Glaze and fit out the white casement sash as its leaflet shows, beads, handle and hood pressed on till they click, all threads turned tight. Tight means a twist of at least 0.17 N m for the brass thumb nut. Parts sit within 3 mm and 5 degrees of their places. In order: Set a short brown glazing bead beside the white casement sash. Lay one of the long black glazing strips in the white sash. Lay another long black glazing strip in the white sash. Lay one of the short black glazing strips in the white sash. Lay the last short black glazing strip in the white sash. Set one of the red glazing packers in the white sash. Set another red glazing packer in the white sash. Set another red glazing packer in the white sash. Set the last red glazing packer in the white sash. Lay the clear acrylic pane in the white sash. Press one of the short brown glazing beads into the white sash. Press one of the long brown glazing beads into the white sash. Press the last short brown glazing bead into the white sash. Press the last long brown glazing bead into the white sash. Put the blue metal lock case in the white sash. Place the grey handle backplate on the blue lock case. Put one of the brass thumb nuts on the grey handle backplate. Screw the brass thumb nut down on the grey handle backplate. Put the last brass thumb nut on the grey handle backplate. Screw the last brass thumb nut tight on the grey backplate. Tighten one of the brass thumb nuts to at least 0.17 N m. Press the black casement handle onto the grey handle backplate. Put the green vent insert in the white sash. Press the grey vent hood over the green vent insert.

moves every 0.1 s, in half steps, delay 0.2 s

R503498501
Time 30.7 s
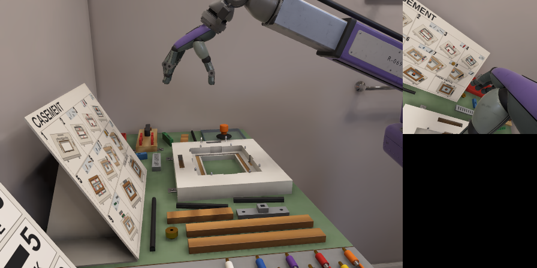C516 R491525459500600500402500517093t515490622i521603619m504605623r487605619l472601598e542484462

hold
Ri501500500r500493502l500498501
Ri502500500m501500500r500464501l501481507
R501498504m502500500r501442485l504457503
Rm502500500r503438464l509439482
Ri501500500r504460461l509451468
Rr503483471
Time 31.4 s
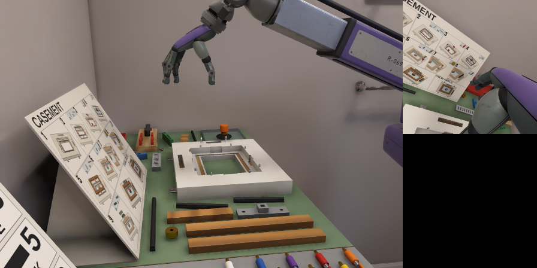C516 R491525459500600500402500517093t515490622i523603619m505605623r487559616l474571605e542484462

Rr501496487l503492484
Rl502498494
R503502497500504500500t500504500i500497501m500496500r500500497l502499497
R505512490500510500500t500507500i500494502m500493500l501500498
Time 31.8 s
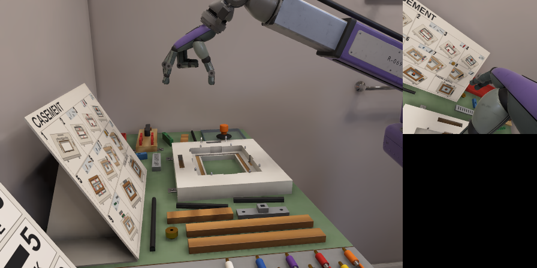C516 R491525459500600500402500517093t515490622i524603619m506605623r491532580l481533573e542485462

R505526479500518500500t500510500i500491503m500490500
R506538470500526500500t500511500i500492502m500489500
R509550460500532500500t500511500i500491502m500489500
R508558454500538500500t500512500i500491501m500489500
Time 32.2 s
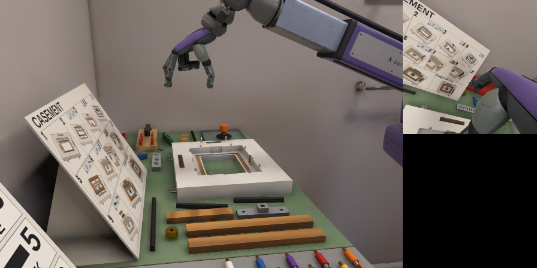C516 R491529456500600500403500526083t515498622i524596621m506597623r491532578l481532571e542489456

R510562452500540500500t500510500i500490501m500489500
R509562450500540500500t500507500i500489500m500489500
R509562450500540500500t500506500i500489500m500490500
R509562450500542500500t500505500i500496500m500495500
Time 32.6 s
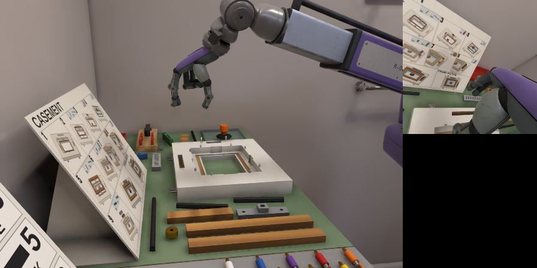C516 R493541447500600500413500549057t515511622i524585623m506583623r491532578l481532571e542499442

R509562450500542500500t500505500i500496500m500496500
R509562450500542500500t500500499i500497500m500497499
R507562450500542500500t501516496i499487499m500488497r500499497l501500497
R509562450500542500500t500498500i500498500m501500500r500499500l501500500
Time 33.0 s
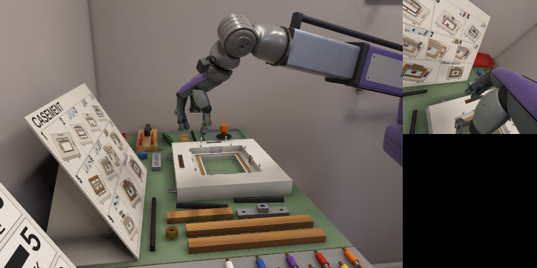C516 R494553437500600500430500572043t515518622i524577623m506575623r491532578l481532571e539509427

R509562450500540500500t500499501m500503501
R509564450500540500500t500502500i500501500m500502501r500500501
R507560450498540501500t499500500i500502500m500502500
R508558452498540501500i500502500m500501500
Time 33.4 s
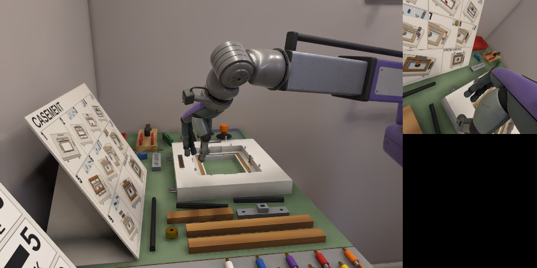C516 R495566427500600501453499588038t515520622i524573623m506573623r491531578l482532570e534520413

R507552457499536498500t500497501
R507544461499532498500
R505534468499524498500
R506524476500518500500
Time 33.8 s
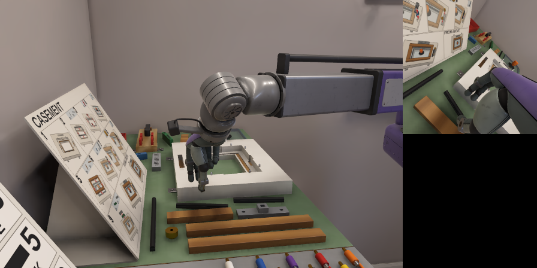C516 R496578417500600500478500598039t515521622i524574623m506574623r491531578l482532570e528529402

R503514486500510500500
R502504495
hold
hold
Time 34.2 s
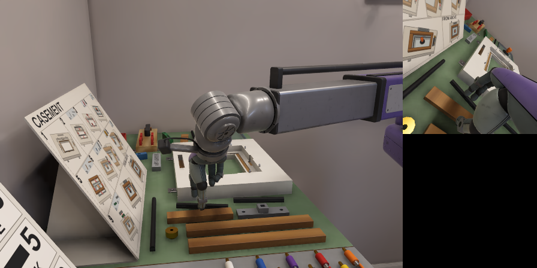C516 R497582413500600500489499599039t515520622i524575623m506574623r491531578l482532570e526533398

hold
hold
hold
R501496504
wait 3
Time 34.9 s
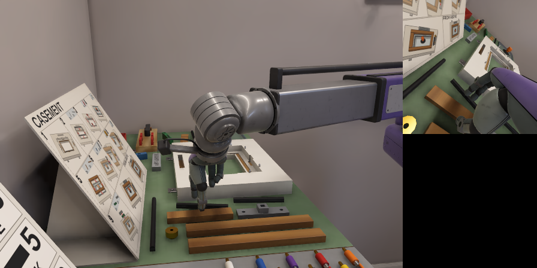C516 R497582413500600500488500599039t515520622i524575623m506574623r491531578l482532570e526532399

R503516501498502501500
R502534499
R500540500
R500532500
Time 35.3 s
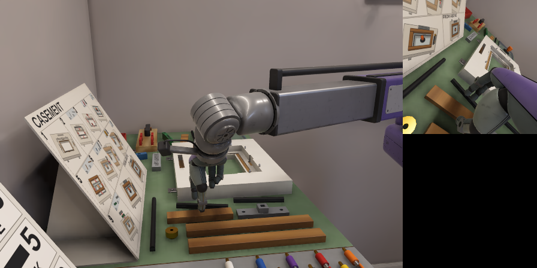C516 R497585413500600500489500599039t515520622i524575623m506574623r491531578l482532570e526535399

R503518501
R503504501500502500500
hold
Rt500503500i500499500m500499500
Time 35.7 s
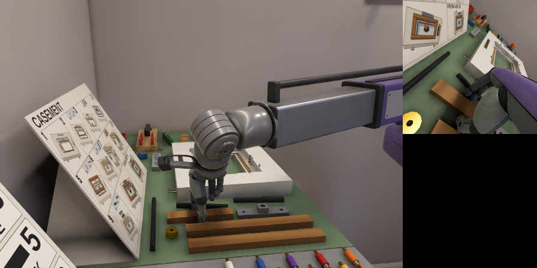C516 R497590413500600500490500599039t515520622i524575623m506574623r491531578l482532570e526539398

R501498502t500506500i500495500m500495500
hold
Rt500505500i500495500m500495500
Rt500505500i500495500m500495500
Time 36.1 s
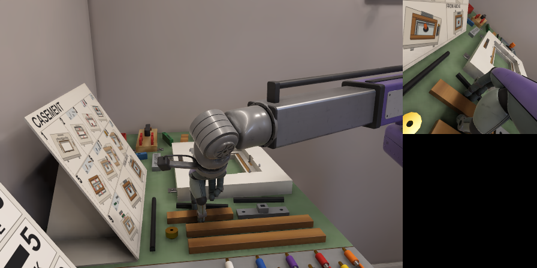C516 R497590413500600500490500600031t515525622i524571623m506570623r491531578l482532570e525539398

Ri500495500m500496500
Rt499500500i500495500m500501500
Rt500504499i500499500m500499500
Rt501509497i499498499m500496499r500499497l501500498
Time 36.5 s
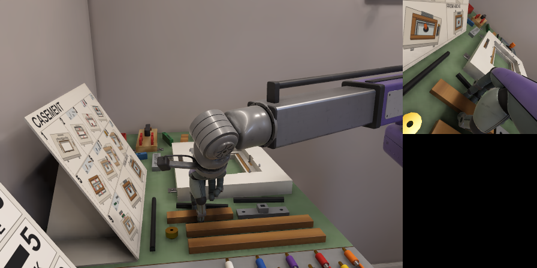C516 R497590413500600500490500600026t515526623i524567623m506568623r491531578l482532570e525539398

Rt501512496i499496499m500494498r500499496l502499496
Rm500495498r500499496
Ri500494499m500494498r500499496l502500496
Rr500499496l502499496
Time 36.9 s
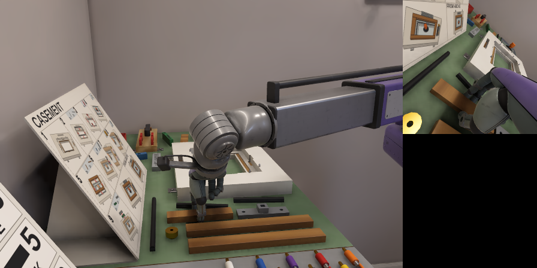C516 R497590413500600500490500600024t515528622i523567623m506567623r492530575l482531567e525539398

Rr500499496l501499496
Ri499494499r500499496l501499496
Rr500499496l501500496
R503490501r500499496
R503480501r500499496l500500498
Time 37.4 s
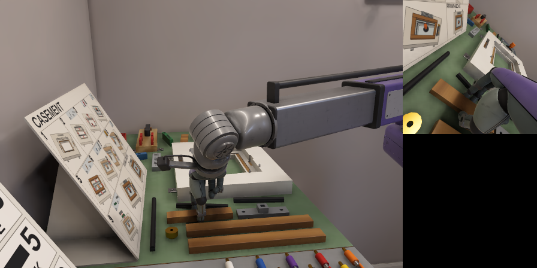C516 R497590413500600500490500600024t515528622i524567623m507567623r492529570l483530561e525539398

R500470504500494500500
R495468510500486500500r500500496l500501499
R491468521500476500500
R485468529500468500500
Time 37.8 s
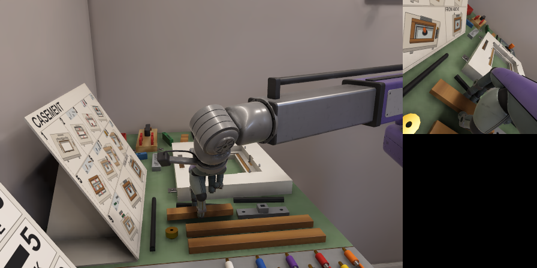C516 R497586413500600500488500599024t515528622i524567623m507567623r492528567l483530558e526535399

R482468537500462500500
R479472540500460500500
R478478543501460502500
R476480545499458503500
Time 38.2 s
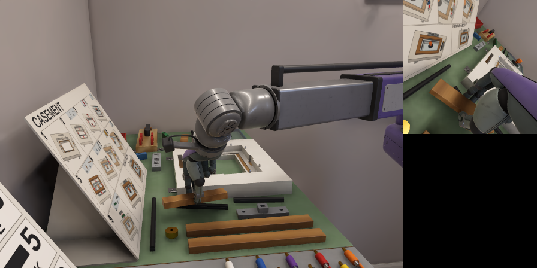C516 R493581418501600500466500594024t515528622i524567623m507567623r492528565l483531557e529530407

R476482543499458503500
R475484546501458502500
R475488546501460502500
R475492548500460500500
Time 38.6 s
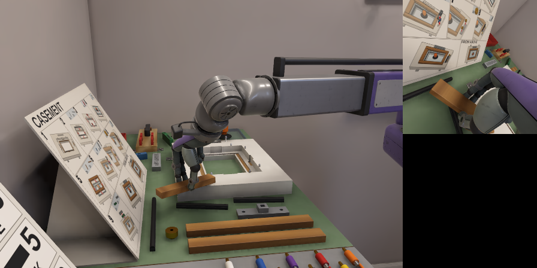C516 R488577427500600500441500581024t515528622i524567623m507567623r492528565l483531557e531528419

R475494548498460501500
R475494548498460501500
R473496548501460502500
R473498547501460502500
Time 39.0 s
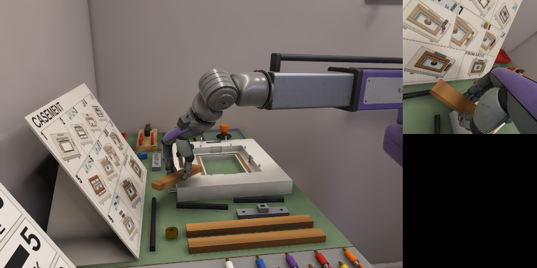C516 R483576436501600499421501562024t515528622i524567623m507567623r492528565l483531557e531527433

R475502546499460503500
R475504548498458501500
R475508548500458500500
R475510546501460502500
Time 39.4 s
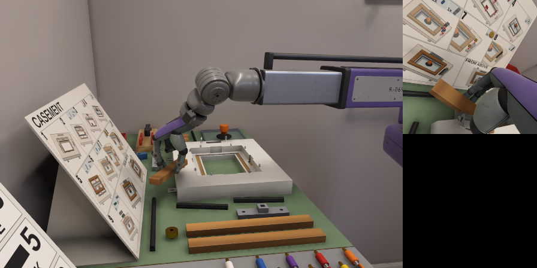C516 R477576445500600500407500538024t515528622i524567623m507567623r492528565l483531557e529528446

R478514543499462503500
R481516539499464503500
R483518534500466500500t502510498r500501498l501500500
R486518526500472500500
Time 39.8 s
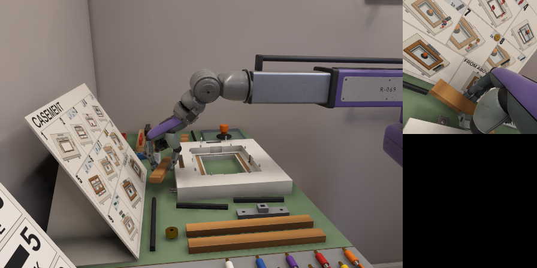C516 R472579453500600500401500511024t515528622i524567623m507567623r492528565l483531557e525530460

R492518518500478500500
R495514515500484500500
R497508510501488502500
hold
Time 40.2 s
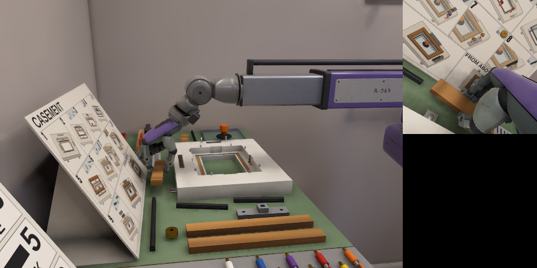C516 R470583458500600500400500493024t516528622i524567623m507567623r492529564l483531557e522534467

R503498503498500501500
hold
hold
R501512502501498497500
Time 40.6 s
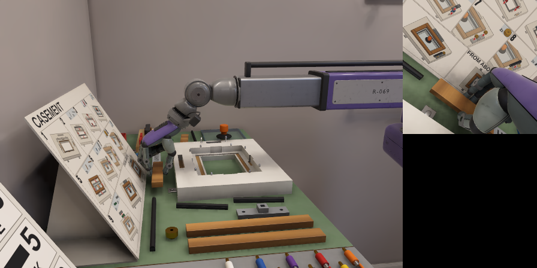C516 R469584459500600500401500490024t516528622i524567623m507567623r492529564l483531557e522534468

R501526502500496494500
R499530503500496494500
R501522502498498494500t500508498i500496499m499496499
R501510502t500503500i500499500m500499500r500500499
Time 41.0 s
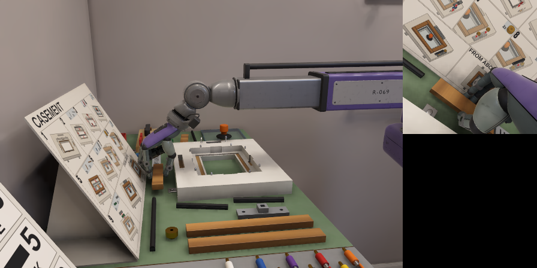C516 R469588459502600500401502488024t516528622i524567623m507567623r492529564l483531557e520537468

Rt500499500i500501500m500501500r499500500
Rr499500500
Rt500499500i500501500m500501500r500500499
Ri500501500m500501500r500500499
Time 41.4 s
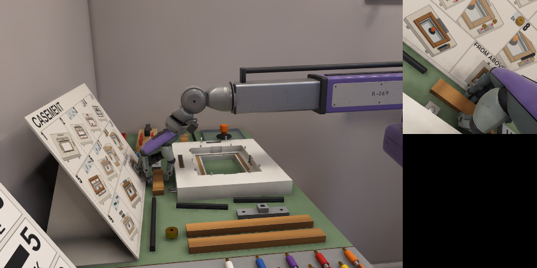C516 R469590459504600499401504488026t516526623i524568623m506567623r492529565l483531557e519538468

Rt500497500i500503500m500503500
Ri500504500m500504500
Ri500503500m500503500
Rm500502500
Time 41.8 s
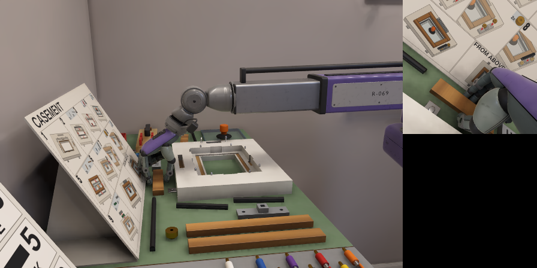C516 R469590459504600499401504488030t516524623i524570623m506569623r492529565l483531557e519538468

hold
hold
R503484501r500500501l500500501
R503470501r500500503l500500502
R503450501t499500500r499502509l499500508
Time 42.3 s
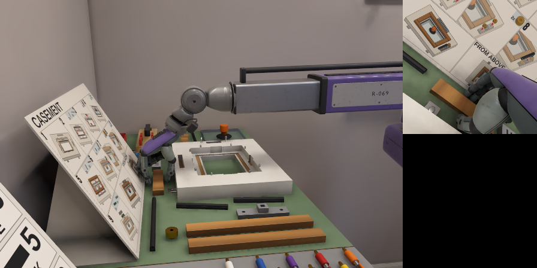C516 R469589459504600499401504488034t516523623i524572623m507572623r492529565l483531557e519538468

R503438501l500499508
R503430501r499501506l499501509
R503432501r500501504
R501440502r500501503l500502504
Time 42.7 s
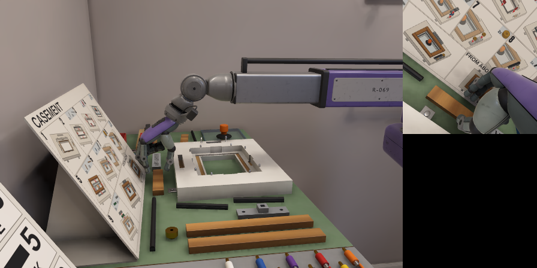C516 R469579459504600499401504488034t515523623i524572623m507572623r492530574l482530565e519529468

R501454502r500501503
R501472502l500501502
Rl500501502
Rl500500502
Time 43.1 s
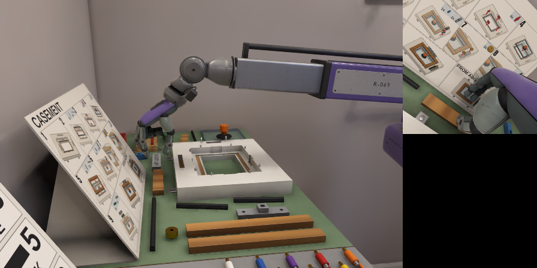C516 R469570459504600499401504488034t515523623i524572623m507572623r492531578l482532569e519521468

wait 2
Ri500501500m500499500
Rt499493501i498509500m499492497
Rt500481502i496521499m498479488
Rt500472500i494527496m499471474
Rt501474498i495523495m501476473
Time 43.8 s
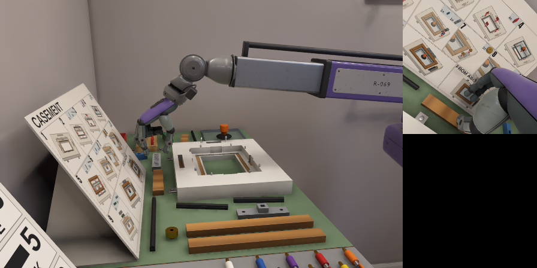C516 R469570459504600499401504488037t515520623i523577623m506567621r492531579l482532571e519521468

Ri495513496m501488479
Ri497505498m501494488
Rm500496493
hold
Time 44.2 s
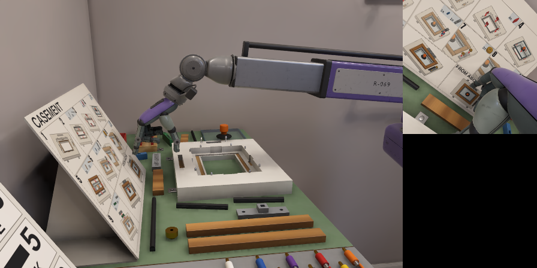C516 R469570459504600499401504488065t515492622i516603619m506540592r492531579l482532571e519521468

R503492501
R503480501e500482500
R503462501e500464500
R503448503e500450500
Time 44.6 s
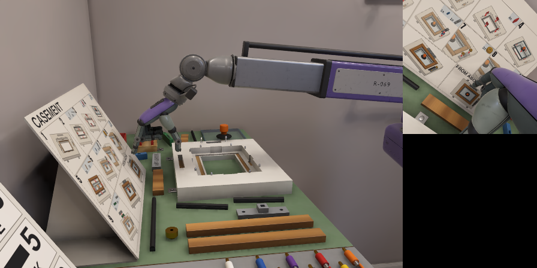C516 R469569458504600499401504488065t516490622i515603618m506537587r492531579l482532571e519520468

R503446503e500450500
R503454503e500456500
R503470501
hold
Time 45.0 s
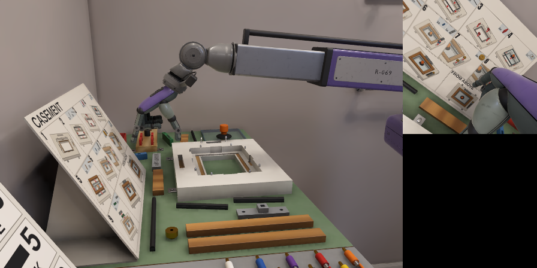C516 R469560459504600499401504488065t516490622i515603618m506536587r492531579l482532571e519510468

hold
hold
hold
R510498498500506500500t499502500i500499500
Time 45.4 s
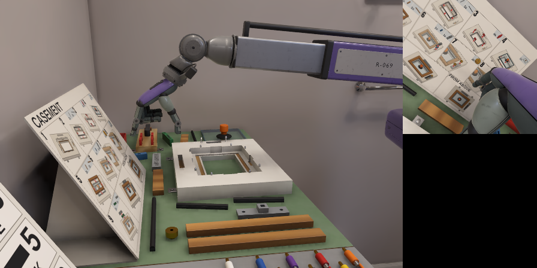C516 R469558458504600499401504488065t516490622i515603618m506536587r492531579l482532571e519509468

R519502495501512502500t500506500i500496501
R530508489501522502500t500509500i500493502
R539512485501528502500t500511500i500491503
R548516480501534502500t500511500
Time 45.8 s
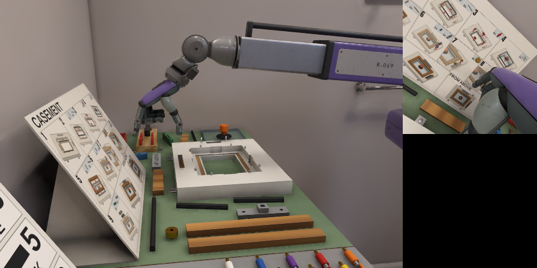C516 R472559457503600499400503495057t515496622i515600619m506536587r492531579l482532571e523510465

R554518480501538502500t500511500i500495501
R556520479501542502500t500511500i500494501
R556518479501542504500i499491501
R555518477501542504500t500506500
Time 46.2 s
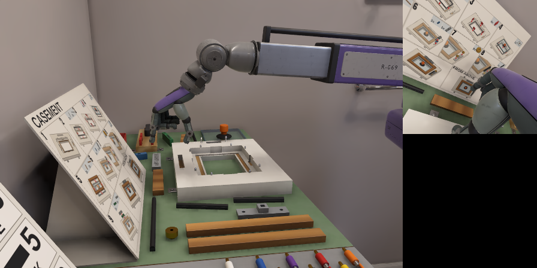C516 R481562453502600499402502521040t515509622i516591622m506536587r492531579l482532571e533514456

R555518475501542502500t500504500i500492501
R555518477503542501500t500504500i500492501
R555518477503542501500t500504500i500490500
R555518477503540501500t500505500i500489500
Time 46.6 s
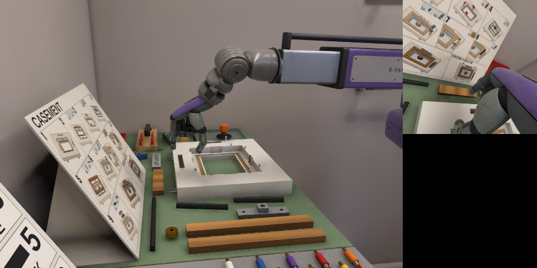C516 R492566448499600499412500547028t515516622i515582623m506536587r492531579l482532571e543518446

R555518475501540502500t500506500
R555518477503542501500t500506500i500495500
R554520478503542501500t500506500i500495500
R554520478502542499500t500503500i500495500
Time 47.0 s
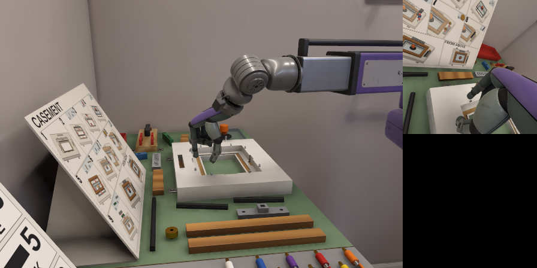C516 R502570443498600501429498570017t515522622i515571623m506536587r492531579l482532571e550521435

R553518476502540499500t500504500
R553518476502540499500t500504500
R555520477502542499500t500510497i501489498m500499498r500500498l501500499
R555522475502542499500t500501500i500499500m500500499r500500499l500501500
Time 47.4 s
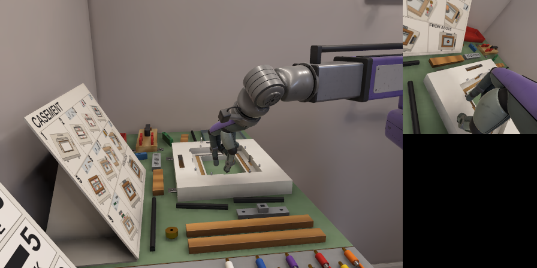C516 R513574438497600503451496587010t515527622i515566623m506536587r492531579l482532571e554525426

R553522476502542499500t499500500i500502500
R551520477502540499500l500500501
R550520479502538499500m500500501
R544520481501534497500
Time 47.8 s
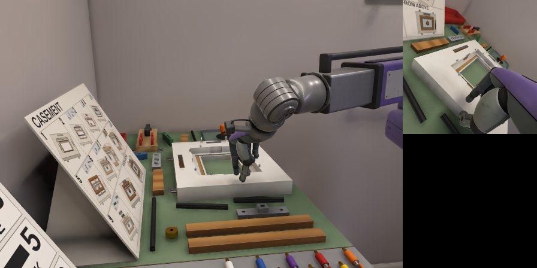C516 R523579434497600506477494597007t515529622i516565623m506536586r492532578l482533570e556529417

R537518484501530497500
R527514488501522497500
R519508493499516498500
R510504498499508498500
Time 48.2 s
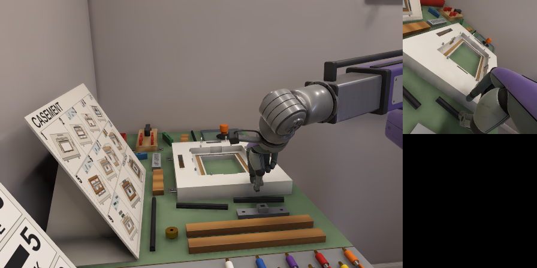C516 R530582430499600508497492600007t515529622i516566623m506536587r492532578l482532570e557533412

hold
hold
R501498502500500500500
hold
R501508502t501501500i500498500
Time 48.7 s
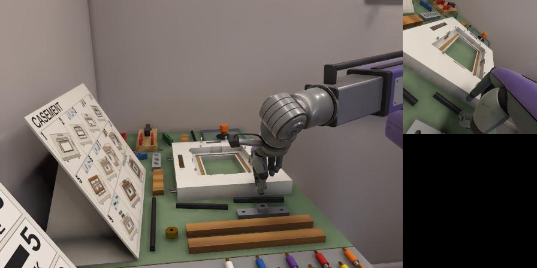C516 R532583430500600508501492600007t515529622i516566623m506536587r492532578l482532570e556533412

R501526502498502501500t501508498i501491498m500500498r500499498l501500499
R501536504t500501500i500498500m501500500r499500500l500501500
R501534504t500505499i500495499m500500499r500500499
R502522499t501514495i502486496m500499497r500499497l501500498
R502510493t503528487i505471489m500498496r500499496l502499496
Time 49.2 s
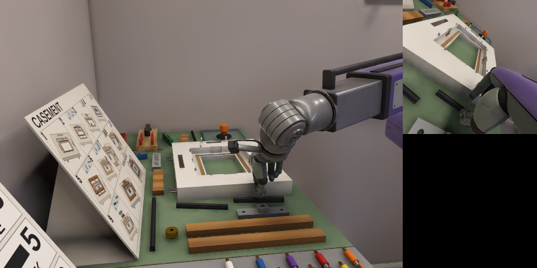C516 R532588430500600507502493600001t515533621i516561622m506536586r491531578l482532570e556538412

R501500487t500495502i499507501m500500501r500500501l501500501
R501500480t499489503i498511502m500501503
R500500478t500488504i498513502l500501502
R500500478t500493502i499506501l500500502
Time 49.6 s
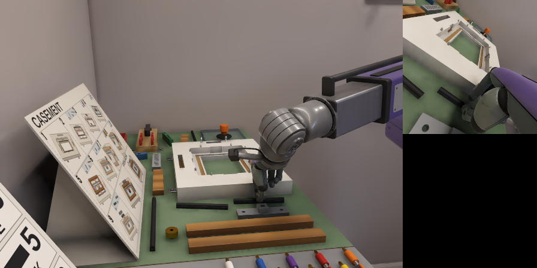C516 R532590428500600507502493600000t515538620i517557621m506535585r491531577l482532568e556539410

R501498480t500497501i500501500l500500501
R500500483i500498500
R500498489i500498500
R500494496
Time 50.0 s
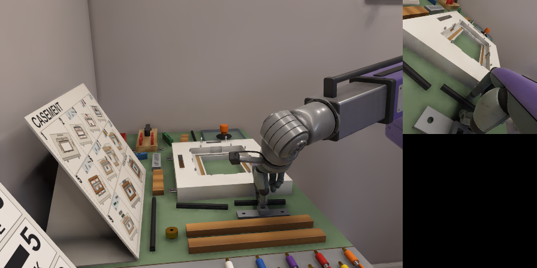C516 R532590424500600507502493600005t515532622i515566623m506536587r491531579l482532570e556539406

R501484502t500497501i500499500
R501470502t500499500
R503468501t500501500
R502480499
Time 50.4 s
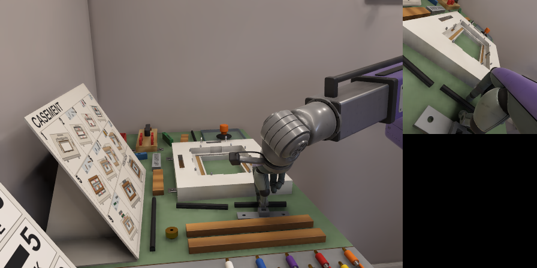C516 R531589423500600507502493600006t515530622i515565623m506536587r491531579l482532570e556537406

hold
hold
hold
R484498504498502501500t500499500i500501500
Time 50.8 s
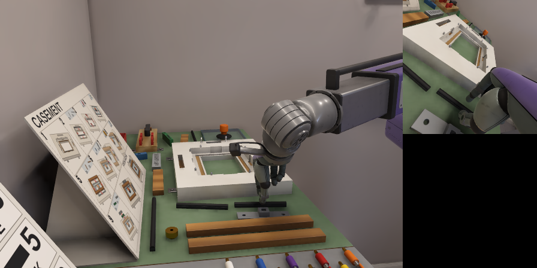C516 R532586422500600507502493600004t515531622i515564623m506536587r491531579l482532570e556535406

R465494505t500498500i500502500
R440490505496504500500
R424486507496506500500
R407484509494508500500
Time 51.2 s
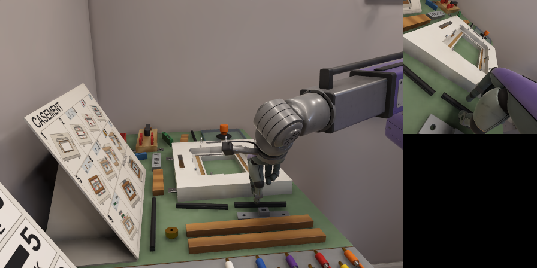C516 R526585423500600506503494600007t515529622i515566623m506536587r491531579l482532570e550534406

R403484509494508502500
R411488508494506502500
R422494508496506501500
R445504506496504501500
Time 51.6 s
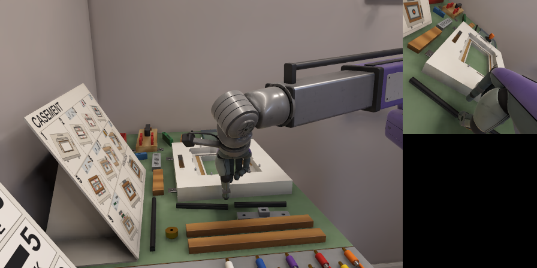C516 R507582424500600502508498600007t515529622i515566623m506536587r491531579l482532570e531531407

R463510503
R484508502
R494502502
hold
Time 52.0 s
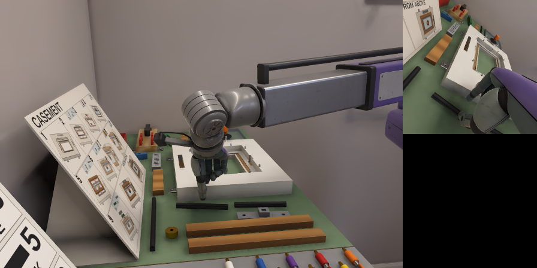C516 R498584425500600500510500599007t515529622i515566623m506536587r491531579l482532570e522532408

hold
R503514503500502500500
R503530503
R503536503
R503528501
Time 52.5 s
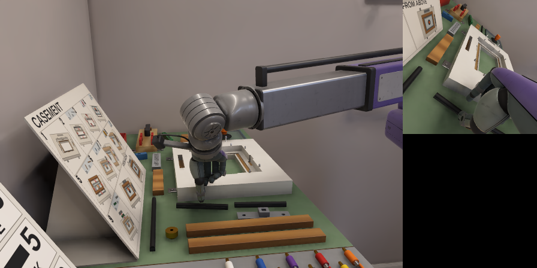C516 R498587425500600500511500599007t515529622i515566623m506536587r491531579l482532570e522535408

R502514493
R500504487
R499498481t500499500
R499498479
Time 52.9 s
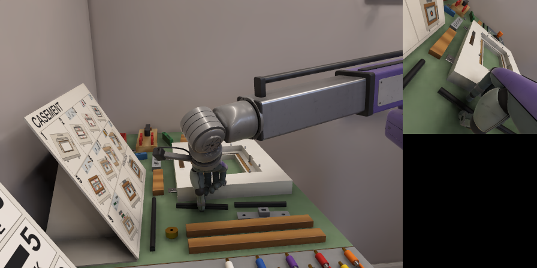C516 R498591424500600500511500599006t515530622i515566623m506536587r491531579l482532570e521538407

R500498478t500498500
R500498478
R499498481
R498498484
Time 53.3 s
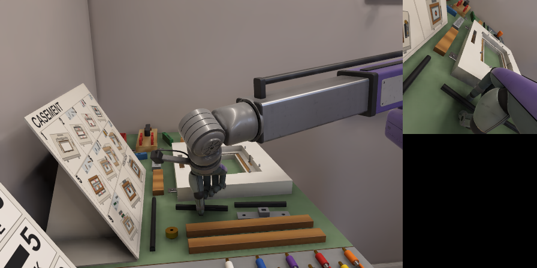C516 R498591419500600500511500599007t515529622i515566623m506536587r491531579l482532570e521538403

R502496493
R502490499
R503476501
R500466500
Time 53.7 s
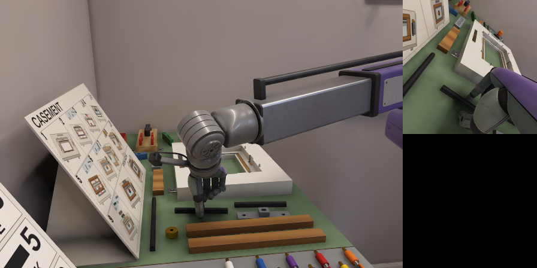C516 R498590417500600500511500599007t515529622i515566623m506536587r491531579l482532570e520538401

R502472499
hold
hold
hold
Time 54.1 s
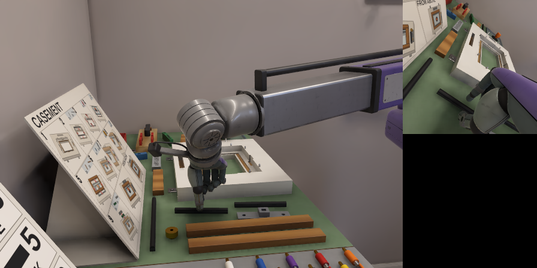C516 R498586417500600500511500599007t515529622i515566623m506536587r491531579l482532570e520534401

R498498501500494500500
R496496500500488500500
R491496499500480500500
R489496498500472500500
R486494497501466502500
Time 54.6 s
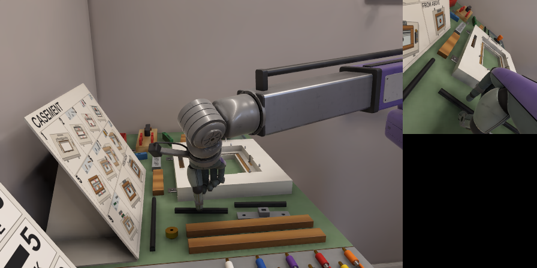C516 R496586416500600500504500600007t515529622i515566623m506536587r491531579l482532570e521534401

R485494495501462502500
R483494494501460502500
R483494494503460501500
R483492496503460501500
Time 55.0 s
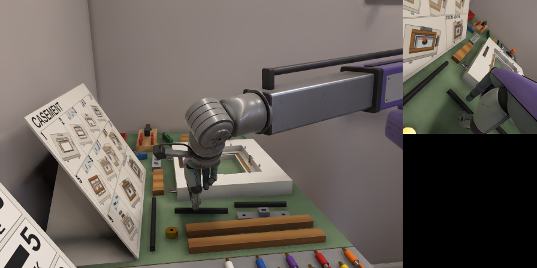C516 R493585415500600501479499598007t515529622i515566623m506536587r491531579l482532570e525533401

R483492496501460502500
R483492496501460502500
R483492496501460502500
R483492496501460502500
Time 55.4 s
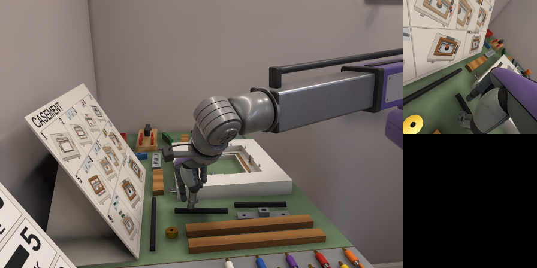C516 R489584414499600502453498588007t515529622i515566623m506536587r491531579l482532570e528533403

R483494496501460502500
R483494496501460502500
R483492496499460503500
R483492496499460503500
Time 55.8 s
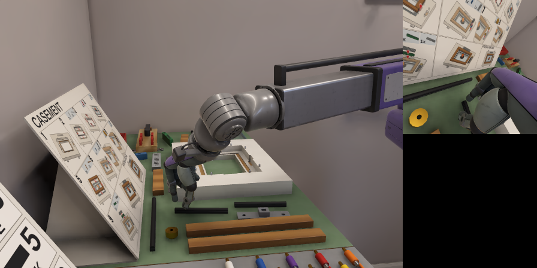C516 R486583413498600503431497573007t515529622i515566623m506536587r491531579l482532570e531532406

R483492496501460502500
R482494496501460504500
R482494496499460503500
R483494496499460503500
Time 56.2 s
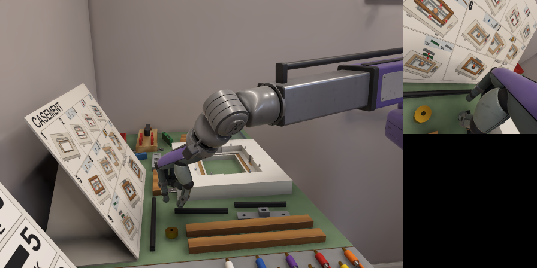C516 R482582412496600503414495551007t515529622i515566623m506536587r491531579l482532570e532532411

R483494496499460503500
R483496496499460503500
R483498496499460503500
R483500496501460502500
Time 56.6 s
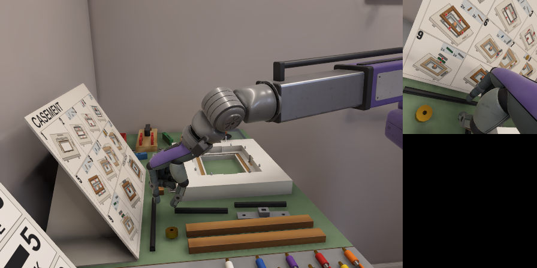C516 R478582410495600501404495526007t515529622i515566623m506536587r491531579l482532570e531532417

R484500497499462503500
R486502497499468503500
R489502498499472503500
R493504498501478502500
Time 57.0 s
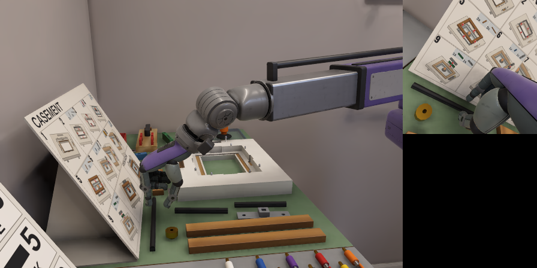C516 R474582409493600500400493501007t515529622i515566623m506536587r491531579l482532570e529532423

R498502501498486501500
R501502502498492501500
hold
hold
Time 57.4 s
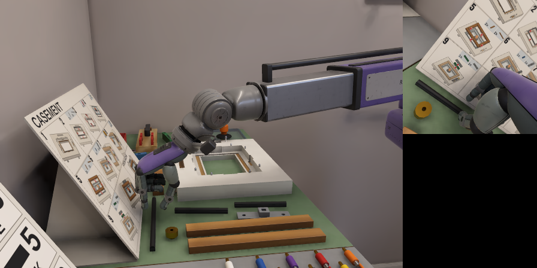C516 R473583409493600499401493490007t515529622i515566623m506536587r491531579l482532570e527533426

hold
R503514501
R502530499502500499500
R502534499
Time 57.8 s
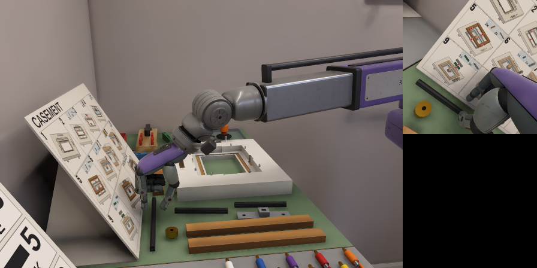C516 R473584409493600499401493489007t515529622i515566623m506536587r491531579l482532570e527534426

R503526501
R507514502
R513504501
R518498502
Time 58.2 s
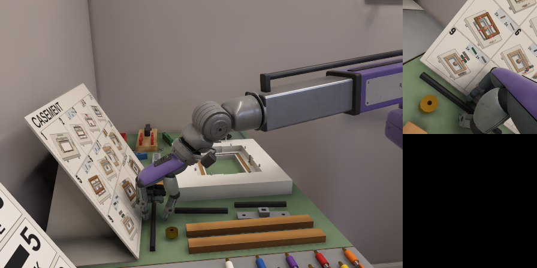C516 R473590409493600500401493489007t515529622i515566623m506536587r491531579l482532570e527539425

R518498504
R518496504
R516496503
R510494503
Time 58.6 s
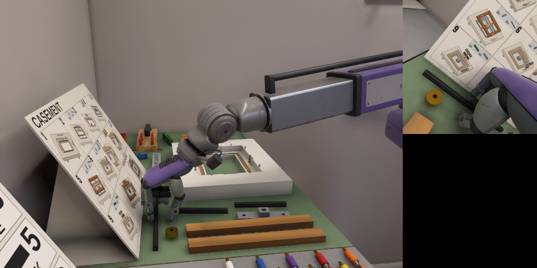C516 R477590409493600500401493489008t515529622i515566623m506536587r491531579l482532570e531539426

R503490501
R501476502
R503466501
R503472503
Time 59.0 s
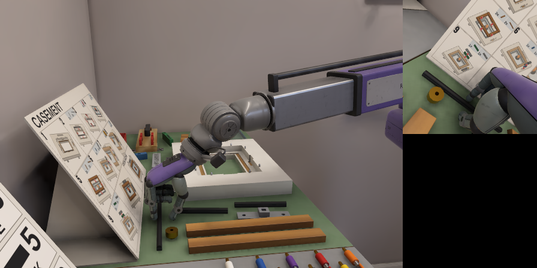C516 R477588409493600500401493489008t515529622i515566623m506536587r491531579l482532570e532538426

R503486501
hold
hold
hold
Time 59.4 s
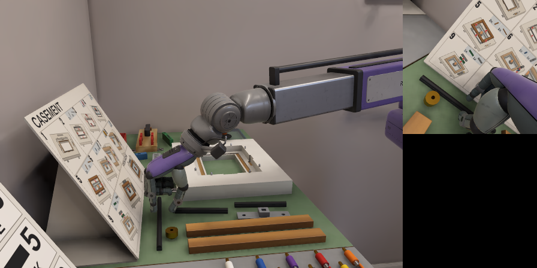C516 R478585409493600500401493489008t515529622i515566623m506536587r491531579l482532570e532535426

R503488501
R503480501
R501472502
R501474502
R501480504
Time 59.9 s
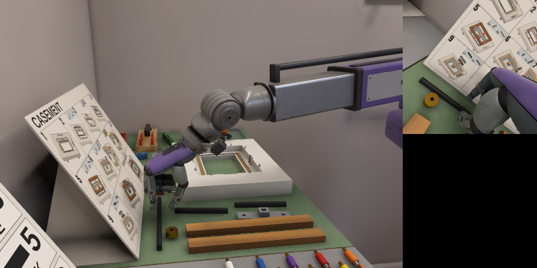C516 R478582409493600500401493489008t515529622i515566623m506536587r491531579l482532570e532533426

hold
R503496501
hold
hold
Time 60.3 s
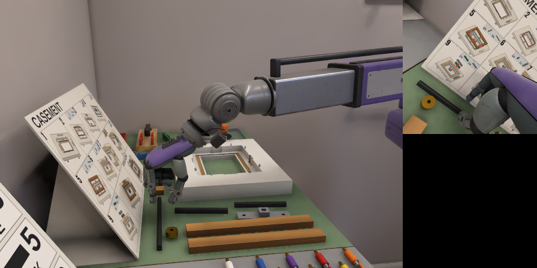C516 R478580409493600500401493489008t515529622i515566623m506536587r491531579l482532570e532531426

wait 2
Rt500496501i500506500
Rt499485503i499518500
Rt500471502i500529498
Rt500467499i500530495
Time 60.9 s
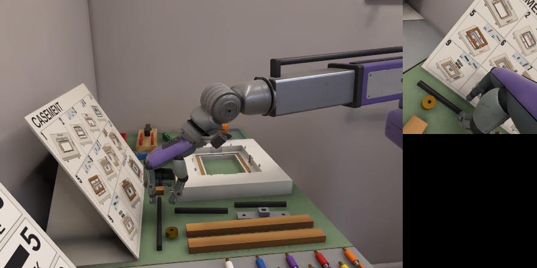C516 R478580409493600500401493489015t515524623i515573623m506536587r491531579l482532570e532531426

Rt501475498
hold
Rt500495499
hold
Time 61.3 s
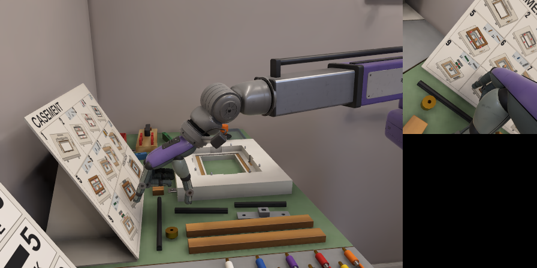C516 R478580409493600500401493489062t515492623i515602619m506536587r491531579l482532570e532531426

Rt500501500i501498501
R501498502t500505500i500495502
R501500502t500508499i500492502
Rt500511499i500491502
R501502502t500510499i500491499
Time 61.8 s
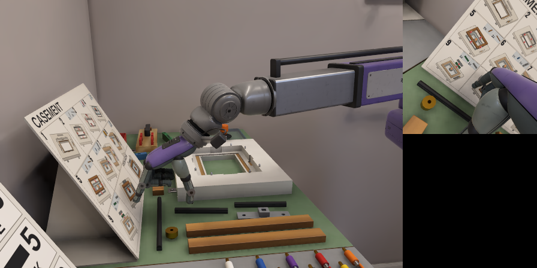C516 R478580409493600500401493489057t515495622i515598620m506536587r491531579l482532570e532531426

Rt500510495i500491494
R499502503t500511488i500491489
R499502503t500509487i501490486
R501504502t501509489i501490489
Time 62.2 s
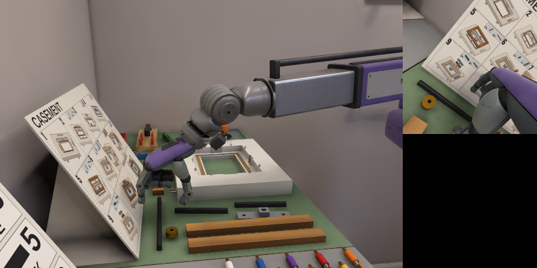C516 R477581409493600500401493489037t515509617i515586616m506536587r491531579l482532570e531531426

R501504502t501509493i501490494
R500504500t501510495i501490498
R498504501t501510497i501490499
R500504500498500501500t501511499
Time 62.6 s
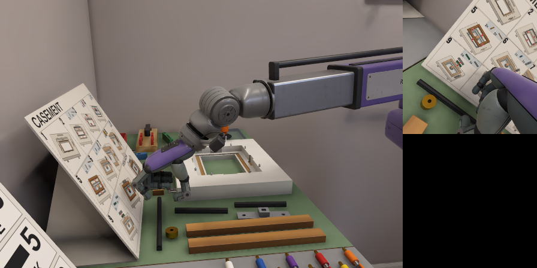C516 R477582409493600500401493489019t516520605i517573605m506536587r491531579l482532570e531533426

R501504502t501506500i501495500
R499504503t500501500i500496500
R499504503501500502500t500499500i500497500
R499504503t500501500
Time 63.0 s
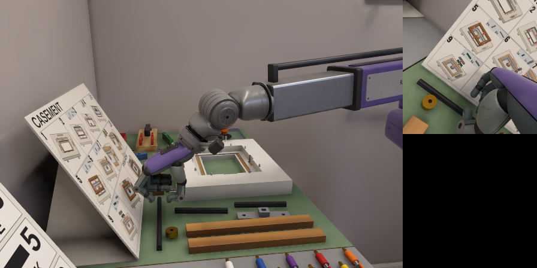C516 R476584409493600499401493489007t517529604i518566605m506536587r491531579l482532570e531534426

R501504502t500503500
R501502502t500502499i500496499r500500499
R501502502t501507497i502491496m500499496r500499496l501500498
R500502500t500501500i500500499m500501500r500500499l500500501
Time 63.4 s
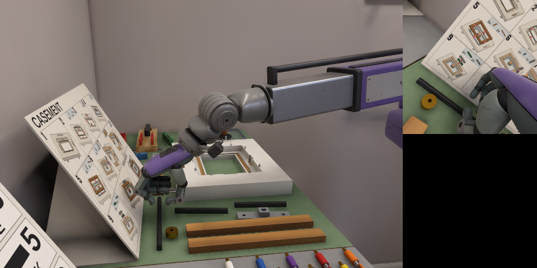C516 R476585409492600499401492489004t517531604i518563605m506536587r491531579l482532570e531535426

R498502501i499503501m500500501
R501502502i499505502
R501502502m500500501
R501502502
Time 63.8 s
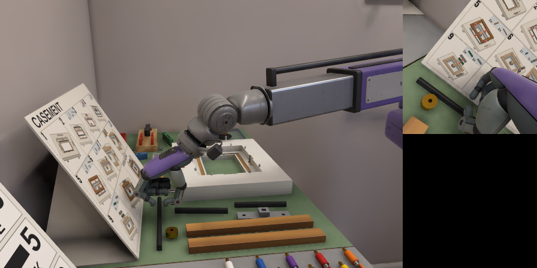C516 R476586409492600499401492489002t517532604i518563604m506536587r491531578l482532570e530536426

R501500502498500501500
R501500502
R501500502
hold
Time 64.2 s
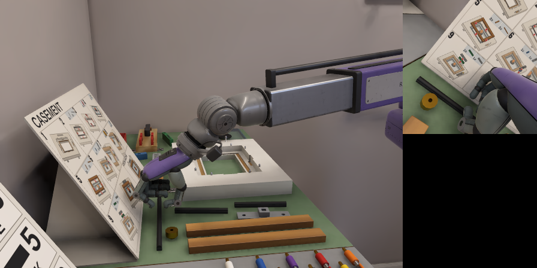C516 R476587409492600499401492489003t517532604i518563605m506536587r491531578l482532571e530536426

R501500502
hold
hold
hold
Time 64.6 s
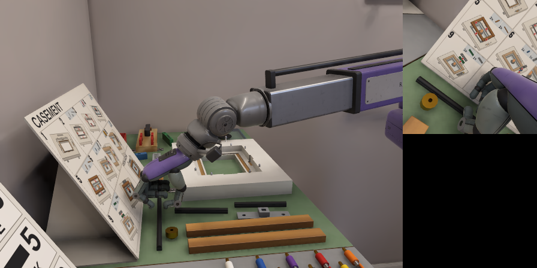C516 R475587409492600499401492489003t517532604i518563605m506536587r491531578l482532571e530537426

R503514501501500502500
R503532501
R503538501
R501530502
R501514504501500502500
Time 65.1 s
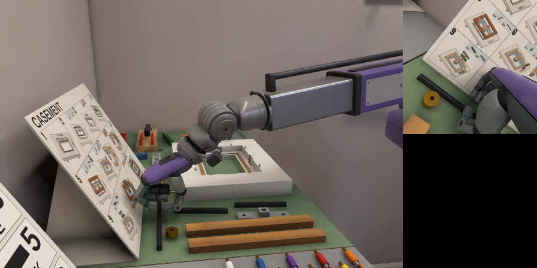C516 R475591409491600499401491489003t517532604i518563605m506536587r491531578l482532571e530541426

R503504503
hold
Rt500502500i500498500
Rt500505500i500495499
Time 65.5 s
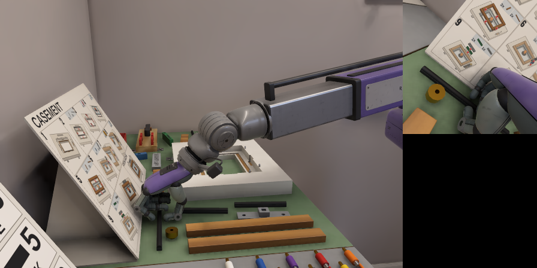C516 R475594410491600499401491489003t517532604i518563605m506536587r491531578l482532571e531543426

hold
Rt500504500i501495499
Ri501496499
Rt500502500i501496499
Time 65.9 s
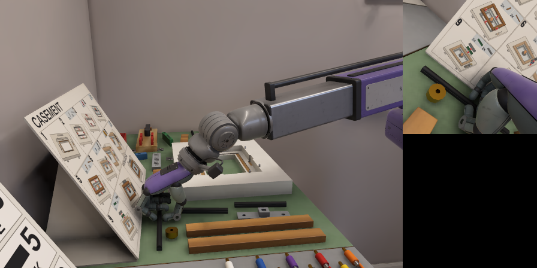C516 R475594410491600499401491489000t517536604i519559604m506536587r491531578l482532571e531543426

Rt500498500i500499500
Rt500500498i500499499m500499498r500499498l501500499
Rt500502497i500498498m500498496r500499496l502499496
Rt501504498i501496498m500498496
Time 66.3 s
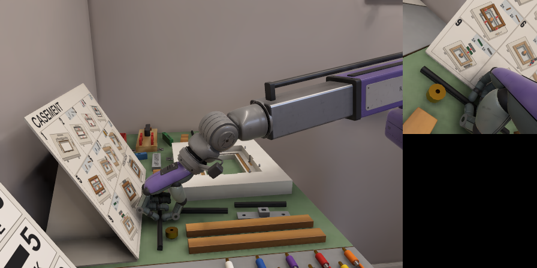C516 R475594410491600499401491489000t517536604i519556603m506536587r491531578l482532571e531543426

Rm500498496r500499496l502499496
Rm500498496r500499496l502499496
Rt500503498m500498496r500499496l501500496
Rm500499496r500499496l501500497
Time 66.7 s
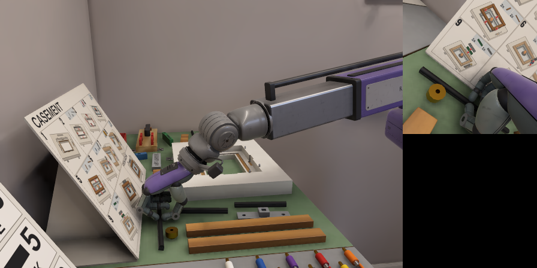C516 R475594410491600499401491489000t518537604i520556603m506534582r492530574l483530566e531543426

R501492502m500499496r500499496l501500498
R501482502m501499496r500499496l501500498
R504468509
R510458526m500500497r500500496l500501499
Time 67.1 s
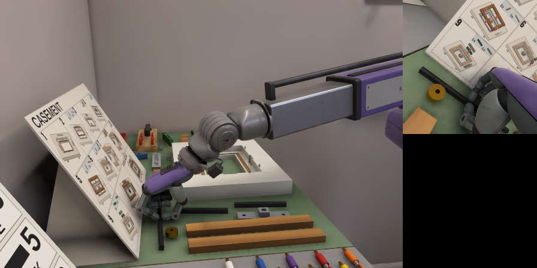C516 R475594410491600499401491489000t518537604i520556603m506532577r492529570l483530562e530542426

R517454551499500503500
R524454574
R529458589500502504500
R533462599m500500499r500500497l501500500
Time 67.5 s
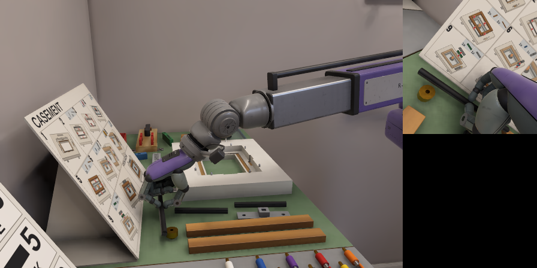C516 R477586416490599499401490489000t518537604i520556603m507532574r492529567l483531559e534536434

R533468605501502504500
R534474607501502504500
R534480607
R535484609501502502500
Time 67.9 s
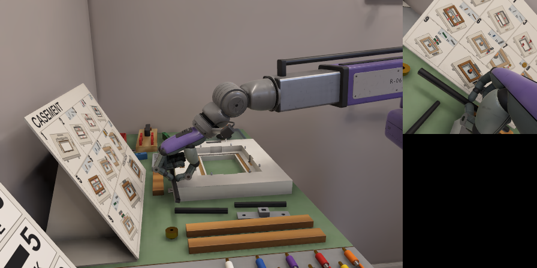C516 R483579435487599499401487490000t518537604i520556603m507532573r492529566l483531559e542531451

R535490609501502504500
R535496611501502504500
R533502605501502504500
R530508596501502502500
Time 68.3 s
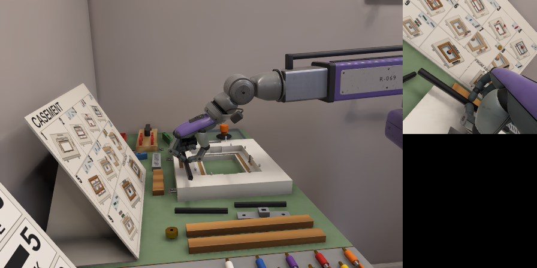C516 R490577456485599500402485491000t518537604i520556603m507532573r492529566l483531558e551530468

R527514584501502502500
R522520569501502502500
R518522553501502502500
R512520538501502502500
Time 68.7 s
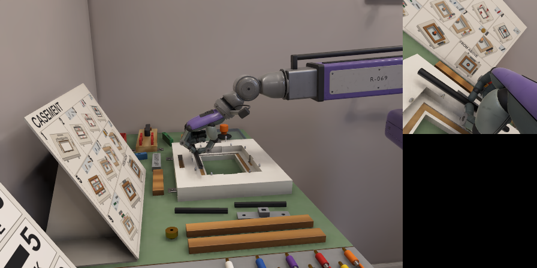C516 R496579474483599500402483492000t518537604i520556603m507532573r492529566l483531558e557533481

R508516522
hold
hold
hold
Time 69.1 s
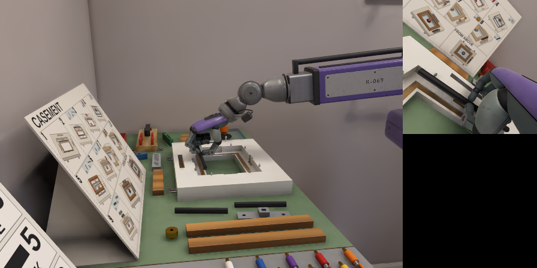C516 R498583481482598500402482493000t518537604i520556603m507532573r492529566l483531558e559536485

R501510502502502499500
R499522503503504501500
R498526501503504501500
R500522500
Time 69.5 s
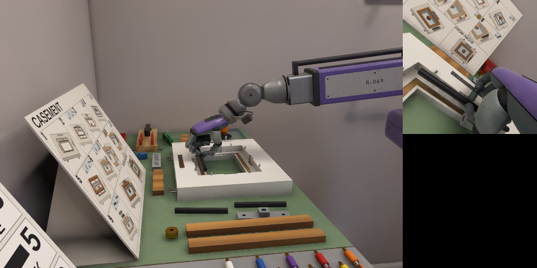C516 R497585481482598502402482494000t518537604i520556603m507532573r492529566l483531558e558538485

R501514502
R501510502
R502506499497500499500
R503504497
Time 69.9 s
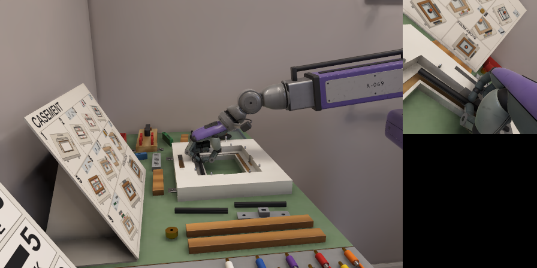C516 R497589481482598502402482495000t518537604i520556603m507532573r492529566l483531558e558541484

R502504499496500500500
R503506501494498500500
R505504502494498500500
R508504503
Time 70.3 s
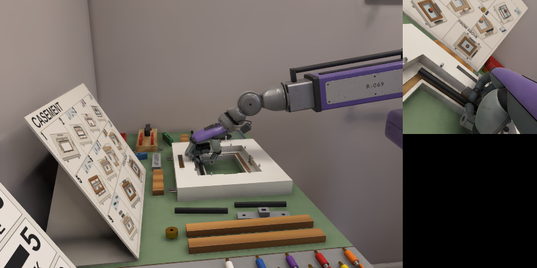C516 R497590480482598499402482495000t518537604i520556603m507532573r492529566l483531558e558542485

hold
R503502501
R503504501
Rt500502498i500497498
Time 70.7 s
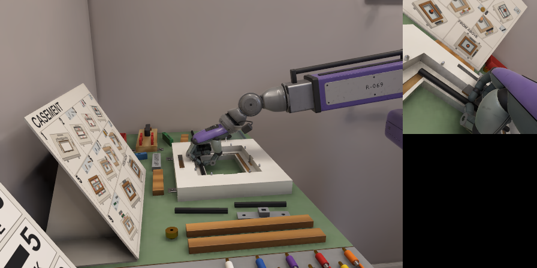C516 R498591481482598498402482495000t518538604i520556603m507532573r492529566l483531558e559542486

Rt500501500i500499500r500500499
R501504502t500499500i500500501r500501500l501500500
R501504502r499500500l499500500
Rt500498500i500501500r500500499l499500500
Rt500498500i500502500r500500499l500500501
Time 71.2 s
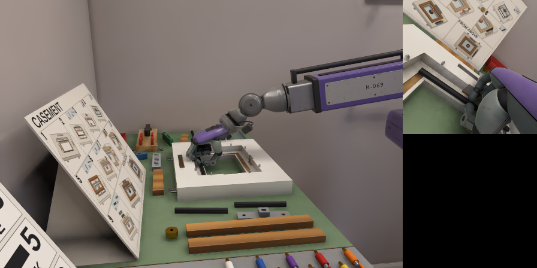C516 R498591481482598498402482495000t518537604i520556603m507532573r492529567l483531558e559542486

Rt500496500i500504501l501500500
Rt500496500i499507502m500501504r500500503l501500502
Rt500498500i498508503m500502508r499501505l500501505
Ri498509503m500503509r499501506
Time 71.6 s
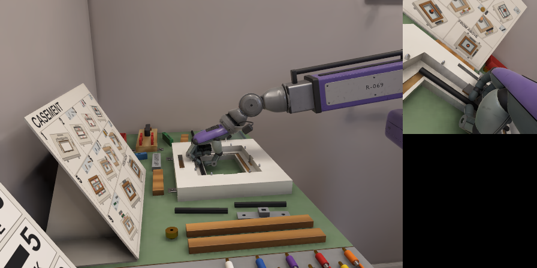C516 R498591481482598498402482495000t518534604i520558602m507532574r492529567l483531559e559543486

Ri497509503m500503508r499502505l500500506
R496498501i497508503m500501505r500502504l500500506
R496496501i497508504m500501503r500501503
R496490501i498508504m500501503r500500502l500501504
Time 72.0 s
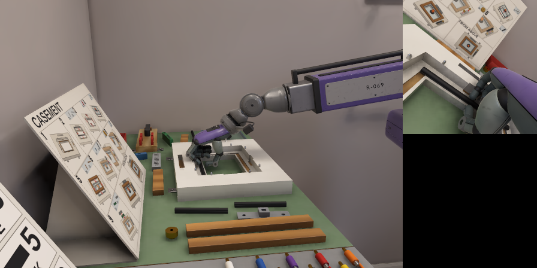C516 R499591480482598498402482495000t518533604i519561603m507535584r491531574l482531565e559543486

R496484501r500500502
R496476501r500500502l500501502
R498470501i499503501l500501502
R500478500i500499500
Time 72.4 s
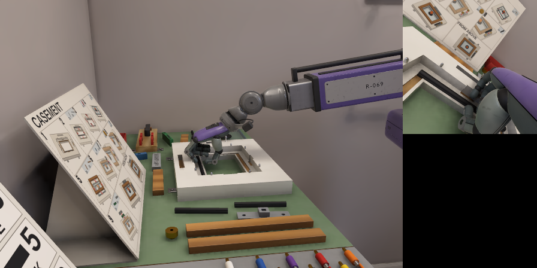C516 R498588481482598498402482495004t518533604i517568607m507536587r492531577l482532569e559540486

R503488501i501495498
hold
Ri501496498
hold
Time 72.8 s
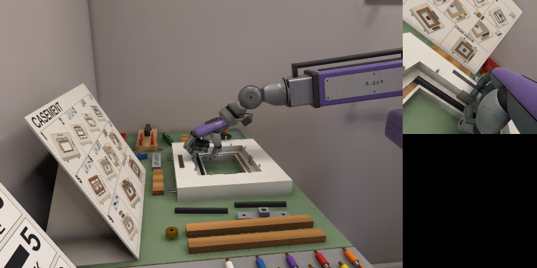C516 R498586481482598498402482495003t518533604i518565605m507536587r492531578l482532570e559538486

R501496504500504500500
R500490511499508498500i500499500
R498486522499514498500
R496484536499522498500
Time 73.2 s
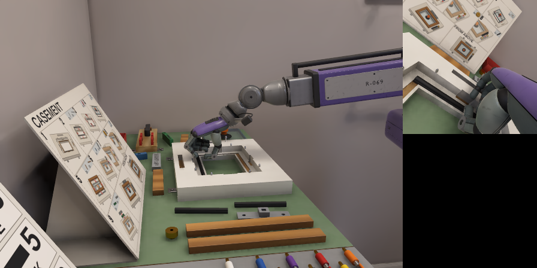C516 R498585481483599498402483497001t518533604i518563604m507536587r492531578l482532570e559537485

R496484546501530497500
R496484557500536496500
R494486562500540496500
R493488567500540496500
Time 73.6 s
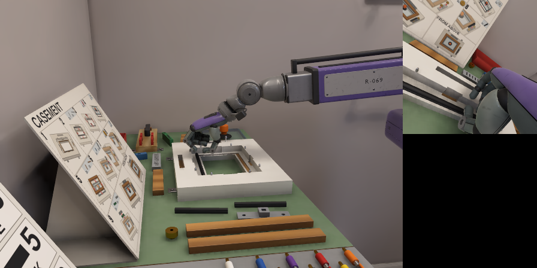C516 R497582489485599501402485515001t518533604i518563605m507536587r492531578l482532570e557534487

R493488567500540496500
R493490567499540496500
R492492565499542496500
R494494564500540496500
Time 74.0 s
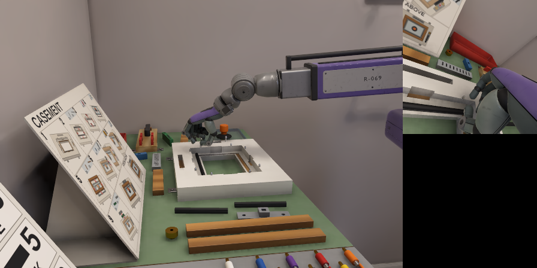C516 R495580502489599504410488541001t518533604i518563605m507536587r492531578l482532570e553532490

R494496564500540496500
R495498566499540496500
R492498565499540496500
R492498565499540496500
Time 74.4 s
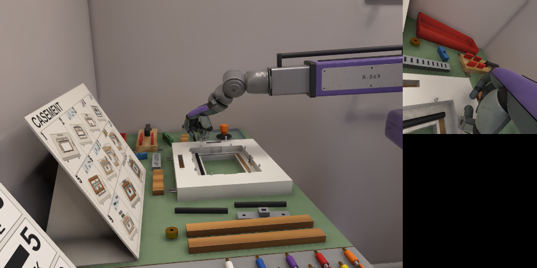C516 R494580515493600505424491564001t518533604i518563605m507536587r492531578l482532570e547531494

R493500567499540496500
R495502566497540497500
R494504564497540497500
R493504567497540497500
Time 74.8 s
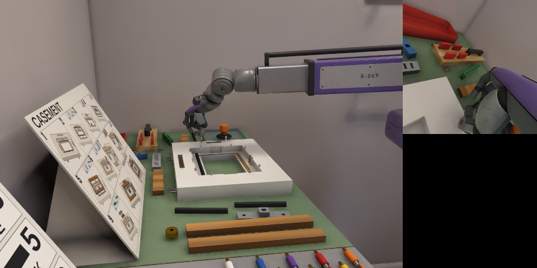C516 R493580528496600505444494582001t518533604i518563605m507536587r492531578l482532570e538530501

R492506565497540497500
R494510564497540499500
R495514562497538499500
R495516560497538499500
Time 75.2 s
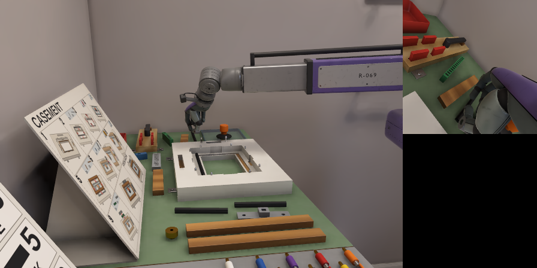C516 R491582540499600502468497595001t518533604i518563605m507536587r492531578l482532570e529531509

R496518553497534499500
R497520544497530499500
R499518532497524499500
R500516523499518498500
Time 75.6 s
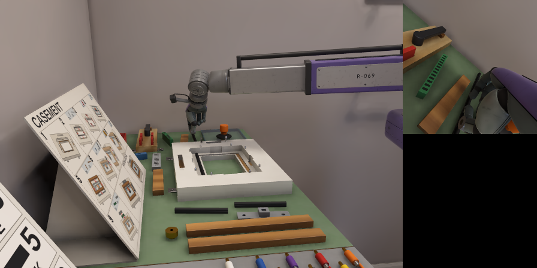C516 R490586551500600500491500600001t518533604i518563605m507536587r492531578l482532570e521534517

R499510515500510500500
R500504506500504500500
hold
R502498499
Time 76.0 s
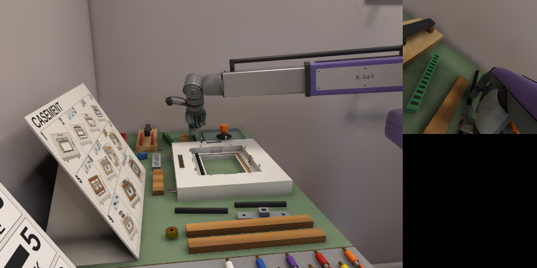C516 R490588554500600500500500600001t518533604i518563605m507536587r492531578l482532570e518536520

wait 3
R502514499
R500530500
R500534500
R500526500
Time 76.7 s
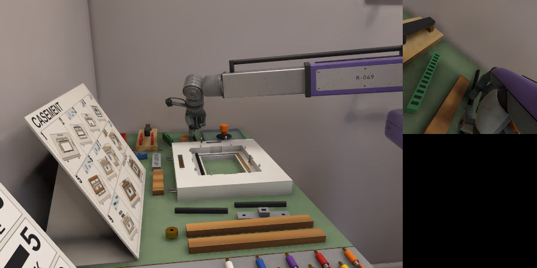C516 R490591554500600500500500600001t518533604i518563605m507536587r492531578l482532570e518538520

R496514500
R489504500
R483498500
R481496501
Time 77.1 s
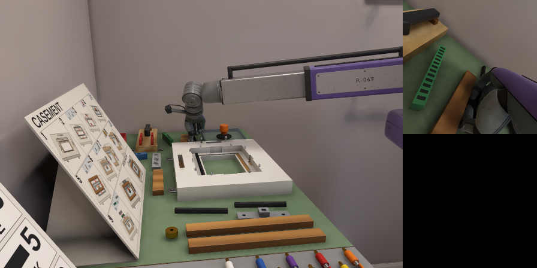C516 R489595554500600500500500600001t518533604i518563605m507536587r492531578l482532570e516542519

R483498500
R485498501
R494494500
R500490500
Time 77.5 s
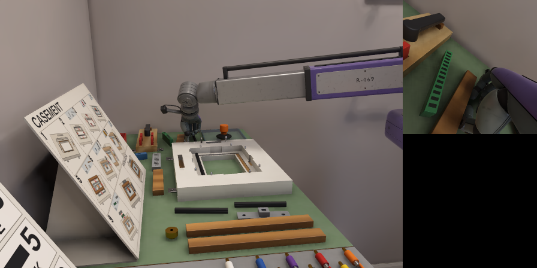C516 R485595554500600500500500600001t518533604i518563605m507536587r492531578l482532570e513542520

R502476499
R500466500
R500472500
R503488501
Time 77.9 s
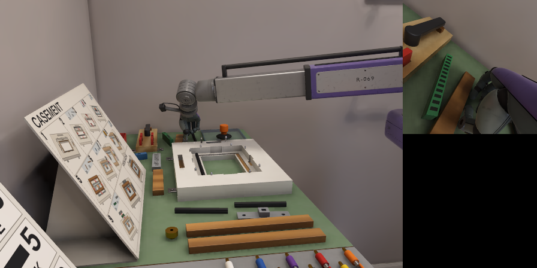C516 R484591554500600500500500600001t518533604i518563605m507536587r492531578l482532570e512539520

hold
hold
R503498501500494500500
R503496503500488500500
R506496504498480501500
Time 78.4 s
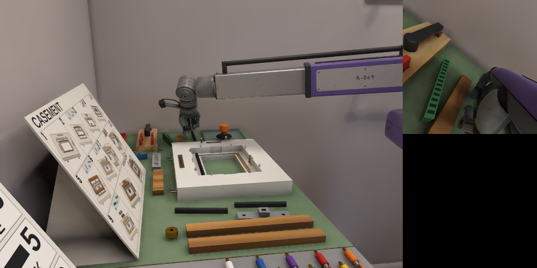C516 R484590554500600500500500600001t518533604i518563605m507536587r492531578l482532570e513537520

R508496505496472501500
R508496505496466501500
R509494507498462501500
R509494507497460499500
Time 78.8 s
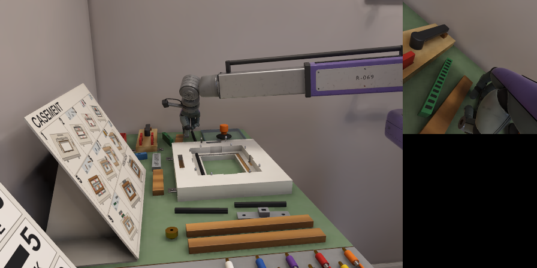C516 R485590554500600498485502599001t518533604i518563605m507536587r492531578l482532570e518537522

R509494507496458500500
R509494507496458500500
R509492507496460500500
R509492507497460499500
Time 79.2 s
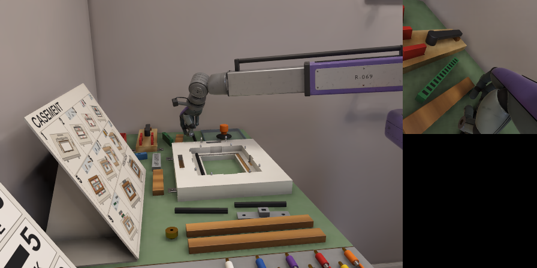C516 R486589555502600496458504591001t518533604i518563605m507536587r492531578l482532570e525536526

R508494505497460499500
R509494507497460499500
R509494507497460499500
R509494507497458497500
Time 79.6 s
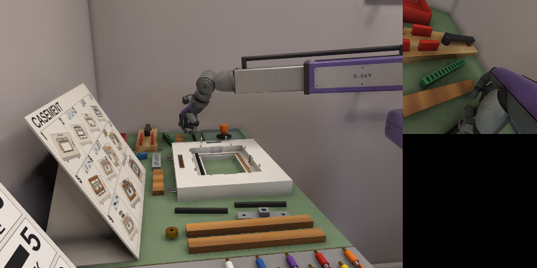C516 R488588557504600495435506576001t518533604i518563605m507536587r492531578l482532570e531534532

R507496508497458497500
R507496506497460497500
R509494507499460496500
R509494507499458496500
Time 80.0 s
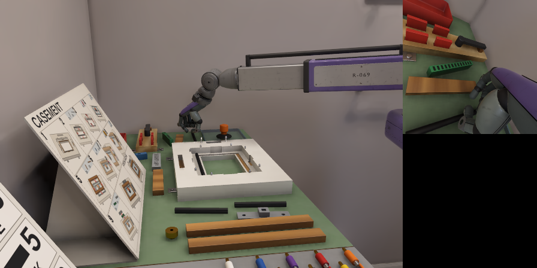C516 R489587558508600495417509555001t518533604i518563605m507536587r492531578l482532570e534533539

R508496505499458496500
R508496505497458497500
R508496505499460498500
R509496507499460498500
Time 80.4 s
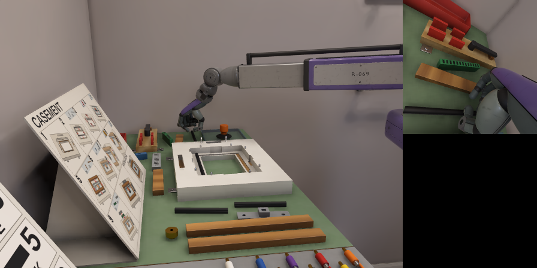C516 R491587559511599497405512529001t518533604i518563605m507536587r492531578l482532570e535532546

R509498507499462496500
R508498505499466496500
R506500504499472498500
R505500502499480498500
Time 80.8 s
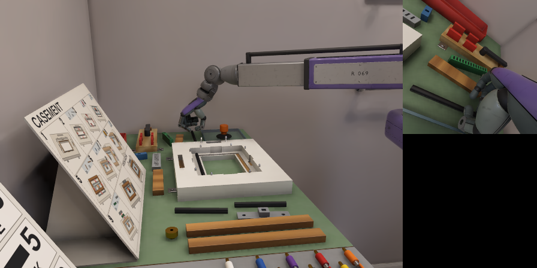C516 R492587560514599500401514503001t518533604i518563605m507536587r492531578l482532570e535532552

R503500501499486498500
hold
R503498501500496500500
hold
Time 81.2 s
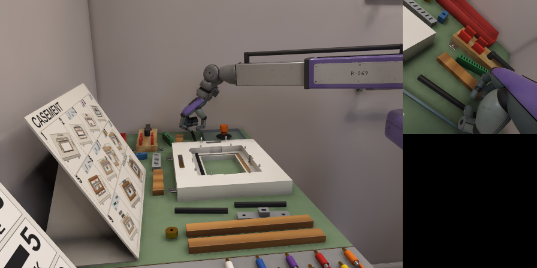C516 R493587561515599501402515490001t518533604i518563605m507536587r492531578l482532570e534532554

R502498499
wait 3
R502498499
hold
hold
R501518497
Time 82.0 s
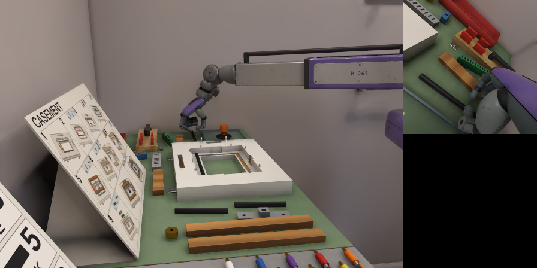C516 R493587561515599502402515489001t518533604i518563605m507536587r492531578l482532570e534532554

R501534497
R501540497
R502530499
R502516499502500499500
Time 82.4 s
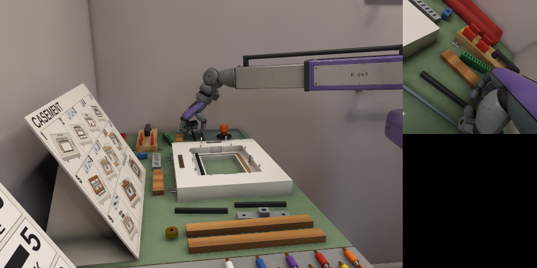C516 R493592561515599501402515489001t518533604i518563605m507536587r492531578l482532570e534536554

hold
hold
Rt500501500i500498500
Rt500505500i501495499
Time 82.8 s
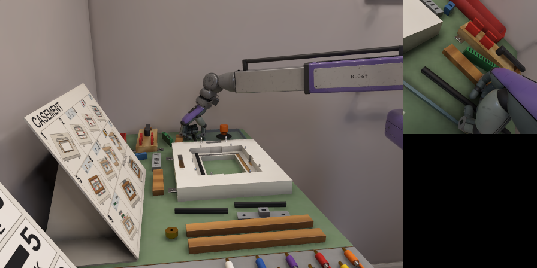C516 R493595561516599502402516489001t518533604i518562605m507536587r492531578l482532570e534538554

hold
Ri501495499
Rt500502500i500495499
Rt500498499i500499499
Rt500501498i500498498m500499498r500499498l501500499
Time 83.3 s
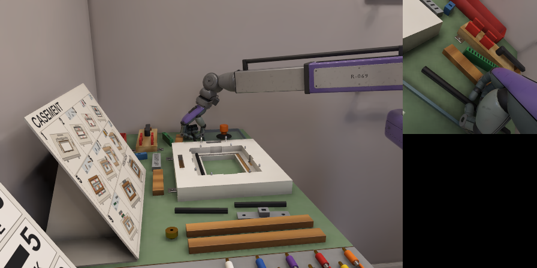C516 R493595561516599502402516489000t517537604i519557604m507536587r492531578l482532570e534538554

Rt501504496i501497497m500498496r500499496l501499496
Rt501504498i501496498m500498496l502499496
Rt501505498i501495498m500498496r500499496l502499496
Rm500498496r500499496l502500496
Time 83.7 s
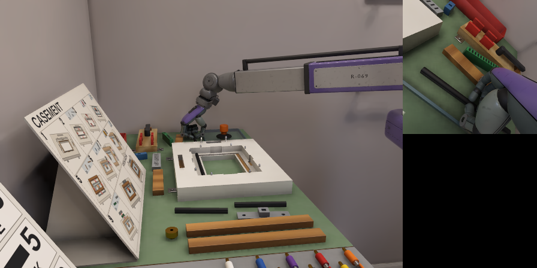C516 R493595561516599502402516489000t518537603i519556603m507535584r492531576l482531568e534538554

Rt500505497m500498496r500499496l501499496
Rm500499496r500499496l501499496
Rm500499496r500499496l500499496
R503498501m500499496r500499496
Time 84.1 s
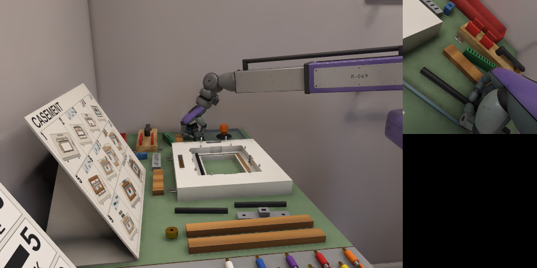C516 R493595561516599502402516489000t518537604i520556603m507533580r492530572l484531562e534538554

R503492501m500499496r500499496
R503486501m500499496r500499496l500501499
R502478499
R502480499i501494497m500500497r500500497l500501499
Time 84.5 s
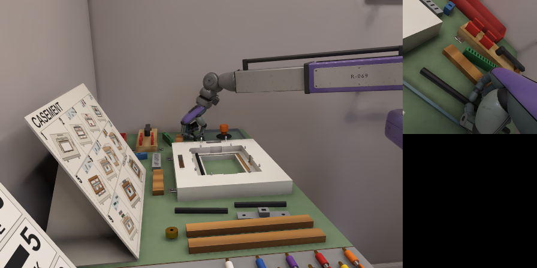C516 R493594561516599502402516489000t518538604i520556603m507532575r492528568l483530559e534537554

hold
hold
Rm500501498r500501498l501500500
hold
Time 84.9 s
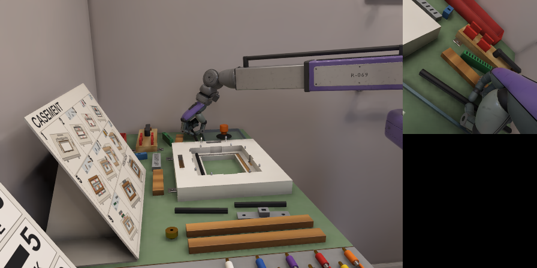C516 R493591561516599502402516489000t518538604i520556604m507532571r492528565l483531557e534535554

R502496499
R502486499e500488500
R502472499e498472501
R502456499e500458500
R502450499e499452503
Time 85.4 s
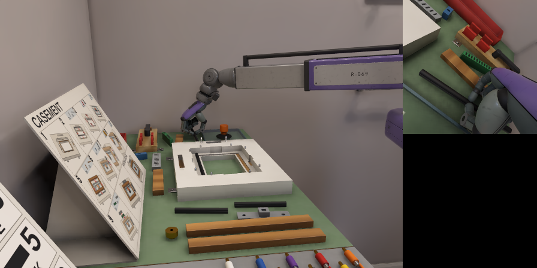C516 R493589561516599502402516489000t518538604i520556604m507532570r492529565l483531557e534533554

R502452499e498454501
R501466502e499466503
hold
hold
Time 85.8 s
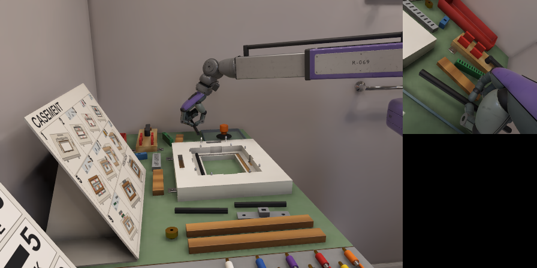C516 R493580560516599502402516489000t518538604i520556604m507532570r492529565l483531557e534524554

hold
hold
hold
R508492488499500498500
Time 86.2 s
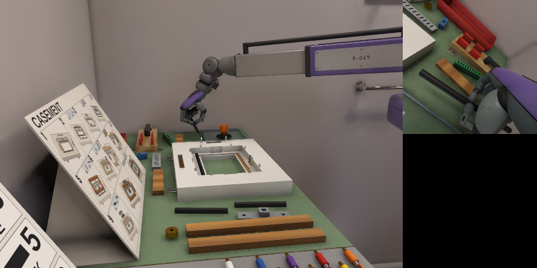C516 R493580561516599502402516489000t518538604i520556604m507532570r492529565l483531557e534524554

R512486476
R521482460501500497500
R530482444502502495500
R539482423502502493500
R545482408501502491500
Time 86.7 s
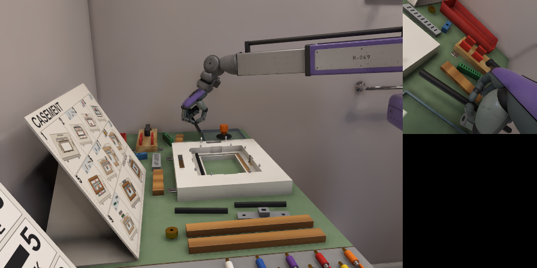C516 R495578555517598503402517490000t518538604i520556604m507532570r492529565l483531557e536521547

R550484400501502491500
R551488397501502491500
R554492394500502489500
R554494394502500489500
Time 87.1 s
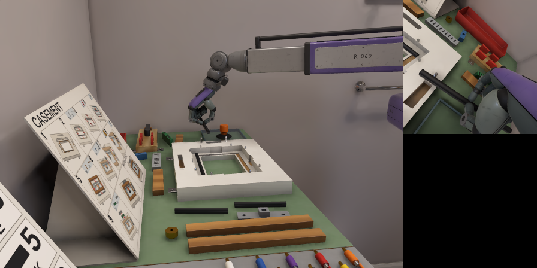C516 R504575537522597503403523491000t518538604i520556604m507532570r492529565l483531557e544518529

R552498395502500489500
R552502395500502489500
R554506394500502489500
R553508397501502491500
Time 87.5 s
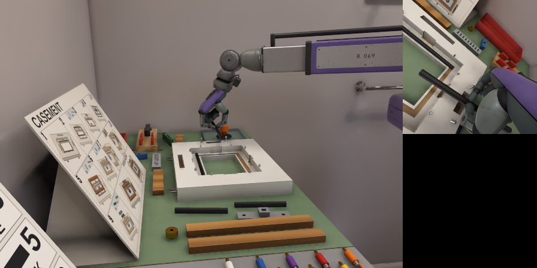C516 R514575516529595505405530493000t518538604i520556604m507532570r492529565l483531557e551517511

R551514402501502491500
R545518410501502491500
R538522426499500492500
R531524439500500494500
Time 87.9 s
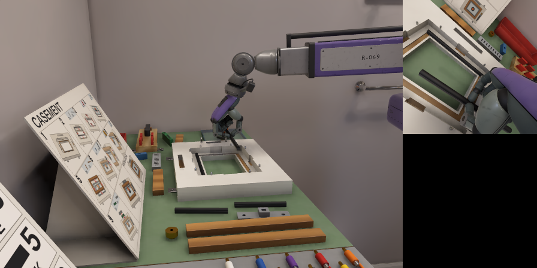C516 R524577497535593506407535495000t518538604i520556604m507532570r492529565l483531557e558519494

R522524457
R515520471499502496500
R508512486
R503504497499500498500
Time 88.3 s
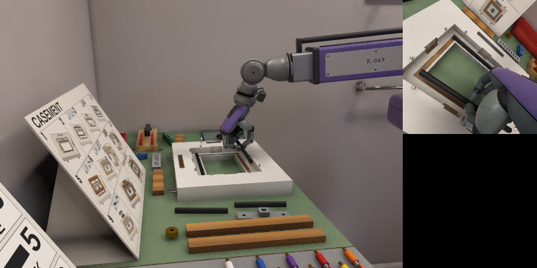C516 R530582485538592506408539495000t518538604i520556604m507532570r492529565l483531557e561522486

hold
hold
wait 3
R501498502
hold
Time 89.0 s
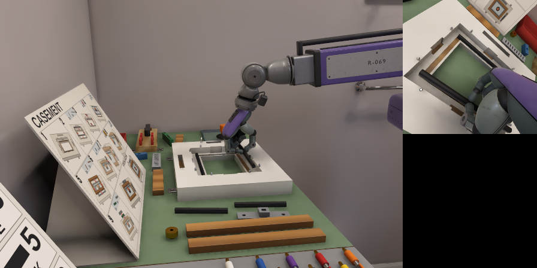C516 R530583484540592505408540495000t518538604i520556604m507532570r492529565l483531557e561523485

hold
R503512501
R503524503498502501500
R505528502
R505520502
R503514501
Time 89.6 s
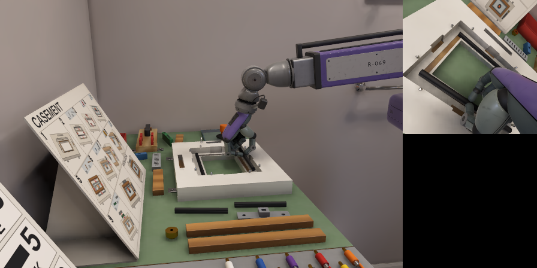C516 R531587484540592504408540496000t518538604i520556604m507532570r492529565l483531557e561526486

R501510502498500501500
R501508497
R503504497498500501500
R501504497496500500500
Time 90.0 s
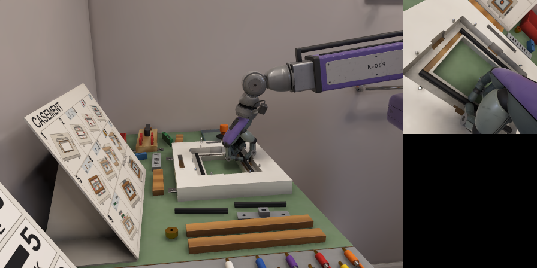C516 R531589484539592504408540495000t518538604i520556604m507532570r492529565l483531557e561528486

R501504502494502500500
R497504503494502500500
R497504503
R496504501
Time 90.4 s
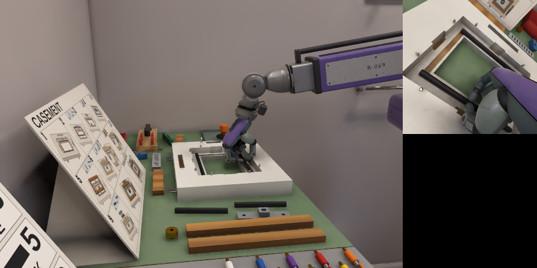C516 R531590484540592500408540495000t518538604i520556604m507532570r492529565l483531557e561529487

R499504503
R501504502
R503506501t501504497i501496497
Rt500501499i500499499
Rt500499500i500501500r500500501
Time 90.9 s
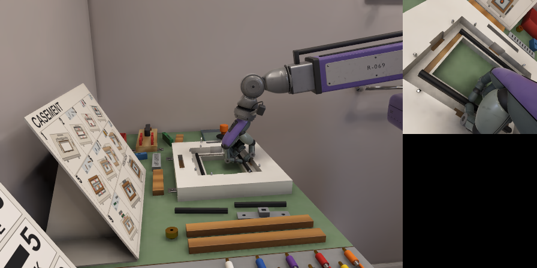C516 R530591484540592500408540495000t518537604i520556604m507532570r492529565l483531557e560529487

Rr500500501
Rt500498500r500500499
Ri500501500r500500499
Rt500496501i499503501
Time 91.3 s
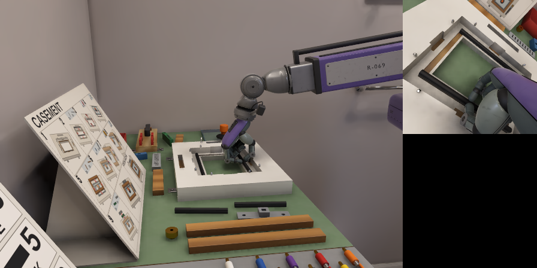C516 R530591484540592500409540495000t517537604i520557604m507532570r493529566l483531557e560529487

Rt500493501i499506501m500500505r500500503l500500502
Rt500492502m500501510r499501505l499500505
Rt501493502m500502511r499501506l499501510
Rt501493503m499503510l499500506
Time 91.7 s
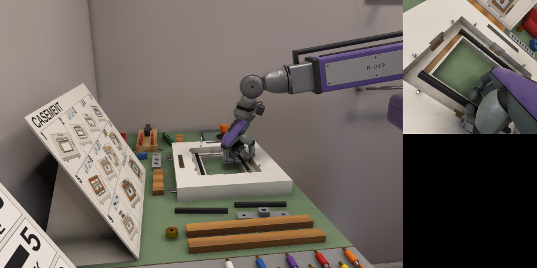C516 R530591484540592500409540495000t517535602i519561604m507532572r493529567l483531558e559529487

R510504503m499503508r500501503
R510500503t501493504m500501503r500501503l500501502
R510494503m500501503l500501502
R507488502r499501503l500501502
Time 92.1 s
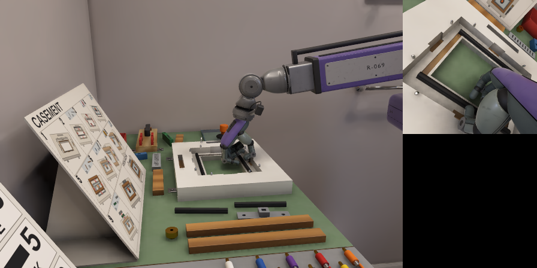C516 R529590484540591500409540495002t517532602i519563605m506535584r492530573l482531565e559529487

R507478502r499501504l500501505
R504470500t500500501
R503476501t500505499r500500502l500501502
Rt500506498l500500501
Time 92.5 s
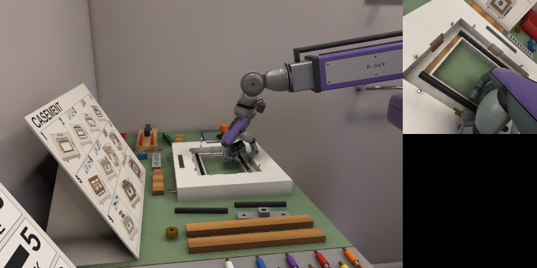C516 R530588484540592500408540495008t518527605i519563605m506536586r491531577l482532568e561526487

hold
hold
R501502502500498496500
R499506503502496489500
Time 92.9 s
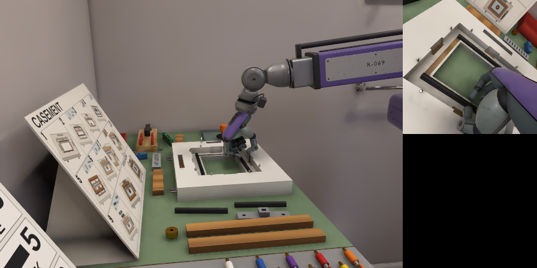C516 R530585484539592500408539495002t518532604i519563605m506536586r491531579l482532570e561525487

R498512501504496482500
R496514501504494477500
R496514501503494475500
R498512501502494478500
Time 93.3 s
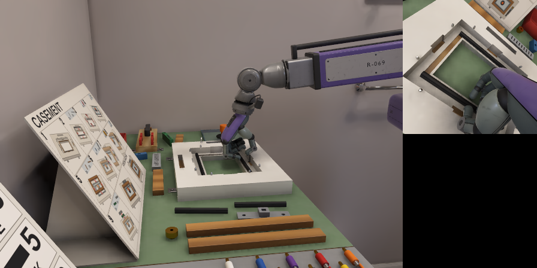C516 R530587484547588502412547493002t518532604i519563605m506536586r491531579l481532570e554527487

R500510500502496482500
R500508500501496487500
R500508500502498493500
R501508502
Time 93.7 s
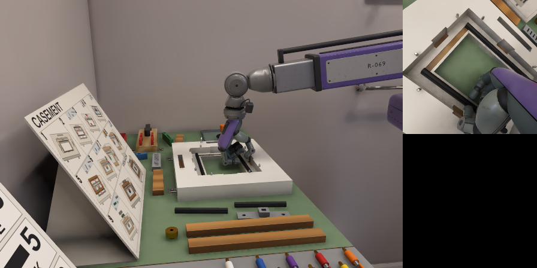C516 R530589484559580506420559491002t518532604i519563605m506536586r491531579l481532570e547529486

R503508501
R501506502
R500506500
R501506502
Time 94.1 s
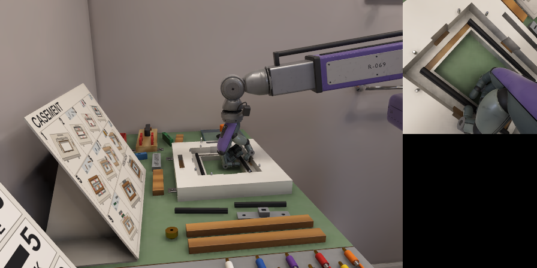C516 R530591484561579507421561491002t518532604i519563605m506536586r491531579l481532570e546531486

hold
Rt499501500
R503492501
R503482501
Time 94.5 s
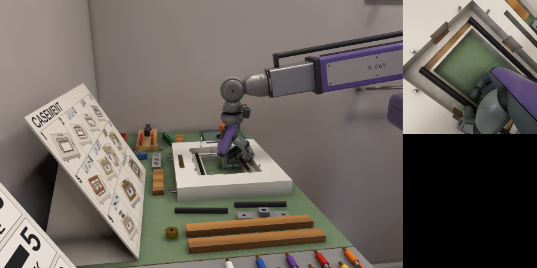C516 R530592484561579507421561491003t518532604i519563605m506536586r491531579l481532570e546531486

R500470500t500501500
R500466500
R501474502
hold
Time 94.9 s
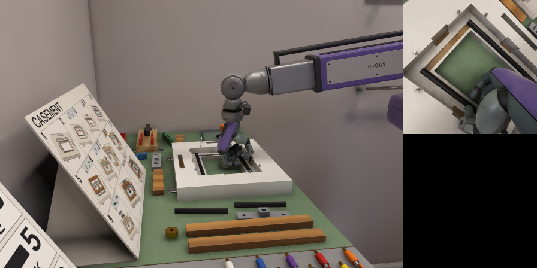C516 R530589484561579507421561491001t517533604i519563605m506536586r491531579l481532570e546528486

hold
hold
R500492494501494502500
R496486482500490504500
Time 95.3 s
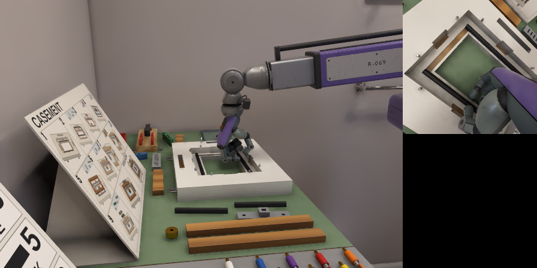C516 R530586484561579507421561491001t517533604i519563605m506536586r491531579l481532570e546526486

R489484470498482507500
R483484460497476510500
R478486448496468512500
R476488441495464515500
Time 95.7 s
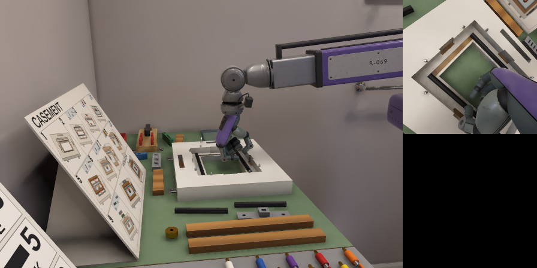C516 R527584479556582513420558482001t517533604i519563605m506536586r491531579l481532570e546524481

R475492439493462515500
R475492439493462515500
R475494439492464514500
R473496440490464514500
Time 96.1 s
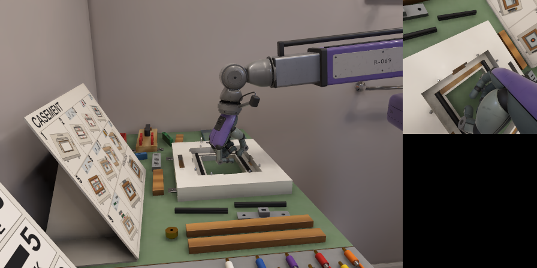C516 R522582467544587522422549460001t517533604i519563605m506536586r491531579l481532570e545523472

R475498439490464512500
R476498441488462513500
R476498441487462511500
R474500442487464511500
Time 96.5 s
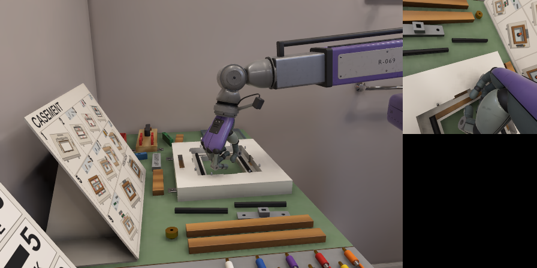C516 R516582455530592526431540439001t517533604i519563605m506536586r491531579l481532570e543523465

R474502442487464511500
R474502443486464509500
R474502443486462508500
R474504442486462508500
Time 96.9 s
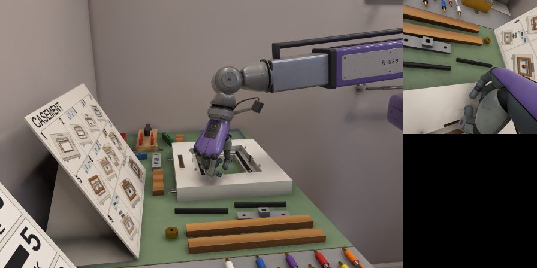C516 R510583443516596525447530421001t517533604i519563605m506536586r491531579l481532570e538524459

R474504442484462508500
R473506446483464506500
R473506446484464504500
R474508448484466504500
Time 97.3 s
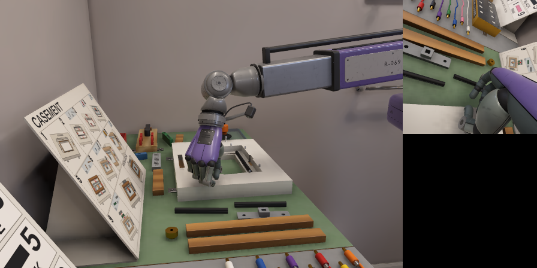C516 R504584431506598518468519407001t517533604i519563605m506536586r491531579l481532570e531527454

R479508455486470503500
R484508463488476502500
R488508473492482501500
R491506482494486500500
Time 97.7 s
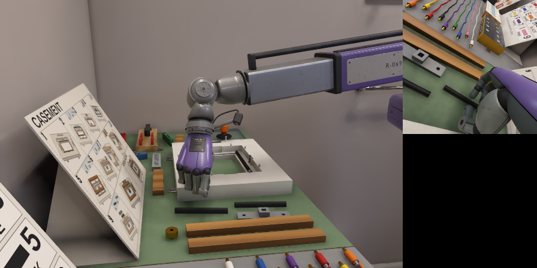C516 R499586422502599510488510401001t517533604i519563605m506536586r491531579l481532570e522530450

R496504491496492501500
hold
hold
R501496502
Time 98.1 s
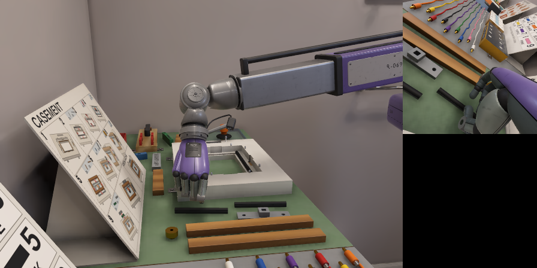C516 R497588419500600507495507400001t517533604i519563605m506536586r491531579l481532570e520532448

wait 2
R501516502
R501532502
R500536500
R500528500498500501500
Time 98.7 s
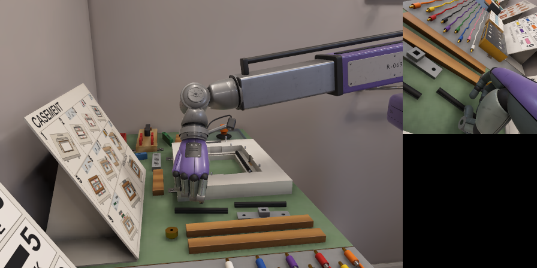C516 R497590419500600507495507400001t517533604i519563605m506536586r491531579l481532570e519535448

R501516502
hold
R503498501500500500500
Rt500501500i500498500
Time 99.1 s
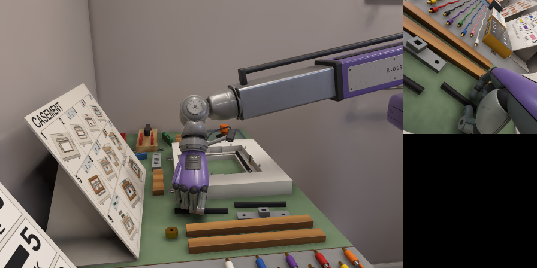C516 R497595419500600507495507400001t517533604i519563605m506536586r491531579l481532570e519538449

Rt500504500i500495499
hold
Rt500504500i500495499
Ri501495499
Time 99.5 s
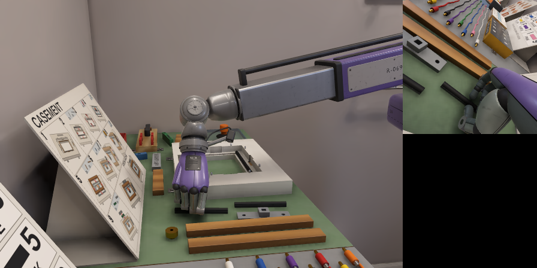C516 R497595419500600507495507400000t517535604i519560604m506536586r491531579l481532570e519538448

Rt500501500
Rt500499499i500499499r500500499l501500500
Rt500502497i500498498m500499496r500499496l501500497
Rm500498496l502499496
Rt501504498i501496498m500498496r500499496
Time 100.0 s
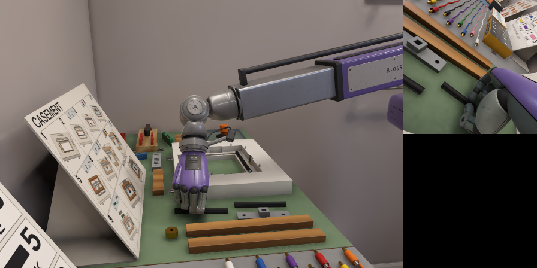C516 R497595418500600507495507400000t517537604i519556603m506536586r491531578l482532570e519538448

Rm500498496r500499496l501499496
Rm500498496r500499496l501499496
Rt500503498m500499496r500499496
Rm500499496r500499496l501500497
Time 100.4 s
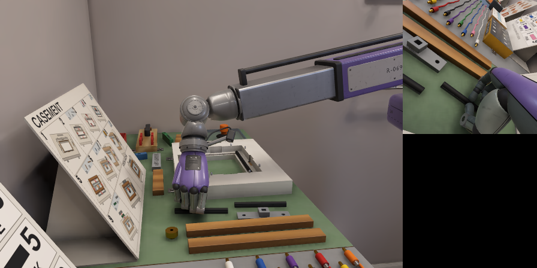C516 R497595419500600507495507400000t518537604i520556603m506534581r491530574l483531565e519538448

R501492502m500499496r500499496
R501480502
R506466511498498501500m500500497r500500496l500501498
R514454525494498500500
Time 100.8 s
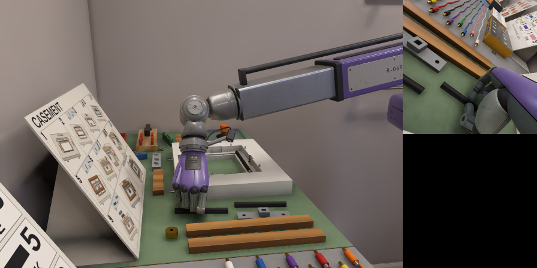C516 R497594419501600507495507400000t518537604i520556603m507532576r492529570l483530561e519537448

R522450547489496500500
R532450569487494499500m500500498r500500497
R542460589484492497500
R548472599484490497500
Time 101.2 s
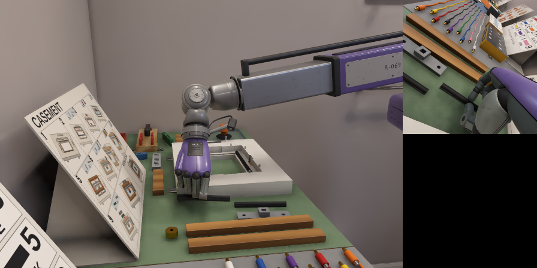C516 R500586424500600502497502400000t518537604i520556603m507532574r492529567l483531558e522531458

R547486602484490497500
R545496596486492497500
R541504585488494496500
R535508575488494496500
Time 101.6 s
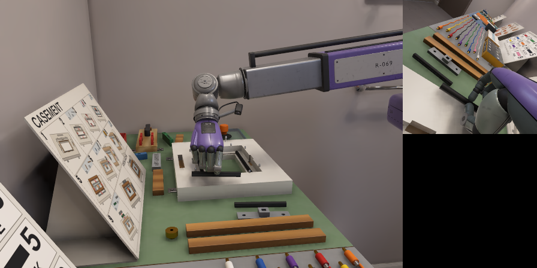C516 R508581443501600491503491400000t518537604i520556603m507532572r492529566l483531558e529530478

R526512558490494497500
R520514542
R514512525497498499500
R507506512
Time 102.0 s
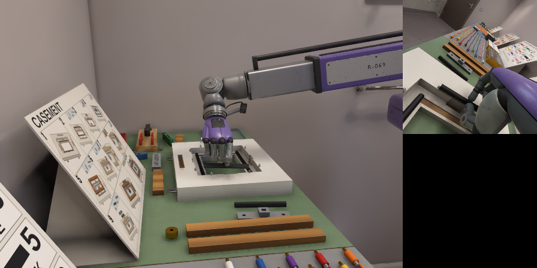C516 R515583456504599483506483402000t518537604i520556603m507532572r492529566l483531558e533534490

hold
hold
hold
R500504500500500496500
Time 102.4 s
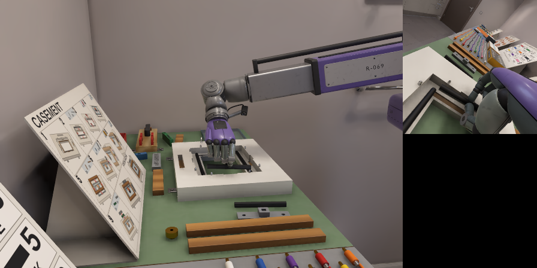C516 R516584458504598483506483402000t518537604i520556603m507532572r492529566l483531558e533535491

R500510500501500491500
R501516497501500491500
R501516497501500491500
R502516499
R503516501
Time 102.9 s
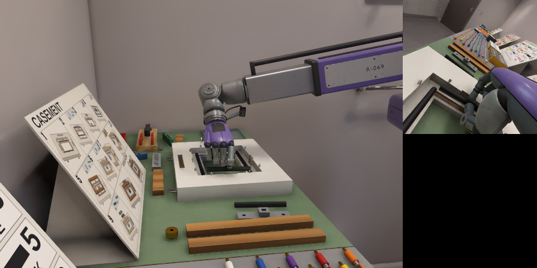C516 R516587457509598483506483402000t518537604i520556603m507532572r492529566l483531558e531538491

R503514501
R501512502
R500506504
R501504508
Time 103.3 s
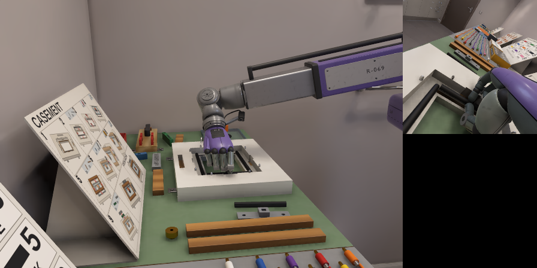C516 R516590457511598483505483402000t518537604i520556603m507532572r492529566l483531558e530541491

hold
R503502503
hold
R503504501i500497499
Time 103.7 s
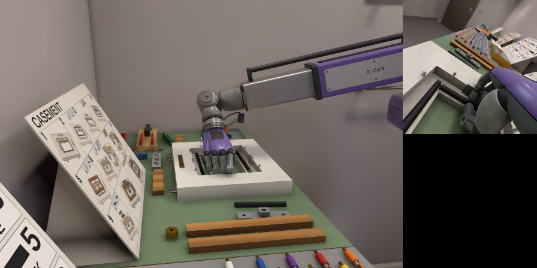C516 R516591458511598483505483402000t518538604i520556603m507532572r492529566l483531558e530541491

Rt500501500i500499500r500500499
Rt500499500i500501500r500500499
Rr499500500
Rt500498500r499500500
Ri500502501r500500499
Rt500496500i499504502r500500499
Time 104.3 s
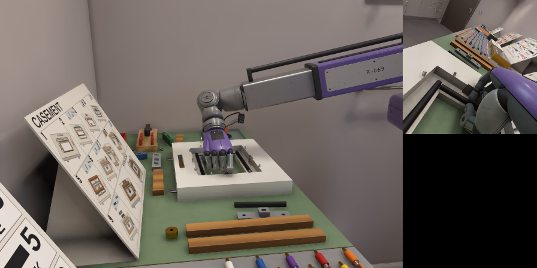C516 R516591458511598483505482402000t517537604i520556602m507532572r492529567l483531558e530542492

Ri499506502
Ri499506503
Ri499507503
hold
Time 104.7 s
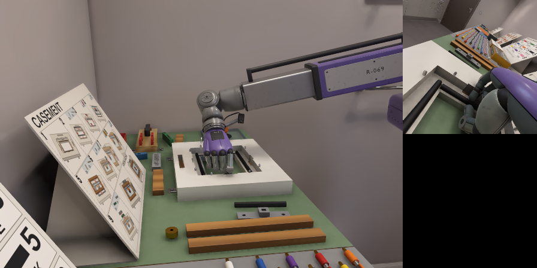C516 R516591458511598483505482402000t517533604i519558603m507532572r492529567l483531558e530542492

R501500497i499507503
R501496497i499507503
R501490497i499507503
R503484497i499507503
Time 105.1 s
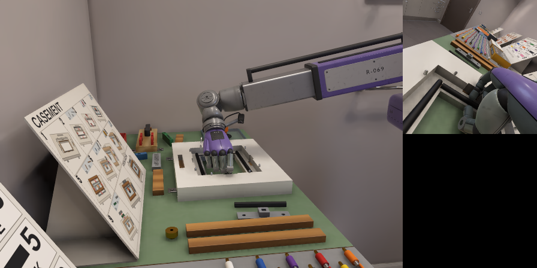C516 R516591459511598483505482402000t517533604i519560603m507532572r492529567l483531558e530542492

R503474497i500505502
R502468499i500501501
R501476502i500498499m500500503r500500502l500500502
Ri500497499m500502508r500500505l500500505
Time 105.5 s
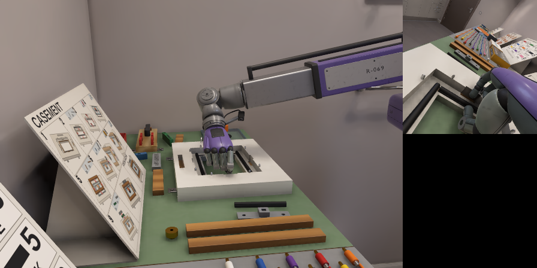C516 R516588458511598483505483402002t517533604i519566606m507532572r492529567l483531558e530538491

Ri500497499m500502509r500500505l500500509
Ri500498499m500503509r500500505l500501506
Rm500502507r500501503l499501504
R505494496m500501503r500501503l500501502
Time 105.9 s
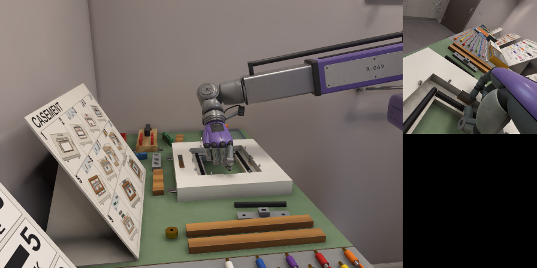C516 R516586458511598484505483402001t517532604i519563605m507534580r492529572l482531564e530537491

R510484488503500501500m500501503l500501502
R518478470505502502500r500502503l500500504
R527478452508504505500r500501502l500500504
R537484433511504507500
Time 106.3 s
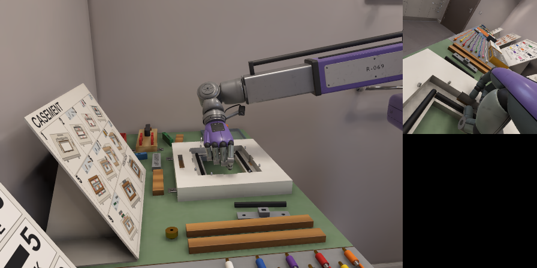C516 R517584456510598485505484401001t517533604i519563605m507535585r492530576l482532567e532535489

R548492418514504508500
R552500410514504508500
R550506413514506508500
R543512422511506507500
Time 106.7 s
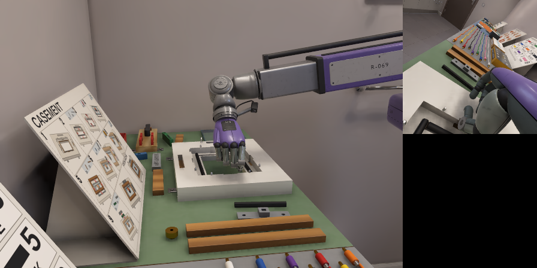C516 R524582443506600493503492400002t517533604i519563605m507536586r492531578l482532570e543530473

R537516435511504507500
R528516451508502505500
R521516466506502504500
R512512481
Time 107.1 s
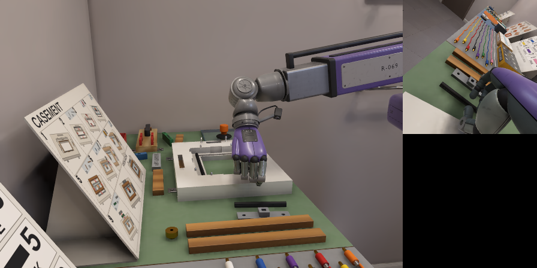C516 R531585428501600501500501400002t517533604i519563605m507536586r492531578l482532570e552531459

hold
R502500499
hold
hold
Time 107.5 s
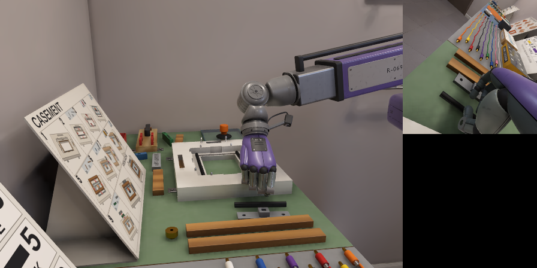C516 R533587424500600503499503400002t517533604i519563605m507536586r492531578l482532570e554532456

R494516502
R490532502500502500500
R488538502
R491530504
R494516502
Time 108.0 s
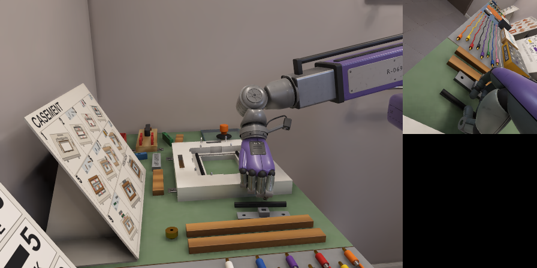C516 R532591424500600503498503400002t517533604i519563605m507536586r492531578l482532570e552536456

hold
hold
Rt500502500i500498500
Rt500505500i500495499
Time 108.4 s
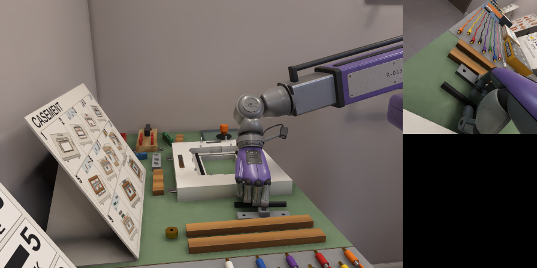C516 R531595424500600503498503400002t517533604i519563605m507536586r492531578l482532570e552538456

hold
Ri501495499
Rt500502500i501496499
Ri501496499
Rt500499498i500499499
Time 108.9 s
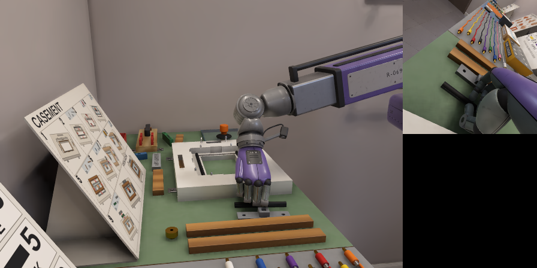C516 R531595424500600503498503400000t517537604i519557604m507536586r492531578l482532570e552538456

Rt500502497i500498498m500499496r500499497l501500497
Rt501502497m500498496r500499496l502499496
Rt501504499i501497499m500498496r500499496
Rm500498496r500499496l502499496
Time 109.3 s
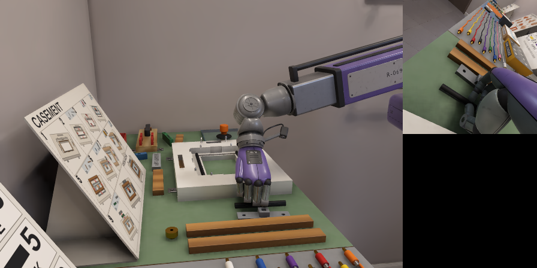C516 R531595424500600503498503400000t517537603i519556603m507535585r492531577l482532569e552538456

Rm500498496r500499496l501499496
Ri500496498m500499496r500499496
Rt500504498m500499496r500499496l501500497
R501496502m500499496r500499496
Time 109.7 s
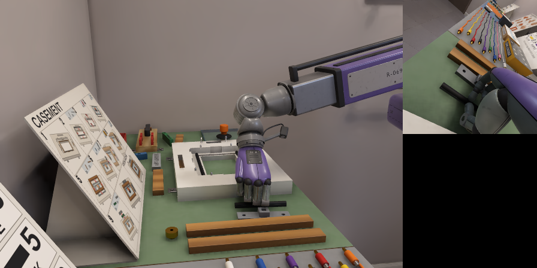C516 R531594424500600503498503400000t518537604i520556603m507533580r492529572l483530563e552538456

R501486502
R501472502m500500497r500500497l500501498
R503458501
R503452501
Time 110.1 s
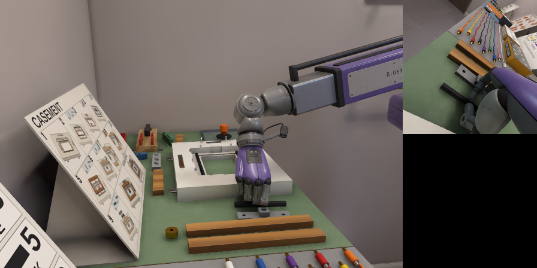C516 R531593424500600503498503400000t518537604i519556603m507532576r492528569l484530561e552536456

R503456501m500500498r500500497
R501468502
R501482502
hold
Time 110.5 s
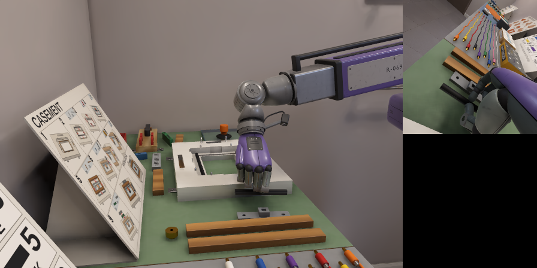C516 R531585424500600503498503400000t518537604i519556603m507532573r492529567l483531559e552529456

hold
hold
B501504500
B502516500
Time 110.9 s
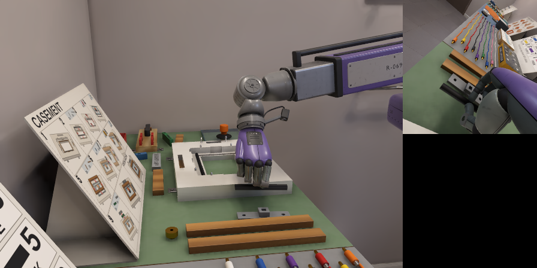C516 R531584424500600503498503400000t518537604i519556603m507532573r492529566l483531559e552529456

B504532500
B506545500
B508551500
B507548500
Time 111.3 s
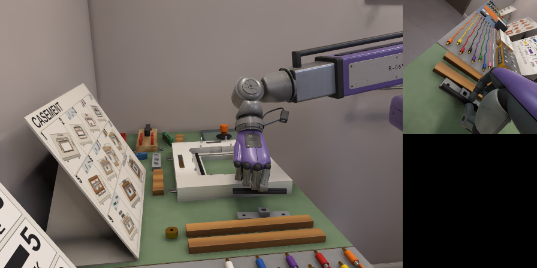C516 R528583413500600503498503400000t518537604i519556603m507532573r492529566l483531559e548529445

B506538500
B503523500
hold
hold
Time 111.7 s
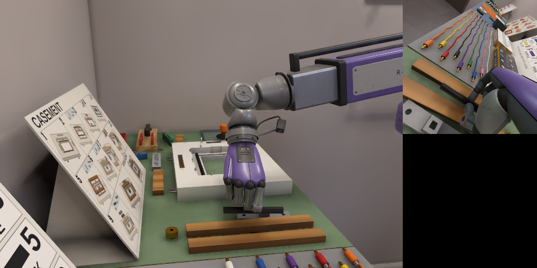C516 R522584397500600503498503400000t518537604i519556603m507532573r492529566l483531559e543529429

hold
hold
hold
hold
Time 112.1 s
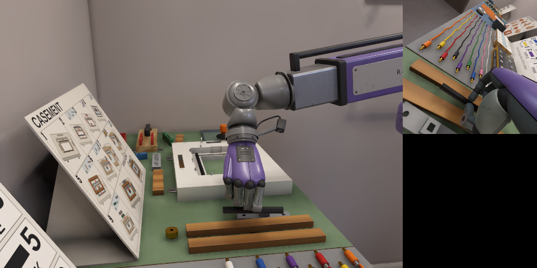C516 R522584397500600503498503400000t518537604i519556603m507532573r492529566l483531559e543529429

hold
R500494513
R499490526502500499500
R496486546504498500500
R494486562506498500500
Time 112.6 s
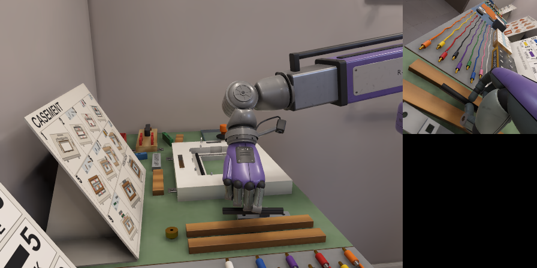C516 R522583398500600503498503400000t518537604i519556603m507532573r492529566l483531559e543528431

R493486584509498501500
R492488597511498500500
R490490611513498500500
R488492616513498500500
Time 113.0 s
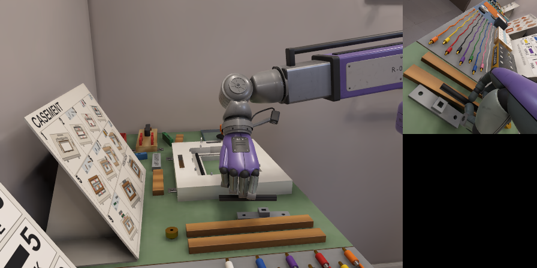C516 R521581412500600508500508400000t518537604i519556603m507532573r492529566l483531559e542525441

R487494618513498500500
R488496616513498500500
R489498618513498500500
R489500618513496501500
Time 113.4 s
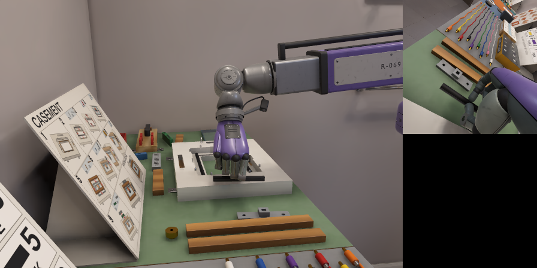C516 R518580434500599515501515401000t518537604i519556603m507532573r492529566l483531559e539523456

R488500616513496501500
R488502616515498499500
R488502616515498499500
R489504618513498501500
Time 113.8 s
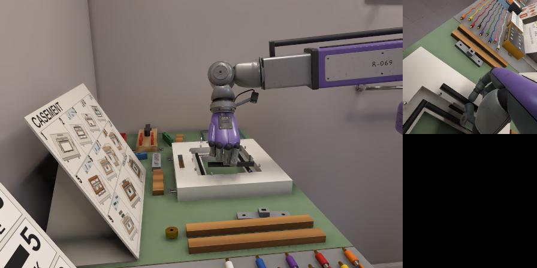C516 R516580457499597523503523403000t518537604i519556603m507532573r492529566l483531559e536522471

R488504616513498501500
R488506616513498501500
R487508607513498500500
R491510600511498500500
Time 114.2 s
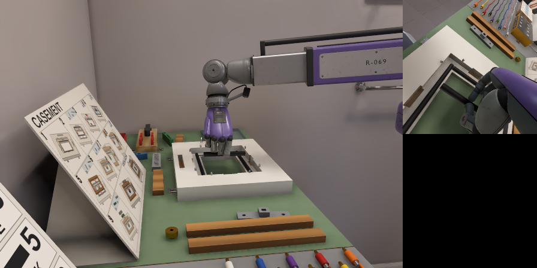C516 R514581480499595531504531405000t518537604i519556603m507532573r492529566l483531559e533522487

R491510585511498500500t500505497r499501498
R494508570509498501500
R496508553507498502500
R498508539506498500500
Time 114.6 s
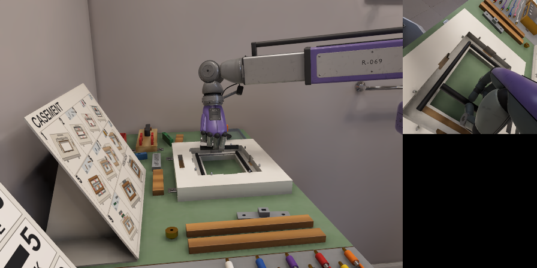C516 R511583499499593537505537407000t518537604i519556603m507532573r492529566l483531559e530524498

R500504522
hold
hold
hold
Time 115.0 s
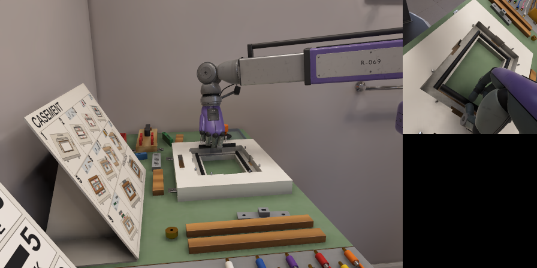C516 R511584505498592540506540408000t517537604i519556603m507532573r492529566l483531558e530525502

hold
hold
hold
R502500499
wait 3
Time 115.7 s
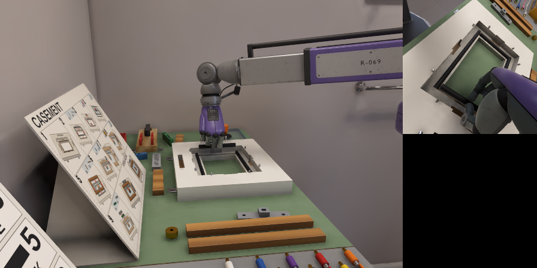C516 R511584505498592540506540409000t517537604i519556603m507532573r492529566l483531558e530525501

R501510502500502496500
R500522504500504494500
R498526505500504494500
R500520504
R503516501
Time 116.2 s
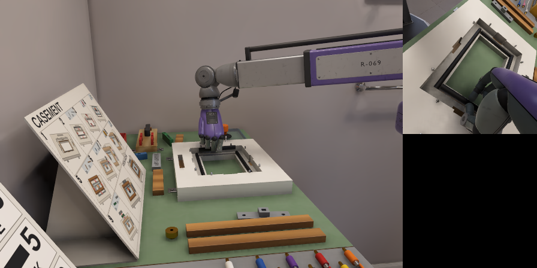C516 R511588506502592540506540408000t517537604i519556603m507532573r492529566l483531558e528528502

R504512499t501505496i501497499
R503508497
R502504495
R500504496
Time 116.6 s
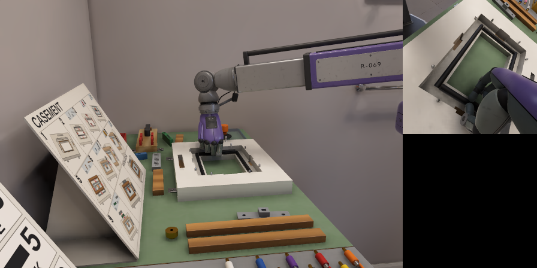C516 R511590506503592540506540408000t518538604i520556604m507532573r492529566l483531558e528530502

R501504497
R502506499
Rt500503498
Rt500501499i500499499r500500499
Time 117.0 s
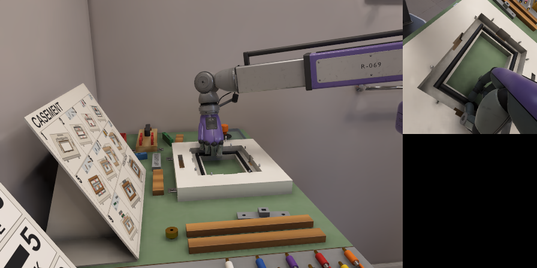C516 R511591505502591540505540409000t518538604i520556604m507532573r492529566l483531558e528530501

Rt500499500i500501500r500500501l501500500
R500506500r499500500l499500500
Rt500499500i500502501r500500499l499500500
Rt500499500r500500499l501500500
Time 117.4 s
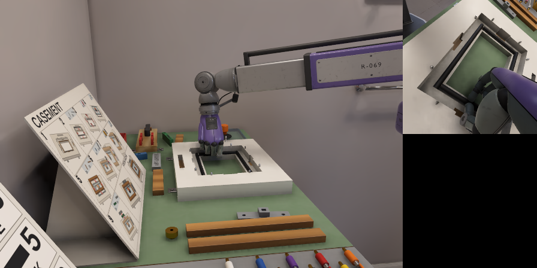C516 R511591505502591541505540409000t518537604i520557604m507532573r492529567l483531558e528530501

Rt500496501i500503501l501500500
Rt500494501i499506501m500501504r500500503l500500502
Rt500493501i499505500m500502509r500501507l500499506
Ri499503500m500502510l500500505
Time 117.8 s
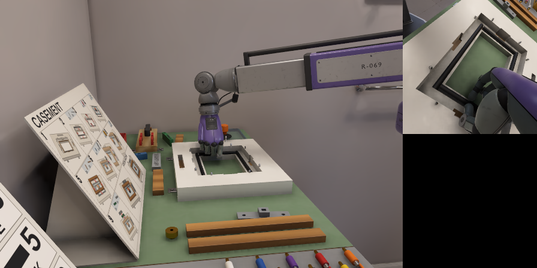C516 R511591505502591541506541409000t518534603i520560605m507532573r492529567l482531558e527530501

Rt499495501m499503508r499502508l500501509
R501504508t499495502m499502506l500502507
R501500508l500501506
R501494508t499495503r500500502
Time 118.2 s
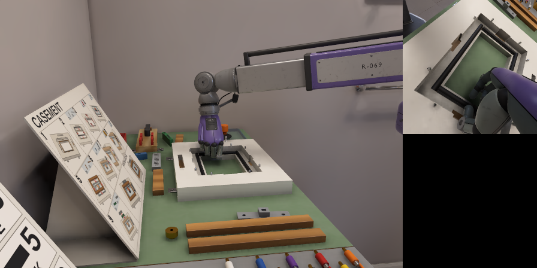C516 R511591504502591541506541409002t518532602i519563605m506535584r491531576l482531567e528530500

R501488508m500501501
R502478506
R503470501t500499501l500501501
R502476499t500504500r500500499
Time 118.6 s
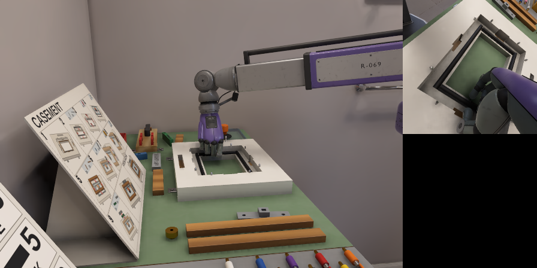C516 R511589505502592540505540409007t517528605i519563605m506536586r491531579l482532570e528529502

Rt501505499
hold
hold
R502500499504498500500
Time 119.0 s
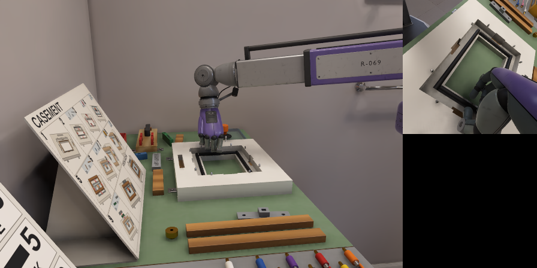C516 R511586505502592540505540408003t517532604i519563605m506536586r491531578l482532570e528526502

R502504499511496502500
R502510499517494504500
R502514499522492507500
R503514497524492508500
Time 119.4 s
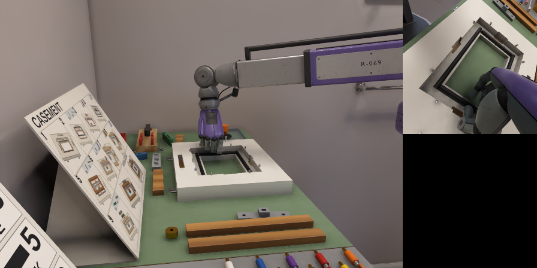C516 R511587505500589546507545411002t518532604i519563605m506536586r491531578l482532570e528527498

R503512497522494507500
R504508499517496506500
R502508499512496504500
R502508499507496502500
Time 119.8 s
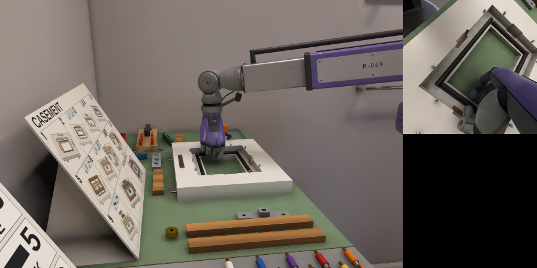C516 R511589505495581558508558419002t518532604i519563605m506536586r491531578l482532570e531529491

R503508501
R503508501
R501506502
R500506500
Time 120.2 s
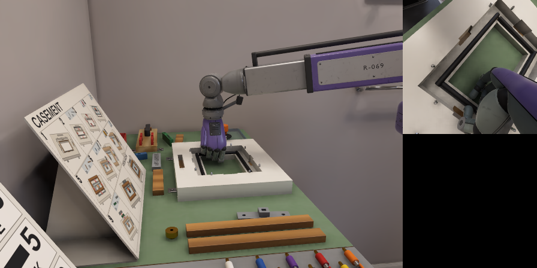C516 R511591505493579560509561421002t518532604i519563605m506536586r491531578l482532570e532531490

R500504500
R502502499
R503500501t500501499
R503492501
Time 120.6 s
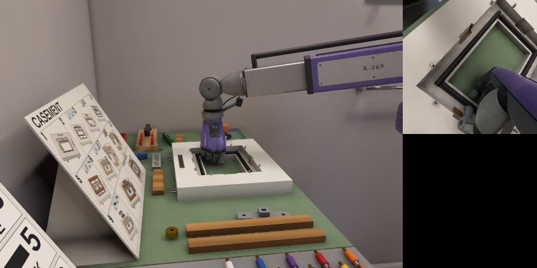C516 R511592505493579560509561421003t518532604i519563605m506536586r491531578l482532570e532531489

R503484501
R503472501
R501466502t500500501
R501474502
hold
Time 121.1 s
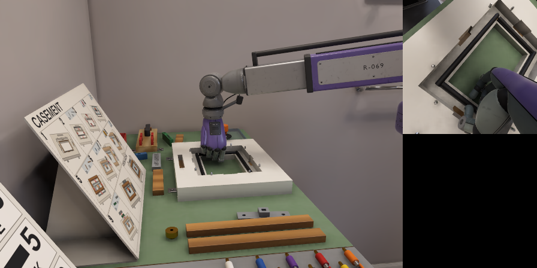C516 R511589505493579560509561421001t518533603i519563605m506536586r491531578l482532570e532528490

R502496499
hold
hold
R501496502
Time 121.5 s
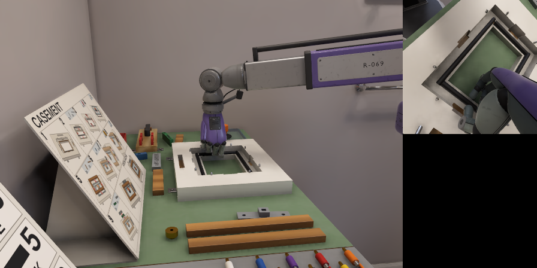C516 R511586505493580560509561421001t518533604i519563605m506536586r491531578l482532570e532527489

hold
R503496501
hold
hold
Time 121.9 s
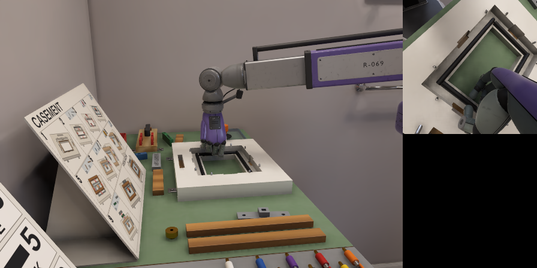C516 R511586505493579560509561421001t518533604i519563605m506536586r491531578l482532570e532526490

hold
Rt500499501i499501502
Rt500492508i497510510
Rt502477516i497525515
Rt500467516i498533512
Rt498466510i500528504
Rt498477503i500517499
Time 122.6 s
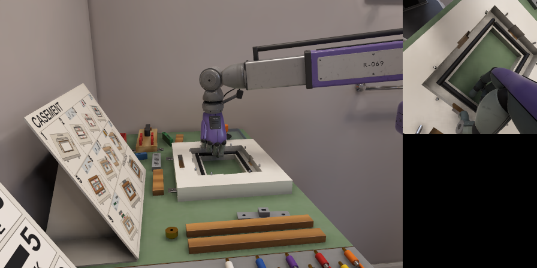C516 R511586505493579560509561421033t519513619i515586620m506536586r491531578l482532570e532526490

Rt499488500i500518496
Rt498496499i500520494
Ri500522493
Ri501524492
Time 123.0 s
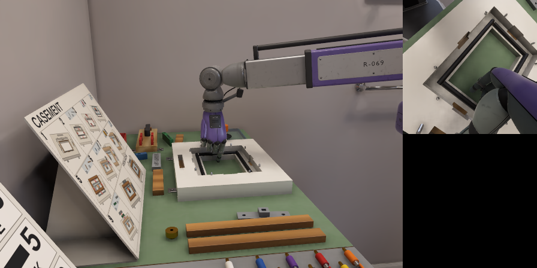C516 R511585506493580560509560421058t516491622i515590622m506536586r491531578l482532570e532526490

Ri501525491
Ri501525490
Rt500502500i500517494
R499508498502504499500t500506500i500503499
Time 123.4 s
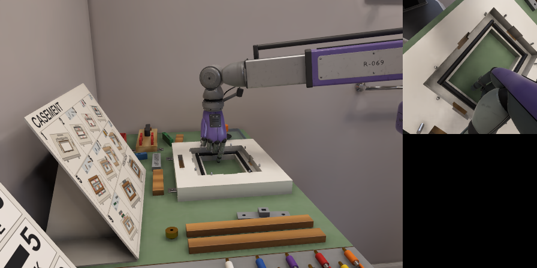C516 R511585506493580560509560421060t515491622i516596621m506536586r491531578l482532570e532525490

R500508500500510500500t500509500i500497501
R498504501498518501500t500511500
R500502504496526501500t500511500i499497501
R500498504494532502500t500511500i499495501
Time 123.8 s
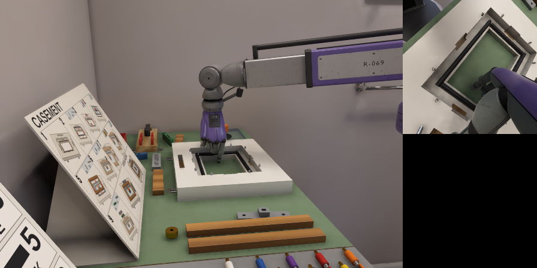C516 R511585505497581559505559419050t515499622i516593622m506536586r491531578l482532570e531525491

R500494504492536501500t500511500i499492501
R501492504492538501500t500509500i499490501
R501492504492538501500t500507500i500489500
R503494503491538504500i500489500
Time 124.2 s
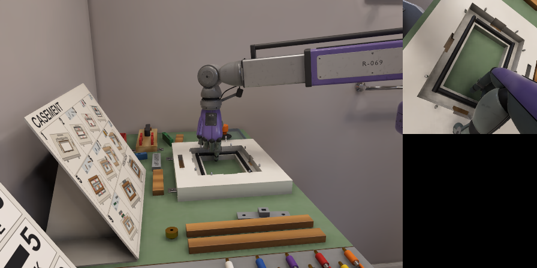C516 R511584506510584554486555418034t515512622i515585623m506536586r491531578l482532570e530525494

R502492506491538504500t500504500i500489500
R502492506491540505500t500504500i500489500
R502492506491538505500t500506500i500490500
R504494505491538505500t500507500i500496500
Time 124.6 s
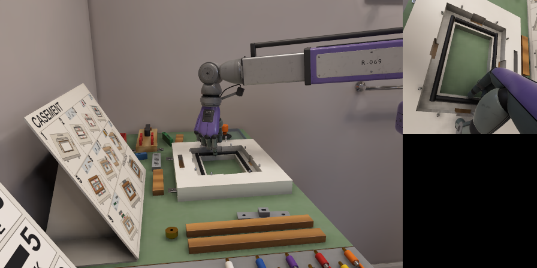C516 R511583506521587545463549421021t515518622i515572623m506536586r491531578l482532570e532524498

R504494505491538505500t500507500i500497500
R504492505492538507500t500508500i500498500
R504492505492538507500t501506499i501492499
R506492504492538507500t500499500i500499500
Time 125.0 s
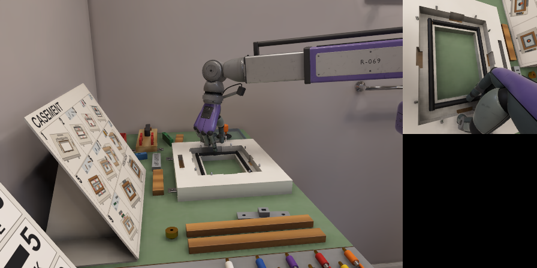C516 R512582506528590533442543431010t515526622i515566623m506536586r491531578l482532570e535523502

R506494504492538507500t500501500
R506494504495538508500t500504499i500497499
R507494506495540510500t502521493i503479494m500499497r500499496l501499498
R507492506495540510500t500501500i500501500m500500501r500500499l500500501
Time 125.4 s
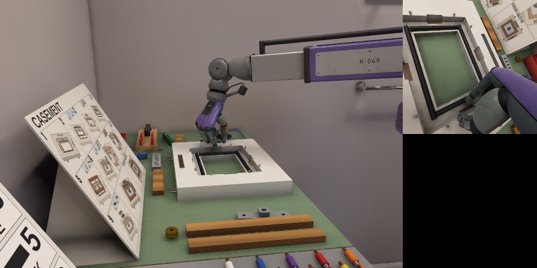C516 R513581507530593521424537447006t515529622i516563622m506537586r491531578l482532570e540522504

R506492504495538510500t499497502i499508502m500500501
R506494504497536510500i498512502
R506496504497536510500i499505501
R506496504497532508500i500501500
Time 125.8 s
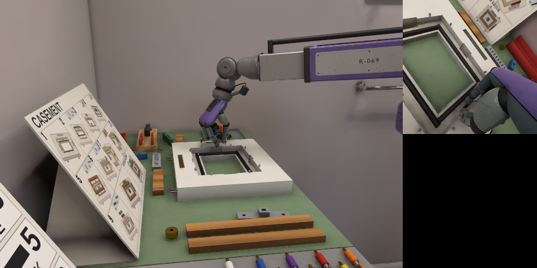C516 R514580507528595511410530468003t515532622i516563622m506536587r491531578l482532570e546522504

R506496504498528507500
R505498502500522506500
R505498502500516504500
R504500500499508503500
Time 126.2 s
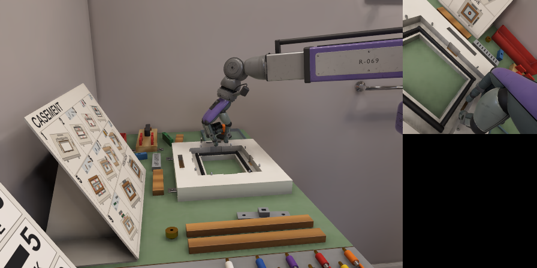C516 R514580508525597504404525486005t515531622i516564622m506536587r491531578l481532570e551522503

R503500501
hold
hold
R503508501
R503518501
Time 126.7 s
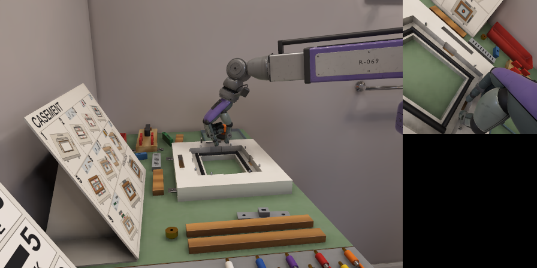C516 R515580508524597503403524490005t515531622i516564622m506536587r491531578l481532570e552522502

R501522502
R500518500
R500514500
R502510499
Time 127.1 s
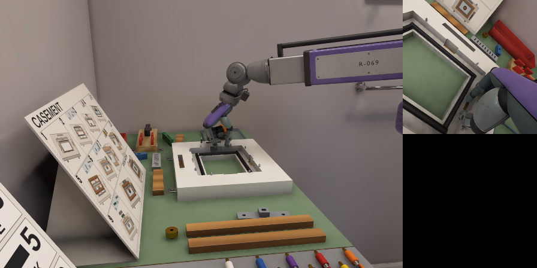C516 R515584508524597503403524490005t515531622i516564622m506536587r491531578l481532570e552525503

R503506501
R503504501
R500504500
R500504500
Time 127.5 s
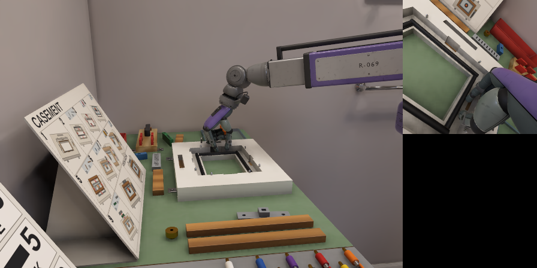C516 R515586508524597503403524490005t515531622i516564622m506536587r491531578l481532570e552527503

hold
R503502501
R503500503
R501494504
R501480504
R501468502
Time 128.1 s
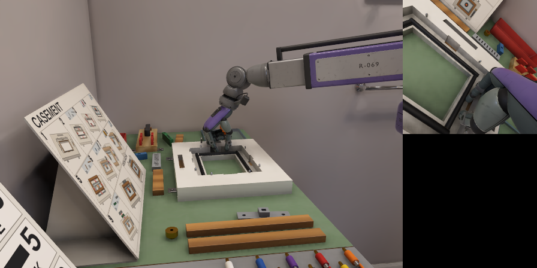C516 R515586508524597503403524489004t515531622i516564622m506536587r491531578l481532570e552527503

R503474501
hold
hold
hold
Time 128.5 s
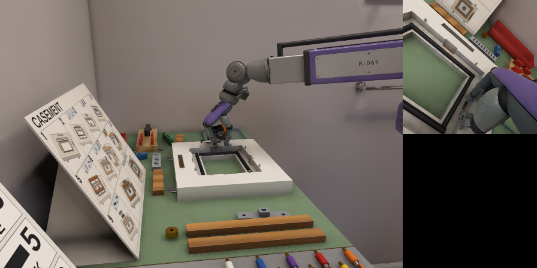C516 R515582508524597503403524490005t515531622i516564622m506536587r491531578l481532570e552524503

R500494500
R500490500
R500490500
hold
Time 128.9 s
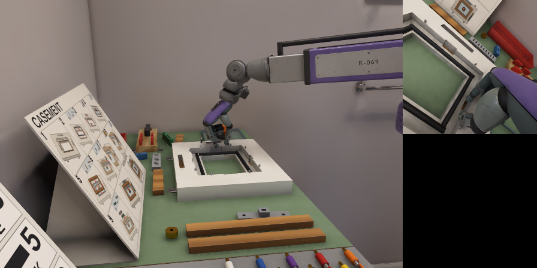C516 R514581508524597503403524490005t515531622i516564622m506536587r491531578l481532570e552523503

R503498501
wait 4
Rt500496501i499506501
Rt500484503i499519501
Rt500470502i499531498
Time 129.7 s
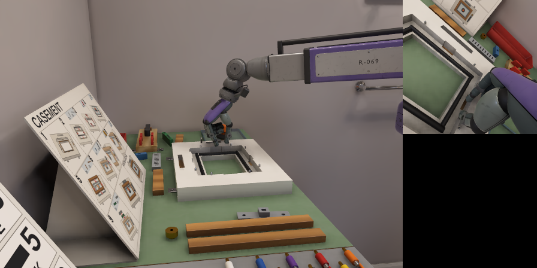C516 R515580509524597503403524490006t515530622i516565623m506536587r491531578l481532570e552523503

Rt500465499i500532496
Rt501474497i501522495
Rt500486497
hold
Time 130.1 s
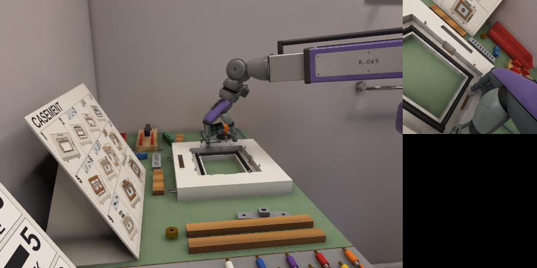C516 R515580509524597503403524490058t515495624i515600620m506536587r491531578l481532570e552523503

hold
R496494501t500501500i500498501
R493488503t501505500i500495502
R486482508501500502500t501508500i500492502
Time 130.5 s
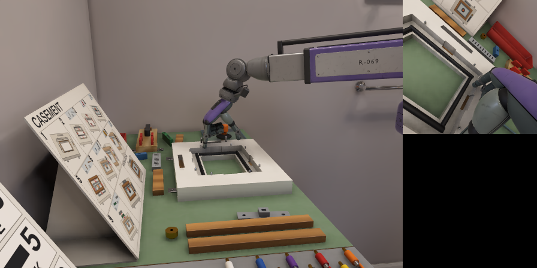C516 R514580509524597503403524490064t515491622i516603619m506536587r491531578l481532570e551522503

R480480510t500510500i499491502
R471478515500500504500t500510499i500491500
R466480517500500506500t500511492i500491495
R456482521498500507500t500511487i500491490
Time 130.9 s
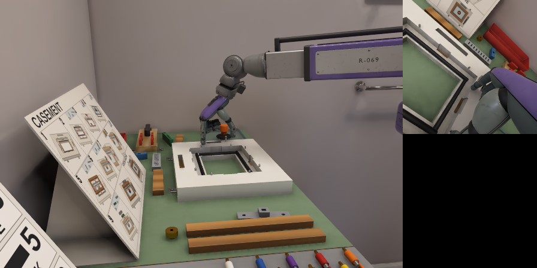C516 R510577510523597503403523490048t515501622i515592621m506536587r491531578l481532570e548520505

R451486523498500507500t500509487i500491486
R445488525498500507500t501509490i501490488
R445490525500500506500t501509494i502490493
R443492526500500506500t502510496i502489498
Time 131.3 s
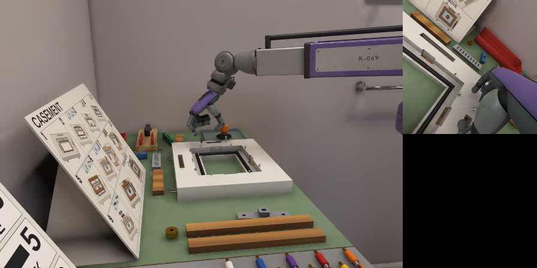C516 R501574515518598502402518489029t516515608i516580608m506536587r491531578l481532570e541518509

R443496526501500508500t501510498i501490500
R442498526499500509500t500508499i500495499
R443500526499500509500t500507498i501493497m500499498r500499498l501500499
R443502526498500507500t499497500i500498500m500500501r500499500l501500500
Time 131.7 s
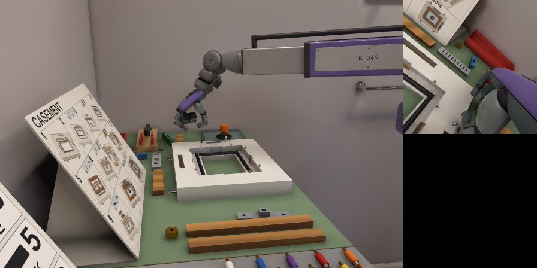C516 R489573520514599502402514489011t517526604i517569606m506536587r491531578l481532570e532519514

R443502526498500507500t500498500i500497500m500500501r500500501
R443504526499500509500t500501501m500501501r500501500
R444506527501500508500t501503500
R446508527501500508500t500504500i500499500r500500499
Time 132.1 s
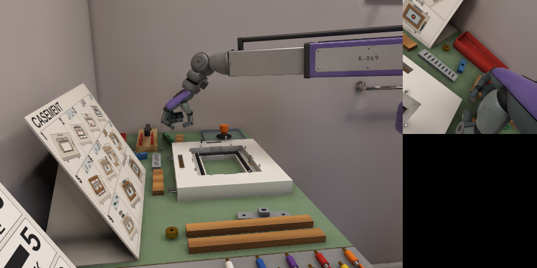C516 R477574525509600501401509489009t517527604i518566605m506536587r491531579l482532570e522520520

R447508524500500506500t501509496i502490495m500499498r500499497l501500499
R453508522498500507500t500501500i500499500m500500501r500499500l500501501
R458508520498500507500t500502499i500497499m500499500r500500499l500500501
R462508519t500497502i499505503m500501501r500500501
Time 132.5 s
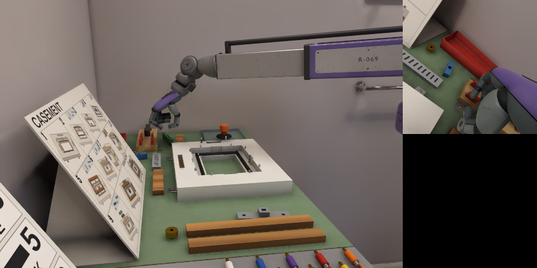C516 R466576530505600501401505489000t518534602i519560602m506536586r491531577l482532569e513523525

R465508515500502506500l500500501
R473508512
R478506510i500501500
R484506508501500502500
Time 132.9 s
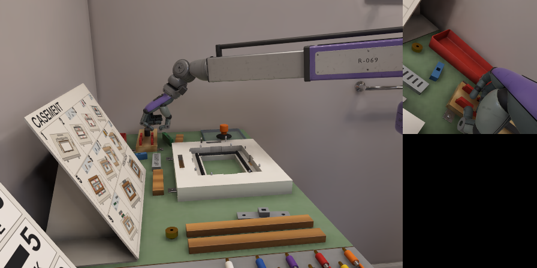C516 R459578533502600500401502490004t518531604i518564605m506537587r491531579l482532571e508525528

R488504507r500500499
R495502504499500503500
hold
R502498499501500502500
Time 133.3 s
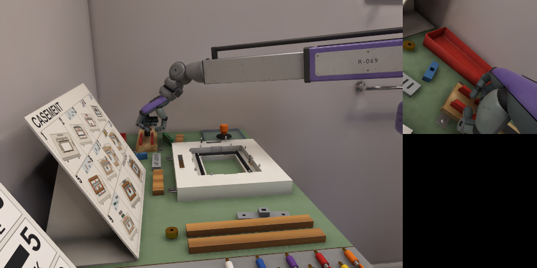C516 R456580534501600500401501489004t518531604i518564605m506537587r491531578l481532571e505527529

R502498499
hold
R502508499
R502524499500498500500
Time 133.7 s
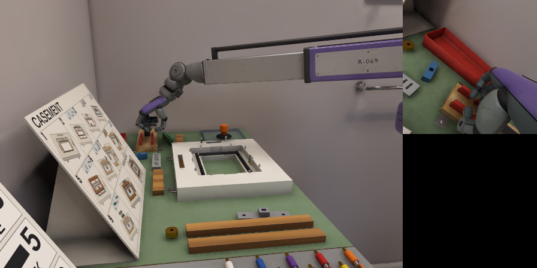C516 R456580534500600501401500489004t518531604i518564605m506537587r491531578l481532571e506527529

R501534497
R502532499498498501500
R502522499
hold
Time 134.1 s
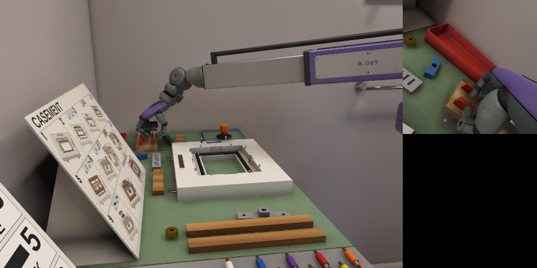C516 R456586534500600500401500488004t518531604i518564605m506537587r491531578l481532571e505532529

hold
hold
Rt500504500i500497500
Rt500505500i501495499
hold
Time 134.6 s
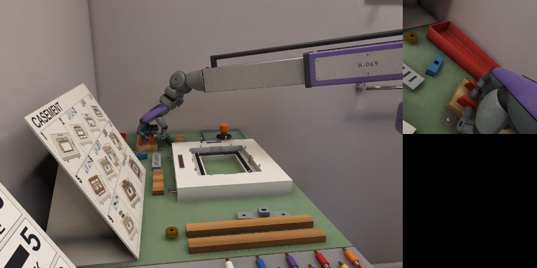C516 R456587534500600500401500488004t518532604i518564605m506537587r491531578l481532571e505533530

Rt500503500i501495499
Ri500495499
R502498499t500502500
Rt500498499i500499499
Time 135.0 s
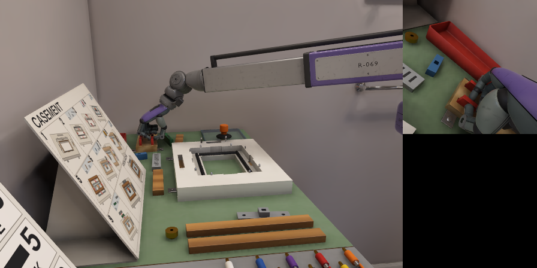C516 R456587534500600500401500488000t518536605i519558604m506537587r491531578l481532571e505533530

Rt500501497i500498498m500499498r500500498l501500499
Rt501504497i501496497m500498496r500499496l502499496
Rt501506497i501495497m500498496
Ri501495498m500498496r500499496l502499496
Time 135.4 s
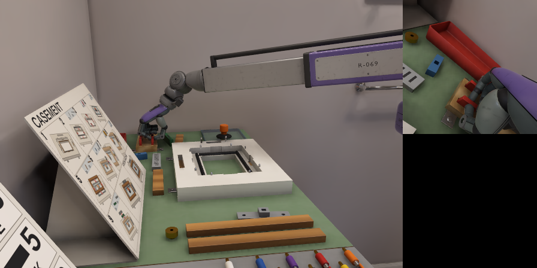C516 R456587534500600500401500488000t518536603i519556603m506536585r491531577l482532569e505534530

Rt500506498i501494498m500498496r500499496l502500496
Ri501494497m500498496r500499496l501500496
Rm500499496r500499496l501499496
Rm500499496r500499496l501499496
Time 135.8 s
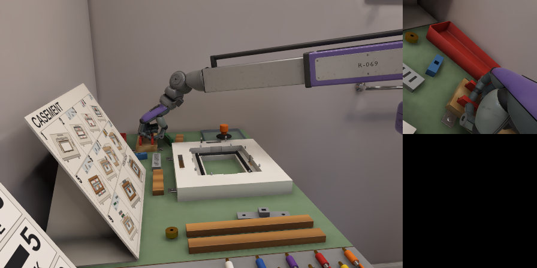C516 R456587534500600500401500488000t518537604i519556603m506533580r492530573l483531564e505534530

R502496499m500499496r500499496
R502490499m500499496r500499496l500500498
R502482499m500499496r500499496
R503474501
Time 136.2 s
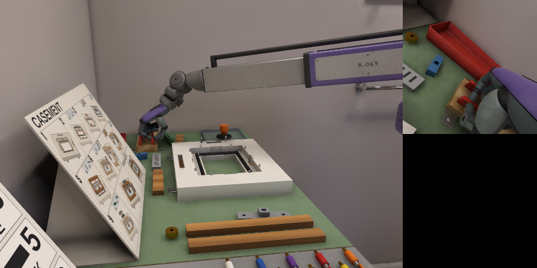C516 R456587534500600500401500488000t518538604i519556603m507532576r492529569l484530559e505533530

R503466501m500500497r500500496l500501499
R503464501
R502468499
R502480499m500500498r500501497l501501500
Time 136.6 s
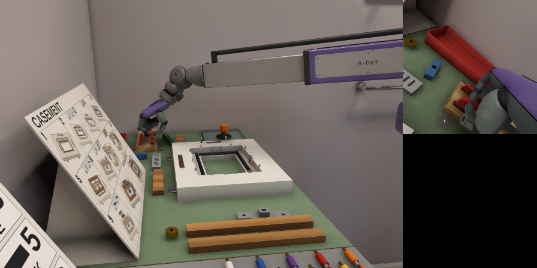C516 R456581534500600500401500488000t517538604i519556603m507532572r492528565l483530557e505528530

hold
hold
hold
B496499500
B484495500
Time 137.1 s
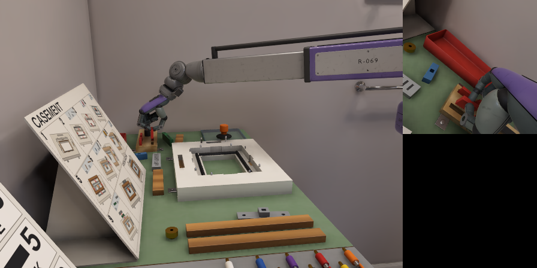C516 R456579534500600500401500488000t517538604i519556603m507532570r492529564l483531556e505526530

B469491500
R507492502501500502500 B458488500
B457488500
B468491500
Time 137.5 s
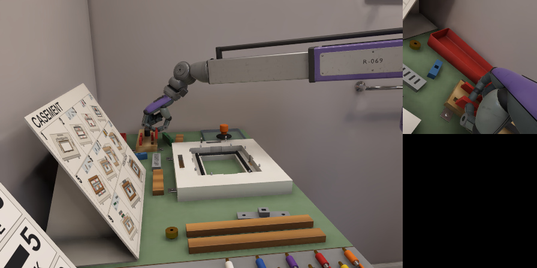C516 R465579535500600500401500488000t517538604i519556603m507532570r492529564l483531556e518526531

B484495500
hold
R496504500
hold
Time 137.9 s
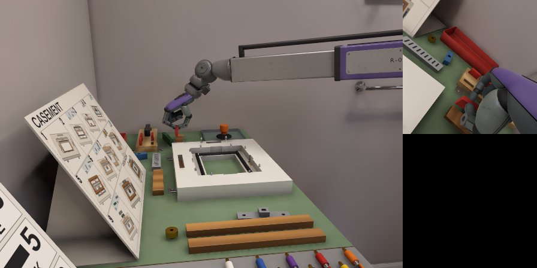C516 R477578536500600500401500488000t517538604i519556603m507532570r492529564l483531556e526526532

hold
R509488495
R517482487497500499500
R529474476
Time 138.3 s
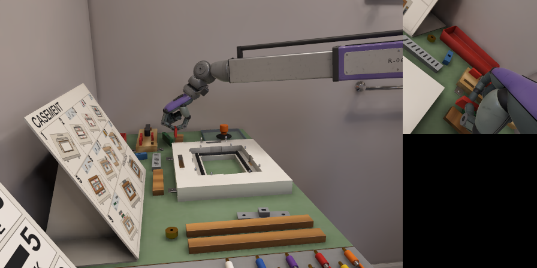C516 R476579536500600500401500488000t517538604i519556603m507532570r492529564l483531556e526526531

R541472467495502498500
R555474454494502496500
R566478443492502497500
R577484432492502497500
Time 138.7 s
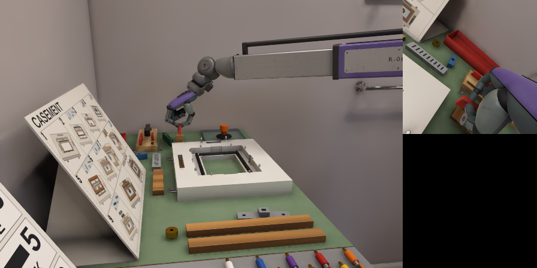C516 R482574531501600498401501489000t517538604i519556603m507532570r492529564l483531556e533522527

R582488428492502495500
R584494428492504495500
R584498428492504495500
R584502428492502495500
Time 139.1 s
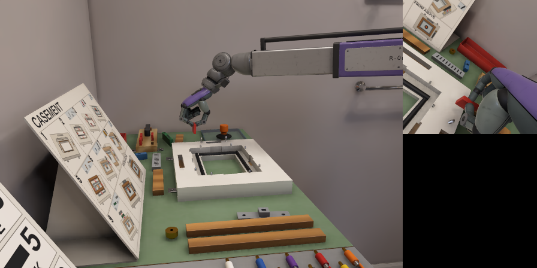C516 R497572518504600493401503490000t517538604i519556603m507532570r492529564l483531556e547520515

R582504428489502493500
R582508428490502495500
R583510430492502495500
R578512434492502495500
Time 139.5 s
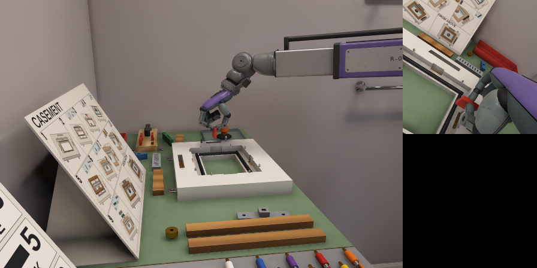C516 R513572503507599487400506492000t517538604i519556603m507532570r492529564l483531556e562520504

R568512442492502495500
R557514453492502497500
R549514460
R536512470495500498500
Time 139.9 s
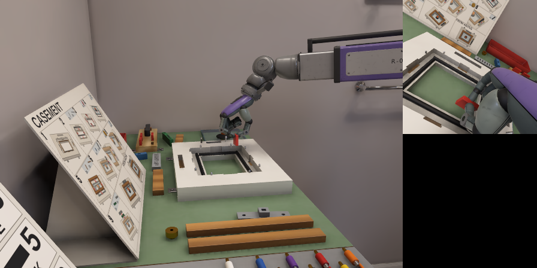C516 R528575490509598482401508494000t517538604i519556603m507532570r492529564l483531556e575522495

R526510477
R515506488
hold
hold
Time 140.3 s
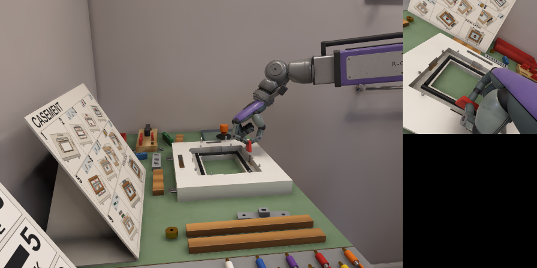C516 R534578485510597479401509494000t517538604i519556603m507532570r492529564l483531556e580524491

hold
hold
R500508504497504499500
R500518504497506497500
R499520503
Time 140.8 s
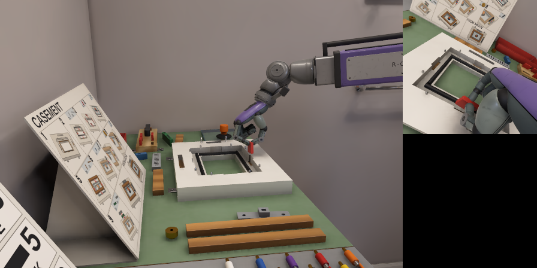C516 R534578484510597479401509494000t517538604i519556603m507532570r492529564l483531556e580525492

R501514502499502498500
R500506504
R501502508503500501500
R501500504513500501500
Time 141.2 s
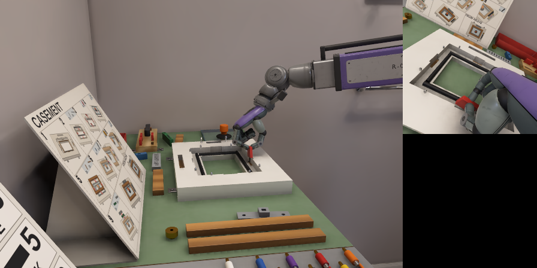C516 R534582485511597477401511496000t517538604i519556603m507532570r492529564l483531556e579527492

R503502497526500501500
R502502493528498500500
R500504494523498500500
R501508497516496496500
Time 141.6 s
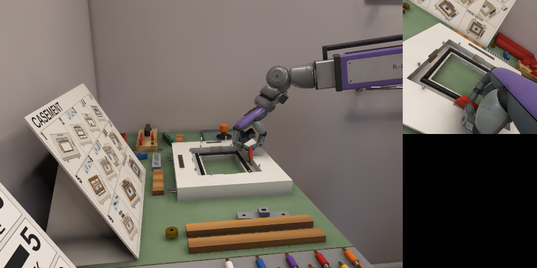C516 R534582485511599490401511497000t517538604i519556603m507532570r492529564l483531556e580526487

R503512497510494492500
R506514498505496490500
R504514499503498490500
R502514499502500493500
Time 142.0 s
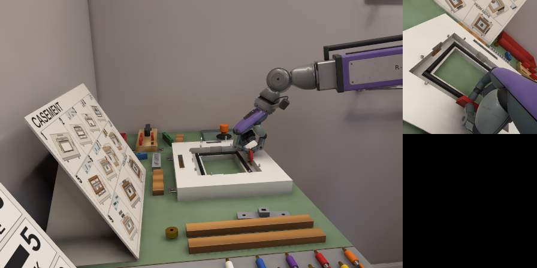C516 R535585485515599498401515495000t517538604i519556603m507532570r492529564l483531556e578527484

R500514500502500493500t501504497i501496497
R500510500t500501499i500499499r500500499l500500501
Rt500499500i500501500r500499500l500500499
Rr499500500l501500500
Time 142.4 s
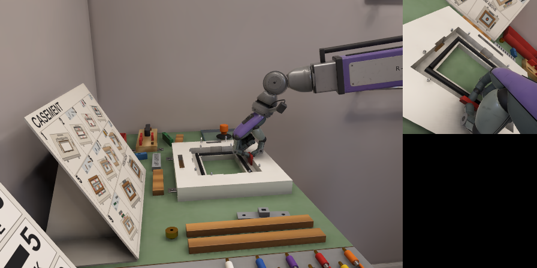C516 R535587485520598499402520496000t518538603i519556603m507532570r492529564l483531556e576528483

Rt500498500r500501500l501500500
Rt500498501i500500501r500501500
Rt500496501i499503501
Rt500493502i499507502m500500504r500500503l500500502
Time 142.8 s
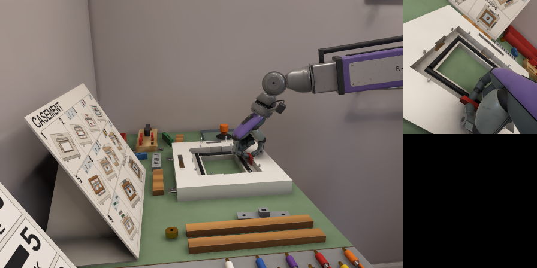C516 R535587485520598500402520496000t517536603i519557604m507532570r492529565l483531556e576529483

Rt500492502i499508501m500501507r499500507l499500508
Rt500493502i499504500m500500509r499501506l500499508
Rt500495501m500503510l499501507
Ri500499500m500502506r500501503l500500503
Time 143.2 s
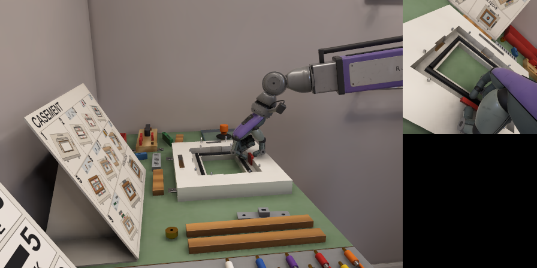C516 R535587485520598500402520496004t517530604i518565605m507532576r492529570l483531562e576529483

Ri500499500m500502505r500501503l500501502
Rt501500500r500501503l500501502
Rt500501500m499501503r499501503l500501502
Rm499501503r500500504l500501505
R502492499t500502500m500501502r500500503
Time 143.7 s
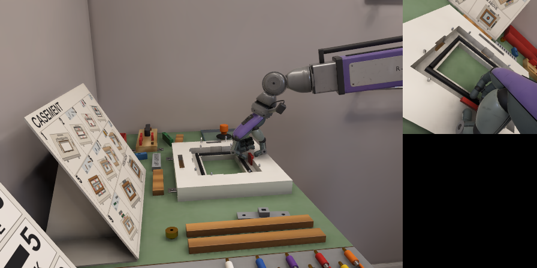C516 R535587485520598499402520496007t518528604i518564605m506535585r491531576l482532566e576529483

R502478499t500502500m500501502l500501502
R503464501t500503500m500501501l500500502
R501456502t500503500l500500501
R501464502
hold
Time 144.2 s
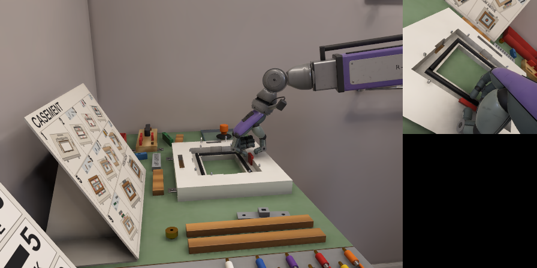C516 R535583484520598500402520496005t518530604i518564605m506536587r492531578l482532570e576524483

R501494502
hold
hold
R502498499 B501499500
B506493500
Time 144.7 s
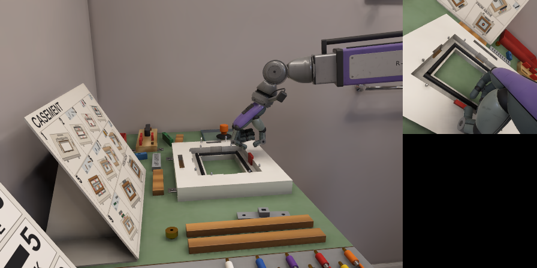C516 R535579485520598500402520496003t518532604i518564605m506536587r492531578l482532570e576522483

B515483500
B525471500
B532463500
B536458500
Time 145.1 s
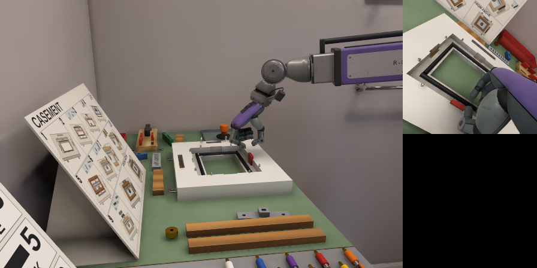C516 R532579489520598500402520496003t518532604i518564605m506536587r492531578l482532570e572522491

B536458500
B532462500
B526470500
B516481500
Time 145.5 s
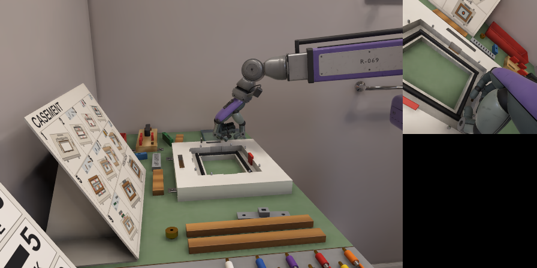C516 R520579510520598499402520496003t518532604i518564605m506536587r492531578l482532570e560522510

hold
hold
hold
hold
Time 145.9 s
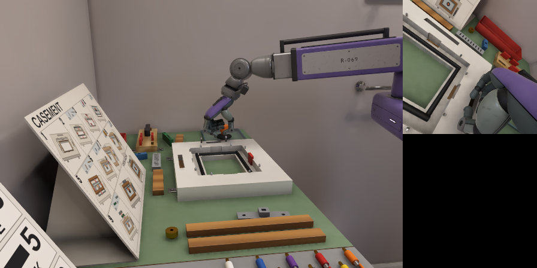C516 R515579518520598499402520496003t518532604i518564605m506536587r492531578l482532570e557522516

hold
hold
hold
R488492507501500502500
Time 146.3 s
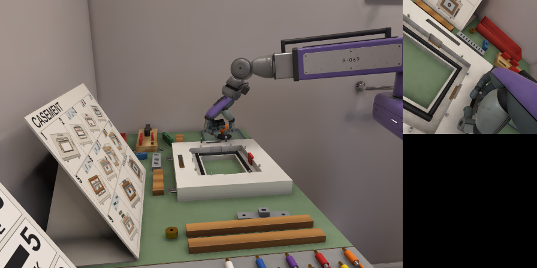C516 R515579517520598499402520496003t518532604i518564605m506536587r492531578l482532570e557522516

R471486515
R450482527500498504500
R432482536498496507500
R414486543500496511500
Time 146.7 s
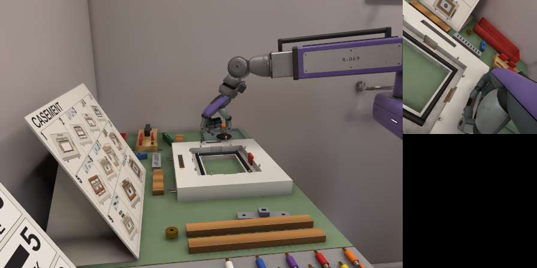C516 R510577520519598500402519495003t518532604i518564605m506536587r492531578l482532570e552521518

R403488549500498511500
R399494551500498511500
R398496551500498511500
R399500551500496511500
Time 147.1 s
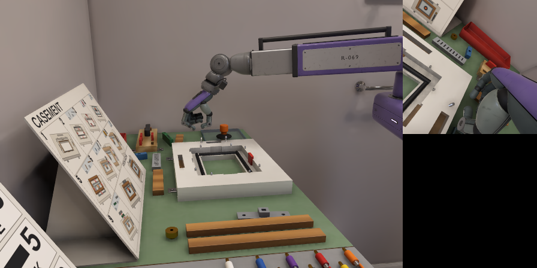C516 R492575529513599500401513493003t518532604i518564605m506536587r492531578l482532570e536520527

R398502551500496513500
R401506550500498513500
R407508548500498511500
R417510542502498510500
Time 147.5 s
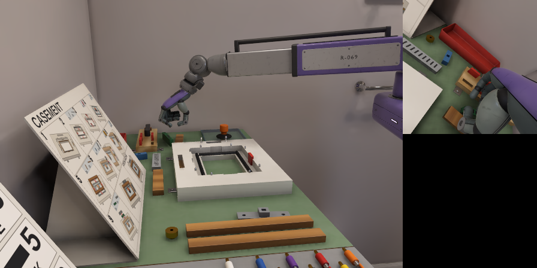C516 R471576539506600500401506491003t518532604i518564605m506536587r492531578l482532570e519522537

R432512534501498508500
R452512525500498506500
R467510519
R483506511500500504500
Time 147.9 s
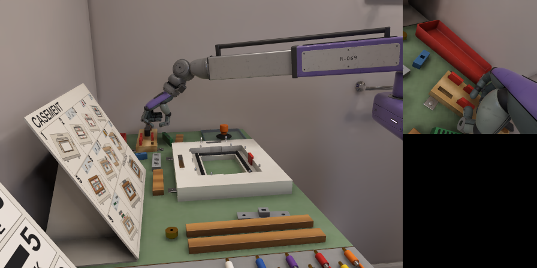C516 R457579546502600500401502489003t518532604i518564605m506536587r492531578l482532570e507526544

hold
R502498499501500502500
hold
R502498499
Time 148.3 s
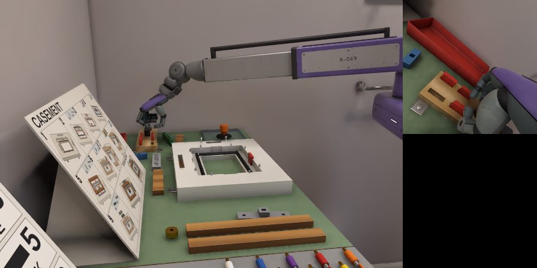C516 R454580547500600500401500489003t518532604i518564605m506536587r492531578l482532570e505527545

R503508501
R502526499
R504536499
R504534499
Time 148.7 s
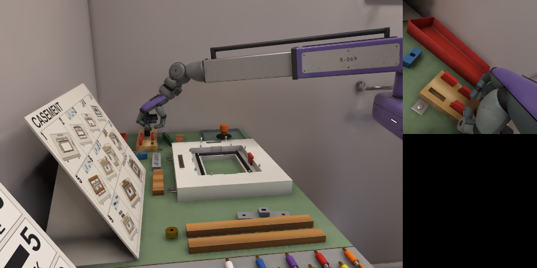C516 R454582547500600500401500489003t518532604i518564605m506536587r492531578l482532570e505529545

R504522500
hold
hold
hold
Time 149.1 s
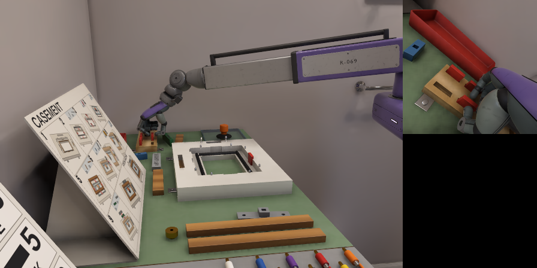C516 R454587547500600500401500489003t518532604i518564605m506536587r492531578l482532570e505534545

Rt500502500i501496499
Rt500504500i501495499
R502498499i501495499
Rt500503500i500495499
Rt500502500i500495499
Rt500502500i501495499
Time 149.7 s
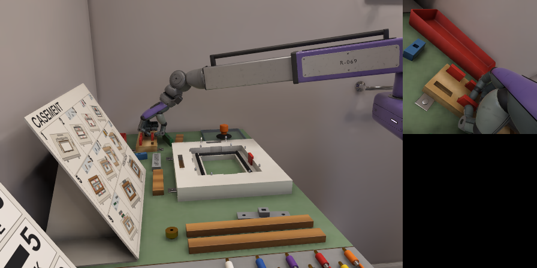C516 R454587547500600500401500489000t518535604i519559604m506536587r492531578l482532570e505534545

Rt500499499i500499499
Rt500502497i500498498m500500498r500499498l501500499
Rt501505496i501496497m500498496r500499496l501499496
Rm500498496l502499496
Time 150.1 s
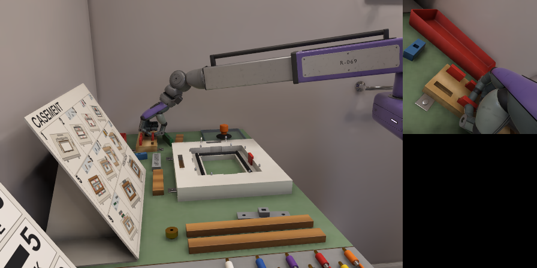C516 R454587547500600500401500489000t517535604i519556604m506536587r492531578l482532570e505534545

Rt500506498i501494497m500498496r500499496l502499496
Rt500505498m500498496r500499496l502500496
Rm500499496r500499496l501499496
Rm500499496r500499496l501499496
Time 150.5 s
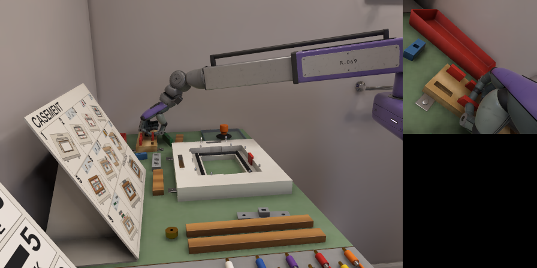C516 R454587547500600500401500489000t518537603i519556603m506534582r492530574l483531565e505534545

Rm500499496r500499496l500499496
R503496501m500499496r500499496
R503486501m500499496r500499496l500500498
R503476497m500499496r500499496l500501498
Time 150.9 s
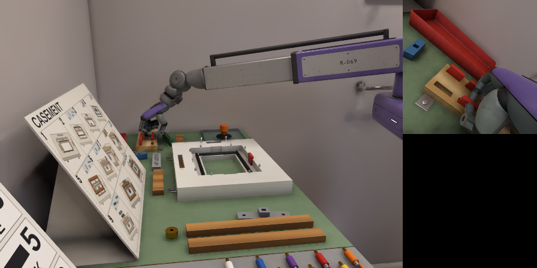C516 R454587547500600500401500489000t518538604i519556603m506533577r492529570l484530560e505534545

R512470481502502499500
R525470459504502500500t501505497m500500497r500500497l500501499
R540472436506502500500
R549474420506502500500
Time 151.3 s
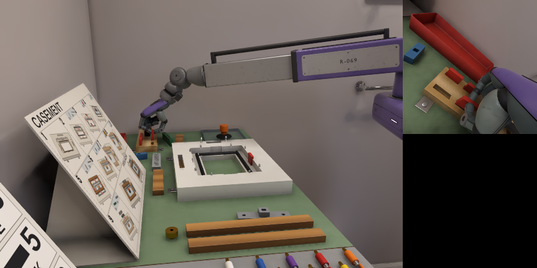C516 R456583545500600501401500489000t518538604i519556603m507532573r492528566l483531557e507529541

R553478409506502500500m500501498r500501498
R556480404507502502500
R558484403509502501500
R560486403508504499500
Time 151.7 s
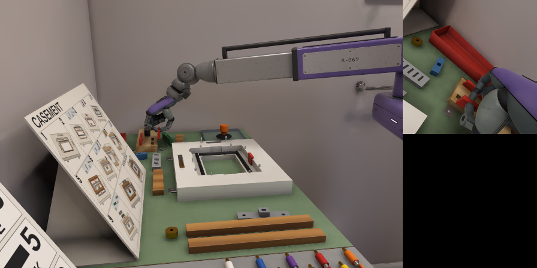C516 R465579529500600505400500491000t518538604i519556603m507532571r492528565l483531557e518526523

R560490403508504499500
R560490403506502500500
R559492401506502500500
R556494404506502500500
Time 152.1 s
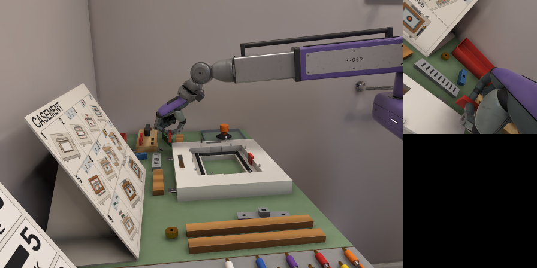C516 R476577510500599512400500493000t518538604i519556603m507533570r492529565l483531557e530524504

R553498409508502499500
R549502420506502500500
R543504433504502500500
R536506444504502499500
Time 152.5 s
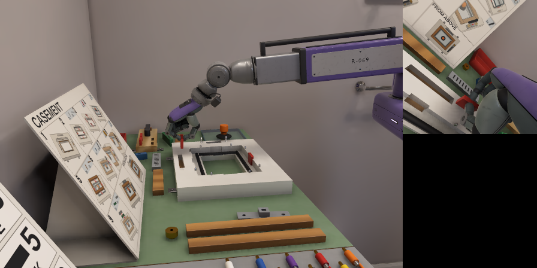C516 R486576491500599517400501495000t518538604i519556603m507533570r492529565l483531557e540523486

R527506458
R518508470502502499500
R511504483
R505500496500500500500
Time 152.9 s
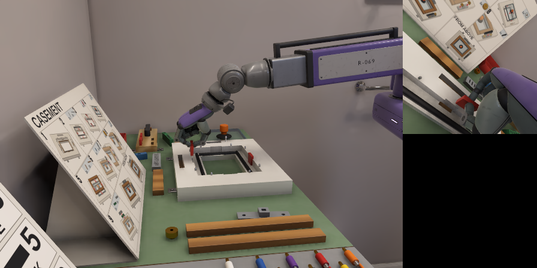C516 R492578481500598520400501496000t518538604i519556603m507533570r492529565l483531557e545525478

R503498501
hold
hold
R503508501499500498500
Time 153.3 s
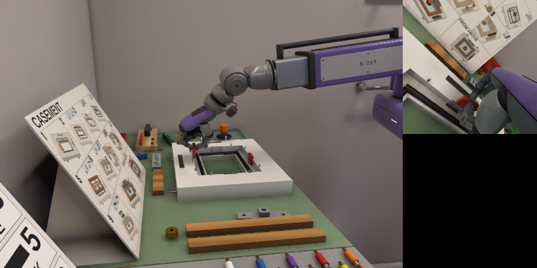C516 R493578479500598520400501496000t518538604i519556603m507533570r492529565l483531557e546525477

R503516503
R503516503501500497500
R503512501
R501506497
R502502495497500499500
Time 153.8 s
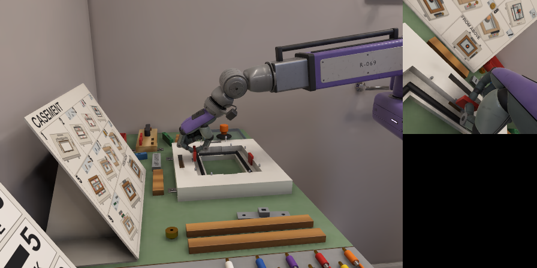C516 R494581479502598520400502496000t518538604i519556603m507533570r492529565l483531557e545527477

R502500499485500499500
R502500506474500499500
R501502508472498500500
R501504508475498503500
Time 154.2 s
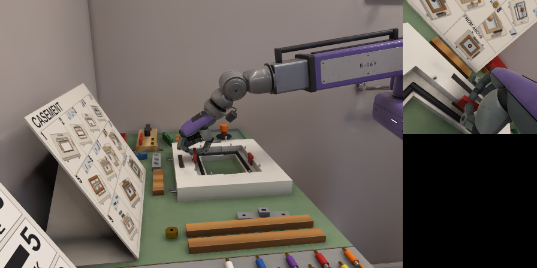C516 R494582479502599515400503496000t518538604i519556603m507533570r492529565l483531557e545527480

R498508507482496504500
R498512505488494509500
R498514505495496510500
R500514506497498510500
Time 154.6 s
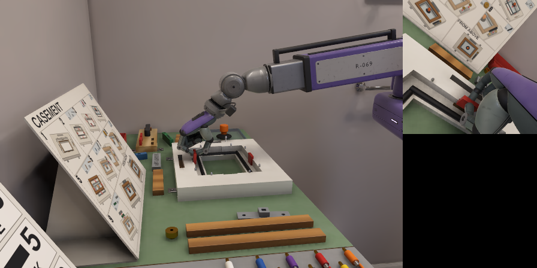C516 R493583479500600500400500494000t518538604i519556603m507533570r492529565l483531557e546530486

R501514504499500509500
R503514501t500504498i501495497
R503510501500500504500t500501499i500498499
Rt500499500i500501500r500500499
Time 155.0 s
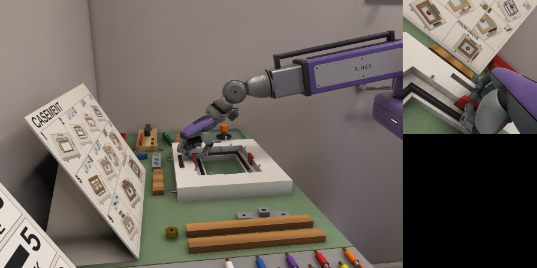C516 R493587480494600498400494492000t518538604i519556603m507533570r492529565l483531557e548534487

R503502501r500500501
Rt500499500i500501501r499500500
Rt500499500i500502501r500500499
Rt500496500i499504501r500500499
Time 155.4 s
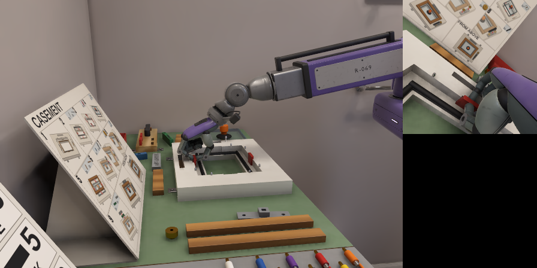C516 R493587480493600498401492492000t518537604i519557603m507533570r492529565l483531557e549534487

Rt499493501i498508502m500500504r500500503l500500503
Rt500493501i498509503m500501505r499501506l500500504
Rt500498500i498509504m500502511l500500509
Rt500502499i498508503m500501506l500500505
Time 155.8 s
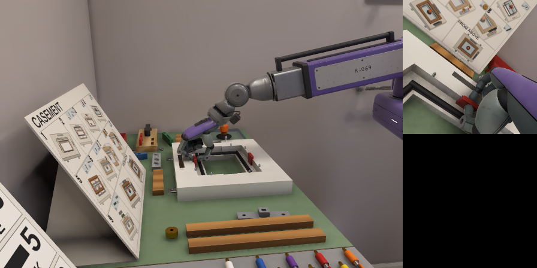C516 R493587480493600498401492492000t517531604i519559602m507533572r492529567l483531558e549534487

Ri498507503m500500508r500501503l500500506
Rm500501506r500501503l500500505
Ri499505503r500501503
Rr500501503
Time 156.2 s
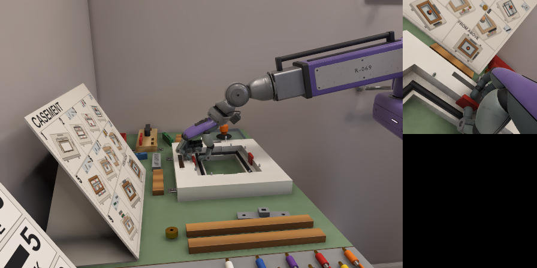C516 R493587480492600498401492492002t517532604i518564604m507534581r492530573l482531565e549534487

Ri499504504m499501502r500501503l500501502
R499496503m499501502l500501502
R495482504m500501502
R483472517501500497500m500501501l500501502
R467470538i500498499
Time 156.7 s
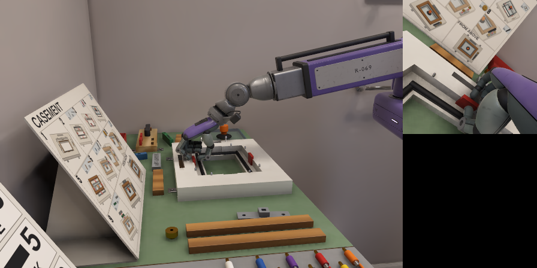C516 R493586480492600498401492492004t517532604i518566606m506535586r492532578l482531569e549533487

R452472559501500497500i501496498
R438476573501498497500
R432480579500498496500i500497498
R429484583
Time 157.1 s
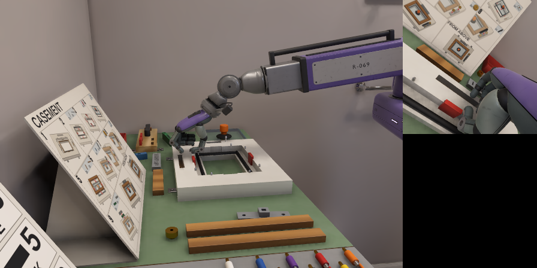C516 R486581488494600499400494492004t517532604i518565606m506536587r492532579l482532570e539528495

R429486584501500497500i500499499
R429488584501498497500
R427490585
R428494583501498497500
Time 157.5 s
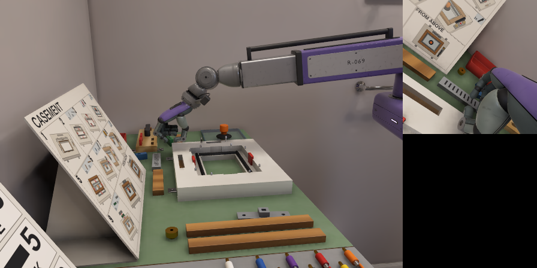C516 R472578504497600499400497491003t517532604i518564605m506536587r492532579l482532570e523526509

R430498582
R433500579502500499500
R441502569502500499500
R448504560501500497500
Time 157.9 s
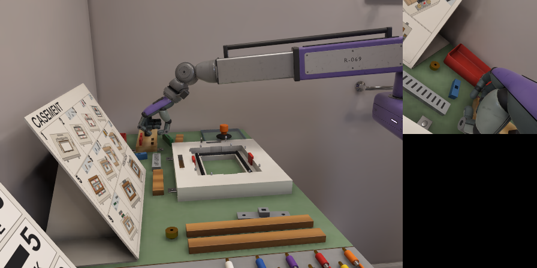C516 R457578520499600499401499490003t517532603i518564605m506536587r492532579l482532570e508526523

R460506547
R471508537502500499500
R485506523
R493502509
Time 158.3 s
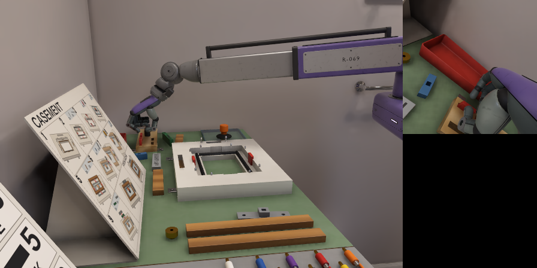C516 R447579531501600500401501489003t517532603i518564605m506536587r492532579l482532570e498527532

hold
R502498499
hold
R503500501
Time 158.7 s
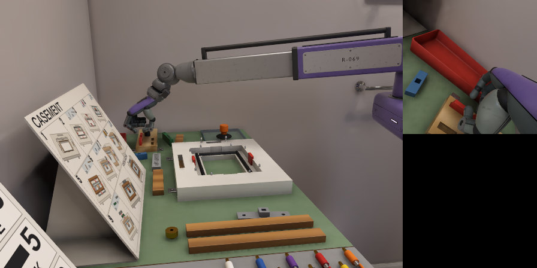C516 R446580533501600500401501489003t517532603i518564605m506536587r492532579l482532570e497527533

R502516499
R502530499499498503500
R502536499
R502528499
R504516499
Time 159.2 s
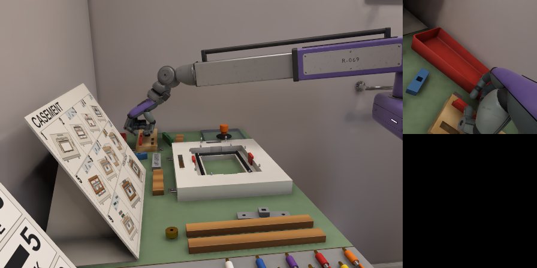C516 R446584533500600500401500489003t517532603i518564605m506536587r492532579l482532570e497532533

hold
hold
Rt500501501i500498500
Rt500504500i500495499
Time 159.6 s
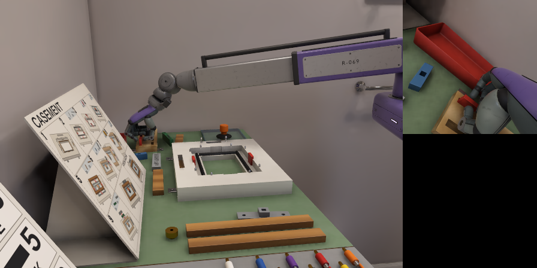C516 R446587533500600500401500489002t517532604i518563605m506536587r492532579l482532570e497534533

Ri501495499
Rt500504500i501495499
Ri501496499
Rt500502500i500496499
Rt500498500i500499500
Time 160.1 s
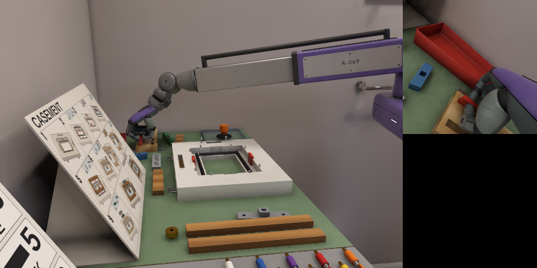C516 R446587533500600500401500489000t517536604i519558604m506536587r492532579l482532570e497534533

Rt500501498i500498498m500500499r500499498l501500499
Rt501504497i501496497m500498496r500499496l501499496
Rt501506497i501495497l502499496
Ri501494497m500498496r500499496l502499496
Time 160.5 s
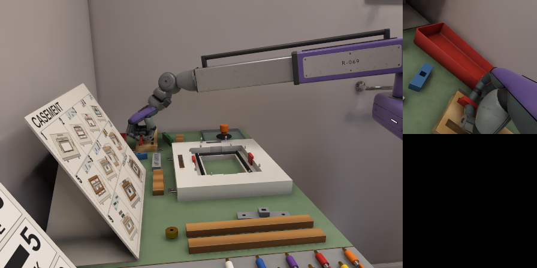C516 R446587533500600500401500489000t517537603i519556603m506536585r492531577l482532569e497534533

Rt500505497m500498496r500499496l502500496
Rt500506497m500498496r500499496l501499496
Ri501494497m500499496r500499496l501499496
Rm500499496r500499496l500499496
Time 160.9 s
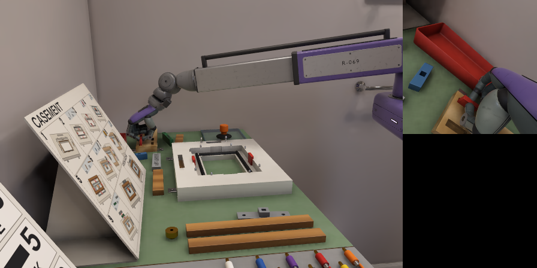C516 R446587533500600500401500489000t518538603i519556603m506533580r492530573l484531563e497534533

Rm501499496r500499496
R503490501m501499496r500499496
R503480501m500499496r500499496l500501498
R510472492500494500500
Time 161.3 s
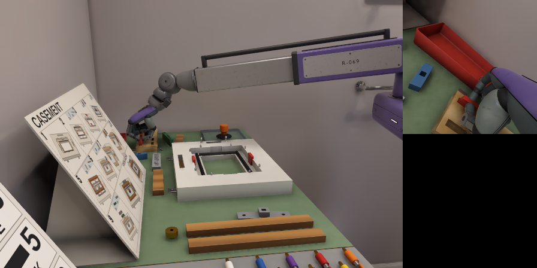C516 R446587533500600500401500489000t517538603i519556603m507532576r492529569l484530559e497533533

R521474477502486499500m500500497r500500496
R538476460503478501500
R550478447504470500500
R560480437504464500500t501505497m500501498r500500497
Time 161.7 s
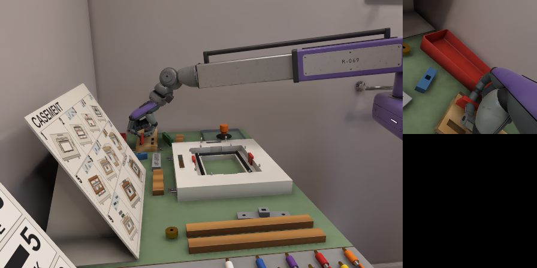C516 R449582529500600501402500481000t517538603i519556603m507532572r492528566l483531557e500529531

R565484433504462500500
R568486430505462502500
R567488428503460503500
R569488427503460501500
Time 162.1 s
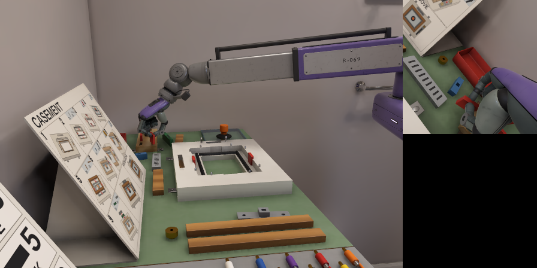C516 R461579516498600505410500457000t518538603i519556603m507532570r492528564l483531557e510526523

R569490429503460501500
R569490429503460501500
R569492429503460503500
R568492430503460503500
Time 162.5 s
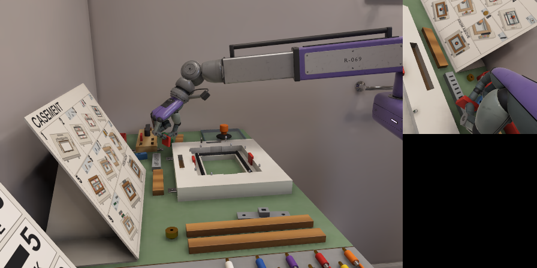C516 R474577501495600506424500435000t518538603i519556603m507533570r492528564l483531557e520525514

R569494427503460503500
R569494429503460501500
R569494429501460504500
R568496430501462504500
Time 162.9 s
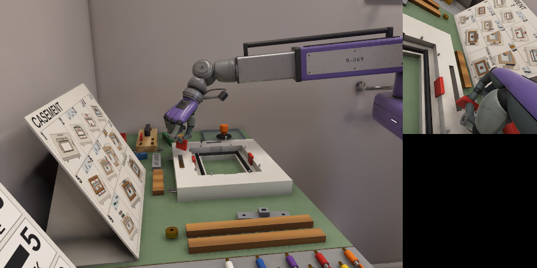C516 R487576487490599507445501417000t518538603i519556603m507533570r492528564l483531557e529524505

R568498430501462504500
R569498429501460504500
R569500429501460504500
R565502435501462502500
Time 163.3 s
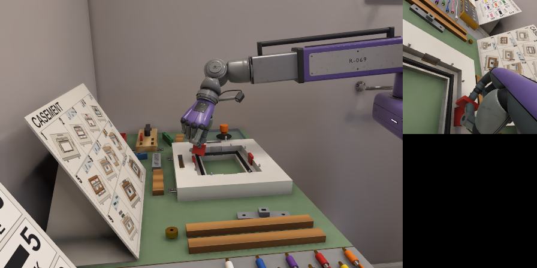C516 R500576473485599506469501405000t518538603i519556603m507533570r492528564l483531557e538523496

R560502439499466503500
R554504445499468503500
R545504455499474503500
R536506465501480502500
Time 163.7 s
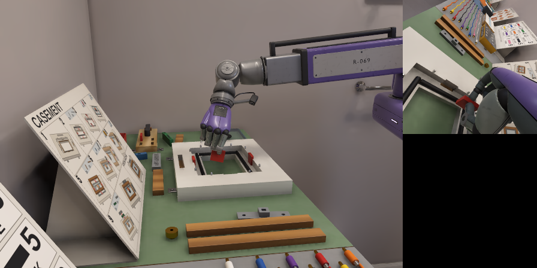C516 R512577460481598503492501400000t518538603i519556603m507533570r492528564l483531557e545524487

R527506475501484502500
R517504483498490501500
hold
hold
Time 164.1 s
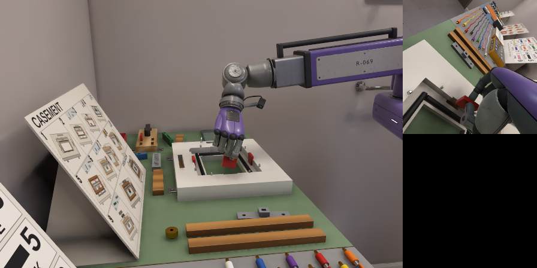C516 R517578454480598501503501400000t518538603i519556603m507533570r492528564l483531557e547525483

hold
hold
hold
R503498503
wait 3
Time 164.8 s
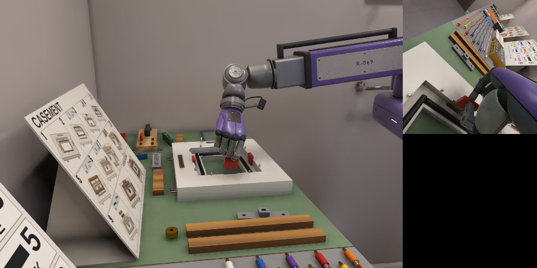C516 R517578454480598500504501400000t518538603i519556603m507533570r492528564l483531557e548525483

R499508503503498497500
R498516501504496494500
R498516501505496496500
R501512502
R505506502
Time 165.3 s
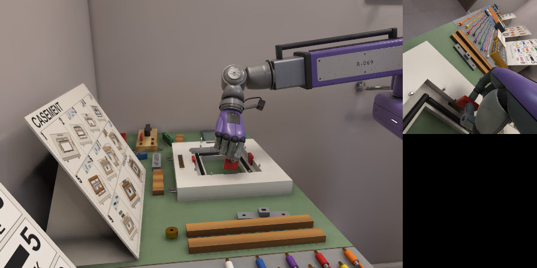C516 R517580454483598501505502400000t518538603i519556603m507533570r492528564l483531557e545526482

R508502503499500498500
R503500503501500487500
R498500501501500474500
R494504500500500472500
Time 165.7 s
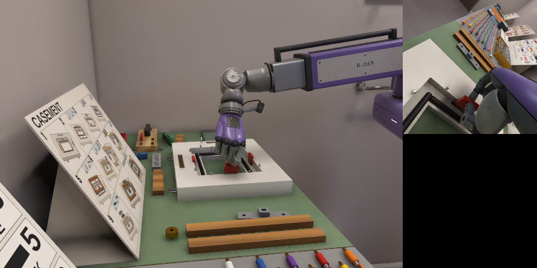C516 R518582454484599502506503400000t518538603i519556603m507533570r492528564l483531557e545527482

R494506502497498475500
R496510501496496482500
R497510499492494490500
R499512498490496495500
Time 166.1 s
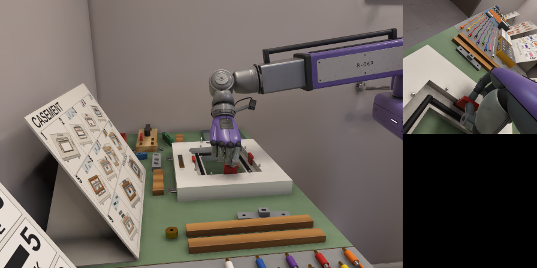C516 R517583454501600502507502400000t518538603i519556603m507533570r492528564l483531557e535529482

R499514498490498497500
R500516500491500499500
R501514502t500504498i501495497l501500500
Rt500501499i500498499r500500499l501500500
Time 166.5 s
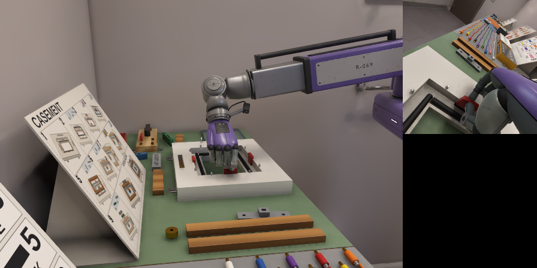C516 R517586453505600496509495401000t518538604i519556603m507533570r492528564l483531557e533533484

Rt500499500i500501500r500500501l500500501
Rr500500501l500500501
R501502502t500499500r499500500
Rt500499500i500501501r500500499
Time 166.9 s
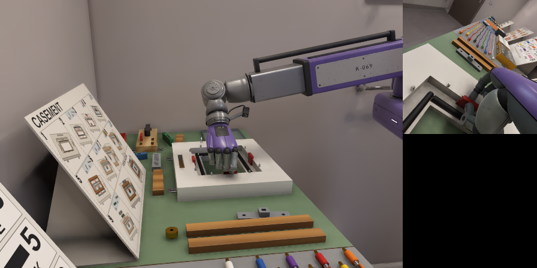C516 R517587453505600494509494401000t518537604i519557603m507533570r493528565l483531557e533534484

Rt500496501i499504501
Rt499493501i498508502m500500504r500500503l500500502
Rt500493502i498510503m500500507r499501506l500500505
Rt500498499i498509503m499502511l500500507
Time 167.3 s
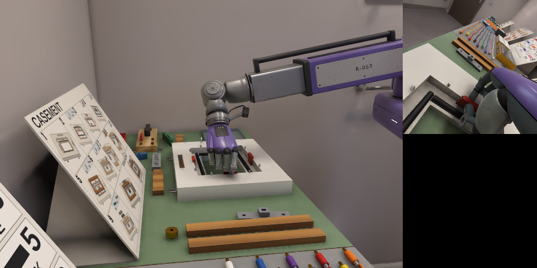C516 R517587453505600494509493401000t518534604i519557602m507533570r493528565l483531557e533535484

Rt500502499i498508503m499502507r499503507l500501509
Rm500501505r500502505l500501505
Ri499506503m500501503r500502504l500501503
R503502501500500500500i499505503m500501503r500501503l500501502
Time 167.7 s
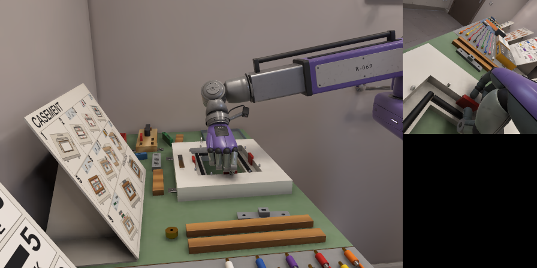C516 R517587453505600494509493401003t517531604i518564603m506534580r492530574l482531565e533534484

Ri499504504m500501503l500501503
Rm500501503l500501504
R499496503500502500500m500501503
R497484508501504502500m499501503
R485474523501510502500i499503502
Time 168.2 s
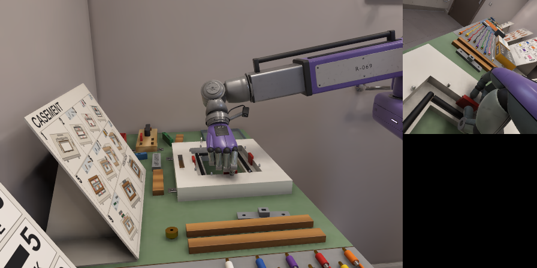C516 R517587453505600493509493401003t517532604i518565605m507535584r492532578l482532569e533534485

R468472544503520501500i500498499m500501501
R452476565503532501500i500496498
R442482579503538501500i501496498
R436484586501542502500
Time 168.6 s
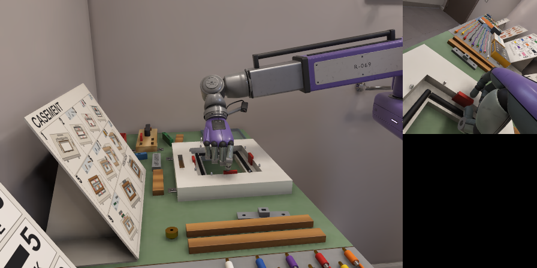C516 R512583459504600494500494400004t517532604i517567607m506536587r492532578l482532570e531530491

R433486589501542502500
R433488589503542501500
R435488589503542501500
R433490589503542501500
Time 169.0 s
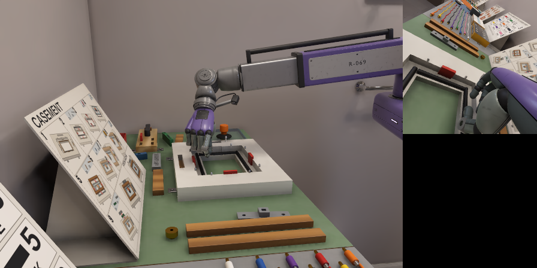C516 R499580476502600493472494404003t517532604i518564605m507536587r492532578l482532570e527528505

R433490589503544501500
R433492589504544500500
R433492589504542500500
R432494587504542500500
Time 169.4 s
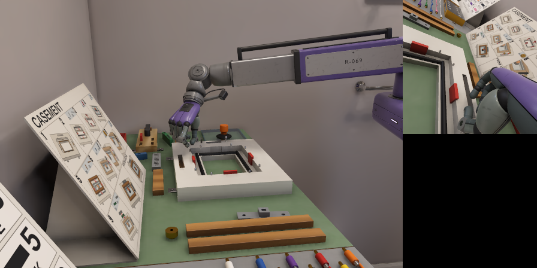C516 R486578493501600494446496416003t517532604i518564605m507536587r492532578l482532570e522526517

R434494587503542501500
R432496587503542501500
R432496587503542501500
R432498587504542500500
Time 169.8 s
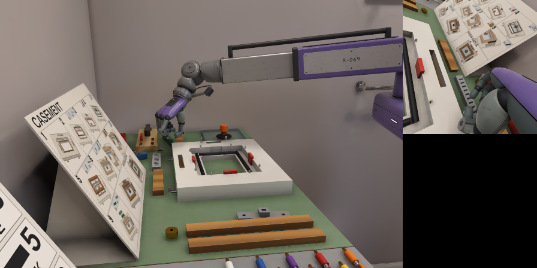C516 R473577510500600496425497434003t517532604i518564605m507536587r492532578l482532570e515526528

R432500587504544500500
R434500587504544500500
R436502584503542501500
R442504578503538501500
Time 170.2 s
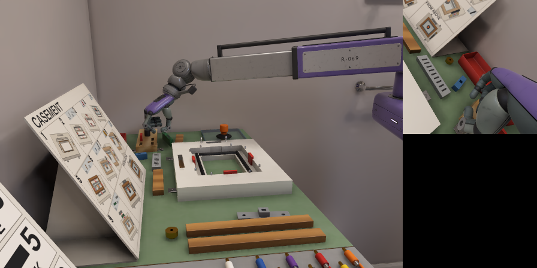C516 R459578527500600498409499458003t517532604i518564605m507536587r492532578l482532570e506525537

R449506568502532499500
R460506552502526499500
R470506539502520499500
R481504524503512501500
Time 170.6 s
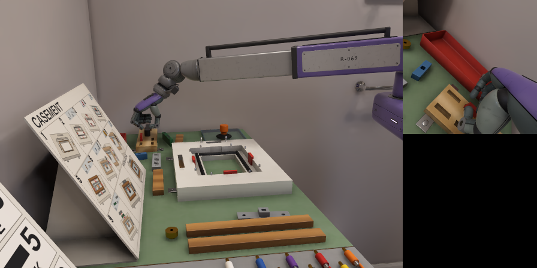C516 R448579542500600499402500481003t517532604i518564605m507536587r492532578l482532570e498526544

hold
R501498502501502502500
R502498499
hold
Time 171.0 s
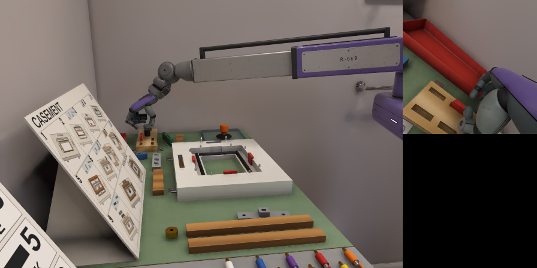C516 R445580546500600500401500489003t517532604i518564605m507536587r492532578l482532570e496527545

hold
hold
hold
R504498499
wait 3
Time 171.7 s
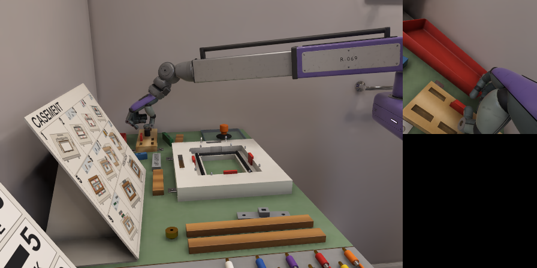C516 R445580546500600500401500489003t517532604i518564605m507536587r492532578l482532570e496527544

R500514500
R500532500
R499538498
R502530499502498499500
R502514499
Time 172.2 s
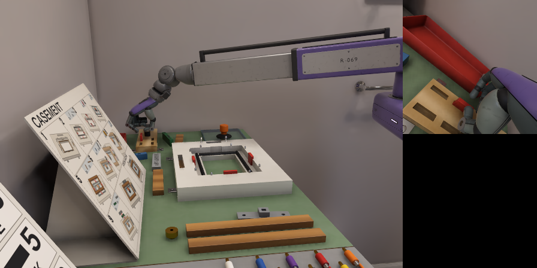C516 R444585546500600500401500489003t517532604i518564605m507536587r492532578l482532570e496532544

R502504499500500500500
hold
Rt500502500i500496499
R503498501t500503500i500495499
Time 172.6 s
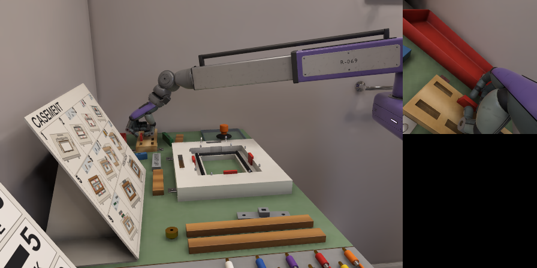C516 R444587546500600500401500489003t517532604i518564605m507536587r492532578l482532570e495533544

Ri501495499
Rt501503500i501495499
Ri501495499
Rt500503500i500495499
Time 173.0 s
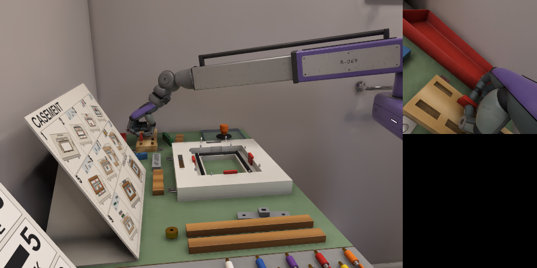C516 R445587546500600500401500489000t517535604i519558604m507536587r492532578l482532570e495534544

Rt500499499i500499499
Rt500502498i500498498m500499498r500499498l500500499
Rt501504497i501496497m500498496r500499496l501499496
Rt501506497i501495497m500498496
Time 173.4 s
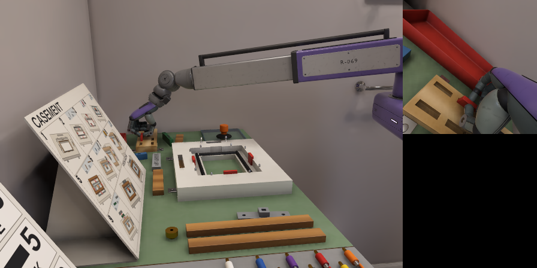C516 R445587546500600500401500489000t518535604i519556603m507536586r492532578l482532570e495533544

Rt500505497i501494496m500498496r500499496l502499496
Rt500506497i501493496m500498496r500499496l502500496
Rm500498496r500499496
Rm500499496r500499496l501499496
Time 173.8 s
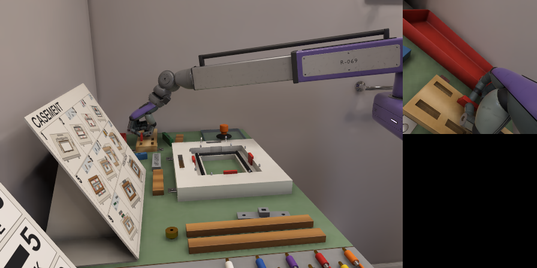C516 R445587546500600500401500489000t518538603i519556603m507534581r492530574l483531565e495534544

Rm500499496r500499496l500499496
R502496499m500499496r500499496
R502486499m500499496r500499496l500500498
R504476499m500499496r500499496l500501498
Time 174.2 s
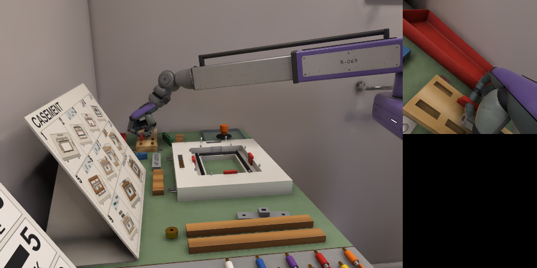C516 R445587546500600500401500489000t518538604i519556603m507532577r492529569l483530560e495533544

R513472495502508499500
R525474488502518499500m500500497r500500496
R537474480503528501500
R548476475504534500500
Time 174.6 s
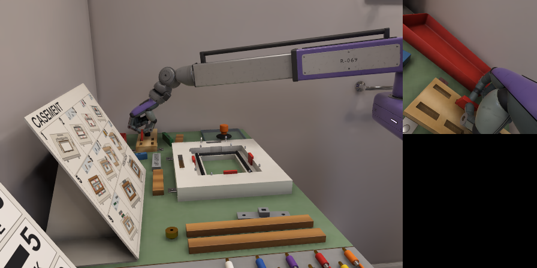C516 R447583545500600501400500494000t518538604i519556603m507532573r492528566l483531557e498530542

R554478473506538500500m500501498r500500498l501500500
R557480470506538498500
R557482470504540499500
R556482468504540499500
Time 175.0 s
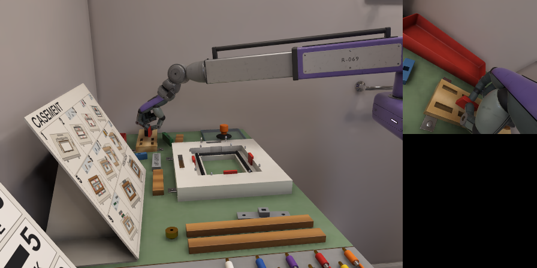C516 R456579539501600504402500518000t518538604i519556603m507532570r492528564l483531557e508526529

R557482470506540498500
R556484468505538496500
R557486470505540496500
R559486469503540497500
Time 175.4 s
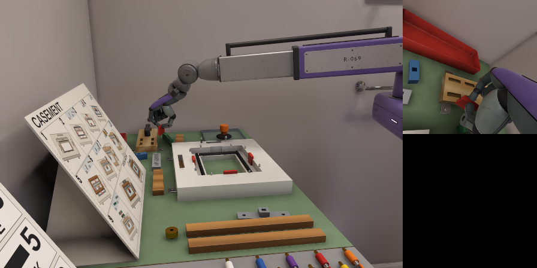C516 R467576533503600506410500544000t518538604i519556603m507533570r492528564l483531556e517523516

R559486469503540497500
R557488470503540497500
R556490468505540496500
R559492469504540494500
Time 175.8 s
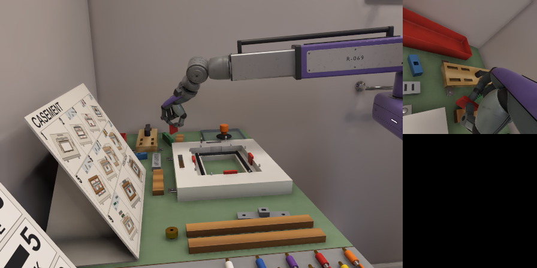C516 R478574527506600507425500566000t518538604i519556603m507533570r492528564l483531556e523521505

R559494469502540495500
R559496469502540493500
R559498469502540493500
R559498469502540493500
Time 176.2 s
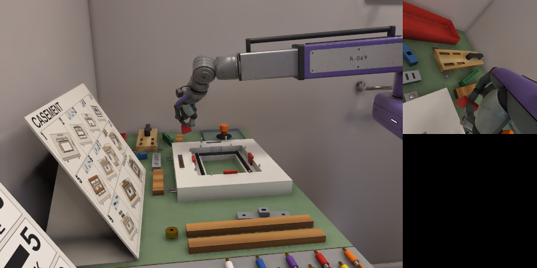C516 R490572521511599507446500584000t518538604i519556603m507533570r492528564l483531556e528520495

R559502469500540494500
R557506470500538494500
R554510473500536494500
R548512475500534494500
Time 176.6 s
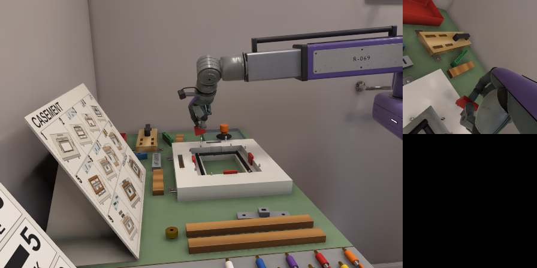C516 R501573515515599505470500595000t518538604i519556603m507533570r492528564l483531556e531521487

R541516478500530494500
R530518484498524494500
R522516490499518496500
R515514494499514498500
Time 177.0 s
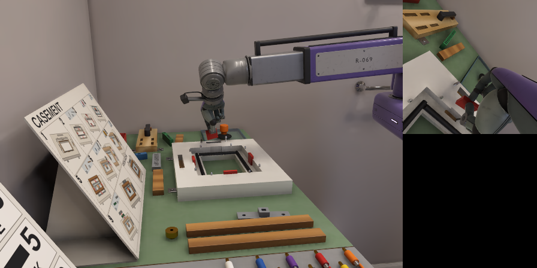C516 R509576510519598501490500599000t518538604i519556603m507533570r492528564l483531556e531523483

R509508496
R504502499499502498500
hold
hold
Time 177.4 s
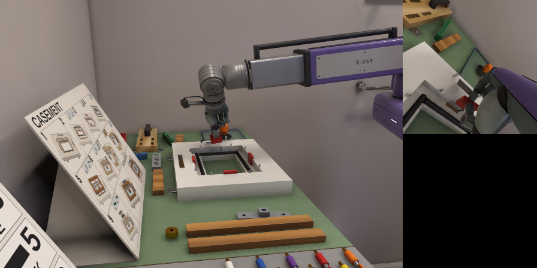C516 R511578509520598500496501600000t518538604i519556603m507533570r492528564l483531556e531525483

hold
hold
hold
R501500504
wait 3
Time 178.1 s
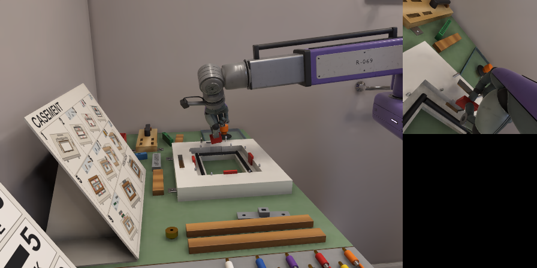C516 R511578509520598500496501600000t518538604i519556603m507533570r492528564l483531556e531525483

R503506501500496500500
R502514499503494501500
R502516499
R501512502
R498508501
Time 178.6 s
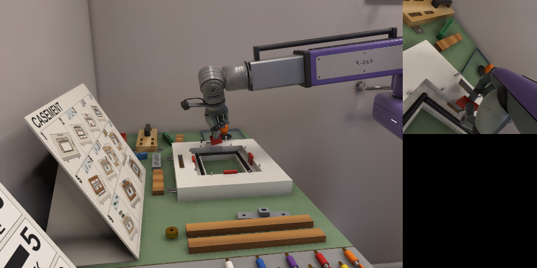C516 R511580509520598502493500600000t518538604i519556603m507533570r492528564l483531556e532527482

R494504502499498503500
R498500501499498513500
R505500502497500525500
R511504500498500529500
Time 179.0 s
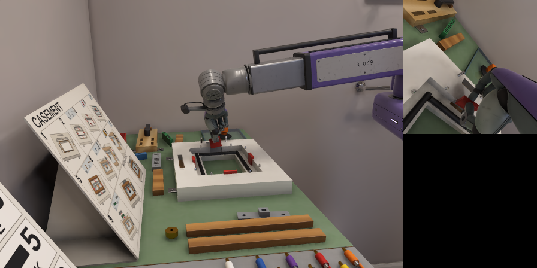C516 R510581509518598502493500600000t518538603i519556603m507533570r492528564l483531556e532528482

R509506501501498525500
R507508502506496517500
R506510504508494510500
R504514505510496505500
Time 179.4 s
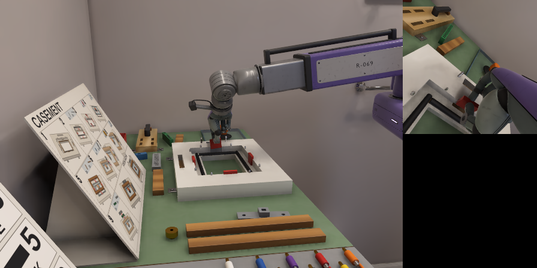C516 R511583509502600502492498600000t518538603i519556603m507533570r492528564l483531556e541529482

R504516505510498503500
R503516503510500503500
R503514501t500504498i501495497
Rt500501499i500498499r500500499
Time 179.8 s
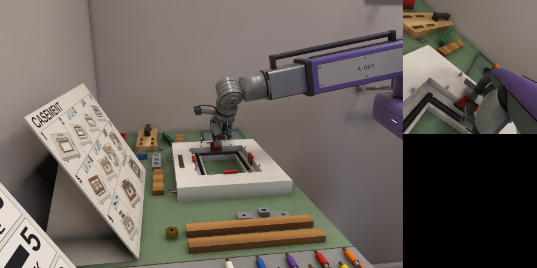C516 R511586510498600508490492599000t518538604i519556603m507533570r492528564l483531556e544534480

R501502502502500499500t500499500i500501500r500501500
Rr499500500
Rt500499500r499500500
Rt500499500i500501501r500500499
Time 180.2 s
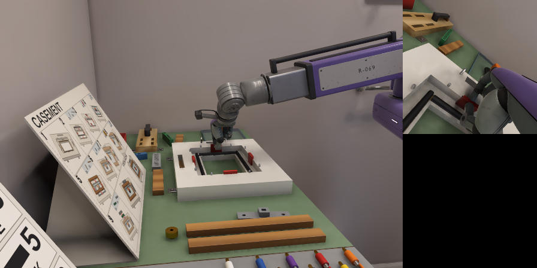C516 R511587510498599511490489599000t518537604i519556603m507533570r493529565l483531556e543535479

Rt500496500i499504501
Rt499493501i498508502m500500504r500500503l500499503
Rt499493501i498510502m500501505r500499505l499500505
Rt500498500i499509502m500502511r499502509l499501510
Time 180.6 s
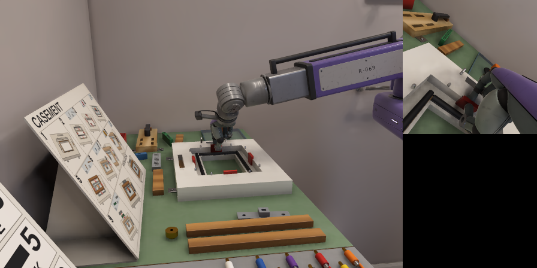C516 R511587510498599511490489599000t518534604i519558603m507533570r492529565l483531557e543535479

Rt500502499i498507502m500501506r499502507l499501507
Ri499505502m500501504r499501504l500501504
Ri499503502m499501503r500501503l500501502
Rr500501503l500501502
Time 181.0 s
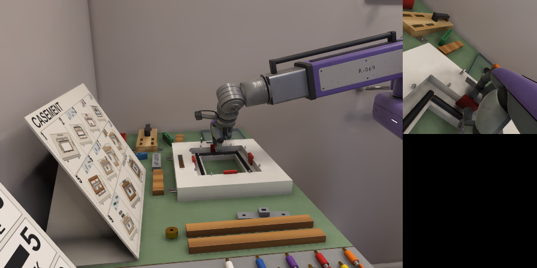C516 R511587510498599511490489599004t517531604i518565604m507534579r492530574l482531565e543535479

Ri499502502m500501503l500501502
Ri499501502m500501503r500501502l500500504
R503496503m500501503
R503488501i499501502m500501503l500500503
R501478502i499500502m500501503
R501470502i500498500
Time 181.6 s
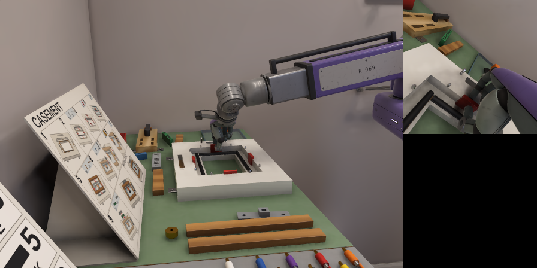C516 R511587510498599511490489599004t517532604i518566606m506535584r492531578l482532570e544534479

R503474503i500497498
R503484501
Ri500498499
hold
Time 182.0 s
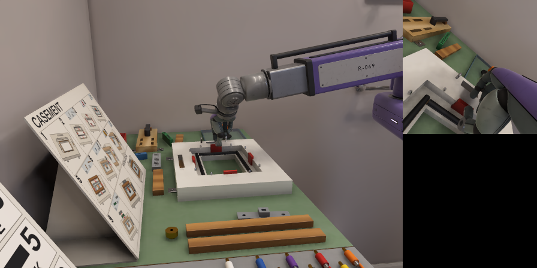C516 R511582510498599511490489599003t517532604i518565606m507536586r492532578l482532570e544531480

R501500502
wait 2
Rt500499501i500502501m500500501
Rt501493508i499510510m499505508
Rt501480515i501524515m498525529
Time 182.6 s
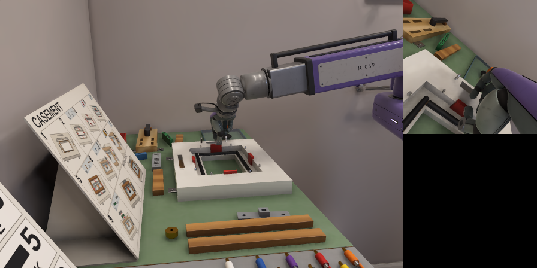C516 R511582510498599511490489599003t517532604i518564605m507536586r492532578l482532570e544531480

Rt498465517i504534512m498548535
Rt499468511i506529505m500555526
Rt499477504i505515500m502543510
Rt500489500i503507499m502527501
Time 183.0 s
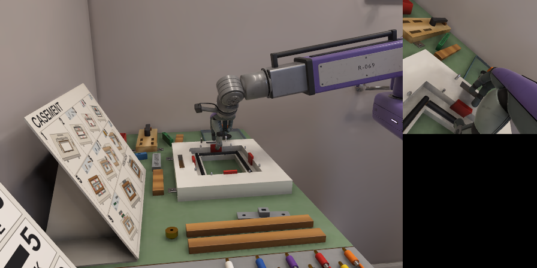C516 R511582510498599511490489599072t517501622i521597621m504578622r492532578l482532570e544531480

hold
Rt498498499
R502494506498498501500t498503499i500497501m500495499
R504486511498496501500t499507500i500493502m500490500
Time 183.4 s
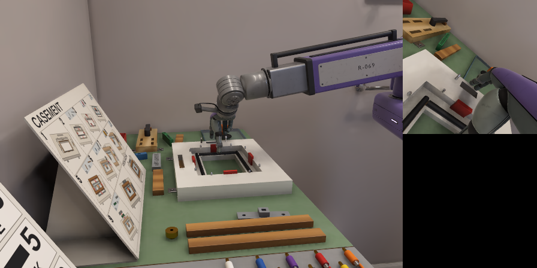C516 R511582510498599511490489599093t516490622i524603619m506605623r492532578l482532570e544531480

R506476521498492501500t500509500i500490503m500489500
R508470533497490499500t500510500i500490502m500489500
R510470550497486499500t500511500i500491502m500490500
R511472564496482500500t500511500i500491501m500489500
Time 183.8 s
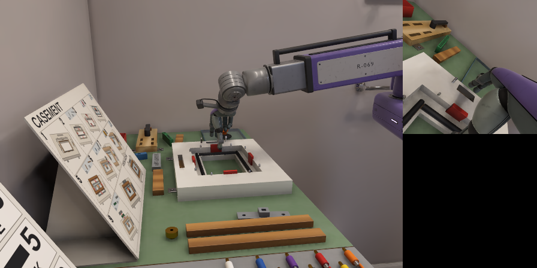C516 R512578514498600509485491598079t515500622i524594622m506593623r492532578l482532570e546527483

R516476575496478500500t500511500i500491501m500489500
R518480583496478500500i500490500m500495500
R518484587496478500500t499506500i500496500m500495500
R518490587496478500500t499506500i500498500m500497500
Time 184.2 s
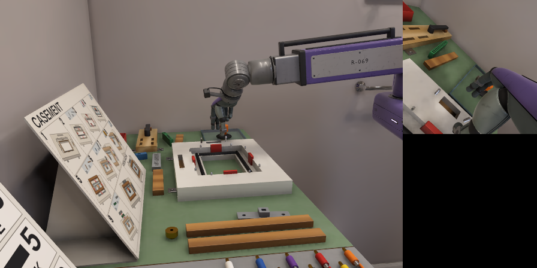C516 R514573527498600506472494596054t516512622i524582623m506581623r492532578l482532570e552522497

R517496585497478499500t500502500i500497500m500497500
R517500585497478499500t501507499i499493500m500493499r500499498l501500499
R516504582497478499500t500497500i500501500m500499500r500500499l500501500
R516506575497480499500t500499500i500500499
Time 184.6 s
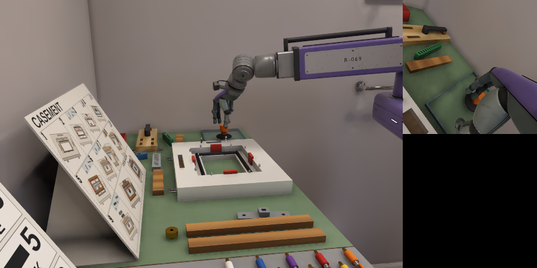C516 R518573544498600502457497590045t515518622i524578623m506576623r492531578l482532570e558521513

R513508563497484499500t500499500i500501500l500500501
R511510551497486499500
R508512540499490498500i500499500
R507510529499492498500
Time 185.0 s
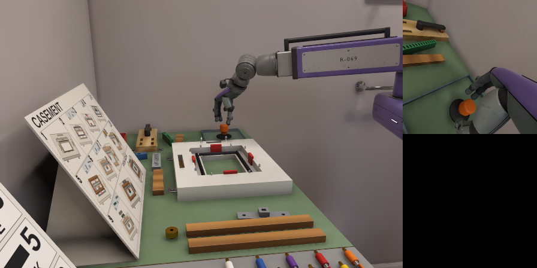C516 R520574557499600500446500584045t515518622i523578623m506577623r492532578l482532570e562522526

R503508520500494500500
hold
hold
R502498499
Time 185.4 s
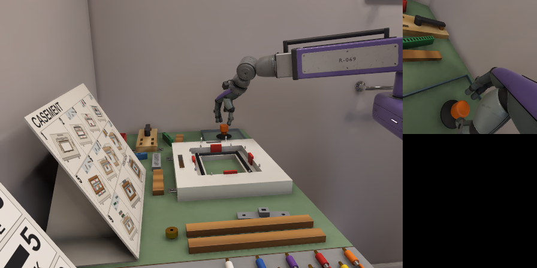C516 R521576561500600499443500582044t515518622i523577623m506577623r492532578l482532570e563523531

hold
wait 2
R500516500
R500532500
R500538500
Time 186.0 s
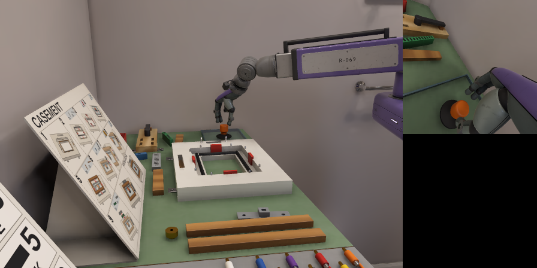C516 R521577561500600499443500582044t515518622i523577623m506577623r492532578l482532570e563524530

R502530499502500499500
R502516499
hold
hold
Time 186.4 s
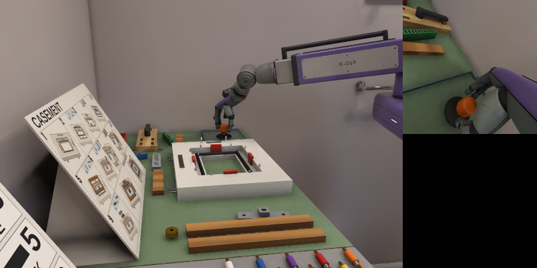C516 R521583561500600500443500582044t515518622i523577623m506577623r492532578l482532570e562529530

Rt500501500i500499500m500498500
Rt500504500i500495500m500495500
Rm500495500
Rt500504500m500495500
Rt500503500i500497500m500495500
Rt500503500i500497500m500495500
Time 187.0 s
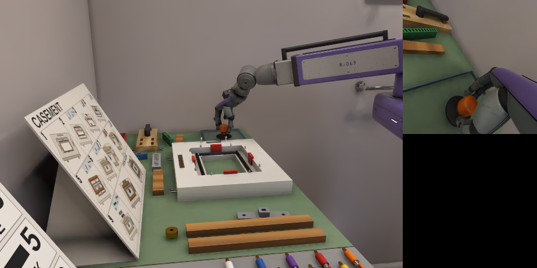C516 R521583561500600500443500582036t515521622i523573623m506572623r492532578l482532570e562529530

Rt500503500i500497500m500495500
Rt500504500i500497500m500495500
Ri500497500m500499499
Rt500499500i500497500m500500499
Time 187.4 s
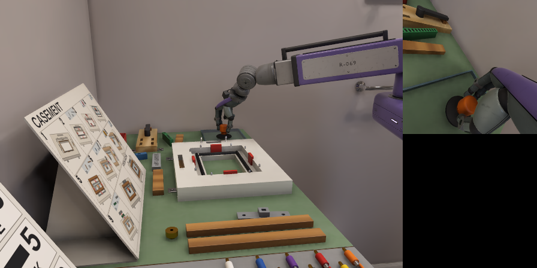C516 R521583561500600500443500582028t515525622i523568623m506567624r492532578l482532570e562529530

Ri500496500
Rt500506499i500499500m500496499
Rt501518495i499493498m500490497r500499497l501500498
Rt502523493i499490498m500488496r500499496l502499496
Rt502521493r500499496
Rt502521493i499490498m499488496r500499496l502499496
Rt502522492i498489497m499487495r500499496l502499496
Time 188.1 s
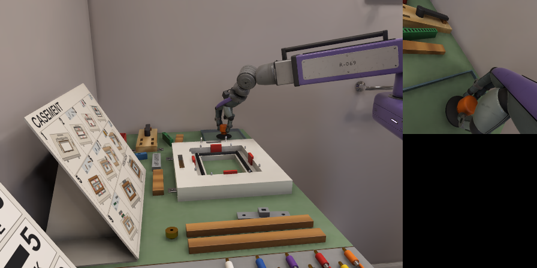C516 R521583561500600500443500582024t515527622i524566623m507566623r492531575l482531567e562529530

Rr500499496
Rt502523492r500499496l501499496
Rr500499496
Rt502524491i499488497m499486495r500499496l500500497
Rt502525491r500499496
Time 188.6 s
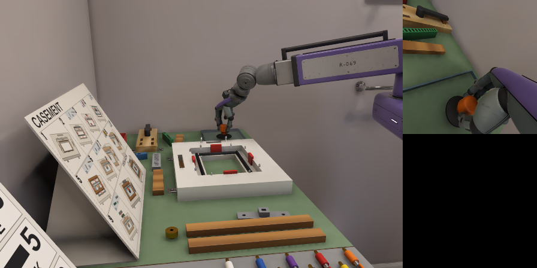C516 R521583561500600500443500582024t515527622i523566623m506566623r492529569l484530561e562529530

Rt503525490r500499496
Rt503526490i498488497m500486494r500500496l501501499
Rm500485494l501501499
R501496502t503527489i498487496l500501499
R501490502r499500497
R502480499t503528488m499484493
R500468496
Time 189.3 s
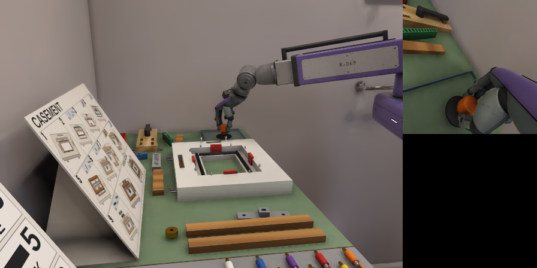C516 R521583561500600500443500582024t515527622i524565622m506566623r492529565l483531557e562529530

R501456491
R499440485
R499430475497500499500
R498424460
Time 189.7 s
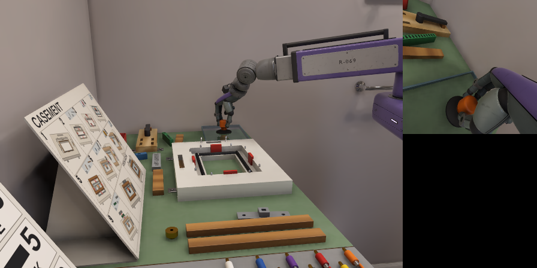C516 R521576560500600500443500582023t516528622i524566622m505566623r492528564l483531557e563523529

R496424444
R493428426
R489436408499498498500
R484454395
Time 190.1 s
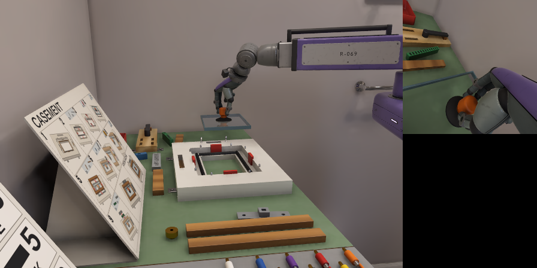C516 R519562549501600500443501582023t516528622i524566622m505566623r492528564l483531557e562511521

R481470387
R482488383497500499500
R485500382
R490510382497498499500
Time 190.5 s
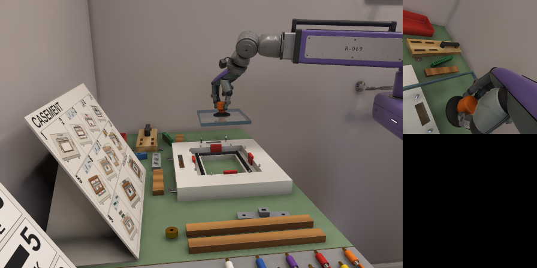C516 R516556528502600500442501582023t516528622i524566622m505566623r492528564l483531557e559506503

R496516388
R501522395497498499500
R503524407
R502526416497500497500
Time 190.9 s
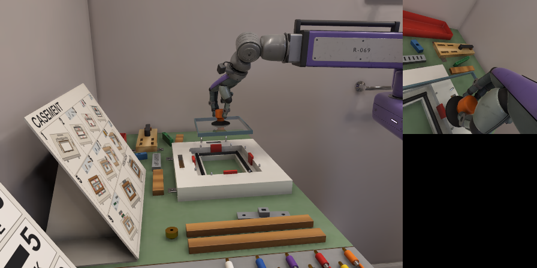C516 R514559505502600499442502581023t516528622i524566622m505566623r492528564l483531557e558509486

R500522427
R500520438
R500518449t502527488i497486496m500483492l501500500
R499516458
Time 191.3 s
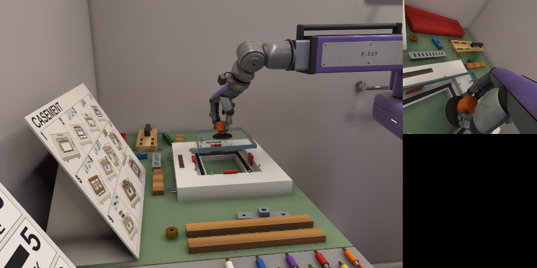C516 R514565490504600498442503581023t516528622i524566622m505566623r492528564l483531557e557513474

R498512467
R499508475
R501502487
R500498496500498500500
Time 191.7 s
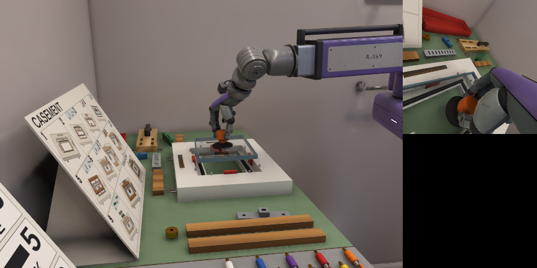C516 R513568482504600498442504581023t516527621i523566622m505565623r492528564l483531556e556516468

hold
Rt501528489
hold
R503496501
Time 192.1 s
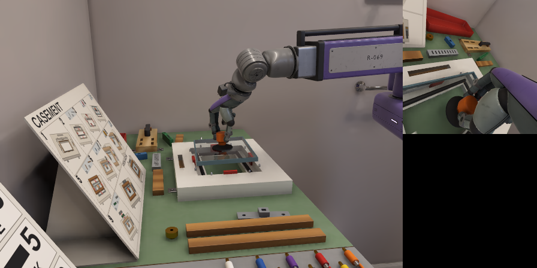C516 R513569481504600498441504581023t516527621i523566622m505565623r492528564l483531556e556516467

R504498500498496501500
R504502500500494500500
R504506500501492502500
R504506500501492502500
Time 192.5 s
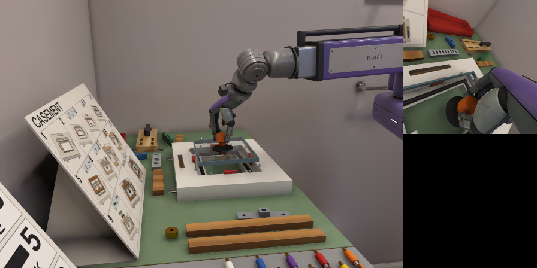C516 R514569481504600498440504580023t515527622i523566622m505565623r492528564l483531556e556517468

R504508500501494502500
R503508503
R500506504
R497500508
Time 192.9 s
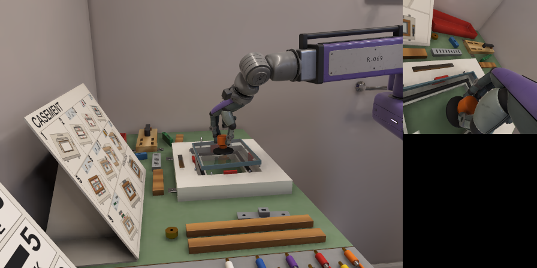C516 R514572481503600499436503577023t515527622i523566622m505565623r492528564l483531556e558519468

R498500505501500502500
R501502502501500504500
R506508498502498506500
R507512497502500506500
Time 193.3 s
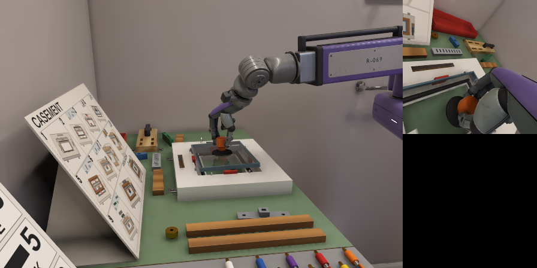C516 R513573482502600499436502577023t515527622i523566622m505565623r492528564l483531556e558520468

R506514500501500504500
R503510501
R503506503
R503506503t500523492i499489498m501486494
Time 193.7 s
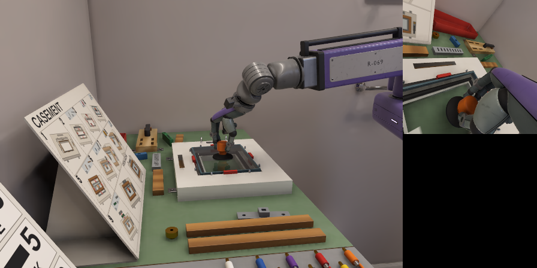C516 R514576481499600501436499577023t515527622i523566622m505565623r492528564l483531556e559523467

Rt500509497i499496499m501495498r500500499
Rt500499500i500501500m500501500r500500499l500500499
Rr499500500l499500500
Ri500501500m499501500r499500500l500500501
Rt499500500i500501500r500500501l501500501
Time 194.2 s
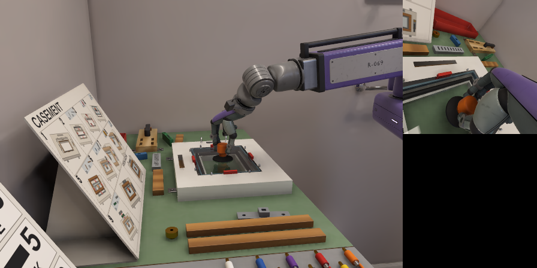C516 R514577481499600501436499577028t515525622i524568623m505567623r491528564l482531556e559524467

Rt500498500i500502500m500502500r501500500l501500500
Rt500493500i500507500m500508500r500500503l501500503
Ri500508501m501507500r500501506l501499506
Rt500497500i500506500l500501507
Ri500502500m501501500l500501505
Rt500501500i500499500r499502505l499502508
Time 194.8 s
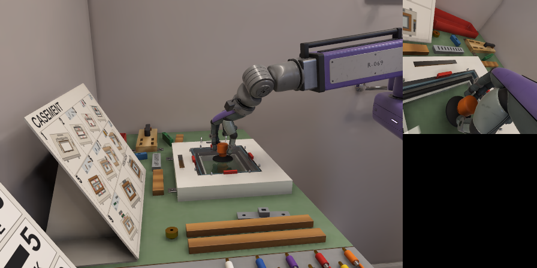C516 R514577481499600501436499577040t515519622i524575623m505574623r492529569l483530560e559524467

Rt500501500m501500500r499502505
hold
Rr500501503l501501504
Rl501501502
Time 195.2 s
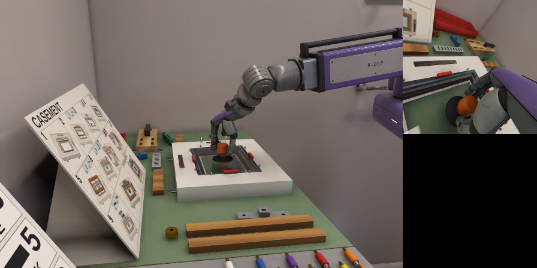C516 R514577481499600501436499577040t515520622i524575623m506575623r491531575l482532568e559524467

R501492502
R501476502l500500501
R497458510500496500500l500500501
R489446528500490500500
R479446551500482500500
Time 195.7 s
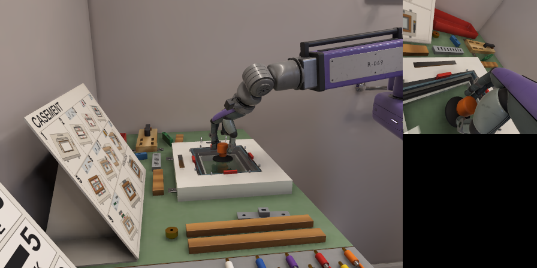C516 R514575481499600501436499577039t515520622i524575623m506575623r491532578l482532570e559521468

R467452577500474500500
R461466594500470500500
R458480604501470502500
R456492604501470502500
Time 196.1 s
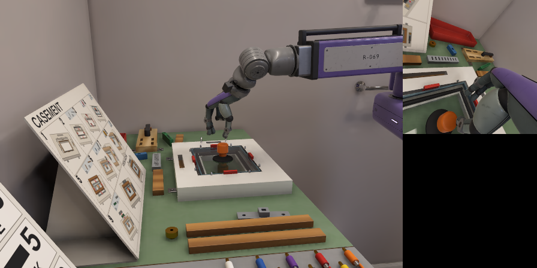C516 R509565492500600501426500567039t515520622i524575623m506575623r491532578l482532570e556514481

R455500607501470502500
R455508607500470500500
R457514606500470500500
R455518602501470502500
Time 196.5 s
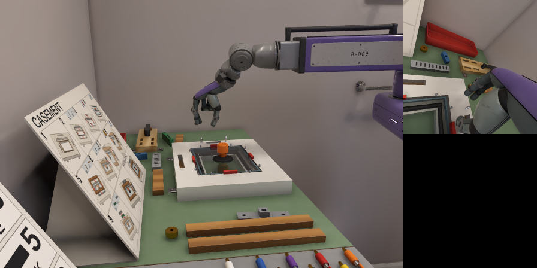C516 R500564513500600500414500551039t515520622i524575623m506575623r491532578l482532570e550514502

R455522602501470502500
R457526602501470502500
R459530601500470500500
R459534597500470500500
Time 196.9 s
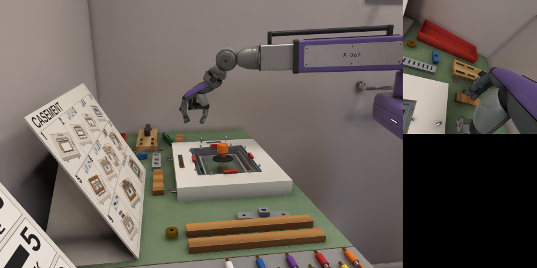C516 R491568533500600500405500532039t515520622i524575623m506575623r491532578l482532570e542517523

R461538594500472500500
R465538584501474502500
R471536571501478502500
R477532553503482501500
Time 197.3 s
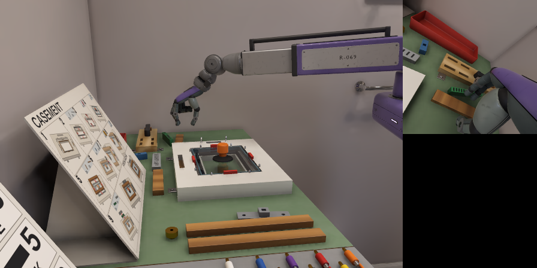C516 R483575551500600500401500513039t515520622i524575623m506575623r491532578l482532570e533524544

R486528537502486499500
R491518522500490500500
R497508510
hold
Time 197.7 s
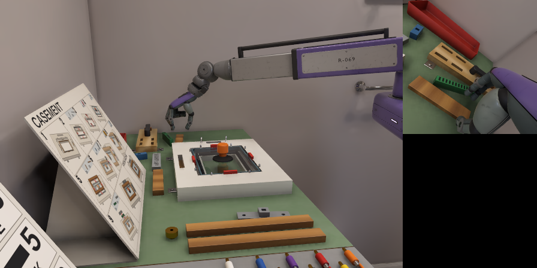C516 R478582561500600500400500501039t515520622i524575623m506575623r491532578l482532570e528529554

hold
hold
hold
hold
hold
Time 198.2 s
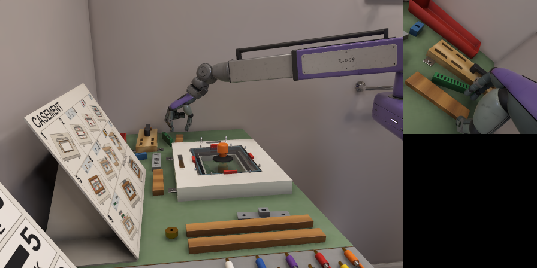C516 R478582562500600500400500500039t515520622i524575623m506575623r491532578l482532570e528529554

hold
R502516499
R502534499
R502540499
R502530499501502502500
R502516499
R502506499
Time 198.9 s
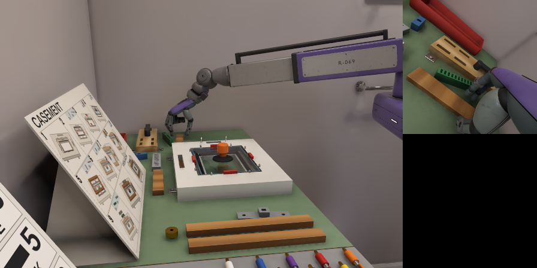C516 R478589562500600500400500500039t515520622i524575623m506575623r491532578l482532570e528535554

hold
Rt500502500i500496500m500498500
Rt500505500i500492500m500494500
hold
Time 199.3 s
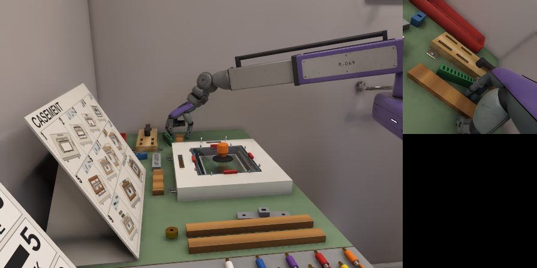C516 R478590562499600500400499500039t515520622i524574623m506575623r491532578l482532570e528536554

Rt500504500i500492500m500494500
Rt500504500i500493499m500494500
Rt500504500i500493499m500494500
Rt500499500i500499500m500494500
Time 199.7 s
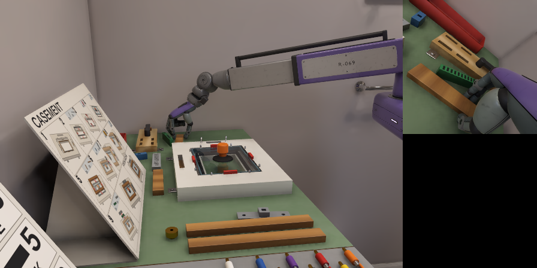C516 R478590562499600500400499500027t515525622i524566623m506568623r491532578l482532570e528536554

Rt500503499i500498500m500499499
Rt501509497i499496499m500497498r500499498l501500499
Rt501513497i499494499m500496498r500499496l502499496
hold
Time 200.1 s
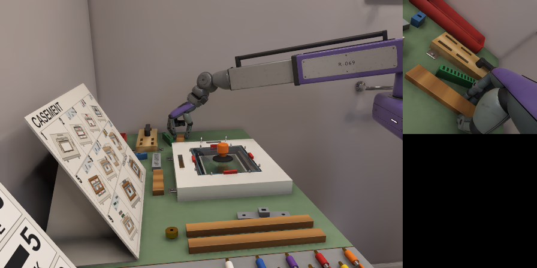C516 R478590562500600500400500500025t515524622i524564623m507565623r491532578l482532570e528536554

Rr500499496l502499496
Rm499494498r500499496l502499496
Rm499495498r500499496l501499496
Rr500499496l501499496
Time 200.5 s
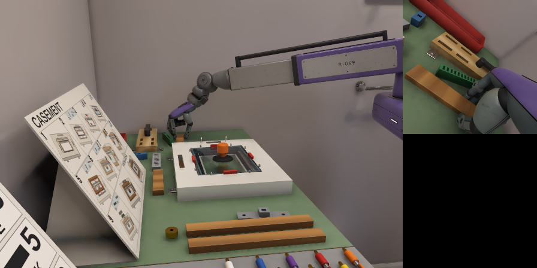C516 R478590562499600500400499500024t515525622i524564623m507565623r492530574l483531565e528536554

Rr500499496l501500497
R502492499
R502482499r500499496l500500498
R502468499
R503454501r500499496l500501498
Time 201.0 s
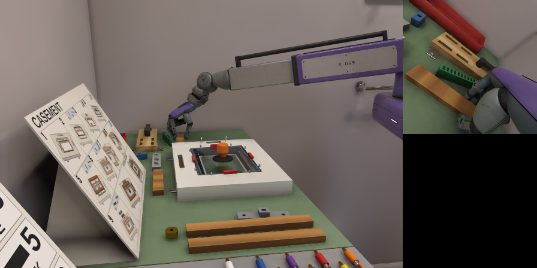C516 R478590562499600500400499500024t515525622i524564623m506564623r492529570l484530560e528535554

R501442502r500500496
R501436502
R502440499
R502448499r500500497
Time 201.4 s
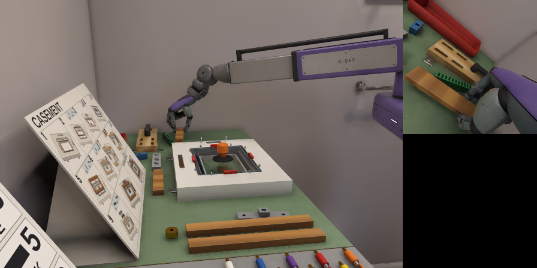C516 R478581562499600500400499500024t515525622i524564623m506564623r492528566l483531557e528526554

R502462499
hold
hold
hold
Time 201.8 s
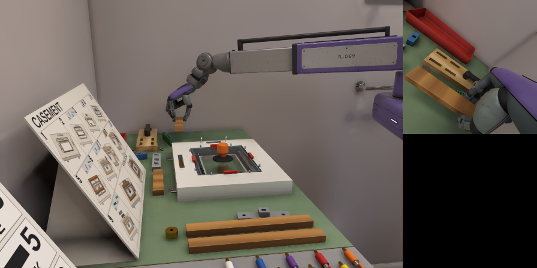C516 R478572562499600500400499500024t515525622i524564623m506564623r492528565l483531557e529520554

B499501500
B492504500
B480511500
B467518500
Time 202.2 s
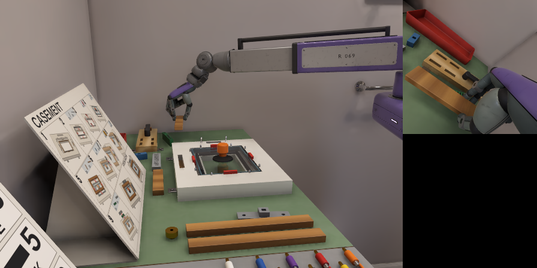C516 R479572561500600500400500500024t515525622i524564623m506564623r492528565l483531557e530520553

B458524500
B452527500
B452527499
B457524499
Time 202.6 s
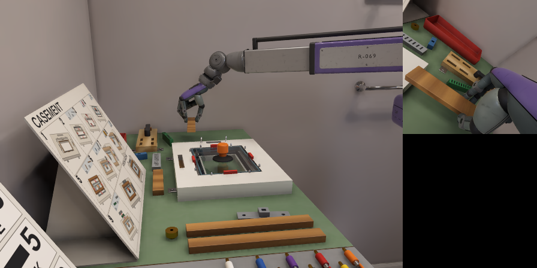C516 R494571549499600500400499500024t515525622i524564623m506564623r492528565l483531557e545520541

B467519500
B480511500
hold
hold
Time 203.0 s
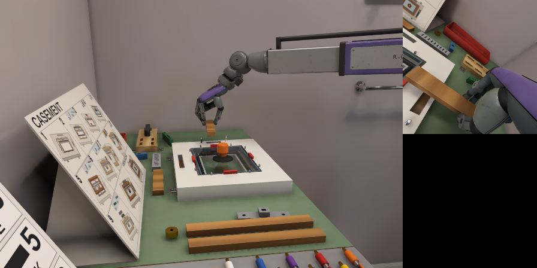C516 R507571538499600501400499501024t515525622i524564623m506564623r492528565l483531557e557520531

hold
hold
hold
R503498497500504500500
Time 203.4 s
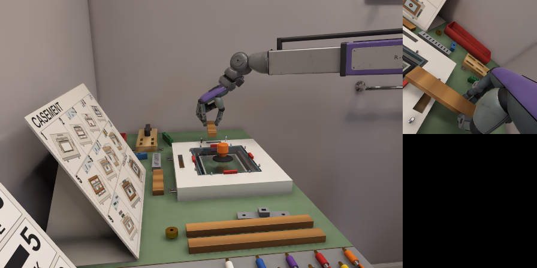C516 R507572539500600500400500501024t515525622i524564623m506564623r492528565l483531557e557520531

R504498494500510500500
R509498490500516500500
R511498485500522500500
R514500480500528500500
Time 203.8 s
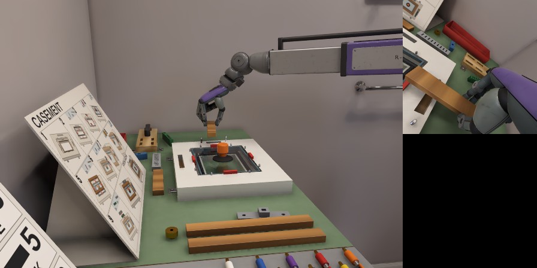C516 R507572538500600500400500506024t515525622i524564623m506564623r492528565l483531557e558520528

R514500475500534500500
R516498475500538500500
R515498473500540500500
R518498474500540500500
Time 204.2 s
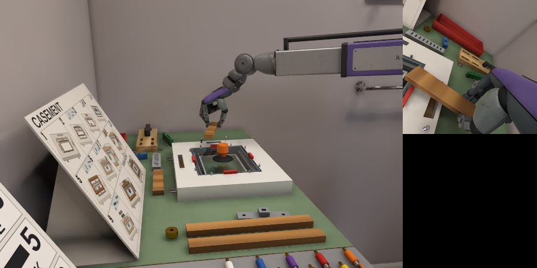C516 R510572534500600500404500528024t515525622i524564623m506564623r492528565l483531557e561520519

R517498472500540500500
R517498472500542500500
R515498473500542500500
R516498475500542500500
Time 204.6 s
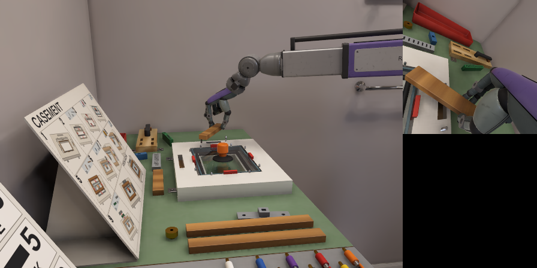C516 R513572528500600500415500553024t515525622i524564623m506564623r492528565l483531557e562520508

R516496475500540500500
R517498472500540500500
R518498474500540500500
R517500472500540500500
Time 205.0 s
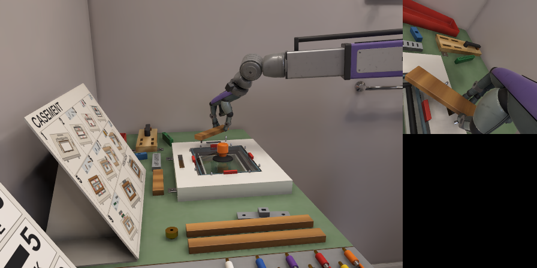C516 R516572523499600500433499574024t515525622i524564623m506564623r492528565l483531557e562520498

R516500475499540498500
R516502475499542498500
R516502475500540500500
R514504475500538500500
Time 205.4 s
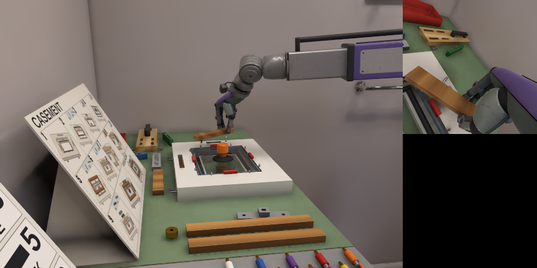C516 R519572518500600500456500590024t515525622i524564623m506564623r492528565l483531557e559520489

R513506478500534500500
R511508483499530498500
R510508486499524498500i499494499m500497499
R507506491500520500500
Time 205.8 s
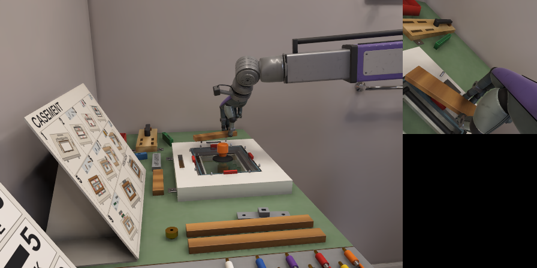C516 R521574513500600501479499598024t515525622i524564623m506564623r492528565l483531557e556522483

R506504493500514500500
hold
hold
hold
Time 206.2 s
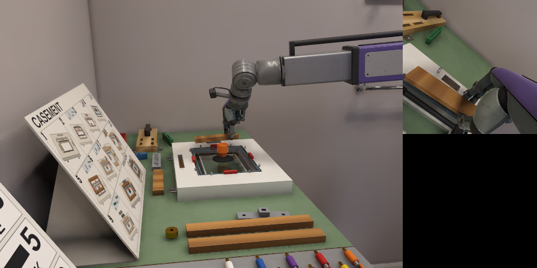C516 R522575512500600501489499599024t515525622i524564623m506565623r492528565l483531557e554523481

hold
hold
hold
R501498504
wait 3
R503504501501502504500
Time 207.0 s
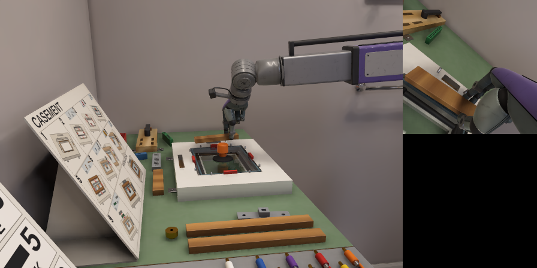C516 R522575512500600500489500599024t515525622i524564623m506565623r492528565l483531557e554523481

R503510501503504507500
R503514501505504509500
R503514501505504509500
R503516501
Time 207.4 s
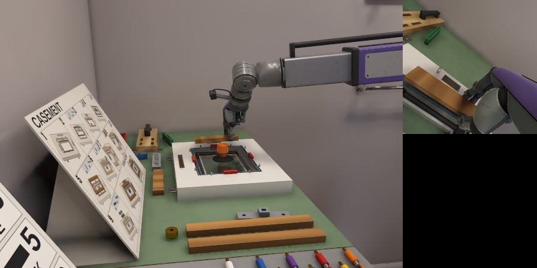C516 R522577512497600502491497600024t515525622i524564623m506565623r492528565l483531557e555525481

R503516501
R502514499
R500510500t501508498i499496499m500497499
Rt500503500i500499500m500499500r500500499l501500500
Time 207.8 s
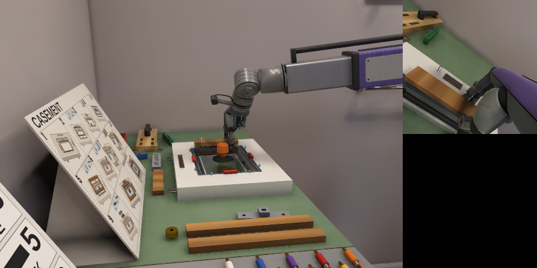C516 R522580512494600504492496600024t515525622i524563623m506565623r492528565l483531557e556528480

Rt500499500i500501500m500501500r500500501l500500501
R503498501r499500500l500500501
Rt500499500i500501500m500501500r500500499l500500501
Ri500501500m500501500r500500499l500500499
Rt500497500i500503500m500503500
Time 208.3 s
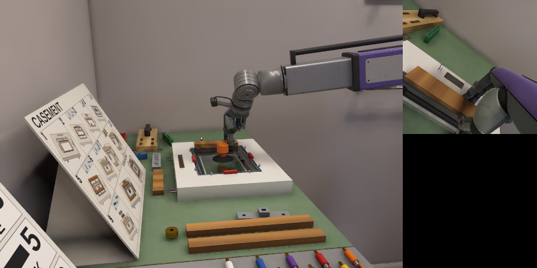C516 R522581512494600504492496600027t514523622i524565623m506566623r492528565l483531557e555529480

Rt501495500i500507500m500507500r500500503l500500503
Rt501497500i500508500r500501506l500500505
Rt501500500i500505500l500501510
Rt500502500i500502499r499503506l500500506
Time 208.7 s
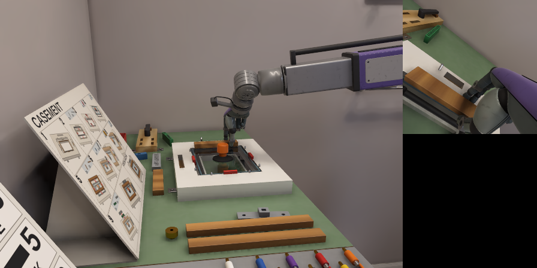C516 R522581512494600504492496600035t515520622i524570624m506570623r492528566l483531558e555529480

Rr499501504
Rr499501503l500501502
Rr500501503l500501503
Rr500501503
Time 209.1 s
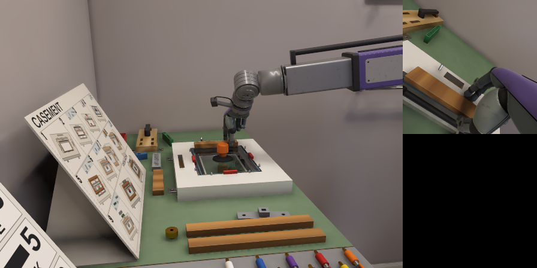C516 R522581512494600504492496600037t515521622i524573623m506573623r491530574l482531565e555529480

Rl500501502
Rr500500502l500501502
Rl500501503
Rl500500503
hold
R503494501
R503484501
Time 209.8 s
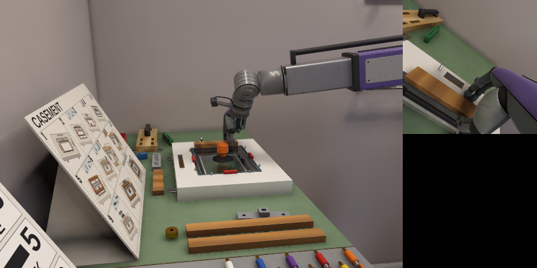C516 R522581512494600504492496600037t515521622i524573623m506573623r491531578l482532570e555529480

R497478503499500498500
R488478507498500494500
R471484515495500493500
R454490524495500493500
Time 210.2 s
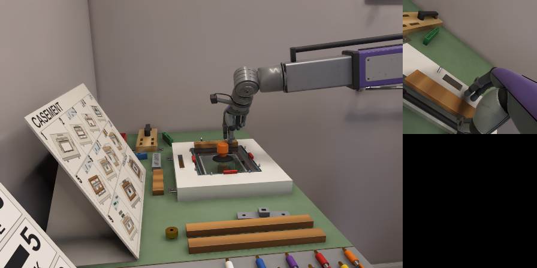C516 R521578513496600503492496600037t515521622i524573623m506573623r491531579l482532570e554526481

R448498526495500493500
R457504523
R473508514
R489512506
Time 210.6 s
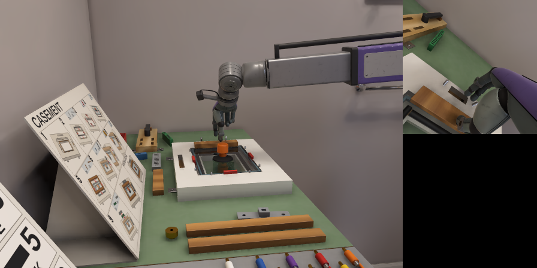C516 R512577517501600500492500600037t515521622i524573623m506573623r491531579l482532570e542525486

R499516503t501501500
R503520501
R501522502t503502500
R501522502
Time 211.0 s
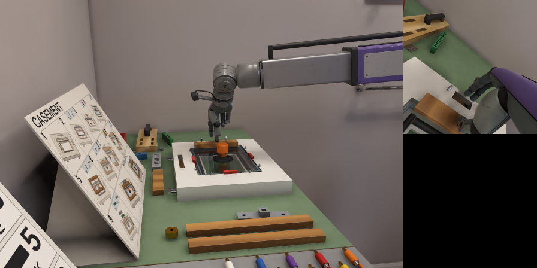C516 R510578517500600499491501600037t513521622i524573623m506573623r491531579l482532570e541526487

Rt504502501
Rt504503501
hold
Rt505503502
hold
R499518503
R499504503t505503502
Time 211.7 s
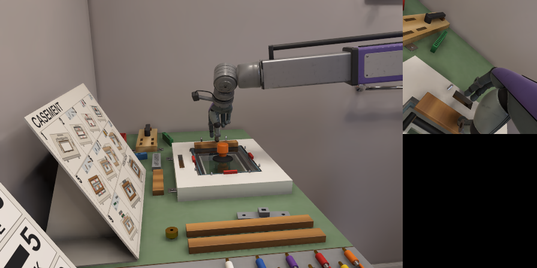C516 R511578517500600498491502600037t513521621i524573623m506573623r491531579l482532570e541526487

R499488496t504502501i500499500m500499500
R503470473t502504499m500498499r500500499
R507456444t499501499m500499500
R512456414
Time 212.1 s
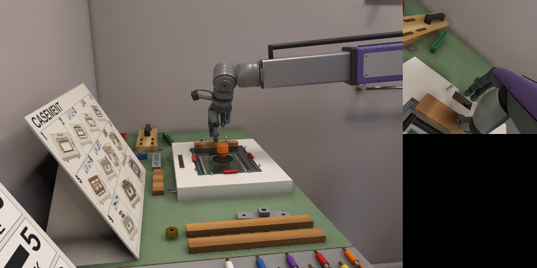C516 R510576516500600499491501600034t517523623i524572623m506572623r491531579l482532570e541524485

R513466399
R513478388
R513486388
R514492385
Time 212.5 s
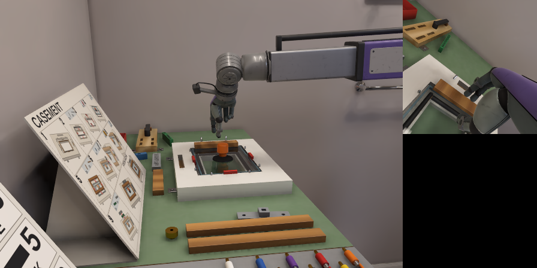C516 R512569497500600501492499600033t515524622i524572623m506572623r491531578l482532570e543518469

R514496385
R514502385
R514506385
R514508385498498501500
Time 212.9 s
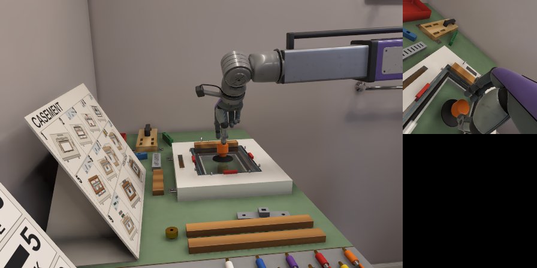C516 R514569474500600501492499600033t515524622i524572623m506572623r491531578l482532570e546518449

R514508385
R512510386
R512514386
R513516388
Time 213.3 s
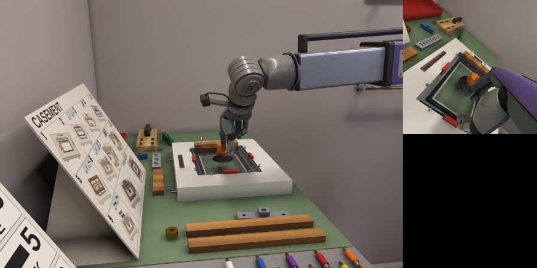C516 R517571452499600501491499600033t515524622i524572623m506572623r491531578l482532570e548519430

R513516388499498498500
R514516390
R514518390
R514520390
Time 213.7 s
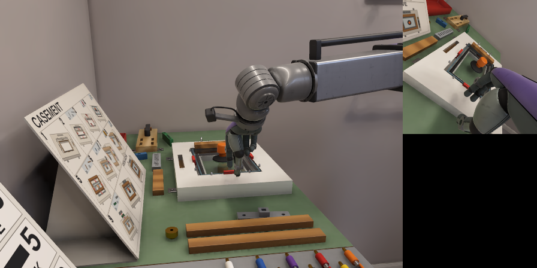C516 R519574429500600501490499600033t515524622i524572623m506572623r491531578l482532570e549522411

R513520388
R513520393
R512520397
R511520410
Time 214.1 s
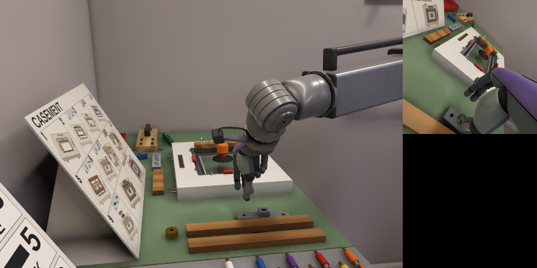C516 R521579407500600501490499599033t515524622i524572623m506572623r491531578l482532570e550526391

R510518424
R507514444
R505508462
R503504480
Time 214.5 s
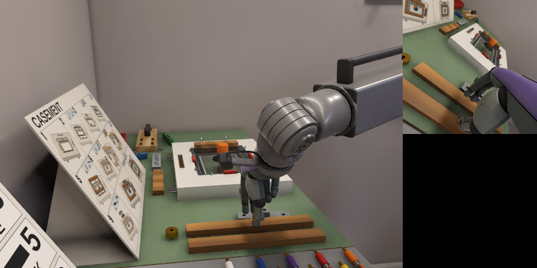C516 R522583391500600501490499600033t515524622i524572623m506572623r491531578l482532570e550530377

hold
hold
hold
hold
R503514501498498501500
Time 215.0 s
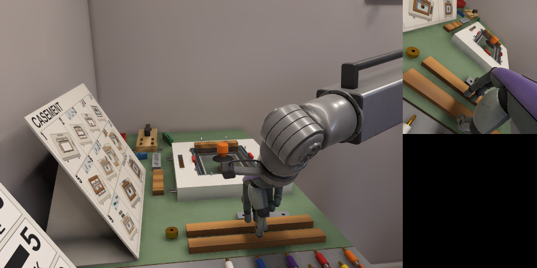C516 R523583388500600501490499599033t515524622i524572623m506572623r491531578l482532570e550530375

R505530502
R507536502
R505528502
R503514501
hold
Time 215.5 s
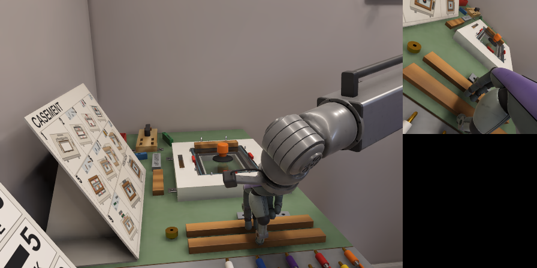C516 R523589388500600500489500599033t515524622i524572623m506572623r491531578l482532570e551535375

hold
R503498501t500503500i500498500m500496500
Rt500505500i500496500m500494500
hold
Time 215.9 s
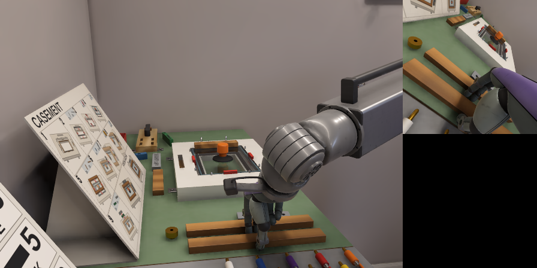C516 R523590388500600500489500599032t515524622i524572623m506571623r491531578l482532570e551536375

Rt500504500i500496500m500494500
Rt500499500i500496500m500499500
Ri500496500
Rt500503499i500501500m500497499
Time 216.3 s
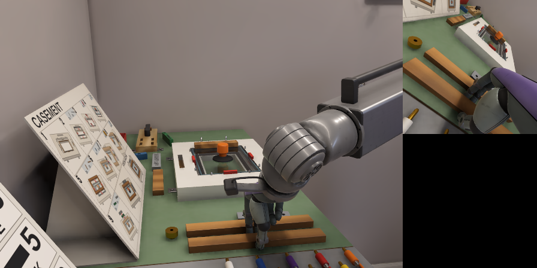C516 R523590388500600500489500599026t515526622i524567623m506567624r491531578l482532570e551536375

Rt500509498i500499500m500494499r500499498l501500499
Rt501513496i499497499m500493497r500499496l501499496
Rt501512497i499495499m500493498l502499496
Rr500499496l502499496
Rr500499496l502500496
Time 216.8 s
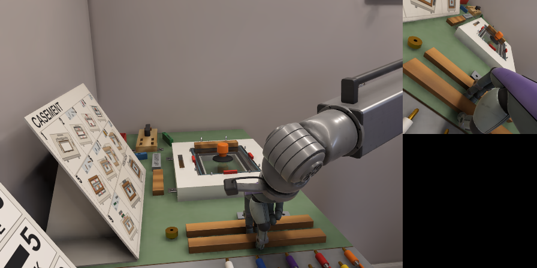C516 R523590388500600500489500599024t516527622i524567623m507566623r492531576l482531568e551536375

Rt500511497r500499496l501499496
Rm499493497r500499496l501499496
Rr500499496l500499496
R501496502
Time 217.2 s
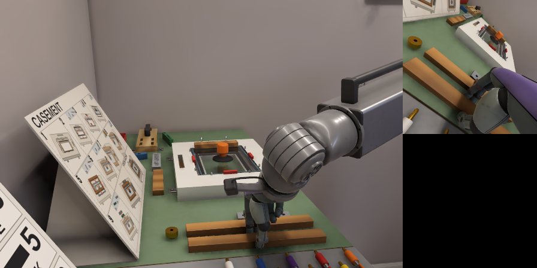C516 R523590388500600500489500599024t516527622i523566623m507566624r492529572l484530562e551536375

R501486502r500499496
R500474504498498501500r500499496l500501499
R495468521498490501500
R489468538500482500500r500500496l501501499
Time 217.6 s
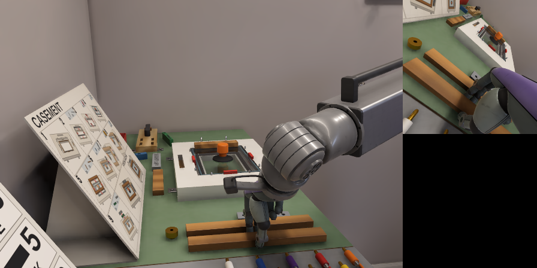C516 R523588389500600500489500599024t515527622i523566623m506566623r492528568l483530559e551534376

R483468558500472500500
R479466570501464502500
R475466580501460502500
R474466583501460502500
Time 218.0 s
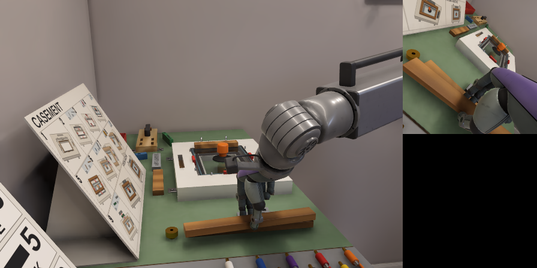C516 R520582398500600499472501596024t515527622i523566623m506566623r492528566l484531557e553529386

R472466585500460500500
R472468585501458502500
R474470585501460502500
R472470585501460502500
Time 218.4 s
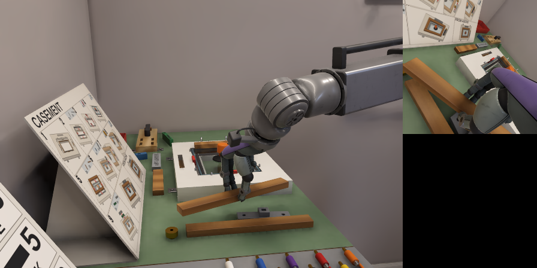C516 R514576414500600500447501585024t515527622i523566623m506566623r492528565l484531557e555524404

R472472585501460502500
R473474587501458502500
R473476587501458502500
R473478587498460501500
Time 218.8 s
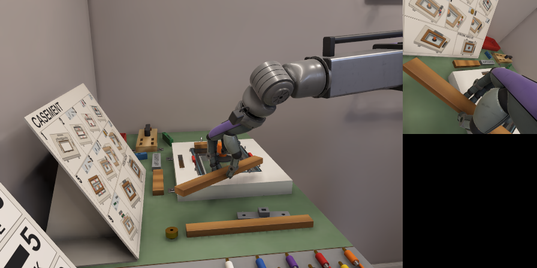C516 R509571431500600500425500567024t515527622i523566623m506566623r492528565l484531557e556519423

R471482588498460501500
R471484588501460502500
R471488588501458502500
R473490587501460502500
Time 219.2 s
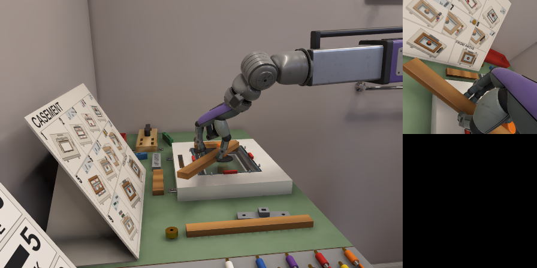C516 R503568448500600499410500543024t515527622i523566623m506566623r492528565l484531557e554517444

R472496590501460502500
R472504590501460502500
R474514585500460500500
R478520572500464500500
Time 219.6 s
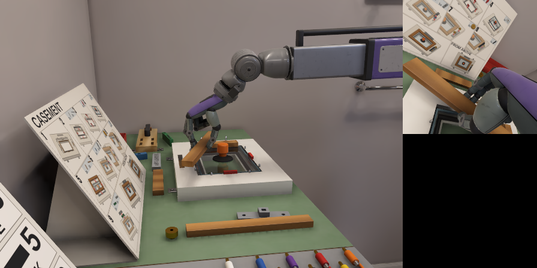C516 R497568465500600500401500517024t515527622i523566623m506566623r492528565l484531557e550516464

R481524558500470500500
R487526545501474502500
R492526531501480502500
R497522520500486500500
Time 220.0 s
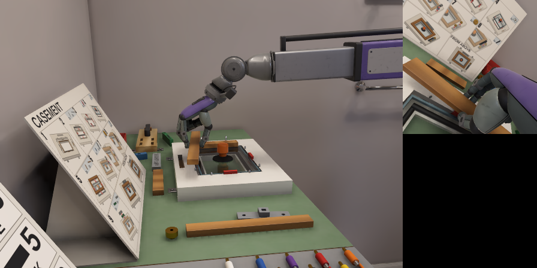C516 R493572477500600500400500495024t515527622i523566623m506566623r492528565l484531557e546521480

R499512509t499510497i500496499r500501497
hold
hold
hold
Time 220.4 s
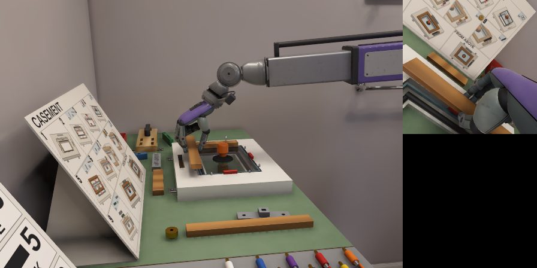C516 R492576480500600500401500489024t515527622i524566623m506566623r492529565l484531557e544523483

R504506500500498500500
R504514499499494498500
R504520499
R503518501
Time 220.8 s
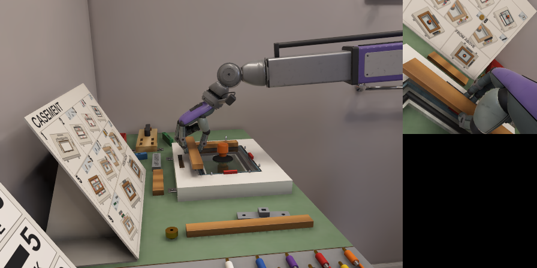C516 R492577479501600500401500488024t515527622i524566623m506566623r493529564l484531557e544525483

R503514501
R503510501t500508498i500497499m500495498r499500499l500501500
Rt500503500i500499500m500498500r500500499l500500501
Rt500499500i500501500m500501500r501500500l500500501
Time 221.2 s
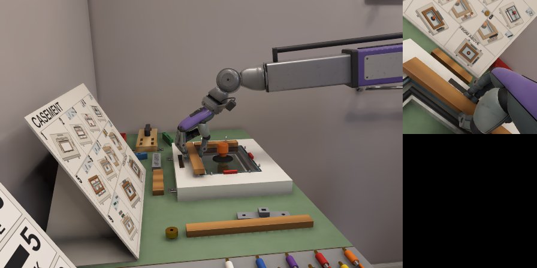C516 R492581479501600499401501487024t515527622i524566623m506566623r492529564l484531557e544527484

Rr501500500l500499500
Rt500499500i500501500m500501500
Rt500499500i500501500m500501500r499500500
Rt500497500i500503500m500503500
Rt500496500i500504500m500504500
Rt500497500i500503500m500505500r500500503l500500505
Rr500499505
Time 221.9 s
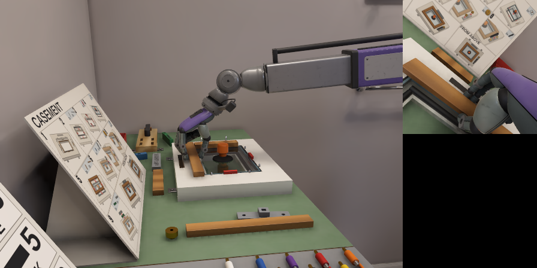C516 R492581479501600500401501487030t515524622i524569623m506569623r493529565l483530556e544528484

Ri500501501r499501509l500501509
hold
Ri500501500
Rr500501503l500501502
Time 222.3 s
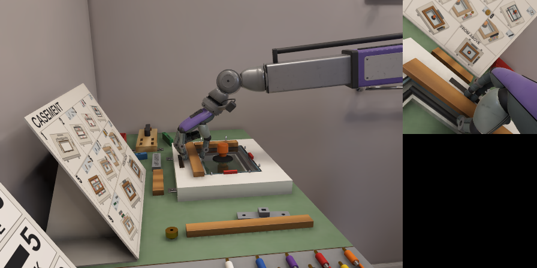C516 R492581479501600500401501487036t515522622i524572623m506573623r492529572l483531563e544528484

Rr500501503l500501502
Rl500501502
Rr500501502l500501504
hold
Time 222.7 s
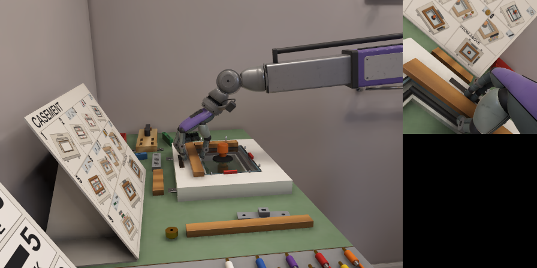C516 R492581479501600500401501487036t515522622i524573623m506573623r492531577l482532568e544528484

R503492501
R503484501
R500478500l500500501
R494478500
R485484499501500502500
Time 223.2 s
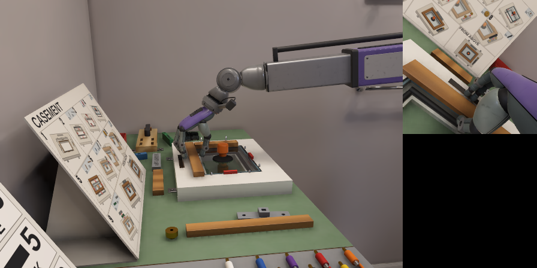C516 R492579479501600500401501487036t515522622i524573623m506573623r492531578l482532570e544526484

R475490497
R471496496
R476502498
R487510499
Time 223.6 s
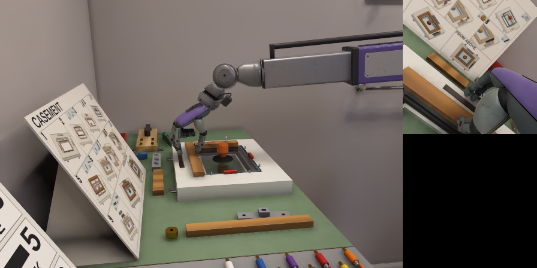C516 R488577479500600500401500487036t515522622i524573623m506573623r492531578l482532570e540524483

R496514500
R500514500t500501500
R501518502
R501518502
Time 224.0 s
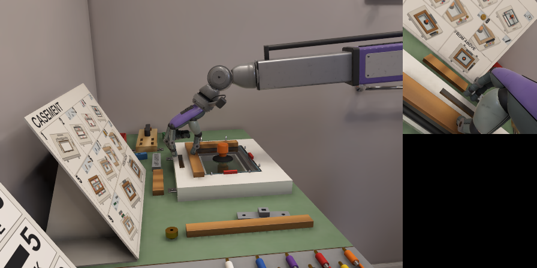C516 R486578478501600500401500487037t515521622i524573623m506573623r492531578l482532570e537526483

R501520502t501502500
R500520500
R500520500
Rt500502501
Rt501502502
hold
R500516500
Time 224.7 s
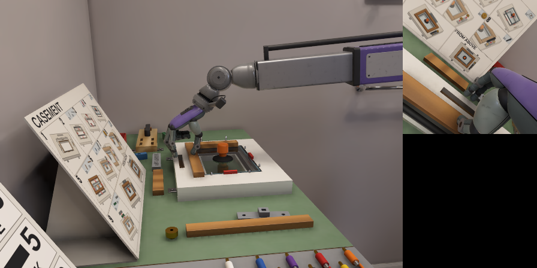C516 R486578478502600500401502487036t515522621i524573623m506573623r492531578l482532570e537526483

R500504500
R497490497
R481482477
R463480454500500500500t500502500i500499500m500498499
R448496436501502497500t500501499
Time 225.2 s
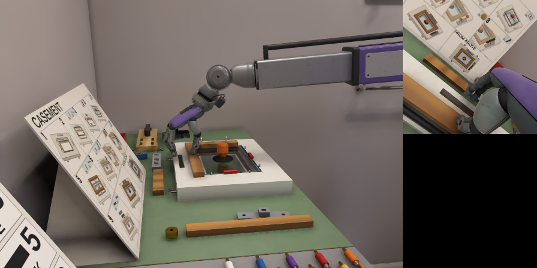C516 R484577477501600500401501487035t516523623i524573623m506573623r492531578l482532570e536524482

R441514430501502497500
R445526435501502497500
R457528448t499499500
R471526464499500498500
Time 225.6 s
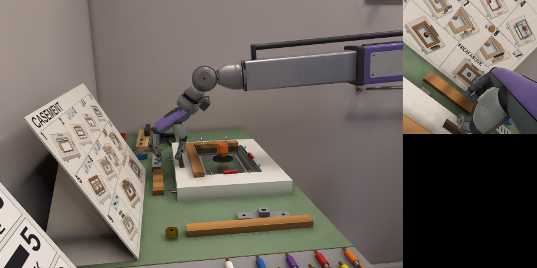C516 R474579464504600501401504488032t516524622i524572623m506571623r492531578l482532570e524525470

R482522475499500498500
R492512490
hold
hold
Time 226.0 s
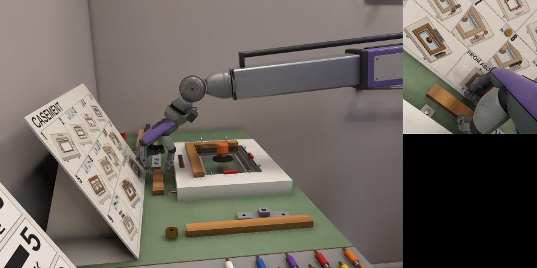C516 R469584458505600501401505488033t515524622i524572623m506571622r492531578l482532570e519529465

R503496501
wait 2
R503514501500500504500
R503528503498502507500
R505534502498502507500
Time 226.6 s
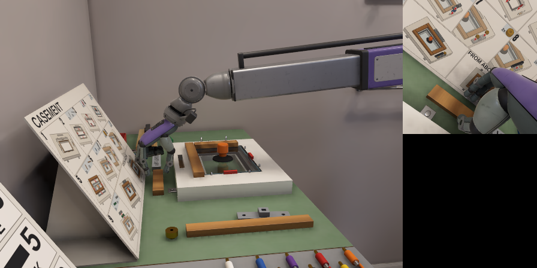C516 R469584458505600501401505488033t515524622i524572623m506571622r492531578l482532570e519530465

R505526502498500507500
R504514500
hold
hold
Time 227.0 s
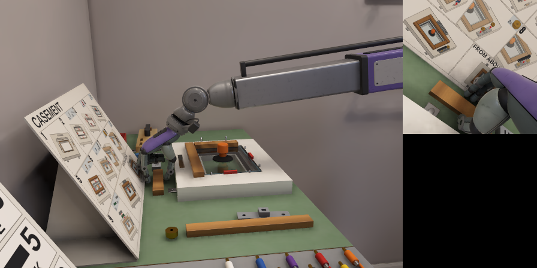C516 R469590458500600500401500488033t515524622i524572623m506571622r492531578l482532570e521536465

Rt500502500i500499500m500499500
Rt500505500i500495500m500496500
hold
Rt500505500i500495500m500496500
Rt500499500i500496500m500496500
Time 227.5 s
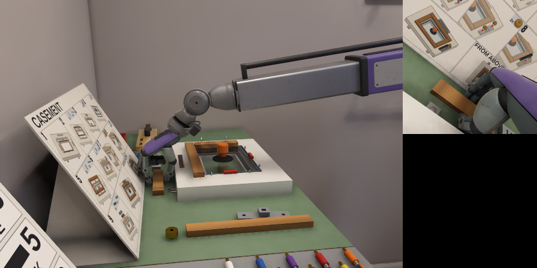C516 R469590458500600500401500488027t515527622i524568623m506569623r492531578l482532570e521536465

Rt500502499i500499500m500499500
Rt501508498i499497499m500498499r500499497l500500499
Rt502513497i499497499m500498499r500499496l501499496
Rt501511497i499496499m500497499
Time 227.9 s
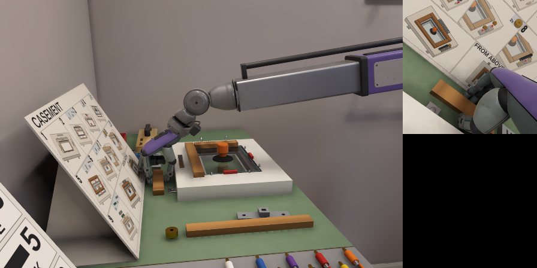C516 R469590458500600500401500488025t515527622i524567623m506567623r492531578l482532570e521536465

Ri499494499m500495498r500499496l502499496
Rr500499496l502500496
Rr500499496l501500496
Rr500499496l501499496
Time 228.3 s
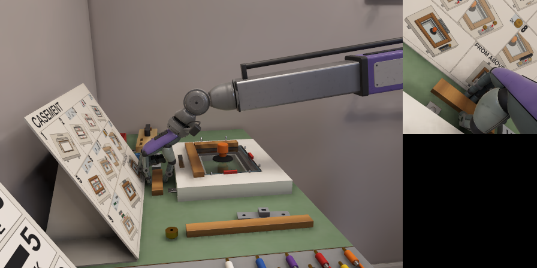C516 R469590458500600500401500488024t515528622i523567623m506567622r492530574l483531565e521536465

Rm500496499r500499496l500499496
R501490502r500499496
R501480502r500499496l500500498
R505470502500496500500r500499496l500501498
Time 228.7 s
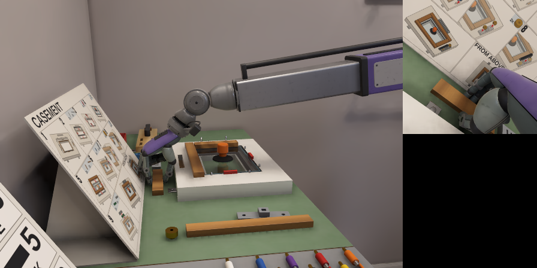C516 R469590458500600500401500488024t515528622i523567623m507567622r492529569l484530560e521536465

R509464501500488500500
R515462501500476500500
R521460499500468500500r500501498
R527458498501464502500
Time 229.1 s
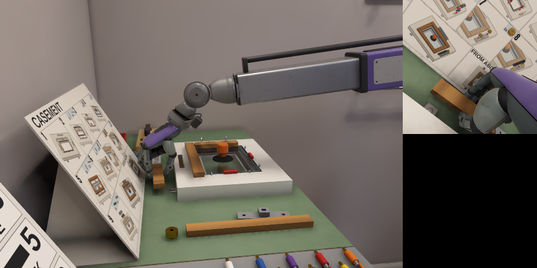C516 R470584458500600500402500480024t515528622i523567623m507567623r492528566l483531557e522531467

R533458496501460502500
R539460496500460500500r499501498
R542464497500458500500
R546466497500458500500
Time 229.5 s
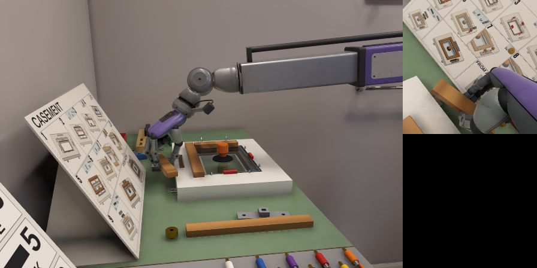C516 R476576457499600501410499456024t515528622i523567623m507567623r492529565l483531557e525524472

R548472497500460500500
R550474496500460500500
R550478496500460500500
R552480495500460500500
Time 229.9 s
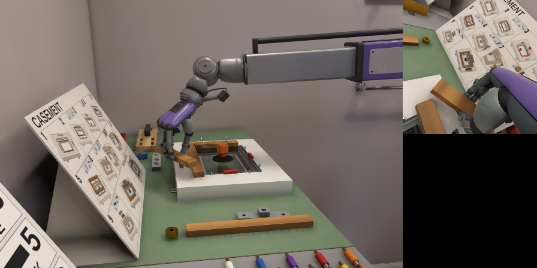C516 R485571456498600501426499433024t515528622i523567623m507567623r492529565l483531557e529519476

R554484495501460497500
R554488495501458497500
R554492495500458500500
R554494497500460500500
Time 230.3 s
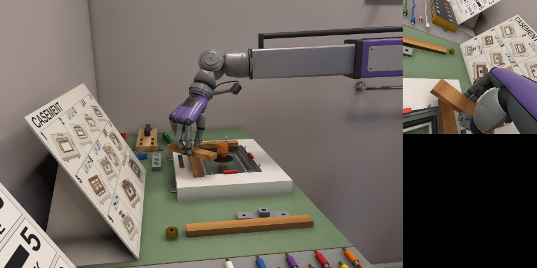C516 R495568455498600501447500415024t515528622i523567623m507567623r492529565l483531557e532517478

R556498496500460500500
R554502495500460500500
R554506495500460500500
R550512496499460498500
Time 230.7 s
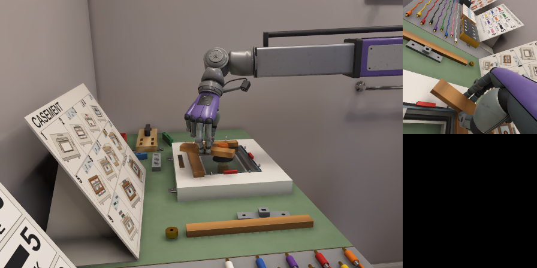C516 R505568454496600501473500404024t515528622i523567623m507567623r492529565l483531557e536517479

R546516497499462498500
R540518498500466500500
R531518497500472500500
R523518498502478499500
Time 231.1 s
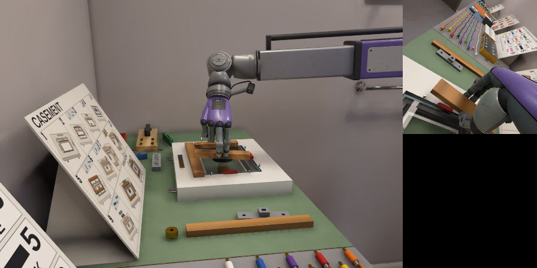C516 R514571453496600500498500400024t515528622i523567623m507567623r492529565l483531557e538519478

R515516501502484499500
R509510501500490500500
hold
hold
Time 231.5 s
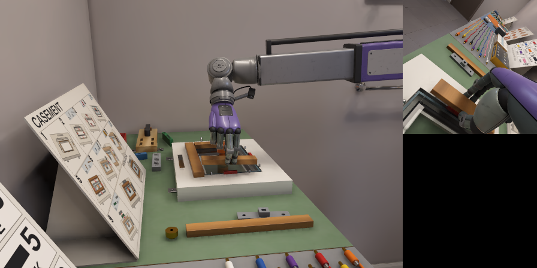C516 R517574452496600500510500401024t515528622i523567623m507567623r492529565l483531557e537522478

hold
R503506503502500499500
R505516502504498499500
R505516502
R503510501
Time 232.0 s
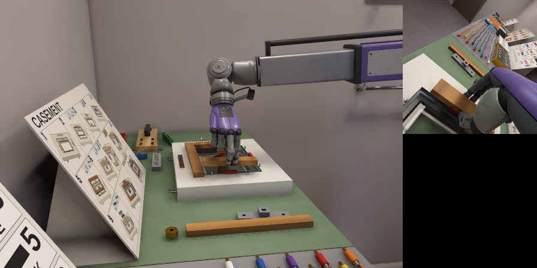C516 R517575453497600500511501401024t515528622i523567623m507567623r492529565l483531557e537523477

R505504502
R505502502
R505504502501500497500i500495499m499495498r500500498l501500500
R503508501500500496500
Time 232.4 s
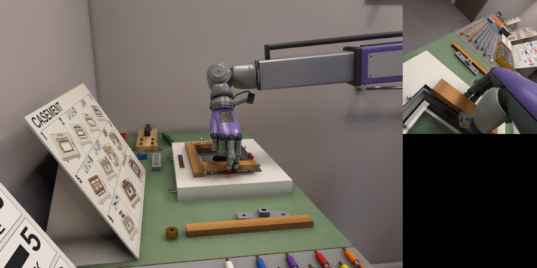C516 R517578453497600501512502401024t515528622i523567623m507567623r492529565l483531557e537525477

R500510500500500496500
R500510500500500496500
R501510502
R501510502t500507498i500497499m500497499r500500499
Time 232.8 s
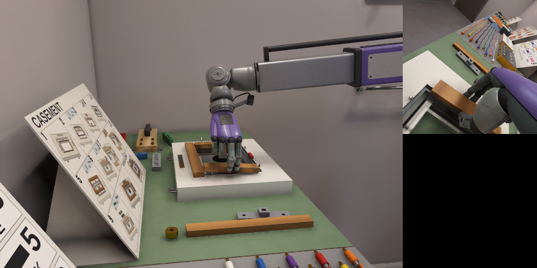C516 R518580453500600502512502401024t515528622i524567623m506567622r492529564l483531556e536527477

Rt500502500i500499500m500499500
Rt500499500i500501500m500501500r499500500
Rr499500500
Rt500499500i500501500m500501500r500500499
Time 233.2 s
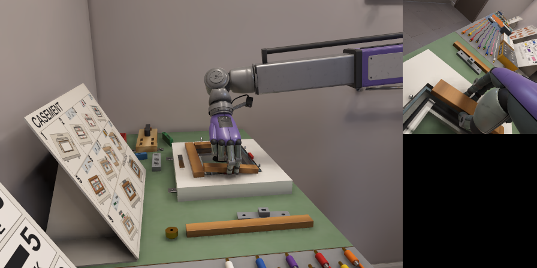C516 R517581453501600502512502401025t515527622i524567623m506567622r492529564l483531556e535528477

Rt500499500i500501500m500501500r500500499
Rt500497500i500503500m500503500
Rt500497500i500503500m500503500
Rt500497500i500503500m500503500r500500503l500500502
Ri500502500r500501506l499500508
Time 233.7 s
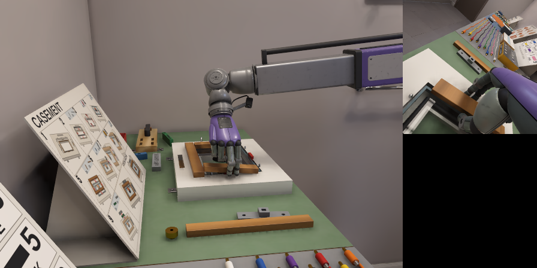C516 R517581453501600502512502401032t515524622i524571623m506571622r492529564l483531556e535528477

Rl500500506
Rm500501501l500501509
Rr499502505l500501505
Rr499502505l499502504
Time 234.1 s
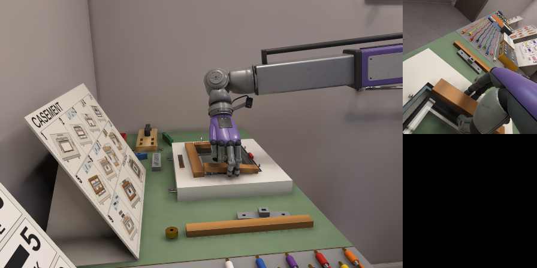C516 R517581453501600502512502401035t515523622i524572623m506572622r492530571l483531563e535528477

Rr499501503l500501502
Rr500501503l500501502
R503494501496500506500r500500502
R505488502489500517500r500500502l500500502
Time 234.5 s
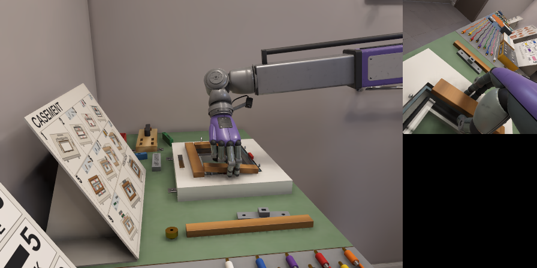C516 R517581453501600502512502401035t515523622i524572623m506573623r491531576l482532567e535528477

R505488502489500521500t500504500i499497500m500496500l500500503
R505492502492500514500t500505500i499495500m500494500
R503496501
Rt500504500i500495500m500494500
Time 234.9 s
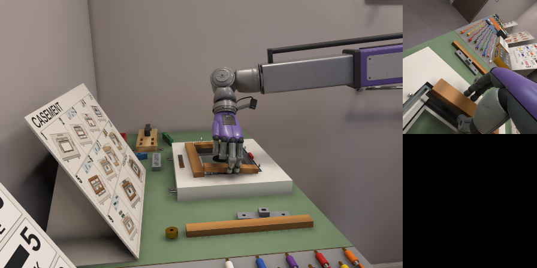C516 R517580452490599496512497401030t515525622i524570623m506570623r491531578l482532570e540527479

Rt500499500i500495500m500494500
Rm500499500
Rt501506499i500499500m500498499r500500499l501500500
Rt502513497i500499499m500497498r500499496l501499497
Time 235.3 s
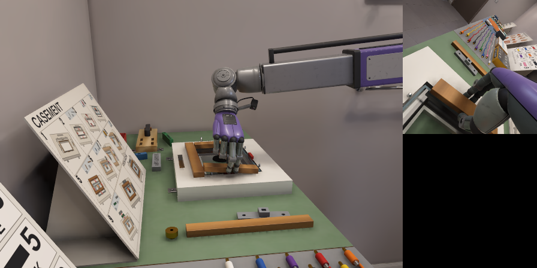C516 R517580452490599496512497401026t514524622i524565623m506565624r491531578l482532570e540527479

Rt502513497i500498499m500496498l502499496
Rt501512497i499494499m500493498r500499496
Rt500510497r500499496l502500496
Rr500499496l501499496
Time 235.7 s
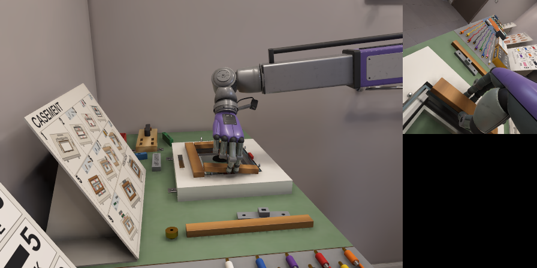C516 R517580453490599496512497401024t515528622i524567623m506567623r491530575l483531566e540527479

Rr500499496
Rr500499496l501499496
R501494502501506497500r500499496l501500496
R501492502502510495500
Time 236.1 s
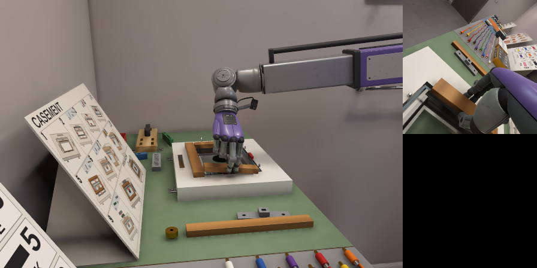C516 R517580452490599496512497401024t515527622i523566623m506566623r492529571l483530562e540527479

R504492500504508494500t501511497r500499496l500500498
R507494502505504496500
R507496502503500497500r500500496l500501498
R503498501502500495500
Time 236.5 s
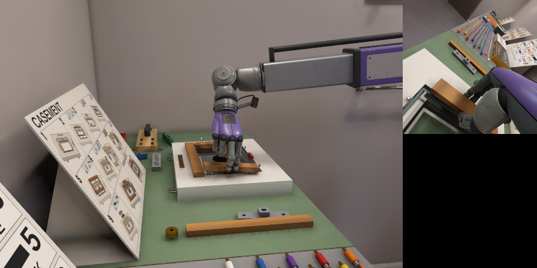C516 R518579453493600499507499400024t515527622i523566623m506566623r492528567l483530558e541526479

R500500500502500493500
R500502500501500491500r500501497
hold
hold
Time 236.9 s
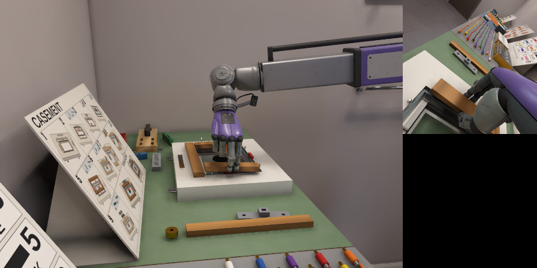C516 R518579453498600500507500400024t515527622i523566623m506566623r492529565l483531556e538526478

hold
R499498503492494497500
R497498503487488494500
hold
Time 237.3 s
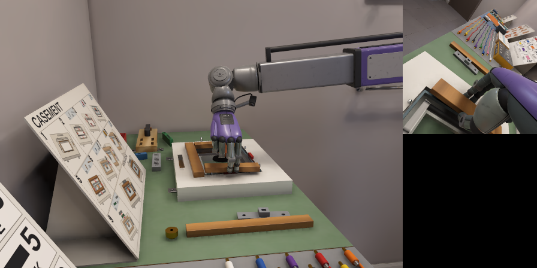C516 R518579453500600498508498400024t515527622i523566623m506566623r492529564l483531556e537527479

R499498503497496497500
hold
hold
hold
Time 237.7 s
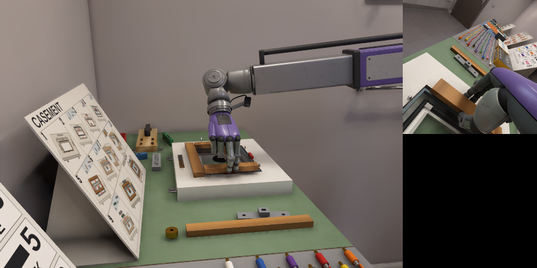C516 R517579453503600494512494401024t515527622i523566623m506566623r492529564l483531556e534528480

R500500500504500500500
R500502500509498501500
R500504500
R500504500
R500506500
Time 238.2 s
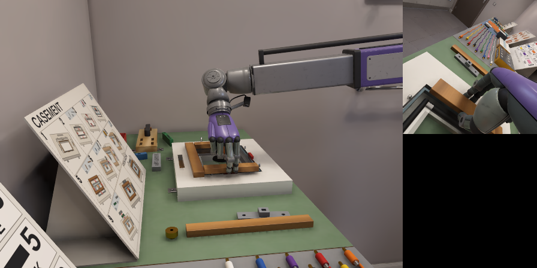C516 R517580453502600498513498401024t515527622i523566623m506566623r492529564l483531556e534528478

R500504500t500508498i500496499m500496498r500500499
Rt500503500i500499500m500499500
R500502500t499500500i500501500m500501500r499500500
Rt500499500r499500500
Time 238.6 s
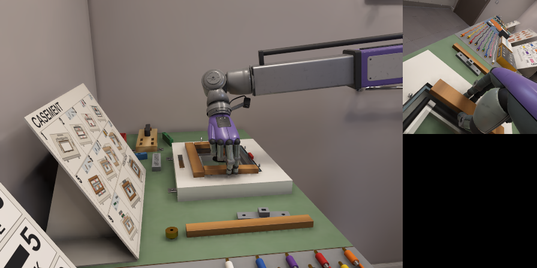C516 R517581453502600498513498401024t516527622i524566623m507566623r492529564l483531556e534529478

Ri500501500m500501500r500500499
Rt500499500i500502500m500501500r500500499
Rt500497500i500504500m500504500r501500500l500500501
Rt500494500i500507500m500507500r500500503l500499504
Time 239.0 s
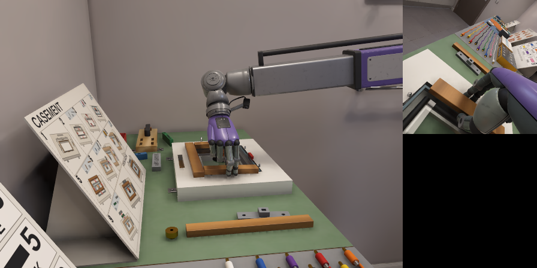C516 R517581453502600498513498401028t516525622i524567623m507567623r492529564l483531556e533529478

Rt500496500i500505500r500499506l500499507
Rt500499500m500503500r499501509l500499508
Rl500501508
Rl500501506
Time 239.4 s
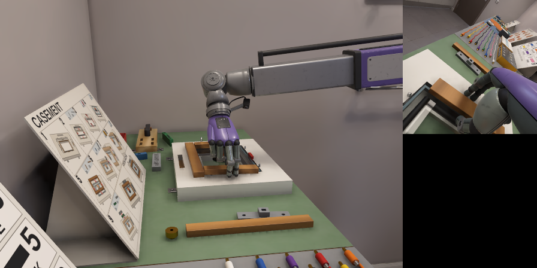C516 R517581452502600498513498401038t515520622i524574623m507574624r492529570l483530562e533529478

Ri500499500r500501503l500501504
Rr500501503
Rt500501500l500501502
Rl500501502
Rl500501502
Rl500501502
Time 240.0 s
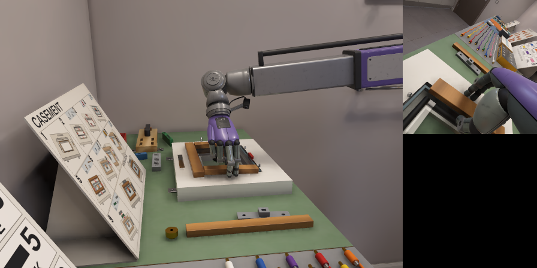C516 R517581452502600498513498401036t516522622i524573623m507574624r492531578l482532569e533529478

R503492501
R503480501
R502472499
R500472494501500502500
R496480484501500504500
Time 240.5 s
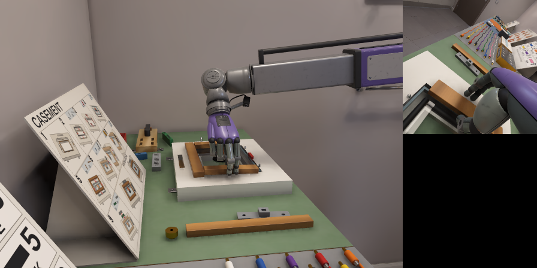C516 R517579452502600498513498401036t516522622i524573623m507574624r492531578l482532570e533526478

R492488473503500503500
R491496471503500503500
R493504475
R498510484
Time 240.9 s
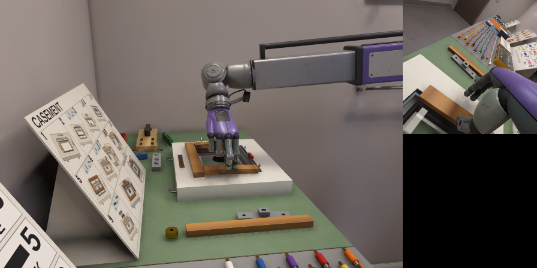C516 R515576448500600500513500401036t516522622i524573623m507574624r492531578l482532570e533524474

R500514494
R502516499m500499499
R503518501t499501499
R503520501
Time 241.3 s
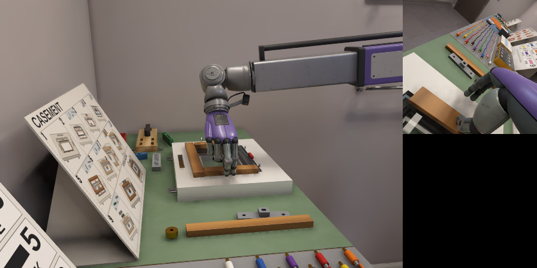C516 R514578446500600501513501401036t515522622i524573623m507573623r492531578l482532570e532525471

R501522502
Rt500501501
hold
Rt500501502
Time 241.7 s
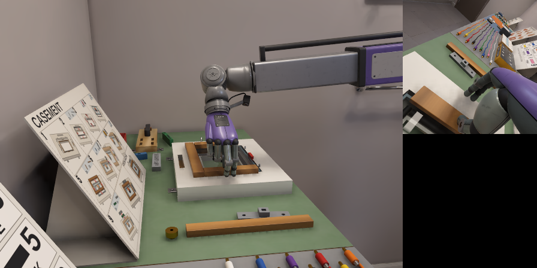C516 R515578446500600502513502401036t515522620i524573623m507573623r492531578l482532570e532526471

hold
Rt500501503
R500518500
R501506502
R501492497t501500502
R500480477
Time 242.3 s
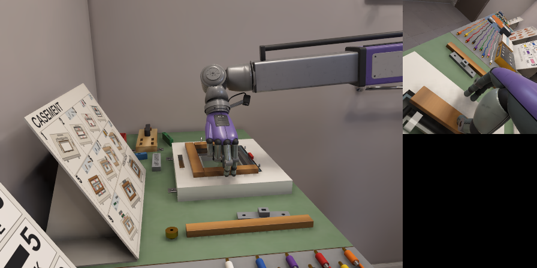C516 R515578446500600502513502401036t515522622i524573623m507573623r492531578l482532570e532525471

R501472451
R503478422496502500500t500500499
R504492404
R503506394
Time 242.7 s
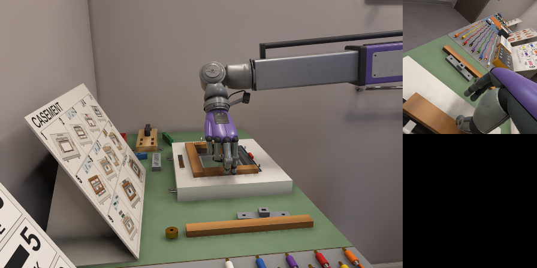C516 R514575439500600501513501401036t515522624i524573623m507573623r492531578l482532570e532522464

R503512394
R502518399496502501500
R502520405t500500499
R503522418
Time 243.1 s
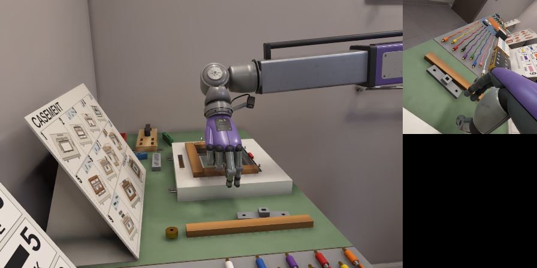C516 R514576419501600500512500401036t515522623i524573623m507573623r492531578l482532570e532525447

R503520435
R504518454
R503514469
R502508482
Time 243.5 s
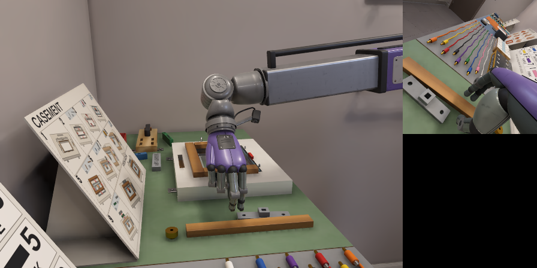C516 R514581403500600499511499401036t515522622i524573623m507573623r492531578l482532570e532529435

hold
hold
R503498503
hold
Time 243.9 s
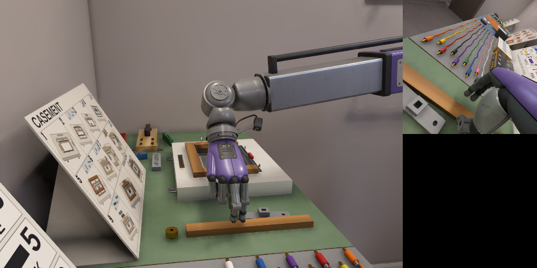C516 R514583400500600498511498401036t515522622i524573623m507573623r492531578l482532570e532530433

hold
R503516501t500499500i500502499m500502500
R503532503502500499500
R503538503i500502500
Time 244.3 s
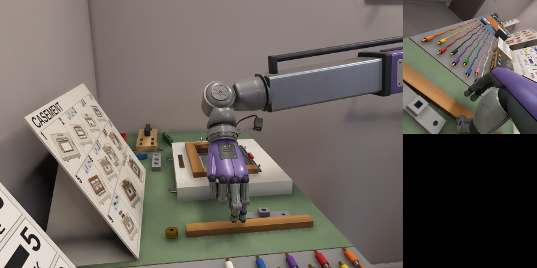C516 R514583400500600498511498401036t515522622i524573623m507573623r492531578l482532570e532531433

R503530503502502499500
R503516501
hold
hold
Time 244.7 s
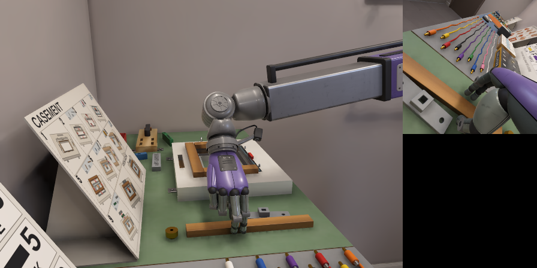C516 R515590400501600499511499401039t515521622i524575623m507575623r492531578l482532570e532536433

Rt500501500i500497500m500499500
Rt500505500i500494500m500496500
Ri500493500
Ri500493500m500496500
Rt500503500i500493500m500496500
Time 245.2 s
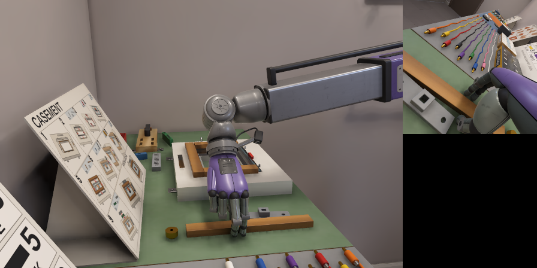C516 R515590400501600500510499401033t515524622i524571623m507572623r492531578l482532570e532536433

Rt499503500i500493499m500496500
Rt499499500i500499499m500496500
Rm500496500
Rt500499500m500496500
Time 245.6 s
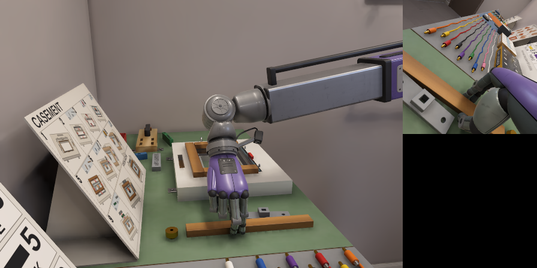C516 R515590400501600500510499401026t515525622i524565623m507567623r492531578l482532570e532536433

Ri500502500m500495500
Rt501506499i499500500m500499499
Rt501511498i499498500m500498499r500499496l501499497
Rt501513497i499496500
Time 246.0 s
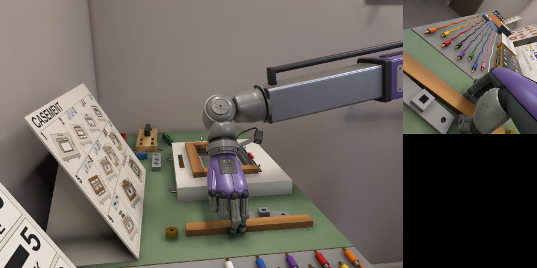C516 R515590400501600500510499401027t515523622i524567622m507564623r492531578l482532570e532536433

Rt500510497i500496499m499495498r500499496l502499496
Ri500495499m499493498r500499496l502500496
Rt500509498r500499496l502500496
Rr500499496l501499496
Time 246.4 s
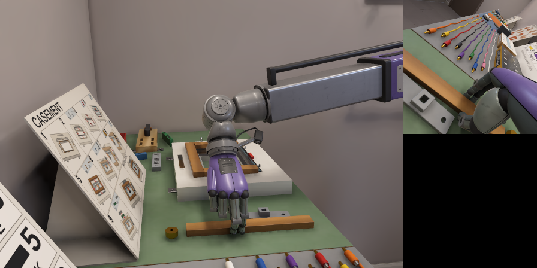C516 R515590400501600500510499401024t515527622i523566623m506566623r492530574l483531566e532536433

Rr500499496l500499496
R501492502
R501480502r500499496l500500497
R504468511500504500500r500499496
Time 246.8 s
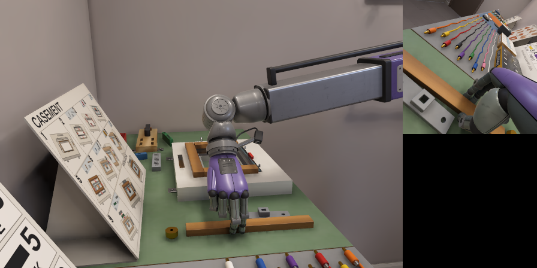C516 R515590400501600500510499401024t515526622i524565623m506565623r492529570l483530561e532536433

R507462525500512500500
R513458544500524500500r500500497l501501498
R514456561500532500500
R517456573500538500500
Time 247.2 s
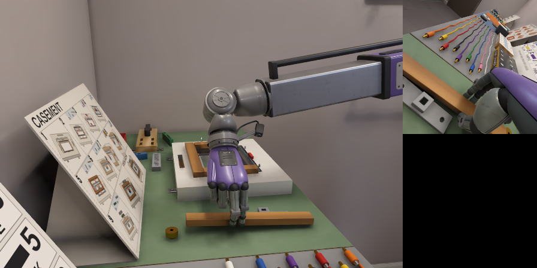C516 R515585403501600500505500400024t515526622i524565623m506565623r492528567l483530558e535530437

R519458578500540500500r500501498
R520462582500540500500
R520466587500540500500
R520468587502540499500
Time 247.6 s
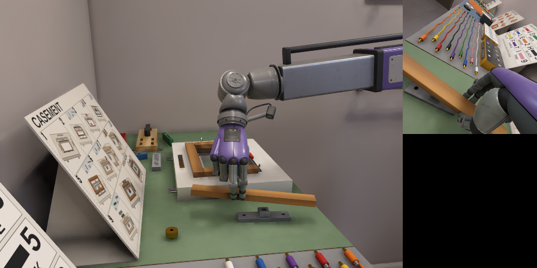C516 R518577417501600499480499402024t515526622i524565623m506565623r492528565l484531556e547524450

R520470587502542499500
R520472587503540501500
R521476588501540502500
R521478588500540500500
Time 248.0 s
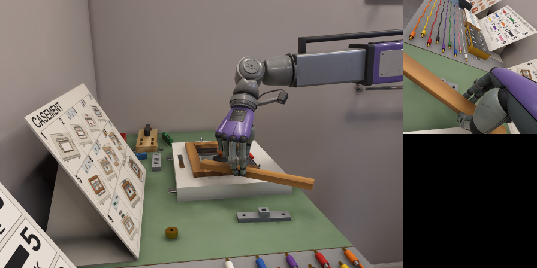C516 R522571434501600499453500412024t515526622i524565623m506565623r492529565l484531556e558519463

R521480588500542500500
R521482588502540499500
R521486590502540499500
R519490589502540499500
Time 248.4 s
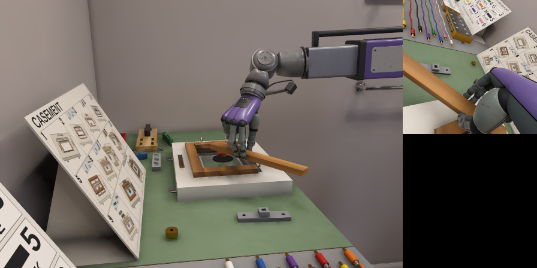C516 R526567451500600499431499428024t515526622i524565623m506565623r492529565l484531556e569516474

R520494591500542500500
R521500588500540500500
R521506590502540499500
R519514585502540499500
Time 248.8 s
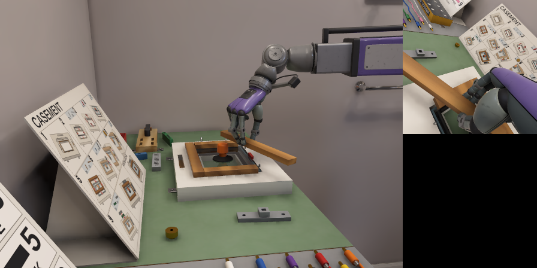C516 R529565468500600499413500450024t515526622i524565623m506565623r492529565l484531556e577515483

R516522577503538501500
R516528565503532501500
R513530551502526499500
R509530535502522499500
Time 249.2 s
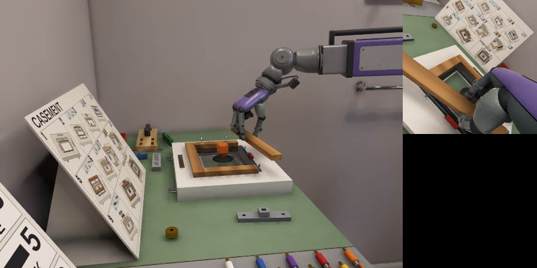C516 R533569485500600499403500474024t515526622i524565623m506565623r492529565l484531556e584518490

R507526523500516500500t499510497r499500498l500500501
R503516514500510500500
R503508507
hold
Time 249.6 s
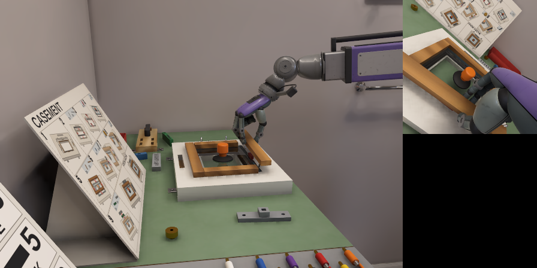C516 R535575491500600499401500488024t515526622i524565623m506565623r492529565l483531556e586522492

hold
hold
R500502500498500501500
R500506500494502500500
R499508503491502499500
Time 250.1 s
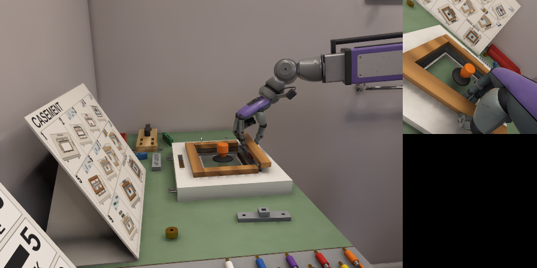C516 R535575492500600499401500489024t514526622i524565623m506565623r492529564l483531556e586523492

R499508503491500499500
R501508502
R502508499497500499500
R500508500
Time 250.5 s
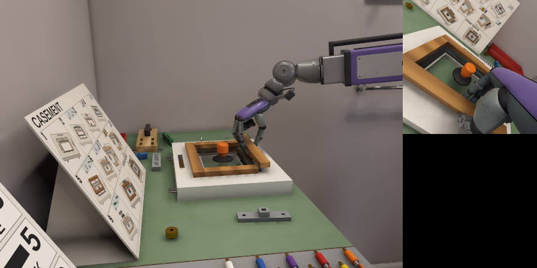C516 R534577492501600494401500489024t514526622i524565623m506565623r492529564l483531556e585525494

R498506501
R498506501t501510497i499496499
R501508502
R503508501
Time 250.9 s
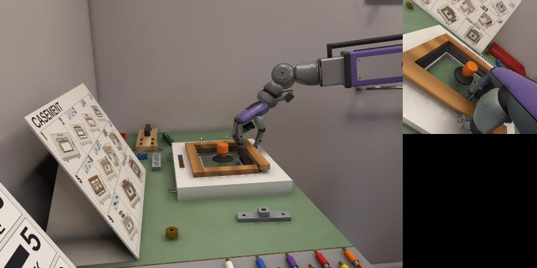C516 R534579491501600494401501489024t514526622i524565623m506565623r492529564l483531556e584526494

R503508501t501508498i500497499m500495498
Rt500503500i500499500m500498500r500500499l500500501
Rt500499500i500501500m500501500r500500501l501500500
Rr500500499l501500500
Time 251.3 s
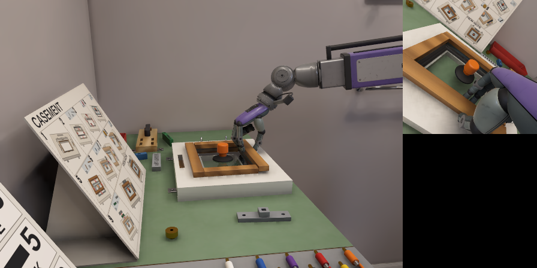C516 R534581491501600494401501489024t515526622i523565622m506565623r492529565l483531556e584527494

Rt500499500i500501500m500501500r500500499l501500500
Rt500499500i500501500m500501500r500500499l499500500
Rt500497500i500503500m500503500l499500500
Rt500496500i500504500m500504500
Rt500497500m500504500r500500503l501500503
Rt500499500m500504500r500500505l500500505
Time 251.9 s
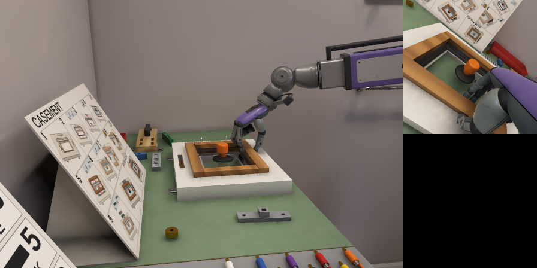C516 R534581491501600494401501489032t515523622i523569623m506569623r492528565l482531556e584527494

Ri500502500r499502509l500500506
Rr500501506l500501507
Rr499502507l500501507
Rr500502505l500501507
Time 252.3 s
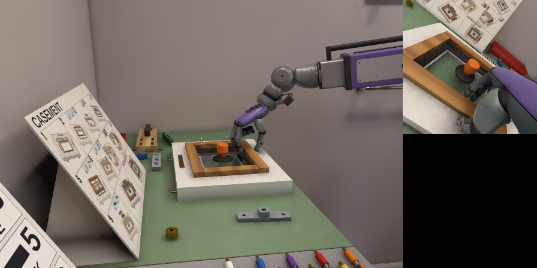C516 R534581491501600494401501489036t514521622i524572623m506573623r492530572l482531562e584527494

Rr500501503l500500503
Rr500501502l500501502
R500492500l500500502
R501482502l500500503
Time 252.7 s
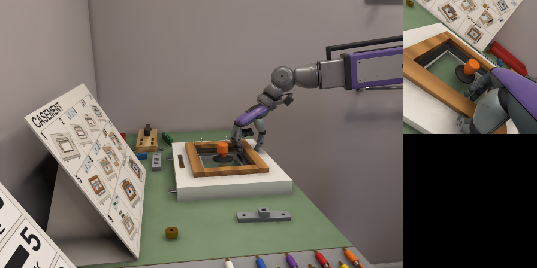C516 R534581491501600494401501489036t514521622i524572623m506573623r492531577l482532568e584527494

R499474498500500504500l500500502
R496474491503500514500
R491480478505500519500
R483488466507500523500
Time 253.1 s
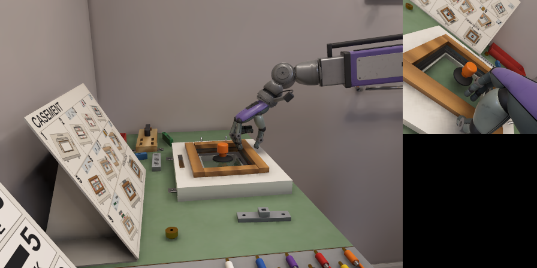C516 R533577491498600494401497489036t514521622i524572623m506573623r491532579l482532570e586525493

R480498463505502519500
R482506468
R488510479
R493514492
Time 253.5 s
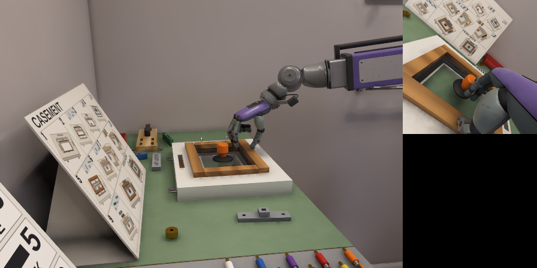C516 R529576484486599498402486490036t514521622i524572623m506573623r491532579l482532570e587527486

R499516498t501501500
R500520500
R500520500
R498520501t503501501
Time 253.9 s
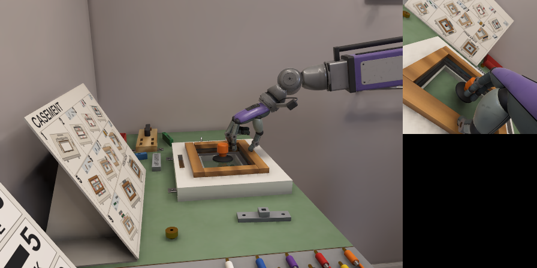C516 R529577483486599498401486490036t513522621i524572623m506573623r491532579l482532570e586528486

R496520501
R496520500t503499502
R496520500
hold
Rt503498503
R496518500t504498503
R496506500
R496490500t504497503
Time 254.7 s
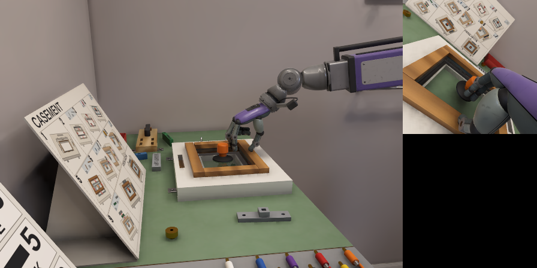C516 R529578484487599498401487490034t514524621i524572623m506573623r491532579l482532570e586528486

R497468499
R499448498
R503442501t498501498
R503454501
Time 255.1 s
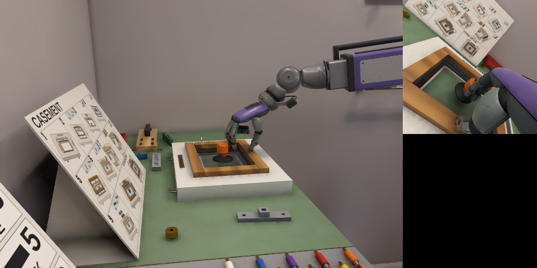C516 R528574483486599498401486490037t518521624i524572623m506573623r491532579l482532570e587523486

R503472501
hold
Rt499500500
hold
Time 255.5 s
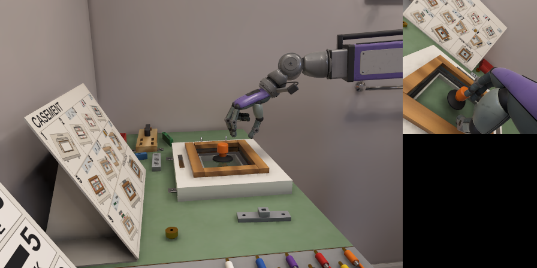C516 R528566483486599498402486490036t516522622i524572623m506573623r491532579l482532570e587518485

hold
B504501500
B515504500
B529508500
B541512500
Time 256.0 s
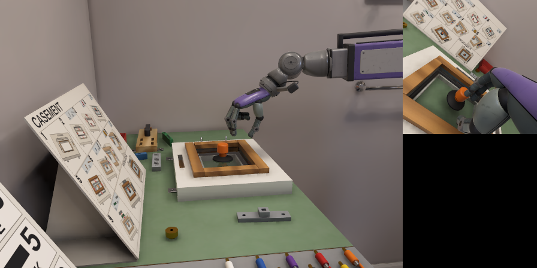C516 R528566483486599498402485490036t515522622i524572623m506573623r491532579l482532570e585519485

B545513500
R498500501 B543513500
B534510500
B521506500
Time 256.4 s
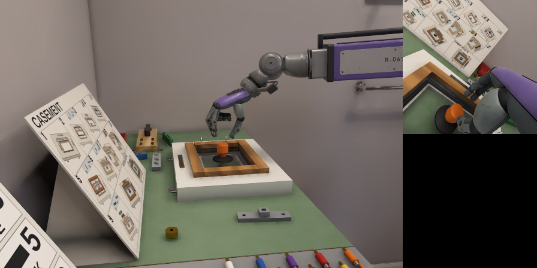C516 R509566481486599498402486490036t515522622i524572623m506573623r491532579l482532570e566519483

hold
hold
hold
hold
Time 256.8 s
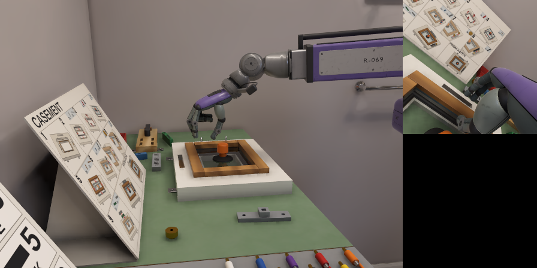C516 R501566480486599498402486490036t515522622i524572623m506573623r491532579l482532570e561518483

hold
hold
hold
R493500505500506500500t500501500i500501500m500497499
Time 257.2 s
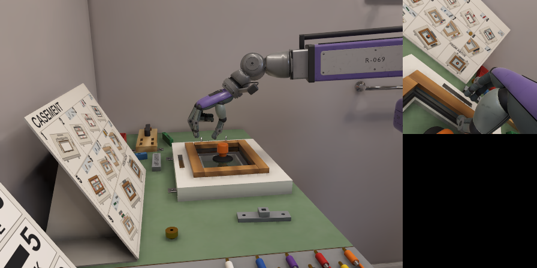C516 R502566480486599498402486490036t515522622i524572623m506573623r491532579l482532570e560519483

R483504511500514500500t500504500i500498500m500496499
R468508518499522498500
R460510524500528496500
R450510527500536496500t500504499i500501500m500498500
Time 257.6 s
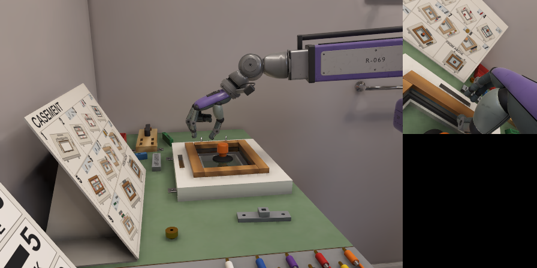C516 R498567482486599499401486498031t515525622i524571623m506570623r491532579l482532570e557519482

R445512529500540496500t501513496i500496499m500494498r500499496l500500498
R441512531500542496500t500499500i500499500m500501500r500500499l500500501
R442512533499542496500t500504499i500498500m500498499r500500499l500500501
R442512533499542498500t499493502i500501501m500503501r500500501
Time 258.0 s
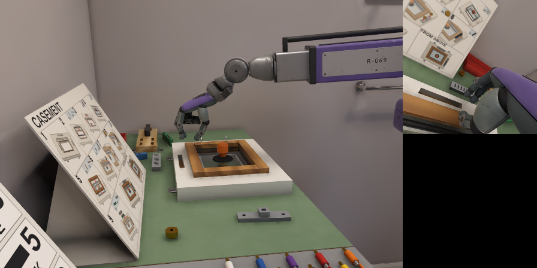C516 R488570488490600502403490523020t516533620i524569622m506566622r491531577l482532569e545521480

R442512533499542498500m500502501
R442512533500542496500
R442512533499544496500
R442514533499542496500
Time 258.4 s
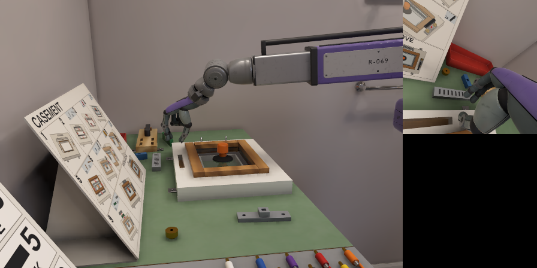C516 R476572494493600503413493549028t515527622i524570623m506569623r491531578l482532570e531522479

R442514533499542496500
R442514533499542496500
R444514532497542497500
R446514531497540497500
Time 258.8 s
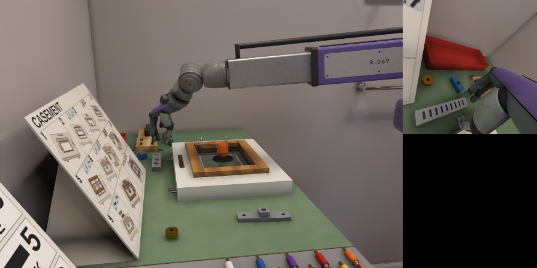C516 R465576501497600503431496572029t515526622i524570623m506569623r491531578l482532570e513524479

R447516531497540499500
R455516528497536499500
R462514523497530499500
R472510517497522499500
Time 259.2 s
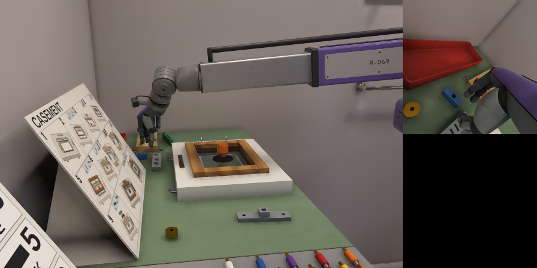C516 R454579507499600501453499588029t515526622i524570623m506569623r491531578l482532570e496527480

R481510512500516500500
R492506507500508500500
hold
hold
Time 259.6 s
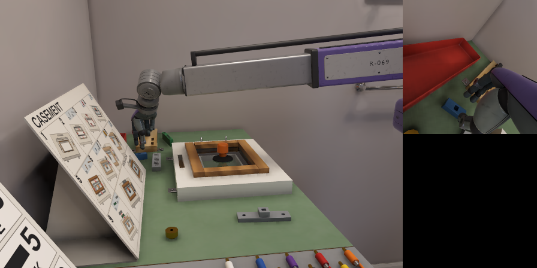C516 R450581509500600500464500593029t515526622i524570623m506569623r491531578l482532570e488529482

hold
R502514499
R502532499
R502538499
R503528501
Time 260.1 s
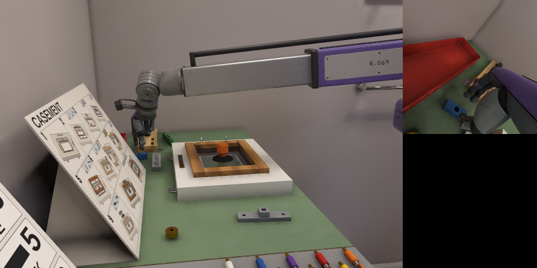C516 R450583509500600500464500593029t515526622i524570623m506569623r491531578l482532570e488531482

R504516500
hold
hold
Rt500502500i500497500m500498500
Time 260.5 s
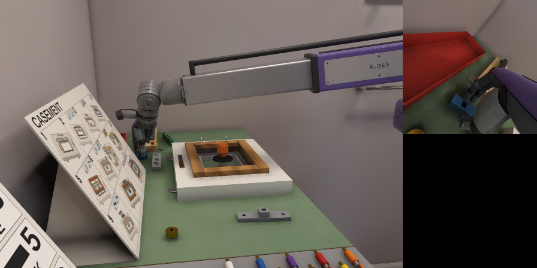C516 R450589509500600500464500593029t515526622i524570623m506569623r491531578l482532570e488535481

Rt500505500i500494500m500495500
Ri500494500
Rt500505500i500493499m500495500
Rt500504500i500494499m500495500
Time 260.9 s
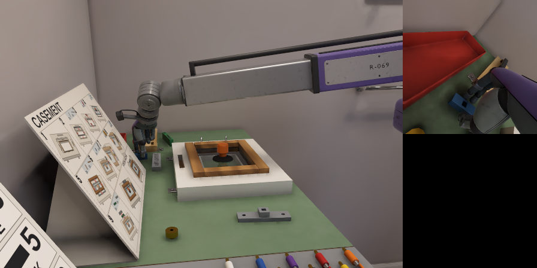C516 R450589509500600500464500593021t515530622i524565623m506566623r491531578l482532570e488535481

Rt500504500i500495499m500495500
Rt500499500i500501500m500495500
Rt501504498i499500500m500499499r500500499
Rt501510497i499498500m500497498r500499496l501500497
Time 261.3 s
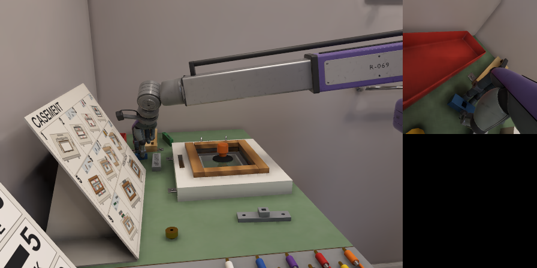C516 R450589509500600500464500593016t514531623i524561623m506562623r491531578l482532570e488535481

Rt501512496i499496499l502499496
Rt501510497m500495498r500499496
Ri500494499r500499496l502499496
Rm499494498r500499496l501499496
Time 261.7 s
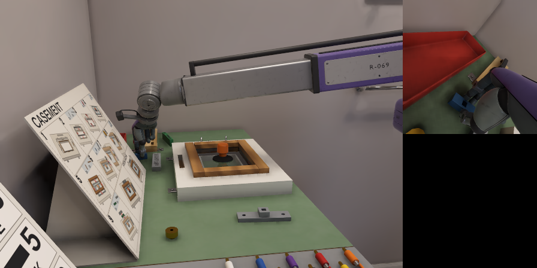C516 R450589509500600500464500593014t515533621i523562623m507562623r492531575l483531566e488535481

Rr500499496l501499496
Ri499495499r500499496l501499496
Ri499496499m500495498r500499496
R501492502
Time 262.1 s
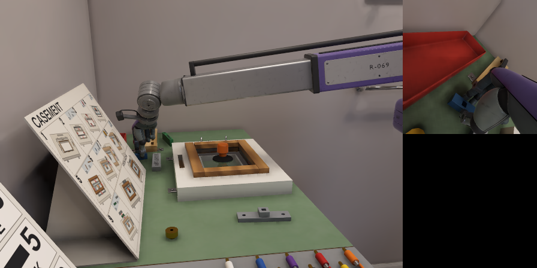C516 R450589509500600500464500593014t515532622i524561623m506561623r492529571l484530561e488535481

R501480502r500499496l500501499
R512470504
R531464508497504497500r500500496l500501499
R555462515494508496500
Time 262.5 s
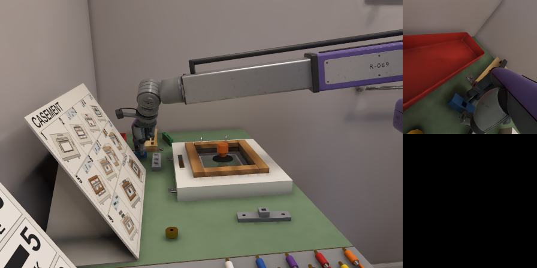C516 R450586509500600500464500593014t515532622i524561623m506561623r492528568l484530559e489532482

R574458521492510495500t500510497r500500497l500501499
R590460524491510493500
R598462527490512491500r500500497
R602464527490512491500
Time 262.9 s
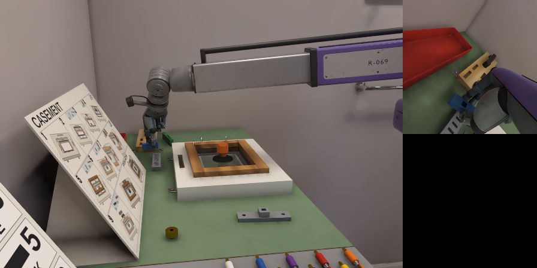C516 R463579512503600495469506595014t515532622i524561623m506561623r492528566l483531557e499525486

R606468531490514491500
R609474529489514493500
R609478529489512493500
R605484529489512493500
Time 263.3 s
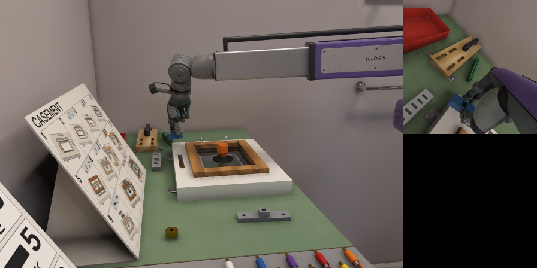C516 R483573517507599488478514597014t514532622i524561623m506562623r492528565l483531557e514518492

R595494526491512493500
R583504522491510493500
R571512518493508494500
R554516514494506496500
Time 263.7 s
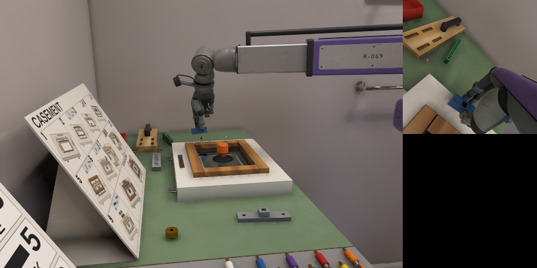C516 R502571522510598480486521597014t514532622i524561623m506562623r492528565l483531557e530516498

R538520511497506497500
R522516507497504497500
hold
hold
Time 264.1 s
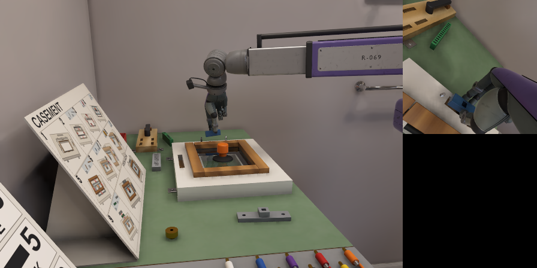C516 R511575524511597477490524597014t514532622i524561623m506562623r492528565l483531557e536518501

hold
R504506499505500502500
R504516499508500505500
R504518499507500506500
R502514499
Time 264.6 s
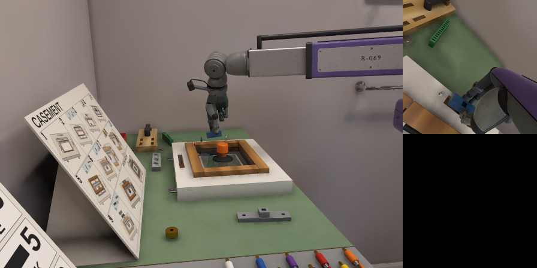C516 R511576524511597478491523597014t514532622i524561623m506562623r492528565l483531557e536520500

R498508501
R496502500499500503500
R498502501499502509500
R505502502499502515500
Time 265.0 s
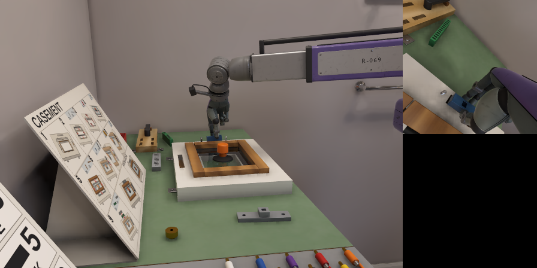C516 R511579524508598480490520597014t514532622i524561623m506562623r492528565l483531557e537522499

R506502504499502513500t502510497
R504502505501502508500
R503502501510500505500
R504502494523500504500
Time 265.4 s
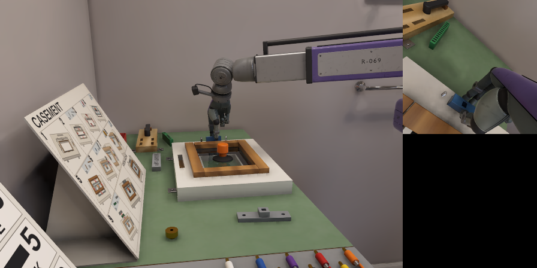C516 R511580524501598480490520597014t514532622i524561623m506562623r492528565l483531557e541523500

R505504490529500504500
R505506490529500504500
R503504492522500502500
R502504495516500503500
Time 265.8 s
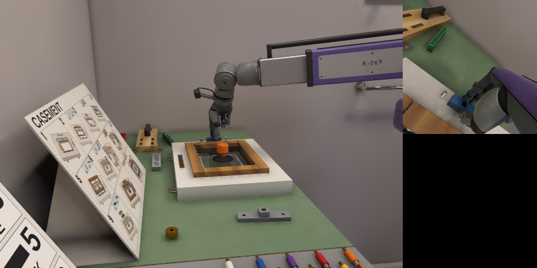C516 R511581523498600494489506599014t515532622i524561623m506561623r492528565l483531557e543527491

R501502497
hold
hold
Rt500505499i500498500m500498499
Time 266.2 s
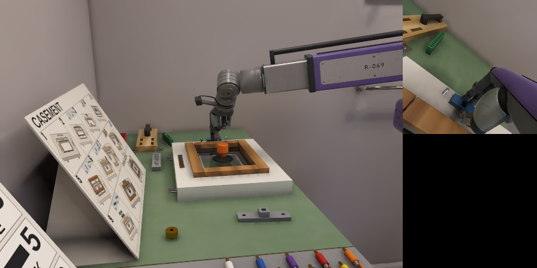C516 R511582523497600504489496599014t515532622i524561623m506561623r492528565l483531557e544529488

R501500502t499500500i500501500m500501500r499500500
Rt500499500r499500500
Rt500499500r501500500
R500498500t500498500i500501500m500501500r501500500
R500494500
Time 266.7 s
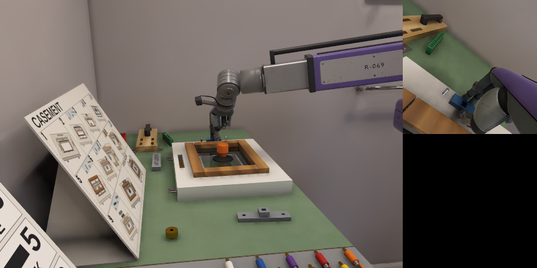C516 R511582523497600503489496599016t515532622i524562623m506563623r492528565l483531557e544529488

Rt500495500i500504500m500504500
R503496501t500497500i500504500r499500503l500500502
Rl499500508
Rr499502508l499500506
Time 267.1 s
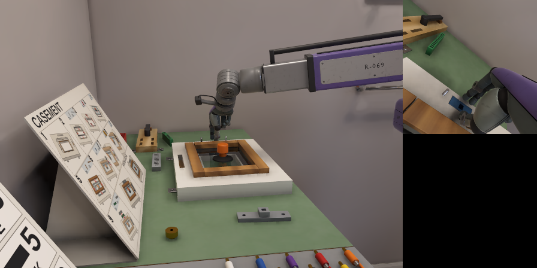C516 R511581523497600503489496599022t515528622i524565623m506565623r493528565l483531557e543529488

Rt501501500r499502507l500501508
R502490499r500501505l500501505
R502478499499498498500r500501503l500501502
R503468492499490498500t500496500i500504500m500504500r500501503l500501502
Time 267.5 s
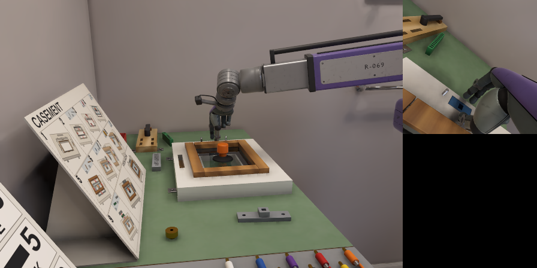C516 R511581523497600504489496599024t515528622i524567623m506567623r491530574l482531565e544528488

R506468481500480500500t500495500i500505500m500505500l500501504
R508470469500470500500i500504500m500504500
R509470460500464500500r500500501l500500503
R509472456500460500500
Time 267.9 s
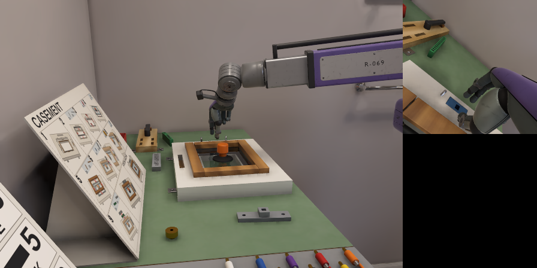C516 R511576520497600503480496598031t515525622i524571623m506571623r491531577l482533569e547523486

R509476452498460501500
R509480452498460501500
R508484448498460501500
R502486450500460500500
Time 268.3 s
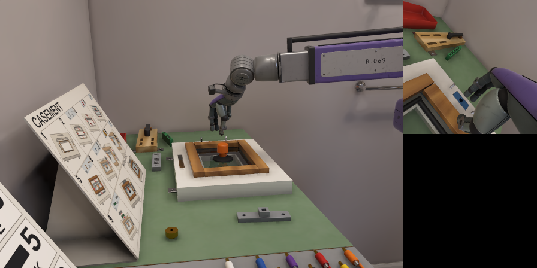C516 R513571511497600502455497589033t515524622i524572623m506572623r492531578l482532570e556519482

R494488451499458498500
R488490451499458498500
R483492451498460501500
R482492451498460501500
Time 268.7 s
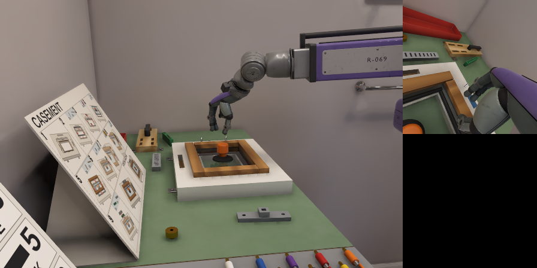C516 R512568501497600502432497574033t515523622i524572623m506572623r492531578l482532570e560517478

R482494451498460501500
R483494451498460501500
R487496449498458501500
R489496449499458498500
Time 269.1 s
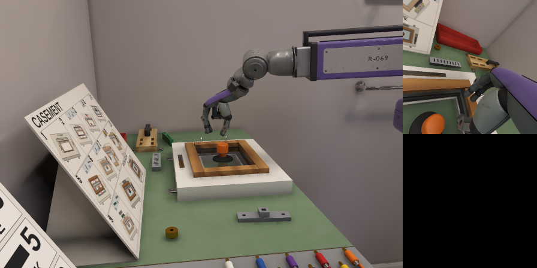C516 R509567491497600500415498553033t515523622i524572623m506572623r492531578l482532570e560516476

R494498449499458498500
R495498448498460501500
R499500447498460501500
R501500446498460501500
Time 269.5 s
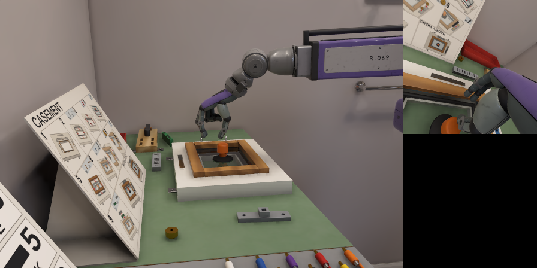C516 R506567481498600500404498527033t515523622i524572623m506572623r492531578l482532570e560516474

R503502445499458498500
R507502446499458498500
R510502447497460499500
R514502446498460501500
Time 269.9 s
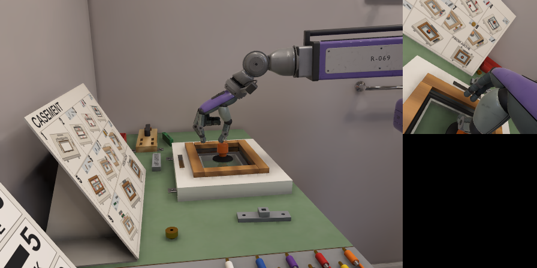C516 R506567470499600500400499499033t515523622i524572623m506572623r492531578l482532570e560516471

R515504443498460501500
R519504444500460500500
R522504445499458498500
R523506447499458498500
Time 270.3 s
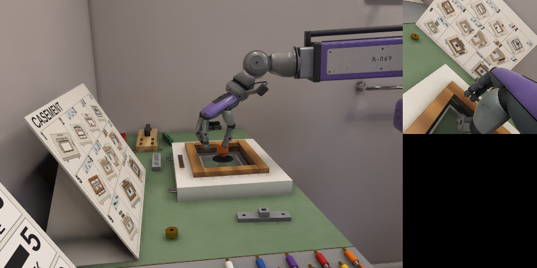C516 R508568459499600499404499472033t515523622i524572623m506572623r492531578l482532570e560517468

R524508444499460498500
R528508444499460498500
R530508444497460499500
R533508445497458499500
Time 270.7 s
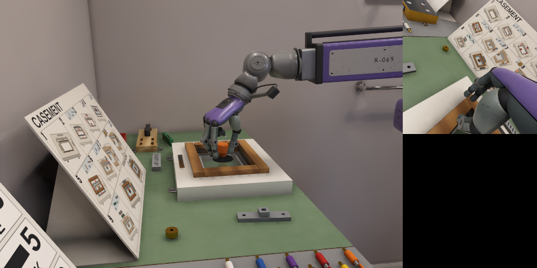C516 R513569447500600500415500447033t515523622i524572623m506572623r492531578l482532570e560518464

R533508447500458500500
R536508448500458500500
R538510447500460500500
R538512449499460498500
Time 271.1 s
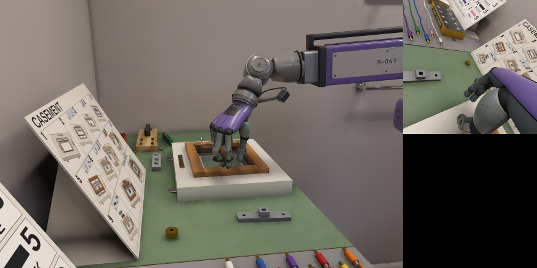C516 R519571436500600500434500425033t515523622i524572623m506572623r492531578l482532570e560519460

R537512450499460498500
R532514449499460498500
R526514450500460500500
R520516452498460501500
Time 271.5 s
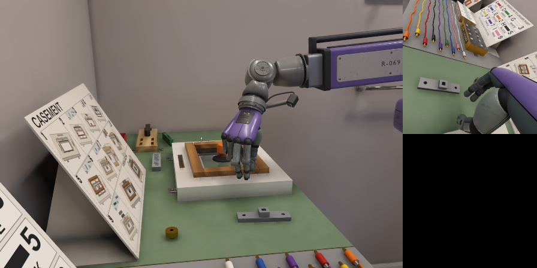C516 R526574426500600500456500410033t515523622i524572623m506572623r492531578l482532570e559521454

R515518454498460501500
R510518460499464498500
R508516465499470498500
R507514474500476500500
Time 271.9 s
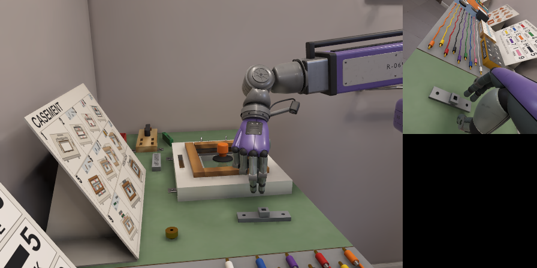C516 R529577416500600500482500402033t515523622i524572623m506572623r492531578l482532570e555525447

R506512481500482500500
R505508490500488500500
R501502497
hold
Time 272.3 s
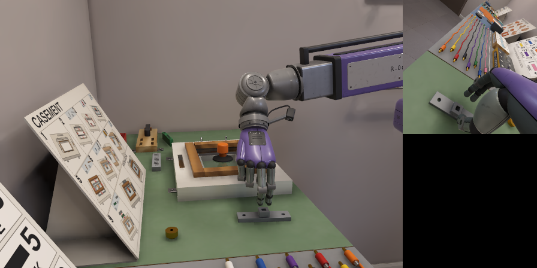C516 R530581411500600501498501400033t515523622i524572623m506572623r492531578l482532570e551527443

hold
hold
R503516501498498501500
R503534503
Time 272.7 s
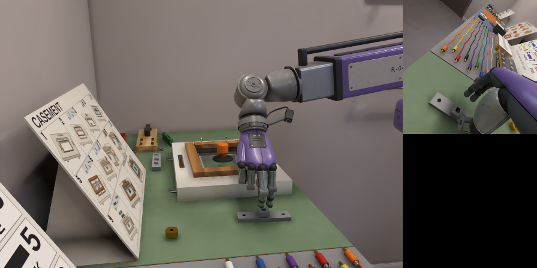C516 R530581410501600500499500400033t515523622i524572623m506572623r492531578l482532570e551527443

R503538503498496501500
R503530503
R503516503
hold
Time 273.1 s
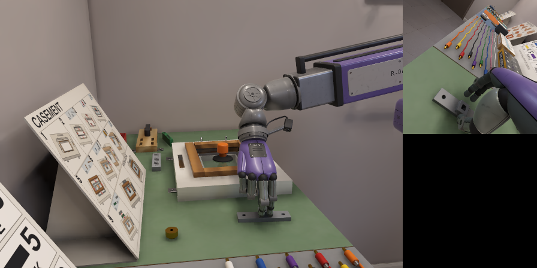C516 R531587410500600499501499400033t515523622i524572623m506572623r492531578l482532570e551533443

hold
Rt500502500i500498500m500498500
Rt500505500i500495500m500495500
Rm500495500
Rt500504500i500495500m500495500
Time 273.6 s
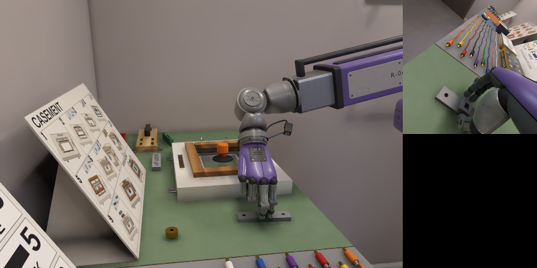C516 R531588411500600499501499400030t515525622i524570623m506570623r492531578l482532570e551533443

Rt500504500i500495500m500495500
Rt500504500i500495500m500495500
Rt500504500i500495499m500495500
Rt500502499i500498500m500498499
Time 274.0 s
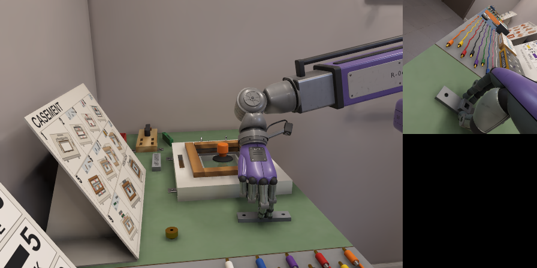C516 R531588411500600499501499400020t515529622i524564623m506564623r492531578l482532570e551533443

Rt500507497i499497499m500497498r500499497l501500498
Rt501511496i499496499m500496497r500499496l501499496
Rr500499496l502499496
Ri499495499m499495498r500499496l502499496
Rr500499496l501500496
Rr500499496l501499496
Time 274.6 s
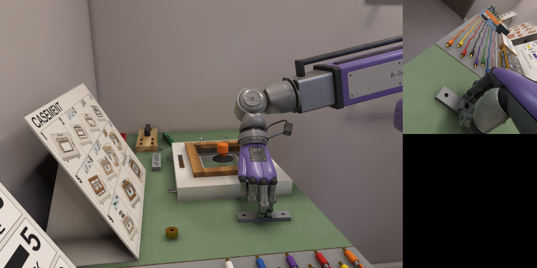C516 R531588411500600499501499400018t515530621i524563623m507563622r492530575l483531566e551533443

Rr500499496l501499496
Rr500499496l501500496
R501490502
R501478502m500495499r500499496l500500498
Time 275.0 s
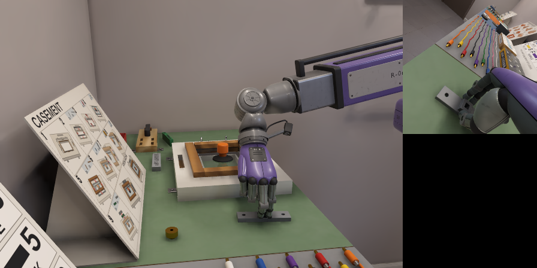C516 R531588411500600499501499400018t515530621i523563623m506563622r492529571l484530561e551533443

R501466513r500499496l500500498
R496456529
R491448555500498500500
R486446576r500501497
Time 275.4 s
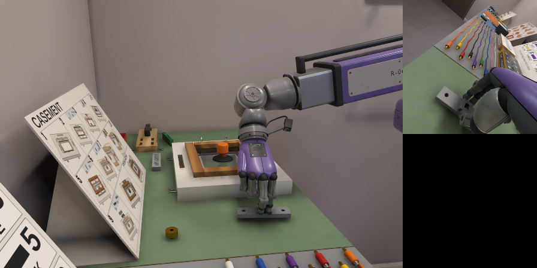C516 R531584412500600499501499400018t515530621i523563623m506563623r492528567l484531558e551529445

R483448596500498500500
R480456606500498500500
R479462613500496500500
R479468613502496499500
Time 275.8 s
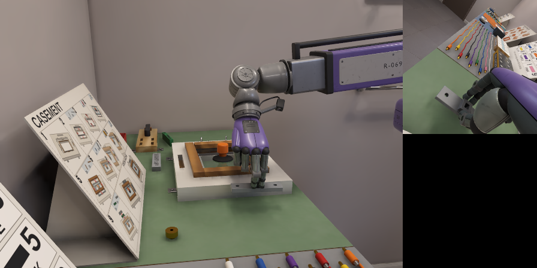C516 R528574427500600499503499400018t515530621i523563623m506563623r492528565l484531557e548521459

R479472615
R480476617502498499500
R479480619
R478484617502496499500
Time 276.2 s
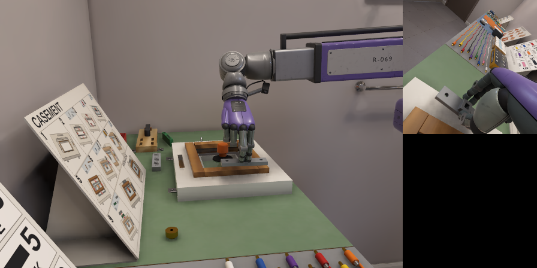C516 R523568449500600499504499400018t515530621i523563623m506563623r492528565l484531557e543517477

R478488617
R478490617502496499500
R478492617
R477496620
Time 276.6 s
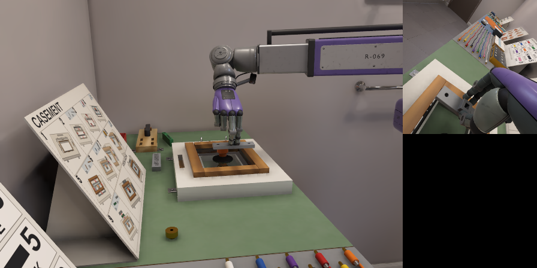C516 R519565472500600499506499400018t515530621i523563623m506563623r492528565l484531557e537515496

R478500617501498502500
R477504615501496502500t500509498m500495498r500501498
R480508612
R481512603502496499500
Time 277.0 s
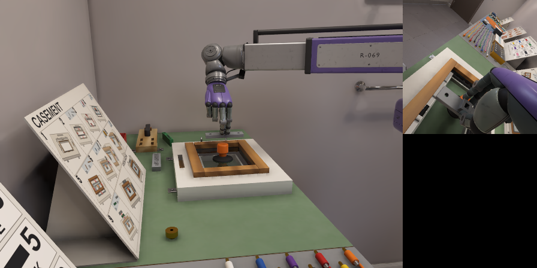C516 R515565495500600499508499400018t515530621i523563623m506563623r492528565l484531557e531515516

R485514591
R486518576
R490520557
R492518541
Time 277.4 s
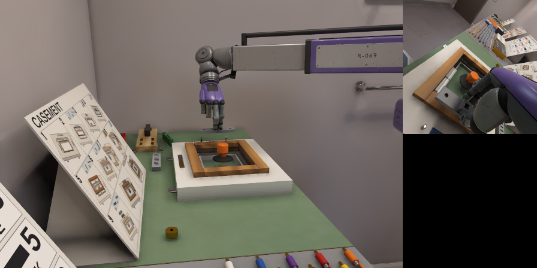C516 R511568514500600499510499401018t515530622i523563623m506563623r493529564l483531557e526517532

R497512525
R501504513
hold
hold
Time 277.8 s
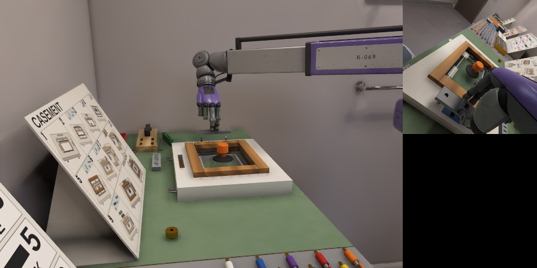C516 R509571522500600499510499401018t515530622i523563623m506563623r493529564l483531557e525520537

hold
R502498499
hold
R502498499500498500500
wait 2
R503506497499498498500
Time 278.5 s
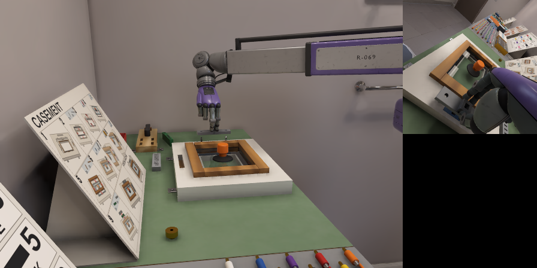C516 R509572522500600500511500401018t515530622i523563623m506563623r493529564l483531557e525520537

R503514497496496495500
R501516497
R500514500
R502510499
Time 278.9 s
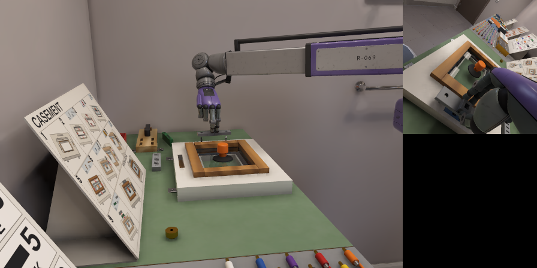C516 R510574522502600498513498401018t515530622i523563623m506563623r493529564l483531557e523523537

R503512501
R502516499
R500518500
R502514499
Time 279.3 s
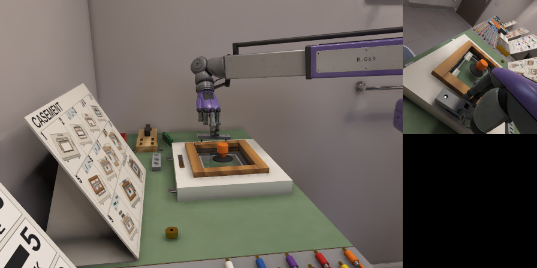C516 R510576522502600498513498401018t515530622i523563623m506563623r493529564l483531557e523525538

R502510499
hold
R502500499
hold
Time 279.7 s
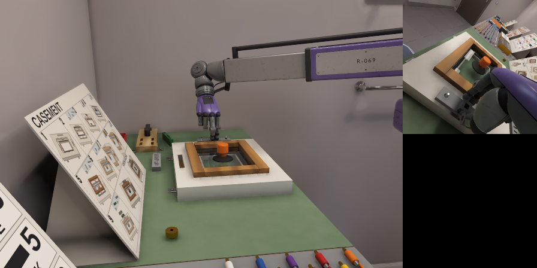C516 R509579522502600498513498401018t515530622i523563623m506563623r493529564l483531557e523527537

hold
R503498501500502500500
R503496501
R502498499
R502500499
hold
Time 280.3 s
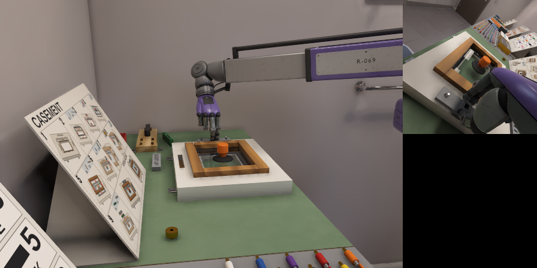C516 R510579522503600498512498401018t515530622i523563623m506563623r493529564l483531557e523527538

hold
R500498500
R501496502500502500500
R503498501
R503500501
R502502499
hold
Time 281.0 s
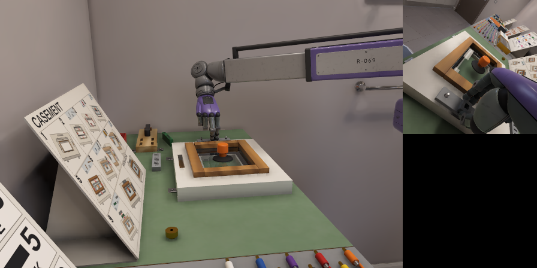C516 R510579522503600498511498401018t515530622i523563623m506563623r493529564l483531557e523527538

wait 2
R502498499
R502496499500502500500
R500498500
R500500500t501510497i500496499
hold
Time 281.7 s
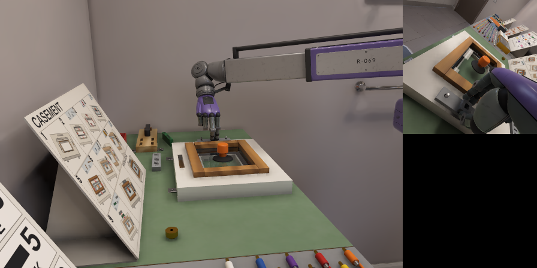C516 R509579522503600498510498401018t515530622i523563623m506563623r493529564l483531557e523527538

hold
R503498501
R503496501
R503498501
R502500499
hold
R502500499
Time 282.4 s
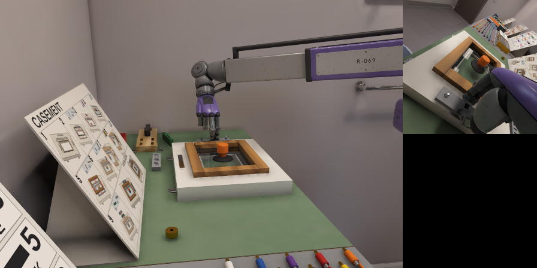C516 R509579522503600498510498401018t515530622i524563623m506563623r493529564l483531557e523527538

hold
hold
R503498501
R503496501
R503498501
R502500499
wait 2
R501500502t501505499i500498500m500498499r500500499
Rt499500500i500501500m500501500r500500499
Rt500499500r499500500
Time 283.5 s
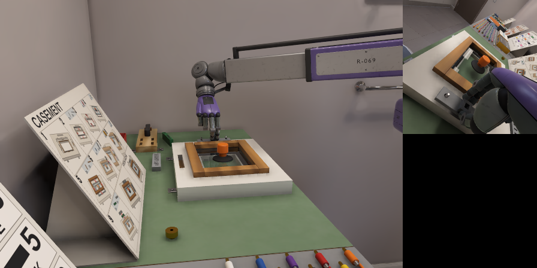C516 R510579522503600498510498401018t515530622i524563623m506563623r493529564l483531557e523527538

R502500499r499500500
R502500499t500499500i500501500m500501500r500500499
Rt500498500r500500499
Rt500495500i500504500m500504500
hold
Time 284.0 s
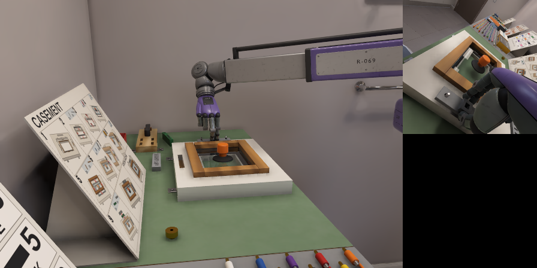C516 R509580522503600498510498401022t515528622i524565623m506565623r492529565l483531557e523528538

Rt500498500i500503500m500504500r500501506l500500506
Ri500502500r499501507l499500505
Rr499500504l499501509
Ri500501500r499501503l500500505
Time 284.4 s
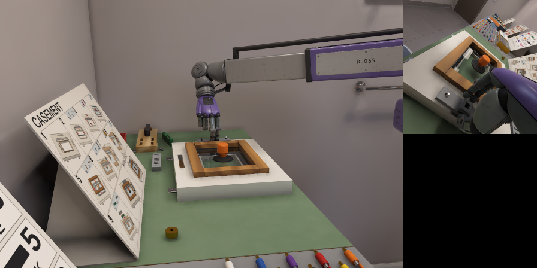C516 R509580522503600498510498401030t515524622i524569623m506569623r492530570l483531561e523528538

Rr500502506l500501505
Rr500502506l500502504
Rr500501503l500502504
Rr500500502l500501504
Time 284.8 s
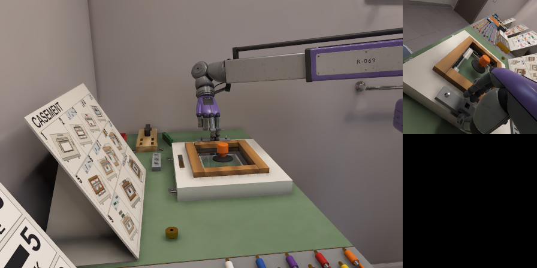C516 R509580522503600498510498401030t515525622i524570623m506570623r492531576l482532567e523528538

hold
Rt500502500i500497500m500497500
Rt500505500i500494500m500494500
Rt500505500i500494500
R502496499t500505500i500493499m500494500
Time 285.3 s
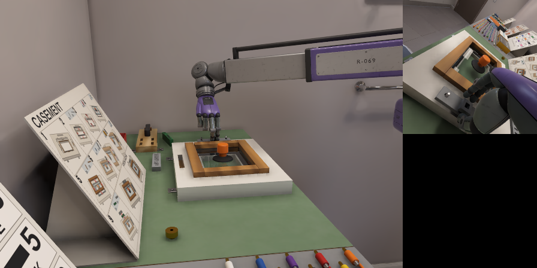C516 R509580522503600498510498401026t515526622i524567623m506567623r492531578l482532570e523528538

Rt500505500i500494499m500494500
Rt501500500i500499500m500496500
Rt501506498i499499500m500498499r500500499
Rt501511496i499497499m500496497r500499496l501499497
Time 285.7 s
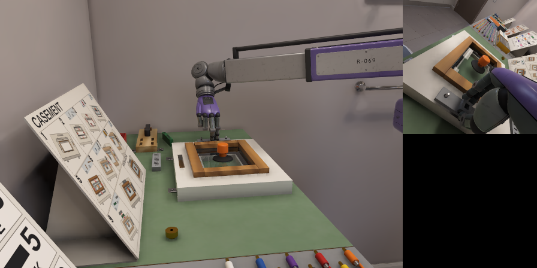C516 R509579522503600498510498401019t515528623i524562623m507562624r492531578l482532570e524527538

Rt501512496i499495499
R503498501t501512497i499494499m499494498r500499496l502499496
Rt501511497m499493498r500499496l502499496
Rr500499496
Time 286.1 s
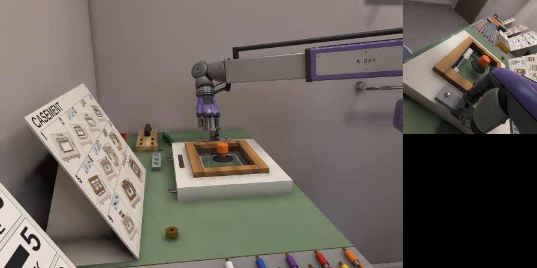C516 R509579522503600498510498401018t515530622i524563623m507563623r492530575l483531567e523527538

R502500499r500499496l501499496
Rm500494498r500499496l501499496
hold
Rr500499496l500500497
hold
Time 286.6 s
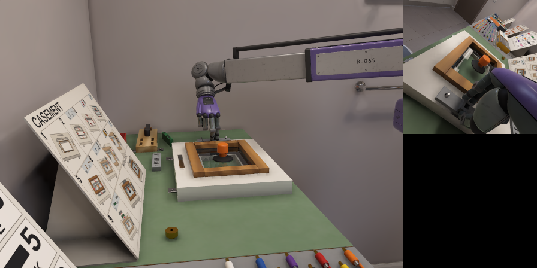C516 R510580522503600498510498401018t515530622i524562623m506562623r492529570l484530561e524527538

Rr500499496
R502498499
R500494500r500500497l500501499
hold
R500498500
R502502499t500511497r500501498
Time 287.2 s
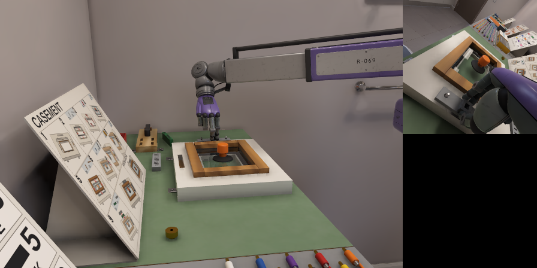C516 R509579522503600498510498401018t515530622i524562623m507562623r492528566l483531557e523527538

hold
hold
R503496501
R503494501
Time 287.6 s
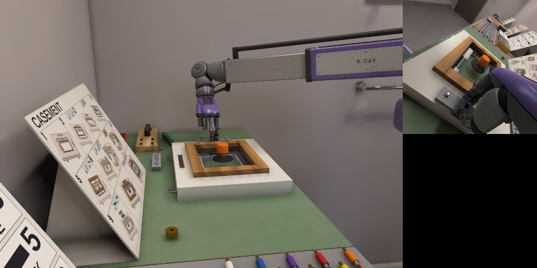C516 R509580522503600498510498401018t514529622i524562623m507562623r493529565l483531557e523527538

R503496501
R502500499
R502502499
hold
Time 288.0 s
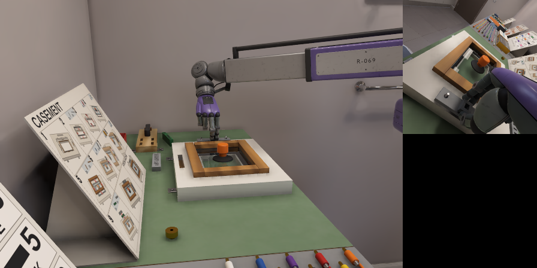C516 R509579522503600498510498401018t514529622i524562623m507562623r493529565l483531557e523527538

hold
Rt501506499i500498500m500497499
Rt501500500i500501500m500501500r500500501
Rt500499500r500500501
Ri500501500m500501500r500500499
Rt500499500i500501500m500501500r500500499
Ri500501500m500501500
Rt500495500i500505500m500505500r500500501
Ri500507500m500507499r499500503l500500506
Rt501497500l500500505
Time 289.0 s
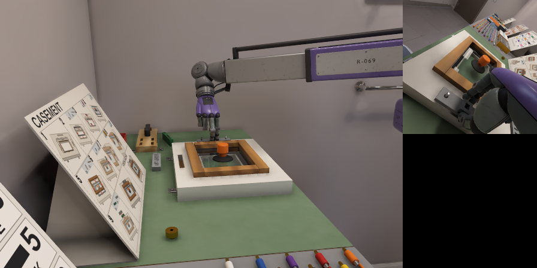C516 R509580522503600498510498401024t514526623i524565623m507565624r493529565l483531557e523528538

Rt501501500i500503500m500502500r499502508l499501509
Rt501502499
Rr500502506
Rr500501503
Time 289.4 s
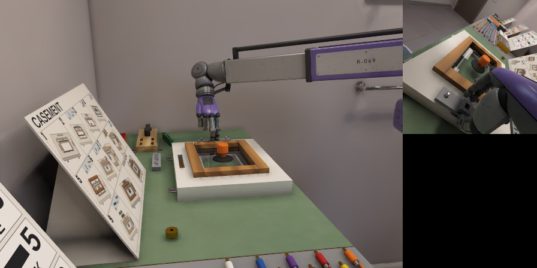C516 R509580522503600498510498401031t515524622i524570623m507570623r492530573l482531565e523528538

Rr500501503l500501502
Rl500501504
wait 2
Rt500503501i500495500m500495500
Rt500504501i500494500m500494500
R502496499t500504500i500494499m500493499
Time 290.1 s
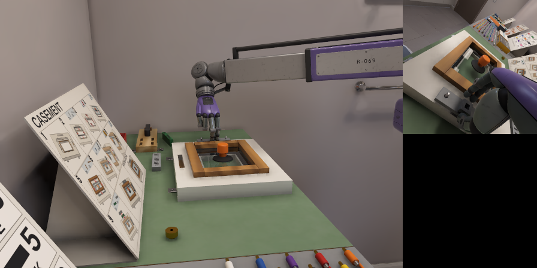C516 R509580522503600498510498401030t515525622i524570623m507570623r492532578l482532570e523528538

Rt500506499i500493499m500493499
Rt500506499m500494499
R503498501t500501499i500499500m500499499
Rt500506498i499501500m499498499r500499499l501500499
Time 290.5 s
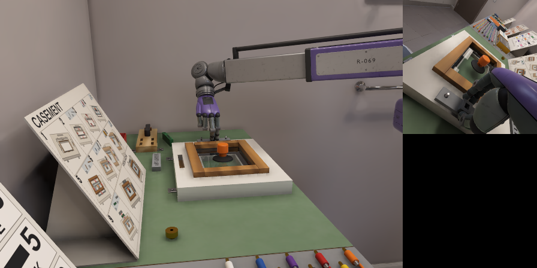C516 R509579522503600498510498401019t515528622i524563623m507563623r492532578l482532570e523527538

Rt501511496i499498499m499496498r500499496l501499496
Rm499495498l502499496
Ri500496499m500494498r500499496l502499496
R502498499r500499496l502500496
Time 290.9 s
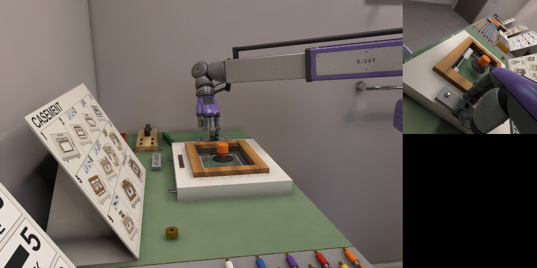C516 R509579522503600498510498401018t515530622i523563623m506563623r492531576l482532568e523527538

Rt500509498r500499496l501499496
R502500499i499496499r500499496l501499496
Rr500499496l500499496
Rr500499496
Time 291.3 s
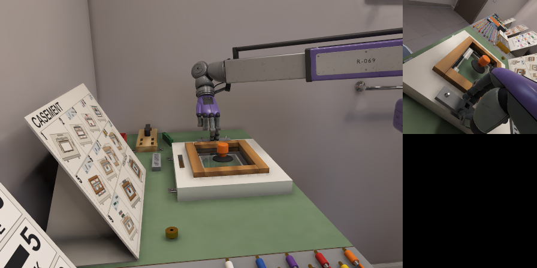C516 R509580522503600498510498401018t515530622i524563622m506563623r492530571l484530562e523527538

Rr500499496l500500497
Rr500499496
hold
R503496501r500500496l500501499
R503494501
R503496501
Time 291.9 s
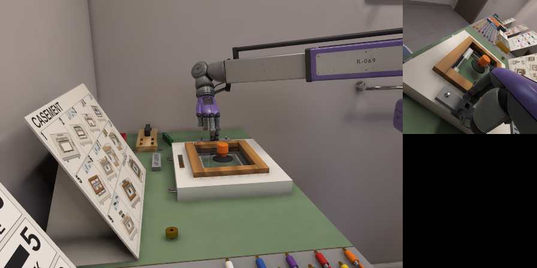C516 R509580522503600498510498401018t515530622i523563622m506563623r492528566l483530557e523527538

R502500499
hold
hold
hold
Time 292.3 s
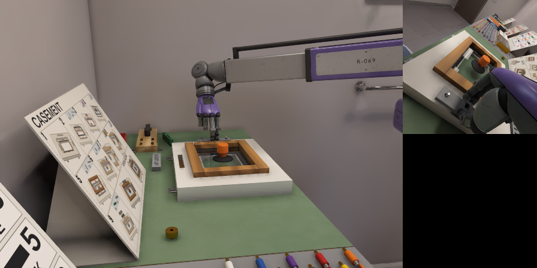C516 R510580522503600498510498401018t515530622i523563622m506563623r492529564l483531557e524527538

R500496500
hold
hold
R503500501
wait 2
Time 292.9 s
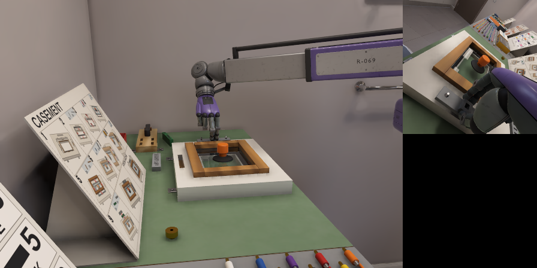C516 R509579522503600498510498401018t515530622i523563622m506563623r492529564l483531557e523527538

hold
R502496499500498500500
R503494501
R503496501
R503500501
R502502499
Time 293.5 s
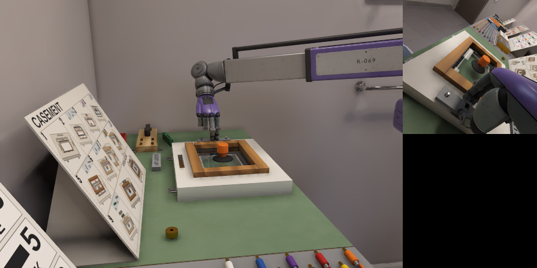C516 R509579522503600498511498401018t515530622i523563622m506563623r492529564l483531557e523527538

hold
hold
R502496499
R502494499
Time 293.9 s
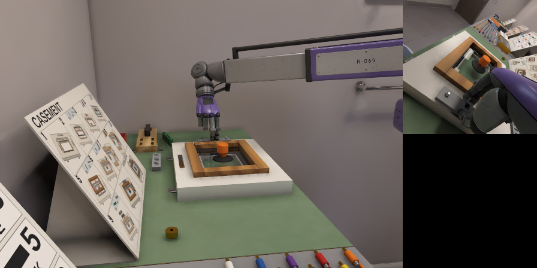C516 R509580522503600498511498401018t515530622i523563622m506563623r492529564l483531557e523528538

R502496499
R502500499
hold
hold
hold
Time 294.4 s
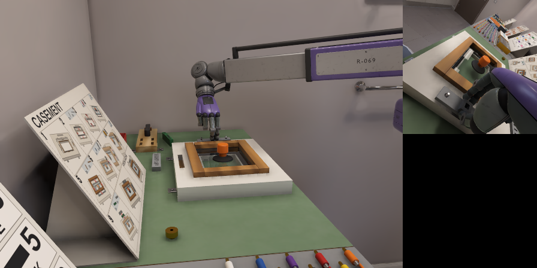C516 R509580522503600498511498401018t515530622i523563622m506563623r492529564l483531557e523527538

Rt500505499i500498500m500497499
Rt500501500i500499500m500499500r500500501
Rt500499500i500501500m500501500r500500499
Rm500501500r500500499
Rt500499500i500502500m500501500r500500499
Rt500499500m500502500
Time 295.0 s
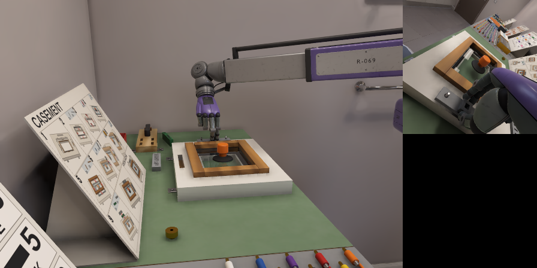C516 R509579522503600498511498401021t515528622i523564623m507564623r492529564l483531557e523527538

Rt500496500i500504500m500504500
Ri500502500
Rt500498500i500502500m500504500r499501504l500501504
Ri500502501r499501506l500500508
Rl500501510
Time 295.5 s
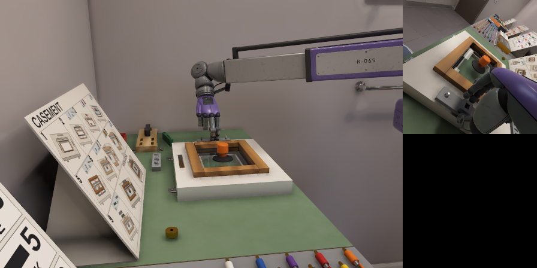C516 R509580522503600498511498401028t515525622i523567623m507568623r492529565l483531557e523527538

Ri500502500r500500506l500500506
Rr500500505
Rr500501503l500501502
Rr500501503l500501502
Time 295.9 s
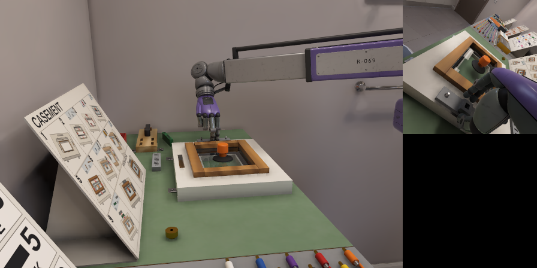C516 R509580522503600498511498401030t515525622i523570623m507570623r492529574l482531566e523527538

Rr500502503l500501505
hold
hold
R502490499
R502480499
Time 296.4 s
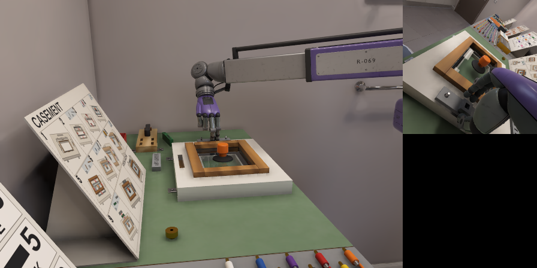C516 R509580522503600498511498401030t515525622i524570623m507570623r492532578l482532570e523527538

R503470501
R503470501
R503480501
R502490499
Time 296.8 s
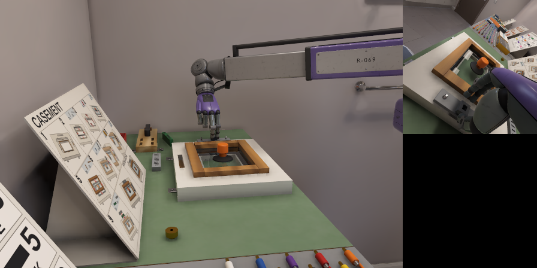C516 R510576522503600498511498401030t515525622i524570623m507570623r492532578l482532570e523524538

hold
hold
hold
Rt500499500i500502500m500500499
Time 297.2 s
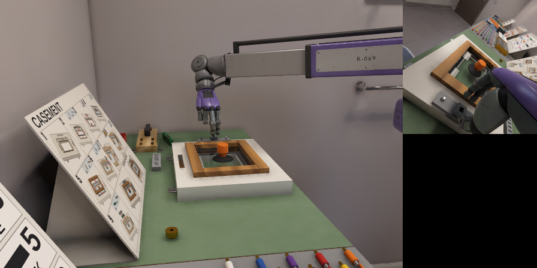C516 R510574522503600498511498401030t515525622i524570623m507570623r492532578l482532570e523523538

Rt500492501i499510500m499494497
Rt500480502i496522499m498483489
Rt500471501i496528497m499473477
Rt500473499i494524496m500477473
Ri495513496m501486478
Rt500492498m501493489
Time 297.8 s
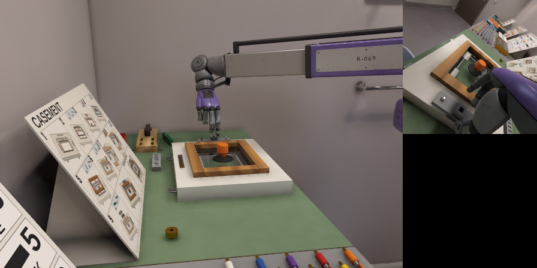C516 R510574522503600498511498401054t515502624i520595622m505548607r492532578l482532570e523523538

Rm501496492
hold
R499496492500504500500t501503500i500498501
R495492476500508500500t501507500i500494502
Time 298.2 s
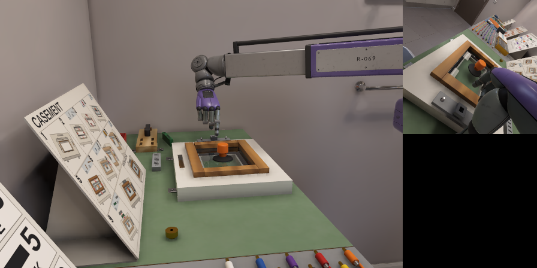C516 R510574522503600498511498401065t515490622i516603618m506537589r492532578l482532570e523523538

R492490452501516502500t500510500i499491503
R488490430501526502500t500511500i500492502
R484490408500534500500t500511500i500492502
R481494394500538500500t500511500i500492502
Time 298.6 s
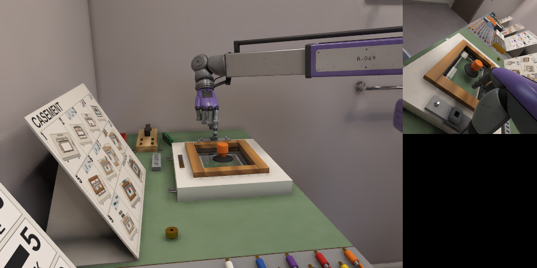C516 R508573516502600498503498400053t515498622i515596621m506537587r492532578l482532570e525521531

R479496384501540502500t500510500i500492502
R479500382499540503500t500508500i500491501
R479502384499542503500t500506500i500490501
R478504384499542503500t500504500i500489500
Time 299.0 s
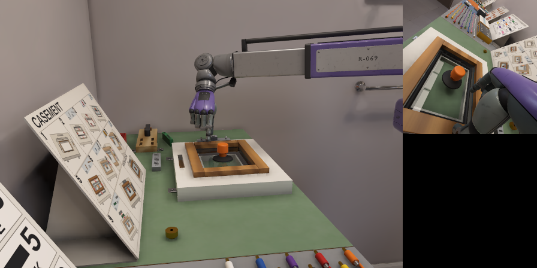C516 R504572495502600499478499403036t515511622i515586623m506537587r492532578l482532570e529521511

R479504382501542502500t500504500i500491500
R478504380501542502500t500505500
R479506382501542502500t500506500i499500500
R477508383499542503500t500500499i500495499
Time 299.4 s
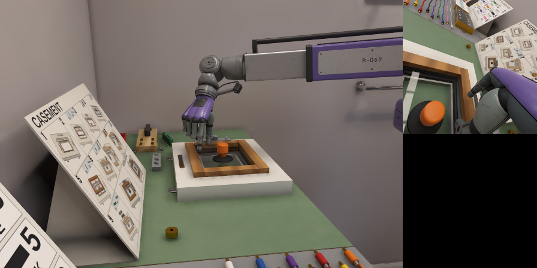C516 R499573472501600499452500413024t515517622i516574623m506537587r492532578l482532570e533521490

R478508384499542503500t501515496i502478496m500498497r500499497l501500498
R477508383501542502500t500498500i500499500m500499500r500500499l500500501
R479510384501542502500t499500501i499506501l500500501
R479512382501542502500m500501501
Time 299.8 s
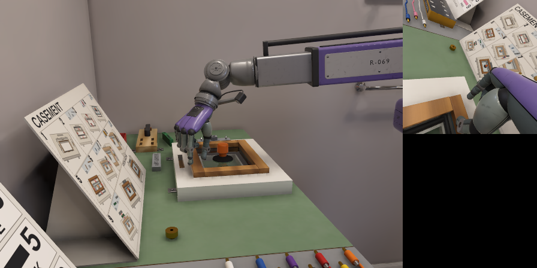C516 R494575449501600499429500430008t516525621i516562621m506536586r492531578l482532570e536523467

R477512383501542502500t500499500
R477512383501542502500
R478512386501542502500
R479514388501540502500
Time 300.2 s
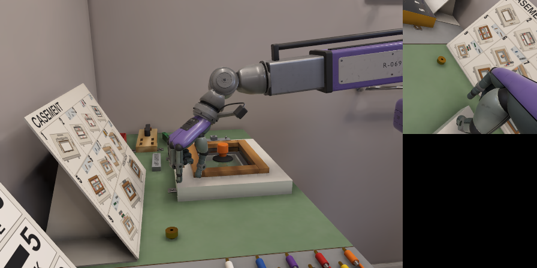C516 R489578426501600500412501453018t515522622i515573623m506536587r492532578l482532571e537525443

R480514396499536503500
R483512410498532501500
R489510431500526500500
R492510450500520500500
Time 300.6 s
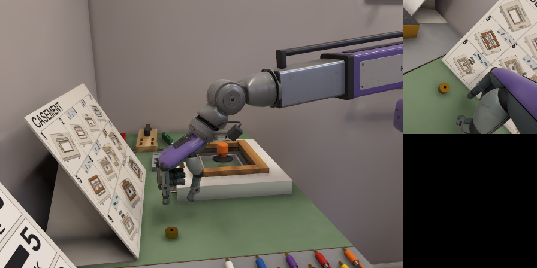C516 R485581405500600500403500477018t515522622i515573623m506536587r492532578l482532571e535528420

R495506470500512500500
R498502488498506501500
R501498497
hold
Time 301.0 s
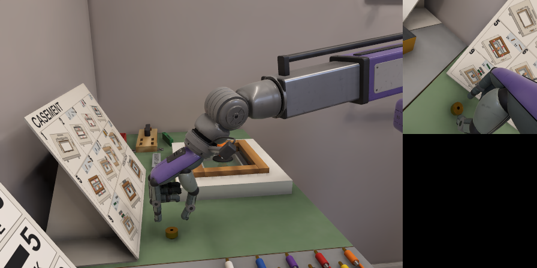C516 R483583395500600500401500489018t515522622i515573623m506536587r492532578l482532571e533529411

hold
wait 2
R501498504
hold
hold
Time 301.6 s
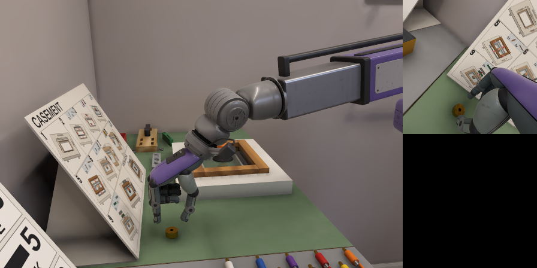C516 R483583395500600500401500489018t515522622i515573623m506536587r492532578l482532571e533529411

hold
R501514502
R501532502
R501536502
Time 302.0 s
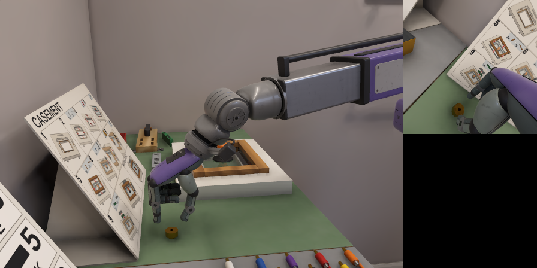C516 R483584395500600500401500489018t515522622i515573623m506536587r492532578l482532571e533530412

R501528502
R503516501
hold
hold
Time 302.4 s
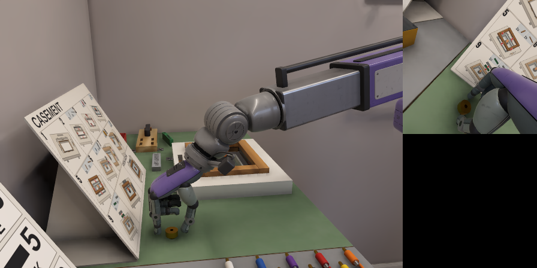C516 R483590395500600500401500489018t515522622i515573623m506536587r492532578l482532571e533535412

Rt500502500i501493499
Rt500505500i501490499
Ri501492499
Rt500504500i500498500
Rt500504500
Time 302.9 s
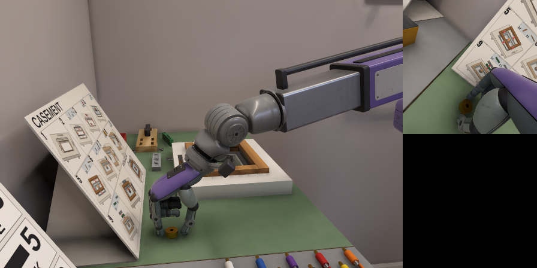C516 R483590395500600500401500489012t515525622i516566622m506536587r492532578l482532571e533535412

hold
Rt500504500i500498500
Rt500499500i501496499
Rt500501500i500499500
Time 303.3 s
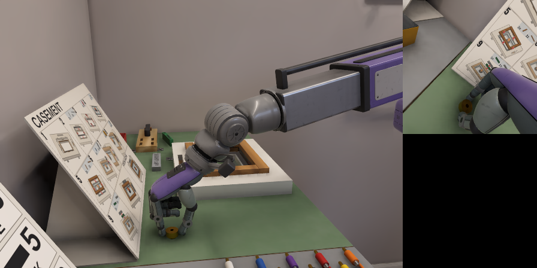C516 R483590395500600500401500489008t515528622i515566623m506536587r492532578l482532571e533535412

Rt500506498i500496499m500499499r500499499l501500499
Rt501512497i501492499m500498496r500499496l501499496
Ri501491498l502499496
Rt500509497i501491498m500498496r500499496l502499496
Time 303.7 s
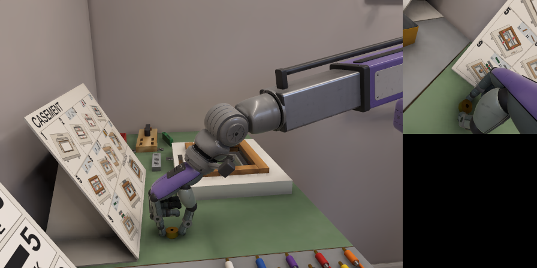C516 R483590395500600500401500489006t515529622i515565622m506536586r492531578l482532570e533535412

Rt500508498i501490498m500498496r500499496l502500496
Rm500498496r500499496l501499496
Rm500499496r500499496l501499496
Rm500499496r500499496l501499496
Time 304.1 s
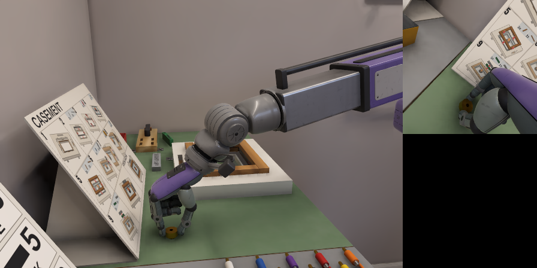C516 R483590395500600500401500489004t515530622i515564622m507534581r492530573l483531564e533535412

Rt501509497i501491498m500499496r500499496
R501490502m500499496r500499496
R501480502m500499496r500499496l500501499
R503468514500498500500
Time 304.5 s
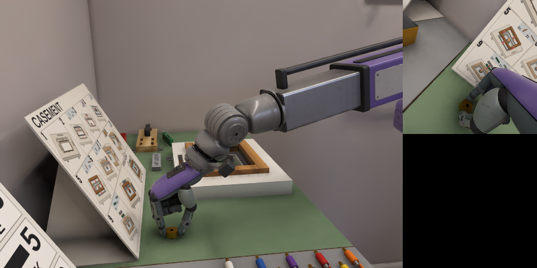C516 R483590395500600500401500489003t515530622i516564622m507532576r492529569l484530560e533535412

R505464536500492500500m500500497r499500496l500501499
R509462563500486500500
R512462588500482500500
R515464601500480500500m500501498r500500497l500500499
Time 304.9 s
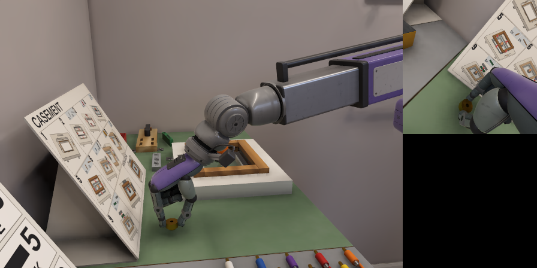C516 R483585399500600500401500486003t516530622i515564622m507532572r492528566l483530558e534530418

R517470611500478500500
R515474614500478500500
R514478615500478500500
R514480617500478500500
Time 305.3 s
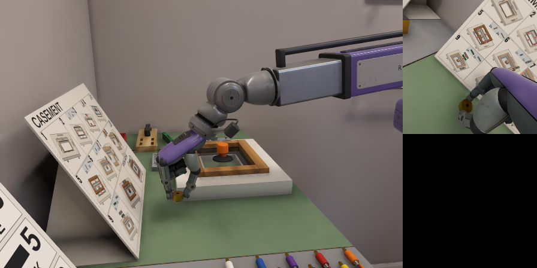C516 R486578419500600500404500472004t516530622i515564622m507533570r492528564l483531556e536525439

R516482616502476499500
R516482616502476499500
R514484617500478500500
R515486618500478500500
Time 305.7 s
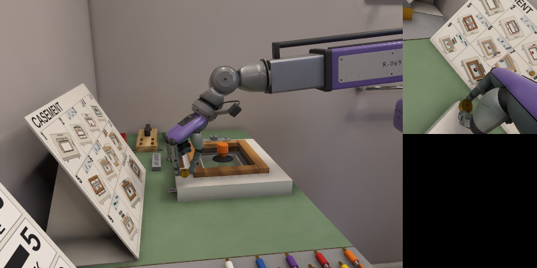C516 R489575442500600500409500458004t516530622i515564622m507533570r492528564l483531556e538522460

R515488618500478500500
R515488618502476499500
R515490618502476499500
R516492616500478500500
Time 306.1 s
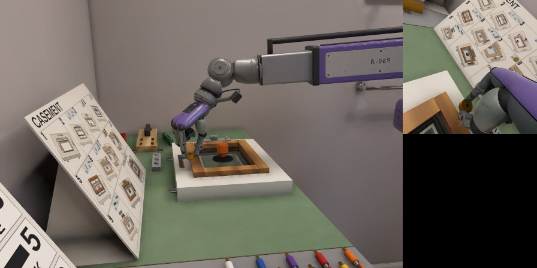C516 R491573464500600500417500444004t516530622i515564622m507533570r492528564l483531556e537520482

R516494616500478500500
R516494616500478500500
R514496617502478499500
R515498614502478499500
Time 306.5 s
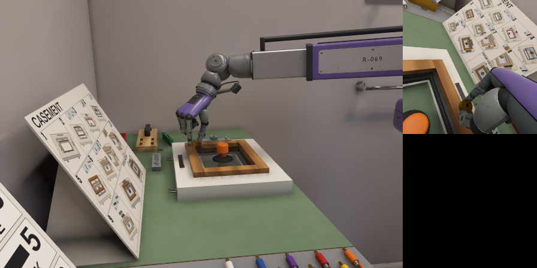C516 R494571487500600500427499432004t516530622i515564622m507533570r492528564l483531556e536520504

R514500606502480499500
R511500592500482500500
R511502579500484500500
R509504563502488499500
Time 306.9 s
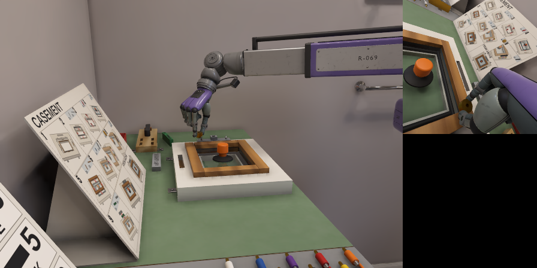C516 R497571509499600500437500422004t516530622i515564622m507533570r492528564l483531556e534520524

R509506546502492499500
R504504528502494499500
hold
hold
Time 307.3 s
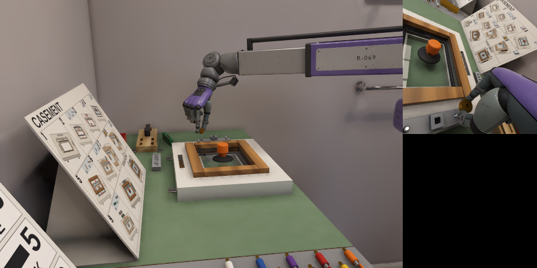C516 R499572520499600500444500417004t516530622i515564622m507533570r492528564l483531556e533521533

hold
R502498499
hold
hold
R504498499
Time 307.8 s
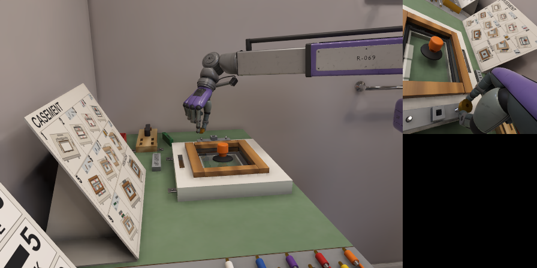C516 R499573521500600501444500417004t516530622i515564622m507533570r492528564l483531556e533521534

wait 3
R502510499497500499500
R502520499497500497500
R502520499
R500514500
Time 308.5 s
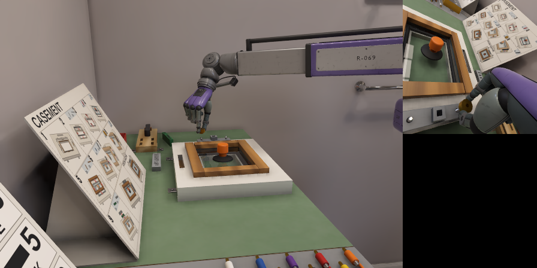C516 R499574521500600500444500417004t516530622i515564622m507533570r492528564l483531556e533523534

R502510499
R502508499t500507498i501493499
R502504499t500502500i500498500r500500499
Rt501500500i500501500r499500500
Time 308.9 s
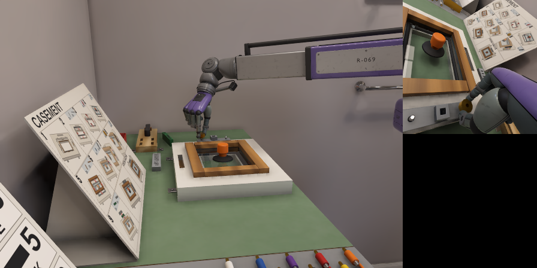C516 R499577521501600499444500417004t516530622i516564622m507533570r492528564l483531556e532525534

Rt500499500r499500500
Ri500501500r500500499
Rt500499500i500501500r501500500
Rt500497500i500504500
Rt501496500i500504500
Rm500500502r499500501l500500502
Rt500497500i500503500m500500506r499501505l500499505
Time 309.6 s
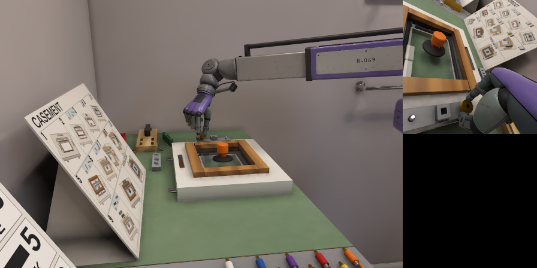C516 R499578521501600499444500417009t515526622i515567623m507533570r493528564l483531556e532525534

Ri499503500m500500509r499501505l500501507
Rm500502508r499502510l500502510
Ri499502500m500501505l500502508
Ri500501500m500501503r500502506l500501505
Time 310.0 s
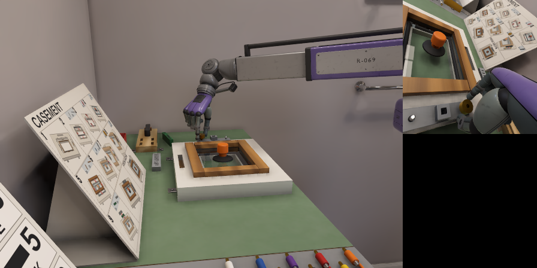C516 R499578521501600499444500417014t516523622i515571623m507533577r492529569l482530561e532525534

Rm500501503r500501503l500501502
Rm500501503l500501502
Rm499501503l500500503
Rm499501503
R504498500504500499500m500501503
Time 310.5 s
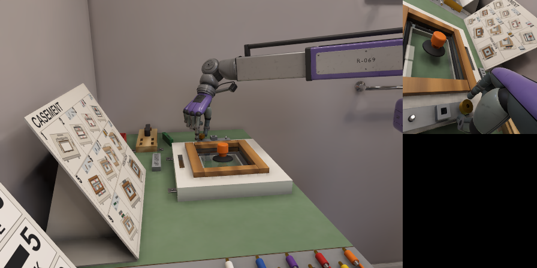C516 R499578521501600499444500417016t516523622i515572623m507535583r491531578l482532569e532525534

R507498502512500493500m500501503
R508496503516500492500m500501502
R504496509516500492500
R497496516
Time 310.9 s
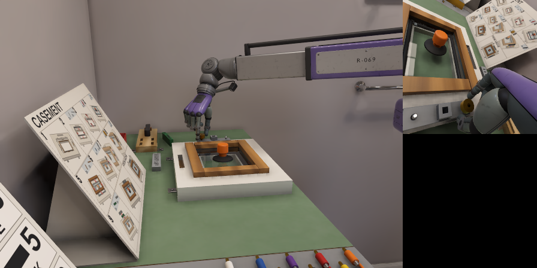C516 R500578521504600505445507417016t516523622i515572623m506536586r491531578l482532570e532524532

R493498520506500498500
R497498525i500499500
R502498529
R511498528i500497500
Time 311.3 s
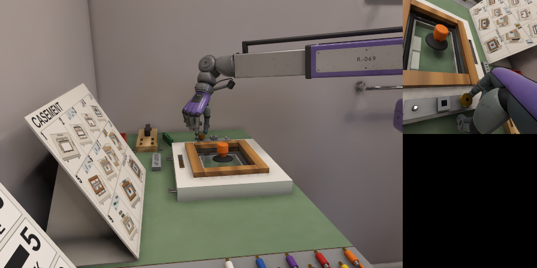C516 R499578525507599510445512418018t516523622i515575623m506536587r491531578l482532570e530523533

R520498525i501494500
R529498515i501492500
R536498504i502490500
R537498490i502489500
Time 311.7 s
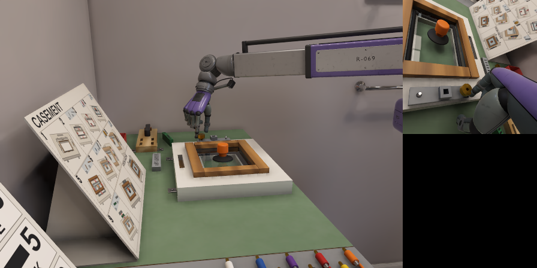C516 R500578530506599510444512418020t515523622i513579623m506536587r491531578l482532570e532522537

R534498476i502495499
R519498471i501499500
R504500471i500503500
R492500473i499505500
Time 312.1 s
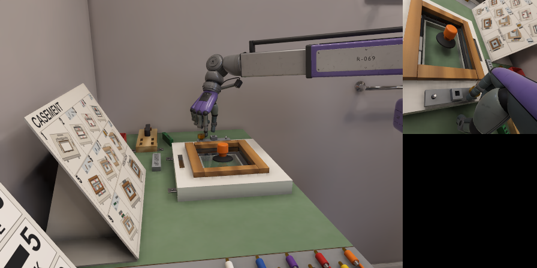C516 R506577527507599510444512418014t515522622i516567623m506536587r491531578l482532570e537522534

R485498478i499505500
R477498485i499508501
R471498496i498509501
R469498508i498508500
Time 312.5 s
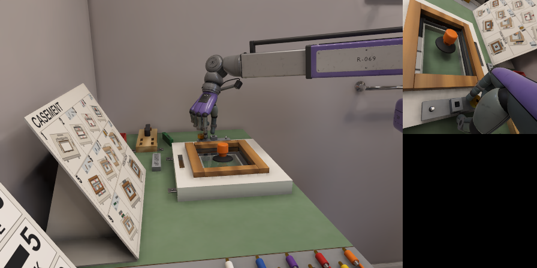C516 R504578522507599510445512417015t515523622i516568623m506536587r491531578l482532570e535522530

R475498520i498503500
R487498526
R498498529i499499500
R510498526i500497500
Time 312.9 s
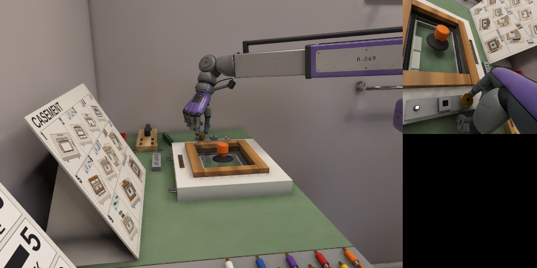C516 R499578525507599510445512417019t515523622i514578623m506536587r491531578l482532570e530522533

R519498523i500495500
R527498515i501493499
R534500506i501490499
R538500492i502488499
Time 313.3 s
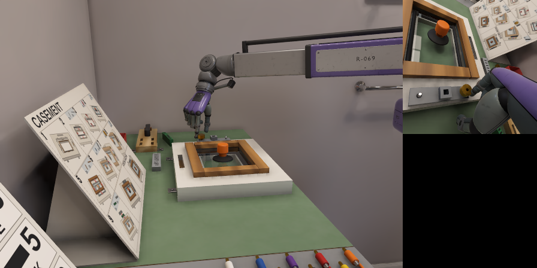C516 R500577530506599510444512418021t515522622i513581623m506536587r491531578l482532570e532522537

R538498475i502491499
R522498468
R506500470i500500501
R492500473i500502501
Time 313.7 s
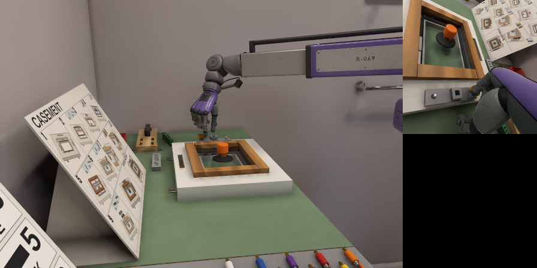C516 R506577527506599510444512418015t515522622i516568622m506536587r491531578l482532570e537522534

R483498477i500504501
R475498486i499507501
R471498496i498509501
R471498509i498509500
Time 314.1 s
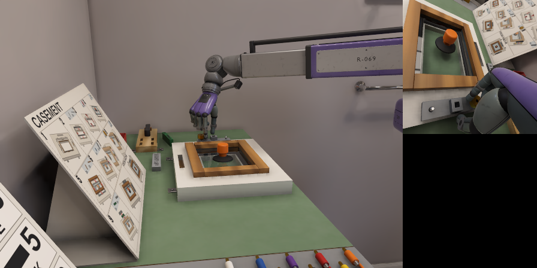C516 R504578522507599510445512417014t515523622i517567623m506536587r491531578l482532570e534523530

R475498520i498504500
R487498526
R496498529i499499500
R509498529i499497500
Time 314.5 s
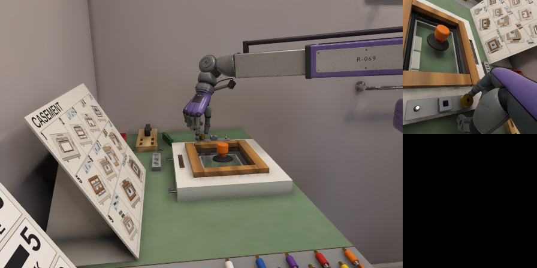C516 R499578525507599510445512417019t515523622i514578623m506536587r491531578l482532570e530522533

R520498525i500496500
R529498515i501494500
R534498504i501491499
R536498488i502490499
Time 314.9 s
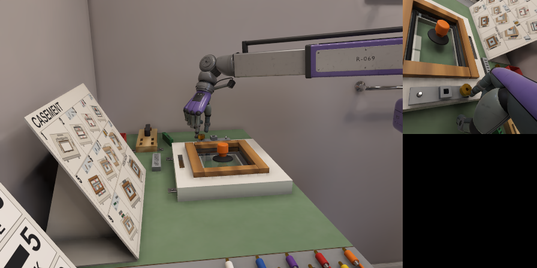C516 R501578530506599510444512418020t515522622i513579623m506536587r491531578l482532570e532522537

R535498474i501494499
R520498469
R505500473i500502500
R492500473i500503501
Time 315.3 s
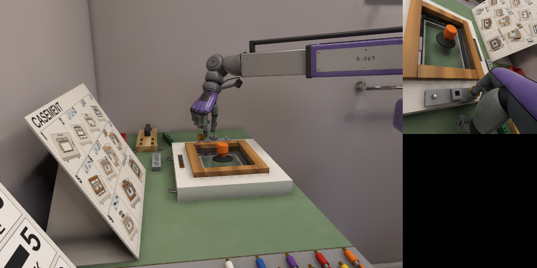C516 R506577527506599510444512418015t515522622i515568622m506536587r491531578l482532570e537522534

R483498477i500505501
R477498483i499507501
R471498496i499509501
R474498504i498509501
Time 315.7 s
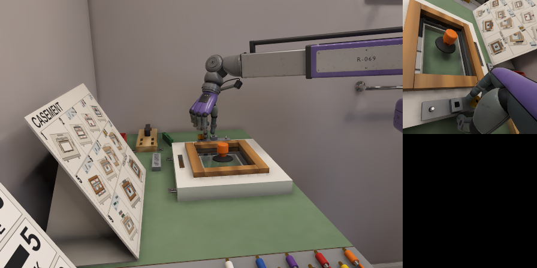C516 R504578522507599510445512417014t515523622i517567622m506536587r491531578l482532570e534522530

Ri498505500
Ri498501500
Ri500498500
Ri500497500
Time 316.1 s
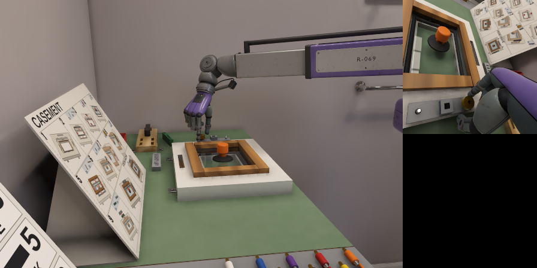C516 R500578523507599510445512418019t515523622i514576623m506536587r491531578l482532570e531522531

R501498502i501497500
R495498510
R491498521i501497499
R494498528i500496499
R503498531
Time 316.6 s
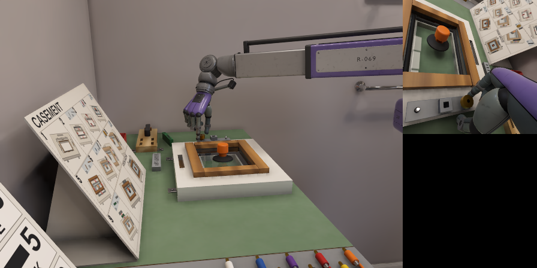C516 R499577524507599510445512418019t515522622i515576623m506536587r491531578l482532570e530522532

R515498529i500494500
R525498521i501493500
R531498509i502491500
R535500497i502489500
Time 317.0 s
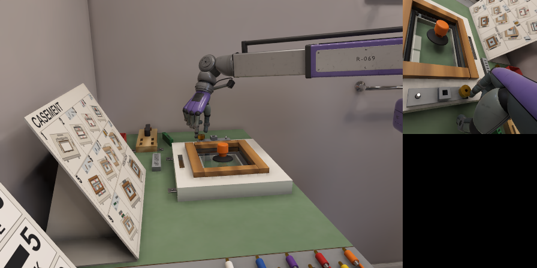C516 R500577529506599510444512418020t515522622i514578623m506536587r491531578l482532570e531522537

R536500482
R527498475
R512498474i500503500
R500500472i500505500
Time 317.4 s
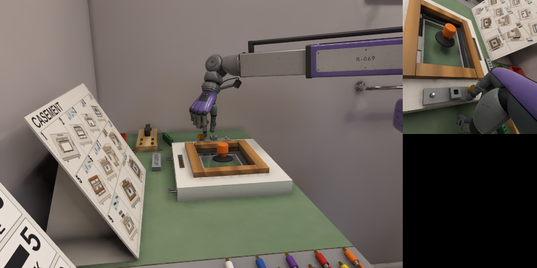C516 R506577527506599510444512418014t515522622i516567623m506536587r491531578l482532570e536522534

R488498475i499506500
R480498480i499507500
R473498491i498508501
R471498502i498509501
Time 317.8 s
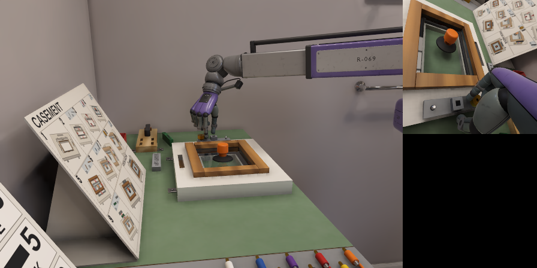C516 R504578523507599510445512417014t515523622i516567622m506536587r491531578l482532570e535522530

R471498515
R479498523i498501500
R492498529i500498500
R502498529i500497500
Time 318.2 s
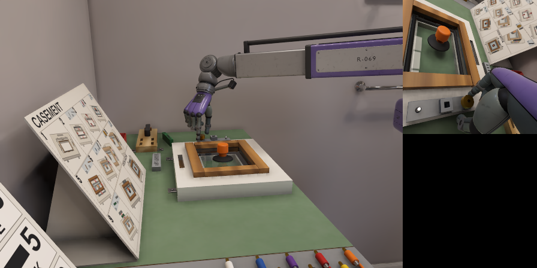C516 R499578524507599510445512417019t515523622i514577623m506536587r491531578l482532570e530522532

R516498526i501496500
R525498521i501494499
R531498509i502492499
R535498497i502489499
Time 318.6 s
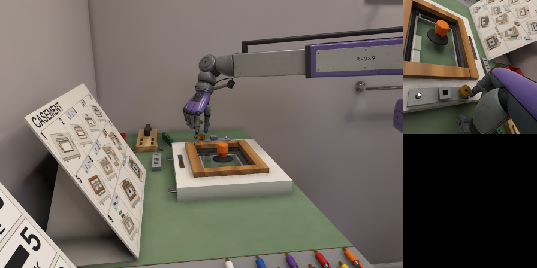C516 R500578530506599510444512418021t515522622i513580623m506536587r491531578l482532570e531522537

R536498482i502492499
R528498472i501498500
R510500470i500501501
R498500473i500503501
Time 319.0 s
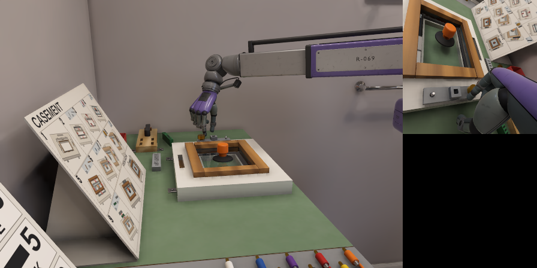C516 R506577528506599510444512418015t515522622i516568622m506536587r491531578l482532570e537522535

R488498475i499505501
R481498479i499507501
R472498489i498508501
R469498503i498509500
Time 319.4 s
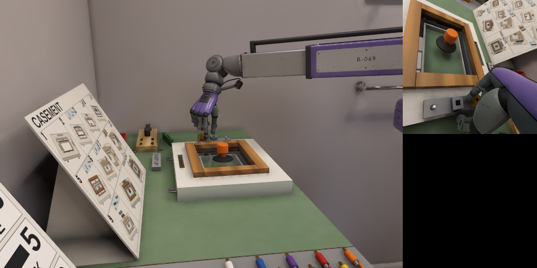C516 R505578523507599510445512417014t515523622i516567623m506536587r491531578l482532570e535523530

R471498515i498506500
R479498525
R494498528i499499500
R504498528
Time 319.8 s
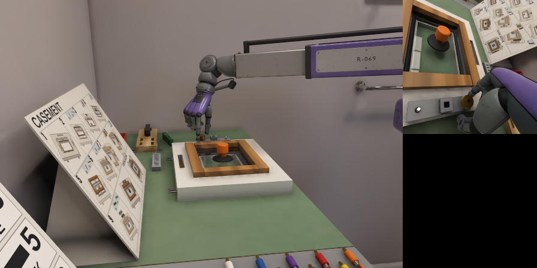C516 R499578524507599510445512417019t515523622i514577623m506536587r491531578l482532570e530522532

R516498524i500496500
R522498519i501495500
R530498510i501492500
R536498499i502489499
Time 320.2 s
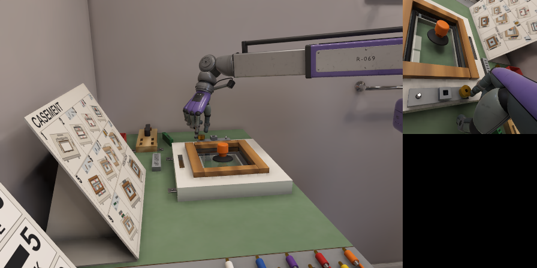C516 R500578529506599510444512418021t515522622i513581623m506536587r491531578l482532570e531522536

R537498484i502489499
R532498471
R514498469
R499500470i500503501
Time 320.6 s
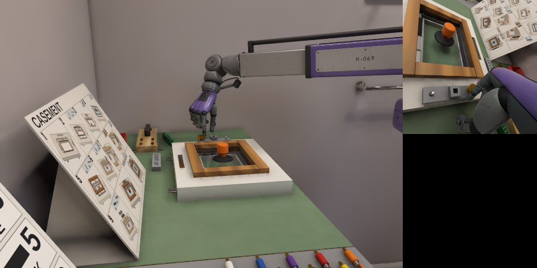C516 R506577528506599510444512418015t515522622i515568622m506536587r491531578l482532570e537522535

R488500475i500505501
R481498479i499506501
R480498482i499508501
R484498485i498509501
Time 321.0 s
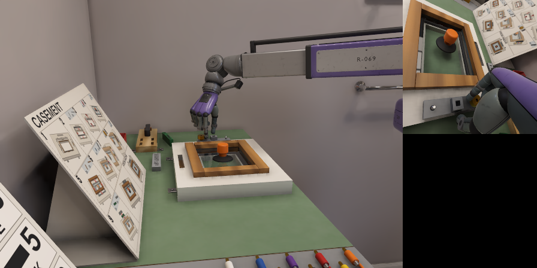C516 R505578523507599510445512417014t515523622i516567622m506536587r491531578l482532570e535522530

R490498491
Ri499500500
Ri500498500
Ri500497500
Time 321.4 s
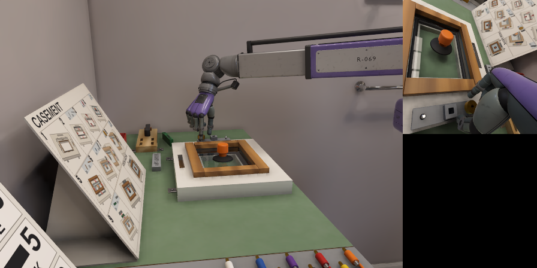C516 R502578521507599510445512418018t515523622i515574623m506536587r491531578l482532570e533522529

hold
R500490500
R497476499498502501500
R481468488498508501500i500501500
R455472472496516501500
R427484455497522503500
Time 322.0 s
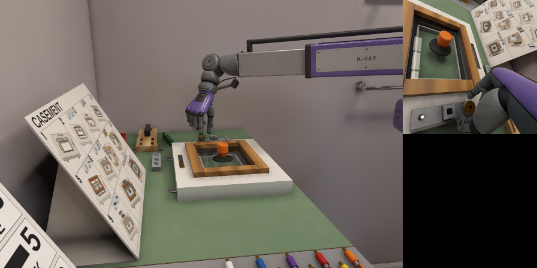C516 R501575520507599510444512418017t515523622i515572623m506536587r491531578l482532570e532520528

R409494447495528504500
R401502441496530506500
R401508441496530506500
R400514439496532506500
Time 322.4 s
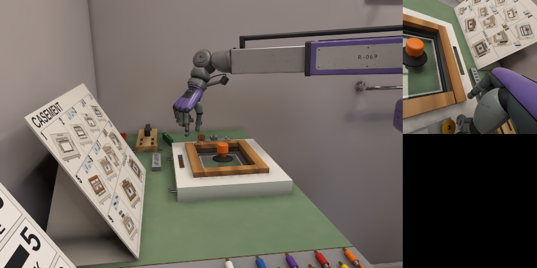C516 R487572512507600506432509428017t515522622i515573623m506536587r491531578l482532570e521519520

R401518441496532506500
R403520443497532508500
R406522444497530508500
R414522447497528508500
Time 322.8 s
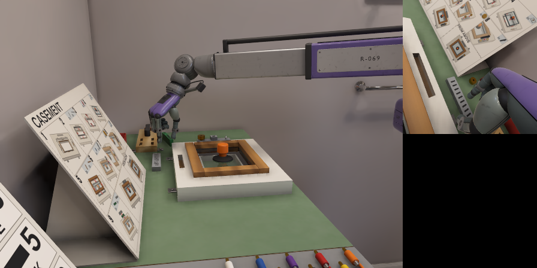C516 R467575500505600503418505443017t515522622i515573623m506536587r491531578l482532570e507523509

R425522456498524507500
R444520466498520505500
R460518474500514504500
R477512485500510504500
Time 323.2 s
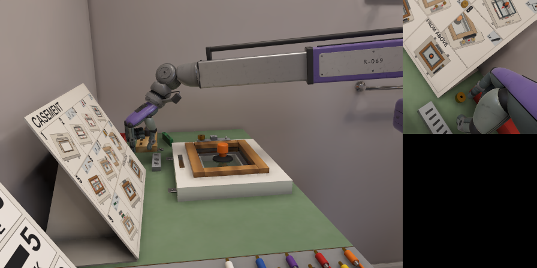C516 R450580490502600500409501459017t515522622i515573623m506536587r491531578l482532570e497528498

R491504493
hold
R501498502
hold
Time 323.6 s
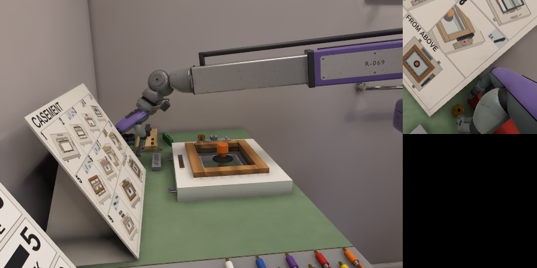C516 R445582487500600500407500464017t515522622i515573623m506536587r491531578l482532570e495530496

hold
hold
hold
R503496503
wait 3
R502516499
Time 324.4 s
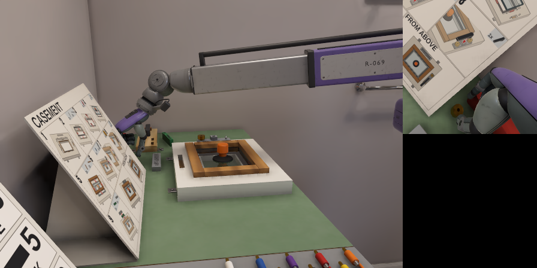C516 R445582488499600500407499464017t515522622i515573623m506536587r491531578l482532570e495529496

R504534499499500498500
R504540499
R504532499
R502518499
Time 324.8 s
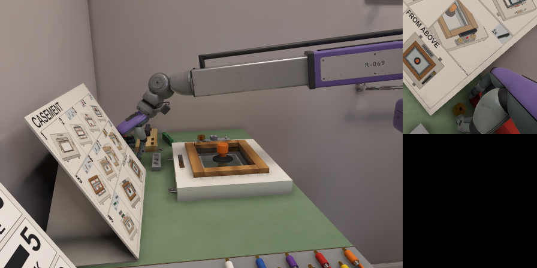C516 R445587488500600500407500464017t515522622i515573623m506536587r491531578l482532570e495534496

hold
hold
Rt500502500i501493499
Rt500505500i501490499
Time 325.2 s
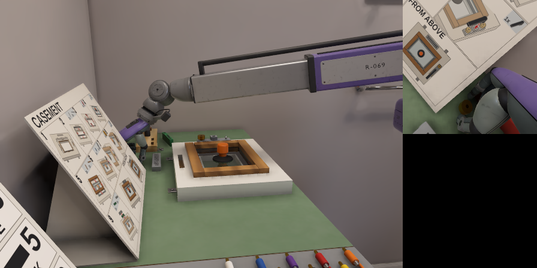C516 R446590487500600500407500464017t515522622i515573623m506536587r491531578l482532570e495536496

Ri501492499
Rt500504500i500498500
Rt500504500
Rt500499500
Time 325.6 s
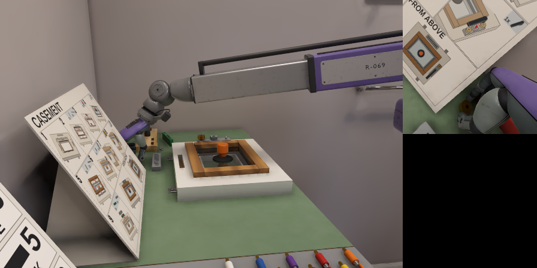C516 R445590487500600500407499464009t516527622i516565622m506536587r491531578l482532570e495536496

Ri500498500
Ri500497500
Ri500496500
Ri501495499
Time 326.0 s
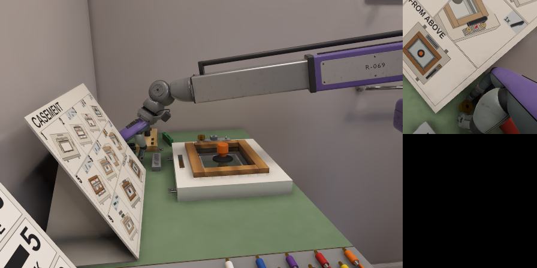C516 R445590487500600500407499464009t515526622i516564623m506536587r491531578l482532570e495536496

Ri501495499
Rt500505499i500497500
Rt501511497i501494499m500499497r500499497l501500498
Rt501513496i501492498m500498496r500499496l502499496
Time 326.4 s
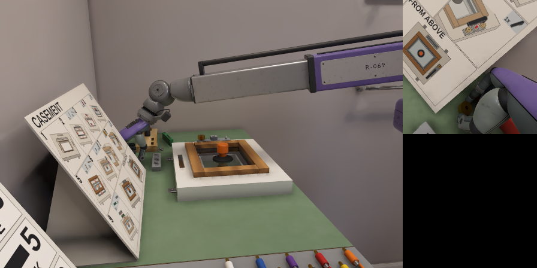C516 R445590487500600500407499464009t515525622i516561622m506536587r491531578l482532570e495536496

Rt500511497i501490497m500498496r500499496
Rm500498496r500499496l502499496
Ri502489498m500498496r500499496l501499496
Rm500499496r500499496l501499496
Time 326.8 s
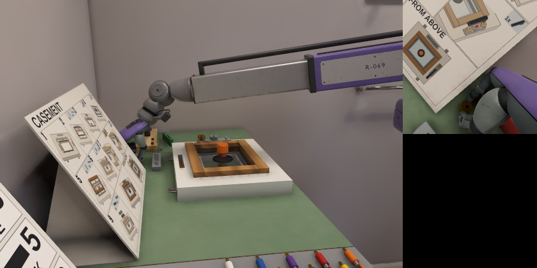C516 R445590487500600500407500464005t515528621i516562622m506534582r492530575l483531566e495536496

R503498501t501509498i502491498m501499496r500499496l501499496
Rt501510498i501490498m501499496r500499496l501500497
R503492501m500499496r500499496
R503480501m500499496r500499496l500501498
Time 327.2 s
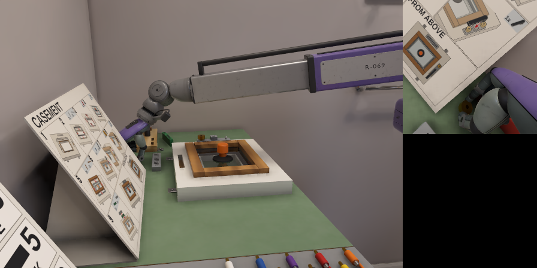C516 R445590487500600500407500464004t515528622i516561622m507532577r492529570l484529561e494536496

R510468505500494500500t501509497i501493498m500500497r500499496
R526460512500484500500t501507498i501496499m500501498r500500497
R545460522500474500500t500506499i500497500m500501501r500501499l500501502
R561460530500468500500m500501503r500502500l500501504
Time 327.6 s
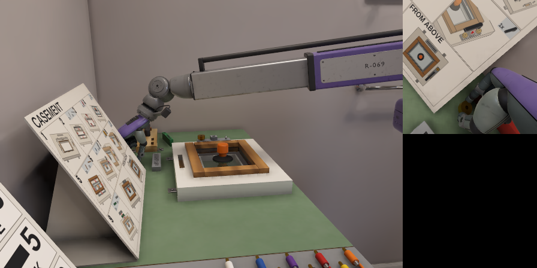C516 R447585488500600500408500460005t515527622i516561622m507532573r492528567l483530558e496532497

R572462537500462500500m500501504r500501501
R579466539500460500500t501507498i501495499
R582472542500458500500t501508498i501493499m500501500r500500499
R585474543499458498500t501509497i501492498m500500498r500500497l501500500
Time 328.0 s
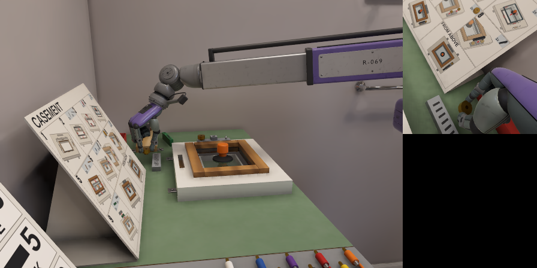C516 R460578494500600500420500440006t515527622i516562622m507533576r492529569l483531561e504526507

R585478543499458498500t500510497i501491498m500500496l501500498
R585480543499458498500t501511497i502490498m500499496r500500496
R587482542499458498500t501510497m500499496r499500496l501500498
R587484542499458498500
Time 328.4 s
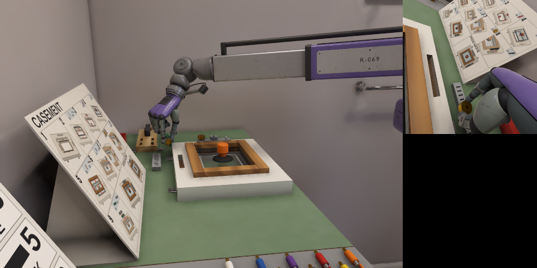C516 R476574502500600500441500420005t516528622i516562622m507533573r492529567l483531559e514522518

R587488544499458498500r499500497l500500499
R587490542499458498500
R587492542499458498500
R587492542499458498500
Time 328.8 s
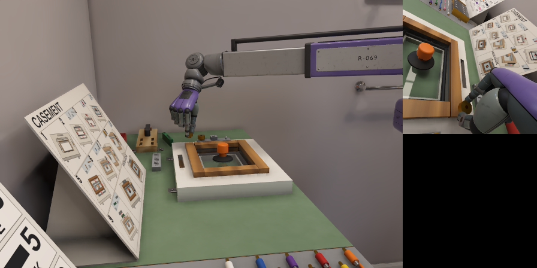C516 R493572510500600500465500406004t516527622i517561622m507532571r492529564l483531557e522520527

R585496543499458498500
R579498539501462497500
R571502535501466497500
R560504529501470497500
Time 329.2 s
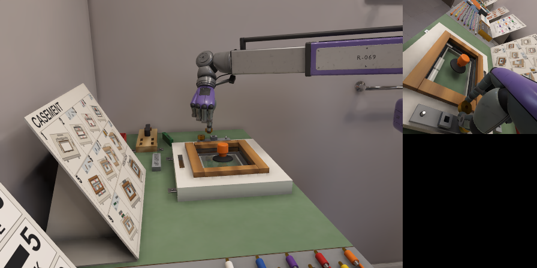C516 R509571518500600500492500400004t516527622i517561622m507532571r492529564l482531557e530520534

R548506525499476498500
R534506517499482498500
R523506510500490500500t501510497i500493498m500500499
R512502504502494499500t501506499i500496499m500500501r500500499l501500502
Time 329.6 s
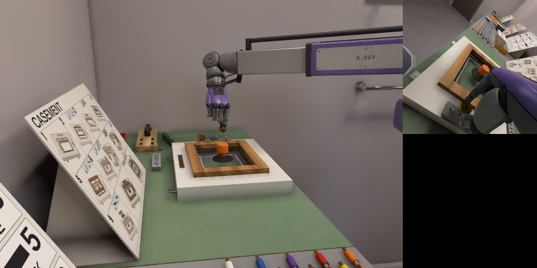C516 R518572523500600499509499400004t516527622i517561622m507532571r492529564l482531557e534521537

Ri500497499m500501504r500501502l501500504
Rm500501505r500501503l501500505
Rm500501505r500501503l501500505
Rm500500504r500500502
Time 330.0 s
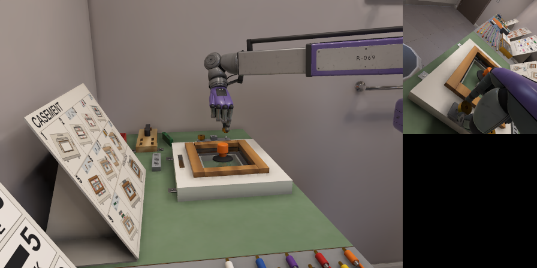C516 R520573523500600500511500401005t516527622i516561622m507533574r492530567l483531560e534521537

hold
hold
R502500499
hold
hold
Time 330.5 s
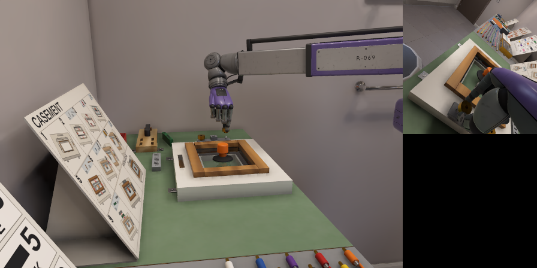C516 R520573523500600500511500401005t516527622i516562622m507533578r492530570l483531562e534521537

hold
R501508497
R502516495501502502500
R502518495
R501512497
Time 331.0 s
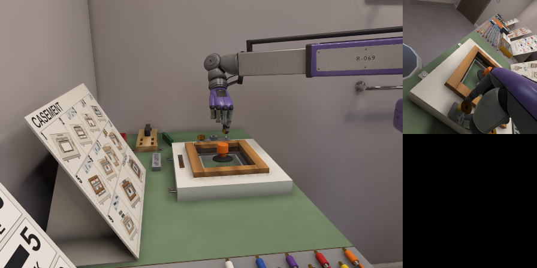C516 R520575523500600500511500401005t516527622i516562622m507533578r492530570l483531562e534523537

R500510500
R502510499t499504499i500497500r499500500
R502506499t500501500i500499500r499500500
Rt499500500i500501500r500500499l500500499
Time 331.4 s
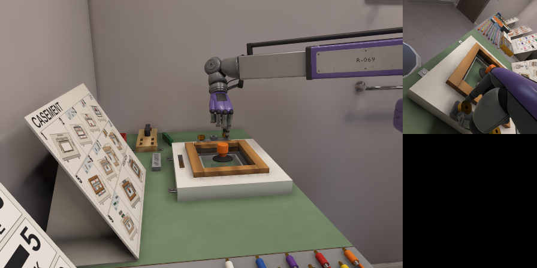C516 R520577523500600500510500401005t517527622i516561622m507533578r492530570l483531562e535525537

Rt500499500r500500499l500500499
Ri500501500l501500500
Ri500502500l500500501
Rt500497500i499503501
Rt500494500i499509501m500501503r500500503l500500502
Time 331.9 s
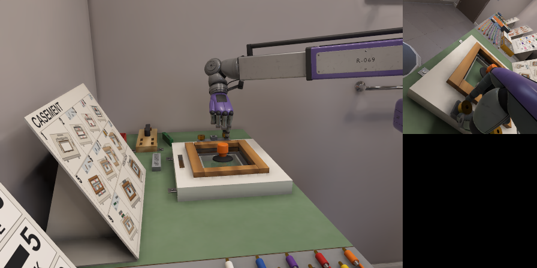C516 R520578522500600500510500401008t516525623i516563622m507533578r492530570l483531562e535525536

Ri499509500m499502506r500501503l500501504
Rt500498499m499502507r500501503l500502504
Rt499501500r500501503l500502504
Rt499503500m500501503r500501504l500501502
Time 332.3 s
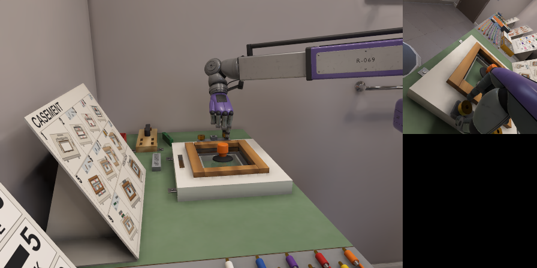C516 R520578522500600500510500401018t516520622i515572623m506535583r492530573l482531565e535525536

Rm500501502l500501502
Rl500500502
Rm500501501r499500502l500500504
hold
Rl500500501
Rl500500501
hold
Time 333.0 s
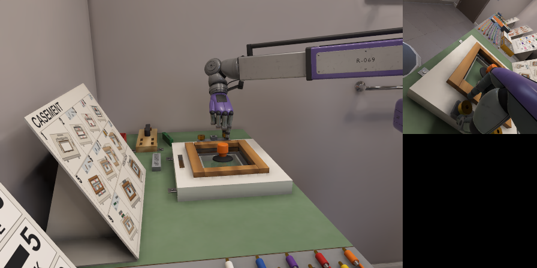C516 R520578522500600500510500401017t515523622i515573623m506536587r491531579l481532570e535525536

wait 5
R504498505509500501500
R506498511516500503500
R502496510518500502500
R493496511513500501500
R485496510
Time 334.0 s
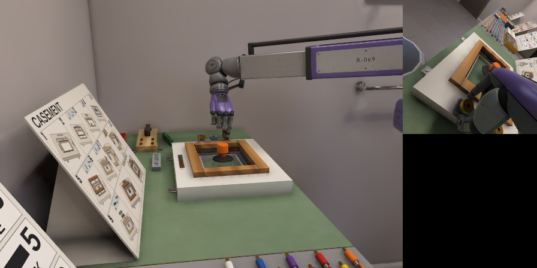C516 R520578524499600508510508401017t515523622i515573623m506536587r491531579l481532570e536523534

R482498513503498501500
R481498518
R486500525i501497500
R496498529i501496499
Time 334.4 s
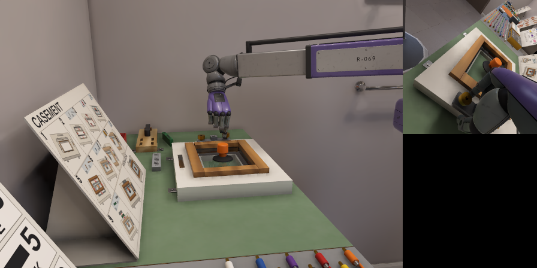C516 R517578527498599511511512401018t515523622i514575623m506536587r491531579l481532570e532523535

R505498530i501494499
R519498527i502492499
R529500521i502491499
R540500510i502491500
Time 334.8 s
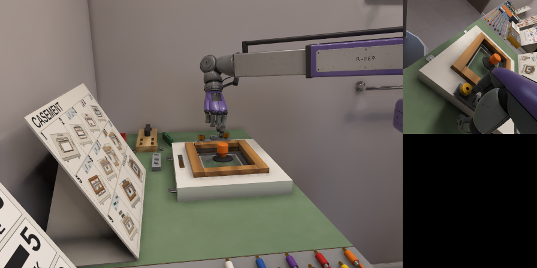C516 R515578531498599511510512401019t515523622i514577622m506537587r491531579l481532570e531522540

R540498498
R530498484i501502501
R519500478i500504501
R508500471i499505501
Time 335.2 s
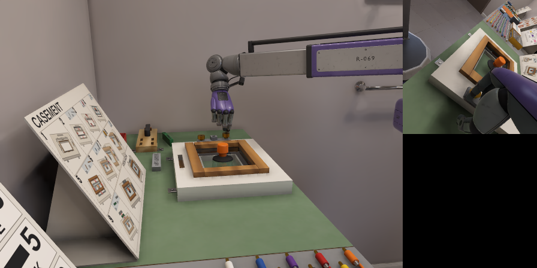C516 R522578532498599511511512401014t515523622i516567622m506536587r491531579l481532570e537523540

R498498471i499507501
R486498475i498506500
R476498481i498507500
R469498492i498505500
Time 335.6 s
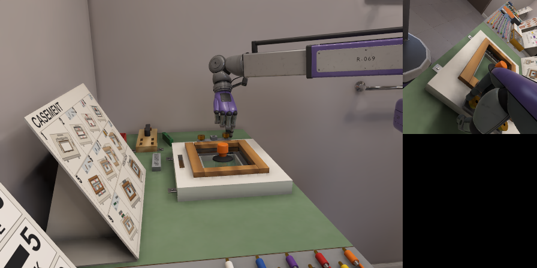C516 R522578527499599512511512401016t515523622i517571623m506536587r491531579l481532570e538523535

R469498503i498501499
R476498516i499499499
R485498523
R495498527i500497500
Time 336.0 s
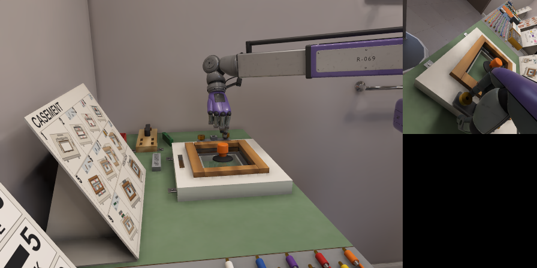C516 R516578527498599512511512401019t515523622i514576623m506537587r491531579l481532570e532523535

R506498528
R516500526i501493500
R527500522i502489500
R539500513i502486500
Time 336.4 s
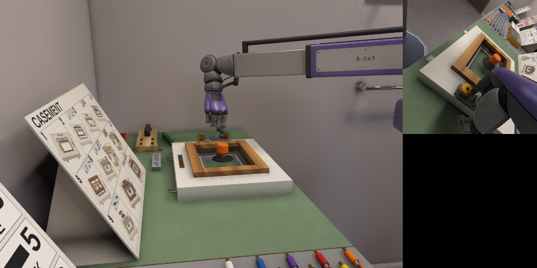C516 R515578531498599511510511401022t515523622i513582623m506537587r491531579l481532570e531522540

R548500501i502487500
R546500487i501496500
R523498476i501500500
R505500473i500504500
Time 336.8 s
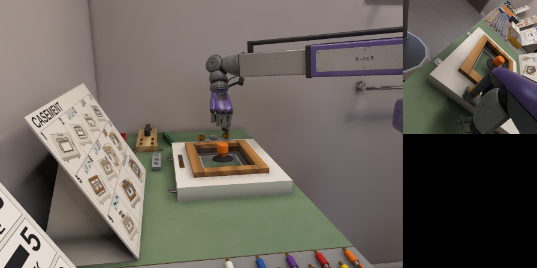C516 R522577532498599511510511401014t515523622i515567623m506536587r491531579l481532570e538523540

R496500472i499506500
R486498475500500500500i498509501
R475498480i498511501
R467498491i497511501
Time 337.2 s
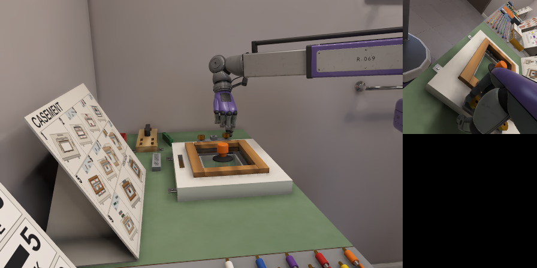C516 R523578527499599512511512401013t515523622i517565622m506536587r491531579l481532570e538523535

R467500504i498504500
R476498516
R485498523i499499500
R495498527i500497500
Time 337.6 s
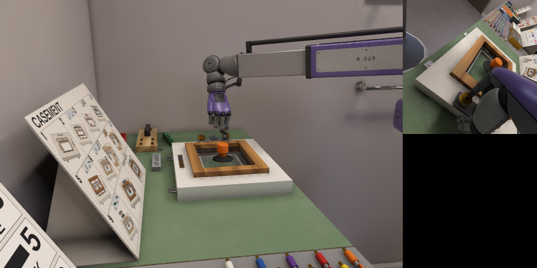C516 R517578527499599512511512401019t515523622i514578623m506536587r491531579l481532570e532523535

R504498528i500496500
R516498526i501493500
R529500521i501491500
R538500511i502490499
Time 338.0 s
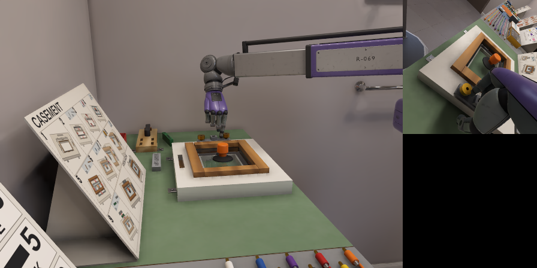C516 R515578531498599511510512401020t515523622i513580623m506537587r491531579l481532570e532522540

R547500499i501494499
R535498485i500501500
R520498475i500503500
R506498472i500505501
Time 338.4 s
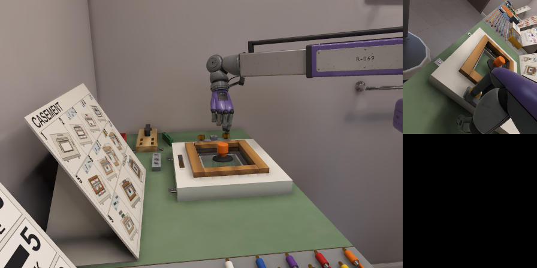C516 R522578532498599512510512401014t515523622i515567622m506537587r491531579l481532570e538523540

R496498472i500506501
R484498476i499508501
R477500479i498509501
R480500486i497508500
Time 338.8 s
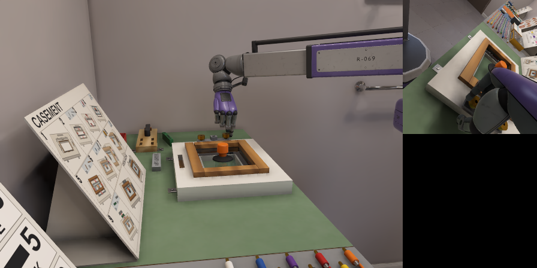C516 R523577527499599512511512401015t515523622i517569623m506537587r491531579l481532570e538523535

hold
Ri500498500
Ri500496500
hold
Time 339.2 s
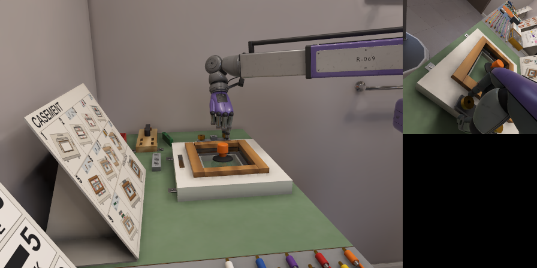C516 R520578525498599512511512401019t515523622i514576623m506537587r491531579l481532570e535523534

R494498502i500498500
R483498506
R477498513i501498500
R480498520i501497499
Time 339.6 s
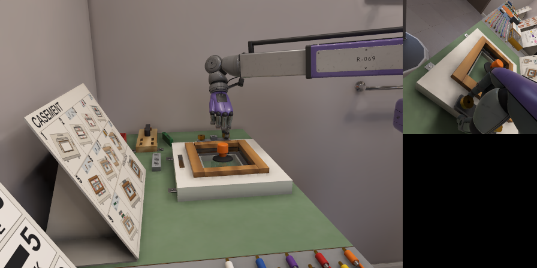C516 R518578526498599512511512401018t515523622i515575623m506537587r491531579l481532570e534523534

R491498527i501496499
R501498532i501495499
R513498529502500499500i501493499
R524498525i502491500
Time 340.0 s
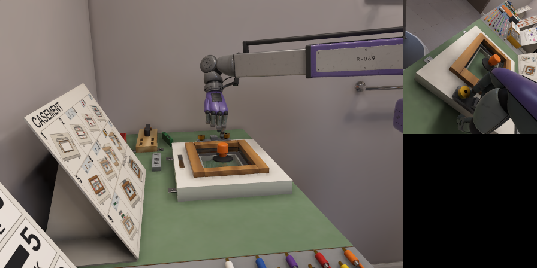C516 R515578530498599511511512401020t515523622i514578623m506537587r491531579l481532570e531523538

R534498515i502491500
R542498503
R532498490
R523500481500500500500i499503501
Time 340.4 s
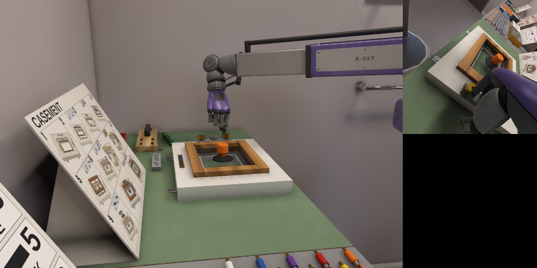C516 R520577533499599512510512401014t515523622i516568622m506536587r491531579l481532570e535522540

R512500476i499505501
R504498471i499507501
R491498471i499508500
R480498475i498510500
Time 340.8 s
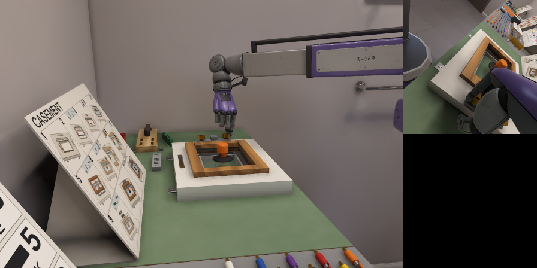C516 R523578529499599512510512401014t515523622i516566623m506536587r491531579l481532570e538522537

R471498485i497510500
R467498498i497505499
R472498511i499501499
R480498520i500498500
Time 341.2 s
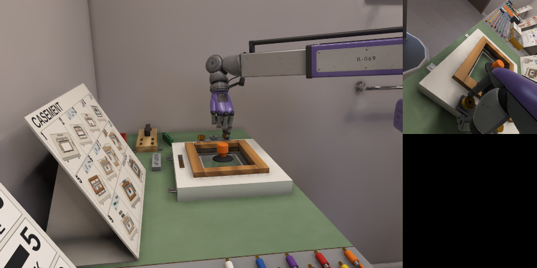C516 R518578526499599512511512401019t515523622i514577623m506536587r491531579l481532570e534522534

R490498525i501496500
R500498528
R512498527i501493500
R524500525i502491500
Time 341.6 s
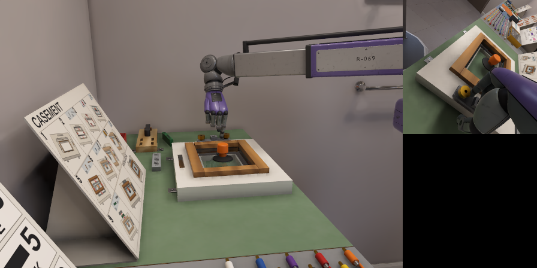C516 R515577530499599512510512401020t515523622i514579623m506537587r491531579l481532570e531522538

R534500515i502490499
R543500505i502492499
R537498490
R525498480i500503500
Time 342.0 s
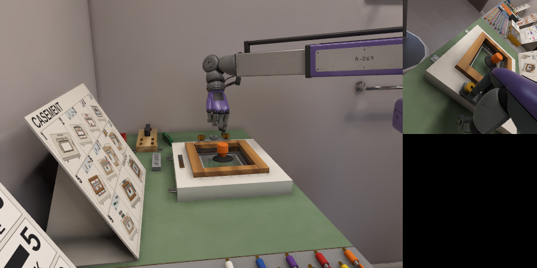C516 R520578533499599512509512401014t515523622i515567622m506536587r491531579l481532570e536522541

R512500474i499504501
R502498471i499506501
R491498471i499507501
R480498475i498509501
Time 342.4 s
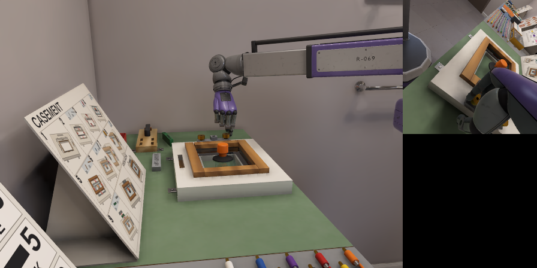C516 R523578529499599512510512401014t515523622i516566622m506536587r491531579l481532570e538522537

R471498485i497510501
R465500498i497506500
R472498511i499501500
R479498519i500499500
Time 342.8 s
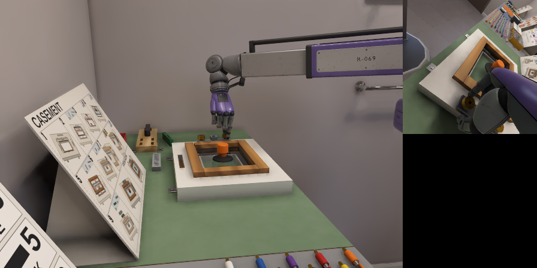C516 R518578526499599512511512401019t515523622i514577623m506536587r491531579l481532570e534522534

R490498525i500497500
R500498528i501496500
R512498527i501494500
R524498525i502492500
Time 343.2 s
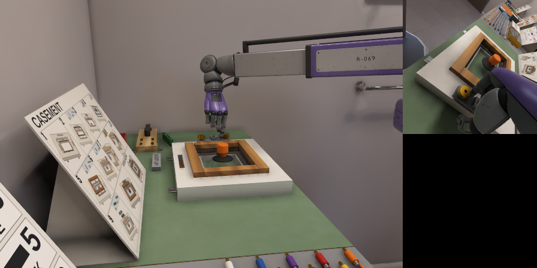C516 R515578530499599512510512401020t515523622i514579623m506537587r491531579l481532570e531522538

R534498515i502492499
R543498505i502493499
R537498490
R525500480i500502500
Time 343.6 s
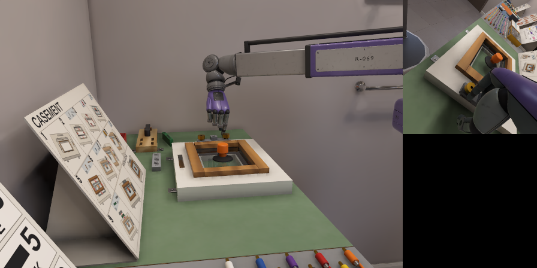C516 R520577533498599512509512401015t515523622i515568622m506537587r491531579l481532570e535522541

R513500473i500503501
R504498471i499507501
R498498471i499509502
R496498472i498510501
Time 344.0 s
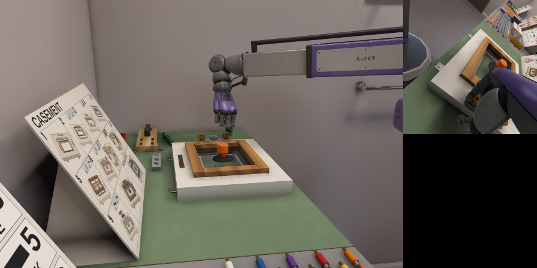C516 R523578529499599512510512401013t515523622i516566622m506537587r491531579l481532570e539522537

R497498480i498510501
R500500489
Ri500499500
R502498499i500497500
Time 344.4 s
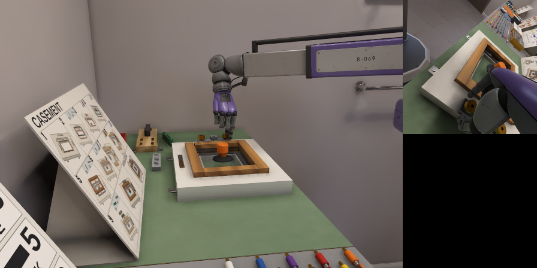C516 R522578525499599512510512401019t515523622i515576623m506537587r491531579l481532570e538522533

hold
Ri500498500
hold
R499498503
R495500504
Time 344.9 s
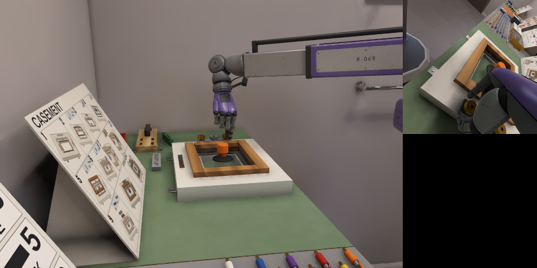C516 R522578525499599512510512401017t515523622i515573623m506537587r491531579l481532570e538522533

R491500505
R488500502
R481498501
R475498503
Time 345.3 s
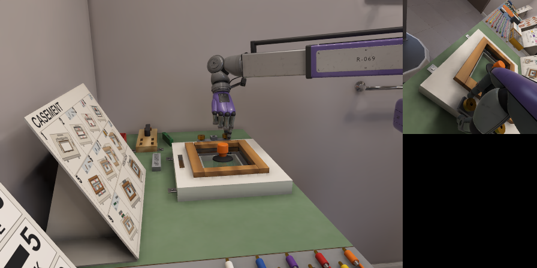C516 R521578526499599512510512401017t515523622i515574623m506537587r491531579l481532570e536523534

R475498512i500498499
R478498521i500496499
R489498528
R501498530i500494499
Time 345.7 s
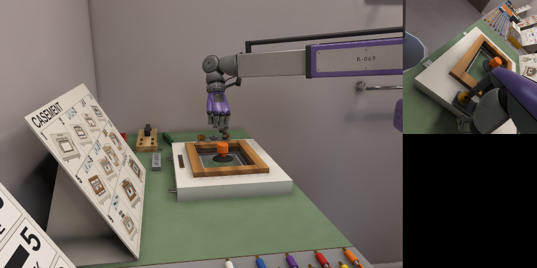C516 R516578527499599512510512401019t515523622i515576623m506537587r491531579l481532570e532523536

R507498529
R506498528i501492500
R508498521500498500500i501493500
R504500509i501498501
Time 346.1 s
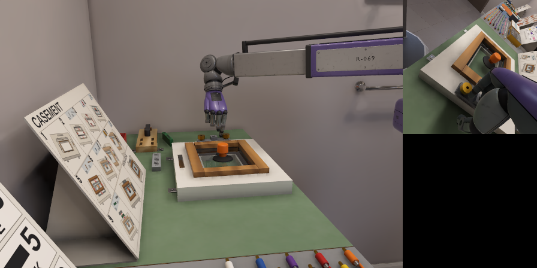C516 R516578533499599512510512401016t515523622i515571622m506536587r491531579l481532570e531522541

Ri500502501
Ri500504500
hold
R502496499
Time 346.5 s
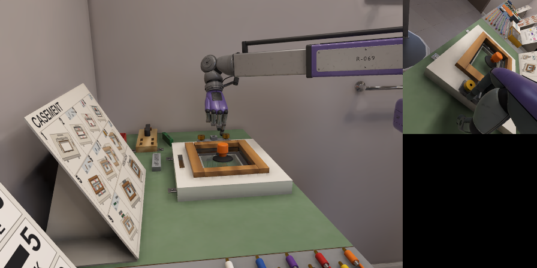C516 R516578534499599512511512401016t515523622i515572623m506536587r491531579l481532570e531523542

R502486499
R502476499
R502470499
R502470499
R502478499
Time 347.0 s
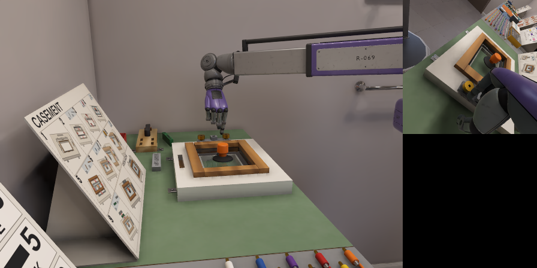C516 R516575534499599512511512401017t515523622i515572623m506536587r491531579l481532570e531520541

hold
hold
hold
hold
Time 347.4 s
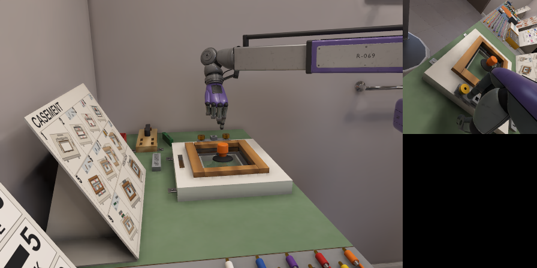C516 R516572534499599512511512401017t515523622i515572623m506536587r491531579l481532570e531517541

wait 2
Rt500499500i500501500
Rt500493501i501509500m499504508
Rt500482502i504520499m498522527
Rt500473500i504524497m498545534
Rt500474499i507523496m501556528
Rt500483498m502548511
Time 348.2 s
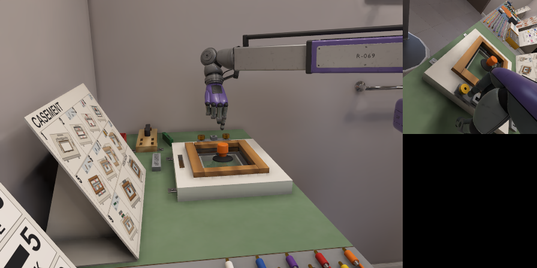C516 R516572534499599512511512401040t515512624i517586623m505547605r491531579l481532570e531517541

Ri504507498m502529501
hold
hold
Rt500503500i500497501m500496500
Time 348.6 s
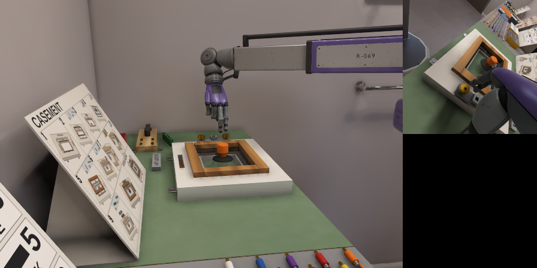C516 R516572534499599512511512401093t515490622i523603619m506603623r491531579l481532570e531517541

R503500497t500507500i500494502m500492500
R504500494498498501500t500510500i500491503m500489500
R505500492497498499500t500510500i500490503m500489500
R505498492496498500500t500510500i500490502m500489500
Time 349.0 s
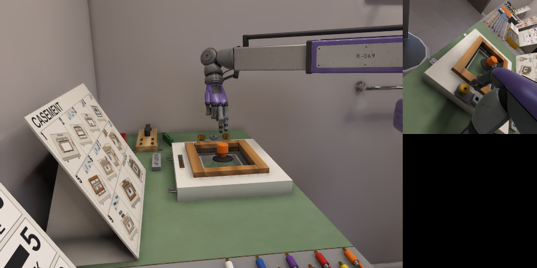C516 R516572533499599512511512401090t515495622i524600620m506599623r491531579l481532570e531518541

R505500490496498500500t500510500i500489501m500489500
R507500489t500510500i500489501m500489500
R506500487496496500500t500508500i500489500m500489500
R508500486496496500500t500507500i500489500m500489500
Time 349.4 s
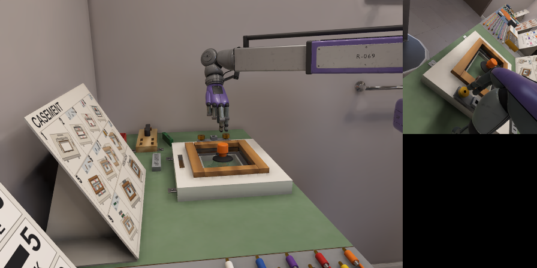C516 R517572532499600509512509401064t515507622i523586623m506585623r491531579l481532570e532518540

R508500486496496500500t500506500i500490500m500495500
R508500486496498500500t500506500i500496500m500495500
R508500486496498500500t500507500i500496500m500497500
R506500487496496500500t500501500m500499500
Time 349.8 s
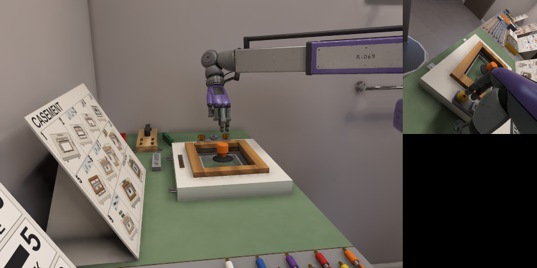C516 R518572529499600507515507401043t515516623i524573623m506575623r491531579l481532570e532519539

R506500487496496500500t501509497i499492499m500493498r500500498l501500499
R507502489496498500500t500501499i500499500m500499500r500500499l501500500
R507502489496498500500t500504500i500501500
R505502492497498499500t501511498i500496499m500496499r500499498l501500500
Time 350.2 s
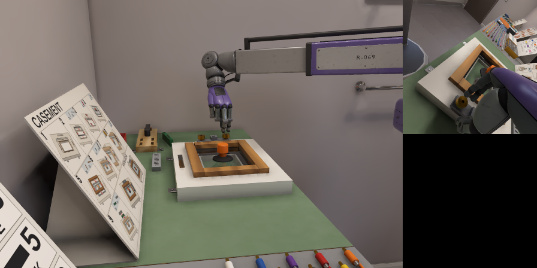C516 R519573526499600504517504402031t516523621i523568623m506570622r491531578l482532570e532520538

R503502492497498499500t500500501i500502500m500501500r501500500l500500501
R504502494497498499500t499499500
R504502494t499495501
R504502494498498501500
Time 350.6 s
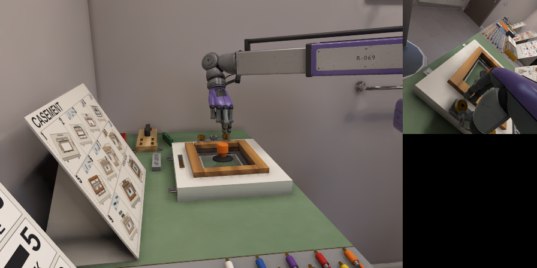C516 R519574524500600502518502402026t516527621i523568623m506569622r492531578l482532570e532521537

R503502497r499500500
hold
R502500499
hold
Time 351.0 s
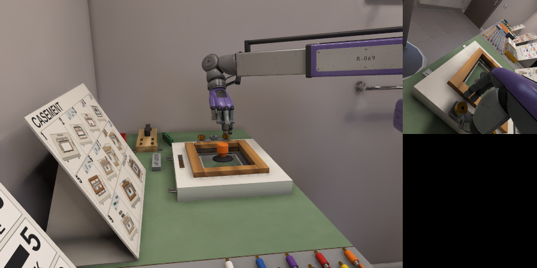C516 R520574523500600500519501402032t515524622i523571623m506571622r491531578l482532570e533522537

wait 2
R503510501499500498500
R503520501
R501524502
R500518500
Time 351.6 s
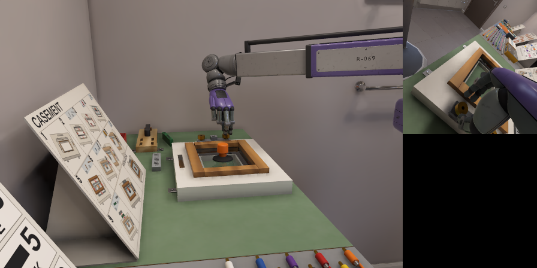C516 R520576523500600500519500402032t515524622i523571623m506571622r491531578l481532570e532524537

R502510499
hold
hold
Rt500503500i500497500m500497500
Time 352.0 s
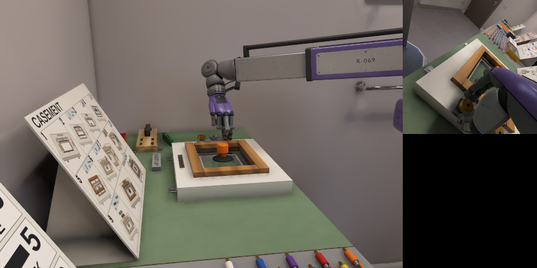C516 R520579523501600500519500402032t515524622i523571623m506571622r491531578l481532570e532526537

Rt500505500i500496500m500496500
Ri500496500m500496500
Rt500504500i500496500m500496500
Rt500504500i500496500m500496500
Rt500499500i500495500m500496500
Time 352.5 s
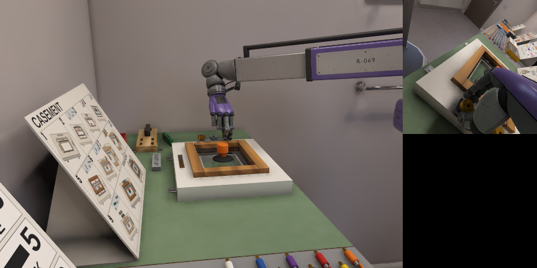C516 R520579523501600500519500402024t515528622i523567623m506567622r491531578l481532570e532526537

Ri500495499m500496500
Ri501500500m500496500
Rt500502500i500499500m501500500
Rt501513496i499494499m500495498r500499497l501500499
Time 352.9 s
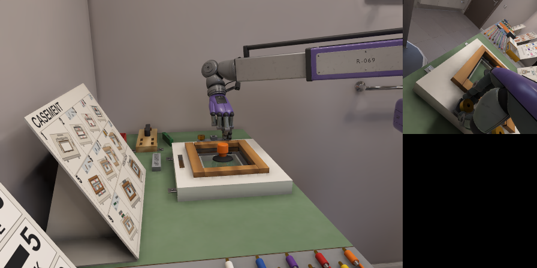C516 R520579523501600500519500402020t515528622i523563623m506563623r491531578l481532570e532526537

Rt502522492i498489497m499491495r500499496l502499496
Rt502518494i499490498m499491496
Rt503520493i498489497m499491496r500499496l502500496
Rr500499496l502500496
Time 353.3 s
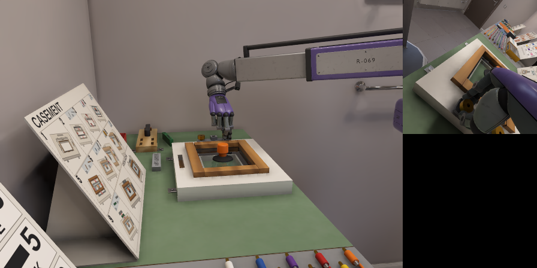C516 R520579523501600500519500402017t515530621i523562623m506562622r491531576l482531568e532526537

Rt503520492i498488497m500490496r500499496l501500496
Rr500499496l501499496
Rr500499496l501499496
R503498501500502500500t503521492r500499496l501500496
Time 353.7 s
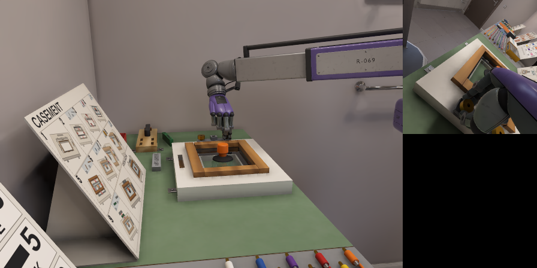C516 R520579523501600500519500402016t515531621i524562623m506561622r491529572l483531562e532526537

R503498501498514501500r500499496
R503498501498528501500r500500496
R503498501500536500500t504524490i498487496m499489495r500500496l500501499
R503498501500538500500t505526489m499488495
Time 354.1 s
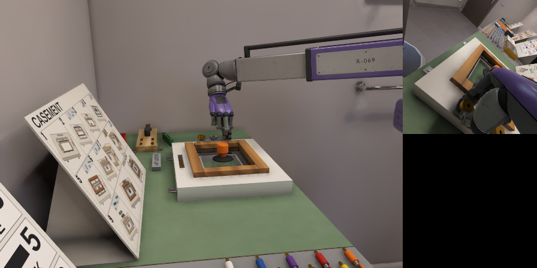C516 R520579523500600499511499401016t514530621i524561623m506561622r492528568l484531558e534527538

R502498499500540500500t506528488i497485496m499486494r500500497
R502498499500540500500t506528487i497484495r500500497
R502498499501538502500
R503498501501538502500
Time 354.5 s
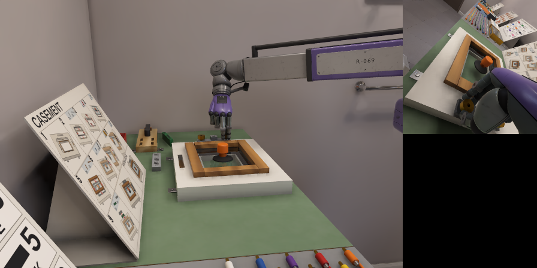C516 R520579523501600499484499401015t514531621i523562623m505561622r492528565l483531557e541526538

R503498501500538500500
R502498499500538500500
R502498499500538500500
R502498499501538502500
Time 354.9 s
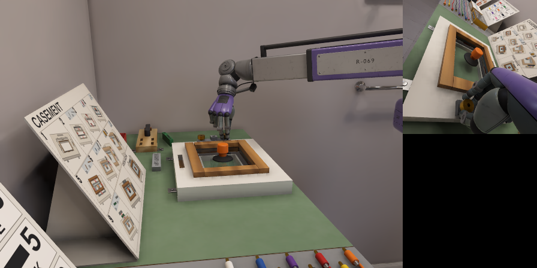C516 R520579523501600499460500409015t515531621i524562623m505561622r492528565l483531556e548526537

R502498499502540499500
R502498499502538499500
R502498499500538500500
R503498501501538502500
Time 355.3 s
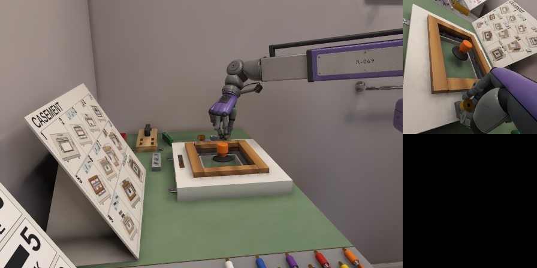C516 R520579523501600500437500422015t515531621i524562623m505561622r492528565l483531556e555526533

R503498501501538502500
R502498499500538500500
R502498499500538500500
R502498499502538499500t503525489i497484495m500488494
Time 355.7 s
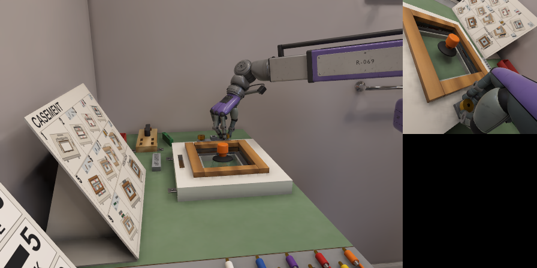C516 R520579523500600499419500441015t515531621i524562623m505561622r492528565l483531556e561526529

R502498499502538499500t503522491i497486496m500490495
R502498499500538500500t503520492i498487496m501491496
R502498499501538502500t503522491i498485496m501490495
R502498499501538502500t503524490m500489495
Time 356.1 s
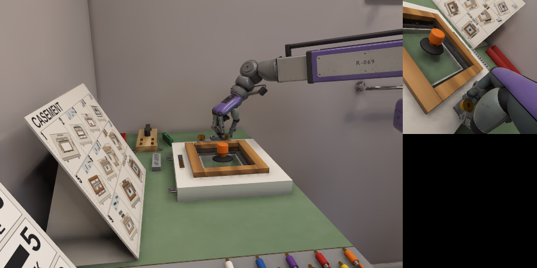C516 R520579523501600499407500464016t515531621i523562623m505561622r492528565l483531556e565526524

R502498499502538499500t504527488i497483495m499487494
R502498499502538499500t505528488m499486494
R502498499500538500500
R503498501500538500500t506528488
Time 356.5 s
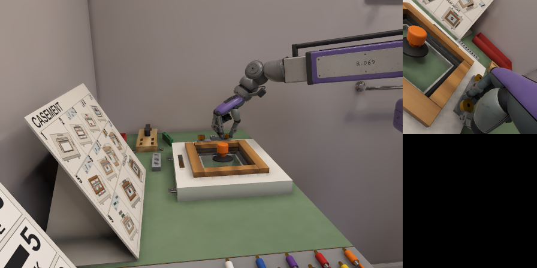C516 R520579523500600500401500489015t513531621i524561623m506561622r492528565l483531556e568526517

R503498501500538500500
R502498499502538499500
R502498499500538500500
R502498499500538500500
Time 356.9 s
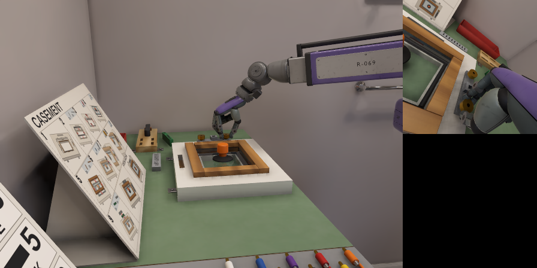C516 R520579523500600499401500515015t513531621i524561623m507561622r492528565l483531556e570526511

R502498499500540500500
R502498499502540499500t507528487
R502498499502538499500
R502498499500538500500
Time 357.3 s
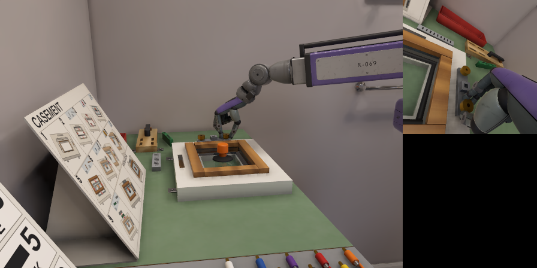C516 R520579524500600499409500541016t514531621i524561623m507561622r492528565l483531556e569525505

R502498499500538500500
R502498499500538500500
R502498499499538498500
R502498499499540498500
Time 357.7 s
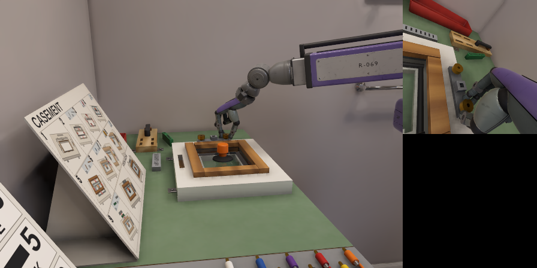C516 R520579524500600500422500563016t514531621i524562623m507561622r492528565l483531556e567526500

R502498499501540497500
R502498499502538499500
R502498499500538500500
R502498499500538500500
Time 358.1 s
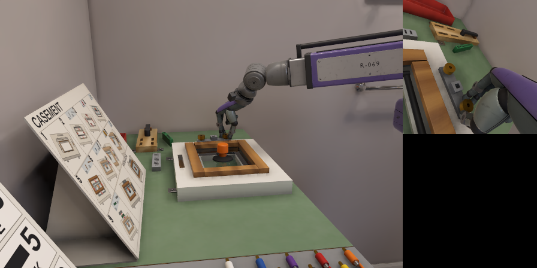C516 R520579524500600500441500581016t515531621i524562623m507561622r492528565l483531556e563526495

R502498499499538498500
R501498497499536498500
R501498497499524498500
hold
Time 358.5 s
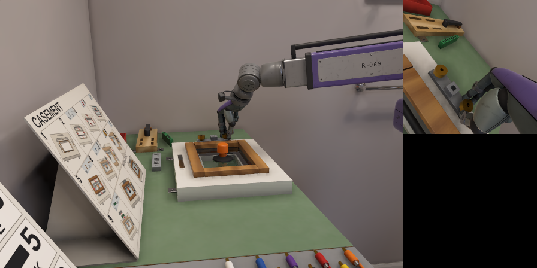C516 R520579524500600500463500593015t515531621i524562623m507561622r492528565l483531556e558526492

R502498499500502500500
hold
hold
Rt503515495i499491498m499493497r500500499
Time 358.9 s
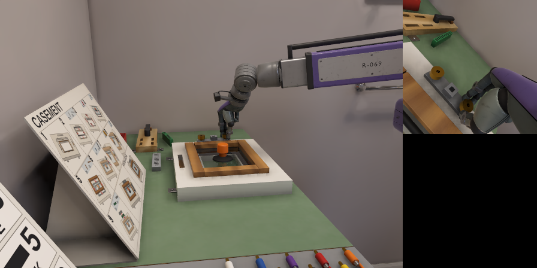C516 R520579524500600500468500595016t515531621i524562623m507561623r492528565l483531556e556526491

Rt499500500i500499500m500501500r500500501l501500500
Rt500499500i500501500r499500500l500500499
Rr500500499l499500500
Rt500500499i499501500m500500499r500500499l500500501
Rt500499500m500501500l500500501
Rt500495500i499505500m500505500r500500501
Rt501495500i500508500m500508500r500501506l500501504
Rl500500506
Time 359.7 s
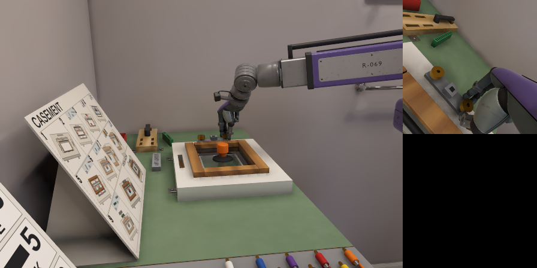C516 R520579523500600500468500595021t514528621i523565623m507564623r492528565l483531556e556526491

Rt501499500i501502499m499503500r500502509l500500510
Rm499500500r500502507l499501507
Rr500501503l500500504
R502496499m500499500r499501503l500501505
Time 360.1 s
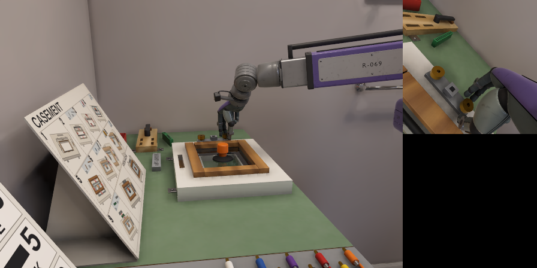C516 R520579523500600500468500595032t515524621i524571623m506571623r492530573l483531564e556526491

R502492499
R501486502
R501482502
R503484501
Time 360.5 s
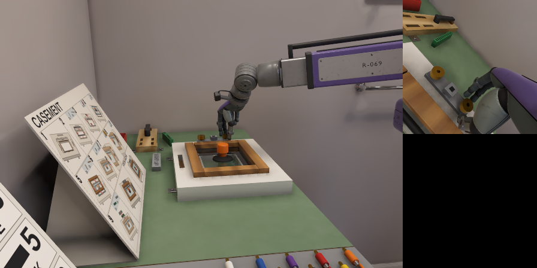C516 R520578523500600500468500595031t515524622i524570623m506570623r491531578l482532569e556525491

R502490499l500500501
hold
hold
hold
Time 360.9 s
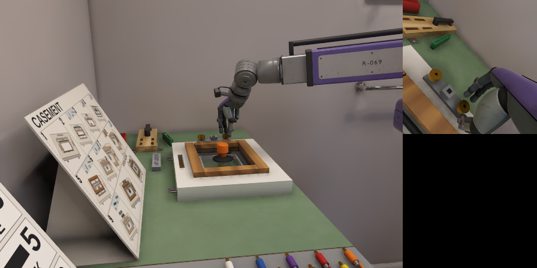C516 R520576523500600500468500595031t515524622i524570623m506570623r491531578l482532570e556523491

R501498502500464500500t500504499i499501500m500498499
R501500502500426500500t500500501i500502500m500501500
R503498501500404500500t500503500i500501500m500499500
R503498501499400503500t500498501i500500501m500501501
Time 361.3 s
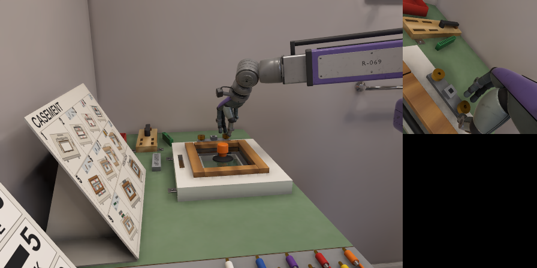C516 R520576523501600500448501585029t515526621i524571623m506569622r491531578l482532570e561523494

R503498501499400503500i500499500
R503498503499402503500i500499500
R501496504499402503500
R501496502499400503500
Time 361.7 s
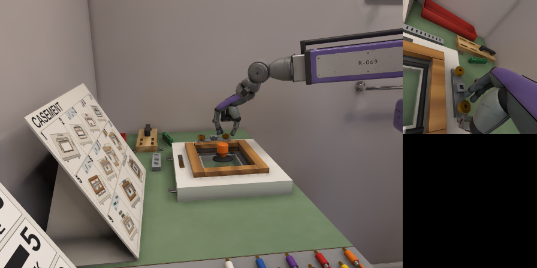C516 R520576523501600500406501535031t515525622i524571623m506570623r491531578l482532570e569523506

R499498503499400503500
R500498500498400501500
R501498502498398501500
R501498502498400501500
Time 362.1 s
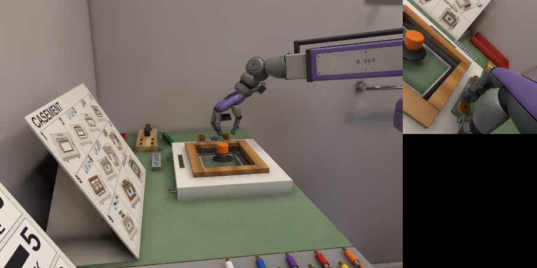C516 R520576523501600501405501469031t515525622i524570623m506570623r491531578l482532570e566523522

R501498502498400501500
R500498500497402499500
R500498500497402499500
R500500500497400499500
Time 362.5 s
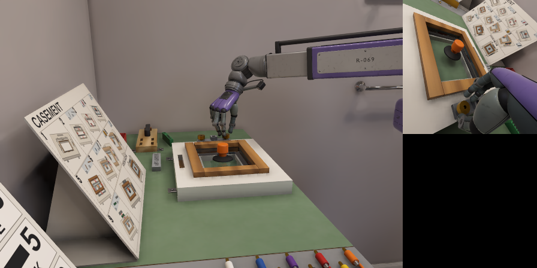C516 R520576523500600501445500417031t515525622i524570623m506570623r491531578l482532570e553523534

R503498501497400499500
R502500499499406498500
R500504500499438498500
R500510500499472498500
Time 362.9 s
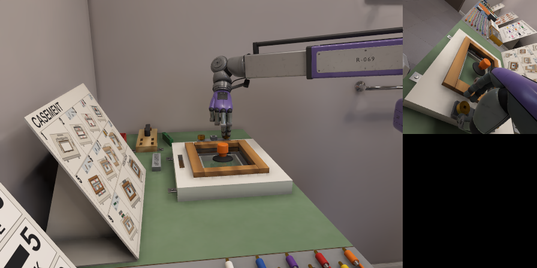C516 R520576523500600500507500400031t515525622i524570623m506570623r491531578l482532570e536524538

R503514501
R503514501500498500500
hold
hold
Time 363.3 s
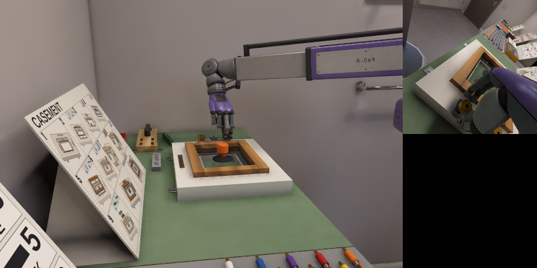C516 R520579523500600500519500402031t515525622i524570623m506570623r491531578l482532570e532526537

R502500499
Rt500504500i500498500m500496500
Rt500506500i500496500m500494500
Ri500496500m500494500
Rt500505500i500496500m500494500
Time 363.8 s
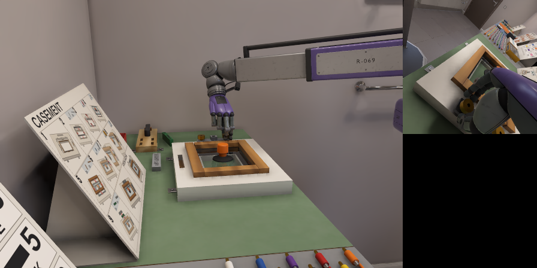C516 R520579523500600500520500402028t515526622i524570623m506568623r491531578l482532570e532527537

Rt500500499i500496500m500494500
Ri500496500m500499500
Ri500496499
Ri500496499m500500499
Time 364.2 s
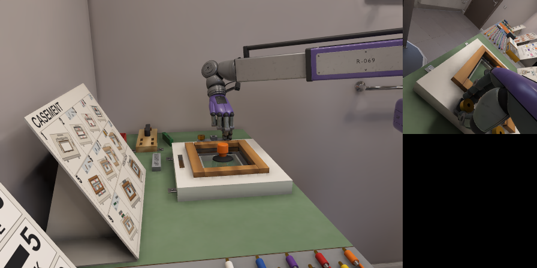C516 R520579523500600500520500402020t515528622i524564623m506563624r491531578l482532570e532527537

Ri500501500m500497499
Rt501512497i499495499m500492497r500499497l501500499
Rt502523492i498489498m499487495r501499496l501499497
Rl502499496
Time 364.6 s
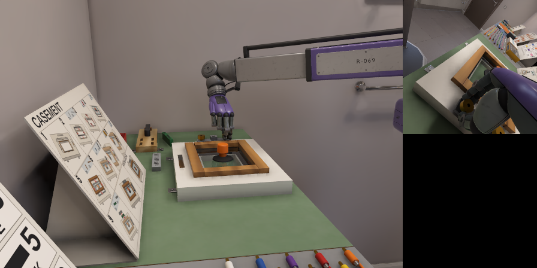C516 R520579523500600500520500402019t515528621i524563623m506562623r491531578l482532570e532527537

Rm499488495r500499496l502499496
Rr500499496l502500496
Rr500499496l501499496
Rr500499496l501499496
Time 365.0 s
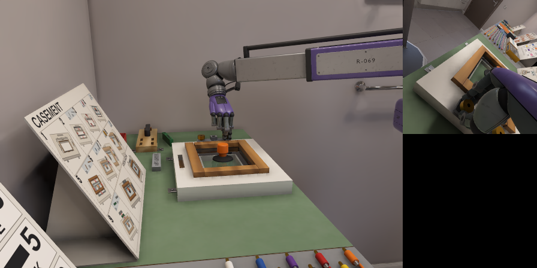C516 R520579523500600500520500402016t515530622i524561623m506561623r492530574l484531564e532527537

Rr500499496l500499496
R500498500500502500500r500499496
R500498500500516500500r500499496
R501498502500528500500r500499496l500501499
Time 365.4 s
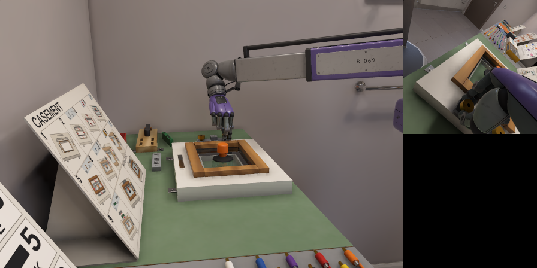C516 R520579523500600500519500402016t515530622i524561623m506561623r492529570l484530560e532527537

R501498502500536500500t502523491i498489497m500487494r500500496l500501499
R501498502500540500500t503526489i498488496m500485493l500501499
R500498500501540502500t505528488i497486496m499482492r500500497
R500498500501540502500r500500497
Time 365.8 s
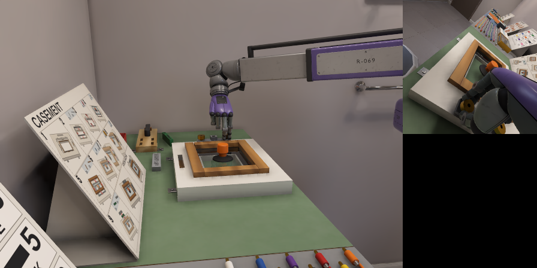C516 R520579523501600500498500400016t513531621i524560622m507563623r492528566l483531557e538527538

R500496500501538502500t508528487i497488496m498481491l501500500
R498498501500540500500r500501498
R497498503500540500500
R497498503500538500500
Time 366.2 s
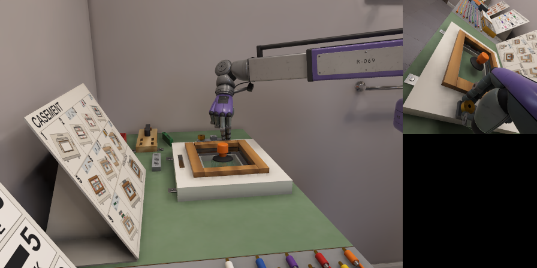C516 R520579523501600499472500404015t511531621i523559622m508563624r492528565l483531557e545527537

R497498503501530502500t510528488m497479490
R497498503503522501500
R497498503503518501500t511528487m495477489
R499498503502516499500
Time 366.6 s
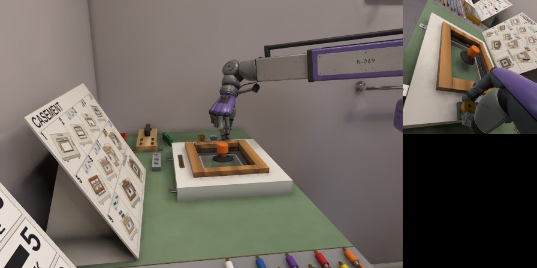C516 R520579523500600499454499411015t512531621i523559622m511564624r492529564l483531556e550527536

R499498503500514500500
R497498503500514500500t511528487i498489497m493476488
R497498503503514501500
R500500500500500500500
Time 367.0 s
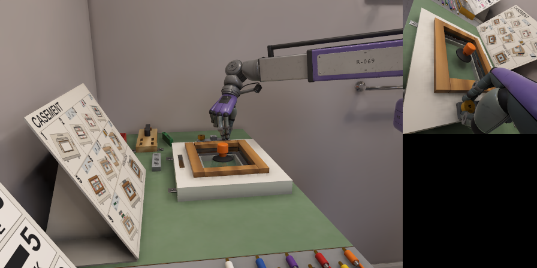C516 R520579523501600499446499416015t512531621i523559622m512564624r492529564l483531556e552527535

Rt512528486i498491497m494476488
Rt513529486m494475487
Rm496477489
Rt500524488i499492497m499479490
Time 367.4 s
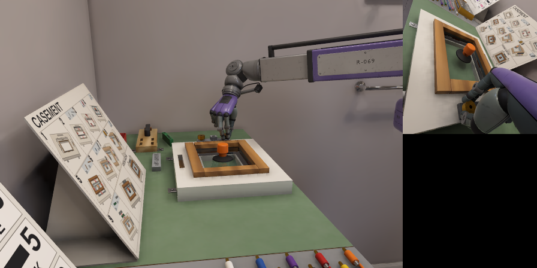C516 R521579522501600498448499415011t519534620i522555621m506566625r492529564l483531556e552527535

R501500502500500500500t494509496
Rt494507497m498483492
hold
hold
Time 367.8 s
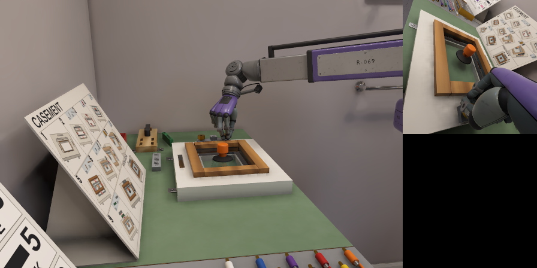C516 R521580521501600497448498415000t524549615i522556621m507560623r492529564l483531556e552527534

Rt495506497m497486493
R501500502500500500500t495511496i499487496m497483493
hold
Rt495510495i498488496
Rt496512493i497486495m502483492
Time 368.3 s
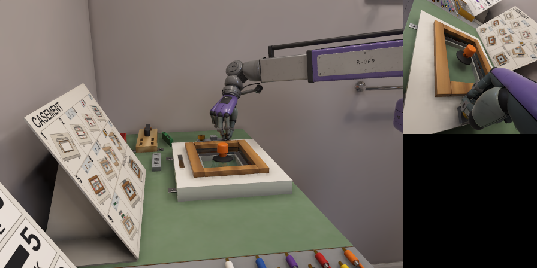C516 R521579521501600497448498415000t524549615i524557622m504557622r492529564l483531556e552527534

Rm503483492
Rt496511493i498487495l500500501
Rt494501498i499495498m500492495r499500502l500501504
Rt492484503i500507501m502505498r500499506l500500505
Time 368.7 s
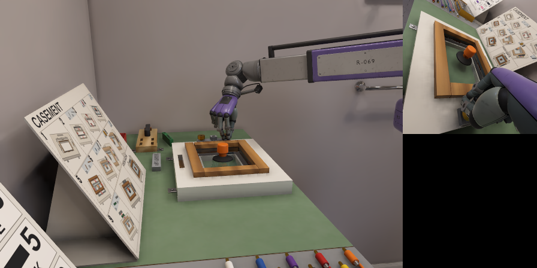C516 R521579520501600497448498415000t524549615i524557622m505555623r492529564l483531556e552527534

Rt492473506i501515502m502514500r499502508l499501509
Rt491471507i501514502m501515500r500501507
Rt489468509i500512502r500501505
Rt489475505i500510501m500504500r500501503l500501502
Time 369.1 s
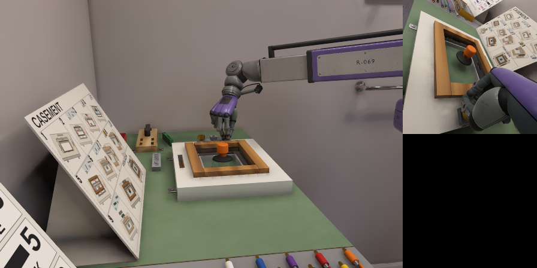C516 R521579521501600497448498415004t523544615i523563623m506564622r492529572l482531563e553527534

Rt496493501r499502504l500501505
R501498497t501504500i501506500
Rt503508500i501506499
Rt502507500i501506499
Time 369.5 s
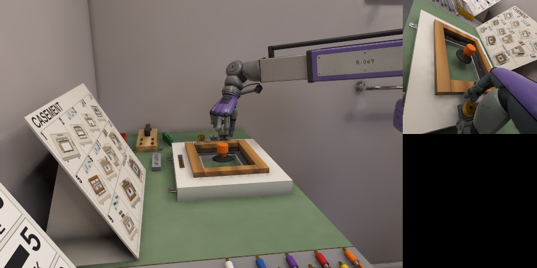C516 R521580522501600497448498415039t512516622i523569624m506571622r491531577l482532568e552527535

Ri501506498m500499500
Ri501508498
Rt501500500i501509499m500501500
R497498503503500501500t500503500i501502501m500498500
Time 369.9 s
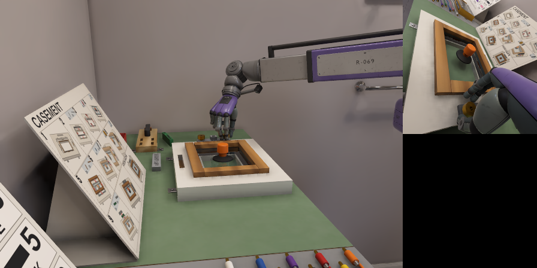C516 R521580522501600498448498415031t515524622i523569622m506570622r491532579l482533570e552527534

R492496512505502502500t500505500i501503502m500496500
R490496514507502502500i500501502
Rt500505500i500498501m500496500
R501498504503492501500t500504500i500496500m500496500
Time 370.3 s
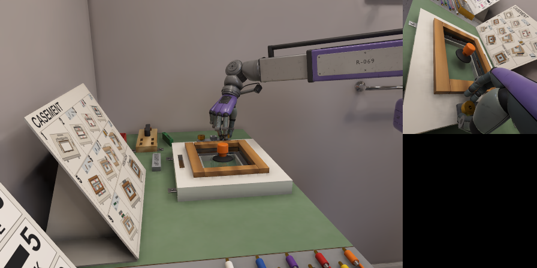C516 R520579523500600500447500415028t515527622i524572623m506568622r491532579l482533570e552526535

R503498501500478500500t500504500i500494500m500496500
R500498500500466500500t500504500i500494500m500496500
R500500500500462500500t500504500i500495500m500501500
R502500499500460500500t500500499m501500500
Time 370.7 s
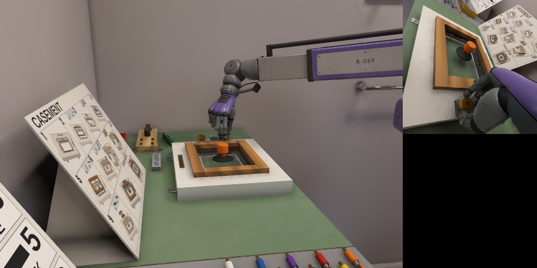C516 R519579524500600501455501411019t515531622i524568623m506564623r491532579l482533570e548526536

R502500499500462500500t501512496i499493499m500495498r500499497l501499499
R502498499499462498500t502522490i498487496m499488495r500499496l501499496
R502498499499462498500m499489496l502499496
R503498501500462500500t502522491i498487496r500499496l502499496
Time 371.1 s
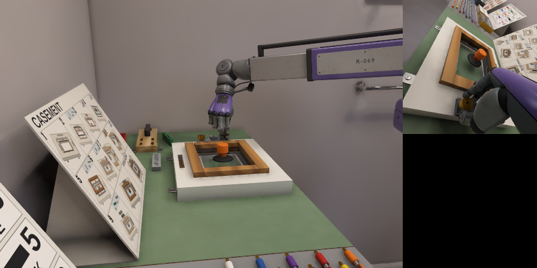C516 R519579524499600501480501402017t516533622i524566623m506562622r491531578l482532569e542526538

R502498499500462500500t501521492i498487497r500499496l502500496
R502498499500460500500t500523490i498485497m500489496r500499496l501499496
R502498499499460498500t499526488i497483496m500488495r500499496l501499496
R504498500499470498500t498529486i497481495r500499496l500499496
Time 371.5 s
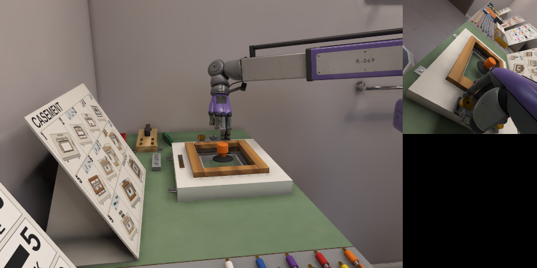C516 R519579524499600501505501400014t519534621i524566623m505561622r491530573l484531563e535526538

R504498500t496529486r500499496
Rt495528486r500499496
Rt494528486r500500496l500501499
Rr500500496l500501499
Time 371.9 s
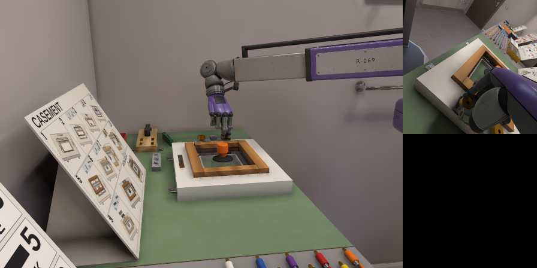C516 R519579524500600500522500402013t521535621i524566623m505559622r491529569l484530559e531526537

R502498499
Rt493528486r500500496
hold
Rt492528486l501500500
R502498499500500500500
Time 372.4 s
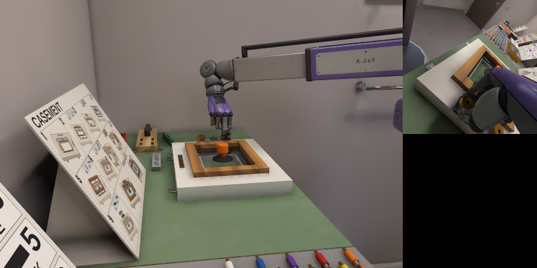C516 R519579524500600500521500402013t520535622i524566623m505559622r492529565l483531557e531526537

hold
Rt492528486l500500501
Rt500527487i497478494m501488495
Rt505526488
Rt514520490i496481494m500488494
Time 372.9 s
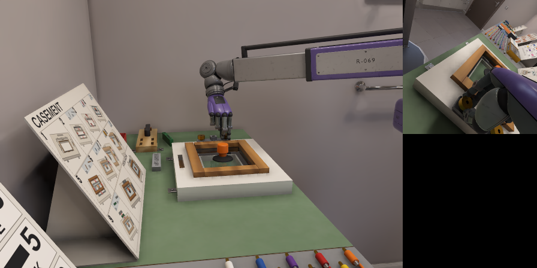C516 R518579524500600500521500402007t506539619i525565623m505558621r492529565l483531556e531527537

Rt514520490i495481494m499488494
Rm498488494
Rt513520490
Rt512510496i497488497m499496498r500500502l501500503
Rt510492502i499499499m501508501r500499506l500500509
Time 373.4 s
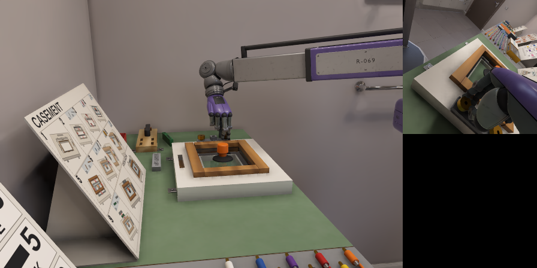C516 R518579523500600500521500402000t504545617i525564623m505555621r492529565l483531556e530526537

Rt508481504i499505500m501516502r500502508l499501513
Rt509479504i499506500m501516502r500501506
Rt511482503m501512501r500501504
Rt505493501m501503500r500501503
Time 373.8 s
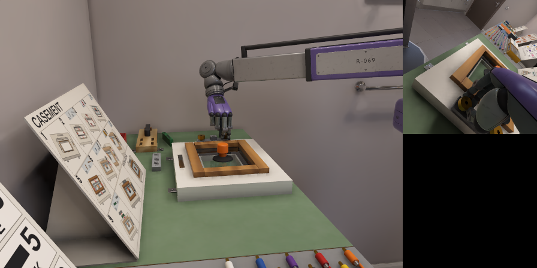C516 R519579524500600500522500402019t509533620i524568623m505565623r492529572l482531566e531526537

Rt502500501m500499500r500501503l501501502
Rt499503500i500499500
hold
hold
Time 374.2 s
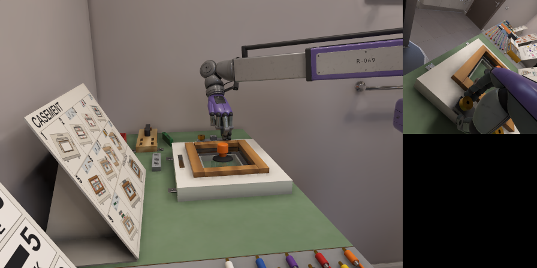C516 R519579524500600500521500402033t516523622i523571623m506571623r492531577l482532570e531526537

R503482501
R500466500l500500501
R481464494501506502500
R457476488501514502500
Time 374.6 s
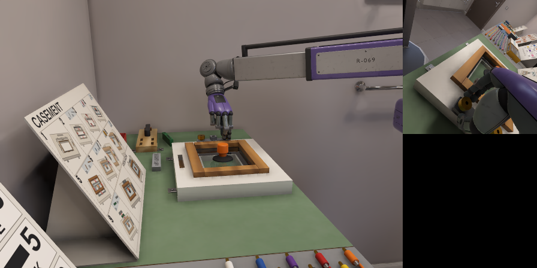C516 R519576524500600500521500402031t515525622i523570623m506570623r492531578l482532570e531524537

R451492489500516500500
R462502491500514500500
R481504496500508500500
R495500498
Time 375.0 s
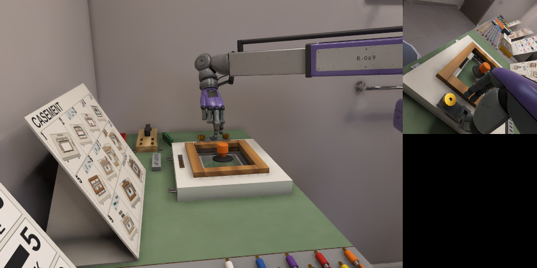C516 R511574522500600501513501401030t515525622i523570623m506570623r492531578l482532571e525522537

R500498500
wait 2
R506498500500506500500
R509498501500512500500
R516498503498522501500
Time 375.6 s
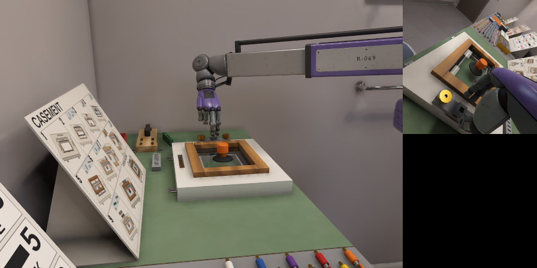C516 R510574522500600501511501401030t515525622i523570623m506570623r492531578l482532571e525522537

R519498504498528501500
R523496504500534500500
R522496502500538500500
R525496503500542500500
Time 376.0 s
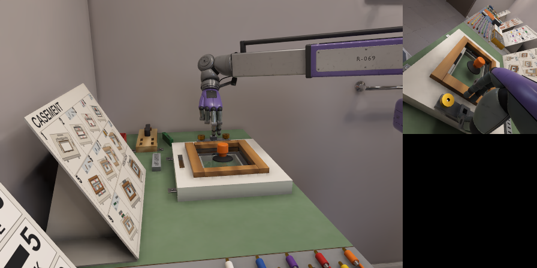C516 R512574522500600500496500400030t515525622i523570623m506570623r492531578l482532571e532522537

R525496503499542503500
R525498503501540502500
R525500503500536500500
R520508501500530500500
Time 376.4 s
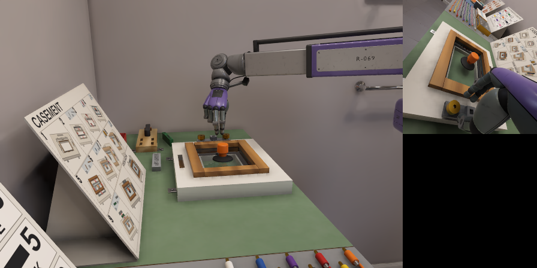C516 R517574523500600500469500405030t515525622i523570623m506570623r492531578l482532571e544522537

R513514501500522500500
R507522502500512500500
R503526501
R502518499
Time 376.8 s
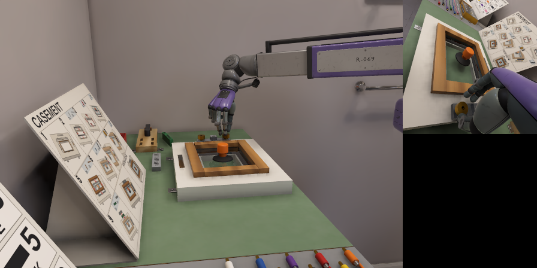C516 R520576523500600500451500413030t515525622i523570623m506570623r492531578l482532571e551524535

R502506499
hold
Rt500503500i500495500m500496500
Rt500505500i500493500m500494500
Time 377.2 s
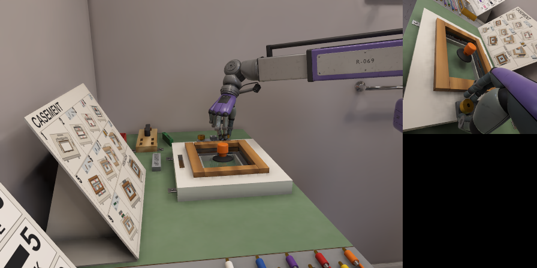C516 R520579523500600500451500413030t515525622i523570623m506570623r492531578l482532571e551526535

Ri500493500
Rt500504500i500493499m500494500
Rt500499500i500499500m500494500
Rt500499500m500494500
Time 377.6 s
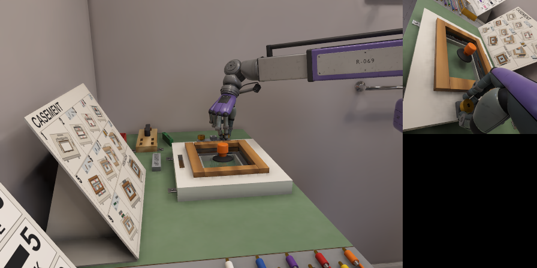C516 R520579523500600500451500413020t515529622i524563623m506564623r492531578l482532571e551526535

Rt500507498i500496499m500497498l501500500
Rt502520493i499489497m500491495r500499497l501500497
Rt503529488i498484496m499486493r500499496l502499496
Rt503523492i498487497m499488495r500499496
Rt503522492r500499496l502500496
Rm500489495r500499496l502499496
Rr500499496l501499496
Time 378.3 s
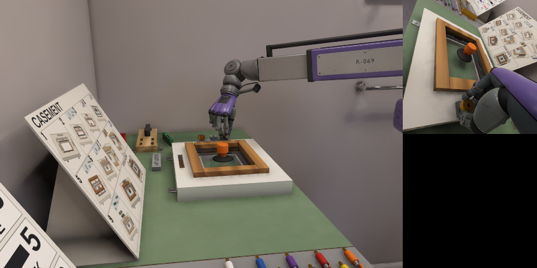C516 R520579523500600500451500413016t514530622i524561623m505561623r492530574l483531567e551526535

Rt504522491r500499496l501499496
Rr500499496
R503498501501498502500r500499496l501500497
R501498502501488502500m500490495r500499496l500500498
R501498502500476500500
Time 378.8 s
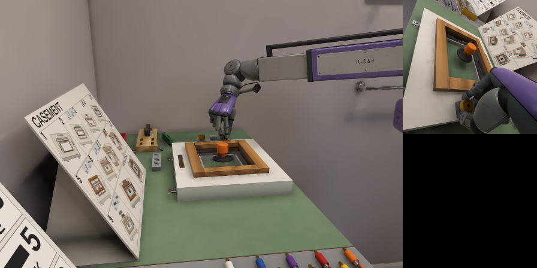C516 R520579523500600500451500413016t515530622i524561623m506561623r492528569l484530560e551526535

R501498502500468500500t504525490i497486496m500488495r499500497l500501499
R503498501500466500500t503528488i497484495m499487494l500501499
R503498501500464500500t503530485i496482494m499486493
R503498501500464500500t502530486r500501498
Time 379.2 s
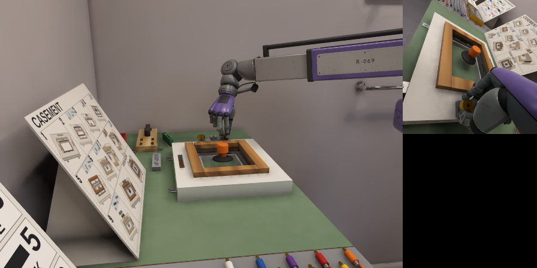C516 R520579523500600500465500406016t517531622i524562623m506561622r492528566l483530558e546526537

R502498499500464500500i496481494r500501498l501500500
R502498499500466500500t500528487r500501498
R502498499500466500500
R503498501500464500500
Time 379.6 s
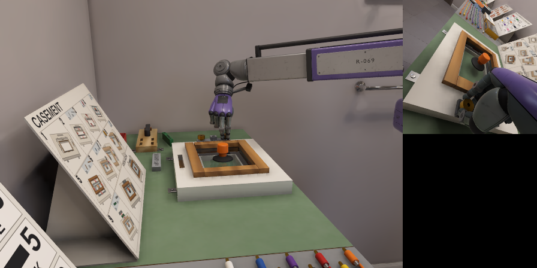C516 R520579523499600500488500401014t519532621i523562623m504560622r492528565l483531557e540526538

R503498501500464500500t496528486m501489495r500500498
R503498501500464500500
R504496500500466500500t492528486
R504496500500466500500
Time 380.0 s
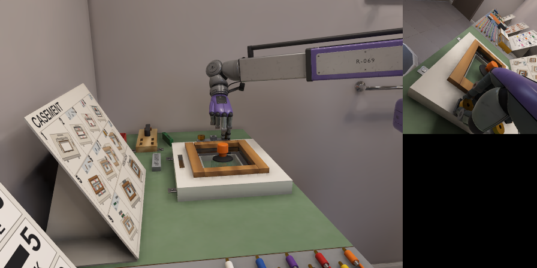C516 R519579523499600500512500401012t523533621i522562623m504558621r492529564l483531557e533527537

R504498500500464500500
R504498500500466500500t490528486m501491495
R503498501502476499500
hold
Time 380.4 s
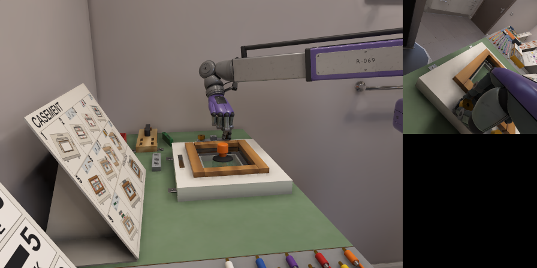C516 R520579523499600499534500406013t522532621i522562623m504558622r492528564l483531557e528527536

hold
Rt496528487i498482494m501486494
hold
R500498500t503527487
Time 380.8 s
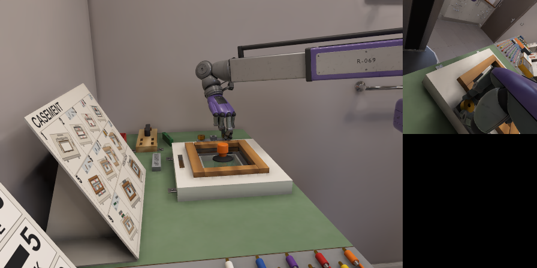C516 R520579524500600500541500409014t511532621i523561622m505562623r492528564l483531557e527527535

hold
Rt508527488i496485495m498484493
hold
R502498499500500500500t510527488
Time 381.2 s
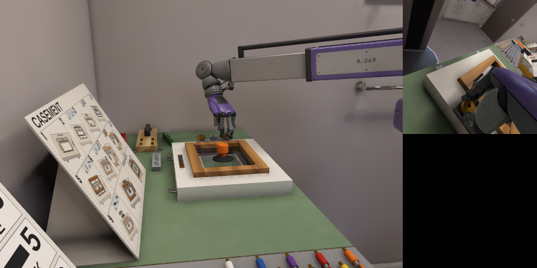C516 R520579524500600500541500409013t507533620i525559622m508563623r492528564l483531557e527527535

hold
Rt510528487m499483492
hold
Rt508520492i497489496m499488495
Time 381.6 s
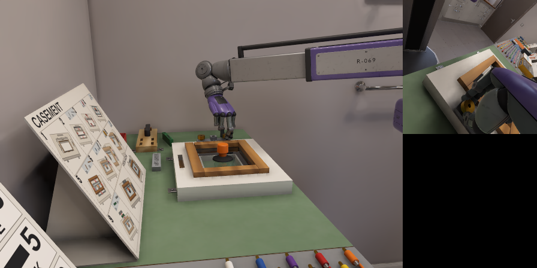C516 R520579524500600500541500409013t508532620i525559622m507562623r492528564l483531557e527527535

Rt502506498i499497499m499497499r500500499
Rt499500500i499500500m499501500r500499500
Rt499500500i500501500m500501500r499500500
Rt499500500m500501500r500500499
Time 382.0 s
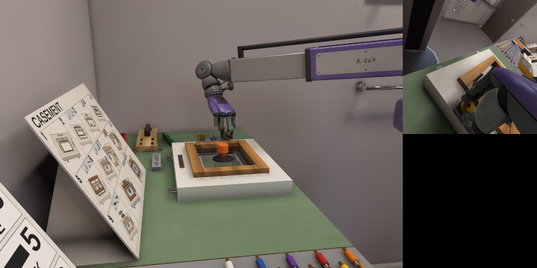C516 R520579524500600500541500409016t509531621i525560622m506563623r493528564l483531557e527526535

Rt500500499m500501500r500500499
Rt500498500i500503501m500504500
Rt503494500i500509501m500507500r500500503l500500505
Rt505494501i499511501r499502507
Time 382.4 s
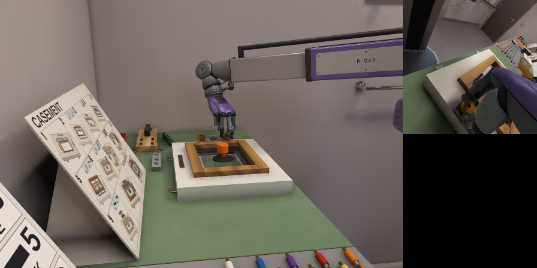C516 R520579524500600500541500409020t508529621i525562623m506565623r493528565l483531557e527526535

Rt505497501i499506500m500503500r499502507l499501509
Rt504500501r499501505l500501506
Ri499499499r500500505
Rr500501503l500501502
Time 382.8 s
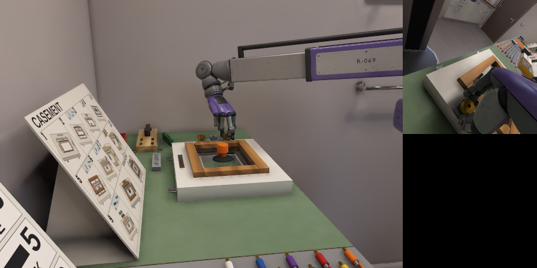C516 R520579524500600500541500409032t513524622i524571623m506571623r492530572l482531565e527526535

Rm500499500r500501503l500501502
Rt501500500r499502503l500501505
hold
hold
R500484500
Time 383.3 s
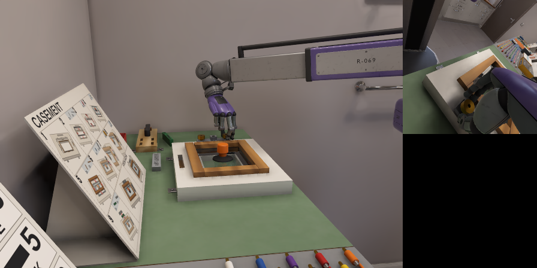C516 R520579524500600500541500409030t515525622i524570623m506570623r491531577l482532569e527526535

R496470500
R489468498500506500500
R481476496500514500500
R484486497500524500500
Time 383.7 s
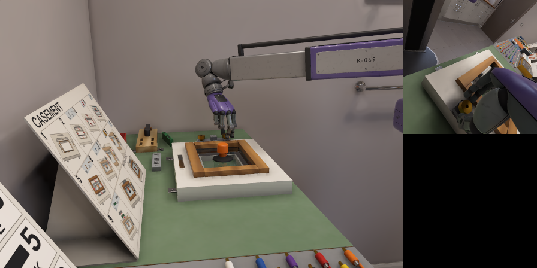C516 R520576524500600500541500409030t515525622i524570623m506570623r491532579l482532570e526523535

R489494498498530501500
R494498500499534503500
R494500500501532502500
R484500497500524500500
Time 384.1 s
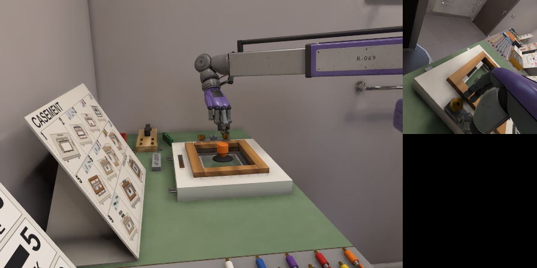C516 R516574523500600500525500403030t515525622i524570623m506570623r491532579l482532570e528522537

R472500494500514500500
R467500493
R470500494
hold
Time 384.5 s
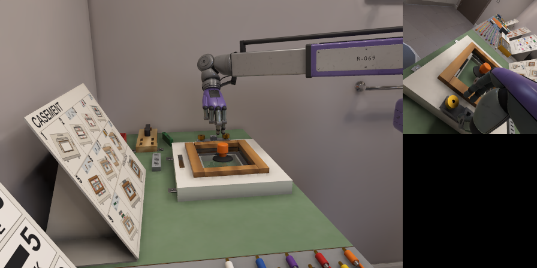C516 R512574522500600500511500401030t515525622i524570623m506570623r491532579l482532570e526522537

R494498500
hold
hold
hold
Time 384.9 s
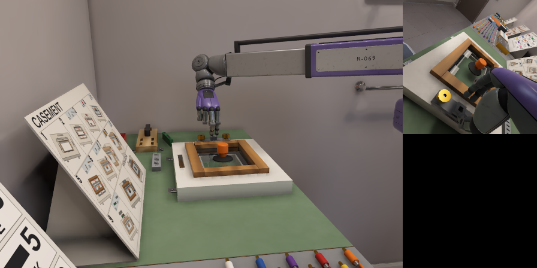C516 R509574522500600500511500401030t515525622i524570623m506570623r491532579l482532570e524522537

R504512500500502500500
R504522500
R504526500
R503518501
R503512501
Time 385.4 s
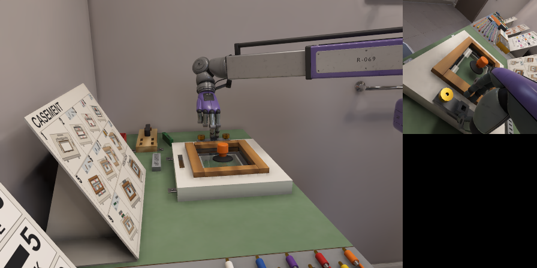C516 R509578522500600500510500401030t515525622i524570623m506570623r491532579l482532570e525525537

hold
hold
hold
Rt500502500i500499500m500497500
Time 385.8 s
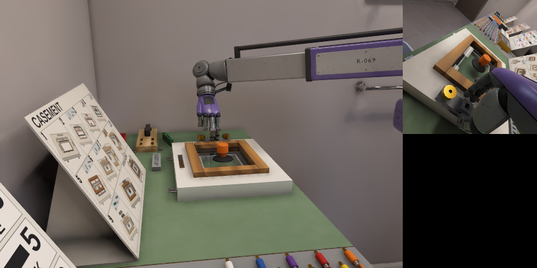C516 R509579522500600500510500401030t515525622i524570623m506570623r491532579l482532570e525527537

R502496499t500505500i500496500m500494500
Rt500505500m500494500
Rt500505500i500496500m500494500
Rt500505500i500496500m500494500
Rt500500499i500496500m500499499
R503498501i500496500
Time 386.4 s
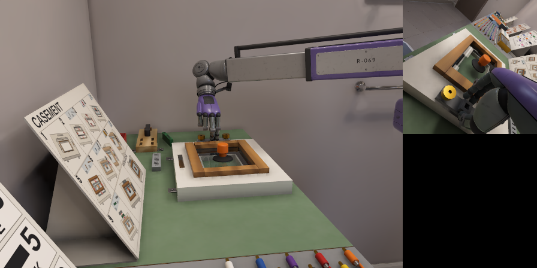C516 R509579522500600500510500401021t515529622i524566623m506564624r491532579l482532570e525526537

Rt500500499i500495499
Rt500506499i500499500m500495499
Rt501511498i499497500m500493499r500499496l501500498
Rt501513497i499496499m500492498l501499496
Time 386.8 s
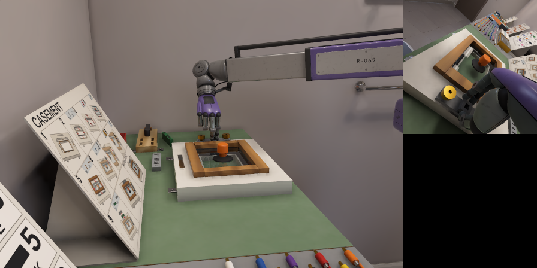C516 R509579522500600500510500401020t515529622i524563623m506563623r491532579l482532570e525526537

Rt501511497l502499496
Rr500499496l502499496
Rr500499496l501500496
R502500499r500499496l501499496
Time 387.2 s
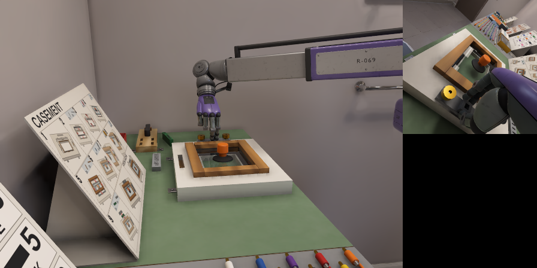C516 R509579522500600500510500401018t515530622i524563623m507563624r491531575l483531565e525526537

Rr500499496l501499496
Rr500499496l501500496
hold
Rr500499496
Rr500500496l500500498
R502498499
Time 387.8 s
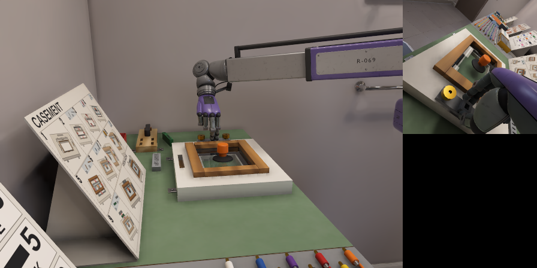C516 R509579522500600500510500401018t515530622i524563623m507563624r491529568l484531558e525526537

R504496499r500500496
hold
R504498499r500500496
R502500499
hold
R503500501
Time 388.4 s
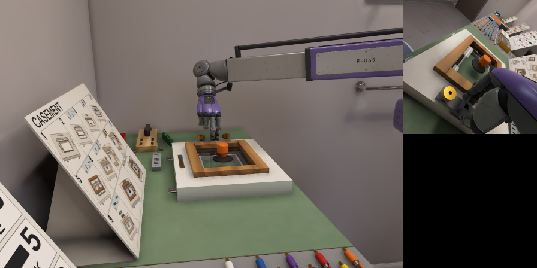C516 R510579522500600500510500401018t515530622i524563623m507563624r492529565l484531556e525526537

hold
hold
R502496499
R503496501
hold
R503500501
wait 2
R502498499
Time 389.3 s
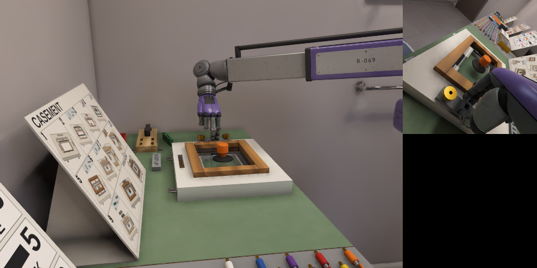C516 R510579522500600500510500401018t515530622i524563623m507563624r492529565l484531556e525526537

R500496500
hold
R502500499
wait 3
Rt501506499i500498500m499497499r500500499
Rt499500500i500499500m500501500r500500499l501500500
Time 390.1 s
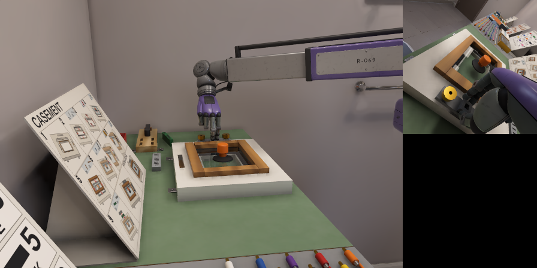C516 R510579522500600500510500401018t515530622i524563623m507563624r492529565l484531556e525526537

Rt500499500i500501500r500500499l500500499
Rr500500499l499500500
Rt500499500i500501500m500501500r499500500l500500501
Rt500499500i500502500r499500500l500500501
Rt500495500i500505500m500505500r500500501l501500501
Ri500505500m500506500r500500503l500500506
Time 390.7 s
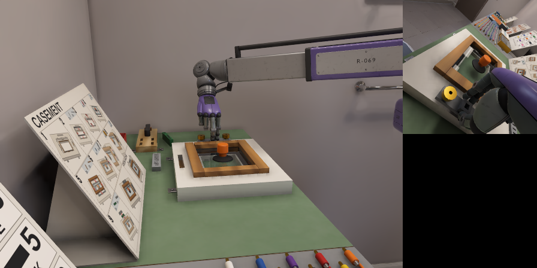C516 R510579522500600500510500401022t515528622i524565623m507565624r491529565l483531556e525527537

Rt500498499m500505499l500501511
Rr500502508l499501510
Rt500501500l500501505
Rr500502506l500500502
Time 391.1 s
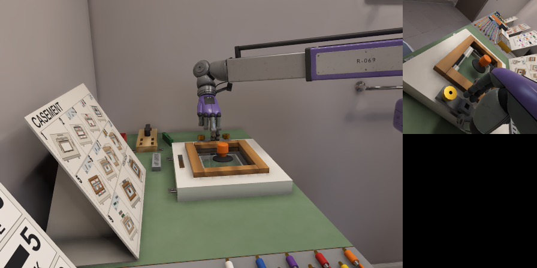C516 R510579522500600500510500401030t515525622i524570623m507570623r492529571l483531563e525527537

Rr500501503l500501502
Rr500501503l500501505
hold
hold
Rt500504500i500495500m499497500
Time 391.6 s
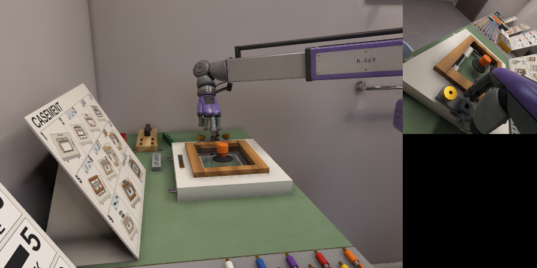C516 R510579522500600500510500401030t515525622i524570623m507571623r492531577l482532568e525527537

Rt500506500i500493500m499495500
Ri500493499m500495500
Rt500505500i500493499m500495500
Rt500500499i500499500m500495500
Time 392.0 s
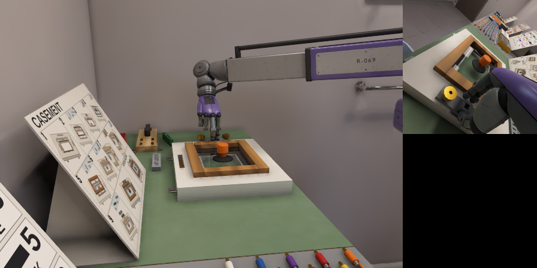C516 R510579522500600500510500401021t515529622i524564623m506566623r492532578l482532570e525527537

Rm500495500
Rt500504499i499499500m500499500
Rt501510498i499496499m500499499r500499498l500500499
Rt501514496i499495499m500497498r500499496l501499496
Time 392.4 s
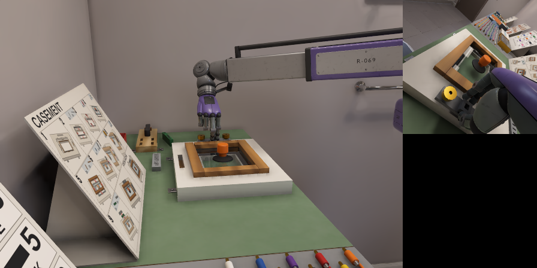C516 R510579522500600500510500401020t515528622i524563623m506563623r492532578l482532570e525527537

Rt501512497m500496498
Ri499494499m500495498r500499496l502499496
Rt501510497r500499496l501500496
Rr500499496l501500496
Rr500499496l501499496
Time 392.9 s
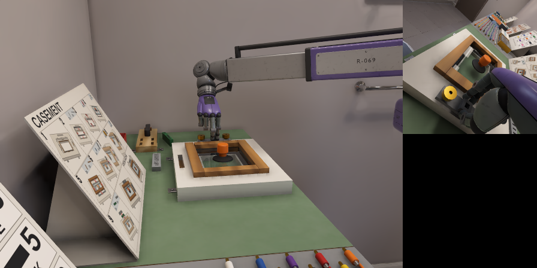C516 R510579522500600500510500401018t515531622i524564623m507564623r492530574l483531565e525527537

Rr500499496l501500496
hold
Rr500499496l500500498
hold
Rr500500496l500500498
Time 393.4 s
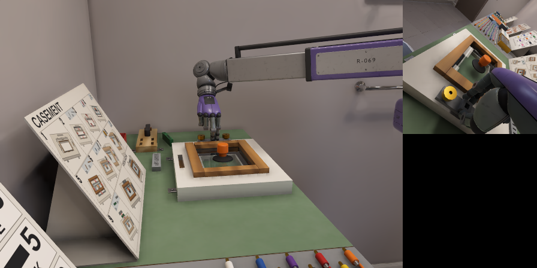C516 R510579522500600500510500401018t515531622i524563623m507564623r492528568l484530558e525527537

hold
R501496502
R501494502500502500500r500500497
R501496502
R502500499
hold
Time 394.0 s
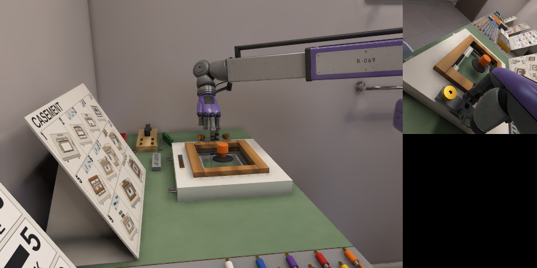C516 R509579522500600500509500400018t515531622i524563623m507564623r492528565l484531556e525526537

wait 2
R502496499
R502494499500502500500
R502496499
R503498501
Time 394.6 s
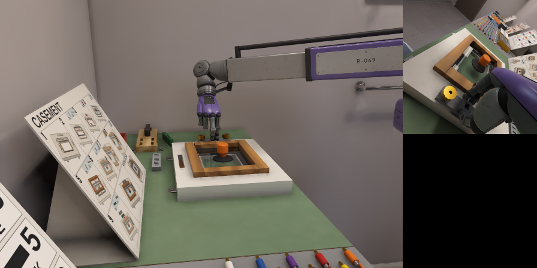C516 R510579522500600500509500400018t515530622i524563623m507564623r492528565l484531556e525526537

R503500501
hold
R502498499
hold
hold
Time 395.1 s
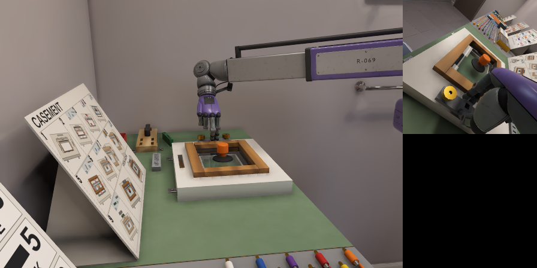C516 R510579522500600500508500400018t515530622i524563623m507564623r492528565l484531556e525527537

R502496499
R502494499
R502496499
R502500499
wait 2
R503496501
R503494501
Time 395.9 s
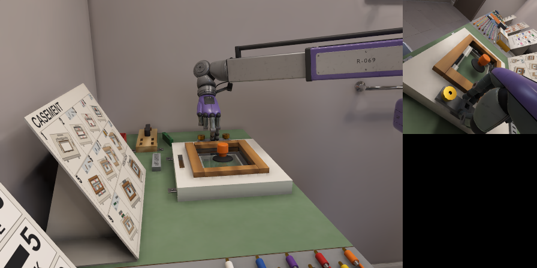C516 R510579522500600500508500400018t515530622i524563623m507564623r492528565l484531556e525527537

R503496501
R502500499
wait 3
Rt501505499i500498500m500497499r500500499
Rt500499500i500499500m500499500r500500499
Ri500501500m500501500r499500500
Rr499500500
Rt500500499i500502500m500502500r500500499
Rt500499500i500502500m500502500r500500499
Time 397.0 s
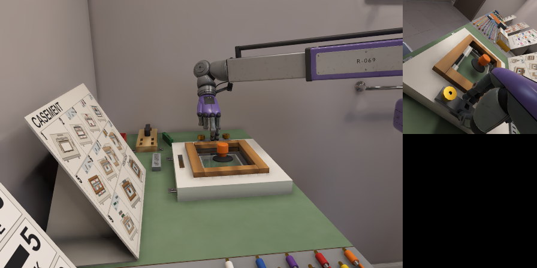C516 R510579522500600500508500400021t515528622i524564623m507565623r492528565l484531556e525527537

Rt500495500i500505500m500505500r501500500l500500501
Ri500506500r500500504l499500505
Rt500497500i500504500r499502509l500499507
Rl499501507
Rt500501500r499502506l500501505
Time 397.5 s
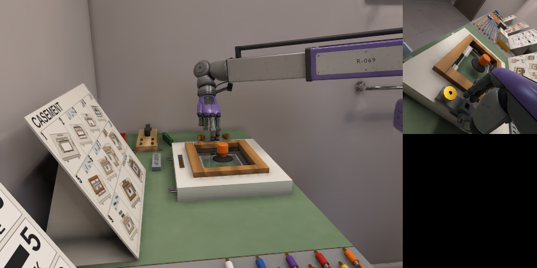C516 R510579522500600500508500400031t515524622i524570623m507570623r492529569l483530560e525527537

Rr500501505l499502507
Rr500501504l500501506
Rl500501505
hold
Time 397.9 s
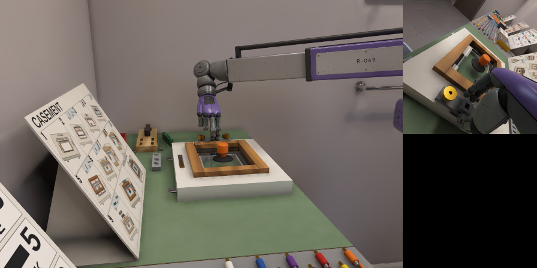C516 R510579522500600500508500400030t515525622i524570623m507570623r491531577l482532568e525527537

hold
R503486501l500500501
R504474500500498500500t500499500i500501500m500501500
R513472501500490500500
R522480502500482500500
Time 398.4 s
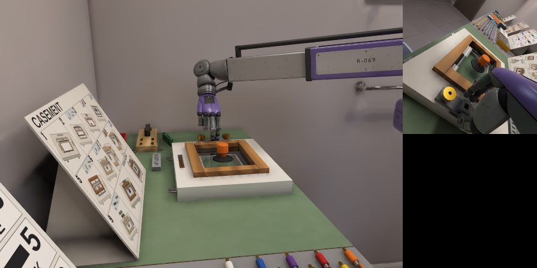C516 R510577522500600500509500400030t515525622i524570623m507570623r491531579l482532570e525525537

R532488505500476500500
R536492505500474500500
R534496504500474500500
R529496504500478500500
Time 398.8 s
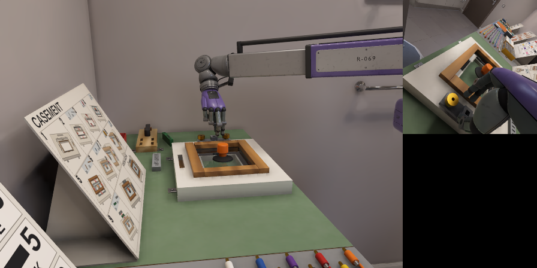C516 R515575523500600500523500403032t515524622i524571623m507571623r491531579l482532570e527522537

R522498502500484500500
R516498503500488500500
R510498503
hold
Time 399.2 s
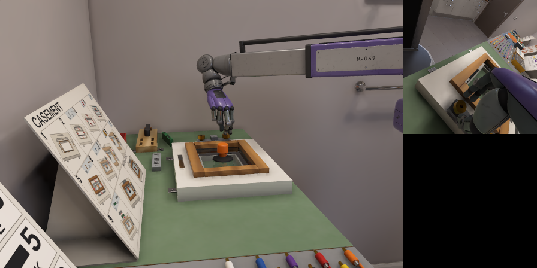C516 R519574523500600500535500406032t515524622i524571623m507571623r491531579l482532570e528522536

hold
R502498499
hold
R502504499
R502516499
R502524499
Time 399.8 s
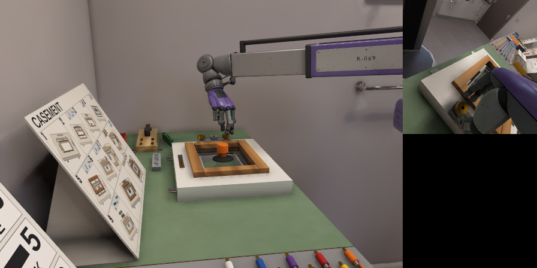C516 R520575524500600500536500407032t515524622i524571623m507571623r491531579l482532570e528522536

R502522499
R502514499500498500500
R502506499
hold
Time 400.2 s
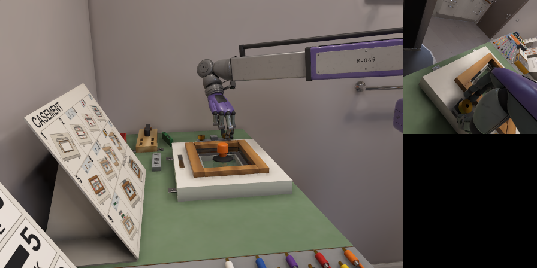C516 R520579523500600500536500407032t515524622i524571623m507571623r491531579l482532570e528526536

hold
Rt500505500i500494500m500496500
Rt500506500i500492500m500495500
Ri500492499m500495500
Rt500505500i500492499m500495500
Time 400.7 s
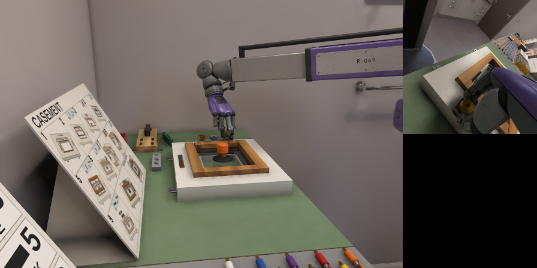C516 R520579523500600500537500407025t515527622i524567623m507568623r491531579l482532570e528526536

Rt500500499m500495500
Ri500501500m500495500
hold
Rt502514496i499494499m499495498r500500498l500500499
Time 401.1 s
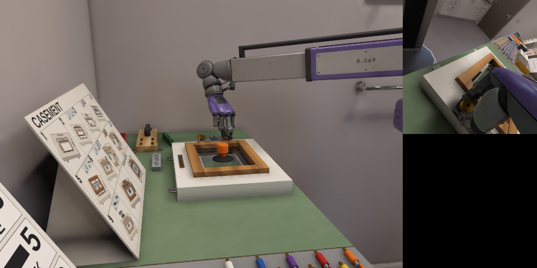C516 R520579523500600500537500407020t514527622i524563623m507562623r491531579l482532570e528526535

Rt503525492i498488497m499491495r500499496l501499497
Rt502521494i498490498m499492496l502499496
Rt503521493i498490498m499491496r500499496l502499496
Rt504522492i498489497m499490496r500499496l501499496
Rr500499496l501499496
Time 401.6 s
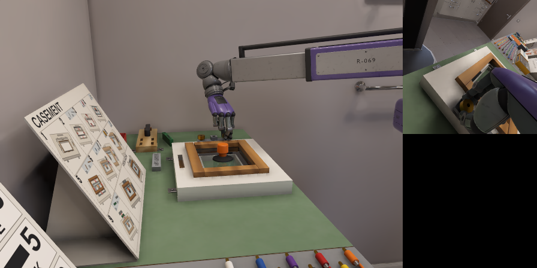C516 R520579523500600500537500407016t514530622i524562623m506562623r491531576l483531566e528526536

Rr500499496l501499496
Ri498488497r500499496l501500497
R502498499500504500500r500499496l500500498
R502498499500516500500r500499496l500500498
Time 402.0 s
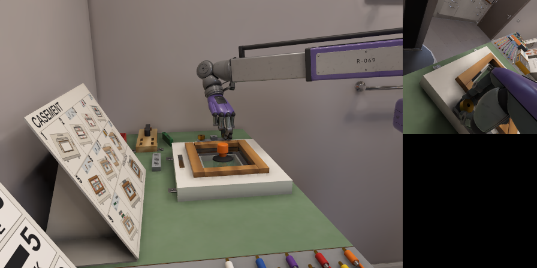C516 R520579523500600500537500407016t514531622i524562623m506562623r492529571l484530561e528526536

R502498499500528500500
R503498501500536500500r500500496l500501498
R503498501500538500500
R503498501500540500500
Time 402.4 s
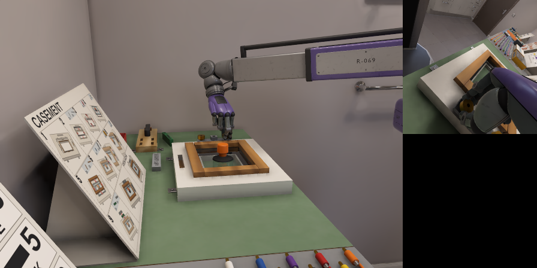C516 R520579523500600500525500403016t514530622i524561623m505561622r492528568l484530558e532526537

R502498499500538500500t504523491r500500497
R502498499501538502500r500500497
R502498499501538502500t505526489i498487496m500488494
R502498499499538503500t505522492i498489497m500490496r500500497
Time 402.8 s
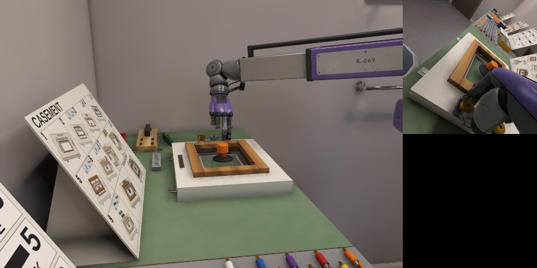C516 R520579523501600500499500400016t513530622i524561623m505562623r492529566l483531557e538526538

R500498500498538501500
R501498502500540500500t507525490i498488497m500488495
R500498500500538500500t507528488i498486496m499486493
R502498499500538500500t508530486i497484495m499484492
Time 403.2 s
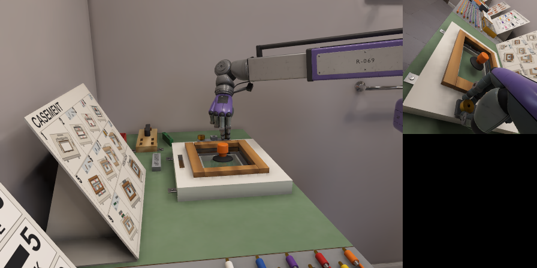C516 R520579523500600500473500404016t512530622i524561623m506562623r492528564l483531556e545526537

R500498500501538502500i497486495
R501498502501540502500i497487496
R499498503501540502500
R499498503500540500500
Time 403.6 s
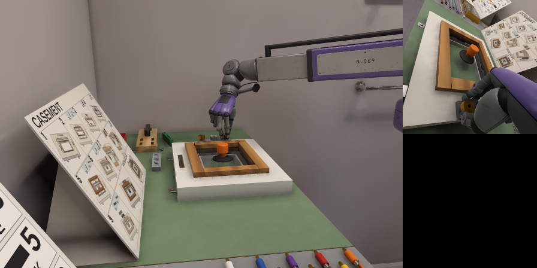C516 R520579523500600500449500414015t513531622i524559622m506563623r492528564l483531556e552526535

R499498503500538500500
R499498503500538500500
R499498503501538502500
R499498503503530501500t509529487m499482491
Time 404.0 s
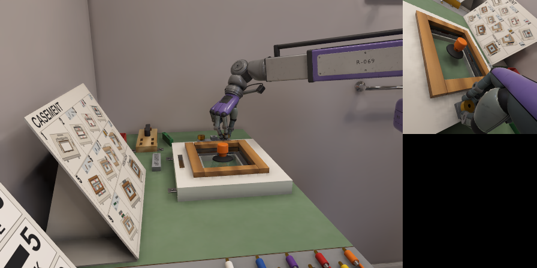C516 R520579523500600499429500430015t512532622i524559622m506564623r492528564l483531556e558526531

R501498502502520499500
R499498503500514500500
R499498503500514500500t512529487i497487496
R501498502500514500500
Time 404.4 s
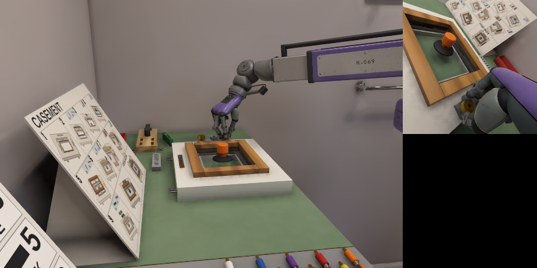C516 R520579523500600500417500444014t510532621i524559622m506563623r492528564l483531556e562526528

R501498502503514501500
R501498502501514502500t513529487
R501498502500514500500
R499498503500512500500
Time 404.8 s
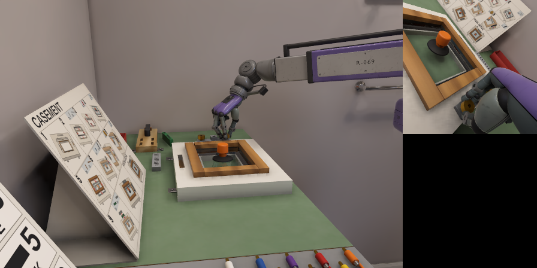C516 R520579523500600500412500452014t510532621i525558622m507563623r492528564l483531556e564526526

R499498503502512499500t514529486
R501498504502514499500
R501498504500514500500
R501498502500514500500
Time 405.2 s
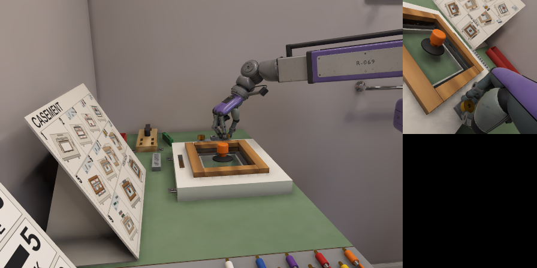C516 R520579523500600500409500459014t511532621i525558622m507563623r492528564l483531556e565526524

R501498502500512500500t514529486i496487495m498482491
R501498502502514499500
R501498504500514500500
R499498503500514500500
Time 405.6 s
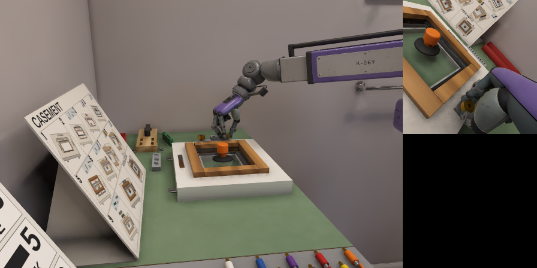C516 R520579523500600499406500467013t513532622i525559622m505562622r492528564l483531556e566526522

R499498503500514500500
R501498502502514499500t510529487i496484495m502485493
R501498502503514501500
R501498502501514502500
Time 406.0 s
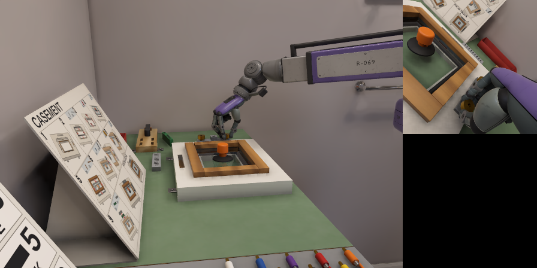C516 R520579523500600499403500476013t515532622i525559622m503561622r492528564l483531556e567526520

R501498502500514500500
R501498502500514500500
R501498502500514500500
R501498502500514500500
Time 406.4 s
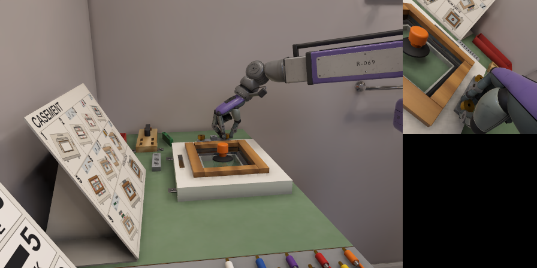C516 R520579523500600500401500484013t514532622i525558622m504562622r492528564l483531556e568526518

R501498504502514499500
R501498504502514499500
R501498504500514500500
R501498504500514500500
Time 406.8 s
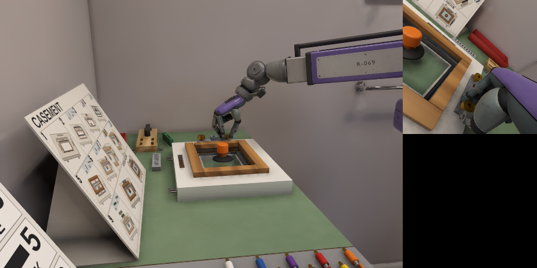C516 R520579523500600500400500493013t514532622i525558622m504562622r492528564l483531556e569526516

R501498502500496500500t510529486m501483492
Rt499527488i495483494m501478490
R504498505t493521489i497487495m501482493
hold
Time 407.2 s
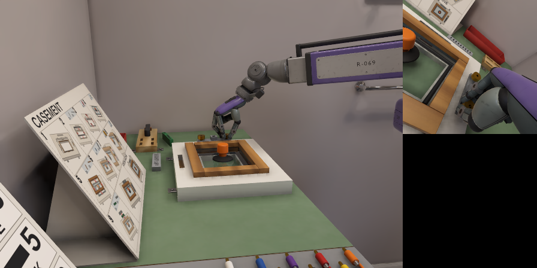C516 R519579522500600499400500495000t528545617i524555621m505561622r492528564l483531556e569526515

hold
R503498501500500500500t492517491
hold
Ri496489496
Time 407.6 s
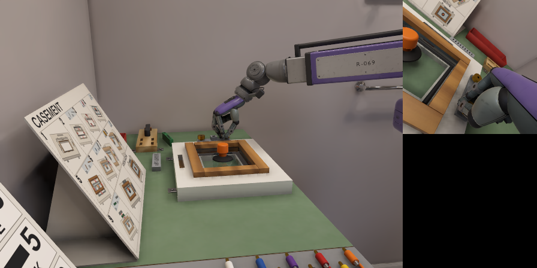C516 R519579522499600500400499494000t528546617i525554621m507561623r492528564l483531556e569526515

hold
R503498501500500500500
R503498501
hold
Rt492517490
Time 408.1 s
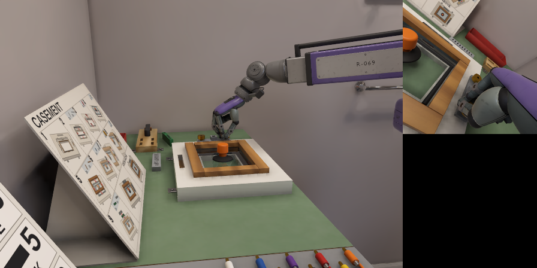C516 R519579522499600500400499495000t528545618i523554621m507560623r492528564l483531556e569526515

hold
R503498501500500500500i497490496
Rt492516490
R503498501
Ri498491496
Ri499490496m498483492
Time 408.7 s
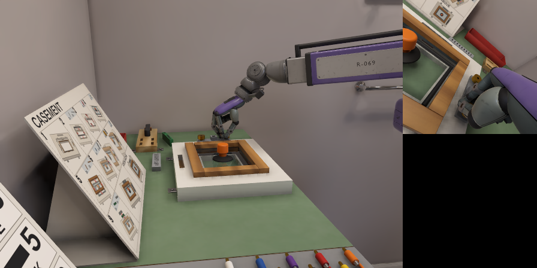C516 R519579522498600500400498495000t527546617i521554621m507559623r492528564l483531556e569526515

Rt494514491
Ri499490496
Rt495512492i498490496
Rt494506495i499493497m498488494r500501501l500500502
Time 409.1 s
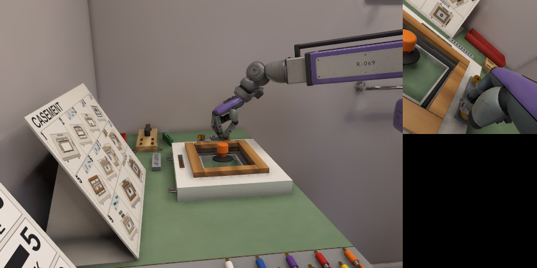C516 R518579522498600499400498495000t526548615i521555621m508558623r492528564l483531556e568526515

Rt493490502i502505502m499499498r500501506l501499505
Rt491475505i502516503m499509500r499502511l500501511
Rt490471506i502519502m499512500l499502512
Rt488468508i502513501m500512500r499501506
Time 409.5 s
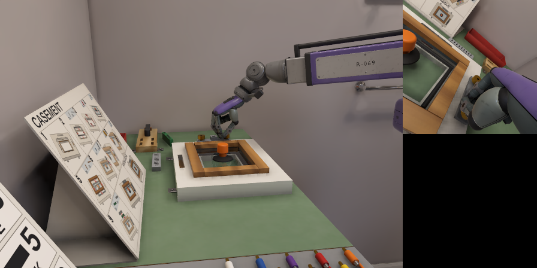C516 R518579522499600499400498496000t525548613i521561622m507560622r492529570l483530561e568526515

Rt486466510m499508501r500501503l500501505
Rt485473506i502507500m499505501r500501502
Rt497497501i502505500m499504501
Rt503508500i502504500m500504501
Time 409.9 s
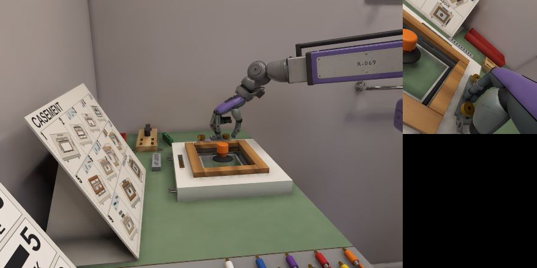C516 R519579522499600500400499496040t512514622i523569623m506569622r491531578l482532570e569526515

Rt505511499i502504500
Rt503508500i502504500
hold
hold
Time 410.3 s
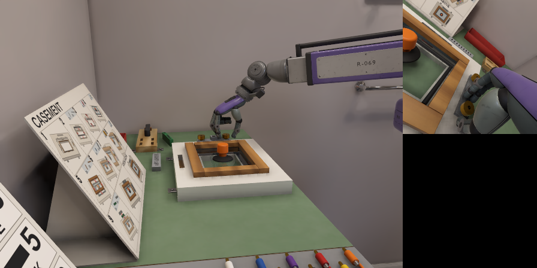C516 R519579523499600500400499496032t515522622i524569623m506569622r491532578l482532570e569526515

Rt500501500m501505502
Rt500501500
hold
Ri501505501
Rm500506502
Ri500505501
R500502500
R505502507501498497500i500506500
R507502512m501506501
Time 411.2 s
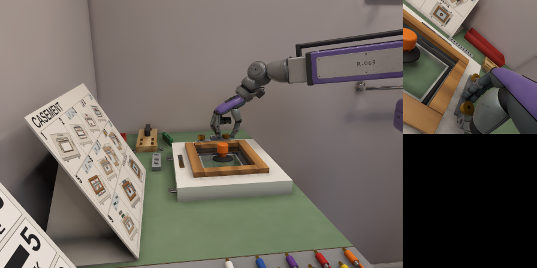C516 R519579522498600500400498496030t515525622i524569623m506569623r491532578l482532570e569526515

R504502511501498497500i500504500
R502500506
Ri500500501
Rm500502500
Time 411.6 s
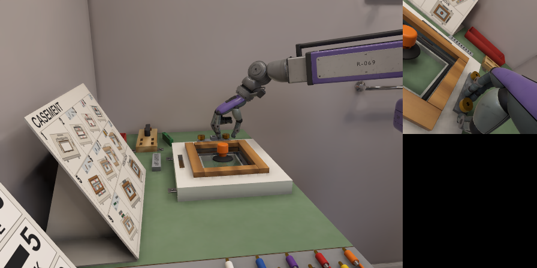C516 R520579524500600500400500495033t515525622i524574623m507573624r491532578l482532570e569526516

Rt500501500i500499500m499500500
R499500498t500504500i500495499m499494499
R499502496499498498500t500505500i500491499m500493499
Ri500492500
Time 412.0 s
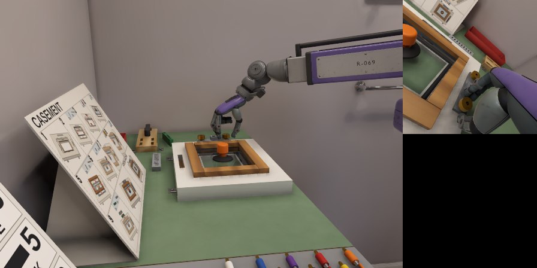C516 R520579524500600500400500495033t515525622i524573624m506573624r491532578l482532570e569525516

R499500498t500504500m500495500
Rt500504500i499495499m500495500
Rt500499500i499494499
Ri500499500m500495500
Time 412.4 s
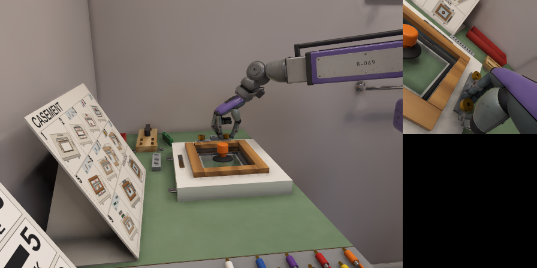C516 R520579524501600500400501494020t515530622i524565623m506565623r491532578l482532570e568526516

R503498501500504500500t501511496i499495499m500496498r500499498
R503498501501514502500t502523492i498490498m499491496r500499496l501500497
R503498501501524502500t504532486i497484496m499486493l502499496
R500498500500530500500r500499496
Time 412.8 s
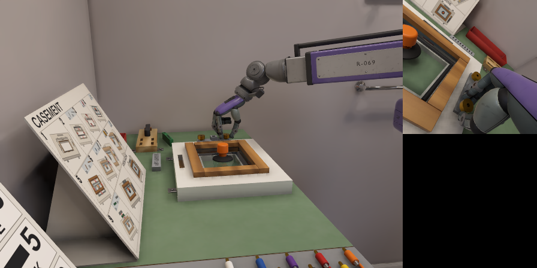C516 R520579524501600500400501496018t515530622i524563623m507563623r491531578l482532570e569526515

R500498500500532500500i498483495m499485493r500499496l502499496
R500498500500532500500t507530486i498484495r500499496l501499496
R501498502500532500500r500499496l501499496
R501498502500530500500t509530486r500499496l501499496
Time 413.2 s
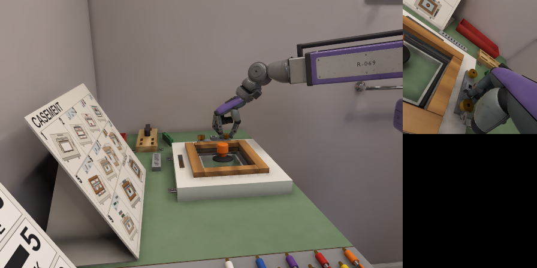C516 R520579523500600500401500515015t512532622i524562623m506562623r492530574l483531565e570526510

R501498502501530502500r500499496
R501498502503530501500
R500498500500532500500r500499496l500501499
R500498500500532500500
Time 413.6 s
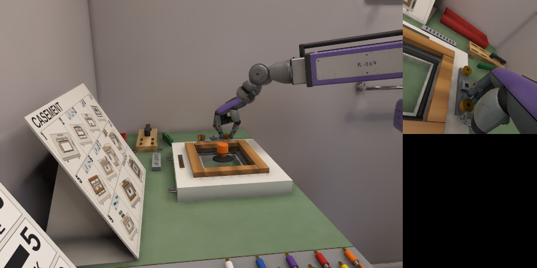C516 R520579524500600500406500535015t512532622i525561623m506562623r492529570l484529560e570526506

R501498502500532500500t511530485r500500496l500501499
R500498500500530500500
R500498500500530500500r500500497l500501499
R500498500500532500500
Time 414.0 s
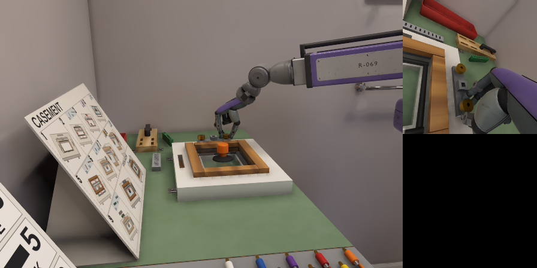C516 R520579524500600500416500554014t511532621i525561623m505561622r492528567l483530558e568526501

R500498500500532500500
R498498501500532500500t513530486i495483495r500501497
R498498501502532499500
R501498502502532499500
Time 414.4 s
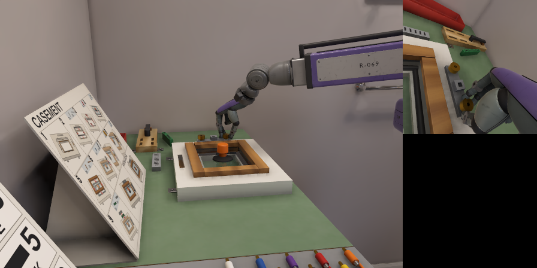C516 R520579524500600500429500570014t511532621i525561623m505561622r492528565l483531557e565526497

R503498503500532500500
R503498503500532500500i497485496l501500500
R503498503499530498500
R503498503499522498500
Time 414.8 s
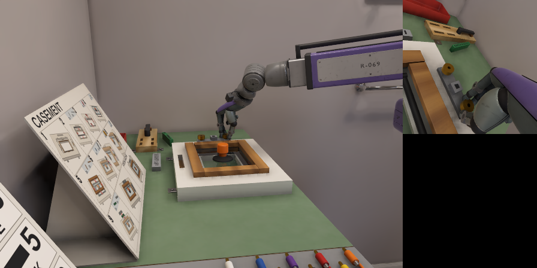C516 R520579523500600500445499583014t514532622i524560622m505561622r492529564l483531557e562526494

R503498503500516500500
R503498503500512500500
R503498503500512500500
R503498503499512498500
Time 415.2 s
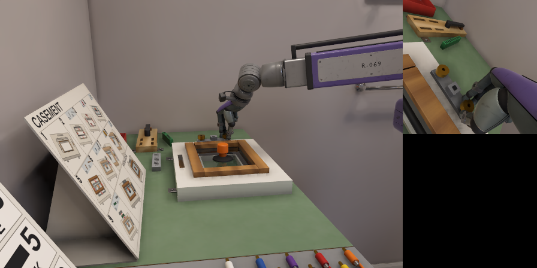C516 R520579523500600500457499590014t514532622i524560622m505561622r492529564l483531556e559526492

R505498502499510498500
hold
R505498502500504500500
hold
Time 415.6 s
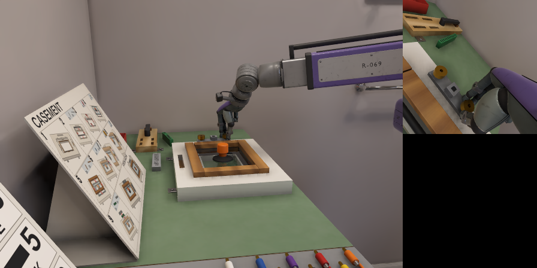C516 R519579523500600500463500593014t513532622i524560622m505562622r492529564l483531556e557526492

Rt512531484m500485493
R503498501500500500500
hold
hold
hold
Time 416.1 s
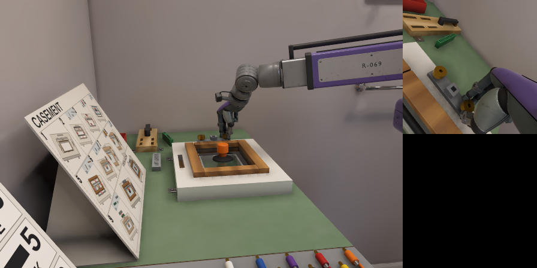C516 R519579523500600501463499593014t513532622i524559622m505562622r492529564l483531556e557526492

hold
R503498501500500500500
hold
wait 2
Rt508520493i498491498m500491496r500500499
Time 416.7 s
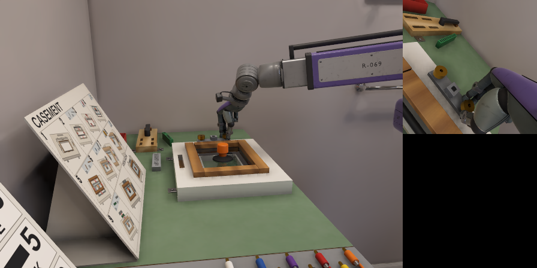C516 R519579523500600501462499593014t514532622i524560622m505562623r492529564l483531556e557526492

Rt501503499i500499499m500498499r500500499
Rt500499500i500501500m500501500r499500500
Rr499500500
Rt501500500i499501500m500501500r499500500
Rt501500500i499501500r500500499
Rt501497500i499504501m500504500
Rt502493499i500510500m500509499r500500504l500500502
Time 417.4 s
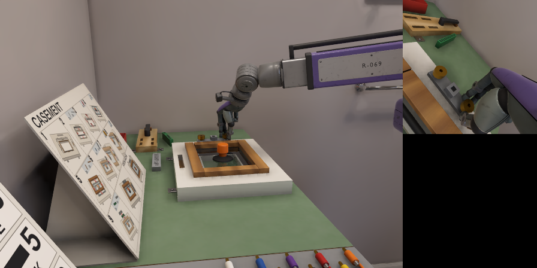C516 R519579523500600501463499593019t513529622i525562623m505564623r492529564l483531556e557526492

Ri499511500m501508500r500499506l500500508
Rt501497500i499506499m501504500r499501509l500501511
Rt500500501i500500499m501499500r499502507l500500506
Rr499501504
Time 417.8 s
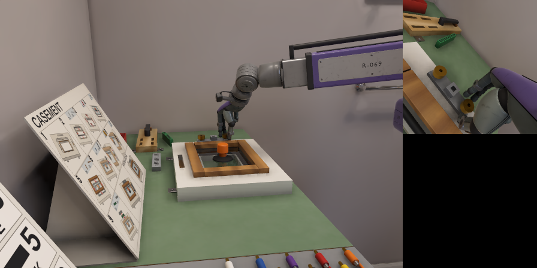C516 R520579523500600501463499593034t515523621i523573624m506573623r492528570l483531563e557526492

Rt500501500m500498500r500501503l500500502
Ri500499500r500501503
hold
Rr500501502l500501504
Rl500501504
hold
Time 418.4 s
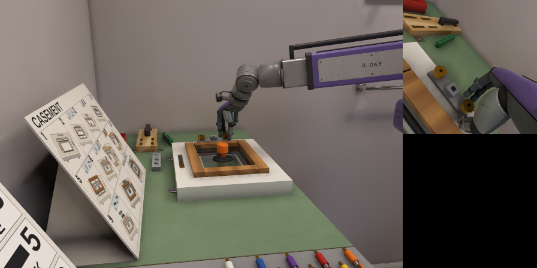C516 R520579523500600501463499593030t515525622i524570623m506570623r491531578l482532569e557526492

R503486501500502500500
R503468503
R503454503
R503452501
R503466501
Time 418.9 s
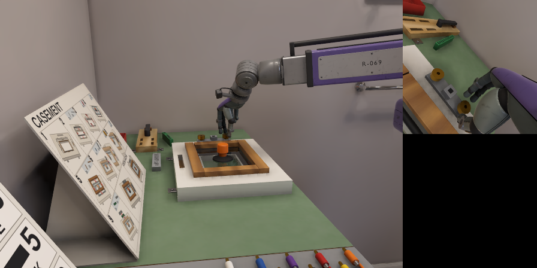C516 R520574524500600501464499593030t515525622i524570623m506570623r492532578l482532570e558522492

hold
R501496502
hold
hold
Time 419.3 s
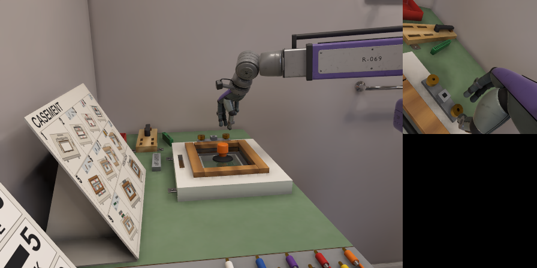C516 R520570524500600501464500593030t515525622i524570623m506570623r492532578l482532570e558518492

B501497500
B506488500
B513474500
B519462500
B522456500
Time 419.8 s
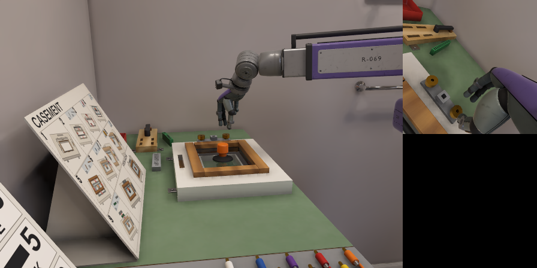C516 R519570526500600501463499593030t515525622i524570623m506570623r492532578l482532570e556518497

B522457500
B517466500
B510481500
R504496494500500500500
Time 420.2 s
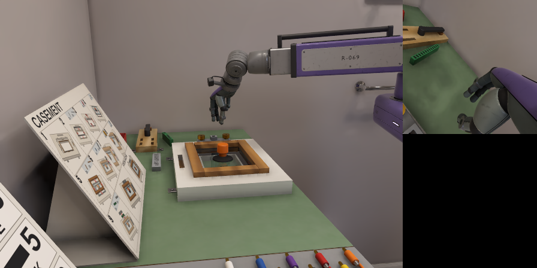C516 R513570547500600500464500593030t515525622i524570623m506570623r492532578l482532570e550518516

hold
hold
hold
hold
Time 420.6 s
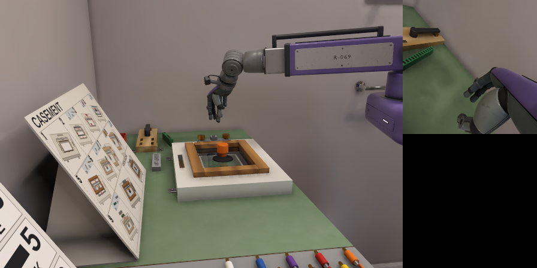C516 R512570549500600500463500593030t515525622i524570623m506570623r492532578l482532570e550518517

hold
hold
R501498497500494500500
R498500494500486500500
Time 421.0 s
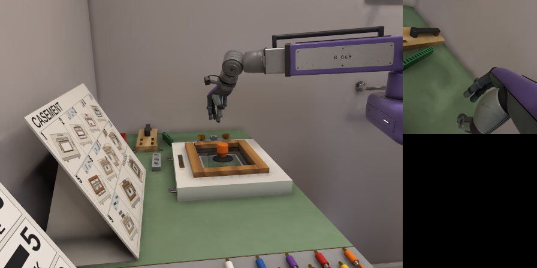C516 R512570549500600500464500593030t515525622i524570623m506570623r492532578l482532570e550518517

R496500491500478500500
R496500489500472500500
R494500485500464500500
R494500483498460501500
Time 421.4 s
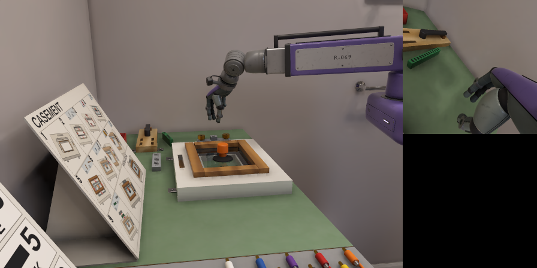C516 R511570548501600501452500588030t515525622i524570623m506570623r492532578l482532570e552518517

R494500483498460501500
R494498483499460503500
R494498483501458502500
R494498483500458500500
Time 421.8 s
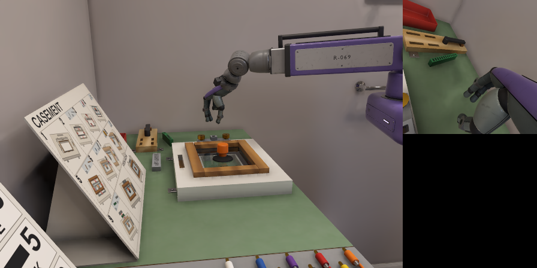C516 R510571544500600500430500571030t515525622i524570623m506570623r492532578l482532570e556519519

R494500483500458500500
R491500482498458501500
R491500482498458501500
R494498483498458501500
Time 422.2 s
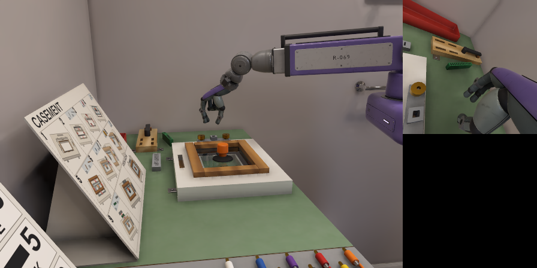C516 R508571540500600501413500548030t515525622i524570623m506570623r492532578l482532570e558519521

R494498483501460502500
R494498483501460502500
R493500481500458500500
R494500483498458501500
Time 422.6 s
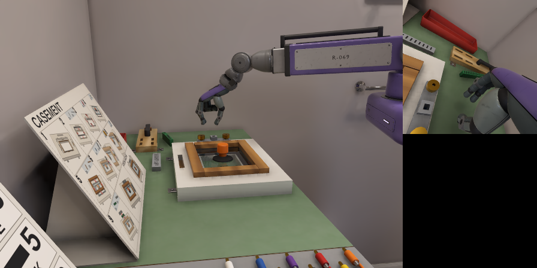C516 R506571537500600501403500523030t515525622i524570623m506570623r492532578l482532570e558519525

R494500483498458501500
R492498484500458500500
R491498482500458500500
R494500483500458500500
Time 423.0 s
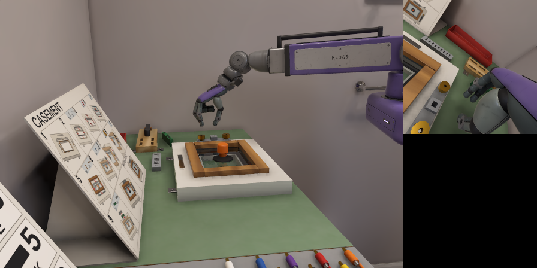C516 R505571533500600501400500494030t515525622i524570623m506570623r492532578l482532570e555519529

R494500483497458499500
R494500483499458498500
R492500484500458500500
R494502483500458500500
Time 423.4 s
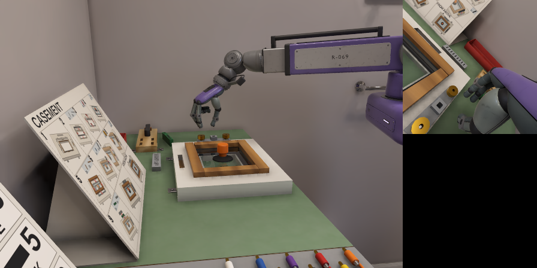C516 R503571530500600500406500466030t515525622i524570623m506570623r492532578l482532570e551519532

R494502483498458501500
R493502481497460499500
R493502481498460501500
R494504483500458500500
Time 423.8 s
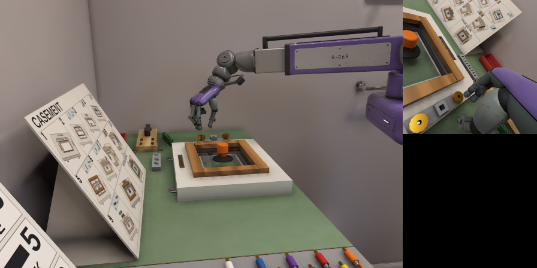C516 R501571526500600500419500441030t515525622i524570623m506570623r492532578l482532570e545520535

R494506485500460500500
R492506486499462498500
R495506487499466498500
R496506491500470500500
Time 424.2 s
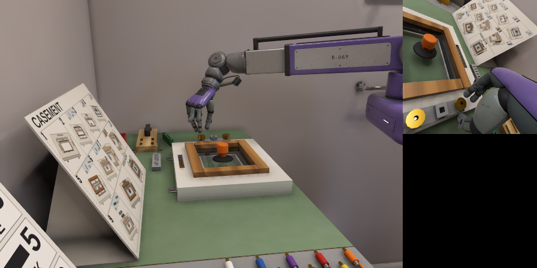C516 R500573523500600500438500421030t515525622i524570623m506570623r492532578l482532570e537521537

R498504494500478500500
R499504496498484501500
hold
hold
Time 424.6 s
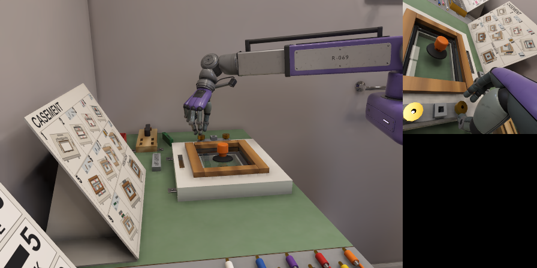C516 R499574521500600500452500412030t515525622i524570623m506570623r492532578l482532570e532522538

R502498499
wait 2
R502510499
R502520499502500499500
R502524499
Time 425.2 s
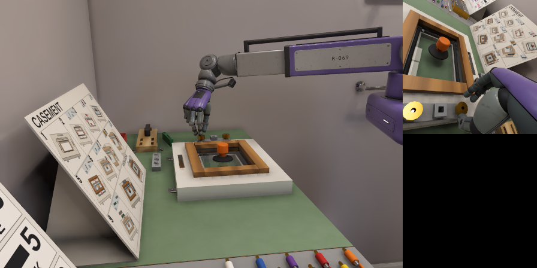C516 R499575521500600500453500412030t515525622i524570623m506570623r492532578l482532570e532523538

R503520501
R503512501
hold
hold
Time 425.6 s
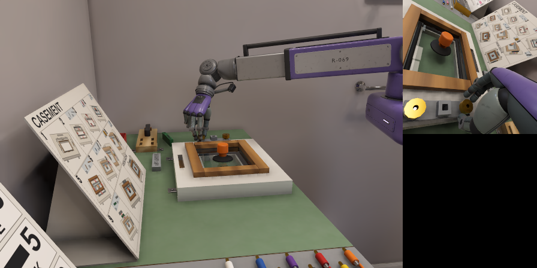C516 R499579521500600500453501412030t515525622i524570623m506570623r492532578l482532570e532526538

Rt500501500i500499500m500499500
Rt500505500i500496500m500496500
hold
Rt500504500i500496500m500496500
Rt500504500i500496500m500496500
Rt500499500i500496500m500496500
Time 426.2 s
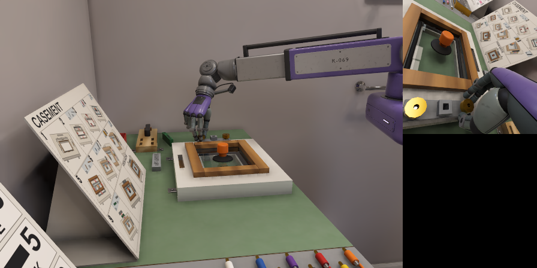C516 R499579521500600500453501412023t515528622i524566623m506567623r492532578l482532570e532526538

Ri500495500m500496501
Ri500495499m500501500
Rt501512497i499495499m500496498r500499498l500500499
Rt503524492i498490498m499490495r500499496l501499497
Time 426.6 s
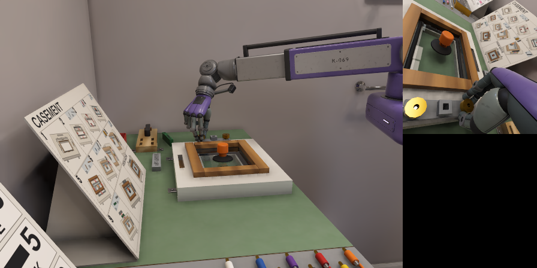C516 R499579521500600500453501412020t515527622i524562623m506564623r492532578l482532570e532526537

Rt503524491i498490497m499489495l501499496
Rt502521492i498489497m499490496r500499496l502499496
Rt502522492i498487497m500489496r500499496l502500496
Rr500499496l501500496
Rt502523491r500499496l501499496
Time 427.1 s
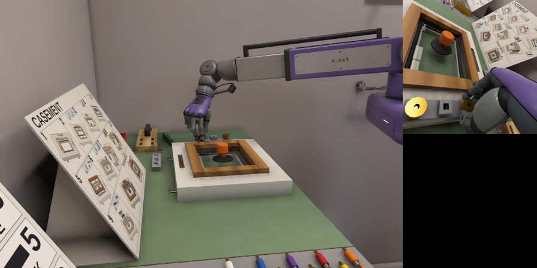C516 R499579521500600500453501412016t515531622i524562623m506562622r492530574l483531565e532526538

Rt503524490r500499496l500499496
R503498501500508500500t503525490m499489495r500499496
R503498501500522500500t503526489i497487496m499488495r500499496l500500498
R501498502500532500500r500499496l500501498
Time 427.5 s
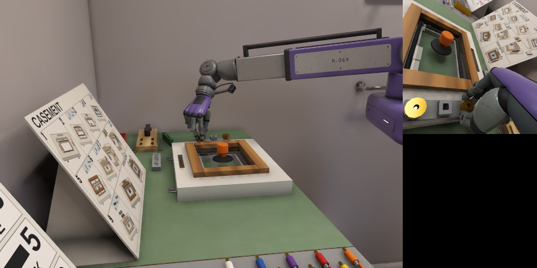C516 R499579521500600500452501412016t515530622i524561623m506562623r492529570l484530560e532526537

R500498500500538500500r500500496
R500498500501538502500t503521492i498489497m500490496r500500496l500501498
R501498502501538502500t503523491i498488497m500489495
R501498502501538502500t502522492i498489497m500490496r500500497
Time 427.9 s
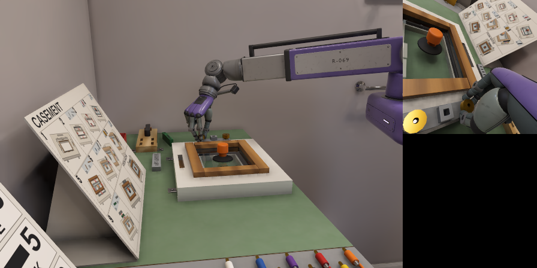C516 R499579521501600500433501426016t515531622i524561623m506562623r492528566l483531557e538526534

R501498502500540500500
R501498502500540500500t503523491m500489495l501500501
R501498502500538500500t503522491
R501498502501538502500t504525490i498488497m499488495
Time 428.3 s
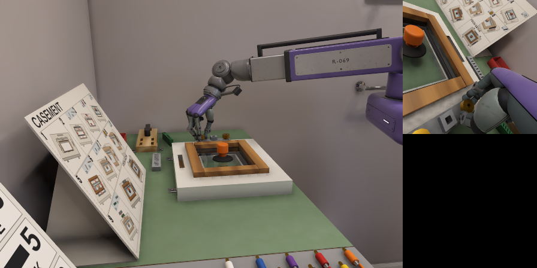C516 R499579521501600500416501446016t514530622i524561623m506562623r492528564l483531556e543526530

R503498501501538502500t504528488i498487496m499486494
R503498501501538502500t504530486i497485495m499485493
R501498502500538500500t504527488i497487496m499487494
R501498502500538500500t503521492i498490497m499489495
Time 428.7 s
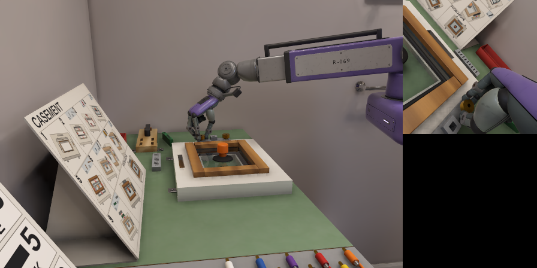C516 R499579521500600500405500470016t514531622i524561622m507563623r492528564l483531556e548526524

R501498502500538500500t503522491i498489497m499488495
R501498502500538500500t504526489i498487496m499487494
R501498502500538500500t503521491i498490497m499489495
R501498502500538500500t503521492i498489497
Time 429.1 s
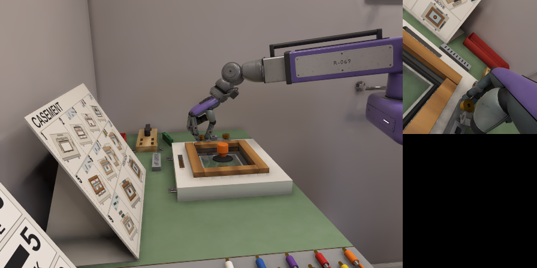C516 R499579521500600500400500495016t514531622i524561623m506563623r492528564l483531556e550526519

R503498501501538502500
R503498501501538502500t503523491
R503498501500538500500t502521492
R501498502500540500500
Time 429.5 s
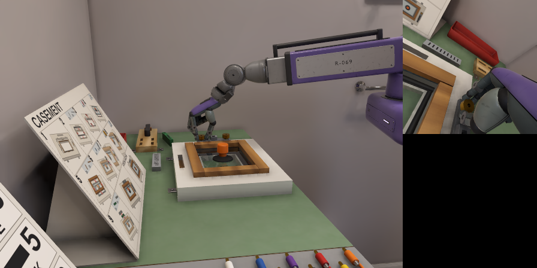C516 R499579521500600500402500521016t515531622i524561623m506563623r492528564l483531556e551526513

R501498502500540500500
R503498501500538500500
R503498501500538500500
R503498501500538500500
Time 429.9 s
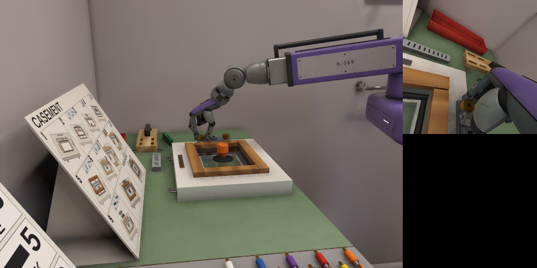C516 R499579521500600500411500546016t514531622i524561623m506563623r492528564l483531556e550526507

R503498501500538500500t503521492
R503498503500540500500t503522491m499488495
R503498501500540500500
R503498501500538500500i498488497
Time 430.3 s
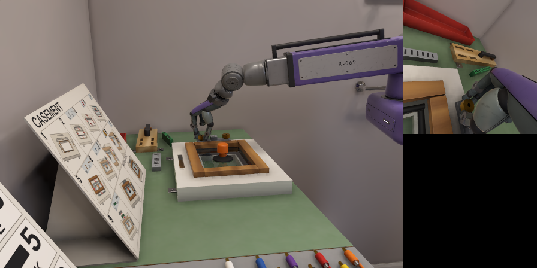C516 R499579521500600500426500567016t514531622i524561623m506563623r492528564l483531556e547526502

R503498501499538498500t504525489i498487496m500486494
R503498503499538498500t503520492i498489497m500489495
R503498503500538500500
R503498501502538499500
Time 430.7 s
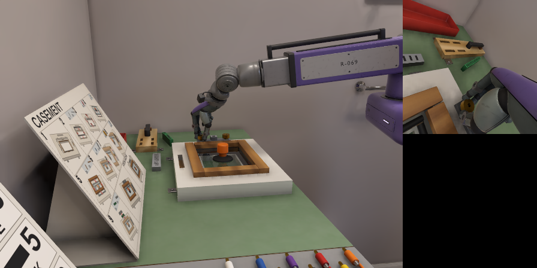C516 R499579521500600500446500584016t515531622i524561623m506563623r492528564l483531556e542526497

R503498501502538499500t503524490i498487496m500488495
R503498501500538500500t503526489i497486496m500486494
R503498501500538500500t502521492i498489497m500489496
R503498501499538498500
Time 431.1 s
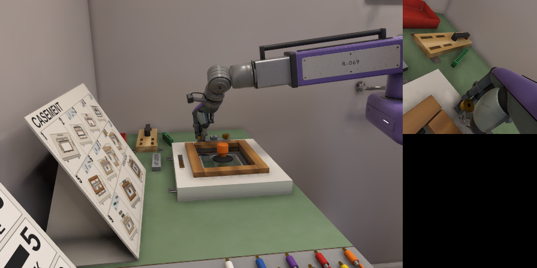C516 R499579521500600501470499595016t515531622i524561623m506563623r492528564l483531556e536526494

R503498501499538498500
R503498501500538500500
R504498500500538500500
R504498500500538500500
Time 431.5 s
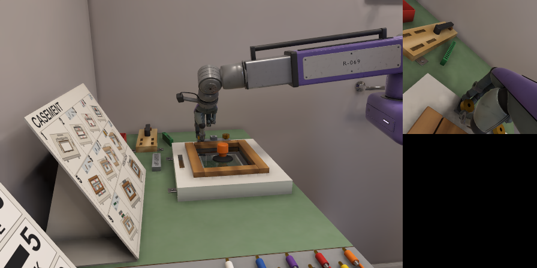C516 R499579521500600501495499600016t514531622i524561623m506563623r492528564l483531556e529526492

R504498500498538501500t503522492m499487495
R504498500498538501500t504525490i497487496m499486494
R503498501500540500500t504527488i497485496m499484493
R503498501499532498500t504529487i497484495m500484492
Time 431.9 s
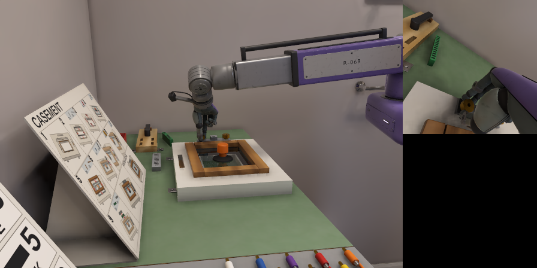C516 R499579521499600500521500598016t514531622i524561623m506563623r492528564l483531556e522526492

hold
Rt506529487m499483492
R504498500500500500500
hold
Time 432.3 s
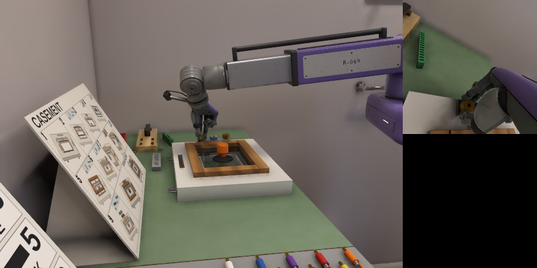C516 R499579521500600500535500594015t513531622i525560622m507563623r492528564l483531556e518526493

R503498501
Rm501486493
hold
hold
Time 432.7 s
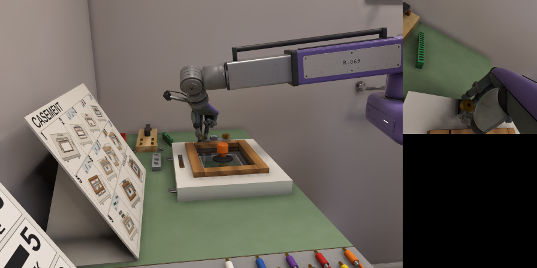C516 R499579521500600501535499594014t514532622i525560622m504561622r492528564l483531556e518526493

Rt504525489i496487496m500488494
Rt502511497i498495499m500495498r500500499
Rt500499500i501500500m499500500r500500501l500500499
Ri501500500r499500500l500500499
Ri500501500m500501500r500500499l500500501
Rt501500499r500500499l500500501
Rt501499500i499503501m501502500
Rt501495499i499507500m501506499r500500503l500500502
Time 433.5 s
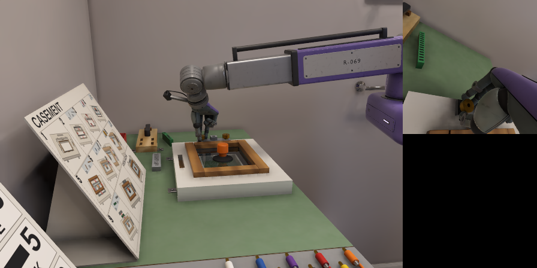C516 R499579521500600500535499594019t514529622i525562623m505564623r492528564l483531556e518526493

Rt501494500i499510500m501509500r500500505l500500508
Rt501496500i499506500m501506500r499502509l500499508
Rt500499500m501502500r499501506l500500506
Rt500501500i500499499m500498500l500500505
Rm500498500r500501503l500500504
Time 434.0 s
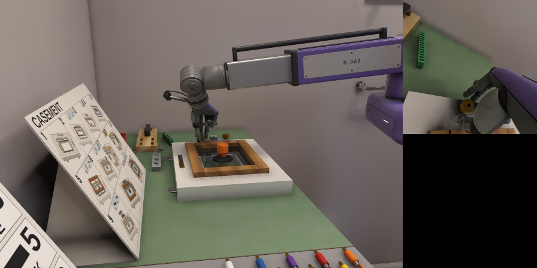C516 R499579521500600500535499594033t515524622i524571624m506572623r492529572l483530563e518526493

R503494501r500501503l500500504
R502488499r500501503
R502484499r500501502l500501502
R503482501l500501502
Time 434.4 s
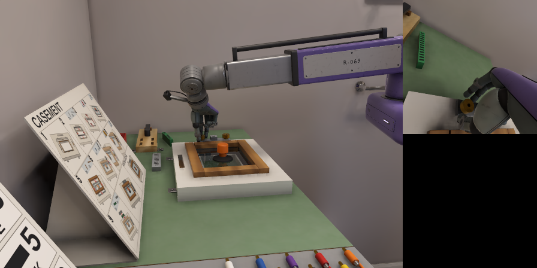C516 R499579521500600500535499594030t515525622i524570623m506570623r492530576l482530567e518526493

R503486501r500501501
Rl500501502
R503496501
Rl500501501
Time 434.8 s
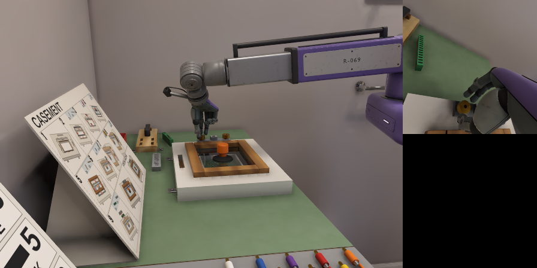C516 R499576521500600500535499594030t515525622i524570623m506570623r492531578l482531569e518524492

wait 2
R503498501500464500500
R503498501498426501500
R504498500498402501500
R503498501500400500500
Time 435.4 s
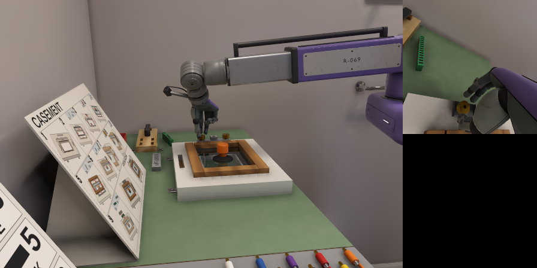C516 R499576521501600500521500598030t515525622i524570623m506570623r491532578l482532570e524523492

R503498501501400502500
R502498499501400502500
R503498501499400503500
R503498501499400503500
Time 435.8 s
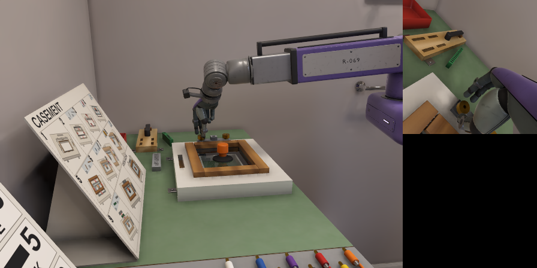C516 R499576521501600500456500590030t515525622i524570623m506570623r491532578l482532570e541523497

R503498501499400503500
R501496502499400503500
R501496504499400503500
R501496504499402503500
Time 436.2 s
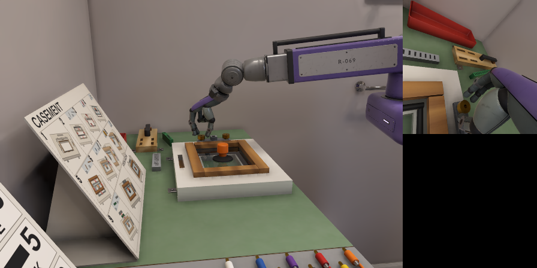C516 R499576521501600500410501543030t515525622i524570623m506570623r491532578l482532570e550523509

R501498502499400503500
R498498501498400501500
R498496501498400501500
R500496500498400501500
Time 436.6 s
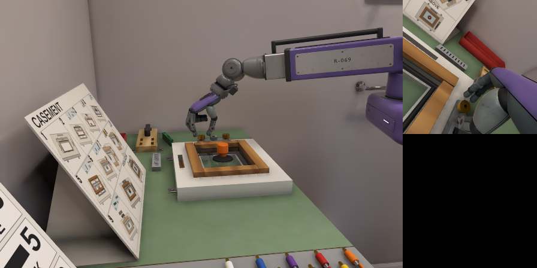C516 R499576521501600501402501478030t515525622i524570623m506570623r491532578l482532570e548523524

R501498502498400501500
R501500502497406499500
R501504502497438499500
R500510500497474499500
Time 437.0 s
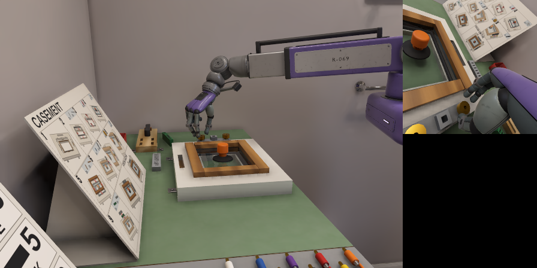C516 R499576521500600501437501422030t515525622i524570623m506570623r491532578l482532570e535523536

R502514499498494501500
R503514501
R503508501
hold
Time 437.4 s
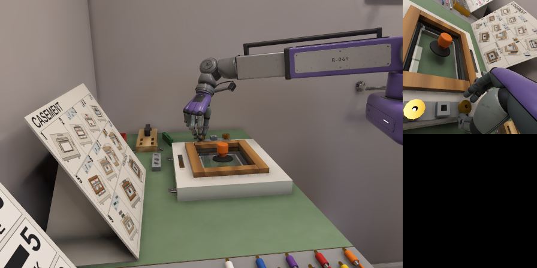C516 R499578521500600500453500412030t515525622i524570623m506570623r491532578l482532570e532526538

hold
Rt500503500i500498500m500497500
Rt500504500i500496500m500496500
Rt500504500m500496500
Rt500504500i500496500m500496500
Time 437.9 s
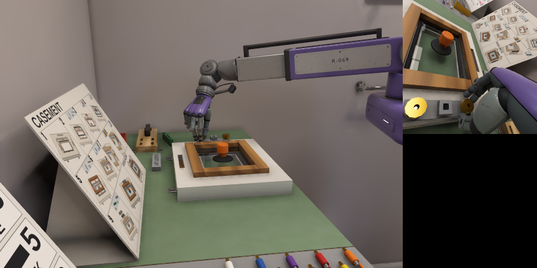C516 R499579521500600500453500412026t515527622i524568623m506568623r491532578l482532570e532526538

Rt500503500i500496500m500496500
Rt500504500i500496500m500496500
Rt500499500i500496499m500501500
Ri500495499m500501500
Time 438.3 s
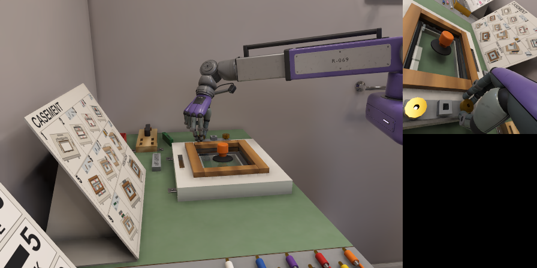C516 R499579521500600500453500412019t515530622i524564623m506564623r491532578l482532570e532526538

Rt501511497i499496499m500494498r500499498l501500499
Rt502521493i498491498m500489496r500499496l501499496
Rt501515495i498494498m500492497l502499496
Rt502516494i498492498m500492497r500499496l502499496
Rt502518493i498490497m499490496r500499496l502500496
Rt502520492m499489495r500499496l501499496
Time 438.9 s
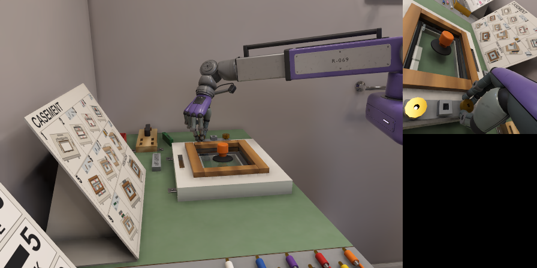C516 R499579521500600500453500412016t515531622i524562623m506563623r492531575l483531566e532526538

Rr500499496l501499496
R500498500500502500500m500490496r500499496l500499496
R500498500500514500500r500499496
R500498500500528500500r500499496
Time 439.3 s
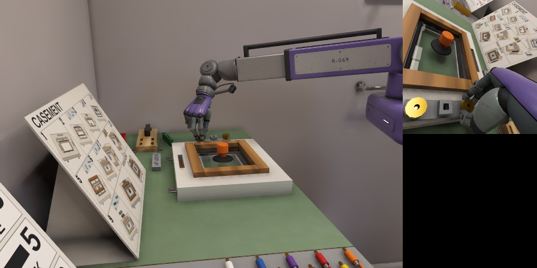C516 R499579521500600500453500412015t515532621i524561622m505562622r492529571l484530561e532526538

R500498500500536500500t502523491i498488497m500489496r500499496l500501499
R500498500500538500500t503521492i498489497m500490496r500500496l500501499
R500498500500540500500t504523491m500489496r500500496l500501499
R501498502500540500500t506526488i497488496m500487494
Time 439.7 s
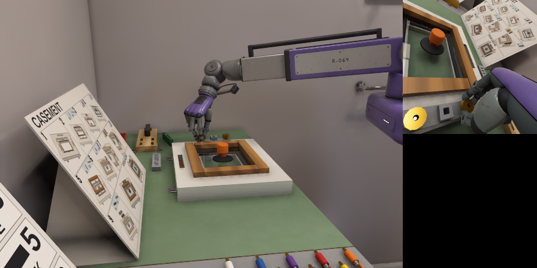C516 R499579521500600500436500423015t513532622i525561622m506562623r492528567l483530558e537526535

R501498502501540502500t507528487i497487496m499485494r500500497
R501498502501540502500t508528487m499485493l501500500
R501498502500538500500
R499498503500540500500i497486496
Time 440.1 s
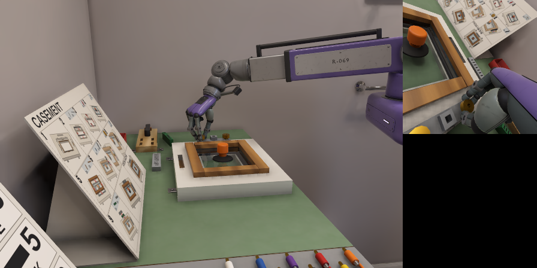C516 R499579521500600500418500443014t512532621i525560622m506563623r492528565l483531557e543526531

R499498503500540500500
R501498502501540502500
R501498502501540502500t511528487i496488496
R501498502502538499500
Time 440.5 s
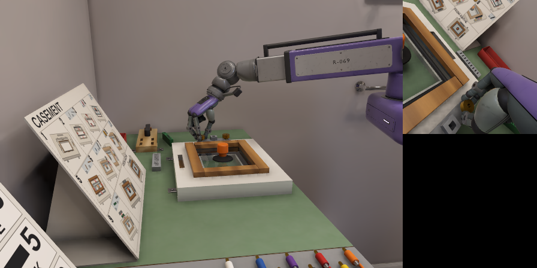C516 R499579521500600499406500466014t510532621i525559622m506563623r492528564l483531556e547526525

R499498503502530499500t513529487
R500498504500520500500
R501498504500514500500t514529486i496486496
R501498502500514500500
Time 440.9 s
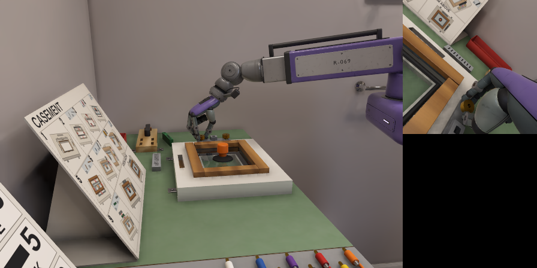C516 R499579521500600500401500486015t510532621i524561622m507562623r492528564l483531556e550526521

R502498499500514500500
R503498501500514500500t515529486
R503498501500514500500
R503498501502514499500
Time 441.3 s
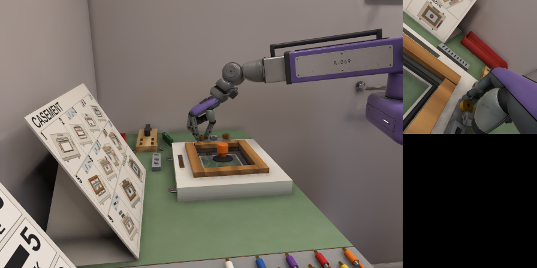C516 R499579521500600500400500494014t510532621i523561623m507562622r492528564l483531556e550526519

R502498499500514500500
R502498499500514500500t517529485i498485495
R503498501500514500500
R503498501500514500500
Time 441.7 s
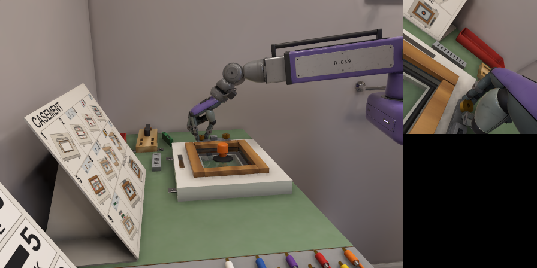C516 R499579521500600500400500503015t510532621i524561623m507562623r492528564l483531556e551526517

R502498499500514500500
R501498497500514500500t517529485i496483494
R500498496500514500500
R500498496500516500500
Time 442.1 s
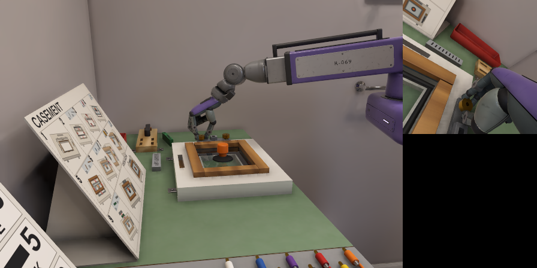C516 R499579522500600500401500511013t511533621i525562623m506560622r492528564l483531556e551526516

R500498496500516500500t518528486i495482494m499489495
R500498496500516500500
R500498496500524500500
R500498496500532500500
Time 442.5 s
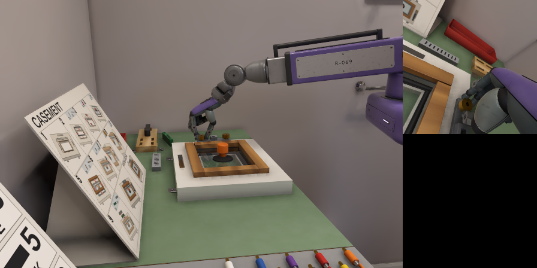C516 R499579522500600500402500521013t511533621i525562623m505560622r492528564l483531556e551526513

R499498496500530500500
R500498500500492500500t518529485i496480493m500491496
hold
Rt512528486
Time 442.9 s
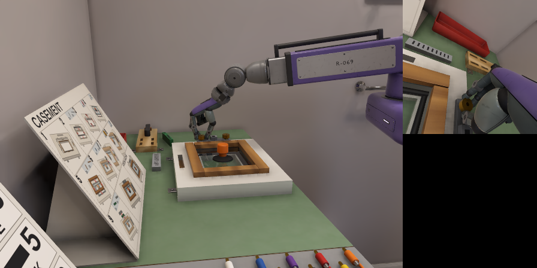C516 R499579521500600500405500532014t517532621i525562623m505560622r492528564l483531556e551526511

Rt504527487
hold
Rt502518493i496487497m501494498
Rt501504499i499497500m500499500r500500499
Rt501500500i500501500m500501500r500501500
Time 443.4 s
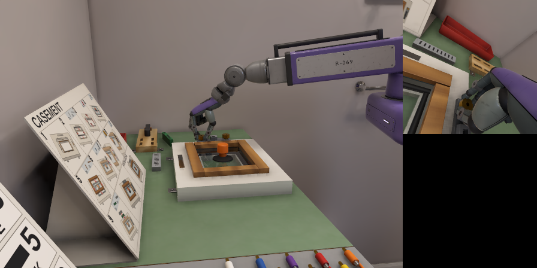C516 R499579522500600500403500526013t523533621i525562623m505559622r492528564l483531556e551526512

Rt501500500r499500500
Rt501500499m500501499r499500500
Rt501500499i500501499r500500499
Rt501497499i501505500m500504500
Rt497493500i500511500m500509501r500500503l500500505
Rt494494500i499507499m501510501r500499506
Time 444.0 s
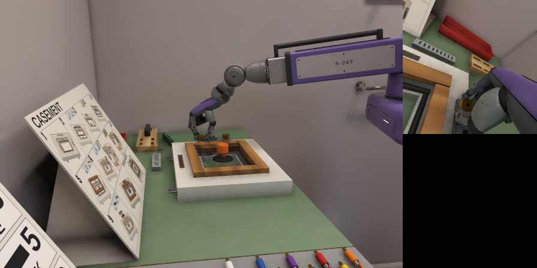C516 R499579522500600500404500526019t524529621i526565623m505562621r492529565l483531557e551526512

Rt493497501i498503500m501506501r499502509l499501510
Ri498498500m501501501l500500506
Rt496501500m501499500r499501504l500500503
Rt497500500r500501503l500501502
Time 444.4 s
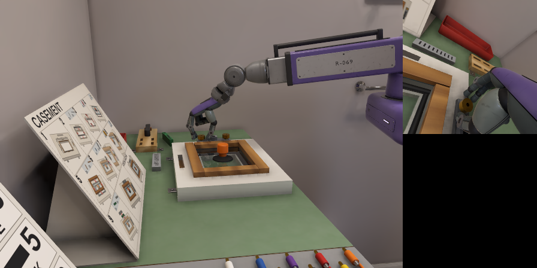C516 R499579521500600500404500526031t518525622i524571623m506571623r492530574l482531565e551526512

Rt497500500r500501503l500501502
hold
Rt498499501l500501504
R503488501
R501470502
R481462518500496500500t500499500
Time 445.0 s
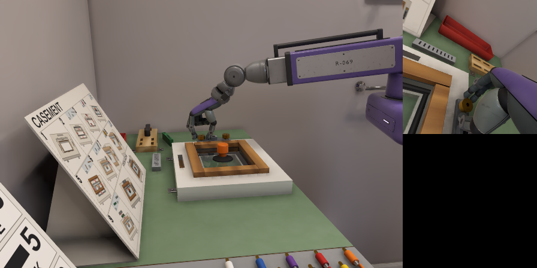C516 R499579521500600500404500526029t514526622i524570623m506570623r492531578l482532569e551525512

R455466539500490500500t501500500
R428474559500484500500
R416482571500482500500
R409488577501482502500
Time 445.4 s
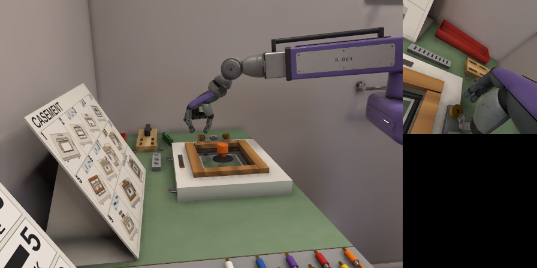C516 R493573526500600500403500522030t514525622i524570623m506570623r492531578l482532570e543520519

R409494577501482502500
R409498577501482502500
R409500575500482500500
R409504577500482500500
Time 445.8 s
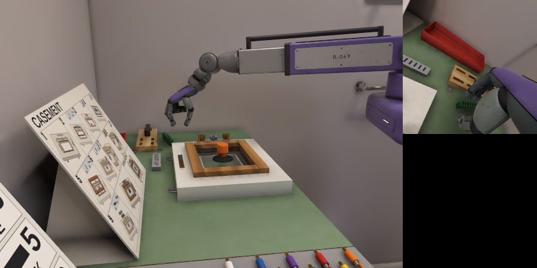C516 R476571541500600500400500510030t514525622i524570623m506570623r492531578l482532570e525519535

R412508574499482503500
R424510565499484503500
R435510555501486502500
R450512543501490502500
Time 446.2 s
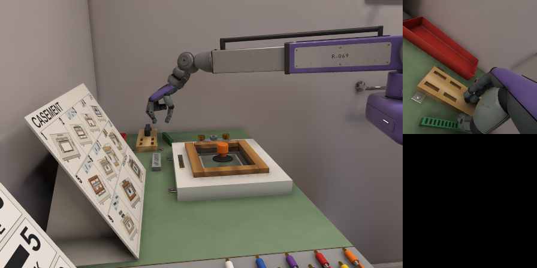C516 R458572555501600499400500497030t514525622i524570623m506570623r492531578l482532570e506521552

R465512531501492502500
R481508518
R494502507
hold
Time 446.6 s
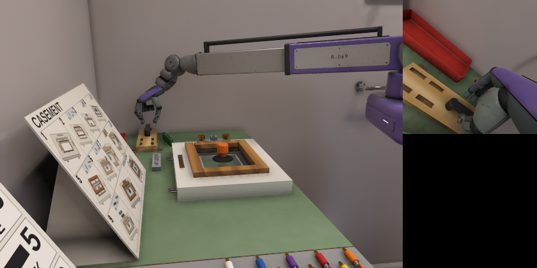C516 R448575563500600500401500490030t514525622i524570623m506570623r492531578l482532570e498523560

hold
R502516499500498500500t501499499i500501500m500502500
R501532497
R501538497t500499500m500501500
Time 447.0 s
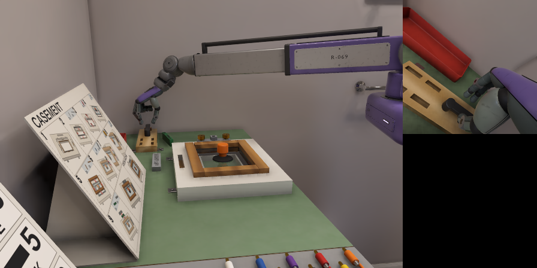C516 R448576564500600500401500489030t515525622i524570623m506570623r492531578l482532570e498524560

R501528497
R502516499
hold
hold
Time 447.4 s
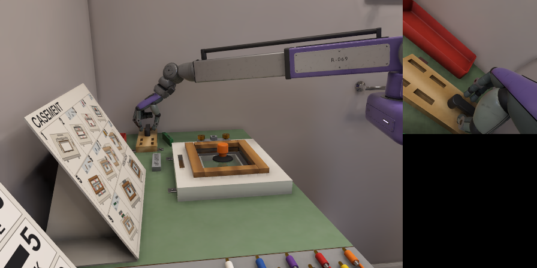C516 R447583563500600500401500489032t515524622i524571623m506571623r492531578l482532570e497530560

Rt500503500i500498500m500499500
Rt500506500i500495500m500496500
Ri500495500
Rt500505500i500495500m500496500
Rt500505500i500495500m500496501
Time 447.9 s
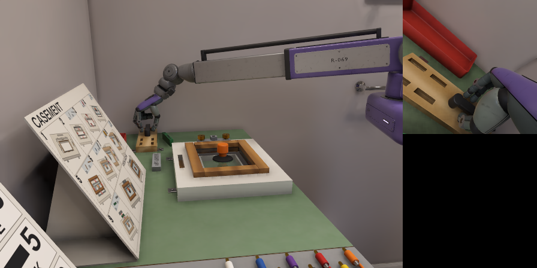C516 R447583563500600500401500489024t515528622i524567623m506568623r492531578l482532570e497530560

Rt500505500i500494499m500496500
Rt500505500i500495499m500495500
Rt500500499i499500500m500494500
Rt500500499i500502500m500497500
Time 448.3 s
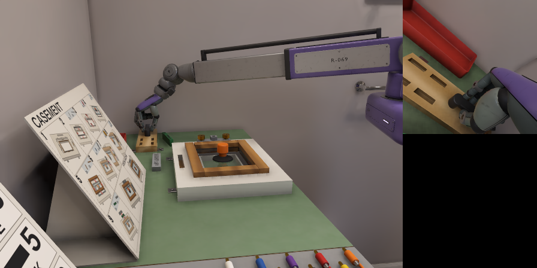C516 R447583563500600500401500489016t515532623i524562623m506564623r492531578l482532570e497530560

Rt501506498i499499500m500499499
Rt501512496i500496499m500498498r500499496l501499497
Rt501513496i499495499m500496498l501499496
Rt501511497m500495498r500499496l502499496
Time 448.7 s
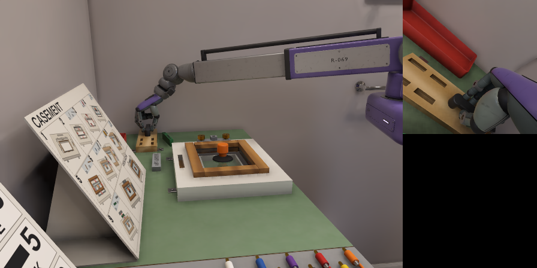C516 R447583563500600500401500489015t515533622i524563623m506563623r492531578l482532569e497530560

Rt501510497m499494498r500499496l501499496
Rt501509497r500499496l501500496
Rr500499496l501499496
Rr500499496l501500496
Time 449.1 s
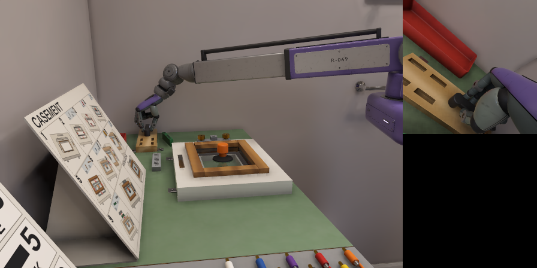C516 R447583563500600500401500489014t515534622i523563623m506563623r492530573l483531563e497530560

Rr500499496l501500497
R502490499
R502478499t500509497r500499496l500500498
R507466497500504500500
R516462492503510501500r500500496l500500498
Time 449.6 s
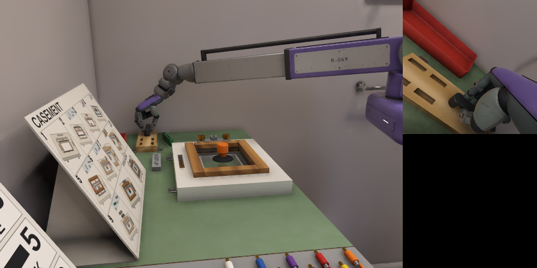C516 R447582563500600500401500489014t515534622i523563623m506563623r492529569l484531559e497528560

R530464482503520501500
R543468473503530503500
R556474466503536503500
R561478464503540503500r500501497
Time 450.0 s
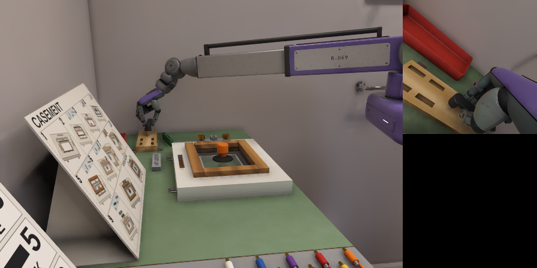C516 R451575561499600501400499498014t515534622i523563623m506563623r492528565l484531556e504523553

R563480463503540503500
R562482461503540503500
R562482461505542502500
R562484461505542502500
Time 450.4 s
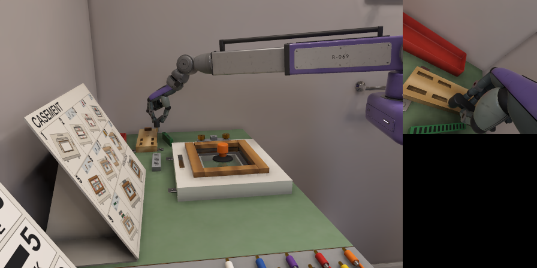C516 R462571554498600504403497525014t515534622i523563623m506563623r492529564l483531556e517520538

R562484461505542502500
R562486461504542500500
R562486461504542500500
R562486461504542500500
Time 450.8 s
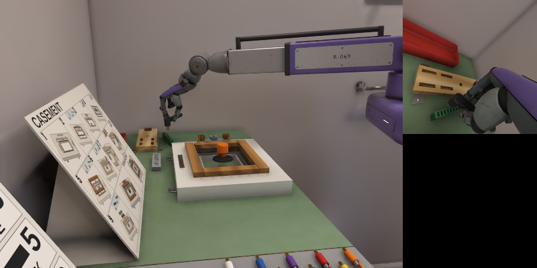C516 R474569547497600507414494551014t515534622i523563623m506563623r492529564l483531556e527519523

R562488461504540500500
R562490461506542498500
R564490461506542498500
R562490461506542498500
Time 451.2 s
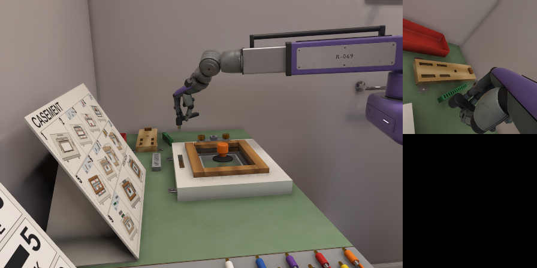C516 R487567539499599511432491572014t515534622i523563623m506563623r492529564l483531556e534518509

R564492461504542499500
R562494461503542497500
R561496464503540497500
R557498465503538497500t499508498i500495499m500494497
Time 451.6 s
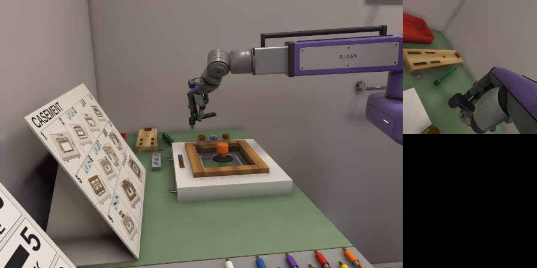C516 R499565531502599514455488588014t515534622i523563623m506563623r492529564l483531556e539517498

R550502468503534497500
R543504473502530495500
R535506480500524496500t500510497
R527506486500518496500
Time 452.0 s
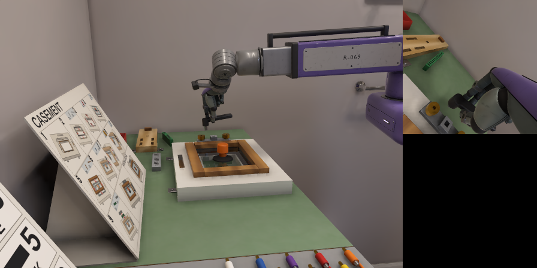C516 R509565525507598516477486596014t514533622i524562623m506562622r492529564l483531556e541518490

R516506492499512498500
R507502495499506498500
hold
hold
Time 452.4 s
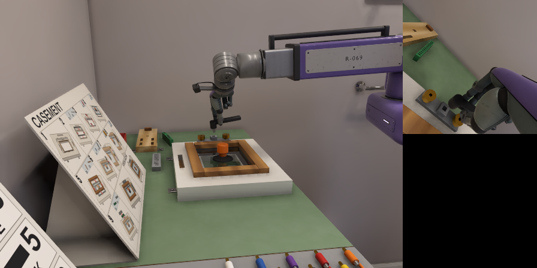C516 R514566522510598516488486598014t514533622i524561623m506562622r492529564l483531556e541519487

hold
R501502504496500501500t502510496m500495498
R501506504493502503500
R501508504491502504500
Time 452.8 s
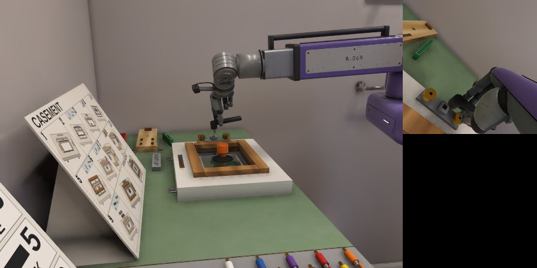C516 R514566522510598515488486598014t514533622i524562623m506562622r492529564l483531556e541519488

R503506503491504504500
R503506503
R503508501
R501506497
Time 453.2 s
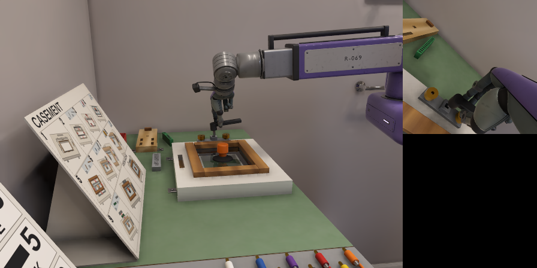C516 R514568522508599509491492599014t514533622i524562623m506562622r492529564l483531556e541519490

R500502496
R499500498498500501500
R498502501494500502500
R501504508488500507500
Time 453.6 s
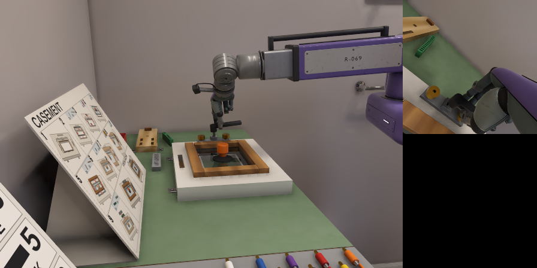C516 R514569521508599509491492599014t515533622i524562623m506562622r492529564l483531556e541519489

R506506511482500513500
R509508512482500513500
R506508511483500511500
R503508507490500508500
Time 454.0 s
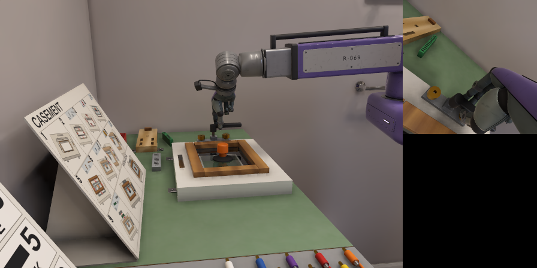C516 R514570523502600499491501600014t514533622i524562623m506562622r492529564l483531556e545518494

R504506505494500507500
hold
hold
hold
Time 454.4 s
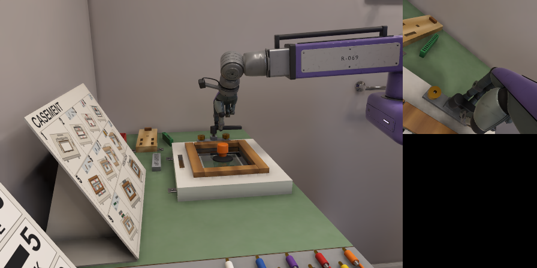C516 R515572523497600494491506599014t515533622i524562623m506562622r492529564l483531556e547518497

R502504499507500502500
R503510497513500501500t501507498i499496499m500496499r500500499
Rt500502500i500499500m500499500
R502502499504500500500t500499500i500501500m500501500r499500500
Rr499500500
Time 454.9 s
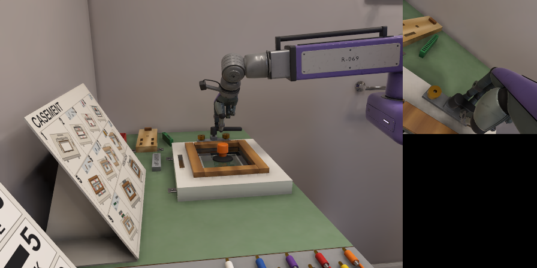C516 R515573523497600499491501600014t515533622i524562623m506562623r493529564l483531556e548521494

Rt500499500i500501500r500500499
Ri500501500m500501500r500500499
Rt500497500i500503500m500503500
Rt500495500i500505500m500505500r500500503l500500503
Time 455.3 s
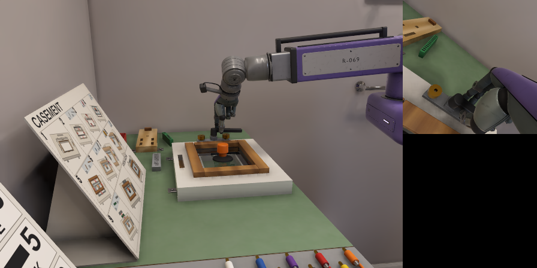C516 R515573523497600500491500600017t515531622i524564623m506564623r492529564l483531556e548521494

Ri500504500r499501506l499500508
Rl499500507
Rl500501509
Rr500501503
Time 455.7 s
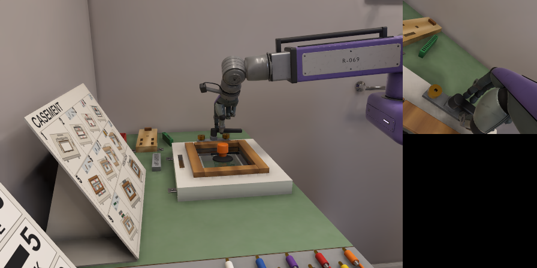C516 R515573523497600500491500600026t514527622i524568623m506568623r492529569l482530561e548521494

Rr500501503l500501505
Rr500501503l500502505
Rr500501503l500501502
Rl501501502
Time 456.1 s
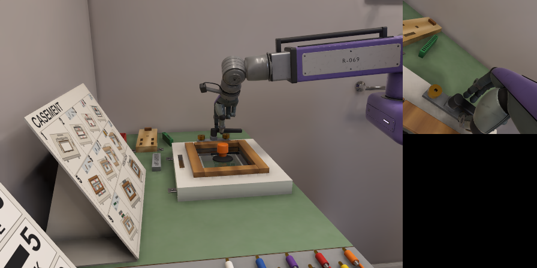C516 R515573523497600500491500600027t514526622i524568623m506569623r492531575l482532568e548521494

Rt501500500r500500502l501501502
hold
R500494500
R500484500
R499478503
R495478508501500497500
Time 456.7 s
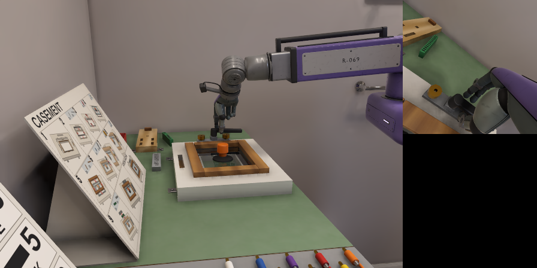C516 R515572523497600500491500600027t515526622i524568623m506569623r492531578l482532570e548520494

R487484516500500496500
R478490521500500496500
R477496524500500496500
R480504520
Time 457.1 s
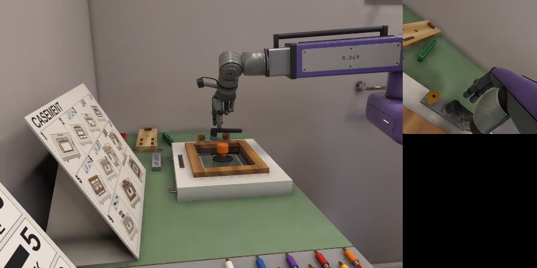C516 R512569525499600500491500600027t515526622i524568623m506569623r492531578l482532570e544518496

R488510513
R494514507
R501516502
R501520502
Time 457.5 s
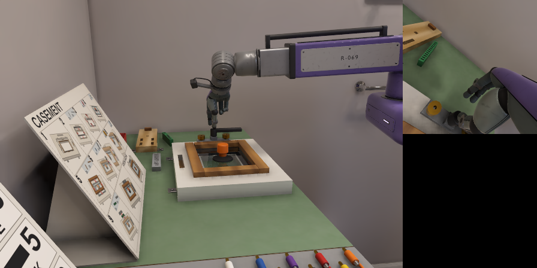C516 R509570528500600500491500600028t515526622i524568623m506569623r492531578l482532570e540518498

R501520504500500500500
R501520504t500500501
R501522504
hold
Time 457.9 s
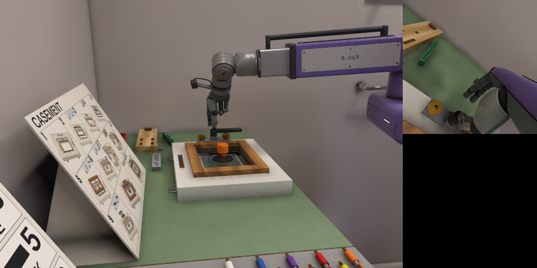C516 R509571528499600499491501600028t515526621i524568623m506569623r492531578l482532570e541519499

hold
R500504504t499499502
R498488505504498499500t499498502i500499500m500499500
R490482508504486499500t500499501m500501500
R483480511503474501500t501508498i499495499m500496499r500499499l500500499
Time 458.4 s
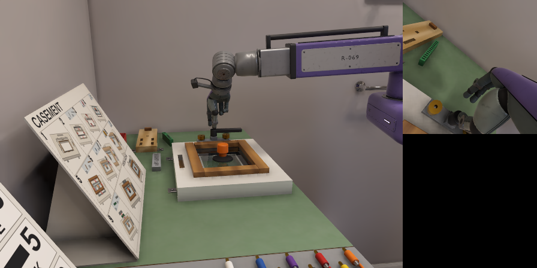C516 R509570528500600499491501600028t515525622i524568623m506569623r492531578l482532570e541518499

R475486518503464501500t500503499i500499500m500499500r499500500l500500501
R469492520501462502500i500501500l500500501
R465498522500458500500
R466500524500458500500i500501500
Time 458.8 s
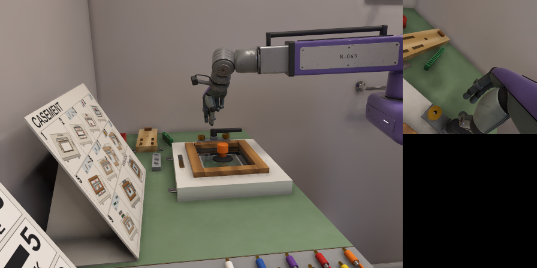C516 R505567530500600500473500596022t515529621i524566623m506567622r491531578l481532570e541516502

R466502524501458502500
R468504523501458502500
R467506521501458502500
R467506521500458500500
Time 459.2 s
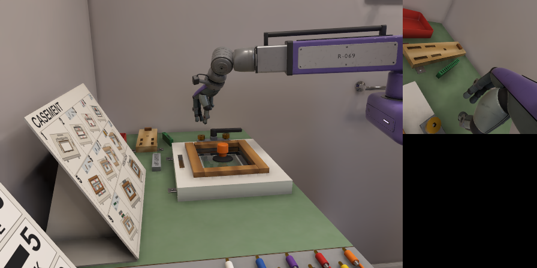C516 R498568535500600500447500585025t515528622i524567623m506567623r491532578l481532571e541517509

R467506521498458501500
R468506523499458503500
R467508521499458503500
R467508521501458502500
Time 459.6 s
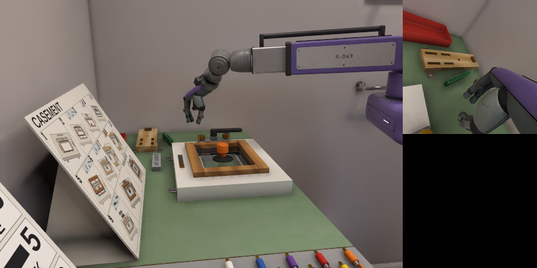C516 R491569539501600500425501566025t515528622i524567623m506567623r491532578l481532571e538518518

R467510521500458500500
R468510523500458500500
R467510521500458500500
R467512521499458503500
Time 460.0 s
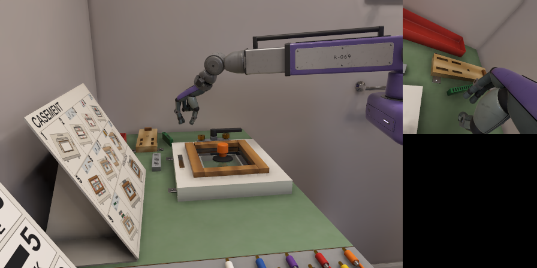C516 R484571543501600500409500542025t515528622i524567623m506567623r491532578l481532571e534520528

R469512520499458503500
R470512522501458502500
R469512520500458500500
R469512520500458500500
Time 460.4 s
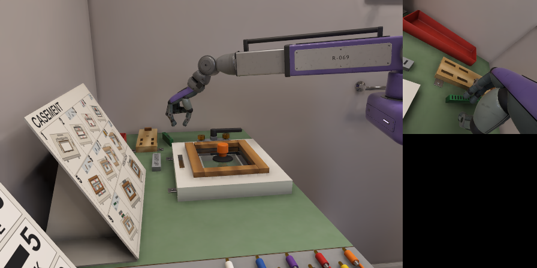C516 R478574547500600500401500514025t515528622i524567623m506567623r491532578l481532571e528522538

R469514520500460500500
R471514520500460500500
R474514516498464501500
R480512514498470501500
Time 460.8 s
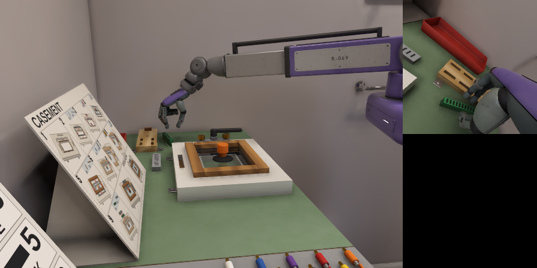C516 R471577551500600500401500487025t515528622i524567623m506567623r491532578l481532571e520525549

R487510511500478500500
R492506507500484500500
hold
hold
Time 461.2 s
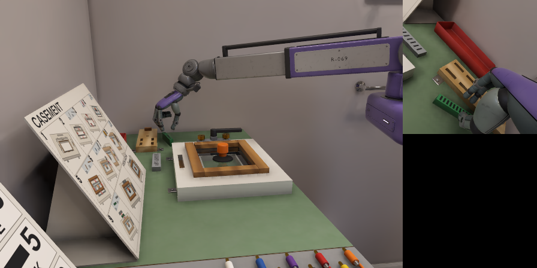C516 R467580553500600500405500467025t515528622i524567623m506567623r491532578l481532571e514527555

R502498499
hold
hold
R502516499
R504532499501500502500
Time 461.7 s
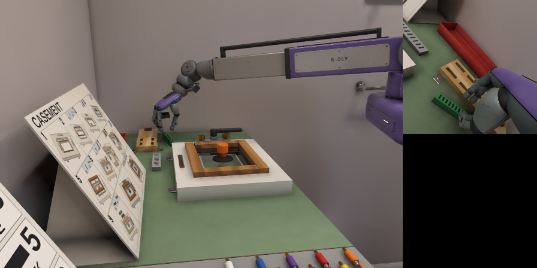C516 R467580553500600500406500466025t515528622i524567623m506567623r491532578l481532571e514527555

R504538499
R504530500
R503518501
hold
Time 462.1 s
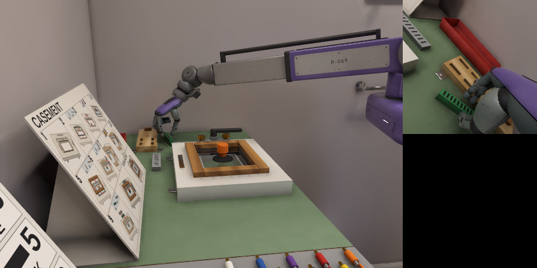C516 R467586553500600500406500466025t515528622i524567623m506567623r491532578l481532571e515533555

hold
Rt500501500i500499500m500499500
Rt500504500i500496500m500496500
Ri500496500
Rt500504500i500495500m500496500
Rt500504500i500495499m500496500
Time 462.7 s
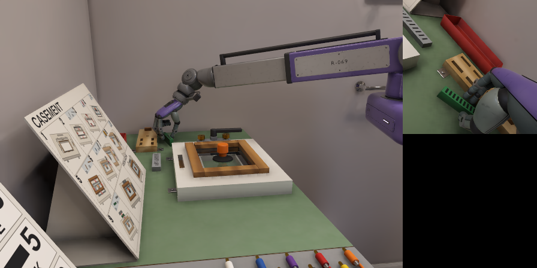C516 R467587553500600500406500466020t515530622i524565623m506565623r491532578l481532571e515534555

Rm500496500
Rt500503500i500497499m500496500
Rt500504500i500499500m500496500
Rt500499500m500501500
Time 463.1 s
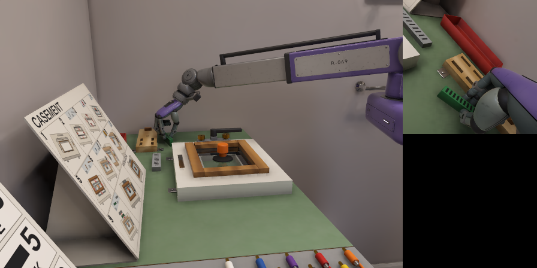C516 R467587553499600500406500466012t515533622i524560622m506560623r491532578l481532571e515534555

Rm500501500
Ri500499500
Ri500497499
Ri500496499
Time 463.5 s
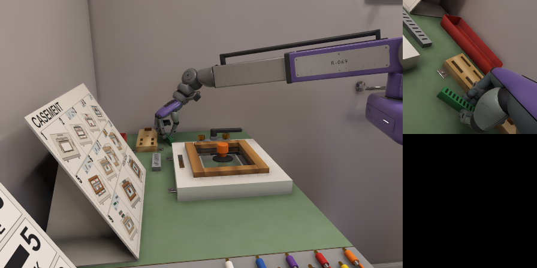C516 R467587553499600500406500466013t515533622i524560622m506561623r491532578l481532571e514534555

hold
Rt501504499i500503501m500498499l501500500
Rt501509497i499502500m500496498r501499497l501500498
Rt501512496i499499500m500495498r501499496l502499496
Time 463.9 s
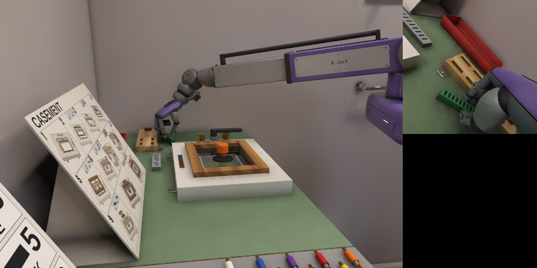C516 R467587553499600500406500466012t515532622i524557622m506561623r491532578l481532571e515534555

Rt501509497i499496499r500499496
Rt500507498i499495499m499495498r500499496l502500496
Rt500507498i499494499r500499496l502500496
Rr500499496
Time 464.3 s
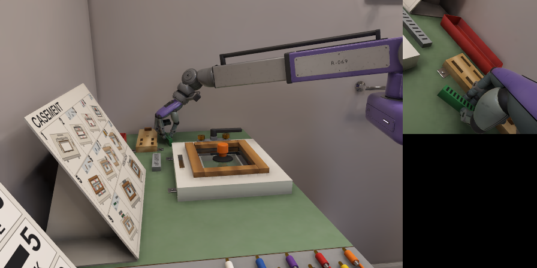C516 R467587553499600500406500466009t516536621i524560622m507560622r492531575l482531567e515534555

Rt500509497m500495498r500499496l501499496
R502492499r500499496l500499496
R502480499
R505468490502502499500r500499496l500500497
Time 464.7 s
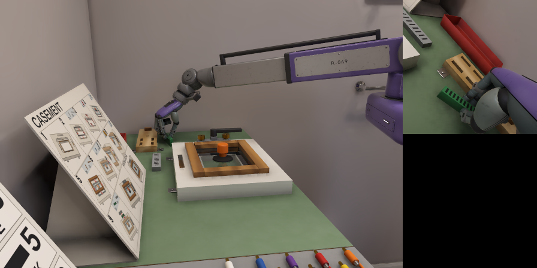C516 R467587553500600500406500466009t515535621i523558622m506559622r492529571l483531562e515533555

R508460471503504497500r500499496
R514456446505506496500
R517458425505506496500r500500497l501501499
R520462407506508493500
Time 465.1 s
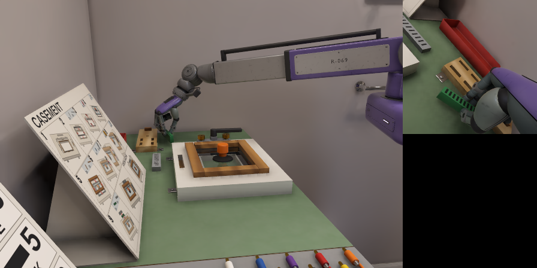C516 R468582550501600501406501467009t515535621i523558622m506559622r492528567l483530558e516527549

R523470397506510493500
R523474391506510493500r500501497
R522478389506510493500
R524484388505510492500
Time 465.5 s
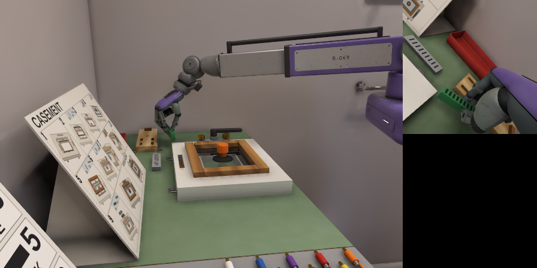C516 R472575532505600506404506473009t515535621i523558622m506559622r492528565l483531557e519521529

R524486388505510492500
R524490388505510492500
R522494389503510492500
R522498395503508492500
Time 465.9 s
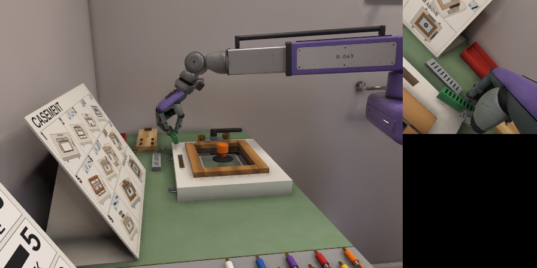C516 R476572510511599509403512480009t515535621i523558622m506559622r492529564l483531557e522517507

R523500402504508494500
R519502414504508494500
R517506425502506495500
R512508442502504495500
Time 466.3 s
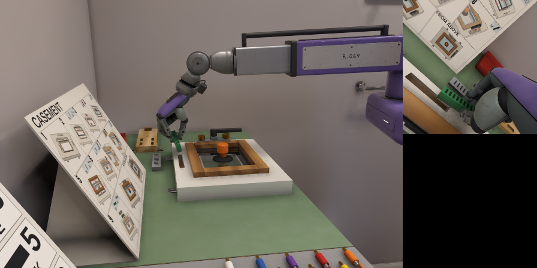C516 R480572489516598512402517487009t515535621i523558622m506559622r492529564l483531557e524517488

R510508458501504497500
R507506474
hold
hold
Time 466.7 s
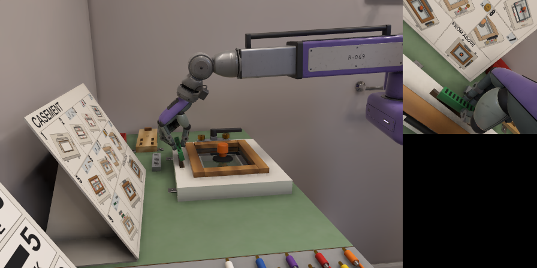C516 R482574478519597513403520490009t515535621i523558622m506559622r492529564l483531557e525518480

hold
hold
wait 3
R501496504
hold
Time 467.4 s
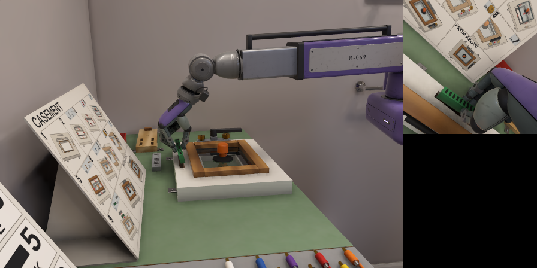C516 R482574478519597513403520490009t515535621i523558622m506559622r492529564l483531557e525518479

hold
hold
R503506503500504500500
R506514504499506503500
R505516502
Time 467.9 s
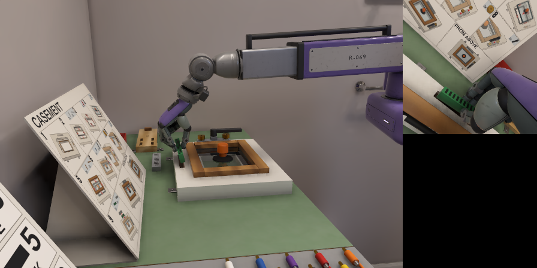C516 R482574478519597512402520491009t515535621i523558622m506559622r492529564l483531557e525518480

R503514501
R498508501
R498504501499500503500
R504500499498500511500
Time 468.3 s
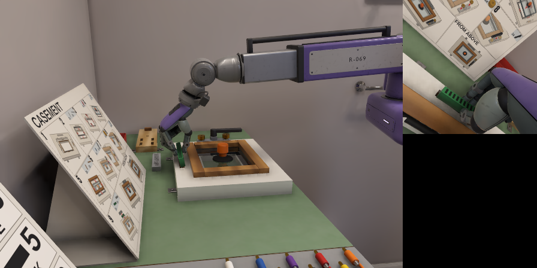C516 R482578478518598512402519493009t515535621i523558622m506559622r492529564l483531557e525521480

R510500498498500522500
R515502499496498529500
R515504501494498530500
R511506502493500520500
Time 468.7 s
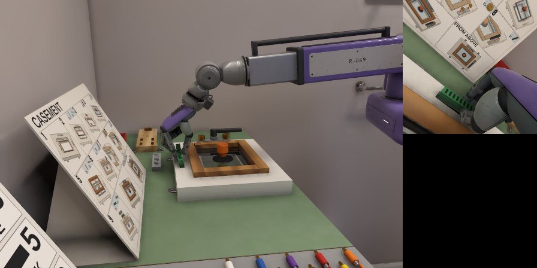C516 R483578477506599510401507492009t514535621i523558622m506559622r492529564l483531557e532523480

R506504504492500507500
R502506506489500500500
R501504508487500499500
R501504508489500500500
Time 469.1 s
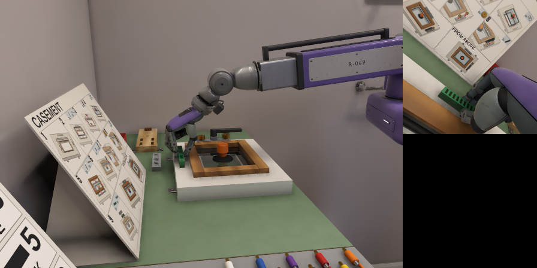C516 R484579478498600505400499492009t514535621i523558622m506559622r492529564l483531557e537526482

R502502506491500499500
hold
R501498504
hold
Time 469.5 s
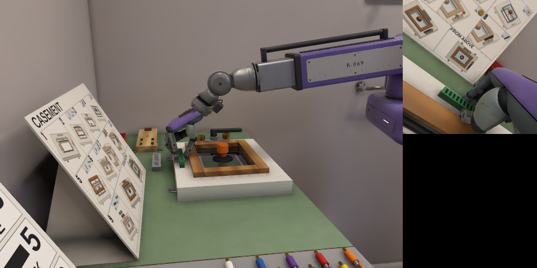C516 R484580478499600499400499492009t514535621i523558622m506559622r492529564l483531557e537527485

hold
hold
R503500501t501505499i500498500m500498500r500500499
Rt499500500i499500500m499500500r500500499l499500500
R500496500t500499500i500501500m500501500r499500500l499500500
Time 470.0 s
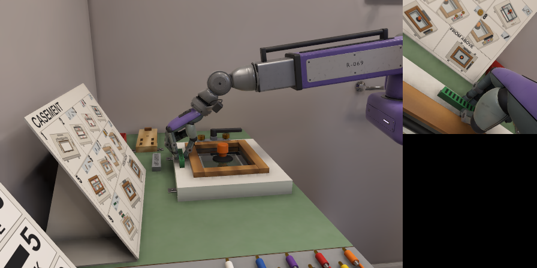C516 R484580478499600499400499492009t515535621i523558622m506559622r492529564l483531557e537527486

R500492500r499500500l501500500
R501488502t500498500i500501500m500501499r501500500l501500500
R503486501r501500500
Ri500501500m500501500
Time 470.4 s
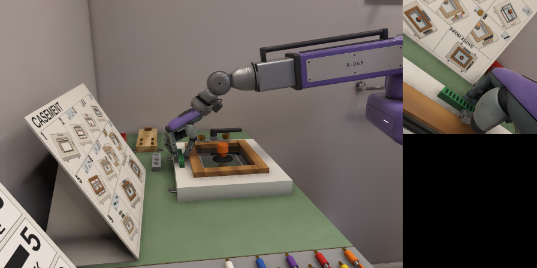C516 R483580478499600499400499492012t514533622i523560622m506561623r492529564l483531556e537526485

R501494502i500502500r499500503l500500503
Rm500501500r499501507l500500504
Rt501500500m500501500r499501505l499500506
Ri501501500l499500509
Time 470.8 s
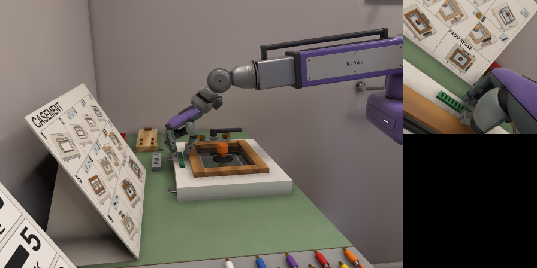C516 R483578478499600499400499492014t514532622i523561622m506562622r493529566l483531558e537526485

R499492503r499502507l499501507
R493482509501500497500r499501507
R479478523502500495500t500495501i500505501m500505501
R459484539501498491500t500492501i500508501m500508501l501501504
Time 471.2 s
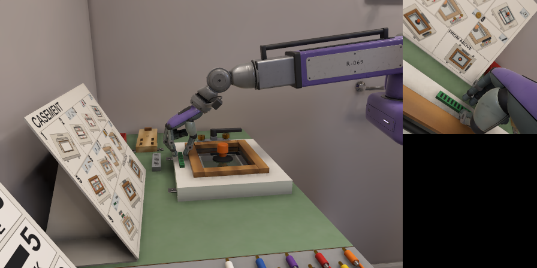C516 R483578478499600499400499492015t515532622i524563622m506562622r492531574l482532566e536524486

R444498551502498489500t500490500i500510500m500510500
R435510559503498486500m500507500r500501501l500500503
R437518558503498486500
R444524551501498487500
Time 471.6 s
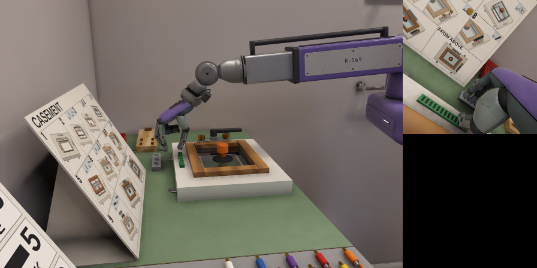C516 R475576486506600500401506491032t515524622i524571623m506571623r491531578l482532569e522522493

R459524539501498491500
R472522528502498493500
R485514516
hold
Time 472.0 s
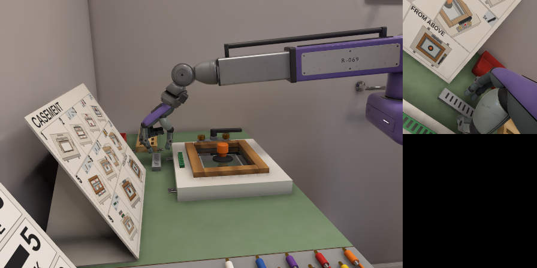C516 R465581495514599501402514490036t515522622i524573623m506573623r491532579l482532570e509525500

R501500502
R503498501
hold
R503500501
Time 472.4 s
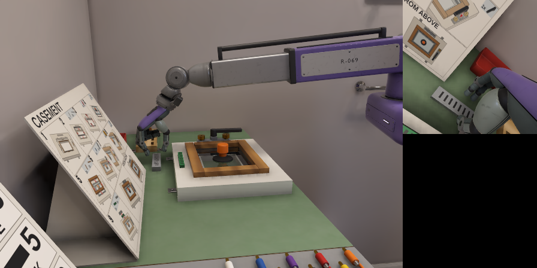C516 R463582497515599502402515489036t515522622i524573623m506573623r491532579l482532570e508526500

R503516501
R503532501499502498500
R502538499
R502530499
R504516500
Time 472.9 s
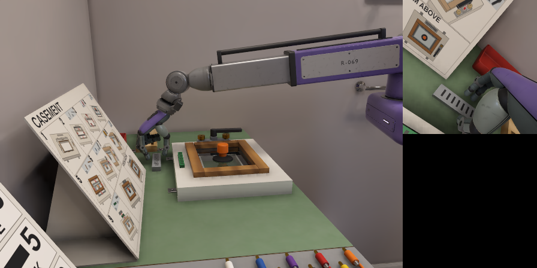C516 R463588497516599502402516490036t515522622i524573623m506573623r491532579l482532570e507530500

hold
hold
Rt500504500i500498500m500496500
Rt500505500i500497500m500495500
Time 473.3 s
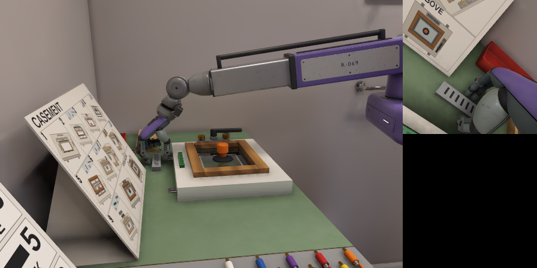C516 R464590497516599502402516490036t515522622i524573623m506573623r491532579l482532570e508532500

Rt500505500m500495500
Rt500504500i500497500m500495500
Rt500504500i500497500m500495500
Rm500495500
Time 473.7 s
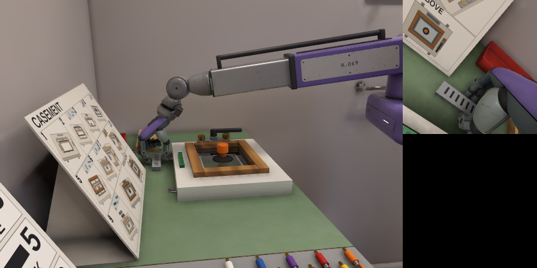C516 R464590497516599502402516490027t515527622i524570623m506568623r491532579l482532570e508532500

Rt500499500i500497500m500500499
hold
Ri500497500m500501499
Ri500497500
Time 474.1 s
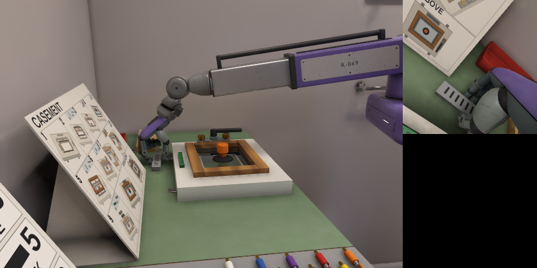C516 R464590497516599502402516490026t515526622i524567623m506567623r491532579l482532570e507532500

Ri500497500
Rt500505499i499500500m500499500r500499499
Rt501510497i499499499m500497499r500499496l501500498
Rt501513497i499497499m500496499l502499496
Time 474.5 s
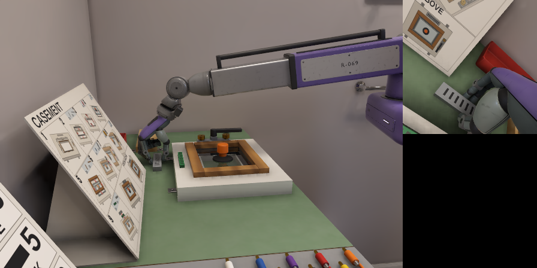C516 R464590497516599502402516490025t515526622i524565623m506567622r491532579l482532570e507532500

Rt501510498i499495499m500496499r500499496
Ri499494499m500495499r500499496l502499496
Rr500499496l501499496
Rr500499496l501499496
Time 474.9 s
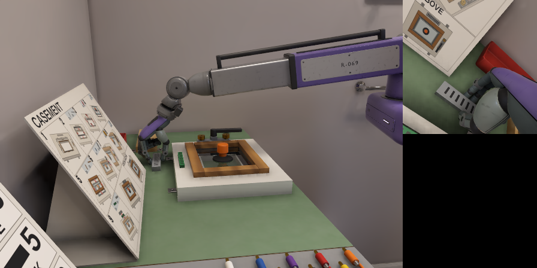C516 R464590497516599502402516490023t515529622i523567623m506567623r491530575l483531566e507532500

Rt501509497r500499496l501499496
Rr500499496l501500497
R503488501r500499496l501500497
R504476499r500499496
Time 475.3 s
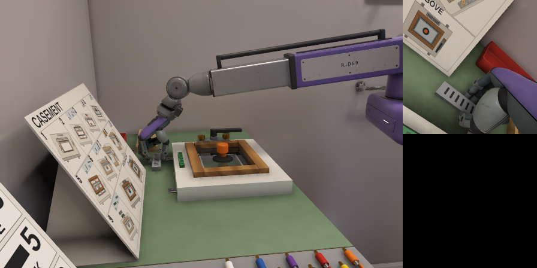C516 R463590497516599502402516490022t515529622i523566623m507566623r491529570l484530560e507532500

R512464491r500500496l500501498
R525456480r500500496
R540450465
R551448455m499495498r500500496
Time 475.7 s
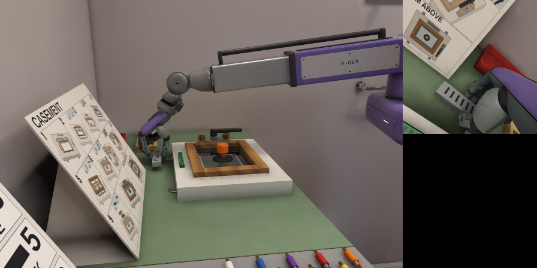C516 R465584495516599502402516490022t515529622i523566623m507566623r492529567l483531557e510527498

R558454450500498500500
R558460450
R554472456
R547484461
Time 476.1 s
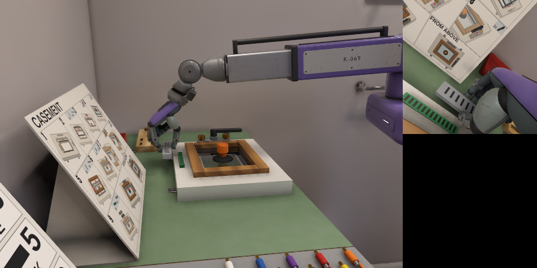C516 R475575485515599502402515490022t515529622i523566623m506566622r492529565l483531556e520520490

R534494472
R525502480
R514504491
R507502497
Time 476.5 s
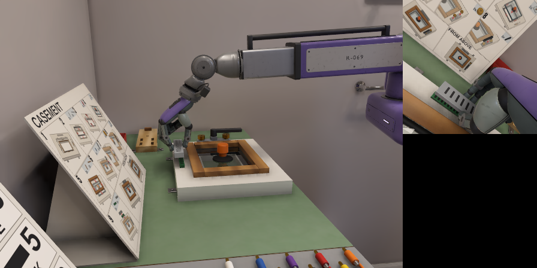C516 R483574479515599502402516489022t515529622i523566623m506566622r492529565l483531556e527518485

hold
Rt500509498i500495499
hold
R501504502498498501500
R501514502496496501500
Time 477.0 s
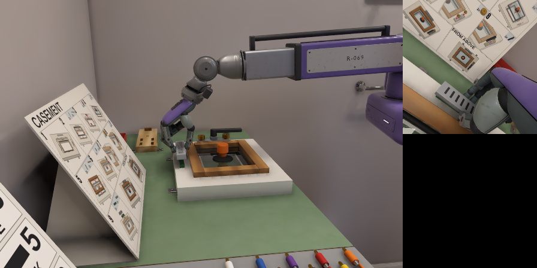C516 R483574478516599502402516489022t515529622i524566623m506566622r492529565l483531556e528519485

R503520501496496501500
R503518501
R503512501
R501508502
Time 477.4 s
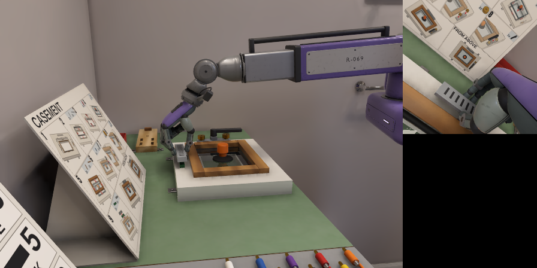C516 R483578478515599500402515487022t515529622i524566623m506566622r492529565l483531556e528522486

R501504502t500504499i500498500m500498499r500500499
Rt499500500i500499500m500501500r500500501l500500501
R503500501t500499500i500501500r499500500l500500499
Rr500500499l501500500
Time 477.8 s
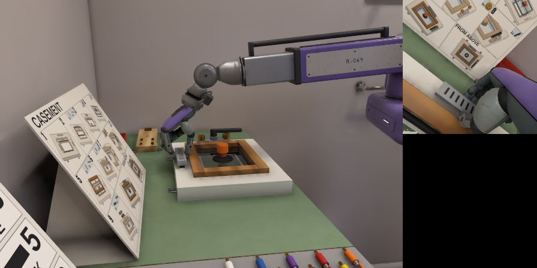C516 R483579478515599500402515487023t515529622i524567623m506567622r492529565l483531556e528523486

Rt500498500i500501500m500501500r500500499l501500500
Rt500497500i500501500m500501500
Rt500495501i500502500m500503500
Rt500494501m500502500
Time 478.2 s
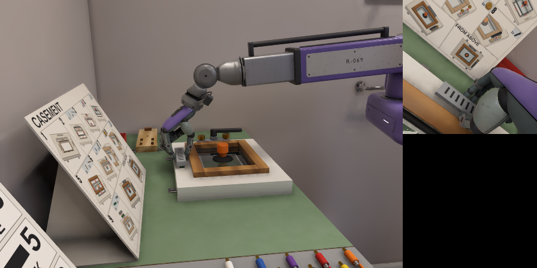C516 R483579478515599500402515487025t515528622i524568623m506568623r492528565l483531556e528523486

Ri500501500m500501500
Rt500493501i500499500
Rt500493501i500499500
Rt500492501
Rt500491501
hold
Rt500491502
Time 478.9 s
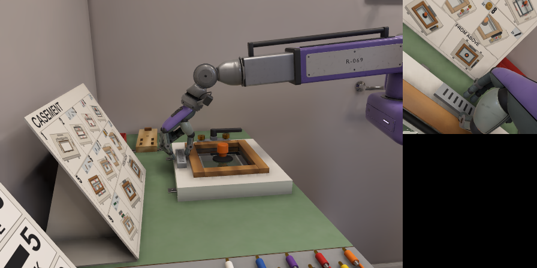C516 R483579478515599500402515487028t515527621i524569623m506570623r492528565l483531556e527523486

Rt500490502
R505492502
R505486502501500502500t500489502
R501484502499500509500t500491501r500500501l500500501
R494486500500500517500t500503500i500501500r500500504l499500505
R485490499500500522500t500506499m500501500r500502509l500499507
R478494498500500522500t500506499i500502500l499501507
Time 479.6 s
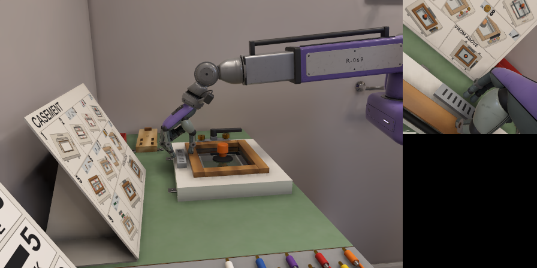C516 R483577478512599500402511487038t515517623i524569623m506570623r492528566l483531556e530522486

R478500498r499502506l500501505
R483508500498500507500r499501505l499502507
R492512501t500501500l500501506
R498514501l500501505
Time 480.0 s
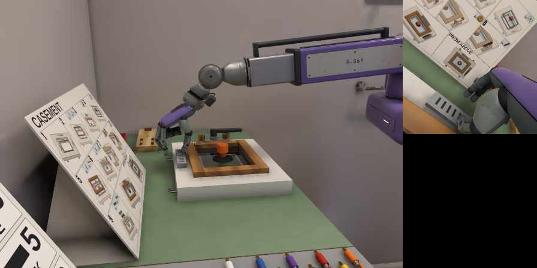C516 R478577478500600500401501487033t515523622i524571623m506571623r491530575l482531564e530524485

R501516502
R501518502
R499520503t501501501
R498520501
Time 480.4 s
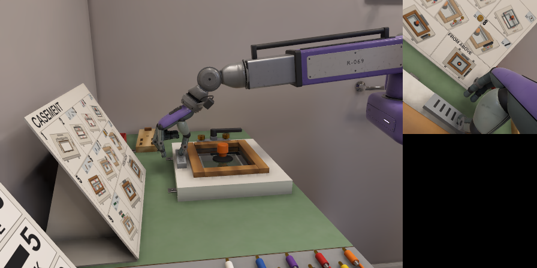C516 R478578478500600500401500487033t515523621i524571623m506571623r491531578l482532570e529525485

Rt500501501
hold
hold
R498504501t501502502
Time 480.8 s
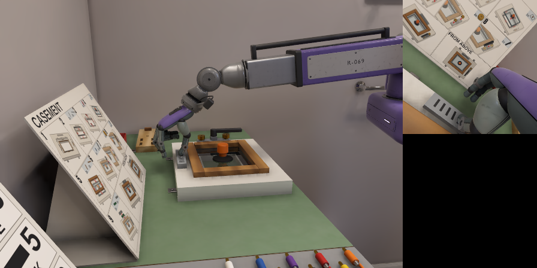C516 R478578478501600500401501487033t515524621i524571623m506571623r491531578l482532570e529525485

R502486499
R514464492
R535440485t500499500i500502500m500502500
R554424478t499494499i500505500m501505500
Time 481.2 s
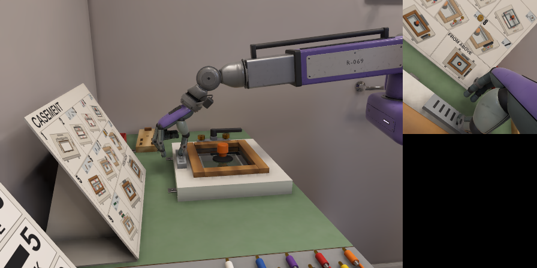C516 R478576477500600500401500487031t516525623i524571623m506571623r491531578l482532570e530523485

R562418472t499490499i500508500m500508500
R565420469t500489499i500510500m500510500
R563426470t500490500i500509500m500509500
R558440472m500506500
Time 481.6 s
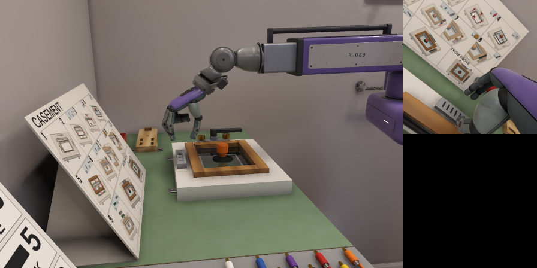C516 R489561471499600500401499487047t515517622i524579623m506579623r491531578l482532570e542511480

R552454474
R542474482
R534490487
R519498493
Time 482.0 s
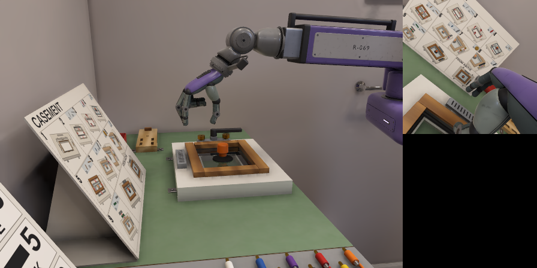C516 R499551466499600500401499487059t515510622i524584623m506585623r491531578l482532570e552503476

hold
hold
hold
hold
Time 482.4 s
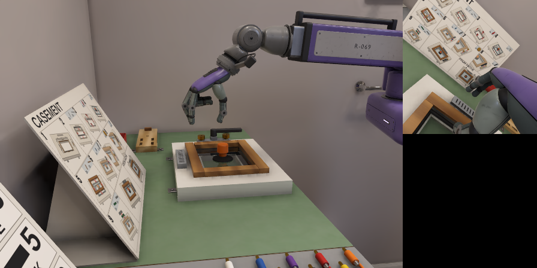C516 R501551465499600500401499487059t515510622i524584623m506585623r491531578l482532570e554503475

hold
hold
hold
hold
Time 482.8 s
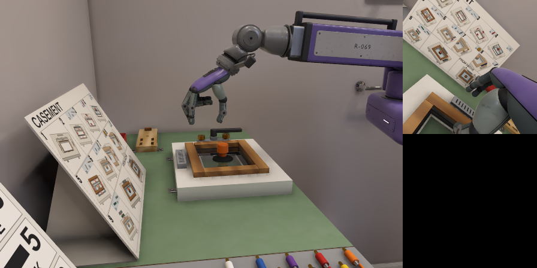C516 R501551465500600500401500487059t515510622i524584623m506585623r491531578l482532570e554503476

hold
hold
hold
hold
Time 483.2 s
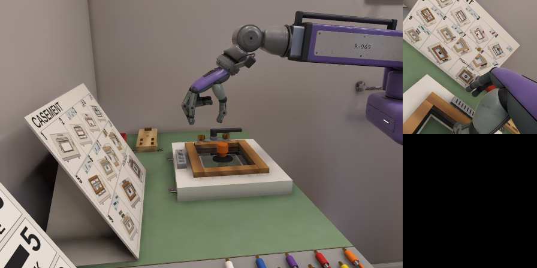C516 R501551465500600500401500487059t515510622i524584623m506585623r491531578l482532570e554503476

done
